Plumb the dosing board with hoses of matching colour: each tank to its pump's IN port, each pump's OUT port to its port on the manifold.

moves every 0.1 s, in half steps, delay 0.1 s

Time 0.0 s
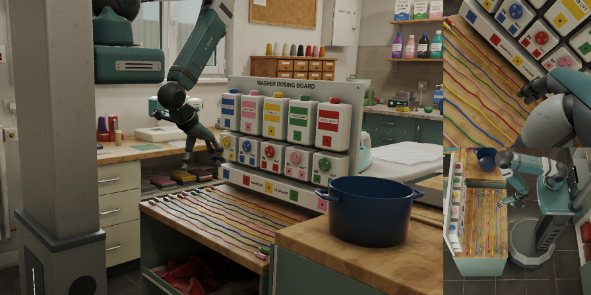C511 R490572552500600500576500565096t515488623i521606624m504606625e503443559

hold
B495500500
B482500500
B466500500
B456500500
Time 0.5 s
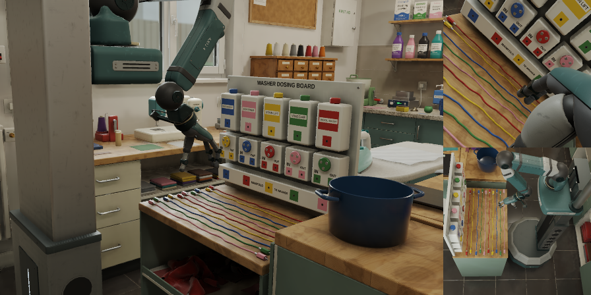C511 R485573548499600500576501565096t515488623i521606624m504606625e498443555

B458500500
B469500500
hold
hold
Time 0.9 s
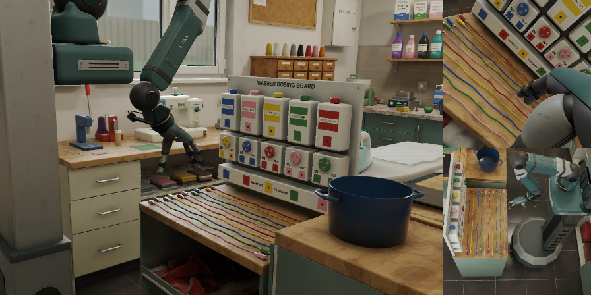C511 R474572539500600501576500565096t515488623i521606624m504606625e488443546

hold
hold
hold
hold
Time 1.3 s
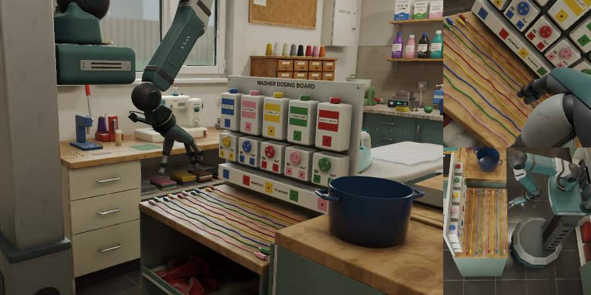C511 R475572539500600500576500565096t515488623i521606624m504606625e489443546

hold
hold
hold
hold
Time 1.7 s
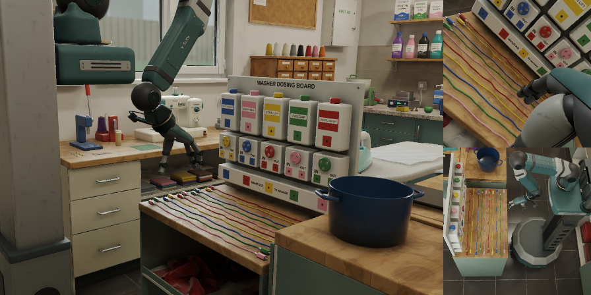C511 R475572540500600500576500565096t515488623i521606624m504606625e489443546

Rm500498500
Ri498500500m500481499
Ri496500500m500456485
Ri495500500m501445462
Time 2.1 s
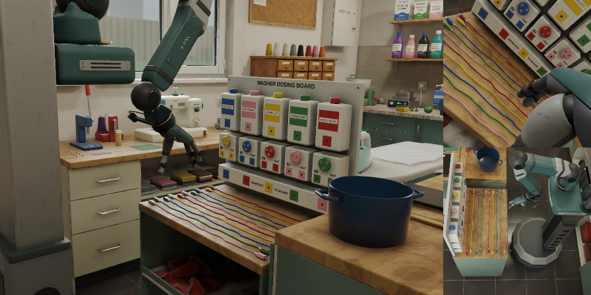C511 R475572539500600500576500565091t515488623i519605624m504583622e489443546

Rm502460457
Ri498500500m502483470
hold
Rm500499494
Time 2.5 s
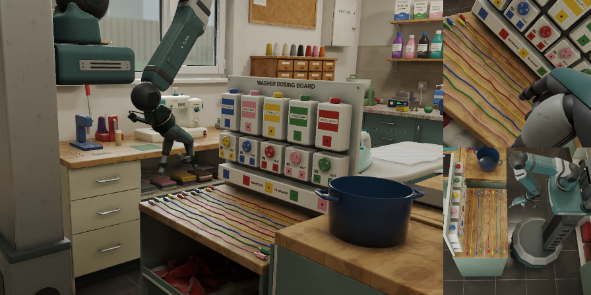C511 R475572539500600500576500565071t515488623i516605624m506544580e489443546

Rt500501500i500499500m500500495
R513494502500502500500t500512501i500489501
R535488505497506501500t500513501i500487501
R560476505497510501500t500513499i499485495
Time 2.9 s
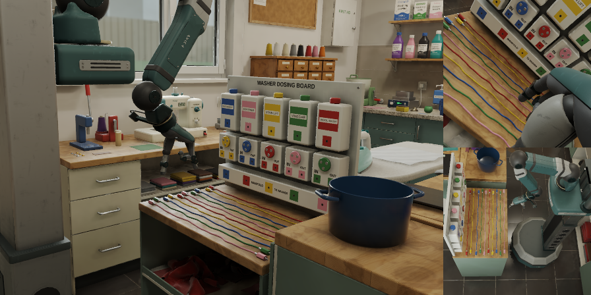C511 R478571540500600500577501564057t515498624i516595625m506544575e489440544

R577462501497514501500t500511493i500486487
R595448499496518502500t500513485i500487484
R612436496496520502500t500511484i501490488
R618426493498520503500t501511489i501491495
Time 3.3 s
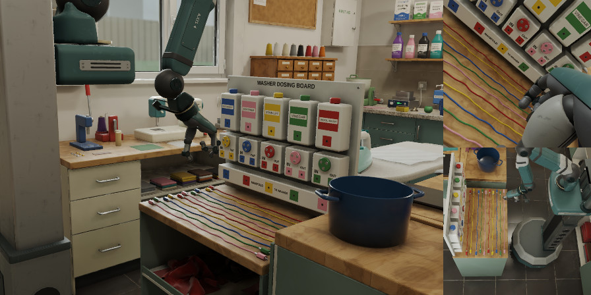C511 R494563540498600498583503555033t516512614i516578610m506544574e489427535

R621420493499522504500t501511495i501491499
R618416493498522506500i501495500
R618416493500522507500t501508500i501495500
R615416494503522507500t500498500i500498499m500500499
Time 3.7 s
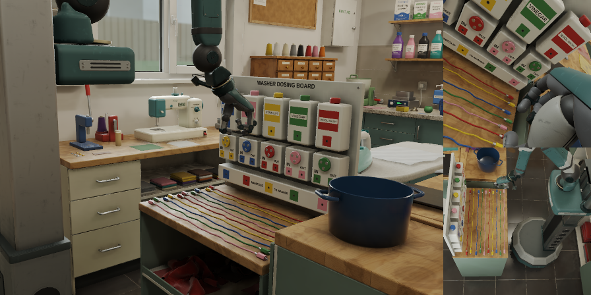C511 R521544540493600498591507540016t517525606i517568608m506544574e481404517

R612418492503522507500t500498500i500498500m500500499
R602426492503520507500t500501500i500499500m500500501
R588438492503518507500m500500501
R569450494504516505500t500502500
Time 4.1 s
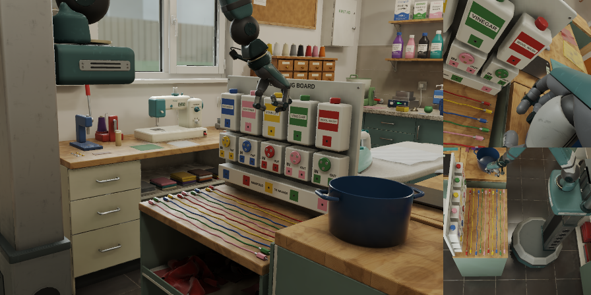C511 R542529539488599502596511526014t517526607i517567608m506543574e477399511

R554462496502512504500t500502499i500497499m500500499
R534478496502508501500t500501500i500499500m500500499
R514492497t500502499i500498499
Rt501501500i500501500m500500501
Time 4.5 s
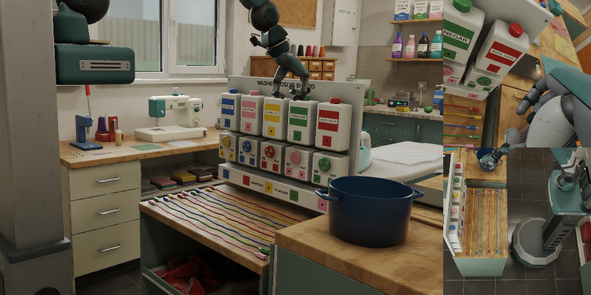C511 R550524538486599504597512521012t517527606i517565607m506543574e477399509

R500500500500500500500
R500500500
hold
R500504500
R500512500e500512500
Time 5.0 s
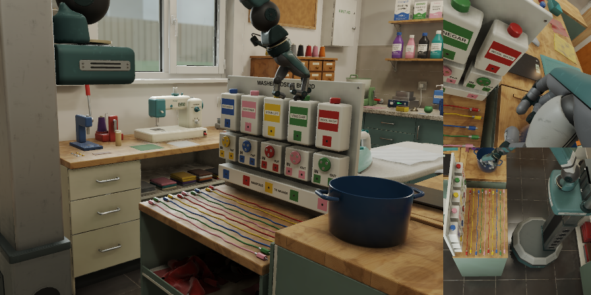C511 R550524538486599504597512520011t518528606i518566607m506543575e478399509

R500526500e498526499
R498538499e498540499
R500548500e502546501
R500554500e506550502
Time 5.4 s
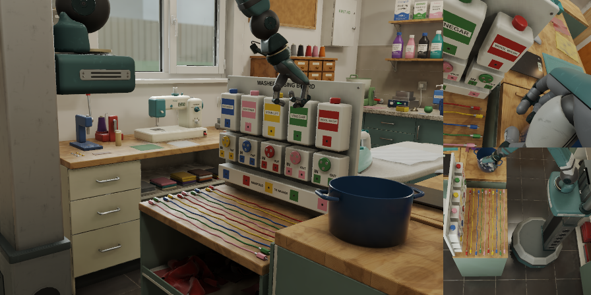C511 R550531538486599504597512521011t518528606i518566607m506543575e478406509

R500550500e504546501
R500544500e500542500
R500542500e500542500
R500542500e500542500
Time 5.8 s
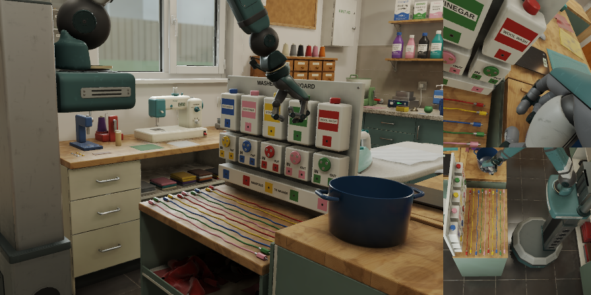C511 R550540538486599504597512521011t518528606i518566607m506543575e479414510

R500542500e500542500
R500542500e500542500
R500542500e500542500
R500540500e498542499
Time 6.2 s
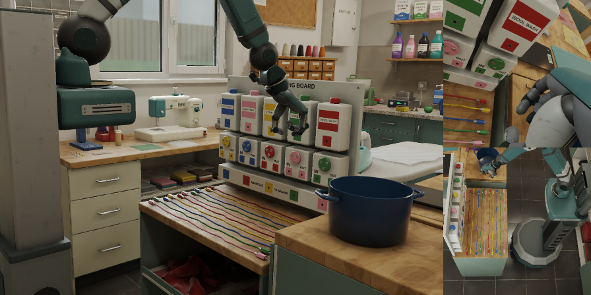C511 R550550538486599504597512521011t518528606i518566607m506543575e479425510

R500542500e498544499
R500542500e498544499
R500544500e500544500
R500538500e497540498
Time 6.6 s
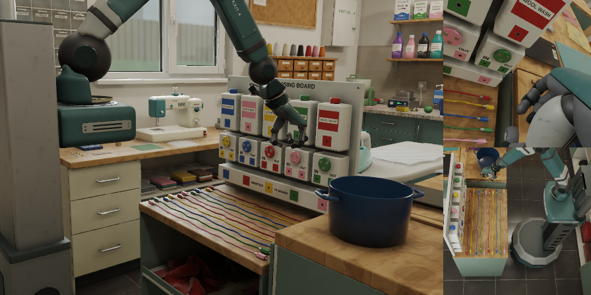C511 R550559538486599504597512521011t518528606i518566607m506543575e478434510

R500528500e492534497
R500514500
R498504499
hold
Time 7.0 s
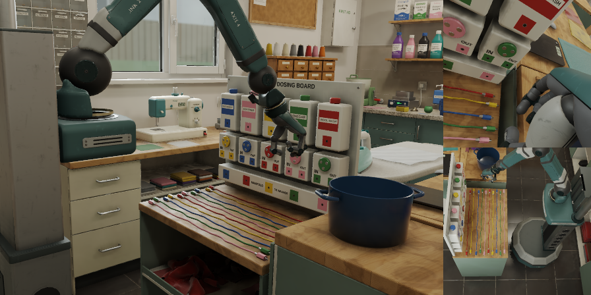C511 R550563538487599504597512521011t518528606i518566607m506543575e477438509

hold
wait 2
E493491
E482474
E472460
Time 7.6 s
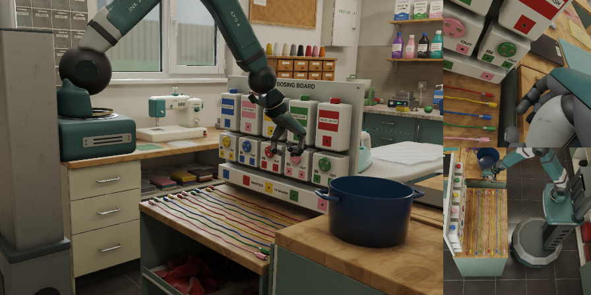C511 R550563538486599504597512521011t518528606i518566607m506543575e478438509

E473462
hold
hold
hold
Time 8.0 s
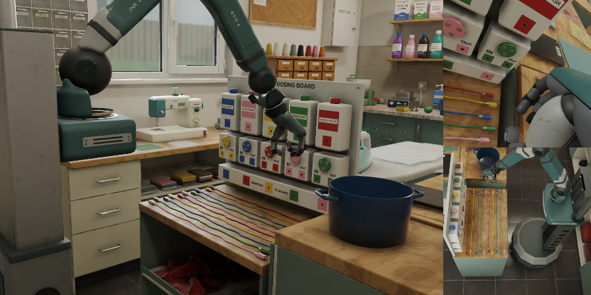C511 R550563538486599504597512521011t518528606i518566607m506543575e478438509

hold
hold
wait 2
R493498505502496492500
R485498512503490481500
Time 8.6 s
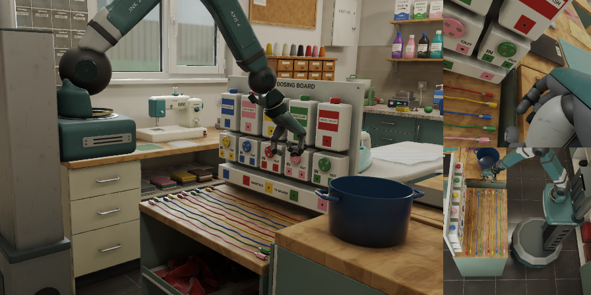C511 R550563538487599504597512521011t518528606i518566607m506543575e478438509

R476498517504486471500
R472500519504482462500
R471502521504480453500
R472502524504480448500
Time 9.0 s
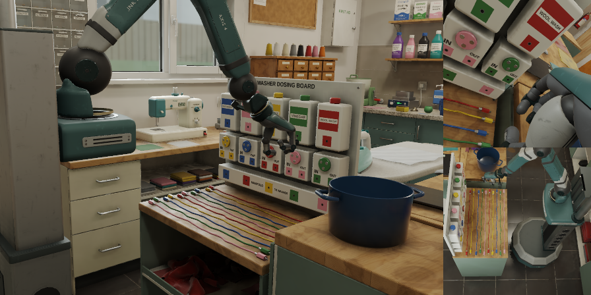C511 R545563542510599507594489531011t518528606i518566607m506543575e475437510

R472502524504482453500
R473500522503484459500
R478500520504488466500
R482500518504492475500
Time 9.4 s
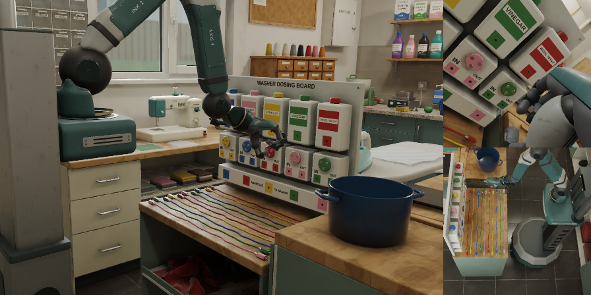C511 R541562547542590513580457542011t518528606i518566607m506543575e479441516

hold
R495502504502498496500
hold
hold
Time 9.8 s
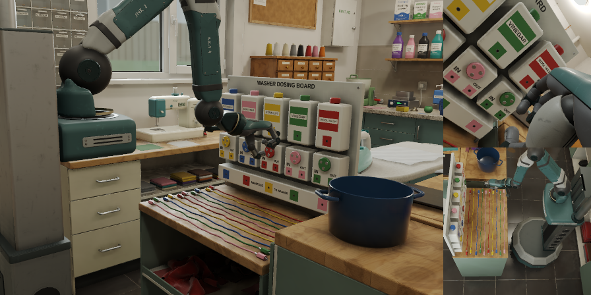C511 R539562548546587515576452543011t518528606i518566607m506543575e480443517

R496512487493500501500
R492526469485500503500
R486540450479500505500
R481550438474500507500
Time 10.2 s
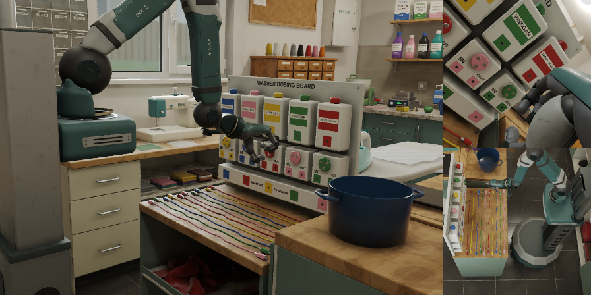C511 R538567542545589508577457548011t518528606i518566607m506543575e482444516

R474564425468498510500
R470572414461496514500
R468576409460494515500
R469574412463494515500
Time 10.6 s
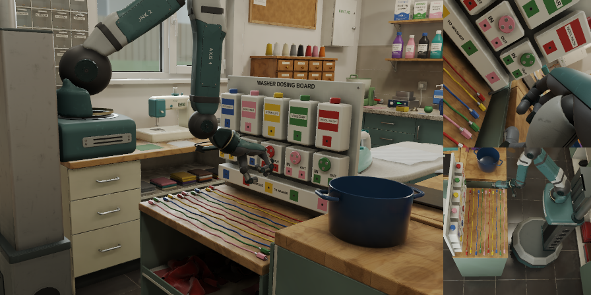C511 R532579527538592489578474557011t518528606i518566607m506543575e487448513

R473566423468494515500
R478556434473494513500
R484544449481496510500
R488532462486498509500
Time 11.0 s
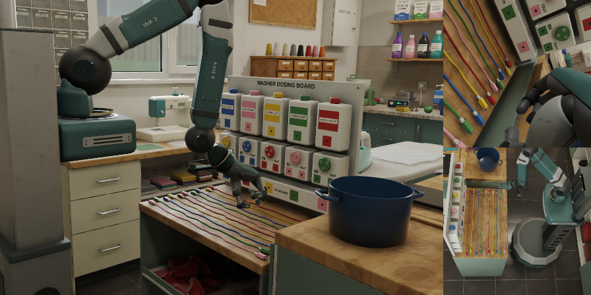C511 R526594511530590470577496564011t518528606i518566607m506543575e496457507

R494516477
hold
R499500497
hold
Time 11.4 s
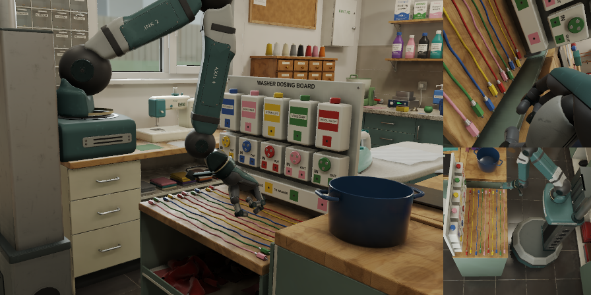C511 R525596508528590467577500564011t518528606i518566607m506543575e497459505

R500502500
R505512498498498499500
R513526496497498496500
R519540494497498494500
R522548493497498492500
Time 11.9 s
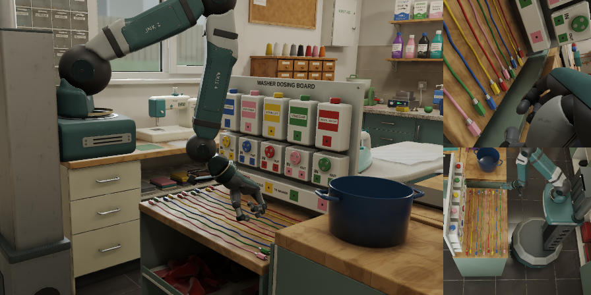C511 R528601507531589466576499565011t518528606i518566607m506543575e501464505

R521558491497498489500
R520562488497498489500
R514562490497498489500
R509556491498500490500
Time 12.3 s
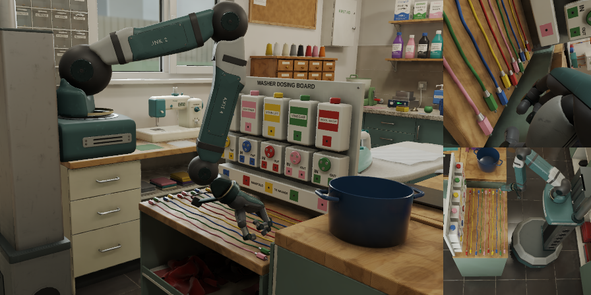C511 R532611505536586464575496566011t518528606i518566607m506543575e506476504

R503548495500500491500
R501540498500500491500
R500528500499500493500
R498518499502502496500
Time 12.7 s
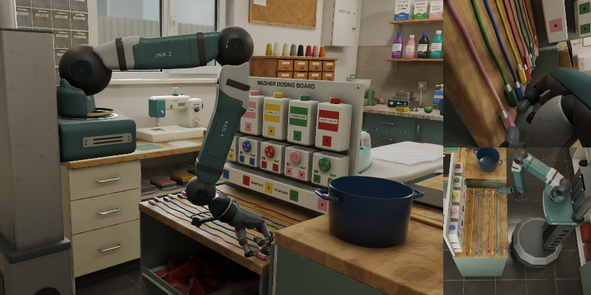C511 R533621504542583464574491566011t518528606i518566607m506543575e510492504

R490510493511512506500
R482506486521524516500i500500501
R481504481525530517500
R483502480525530517500
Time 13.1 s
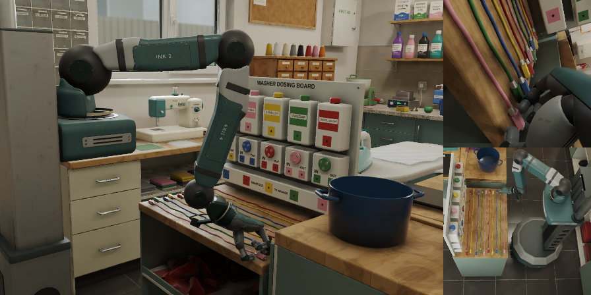C511 R529623502532590469583489554012t518528606i517566608m506543575e510491502

R490504488519526519500
R499504497516520522500
R505506503511514522500
R507506504508510520500
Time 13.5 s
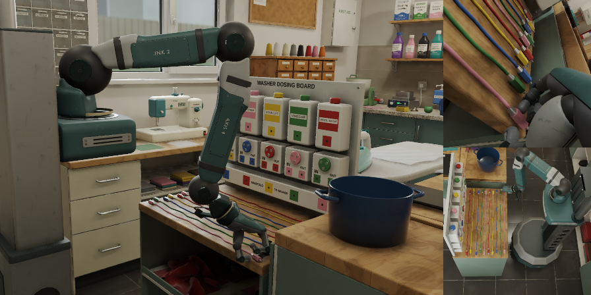C511 R528624501516596477591495541011t518528606i517566608m506543575e510488500

R504504502505506512500
hold
hold
R500504500t500505500i500497501
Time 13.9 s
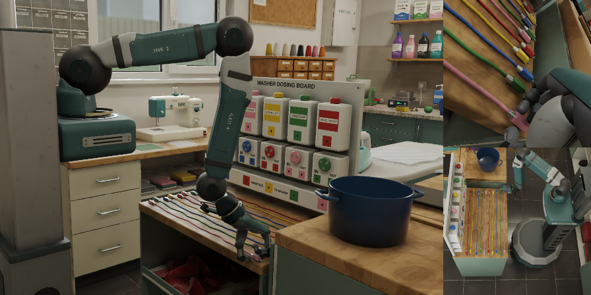C511 R528624502509597479593500537009t517529607i518563607m506543575e509485499

R500506500
Rt500502500i500496501
R501508498497496501500t500499499i500496501
R501508498488486496500
R498510499480474492500i500496501
R496510498474466489500
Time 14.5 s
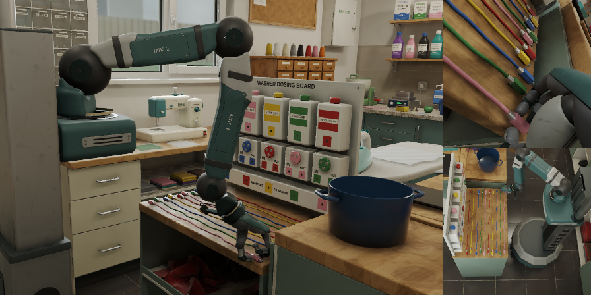C511 R529624502514595474589499545009t517528606i518560606m506543575e509486500

R496510500472464485500i500497502
R494510499471464482500i500497502
R494510499472466481500t500502500i500501501m500500499
R494510499480478487500t500504499i500499500m500500497
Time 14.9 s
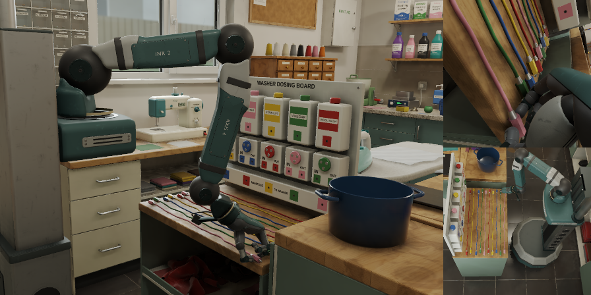C511 R530624502531588463578499563008t517528606i518558607m506543575e510489502

Rt500505498i500498499
Rm500500497
Ri500497500m500500497
Rm500500497
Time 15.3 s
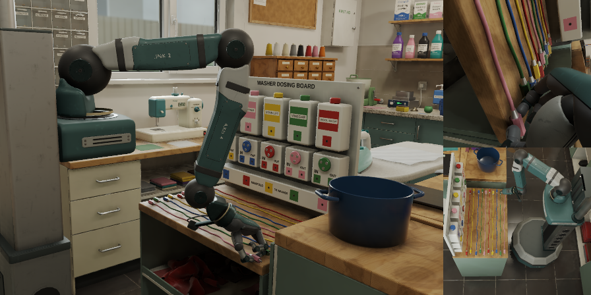C511 R529624501537584460574500568005t517531606i519559606m506544570e510491503

R501510498497498501500t502505497i501495499m500500497
R501512498490492506500t502513493i502488495m500500497
R501514498483484511500t503522487i504481489m500500497
R503516499481482510500t504524484i505480487m500500497
R501516498483482507500i504482489
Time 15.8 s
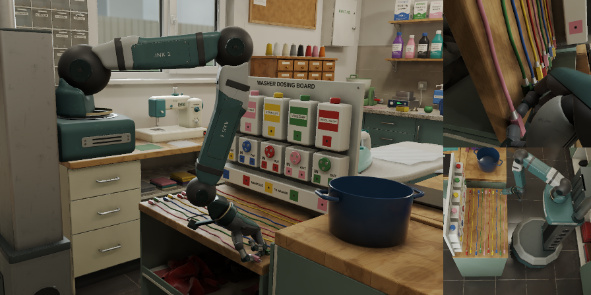C511 R529624501536583458570506571003t517532607i519556604m507544567e510490503

R501504498487488504500m500501498
R501494498m500501498
R502492496
Rt501521485i504480486
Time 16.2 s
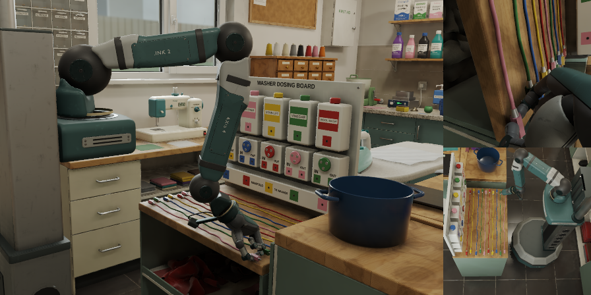C511 R529623502537581455564514576001t520535606i519557606m507545563e509487504

Rt500517489i504482488m500501499
Rt500513492i503485491m500501498
Rt499509494i502489493m500501498
Rt499507495i502491494
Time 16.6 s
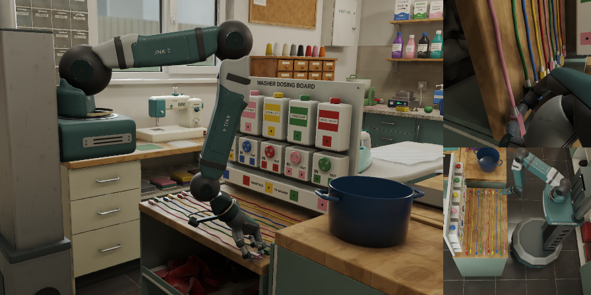C511 R529622501537581454563514576002t520535606i519557606m507546562e509486504

hold
hold
Rm500499501
R502490501499498497500
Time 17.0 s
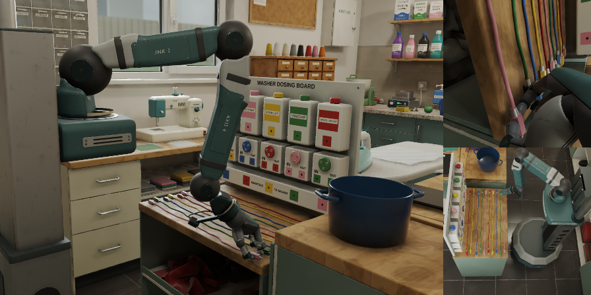C511 R529622501537581454563514576002t519534606i520557606m507546561e509486503

R504474500498498495500
R511454501498496495500
R517436502497494494500
R525418504493492496500
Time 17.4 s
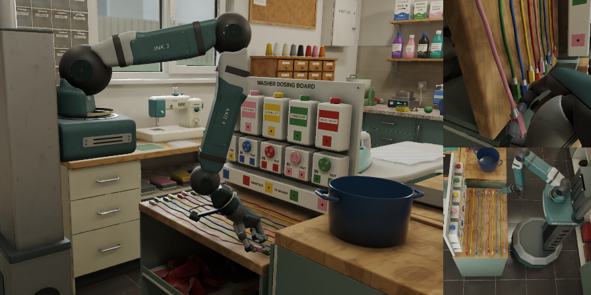C511 R531615501541579454562513577002t519534606i520557606m507545562e508482503

R531400505489488499500t500507496m500500501
R531388505487486502500
R525380504487484504500
R517376502485484508500
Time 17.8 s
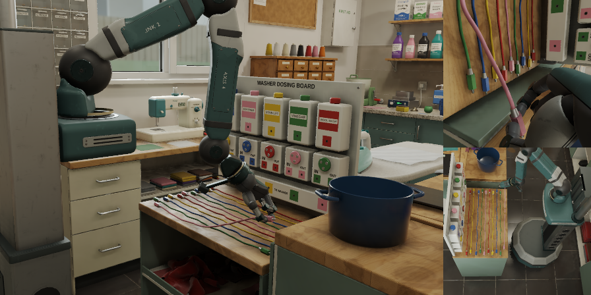C511 R537594502545575452555519581002t519534606i520557606m507545563e499462503

R509376500484482510500t500508495i501489493
R500376500481480510500t501511494i502487492
R492376503481476510500t501514492i502485490
R490376511478472511500t501516490i502483488
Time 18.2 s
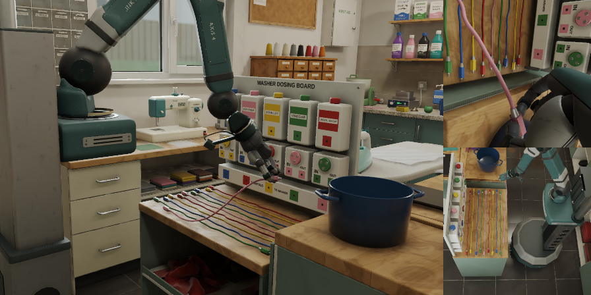C511 R538565503548571449540534585002t519534606i519557605m507545563e472433500

R492378520476464512500t501519489i504482487
R511404540473454508500t502521487i505480485
R542444562472448506500
R567492580473446504500t502524485i505477483
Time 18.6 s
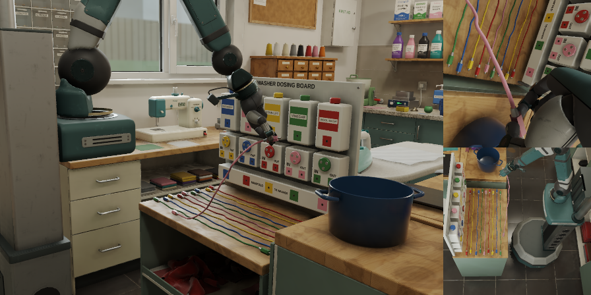C511 R540545511560565453511552585002t520534606i519556605m507545563e456425500

R572530587476448503500
R559564581478454502500
R544590568482460504500
R536606557484464505500
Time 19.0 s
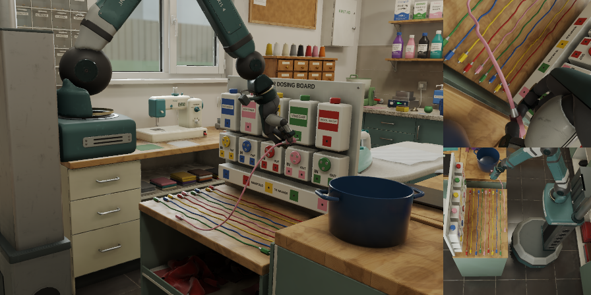C511 R554556527572560465482565574001t520534606i519556606m507545563e472434508

R533614553485466503500
R531614552485466503500
R529612553487468504500
R530612554487470504500
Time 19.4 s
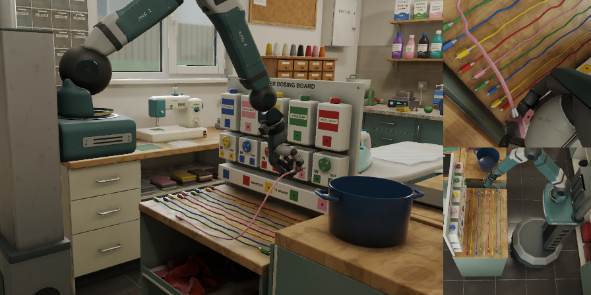C511 R561579538577559476463572559001t520534606i519556606m507545563e488452518

R532610555488472505500
R538604553491476504500
R539592554494482503500
R540576553495486502500t501524485i505477481
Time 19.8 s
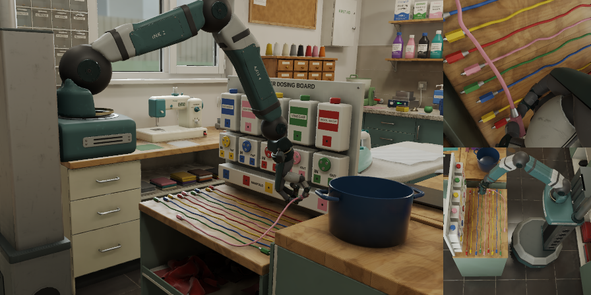C511 R569600549578560485452574546001t520534606i519556606m507545563e498473526

R540554548497490501500
R536534539
R529518531
R518508521t501522487i505478482
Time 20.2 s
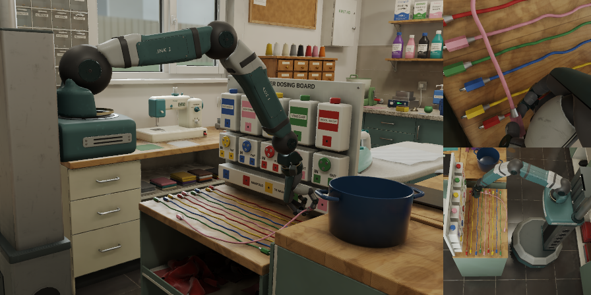C511 R576608557578561487449575543001t519534606i519556606m507545563e501484529

Rt501519490i504481485m500501499
Rt500514493i503483488m500501498
Rt500510496i503487491
R500500500500498500500
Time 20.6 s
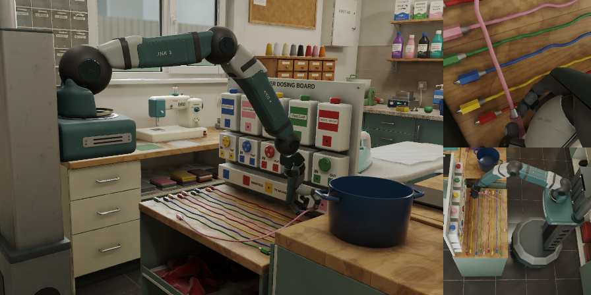C511 R578609559578561488449574543003t519533607i519556606m507546561e501488530

Rm500500501
R500500500500500500500
hold
R502498501
R506498505501502503500
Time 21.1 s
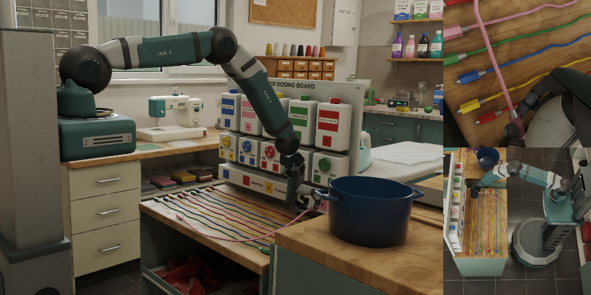C511 R578609559579561488449575543003t519532608i519555606m507546562e501488530

R511498510500504504500
R511498510500504504500
R510498507
R508498506
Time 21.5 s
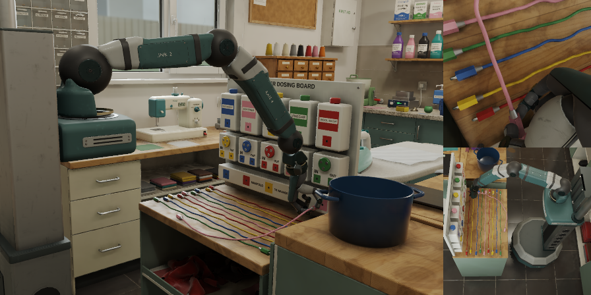C511 R579609560577562486448573544003t519532608i519555606m507546562e501490531

R506500505
R507500508
R508500506
R507498504
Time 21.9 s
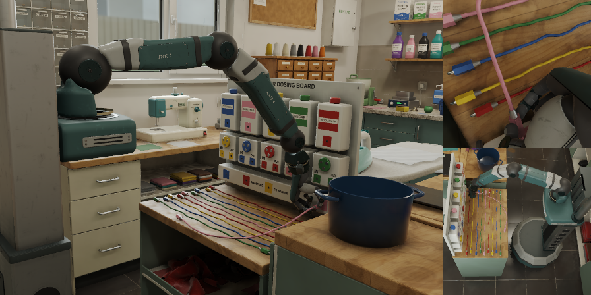C511 R581608562577563486448573544003t519532608i519555606m507546562e501491531

Rt499513494i503487491m500499501
R504498502500500500500t500516492i504485489
Rt500518490i504483487
Rt501521488i505481485
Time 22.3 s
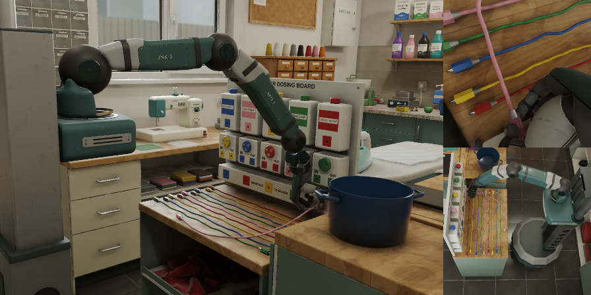C511 R581608562577563486448573544003t519532608i519555606m507545563e501492531

Rt501523486i505479483
R508496502t502525484i506478481
R512492504
R518490505
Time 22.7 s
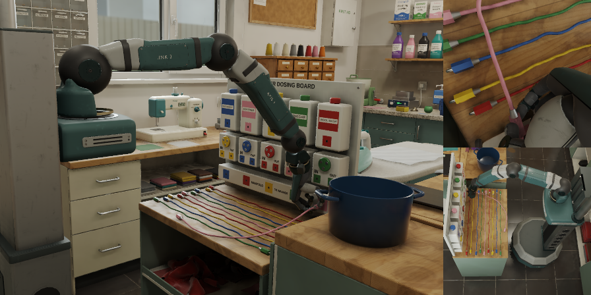C511 R582608562576563486448573544002t519533607i519555606m507545563e501492531

R521486507t502524486
R523486508
R524486510
R527486509t501523484i505477484
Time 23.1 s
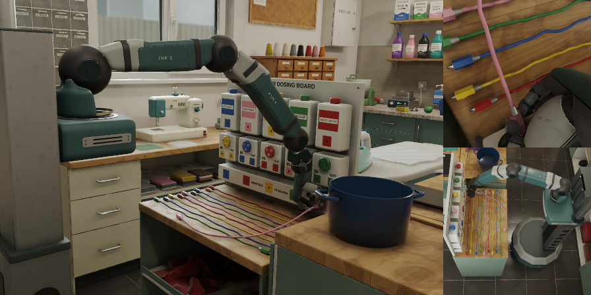C511 R583608562576563486447573543001t521536606i519557607m507545563e502494531

R526488507
R524490506t500521486i506475482
R519494507
R515492510
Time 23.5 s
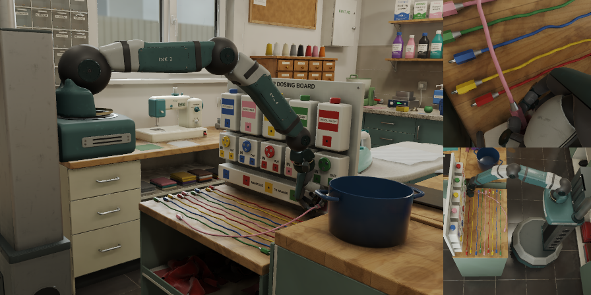C511 R585607562576563486447573543000t522539603i519559608m507545563e502495531

R514490512
R516486513
R517486511
R519486507
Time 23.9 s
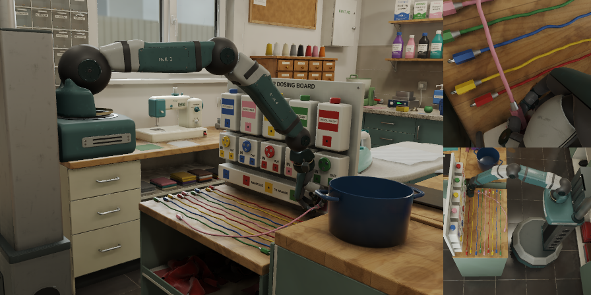C511 R585607563576563486447573543000t522539603i518559609m507545563e502495531

R515488506
R515490506
hold
hold
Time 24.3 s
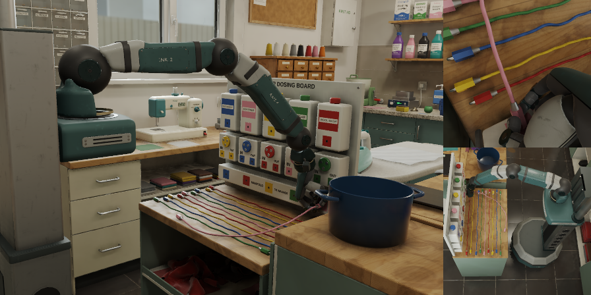C511 R585607563576563486447573543000t522539603i518559609m507545563e502495531

R508494506
R500498504
R496500503
R495500502
R495500502
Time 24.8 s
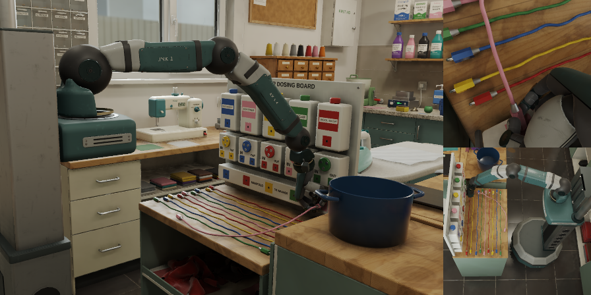C511 R585607563577563486448573544000t521538604i518558609m507545563e502494531

R496500500
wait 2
Rt500511494i503486492
Rt500500499i500499500
Rt500498500i500502500
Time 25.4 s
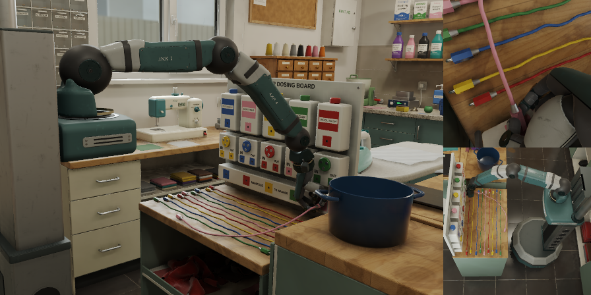C511 R584608563577563486448573544000t521537604i518558609m507545563e502494531

Rt500497501i499504499
Rt499492500i499508498m500499503
Rt497491501i499508499m500499507
Rt497494501i500504499m500498507
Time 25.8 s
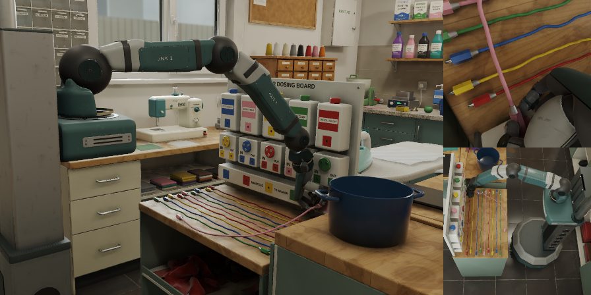C511 R584608563577563486448573544009t520530605i517565608m507544565e502494531

Rt498499501m500500506
R489494499i500499500m500500505
R472484497
R452476493502504501500
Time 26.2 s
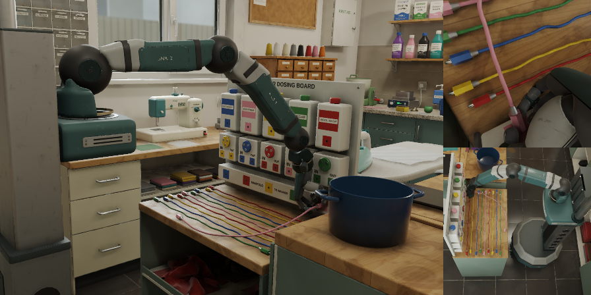C511 R582607563577563486448573544013t518527606i517567608m507543573e501490531

R431474484504510500500
R412476483511524501500
R396480487521544504500
R388484494528558508500
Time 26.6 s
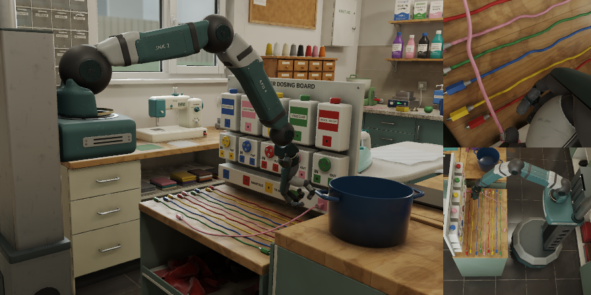C511 R567602560574564481454570555012t518527606i517566608m507543574e496474532

R388490498532564508500
R389494501531564509500
R388496503533562510500
R390498503535560511500
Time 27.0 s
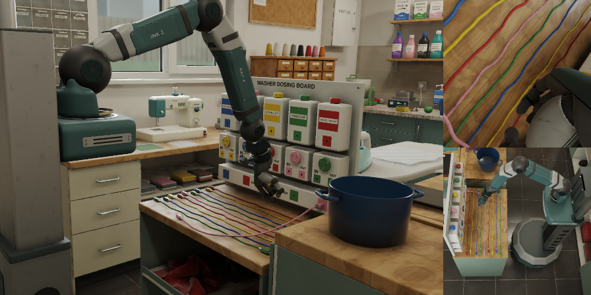C511 R546600559561572467478555581012t518527606i517566608m507543574e491466533

R389498505536560514500
R391500506537560515500
R393500507536558517500
R393500507537556519500
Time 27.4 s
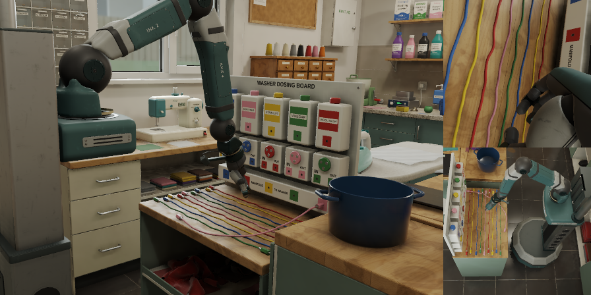C511 R520600559536587467517528594012t518527606i517566608m507543574e483458537

R393502507539556520500
R394504508540554523500
R398506510539552525500
R407506510537546524500
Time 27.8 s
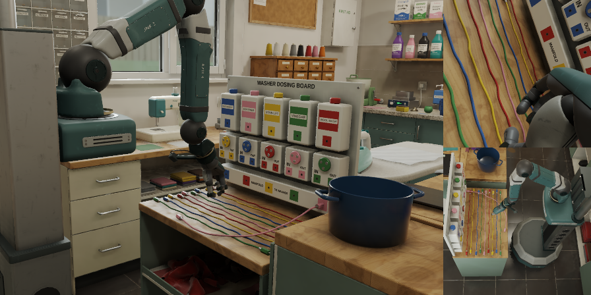C511 R497601561512598484551508586012t518527606i517566608m507543574e477459543

R419506508531540523500
R435504507526530520500
R452504506519522515500
R469502504513514509500
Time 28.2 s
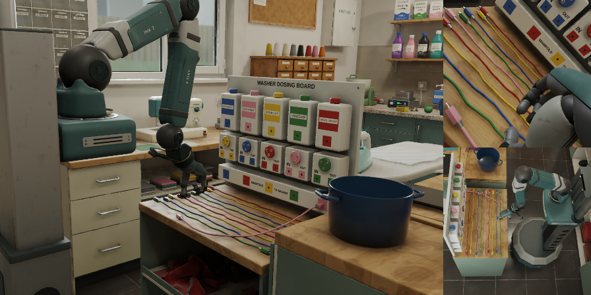C511 R482602563496600502570501572012t518527606i517566608m507543574e475462548

R486502502506508505500
hold
hold
hold
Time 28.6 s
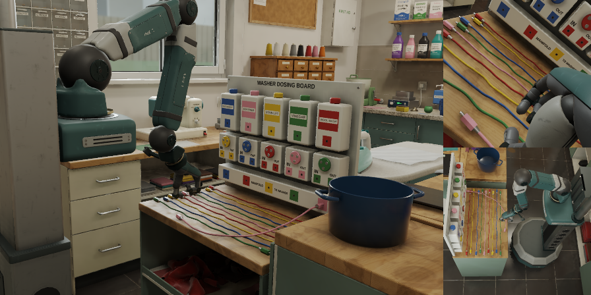C511 R478602564492599509574500567012t518527606i517566608m507543574e474464550

R496510507500496500500
R493522514498494499500
R490534520498492499500
R486542522498490499500
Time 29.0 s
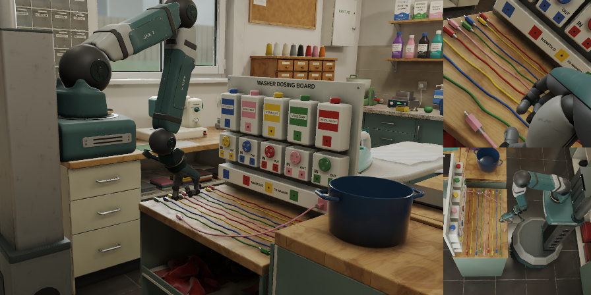C511 R477606566492599508572500570012t518527606i517566608m507543574e473468553

R483548523498490499500
R482552522499490497500
R486552518501492498500
R490550511500494500500
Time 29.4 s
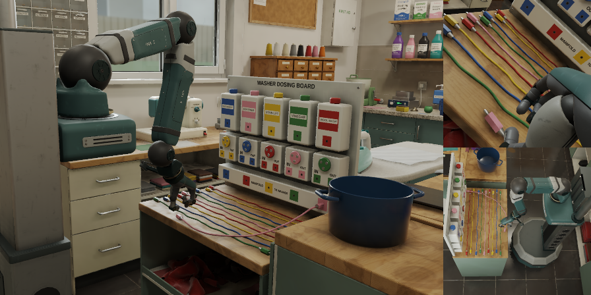C511 R474617571493600506567500575012t518527606i517566608m507543574e472479560

R495542504500498500500
R498532499
R498522499
R500514500
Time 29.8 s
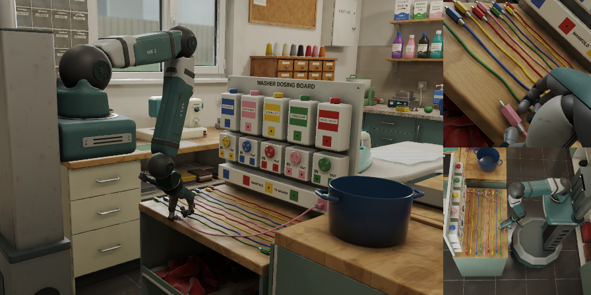C511 R473624571492600506566500575012t518527606i517566608m507543574e473486562

hold
hold
R500506500t500504500i501495500
hold
hold
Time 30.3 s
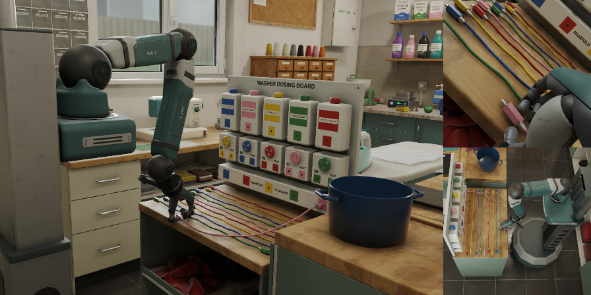C511 R473624571493600507566500575010t518529606i518565607m507543574e473487562

R498508499499502502500t499503500i500495500
R497510496505512507500
R497510496511524513500i500501500
R497510494514530516500t501502501i500501500
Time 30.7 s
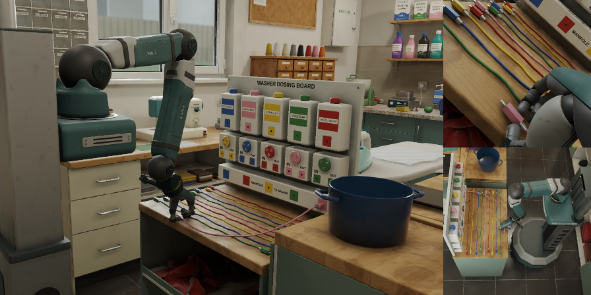C511 R473625572491599511570499571005t517532605i518562607m507543574e473488562

R498510495516532517500t501502501
R497510496520532517500t501502502
R499510497523532517500t501498501i500499500
R500512496525532517500t501500500i500497499m500500498
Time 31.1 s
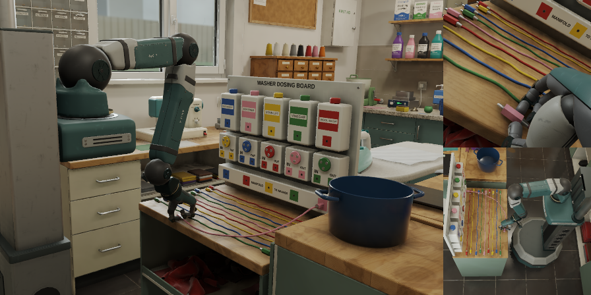C511 R473625572484596524582499557003t517535605i518563607m507543574e474491562

R500512496526530516500i500496499m500500497
R498510495517520511500m500500497
Rt501501501m500500497
Ri500497500m500500497
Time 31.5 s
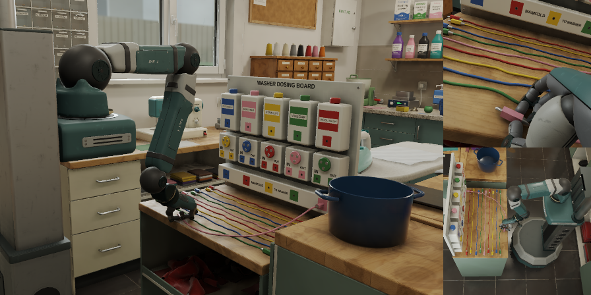C511 R473625572482589543592499540002t517536604i519562606m507543571e475498562

Rm500500497
R499510497498504504500t501503500i500495499m500500497
R499512497498510512500t501511495i501487494m500500497
R499514497496516521500t502520489i503480488m500501498
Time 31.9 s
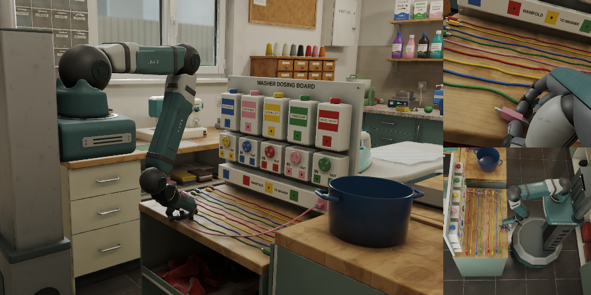C511 R473625572482588543592500539001t518536604i519561606m507543567e476497562

R497516496497518523500t503522486i504479487m500501498
R494516495498518521500t503522486m500501498
R493504496499514515500m500501498
R493492496t504523485i503480488
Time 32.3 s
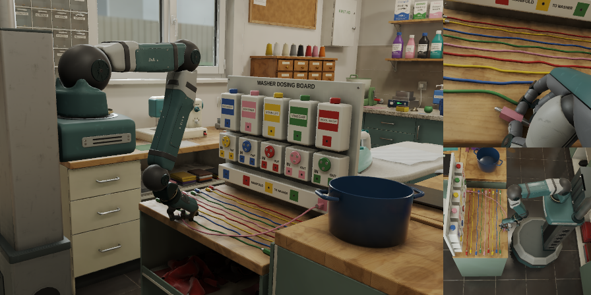C511 R473624573477586545595511529000t517537605i520559605m507545564e476494561

R493492496i503479487
hold
Rt504523484i504478485m500500499
hold
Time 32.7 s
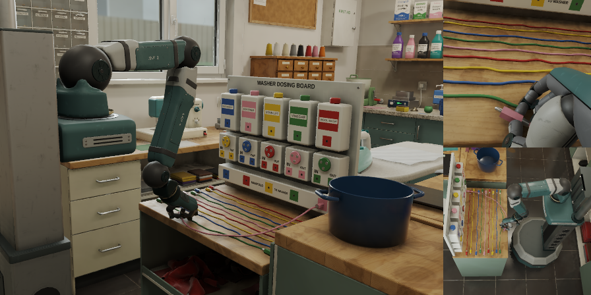C511 R472623572475586545595513527000t517537605i519559606m507545563e476493561

hold
hold
hold
R501484503503502499500
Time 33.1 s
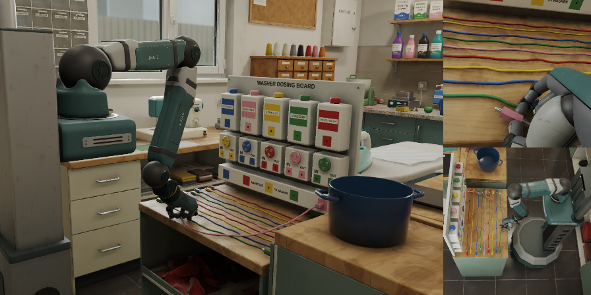C511 R472623572475586545595514527000t517538605i519559606m507545562e475492561

R506462505504504500500
R512440511503506504500t504522485i504479486
R522424514500512509500t503519488i503482489m500500499
R532404512493518519500t503515491i503485492m500501498
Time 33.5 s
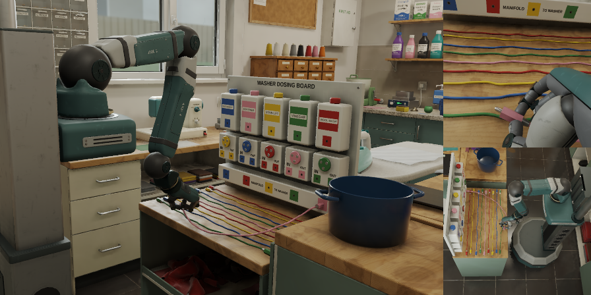C511 R474614573475584548596515524000t517538605i519559607m507545562e475485560

R538390509485526528500t502511494i502489494
R540380496481532533500t502512494i502488494m499500500
R542378484481536533500t503515492i503486493m500499501
R558386476488542528500t503518489i503484490
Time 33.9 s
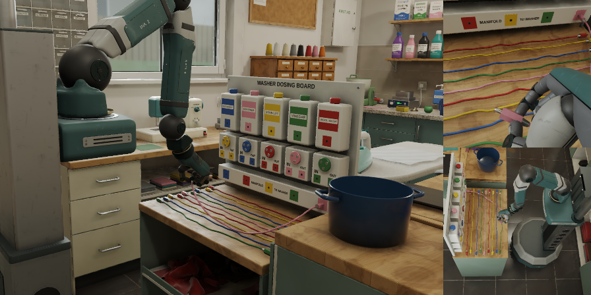C511 R483588574467583545593537499000t517537605i518559607m506545561e467447541

R577400473497546519500t504520487i504481488m500500501
R599426475507548508500t504522485i504479486
R616450477514546498500t505524483i504478484
R625466477517544493500
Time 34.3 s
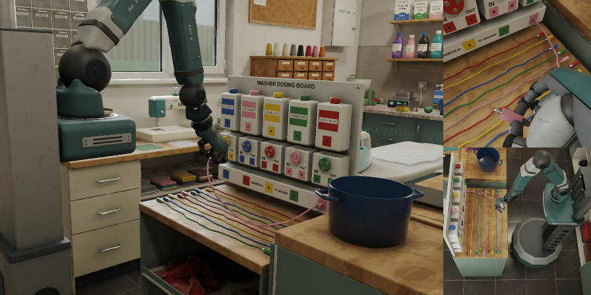C511 R501571569478579558584545471000t516538605i519559607m506545562e465436525

R627478476517544493500
R626504483514542498500
R624530492511538506500
R618556503508536511500
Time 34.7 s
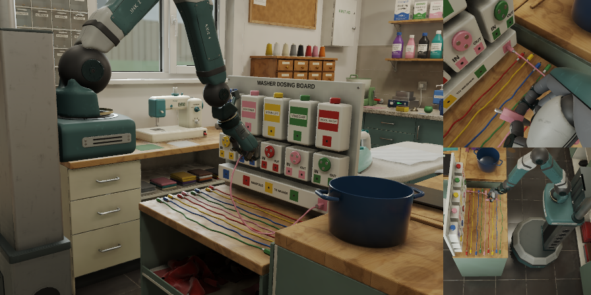C511 R527571567497572569573549452000t516538605i519559607m506545562e474441523

R613570509509536514500
R602574513507532513500
R593568517505524512500
R578552523503516506500
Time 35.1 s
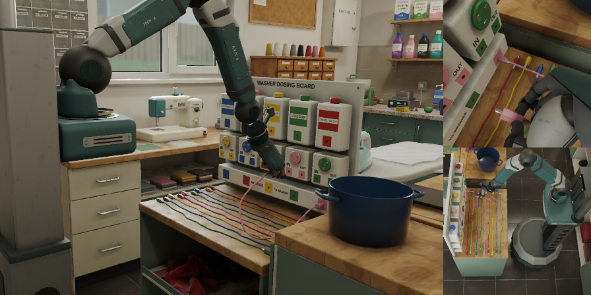C511 R549585571505569572556558440000t516538605i519559607m506545562e488457527

R564536529503508504500
R545522526
R530512520
R515504510t505522485i504479486
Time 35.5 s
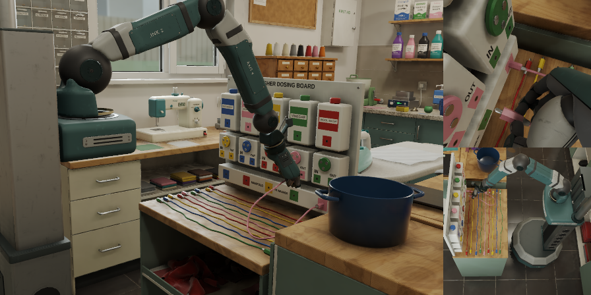C511 R559590577507569572552559439000t516538605i519559607m506545562e493466530

Rt505519488i503482489m500500499
Rt505515492i503485492m500501498
Rt504511494i502489494
Rm501500500
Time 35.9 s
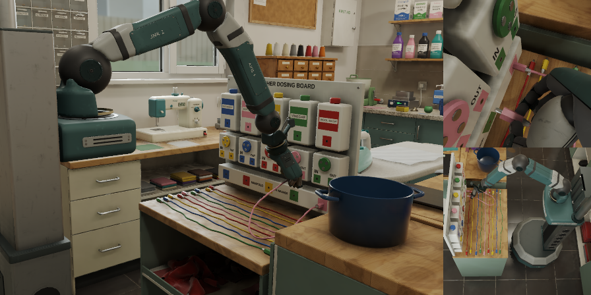C511 R559590577507569572553559439001t517537606i518559607m506546561e493467530

Ri502490495m500499501
hold
hold
hold
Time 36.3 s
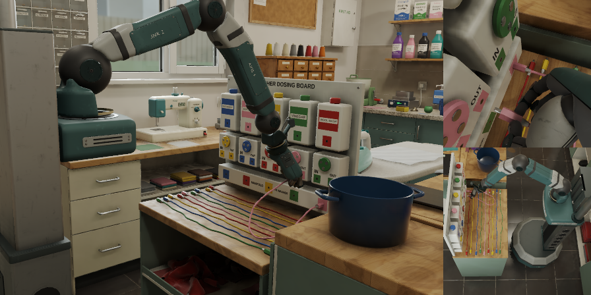C511 R560590577507569572553559439000t517537606i519559607m506545561e493467530

hold
R507500504
R511500508
R513500509
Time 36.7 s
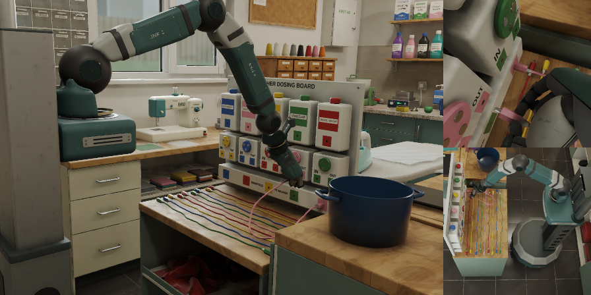C511 R561590578507569573553559439000t517537606i519559607m506545561e493468530

R510500507
R508500506
R506500505
R508500506
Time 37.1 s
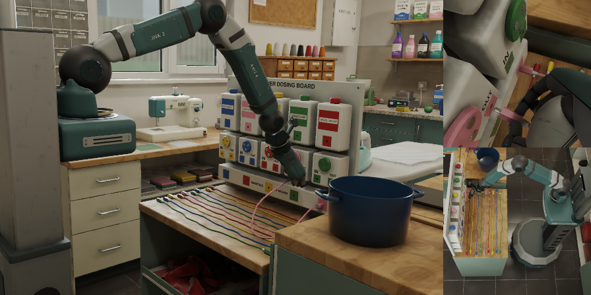C511 R563590579507569572553559439000t517537606i519559607m506545561e494469531

R510498507
R507494504500502500500
R507490499t503513493i502488494m500500501
R507488499t503515491i502486492
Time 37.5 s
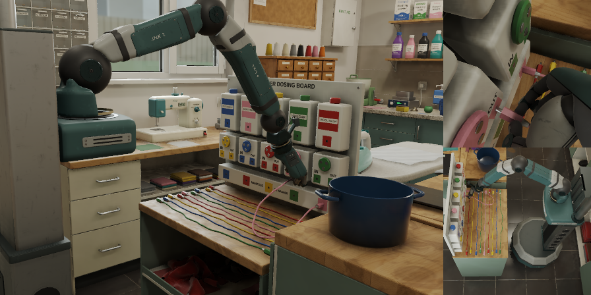C511 R564590580507568573552560439000t517537605i519559607m506545561e494469531

R509488500t504518489i503483490
Rt504520487i502481488
Rt505522485i502479486
Rt506524482i505478484
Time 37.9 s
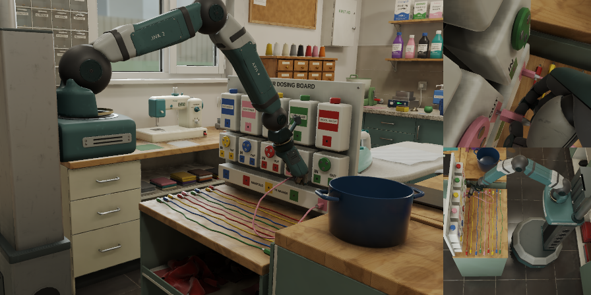C511 R564588579507569572552559439000t516537606i518559607m506545562e494469531

hold
hold
hold
hold
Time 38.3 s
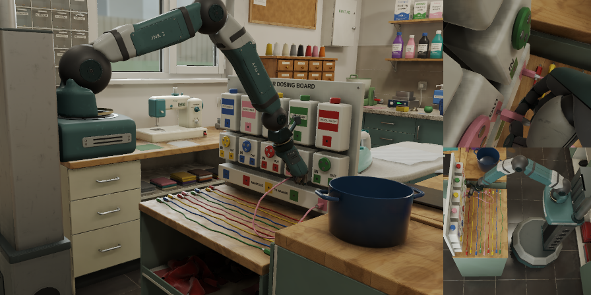C511 R564588580507569572552559439000t516538605i518559607m506545562e494469531

hold
R505496507
R508494511
R511492513
R515488515501500498500
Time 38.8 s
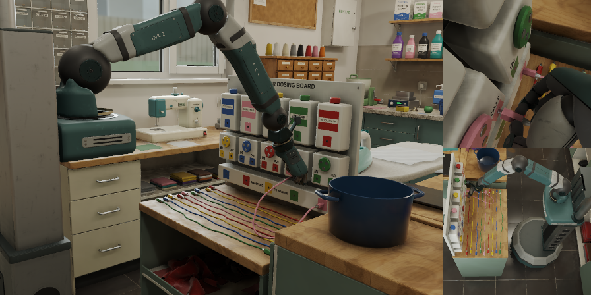C511 R564588580507569572551560438000t516538605i518560607m506545562e494469531

R516488517
R518486518
R521486520t505523484
R520486522
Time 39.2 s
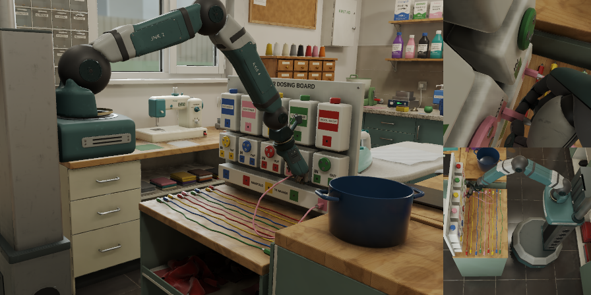C511 R566588581507569572551560438000t515539604i518561608m506545562e494470531

R516486522502498496500
R516486522
R516488522
hold
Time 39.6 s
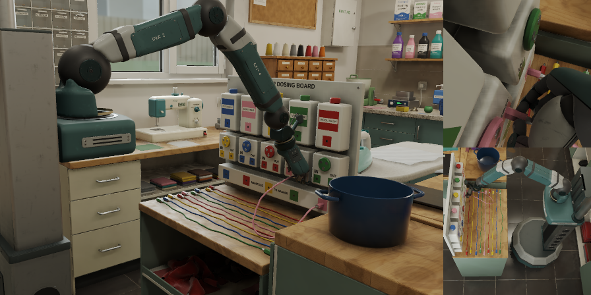C511 R566588582507568573550561438000t514541603i518563608m506545562e494470532

Rt507519487i506474483
R515488519
R514488516
R511492508
R507496499
R504498497
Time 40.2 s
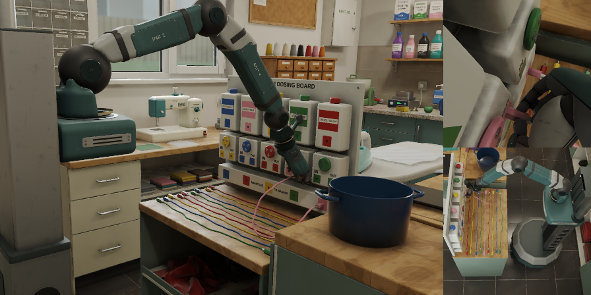C511 R566588582507568573551560439000t514541603i518562608m506545562e494470532

R500498496
hold
R501498498t506520485
R502498496
hold
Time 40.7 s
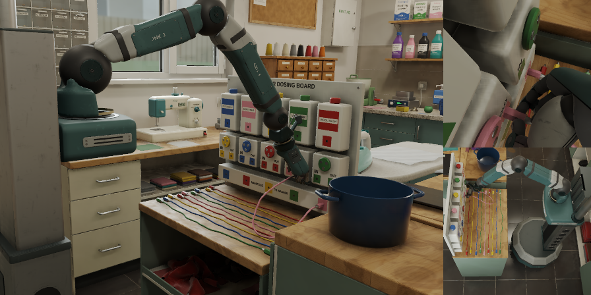C511 R566588582507568573552560439000t515540604i518561608m506545562e494470531

R502498496500500500500t504516489i504480488
Rt501506497i501493497
R501496498t500499500i500501500
Rt500498500i499503500
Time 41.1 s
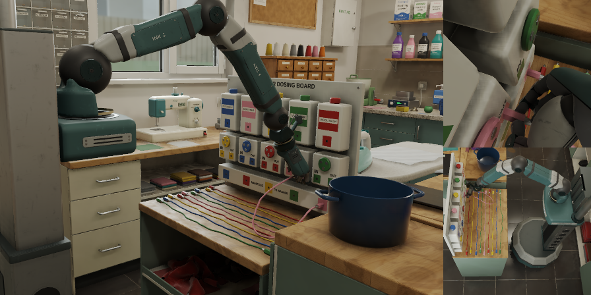C511 R566588581507568573552560439000t515539604i518561608m506545562e494470531

Rt500496500i499505499
R500500500t502491501i500505499m500499505
Rt502491502m500498507
Ri500500499m500498507
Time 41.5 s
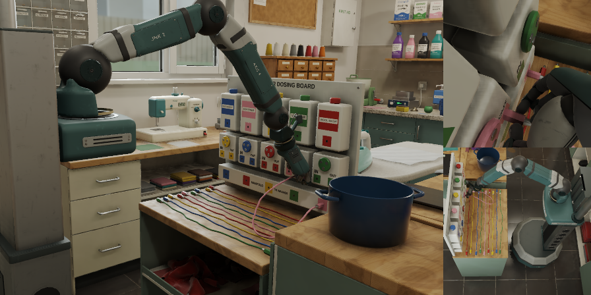C511 R566588581507568573552560439009t516532605i517567608m506544565e494469531

R497498496i500498500m500500506
R493490483t501499500m500500505
R487478468498498499500
R474474450495494497500
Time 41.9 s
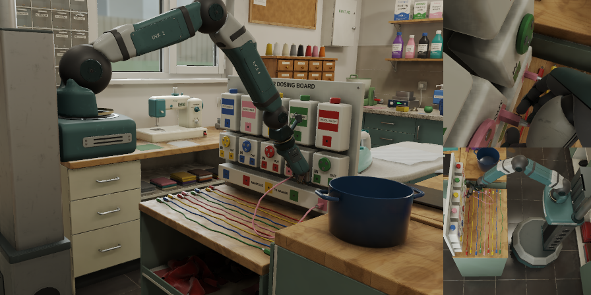C511 R565586578507569572552559439012t517528606i517566608m506543573e493466529

R464474439492486494500
R462482435487470486500
R464490439479454480500
R470500441474446477500
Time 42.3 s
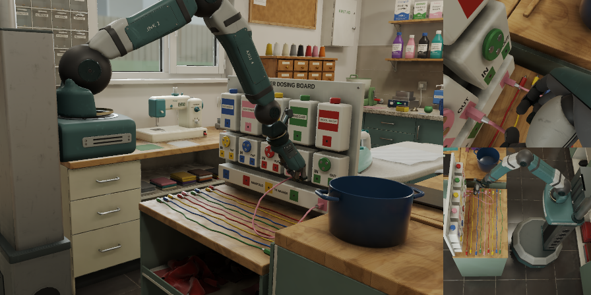C511 R557582565500575566569548446012t517528606i517566608m506543574e490457523

R473504443472444476500
R472510440469444477500
R472514438467444476500
R469518434466446478500
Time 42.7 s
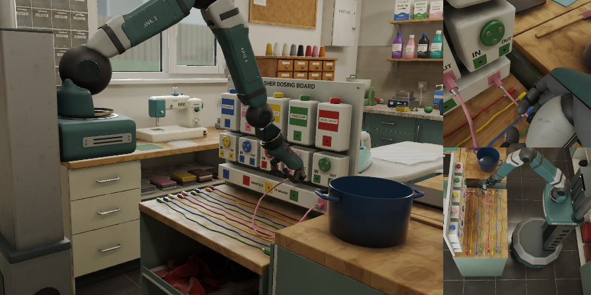C511 R551584552492588546593524471012t517528606i517566608m506543574e490454518

R470520432465448477500
R470524432465448477500
R469528434462448478500
R472532438462450478500
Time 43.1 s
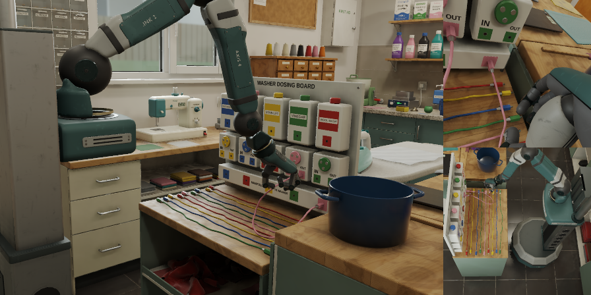C511 R544589537495598519600505504012t517528606i517566608m506543574e492454513

R472534440462450478500
R472536445459450479500
R474538446459450479500
R475542449458454480500
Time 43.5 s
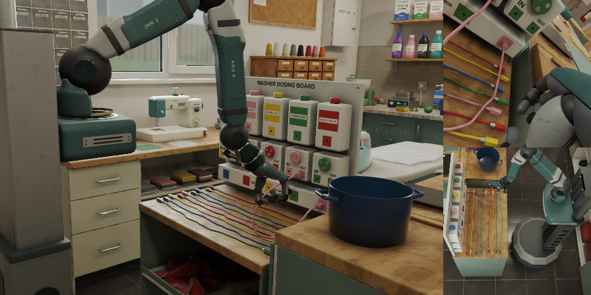C511 R539597524509599491592495539012t517528606i517566608m506543574e496459511

R475544453460456481500
R478548459464462483500
R484550467469468486500
R489548478480480492500
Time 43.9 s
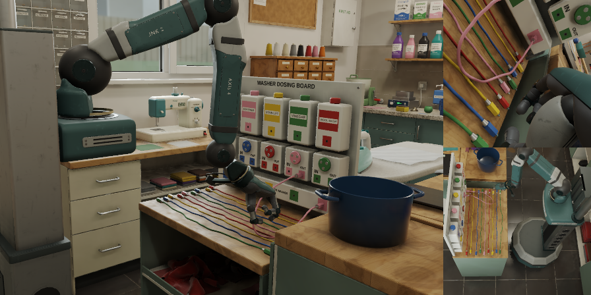C511 R535606515526592471577499564012t517528606i517566608m506543574e502469509

R493542487489490494500
R497526494496496498500
hold
R500500500500500500500
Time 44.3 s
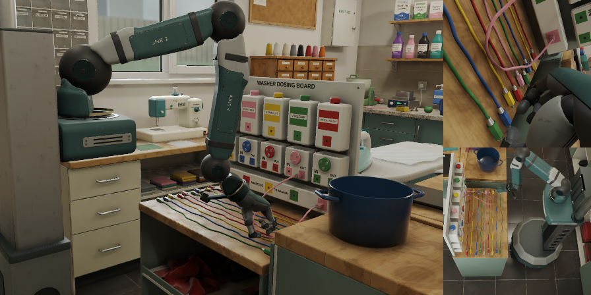C511 R535612513529590468574500567012t517528606i517566608m506543574e505475509

hold
R500502500
R505508494502502496500
R511516488503506495500
R512528486505508491500
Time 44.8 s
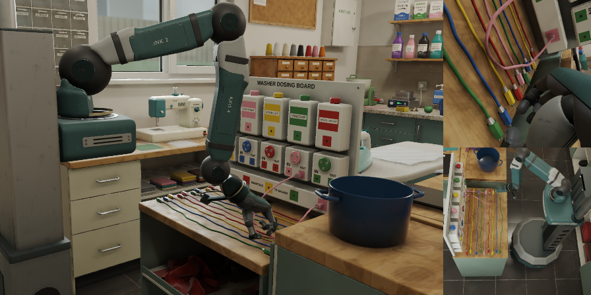C511 R536614512531590468575498566012t517528606i517566608m506543574e506477508

R510536489506506489500
R505536494503504490500
R502530496502502492500
R499520497501500494500
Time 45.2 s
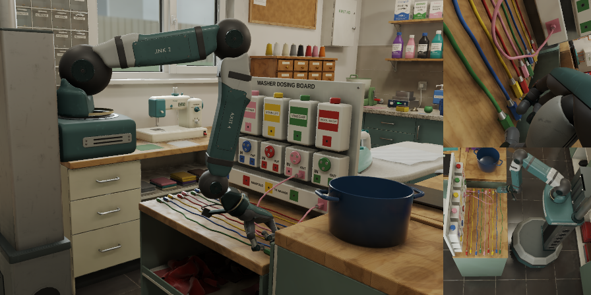C511 R537621511535588469577491563012t517528606i517566608m506543574e509487507

R498514499502502496500
R490508493511512506500
R483508484519524515500
R481506481523530517500
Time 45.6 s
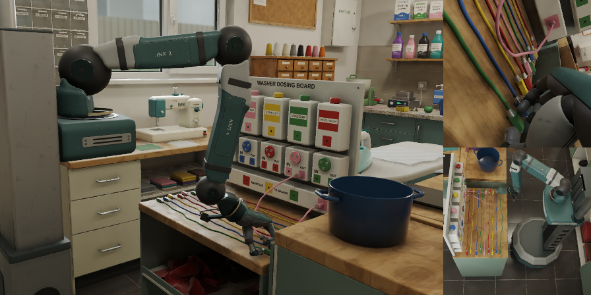C511 R535623509531591473582489556012t517528606i517566608m506543574e509489506

R481502481523530517500
R489504487519526519500
R499504497516522522500
R505506503510516519500
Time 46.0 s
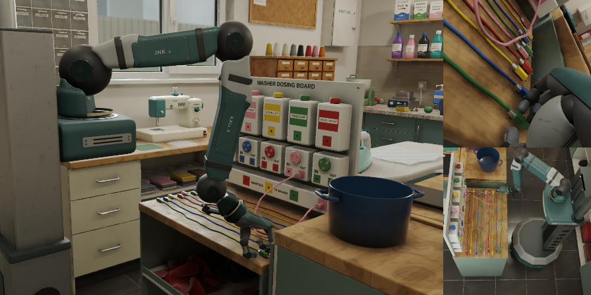C511 R532624507516597482591492540012t517528606i517566608m506543574e509487504

R505506503507510517500
R504504502503506511500
hold
Ri500502501
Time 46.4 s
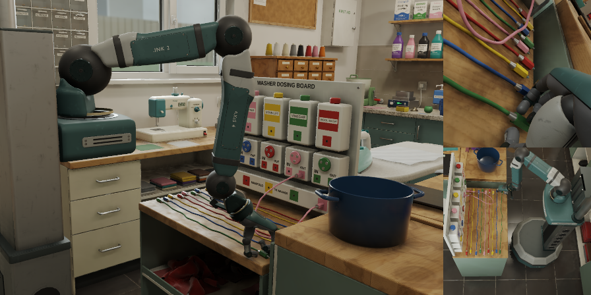C511 R533624508505599486595500533011t517528606i518565607m506543574e508484503

hold
Rt500505500i500497501
R500504500
R500506500i500496501
Rt500502500i500496501
R496508498497496501500t500502500
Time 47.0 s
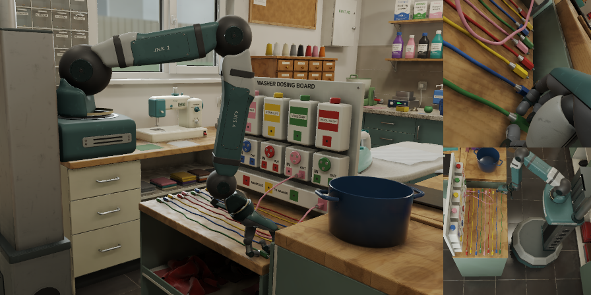C511 R533624508506599486595499533005t517532606i518562607m506543574e508484503

R496508500490486497500t500501500i500498501
R496510500483474493500t500499499i500499500
R496510500478468491500t500501499i500497499m500500497
R496510500474466489500
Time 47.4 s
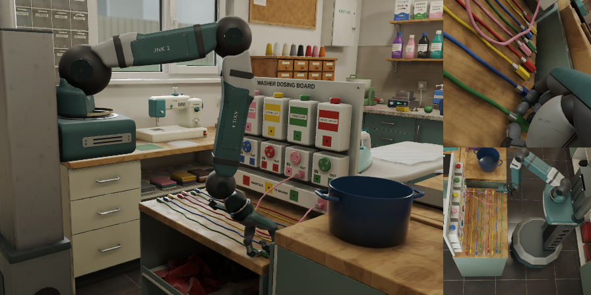C511 R534624508511597479590499543004t517533605i518561606m506543574e509485504

R496508500475466487500t500502500m500500497
R496508500474466484500t500502500i500497500m500500497
R496508500473466482500m500500497
R496508498473468479500m500500497
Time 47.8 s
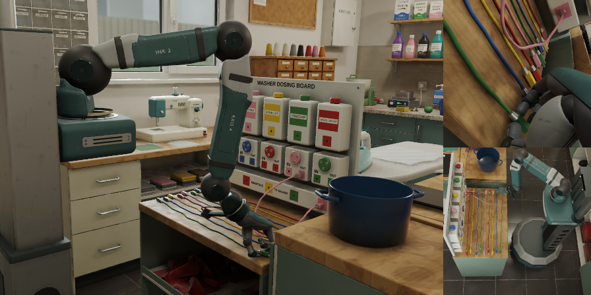C511 R534624508528590467578499563003t517534605i518560606m506543569e509488506

R496510498482478486500
Rm500500497
hold
R498510499497498501500
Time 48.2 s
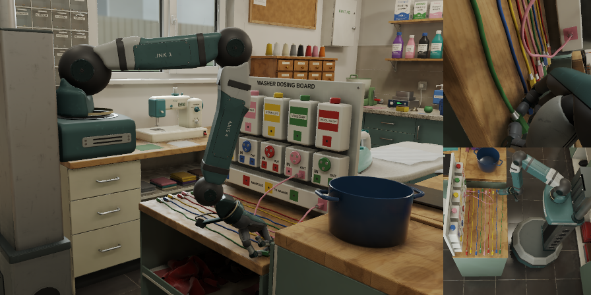C511 R534624508539584463570499571003t517534605i518560606m506543566e509490507

Rm500501498
R497510496497498501500t501504499i501494499
R499512497490492506500t502512495i502487495m500501500
R498514499483486511500t503521489i504480489
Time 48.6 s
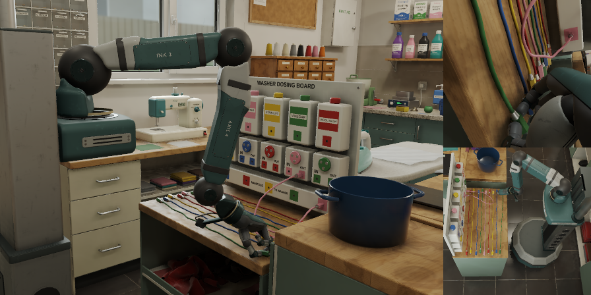C511 R535624508539584461569502573002t518535605i518559606m506544564e509490507

R496516498479482509500t503523486i505478487
R493518496481482506500t503523486i505479487m500500499
R493506496487486504500
R492496494
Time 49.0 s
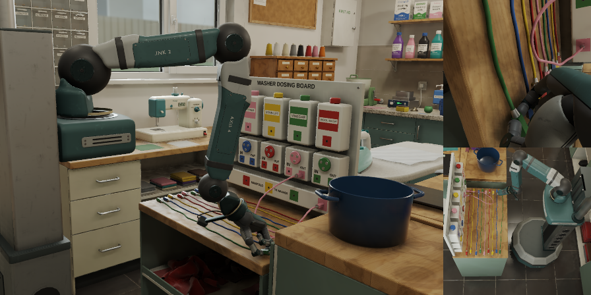C511 R535623508540581457560512579000t520537604i518559606m506544564e508487508

R497494494i505478486m500501499
hold
Rt501518488i504480487
Rt500515491i503484490m500501498
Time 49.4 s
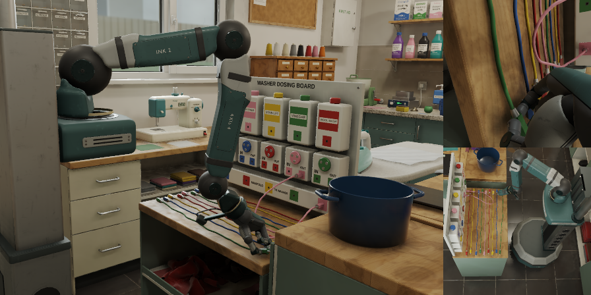C511 R534622508540581456559514579000t520537605i518559607m506545563e508486508

Rt500511493i503487492
Rt499508495i501489494m500500499
R499500497500500500500t500509495
hold
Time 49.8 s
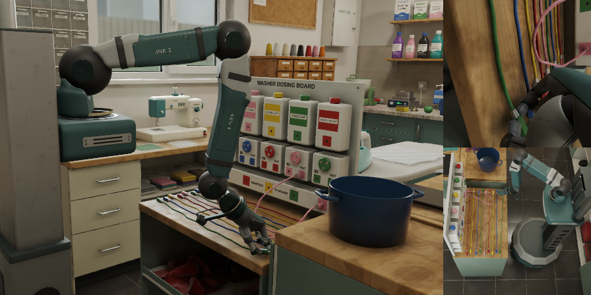C511 R534622508540581456559514579001t519536605i518558607m506546561e508486508

R501500498
hold
Ri502490494m500499501
hold
R500490500499498497500
R502474501498498495500
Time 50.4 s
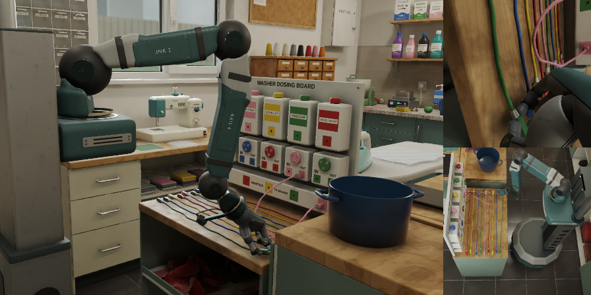C511 R534622507540580456559514579001t519536605i518558607m506545562e508485508

R504454502497496492500
R506434501495492493500
R508414502488486494500
R508396502480478499500
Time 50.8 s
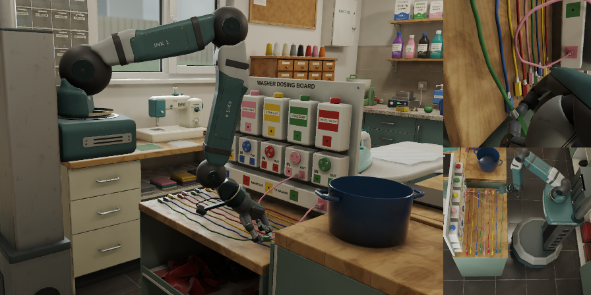C511 R536608508547576455555514582001t519536605i518558607m506545562e505474508

R508388506472470506500t500511494i502489493
R510386514465462511500t501514492i503486492
R520404535463454515500t501516490i503484490
R536434561464448517500t502519489i504482488
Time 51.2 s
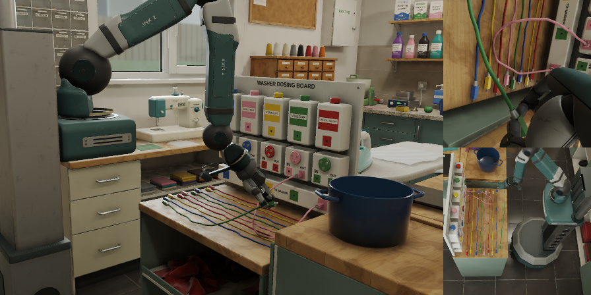C511 R538586511555569452530537588000t519536605i519558607m506545562e490450508

R547462588470448518500t502521487i504480486
R551482606476454515500t502523485i504478484
R541488616485460512500t502522485
R525486621490468511500
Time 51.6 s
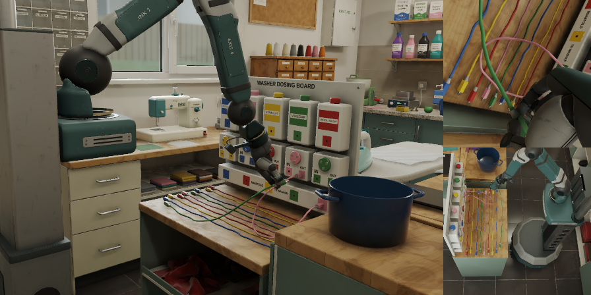C511 R548580532563567460496554584000t519537605i519558607m506545562e485447516

R511484625492470511500
R504486626488464510500
R501494623481456510500
R503504615477448510500
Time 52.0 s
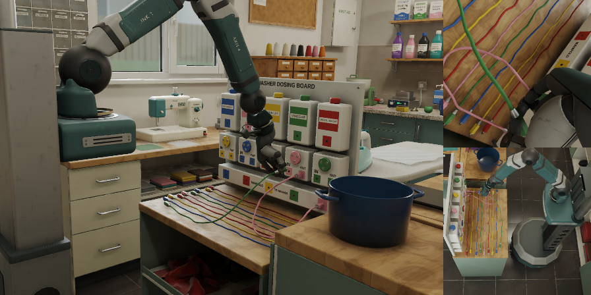C511 R551577554566568469474559577000t519537605i519558607m506545562e483449524

R503536594477448510500
R503576567480458508500
R505604543488472505500
R508608524495486502500
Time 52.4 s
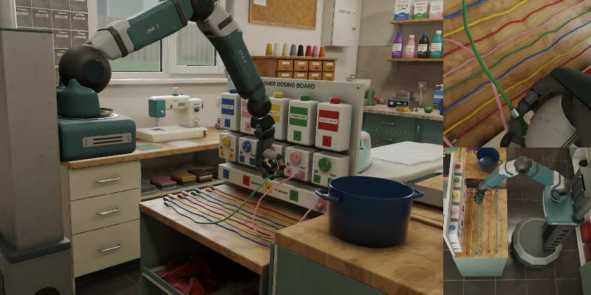C511 R552588572569570481448566554000t519537605i519558607m506545562e486461535

R514594516497494501500
R523572521t502524484i505476483
R529548526
R526526525t502522485i505477484
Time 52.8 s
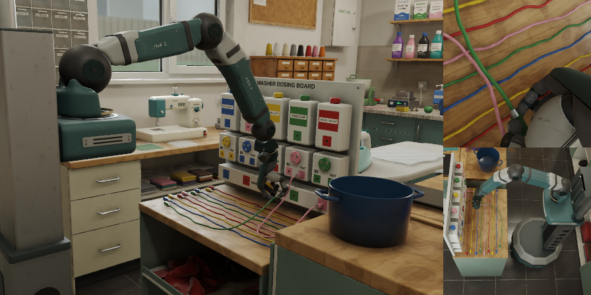C511 R557607577569570483445567550000t519537605i519558608m506545562e493482541

R518512516501498498500t502521487i505479486
Rt501517490i504482489m500501499
Rt500513493i503485492
R499498502t500511494i502487493
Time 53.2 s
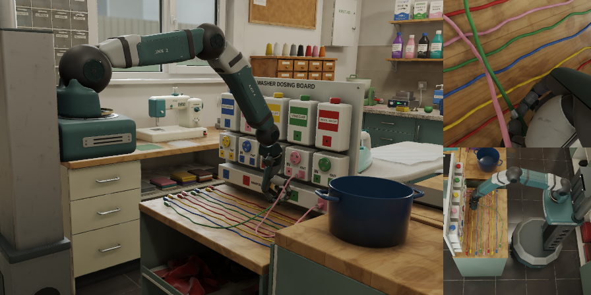C511 R559608579570570484445567550000t519537605i518558608m506546561e493485542

hold
hold
Rm500499501
hold
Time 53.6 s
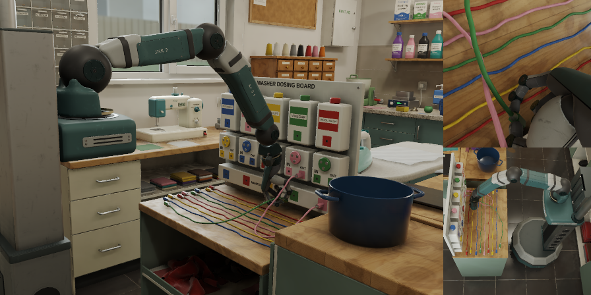C511 R559608579570570484445567550000t516537605i527556608m506545561e493485542

Rt505512494
hold
hold
R504498502505502494500
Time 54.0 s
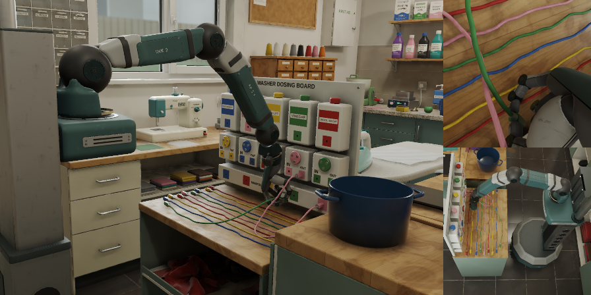C511 R559608579570569484445567550000t516537606i527556608m506545562e493485542

R506498501512502486500t505513493i494488492
R507494499516500479500
R505490498517500475500
R505488498517502477500t504513493i501488493
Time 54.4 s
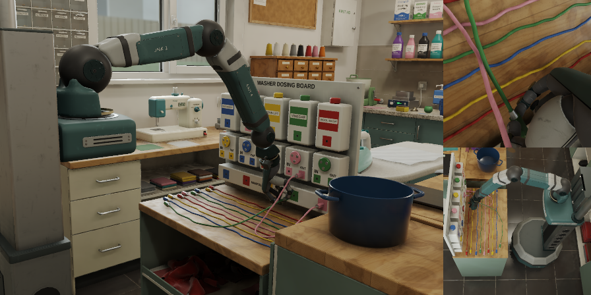C511 R560607579577562489453568556000t519536606i518558608m506545562e493483541

R506488501514502482500
R509492505508500489500t499513493i503488493
R510498507
R510500507
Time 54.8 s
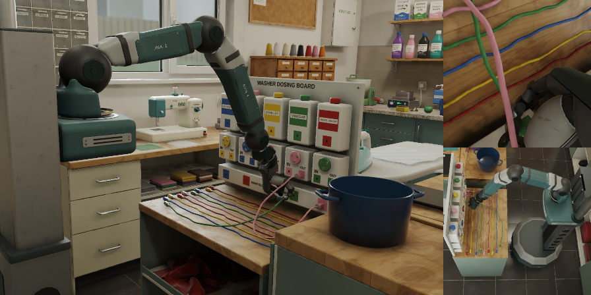C511 R563605580584554493461568562000t518536606i526556608m506545562e493481541

R506502505
R503500504i493491494
hold
Rt503512494i496489493
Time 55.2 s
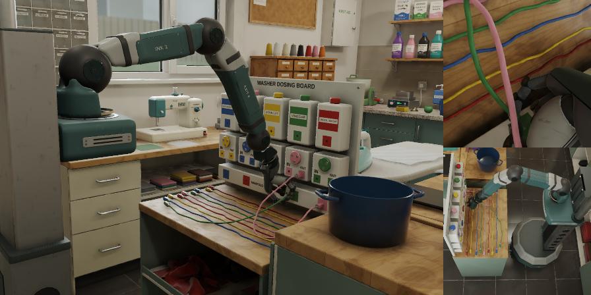C511 R563605581584554493461568562000t517537606i520558608m506545562e493481541

Ri501486492
R500500500
hold
hold
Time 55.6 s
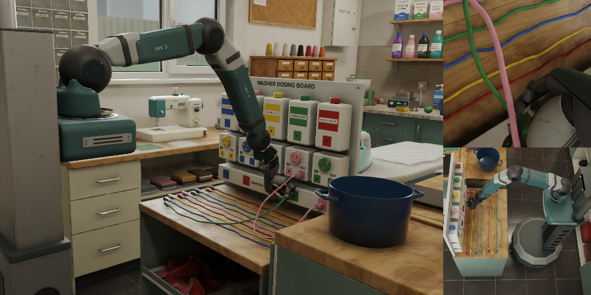C511 R563605581584554493461568562000t517536606i520558609m506545562e493481541

hold
hold
hold
R505500503
R508502506t501512494
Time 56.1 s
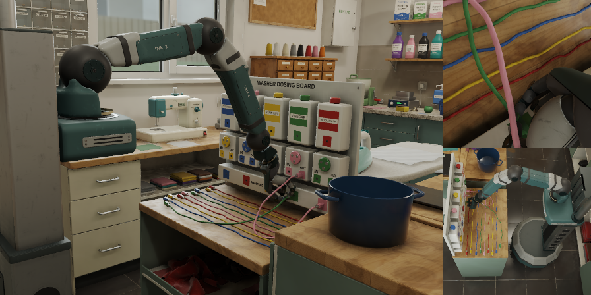C511 R563605581584554493461568562000t517536606i520558609m506545562e493481541

R505504507497498501500
R501504507495494502500t501515492i501484490
R500504509494492503500t501517490i502482488
R500506509494492503500t501520488i502480486
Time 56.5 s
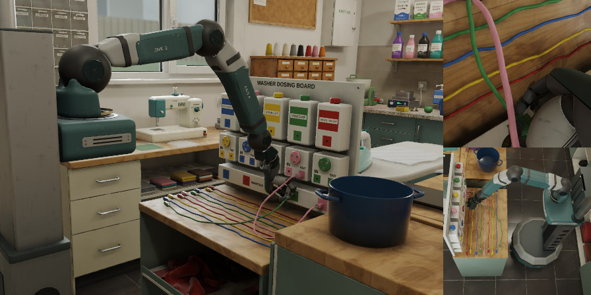C511 R564606582583555494458569558000t517536606i519558608m506545562e493483542

R500506509494494503500t502522486i504478484
R499506506494494503500t503523485i505476482
R501506507493492505500t504524484i505476481
R501504507494494503500
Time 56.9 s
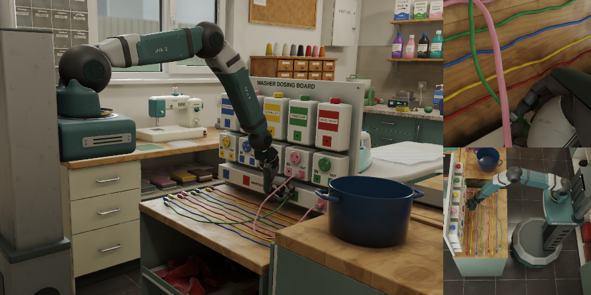C511 R563607584582557495453571553000t515537605i519557608m506545562e493484542

R502502505496496503500
hold
hold
hold
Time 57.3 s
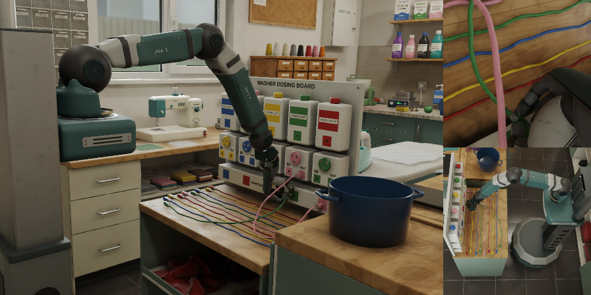C511 R562608584581558496452571551000t514537605i519557608m506545562e493485543

hold
hold
Rt505523485i505476480
hold
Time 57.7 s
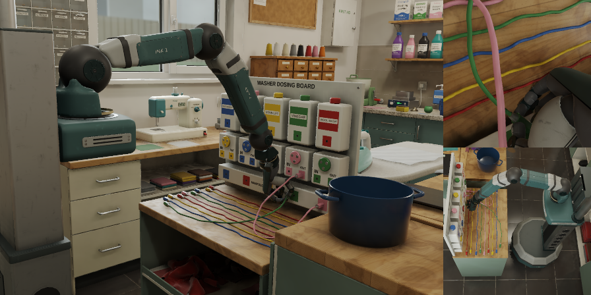C511 R562608584581558496452571551000t513538605i519557608m506545562e493485543

hold
R501500498
R497500494t509522486i504477482
R492500489t510520488i504479484
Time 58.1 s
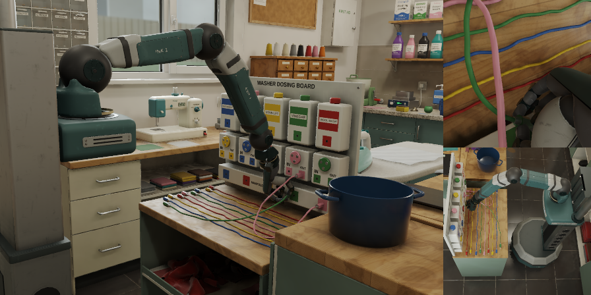C511 R562608584582558496452571551000t507539604i520555607m506545562e493485543

R488498489t510517491i503482487m500501499
R489500490t510513494i502486491m500501498
R492500494t510509496i502489493
Rm500500501
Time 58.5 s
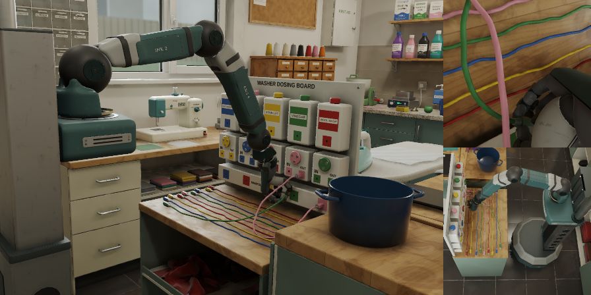C511 R560608582582558496452571551000t508538605i519555607m506546561e492483542

hold
hold
hold
hold
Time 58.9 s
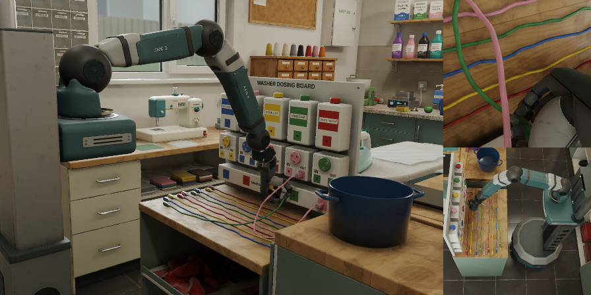C511 R560608582581558496452571551000t512535606i519556608m506546562e492483542

hold
hold
hold
Rt503510496i502491494
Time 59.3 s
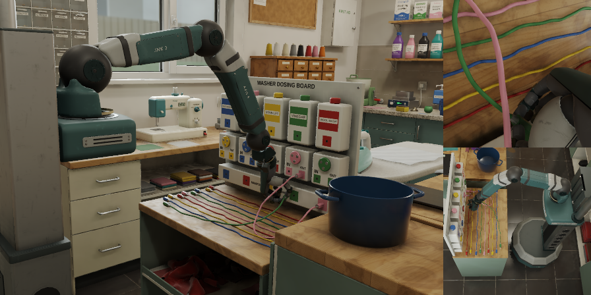C511 R560608582581558496452571551001t512535606i519556608m506546562e492483542

Rt504508497i502493496
Rt504507498i502494497
Rt504506498i501495497
Rt503505498i500496498
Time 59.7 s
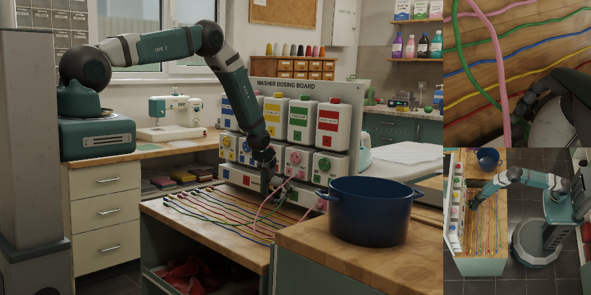C511 R560608582581558496452571551001t513535606i520557608m506546562e492483542

hold
Ri500496498m500499501
hold
Rt502505498m500499502
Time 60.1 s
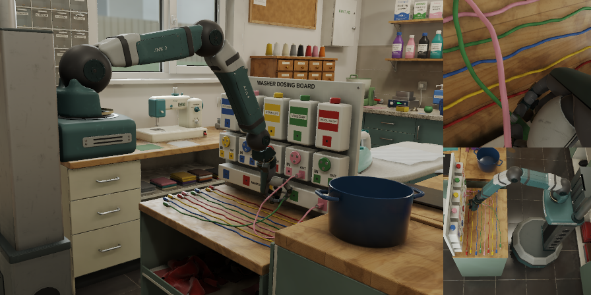C511 R560608582581558496452571551002t515535606i519557608m506545563e492483542

hold
R501500498
R502500496499506506500i500496498m500500501
R505502496495512513500t501505498m500500501
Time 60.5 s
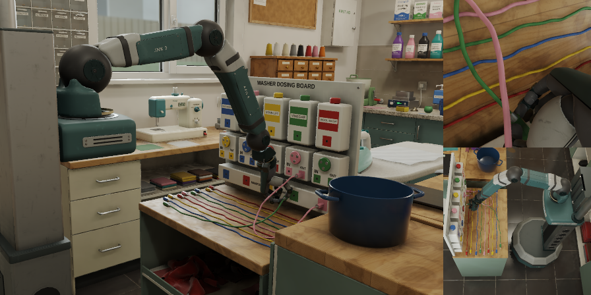C511 R560608582581559494452571551002t515534606i519557608m506544564e492483542

R506500497494516520500
R507500495494518520500m500500501
R506496497493516517500
R505496498494514515500
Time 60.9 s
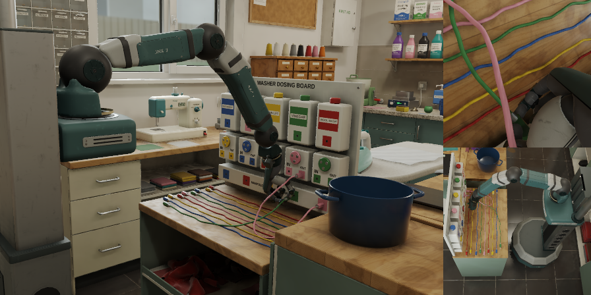C511 R561608580571568483449567554002t515534606i518558608m506544565e493486542

R504498500
R505500503498504504500
R504498502
hold
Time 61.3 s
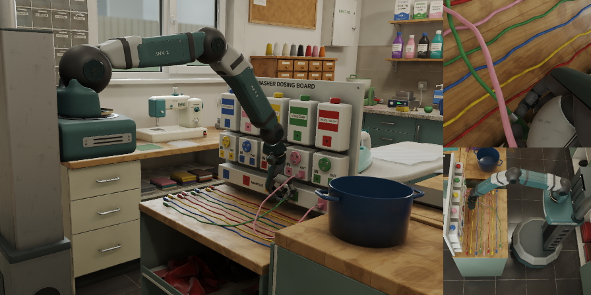C511 R562608580567571479448565555002t515534606i518558608m506544565e494488542

hold
hold
R501502503
R503502504
R506502505
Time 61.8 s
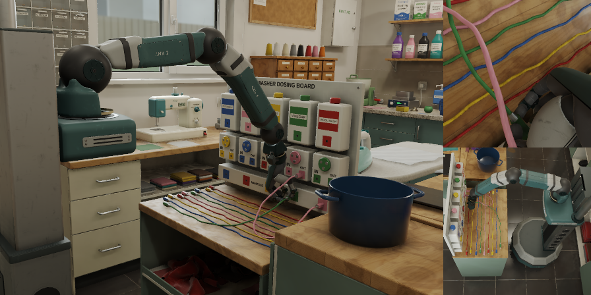C511 R562608581567571479448565555002t515534606i518558608m506544565e494488542

R507502508
R504500509
R500498509
R499498511i501496498
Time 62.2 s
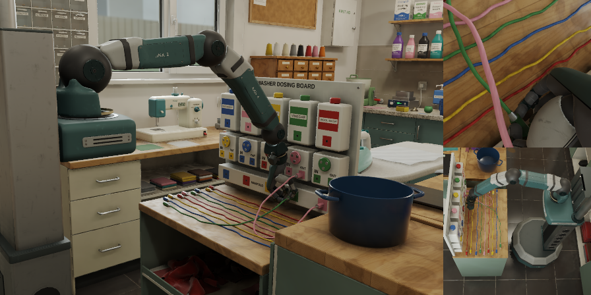C511 R563608582567571479448565555002t516534606i518558608m506544565e494489542

R499498511500500500500t500506497i501495497m500500499
Rt500507497
Ri501494497m500501498
Rt499508497i501493497
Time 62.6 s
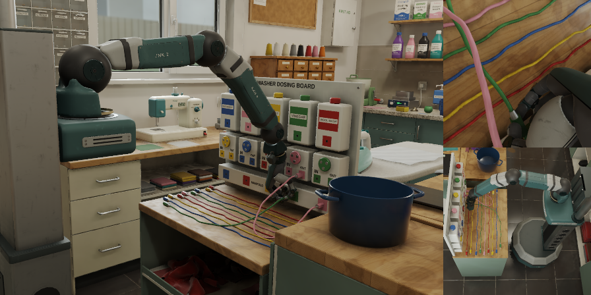C511 R562608583567571479448565555002t517534606i518557608m506545564e494489543

hold
Rt499511495i502491495
Rt501519489i504483489m500499501
Rt502526482i505477482
Rt502527481i505476481
Rm500501499
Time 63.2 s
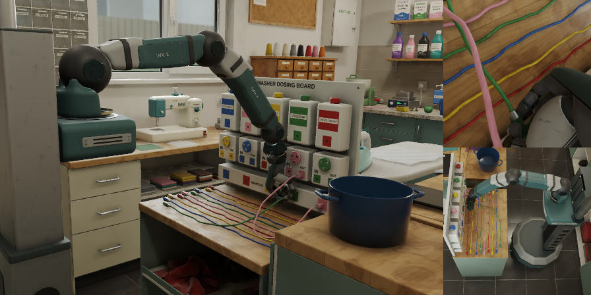C511 R562608583567571479448565555000t517535606i519557608m506544564e494490543

hold
hold
hold
R510496503
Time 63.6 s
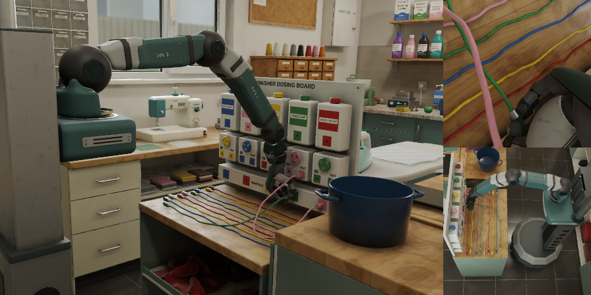C511 R562608583567571479448565555001t517536606i519557608m506545563e494490543

R517492502
R522490505
R522490509
R522492514t502524483
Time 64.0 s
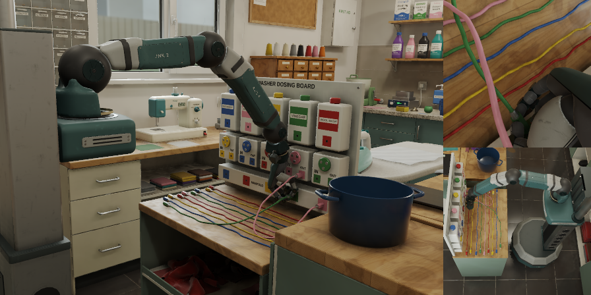C511 R564607582566572478448565555000t515537605i519557608m506545563e494491542

R526490516t506524483i504476482
R527490514
R527492514
R525494513t505523485
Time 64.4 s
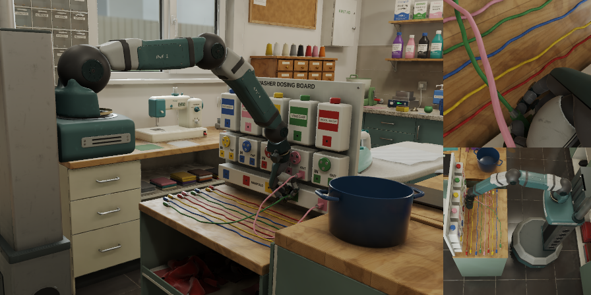C511 R565607583567572479447565554000t517538604i520558607m506545563e494492542

R522496514
R518494516
R518490518
R518488516
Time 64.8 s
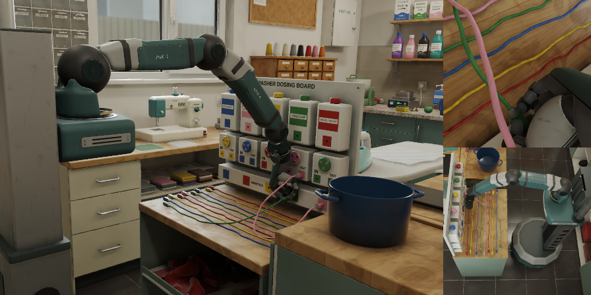C511 R565607583567571479447565554000t518538603i520558607m506545563e494492542

R522488514
R523490512
R523492512
R523492512
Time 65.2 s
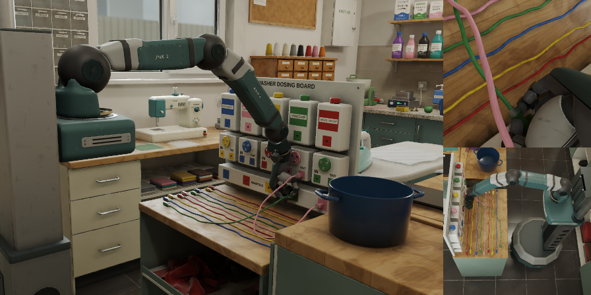C511 R565607583567572479447565554000t518538603i520558608m506545563e494492542

hold
hold
R519496515
R518498516
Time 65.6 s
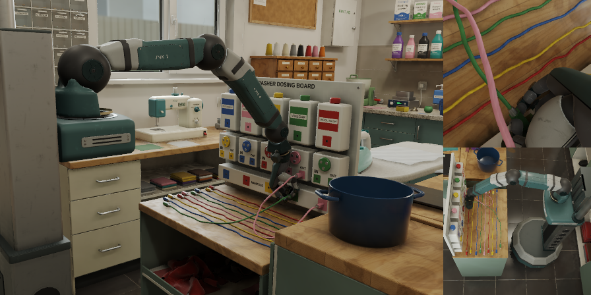C511 R565607583567571479447565554000t519538603i520558608m506545563e494492542

R518496518
R518494518
R519490516
R519486512
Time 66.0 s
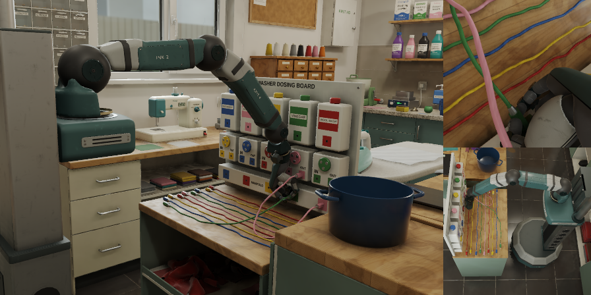C511 R565608583567572479447565554000t520538603i520558608m506545563e494492543

R521488511
R522490509
R522494509
R521496511
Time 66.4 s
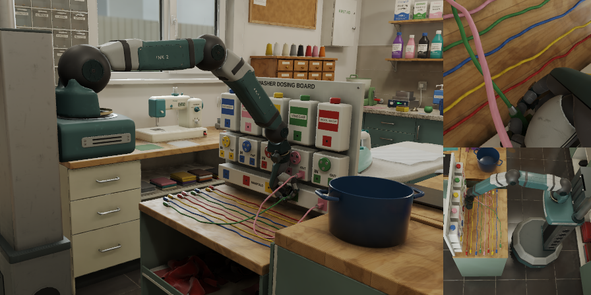C511 R565608583567571479447565554000t520538603i519558608m506545563e494492542

R519494512
R518492514
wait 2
R517494515
R516496517
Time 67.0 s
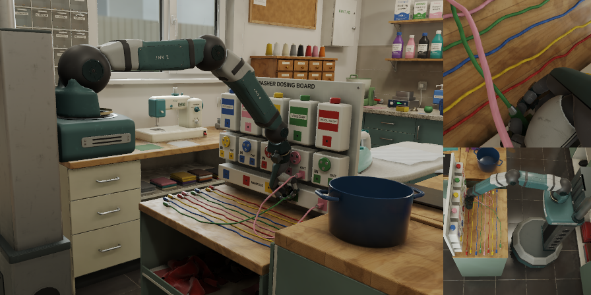C511 R565608583567571479447565554000t520538603i519558608m506545563e494493543

R515496519
R515492519
R515490515
R513486509
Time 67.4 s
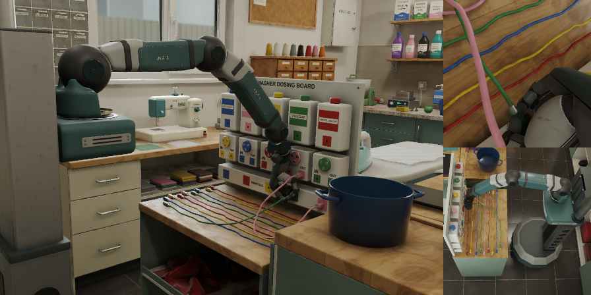C511 R566608585567572479447565555000t521538604i519558608m506545563e494493543

R517488507
R518490505
R517492507
R516496508
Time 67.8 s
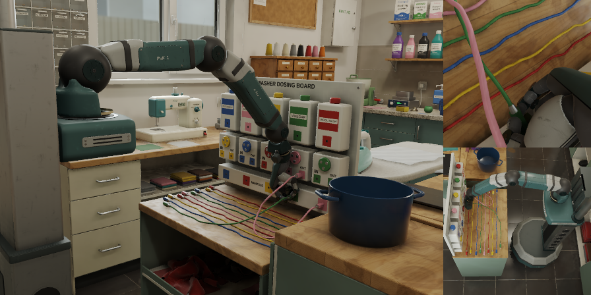C511 R566608584567572479447565554000t521539604i519559608m506545563e494493543

R515494510
R514492512
hold
hold
R507496508
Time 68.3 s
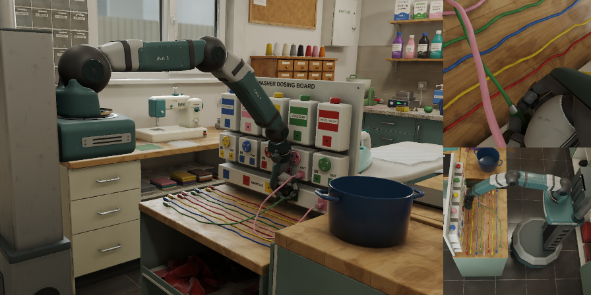C511 R566608584567572479447565555000t521539604i519559608m506545563e494493543

R501498507
R495500504
R494502503
hold
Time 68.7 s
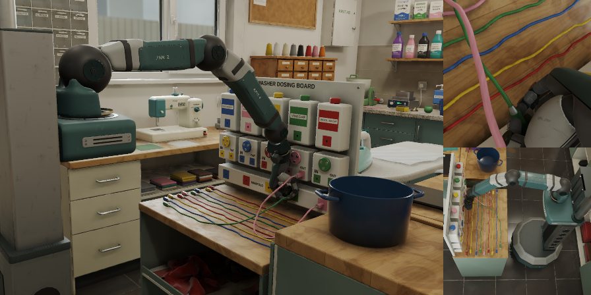C511 R565608584567571479448565555000t520538604i519558609m506545563e494492543

R496500503
R495500504
hold
R496500503t501519488i504481486
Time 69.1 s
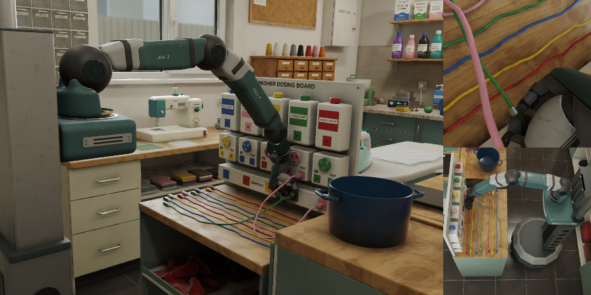C511 R565608584567571479448565555000t520537605i519558609m506545563e494492543

Rt500507496i501493496
Rt500499500i500501500
Rt500497501i500503500
R499500502t500496501i500505500
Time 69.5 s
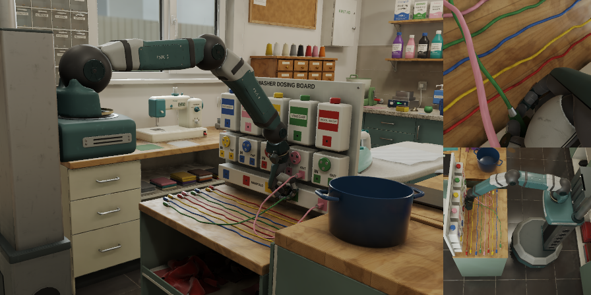C511 R564608585567571479448565555003t520534606i518559609m506545563e494492543

Rt498492501i499509498m500499505
Rt497491501i499506499m500500506
Rt497495500m500500506
R498498499t499500500m500500505
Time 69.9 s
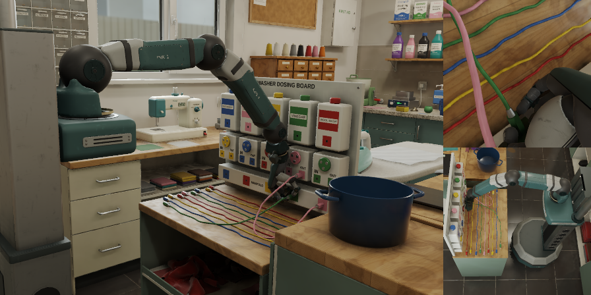C511 R564608585567571479448565555015t518525607i517567608m506545569e494492543

R483488498t500503500m500499504
R463476497502500501500t500502500i500499500m500499504
R441470492504508500500
R424472490508518502500
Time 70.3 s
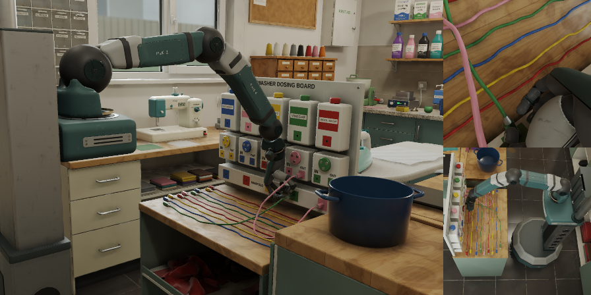C511 R559605585567571479448565556012t517528607i517566608m506544574e492487543

R406478498516536504500
R394482508525552504500
R392484513530560507500
R395486515531562509500
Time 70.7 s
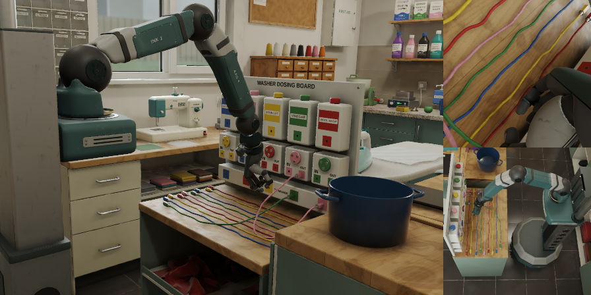C511 R537600584556577471470552580012t517528607i517566608m506544574e483469545

R397490516534562513500
R398492519535560516500
R398492519536558517500
R400492518537558519500
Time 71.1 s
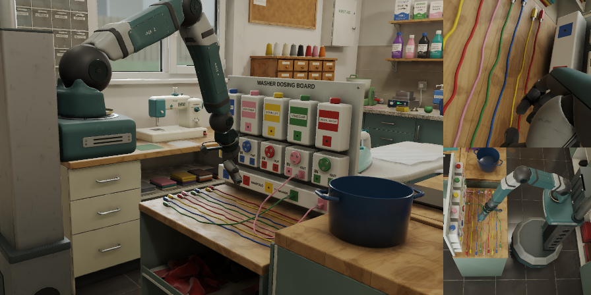C511 R515598588535589472505528596012t517528607i517566608m506544574e475461548

R403492517538556522500
R403492517537554524500
R406492516538552527500
R409494514539552529500
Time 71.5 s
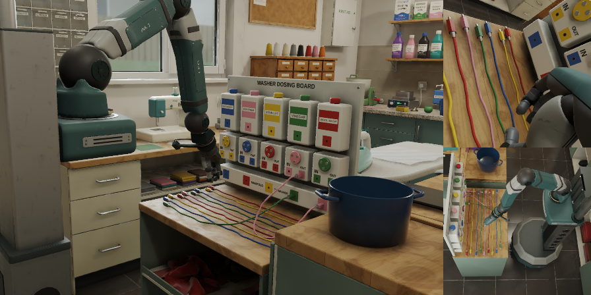C511 R494597591511599489540506592012t517528607i517566608m506544574e467458551

R414500514538550531500
R418506511538548536500
R423518509538546536500
R430528509535544536500
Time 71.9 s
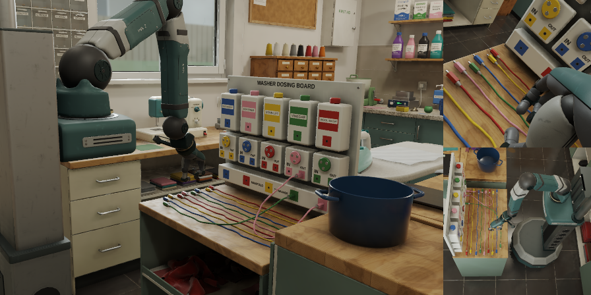C511 R479597594490599513566497575012t517528607i517566608m506544574e463459554

R441540505532536535500
R453548503526530527500
R470550500518518518500
R485544499509508509500
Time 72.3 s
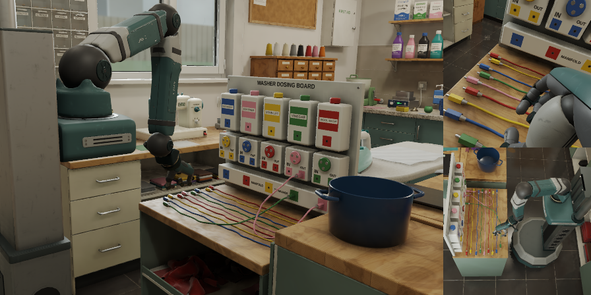C511 R467606596476590537583499556012t517528607i517566608m506544574e461470563

R495528497503504504500
R498510499
hold
hold
R495506504496492495500
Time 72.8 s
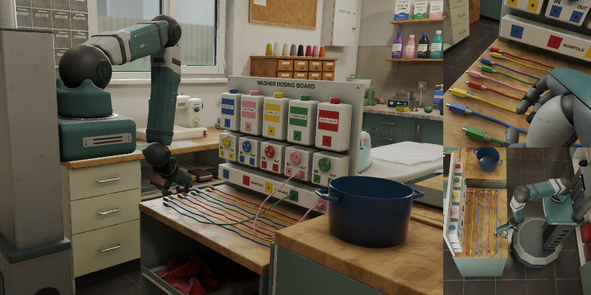C511 R466610596474588540584500554012t517528607i517566608m506544574e461478566

R489510512491484491500
R484514518487476486500
R482516522483470484500
R479518523480466483500
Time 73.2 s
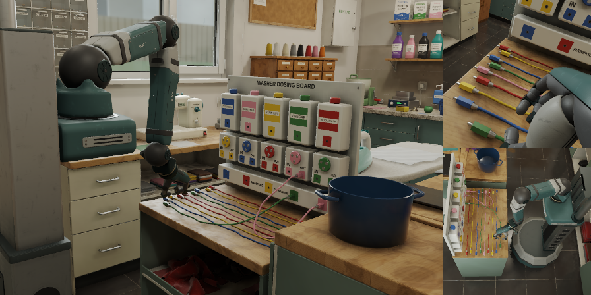C511 R463613598476592530576499565012t517528607i517566608m506544574e458478567

R476520524481462481500
R478528520483468484500
R484538514489478490500
R492538507496488495500
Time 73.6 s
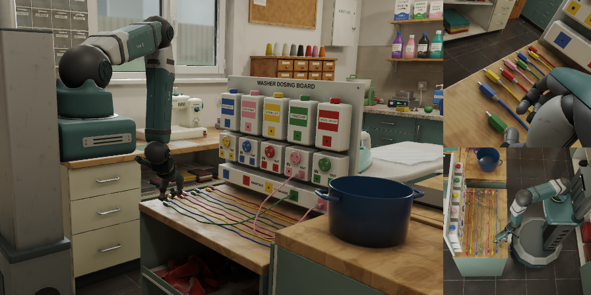C511 R459618602482598513559500581012t517528607i517566608m506544574e454481570

R496532503
R500522500
R500514500500500500500
hold
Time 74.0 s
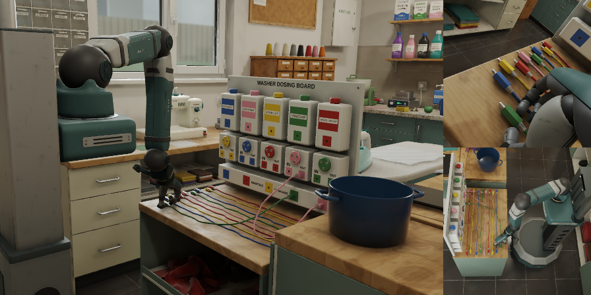C511 R459624603484598511556500583012t517528607i518566608m506544574e454485571

R500506500
hold
Ri500501500
Rt500504500i500495500
hold
R500508500t500504500
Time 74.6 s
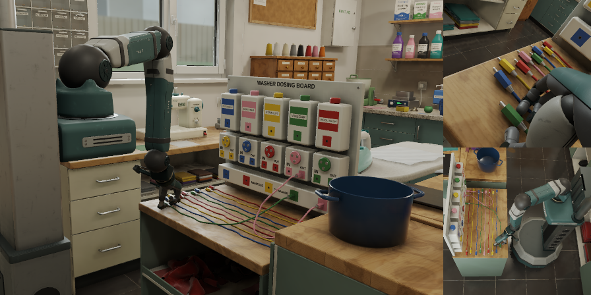C511 R459624603484598511556500583010t517529606i518564608m506544574e454485571

Rt500503500i500501500
R497510496499502502500i500501500
R497510496506514510500t500502500
R499512497513528518500t500498500i500498500
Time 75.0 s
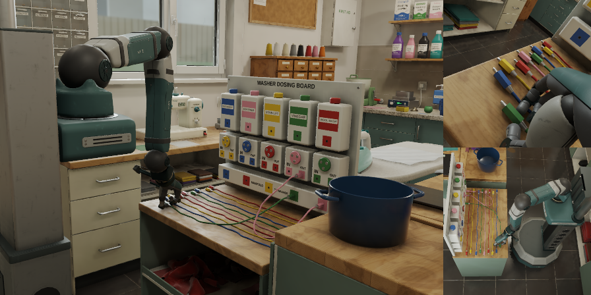C511 R459624603483598512557499582007t518532606i518564608m506544574e454486571

R500512496519536524500t501500500i500496499m500500498
R498512495523538525500t500501500i500495499m500500497
R498512495526538527500m500500497
R498512495529536526500t500501500m500500497
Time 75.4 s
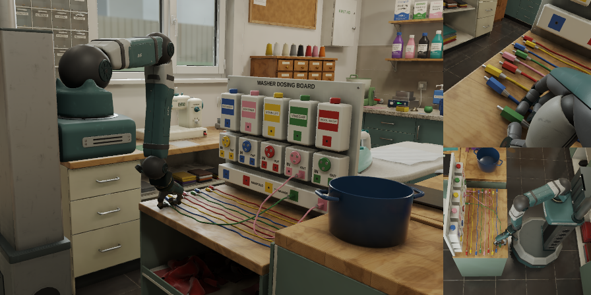C511 R458625604472589535577499564003t517534604i518561606m506544572e455492572

R498510495519524519500i500497500m500500497
R498510495507510508500t500501501m500500497
Ri500497500m500500497
hold
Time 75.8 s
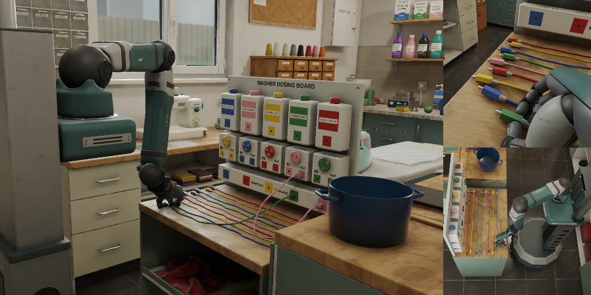C511 R458624604470583546583499556003t518534605i518560607m506544568e456495572

R498510495498502504500t501505499i501494498m500500497
R498512495494508511500t501513495i502487494
R498514495491514518500t503521488i504480487
R498518495492516520500t503523486i505478486m500501498
R496518491494518520500t504524485
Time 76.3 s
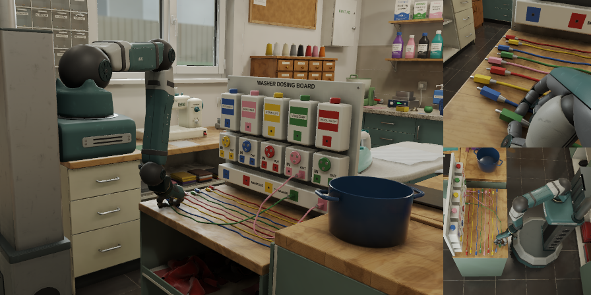C511 R458624605467582546586506551001t517536605i519558605m506544565e456493572

R494506490496512516500m500501498
R494496490t504524484
R495494493i505478486
hold
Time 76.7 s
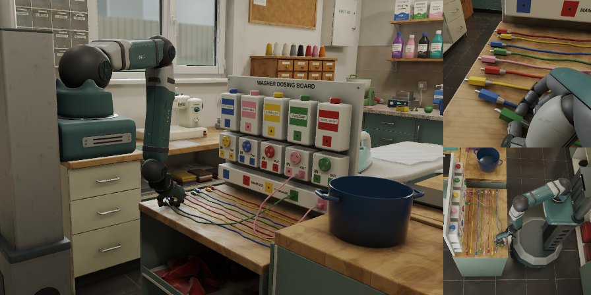C511 R458623604464581546588513546001t518536605i519558606m506545563e456491571

R496500500
Ri505478485
Rt503520487i504481488m500500499
Rt503522486i504480487
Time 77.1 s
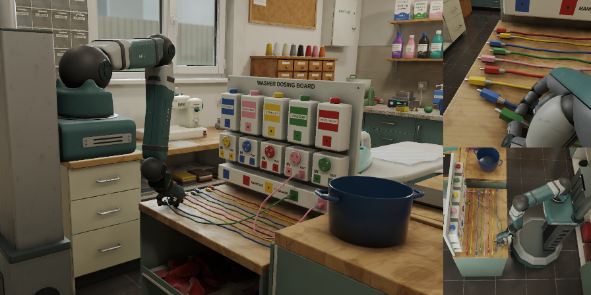C511 R458623603464581547588514545000t518536606i518558607m506545563e456491571

Rt504524484i505478485
Rt503520487i504481488
R500498500t503517490i503484490m500501499
R502484501504502500500t502513493i502487493
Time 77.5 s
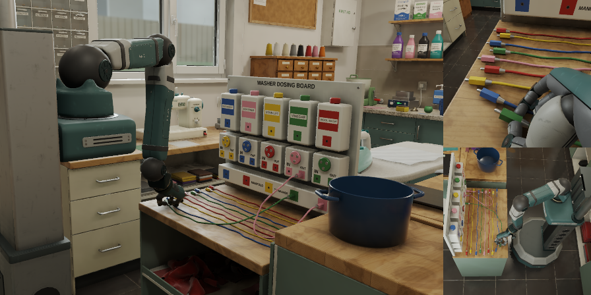C511 R458623604463581547588514545000t517536606i518558607m506545562e456491571

R504464500509504500500
R511440501511506501500t502512494i499488494m500499501
R518424500510510503500i494491495
R530406495507516508500
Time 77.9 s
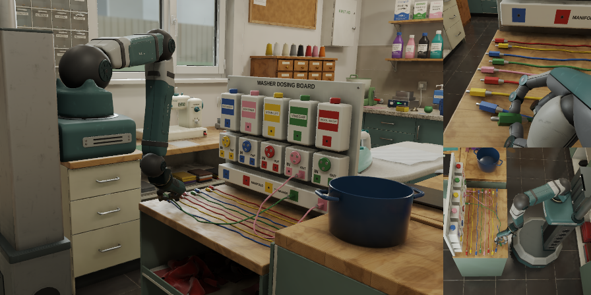C511 R459614604465578552590512543000t515536606i521557608m506545562e456482569

R538392488505522512500t504513493i503488493
R548388478502526514500t503514492i503487492
R556392466498530517500t503517490i502485490
R571406456495534518500t504519488i501483489
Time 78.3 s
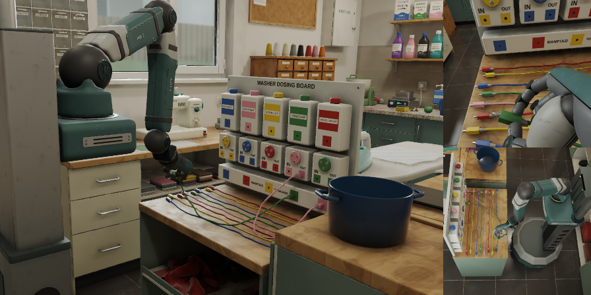C511 R468592601468573560594519528001t515536606i520558608m506545562e459459557

R586420448494536515500t505521486i503481487
R599440441495538513500t506523485i504479485
R605454437494536511500t506525483i505477483
R609466433494534508500
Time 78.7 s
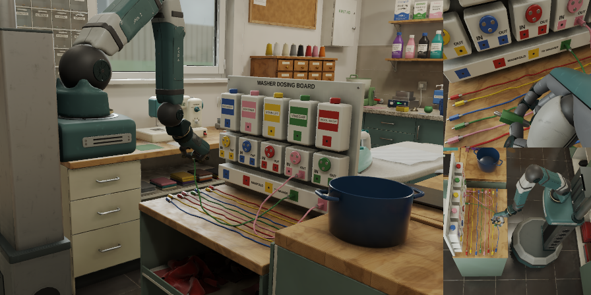C511 R483577592475572565596528505000t515536606i519557607m506545562e462446544

R612472428494534508500
R610478422494534508500
R608482419495532506500
R608486414495532506500
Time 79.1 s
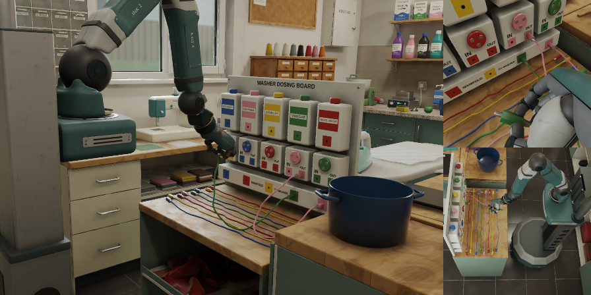C511 R505571578487574566592534481000t514537605i519557607m506545562e467439530

R607490412495532506500
R610500415495530506500
R610514422496528507500
R613534435497530510500
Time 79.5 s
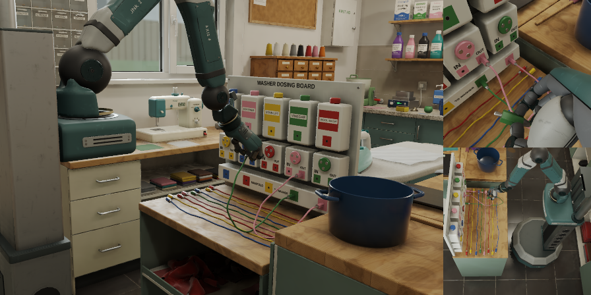C511 R529569560499576566582538458000t514537605i519557607m506545562e476440518

R618550447501532512500
R620558461505532512500
R619560472505532512500
R613558482506526510500
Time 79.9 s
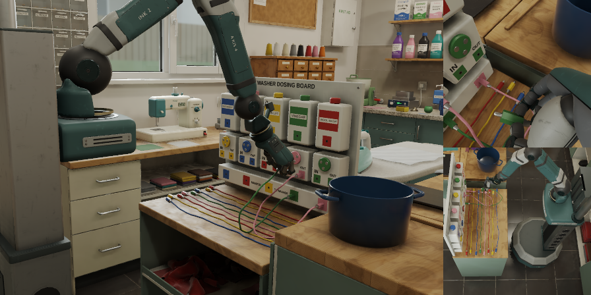C511 R550577551506575566569544443000t514537605i519557607m506545562e486449516

R603550493505520507500
R587540507504514505500
R570528516503508504500
R551518520
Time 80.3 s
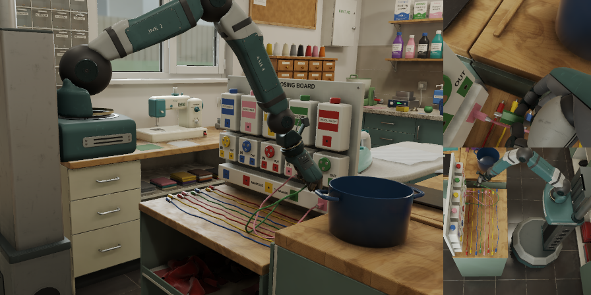C511 R571587551511573567557551435000t514537605i519557607m506545562e497464517

R534510518
R517506511
Rt505521486i504480486
Rt505518490i504483489m500501499
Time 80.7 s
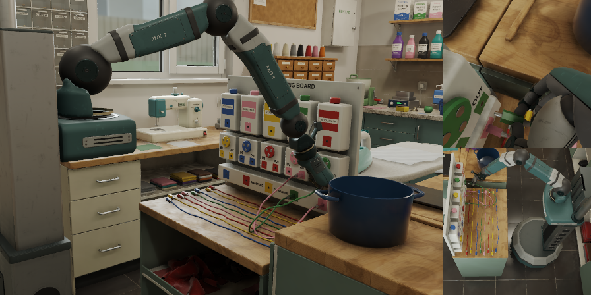C511 R579590555511573568556552435000t514537605i519557607m506545562e500470518

Rt504514493i502486492m500501498
Rt504511494i502489493m500500499
R500500500501502498500i502489493
R504502502
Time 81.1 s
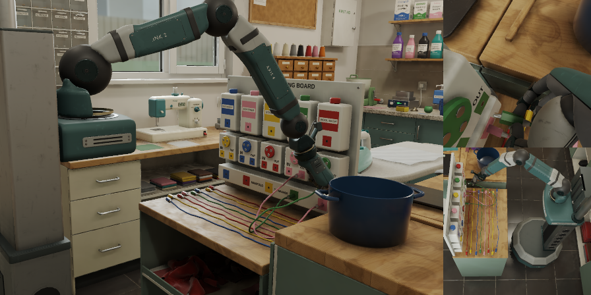C511 R579590555511573568556552435000t514536606i520557607m506546561e500471518

R510504503504504497500m500500501
R513508505505504496500
R513508505505504494500
R511504506505504496500
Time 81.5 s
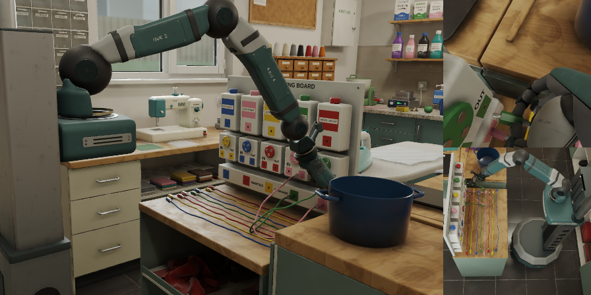C511 R581591555515571569555552435001t515536606i521557607m506546562e501473519

R510502507
R508502506501500498500
R507500504
R507498504
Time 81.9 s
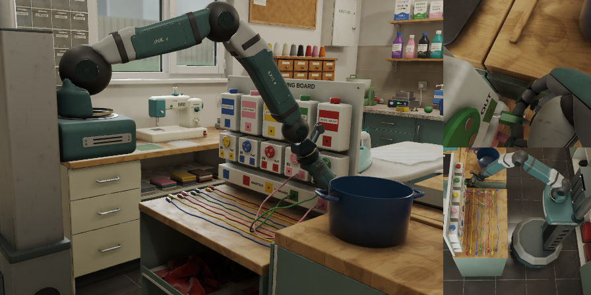C511 R583592557517569570555552435001t515536606i521557607m506546562e502474519

R508496506
R503494506
R503490504
R503488504t504515492i500487492m500500501
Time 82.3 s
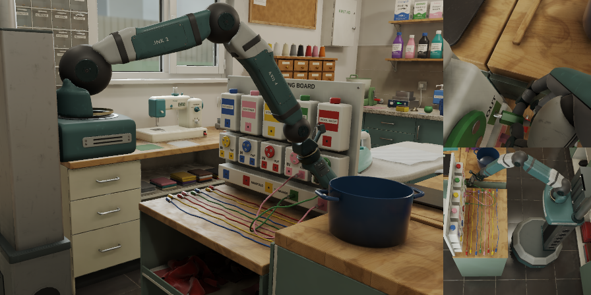C511 R584591557517569570555552435000t514536605i521557607m506546562e502474519

R504486505t505517491i501484490
R503486506500500500500t505519489i501482488
R503486506t506521487i502479486
Rt506523485i504477483
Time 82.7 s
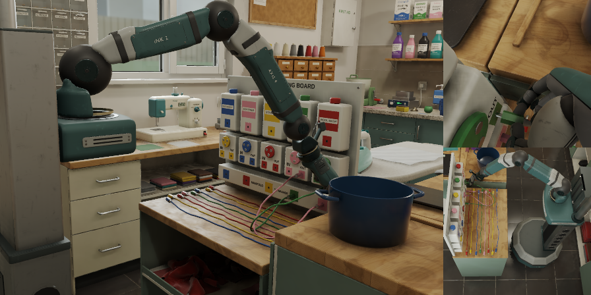C511 R584589557517569570555552435000t514537605i519558608m506546563e501473519

Rt507524483i505476481
R506492505
hold
hold
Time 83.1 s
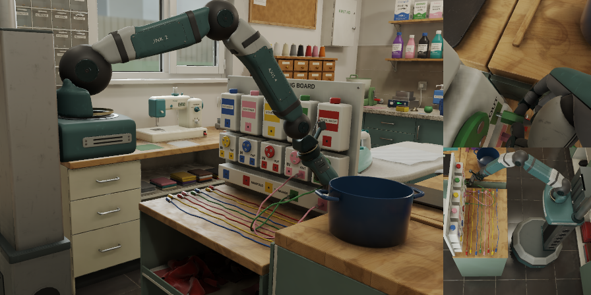C511 R584589557517569570555553435000t514537605i518558608m506546563e501473519

R508490511
R511486517
R514484521501500498500
R517482520
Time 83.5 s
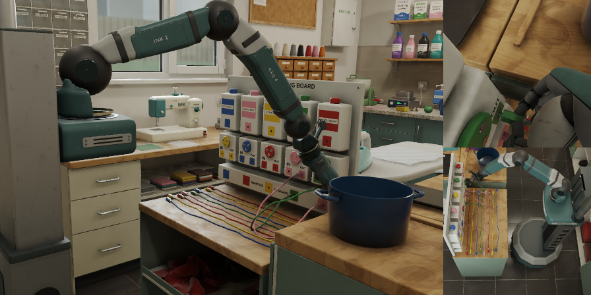C511 R584589558516569570554553435000t515537605i518559608m506546563e501473519

R520482522502498496500
R519484524
R517484524
R517484524
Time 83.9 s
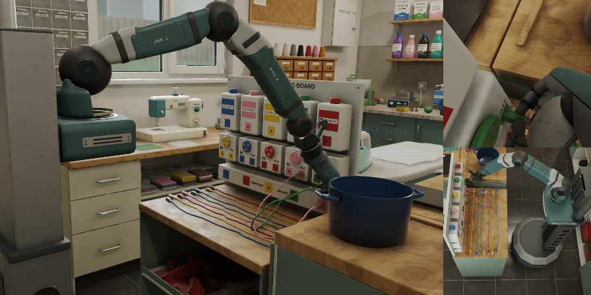C511 R585588559516569570553554435000t514538605i518560608m506546563e501474520

R517484524
R517484524
hold
hold
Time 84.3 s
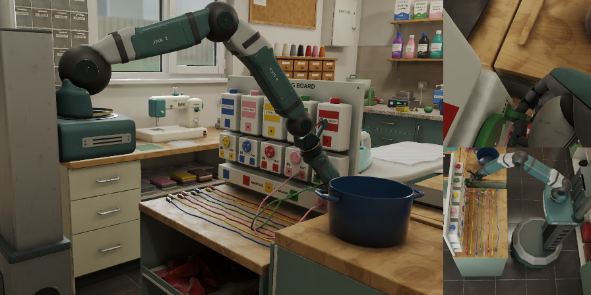C511 R585588560517569571553554435000t513540603i518562609m506546563e501474520

R511488510
R506492501t508520487
R504494497
R502496496499498497500
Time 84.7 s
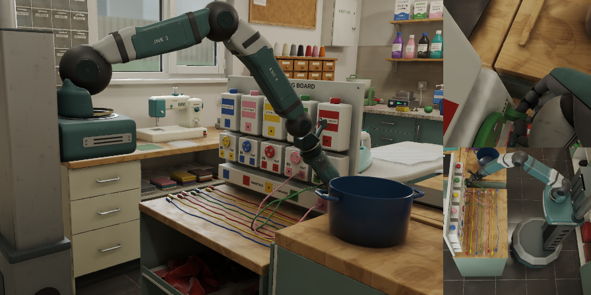C511 R585588560517569571554553435000t514540604i518561609m506546563e501473520

R501496498
R501494498t507521485
hold
hold
Rt503512493i503485492
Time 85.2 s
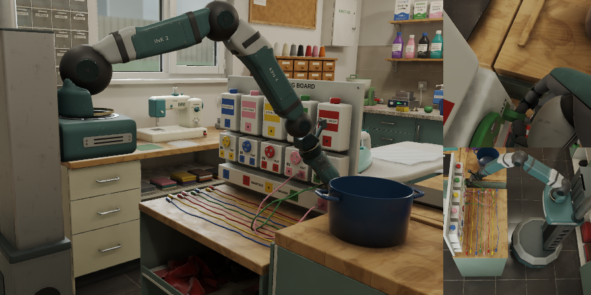C511 R585588560517569570555553435000t515539604i518561609m506546563e501473520

Rt500501500i500499500
Rt500498500i500502500
R500498500t500496500i499503499
Rt501491502i500505498m500499503
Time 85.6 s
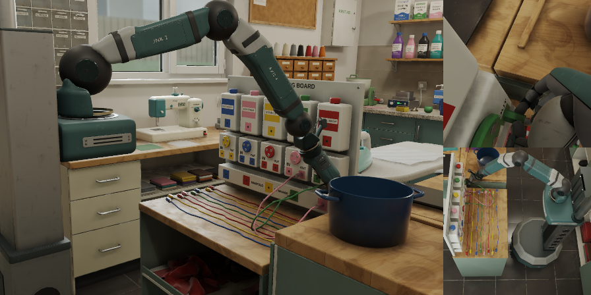C511 R585587560517569570555553435003t514537605i518564610m506546563e501473520

Rt502491503i500504498m500499506
R498500499t502494501i499502498m500500506
Rt502497500i500499500m500500506
R496494491i500499500m500499505
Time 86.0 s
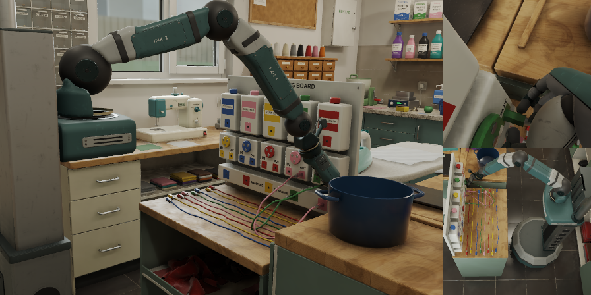C511 R585587559517569570555553435012t516529607i517567607m506545569e501473520

R490484477498500499500i500499500m500499504
R476474463496498498500m500499503
R459468454495496497500
R434466461489484494500m500500501
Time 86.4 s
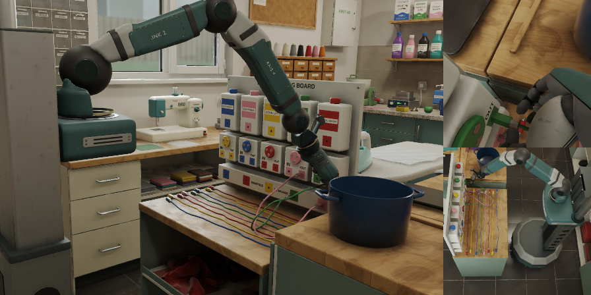C511 R580583553517570569557550435012t517528607i517566608m506543574e498465516

R409462484483466489500
R392470512478452486500
R388484537477444483500
R392500556479444484500
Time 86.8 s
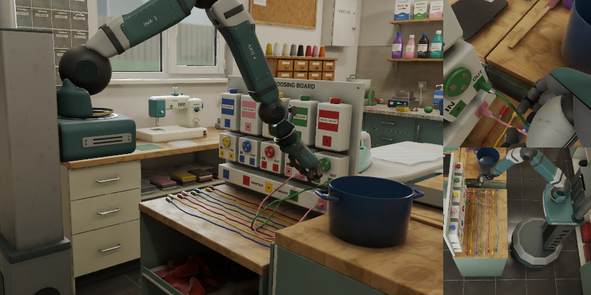C511 R562577552507577564575538446012t517528607i517566608m506543574e492455515

R393510566482446484500
R394516569483446484500
R392520568483446484500
R392524568486448484500
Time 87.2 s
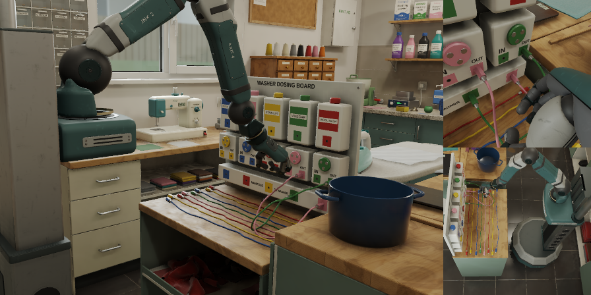C511 R537581565492586551596520481012t517528607i517566608m506543574e484450525

R392524568488450485500
R394526569491452486500
R394528569493456487500
R395530572495458488500
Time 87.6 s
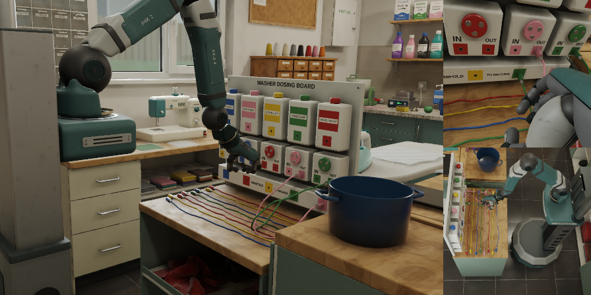C511 R515586578486591540599509514012t517528607i517566608m506543574e478452536

R399532573498460490500
R399534576500464491500
R400538574503468495500
R401540573504470497500
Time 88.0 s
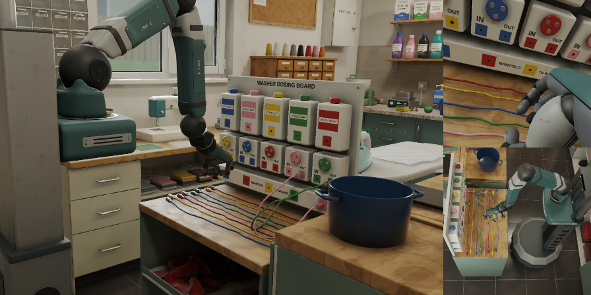C511 R495593592482592535592503540012t517528607i517566608m506543574e471458549

R400544570503472499500
R401546564504474500500
R402550555504476500500
R411554546504478500500
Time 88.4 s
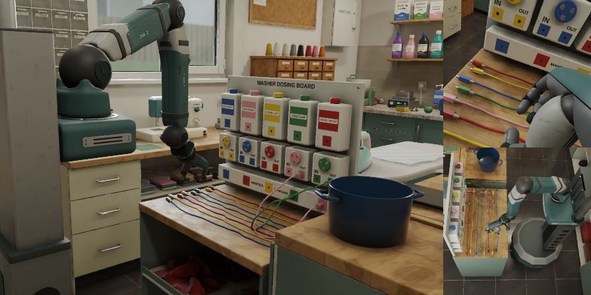C511 R475603605477592533583501557012t517528607i517566608m506543574e462468561

R426554534502482501500
R446550521502488501500
R467544512502494501500
R484532505502496501500
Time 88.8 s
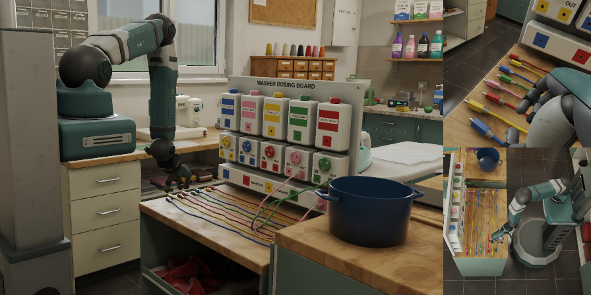C511 R464613609474591531577500564012t517528607i517566608m506543574e457477567

R493516501
hold
hold
hold
R495500509497494496500
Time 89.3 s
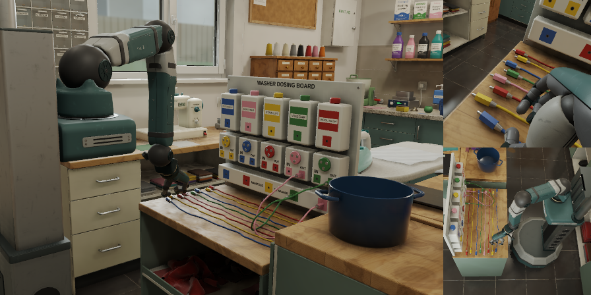C511 R462616610473591532576500565012t517528607i517566608m506543574e456481569

R492502516492486494500
R485506524489480490500
R484512526488478489500
R485522519491482491500
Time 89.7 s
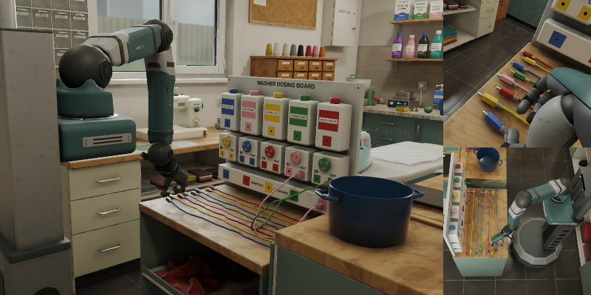C511 R460617613475594524569500572012t517528607i517566608m506543574e453481570

R491532513495488493500
R495532506497494496500
R499528502
R500518500
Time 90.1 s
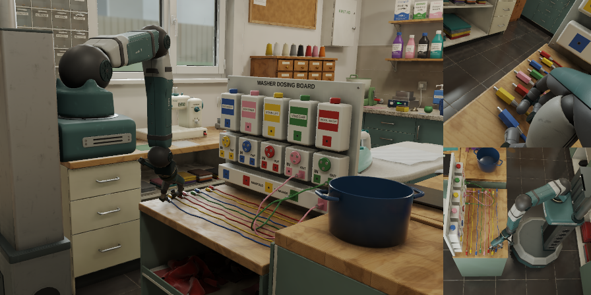C511 R459623615477596518563500578012t517528607i517566608m506543574e452486572

R501512498
hold
hold
Ri500500501
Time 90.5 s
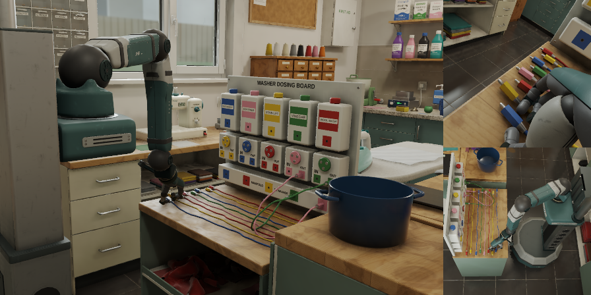C511 R459624615478596519563500578012t517528606i518566607m506543574e452487572

R498506499
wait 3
Rt500505500i500495501
R498508499
Ri500498500
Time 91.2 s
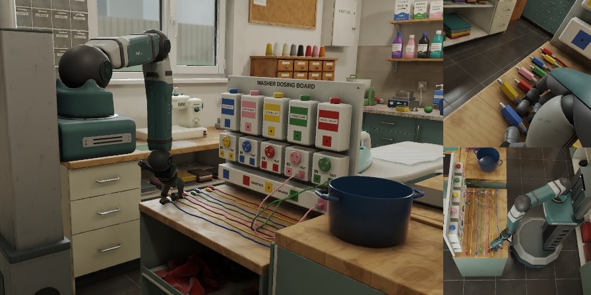C511 R459624616478596519563499578008t518531606i518564608m506543574e452488572

R499510497499502502500i500501499
R497512496506512510500
R497512496513524518500t500502500i500501500
R499512497520530522500t500498501i500499501
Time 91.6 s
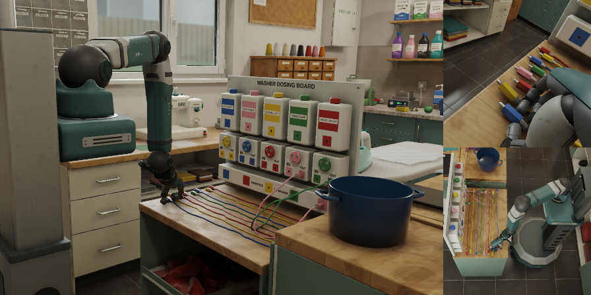C511 R459625616474593526569499572006t517534605i518565607m506543574e453489572

R499512497526532525500t501499501i500497500m500500498
R499512497530532525500t501500500i500496499m500500497
R498512495530530525500t500501500i500496499m500500497
R498510495520520517500m500500497
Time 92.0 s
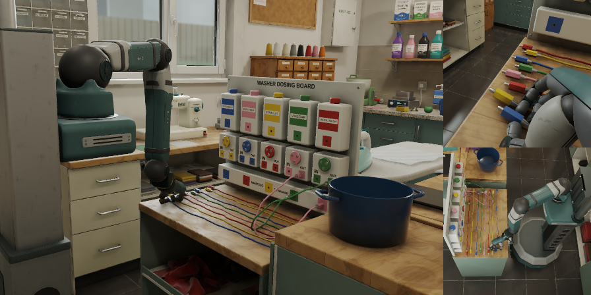C511 R458624617468583547582499558004t518534604i519563606m506544572e453494573

Rt500501500m500500497
Rt500502500i500497500
Rm500500497
R498510495498502504500t500505499i500495499
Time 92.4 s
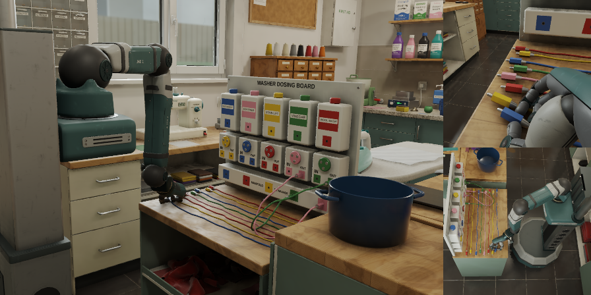C511 R458624617467578554585499553004t518534605i519561606m506544570e453498573

R498512495494508511500t501513494i502488494m501500497
R498514495491512518500t502521488i504480488m501500497
R497516494493516521500t503523485i504479486
R495518493496516521500i504479487m500500497
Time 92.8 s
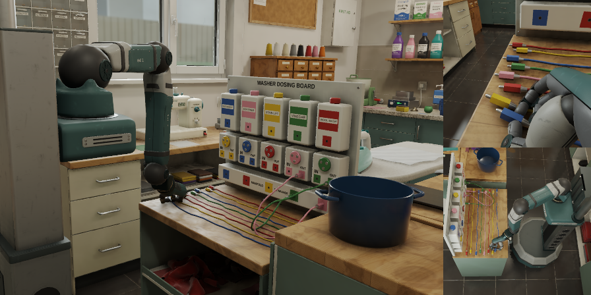C511 R459624617464577554588507548001t517536605i519559605m506545567e454496573

R494506490t504523485
R494496490497506510500m501500497
R494494495t504523484i504479486
hold
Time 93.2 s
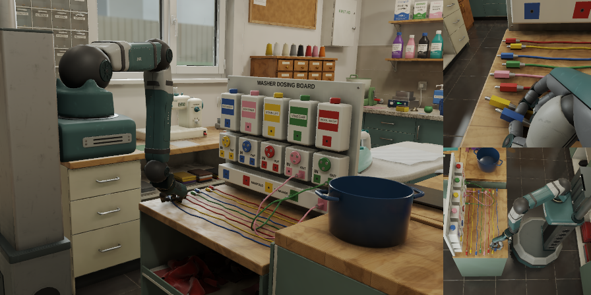C511 R459623616462575554589513544000t517537605i519559606m506545564e453494573

hold
Rt504522485i504479486m500500499
Rt504519489i504482490m500500498
Rt503515491i503484492
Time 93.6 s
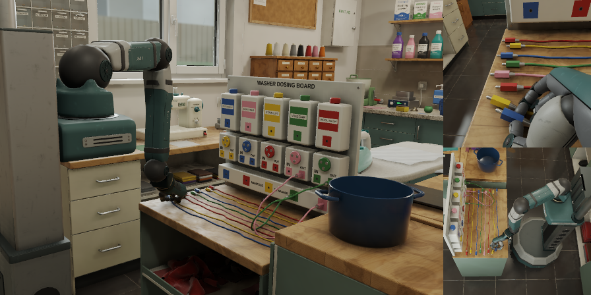C511 R458623616462575554589514543000t516537605i518559607m507545563e453494573

Rt503515491i503485492
Rt503516490i503484491
R498498499t504520487i504481488
R498484499504500500500t505522485i505479486
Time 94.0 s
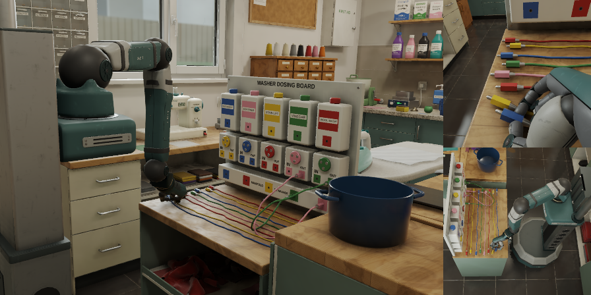C511 R458623616462575554589514543000t516537605i519559607m507545562e453493573

R493466496512502499500
R479456484515502501500t504518489i504482490
R462450473516502508500t503515492i503486493m500501499
R454436476509506518500t503514492
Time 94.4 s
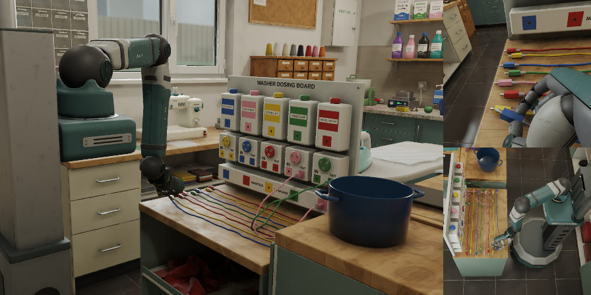C511 R455616614462570560589511543000t517537605i518559607m507545562e452490573

R454418489500510525500t503517490i503484491m499500500
R469396504493512526500t504519488i504482489m500499501
R482382513490512524500t504521486i504480487
R490374511489514521500t505524484i504478485
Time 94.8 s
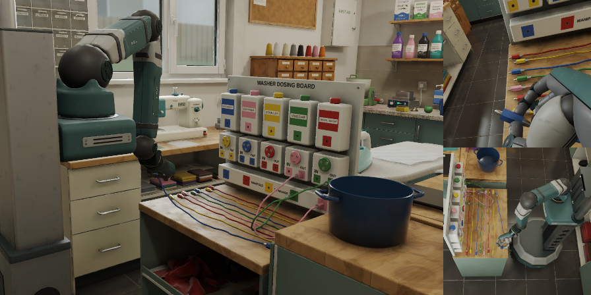C511 R447594613455563563589528535000t516537605i519559607m507545562e445467567

R493372505489514521500t505525483i505477484
R494372495489516521500
R500374487489520521500
R517380489491530527500
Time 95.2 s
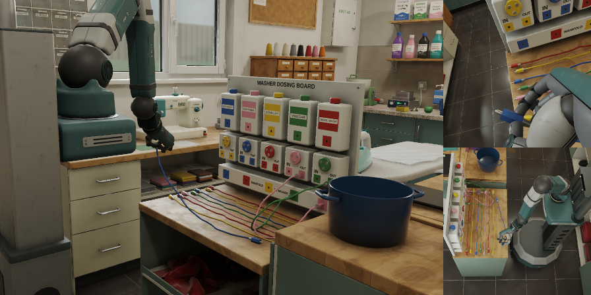C511 R447570613454562564588542523000t516537606i518559607m507545562e441446553

R536394501493540530500
R562436532499546529500
R584484560504546527500
R589534567505544525500
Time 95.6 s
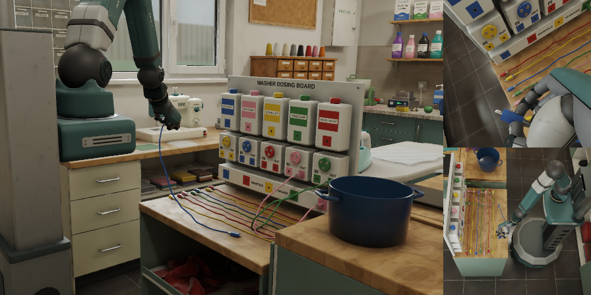C511 R458553618463553576579561495000t516537606i518559607m507545562e440432536

R581566560503542524500
R569592545500538522500
R559608538498534521500
R557614534496534521500
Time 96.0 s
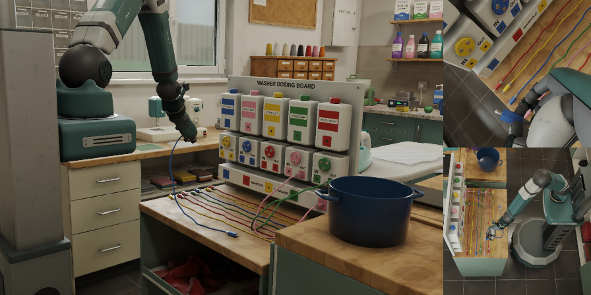C511 R473570629477548585563573475000t516537606i518559607m507545562e449447551

R555614533496532521500
R555612533495530518500
R556610536497526514500
R558600539496522512500
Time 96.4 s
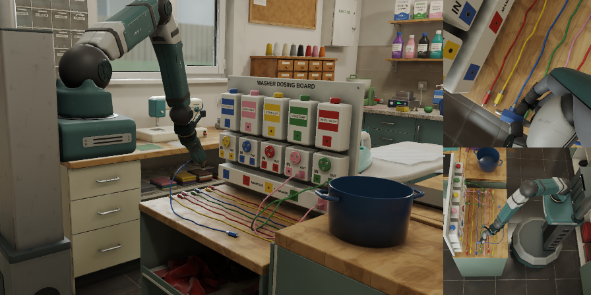C511 R483590636488549587548579462000t516537606i518559607m507545562e455462561

R558586539496518507500
R555562538498512504500
R550542533497506501500
R542524528
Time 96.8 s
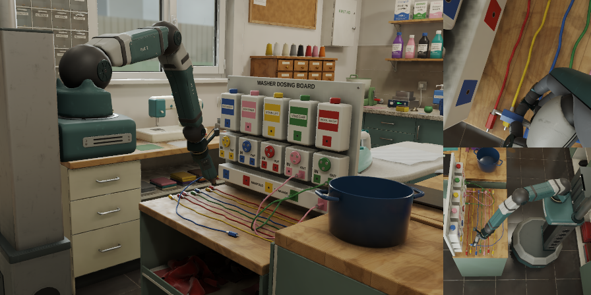C511 R495607645496550586539581455000t516537606i518559607m507545562e462485568

R530514520
R518506509500502500500t505521486i504480487
Rt505518489i504483490m500501499
Rt504514492i502486492m500501498
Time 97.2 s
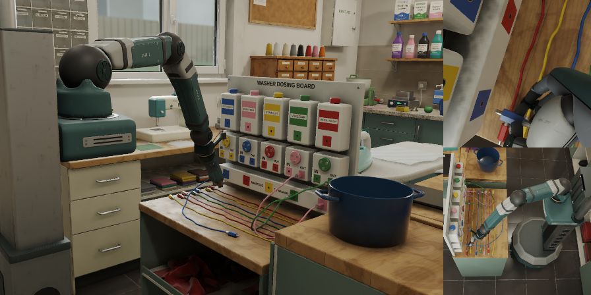C511 R499609648496551586538580454000t516537606i519559607m507545562e463489568

Rt504511494i502489494m500500499
Rm500500501
hold
hold
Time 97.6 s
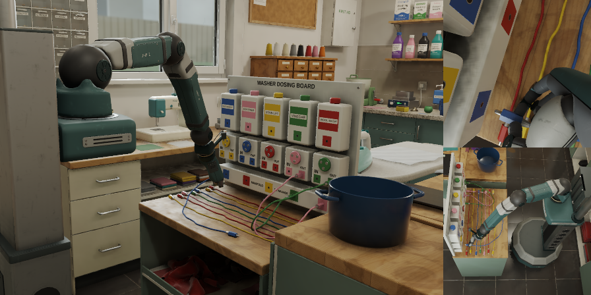C511 R499609648497551586538580454001t517536606i518558607m507546562e463489568

hold
R505496503499496497500
R512494504497492496500
R515494506497492496500
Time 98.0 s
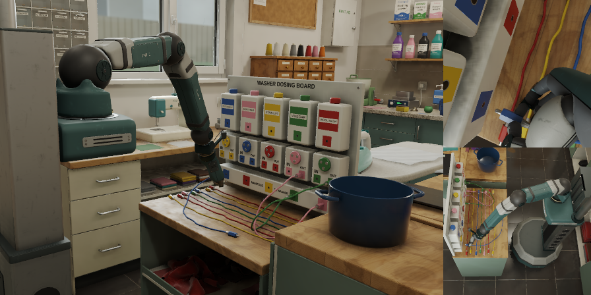C511 R500608648495551586540580455001t517536606i518558607m507546562e464489568

R514496507497494496500
R510498507
R506500505
R506500505
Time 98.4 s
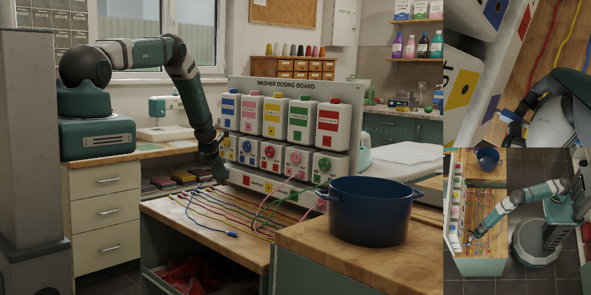C511 R503608650493553585543578455001t517536606i518558607m507546562e465491567

R509500505
R509500505
R507498504
Rt503515491i503487493m500499501
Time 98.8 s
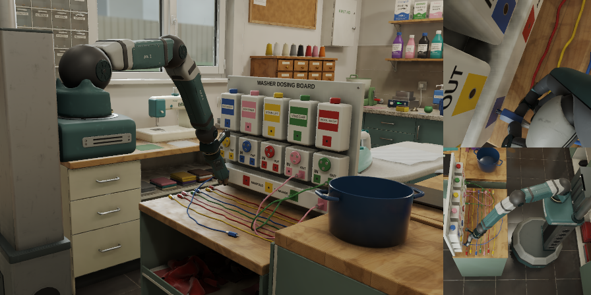C511 R504608651494553585543578455001t517536606i518558607m507546562e465492567

Rt503518489i503485491
Rt504520487i504483490
Rt504522485i504481488
Rt505524483i505479486
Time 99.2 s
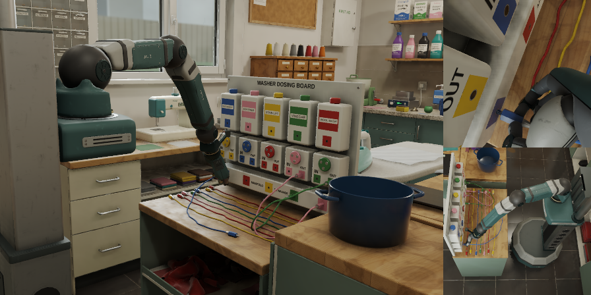C511 R504608651494553585543578455000t516536606i518559607m507545563e465492567

R503498504t505525482i505478485
R505496507
R509492514
R511490517
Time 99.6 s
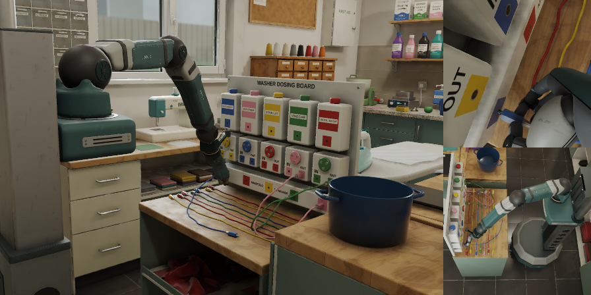C511 R504608651493553584543578454000t516537605i518559607m507545563e465492567

R514488521
R516486522
R517486524t506523484i506477483
R516486526
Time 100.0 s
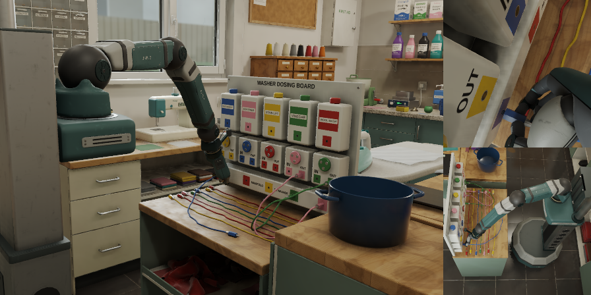C511 R505607652494554584542578454000t515539604i518560608m507545563e465493568

R513486527504498497500
R509490521
R509488521
hold
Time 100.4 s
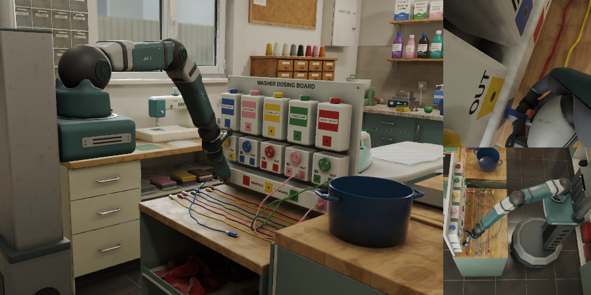C511 R505607653494553584543578454000t515539603i518561608m507545563e465494568

hold
R508492511
R504494502
R501496498
R500498496
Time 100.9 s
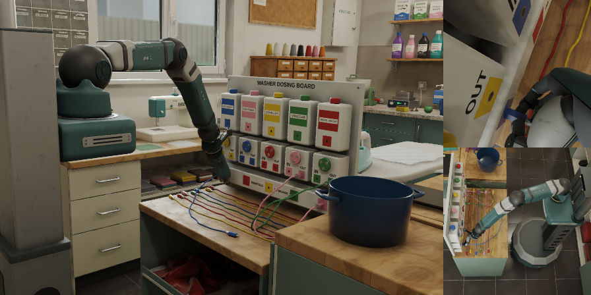C511 R505607653494553585543578455000t516539604i518560608m507545563e465493568

R499498497
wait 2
Rt502512493i503486493
Rt499500500i500499500
Rt500498500i499502500
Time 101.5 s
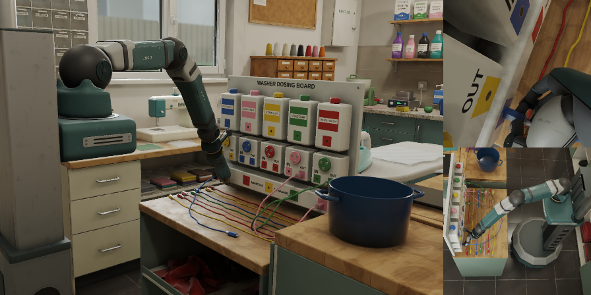C511 R505607652493553585543578455000t517538604i520561608m507545563e465493568

R503498499t499496500i497503499
Rt500492502i499505499m500499503
Rt501491503i499504499m500499506
Rt501494501i499502499m500500506
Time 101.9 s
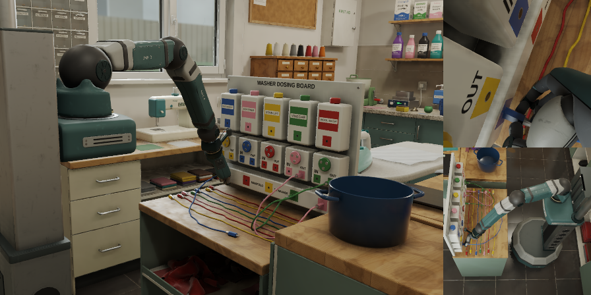C511 R505607652494552585544578455006t516534605i518565608m507544564e465492567

Rm500500506
R498496490i500499500m500500505
R494486472m500500504
R487480451498498499500
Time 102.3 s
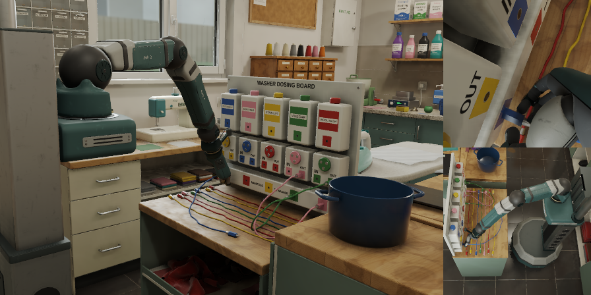C511 R505606651494553585544578455012t517528606i517566607m507544572e465490567

R480480431499496497500
R481482411497490492500
R488486392494480486500
R496488378492472480500
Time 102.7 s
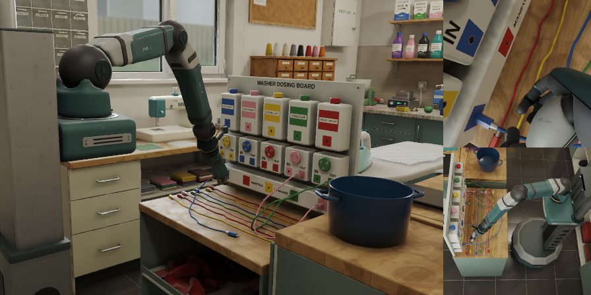C511 R501602635492554584549575457012t517528606i517566607m507544574e467476562

R501490372490470477500
R508492373488468476500
R512496373486468475500
R516500375484466474500
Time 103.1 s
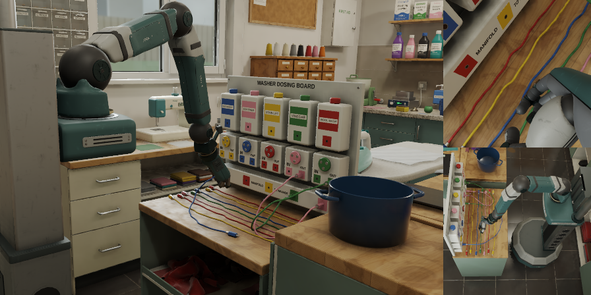C511 R502601612484561578567564463012t517528606i517566607m507544574e471469556

R516502375481466472500
R516502375479464471500
R511502375477464470500
R511502375475464471500
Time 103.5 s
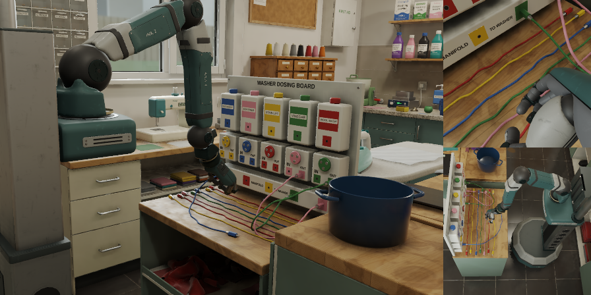C511 R505601582480575563588542478012t517528606i517566607m507544574e481464544

R508504376472464472500
R508504376470464471500
R508504376466462471500
R510504377463462472500
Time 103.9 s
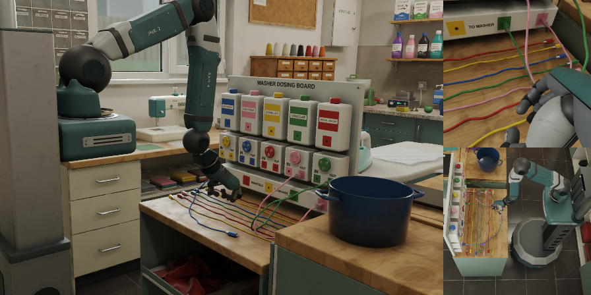C511 R506602556484590541598519496012t517528606i517566607m507544574e490463532

R511506379462462473500
R510506390463464476500
R510506404465470481500
R508506423470476484500
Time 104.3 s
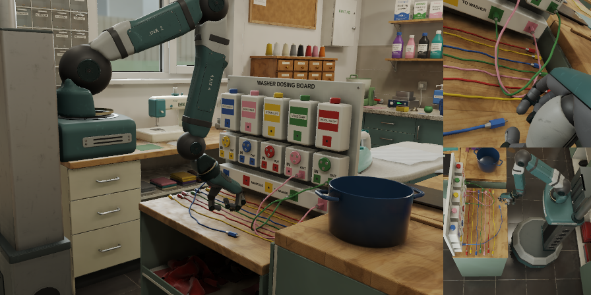C511 R508604531494599513598503519012t517528606i517566607m507544574e497464519

R506504440477480488500
R504502462483488493500
R501500480
R501500494
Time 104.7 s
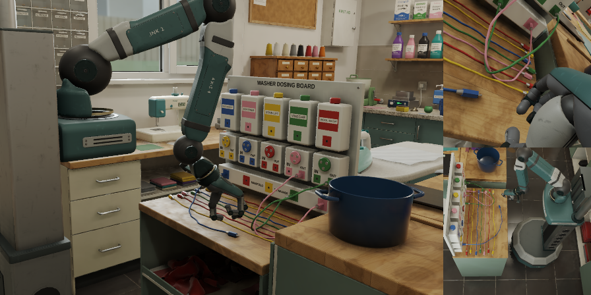C511 R510605520500600498595500531012t517528606i517566607m507544574e499465513

hold
R501500498500500500500
R502502505498496499500
R507506517495488497500
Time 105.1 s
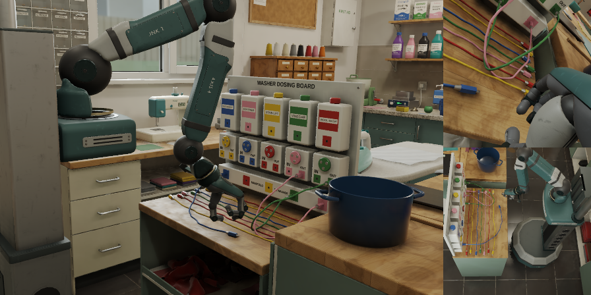C511 R510605520501600497595500531012t517528606i517566607m507544574e499465513

R510510532493480496500
R514512543489474494500
R514512550488468494500
R514514559486464493500
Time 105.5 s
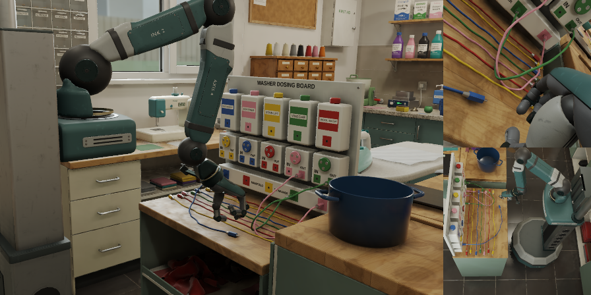C511 R513607528505599491588500548012t517528606i517566607m507544574e498467520

R512526558489466492500
R508544549494476495500
R502556535498488499500
R498558521
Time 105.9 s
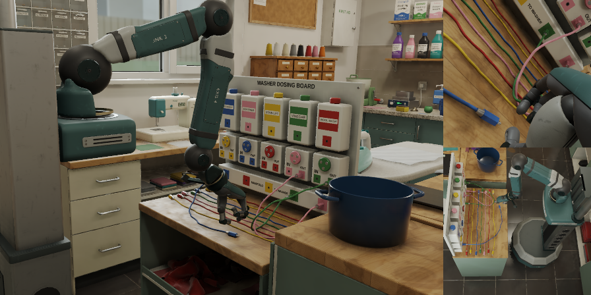C511 R515615537511598486578500563012t517528606i517566607m507544574e498475528

R493550514502498501500
R492538511
R493528510502500501500
R496516507
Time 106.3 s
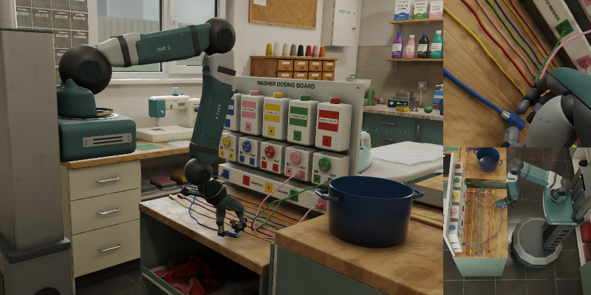C511 R514624540510599488577500564012t517528606i517566607m507544574e500484531

R495508504
hold
Ri500501502
hold
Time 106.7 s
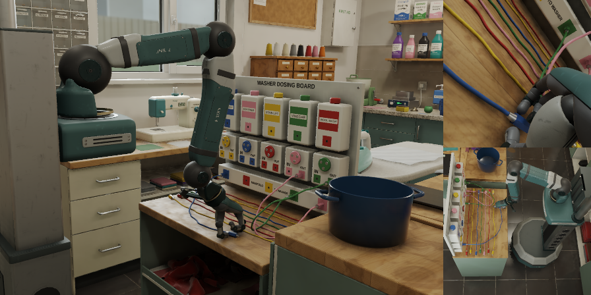C511 R513624540510599488577499564011t517528606i518565607m507544574e500485531

Rt501500501
Rt501504501i500496502
R499506497i500496501
R499508497t500504500i500496501
Rt500503500i500496501
R499510497495494497500i500496501
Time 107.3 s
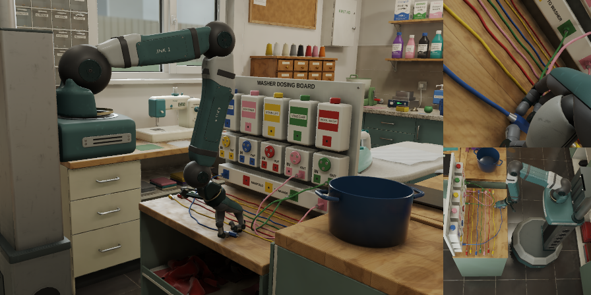C511 R514624541510599489577499564006t517532606i518562607m507544574e500485531

R498510499489480492500t500498500i500496501
R496510498482472486500t500499499i500499500
R496510498480468483500t500502499i500499500m500500498
R496510495481466481500i500499500m500500497
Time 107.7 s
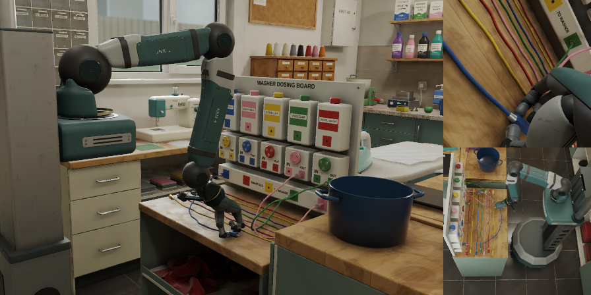C511 R514624541520597483567499574005t518532605i518560606m507544574e499485532

R496510498481466476500t500503499i500498500m500500497
R496510498482466475500t500502500i500497500m500500497
R497510496481466472500t500502500m500500497
R497510496485474476500
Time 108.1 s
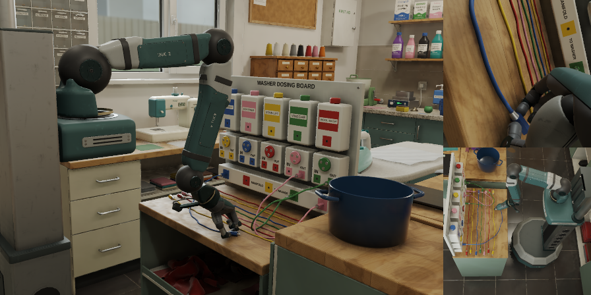C511 R515624541544587479545499589003t518534604i518560606m507544569e499490535

R497510496491486486500m500500497
hold
Rm500500497
hold
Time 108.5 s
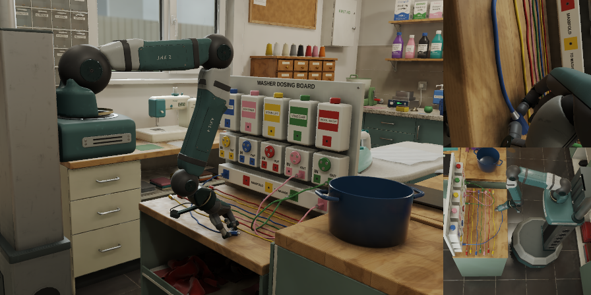C511 R515624541551584479540499592003t518534604i518560606m507544565e499492536

R500512496492496503500t501507497i502491497
R499512497484490505500t502516492i503484492
R497516496479484505500t503523487i505478487
R497520494478482502500m500501499
R497514494482484500500t503523487i505478487
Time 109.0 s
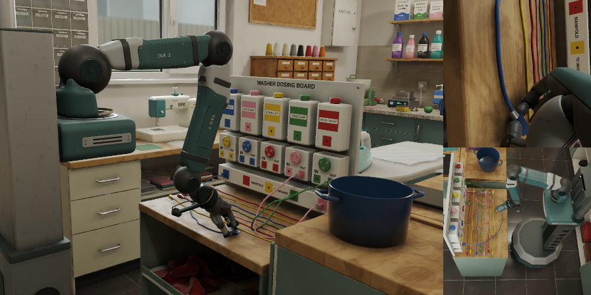C511 R515623541551582475533507594001t518536604i519559605m507544565e498489536

R495500493m500501499
R496494491t502522486m500500499
hold
Rt502520486i505479485
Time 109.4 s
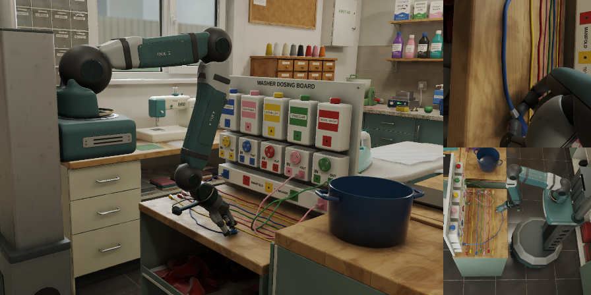C511 R514623541552581473528513595000t519537605i518558607m507545563e498488536

Rt501517489i504482488m500501498
Rt500513492i503485491
Rt499509495i502489494m500501498
Rt499509495
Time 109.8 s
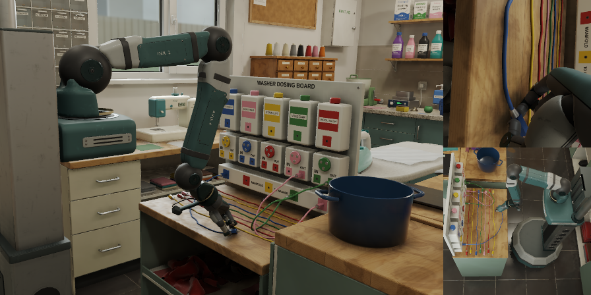C511 R515622540552581473528513595001t519536605i519558607m507546561e498487536

Ri502490494m500499501
R501500498
hold
hold
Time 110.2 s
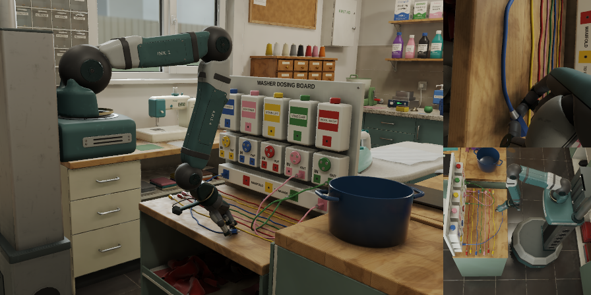C511 R515622540552581473528514595001t519535605i518558607m507545562e498487536

hold
R501482503499498497500
R504464505501496494500
R505444507502496492500
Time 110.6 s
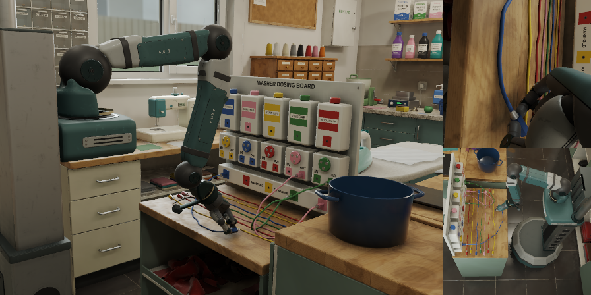C511 R515620540554580473527513595001t519535605i518558607m507545562e498486536

R507428513499492493500
R509408523494488495500
R508394527488484496500
R503386533484478501500
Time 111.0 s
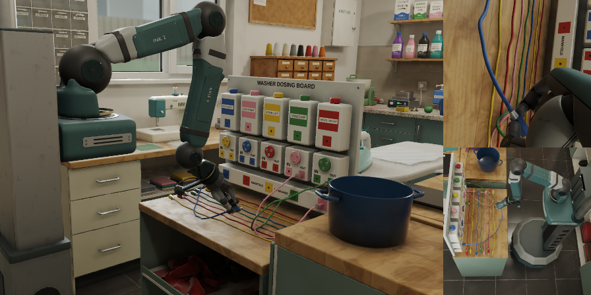C511 R517601545560576476520515597001t519535605i518558607m507545562e490465534

R496386538479474505500t501511494i502489494
R487394552476468508500t501514492i503487492
R480406569472462510500t501517490i503485490
R480424591471458512500t502519488i504483488
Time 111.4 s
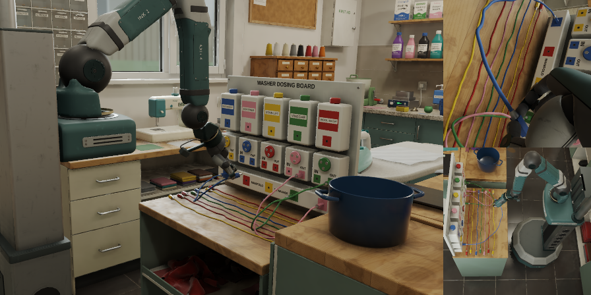C511 R515578555562575477497532595001t519535605i518558607m507545562e471442529

R478442606473458513500t502521487i504481487
R480460616474458511500t503523485i505479485
R480474620477460510500t502522485
R492504620480464508500t502523484i505477484
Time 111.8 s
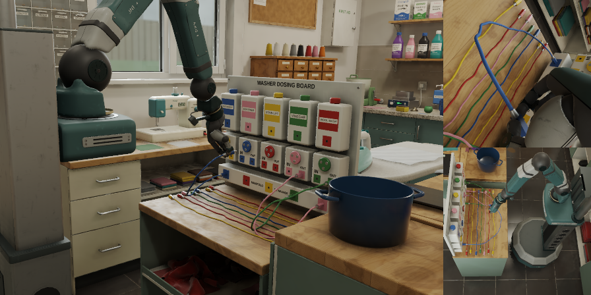C511 R512569575562576481470546584000t520537605i518558607m507545562e462437530

R505534615484470505500
R513558608482472504500
R520568601482470504500
R527568591483472502500
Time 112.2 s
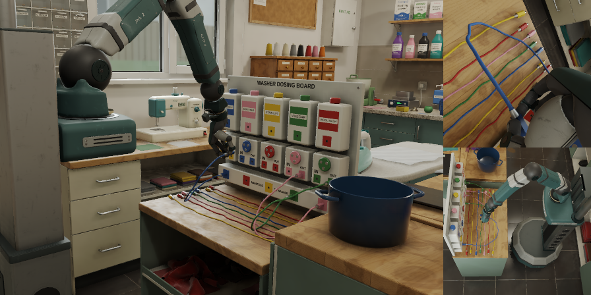C511 R513577598563576484451555568000t520537605i519558607m507545562e464448544

R534560581486476502500
R540542566491484500500
R541526551496492500500
R536514535
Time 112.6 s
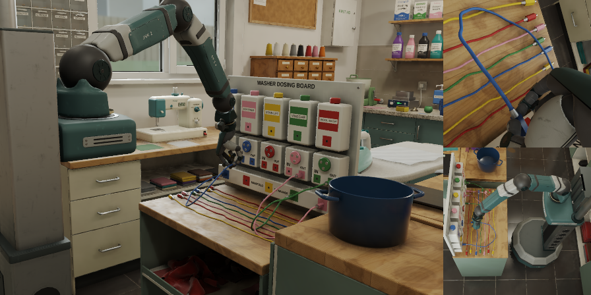C511 R522588615564576487440560554000t520537605i519558607m507545562e471470556

R526508523
R514504512
Rt501520488i505479486
Rt501516491i504482489m500501499
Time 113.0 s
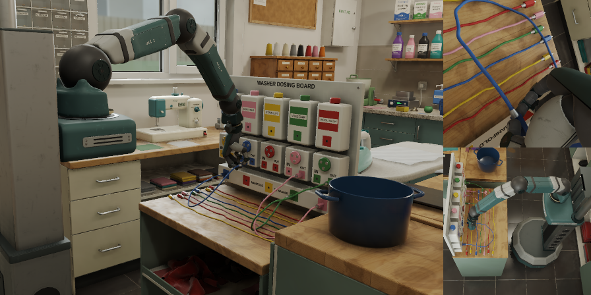C511 R526590618564576486440560554000t520537605i518558607m507545562e472474558

R500498500t500512493i503485491m500501498
Rt500510495i503488493m500500499
Rm500500501
hold
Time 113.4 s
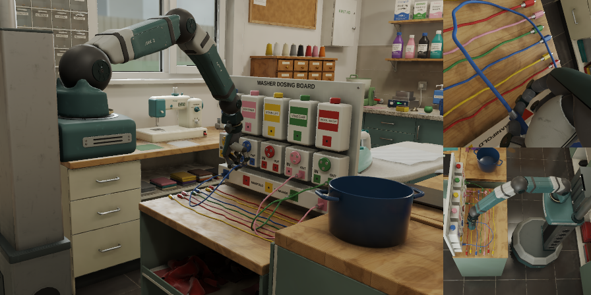C511 R526590618564576487441560554000t518536606i526557607m507546561e472474558

R499500502
hold
hold
Rt504511494i494490494m500499501
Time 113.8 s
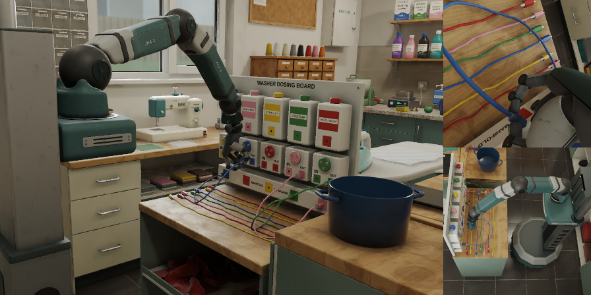C511 R526590618564576487441560554000t517536606i527556607m507546562e472474558

hold
Rt505512493i494489493
hold
hold
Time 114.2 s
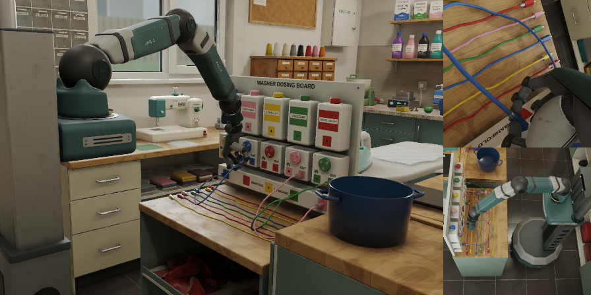C511 R526590618564576487441560554001t520535606i519558607m507545563e472474558

Ri502489494
hold
hold
hold
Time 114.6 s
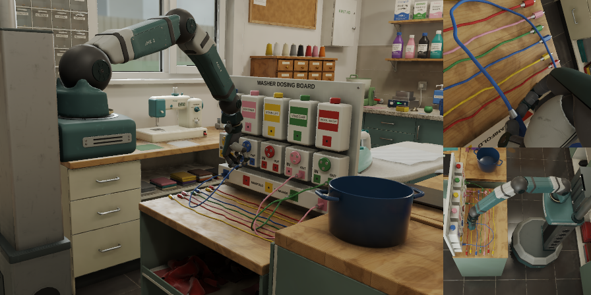C511 R526590618564576487441560554001t521535606i518558607m507545563e472474558

R506498505
R511498510501498498500
R514498512
R512500511
R509500509
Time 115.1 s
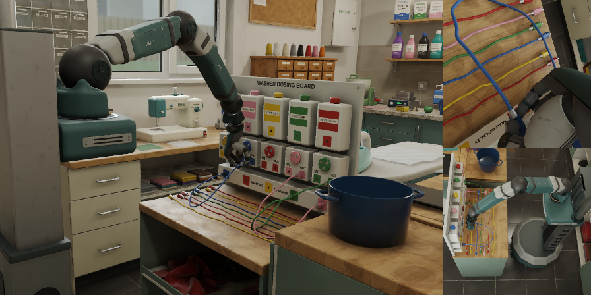C511 R528589620565575488441560554001t521535606i518558607m507545563e473476558

R507500508
R508498506
R508498506
R506494505
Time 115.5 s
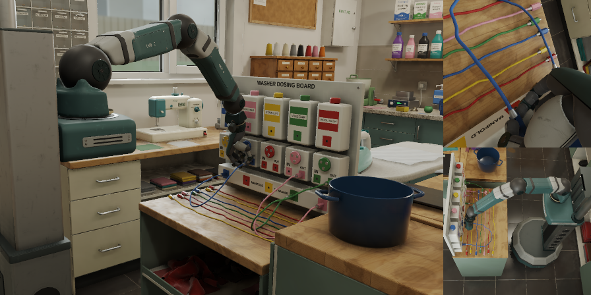C511 R529589622565575488441560554001t521535606i518558607m507545563e473478558

R504490505
R504490505t500514492i503487493
Rt500517490i504484491
Rt500519488i504482489
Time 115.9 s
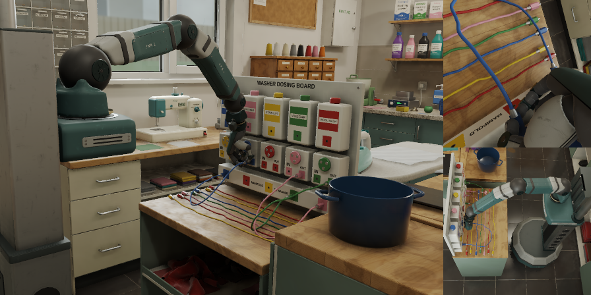C511 R530588622565575487440560553000t522536606i518558607m507545563e473478558

Rt501521486i505480486
Rt500523484i505478484
Rt501524483i506477483
R510494503
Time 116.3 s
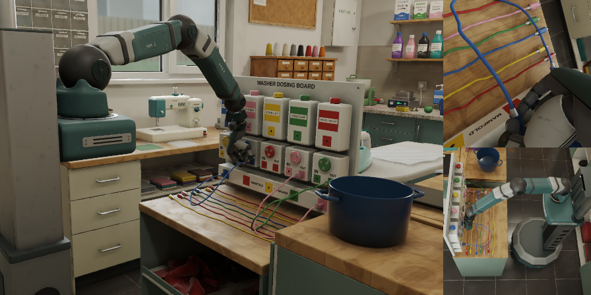C511 R530588622565575487440560553000t522537606i518558607m507545563e474478559

R516492504
R521490504
R523486508
R524486510t500521485i506475482
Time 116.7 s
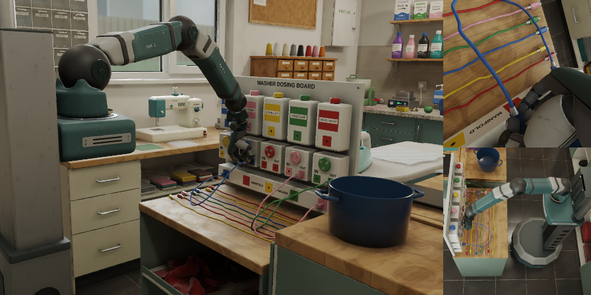C511 R531588622565575487440560552000t522539605i518560608m507545563e474479558

R524486510
R525486509
R525488509504502497500
R525490509
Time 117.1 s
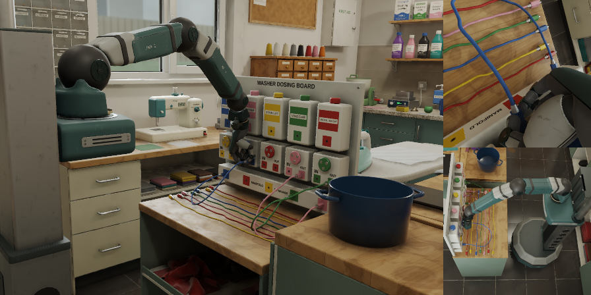C511 R532587623565575487440561552000t523540604i518561609m507545563e475480558

R521492511
R515490510
R511488513
R512486511
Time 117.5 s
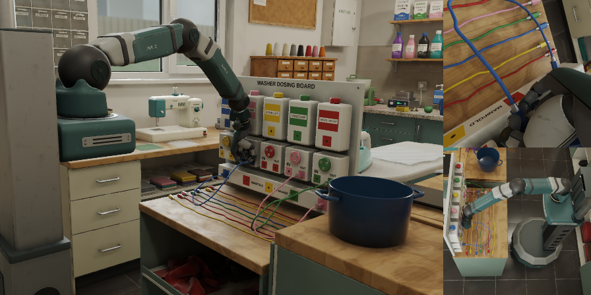C511 R533588623565575487440561552000t523541603i518561609m507545563e475481558

R515484510
R516486508
hold
R516488508
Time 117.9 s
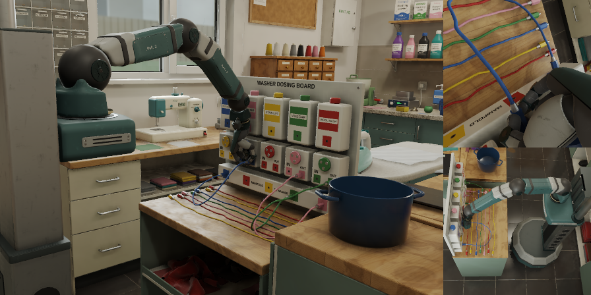C511 R533588623565575487440561552000t523541603i518561609m507545563e475481558

hold
hold
R508492506
R502496505
R496498503
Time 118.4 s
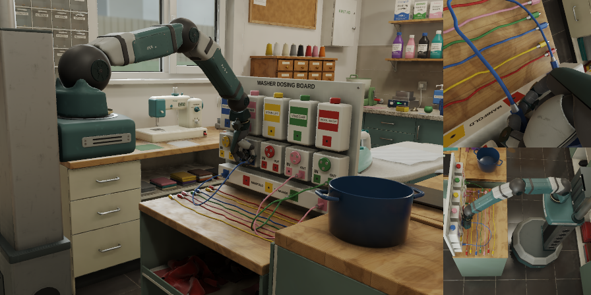C511 R533588623565575488440561553000t523541603i518561609m507545563e475480558

R495498502
hold
hold
R497498501t500515490i505479486
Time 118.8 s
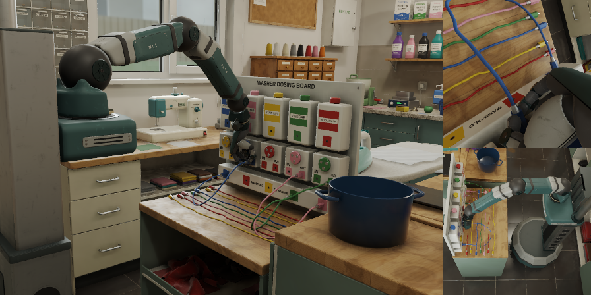C511 R532588623565575488441560553000t522540604i518560609m507545563e475479558

R497498501500500500500t500505497i502492496
Rt500499500i500501500
Rt500497500i500503500
R499498497t500496500i499504499
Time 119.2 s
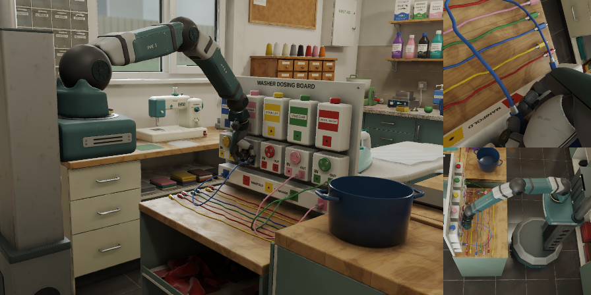C511 R532588623565575488441560553000t522538604i518562610m507545563e474479558

Rt498491503i499506498m500499505
Rt496491503i499504498m500499506
R500500500i500501499m500500506
R498498499t497498500m499500506
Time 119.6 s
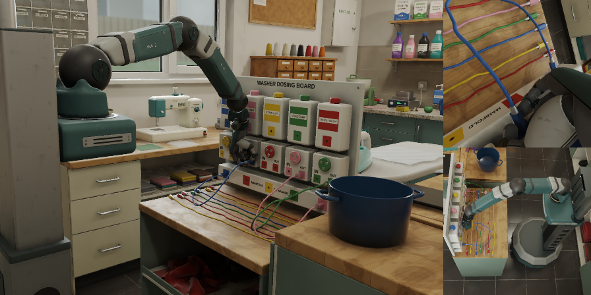C511 R532587623565575488441560553012t519528607i517567608m507544569e474479558

R485488499m499500505
R467476494502502501500
R447472486504506502500m500500502
R432474478505512503500
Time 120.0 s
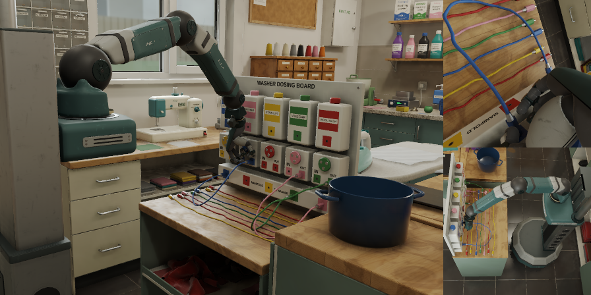C511 R526584622564575488441559555012t517528606i517567608m506544573e471472557

R422488477512532506500
R415502481520550510500
R417514486524558515500
R421520492526560516500
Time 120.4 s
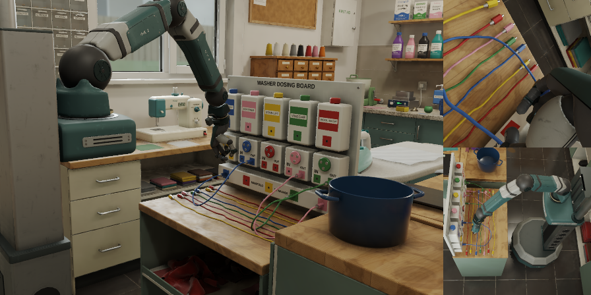C511 R509584617554581480458547577012t517528606i517567608m506544574e464462556

R426524495527558518500
R428528499527558518500
R431528502527556521500
R431530502528556524500
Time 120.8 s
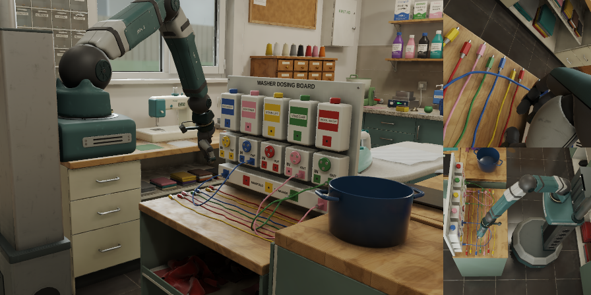C511 R493589616533592478490527596012t517528606i517567608m506544574e460460557

R436532502528556524500
R441532501529554526500
R447532502528554528500
R452534502530552529500
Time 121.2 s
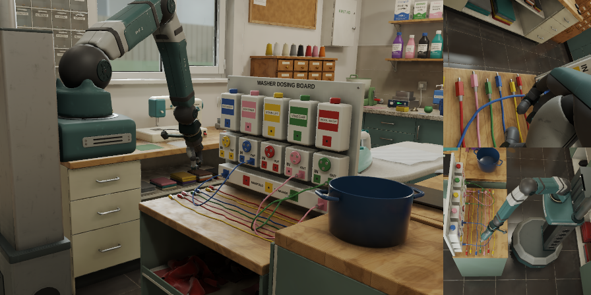C511 R482595617512598487521510597012t517528606i517567608m506544574e457461559

R456536502529552531500
R462534500529550531500
R464534499531548532500
R468538497528546533500
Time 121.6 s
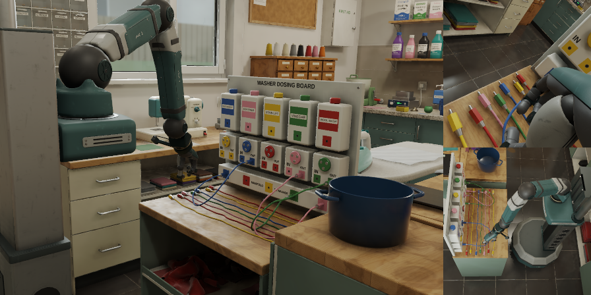C511 R471603618486598511558498582012t517528606i517567608m506544574e456468564

R473542495525540531500
R479544496521532525500
R487544495516522517500
R493542496509512509500
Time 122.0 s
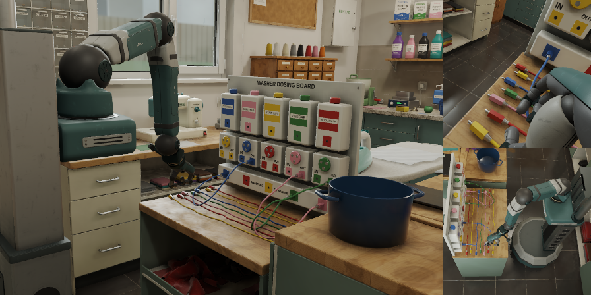C511 R466612618474592531576500566012t517528606i517567608m506544574e456478568

R496526498
hold
R500500500500500500500
hold
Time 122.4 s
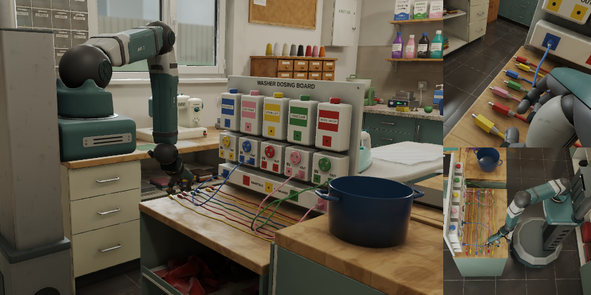C511 R466616618473591532577500564012t517528606i517567608m506544574e456482569

R499500502502500501500
R494504508508502502500
R487508516516506504500
R482512522521508507500
R478514525528508508500
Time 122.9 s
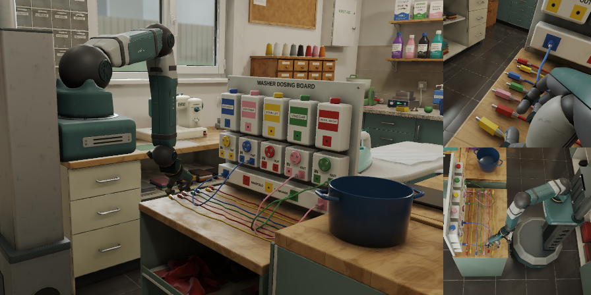C511 R464617620472587540578497562012t517528606i517567608m506544574e454486571

R474514520529508509500
R476514515528508510500
R488520505519506507500
R499526497
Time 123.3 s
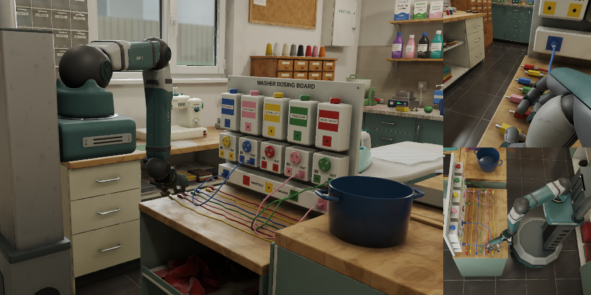C511 R459619625470576557582491556012t517528606i517567608m506544574e452497573

R505520494501500498500
R504512493497498496500
R496506491486488488500
R486506488473478482500
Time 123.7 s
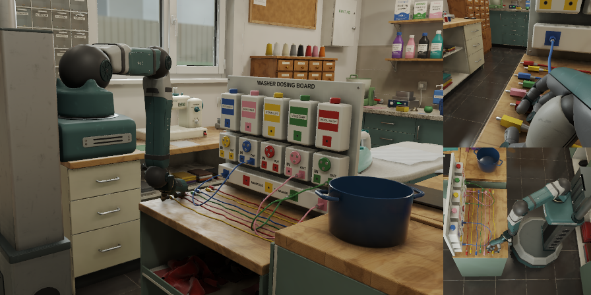C511 R460622624471577557582489557012t517528606i518566607m506544574e453498573

R480504487469472477500
R479504489471472478500i500499501
R487504495472474481500i500499501
R497504501471480487500i500499500
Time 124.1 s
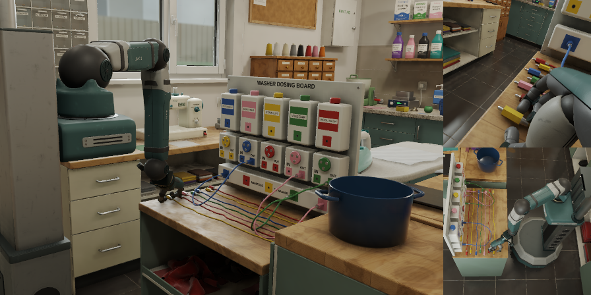C511 R457624621476590536568490573012t518528606i517567608m506544574e451492573

R503504504474486493500
R504506505479490496500
R503506504488494498500t499499501
R504504502
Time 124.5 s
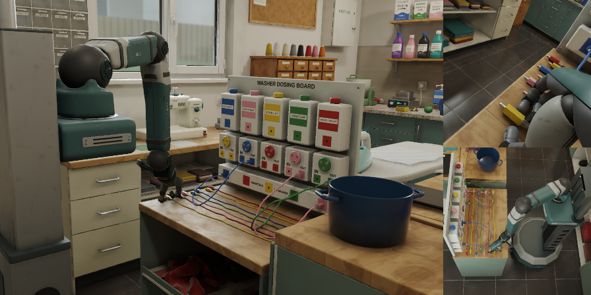C511 R457624621478596518560499580012t518528606i518566608m506544574e450488573

hold
R500504500500500500500t498500500i500501500
R500504500
Rt498505500i500495500
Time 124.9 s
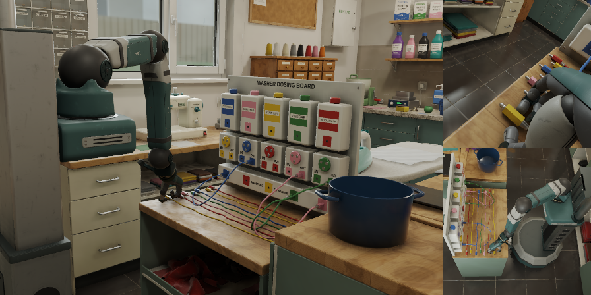C511 R457624621478596516560500580012t518528606i518566607m506544574e450488573

Rt499505501i500496501
R500506500i501495500
R500508500i500495500
R500510500502502501500t500502500i500495500
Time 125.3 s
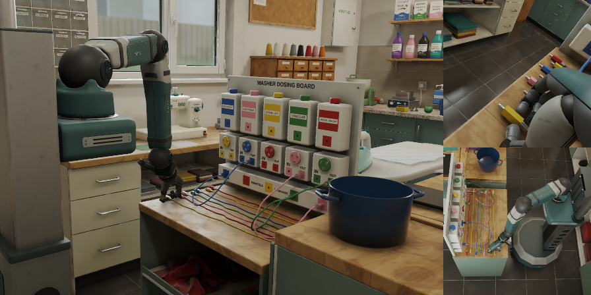C511 R457624621478596516560500580005t518532606i518561608m506544574e450488573

R500510500507512508500t500500501i499500500
R501512498516524517500t500500499i500499499m500500499
R499512497520532522500t501502499i501497498m500500497
R499512497526534525500
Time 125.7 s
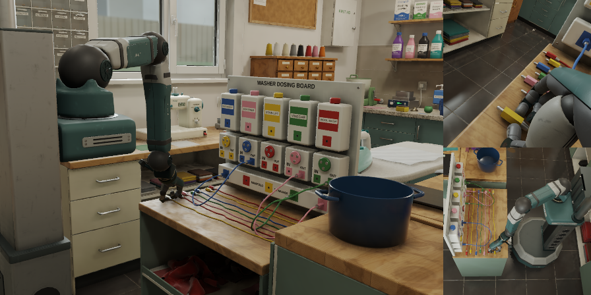C511 R457625621472592528570500571004t517533605i518559607m506544573e451490573

R499512497529534526500m500500497
R499510497530530525500t500501501i500496500m500500497
R499510497520520517500
Rm500500497
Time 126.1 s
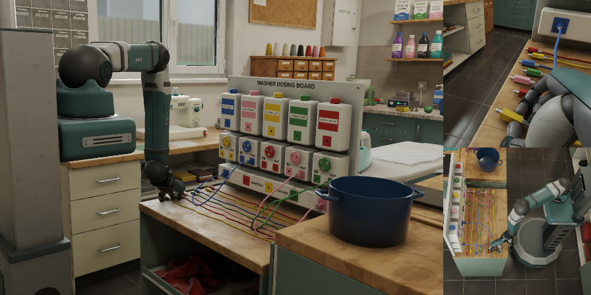C511 R457624622466580550583500556002t518534605i519559607m506544569e451497574

Rt500502499i500496499m500500497
hold
Rm500500497
R499510497499502502500t500504498i501494498
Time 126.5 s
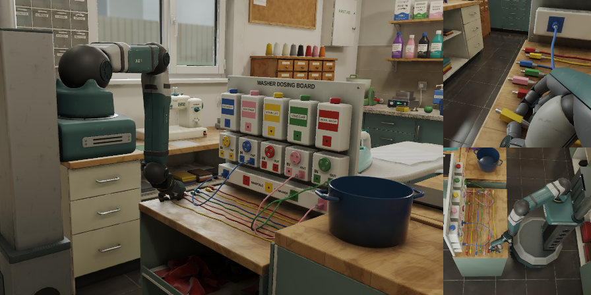C511 R457624622466579551583500556002t518534605i519558606m506544566e451497574

R499512497495506509500t501512494i503487494m500501499
R497514496491512518500t502520488i504480488
R497516496492514520500t503523485i505478486m500501499
R497518494495514518500t503524485
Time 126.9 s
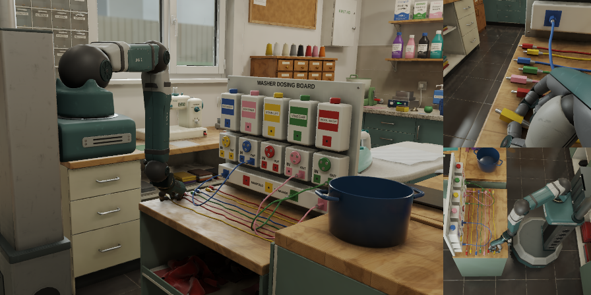C511 R457624622463578551586508550001t518535605i519557606m506545564e452495573

R494506495497510514500i504478485
R494494495m500500499
R495494497
R496494500501502503500
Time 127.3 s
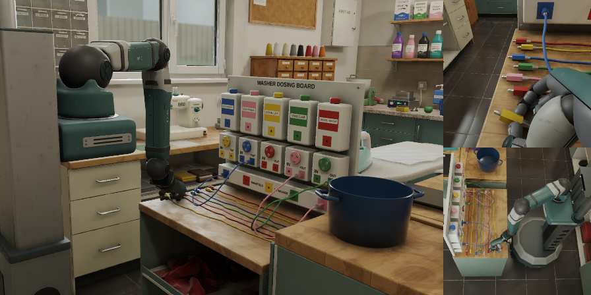C511 R457623622461577551587514547000t516536605i519557607m506545563e452493573

Rt504520488i504480486m500500499
Rt504516490i503483489m500501498
R498498499t503512493i502487492m500501498
R496482498504500500500t503510495i502489494
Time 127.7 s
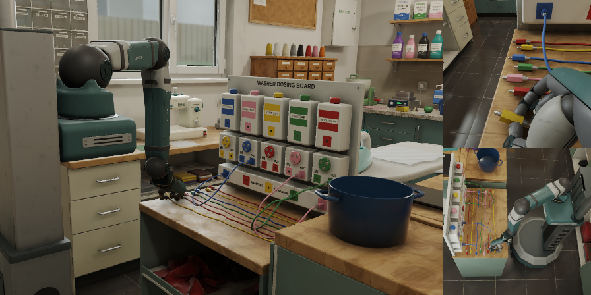C511 R457623622461576552588514546001t516535605i519557607m506546561e451493573

R493466496512502499500
R477456484516502504500m500499501
R460454468516504508500
R445442462511506517500t503512494i501488493
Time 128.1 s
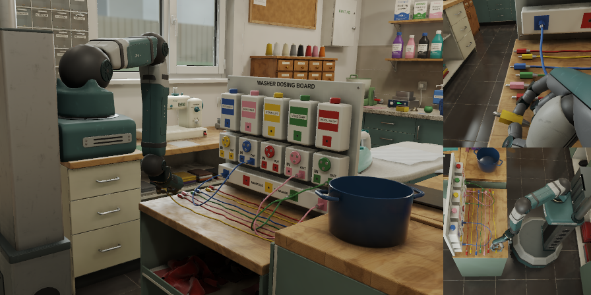C511 R452614619460570559588512546001t516535606i520557607m506545562e449488573

R440430464505510525500t503514492i501486491m500500501
R454406480501512528500t504517490i503484489
R471386496500514527500t504519488i504482487
R484374501498516526500t504522486i504480485
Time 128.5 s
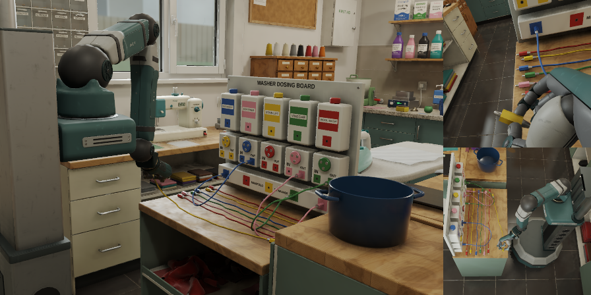C511 R444599614454562564588525540001t517535606i519557607m506545562e444476571

R492372498498520526500t505524484i505478483
R505374496496526529500
R521382499494534533500t505523485
R551414520495542536500
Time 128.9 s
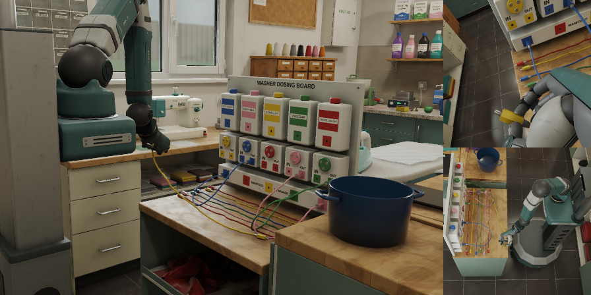C511 R444569614454553572586546521000t516536605i519557607m506545563e439444551

R582450543492548537500
R602488555493550535500
R611514556492550532500
R609542546494548529500
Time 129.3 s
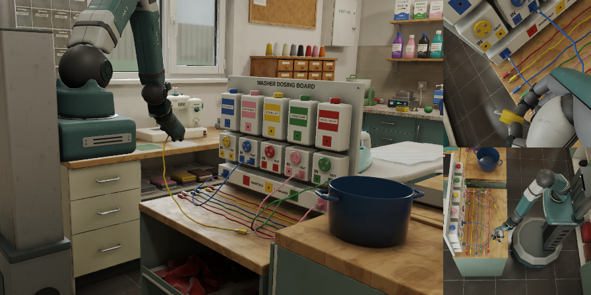C511 R463564624469547583574567490000t516536605i519557607m506545563e445442547

R604564539497548528500
R600578534497548528500
R598578533497546528500
R593572533497542523500
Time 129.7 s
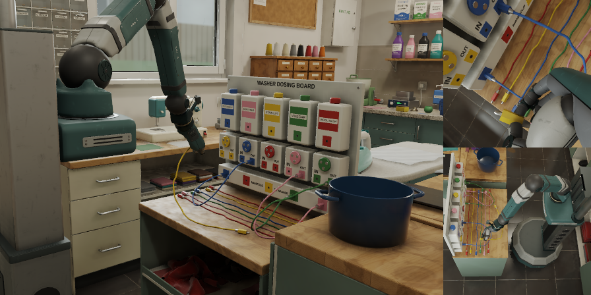C511 R482576632487545588554578468000t516536605i519557607m506545563e452452554

R587564532498534517500
R575548533497522510500
R562530532498512504500
R546516529
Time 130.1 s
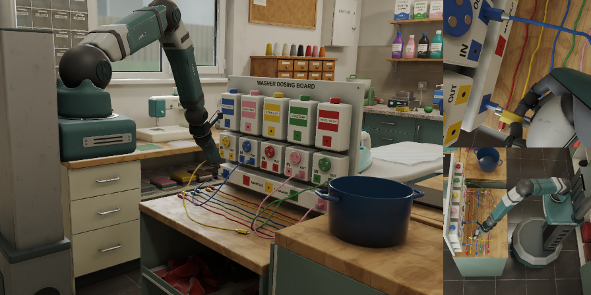C511 R500589640501546589537582457000t516536605i519557607m506545563e462469561

R533508519498502499500t505521486i505479484
R518502509t504518489i504482487m500500499
Rt504514492i503485490m500501498
Rt503510495i502489493
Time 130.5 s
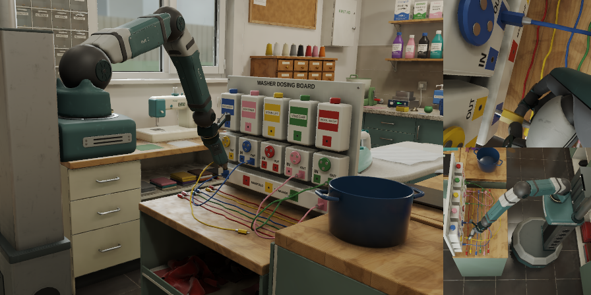C511 R504590643502547588537582456001t517535605i519557607m506546562e464472562

R500500500t503509495i502489494
Rm500499501
hold
hold
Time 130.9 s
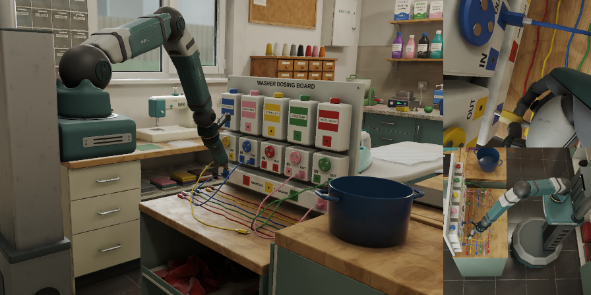C511 R504590643502547588537582456001t518535606i519557607m506545562e464473562

hold
hold
hold
R505500503496496500500
R510498507489492499500
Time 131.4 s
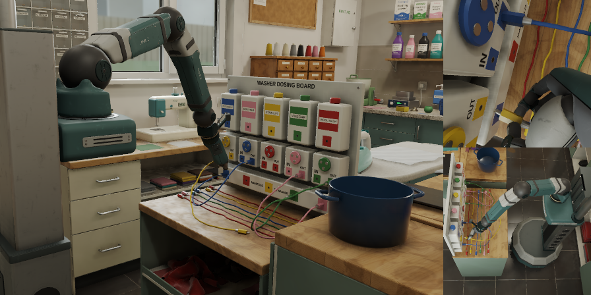C511 R504590643502547588537582456001t518535606i519557607m506545562e464473562

R511498508489492499500
R510498507494494499500
R508498506
R506500505
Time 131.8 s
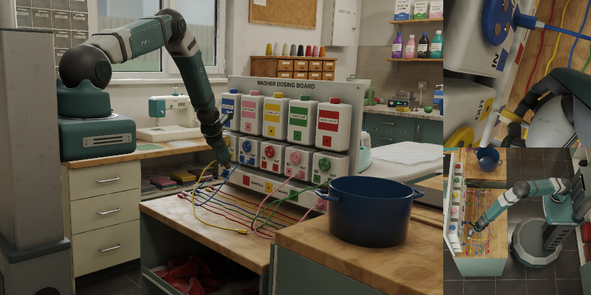C511 R506590645498552586540579453001t518535606i519557607m506545562e465474562

R508500506498500499500
R511498506
R508496502
R507494499
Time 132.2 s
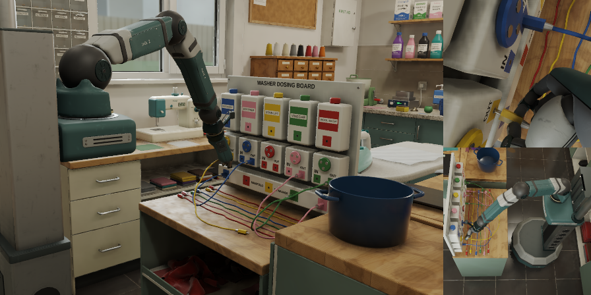C511 R508590646497553585540578453001t517535606i519557607m506545562e465475562

R507492499t502513493i503487491m500500501
R507492499t502516491i503485489
Rt503518490i504483488
Rt504520488i504481486
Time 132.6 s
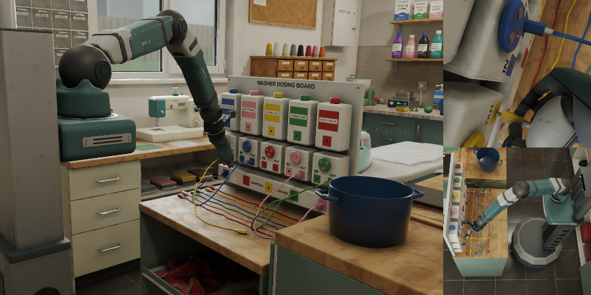C511 R508589645497553585540578452001t516535606i519557607m506545563e466474562

Rt505523485i505479483
Ri505478482
hold
Rt505523485
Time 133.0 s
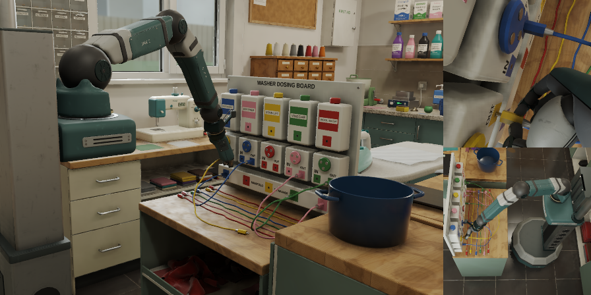C511 R508589645497553585540578452001t516535605i519557607m506545563e466474562

R504494502
R507490508
R509486514
R511484517
R515482519
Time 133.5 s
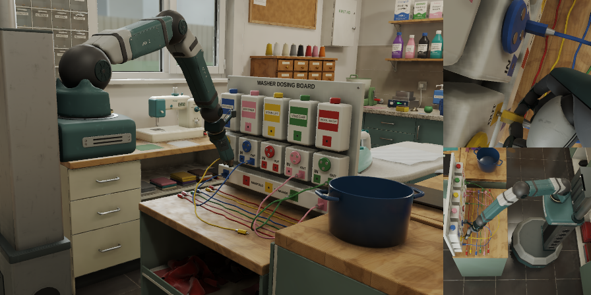C511 R509588646497554584540578452000t516536605i519557607m506545563e466475562

R518484521
R521484525
R518484525
R512484524
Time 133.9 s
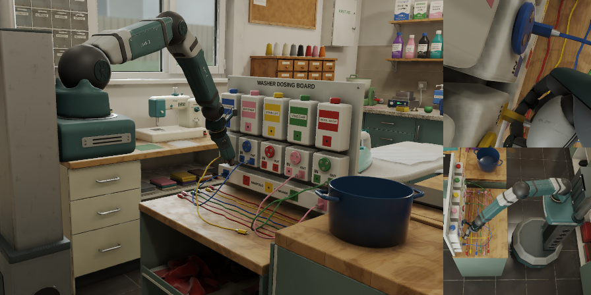C511 R510588648497554584539578451000t515537604i518559608m506545563e466476562

hold
hold
hold
R508490511
R505494503
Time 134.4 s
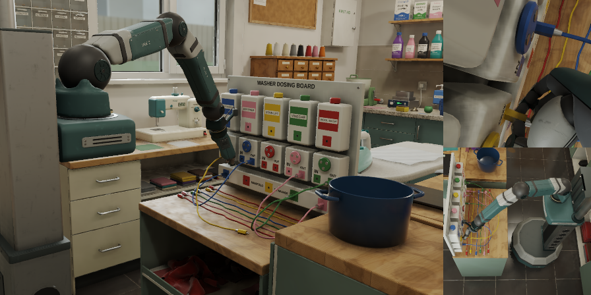C511 R510588648498554584539578451000t515538603i518560608m506545563e466476563

R501496498
R500498496
hold
hold
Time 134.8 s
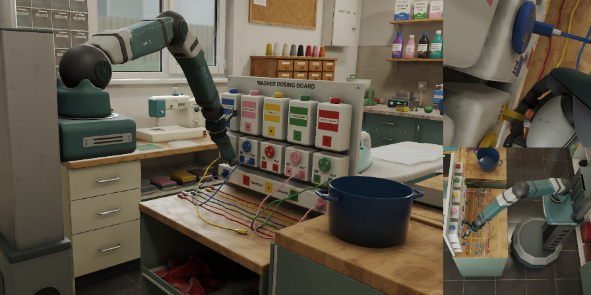C511 R510588648498553585540578453000t516538604i518559608m506545563e466475562

Rt503516491i504481488
Rt501506497i501492497
Rt500499500i500501500
R501498498t500497500i500503500
Rt500495500i500504499
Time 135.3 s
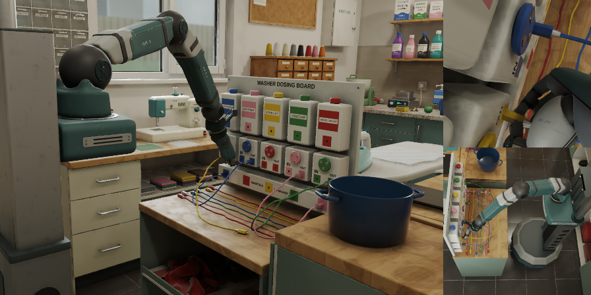C511 R510588647498553585540578453003t516536605i518562609m506545563e466475562

Rt501491502i500505499m500499505
Rt501493502i499505499m500498507
Rt501496501i499502500m500498508
R500498496m500500506
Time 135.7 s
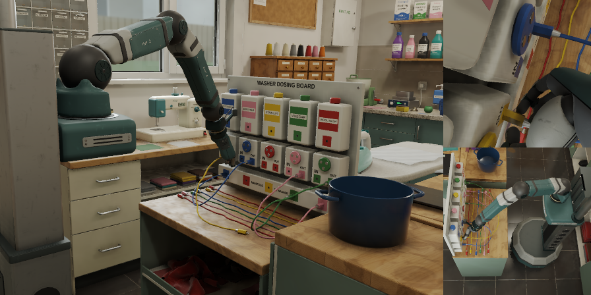C511 R510588647498553585540578453012t517528606i517567608m506543570e466475562

R494492481i500499500m500501504
R488482462
R479474441497496496500
R474472425497488494500m500500501
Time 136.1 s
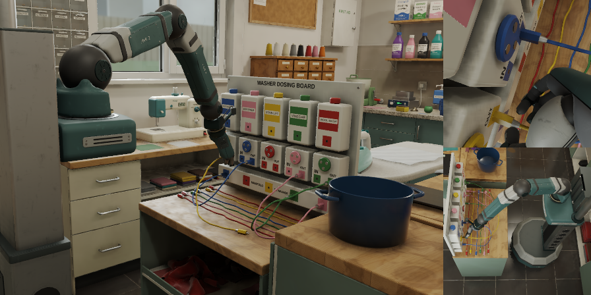C511 R507584640497553585541578453012t517528606i517566608m506544573e465468559

R474466407493470483500
R479462394488452471500
R493466384485444465500
R504476380483446464500
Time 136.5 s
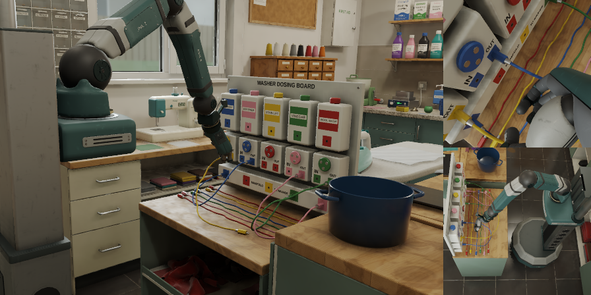C511 R503578618484561578567565464012t517528606i517566608m506544574e464453549

R516490380480450465500
R524502380479456467500
R530510378478460468500
R530514378475462469500
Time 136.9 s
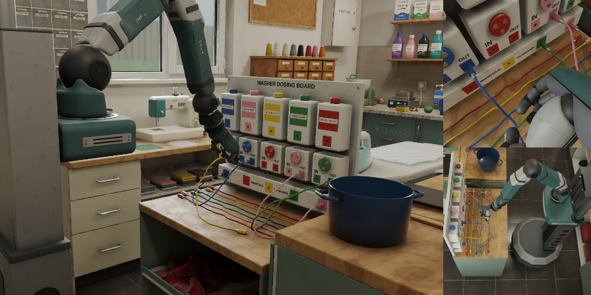C511 R507578593477576561589542482012t517528606i517566608m506544574e469446538

R532518379475462471500
R531524381473462470500
R532530382468460470500
R532536383466458471500
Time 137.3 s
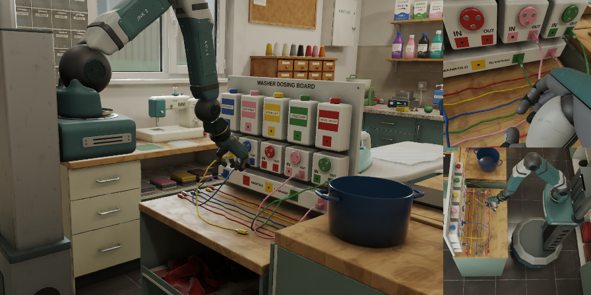C511 R512582570480588543598522499012t517528606i517566608m506544574e474446531

R530540382464458470500
R529542384461456471500
R527542388460456472500
R525542391459458474500
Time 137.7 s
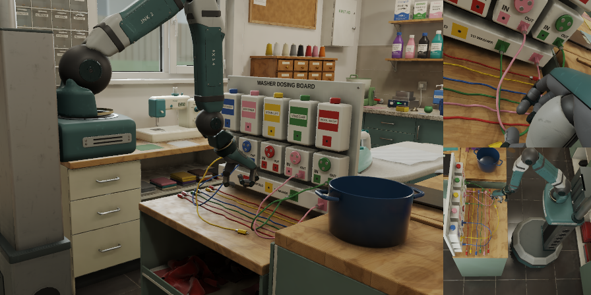C511 R519592543493599509595504530012t517528606i517566608m506544574e487451521

R520538402462464478500
R515532415466468482500
R511524436472476488500
R507518452480482492500
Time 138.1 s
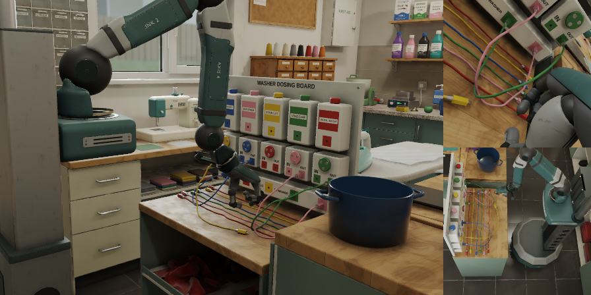C511 R523598526506599487587501549012t517528606i517566608m506544574e493456516

R505510473489490494500
hold
hold
hold
R491504509498494499500
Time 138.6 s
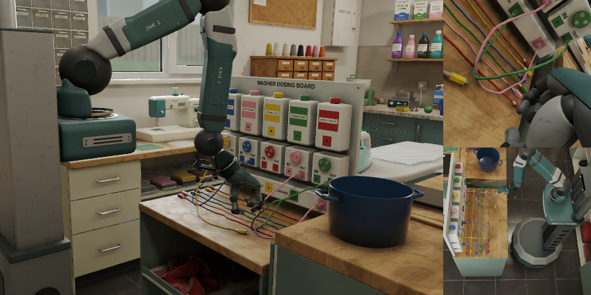C511 R524600522510598481584502554012t517528606i517566608m506544574e496459513

R480508521496488498500
R466514534497482496500
R461518540498480495500
R464532540497480496500
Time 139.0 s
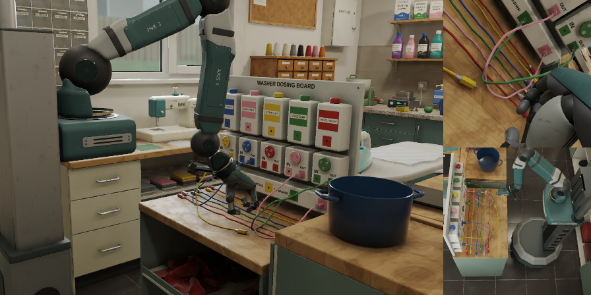C511 R520601525513597480580501560012t517528606i517566608m506544574e496461517

R473548538499484497500
R487562529501490498500
R501566523502496501500
R513554532503500504500
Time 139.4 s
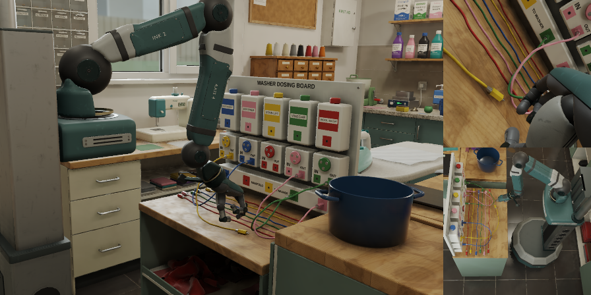C511 R515612533518597481573500569012t517528606i517566608m506544574e499475526

R523534543504500505500
R524516544505500503500
R520506540505500503500
R514500530
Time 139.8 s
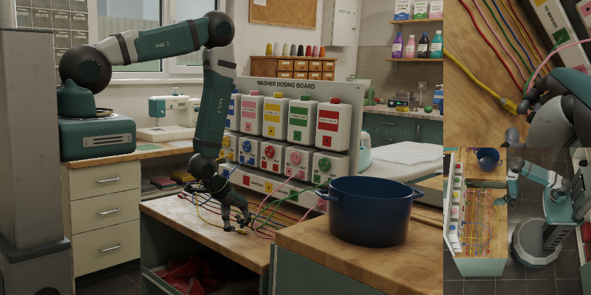C511 R519619541515598484573500569012t517528606i517566608m506544574e499479530

R511500522503500504500
R505504512
R502510505
R500518500
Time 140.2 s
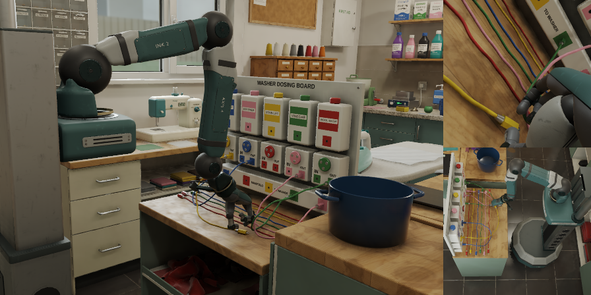C511 R521619545513598485573501569012t517528606i517566608m506544574e498479531

R500522500
R498520499
R500516500
R500510500
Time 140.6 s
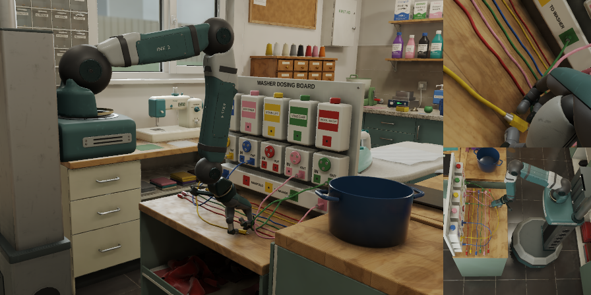C511 R521624545513598485573501569012t517528606i517566608m506544574e499483532

hold
R498504499500500500500
Ri500501501
Rt500505500i500496501
hold
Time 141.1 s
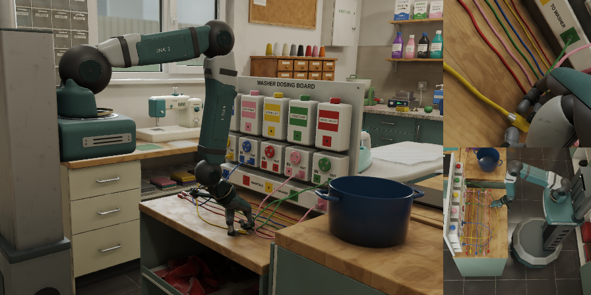C511 R521624545514598486573500569011t517529606i518565607m506544574e499484532

R499506497
Ri500496501
R497508496498498499500t500502500i500496501
R496508498490484493500
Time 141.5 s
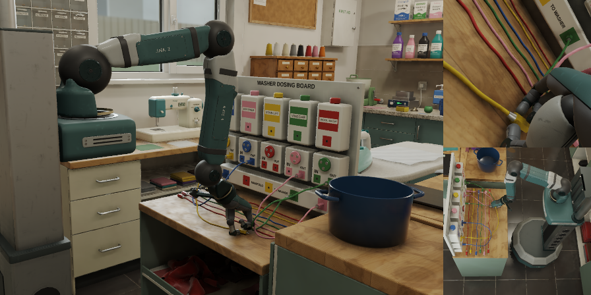C511 R521624545515598486572499569005t517533606i518561607m506544574e499484532

R496510498483470484500t501499500i500500501
R496510498480464478500t500501499i500498499m500500498
R496510498480462474500m500500497
R496510498477462470500t500502500i500497500m500500497
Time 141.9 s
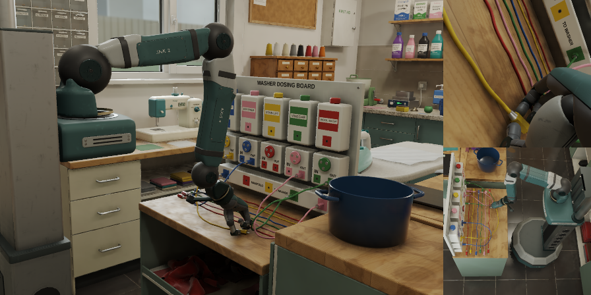C511 R522624545533592480555499583004t518534605i518560606m506544572e499486534

R495508497480464469500t500502500m500500497
R497508496486476479500m500500497
hold
Ri500496500m500500497
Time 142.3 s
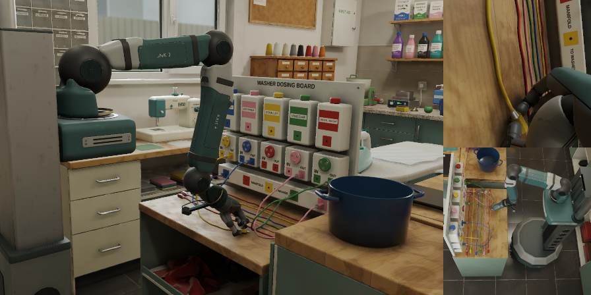C511 R522624545550584479540500592003t518534605i518560606m506544569e499490535

hold
R497510496497498501500t500504499i501494499m500500497
R497512496490492502500t501512495i502487494
R499514497480486503500t503521489i505480488m500501499
R497516496478482504500t503523486i505478486m500501499
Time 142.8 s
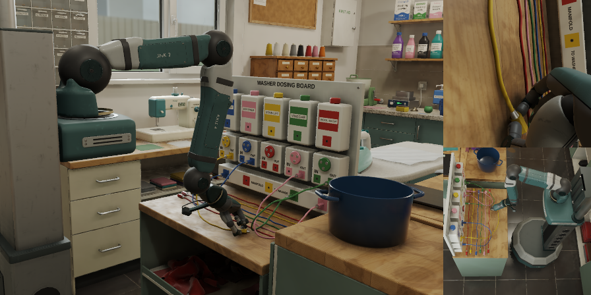C511 R522624545550583477537503593001t518536605i518560606m506544565e498489536

R496516495479482501500t503522486m500501498
R495506493487486500500
R495494493
R497492492495498502500
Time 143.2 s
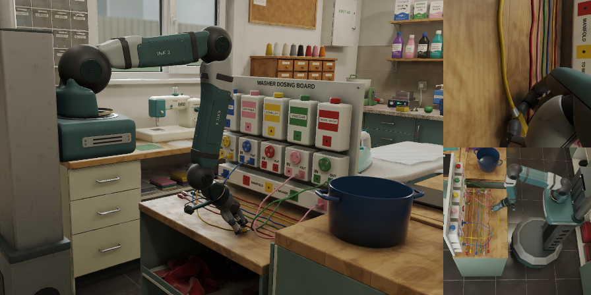C511 R522623546553581474528513595000t519537605i518559606m506545563e497486536

hold
Rt501518488i504481488m500500499
Rt500515491i503484491m500501498
R500498500t500511494i503487493m500501498
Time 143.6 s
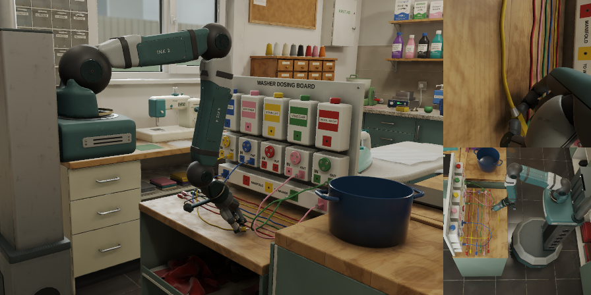C511 R522622545552581473528514595000t520537605i518559607m506545563e497485536

R502482501502498496500t500508496i502489495
R503464504502498492500
R507442508500494491500t500509495m500499501
R510426512497492492500
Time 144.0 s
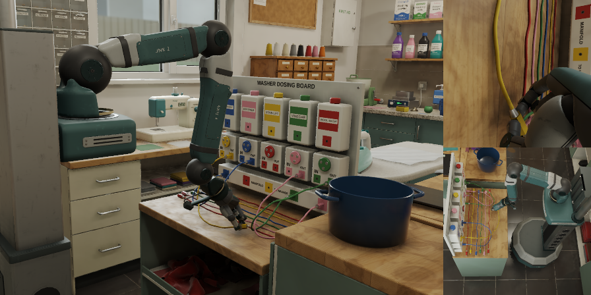C511 R522618545554580474527513595001t519536606i520559607m506546561e497483536

R511406517492488494500
R511390522487482495500
R507380526480476499500t501511493i501489493
R499380529474472502500t501514492i501486492
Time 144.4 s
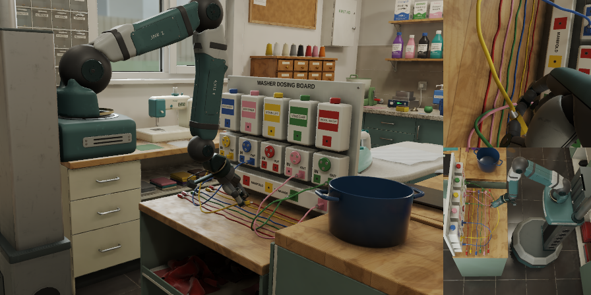C511 R525600549560576475519517597001t519536606i520558607m507545562e490464533

R489386539469464504500t501516490i501484490
R480396551465454507500t502518489i502482488
R476418568462448507500t502520487i502480486
R476446585463446510500t503522485i504479484
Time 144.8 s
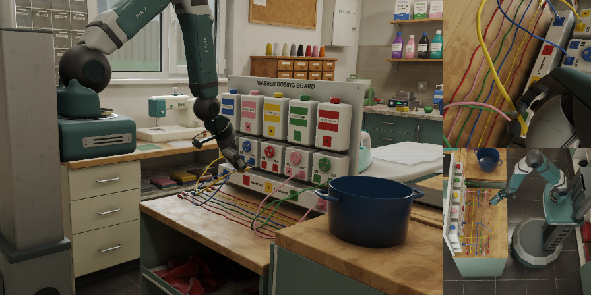C511 R522573558566571477489540591000t519536605i519558607m507545562e468438527

R485490598470452509500
R496530606477460509500t502524484i505477484
R514570595481468506500
R528592576482472504500
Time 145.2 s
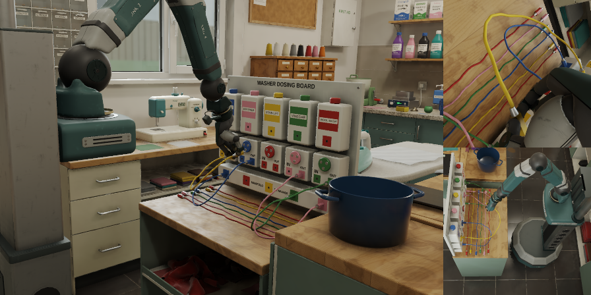C511 R520572576568571484461554574000t521537605i518558607m507545562e467441533

R539606559486476502500
R543608552487478500500
R545600548488480501500
R544588545491484500500
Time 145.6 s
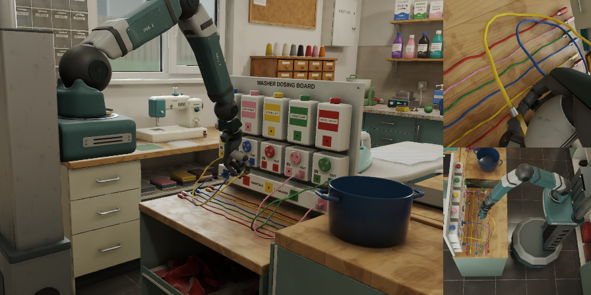C511 R528592589569571488448561559000t521537605i518558607m507545562e476462547

R546566542496490500500
R543546538498496499500
R535526532
R526514525
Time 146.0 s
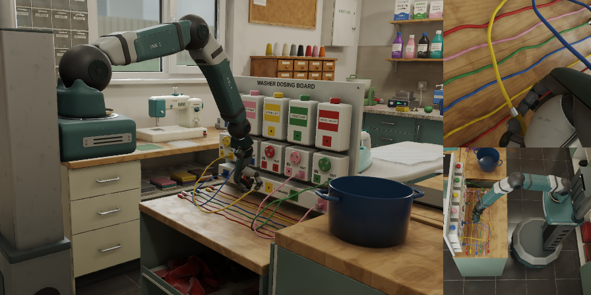C511 R538608599570571489443564551000t521537605i518558607m507545562e483483553

R513504514501498498500t500522486i505478484
Rt500518489i505481487m500500499
R500500500500500500500t499514492i503484490m500501498
Rt499511495i503487493m500501499
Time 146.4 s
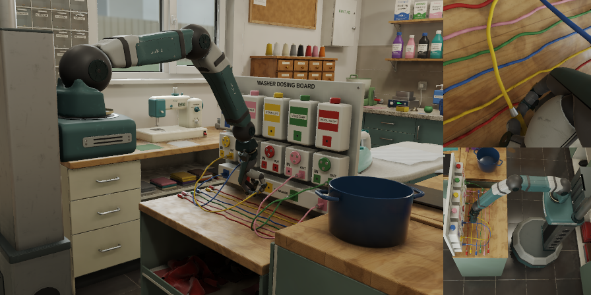C511 R541609601570571490443564551000t520537605i518558607m507545562e483485553

Rt499510495i503488493
Rm500500501
hold
hold
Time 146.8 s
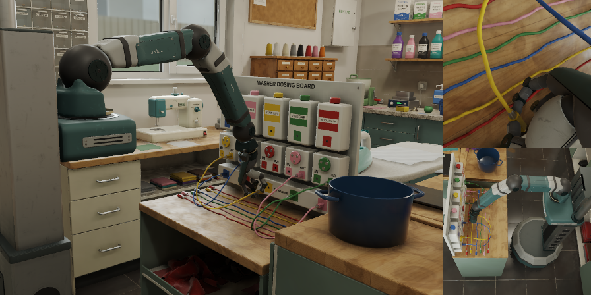C511 R541609601570571490443564551000t518536606i526557607m506546561e483485553

hold
Rt504511494m500499501
hold
hold
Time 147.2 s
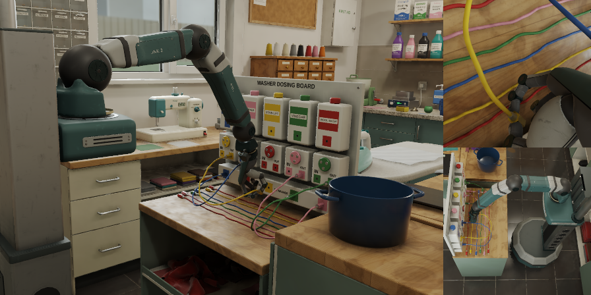C511 R541609601570571490443564551000t516536606i527556607m506546562e483485553

Rt505511494i494489492
hold
hold
Ri502489494
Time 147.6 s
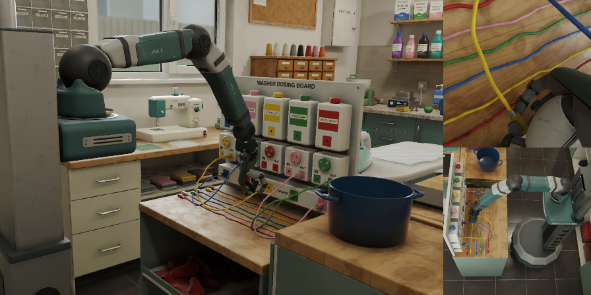C511 R541609601570571490443564551001t521535606i518558607m507545562e483485553

hold
hold
hold
hold
R504500505
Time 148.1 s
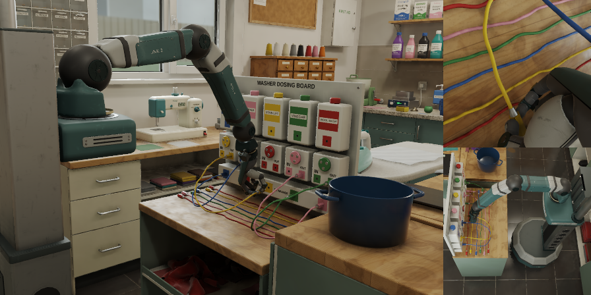C511 R541609601570571490443564551001t521535606i519558607m507545562e483485553

R510500512
R511500513
R510500512
R507500508
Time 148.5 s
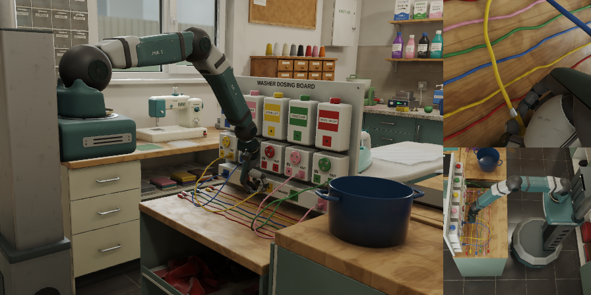C511 R543609603570571490443564551001t521535606i519558607m507545562e483487553

R507498508
R508500506
R508500506
R506498505
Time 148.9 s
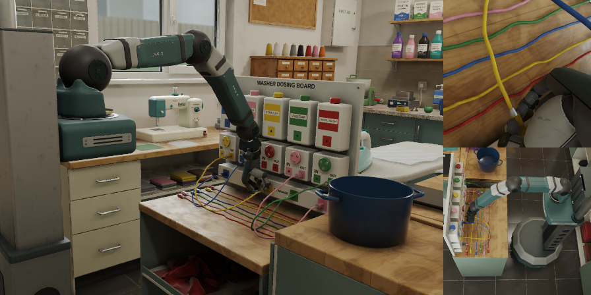C511 R544609605570571490443564551001t521535606i519558607m507545562e484488554

R504494502
R504492502t500514492i503487492
R505492503t500517490i503485490
Rt501519489i504482489
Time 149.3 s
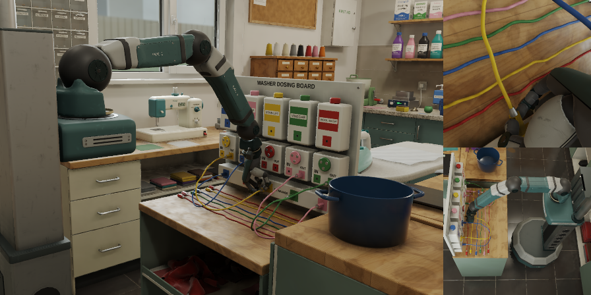C511 R544608605570571490442564551000t521536606i518558607m507545562e484489554

R504494502t501521487i505480487
Rt501523485i505478484
Rt501523484i506477482
R504496502
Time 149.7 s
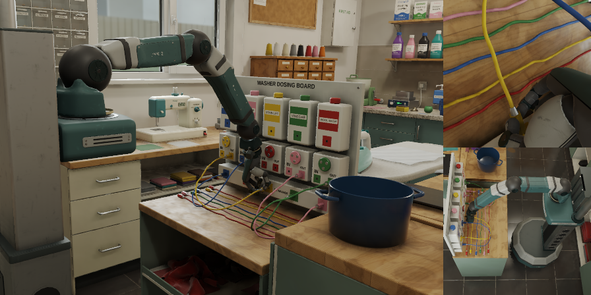C511 R544608605570571490442564551000t521537606i518559607m507545562e484488554

hold
hold
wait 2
R510492503
R516490504
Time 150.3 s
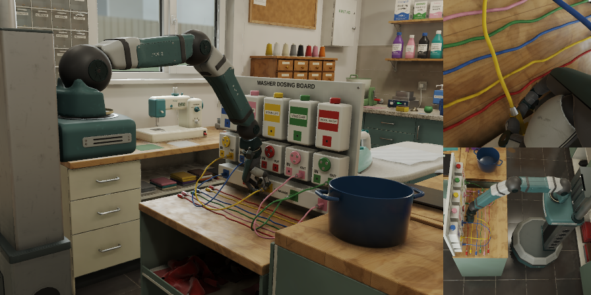C511 R545608605570571490442564551000t522538605i518559607m507545562e484489554

R521488507501500498500
R525486508
R526486511
R526486511
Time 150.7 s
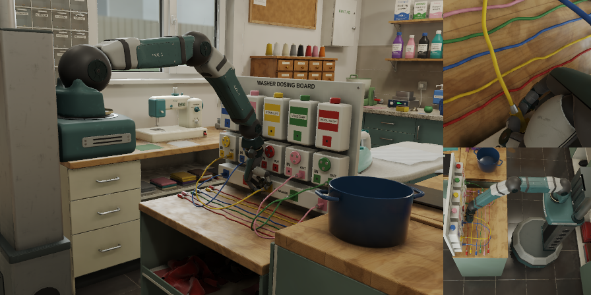C511 R546607606570571490442564550000t522539604i518560608m507545562e484490553

R527486509
R525486508
R522490509
R519492512t499518488
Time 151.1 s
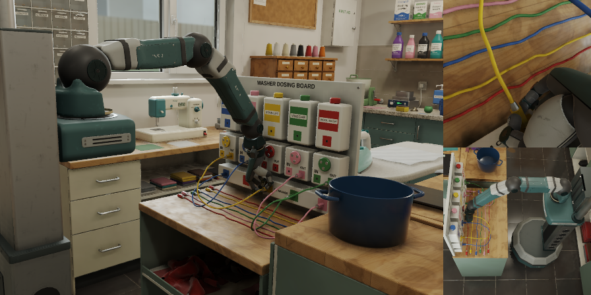C511 R548607605570571489442565549000t523541602i518561608m507545562e485491553

R518490514
R517486516
R517484516
R520484513
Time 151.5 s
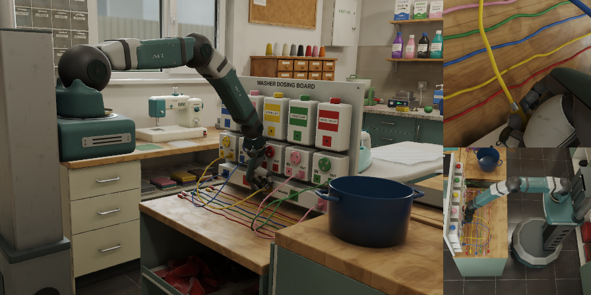C511 R547607606570571489442564549000t523541603i518561608m507545562e485491553

hold
R521486511
R520488510
hold
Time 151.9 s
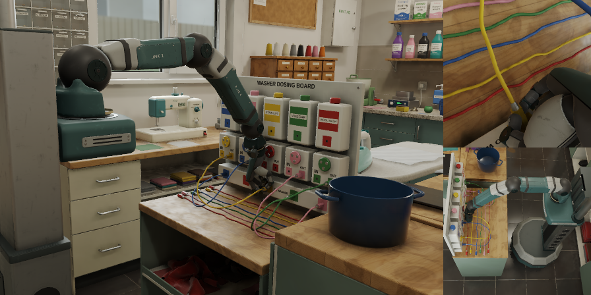C511 R548607606570571490442565549000t522541602i518562608m507545562e485491553

hold
R519490512
R516492513
R515490515
R513488514
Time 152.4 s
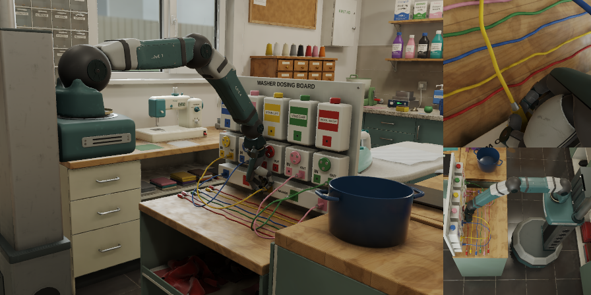C511 R548607606570571490442564550000t523541602i518561608m507545562e485491553

R514486512
R515484510
R519484507
R520486506
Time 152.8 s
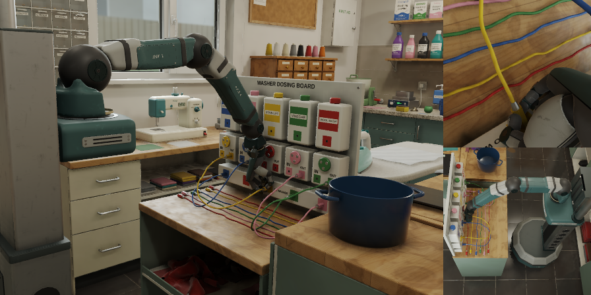C511 R548607606570571489442565550000t523542602i518562608m507545562e485491553

R519488507
R516492508
R515490510
R515488510
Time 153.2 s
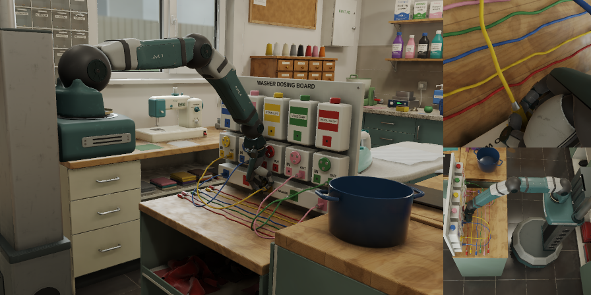C511 R548607606570571490442565550000t523542602i518562608m507545562e485491553

hold
R515488510
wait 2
R507490508
R499494506
R495496504
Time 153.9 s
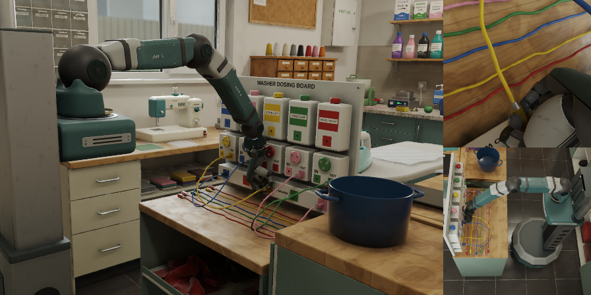C511 R548607606570571490442564550000t522542603i518562608m507545562e485490553

R493496501
hold
R495496502
hold
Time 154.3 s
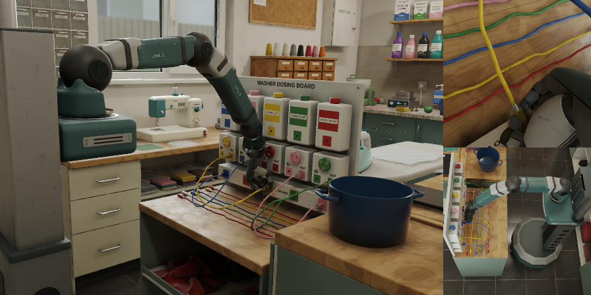C511 R547607606570571490443564551000t522541604i518561608m507545562e484490553

Rt500520486
hold
Rt500515490i505479487
R497496501t500505497i502492497
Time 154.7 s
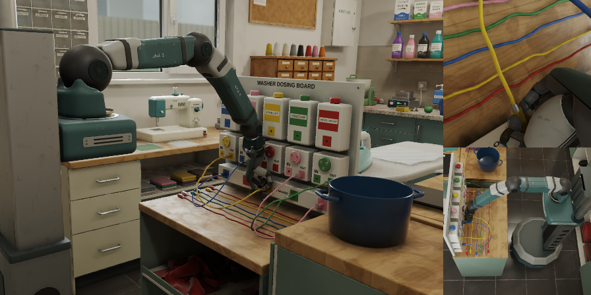C511 R547607606570571490443564551000t522540604i518561609m507545562e484490553

Rt500499500i500501500
R498498499t500497501i500503499
Rt500496501i499504499
Rt497491501i499505498m500499505
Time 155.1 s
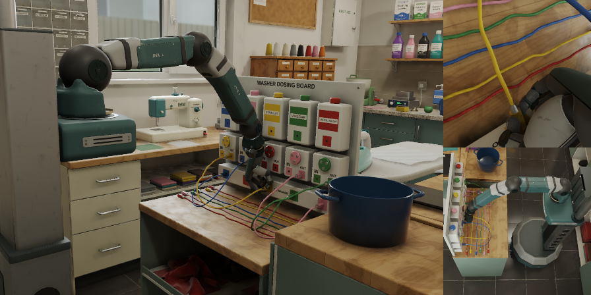C511 R547607606570571490443564551002t522537605i518563609m507545562e484490553

Rt496491501m500499506
Ri500501500m500500507
R498498499i500499500m500500506
R483488498m500500505
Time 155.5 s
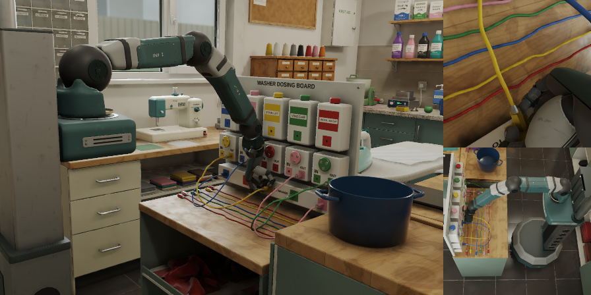C511 R547607606570571490443564551012t518528606i517567608m507544570e484489553

R467476494502500501500m500500504
R452464484502504501500
R443450475505510503500
R447424468509524505500
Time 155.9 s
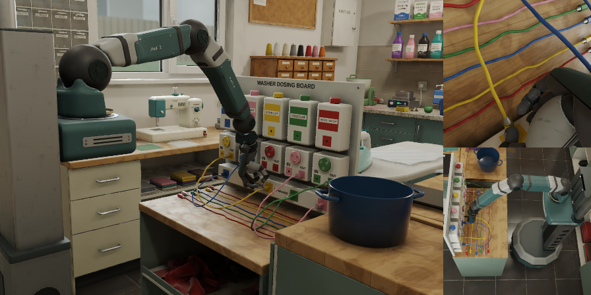C511 R538600603569571489444563554012t518528606i517566608m507544574e480477553

R456402463515538506500
R452402466520550508500
R440416476524556510500
R421446495528558515500
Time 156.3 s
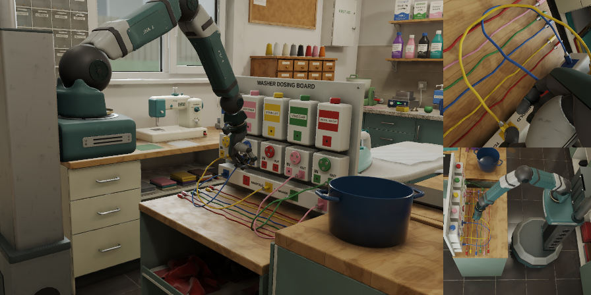C511 R528583597562576480459553574012t518528606i517566608m507544574e475460547

R404476511529558518500
R394502521530554520500
R389516530531552523500
R388528534530548525500
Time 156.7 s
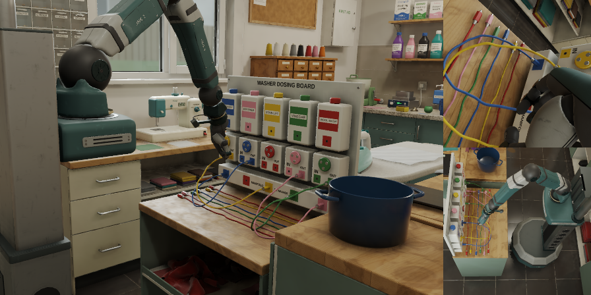C511 R508579599543587476488531594012t518528606i517566608m507544574e465450545

R388538537529546526500
R393548537528544528500
R399556538527544530500
R406564537527542530500
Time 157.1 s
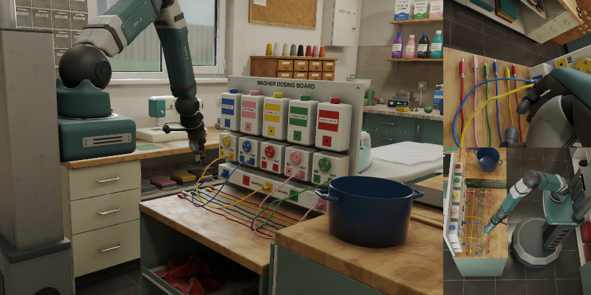C511 R485588607518597485516512598012t518528606i517566608m507544574e458452552

R413570533525538531500
R425568526522532527500
R441560521517526523500
R457550514513520518500
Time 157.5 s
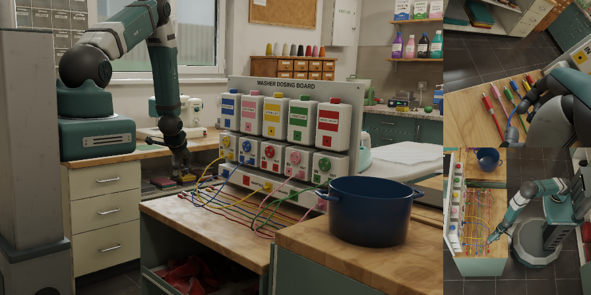C511 R467603614494600501542501591012t518528606i517566608m507544574e453466564

R469536508510514512500
R482520504505508507500
hold
hold
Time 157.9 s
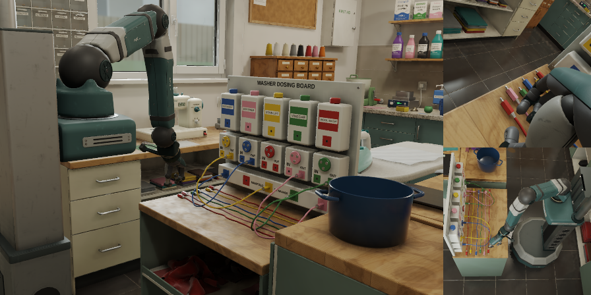C511 R462608615488599506548500588012t518528606i517566608m507544574e452471567

hold
R503500508505506503500
R504502518510514507500
R506504523514520512500
R508504529518524516500
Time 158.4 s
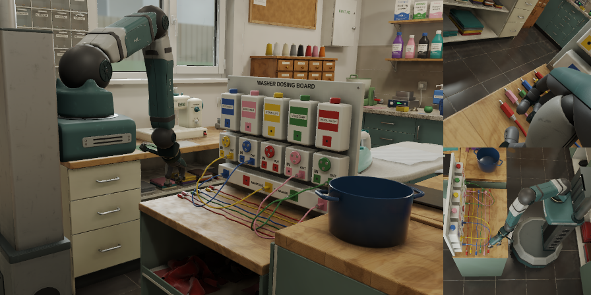C511 R462609617486599510552499586012t518528606i517566608m507544574e452472567

R508502531522528518500
R511504535525530522500
R512514533526530520500
R515526528525524517500
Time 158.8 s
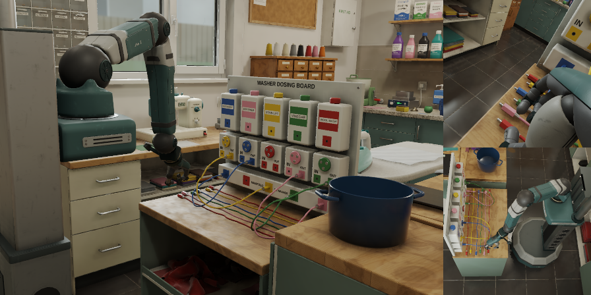C511 R464609625476592530570495571012t518528606i517566608m507544574e453479569

R514542516519514507500
R514554503512506499500
R514550494
R514538491500500496500
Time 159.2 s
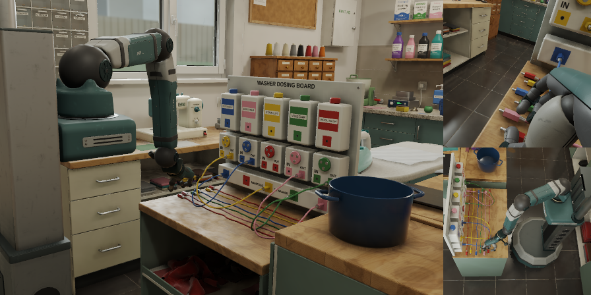C511 R466617629475587542576491564012t518528606i517566608m507544574e455489571

R511524492
R506514492497498496500
R496508491489488490500
R487502486480478483500
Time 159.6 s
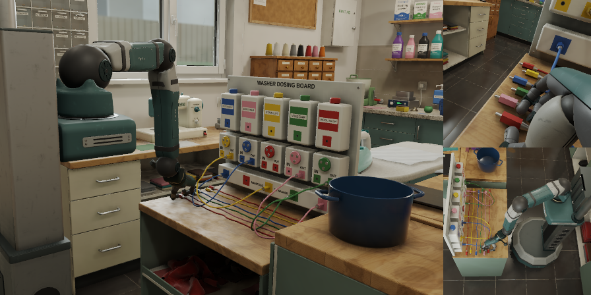C511 R468623627477588542576489564012t518528606i517566608m507544574e456494572

R482498484478470477500
R482498484480470478500
R489502492480474483500
R497504501477480488500
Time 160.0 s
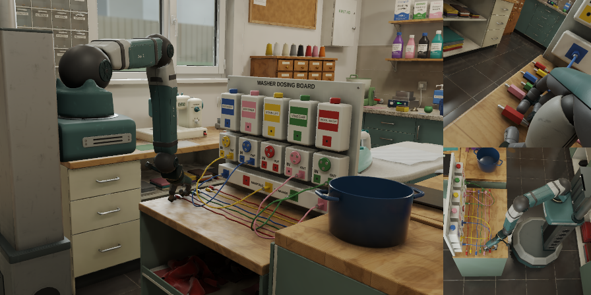C511 R466624624484595525561489579012t518528606i517566608m507544574e454490572

R503506506479484493500
R504506505481490497500
R503504504489494499500t499500501
R502504501496498500500
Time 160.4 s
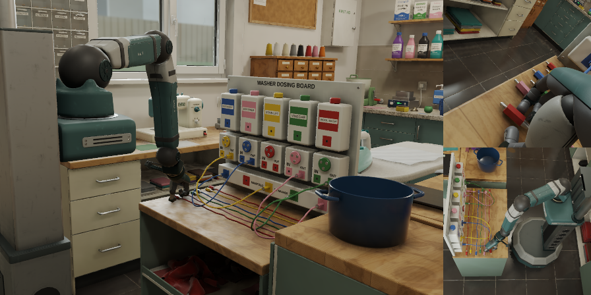C511 R466625623488599508550499587012t518528606i517566607m507544574e454488572

hold
Rt498500501
Rt499505501i501496501
hold
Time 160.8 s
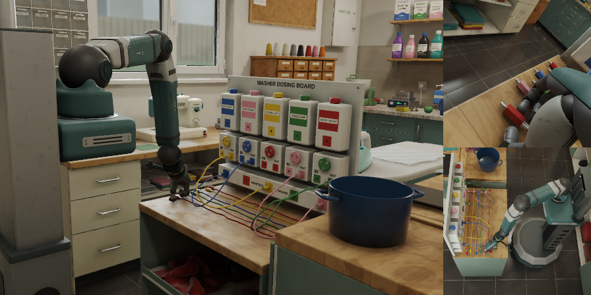C511 R466624623488599507550500587012t518528606i517566607m507544574e454488572

R500506500t500504500i501495500
Ri500495500
R500508500501504503500t500502500i500495500
R500510500506516510500t500501500i499500500
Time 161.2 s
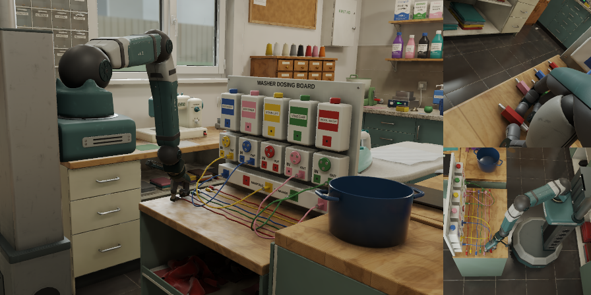C511 R466624624487599507550500586005t518532606i518560608m507544574e454488572

R499510497514530521500t500500499i500499499m500500499
R499510497518538525500t501502499i501498499m500500497
R499510497522540527500
R497510496528540528500t501502500i500496499m500500497
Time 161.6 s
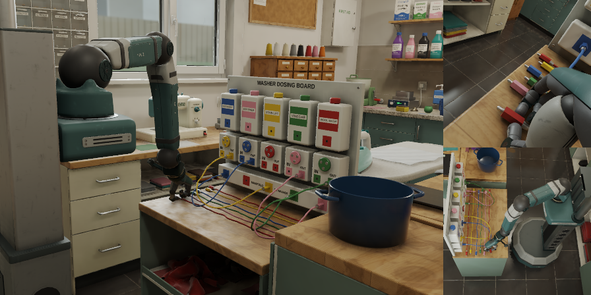C511 R466625624476594523569500572003t517534605i519559607m507544572e455490572

R497510496529538526500m500500497
R500510496520524517500m500500497
hold
Rt500501500m500500497
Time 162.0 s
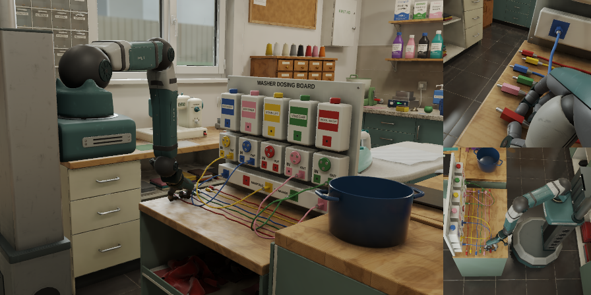C511 R465624625470586541580499559002t518534605i518559606m507544568e455494572

R499510497501502503500
Rm500500497
hold
R499510497499502502500t500503499i501494499m500501498
R499512497495508509500t501511495i502487494m500501500
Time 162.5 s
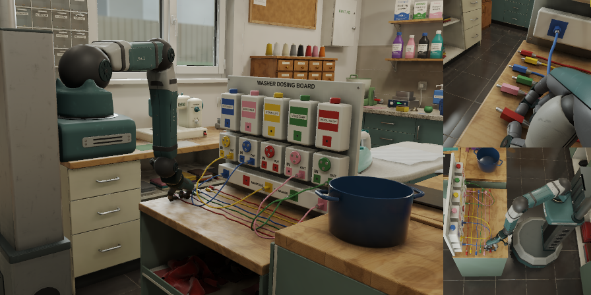C511 R465624625470586541581500559002t518534605i518559606m507544565e455494572

R499514497493514519500t502520489i504480488
R499516497493518521500t503523486i505479486m500500499
R497516496496518521500t504524485i505478486
R496506495
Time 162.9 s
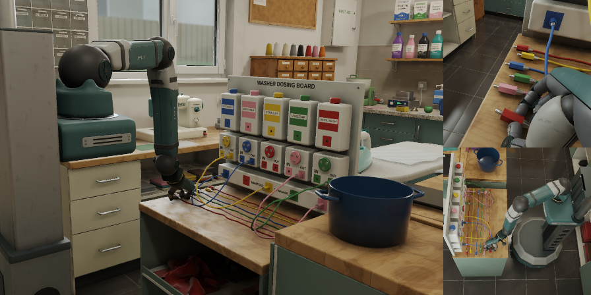C511 R465624625466584542585508553001t517535605i519556606m507545565e455493572

R494494495498506508500m500500499
R496492495t505524484i505478485
hold
Rt504522487i504480487m500500499
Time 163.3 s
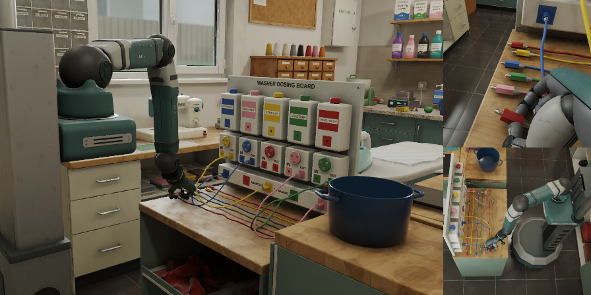C511 R465623624463583543587514548000t516536605i519556606m507545563e455491571

Rt504518490i504483490m500501498
Rt503515492i503486492m500501498
Rt503512494i502488494
R498498499
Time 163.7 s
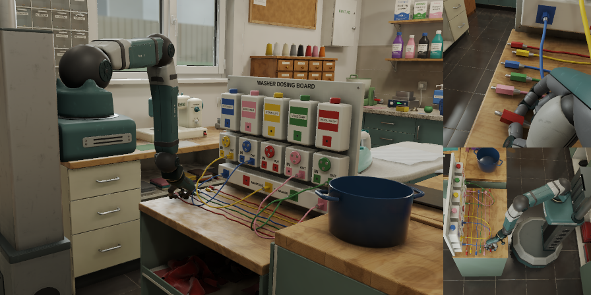C511 R465623624463583543587514548001t516535606i519556607m507546561e455491572

R498484499505500498500m500499501
R495466493510502498500
R484458474513504500500
R472458449512504502500
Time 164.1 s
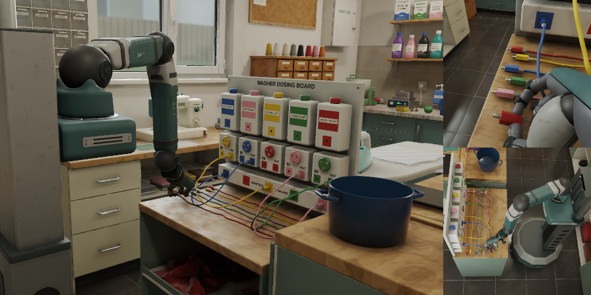C511 R464618623464581547587511547001t515535606i522556608m507545562e455487571

R463466424507506508500t504514492i499487492m500500501
R463470406499512515500t505517490i500485490
R482452405486520522500t505519488i501483488
R507426413475526526500t505521486i502481486
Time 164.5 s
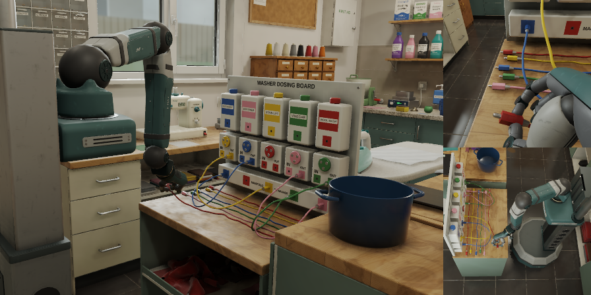C511 R458611607462577551590516541001t516535606i520556607m507545563e454477568

R524408420470530527500t505524485i504479485
R531404424470534527500t506526483i505477483
R538402427475538526500
R548404435484544521500
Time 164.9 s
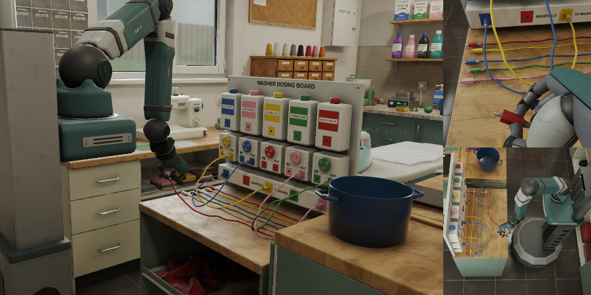C511 R461595593459579546591537519000t516535606i519556607m507545563e455457557

R567408454501548516500
R585418476512552511500
R599432493520552506500
R610448501523550503500
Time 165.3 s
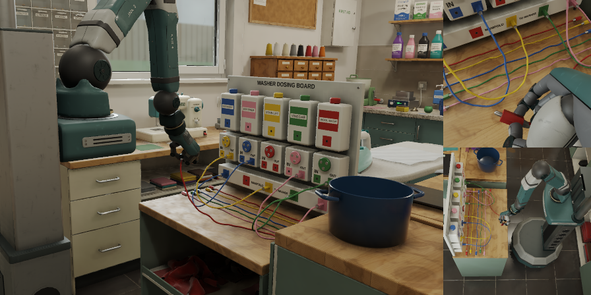C511 R474576583466574558587548489000t516535606i519556607m507545563e456438538

R616480507518548505500
R620512513513544509500
R620538517509544514500
R616550520508544515500
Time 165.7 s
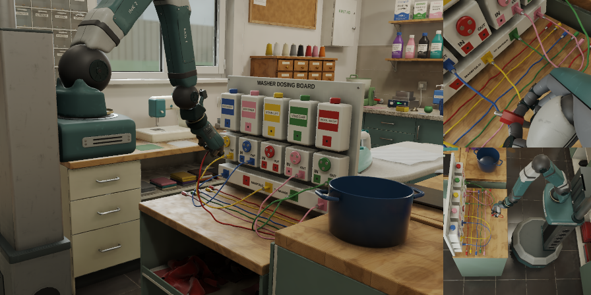C511 R501571586488564576575556465000t516535606i519556607m507545563e466441535

R612556518508542515500
R611558517509540514500
R605556519508534511500
R594552522504526509500
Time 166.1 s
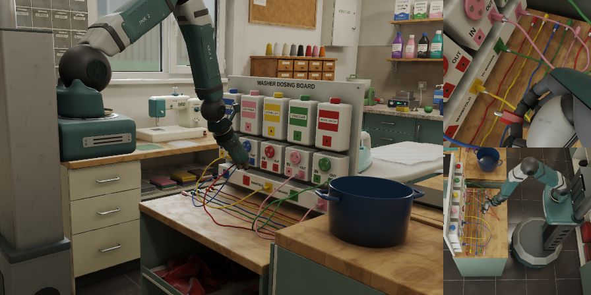C511 R524582591505558581555566449000t516535606i519556607m507545563e478455539

R579540526503516506500
R564528529503510504500
R546516524
R531510518t506524484i505478484
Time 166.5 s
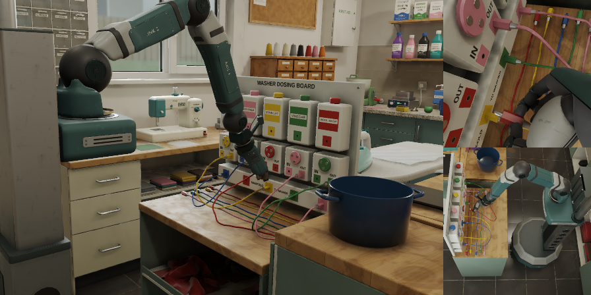C511 R538590597511557581547569445000t516535606i519556607m507545563e483464542

R516504508t505522486i504480486
Rt505518489i504483489m500501498
R501498498t504514492i502487492
Rt504512494i502489494m500500499
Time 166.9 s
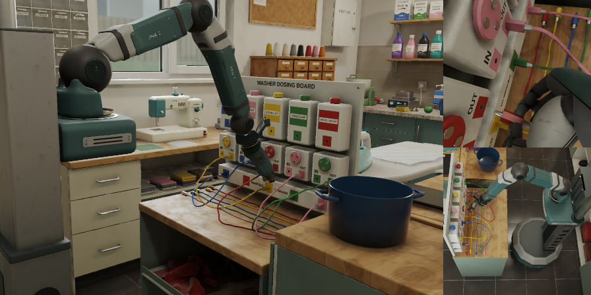C511 R542591599511557581546569445000t516535606i519556607m507545562e485467542

hold
R500500500
Rt503513493i499488493m500500501
hold
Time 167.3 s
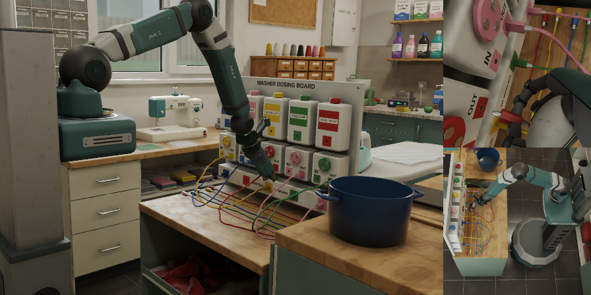C511 R542591599512557581547569445001t517535606i522556608m507545561e485467542

R500500500500500500500
hold
hold
R503498504495494502500
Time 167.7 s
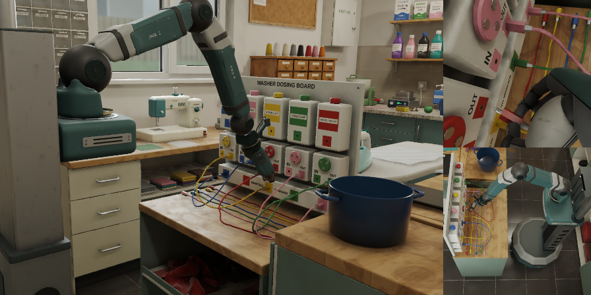C511 R542591599512557581547569445001t518534606i519556608m507545562e485467542

R507496508489490503500
R511496510489490503500
R509496509492492503500
R508496506495494502500
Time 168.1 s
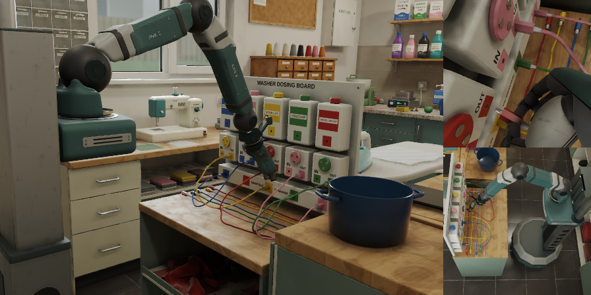C511 R543590601505562578549567444001t518534606i519556608m507545562e485468542

R506498505
R508500506
R508500506
R507498504
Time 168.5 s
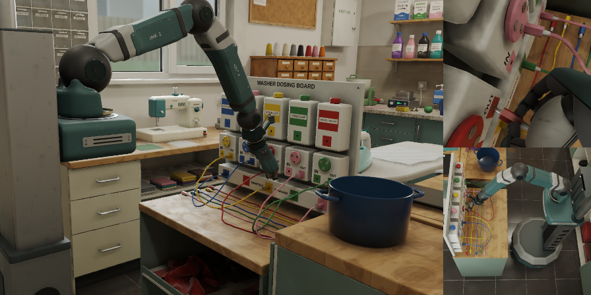C511 R545590602504563577549566443001t518534606i519556608m507545562e485469543

R507494499t501515492i503487492
R508492497t502517490i504485490
R507492499t503519488i504482488
R507490499t503522487i504480486
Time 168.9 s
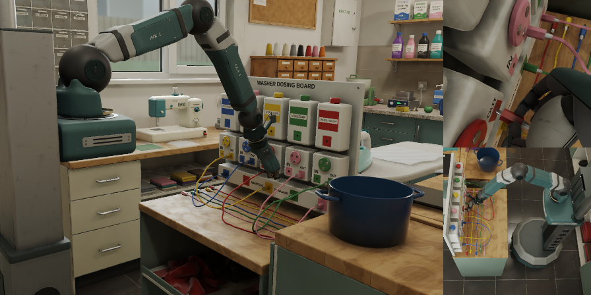C511 R545590602504564577549566443001t517535606i519556608m507545562e485468542

R507490499t504524485i505478484
R509492500501500498500t504525483i506476481
R506492501
hold
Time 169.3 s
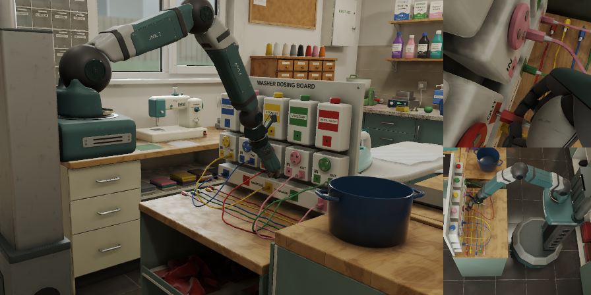C511 R546589601504564577549566443000t516536606i518556608m507545562e486468542

hold
hold
R509490509
R510488514
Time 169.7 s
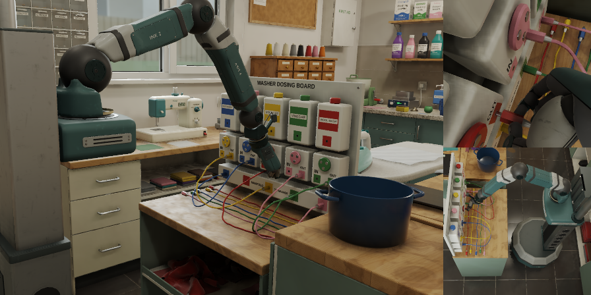C511 R546589601504564577549566443000t516536606i518557608m507545562e485468542

R515484519
R517482523
R519482524
R521482525
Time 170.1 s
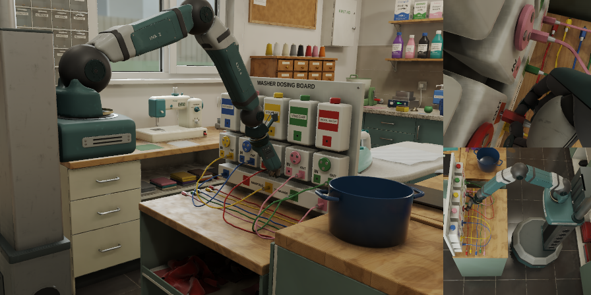C511 R547588603503564577548566443000t516537605i518558608m507545562e485469542

R520482526
R518484525502498496500
R515484524
hold
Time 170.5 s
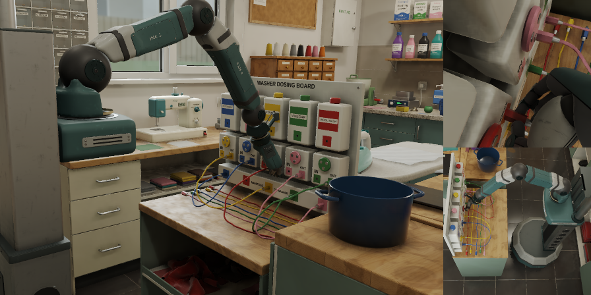C511 R547588604503564577548567442000t515538604i518559609m507545562e485469543

hold
R515484519502498496500
R515486519
R511490510
R506494501
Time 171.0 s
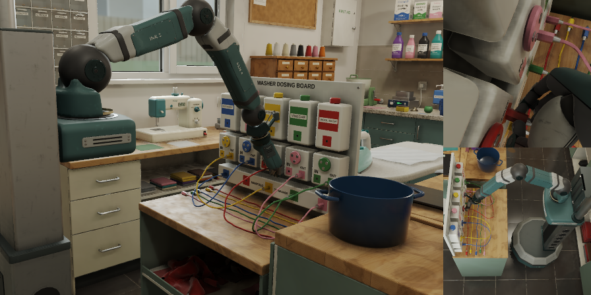C511 R547588604503564577547567443000t514539604i518560609m507545562e485469543

R504496497
R500496496
hold
R501496498
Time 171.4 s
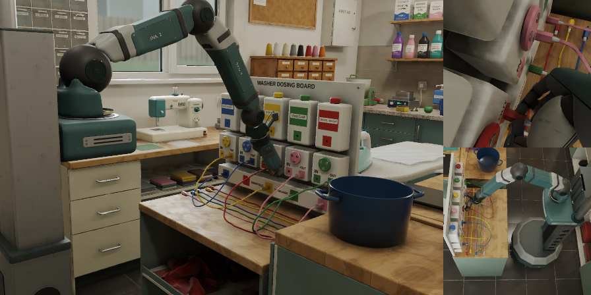C511 R547588604504564577549566443000t516538605i518559609m507545562e485469543

R502496496
hold
R501496498
Rt504518489i505479486
Rt501506497i501492496
Rt500499500i500501500
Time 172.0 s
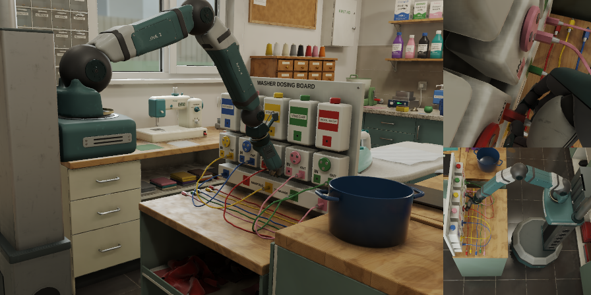C511 R547588604504564577549566443000t516538605i518559609m507545562e485469542

Rt500497500i500502499
Rt501495500i500504499
R499500497500500500500t501490502i499506498m500499505
Rt501493501i499506498m500499506
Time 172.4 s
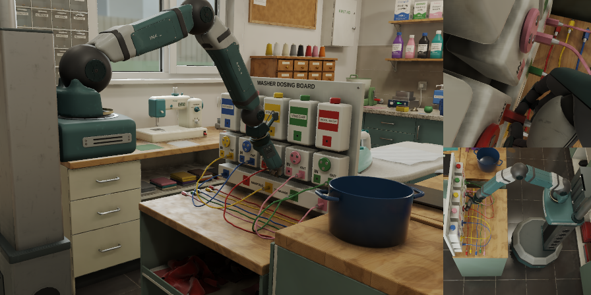C511 R548588603504563577549566443004t516535605i518562609m507545562e485468542

Ri500503499m500500506
R499498497i500499500m500500506
R495490484t501500500m500499505
R488480467498500499500i500499500m499499504
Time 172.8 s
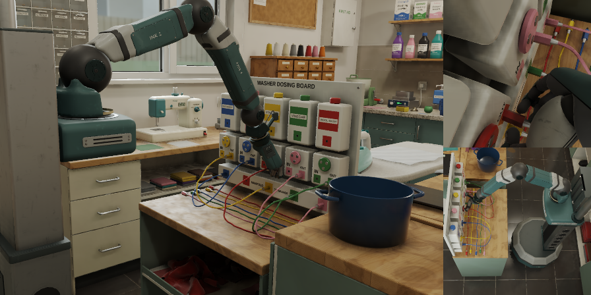C511 R547588603504563577549566443013t517528606i517567608m507545570e485468542

R476472447497498496500
R467470433496492495500
R466466414489474487500m500500501
R470466401482458479500
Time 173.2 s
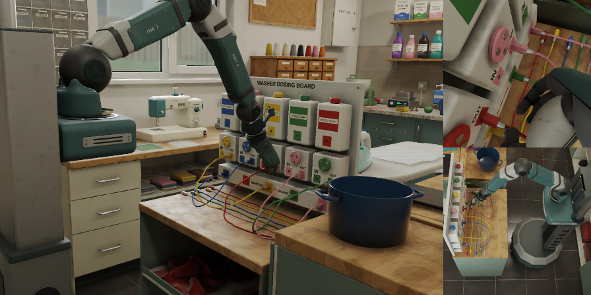C511 R542582591503565576554563444012t517528606i517566608m506543573e482456535

R481476389477452475500
R493492384473452474500
R503508382472454476500
R506518384469458477500
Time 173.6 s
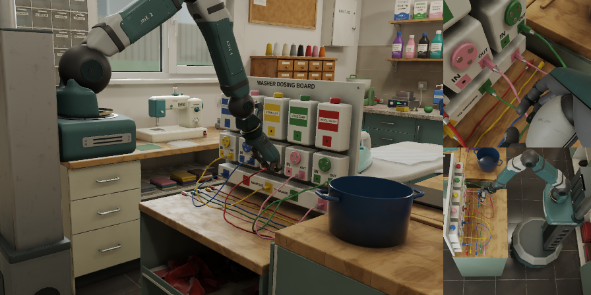C511 R538578567492578562580542458012t517528606i517566608m506543574e483448523

R507530384469458477500
R507540387465456477500
R508548389462454478500
R506552393459452479500
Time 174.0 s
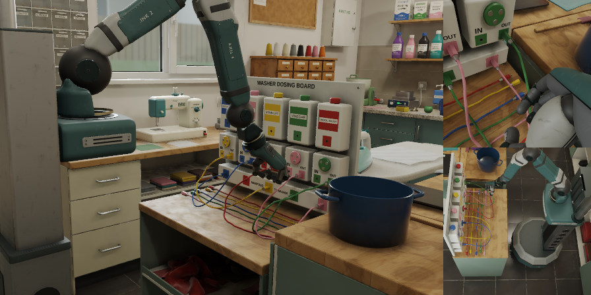C511 R539586543490591539596520478012t517528606i517566608m506543574e489451514

R504554394459454479500
R501552399460456481500
R499546411463460485500
R499538425468466488500
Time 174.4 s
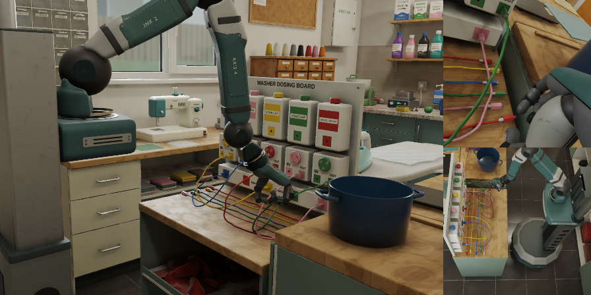C511 R540596524495599513600505504012t517528606i517566608m506543574e495457508

R498530443473476491500
R498522456481482493500
R500512475488490496500
hold
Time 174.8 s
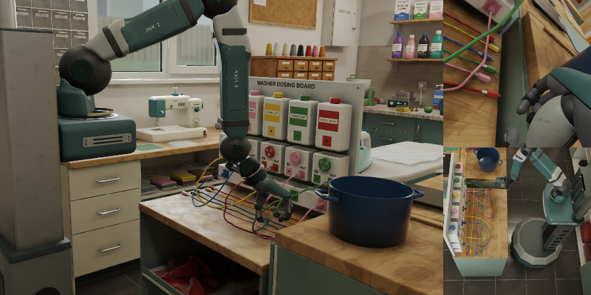C511 R540602511501600493597500522012t517528606i517566608m506543574e500462502

hold
hold
R507502504496492495500
R516506508490484493500
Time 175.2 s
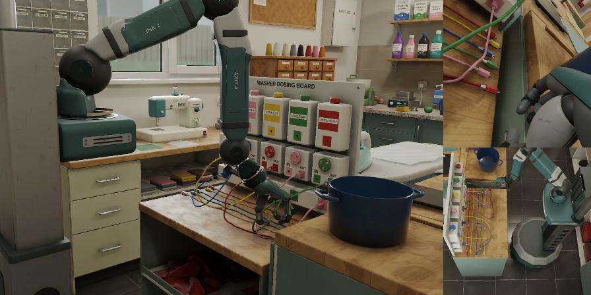C511 R540603510503599490597499526012t517528606i517566608m506543574e500463502

R524510515487478491500
R531512518484474487500
R536512521480468483500
R538514522475464483500
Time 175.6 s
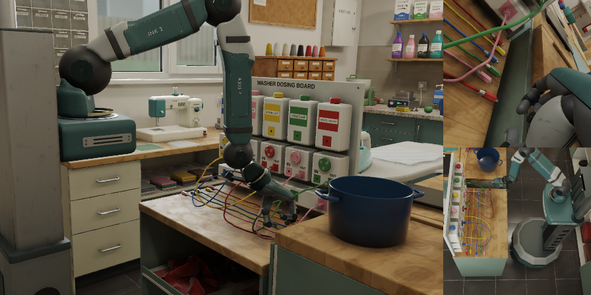C511 R547605512515597480590495544012t517528606i517566608m506543574e502467505

R539512525474464480500
R538514527476466481500
R535522527477470479500
R531534527481472481500
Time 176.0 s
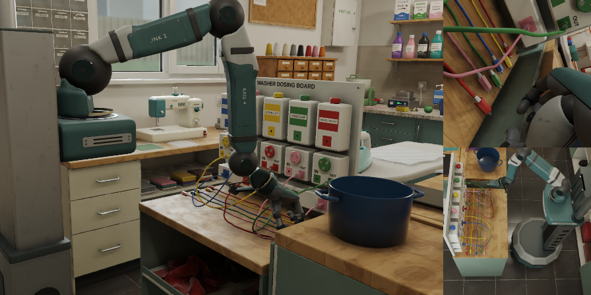C511 R556608517534589470575493565012t517528606i517566608m506543574e505474509

R516548522490484484500
R505556516499494488500
R495550513
R493538514504500500500
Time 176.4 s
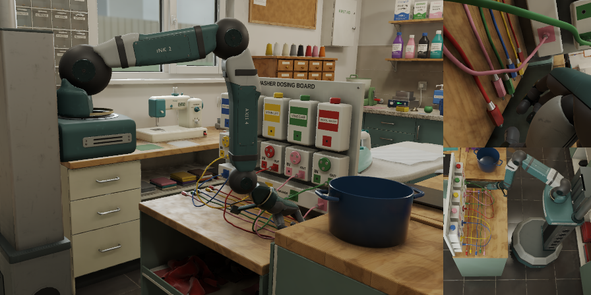C511 R558618521544584469569490571012t517528606i517566608m506543574e508487512

R493524514
R494516508504502502500
R491508495511512508500
R487504486520522517500
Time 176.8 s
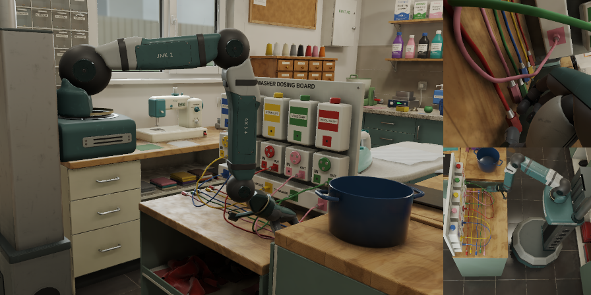C511 R557622522542586471571489570012t517528606i517566607m506543574e508490513

R482502482523528521500
R484500483524528519500
R492502489519526519500
R501504498514520521500
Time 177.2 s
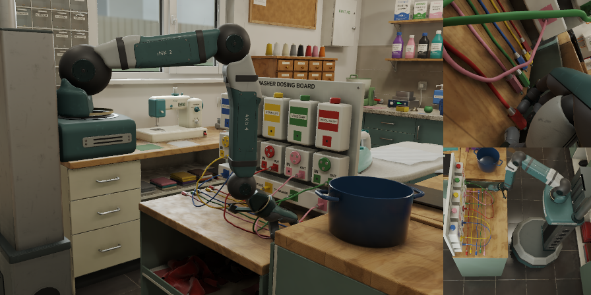C511 R553623519522595480585491551012t517528606i517566608m506543574e508487510

R505506503509514523500
R504506505506510519500
R504504502503506511500
hold
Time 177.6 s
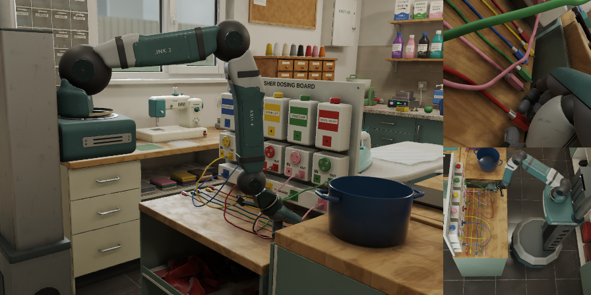C511 R553624520509598483590499544012t517528606i517566607m506543574e508486510

R500502500499500502500i500500501
hold
hold
R500504500t500505500i500496501
hold
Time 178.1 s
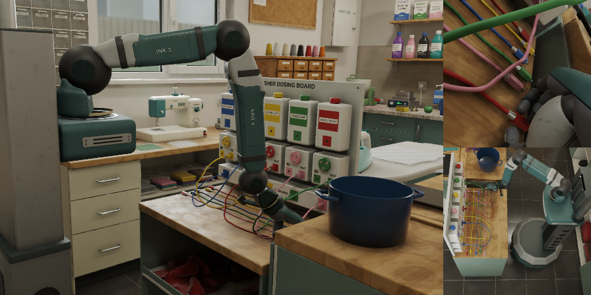C511 R553624520508598483590500543011t517528606i518565607m506543574e508485510

R498506499i500496500
R496508498498496499500t500502500i500496500
R496508498489484494500i500496501
R496508500479470489500t500497500
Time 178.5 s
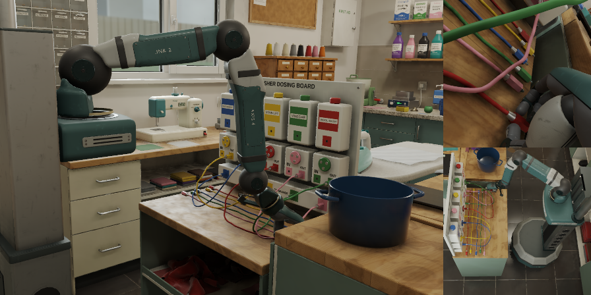C511 R554624520510598483589499545005t517533606i518561607m506543574e508486510

R496508500473462483500t500499500i500499500
R496510500470460480500t500502499i500499499m500500497
R496510500470460475500i500498499
R496508500471462474500t500503500i500497500m500500497
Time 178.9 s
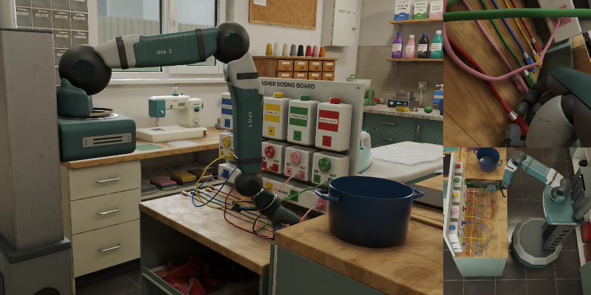C511 R554624520528591470575499566004t517533605i518560606m506543572e508488512

R496508498480476483500m500500497
R498508499490490493500m500500497
R499508497m500500497
hold
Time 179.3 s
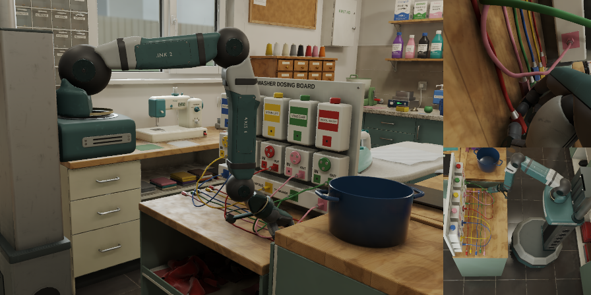C511 R555624520542584465565499576003t517534605i518560606m506543569e508490513

R499508497497498501500t501505498i501494498m500500497
R499510497490492506500t502513494i503487494m500501498
R498512499484486510500t503521488i504480488m500501498
R494518499480482508500t503523486i503478486m500501498
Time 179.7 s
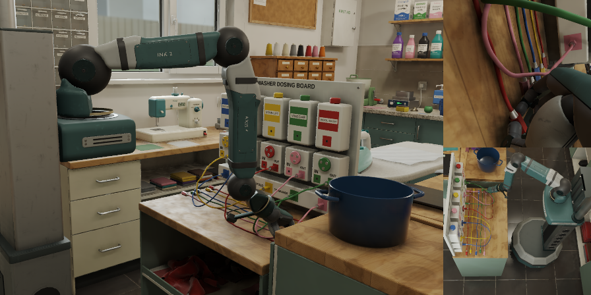C511 R556623520541583463561505579001t518535605i521558606m506544565e508488513

R492520498479480505500t503524485
R494506495i504479487m500500498
R495494493492494503500
R497492494i505478485
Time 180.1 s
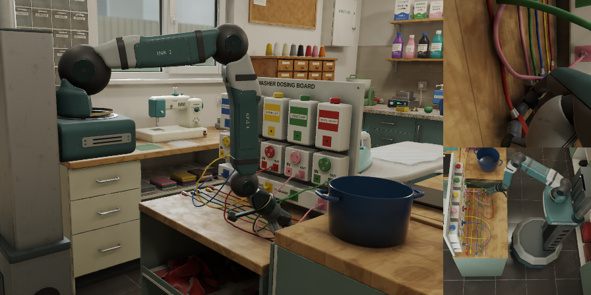C511 R555623521543581459555513583000t518536605i518558607m506545563e507488513

Rt503524484i505477484
Rt502521487i504480487m500501499
Rt502517490i504483490m500501498
Rt501513492i502486492
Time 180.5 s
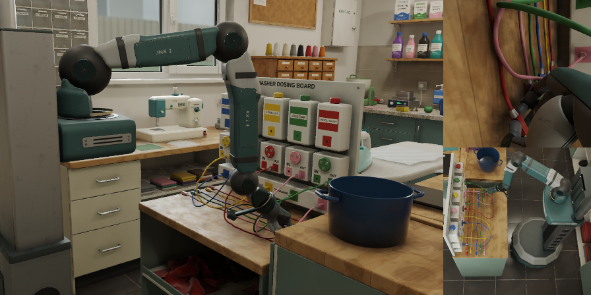C511 R555622520543580459554514583001t518536606i518558607m506545562e507486513

Rt501511494i502489494
hold
hold
Ri502488494m500500501
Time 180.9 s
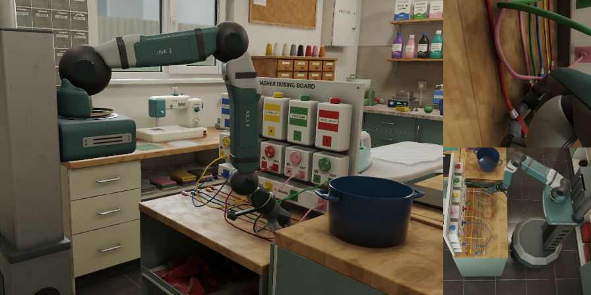C511 R555622520543580459554514583001t518536606i518558607m506546561e507486513

hold
hold
R498482499500500496500
R493464496501498489500
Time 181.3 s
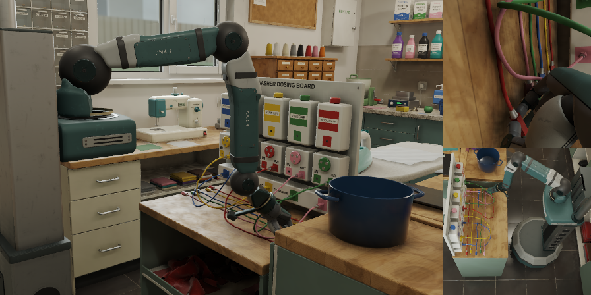C511 R555621520544580459554513583001t518536606i518558607m506546562e507485513

R472454485500498487500
R449456476497496489500
R424456472490492497500t501513493i503487493m500500501
R411454476483486507500t501516491i503484491
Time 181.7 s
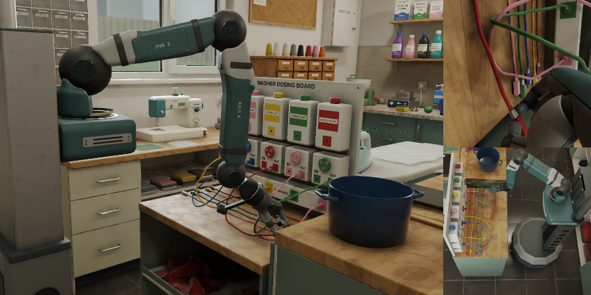C511 R545611516551576458552512585001t518536606i518558607m506546562e505477512

R416432497480478517500t502518489i504482489
R429408519478474525500t502521487i504480487
R437398539479470527500t503523485i505479485
R440400554480466526500t503525482i505477482
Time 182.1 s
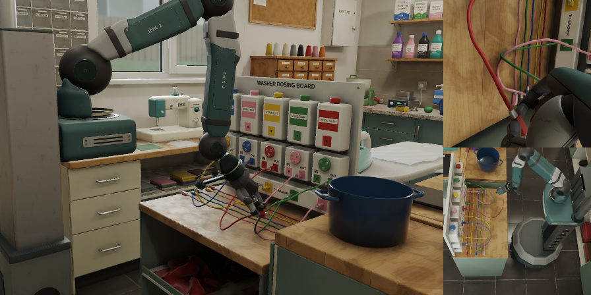C511 R531597518548576456536528589001t518536606i519558608m506546563e497462513

R449412575483462520500
R460426594487462516500
R469440610490462511500
R476450620492462507500
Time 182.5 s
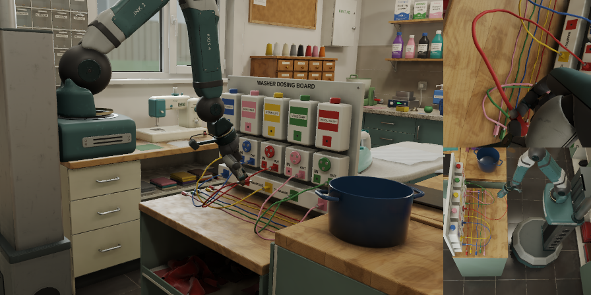C511 R520578536551577462504542591000t518536606i519558608m506546563e474439519

R477460626496464503500
R474466628499468502500
R468472630499468502500
R464478630499470502500
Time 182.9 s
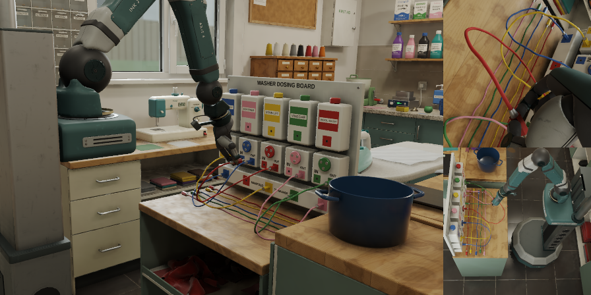C511 R516571562558577473482544588000t518536606i519558608m506546563e465437527

R459486630499470502500
R457498629499472502500
R462520625499476502500
R468544618496476503500
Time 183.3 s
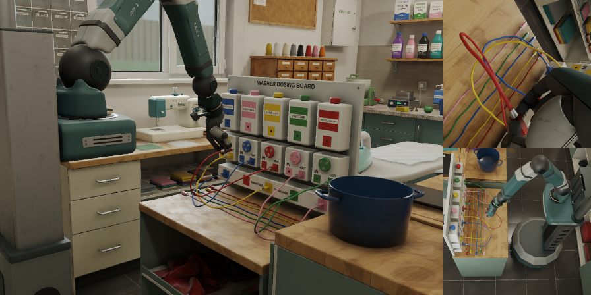C511 R509570584561577482467545583000t518536606i519558608m506546563e461439534

R473566608486468502500
R480582594479458501500
R501594580480460499500
R525600569486468497500
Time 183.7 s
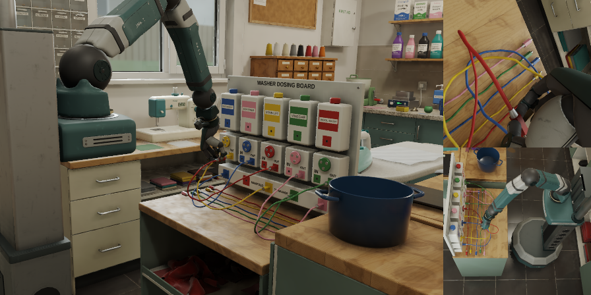C511 R506587607564576489446555564000t518536606i519558608m506546563e464458553

R542598558490480497500
R548588550496490498500
R549564544499496497500
R545544539
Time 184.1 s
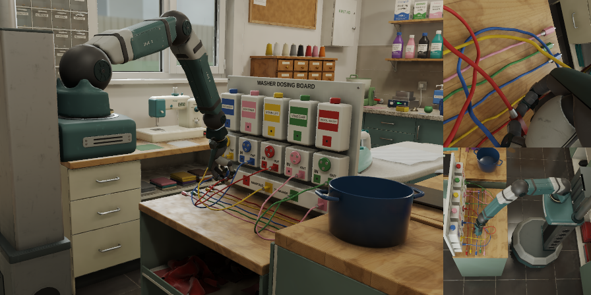C511 R516605618566575492441558555000t518536606i519558608m506546563e470480562

R538524531
R529514522
R517504511
Rt503524484i505477484
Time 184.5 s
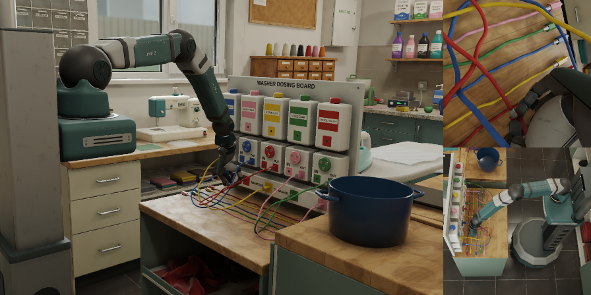C511 R522608623566574492441559555000t518536606i519558608m506546563e472487563

Rt502520487i504480487m500500499
Rt501517490i503483490m500500498
R500500500500500500500t501513493i503487493
Rt501512493
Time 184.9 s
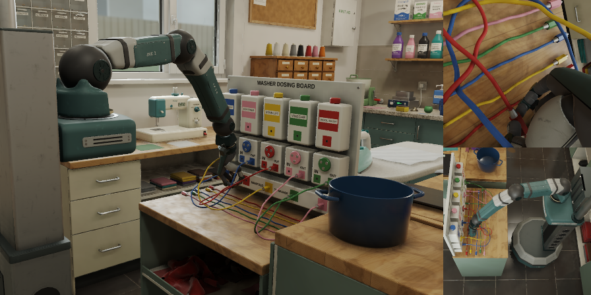C511 R522608623567574492441559556001t518536606i518558608m506546561e472488563

Rm500500501
R502500501
R504500505
R509500509500502500500
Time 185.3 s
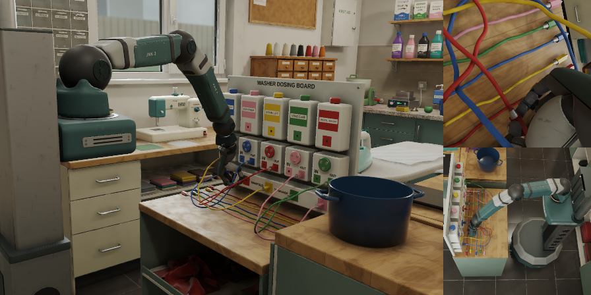C511 R522608623567574492441559556001t518536606i518558608m506546562e472488563

R511500510
R511500510
R510500507
R506500505
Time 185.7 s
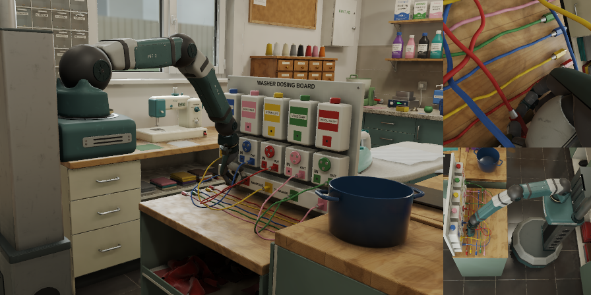C511 R524608625566574492441559556001t518536606i518558608m506546562e473491563

R506500505
R508498506
R507496508
R503494508
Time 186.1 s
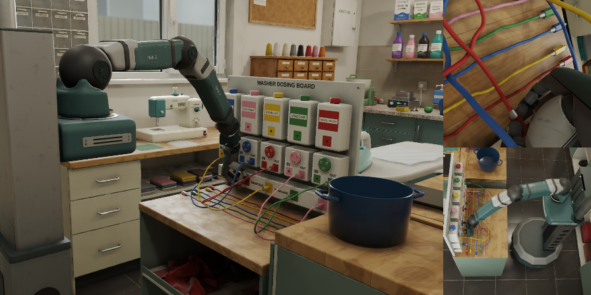C511 R526608627566574491441559556001t518536606i518558608m506546562e473493563

R501494507t501514492i503486492
Rt501517490i503484490
Rt501519488i504482488
Rt502521486i505480486
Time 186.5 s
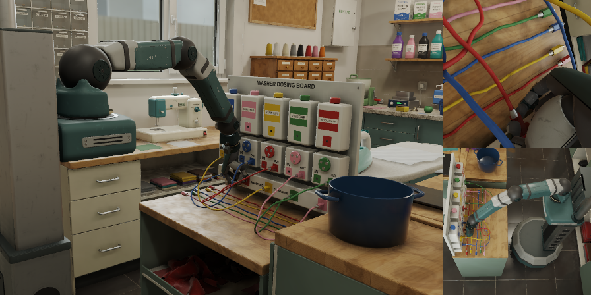C511 R526608627566574491441559556001t519536606i519558608m506546562e473493563

R503496504t502525483i505477483
R507494504t503526482i506476482
R513492505
R517490507
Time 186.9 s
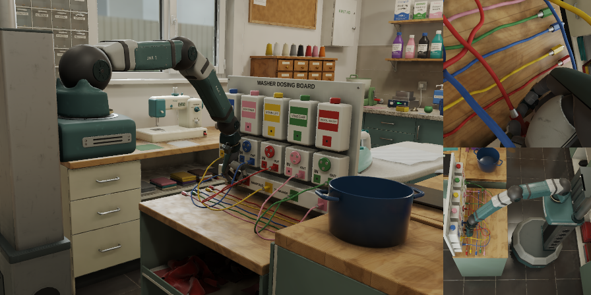C511 R526608627566574491441559556000t519537606i518558608m506546562e473493563

R519488510
R521486511
R521486511
R522488509
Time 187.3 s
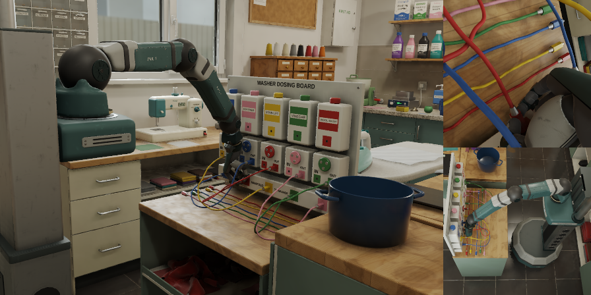C511 R528607628566574491441559555000t520539605i518560609m506546562e474494563

R520490506
R520492506504502497500
hold
R515490510t501521485i506473480
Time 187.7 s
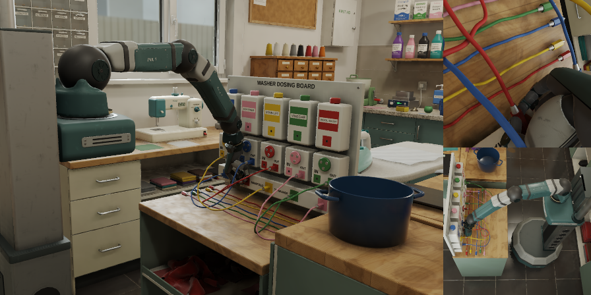C511 R528607628567574491441559555000t520540604i518561609m506546562e474495563

R512488511503502499500
R512486511
hold
R516486508
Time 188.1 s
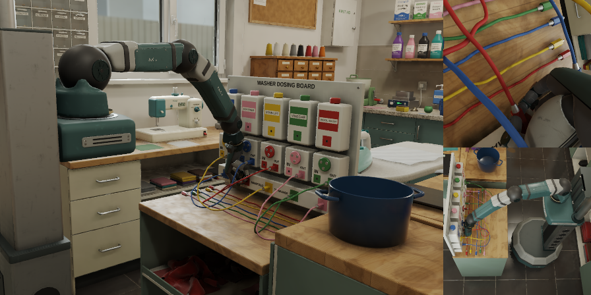C511 R529607628567574491441559555000t521540604i518561609m506546562e474495563

R516488508
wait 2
R507492508
R499496506
R495496504
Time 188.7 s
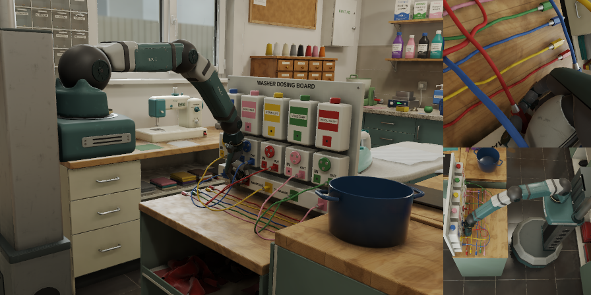C511 R529607628567574491441559555000t521540604i518561609m506546562e474494563

R495498502
R495498502
R495498502
hold
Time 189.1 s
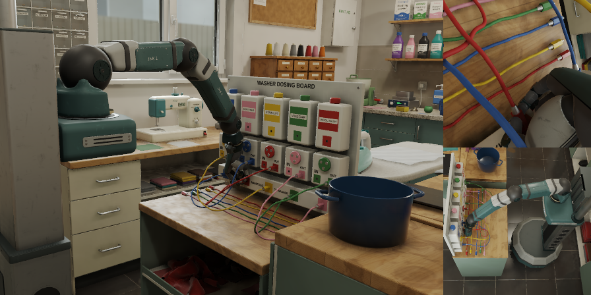C511 R528607628567574492442559556000t520540605i518560609m506546562e474494563

R495498502500500500500
Rt501517489i504479486
Rt500506496i501492496
Rt500499500i500501500
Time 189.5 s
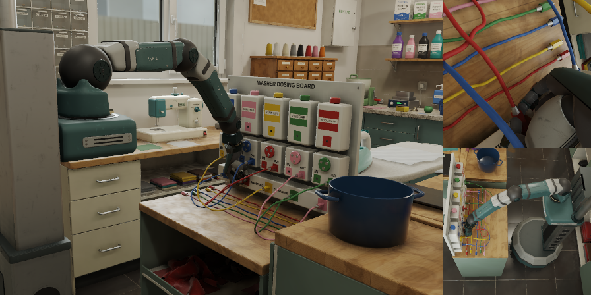C511 R528607628567574492442559556000t520539605i518560609m506546562e473494563

R497498501t500497500i500503500
R500498500t500496501i500505499
Rt499492502i499506498m500499505
Rt498492502m500499506
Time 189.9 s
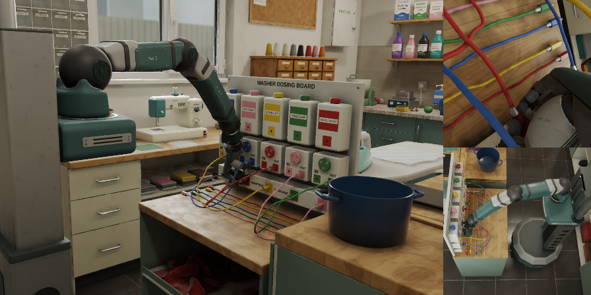C511 R527607628567574492442559556005t520534606i518564609m506546562e473494563

Ri499501499m500500506
R496498498t499498499i500499500m500500506
R484488496m500499505
R468474492502502501500m500499504
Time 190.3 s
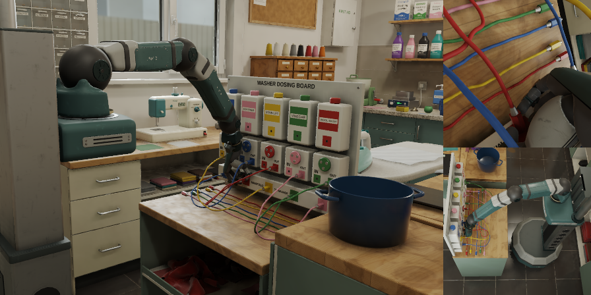C511 R527607628567574492442559556013t518528607i517566608m506544571e473492563

R451462481504506502500m500500502
R442454469506514505500m500500502
R443440459513534509500m500500501
R448426453520552513500
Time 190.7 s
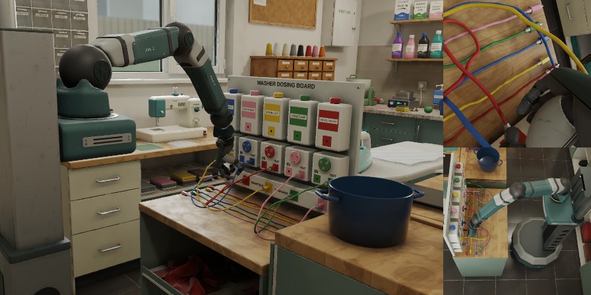C511 R517599623564576490445555563012t518528606i517566608m506544574e468475561

R450428453523560517500
R447440459525562517500
R437462469526560520500
R428480483526560523500
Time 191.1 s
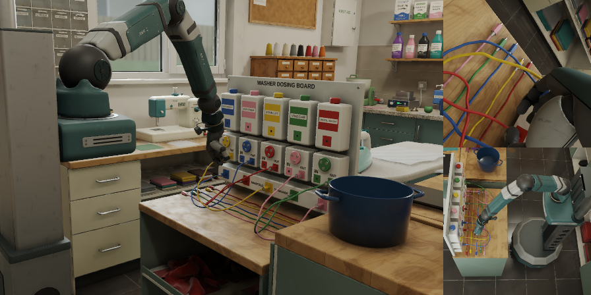C511 R507586615551584480469539586012t518528606i517566608m506544574e464460555

R418502498527558526500
R416520510528556528500
R419540521529554531500
R427554527529554531500
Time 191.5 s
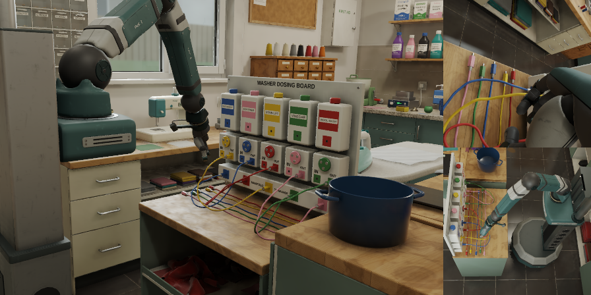C511 R487587614523596483507516599012t518528606i517566608m506544574e457456556

R435564534528552533500
R442568533528550533500
R454564528525544531500
R463556524520536526500
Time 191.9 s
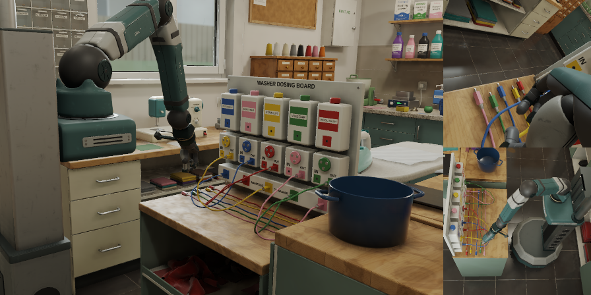C511 R474600621497600499541502591012t518528606i517566608m506544574e455467564

R471544516517526520500
R478532511512518515500
R488518505507510508500
hold
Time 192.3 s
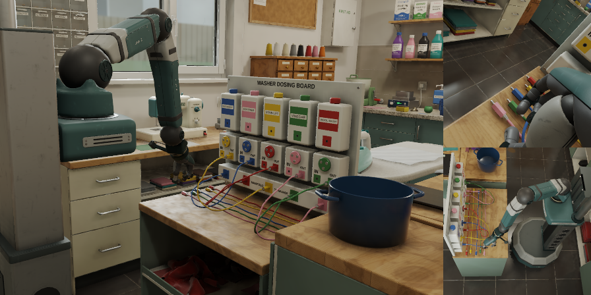C511 R468609625484598511556500583012t518528606i517566608m506544574e454474568

R500500500
R500498500500500500500
R501498503502502501500
R502500510504506505500
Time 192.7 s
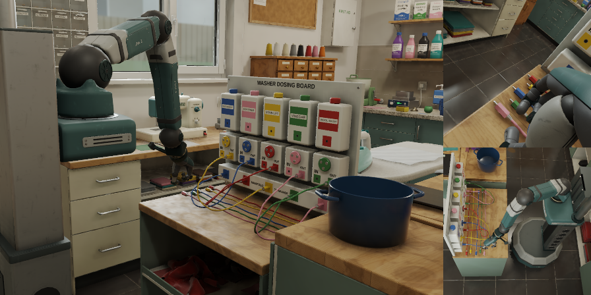C511 R468609625484598512557499582012t518528606i517566608m506544574e454474568

R501502519511512508500
R501502528516520513500
R502504535521524516500
R505512539525524517500
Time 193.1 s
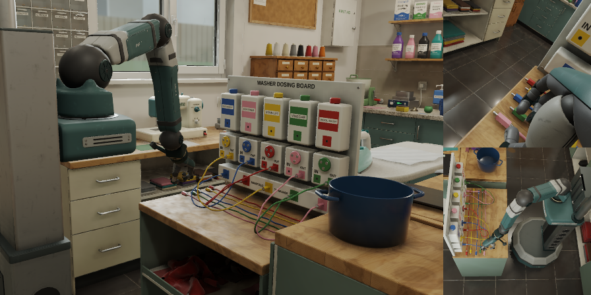C511 R468609631478594524567496574012t518528606i517566608m506544574e454478569

R507524538526522516500
R510540523520514508500
R512552506513506500500
R514550494506502497500
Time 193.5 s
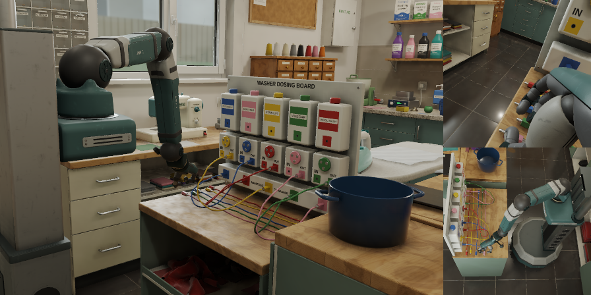C511 R469615637475589539575492566012t518528606i517566608m506544574e454486571

R514538491502500496500
R511526492499500497500
R508516493497498496500
R498506490489488490500
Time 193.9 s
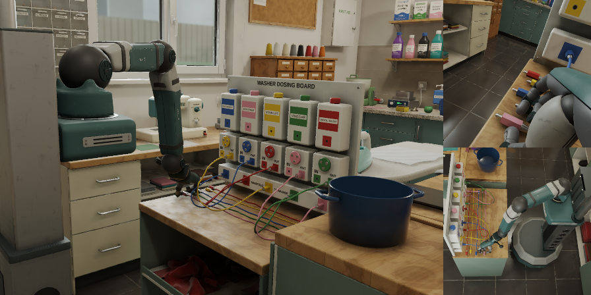C511 R472622635478589540574489566012t518528606i518565607m506544574e456495572

R485506485480478483500
R477504483478470477500
R477504483480470478500
R487504491478474482500
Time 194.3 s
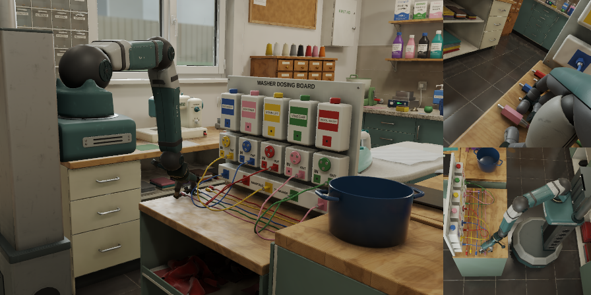C511 R469623632484595526562489578012t518528606i517566608m506544574e455493572

R497504501477480488500
R503506506479484493500
R503506506481488497500
R503504504488494498500
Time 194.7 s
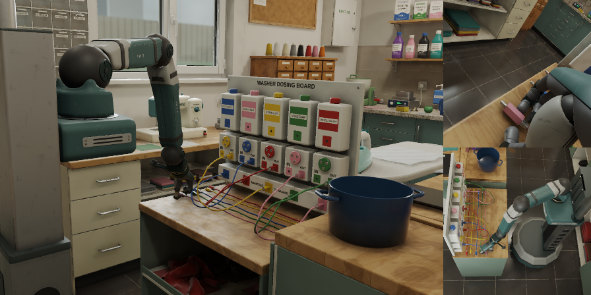C511 R469624632489599510550497587012t518528606i517566608m506544574e454491572

Rt499500501
hold
hold
R501504498t500505500i501495500
R500506500
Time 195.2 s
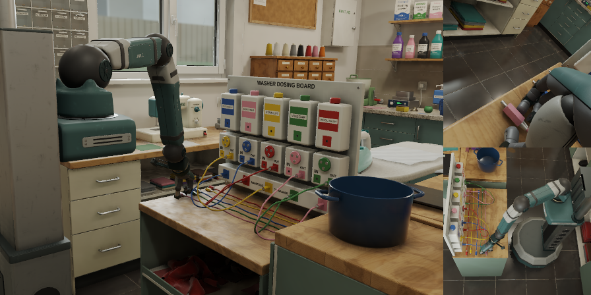C511 R469624632489599506548500588010t518529606i518565608m506544574e454490572

hold
R498506499501504503500i500495500
R499508497508516511500
R499510497514532521500t500498500i499500500
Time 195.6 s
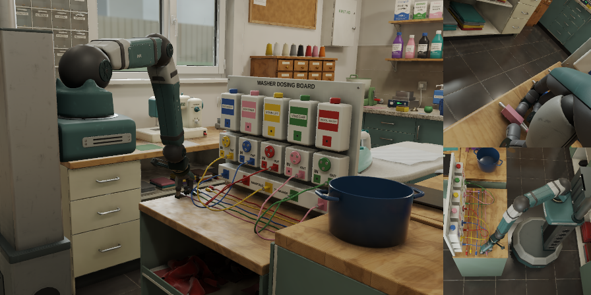C511 R469625632487599509552500586004t517532606i518560608m506544574e454491572

R499510497518540525500t501500500i500499499m500500498
R499510497522540527500t501501500i500498499m500500497
R500510496528540528500m500500497
R500510496529538526500t501502500i501497499m500500497
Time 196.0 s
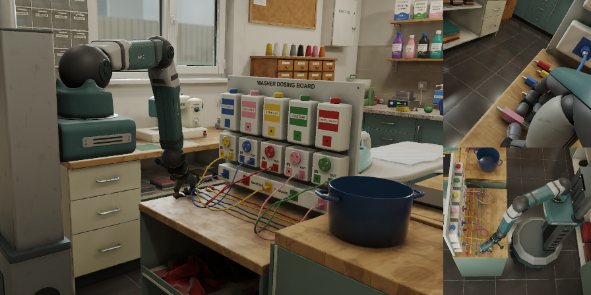C511 R469625632475593526571499571003t517533605i518559607m506544572e455492572

R500510496519526519500t500502500i500496499m500500497
hold
Ri500496500m500500497
hold
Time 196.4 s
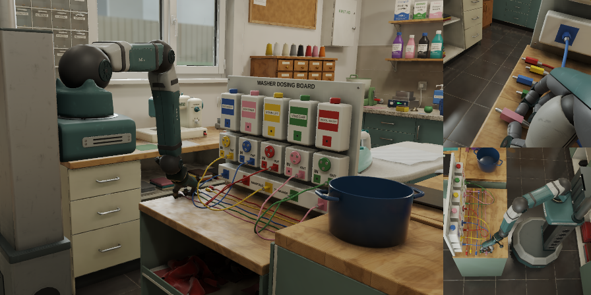C511 R469624633471587540580500560002t518534605i518559606m506544568e456495572

R499510497499502502500t501504499i501494499m500500497
R499512497497508510500t502513494i503487493
R499514497493514519500t503521488i505479487m500501499
R499516497493518521500t503524485i505478486m500501499
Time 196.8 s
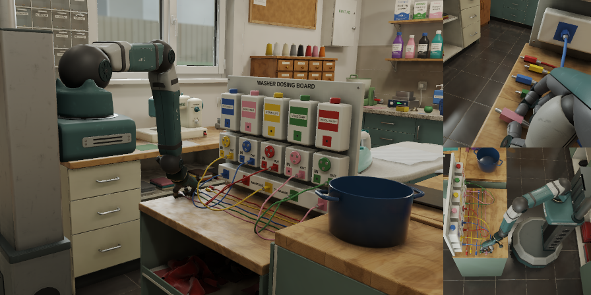C511 R469625633469586540582503557001t518535605i519557605m506544565e456495572

R497516496497518519500m500501498
R496506495500514513500
R496494495t504525484i505478485
R496494495i505477484
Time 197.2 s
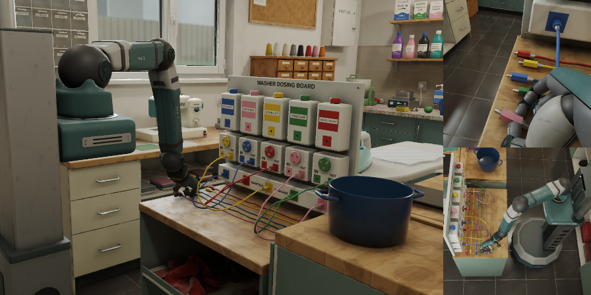C511 R469624633464583542586513549001t518535605i519557607m506545563e456493572

R496494498
R497496501499500502500t503523486i505479485m500500499
Rt503519489i504482488m500501498
Rt502515492i503485491m500501498
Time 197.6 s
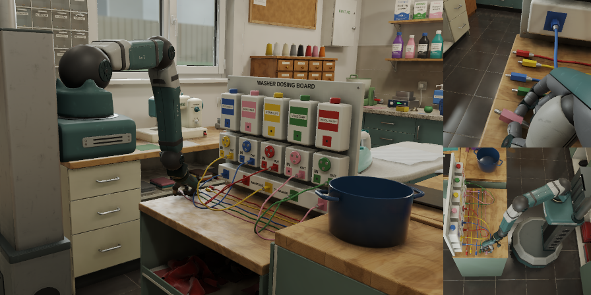C511 R468623632464583542587514548001t517535606i519557607m506545563e456492572

R500500500t502513494i502488493
R500496500
R498482499505500498500
R493466496510502498500i497489494m500499501
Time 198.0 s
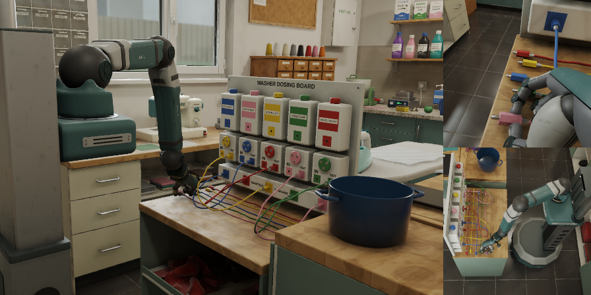C511 R468621633464583543587513548000t515536606i525555607m506546561e455491572

R474456484513500500500
R452458471515498501500
R424474451511498506500t505514492i502486492m500500501
R404488438506496510500t504517490i503484490
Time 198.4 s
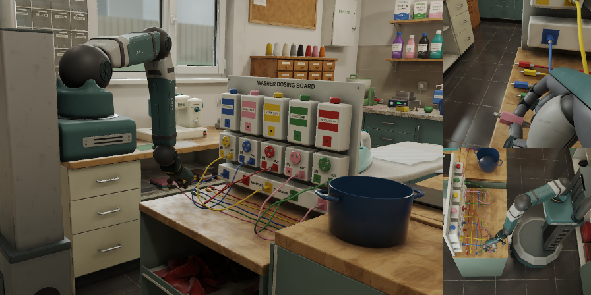C511 R459614627463578550586509550001t516535606i518557608m506545562e451485572

R392488435504494513500t504519488i504482488
R388480435502494517500t505522486i505480486
R387472436497492519500t505524484i505478483
R389466440493492519500t506526482i506476481
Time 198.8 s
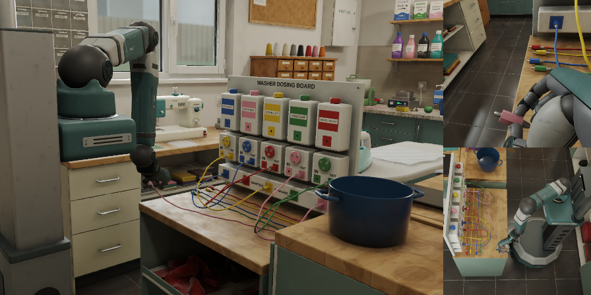C511 R440610615454573550583516553000t515535606i519556608m506545563e443482573

R393464446485492519500
R398464449479492518500i506477482
R405464453476494517500
R415464456473496513500
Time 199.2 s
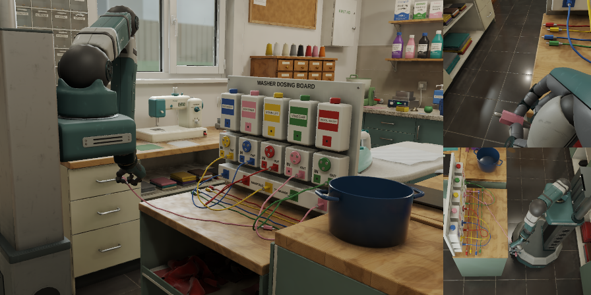C511 R419603603443572539578532554000t515536606i519556608m506545563e429471571

R425462458474496511500
R433462460477498509500
R441462462480500508500
R448462466481500506500
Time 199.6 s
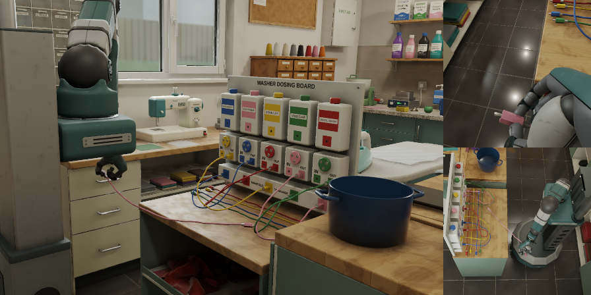C511 R404595594436573526574547549000t515536606i519556608m506545563e418458564

R459456467481504506500t506523484i505478484
R470450466478506504500t506523485
R492446471477510501500
R516444479478514500500t506525482i505477482
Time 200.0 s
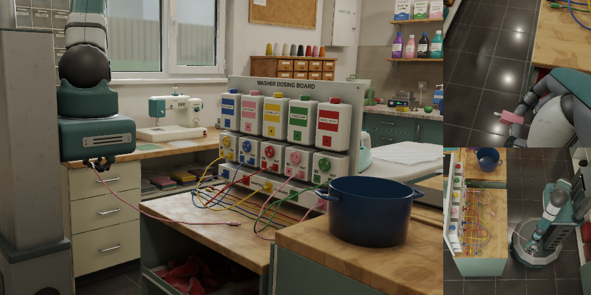C511 R397586587435574518573556538000t515536606i519556608m506545563e413446554

R538446488482518500500
R554452496485518499500
R566458503490518497500
R577460508495518497500
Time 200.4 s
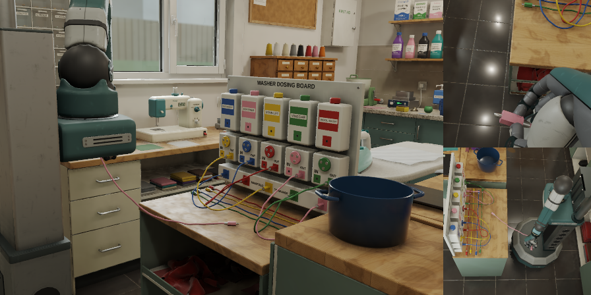C511 R406575584437576517578559522000t514536606i519556608m506545563e419435542

R589460511496520498500
R601462514501522498500
R610464519506522497500
R618464521513524496500
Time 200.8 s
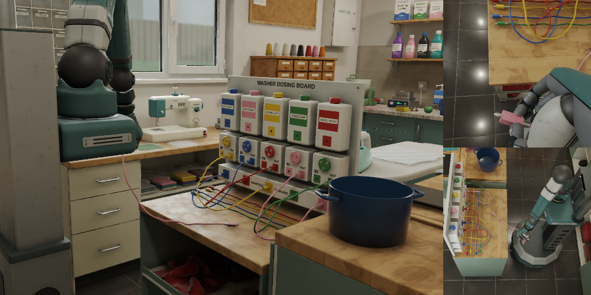C511 R427566588442577527581558508000t514536606i519556608m506545563e430429532

R624466522519528494500
R628468524524530492500
R630470527525532491500
R630472527524534492500
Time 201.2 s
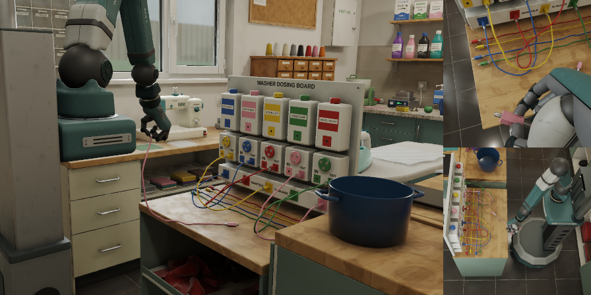C511 R452559594453573549584554500000t514536606i519556608m506545563e438428527

R631474530525538495500
R629478534523540499500
R628488540517546507500
R625498550510552516500
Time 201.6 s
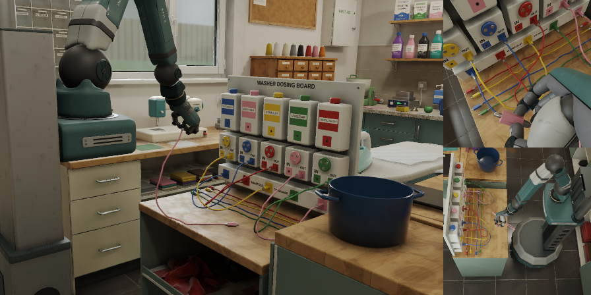C511 R478554602470565570582555483000t514536606i519556608m506545563e446430529

R622506557504558527500
R618512559502560530500
R610514557501556528500
R601512553500546522500
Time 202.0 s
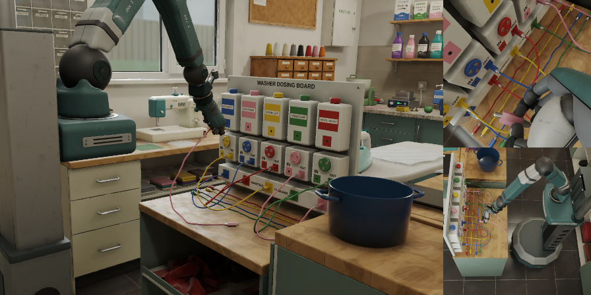C511 R502556615489559580556570456000t514536606i519556608m506545563e457438537

R583510548500530513500
R566510541499516506500
R547510531
R534508522
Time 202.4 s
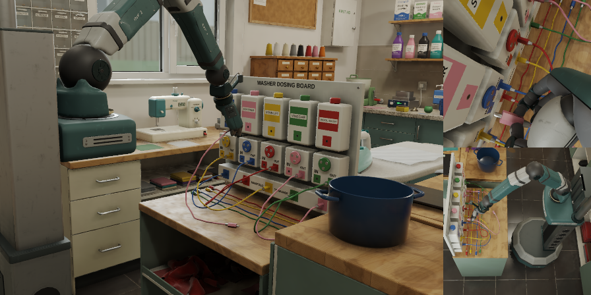C511 R515558623497559580544573448000t514536606i519556608m506545563e462445542

R517504511
Rt507522486i504479485m500500499
R501498498t507518489i504482488m500501498
Rt506515492i503486491
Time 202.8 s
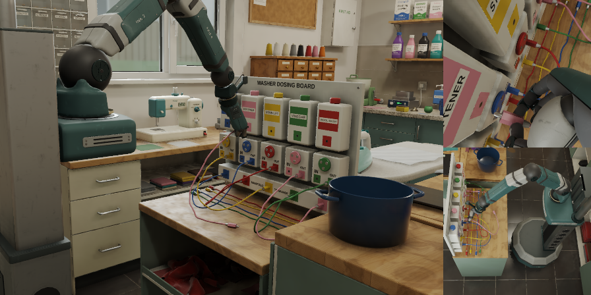C511 R518559626497559580544573448000t515536606i519556608m506545562e465449545

Rt505512493i502488493m500500499
Rm500499501
hold
hold
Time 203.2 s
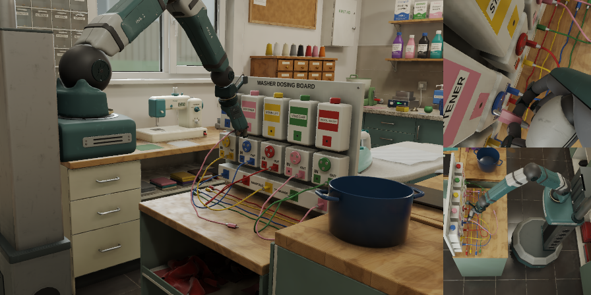C511 R518559625497559580544573448001t517535606i521556608m506545562e465449544

hold
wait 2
R504504505
R509506509
R511508510
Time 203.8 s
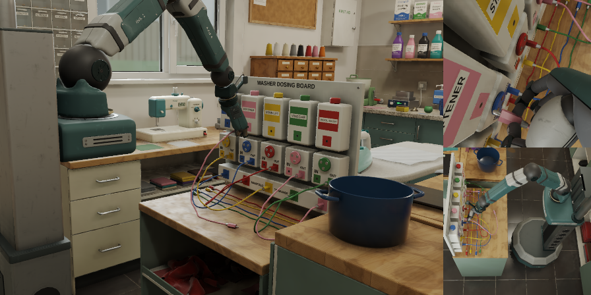C511 R519559626497559580544573448001t517535606i521556608m506545562e465450545

R510506507
R508502506
R508498506
hold
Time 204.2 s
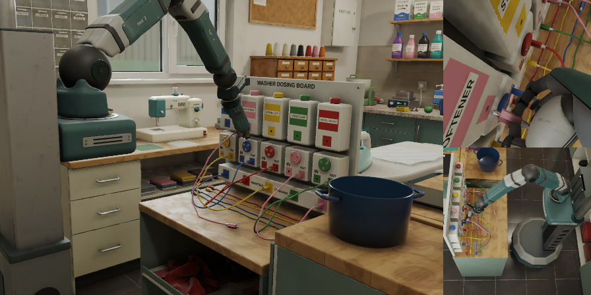C511 R521560628497559580544573448001t517535606i521556608m506545562e466451546

hold
hold
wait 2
R501502498
R505500503
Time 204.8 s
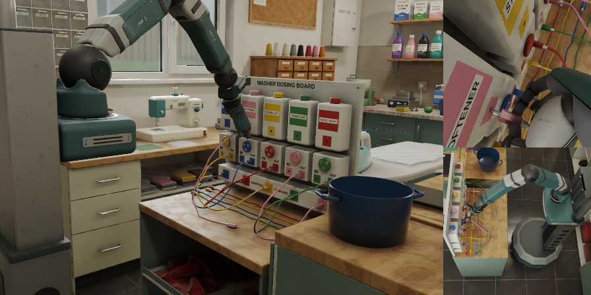C511 R521560628497559580545573448001t517535606i521556608m506545562e466452546

R508500506
R507496504500500500500
R504492500
R503488499t503516492i500485491m500500501
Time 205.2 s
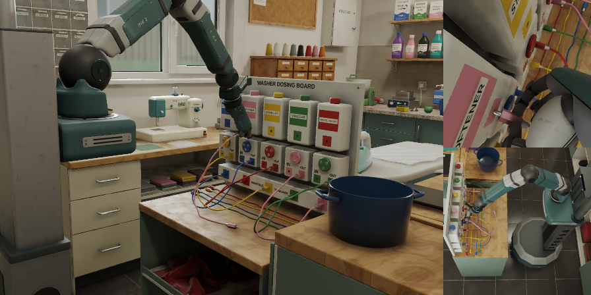C511 R522560628497559580545573448001t517535606i521556608m506545562e467452546

R504488500t504518490i501483488
R505488503t504521488i502481486
R505488503t505523485i504479484
Rt506525483i505477482
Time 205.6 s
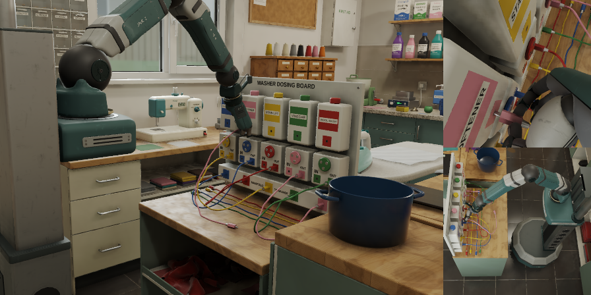C511 R522558628497560580544573447001t516535606i519556608m506545563e467451546

Rt506526482i506476481
hold
hold
R507490508
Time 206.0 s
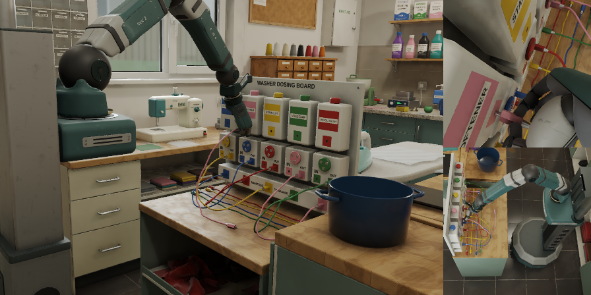C511 R522558628497560580544573447000t516535606i518557608m506545563e467451546

R510488514
R513486518
R515486519
R517486520
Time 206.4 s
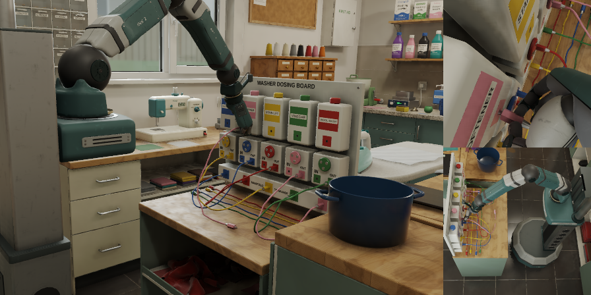C511 R523557629497560580544573447000t517536606i518557608m506545563e467452546

R519486524
R518486525
R516488526
Rt506523485
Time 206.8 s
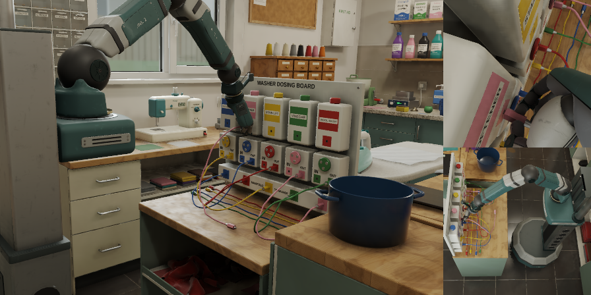C511 R524557631497560580543573447000t516538604i518559609m506545563e467453547

R512488520
hold
hold
R511492510
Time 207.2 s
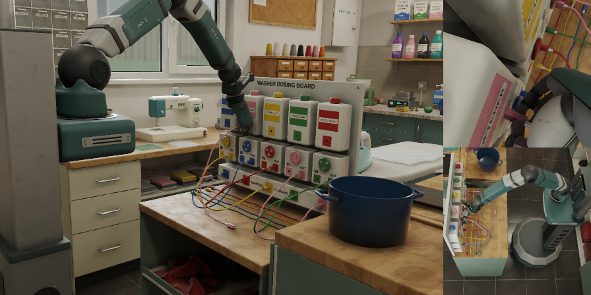C511 R524557631497560580543573447000t515538604i518559609m506545563e467453547

R507496499
R505496496
R501498494
hold
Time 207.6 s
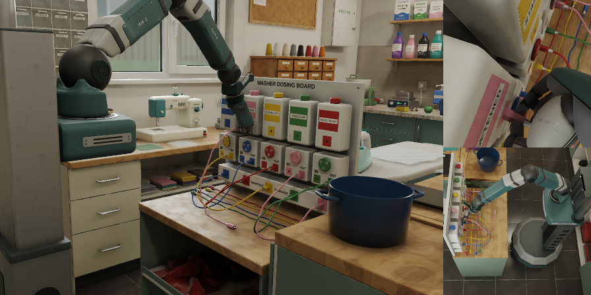C511 R524557630497560580544573447000t516538605i518558609m506545563e467452546

hold
Rt504518488i505479486
Rt501507496i501492496
Rt500499500i500501500
Rt500497501i500503500
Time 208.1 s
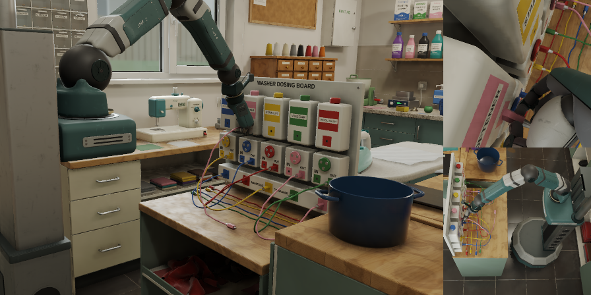C511 R524557630497560580545573448001t516536605i518560610m506545563e467452546

Rt500495501i499504499
Rt501491502i499507498m500499505
Rt501493501m500499506
Rt501497500i500503499m500500506
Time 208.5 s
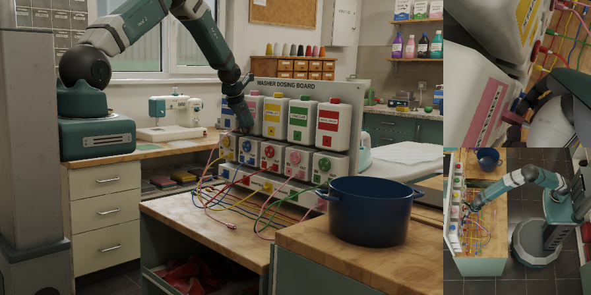C511 R524557630497559580545573448011t516529607i517565608m506544566e467452546

R499498497m500500506
R495490484500500500500i500499500m500499505
R489482465
R479480444499496497500m500500502
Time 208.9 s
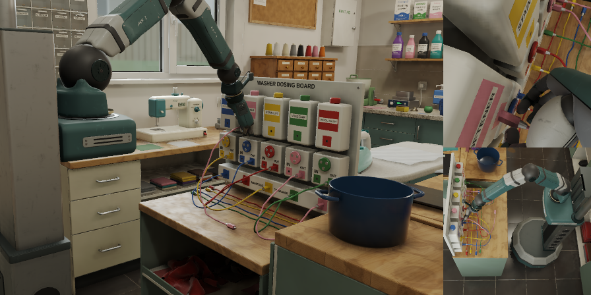C511 R523555627498560580545572448012t517528607i517567608m506543573e466449544

R472488429497488494500
R471508413492470485500
R477530402488454476500
R480546399484446471500
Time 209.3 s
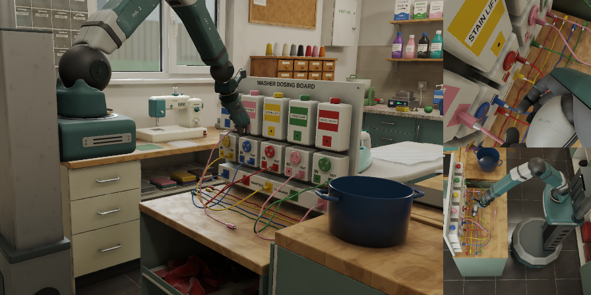C511 R517556609489564576562564455012t517528607i517566608m506544574e463441535

R486552402483444468500
R488558401481444467500
R489562400478446468500
R490564398475448469500
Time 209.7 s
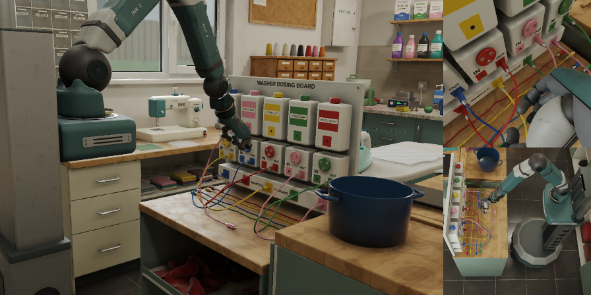C511 R514569588478577559588542477012t517528607i517566608m506544574e467440531

R489566400475450469500
R488566401474450468500
R487566400472450467500
R488564401469450468500
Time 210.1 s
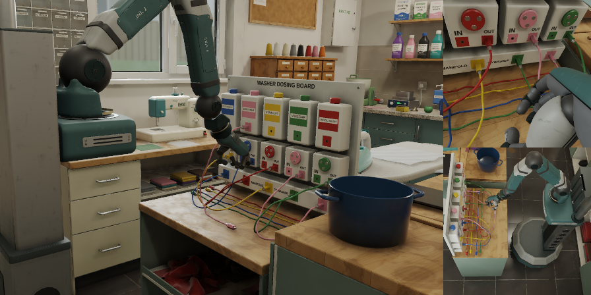C511 R511581569479590539598521502012t517528607i517566608m506544574e473444530

R487566403469452468500
R489570409468452470500
R490574416467456472500
R492572433472464476500
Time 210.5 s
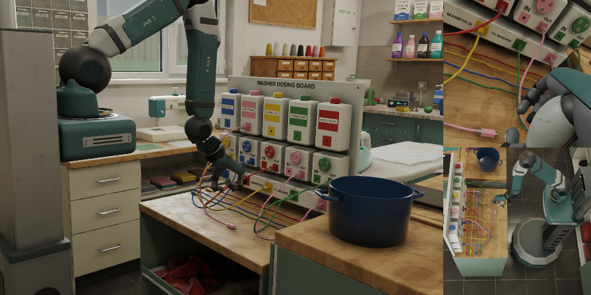C511 R509597547493599510593503537012t517528607i517566608m506544574e487457528

R494568452480474483500
R495558470487484491500
R497544485493492496500
R499524493
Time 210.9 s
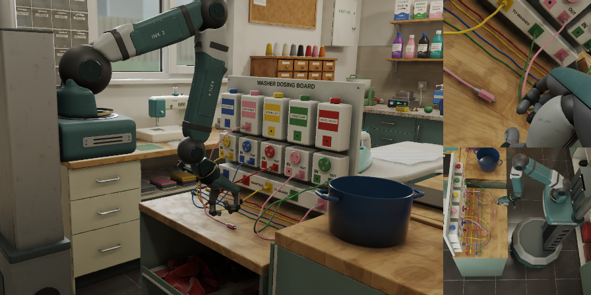C511 R508610540501600498587500549012t517528607i517566608m506544574e495470529

hold
hold
R500500500
R500500500500498500500
R503500508497492496500
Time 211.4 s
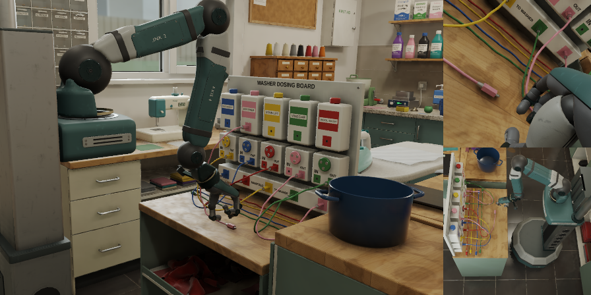C511 R508611539501600498587500549012t517528607i517566608m506544574e496471529

R507500517494484495500
R512502524489476492500
R516500531486470488500
R516500538485466485500
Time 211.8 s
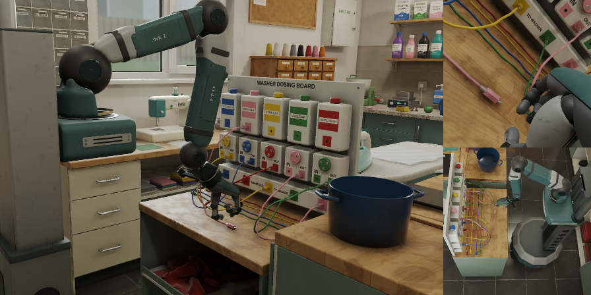C511 R511611544508599492578499563012t517528607i517566608m506544574e494471532

R517500541485464485500
R514512541484466487500
R514528539488472489500
R507542531494484495500
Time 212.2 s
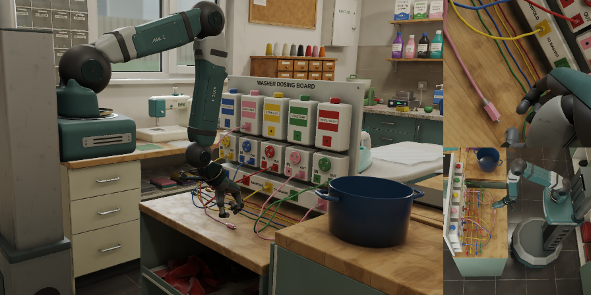C511 R514613550519597485563500578012t517528607i517566608m506544574e493472535

R501550521500494500500
R494546515
R494536512
R494524511502500501500
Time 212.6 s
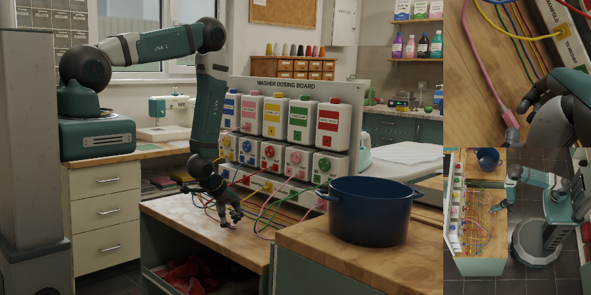C511 R514623555521597485559500581012t517528607i517566608m506544574e494483540

R496514507
hold
Rt501500500
R498504499499500502500
hold
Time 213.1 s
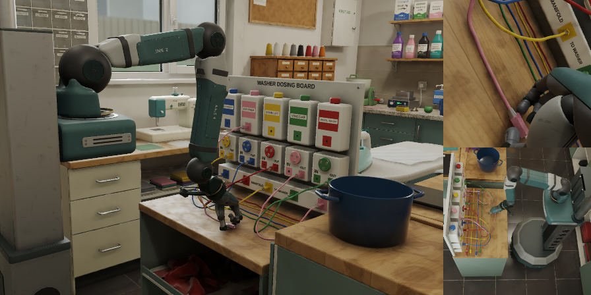C511 R514624556521597486559499581012t517528606i518566607m506544574e494484541

hold
Rt500505500i500496501
R499506497
hold
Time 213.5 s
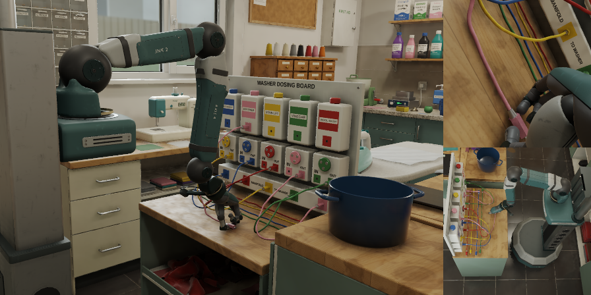C511 R514624556520597486559499581009t517530606i518564607m506544574e493484541

R499508497498498499500i500496501
R499508497493488492500i500496501
R497510496488476485500t500499500
R496510495484470478500i500500501
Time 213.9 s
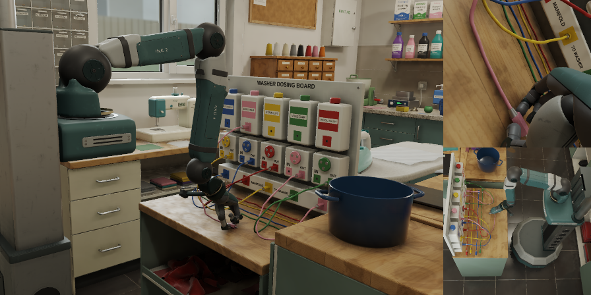C511 R514624557525596485554499584004t517533606i518561607m506544574e493485542

R496510495484468474500t500501499i500499499m500500497
R496510495486468470500t501502499i500498499
R496508495486470470500t501503500i501497500m500500497
R497508496490480481500t501502500m500500497
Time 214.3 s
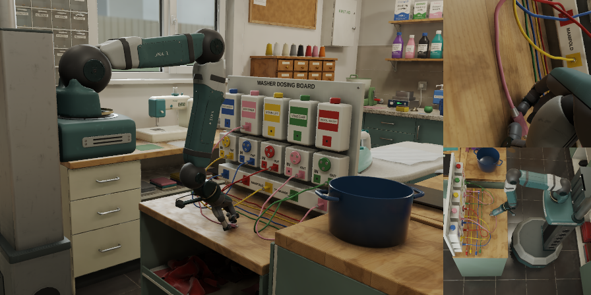C511 R515624557546587485534498594004t517534604i518561606m506544572e493488543

Rm500500497
hold
Ri500497500m500500497
R500510496497498501500t500504499i500494499m500500497
R499510497488492501500t501512495i502487495
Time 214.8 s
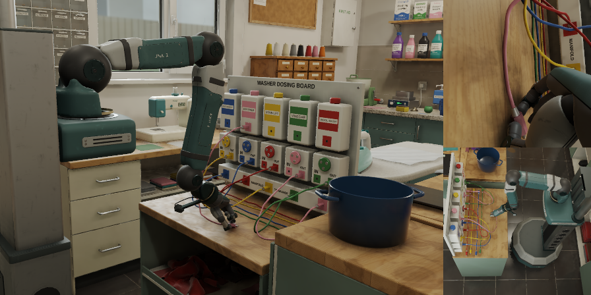C511 R515624557552584485529499596003t518534605i518561606m507544568e493490544

R499512497481486501500t503520489i504480489m500501498
R498516495478482500500t504523486i505479487m500501498
R497516494479482498500i505479487m500501498
R495506493485488499500
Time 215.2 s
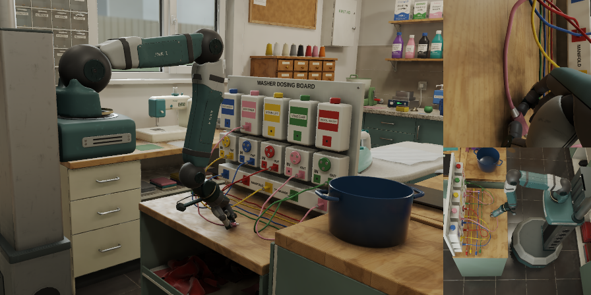C511 R515623557555582482519509598001t518536604i519559605m507545564e492488545

R496494491m500500499
R497492492i505478487
hold
Rt503520488i504481488m500500499
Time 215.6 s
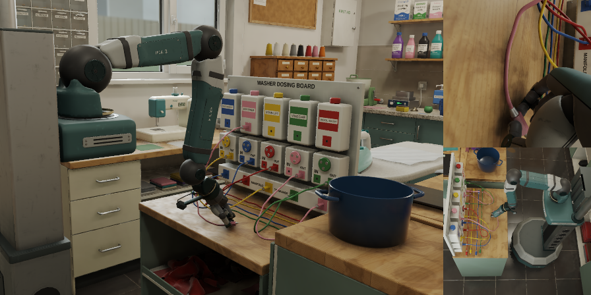C511 R515622557555581480516514598001t518536605i518559607m507545563e491486544

Rt502516490i503484490m500501498
Rt502512493i503488493m500501498
R501500498t501510495i501490494
Rt502509495i499490494
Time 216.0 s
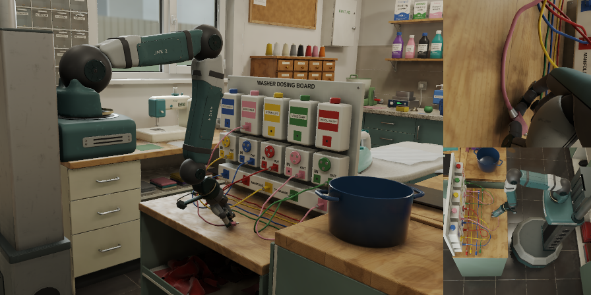C511 R515622556555581480516514598001t517536605i522558607m507546561e492486544

Rt503511494i498488492m500500501
Rt504509496i502490494
Ri502490494
R500494500501500498500
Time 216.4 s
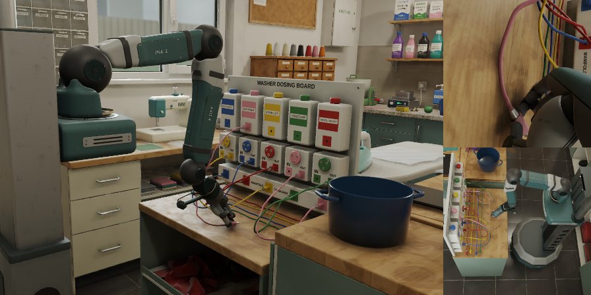C511 R515622556555581480516514598002t517535605i519559607m507546562e492486544

R502478501503498495500
R504456505502496492500
R508436506500494491500
R511418508497492489500
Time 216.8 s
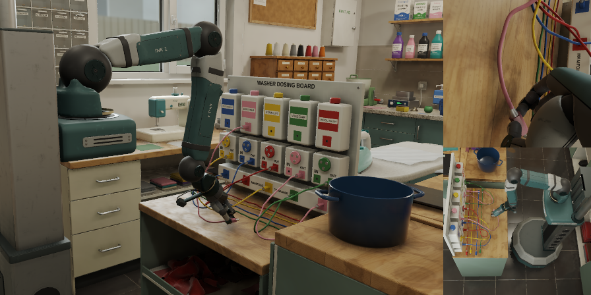C511 R515616557559579482514512598002t518535605i518559607m507546562e490479543

R517400511492486489500
R519386512484482492500
R516378508476476494500
R513378505470470493500
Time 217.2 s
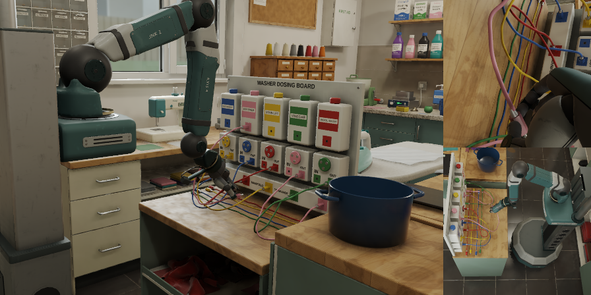C511 R519594559566573482505519598002t518535605i518559607m507546562e481456537

R514384503463462494500t502512494i503488492m500499501
R518400505456456493500t502515492i503485490
R526422507455452495500t503517490i502483488
R541452517455450495500t504519490i500482487
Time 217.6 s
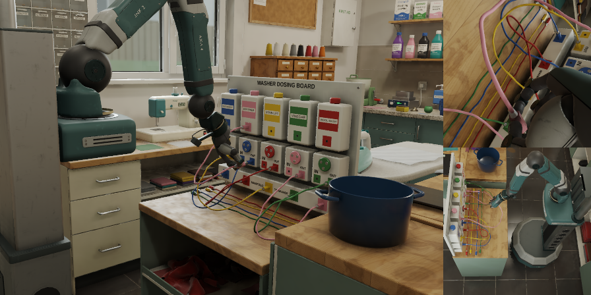C511 R522571560575564484480546587000t517536604i522558607m507545563e468438526

R565486532457450496500t505521488i503479485
R582520545462452498500t505522486i504479484
R584556551471462499500t505522487
R576576553480472499500
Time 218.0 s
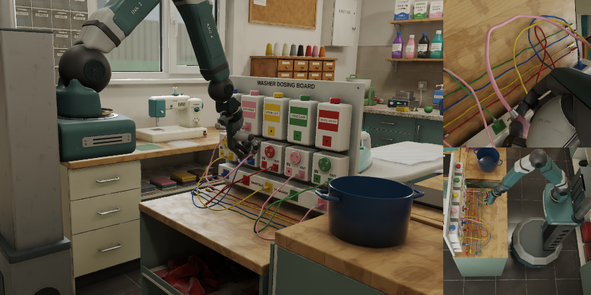C511 R536570568580559493455568558000t517537604i519558606m507545563e474445530

R565580552488482501500
R559570551493488501500
R553554546496492500500
R544536541
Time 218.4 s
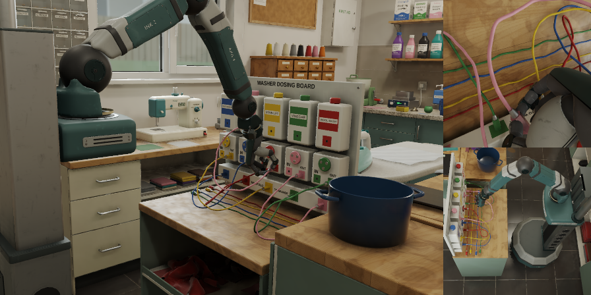C511 R550585579581559498448572546000t517537604i519558606m507545563e484462538

R532520530
R520510522
Rt505519489i504481486m500500499
R503500504t504515492i503484489m500501498
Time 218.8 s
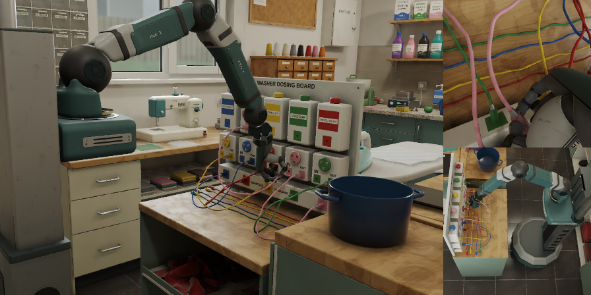C511 R556589584581559499448572545000t517537604i519558606m507545563e487468541

Rt503511495i502487492
Rt503508497i502490494
hold
hold
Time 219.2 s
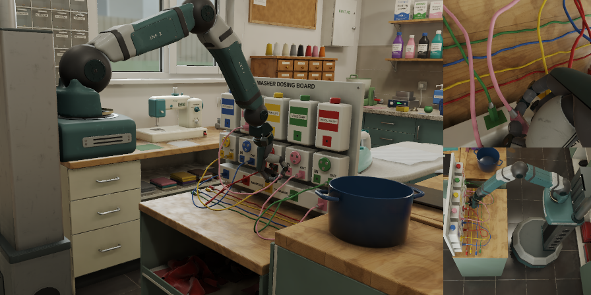C511 R556589584581559499448572546001t518536605i520558607m507546561e487468541

Rm500499501
hold
hold
hold
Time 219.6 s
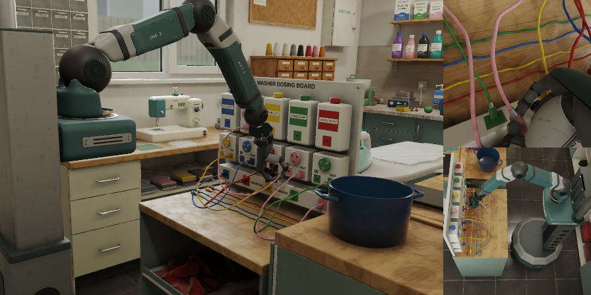C511 R556589584581559499448572546001t519535605i519558607m507545562e487468541

hold
hold
R504500505501506503500
R511498508503512504500
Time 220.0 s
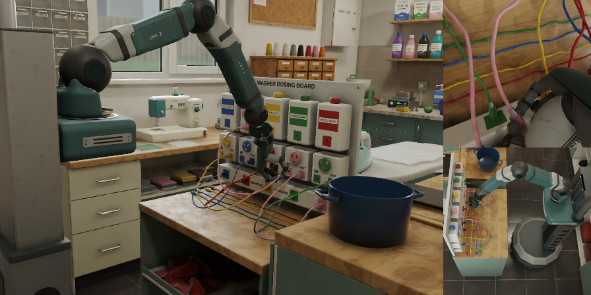C511 R556589584581559499448572546001t519535605i519558607m507545562e487468541

R512498511503512504500
R511500510503508504500
R507500508
R506500505
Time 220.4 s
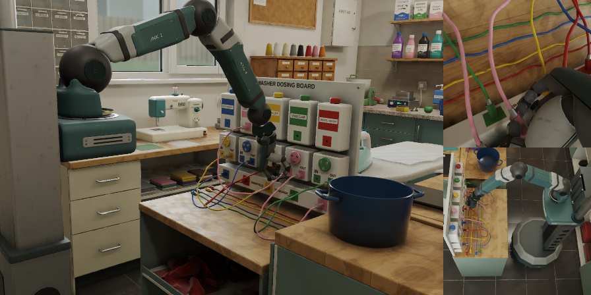C511 R559589586579562494449570551001t519535605i519558607m507545562e487470541

R508498506
R508498506
R503496508
R498492508
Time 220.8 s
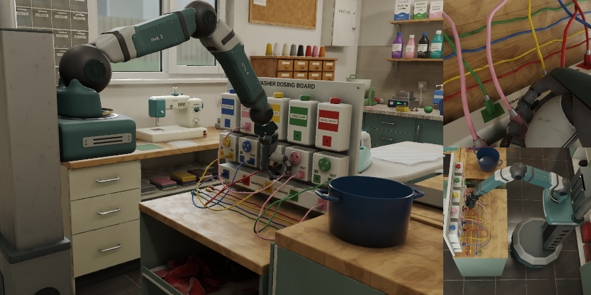C511 R560589588578562494449570551001t519535605i519558607m507545562e488471542

R498490508t502511496i502489493m500500501
R500490509t502513494i502487491
Rt501516491i500484489
Rt501519489i499483487
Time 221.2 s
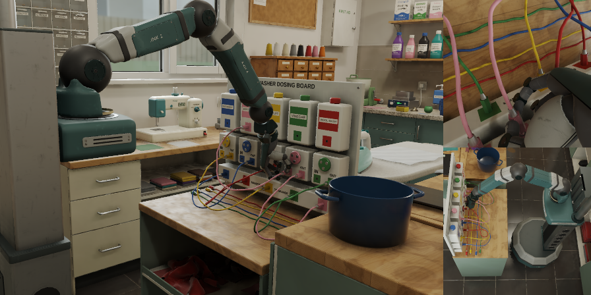C511 R559588589578562494449569551001t520535606i522558607m507545563e487470542

R503496504t502521487i503480485
Rt503523485i504479483
hold
hold
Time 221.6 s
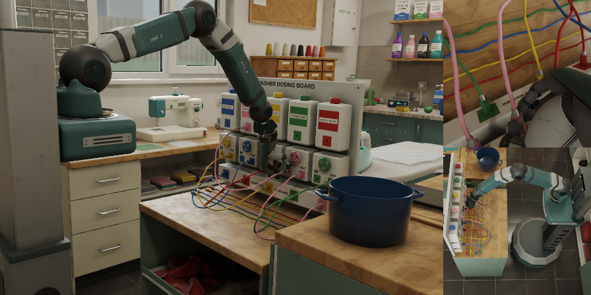C511 R559588589578562494449569551001t520535606i519558607m507545563e487470542

hold
hold
R509490505
R518488505
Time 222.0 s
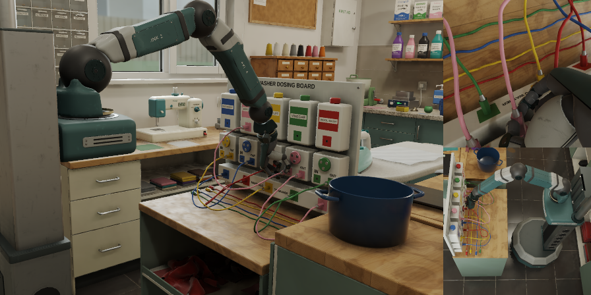C511 R559588589578562494449569551001t520535606i519558607m507545563e487471542

R521484507
R524482510t502521487
R524480515t502521486i505478485
R525480517
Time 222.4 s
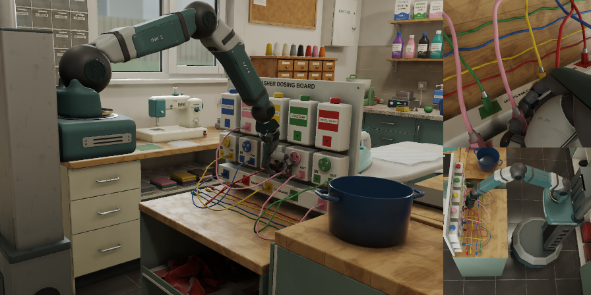C511 R561588589578563493448569550000t520538604i519559607m507545563e488471542

R526480516
R527482514
R521486511t500518489i505476483
R520488513
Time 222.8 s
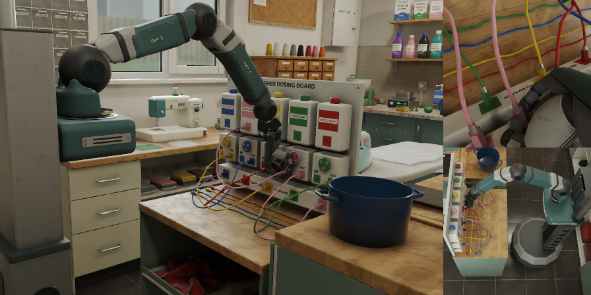C511 R562587589578562494448570550000t521540603i518561608m507545563e488472542

R517486516
R516484517
R518482516
R519482515
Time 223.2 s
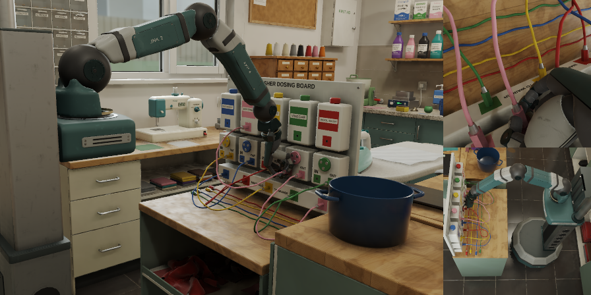C511 R562587589578562494448570550000t521540603i519561608m507545563e488472542

R522482514
R522484514
hold
R520484513504502497500
hold
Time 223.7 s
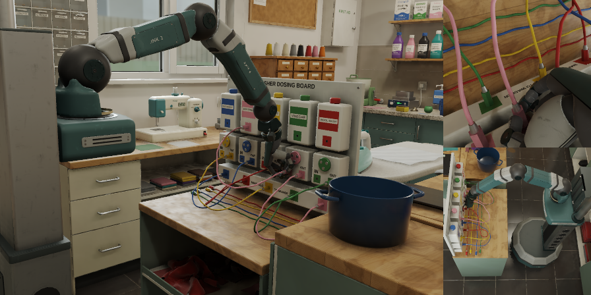C511 R562587589578562494448570550000t521541602i519561608m507545563e488472542

hold
R519488515
R518490516
R518488518
R518486518
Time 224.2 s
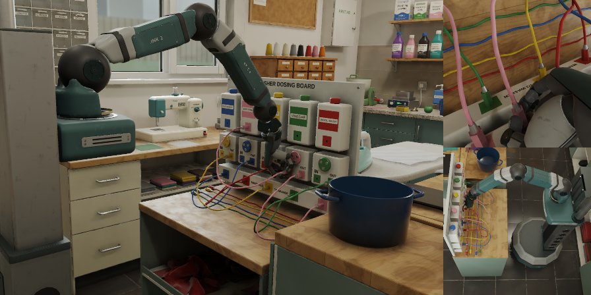C511 R562587589578562494448570550000t521540602i519561607m507545563e488473542

R516484517
R518480514
R520482513
R522484509
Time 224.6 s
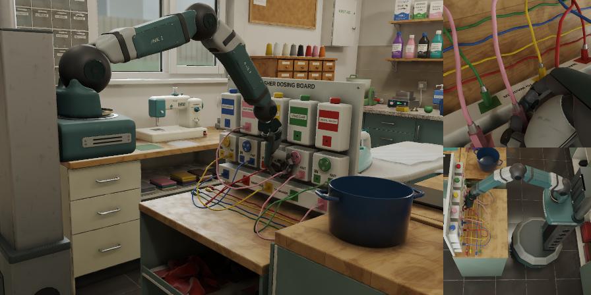C511 R562587589578562494448570550000t521541603i519561607m507545563e488472542

R521486511
R520488513
R518488514
R517486516
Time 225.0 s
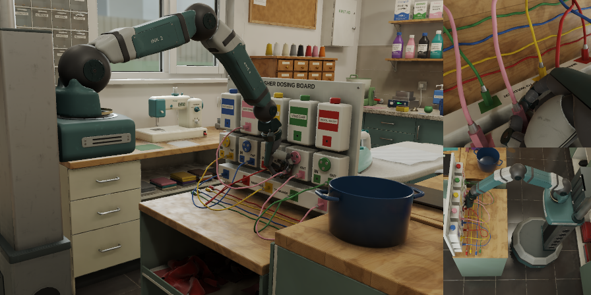C511 R563587589578562494449570550000t521541602i519561607m507545563e488473542

hold
hold
R508490511
R501494507
R497496505
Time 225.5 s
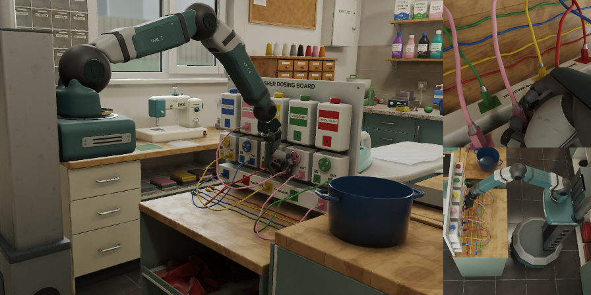C511 R562587589578562494449570550000t521540603i519561608m507545563e488472542

R494498503
hold
R496496503t501519487
hold
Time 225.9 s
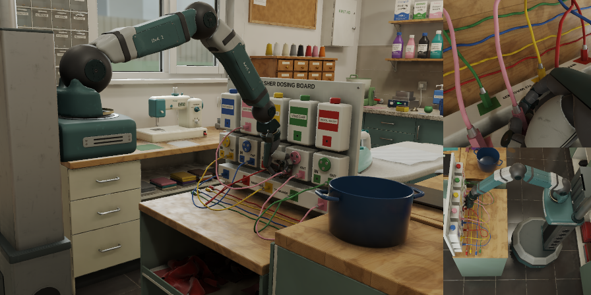C511 R562588589578562494449569551000t520539604i518560608m507545563e488471542

hold
Rt501510494i503487493
Rt500500499i500499500
Rt499498500i498502500
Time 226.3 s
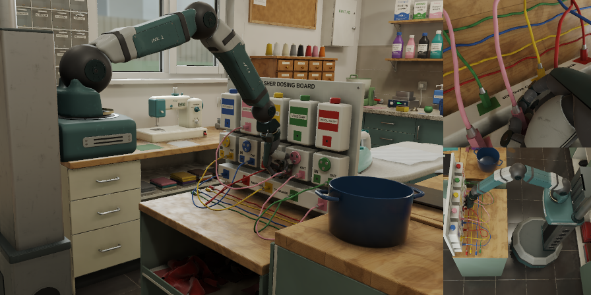C511 R562587590578562494449569551000t521538604i521560609m507545563e488471542

Rt499496502i497504499
Rt499493502i499505498m500499503
Rt498491503i499505499m500499506
Ri499502500m500500506
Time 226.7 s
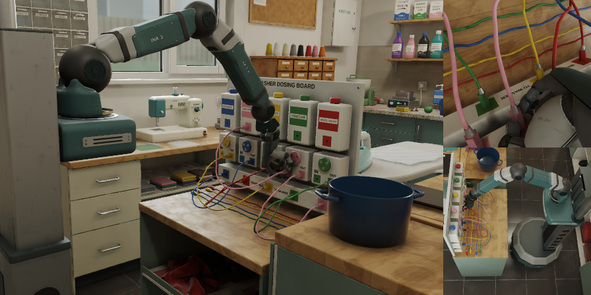C511 R561587590578562494449569551009t520531606i518566607m507544566e487471542

Rt497495500m500500506
R492494498m500500505
R475484496502500501500t497497500m500500504
R452474488t498498500
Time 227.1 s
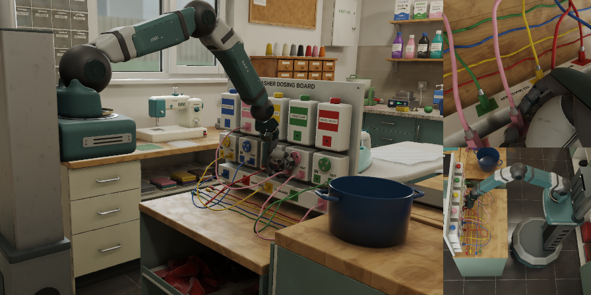C511 R560586590579562494449569551013t517527606i517566608m507544572e487470542

R433466481504502502500t500501500
R415456478504508505500t501502500
R401442478510514507500
R394434478511522508500
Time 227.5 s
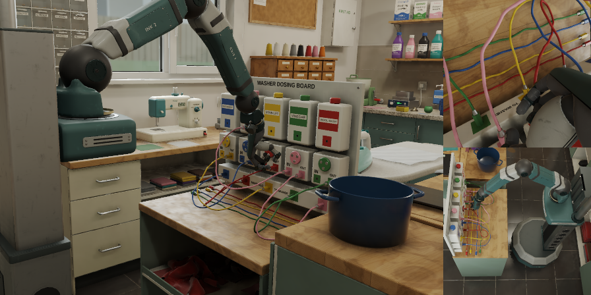C511 R543577585577564493451566557013t517527607i517566608m507544574e477454539

R389434478515526510500
R385442487518532514500
R380454505523538517500
R381470528527546521500
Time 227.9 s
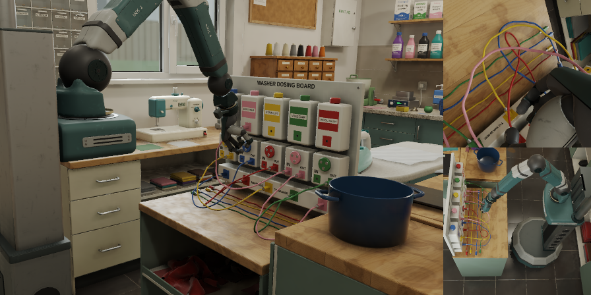C511 R519565582569571486460553575013t517527607i517566608m507544574e463439533

R386486551531552527500
R395500572533554531500
R406512589533554533500
R422526602530552534500
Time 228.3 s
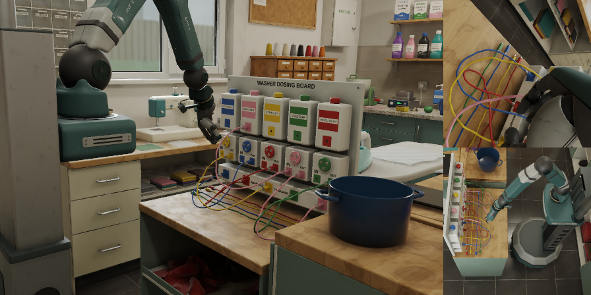C511 R497565595546587483484528595013t517528607i517566608m507544574e454437536

R438540610528550533500
R451554612526546532500
R461566610525542529500
R469574608522540527500
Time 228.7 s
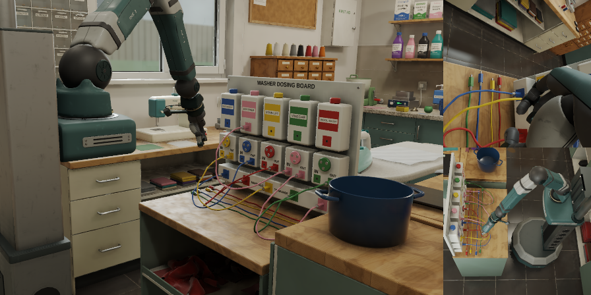C511 R487574614523596487509511599013t517528607i517566608m507544574e454444546

R474580602520536526500
R479580588517532523500
R482574569515526519500
R486562553512520515500
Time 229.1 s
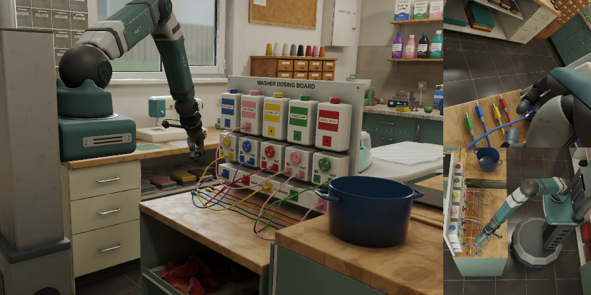C511 R481591635502600497534502594012t517528607i517566608m507544574e455465562

R490548540511516510500
R494532524508510506500
R497516510
R498504504502502501500
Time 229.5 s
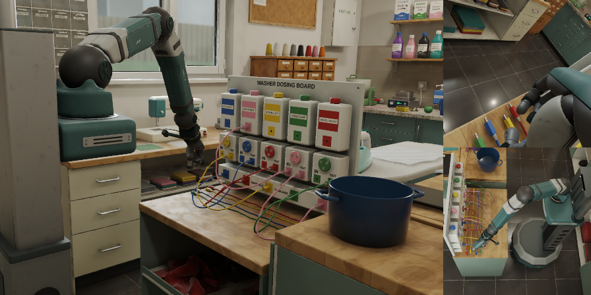C511 R479598640497600502541500591012t517528607i517566608m507544574e455473566

hold
hold
R499508497504508505500
R497516496511516510500
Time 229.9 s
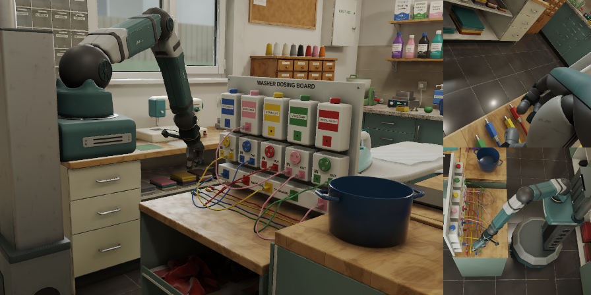C511 R479599641495600503543499590012t517528607i517566608m507544574e455473566

R496522495515524515500
R497526494518528516500
R496530491521532520500
R497532489524534524500
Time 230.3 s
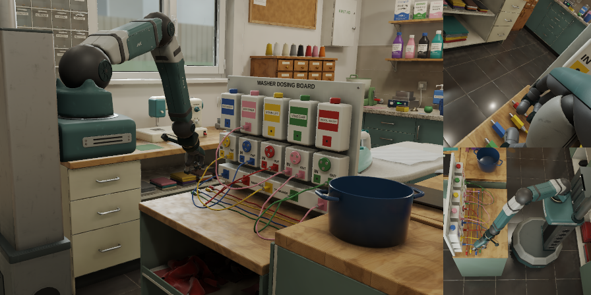C511 R478604640485597517560495580012t517528607i517566608m507544574e456477568

R498536490526534525500
R499544488525530522500
R505554491519520512500
R510560494512508502500
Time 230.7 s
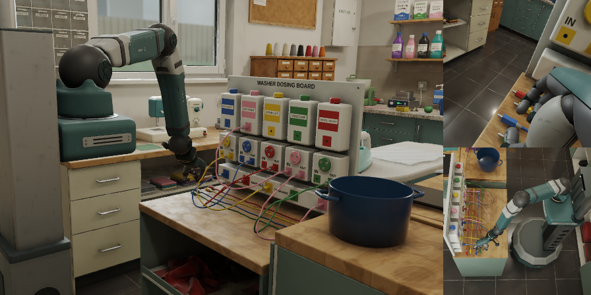C511 R477613639477590537576493565012t517528607i517566608m507544574e458487570

R514556494506502497500
R514542494503500495500
R513526493
R506516492497498496500m499499501
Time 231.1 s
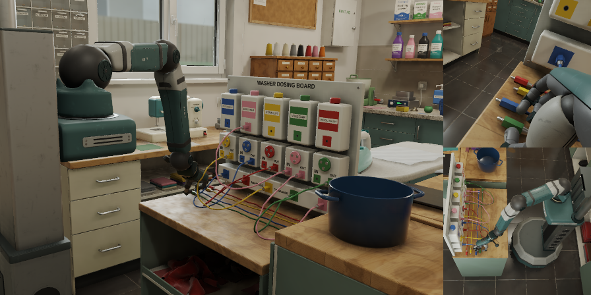C511 R480622638480590539576489564013t517528607i517566608m507544574e459495571

R496508491489488490500
R485504485482476484500
R480500483479470480500
R481498485480470478500
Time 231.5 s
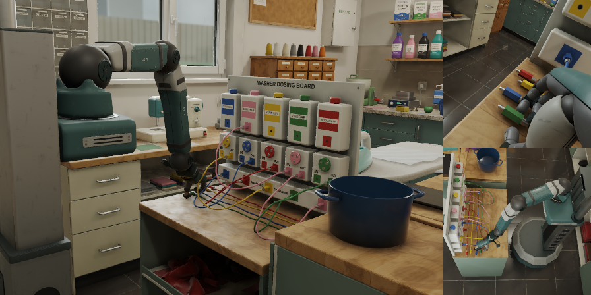C511 R478624635485595527566489575012t517528606i517566608m506543575e459494571

R489500492479474484500
R497504501478480491500
R503506506480486494500
R506506505483490498500
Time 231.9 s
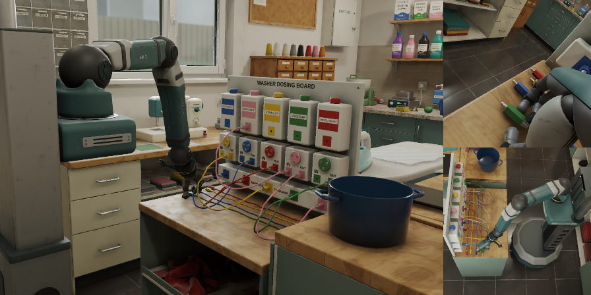C511 R477624633491599511552496585012t517528606i517566608m506543575e458492571

R505504503489494499500
R504504502496498500500
hold
hold
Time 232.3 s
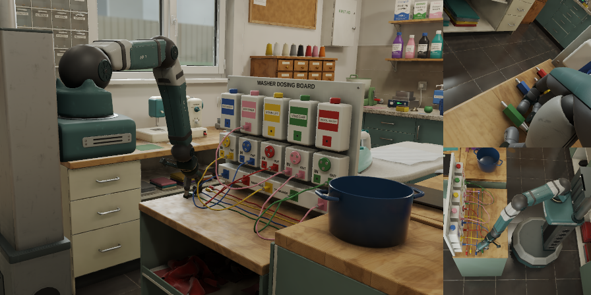C511 R478624634491599505550500587012t518528606i518566608m506543575e458492571

R500504500t500505500i501495500
hold
R500506500i500495500
R500506500502502501500i500495500
R500508500505514507500
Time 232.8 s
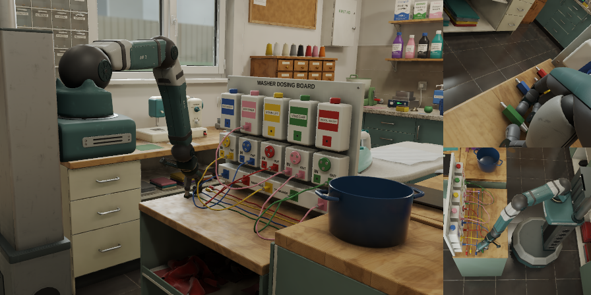C511 R478625634491599506550500586005t518532606i518561607m506543574e458492571

R499510497510526516500t500498500i499500500
R499510497514532521500t500500499i500499499m501501499
R500510496517532520500t501503499i501496498m501500497
R500508496518532521500
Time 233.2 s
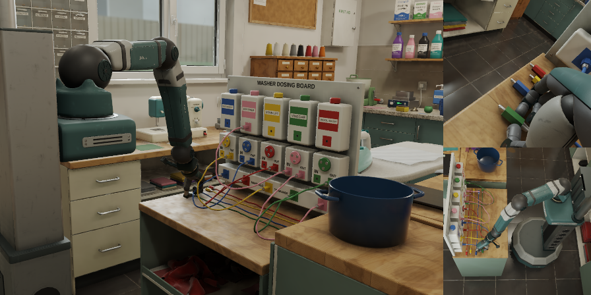C511 R478625634483598514562500579005t517532605i518560607m506543574e458493571

R499508497520534522500m500500497
R499508497525534522500m500500497
R497510496526530520500
R499508497518520514500m500500497
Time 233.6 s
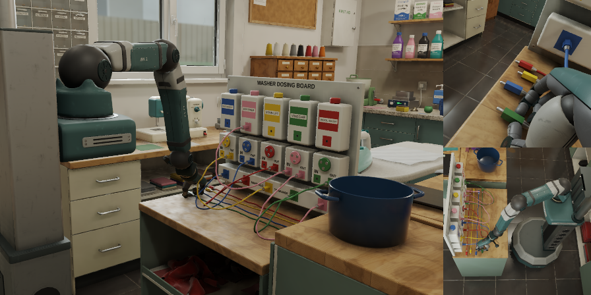C511 R477625635474591532578500562002t517534604i519559606m507543570e459495571

hold
R498508499t500501500i500496499m500500497
hold
R498508499501502503500t501504499i501494498m500501497
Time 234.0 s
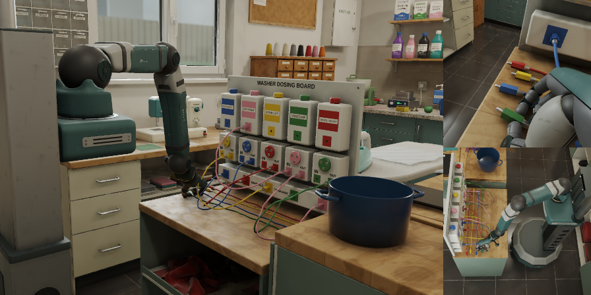C511 R477624635473587542583500556002t518535605i519559606m507543566e459497571

R499510497497508510500t502512495i503486494m500501499
R499512497495514518500t503520488i505479487
R497516496495518522500t503523486i505478486m500501499
R496516495498518521500t503524485
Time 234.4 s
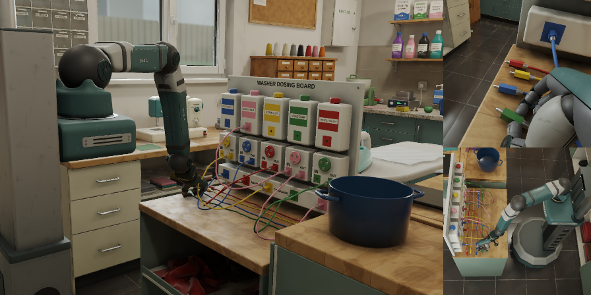C511 R477624635469585542586507550001t518535605i519557606m507544565e459496571

R496506495499514515500i505478485
R496494495498506508500m500500499
R495492497t504524484
Rt505524484i505477483
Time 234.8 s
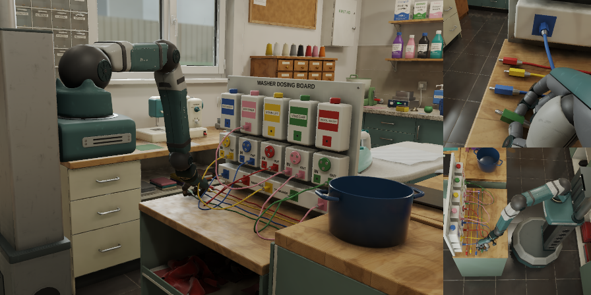C511 R477623635466583544589513544000t516536605i519557607m507545563e459494570

Rt505523486i505478485m500500499
Rt504520489i504481488m500501498
Rt504516491i503484490m500501498
Rt504513494i503487493
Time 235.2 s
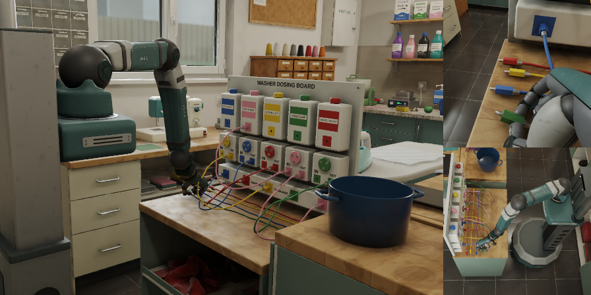C511 R477623635465583544589514544000t515536605i519557607m507545562e459494570

R498490499503500499500t504512494
R496474498508500497500m500500501
R484458492513500498500
R465452480514500498500
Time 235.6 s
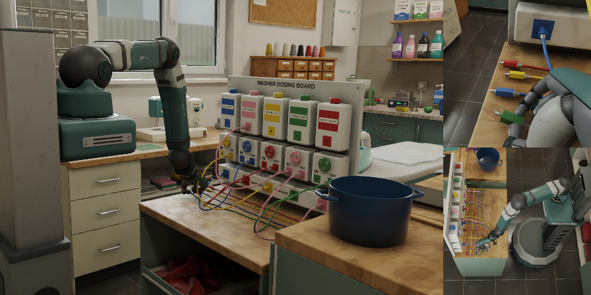C511 R476621635466582546589512544001t516535606i518556607m507546561e459492570

R440460464512498502500
R416474449510498507500t503516491i503485491m500499501
R398476445505496512500t504518490i504483490
R391464450504494513500t504521488i504481488
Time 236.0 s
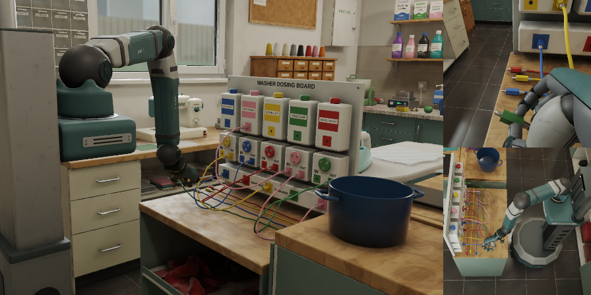C511 R463612626464577553588510546001t516535606i519556607m507545562e452482571

R392446460503494515500t505523485i505479485
R396430470503494515500t505525483i505478483
R403416483503492515500t506526482i505477482
R411406494502492514500
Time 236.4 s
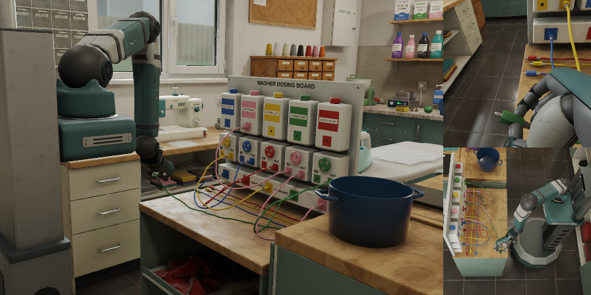C511 R441599618454571553585518550000t515535606i519556607m507545563e440469569

R419398500502494514500t507525483
R427392507500494513500
R437386508501496512500
R446382508500496509500
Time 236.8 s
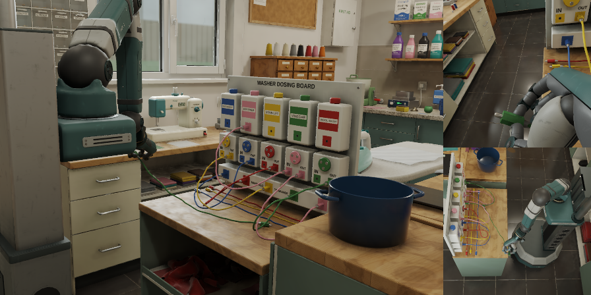C511 R426578618445566551581525554000t514536606i519556607m507545563e430449557

R459382506500498509500
R472382501499500506500
R487386495499502506500t507524484i505478483
R500392491498504504500
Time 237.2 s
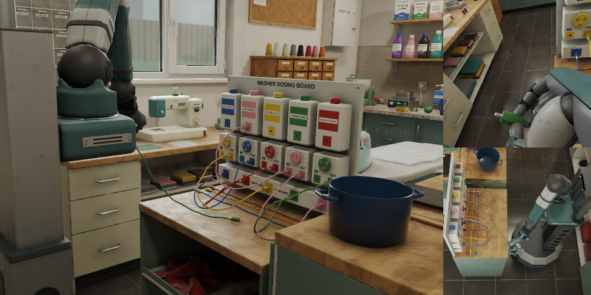C511 R419553619442563551579529554000t514536606i519556607m507545563e427431536

R512404490499504502500t506521487i504480486m500501499
R519414490498504499500t506518490i504484489
R524424488498504499500t505514493i503487492
R528432485498506499500t505512494i503488494
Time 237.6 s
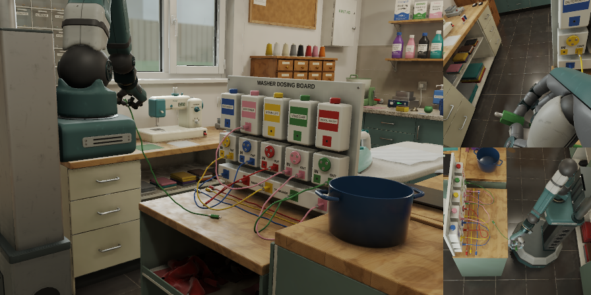C511 R422533617443563552580531551001t515535606i519556607m507546562e427423517

R532440485498506499500t504513493
R534444486498506499500m500499500
R535446485498506499500
R538448484496506498500
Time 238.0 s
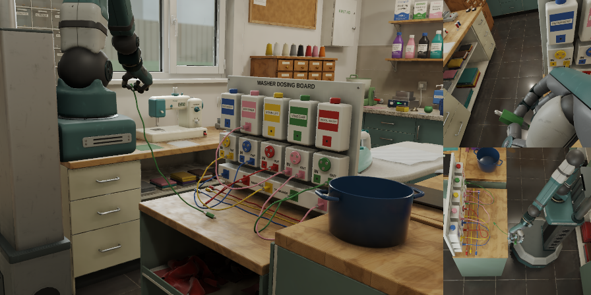C511 R427522614445564554582530548002t517534607i518556608m507546562e428420507

R541450483496508498500
R543450482496508498500
R549450480497510496500
R554448479496512498500
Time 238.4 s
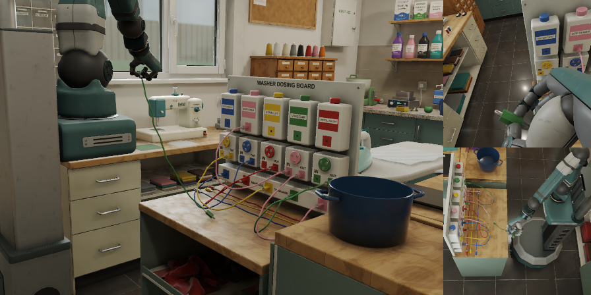C511 R437510610450566556586530542001t517534607i519556608m507545562e427419493

R543460482498510499500
R525480491t503516491i503486491m500500501
Rt503518490i503485490
hold
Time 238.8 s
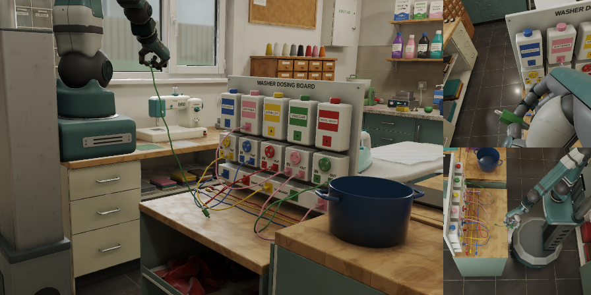C511 R444504607453567558588530536001t516534606i519556608m507545562e426419489

hold
hold
hold
R500500500t504515492i502487492m500500499
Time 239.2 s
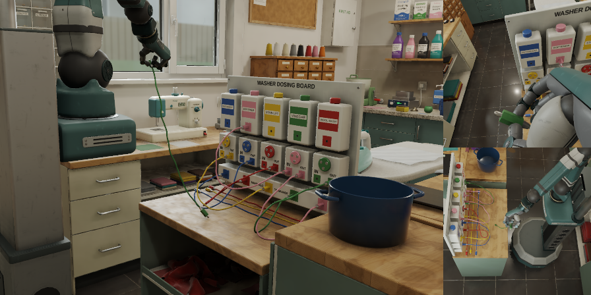C511 R444504607453567558588530536001t515535606i520556608m507545563e426419489

Rt504513493i502488493
hold
R504496497500502500500
R525480491497506501500
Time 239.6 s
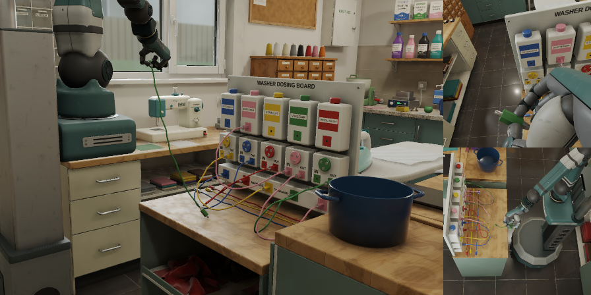C511 R444504607453567558588530536001t516534607i519556608m507545562e426419489

R551462479495514502500
R569456471492518503500
R577460468489522503500t503515492m500500501
R578466471488524505500t503518490i503485491
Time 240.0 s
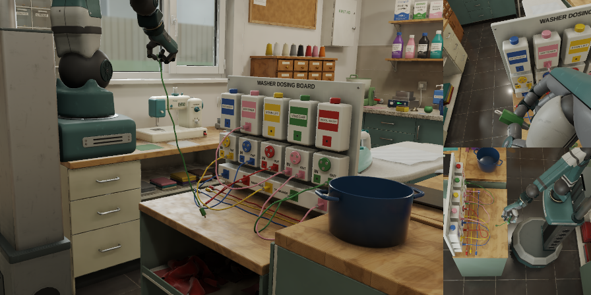C511 R455497603458569559591532526001t516534607i519556608m507545562e423420484

R577474473490524506500t504520488i504483489
R576482472495524506500t505522486i505481487
R573488473497524505500t505524483i505479484
R572496474500524504500t506526481i506477482
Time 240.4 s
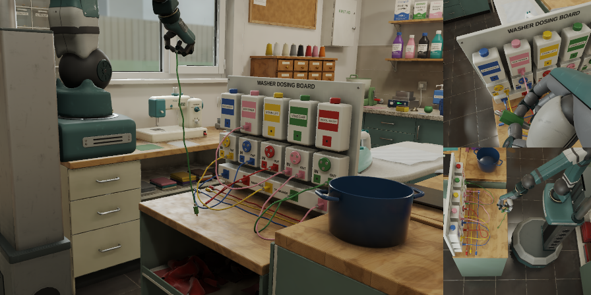C511 R470492598465570562592538509001t516535606i519556607m507545563e422420485

R569502475500524504500t506526482
R568506474497524505500
R568510474496522507500
R568518474496522507500
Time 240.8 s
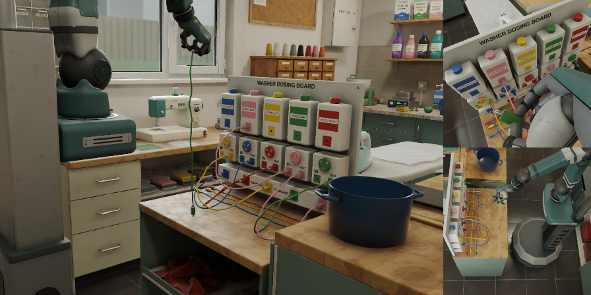C511 R483492593473570567591542493000t516535606i519556607m507545563e423419488

R566524473498524508500
R567528472498524508500
R569536471498524508500
R572546470498524508500
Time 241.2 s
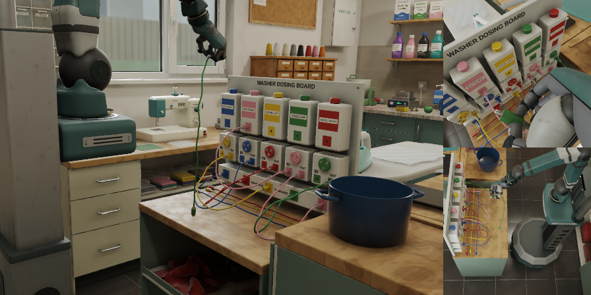C511 R495496589479569569586546479000t516535606i519556607m507545563e426419492

R576554467498524508500
R578564466496524507500
R580576467496524507500
R581586470498524508500
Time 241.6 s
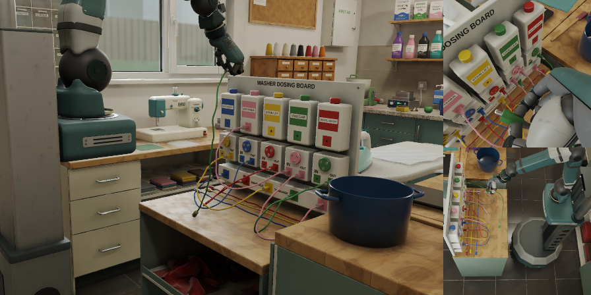C511 R510508583487570571578551464000t516535606i519556607m507545563e434420500

R581594470500526509500
R578598471500528509500
R577602473502528510500
R579604478502526510500
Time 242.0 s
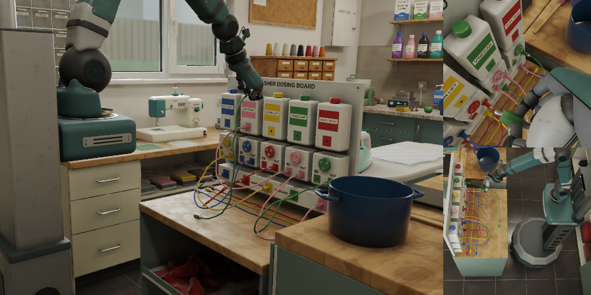C511 R528529578496569572565556449000t516535606i519556607m507545563e454426512

R581604484501522507500
R578596493500516504500
R573586502501512503500
R567566515501508503500
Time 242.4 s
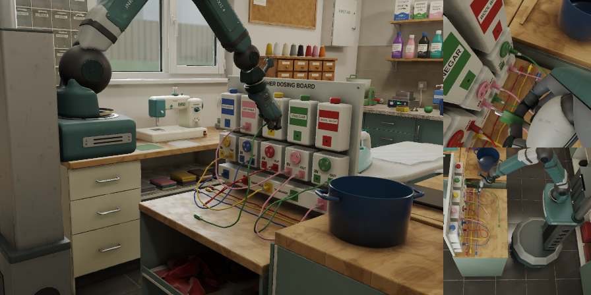C511 R544550576503569572554560441000t516535606i519556607m507545563e472438521

R559546522
R545528521500502500500
R531514518
R517504511t505524483i505478483
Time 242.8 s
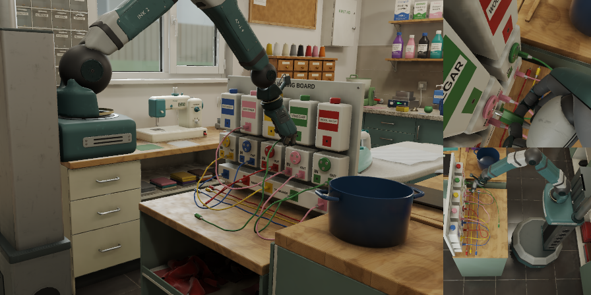C511 R555559580504569572552560439000t516535606i519556607m507545563e480447525

Rt504521487i504481487m500501499
Rt504517490i504484490m500501498
R500500500t503513493i502487492
Ri502488493
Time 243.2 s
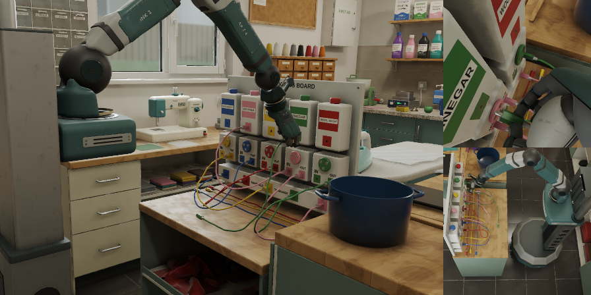C511 R557559581504569572552560439001t516535606i519556608m507546561e481447526

Rt503513493i502488493m500500501
hold
hold
hold
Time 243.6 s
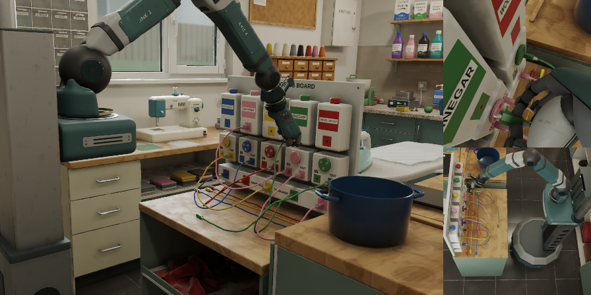C511 R557559581504569572552560439001t515535606i521556608m507546562e481448526

hold
R506504501498502504500
R510506503496502507500
R512506506
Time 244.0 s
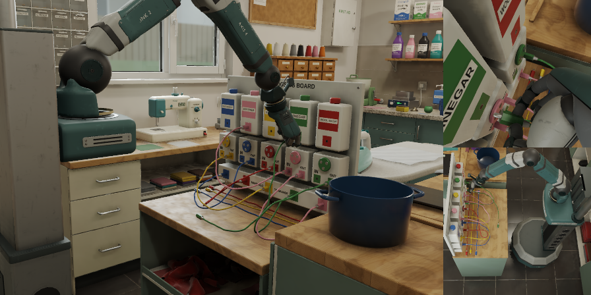C511 R557560581504570572550561439001t515535606i521556608m507546562e482449526

R511502508
R510500507
R506498505
hold
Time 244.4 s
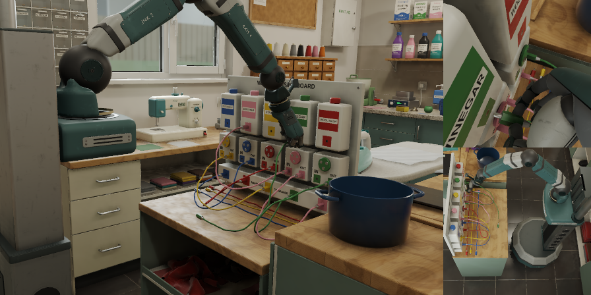C511 R559560583502570571549561438001t515535606i521556608m507546562e483451527

hold
hold
R502500501499500502500
R504500502498502504500t505513494m500499501
R506500505
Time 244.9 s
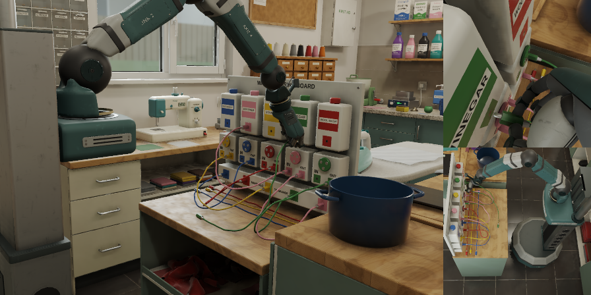C511 R560560583502571571549561438001t515535606i521556608m507546562e483451527

R508498506500500500500
R506496505
R503492504502500496500t505515492i501487492
R501490503503500495500t505518490i501485490
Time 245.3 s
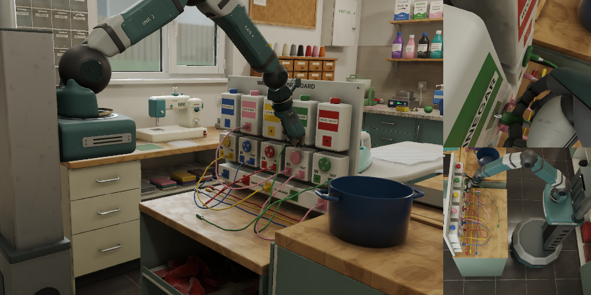C511 R561560584502571571548561437001t515535606i521556608m507545563e484452528

R503488504503498495500t506520488i503483488
R503490504502498496500t506522486i504481487
R504488505502500496500t506524484i505479484
R503490504502500496500t506526482i506477482
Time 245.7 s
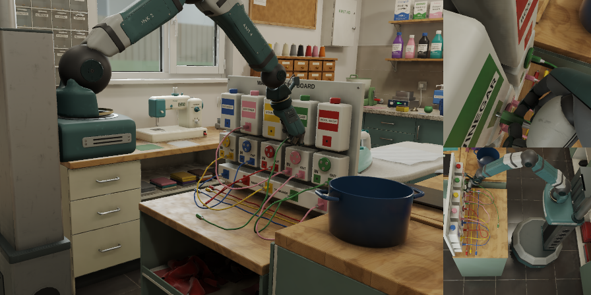C511 R560558584503570572550561439001t516535606i519556608m507545563e483450527

hold
Ri506476481
hold
hold
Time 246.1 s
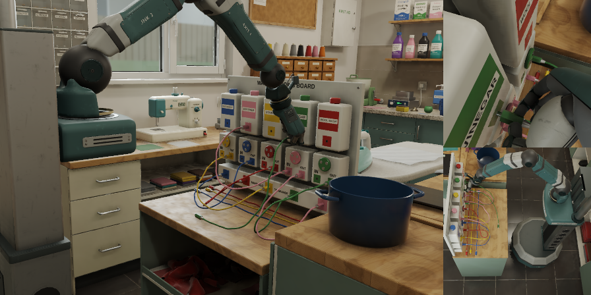C511 R560558585504569572551561439000t516536606i518557608m507545563e482450527

hold
hold
hold
hold
R507492508
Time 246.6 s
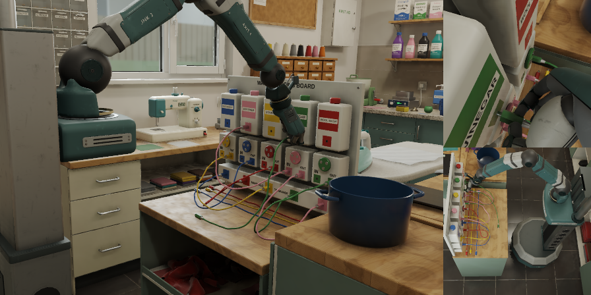C511 R560558585504569572551561439000t516536606i518557608m507545563e482450527

R509490514
R511486517
R513486518
R517486520502500496500
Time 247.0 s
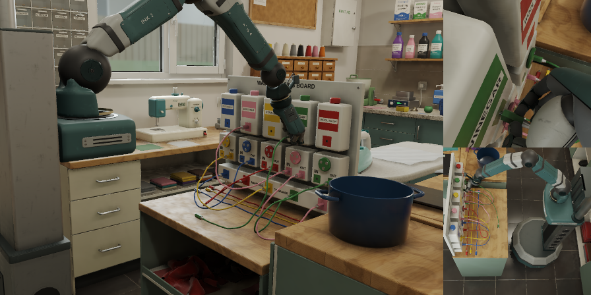C511 R561557586504569572550561439000t517537606i518558609m507545563e482451528

R518486521
R516486522
R515486524502498496500
hold
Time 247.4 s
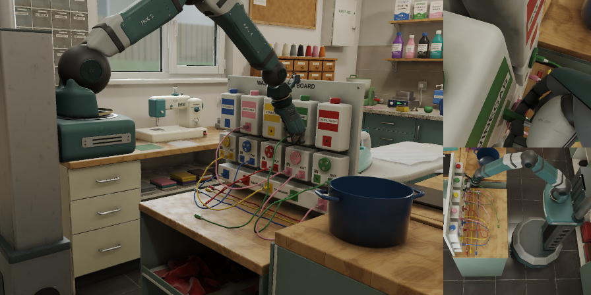C511 R561557587504569573550562439000t515539604i518560609m507545563e483451528

Rt506521485i507473479
R513488518
hold
R512488515
R510492507
R506494497
R504496493499498497500
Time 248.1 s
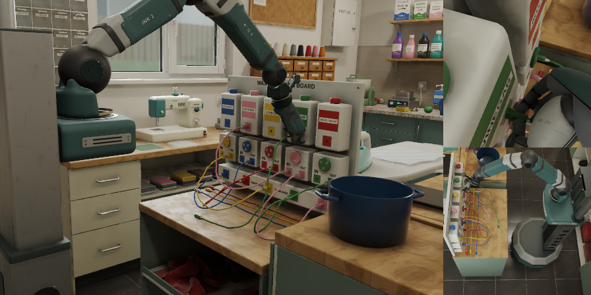C511 R561557587504568573550562439000t516539604i518560609m507545563e482451528

R501496494
R501496494
R501496494
hold
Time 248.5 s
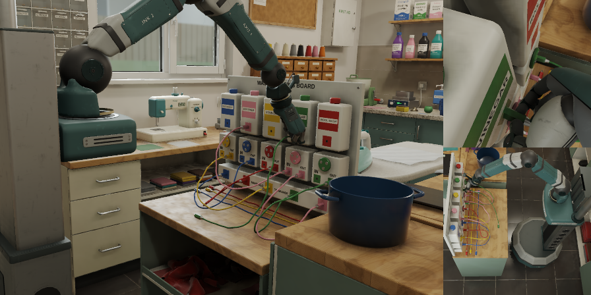C511 R561557587504569573551561439000t517538604i518559609m507545563e482450528

hold
Rt502512493i503485492
Rt500501500i500499500
R500496496t500498500i500502500
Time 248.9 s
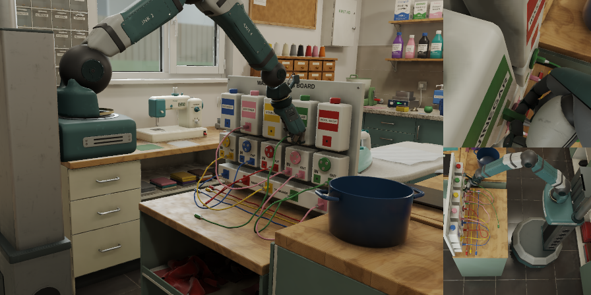C511 R561557586504569572551561439000t516537605i518559609m507545563e482450528

Rt500496500i499504499
Rt500492500i499507498m500499503
Rt501491501i500506498m500499507
R500502500t501495501i500503499m500498507
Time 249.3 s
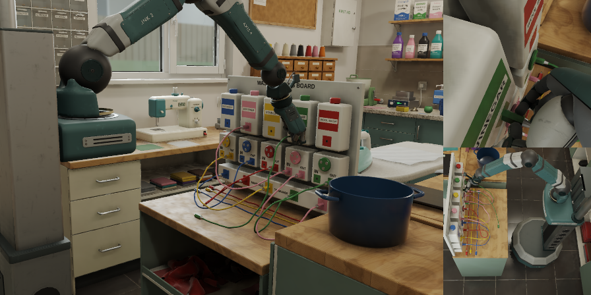C511 R562557586504569573551561439009t516531605i517566609m507544565e482450527

Rm500500506
R497494492i500499500m500500504
R491482477498500499500m500500503
R480476460498498499500i500499500
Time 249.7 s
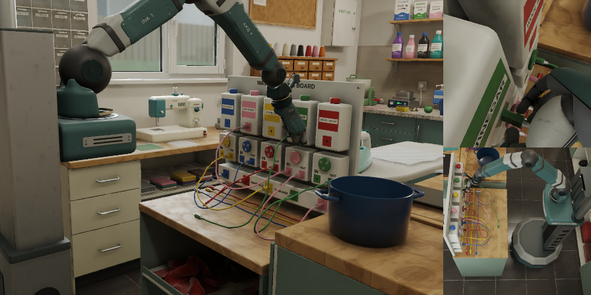C511 R561556585504569572551561439012t517528606i517567608m507543572e481448526

R467474447496496498500
R446482440494490495500
R422494437491478491500
R406508438489468487500m500501501
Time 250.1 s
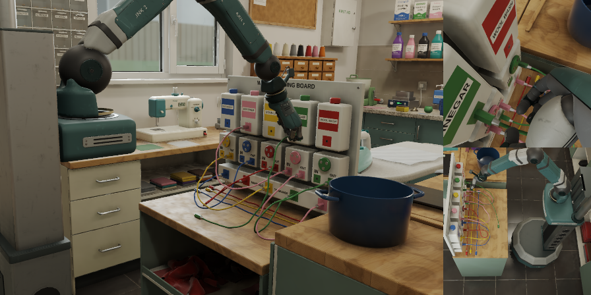C511 R552552574503571571556557440012t517528606i517566608m507543574e474439519

R401518444488464485500
R401534455486458484500
R406554473484454483500
R412570488485450481500
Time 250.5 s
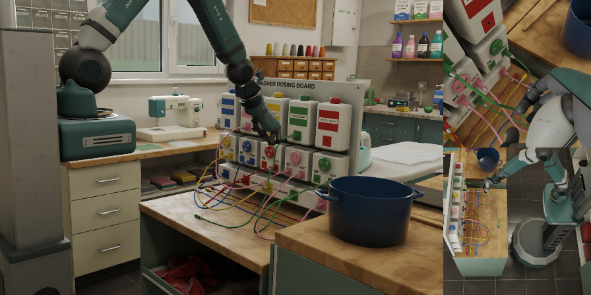C511 R532557562493577563577544454012t517528606i517566608m507544574e467433516

R417580499483448480500
R420588506484446478500
R423590509484446478500
R422590511485446476500
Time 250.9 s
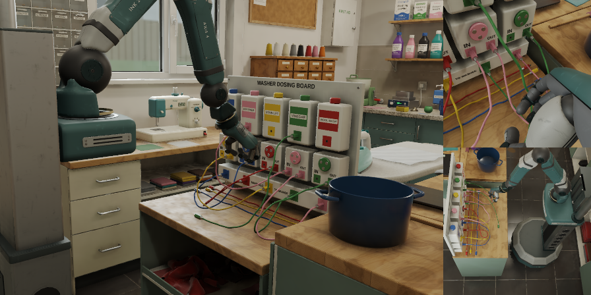C511 R516572561485585551593530479012t517528606i517566608m507544574e471438521

R422590511485446476500
R422588511486446475500
R424586512486446475500
R430580513490452477500
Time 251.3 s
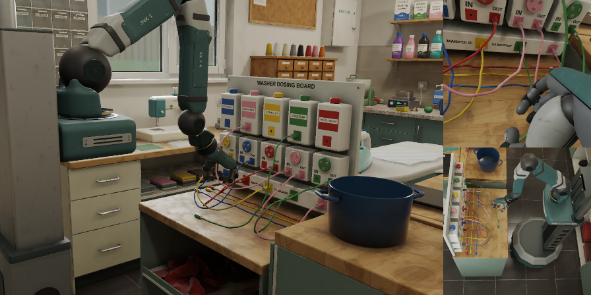C511 R498594563484593532598510520012t517528606i517566608m507544574e480457539

R439570513492460480500
R452556513494468486500
R465544511496476491500
R477528509498486495500
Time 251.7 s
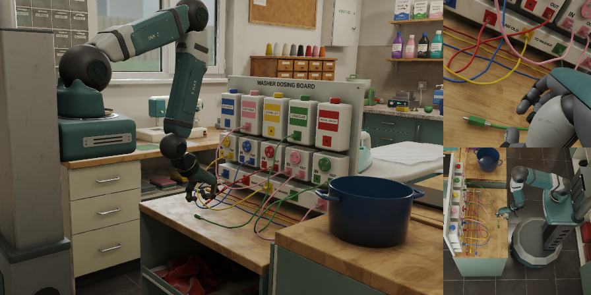C511 R488606564488597523590500544012t517528606i517566608m507544574e481470548

R488512505
hold
R500500500500500500500
hold
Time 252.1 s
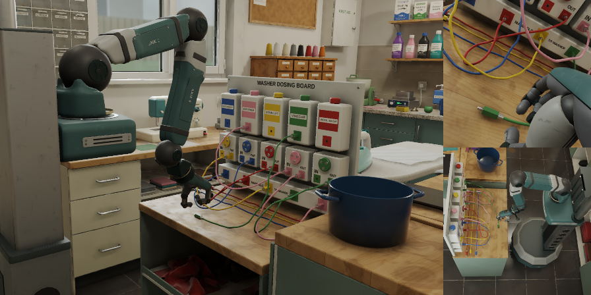C511 R485610565489597522587498549012t517528606i517566608m507544574e481474551

hold
R487500500498494499500
R474500498496490498500
R463508497494486499500
R466518500494486499500
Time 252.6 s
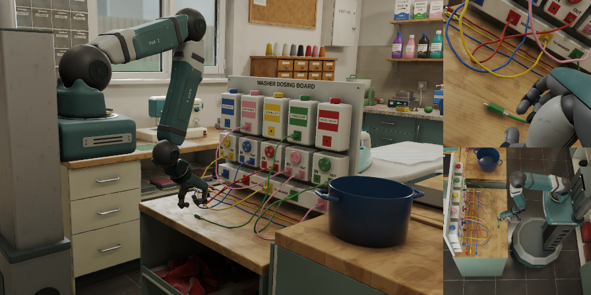C511 R482610565489598519585499553012t517528606i517566608m507544574e480474552

R485534508496490500500
R508546515498496499500
R526536525498498499500
R535518532
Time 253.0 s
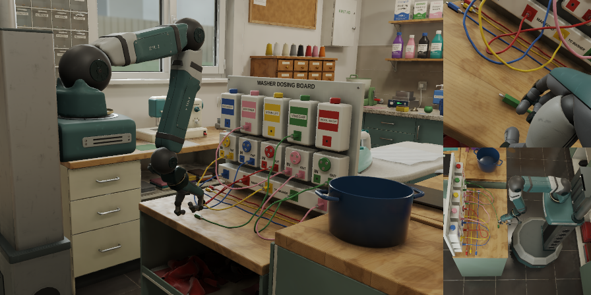C511 R481619568489598516581500559012t517528606i517566608m507544574e479482556

R535504532498500499500
R532502526
R524500519
R516500513
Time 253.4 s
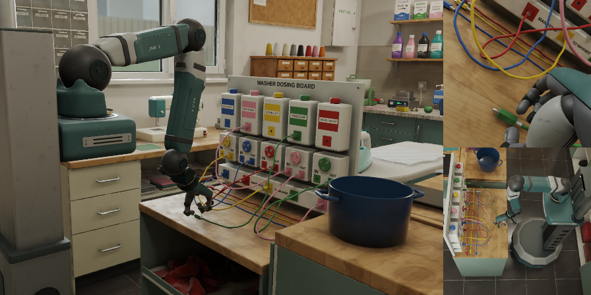C511 R487619573489598515581500559012t517528606i517566608m507544574e480481555

R508504506
R504512502
R500518500
R498520499
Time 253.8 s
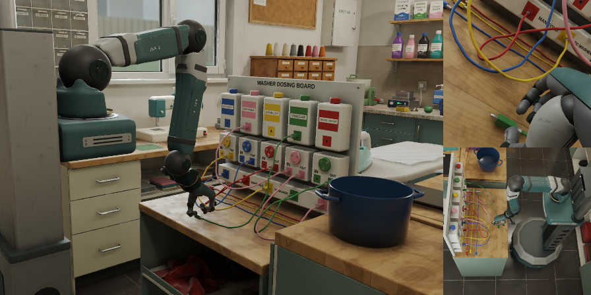C511 R489621574489598515581500558012t517528606i517566608m507544574e480483555

R498520499
R501518498
hold
R500504500
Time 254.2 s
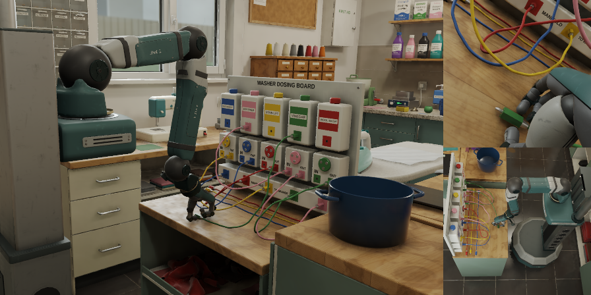C511 R488624574489598515581500558012t518528606i518566608m507544574e481486556

R500504500
hold
Rt500505501i500495501
Ri500495500
R500506500i501495500
Ri501495500
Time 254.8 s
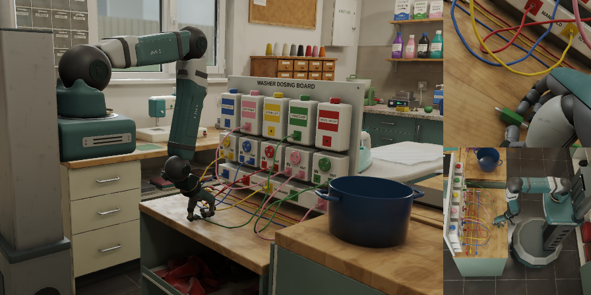C511 R488624574489598515581500558007t518531606i518562608m507544574e481486556

R500508500502502501500i501495500
R500510500511514506500t500499500i499500500
R500510500519528512500t500500499i500499499m500500499
R500510500526536516500t501502499i500498498m500500497
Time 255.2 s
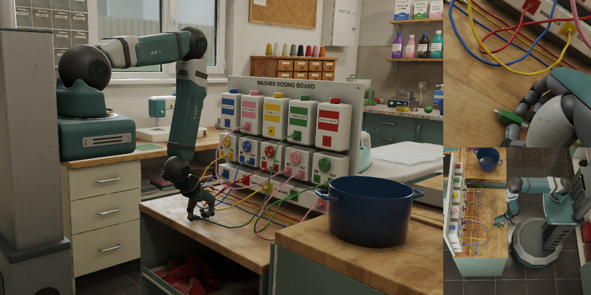C511 R488625574488597520585499553005t517532605i518559607m507544574e481488556

R498510499531538514500
R499510497536538514500t501502501i501497500m500500497
R499510497536534512500t500501501i500497500m500500497
R499508497525522508500
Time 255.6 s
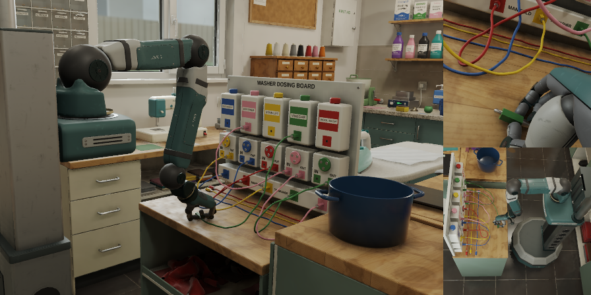C511 R488625575486590541595499532003t518534604i519559606m507544571e482493556

Rm500500497
hold
Rt500501500m500500497
R498510499501502503500t500503499i501495499m500500497
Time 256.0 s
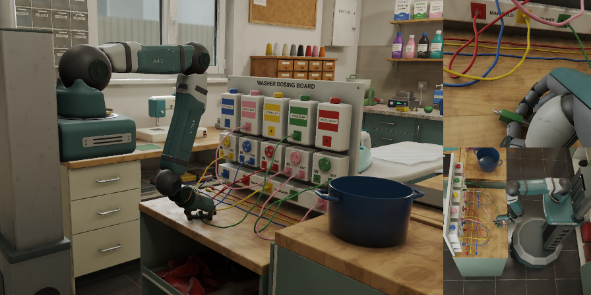C511 R488624575488585552597500523002t518534605i518558606m507544568e483497556

R501512498499508511500t501511495i502488494
R501514498497512519500t502519489i504480488
R498516499501516521500t503522486i505479487m500501499
R495516497503516520500t503524485i505479487m500501498
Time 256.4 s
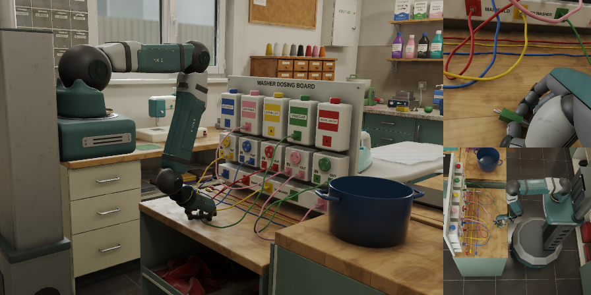C511 R489625575485584553598507517001t518534605i519556605m507544565e483495556

R495504497502512514500
R493492496
R494492499
hold
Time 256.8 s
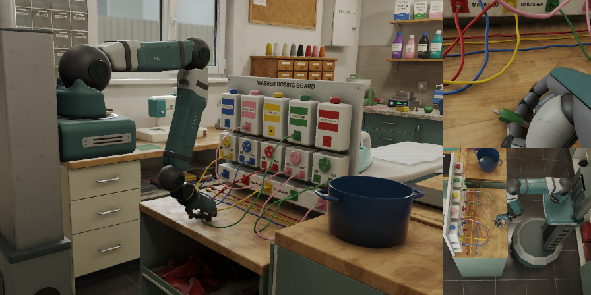C511 R488623575483582555598513511000t518535606i519556606m507545563e483492555

Rt503520487i504481488m500500499
Rt502517490i503484491m500501498
Rt502513492i503488493m500501498
R500496500t502510494i502490495
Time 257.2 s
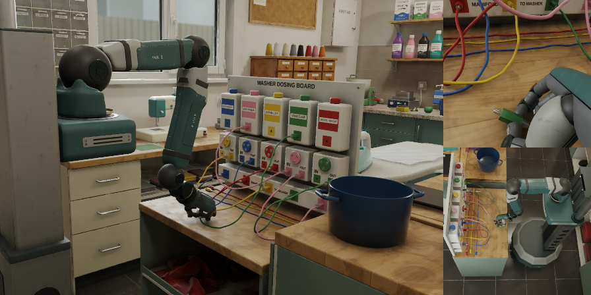C511 R488623575482582555598514511001t517535606i519556606m507545562e483492555

R502482501504500497500
R505462503506502497500m500499501
R510442503510506498500
R518424505510510503500
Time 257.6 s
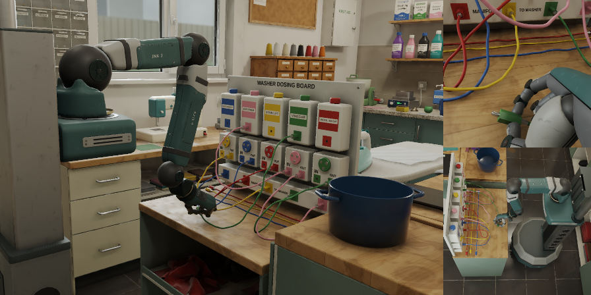C511 R488619575484581557599512511001t518535606i522556607m507546561e482489555

R527404505506516510500
R533388501505522516500
R537378490503528520500
R541380478503532524500t502513493i499487492m500500501
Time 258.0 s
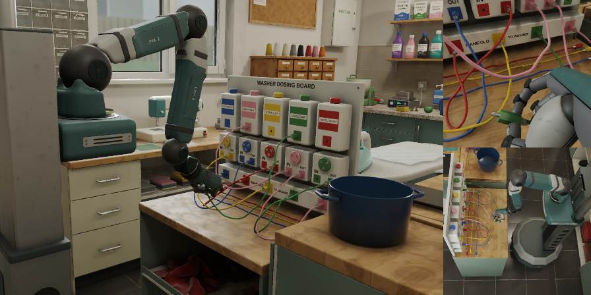C511 R495597576486576563598520498001t518535606i523556607m507545562e478461545

R554390465506538523500t502516491i499485490
R570404453510544519500t503518489i501483488
R588428444514548512500t504520487i504481487
R601448440517548507500t504523485i504479485
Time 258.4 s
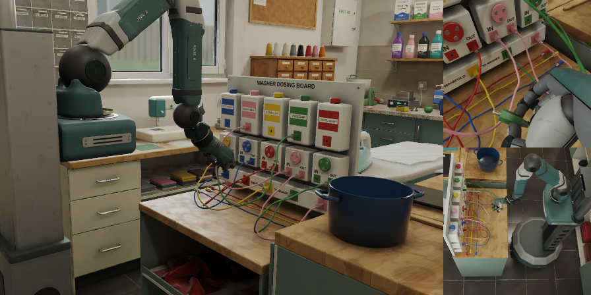C511 R507575569494571571590535472001t517535606i519556606m507545563e472441527

R610468440516546504500t504524484i505479484
R616484443517544502500
R617514457516540504500
R618544476516538508500
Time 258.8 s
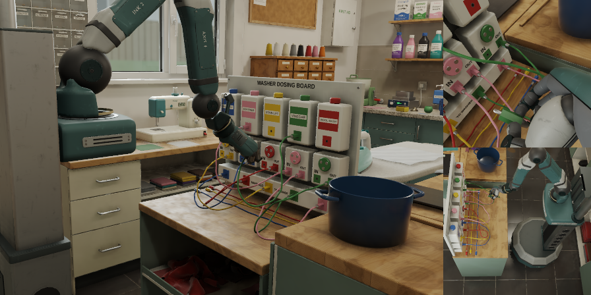C511 R530568558516561577576542450001t518535606i519556606m507545563e478442519

R617566496519536512500
R609578507519534515500
R598578515514526512500
R588572521510516507500t503525483i505477484
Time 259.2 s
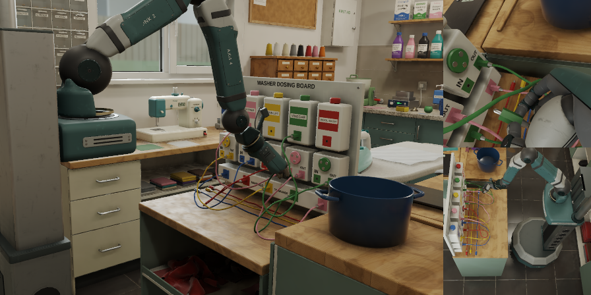C511 R553581559530554579557556440000t518535606i519556606m507545563e492458522

R576556526505508503500
R563538531504504502500
R546522529
R530512520
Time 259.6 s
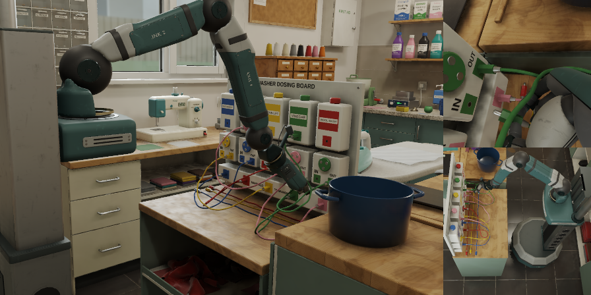C511 R567591564533552579552560439000t517535606i519556607m507545563e497469524

R515506510i505478484
R505502503t503521487i504481488m500501499
Rt503517490i503484491m500501498
Rt502514493i502487494
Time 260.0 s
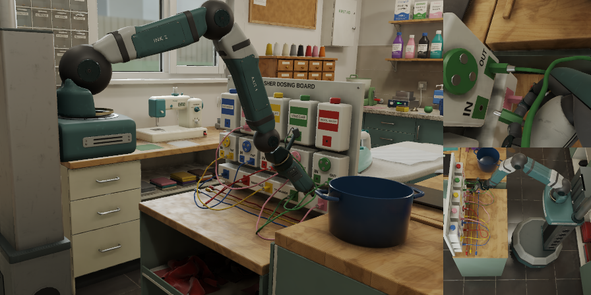C511 R571592567533551579552560439001t517535606i519556607m507546562e498472525

Rt502512494i502489494
Rt502510495i501490495m500499501
Rt502508496i499492496
Rt502507497i499493497
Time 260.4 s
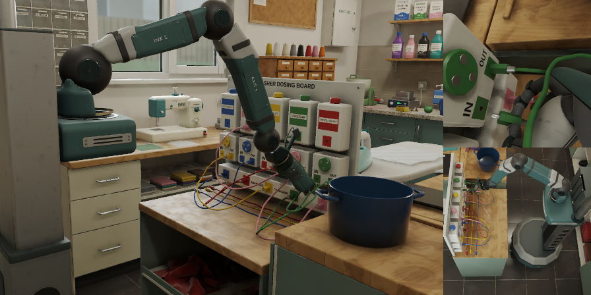C511 R571592567533551579552560439002t517534607i519556608m507545562e498472525

Ri501494497
Rt501506497
Ri501495498
Rt501506497m500500501
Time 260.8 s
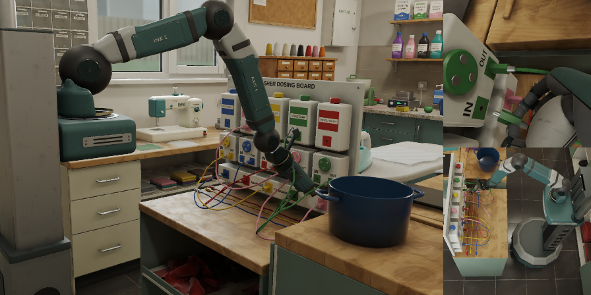C511 R571592567533551579552560439002t517533608i519556608m507545562e498472525

hold
R500500500499500502500t501505497m500500502
R500500500495498506500
R503498499490494511500m500499502
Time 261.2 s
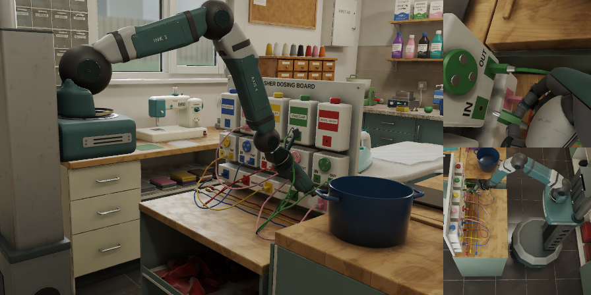C511 R571592567533552579552560439002t517533607i519556609m507545564e498472525

R502496496486492513500i501496498
R502492496484490517500
R505492498485490515500
R508494502489490512500i500495498
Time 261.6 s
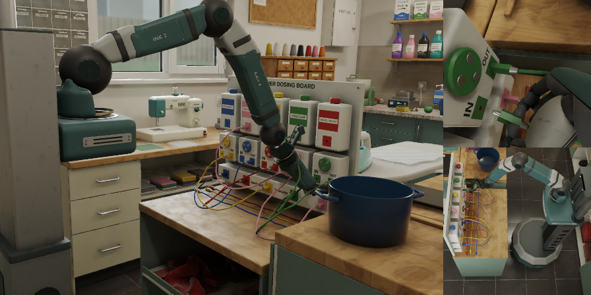C511 R571592566524561576550559437002t518533607i519556609m507544565e498470525

R509496505494494508500
R508498506m500500501
R505500507
R506500505
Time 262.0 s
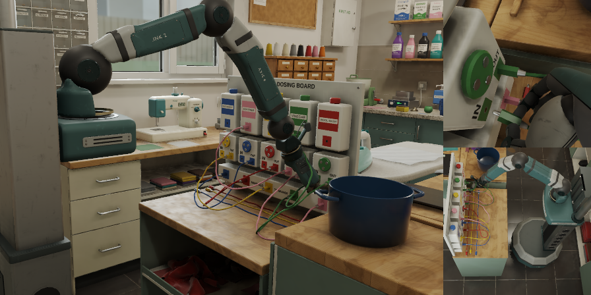C511 R572591567517566573549559435002t518533607i518556609m507544566e498471525

hold
hold
hold
R501498503
R503498504
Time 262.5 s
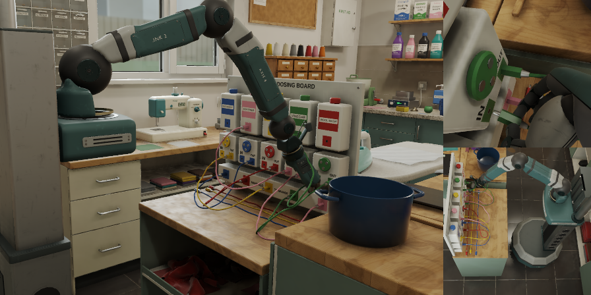C511 R573591567517566573549559435002t518533607i518556609m507544566e498471525

R506498505
R508498506t500506497i501495497
R506496505504502497500i501494497m500500499
R505494503506504492500t501507497i501493497m500501498
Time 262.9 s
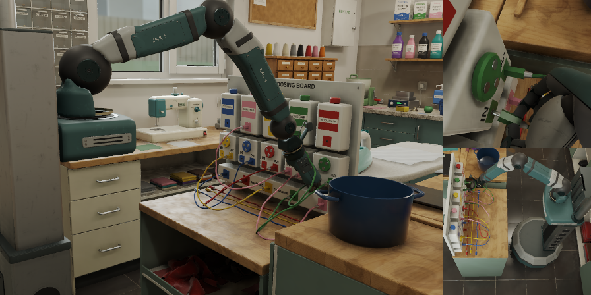C511 R574591568517566573549559435002t517533607i518556609m507544566e498472525

R504494500507504490500i501493496
R504492500507504490500t502508496i502492496m500501498
R504492500507506490500
R504492500509506491500
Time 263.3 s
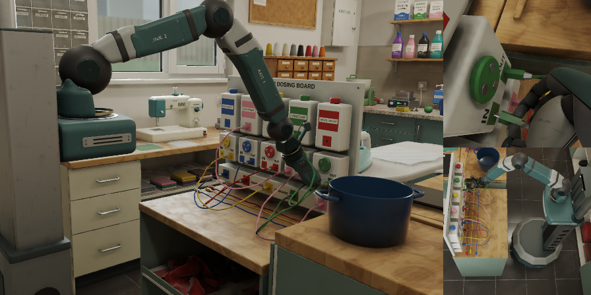C511 R575590568523562575550559437002t517533607i519556608m507545564e498471525

R504492500507506490500
R504492500507504490500
R505492498507504490500
R504494497508504493500
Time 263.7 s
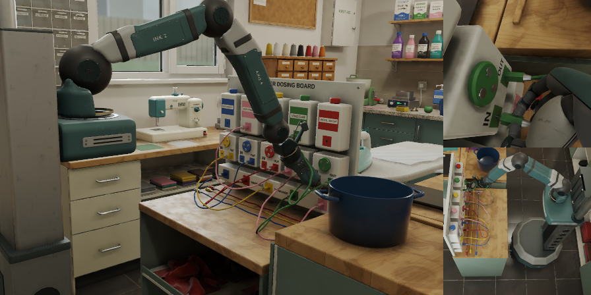C511 R575589568530555578551559438002t517534606i520557609m507545563e498471525

R503496499505504496500
hold
hold
Rt502514493i502486491m500499501
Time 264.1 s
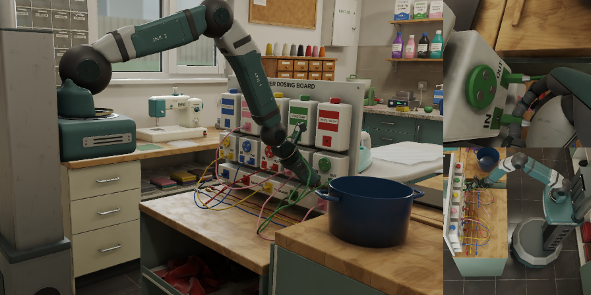C511 R576588568533552579552560439002t517534606i519557609m507545563e498471525

Rt503523486i504479484m500499502
Rt504527481i505475479m500500501
hold
Rm500500499
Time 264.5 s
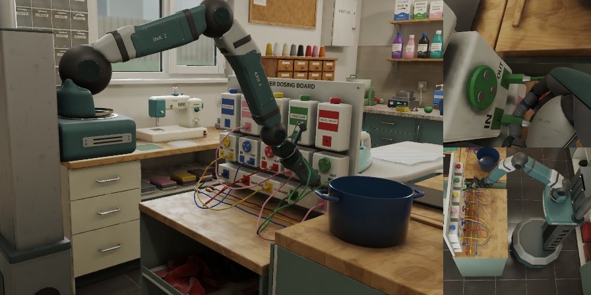C511 R576588568533552579552560439001t517534607i518557609m507545564e498471525

Rt505527481i506474479
hold
hold
R506496505
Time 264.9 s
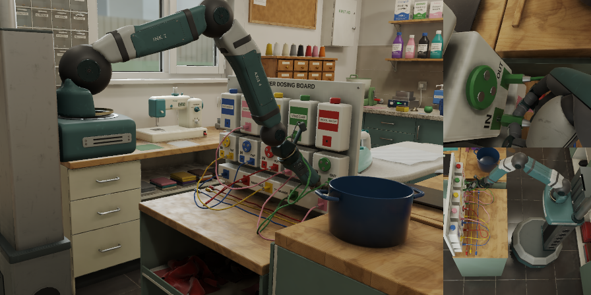C511 R576588568533552579552560439001t517535607i518557609m507545563e498471525

R508494511502500501500
R512492515
R515490519
R518486521
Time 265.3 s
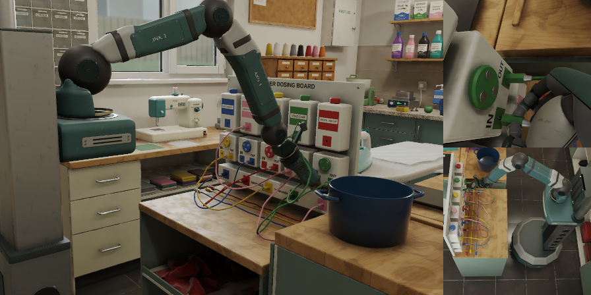C511 R576588569533552579551561439001t516535607i518557610m507545563e498471525

R520488522
R518488523
R515488524501498498500
R514490525i507472477
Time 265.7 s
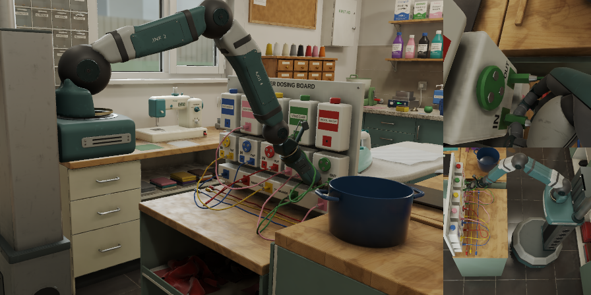C511 R577587570533552579550561439000t516536606i518559610m507545562e498472525

hold
hold
R508494511500498496500
R505498503
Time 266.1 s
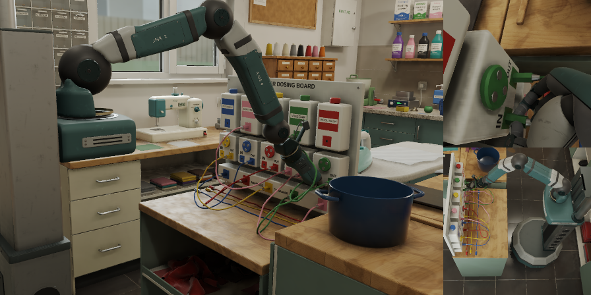C511 R577587570533552579550562439000t516537606i518559610m507545562e498472526

R501500498
R497500496
R498500495498498499500
R499500497
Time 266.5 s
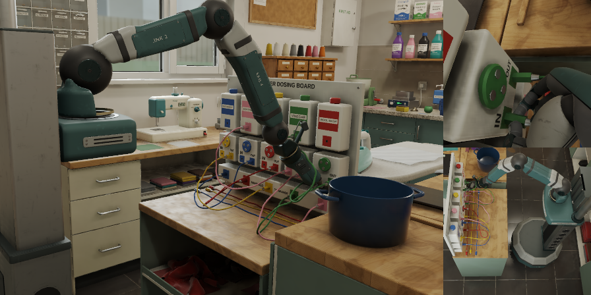C511 R577588570533551579552560439000t517537606i518559610m507545563e498472526

R499500497
hold
R500498496i507473478
Rt503518488i505479484m500500502
Rt502504496i502494493m500498507
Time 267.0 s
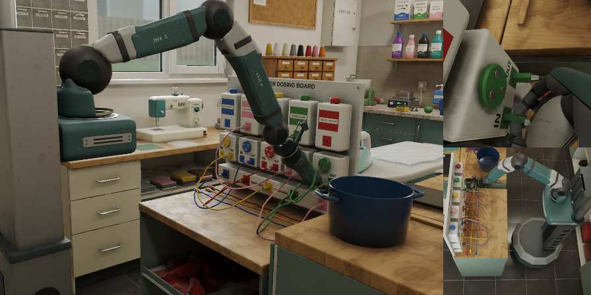C511 R577588570533552579552560439000t517536606i518558610m507545563e498472525

R499498497t501493501i500506497m499500507
Rt501491500i499508498m499500506
Rt500491501i498508499m499500506
Rt500496500i499506500m500500505
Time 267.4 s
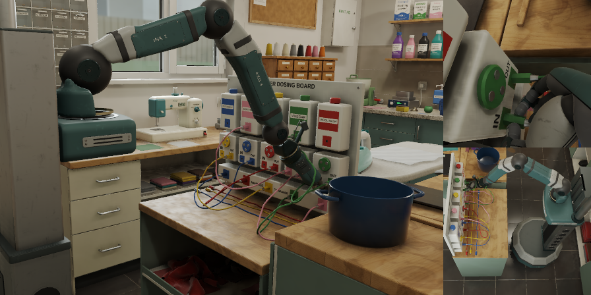C511 R577587570533552579552560439009t518529606i518564607m506544568e498471525

Ri499505500m500501506
R500502496t500501500m500501507
R493496483500502500500m500501507
R484488467498502499500m500501508
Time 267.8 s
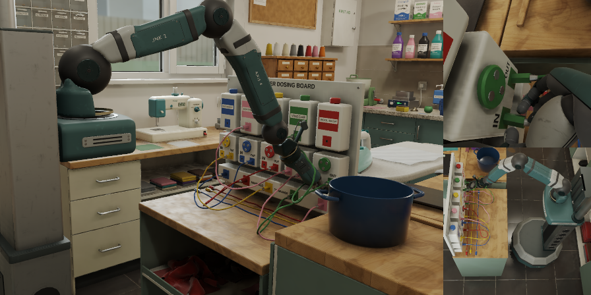C511 R577587569533552579552560439013t517527606i517567607m506543572e498470525

R467476451496500498500m500501506
R449460446493494496500i500501501m500500501
R433438460485484494500i500500501m500500497
R424418481480472492500i500499501
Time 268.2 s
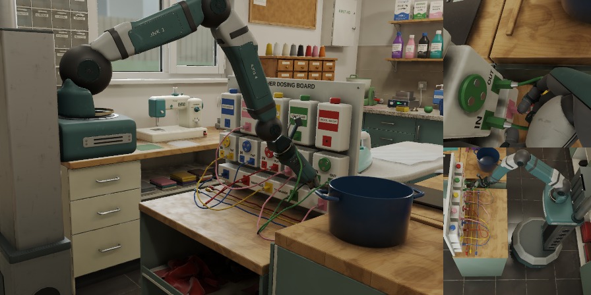C511 R569581561532554578555556438014t517528606i517569608m506544578e493459520

R416410497478466491500i500498500
R409412502476462490500i500498500m500500498
R404418511475458492500
R401428525475454492500
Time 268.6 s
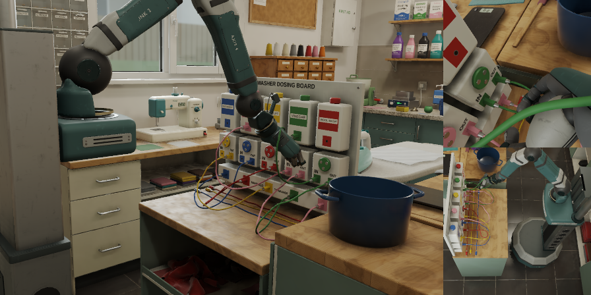C511 R551564559518565574572542445013t517528606i517567608m506544575e477440516

R401442547476452490500
R401456568479448489500
R406468584482448491500
R413478597486450493500
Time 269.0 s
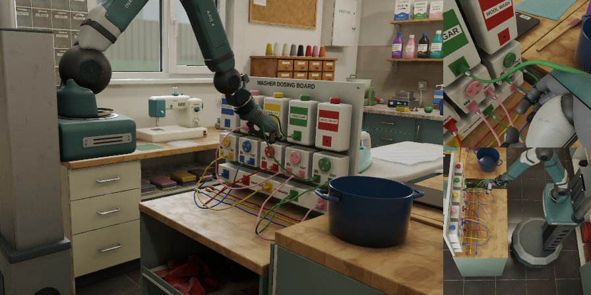C511 R531553568499575566590529468012t517528606i517567608m506544574e463431517

R419486607488454494500
R424494611490456493500
R424498611492458494500
R422504610492458494500
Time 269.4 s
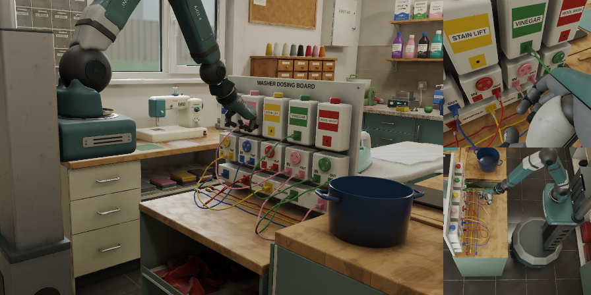C511 R517551585485580558597523493012t517528606i517567608m506544574e459431521

R424510611493458492500
R426518612491456491500
R429530614490454488500
R433540612490452486500
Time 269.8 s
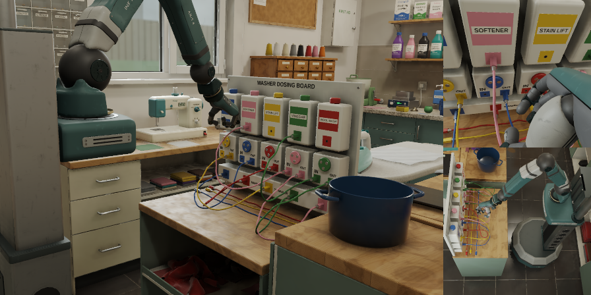C511 R502553607475585546596518521012t517528606i517567608m506544574e456434531

R439554608490450481500
R446566603489450478500
R454580596487450477500
R463590589486450475500
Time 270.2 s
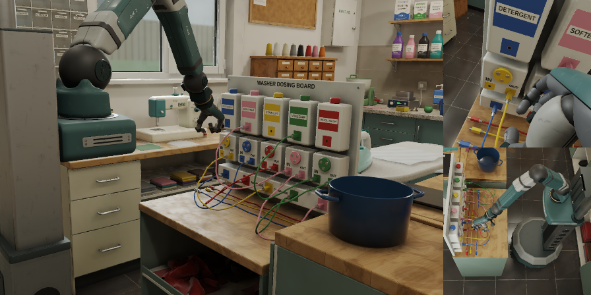C511 R489565630473593527583508555012t517528606i517567608m506544574e456449550

R471598577487450473500
R478602563489454474500
R487594547491462477500
R493582535492468480500
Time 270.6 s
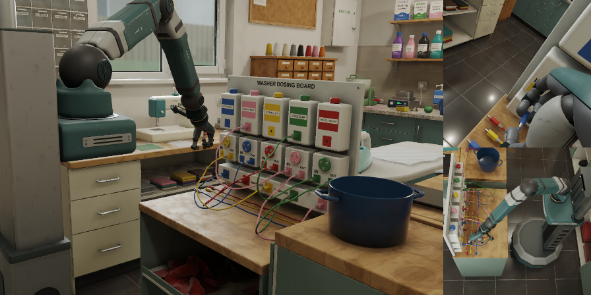C511 R485583643483598511563502577012t517528606i517567608m506544574e456463561

R496566525495476484500
R496550516497482489500
R498526508
R499510502
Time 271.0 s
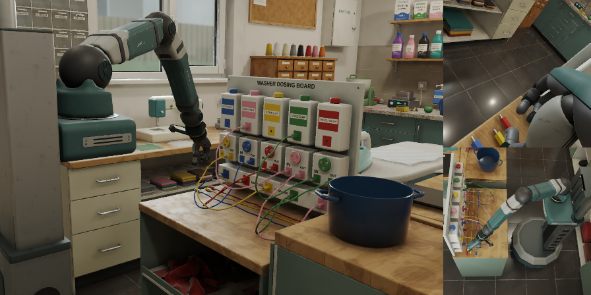C511 R484598648493600504547500588012t517528606i517567608m506544574e457478568

hold
R501500498500500500500
R500500500
R498508499505506503500
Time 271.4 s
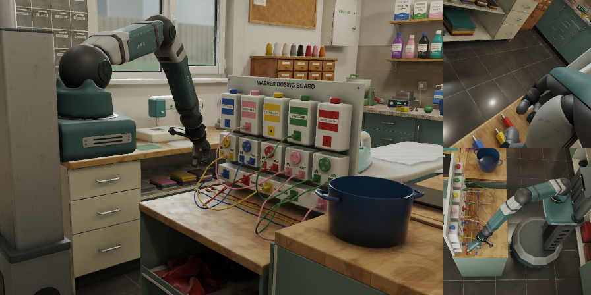C511 R484598648493600504547500588012t517528606i517567608m506544574e457478568

R495516497510514507500
R494524495514520512500
R492528494517526516500
R490532493519530519500
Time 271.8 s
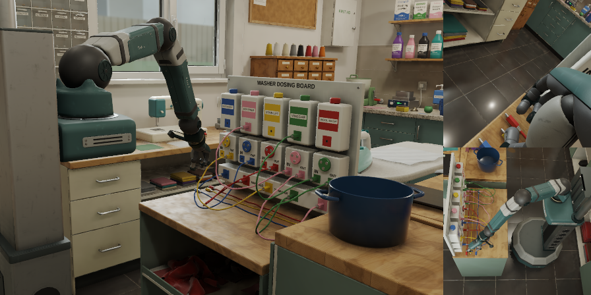C511 R483603648486598514559496581012t517528606i517567608m506544574e457480568

R491534491523530521500
R492542489524528519500
R497550489524524515500
R504556493517514507500
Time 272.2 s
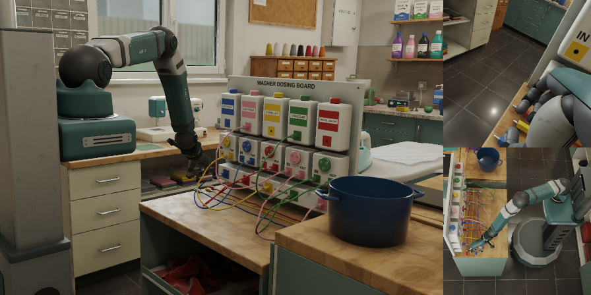C511 R481610647479593531573494568012t517528606i517567608m506544574e458485569

R509558496510504498500
R512548495
R513538493502500496500
R511524492
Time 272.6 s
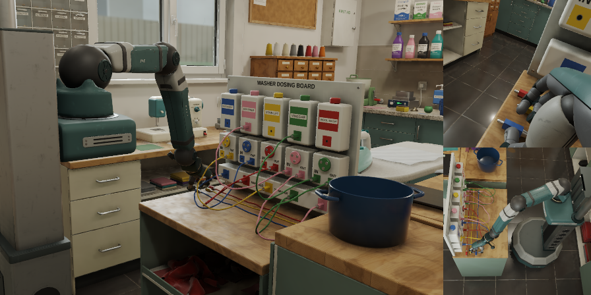C511 R483620646480590538575490565012t517528606i517567608m506544574e459496571

R507514495499498497500
R501506494490490493500
R493504492483480484500
R489500492481474481500m500499500
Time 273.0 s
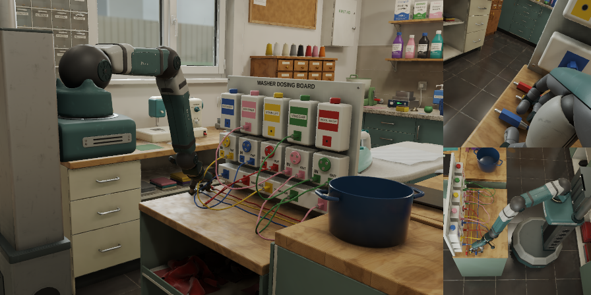C511 R484623645482593533572489569012t517528606i517567608m506544574e460499571

R490500493481472481500
R495500497479476484500
R501504503478482491500
R503506506479486496500
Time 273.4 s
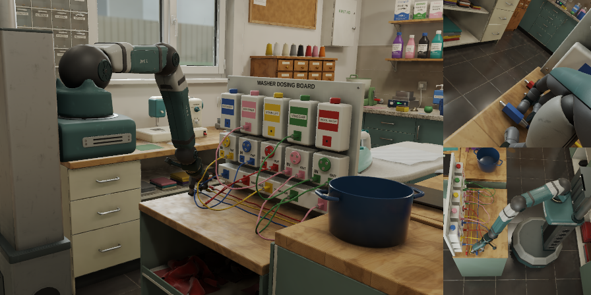C511 R482624643490598515556493583012t517528606i517567608m506543574e459497571

R506506505483490498500
hold
hold
Rm500501500
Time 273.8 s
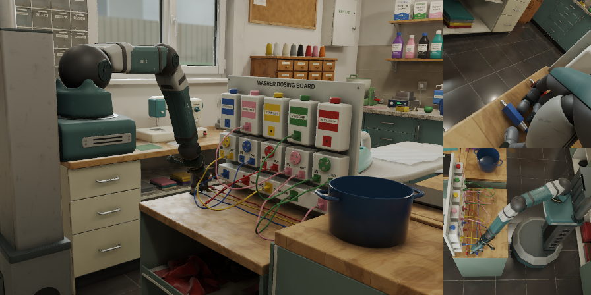C511 R483624643490599507552499585012t518528606i517566608m506544574e459498571

hold
Rt500505500i501495500
R500504500
R500506500i501495500
Ri500495500
R500508500499502502500i500495500
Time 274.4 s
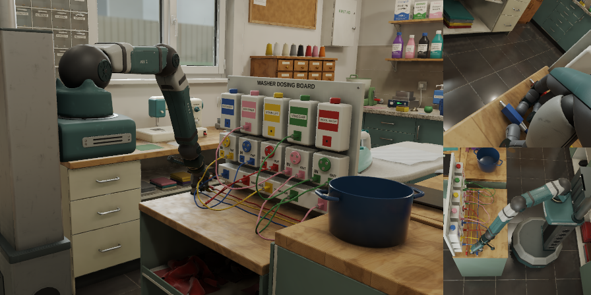C511 R483625643490599507552499585006t518532606i518561608m506544574e459498571

R501508498504512509500t500498500i500499500
R499510497510524516500t500501499i500499499m500500498
R499510497515530519500t500502499i500498499m500500497
R499510497517532520500t501502500m500500497
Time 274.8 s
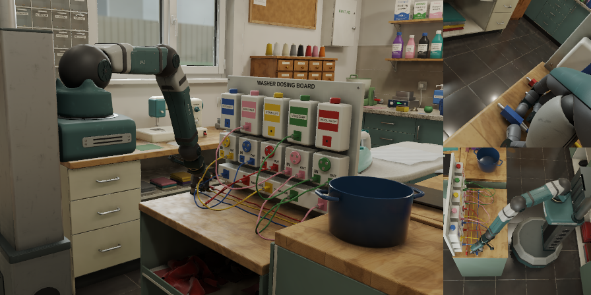C511 R483625644484598512561500579005t517532605i518559607m506544573e459498571

R500510496518532521500t501502500i501496499m500500497
R498510495520532522500t501502500m500500497
R498510495525532522500
R497510496526530520500m500500497
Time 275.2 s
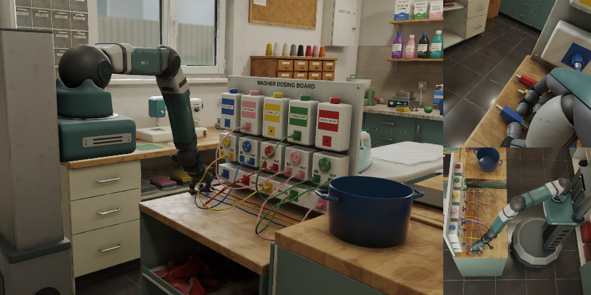C511 R483625644475591533579499562002t517534605i519559607m506544569e460499571

R497510496518520514500
Rt500502500i500495499m500500497
hold
Rm500500497
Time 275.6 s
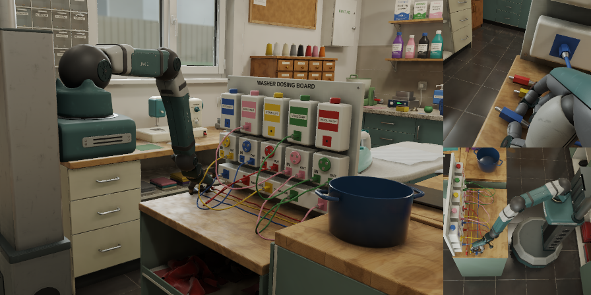C511 R483624644473587542584499555002t518534605i519559607m506544566e460501571

R499510497501502503500t501505499i501493498m500501498
R499512497497508510500t502513494i503486493m500501500
R499514497494516520500t503521487i505479486m500500501
R499516497495520522500t503524484i505477484m500499500
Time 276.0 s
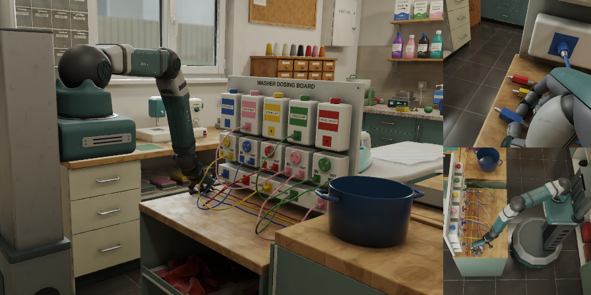C511 R483624645470585542586505551001t517535605i519557606m506545564e460500571

R496516495499518520500i505478485m500500499
R496506495500512513500t504524485
R494494495m500501499
R495492497i505477485
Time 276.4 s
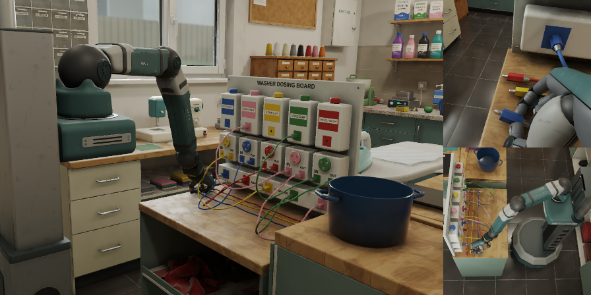C511 R483624644467583544589513544000t515536605i519556607m506545563e460499571

hold
R497498501501502503500t506524484i505476483
Rt506522486i505479485m500500499
Rt505519489i504482488m500501498
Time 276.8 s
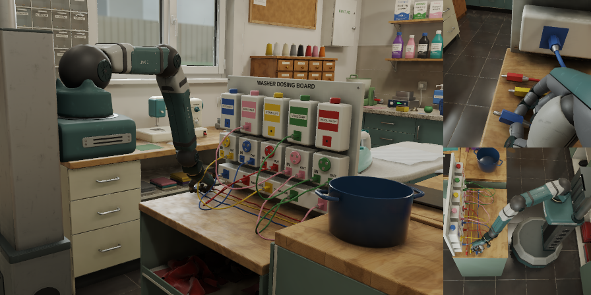C511 R482623644466583545589514543000t515536605i519556607m506545563e460498571

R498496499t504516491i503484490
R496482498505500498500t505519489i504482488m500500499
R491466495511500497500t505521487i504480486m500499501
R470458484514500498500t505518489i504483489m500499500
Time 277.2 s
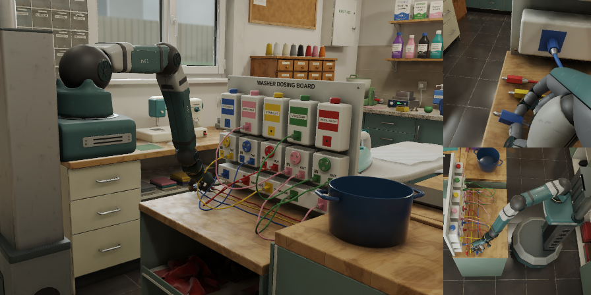C511 R482620644467582547589511543000t515535606i519556607m506545561e460495570

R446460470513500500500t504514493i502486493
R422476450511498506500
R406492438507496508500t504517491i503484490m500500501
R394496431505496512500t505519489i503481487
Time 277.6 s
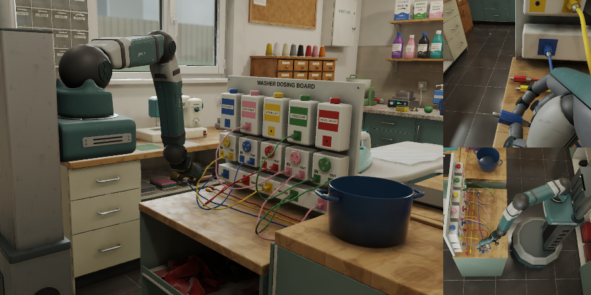C511 R470614636465577553589510545000t515535606i520556608m506545561e456488571

R388492430504494513500t505522487i503480485
R384486433504494513500t506524485i505478483
R385482435503492515500t506526483i506476481
R385478440502492517500
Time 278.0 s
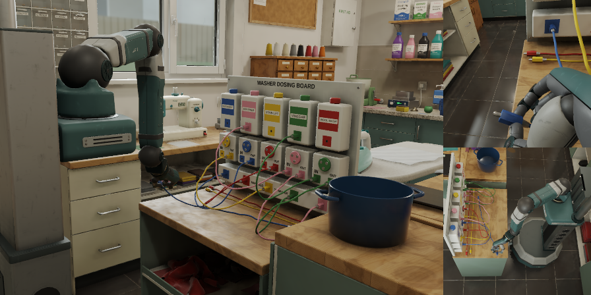C511 R444611620455571554586517549000t515536606i519556608m506545562e444483573

R386474443501492519500
R386470447497492519500
R388468451490490520500
R394464456485492519500
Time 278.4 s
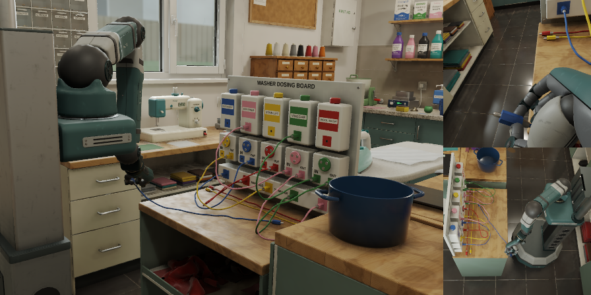C511 R424605610445566551581527553000t514536606i519556608m506545562e433479573

R401464460482492518500
R411464463481494515500
R419464465482496513500
R428464469486496513500
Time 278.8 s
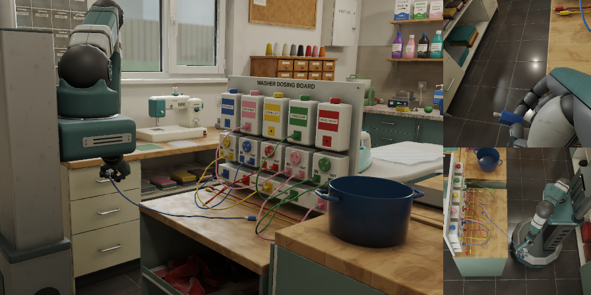C511 R403597600434565539574544551000t514536606i519556608m506545562e417464567

R435462473489498512500
R443458475490500511500t506524484i505477482
R453454478490502511500t506521487i505480486m500501499
R472446485493506510500t505517490i503483489m500501498
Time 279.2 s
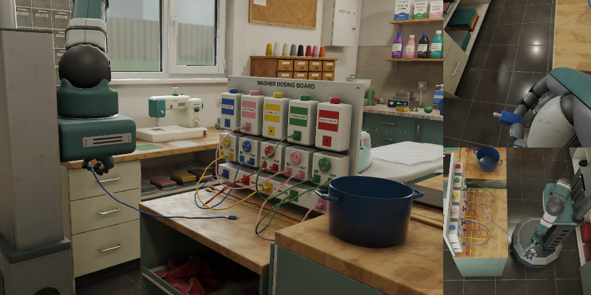C511 R393590595430562535570552548000t514536606i519556608m506545562e410457562

R492442494493512510500t505513493i503487492
R515444501492516507500t504512494m500499500
R536448510494516503500
R552454516497516501500
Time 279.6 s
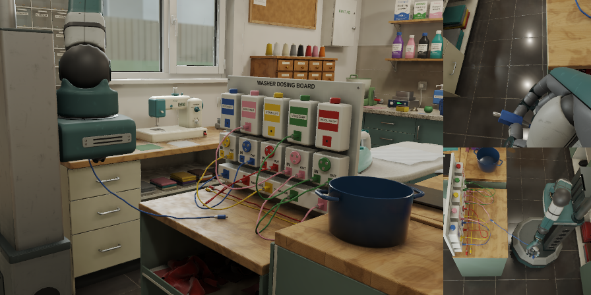C511 R393578595430560538571559539001t515535606i518556608m506545561e411445552

R563458522498518499500
R572460526500520500500
R582462529501520498500
R593462533504522497500
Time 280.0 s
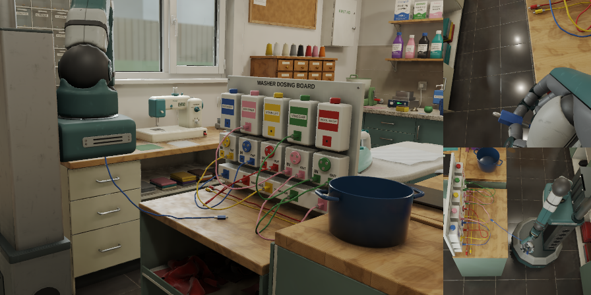C511 R406569599435561546576559529001t515535606i518556608m506545561e419437544

R603462536507524499500t503515492i503486491m500500501
R610464539510528498500t504517490i504484489
R615466540512528499500t504520488i504482487
R619468544509530500500t505522486i505480485
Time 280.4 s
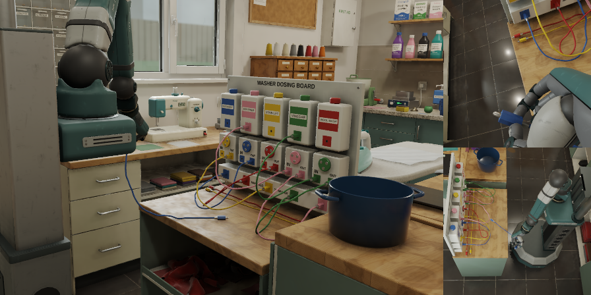C511 R430561609447558562581557516000t515535606i519556608m506545562e431433539

R621470545507534504500t505524484i505478483
R623472546500536509500t506526483i505476481
R623476549495540513500
R621486554494544520500t507525483i505476481
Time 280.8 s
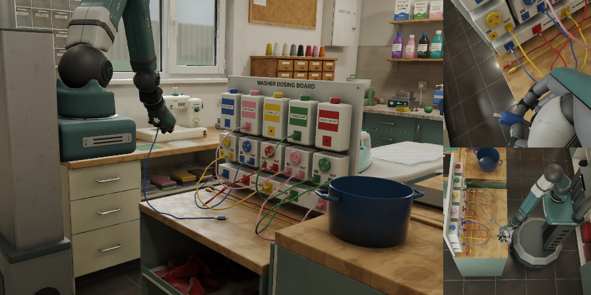C511 R455555619461555574579561496000t513536605i519555608m506545562e439433538

R618498559494550524500
R615508565494554529500
R612512567493558530500
R604514564495552527500
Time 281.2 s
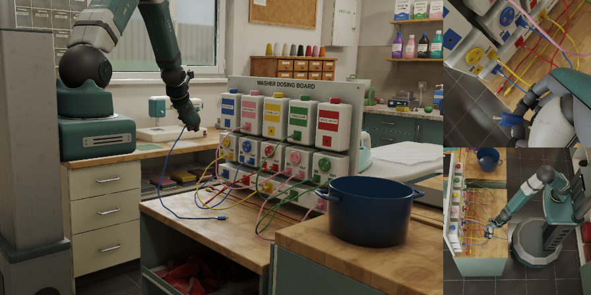C511 R478555633480552583558575467000t512536605i519555608m506545562e448441545

R597512557496544521500
R581512549498528512500
R565510543497516505500
R546510533
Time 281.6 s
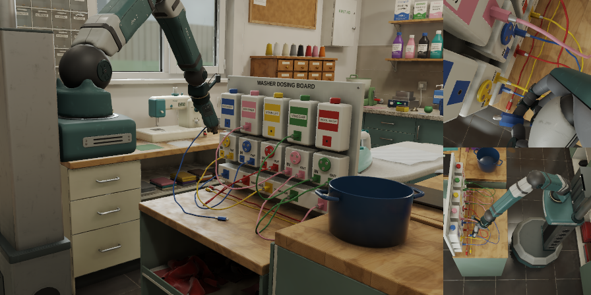C511 R496558644493553584540579453000t512536605i519555608m506545562e455451552

R534506522
R518504509t508524484i504478483
R505500503t508520488i504481487m500501499
Rt507517491i503484490m500501498
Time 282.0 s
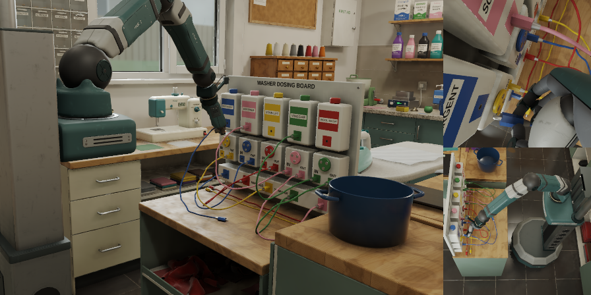C511 R500559647494554584540578453000t512536605i519555608m506545562e457454554

Rt506513494i502487493
Rt506512494i503488493m500499500
Rt505513493
hold
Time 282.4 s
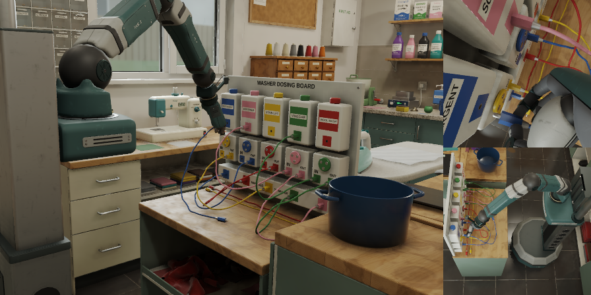C511 R500559647494554584540579453001t515535606i518556609m506545561e457454554

hold
hold
hold
Ri503487492m500500501
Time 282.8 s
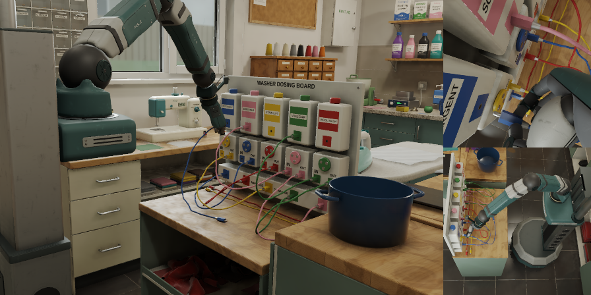C511 R500559647494554584540579453001t515535606i518556609m506545561e457454554

hold
hold
R505502503
R510502507
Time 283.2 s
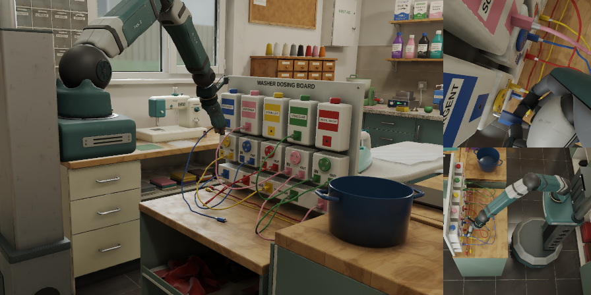C511 R500559647494553584540579453001t515535606i518556609m506545562e457454554

R511502510
R511502510
R508500506500500500500
R507500504
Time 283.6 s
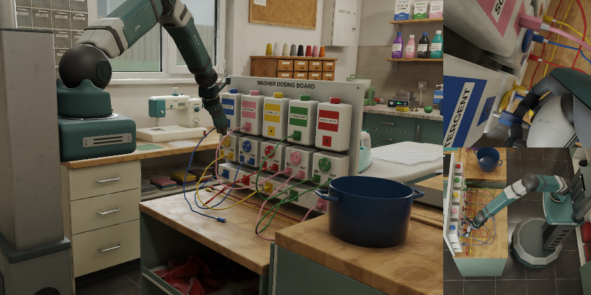C511 R502560650494554584540578453001t515535606i518556609m506545562e458456555

hold
hold
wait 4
R505500503
R508500506
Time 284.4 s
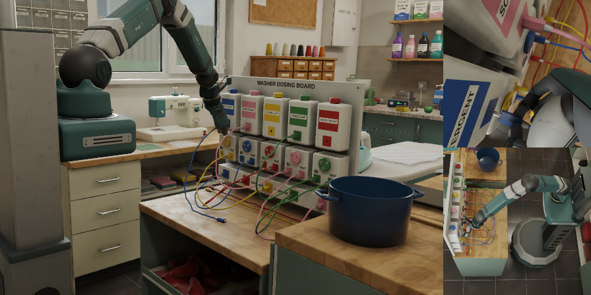C511 R503560650494554584540578453001t515535606i518556609m506545562e459457556

R507496504
R504492500500500500500
R503488499t503514492i503486490
R504488500t504517490i504484488
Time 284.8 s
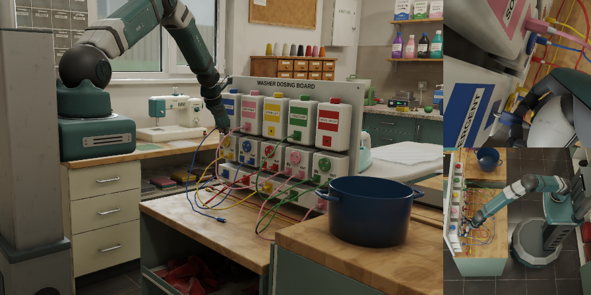C511 R504559650494554584540578452000t515535606i518556609m506545562e459457556

R505488503t504519489i504481487
R505486503t505522487i505479485
R505488503t505524485i505477483
Rt506525482i506475480
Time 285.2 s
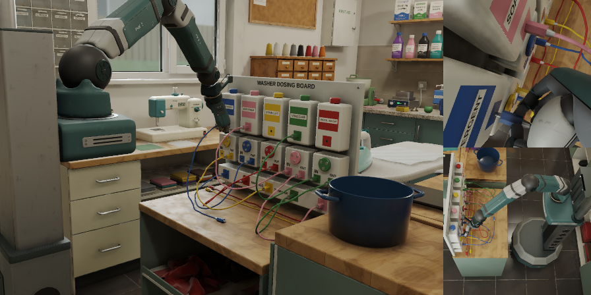C511 R504558650494554584540578452000t514536606i518556609m506545562e459456555

hold
hold
hold
hold
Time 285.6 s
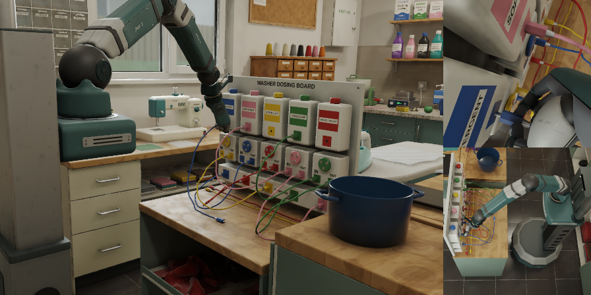C511 R504558650494555584540578452000t514536606i518557609m506545562e459456555

hold
hold
hold
hold
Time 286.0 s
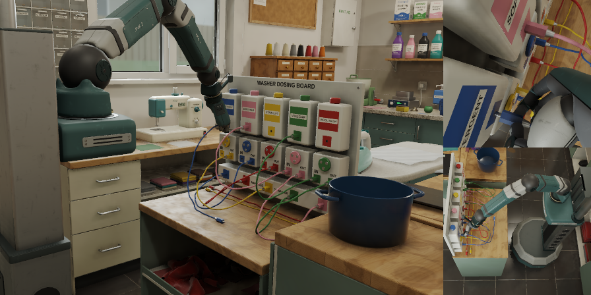C511 R504558650494555584540578452000t514536606i518557609m506545562e459456555

R507490508
R508488515
R510486519
R514484521
R517484523
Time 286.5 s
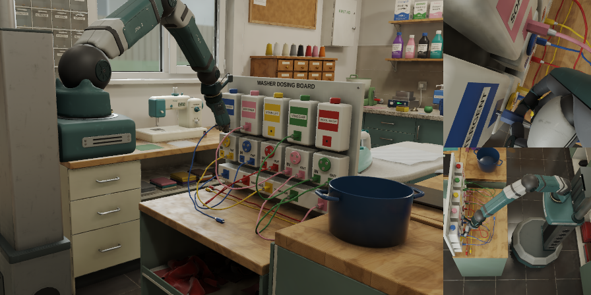C511 R504557651494555583540578451000t514537605i518557609m506545562e459458556

R517484523
R514486521t507523485
R513488523
R513488523
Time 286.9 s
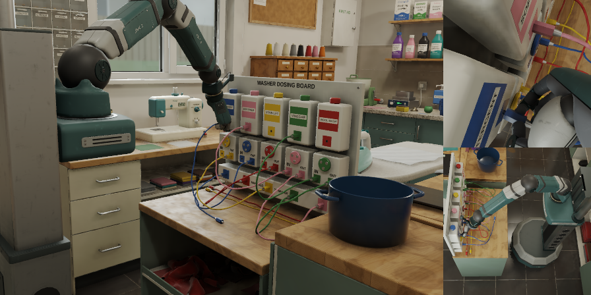C511 R505557653494555583539578451000t514538604i518559609m506545562e459459556

hold
hold
R515490519
R517492516
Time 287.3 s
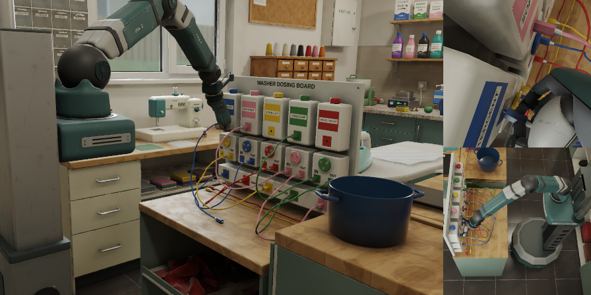C511 R505557653495555583539578451000t514539603i518559609m506545562e459459557

R518490514
R515488510
R512486511
R511484513
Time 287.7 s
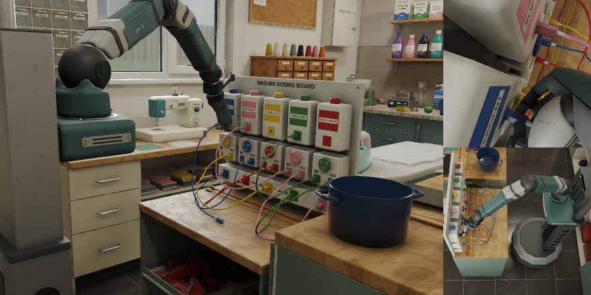C511 R506557653495555583540578451000t513539603i518559609m506545562e460459556

R510484516
R507486517
R510490516
R510492514
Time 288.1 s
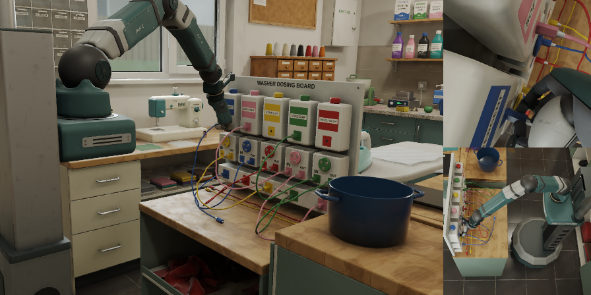C511 R506556653494555583539578451000t513540603i518560610m506545562e460459557

hold
R511490513
hold
hold
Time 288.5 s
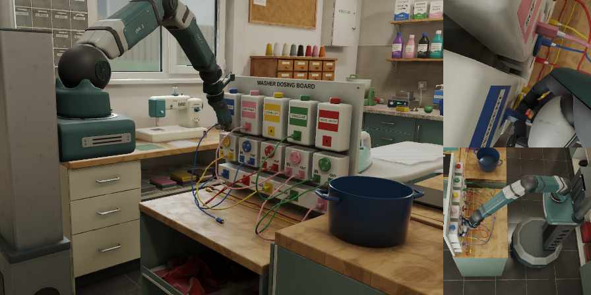C511 R506557653494555584540578452000t513540603i518560610m506545562e460459557

hold
hold
R510488514
R511490510
R507494504
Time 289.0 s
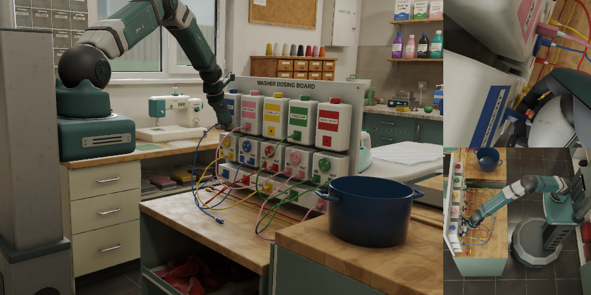C511 R506557653494555583540578451000t513540603i518560610m506545562e460459557

R504496497
R500498496
R500498496
hold
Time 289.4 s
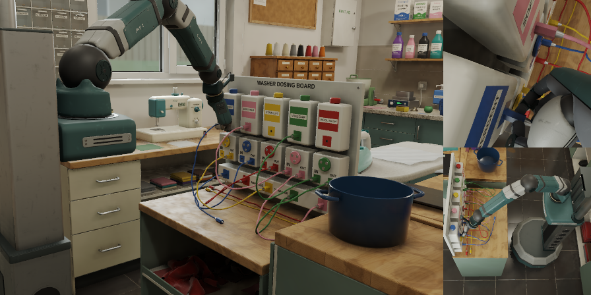C511 R505557653495554584540578452000t515539604i518559610m506545562e459458556

hold
Rt503512493i503484491
Rt499500500i500499500
R502498496t500498500i500502500
Rt500496500i499503499
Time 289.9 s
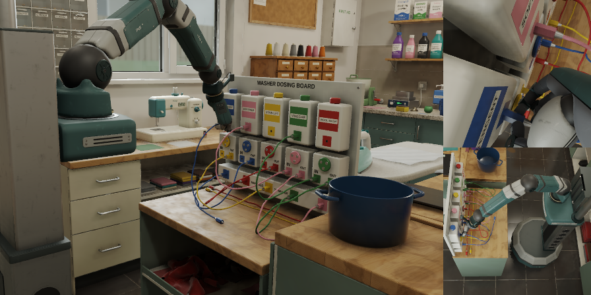C511 R505556652494554584541578452001t514537605i518561611m506545562e459458556

Rt501491501i499507498m500499503
Rt502490502i499507497m500499506
Rt502494501i500504498m500500507
Rt502499500i500500499m500500506
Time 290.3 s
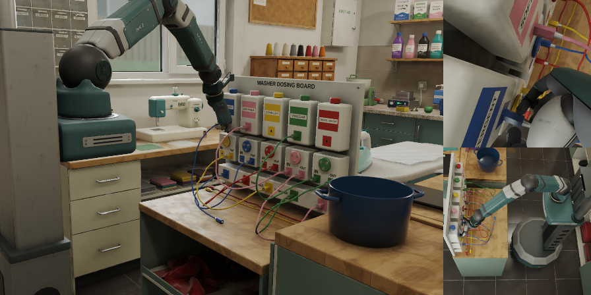C511 R505556652495554584541578453014t516527606i517568608m506544568e459458556

R498494490t501501500i500498500m500500506
R494486472
R484480453m500500503
R469484439
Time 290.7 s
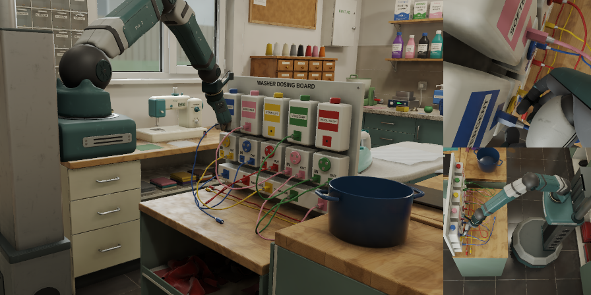C511 R504554647495554584541578453012t517528606i517566608m506544573e458453552

R453494426500498500500
R436508415500496500500
R427518406500496500500
R427524403500496500500
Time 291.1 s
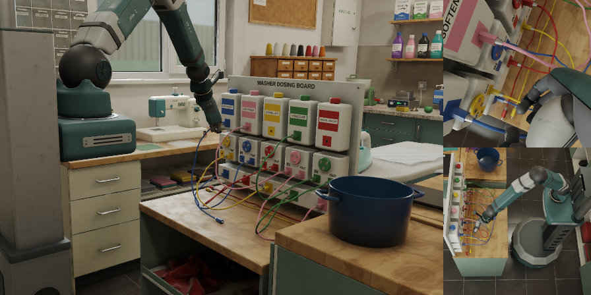C511 R492555630493553584542578454012t517528606i517566608m506544574e452441544

R434532402499492497500
R445542399499486493500
R461552398500480487500
R479562399499472479500
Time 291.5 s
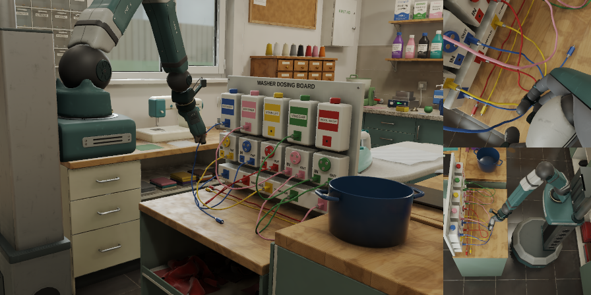C511 R480563609489553584550576458012t517528606i517566608m506544574e450437539

R496572403497466471500
R509576405493460465500
R517576407492458460500
R520576406490458454500
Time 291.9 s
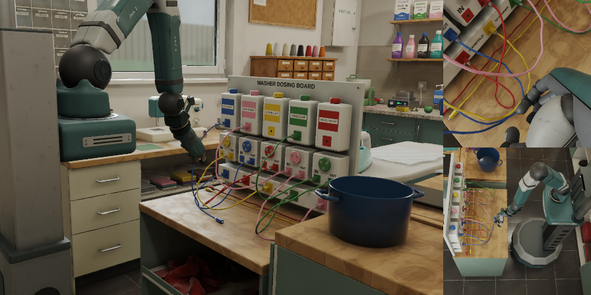C511 R480579589480560577576559473012t517528606i517566608m506544574e460445543

R520574405487458452500
R517570403483460451500
R513566401479462453500
R512564400477466454500
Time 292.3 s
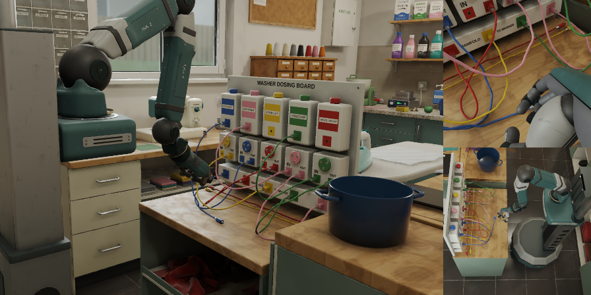C511 R483594568482575563596528494012t517528606i517566608m506544574e477462547

R512566403475472458500
R510572408474476464500
R507572422475482469500
R504570441480486478500
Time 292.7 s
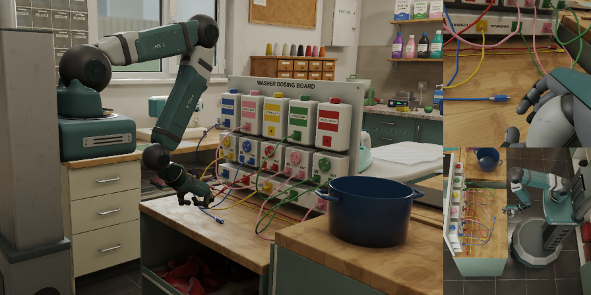C511 R485607551493587548600504508012t517528606i517566608m506544574e489479545

R500562462487492486500
R499552479
R500536491497498496500
R500516496
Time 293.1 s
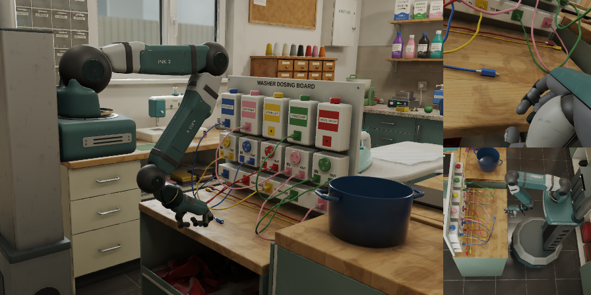C511 R486620544498591541599496514012t517528606i517566608m506544574e496499541

hold
hold
hold
R503502506494492499500
R506504514487484495500
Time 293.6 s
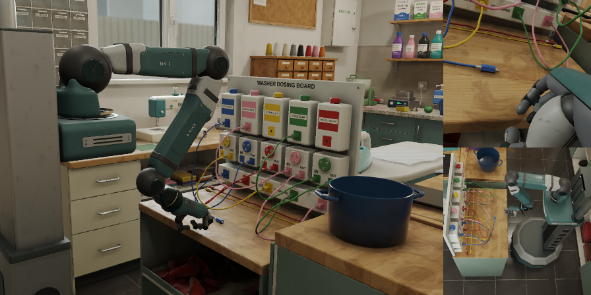C511 R486621543498592540599495514012t517528606i517566608m506544574e496499541

R508506520481476493500
R509504523478470491500
R510502528474464489500
R511502531473460486500
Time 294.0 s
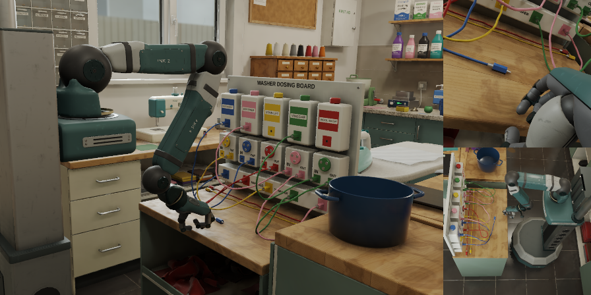C511 R487622547497596526594493534012t517528606i517566608m506544574e493494544

R512502533473458486500
R512498533473458486500
R510494532473458486500
R510492532473458486500
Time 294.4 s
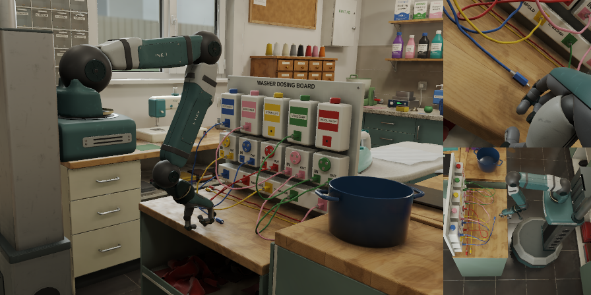C511 R490622553503600507579494561012t517528606i517566608m506544574e489487547

R514488534475460487500
R519484537479464489500
R532486539486478493500
R543490538
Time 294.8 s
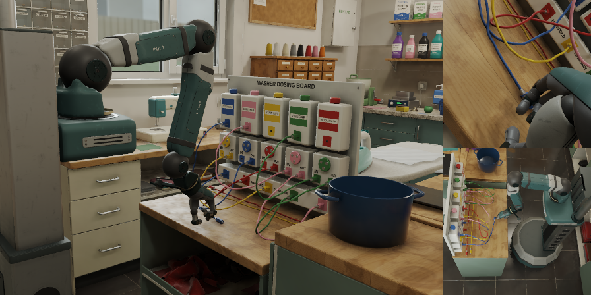C511 R493620558511599493561499580012t517528606i517566608m506544574e486481549

R545496535
R539500529
R529500522
R519500515
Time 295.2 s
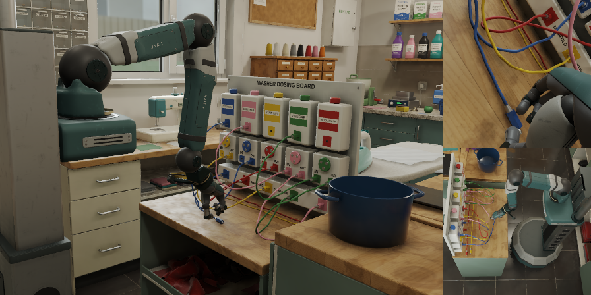C511 R503619566512599491558500582012t517528606i517566608m506544574e486478548

R510506507
R504512502
R500518500
R500522500
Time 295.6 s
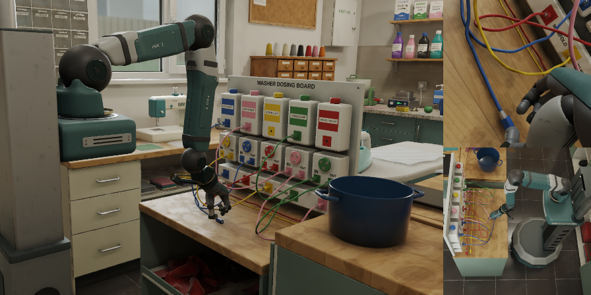C511 R504620568512599491558500581012t517528606i517566608m506544574e486479548

R500522500
R500518500
hold
hold
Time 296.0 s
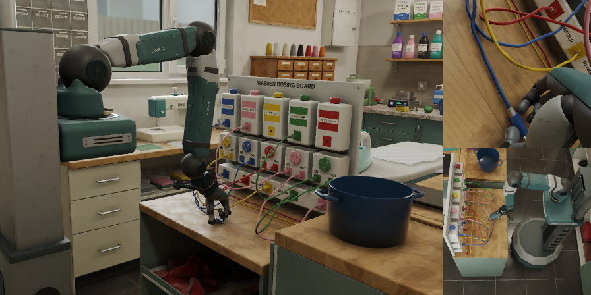C511 R505624568512599491558500581011t517528606i517566607m506544574e487484549

R498504499498498499500
hold
hold
Rt500504500i500496501
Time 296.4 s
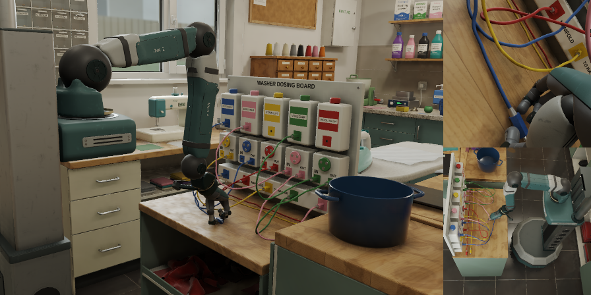C511 R505624568513599491557500582011t517528606i518566607m506544574e487484549

R499506497
hold
R499508497498498499500t500502500i500496501
R499508497495488493500
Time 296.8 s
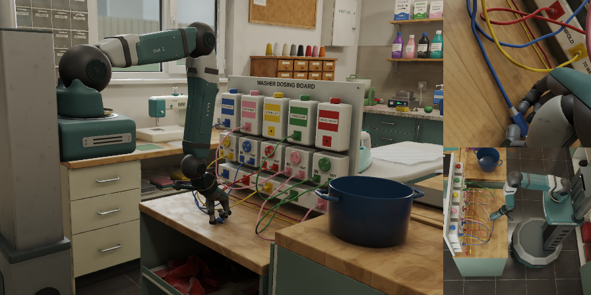C511 R505624568513599491557500582007t517532606i518563607m506544574e487484549

R496508498490476486500t500502500i500496501
R495510497486468479500t501498500i500501501
R497510496487466477500t500500499i500499500m500500499
R497510496488468476500t500502499i500498499m500500497
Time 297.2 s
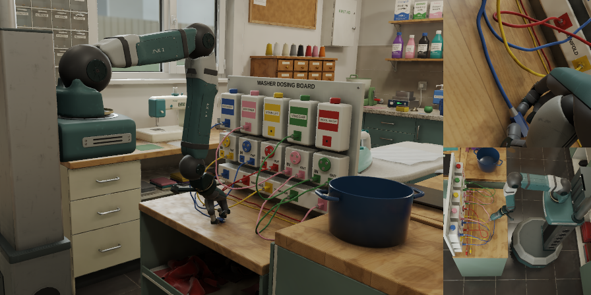C511 R505624568526596489543499590004t518533605i518561606m506544574e486485550

R496508498487468473500
R496508495489466469500i500497500m500500497
R497508496490468468500m500500497
R497508496493480478500m500500497
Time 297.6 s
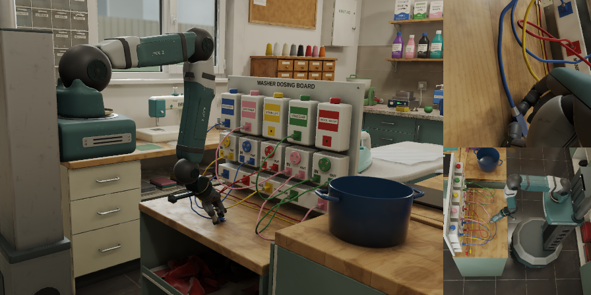C511 R506624568548587491521499598003t517534605i518560606m507544570e485489552

Rm500500497
hold
Rt501501500m500500497
R499508497497498501500t501504499i501495499m500500497
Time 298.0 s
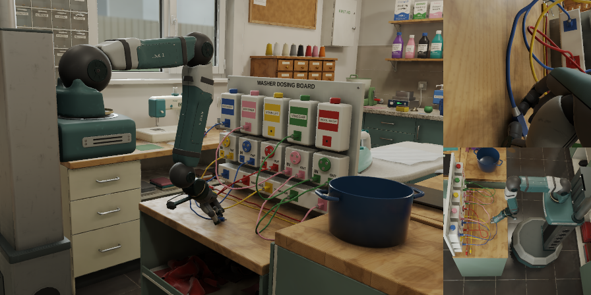C511 R506624568554584492515499599002t517534605i518560606m507544567e485490553

R499510497489492499500t502512495i502487495m500501498
R499512497480486499500t503520489i504480489
R497516496477482497500t504522486i505479487m500501499
R497516494479482496500t503522486
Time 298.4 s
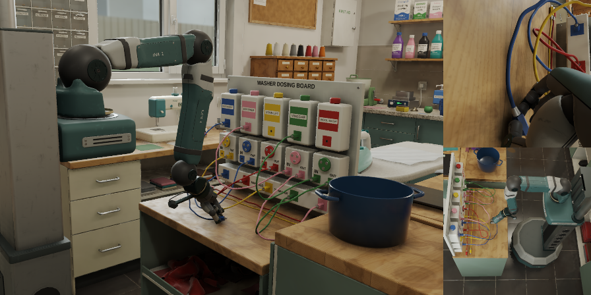C511 R506624569556582489508508599000t518537604i519558605m507545564e484488553

R496506491486488497500i504479488m500500499
R496494491t503521487m500500499
R499492493i505479487
hold
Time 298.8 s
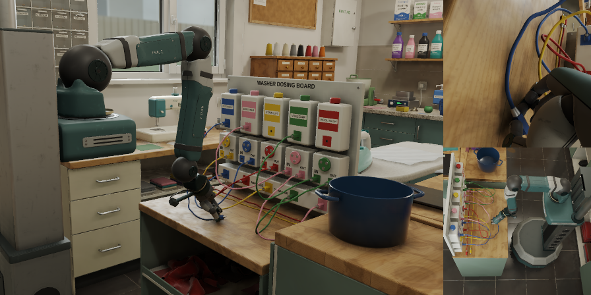C511 R505623569557581487503514599000t517537604i519558606m507545563e484486553

Rt504518488i504481488m500500499
Rt503515491i503484491m500501498
Rt502511494i502488493m500501498
Rt502509496i502490495
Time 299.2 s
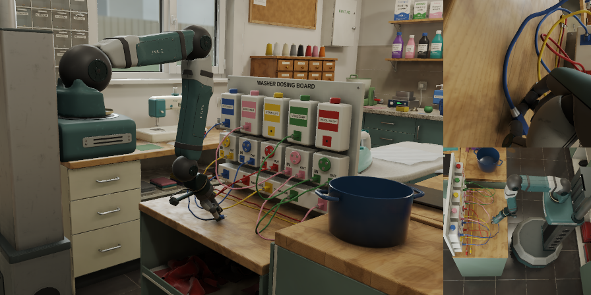C511 R506622568557581487502514599000t517537605i518558607m507546561e484485552

Rt502509495
R501500498m500499501
hold
hold
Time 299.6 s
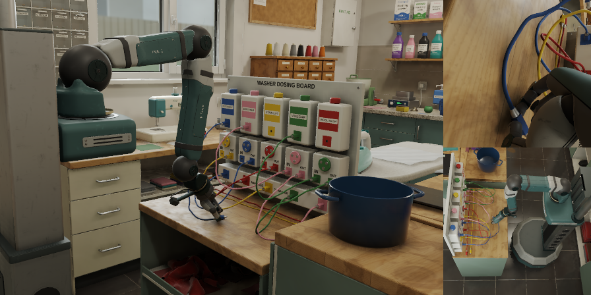C511 R506622568558581487502514599001t517536605i520558607m507545561e484485552

hold
R499484502502498496500
R502464505504498493500
R504440509505496491500
R507424513503494490500
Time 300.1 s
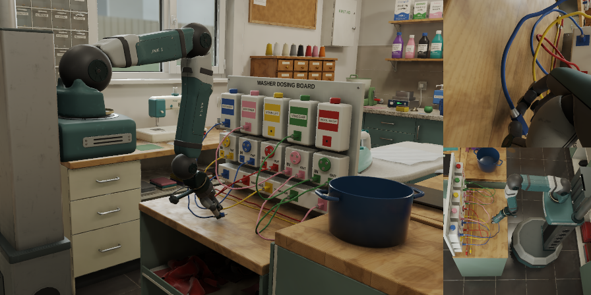C511 R506619568559580489502513599001t517536605i520558607m507545562e484483552

R506406519498488490500
R506392523491484491500
R503382529486480493500
R497380532483478493500t502512494i501488493m500500501
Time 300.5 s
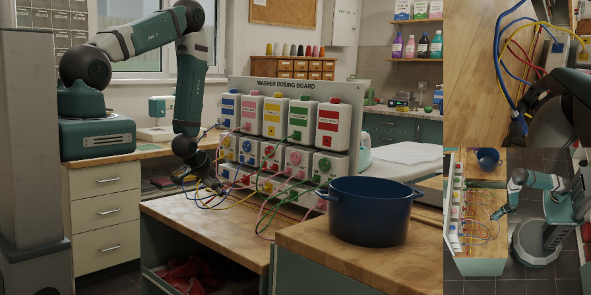C511 R508597573566575493493515599001t517536605i520558607m507545562e475459546

R483384541479470493500t502511495i501489494
R470396552474462493500t503514493i502487492
R458416573473456495500t503516491i503485491
R446440587473454495500t503518489i503483488
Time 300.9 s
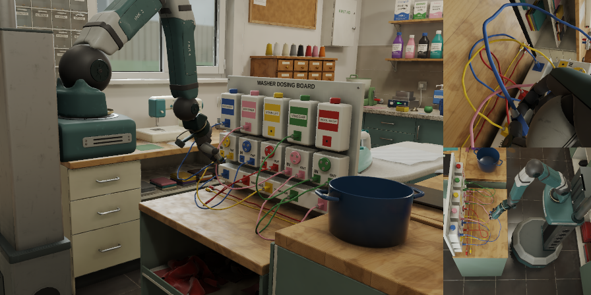C511 R505576581570571496475529592000t517536605i519558607m507545563e463443539

R432474591479456498500t504520487i503481486
R427506588482462500500t505522485i504479484
R457544586483468498500i504479485
R499568583485472494500t504522486
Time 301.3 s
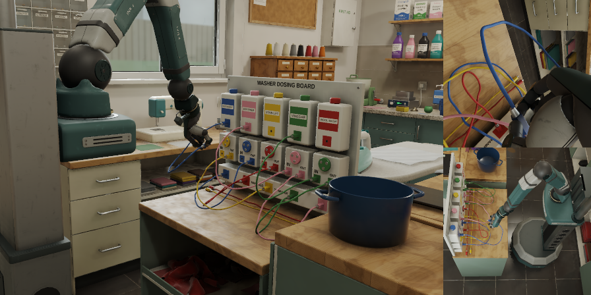C511 R491570601571569508448545572000t518537604i519558606m507545563e452442544

R545572578489480492500
R575560573491486491500
R587548563493492492500
R586538556494494495500
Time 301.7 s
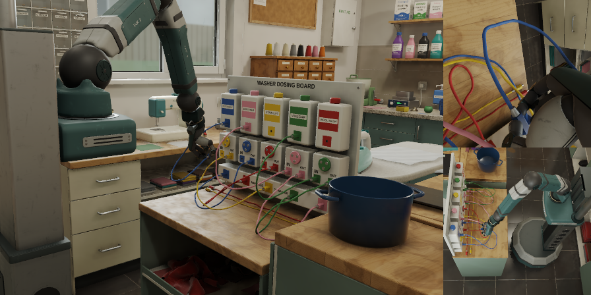C511 R502583617574566512442554560000t517537604i519558606m507545563e460458556

R574530548496496495500t504523485i505477485
R560522540497498496500
R543514529
R530508520499500497500
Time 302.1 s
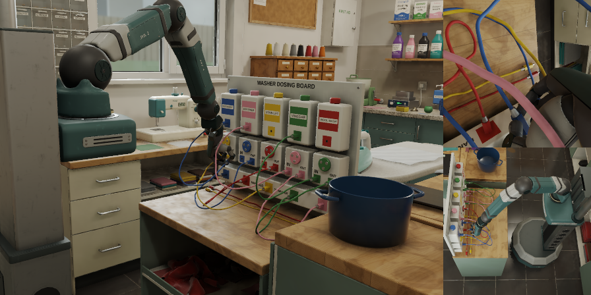C511 R516589627576564511442558557000t517537605i518558607m507545563e466469559

R517504511t504520487i505480486m500500499
Rt503517490i504483489m500501498
Rt503513493i503486492
Rt502510495i502489494
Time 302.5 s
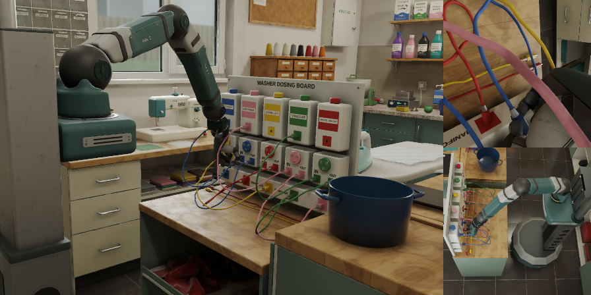C511 R519590629576564511442559557000t517537605i518558607m507546561e467471560

Rt502511495
R500498500500500500500m500499501
hold
hold
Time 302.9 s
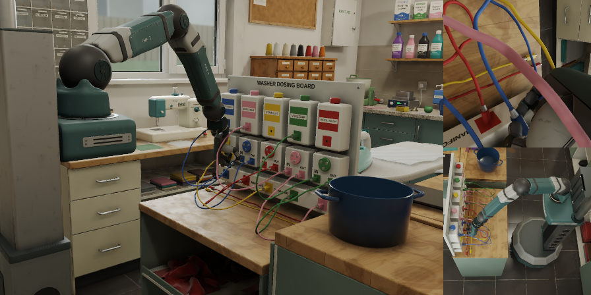C511 R519590629576564511442559557001t517536606i518557607m507545561e467471560

hold
hold
hold
hold
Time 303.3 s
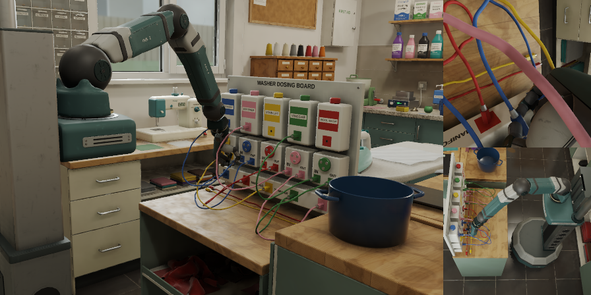C511 R519590629576564511442559557001t517536606i518557607m507545562e467471560

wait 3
R504502502498502504500
R508502506495506506500
R511502508495506506500
R511500508
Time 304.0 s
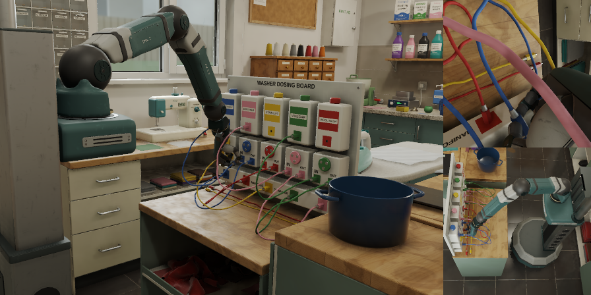C511 R520590629575566508442558557001t517536606i518557607m507545562e467472560

R508500506499502502500
R504498505
hold
hold
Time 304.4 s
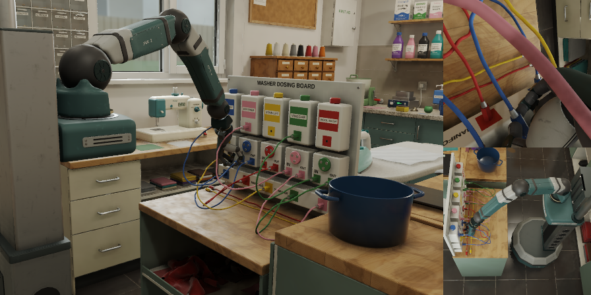C511 R522590630574567506442558557001t517536606i518557607m507545562e468474560

R500500500
hold
hold
hold
hold
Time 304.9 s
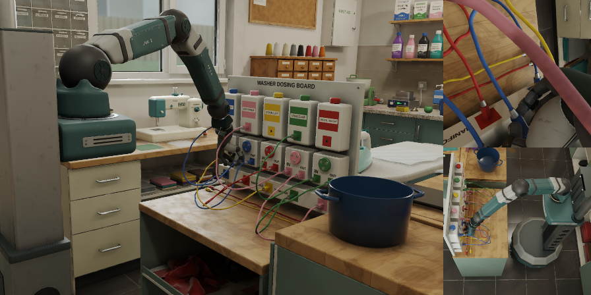C511 R522590631574567506442558557001t517536606i518557607m507545562e468474560

hold
R499500502t502513493m500500501
R501500503
R504500505
R508498506
R505496507
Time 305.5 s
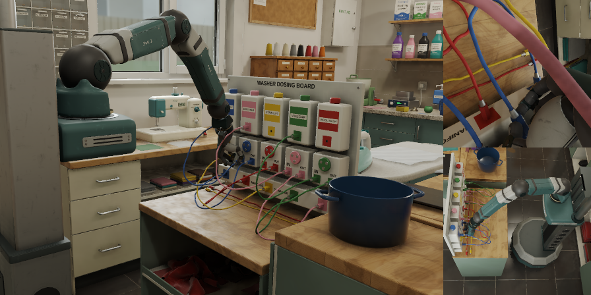C511 R522590631574567506442558557001t516536605i518557607m507545563e468475561

R499494506
R498492508t503515492i503487493
R498490508t503518490i503485491
R500490509t503520488i504483489
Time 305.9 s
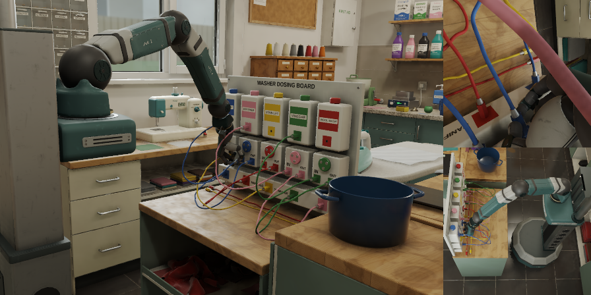C511 R522589632574567506442558557000t518536605i518558607m507545563e468475561

R500488509t503522486i504481487
Rt503524484i505478485
Rt503525482i505477483
hold
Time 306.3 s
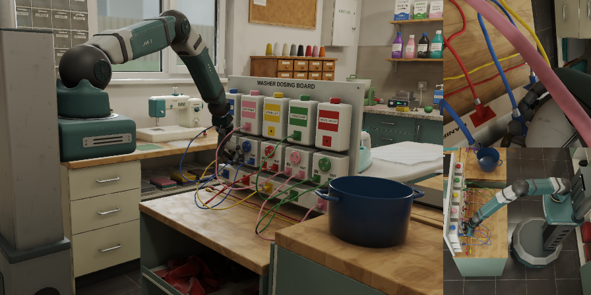C511 R522589633573568506442558557000t519537605i519558608m507545563e468475561

hold
hold
R508488506
R514484507
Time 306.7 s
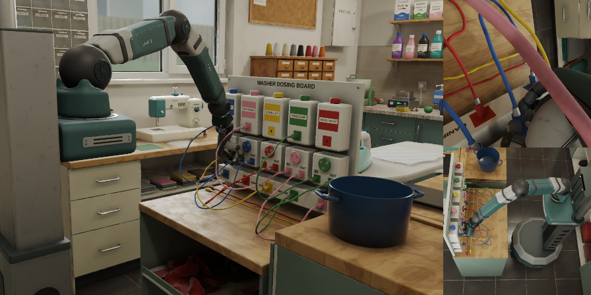C511 R522589633573568506442558557000t519537605i519558608m507545563e468475561

R517482511
R519480515501500498500
R520480517t503523484
R522480518
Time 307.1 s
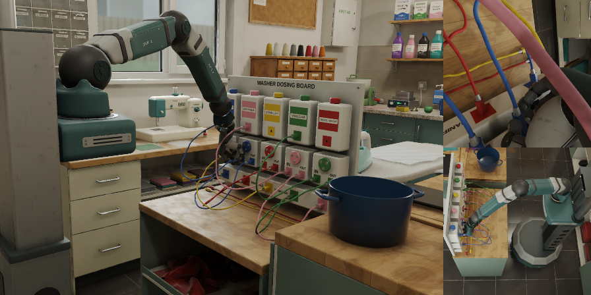C511 R523588633573568505441559556000t519538605i519559608m507545563e469476561

R523480517
R524482515
R521486516
hold
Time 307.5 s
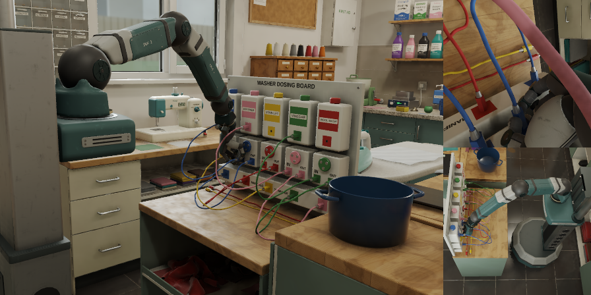C511 R524588633573568505441559555000t520540604i519560608m507545563e469476561

R516486517t501520486i505474481
R515484519
R518482518
R518480518
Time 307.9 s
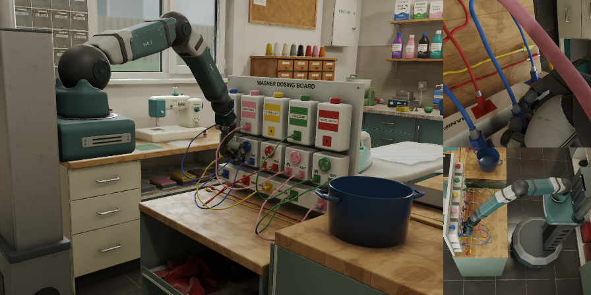C511 R524588633573568505441559555000t521540603i519560608m507545563e469476561

R518482516
hold
R518484516
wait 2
R518486518
R518488518
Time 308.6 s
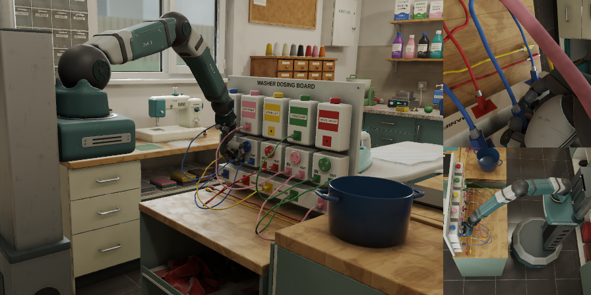C511 R524588633573568505441559555000t521540603i519561608m507545563e469476561

R515486519
R514484521
R514480521
R516478517
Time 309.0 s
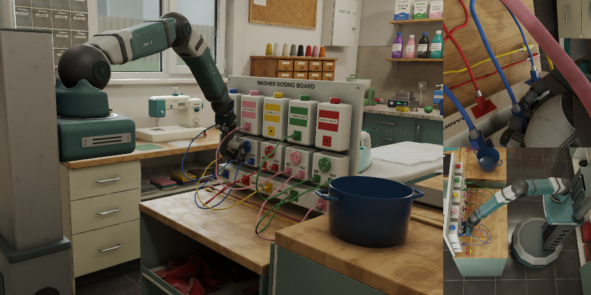C511 R525588634573568505441559555000t521540603i519560608m507545563e469477561

R516480513
R518482509
R515484510
R514486512
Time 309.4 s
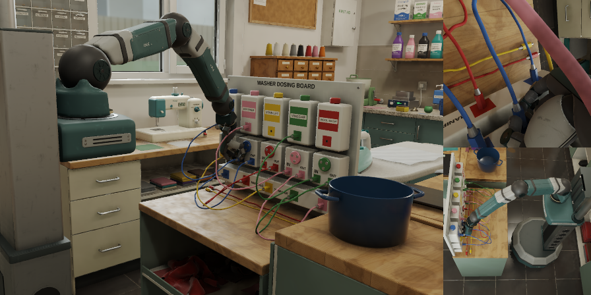C511 R525588634573568505442559555000t521540603i519561608m507545563e469477561

R513486514
R513484514
hold
hold
R505488512
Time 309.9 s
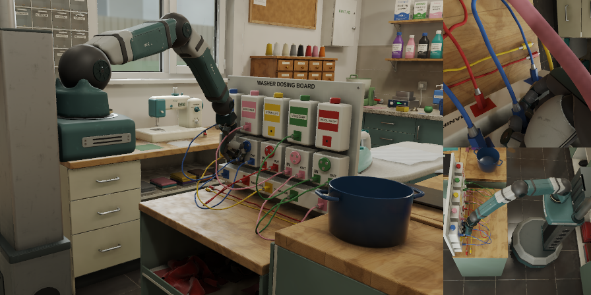C511 R525588634573568505442559555000t521540603i519561608m507545563e469477561

R498492508
R495494506
R494494503
R494494503
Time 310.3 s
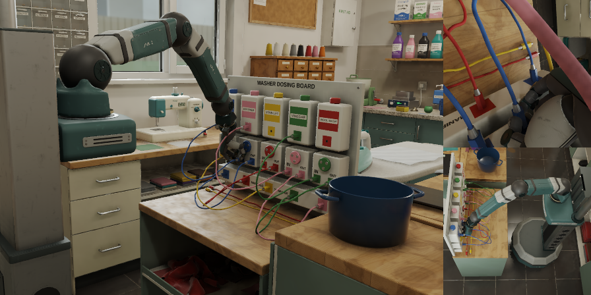C511 R525588634574567506442559556000t520540604i518560608m507545563e469476561

hold
R495494504
hold
Rt500516490i504480487
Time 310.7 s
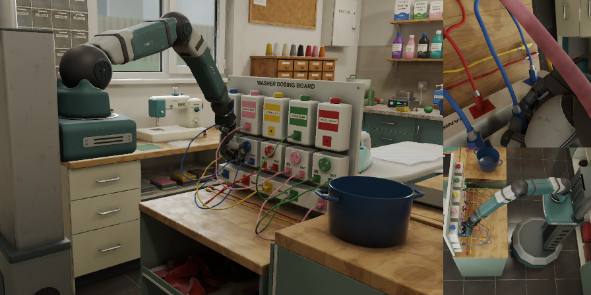C511 R524588634573568506442559557000t520539604i518560609m507545563e469476561

Rt500506497i501492497
R496494503t500499500i500501500
Rt500497499i500503499
R500496500t500496500i500505499
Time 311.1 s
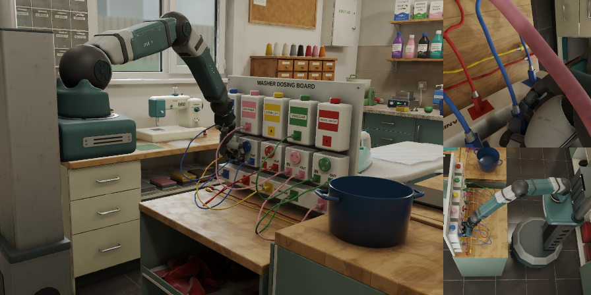C511 R524588634574568506442558557000t521538605i518561610m507545563e468476561

Rt498491502i499506498m500499505
R501500498500500500500t497492503i499504499m500499506
R500500500i500501499m500500506
R497498501t497497500m500500506
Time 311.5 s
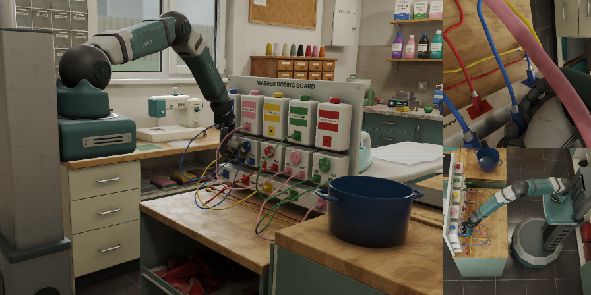C511 R524587634574567506442558557011t520530606i517567608m507544568e468475561

R484488496t497497500i500499500m500500505
R465476489502500501500t497497500
R448462479503502504500m500500502
R437448469503506506500t500501500
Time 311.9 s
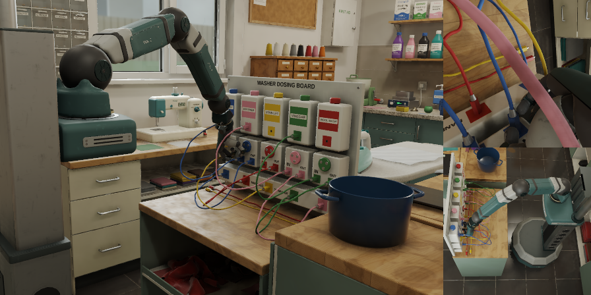C511 R519584632573568507442558557013t517527607i518565607m507544573e465469559

R436424462507514508500
R442402456510522512500
R444390455511528513500
R442390461514532516500
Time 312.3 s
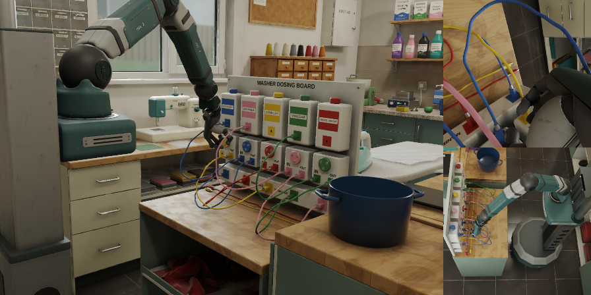C511 R507568624570572503446550567012t517528607i517566608m507544574e457449550

R428404487517540523500
R416424519523546530500
R412454556524546533500
R418484584522542532500
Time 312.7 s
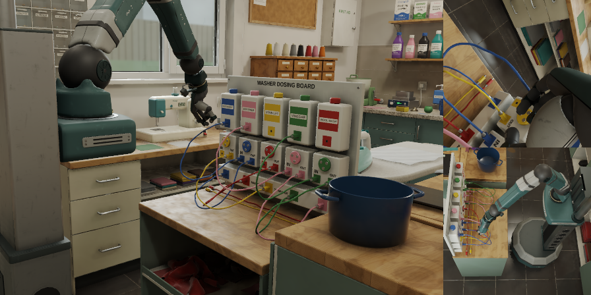C511 R490550624556583496461531587012t517528607i517566608m507544574e447438542

R435522599521544533500
R454554600521546533500
R481582587521544529500
R504598570520540526500
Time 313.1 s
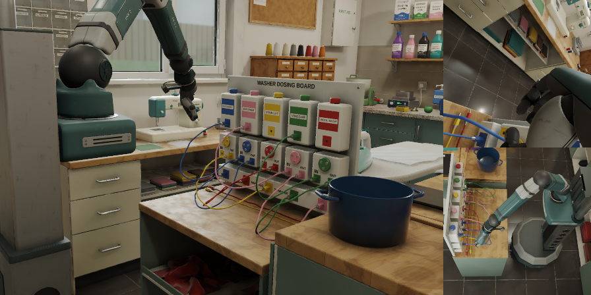C511 R478556643533594494486511598012t517528607i517566608m507544574e447450554

R521596547517534520500
R525584529513528514500
R523566517511520510500
R518550509508514506500
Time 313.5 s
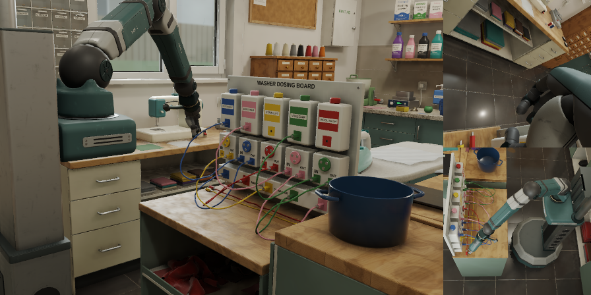C511 R481573652520598497506501600012t517528607i517566608m507544574e451461562

R512528504
hold
R503500499500500500500
R500498500
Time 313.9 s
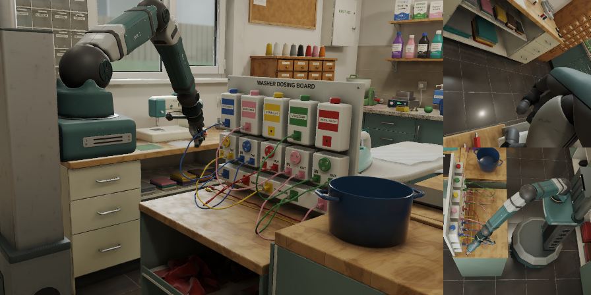C511 R483580653517599499513498599012t517528607i517566608m507544574e452467564

hold
hold
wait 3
R508518497
R515538497503502499500
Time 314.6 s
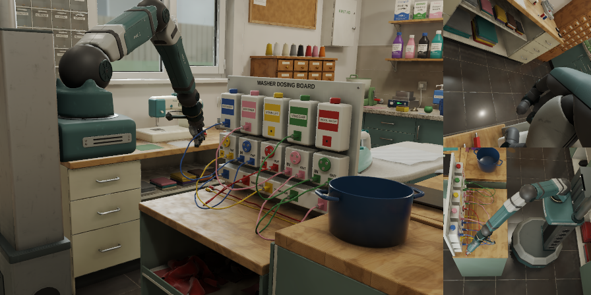C511 R483580653517599499513499599012t517528607i517566608m507544574e452467564

R522556496503504499500
R526566493503504499500
R531578489503504499500
R530584486504504497500
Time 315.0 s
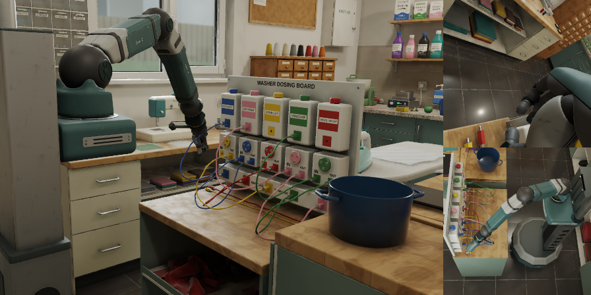C511 R488592652518598500515497599012t517528607i517566608m507544574e456477568

R531588484504504497500
R529588484506504497500
R522582489509504496500
R515574492509502496500
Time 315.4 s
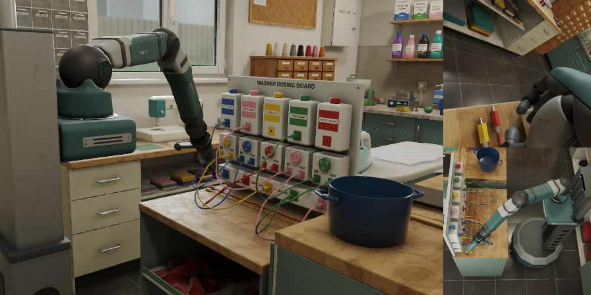C511 R494610649520598502518494598012t517528607i517566608m507544574e461492570

R513558493507500495500
R514544491
R513528493502500496500
R505518494
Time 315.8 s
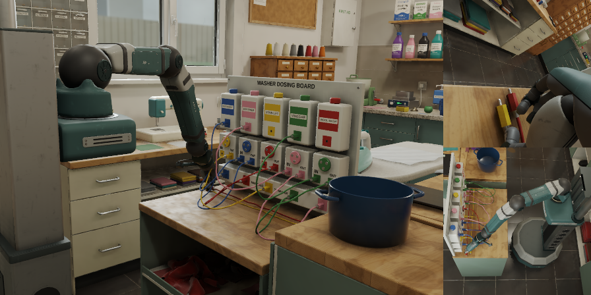C511 R497621648523597506519490598012t517528606i517566608m507544574e462501570

R495508493501498498500t501500500
R486504488499496497500
R481502485
R481502485498496499500t500499500
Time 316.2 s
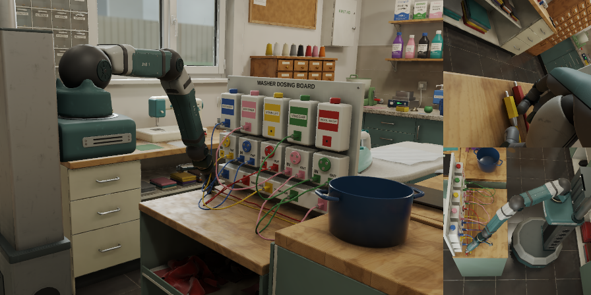C511 R497623646524597506517489598012t518528606i517566608m507544574e462501570

R481500485499496497500
R479500484502500501500
R476502485505520521500
R478502486510542541500
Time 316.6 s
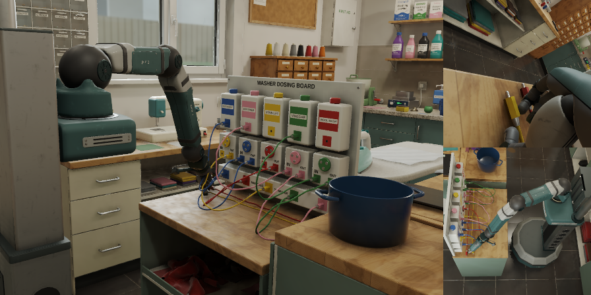C511 R492623643523597507517489598013t518527606i517566608m507544574e461498570

R485504494514560555500
R491506500517568558500
R497508505514560550500
R500508504512546538500
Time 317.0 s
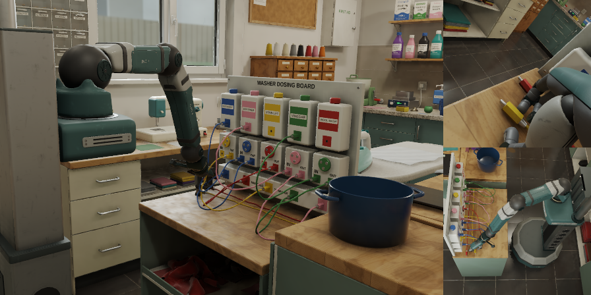C511 R488624642490598515559494580013t518527606i517566608m507544574e462498570

R501506503507526522500t500501500
hold
Rm499500500
R498504499t499500500
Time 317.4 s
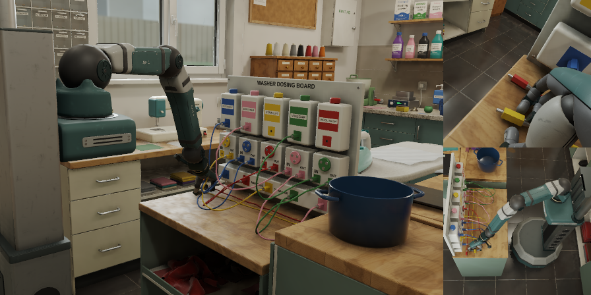C511 R488624643480596520571500570012t518528606i517566608m506544574e462499570

Rt500505500i501495500
R497506501
Ri501495500
R496508500i500495500
R496508500502502501500i500495500
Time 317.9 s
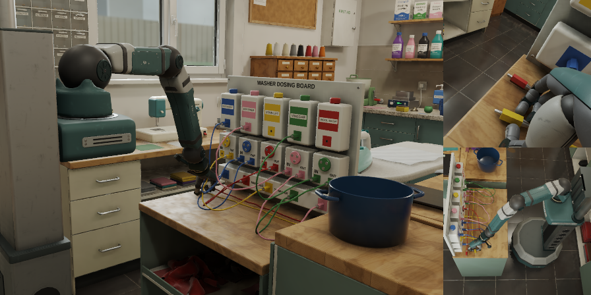C511 R488624643480596521571500570006t518532606i518562608m506544574e462499570

R496510500509512509500t499500500i499500500
R494512499517524516500i500497499m501500499
R495512497526530520500t500504499i501495498m501500497
R495512497529532522500
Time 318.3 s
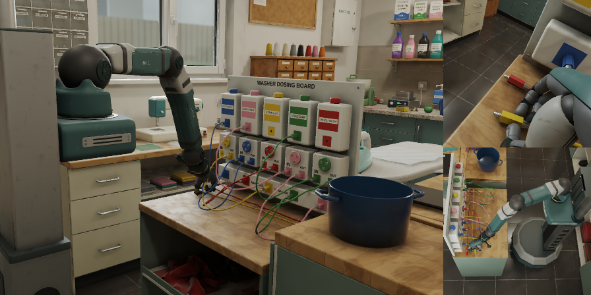C511 R488624644477592531578499562004t517532605i518559607m506544573e462500570

R494512499533534524500m500500497
R494512499535530523500m500500497
R494512499525520513500
R494510499511508506500m500500497
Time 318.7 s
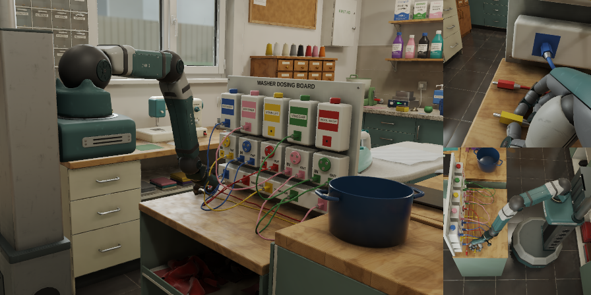C511 R488624644474580553589500545003t518534605i519559607m506544570e463503570

R496510500
Rt500503499m500500497
R496510500499500502500t501505498i501493497m500500497
R496512500495504509500t502513493i503486492m500501498
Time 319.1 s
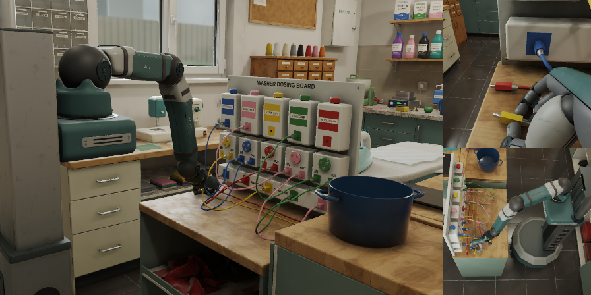C511 R488624644474577558591500542002t518534605i519559607m506544567e463504570

R496514500493510517500t503522487i505478486
R496516498496514521500t503524484i505478485
R495516497499514520500m500500499
R493506496t503525483i505478485
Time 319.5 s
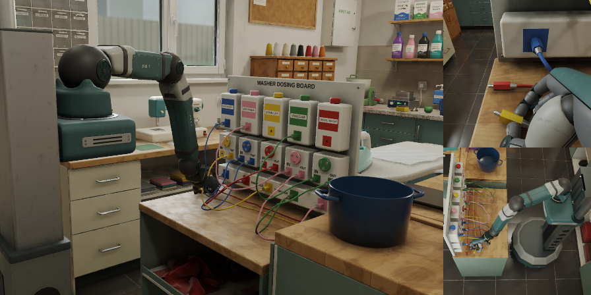C511 R488624645470575559593510535001t518534606i519556606m506545564e463503570

R492494498499504506500
R494494499t503525483
hold
R495498502t503524484m500501499
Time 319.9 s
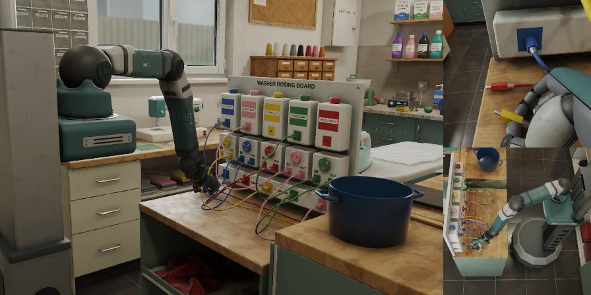C511 R487623644469574559594513533000t518535606i519557607m506544563e463501570

Rt503522486i505479486
Rt502518489i504482489m500501498
Rt501515492i503486492
Rt501513494i503488494
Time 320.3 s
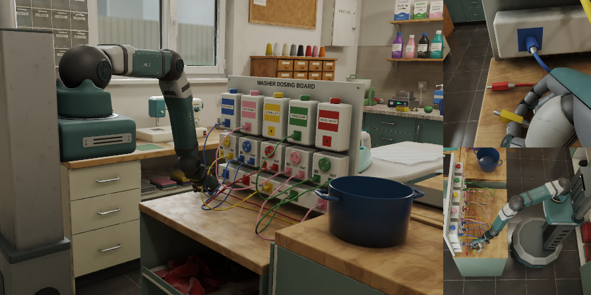C511 R487623644469574560594514532001t518535606i519557607m506546562e462501570

R496500503t501513493
hold
hold
Rm500500501
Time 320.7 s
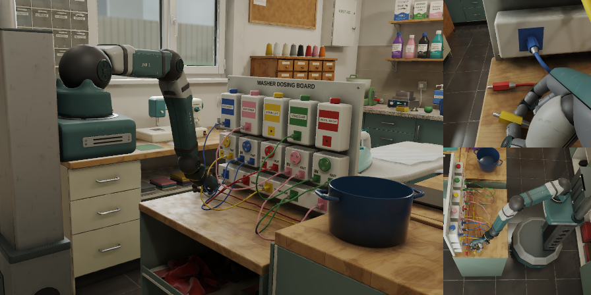C511 R487623644469574560594514532002t517534607i519556607m506546561e462501570

hold
R496490498503500499500
R495472497508500497500
R480460490513500498500
R460456477514500498500
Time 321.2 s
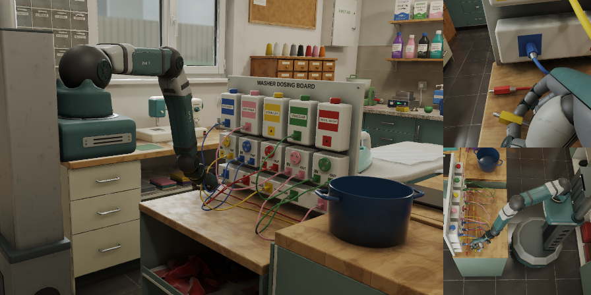C511 R486619644470572562594511533002t517534607i519556607m506546562e462499570

R435466460514498503500t502516491i503485492
R415480442511496506500t503519489i504483490
R398490431506494510500t503521487i504481488
R394490427505494512500t504524484i505479485
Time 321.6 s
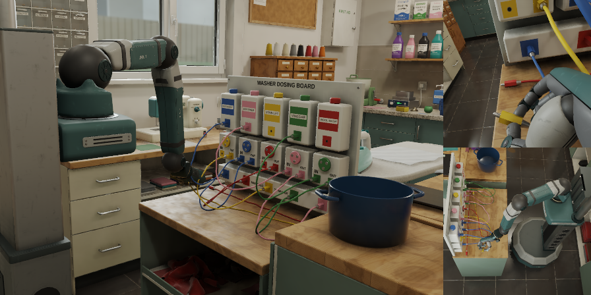C511 R472613634467566568593510535002t517534607i519556607m506546562e458492571

R392484426502494513500t504526482i506477483
R393474428502492514500i506477482
R391466432495492518500t504526482
R393460433487492520500
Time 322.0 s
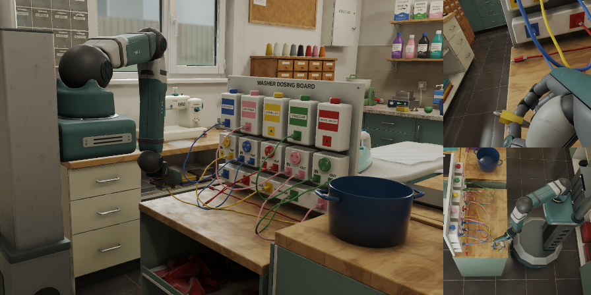C511 R448607617456561566589520540001t517535606i519556607m506546562e446484573

R396454436477492522500
R397450437468492522500
R400446441463492519500
R405444444459494517500
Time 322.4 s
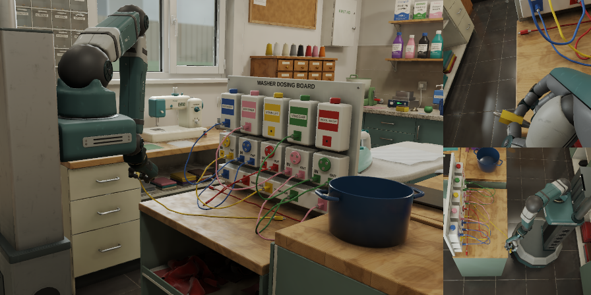C511 R427597603444565551583541538001t517535606i519556607m506546562e433465568

R413444446459496514500
R421444448460496511500
R430446452466498509500
R439446457471500508500
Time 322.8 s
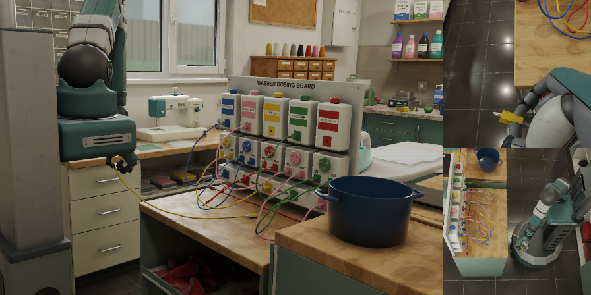C511 R412586592438571532578556527001t517535606i519556607m506546562e422446555

R445448462475500505500
R450450467478502504500
R457450471478506502500
R466446475480510503500
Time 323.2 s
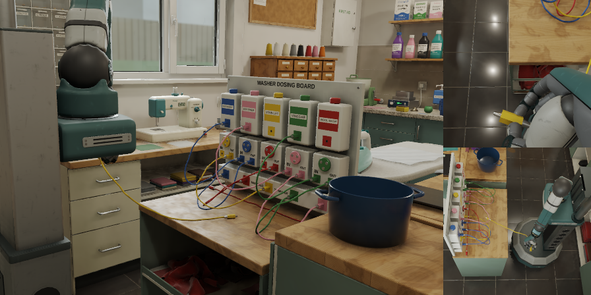C511 R402576584436574522577562515001t517535606i519556607m506546562e417435541

R487448491487516502500
R515458510495524504500
R537476528504526505500t504524484i505478484
R549492539512524504500t504521487i505481487m500500499
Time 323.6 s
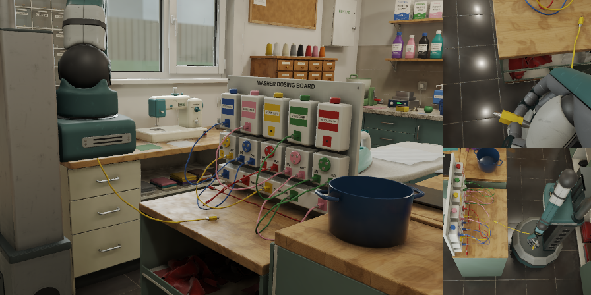C511 R404567585438573529576565501001t517535606i519556607m506546562e420430533

R558504544516522504500t503517490i503484490m500500498
R566510546521522502500t503515491i503485491m500500499
R573514550526522502500t503518489i504483489
R578518554533524501500t504521487i504481487m500500501
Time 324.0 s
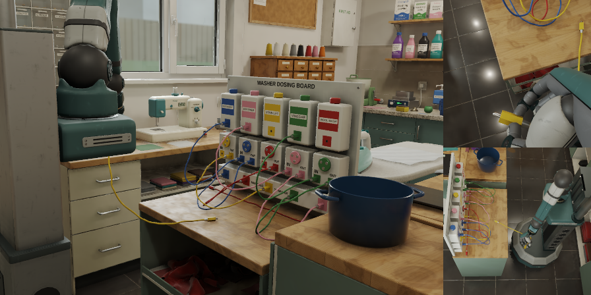C511 R415568594441567545575566498001t517534606i519556607m506546561e423432537

R584522560542526502500t504523485i505479485
R593524564551530502500t504525483i505478483
R602524564551532502500t505526482i506477482m500499501
R610522562546536503500
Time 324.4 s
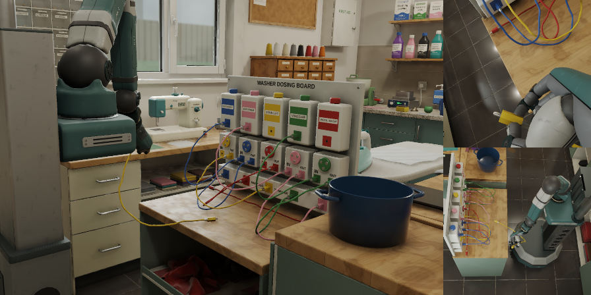C511 R435572610454545577574567505001t517535606i519556607m506545562e434444553

R613522561533538510500
R612522565518542518500
R610526571507544526500
R605530575503546533500
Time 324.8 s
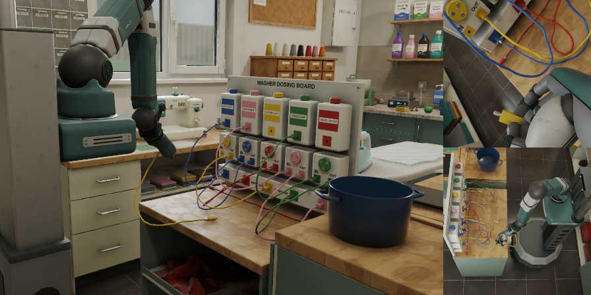C511 R457577624474528593566575496000t518535606i519556607m506545562e444456560

R600534577504550540500
R597536578505552543500
R594536574506550541500
R589532571504544536500
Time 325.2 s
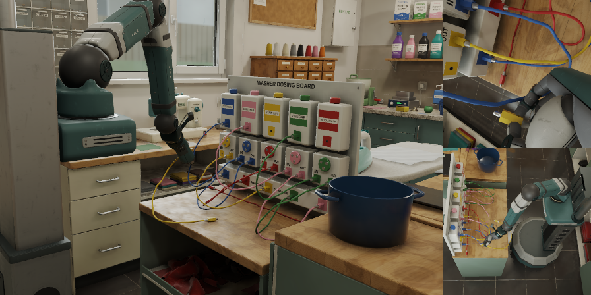C511 R477584641502521598536591480000t518535606i519556607m506545562e452466564

R579526564500532525500
R568520551498520512500
R554514539
R540510528498504499500
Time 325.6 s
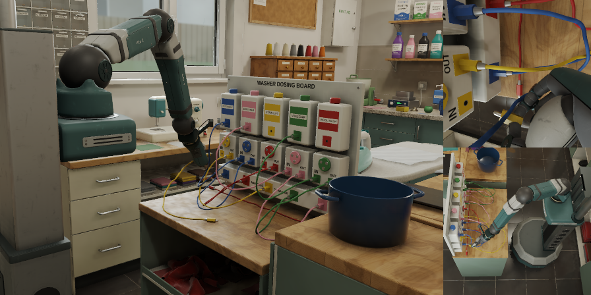C511 R491588652515522596521595475000t518535606i519556607m506545562e456473566

R526506516t503525483i505477483
R511502506t503521487i504480487m500501499
Rt503518490i504484490m500501498
Rt502514493i502487493
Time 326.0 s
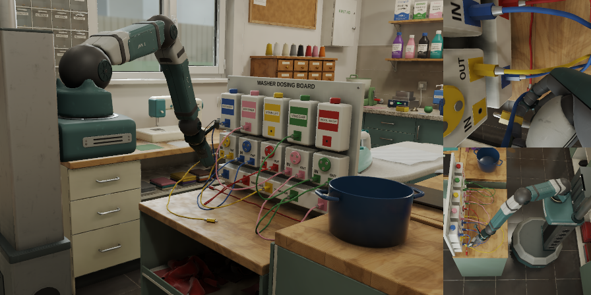C511 R495589655516522596522594475001t517535606i519556608m506546561e458478567

Rt502513493m501500500
Rm500500501
hold
R500500500
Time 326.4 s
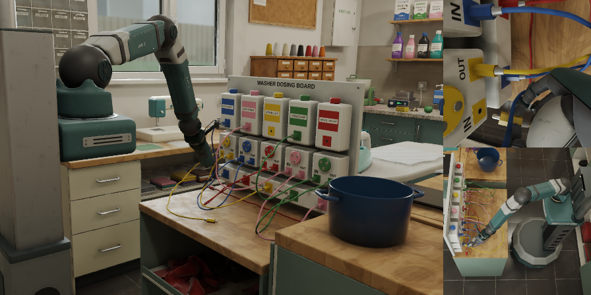C511 R495589655516522596522594475002t516534607i520556608m507546562e458478567

hold
hold
R503502499489496499500
R504502500479492501500
R506502501475490500500
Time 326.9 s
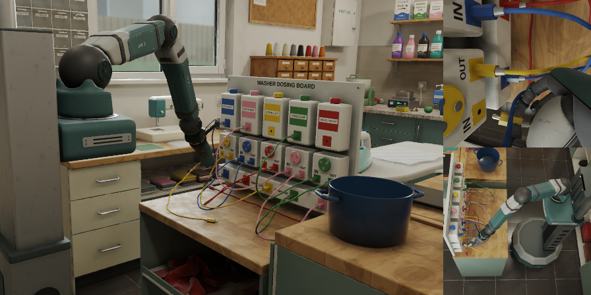C511 R495590655514527595523593471002t516534607i520556608m506546562e458478567

R508500502475488500500
R512500504482492500500
R514498507t503515492i501486492m500499501
R511500508t504518490i502484490
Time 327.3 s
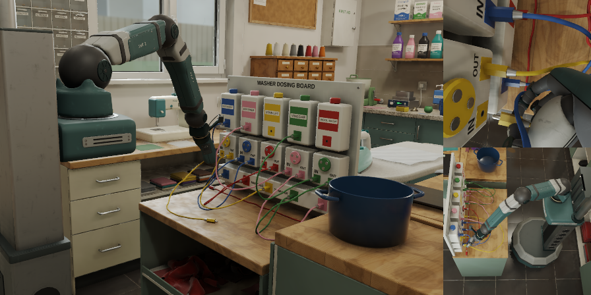C511 R497591655508540591524588459002t516534607i520556608m506546562e459477567

R508498506t504520488i503482488
Rt504523485i504480486
Rt505525483i505478484
Rt506527481i506476482
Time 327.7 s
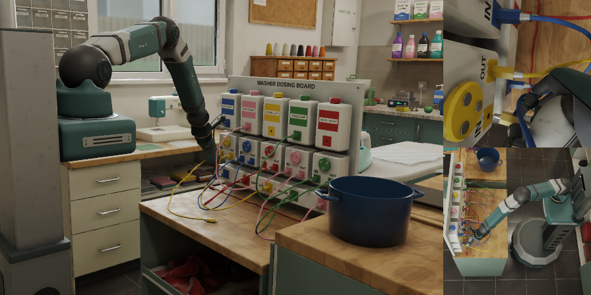C511 R498590656509540591524588459001t516535606i519556607m506545563e459478567

Rt506527481
hold
hold
R499500502
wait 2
R500500504501498498500
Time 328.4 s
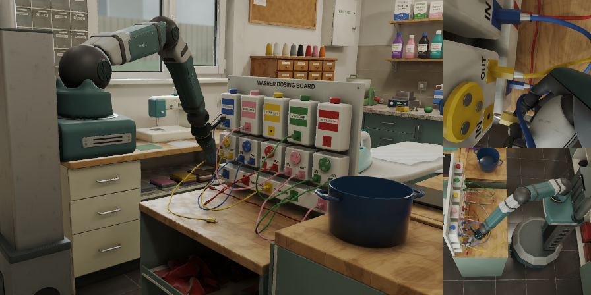C511 R498590656509540591524588459000t516535606i519555608m506545563e459478567

R501498507504498497500
R504498509
R507498508
R508496506504500497500
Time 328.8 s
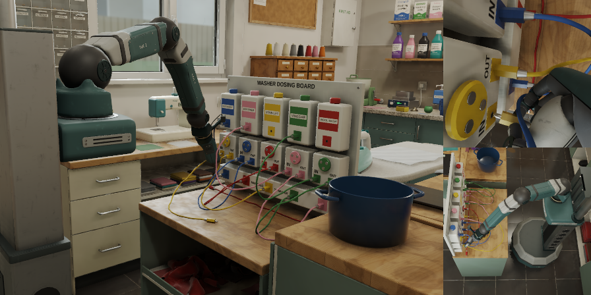C511 R499590657509538592525588461000t515535606i519555608m506545563e460479567

R505494503508502497500
R504492500510504498500
R504490500512506499500
R504490500512506499500
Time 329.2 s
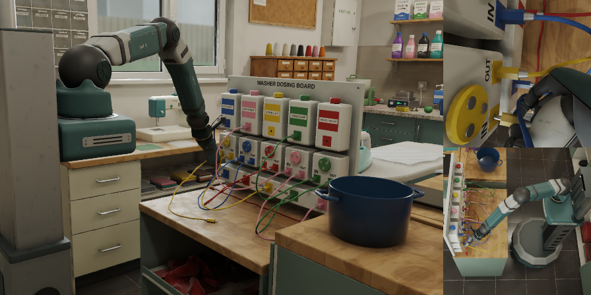C511 R500590657511534594525590465000t515535606i519556608m506545563e460479567

R506488501512506499500
R507488499512506499500
R507488499512506499500t507527481i506475480
hold
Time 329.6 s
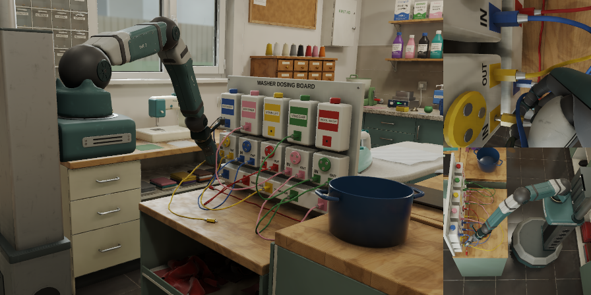C511 R500589657516526595523593471000t513536607i518556609m506545563e460479567

hold
R506490501
hold
Ri507473478
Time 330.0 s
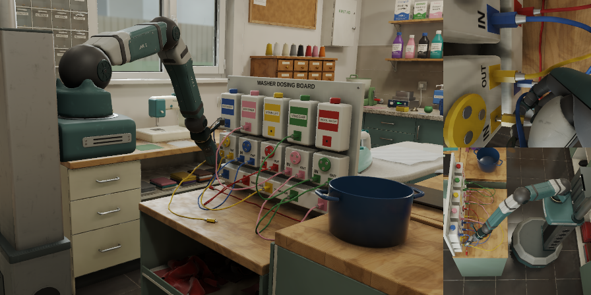C511 R500588657516525595523593471000t513536606i518557609m506545563e460479567

hold
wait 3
R508486506
R511482510
R513478514
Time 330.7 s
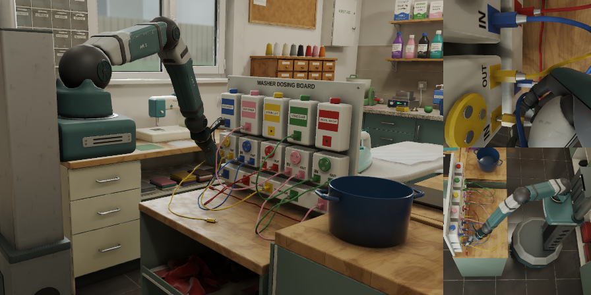C511 R500588657516526595523593471000t513537606i518557609m506545563e460479567

R517476516
R519476519
R521478520
R518480521
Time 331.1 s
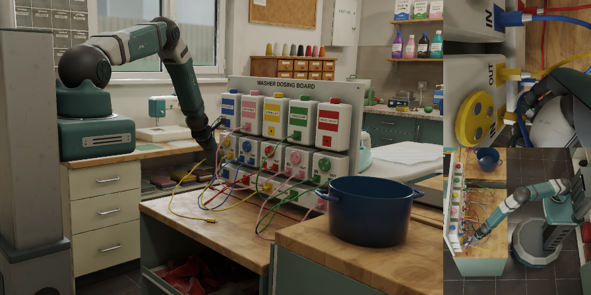C511 R501587658516526595522593471000t512539605i518559610m506545562e460479567

R517480523
hold
R516480522
hold
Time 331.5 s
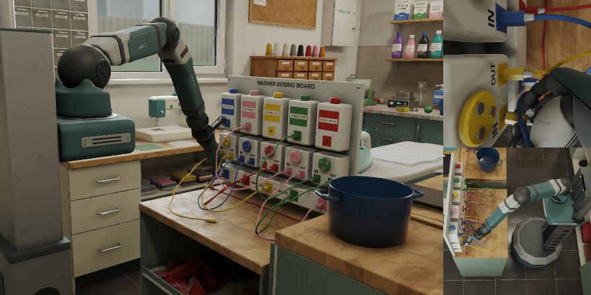C511 R502587658517526595522593470000t511539605i518559610m506545562e460479567

hold
R517482520
R518482518
R518480516
R519478515502498496500
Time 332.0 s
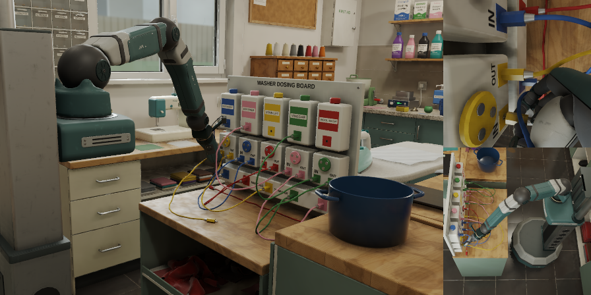C511 R502587658517526595522593471000t511539605i518559610m506545562e460479567

R519476515
R518474518
R511476517
R509478521
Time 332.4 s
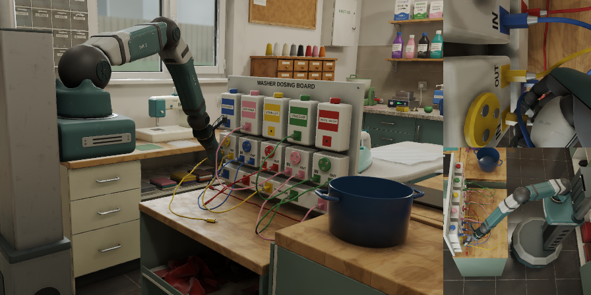C511 R502587658517527595522593470000t511539605i518560610m506545562e460479566

R512482520
R513484518505498496500
R514482516
R514480516
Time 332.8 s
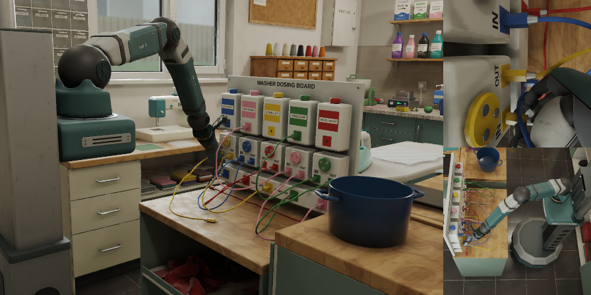C511 R502587658517526595523593470000t511539605i518560610m506545562e460479566

R514480516
R514480516
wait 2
R509484509
R501490503
R498492499504498497500
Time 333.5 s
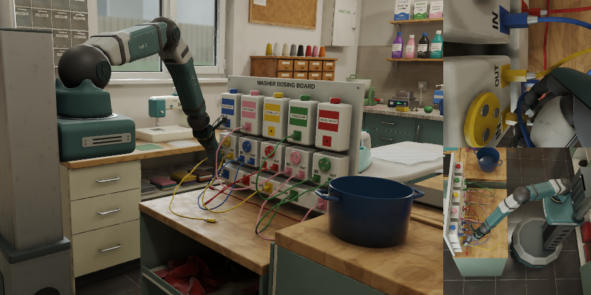C511 R502587658517526595523593470000t511539605i518560610m506545562e460479566

R497492496
R497492496
hold
R500492496
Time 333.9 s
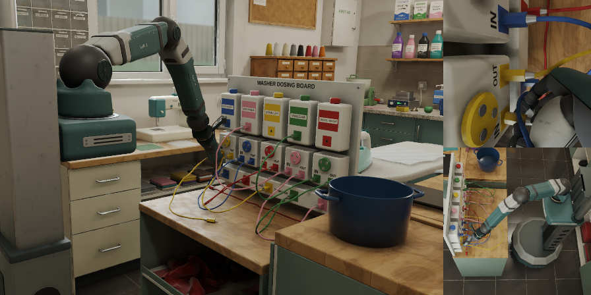C511 R502587658516525595523593471000t512539606i518559610m506545562e460479566

hold
R500492496503500499500i507472478
Rt507517489i505478483m500500502
Rt506502497i502493493m500499504
Rt505491502i500505497m500499510
Rt503489501i499507497m500499507
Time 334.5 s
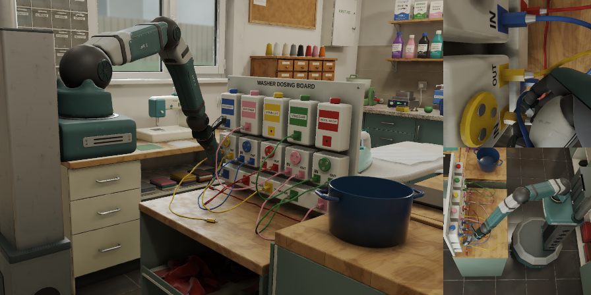C511 R502587658516525596523593472000t515537605i518561610m507544564e460478566

Rt502488501i499506498m500500507
Rt500494500i499504499m500500505
Rt500499500m499501506
R499502497m499501506
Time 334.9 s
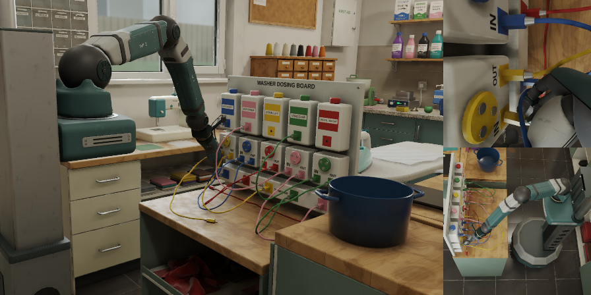C511 R502586658516524596524593472014t518526607i517567607m507543571e460478566

R493498483t500503499i500497500m500501502
R484496462t500505498i501494499m500500498
R471488440498498499500t500506498i501493498
R460482425499496497500t500503499i500497499m500500497
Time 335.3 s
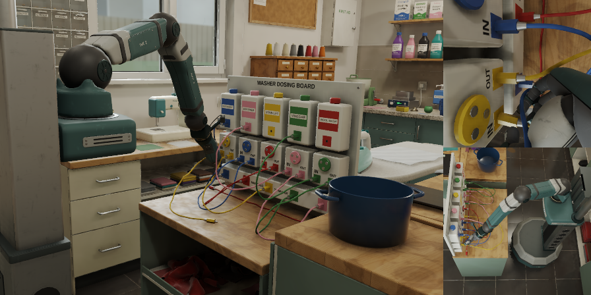C511 R500585654516524596524593472010t517529606i518565607m506543573e460475565

R452470410498492495500t500497502i499503502m500500502
R447460398496488491500i499505503
R446454391493484487500t500496501
R450456388494482486500i500501500m500501501
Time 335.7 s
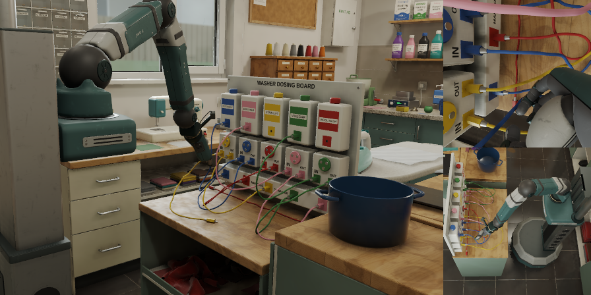C511 R489579633511526596530591472011t517529607i517566608m506543573e456457557

R456464385491480482500
R463474381489478478500i500499499
R476492377485474472500
R491510375483470464500
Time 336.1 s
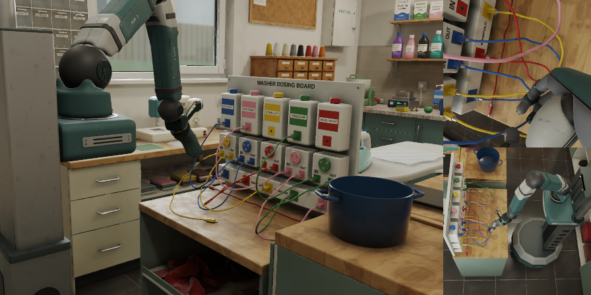C511 R480572608501531595547584472012t517528606i517567608m506544574e455446548

R508530380477466458500
R523548388472464454500
R530560394468462454500
R530566399465462455500
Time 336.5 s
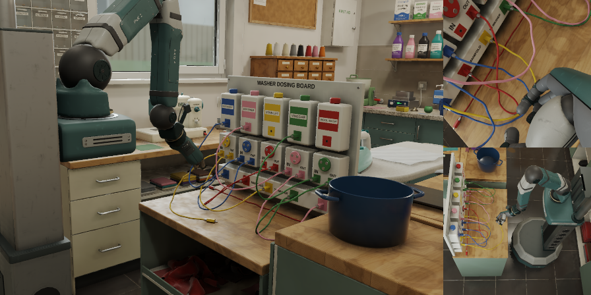C511 R482580584490549587576560475012t517528606i517566608m506544574e467452547

R526568403462460456500
R520568405461460457500
R515566411460458459500
R510564415460458461500
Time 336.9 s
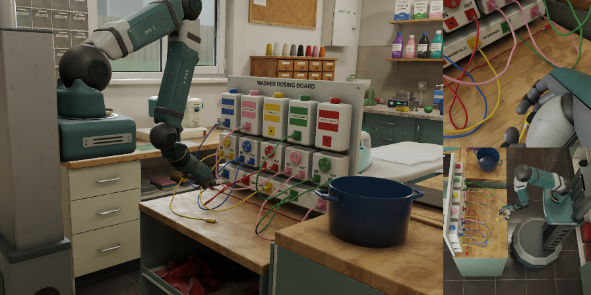C511 R486593566487571570594531485012t517528606i517566608m506544574e479463545

R507564422459458463500
R505564430459458467500
R504566445464464474500
R500568457472472481500
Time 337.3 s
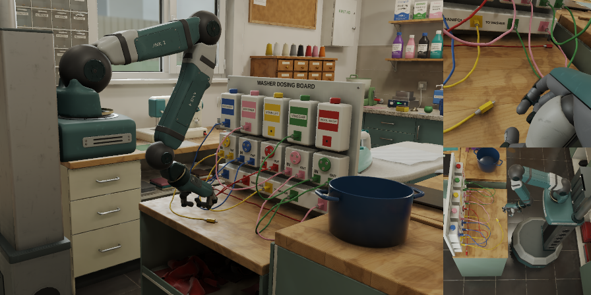C511 R488609547493592539599502513012t517528606i517566608m506544574e494483540

R499560472482484486500
R499546484492492494500
R499526493496498498500
hold
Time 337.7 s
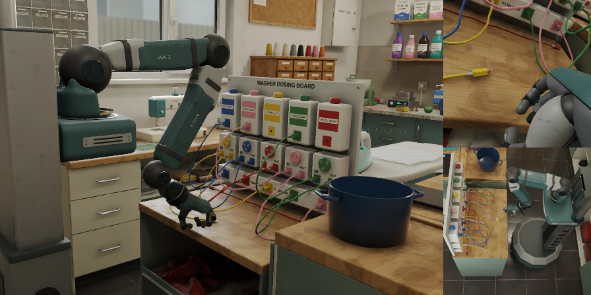C511 R488620542496596529597497523012t517528606i517566608m506544574e497493539

hold
hold
hold
R502500505495492497500
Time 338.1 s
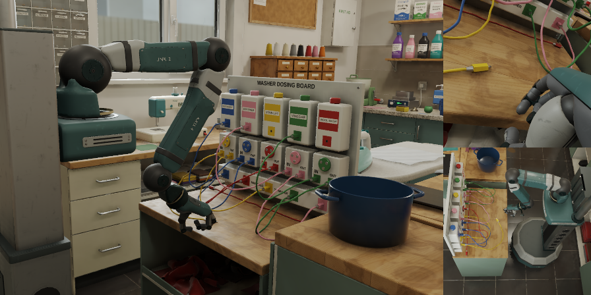C511 R488621541496596528597497524012t517528606i517566608m506544574e497494539

R503502511489482494500
R503502515484474492500
R504502518482470491500
R505500521480466487500
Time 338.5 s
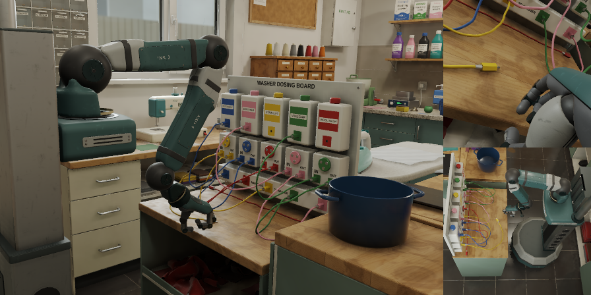C511 R488622544498598518592495540012t517528606i517566608m506544574e495492541

R504500522478462486500
R504500522475460487500
R505498525476460485500
R507498526478460486500
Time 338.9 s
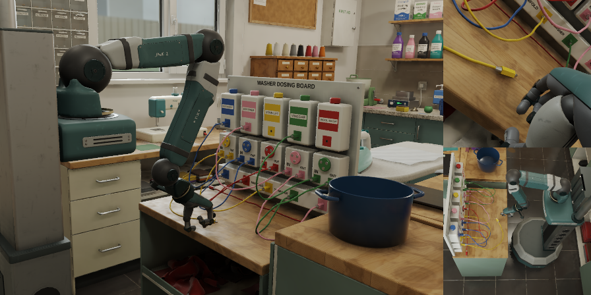C511 R490622548505600501576495565012t517528606i517566608m506544574e492487545

R506496528478460486500
R508488529481464488500
R509482534485470490500
R514486546493482496500
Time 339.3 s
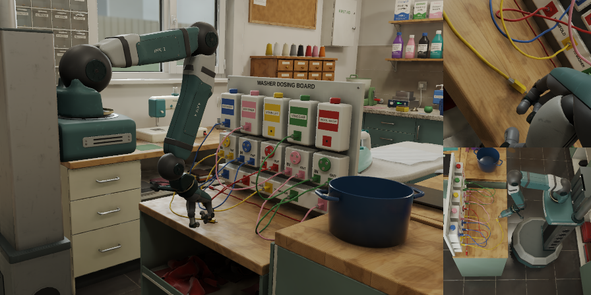C511 R492620552514599491559499581012t517528606i517566608m506544574e489484547

R519494555499492502500
R520500553503498504500
R515500544503500504500
R510500532503502504500
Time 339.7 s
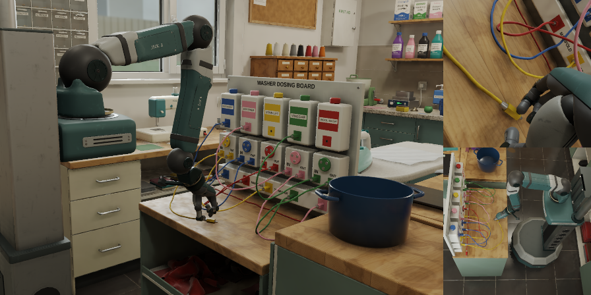C511 R496619564514599491554500584012t517528606i517566608m506544574e484479550

R506500523
R502506513
R500512504
R500518500500500500500
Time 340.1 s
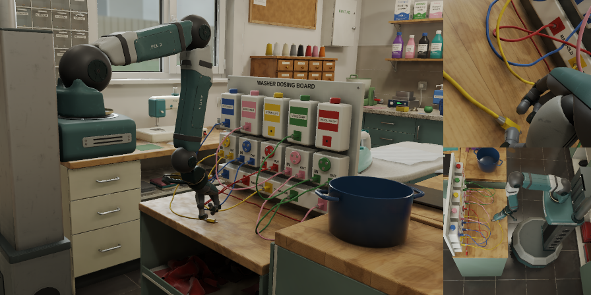C511 R497620567513599492554500584012t517528606i517566608m506544574e483479551

R500522500
R500522500
R500516500
R498510499
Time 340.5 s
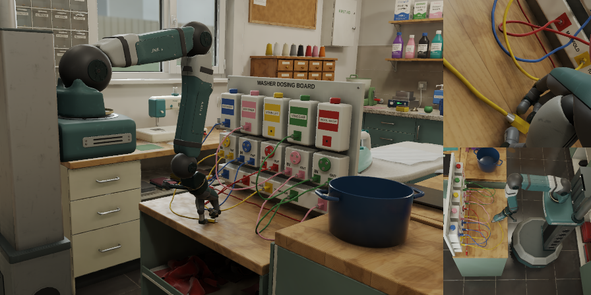C511 R497624567513599492554500584012t517528606i517566607m506544574e484484552

hold
Ri500500501
hold
Rt500505500i500496501
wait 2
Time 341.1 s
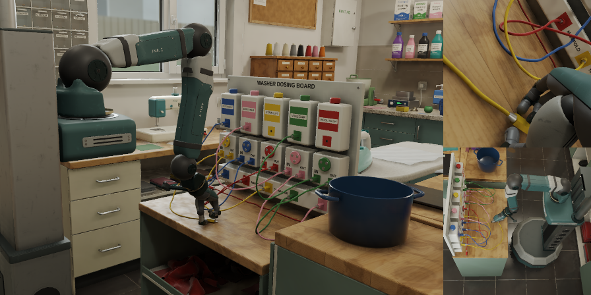C511 R497624567513599492554499584009t517530606i518564607m506544574e484484552

R499506497i500496501
R499508497498498499500i500496501
R499508497495486493500t500502500i500496501
R499508497490474486500t500498500i500496501
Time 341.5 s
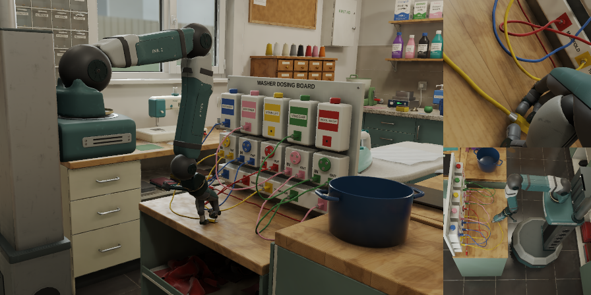C511 R497624567514599492553499585005t517533606i518561607m506544574e484484552

R497510496486468479500t501499500i500500501
R497510496488466476500t500502499i500499500m500500498
R496510495489466474500t500504499i500498500m500500497
R497510496490468472500m500500497
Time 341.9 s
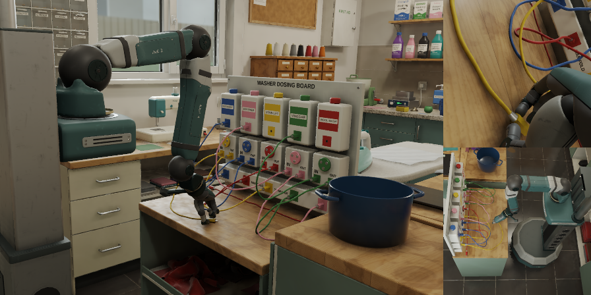C511 R497624567529595490536499593004t518533605i518560606m506544573e483486553

R497508496491468470500i500497500m500500497
R497508496492468469500m500500497
R497510496493478478500
Rm500500497
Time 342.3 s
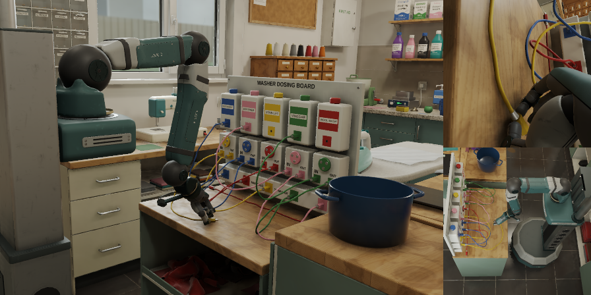C511 R498624568553585494512499599003t518534605i518560606m506544569e482491555

hold
R500510496498500499500m500500497
hold
Ri500497500m500500497
R500510496496498500500t501505499i501494499m500501498
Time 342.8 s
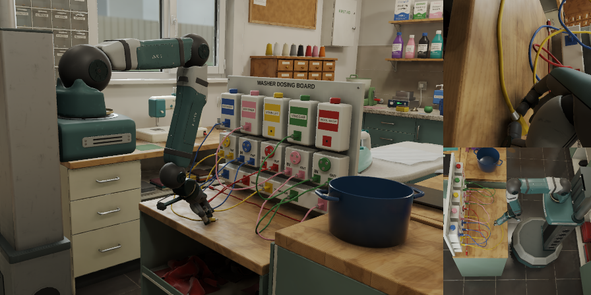C511 R498624568554584495510499599003t518534605i518560606m506544565e482491556

R500512496489492499500t501513495i502487494m500501500
R500514496480486499500t503521488i504480488
R498516495477482497500t503523485i505478486
R498516495480482494500t503523485m500500499
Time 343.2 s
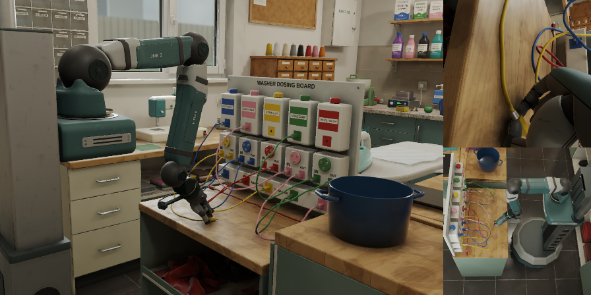C511 R498623568556583492504507600001t518536605i518559606m506545564e481489556

R497506492487488495500
R497494492
R499492493m500500499
hold
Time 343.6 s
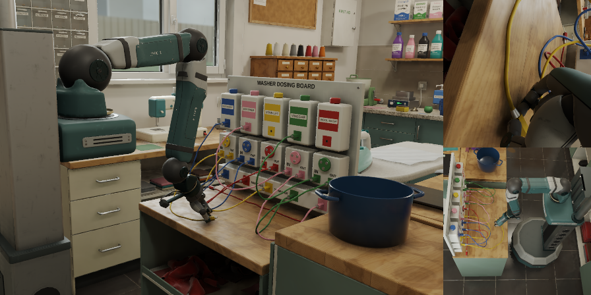C511 R498623568558581490498513599000t519537605i518559606m506545563e481487556

Rt501519488i504481488
Rt501515491i504484491m500501498
Rt500511494i502487493
Rt500509495i502490495
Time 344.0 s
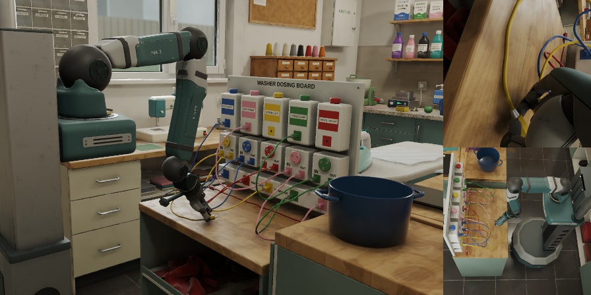C511 R498622567558581490498514599000t519537605i518559607m506545562e481486555

R501500498
hold
Rm500499501
hold
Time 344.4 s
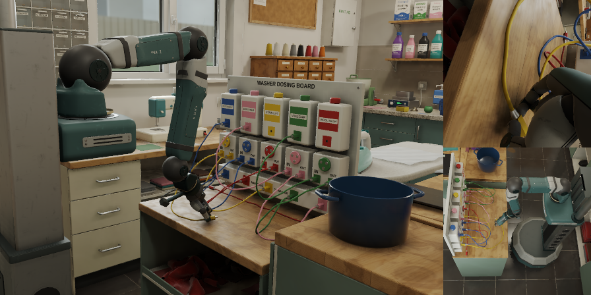C511 R498622567558581490498514599001t519536605i518559607m506545561e481486555

hold
R504482502502498496500
R504462505504498493500
R508440506504496493500
R511422510501494494500
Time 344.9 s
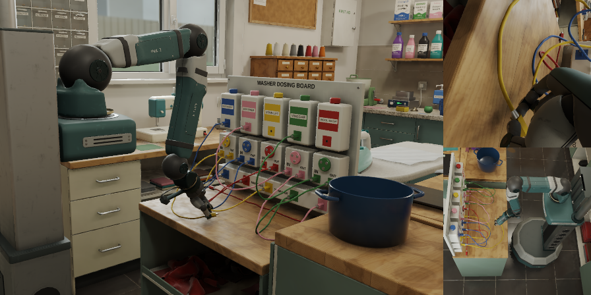C511 R499618568560580492497513599001t519536605i518559607m506545562e481483555

R517402515495492493500
R519386516487488495500
R519374516480484499500t500511494i502488494m500500501
R518370514475482500500
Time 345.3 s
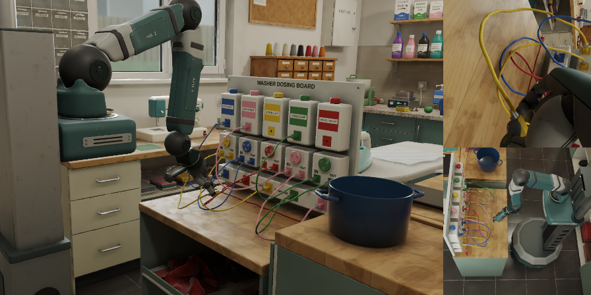C511 R502595571564576492490518598001t519536605i518559607m506545562e472456545

R520372513470480500500t501513492i503486492
R526372516468476501500t501516490i503484490
R532372521467474503500t501518488i504482488
R536374526466472505500t501521486i504480486
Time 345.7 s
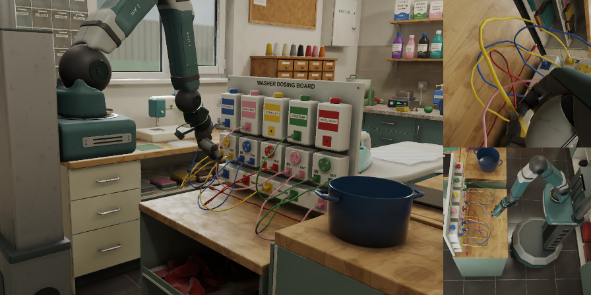C511 R506569574566574487475538589000t519536605i519558607m506545563e458434529

R541380530468472506500t502523485i504478484
R548394538469472507500t502522485
R565444557469470508500t503524484i505477483
R583502570468468510500
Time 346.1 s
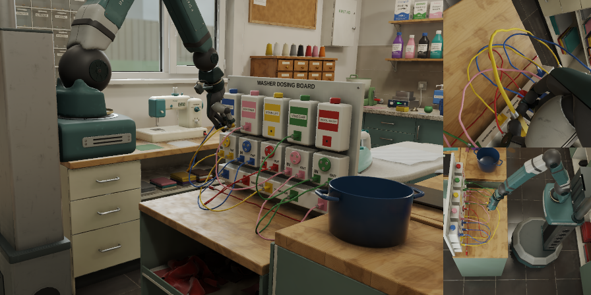C511 R515545581566573484456555572000t519537605i519558607m506545563e454430525

R587544570476476508500
R584556560487484504500
R568546547495492502500
R557532539498496499500
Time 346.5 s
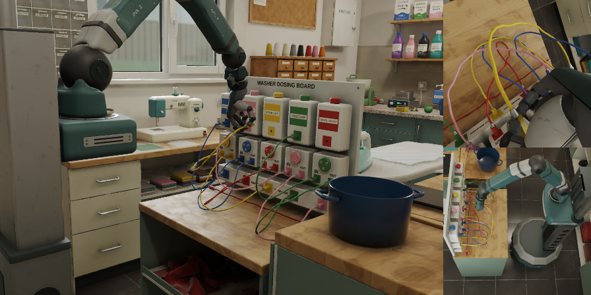C511 R530552594565574483444562555000t520537605i518558607m506545563e466443536

R543520534
R530512525
R514506512500500500500t501522485i505478484
R505502503t500518489i504481488m500501499
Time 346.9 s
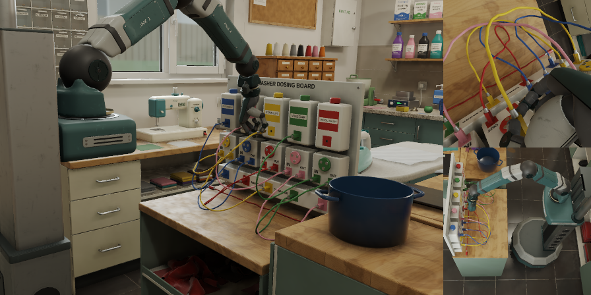C511 R540557601565574483443562553000t520537605i518558607m506545563e473453542

Rt500515492i504484491m500501498
Rt499511494i502487493
Rt499510495i502488494
Rm500500501
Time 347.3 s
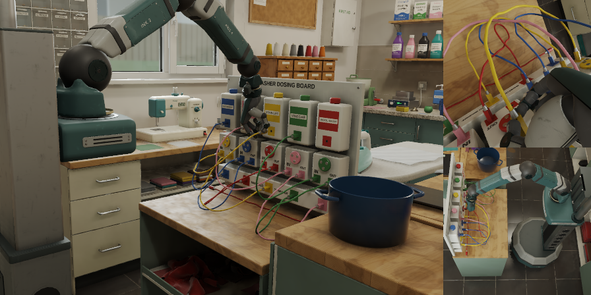C511 R540557601565574483443562553001t519537606i520559607m506546561e473454543

hold
hold
hold
Rt502511494i503488493
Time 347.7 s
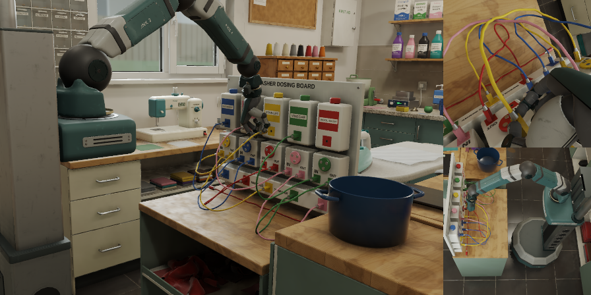C511 R540557601565574483443562553001t517536606i518558608m506546562e473454542

hold
hold
hold
hold
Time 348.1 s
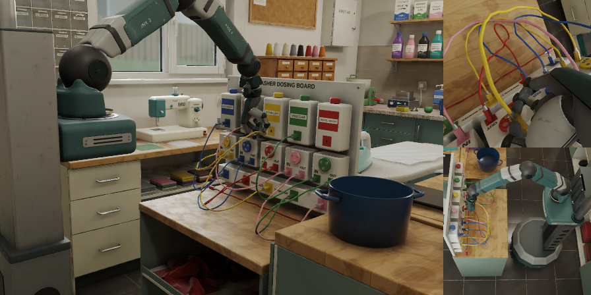C511 R540557601565574483443562553001t518536606i524557607m506546562e473454542

hold
hold
R504498500504500497500t503512494m500499501
R509496500505500494500
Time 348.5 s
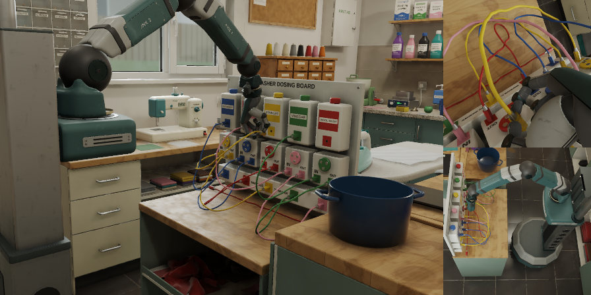C511 R540557601565574483443562553001t517536606i525557607m506546562e473453542

R512492502506500492500
R512492502506500492500t504512493i497488492
R512494502505500494500
R512498504
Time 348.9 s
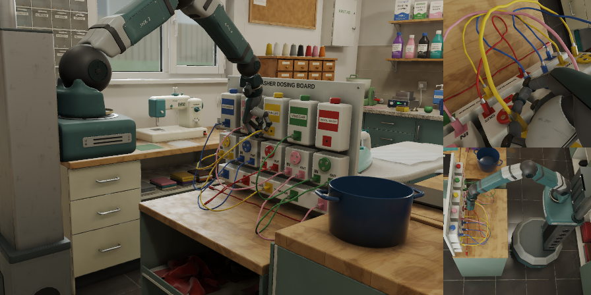C511 R543556602568572486446562556001t518536606i522558607m506545563e473452541

R509498505501500498500i502490494
R504500505
hold
R500500500
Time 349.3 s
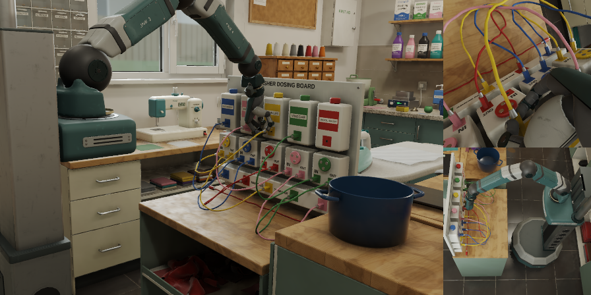C511 R545556603569571487447562557001t521536606i518558607m506545563e473453541

hold
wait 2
R502500501
R504500505
R508500506
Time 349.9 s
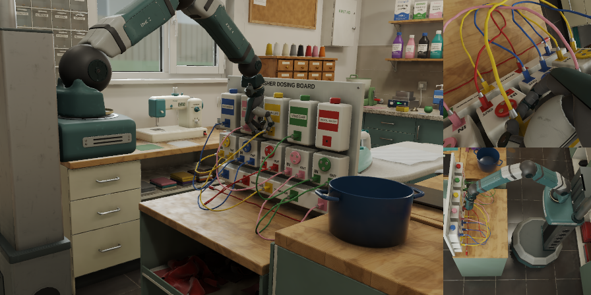C511 R545556603569571487447562557001t521536606i518558607m506545563e474453542

R505502507
R501504507t499513493i502488494
R498506508t499516491i503486492
R498506508t499518489i503484490
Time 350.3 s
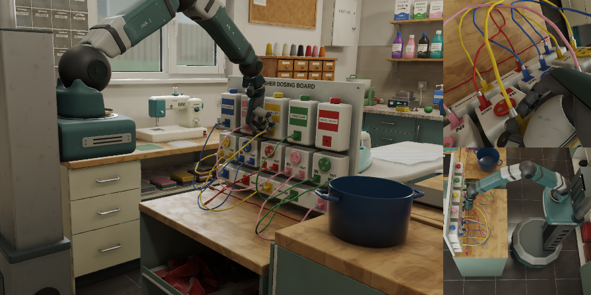C511 R545556604569571487447562557000t522536606i518558607m506545563e474454542

R500506509500500500500t499520487i504482488
R500504509t500522485i505480486
R501504507t500524484i505478484
hold
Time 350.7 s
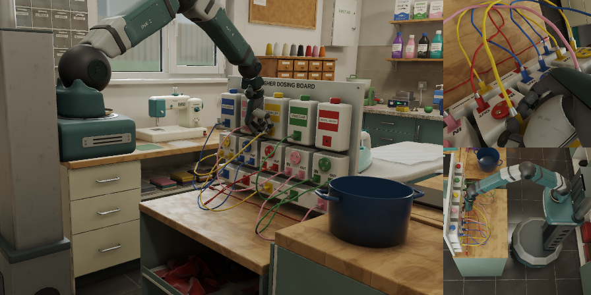C511 R544557605569571488446562557000t523537605i518558607m506545563e474455543

Rt499523485
hold
hold
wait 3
R498500499
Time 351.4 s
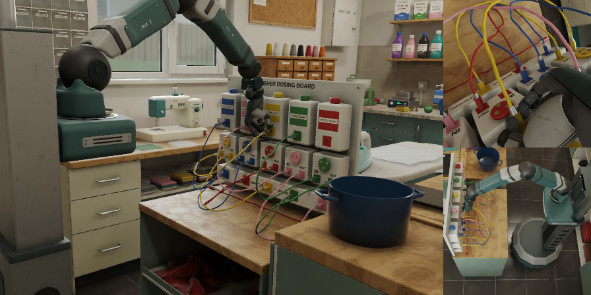C511 R544557605569571488446562557000t523538605i518558607m506545563e474455543

R496500495
R490500493
R488500489t498519487i505479485m500500499
R489498492t497516491i504482489m500501498
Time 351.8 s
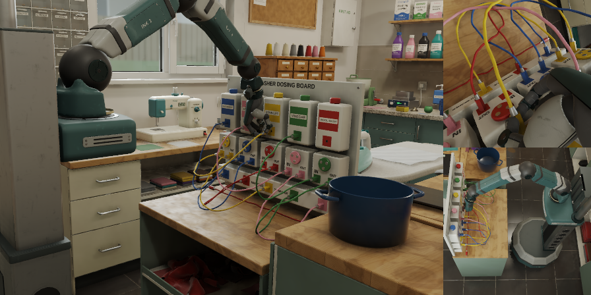C511 R544557604569571488446562557000t523538605i518558607m506545563e473454543

R492498494t496512493i503486491
Rt497509495i503488493
hold
hold
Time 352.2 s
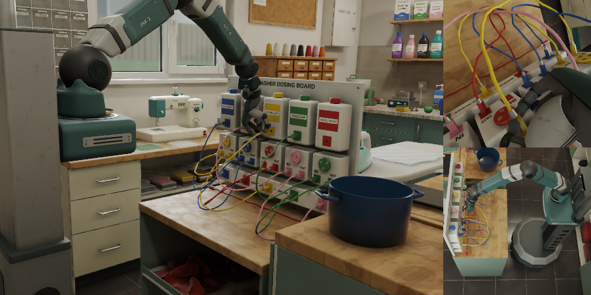C511 R542557603569571488446562557001t518536606i524558607m506546561e472452542

Rt502511494m500499501
hold
R498500499
hold
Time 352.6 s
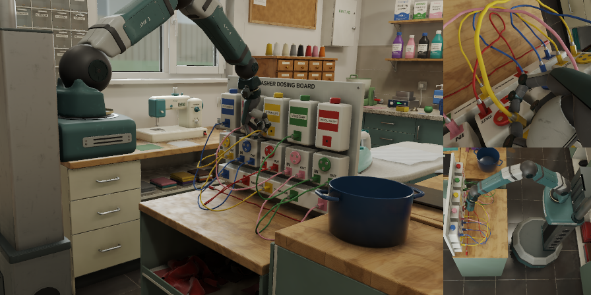C511 R542557603569571488446562557000t516537605i527556607m506545562e472452542

Rt505511494
R503496495504502497500
R505492491506506497500i494489492
R507490490507506495500
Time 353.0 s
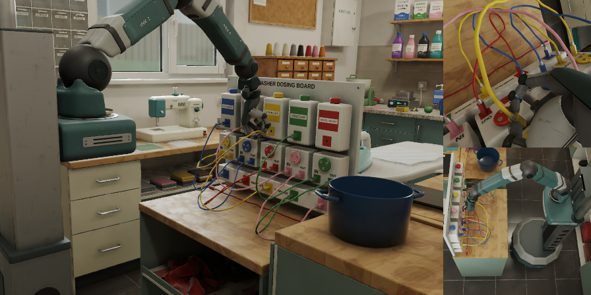C511 R542557602570571488448562559000t517536606i527556607m506545562e472451541

R510490494507506495500
R511494501t503512494i502489494
R511498506
R508500506
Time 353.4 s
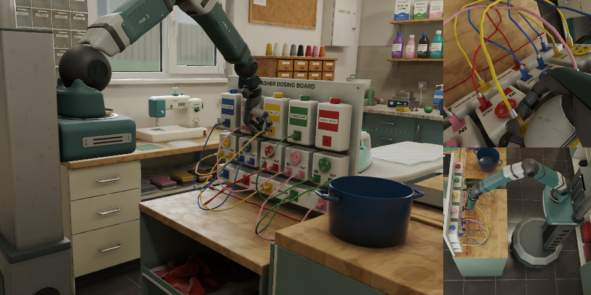C511 R544555602571569488451561563001t521536606i519558607m506545562e472450540

R506500505
hold
hold
hold
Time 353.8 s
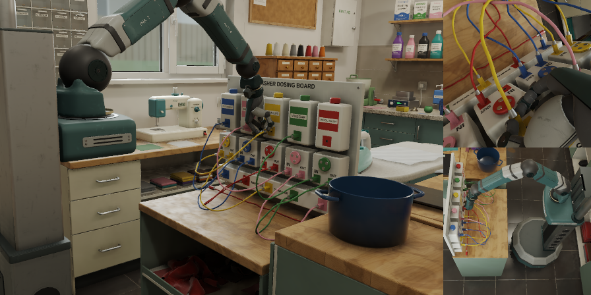C511 R545555603571569488451561563001t522536606i520558607m506545562e473451540

hold
hold
R495510506489488503500
R492520511481478506500
R497518514486482506500
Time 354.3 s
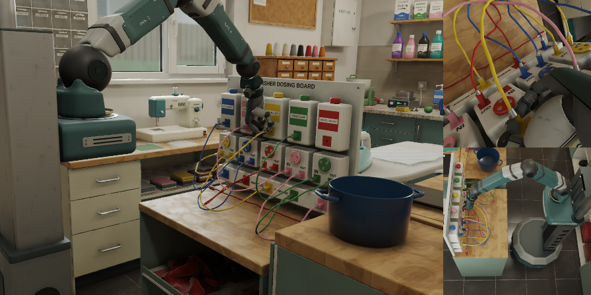C511 R544557603571570489447562557001t522536606i520558607m506545562e473454542

R505506512
R506496505
R504492505t499513494i501488493m500500501
R503492506t499515492i502485491
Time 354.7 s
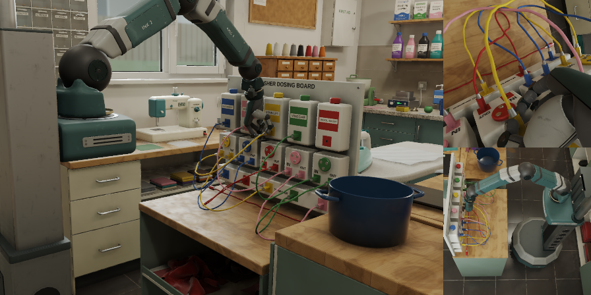C511 R544558605570571490443564551000t522536606i520558607m506545562e474456544

R503490506t500518490i503483489
Rt500520488i504481488
R504494505t501522485i505479485
Rt501524483i506477482
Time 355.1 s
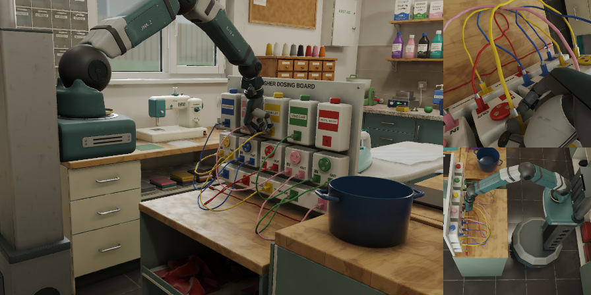C511 R544557606570571490442564551000t522537606i519558607m506545563e474456544

hold
Ri506477483
R505494503
R512492504
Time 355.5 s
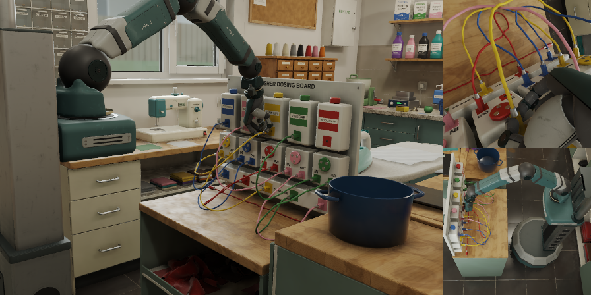C511 R544557606570571490442564551000t522537606i518558607m506545563e474456544

R519490503
R521490504501500498500
R521488507t499522485i506476482
R522488509
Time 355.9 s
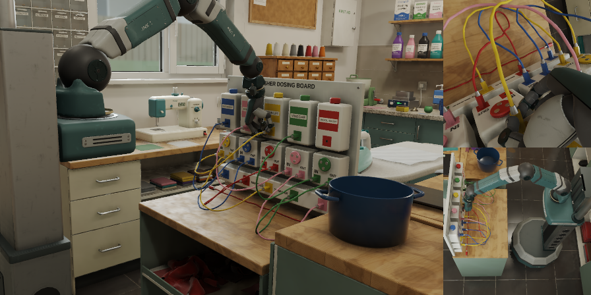C511 R546557606570571489442564550000t523539605i518560608m506545563e475457544

R524488510
R525490509
R523492503
R521492504
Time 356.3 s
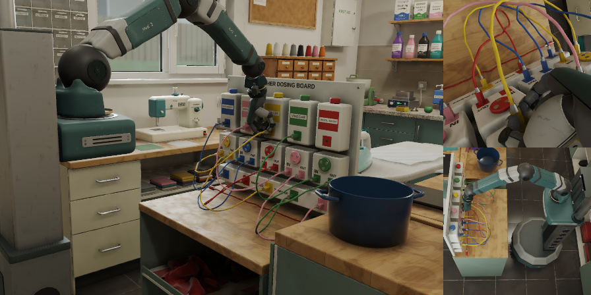C511 R547556606570571490442564550000t523540605i518561608m506545563e476458544

R520496506
R518494509
R517492511
R518490509
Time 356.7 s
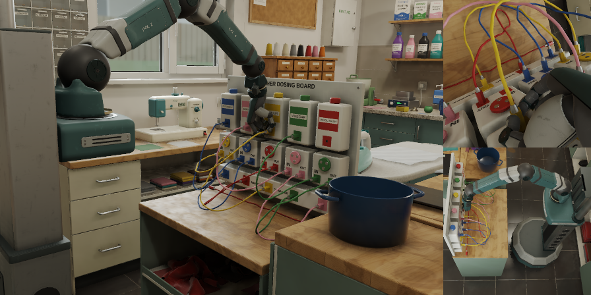C511 R547556606570571489442564550000t523540605i518561608m506545563e476458544

R519488507
R521490507
hold
hold
R513494505
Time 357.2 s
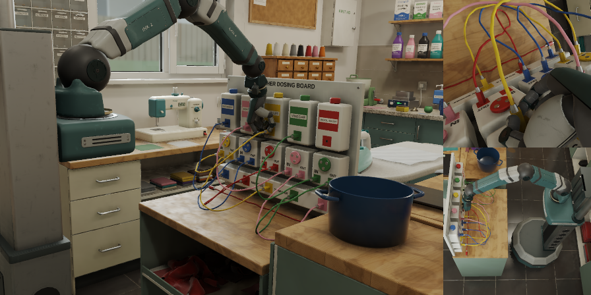C511 R547556606570571489442564550000t523540605i518561608m506545563e476458544

R505496503
R500498500
R496500498
hold
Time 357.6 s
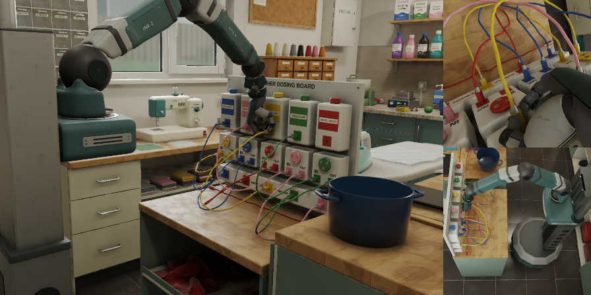C511 R547557606570571490442564550000t522540605i518561609m506545563e475457544

hold
Rt500520484
hold
Rt500516489i505479487
Rt500506497i502492497
Rt500499500i500501500
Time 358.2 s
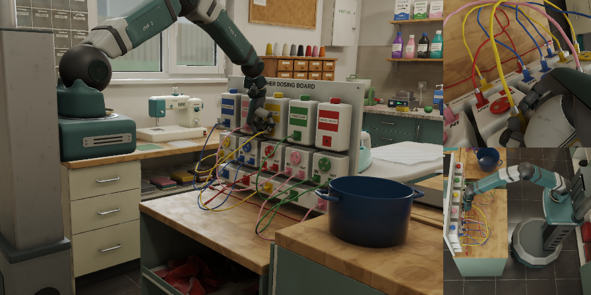C511 R546557606570571490443564551000t522539605i518560609m506545563e475457544

Rt500497500i499503500
Rt500495501i499505499
Rt497482501i498515498m500499505
Rt495479508i497525510m500499506
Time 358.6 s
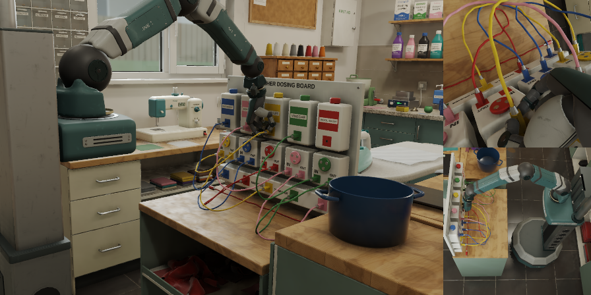C511 R546556606570571490443564551010t521531607i517568608m506544564e475457544

Rt496477515i498530517m500500506
Rt497470516i500528512m500500506
Rt499473509m500500505
Rt498479501
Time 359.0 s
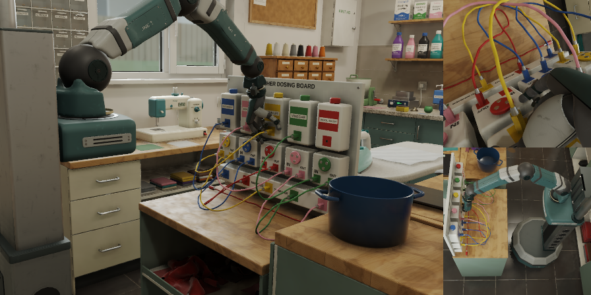C511 R546557606570571490443564551062t519497625i515605624m506544572e475456544

Rt496487497m500500502
Rt497494498
Rt498499500
Rt499502501
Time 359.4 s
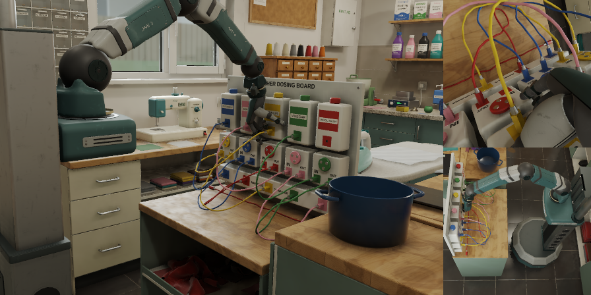C511 R546556606570571490443564551074t516486622i515606624m506544574e475457544

hold
hold
Rt499502501
hold
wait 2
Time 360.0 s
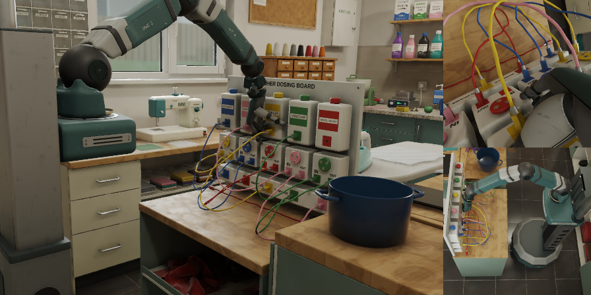C511 R546556606570571490443564551072t516488623i515606624m506544574e475456544

hold
hold
hold
hold
Rt498501500
hold
hold
Rt498501500
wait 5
Rt499502500
hold
hold
hold
Rt498503500
Rt498504500
hold
Rt498503501
Rt498502500
hold
Rt498502500
R500500500
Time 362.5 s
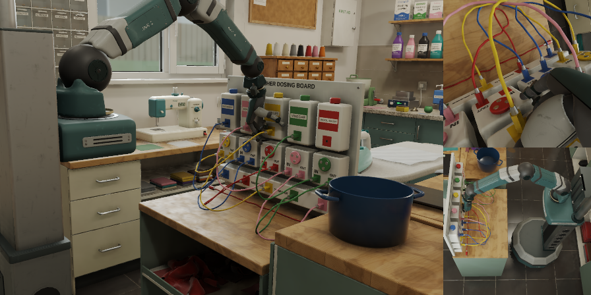C511 R546556606570571490443564552069t516491623i515606624m506544574e475456544

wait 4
R498498499
R483488498
R465478493
R445472485502502501500
R427476475503506504500t500497501
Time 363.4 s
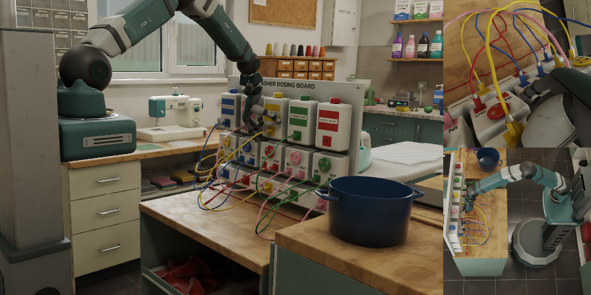C511 R540553605570571490443563552067t514492623i515606624m506544574e471450542

R406486469506514505500t501496500
R391496463511522506500t501496500
R383502457512524506500
R383504452511526508500
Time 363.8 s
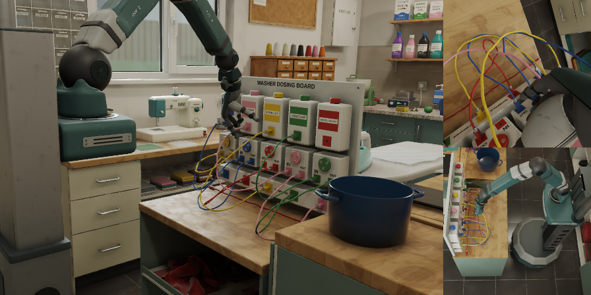C511 R518551597566574487448557563072t515487623i515606624m506544574e459438535

R386508450513526509500
R387512448513526509500
R386518450514528512500
R387524457515532515500
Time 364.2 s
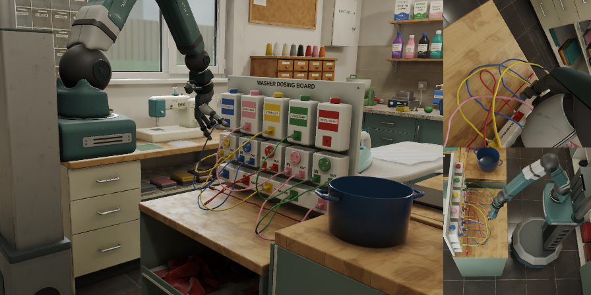C511 R498553587559579483457549576072t515487623i515606624m506544574e451431529

R388536473518536518500
R391546493521540520500
R401558525522540523500
R414566552521540525500
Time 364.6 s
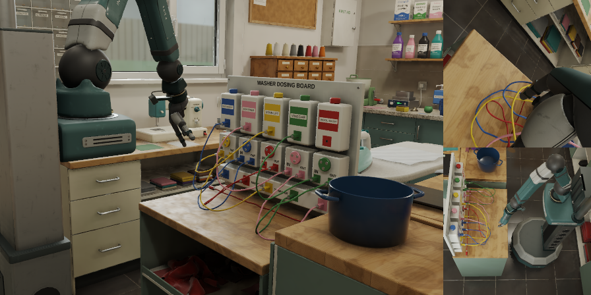C511 R473563584541589481477530592072t515487623i515606624m506544574e443429529

R426572572518536525500
R435574581518534525500
R439576583518534525500
R441578582518534525500
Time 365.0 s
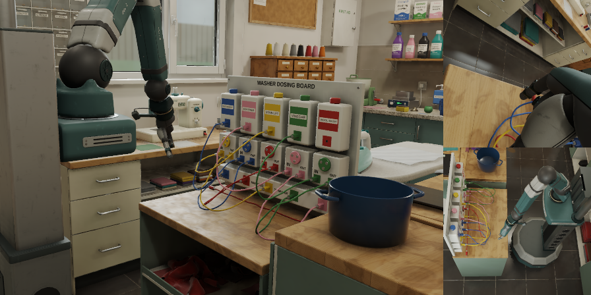C511 R459579599520597485498516599072t515487623i515606624m506544574e443441547

R450582582519538528500
R463584580521544529500
R490574576522550532500
R518564573525554531500
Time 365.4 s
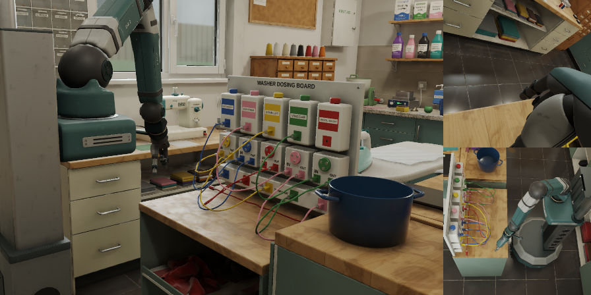C511 R451595615496600496526505596072t515487623i515606624m506544574e443458562

R548556568522552527500
R568554565520546522500
R578550559512532511500
R582550550504516502500
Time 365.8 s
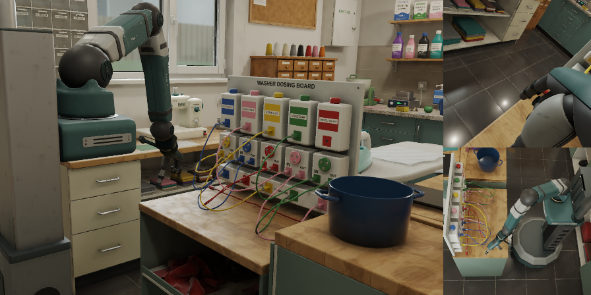C511 R461606629482598512555500584072t515487623i515606624m506544574e450473568

R579542543498506495500
R574534541497502494500
R570522539497500494500
R566514537498500495500
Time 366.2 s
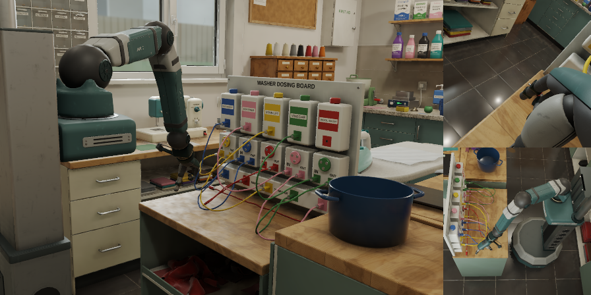C511 R474614637485598510557500582072t515487623i515606624m506544574e455482570

R557508534498500495500
R547506531
R538502527499500497500
R531502518499500497500
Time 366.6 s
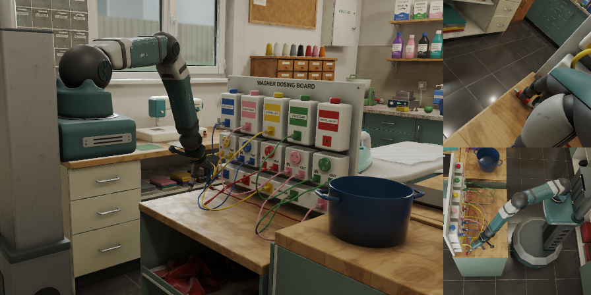C511 R486616645488599509557499582072t515487623i515606624m506544574e460490570

R523500512
R514500507
R507498504
R504498502
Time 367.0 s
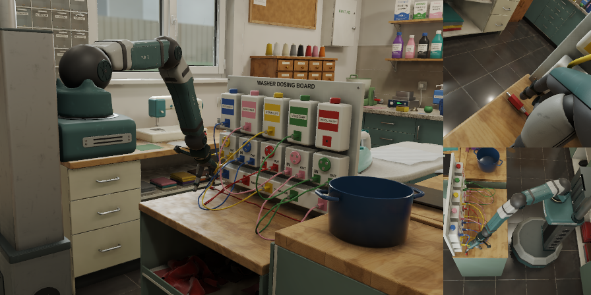C511 R489616646489599509557499582072t515487623i515606624m506544574e461492569

hold
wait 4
R497498501
hold
hold
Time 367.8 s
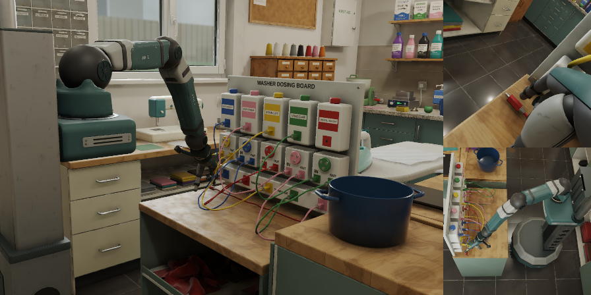C511 R489615647489599509557499582072t515487623i515606624m506544574e461492570

R500500500
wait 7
R506506501498500499500
R511512501
R507516499
R501518498
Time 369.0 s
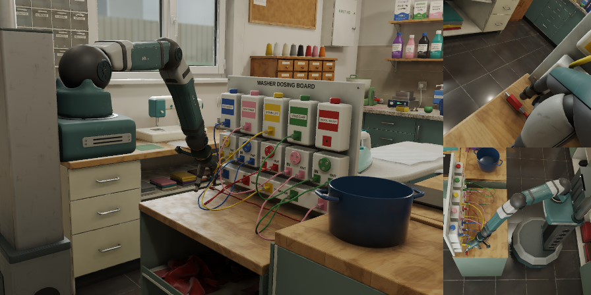C511 R491617647489599508557499582072t515487623i515606624m506544574e462495570

R494514495
R485508490
R476504481502500501500
R470500475
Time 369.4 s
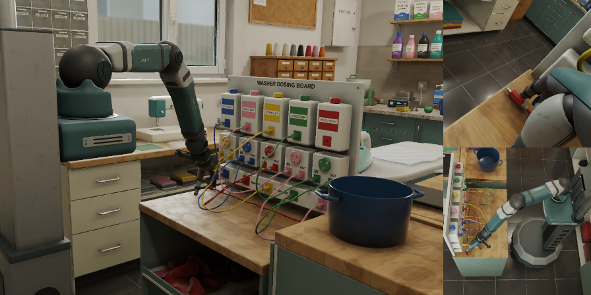C511 R489619645489599509557499582073t515487623i515606623m506544574e461495570

R464500470501500503500
R459502467500500504500
R460500468
R464500470501500503500
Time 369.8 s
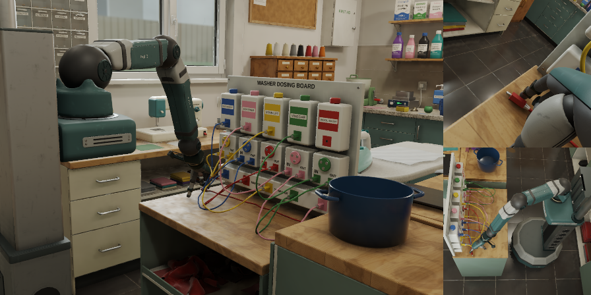C511 R482619639487599510557499582072t515487623i515606624m506544574e459490570

R471500474
R478500477
R487500486
R496500495500500500500
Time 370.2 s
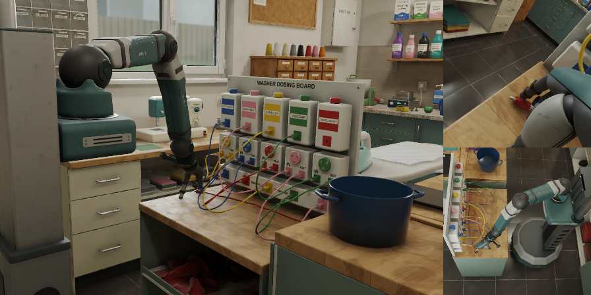C511 R476619634486598511557499582072t515487623i515606624m506544574e457487570

hold
hold
hold
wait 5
R499492502t500507502i500488502
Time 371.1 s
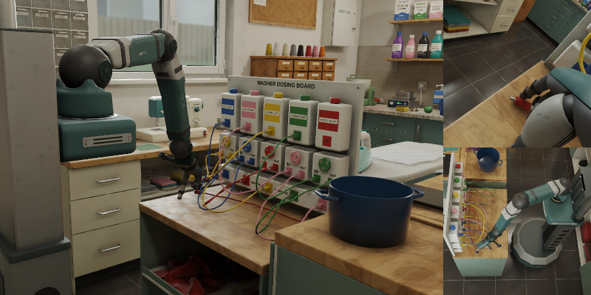C511 R476619633486598511557499582072t515487623i515606624m506544574e457487570

R500484504t500512501i500482498
R501482507499496497500t500511501i500485496
R504486509497492494500t500510499i500487486
R510494512495490493500t500509494i501488485
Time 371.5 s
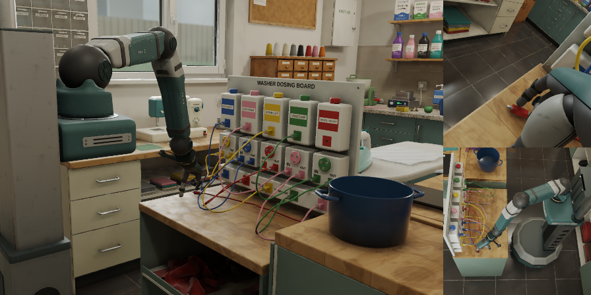C511 R476617634487599510555499583051t515499624i516587621m506544574e457485570

R514498512495488493500t500512487i501490489
R514502512494488490500t501511484i501490496
R514502512494488490500t501511488
R514504512494488490500t501511494i501495500
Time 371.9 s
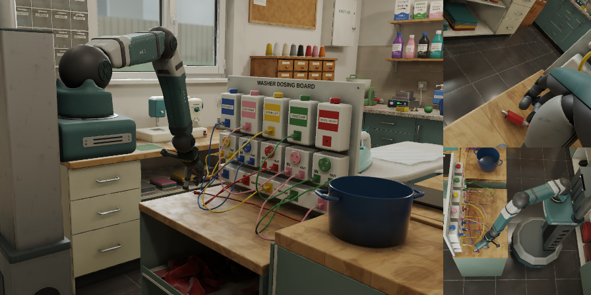C511 R479617637493600505548499588029t516514610i517572608m506544574e457486570

R515502510496488491500t501510498i501495500
R513502509496488491500t500505499i500499499
R510502507497490494500t499499499i500497499m500500499
R506502505497494496500t500499500i500499500m499500500
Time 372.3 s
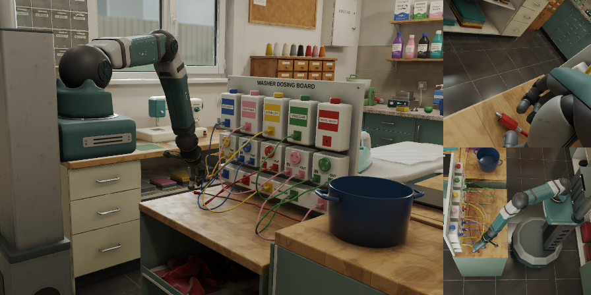C511 R482617639499600501540500592016t517524607i517568608m506544574e458488570

Rt501502500m500500501
Rt501504500m500500501
Rt500501500i500499500
R500500500502502501500t500502499i500496499m500500499
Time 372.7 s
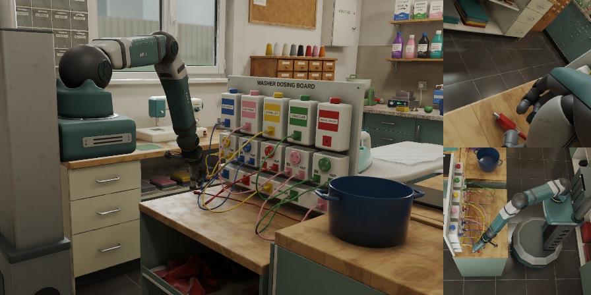C511 R483617639500600500538500592015t517525607i517567608m506544575e458489570

R500502500503508504500t500501499i500499499
R500506500504514509500t500504499i500497499m500500498
R501512503507520513500t500501501i500502501m500500501
R505520503507522513500m500500501
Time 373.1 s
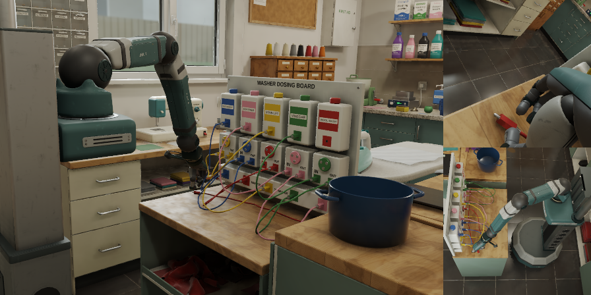C511 R482618639495600503545500590011t517528606i518564607m506544573e459490570

R510526503504516509500
R512530499
R509522500
R505514498
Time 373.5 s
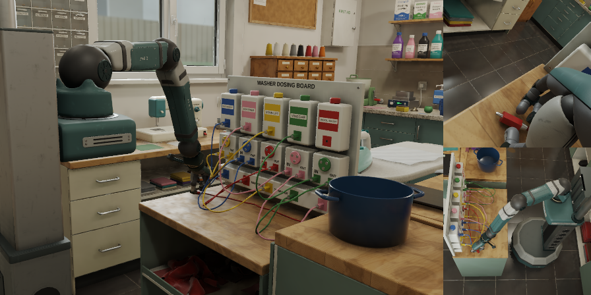C511 R484624640490599506553500585012t517528607i518566608m506544574e460496570

hold
hold
hold
R500504500t500505500i500495500
hold
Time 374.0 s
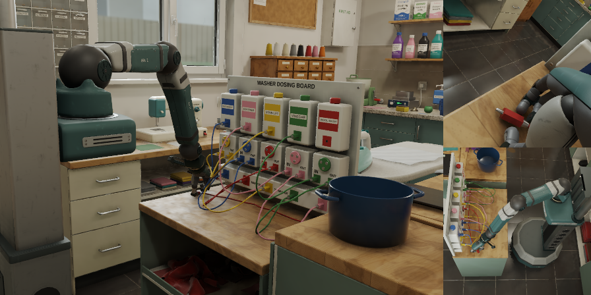C511 R484624640491599506553500585011t517529607i518565608m506544574e460496570

R500506500i500495500
R499506497502502501500i500495500
R499508497505512507500i500495500
R499510497510524516500t500498500i500499500
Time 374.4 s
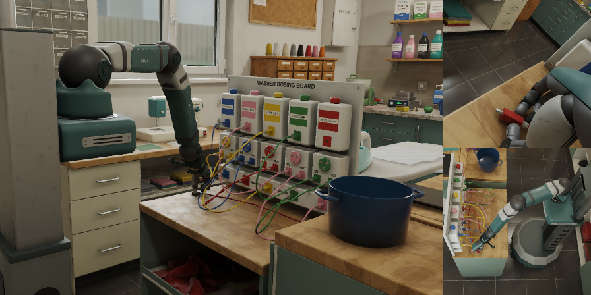C511 R485624640489599508555499583004t517532606i518560608m506544574e460496570

R499510497514530521500t501499499i501499499m500500499
R497510496517532520500t501502499i500497498m500500497
R498508495518532521500
R498508495520532522500m500500497
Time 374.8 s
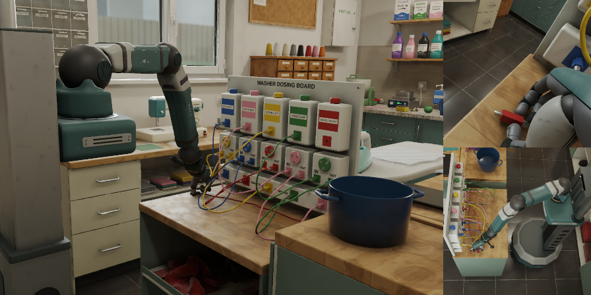C511 R484625641480596521570499571004t517533605i518559607m506544572e461497570

R499508497525532522500t501502500i501496499m500500497
R499508497526530520500
R499508497518520514500m500500497
hold
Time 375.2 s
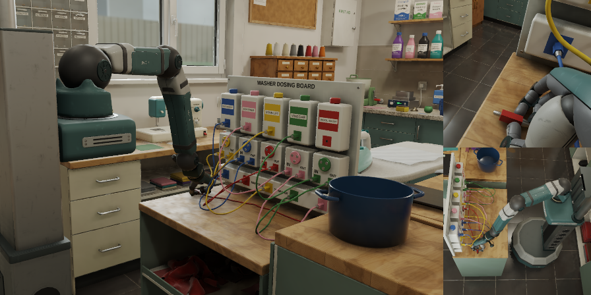C511 R484624641474587542584500554003t518534605i519559607m506544568e461499570

Rt500502499i500495499m500500497
hold
R499508497499502502500t500505498i501493497m500500497
R497510496497508510500t501513494i503486493m500501499
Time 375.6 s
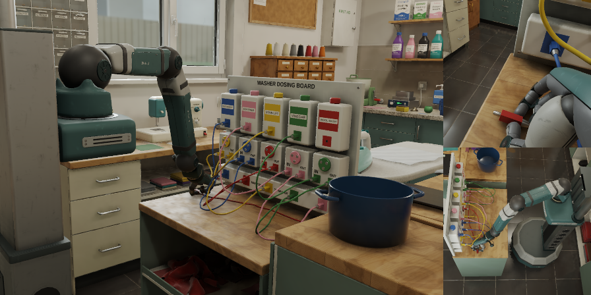C511 R484624641474586543585500553002t518534606i518559607m506544566e461499570

R497512496494514520500t502522487i504479486
R496514498495518522500t503525484i505478485m500501499
R497516496499518520500
R495504497500512513500
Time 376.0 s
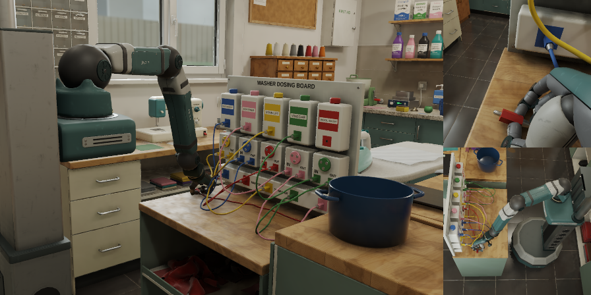C511 R484624641468584544589510545001t517534605i519555605m506545564e461499570

R494492495i504479486m500500499
R495492497t504525483
R496494500
Rt504524484
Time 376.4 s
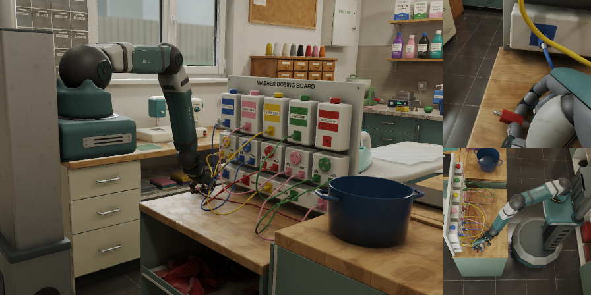C511 R484623641467583545590514541000t517535606i519556606m506545563e461497570

Rt504521487i504481489m500501498
Rt503517490i503484492
Rt503514493i502487494
R497496501t503513493
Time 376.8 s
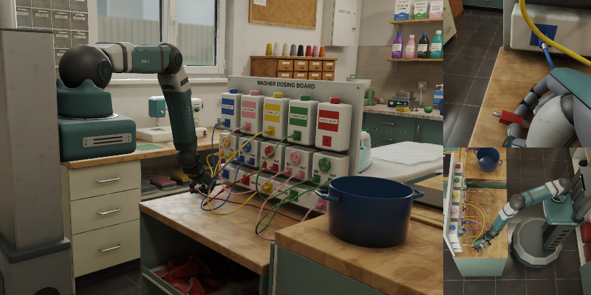C511 R483623641467583545590514541001t516535607i519556607m506546561e461497570

R496482500505500498500t503514492m500500501
R491464495510500498500
R473456483513500498500
R450456470513500500500
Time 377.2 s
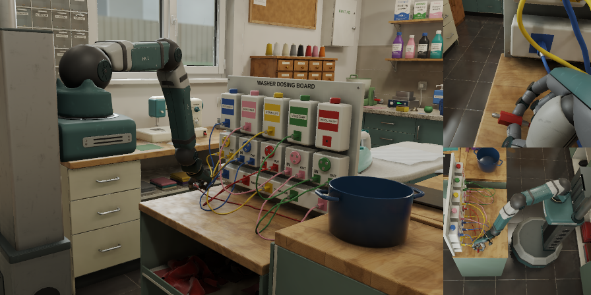C511 R481617640468580550590510542002t516534607i520556608m506546562e460491570

R426470452512498504500t503516491i501486492m500499501
R405484439507496508500t503518489i502484490
R395488434503496511500t504521487i503482488
R390482434505494512500t504523485i504480486
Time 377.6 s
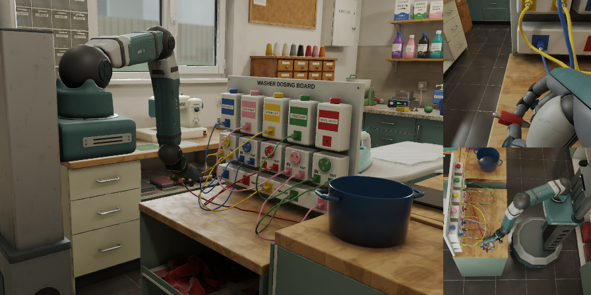C511 R463612628463576554589512544001t516534607i519556607m506545563e453484571

R388472437504494513500t505525483i505478484
R387464439503492515500t505527480i506477482
R389456444502492517500
R390450447501492516500t505527481
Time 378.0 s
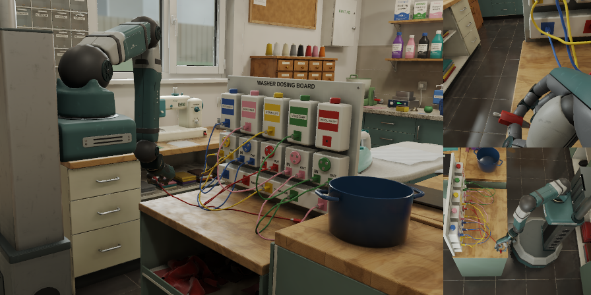C511 R444606616455571554586518548000t516535606i519555607m506545563e445478571

R392442452497492519500
R393434458490492520500
R396428462484492518500
R400424462477492517500
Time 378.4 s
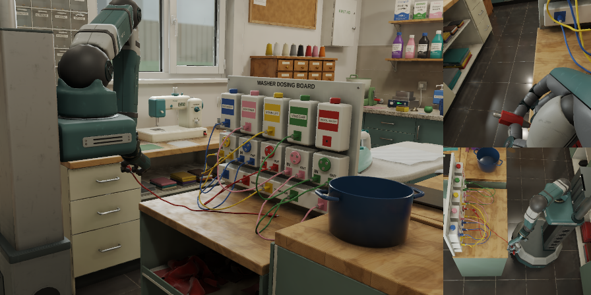C511 R420591605442567547579532551000t516535607i519555607m506545563e428461566

R405420462474494516500
R413414464470496514500
R425408466470496509500
R439406466472498506500
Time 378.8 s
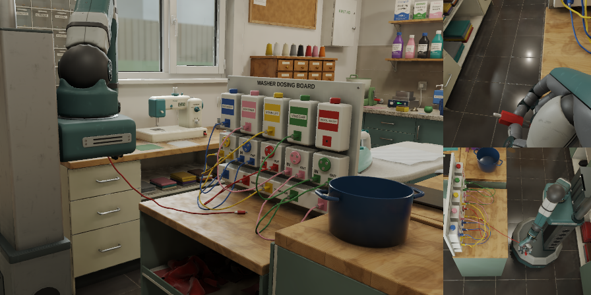C511 R405576598435568534575548547000t515535607i519555607m506545563e420444553

R456406468476500503500
R474408473478500502500
R491414477482502500500
R505420482486502497500
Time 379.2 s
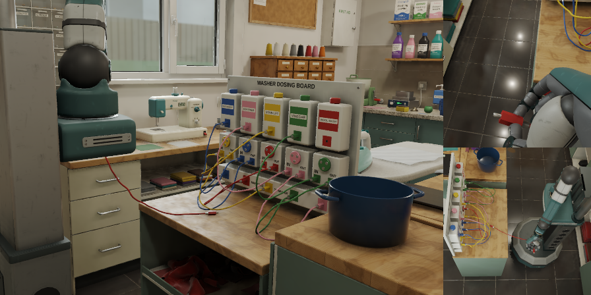C511 R398557591434571524574556538000t515535607i519555607m506545563e419428529

R516428486490502497500
R526434489492504498500
R532440490493504496500
R536444492495504497500
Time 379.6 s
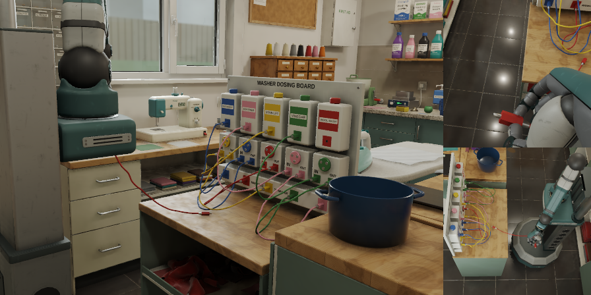C511 R403541588436574520576557532000t515535607i519555607m506545563e424420508

R541448494496504495500
R545450496
R550450495497504496500
R555450495498504495500
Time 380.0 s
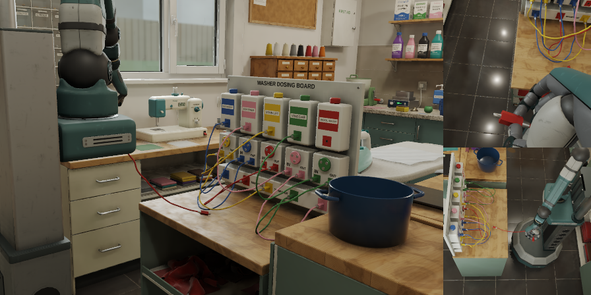C511 R410532587438576520578556529000t515535607i519555607m506545563e426419499

R564448495498504495500t505524483i505478484
R571446494498506495500t506526481i506477482
R582444493497508494500
R584444494497508494500
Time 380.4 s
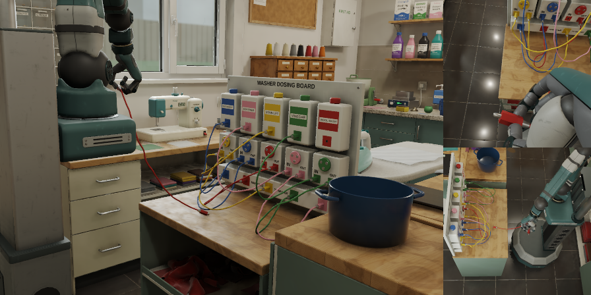C511 R426520585442579522581553524000t516535607i519555607m506545563e426419487

R558464497
R526486498
Rt505525483i505478484
Rt504522486i504481487m500501499
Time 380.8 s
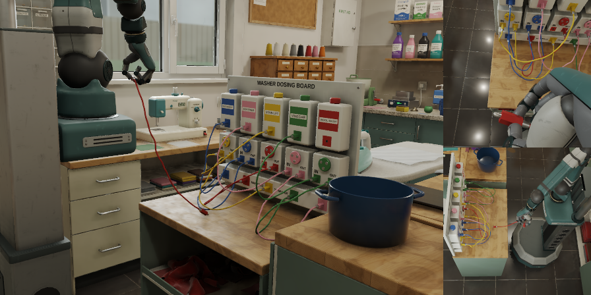C511 R433515585444580522583552522000t516535607i519555607m506545563e425419485

Rt504518489i504484490m500501498
Rt503514492i502487493
R502500501i502488493
Rt503514492m500500501
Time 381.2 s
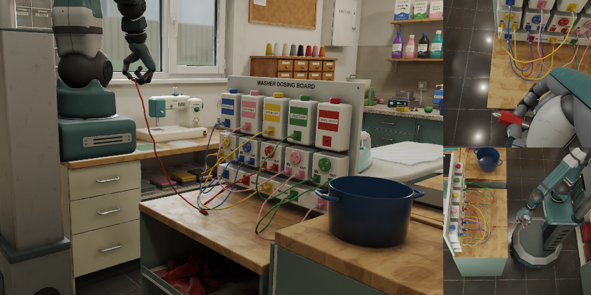C511 R433515585444580522583552522002t516534607i520555608m506546561e425419485

R502500501
R502500501500500500500
hold
hold
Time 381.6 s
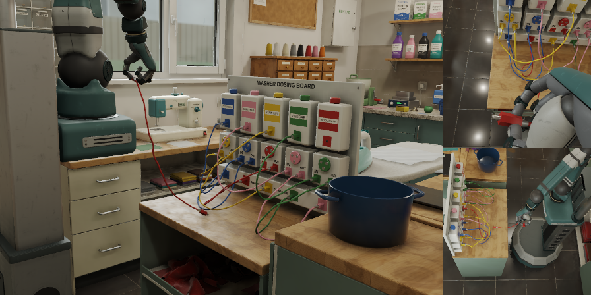C511 R433515585444580522583551522001t515534607i522555607m506546562e425419486

hold
hold
hold
R543474495499506497500
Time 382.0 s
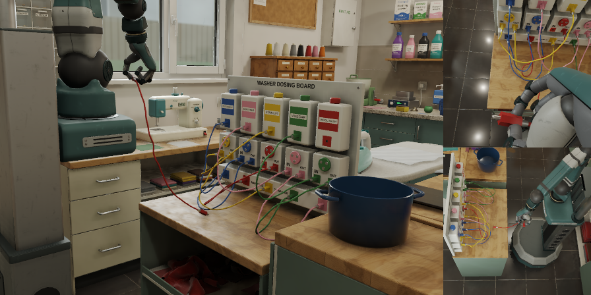C511 R433515585444580522583551522001t515534607i522555607m506546562e425419486

R584448490498510495500
R609436485498514495500t504516491i500487492m500499501
R613440482499516493500t505518489i501485490
R613446482501518494500t505521487i502482488
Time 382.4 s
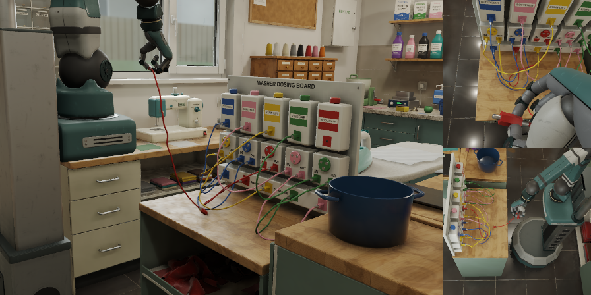C511 R452504583450582527586548514001t516534607i519555607m506545563e423420483

R612450480502518492500t505523485i504481487
R609458478504520493500t505525483i505479485
R602466477506520492500t505527480i505477482
R593476477509522491500
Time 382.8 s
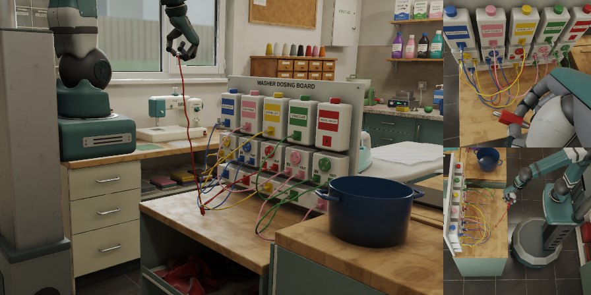C511 R471496580456583534589545504001t516534607i519555607m506545563e422420484

R587482476509522491500t505527481
R581488475509522491500
R578492475511522492500
R572498474511522492500
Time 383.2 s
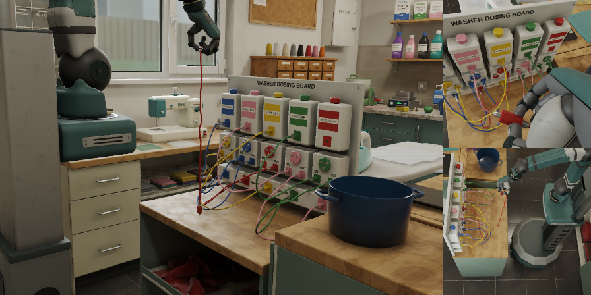C511 R490492576469582547592539492000t516535607i519555607m506545563e421419486

R569504475511522492500
R568510474511522492500
R566514473511522492500
R565518471510522494500
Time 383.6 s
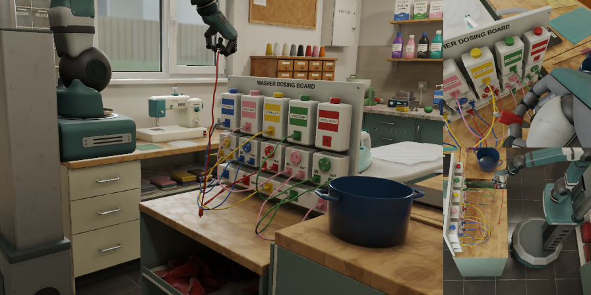C511 R504493572481579558591536481000t516535607i519555607m506545563e422419489

R565522471508524497500
R568530470506524501500
R570538469503524504500
R574548466502524505500
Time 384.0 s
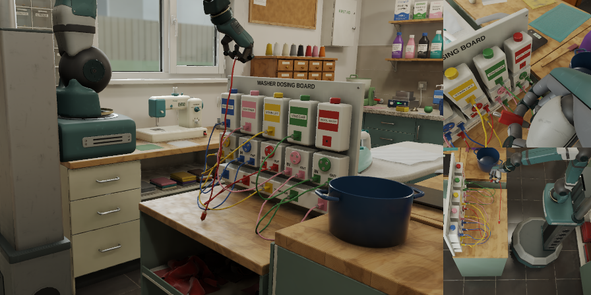C511 R518499567491577564587538467000t516535607i519555607m506545563e428419493

R578556464501524507500
R580568463499522506500
R580578463499520506500
R581588466501522507500
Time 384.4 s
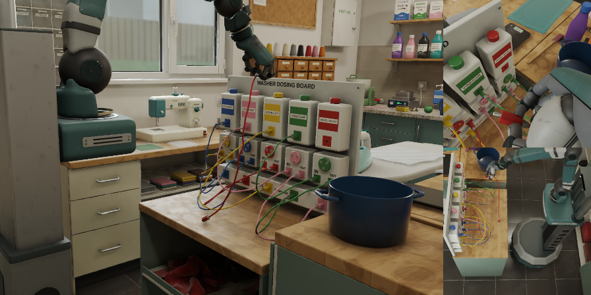C511 R534513561497576565578542454000t516535607i519555607m506545563e442421501

R581594466503524508500
R580600467504526509500
R578602471504528509500
R578604475504524509500
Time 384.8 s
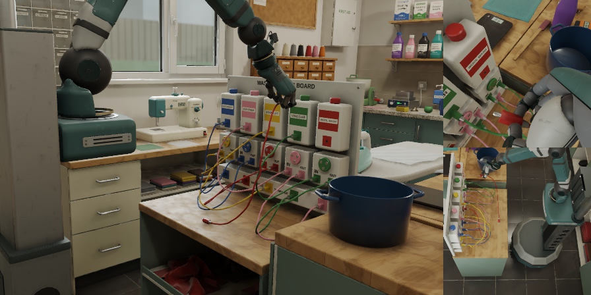C511 R548531556502575566568547444000t516535607i519555607m506545563e457426506

R577602482503520508500
R577596491502514505500
R573586502501510503500
R565566514502508501500
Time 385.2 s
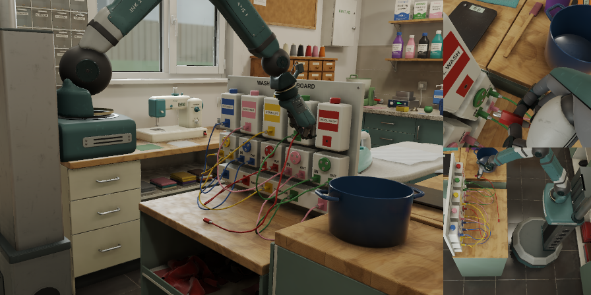C511 R566553554507574567557552436000t516535607i519555607m506545563e481442513

R556544522
R542526524502502501500
R530514520
R517504511t506525483i505478484m500500499
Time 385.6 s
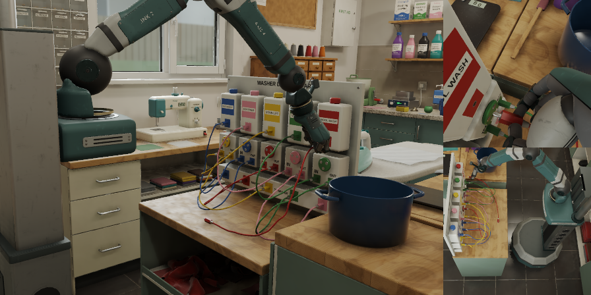C511 R575560559508574567555553435000t516535607i519555607m506545563e489451516

Rt505522486i504481487m500501498
Rt504518489i503484490
Rt503514492i503487493
Ri503488494
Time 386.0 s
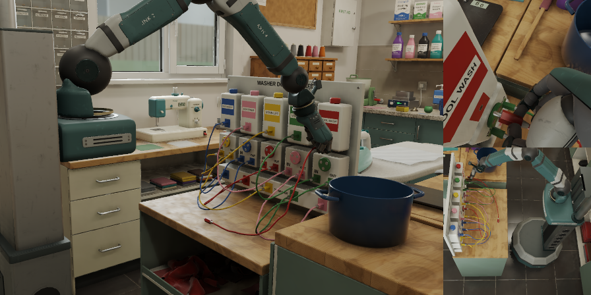C511 R576560559508573567555553436001t516534607i519555607m506546561e489452517

Rm500500501
R498500499
hold
hold
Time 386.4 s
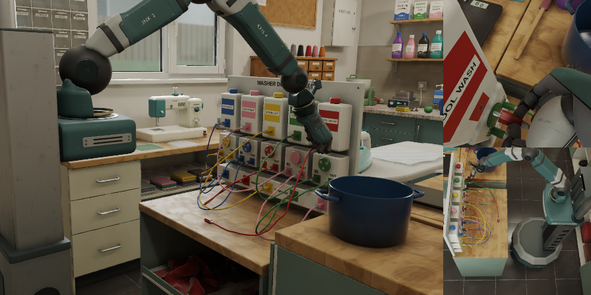C511 R576560559508573567555553436002t517534607i519555608m506546562e489452516

hold
R503498504
R508498506
R510500507
R510500507
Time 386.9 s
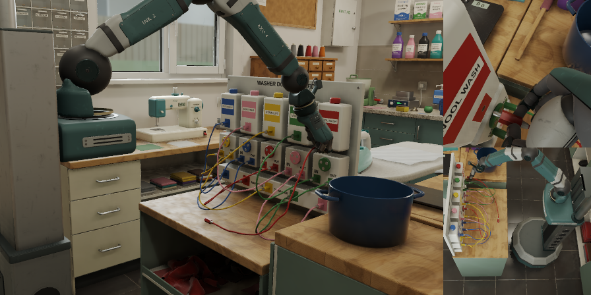C511 R577560560508573568555553436002t517534607i519555608m506546562e489452517

R508498506
R504498505
hold
hold
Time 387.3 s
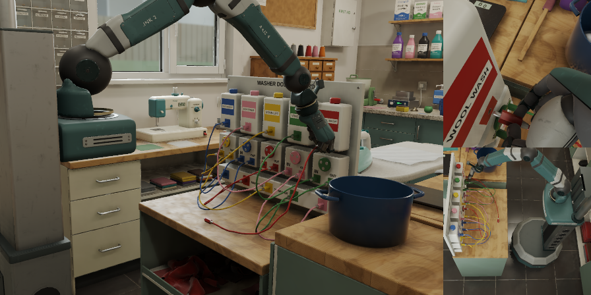C511 R578560561508573568555554436002t517534607i519555608m506546562e490453517

R502500501
R504502505
R506502505
R508500506500500500500
R504496505
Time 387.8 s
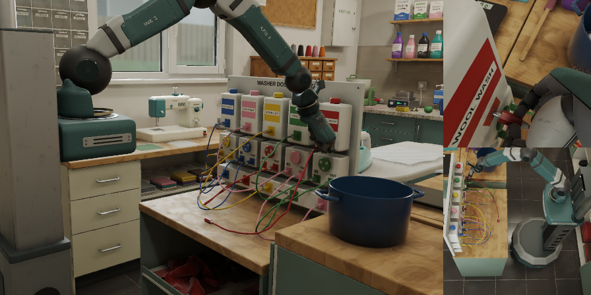C511 R579560562508573568555554436002t516534607i519555608m506546562e491454518

R503492504t502516491i503486492m500499501
R503488504t503518489i504484490
R503488504t503521487i504482488
R504488505t504523485i505480485
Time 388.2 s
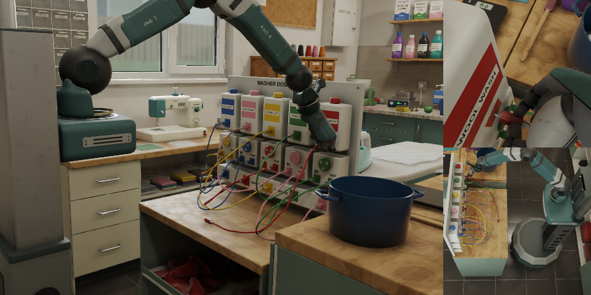C511 R579559562508573568554554436001t516534607i519556608m506545563e490454518

R504488505t504525483i505478483
R503488506t505526481i506476480
Rt505526482
hold
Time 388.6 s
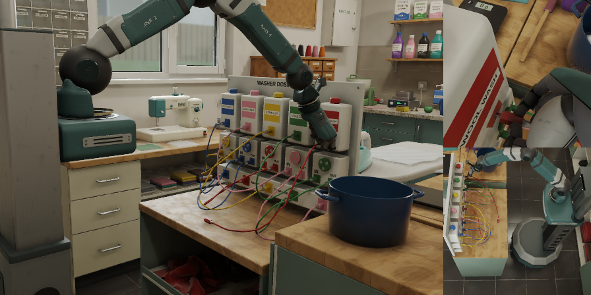C511 R579558562507573568554554436000t516536606i518556608m506545563e490454518

hold
hold
hold
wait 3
R505490512
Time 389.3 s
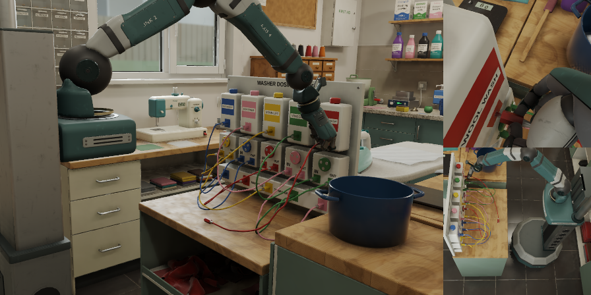C511 R579558562507573568554554436000t516536606i518556608m506545563e490454518

R507488517501500498500
R509486521
R511486522t505524484i506474479
R516486522t506524483i506474480
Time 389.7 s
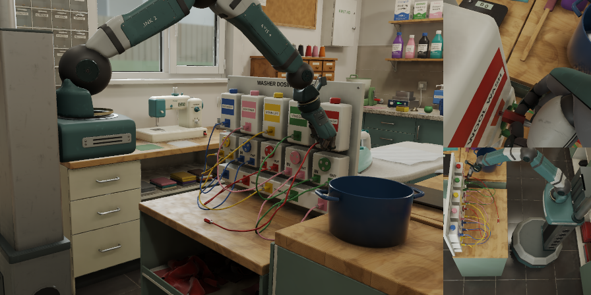C511 R580557563507573568553555435000t515537605i518558609m506545563e490454518

R518488523501498498500
R515486524
R514488525
R514488525
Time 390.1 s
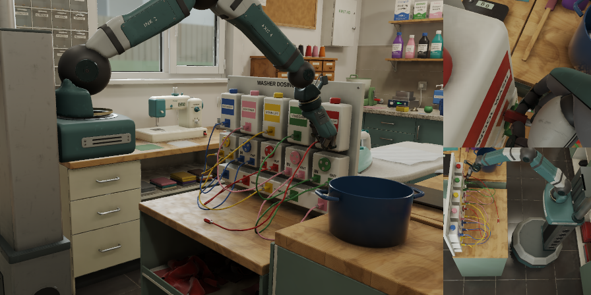C511 R580557564507573568552555435000t514538604i518559609m506545563e491455519

hold
hold
R510488516
hold
R510488514
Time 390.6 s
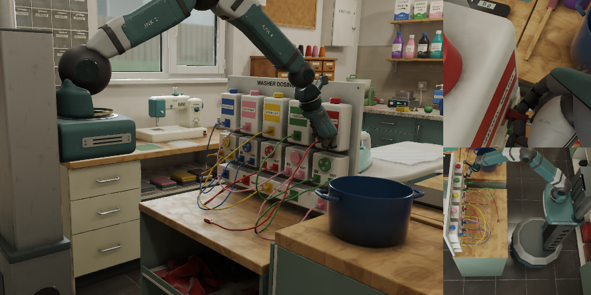C511 R580557565507573568552556435000t514540604i518560609m506545563e491455519

R509492509
R506494501
R504496497
R502496496499498497500
R501496498499498497500
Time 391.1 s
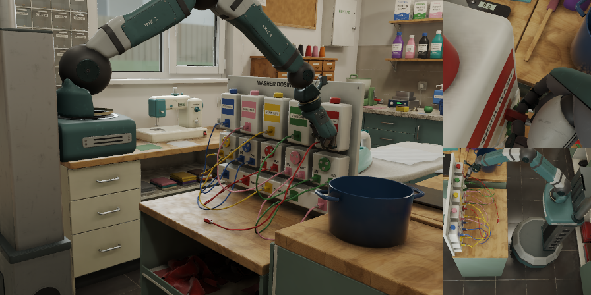C511 R580557565507573568553555436000t515539604i518560609m506545563e491455519

R502496496
hold
hold
Rt504518488i505478485
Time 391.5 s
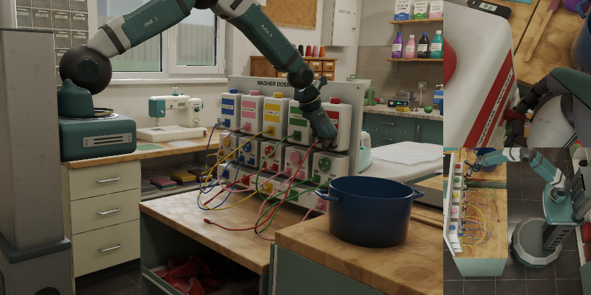C511 R580557565507573568554554436000t516539605i518559609m506545563e490454519

Rt501506496i501491496
Rt500499500i500501500
R500496500t500497500i500503500
Rt501496500i500505499
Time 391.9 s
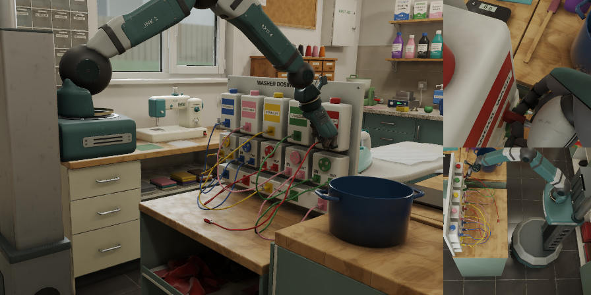C511 R581557564508573568554554436002t515536605i518561610m506545563e490454518

Rt502491502i500507498m500499505
Rt502493502i500506498m500498507
Rt501496501i499502499m500498507
R496500498m500500506
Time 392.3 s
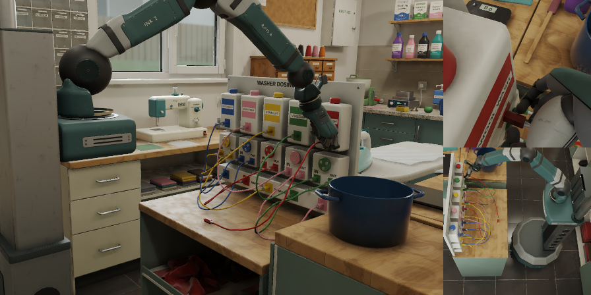C511 R581557564508573568554554436012t517528607i518568608m506543570e490454518

R492488485i500498500m500501504
R485478468498500499500m500501503
R470474450496498498500
R453484439495496497500
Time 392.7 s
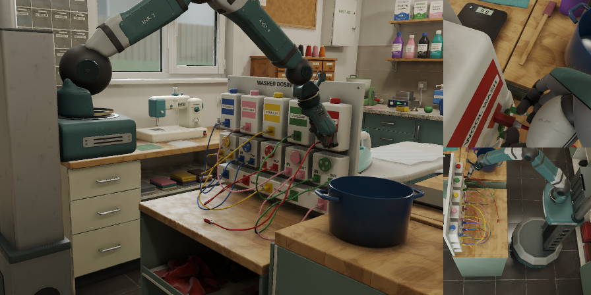C511 R577554558508574567555553435012t517528607i517566608m506544574e487449515

R430502432493492496500
R411520429491488495500
R401530430489484494500
R397536437489482494500
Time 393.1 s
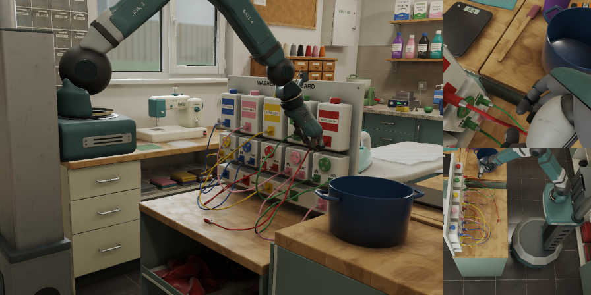C511 R560556544506577564562547437012t517528607i517566608m506544574e479439509

R395544450489478492500
R393554462488472489500
R394564478484464487500
R398572492483458484500
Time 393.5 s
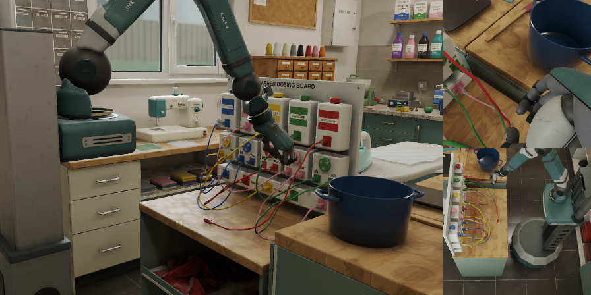C511 R538567535500582557577536448012t517528607i517566608m506544574e476436507

R402580505482452479500
R406582516481446476500
R408580524479442475500
R409578532479442475500
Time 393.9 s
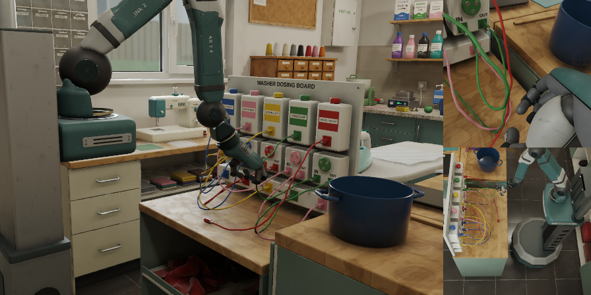C511 R518584537495590543596516477012t517528607i517566608m506544574e484446515

R410578539479440475500
R412580544481440476500
R420584549484446483500
R432586552486452488500
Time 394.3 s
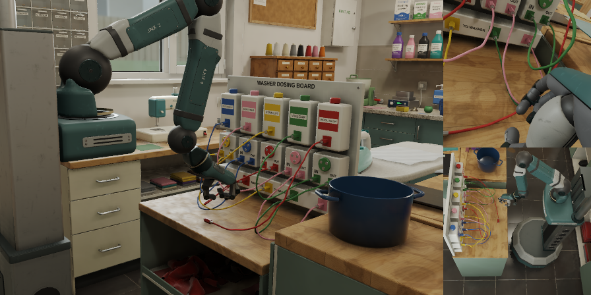C511 R502599543495595529599501513012t517528607i517566608m506544574e491460527

R448582543490462493500
R462574530493474496500
R476562517496486498500
R486548509
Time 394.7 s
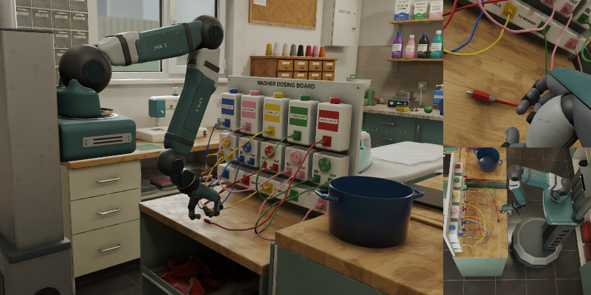C511 R492616550494598521593498537012t517528607i517566608m506544574e492480541

R494526503500498500500
hold
hold
hold
hold
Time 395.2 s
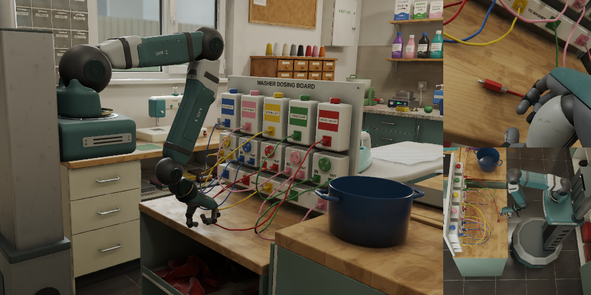C511 R491620551494598520592498538012t517528607i517566608m506544574e492487544

R489500508498494499500
R479498518496486500500
R481492528495484502500
R491486534495486502500
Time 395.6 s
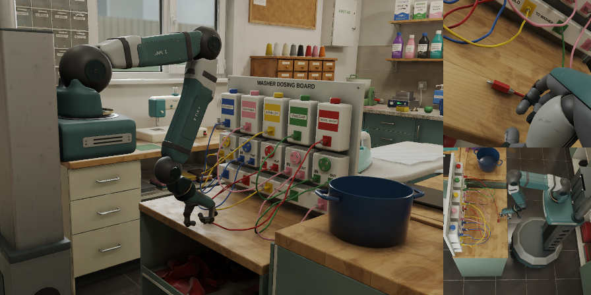C511 R488620554492598517589499545012t517528607i518566608m506544574e489485547

R512492538497490501500
R532500539
R538502536
R534500529500500500500
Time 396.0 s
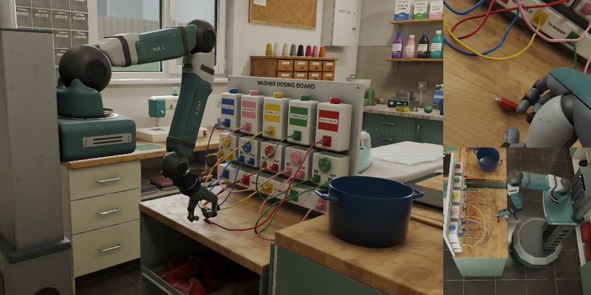C511 R493619562491598516587500549012t517528607i518566608m506544574e487482548

R525500522
R515500515
R508506506
R504512502
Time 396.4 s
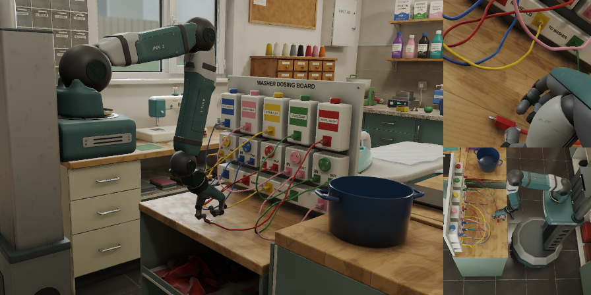C511 R497620565491598516587500549012t517528607i518566608m506544574e487481548

R500518500
R500520500
R500520500
R501518498
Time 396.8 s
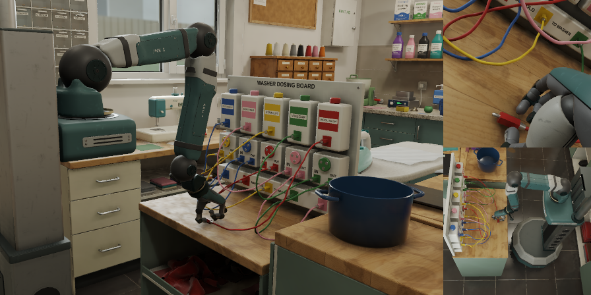C511 R497624565491598516587500549012t517528607i518566608m506544574e488485549

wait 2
R500504500
hold
Rt500504500i500495500
hold
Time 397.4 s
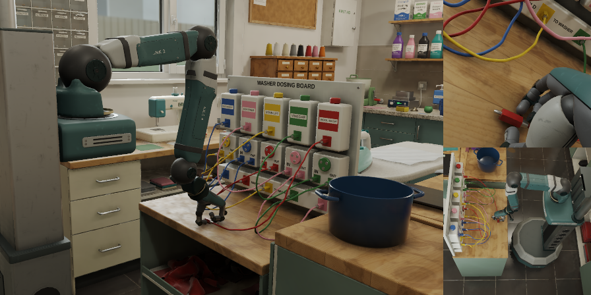C511 R497624565491598516587500549011t517529606i518565608m506544574e488486549

R500506500i500495500
Rt500503500i500495500
R498508499502502501500
R498508499511514506500t500500501i500500501
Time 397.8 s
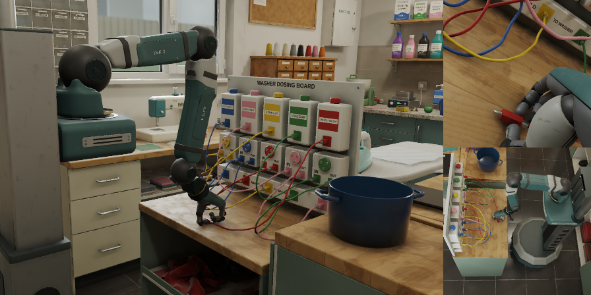C511 R497625565492598516588500548005t517532606i518560608m506544574e488486549

R498510499520528510500t500499500i500499499m500500499
R498510499528536512500t501502499i501497498m500500497
R497510496532538512500
R496510498537538510500i500496499m500500497
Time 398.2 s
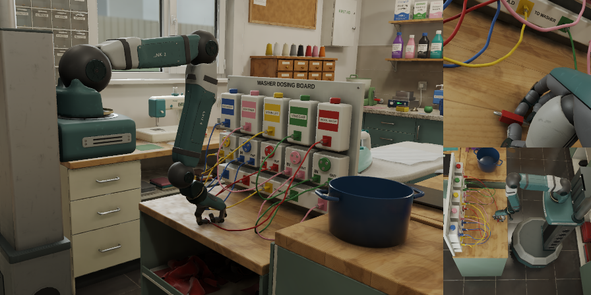C511 R497625566490594532595500531003t517533604i519559606m506544572e489489549

R498510499538534509500i500496500m500500497
R498510499525522504500
Rm500500497
R499510497502502501500
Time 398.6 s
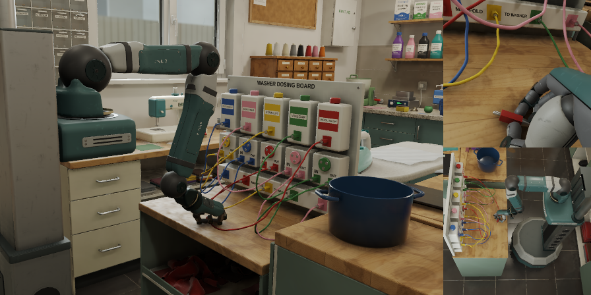C511 R497624566495585553599499512003t518534605i519559606m506544568e490497549

Rm500500497
R498510499500502504500t500503499i501495498m500500497
R498510499501508512500t501512495i502488494m500501498
R498512499501514519500t502520489i504480488
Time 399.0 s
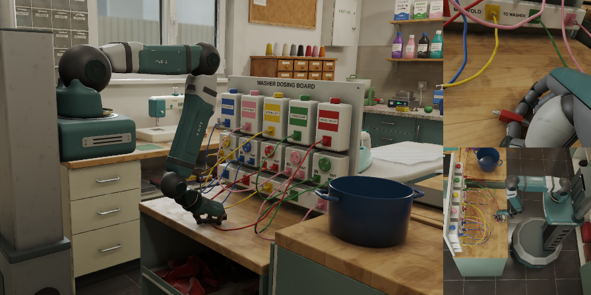C511 R497625566493584553600502509002t519534605i519558605m507544565e490497549

R498514499503516520500t502522487i504479488m500501499
R496516498504516518500t503524485
R494504499502510513500i504480487m500500499
R493492501500506509500m500500499
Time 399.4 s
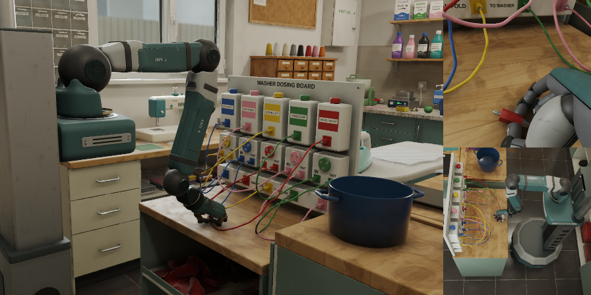C511 R497624566490582556599511501001t517535605i520556605m507545564e490494548

R495492502i504479486
R495494502
Rt503520487i504481488m500500499
R499498502t502517490i503485491m500501498
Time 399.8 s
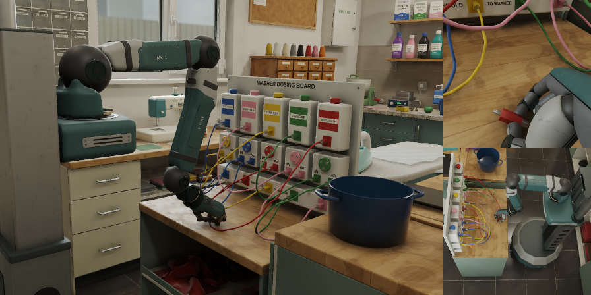C511 R496623566489582556599514499001t518535606i519556606m507545563e490493548

R500500500500500500500t502513492i503488493m500501498
R500500500t501510494i502490495
hold
hold
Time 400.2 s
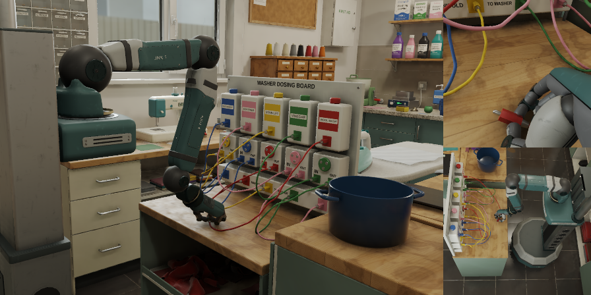C511 R496623566489582556599514500002t517534606i520556606m507546561e490492548

Rm500499501
hold
hold
R501482503504502497500
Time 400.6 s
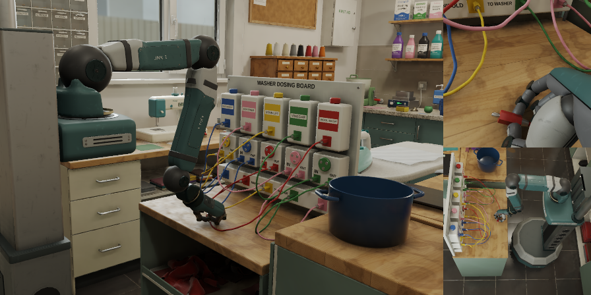C511 R496623566489582556599514500001t517534606i521556607m507545562e490492548

R504460505506502497500
R507440508508506497500
R511424513510508503500
R516404517510514512500t503511494i500488493m500500501
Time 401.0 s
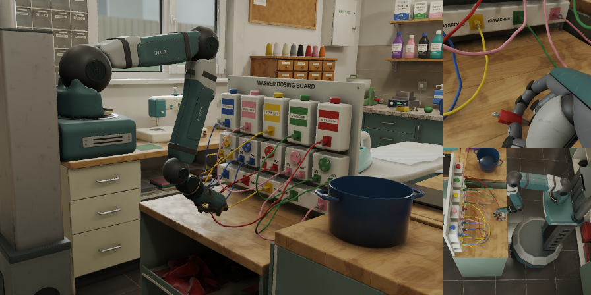C511 R497614567491579560599513497001t516535606i521556607m507545562e489486548

R517388520510520519500t503514492i501486491
R511376517508524527500t503517490i501484489
R508374515510530532500t504519488i503482487
R506382519518538534500t504521487i504480486
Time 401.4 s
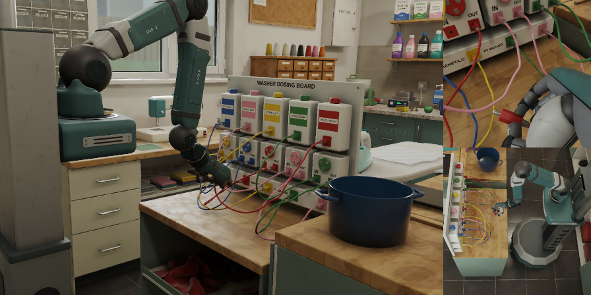C511 R501586572490572568593531481001t517535605i519556606m507545563e477453538

R508396527525546534500t504523485i505479484
R519420541533550533500
R530448554536550530500
R543486572534546529500
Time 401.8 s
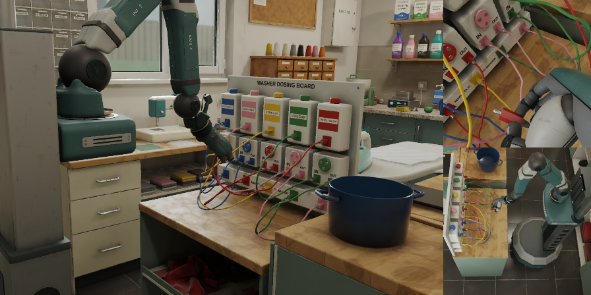C511 R505569580501554584573557462000t518535605i519556606m507545563e466440532

R553522584528542528500
R558558584521538529500
R559582573516534526500
R560584563510526519500
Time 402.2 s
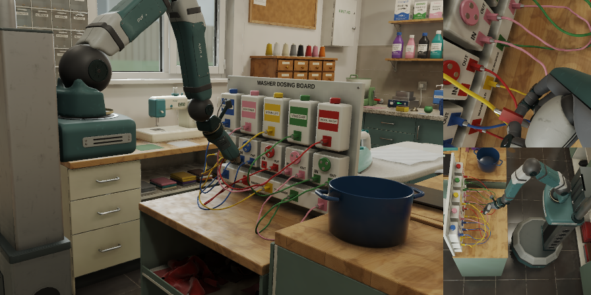C511 R517578597516542589547576456000t518535605i519556606m507545563e472452542

R562574555508518511500
R560554549503510506500t503525483i505477484
R555538542
R542522531500502500500
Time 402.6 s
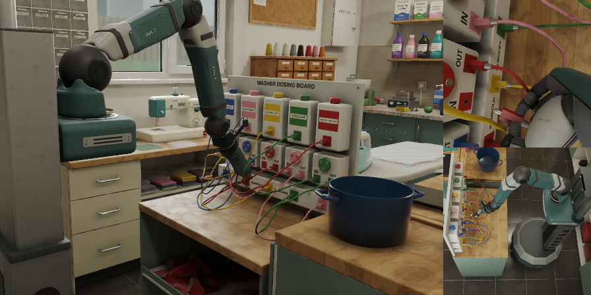C511 R527589607521540589539580455000t518535606i519556606m507545563e477464548

R530512520
R518504509
hold
hold
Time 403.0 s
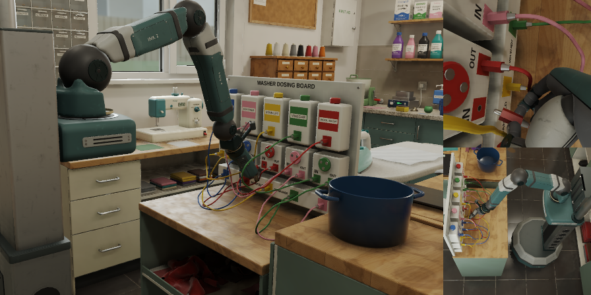C511 R533591611522540589539580454000t518535606i519556607m507545563e480470549

R502500501
Rt503523485i505479486m500500499
Rt502519488i504482489m500501498
Rt501515491i503485492
Rt501513493i503488493
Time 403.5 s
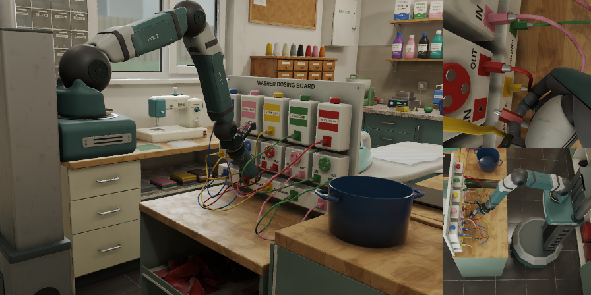C511 R533591611522540589539580454001t518535606i519556607m507546561e480470549

hold
Ri503487493m500499501
hold
hold
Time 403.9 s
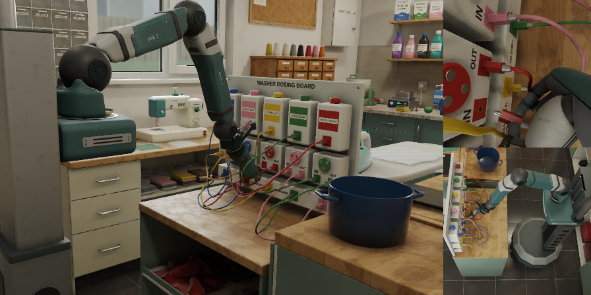C511 R533591611522540589539580454001t518534606i519556608m507545561e480470549

hold
hold
hold
hold
hold
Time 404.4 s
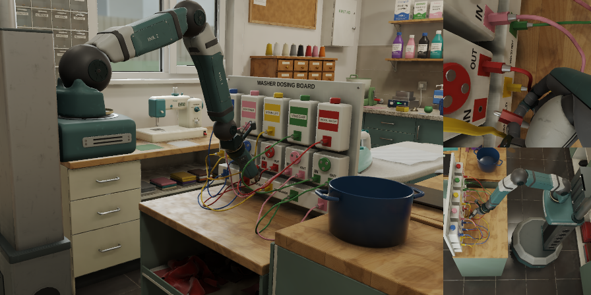C511 R533591611522540589539580454001t518534606i519556608m507545562e480470549

hold
hold
hold
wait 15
Rt501512494i503489494
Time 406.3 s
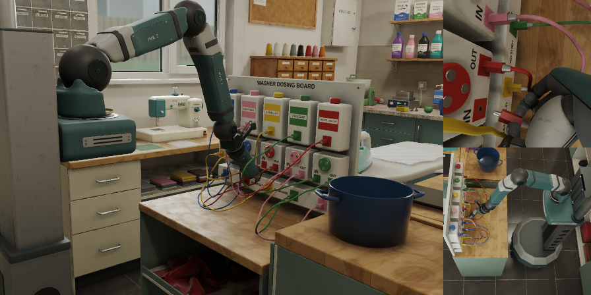C511 R533591611522540589539580454001t518534606i519556608m507545562e480470549

Rt500510495i502491495
Rt500509496
Ri496492496m500500501
Rt502506498i499494497
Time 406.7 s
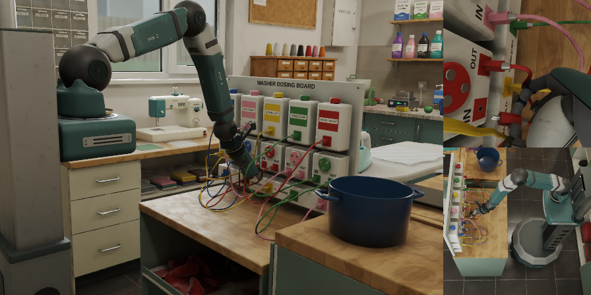C511 R533591611522540589539580455001t516534606i520556608m507545562e480470549

hold
Rt501505497i499495497
Rt501505497
Rt501505498m500500501
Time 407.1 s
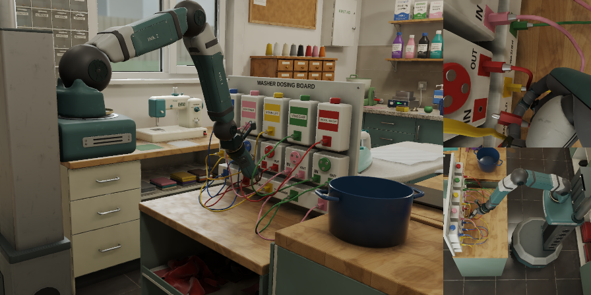C511 R533591611522540589539580454002t517534607i519557609m507545563e480470549

Ri501495498
Rm500500502
hold
hold
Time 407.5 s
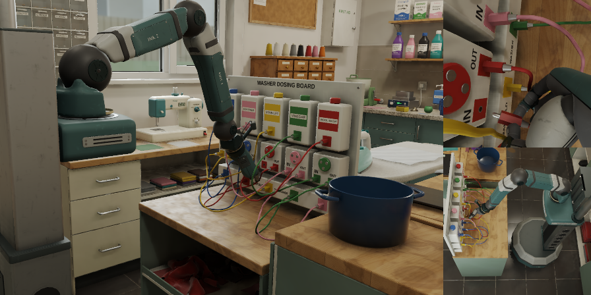C511 R533591611522540589539580454002t517533607i519557609m507545564e480470549

hold
Rt501505498m500499501
hold
hold
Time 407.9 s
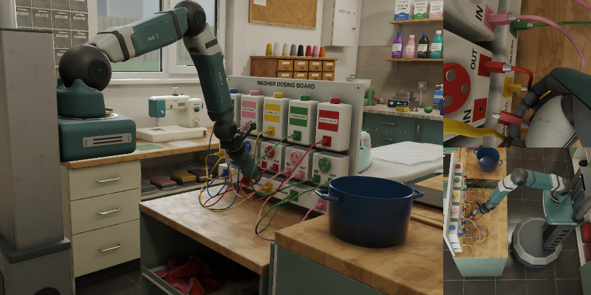C511 R533591611522540589539580454002t517533607i519557609m507544565e480470549

hold
hold
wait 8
R501500498491496504500
R504500497480490508500
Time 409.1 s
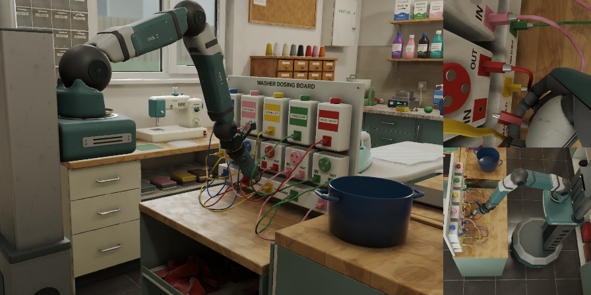C511 R533591611522540589539580454002t517533607i519557609m507544566e480470549

R506496497474488511500
R509494496476488512500
R511494501482492509500
R512498506t501506497i501494497m500501499
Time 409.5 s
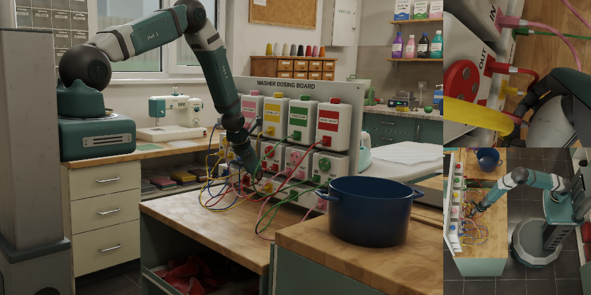C511 R534591610511557582537574444002t518533607i518557609m507544566e480468548

R511500508m500501498
R510498507t501507496i502493496
Rt501508497i502492496
Rm500500499
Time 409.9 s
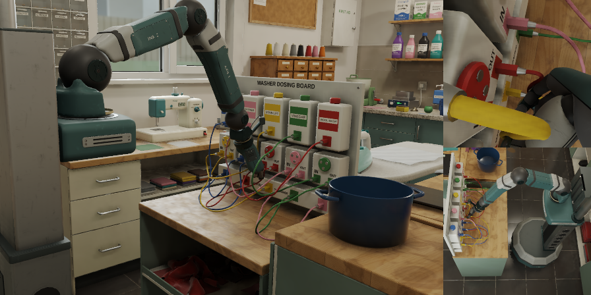C511 R535591611510557581536574443002t518534606i519557608m507545564e480469548

Rt501508497
hold
hold
hold
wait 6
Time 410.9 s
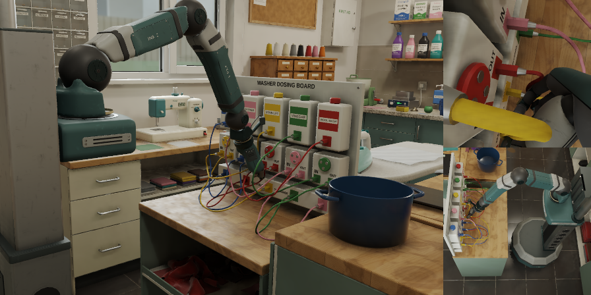C511 R535591611510557581536574443002t518534607i519557609m507545563e480469548

hold
hold
hold
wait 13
R504498505501498498500
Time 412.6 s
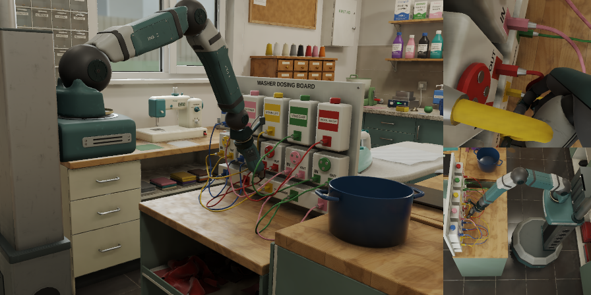C511 R535591611510557581536574443002t518534607i519557609m507545563e480469548

R506498505
R509498509
R511496510501498498500
R510494507504500497500
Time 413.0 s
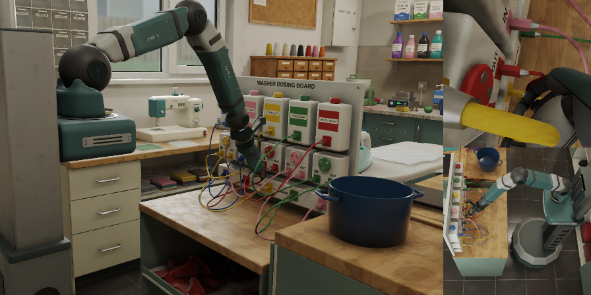C511 R536591612511557582537574444002t518534607i519557609m507545563e481470548

R506492505507502495500
R506492505508502493500
R504492505508502493500
R504490505508502493500
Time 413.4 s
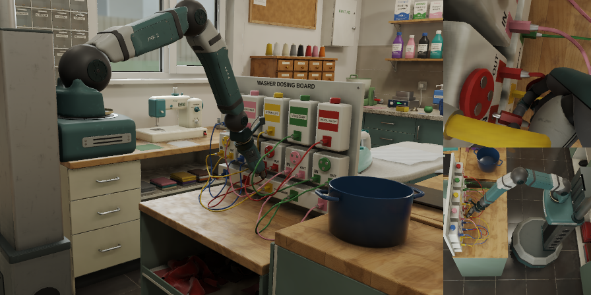C511 R537590612515552584537576446002t518534607i519557609m507545563e481469548

R504490505508502493500
R504492505508502493500
R504492505509504496500
R504492505509504496500
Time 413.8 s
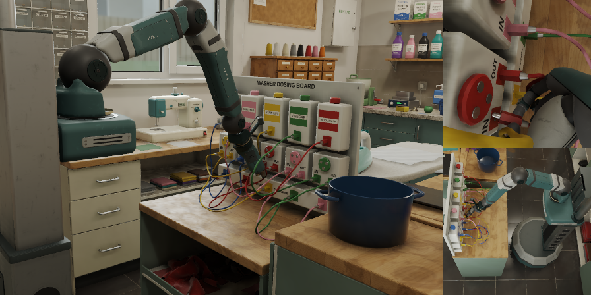C511 R538589612520545587538578451002t518534607i519557609m507545563e481469548

R504492505507502495500
R504494505505500496500
R503494504
hold
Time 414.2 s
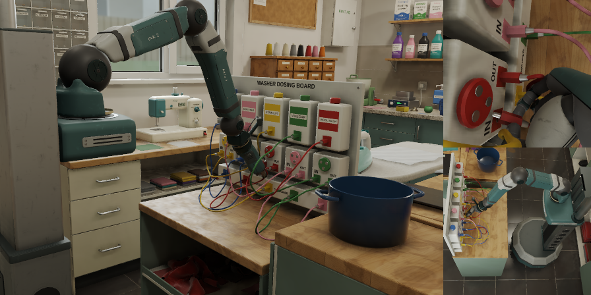C511 R538588612523541588539579453002t518534607i519557609m507545563e481469548

hold
hold
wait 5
R499496502
R495496497
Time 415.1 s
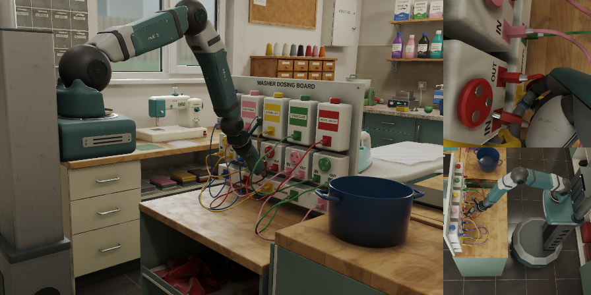C511 R538588612523541588539579453002t518534607i519557609m507545563e481469548

R491496495
R489498492
R489498490
R491498491
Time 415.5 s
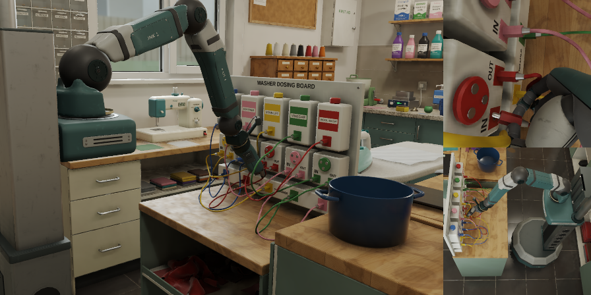C511 R537588611522541588539579453002t518534607i519557609m507545563e480468548

Rt501506497i500494497
Rt501504498i500496498
Rt500504498m500500501
Rm500500502
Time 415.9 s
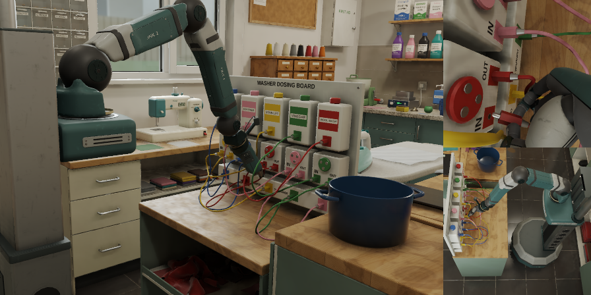C511 R536587610522541588540579453002t518533607i519557609m507545563e480467547

hold
hold
hold
hold
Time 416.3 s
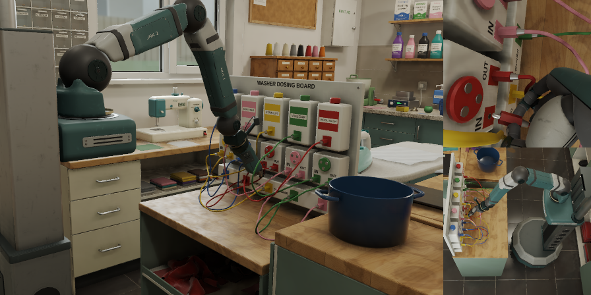C511 R536587610522541588540579453003t517533607i519557609m507545565e480467547

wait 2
R497504501494498503500
R496508500486494509500
R495512502481492510500
R493510501477490513500
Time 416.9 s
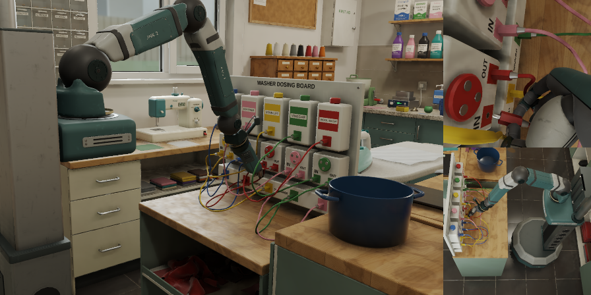C511 R535589610518547586538577449003t517533607i519557609m507545565e480467547

R495508502480490512500
R501504503484492510500
R506502505490494506500
R510502507
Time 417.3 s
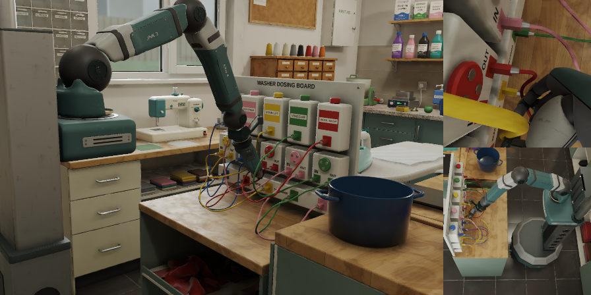C511 R534591610509559580536573442003t517533607i519557609m507545565e480468548

R508500506
R506500505
hold
Rt501505498i501494497m500499501
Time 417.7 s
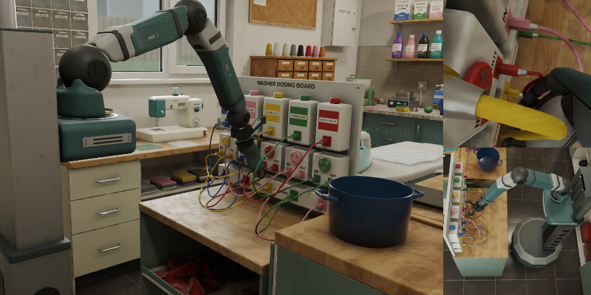C511 R535591611508560580536573442003t517533607i519557609m507545565e481469548

Rt501506498m500499500
Rt501507497i501493497m500500499
Ri501493496m500501498
Rt501508496i501492496m500501498
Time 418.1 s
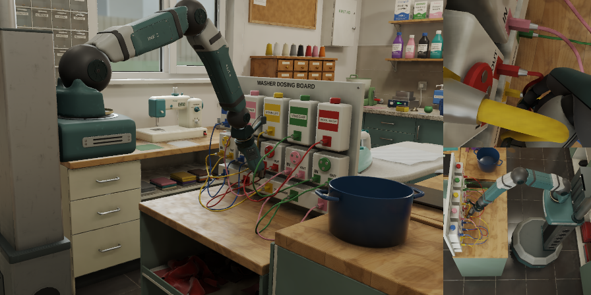C511 R535591611508560580536573442002t518534607i519557609m507544565e481469548

hold
hold
hold
hold
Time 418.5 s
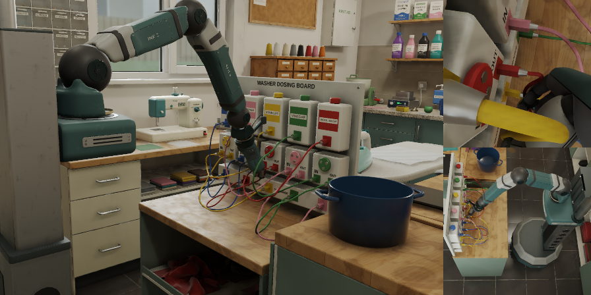C511 R535591611508560580536573442002t518534607i519557608m507545563e481469548

hold
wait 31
R502498505
R503498506
R507498508
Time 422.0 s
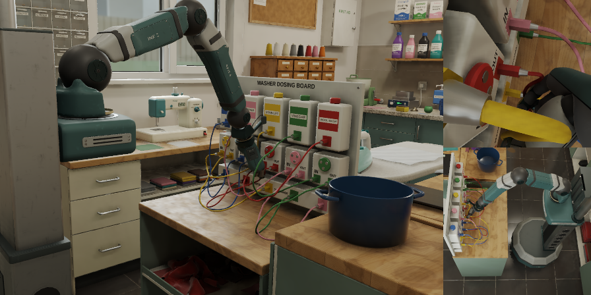C511 R536591611508560580535573442002t518534607i519557609m507545563e481469548

R511498510
R511496510504500497500
R507494508508502493500
R503492506511504492500
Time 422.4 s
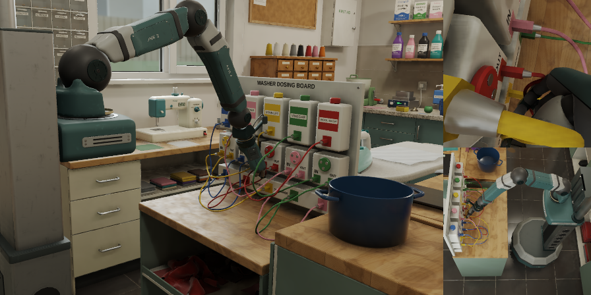C511 R537590612511557581536574443002t518534607i519557608m507545563e481469548

R503492506511504492500
R503492506511502492500
R504492505511502492500
R504492505511504492500
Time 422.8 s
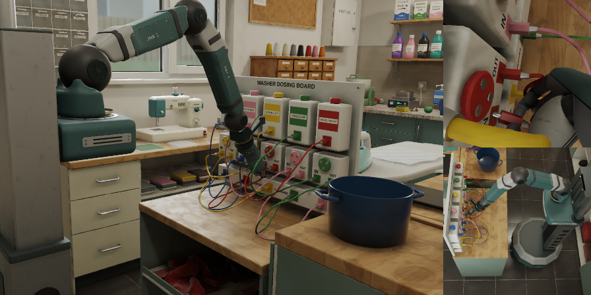C511 R537589612516551585537576447002t518534607i519557609m507545563e481469548

R503492506511504492500
R503492506511504492500
R503494506510502494500
hold
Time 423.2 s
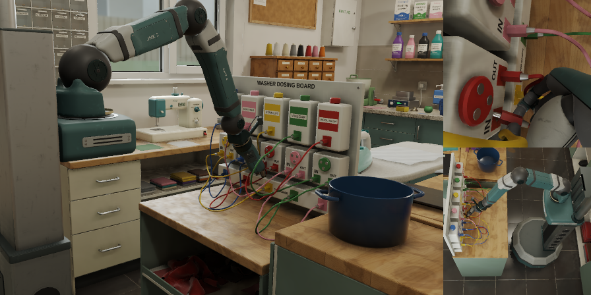C511 R538588612522542588539579453002t518534607i519557609m507545563e481469548

R502496505
R502496505501500498500
hold
R502496505
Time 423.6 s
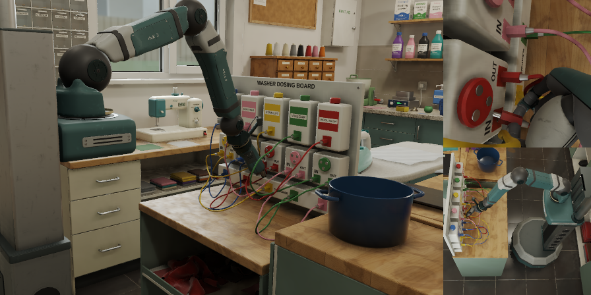C511 R538588612523541588539579453002t518534607i519557609m507545563e481469548

hold
hold
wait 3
R497496501
R494496499
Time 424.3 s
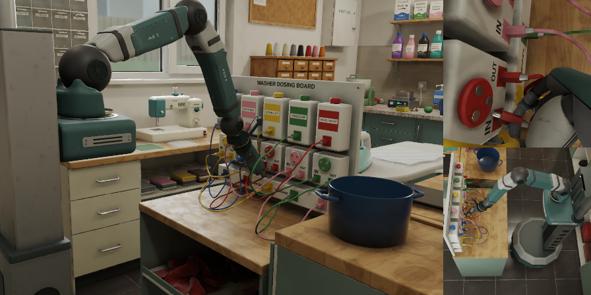C511 R538588612523541588539579453002t518534607i519557609m507545563e481469548

R490498497
R488498494
R489498492
R490500493t501506498i501494497
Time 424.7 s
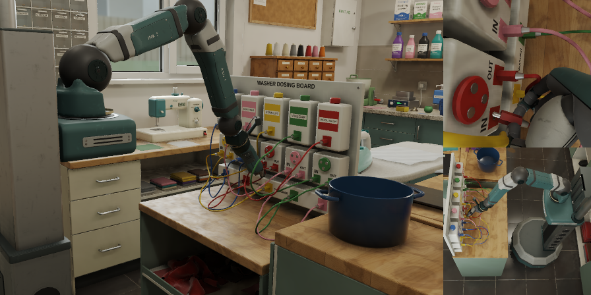C511 R536587611523541589539579454002t518534607i519557609m507545563e480467547

Rt500504499i500495498
R498500499t500504498m500499501
R500498500500500500500m500499502
hold
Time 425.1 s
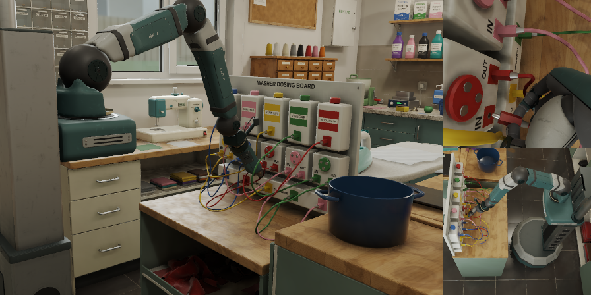C511 R535588610522541589540579454002t518533607i518557609m507545564e480467547

hold
hold
hold
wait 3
R498504499494496503500
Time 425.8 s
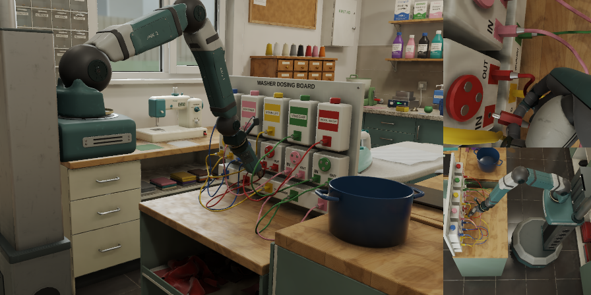C511 R535587610522541589540579454002t517533607i518557609m507544565e480467547

R498508499486494509500
R496510500481492510500
R494510499480490512500
R497508501480490512500
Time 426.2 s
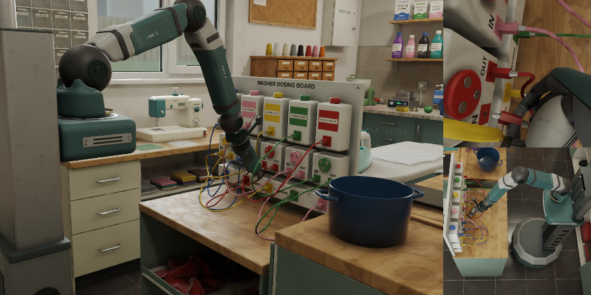C511 R534589610516550585537576448002t518533607i518557609m507544565e480467547

R503504504484492510500
R506502505
R508500506496498503500
R508500506
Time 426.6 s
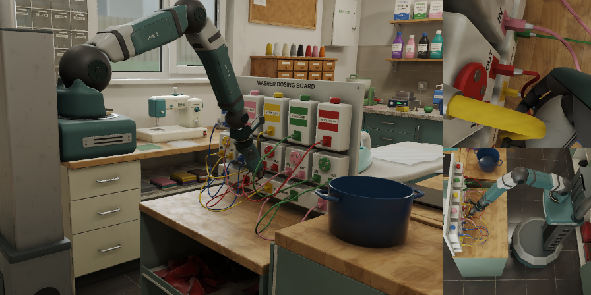C511 R535591611509559580536573442002t518533607i518557609m507544565e480468548

R505500503500500500500
hold
hold
R501500503
hold
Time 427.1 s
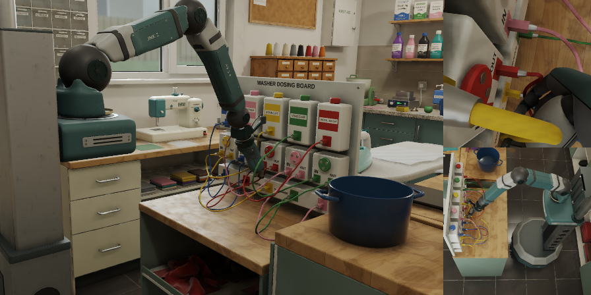C511 R535591611509559580536573442002t518533607i518557609m507544565e480469548

Rt500505498
Rt500506498i501494497
Rt501507497m500501499
Ri502493496m500501498
Rt501508496i502492495
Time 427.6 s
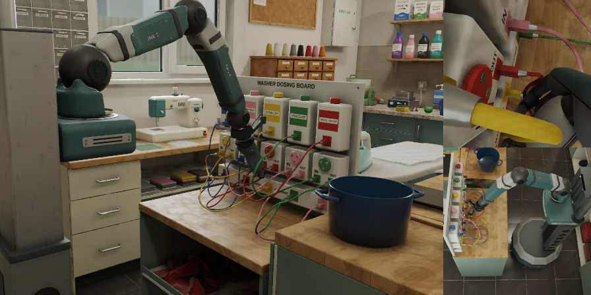C511 R536591611509559580536573442002t517533607i518557609m507544565e481469548

hold
hold
hold
hold
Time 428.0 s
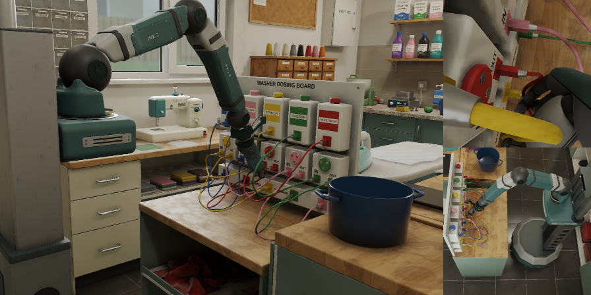C511 R535591611509559580536574442002t517534607i519557608m507545563e480469548

hold
hold
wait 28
R503500504
R505500507
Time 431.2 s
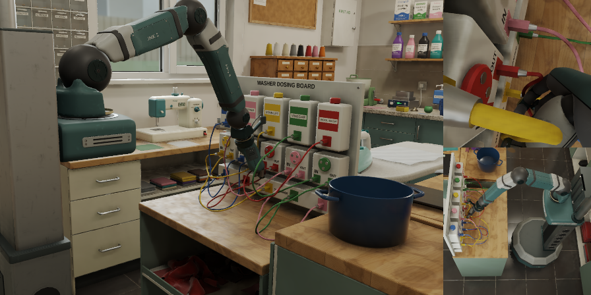C511 R536591611509559580536574442002t517534607i519557608m507545563e481469548

R509500509
R512498511
R509496509504500497500
R506494505507502495500
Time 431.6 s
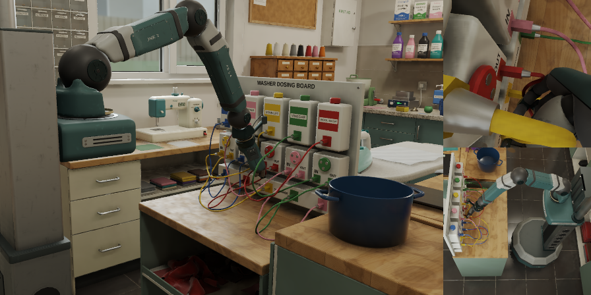C511 R537591612510559580535574442002t517534607i519557608m507545563e481470548

R506492505511502492500
R506492505511502492500
R503490506510502494500
R503492506510502494500
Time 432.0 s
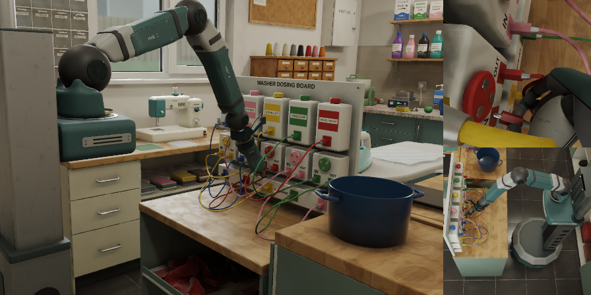C511 R538589612515552584537576447002t517534606i519556608m507545563e481469548

R503492506510502494500
R504492505510502494500
R504492505510502494500
R504494505510502494500
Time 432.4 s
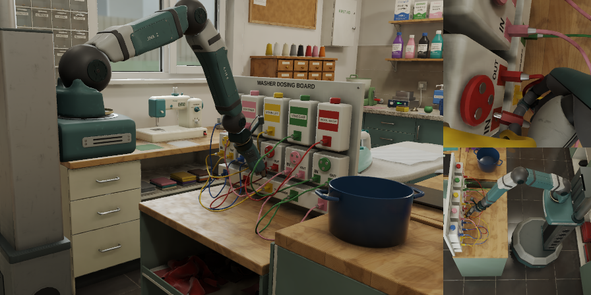C511 R538588612520545587538578451002t517534606i519557608m507545563e481468548

hold
R502496505
hold
hold
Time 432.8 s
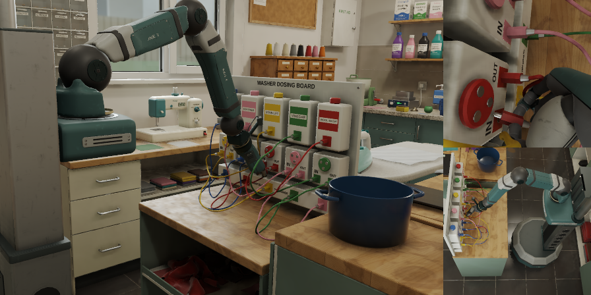C511 R538588612523541588539579453002t517534606i519557608m507545563e481469548

hold
hold
hold
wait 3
R499498502
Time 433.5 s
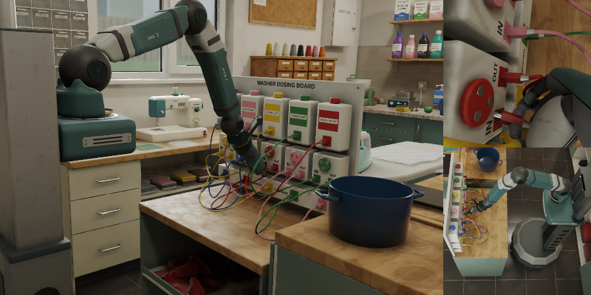C511 R538588612523541588539579453002t517534606i519557608m507545563e481469548

R495498497
R491498495
R488498494
R489498492
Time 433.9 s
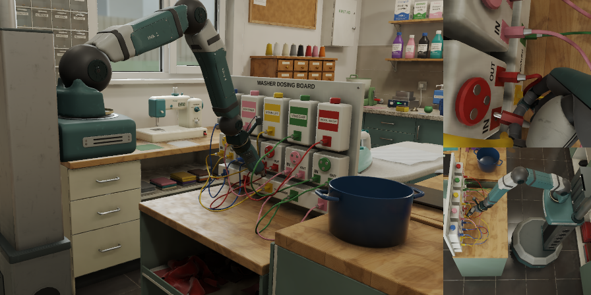C511 R537587611522541588540579453002t517534606i519556608m507545563e480468547

R491498491500500500500t502507497i501493497
Rt501505498i500495498
Rt501504499i500496498m500500501
Rm500499502
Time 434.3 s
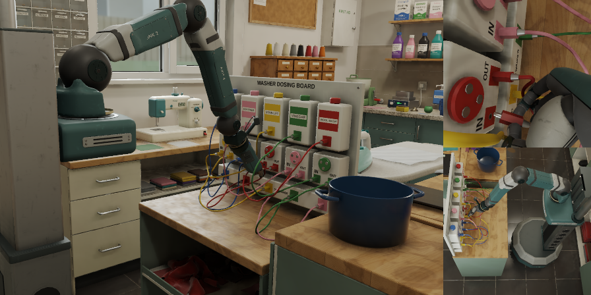C511 R536587610522541588540579453002t517534607i519557609m507545563e480467547

hold
hold
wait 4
R500500500
R496506500494496503500
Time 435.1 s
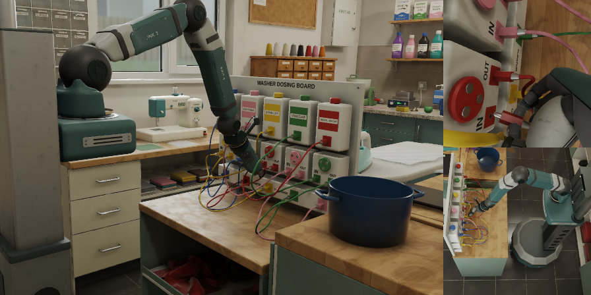C511 R536587610522541588540579453002t517534607i519557609m507544565e480467547

R493510501488492505500
R492512503485490508500
R495514506484490510500
R501508507487494507500
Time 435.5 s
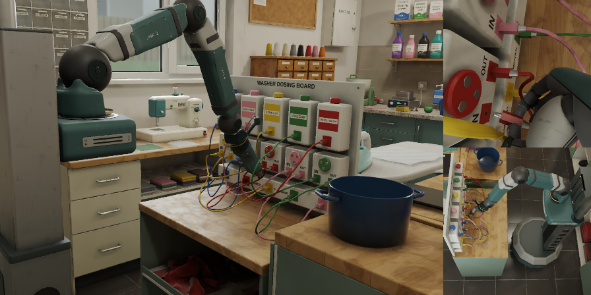C511 R534590610516549586539576449002t517534607i519557609m507544565e480468548

R507504508
R510500507
R508500506
hold
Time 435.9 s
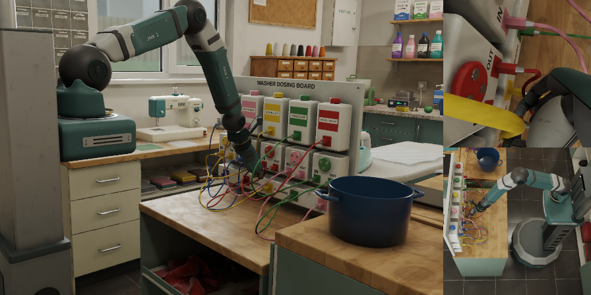C511 R535590612513553584538575447002t517534607i519557609m507544565e480469548

hold
hold
hold
hold
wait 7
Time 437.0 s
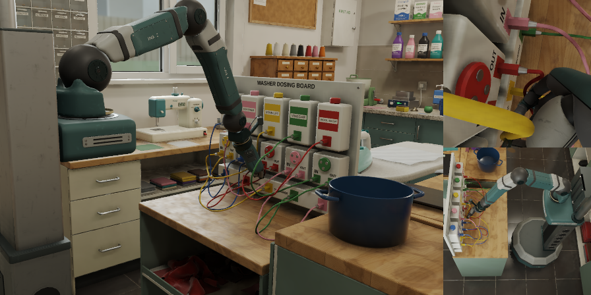C511 R535590612513553584538575447002t517534607i519557609m507544565e480469548

hold
hold
hold
hold
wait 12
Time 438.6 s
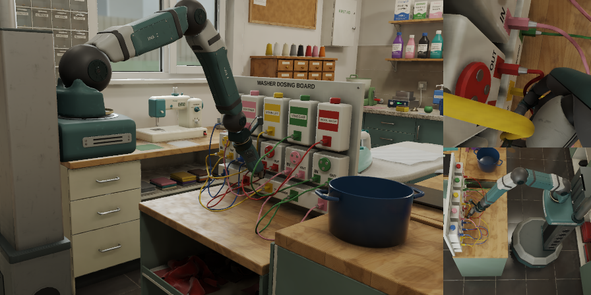C511 R535590612513553584538575447002t517534607i519557609m507544565e480469548

hold
hold
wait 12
R503500499
R506500501
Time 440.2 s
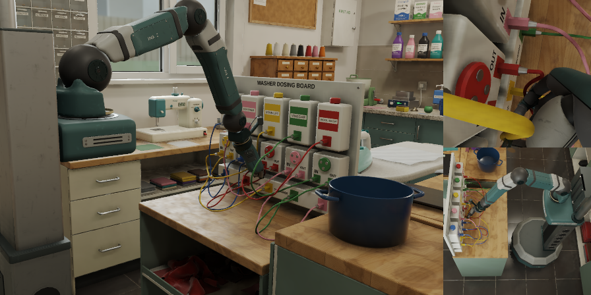C511 R536590612513553584538575447002t517534607i519557609m507544565e480469548

R511498506
R513498509
R510496507504502497500m500500501
R507494504507502495500t502505497i501494497
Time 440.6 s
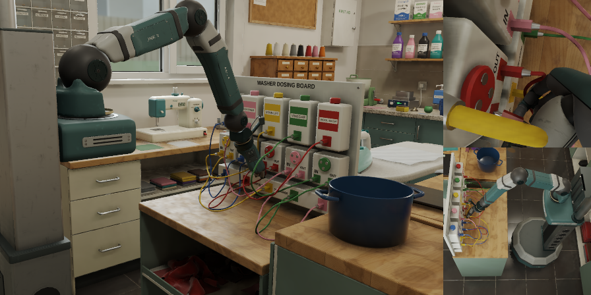C511 R537590613514553584538575446002t516534607i519557608m507544565e481470548

R505492503507502495500t502506497m500501499
R506492505507504495500t502507497i501493497m500501498
R506490505509504496500i501493496
R504490505509504496500t502508497i501492496
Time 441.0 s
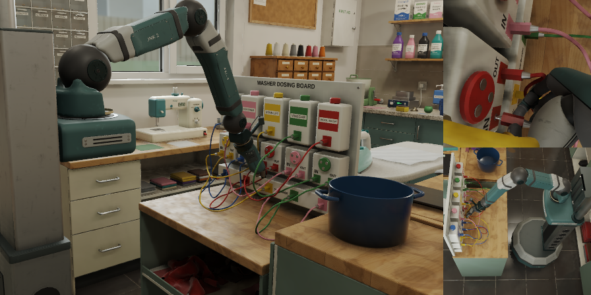C511 R538589612518547586539577450002t516534606i518557609m507545564e481469548

R506490505507502495500m500500499
R506492505507502495500
hold
R504494505
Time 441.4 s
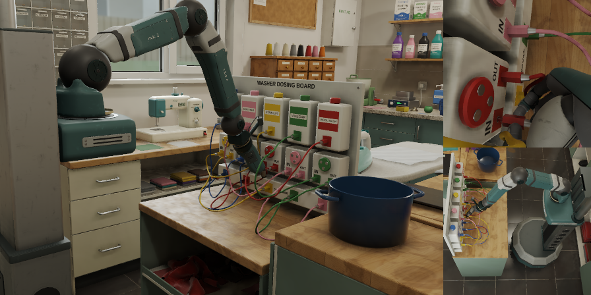C511 R538588612522542588539579453002t516534607i518557609m507545563e481469548

R504494505501500498500
hold
hold
Rt503510495i502489494
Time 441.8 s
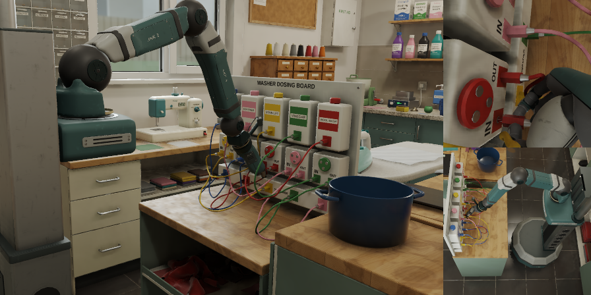C511 R539588612523541588539579453002t516534607i518557609m507545563e481469548

Rt504518489i504482488m500499502
Rt505526482i506476480m500500501
Rt505527482i506475480
Rm500500499
hold
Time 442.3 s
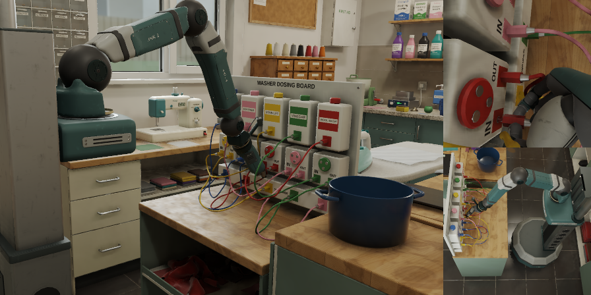C511 R539588612523541588539579453001t516535607i518557609m507545564e481469548

Rt506526481i507474479m500500499
hold
hold
R505490512
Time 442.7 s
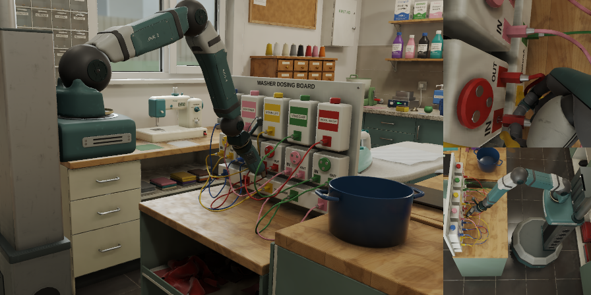C511 R539588612523541588539579453001t516535607i518557609m507545563e481469548

R506486519500498500500
R509484523
R515482524
R518482525
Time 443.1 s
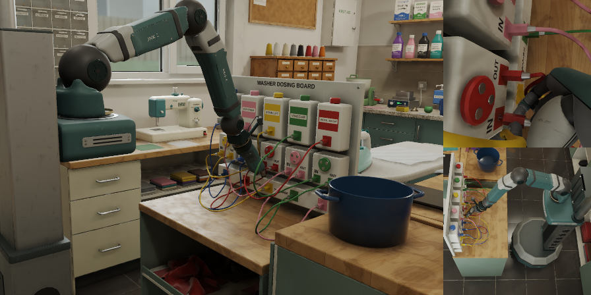C511 R538588613522542588538579453001t517536606i518558609m507545563e481469548

R521482529502498496500
R518484530
R517484532
R516484531502496496500
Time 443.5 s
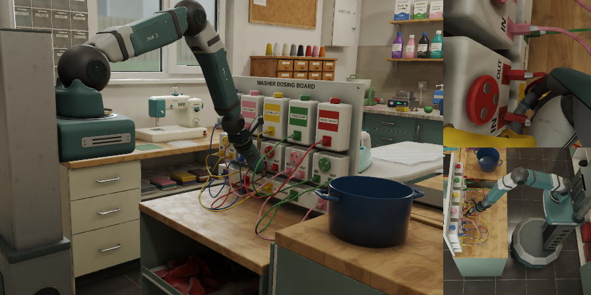C511 R539587614523542588537580453000t516537606i518559610m507545562e481469548

hold
hold
R516488529
R517490527
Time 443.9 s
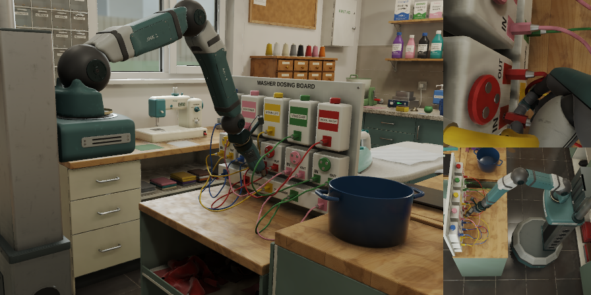C511 R539587614523541588537580453000t516537605i518559610m507545562e481470548

R520488526
R521486525
R518482525
R516480529
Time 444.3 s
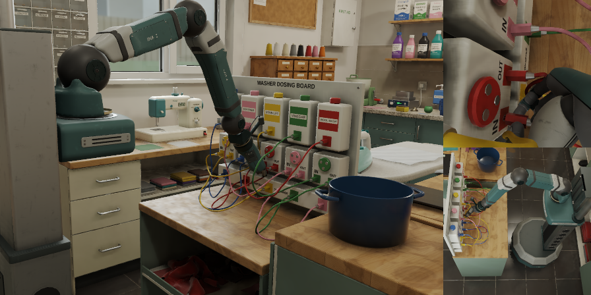C511 R539587614523541588537580453000t514537605i518559610m507545562e481470548

R513480532
R512482533
R515486532
R516488531
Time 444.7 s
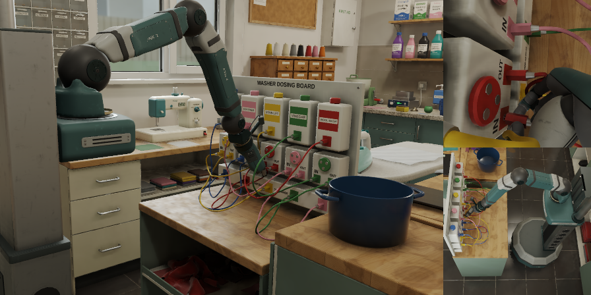C511 R539587614523541588537580453000t515537605i518559610m507545562e481470548

R517486529
R517484527
hold
hold
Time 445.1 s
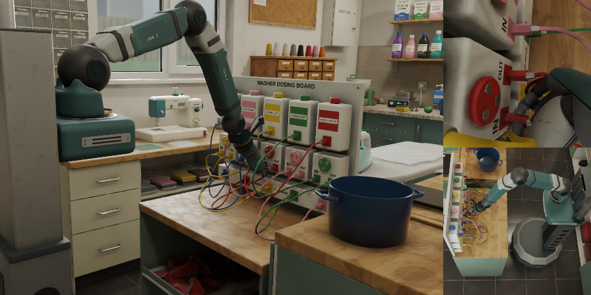C511 R539587614523541588537580453000t515537605i518559610m507545562e481470548

R516486529
R516488529
R519486528
R520484526
R519482528
R518480530
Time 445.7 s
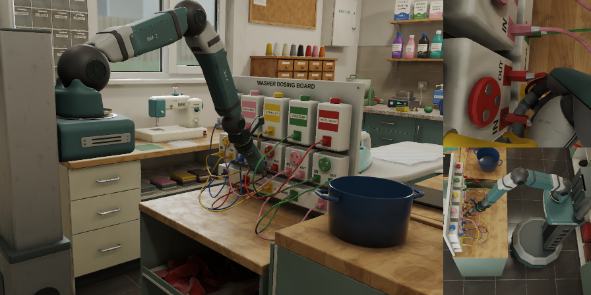C511 R539587614523542588537580453000t514537605i518559610m507546562e481470548

R515480532
R514482534
R516486533
R517488532
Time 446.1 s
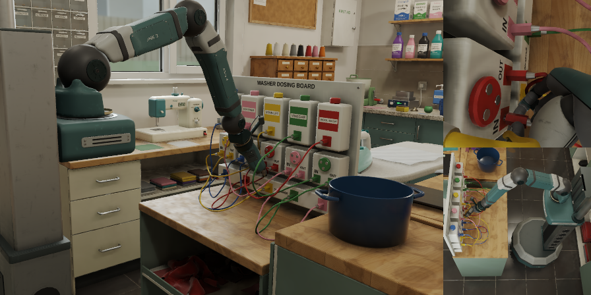C511 R539587614523541588537580453000t514537605i518559610m507546562e481470548

R518486530
R518484530
hold
R515484528
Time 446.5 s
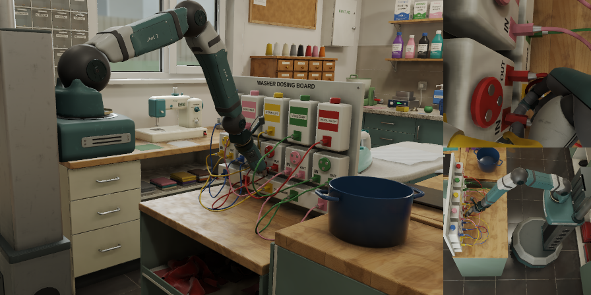C511 R540587614524541588537580453000t514537606i518559610m507545562e481470548

hold
hold
R507488517500494496500
R500492509
R495494504t507525482i507472477
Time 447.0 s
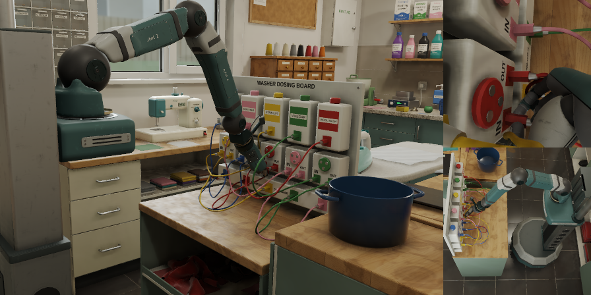C511 R540587614524541588537580453000t514537606i518559610m507545562e481470548

R494496503
R494494503
hold
Rt506527480i507472476
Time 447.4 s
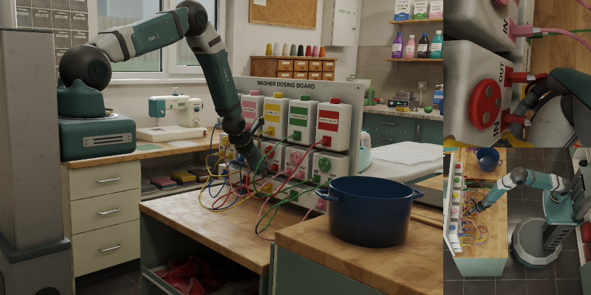C511 R540588614524540588538580453000t515536607i518558610m507545562e481469548

hold
Rt506526481i507473478
Rt505518488i505481485m500499503
Rt502500497i501500494m500498507
Rt500485500i499515497m499500508
Rt500481500i498518497m499500509
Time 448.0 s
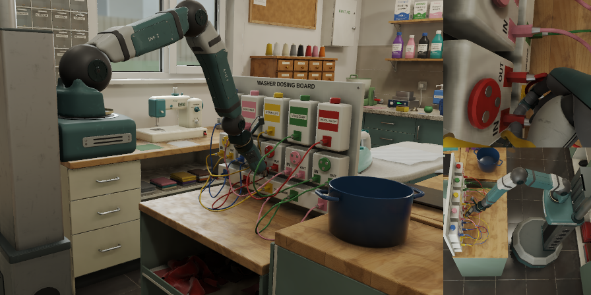C511 R540587613523540588538580453004t516533606i518562607m507543568e481469548

Rt500481501i498517500m499501508
R498500508t501488499i499511499m500501507
Rt501493499m500501506
R500500504m500501506
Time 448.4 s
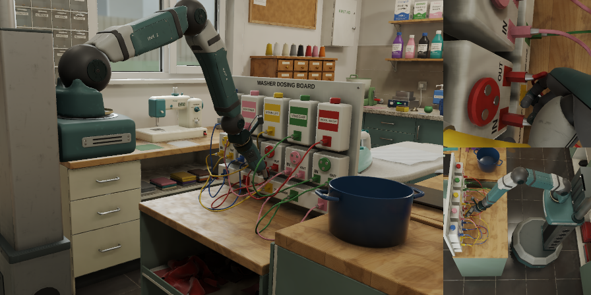C511 R539587613523541588539579453031t516515607i516580606m506543573e481469548

R493496492i500500501
R486492475498498499500t500499498i500498501m500502505
R474486455t500500498i500497501
R461476441497498496500t500502499i500497501m500501499
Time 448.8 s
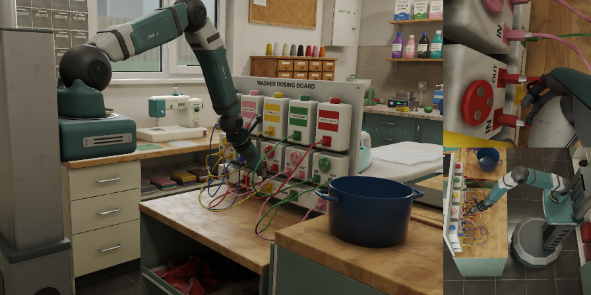C511 R536585608523541588540579453031t516515607i516579607m506544578e480465546

R453454439494490495500t500503499i501497500m500500497
R450432445488482494500m500499496
R450414454482476491500i500498500
R452408459480472490500
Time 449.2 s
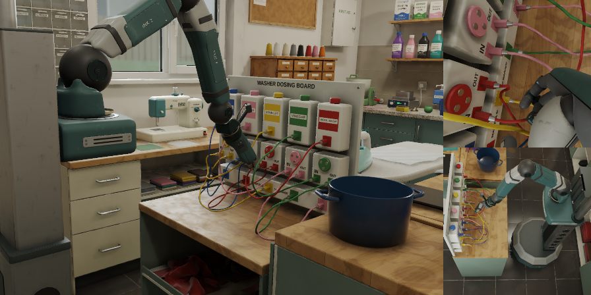C511 R527575598517546587547574452027t516518606i517576607m506544575e476454540

R453404464480468490500
R456402472478466491500
R463398492480466492500
R473398513483468493500
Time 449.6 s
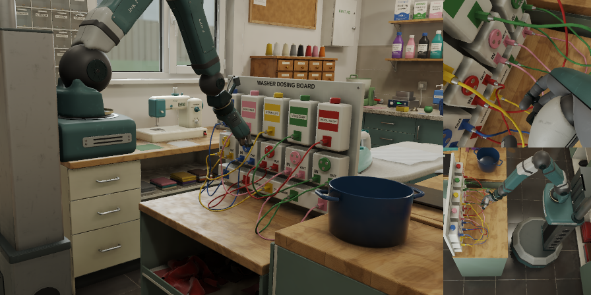C511 R517553590500558581564562455026t516518606i516575608m506543574e460433525

R484412530487474495500
R495428536490480497500
R499446533495488497500
R500460527498492499500
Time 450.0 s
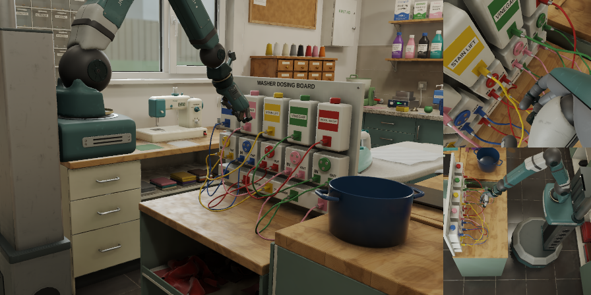C511 R515538596490564576572557461026t516518606i516575608m506543574e453428520

R499478515
R499492506
hold
hold
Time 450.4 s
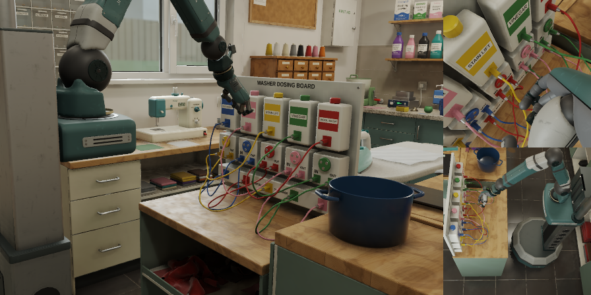C511 R515535598489565576573557462026t516518606i516575608m506543574e452428519

hold
hold
hold
hold
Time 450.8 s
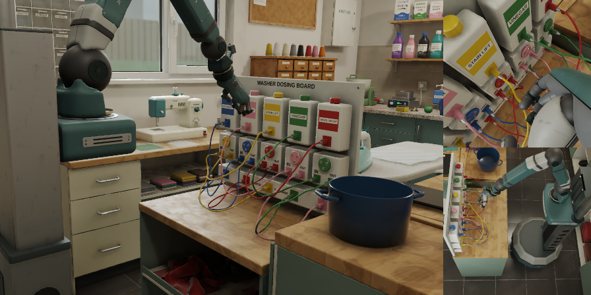C511 R515535598489565576573557462026t516518606i516575608m506543574e452428519

hold
hold
hold
hold
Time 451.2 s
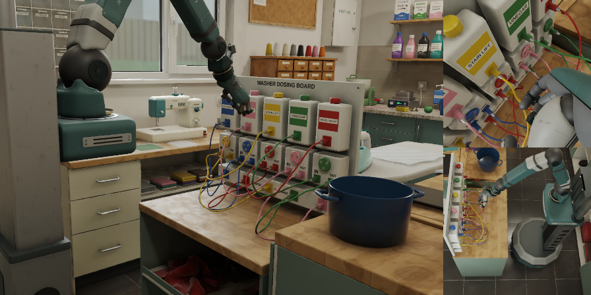C511 R515535598489565576573557462026t516518606i516575608m506543574e452428520

done
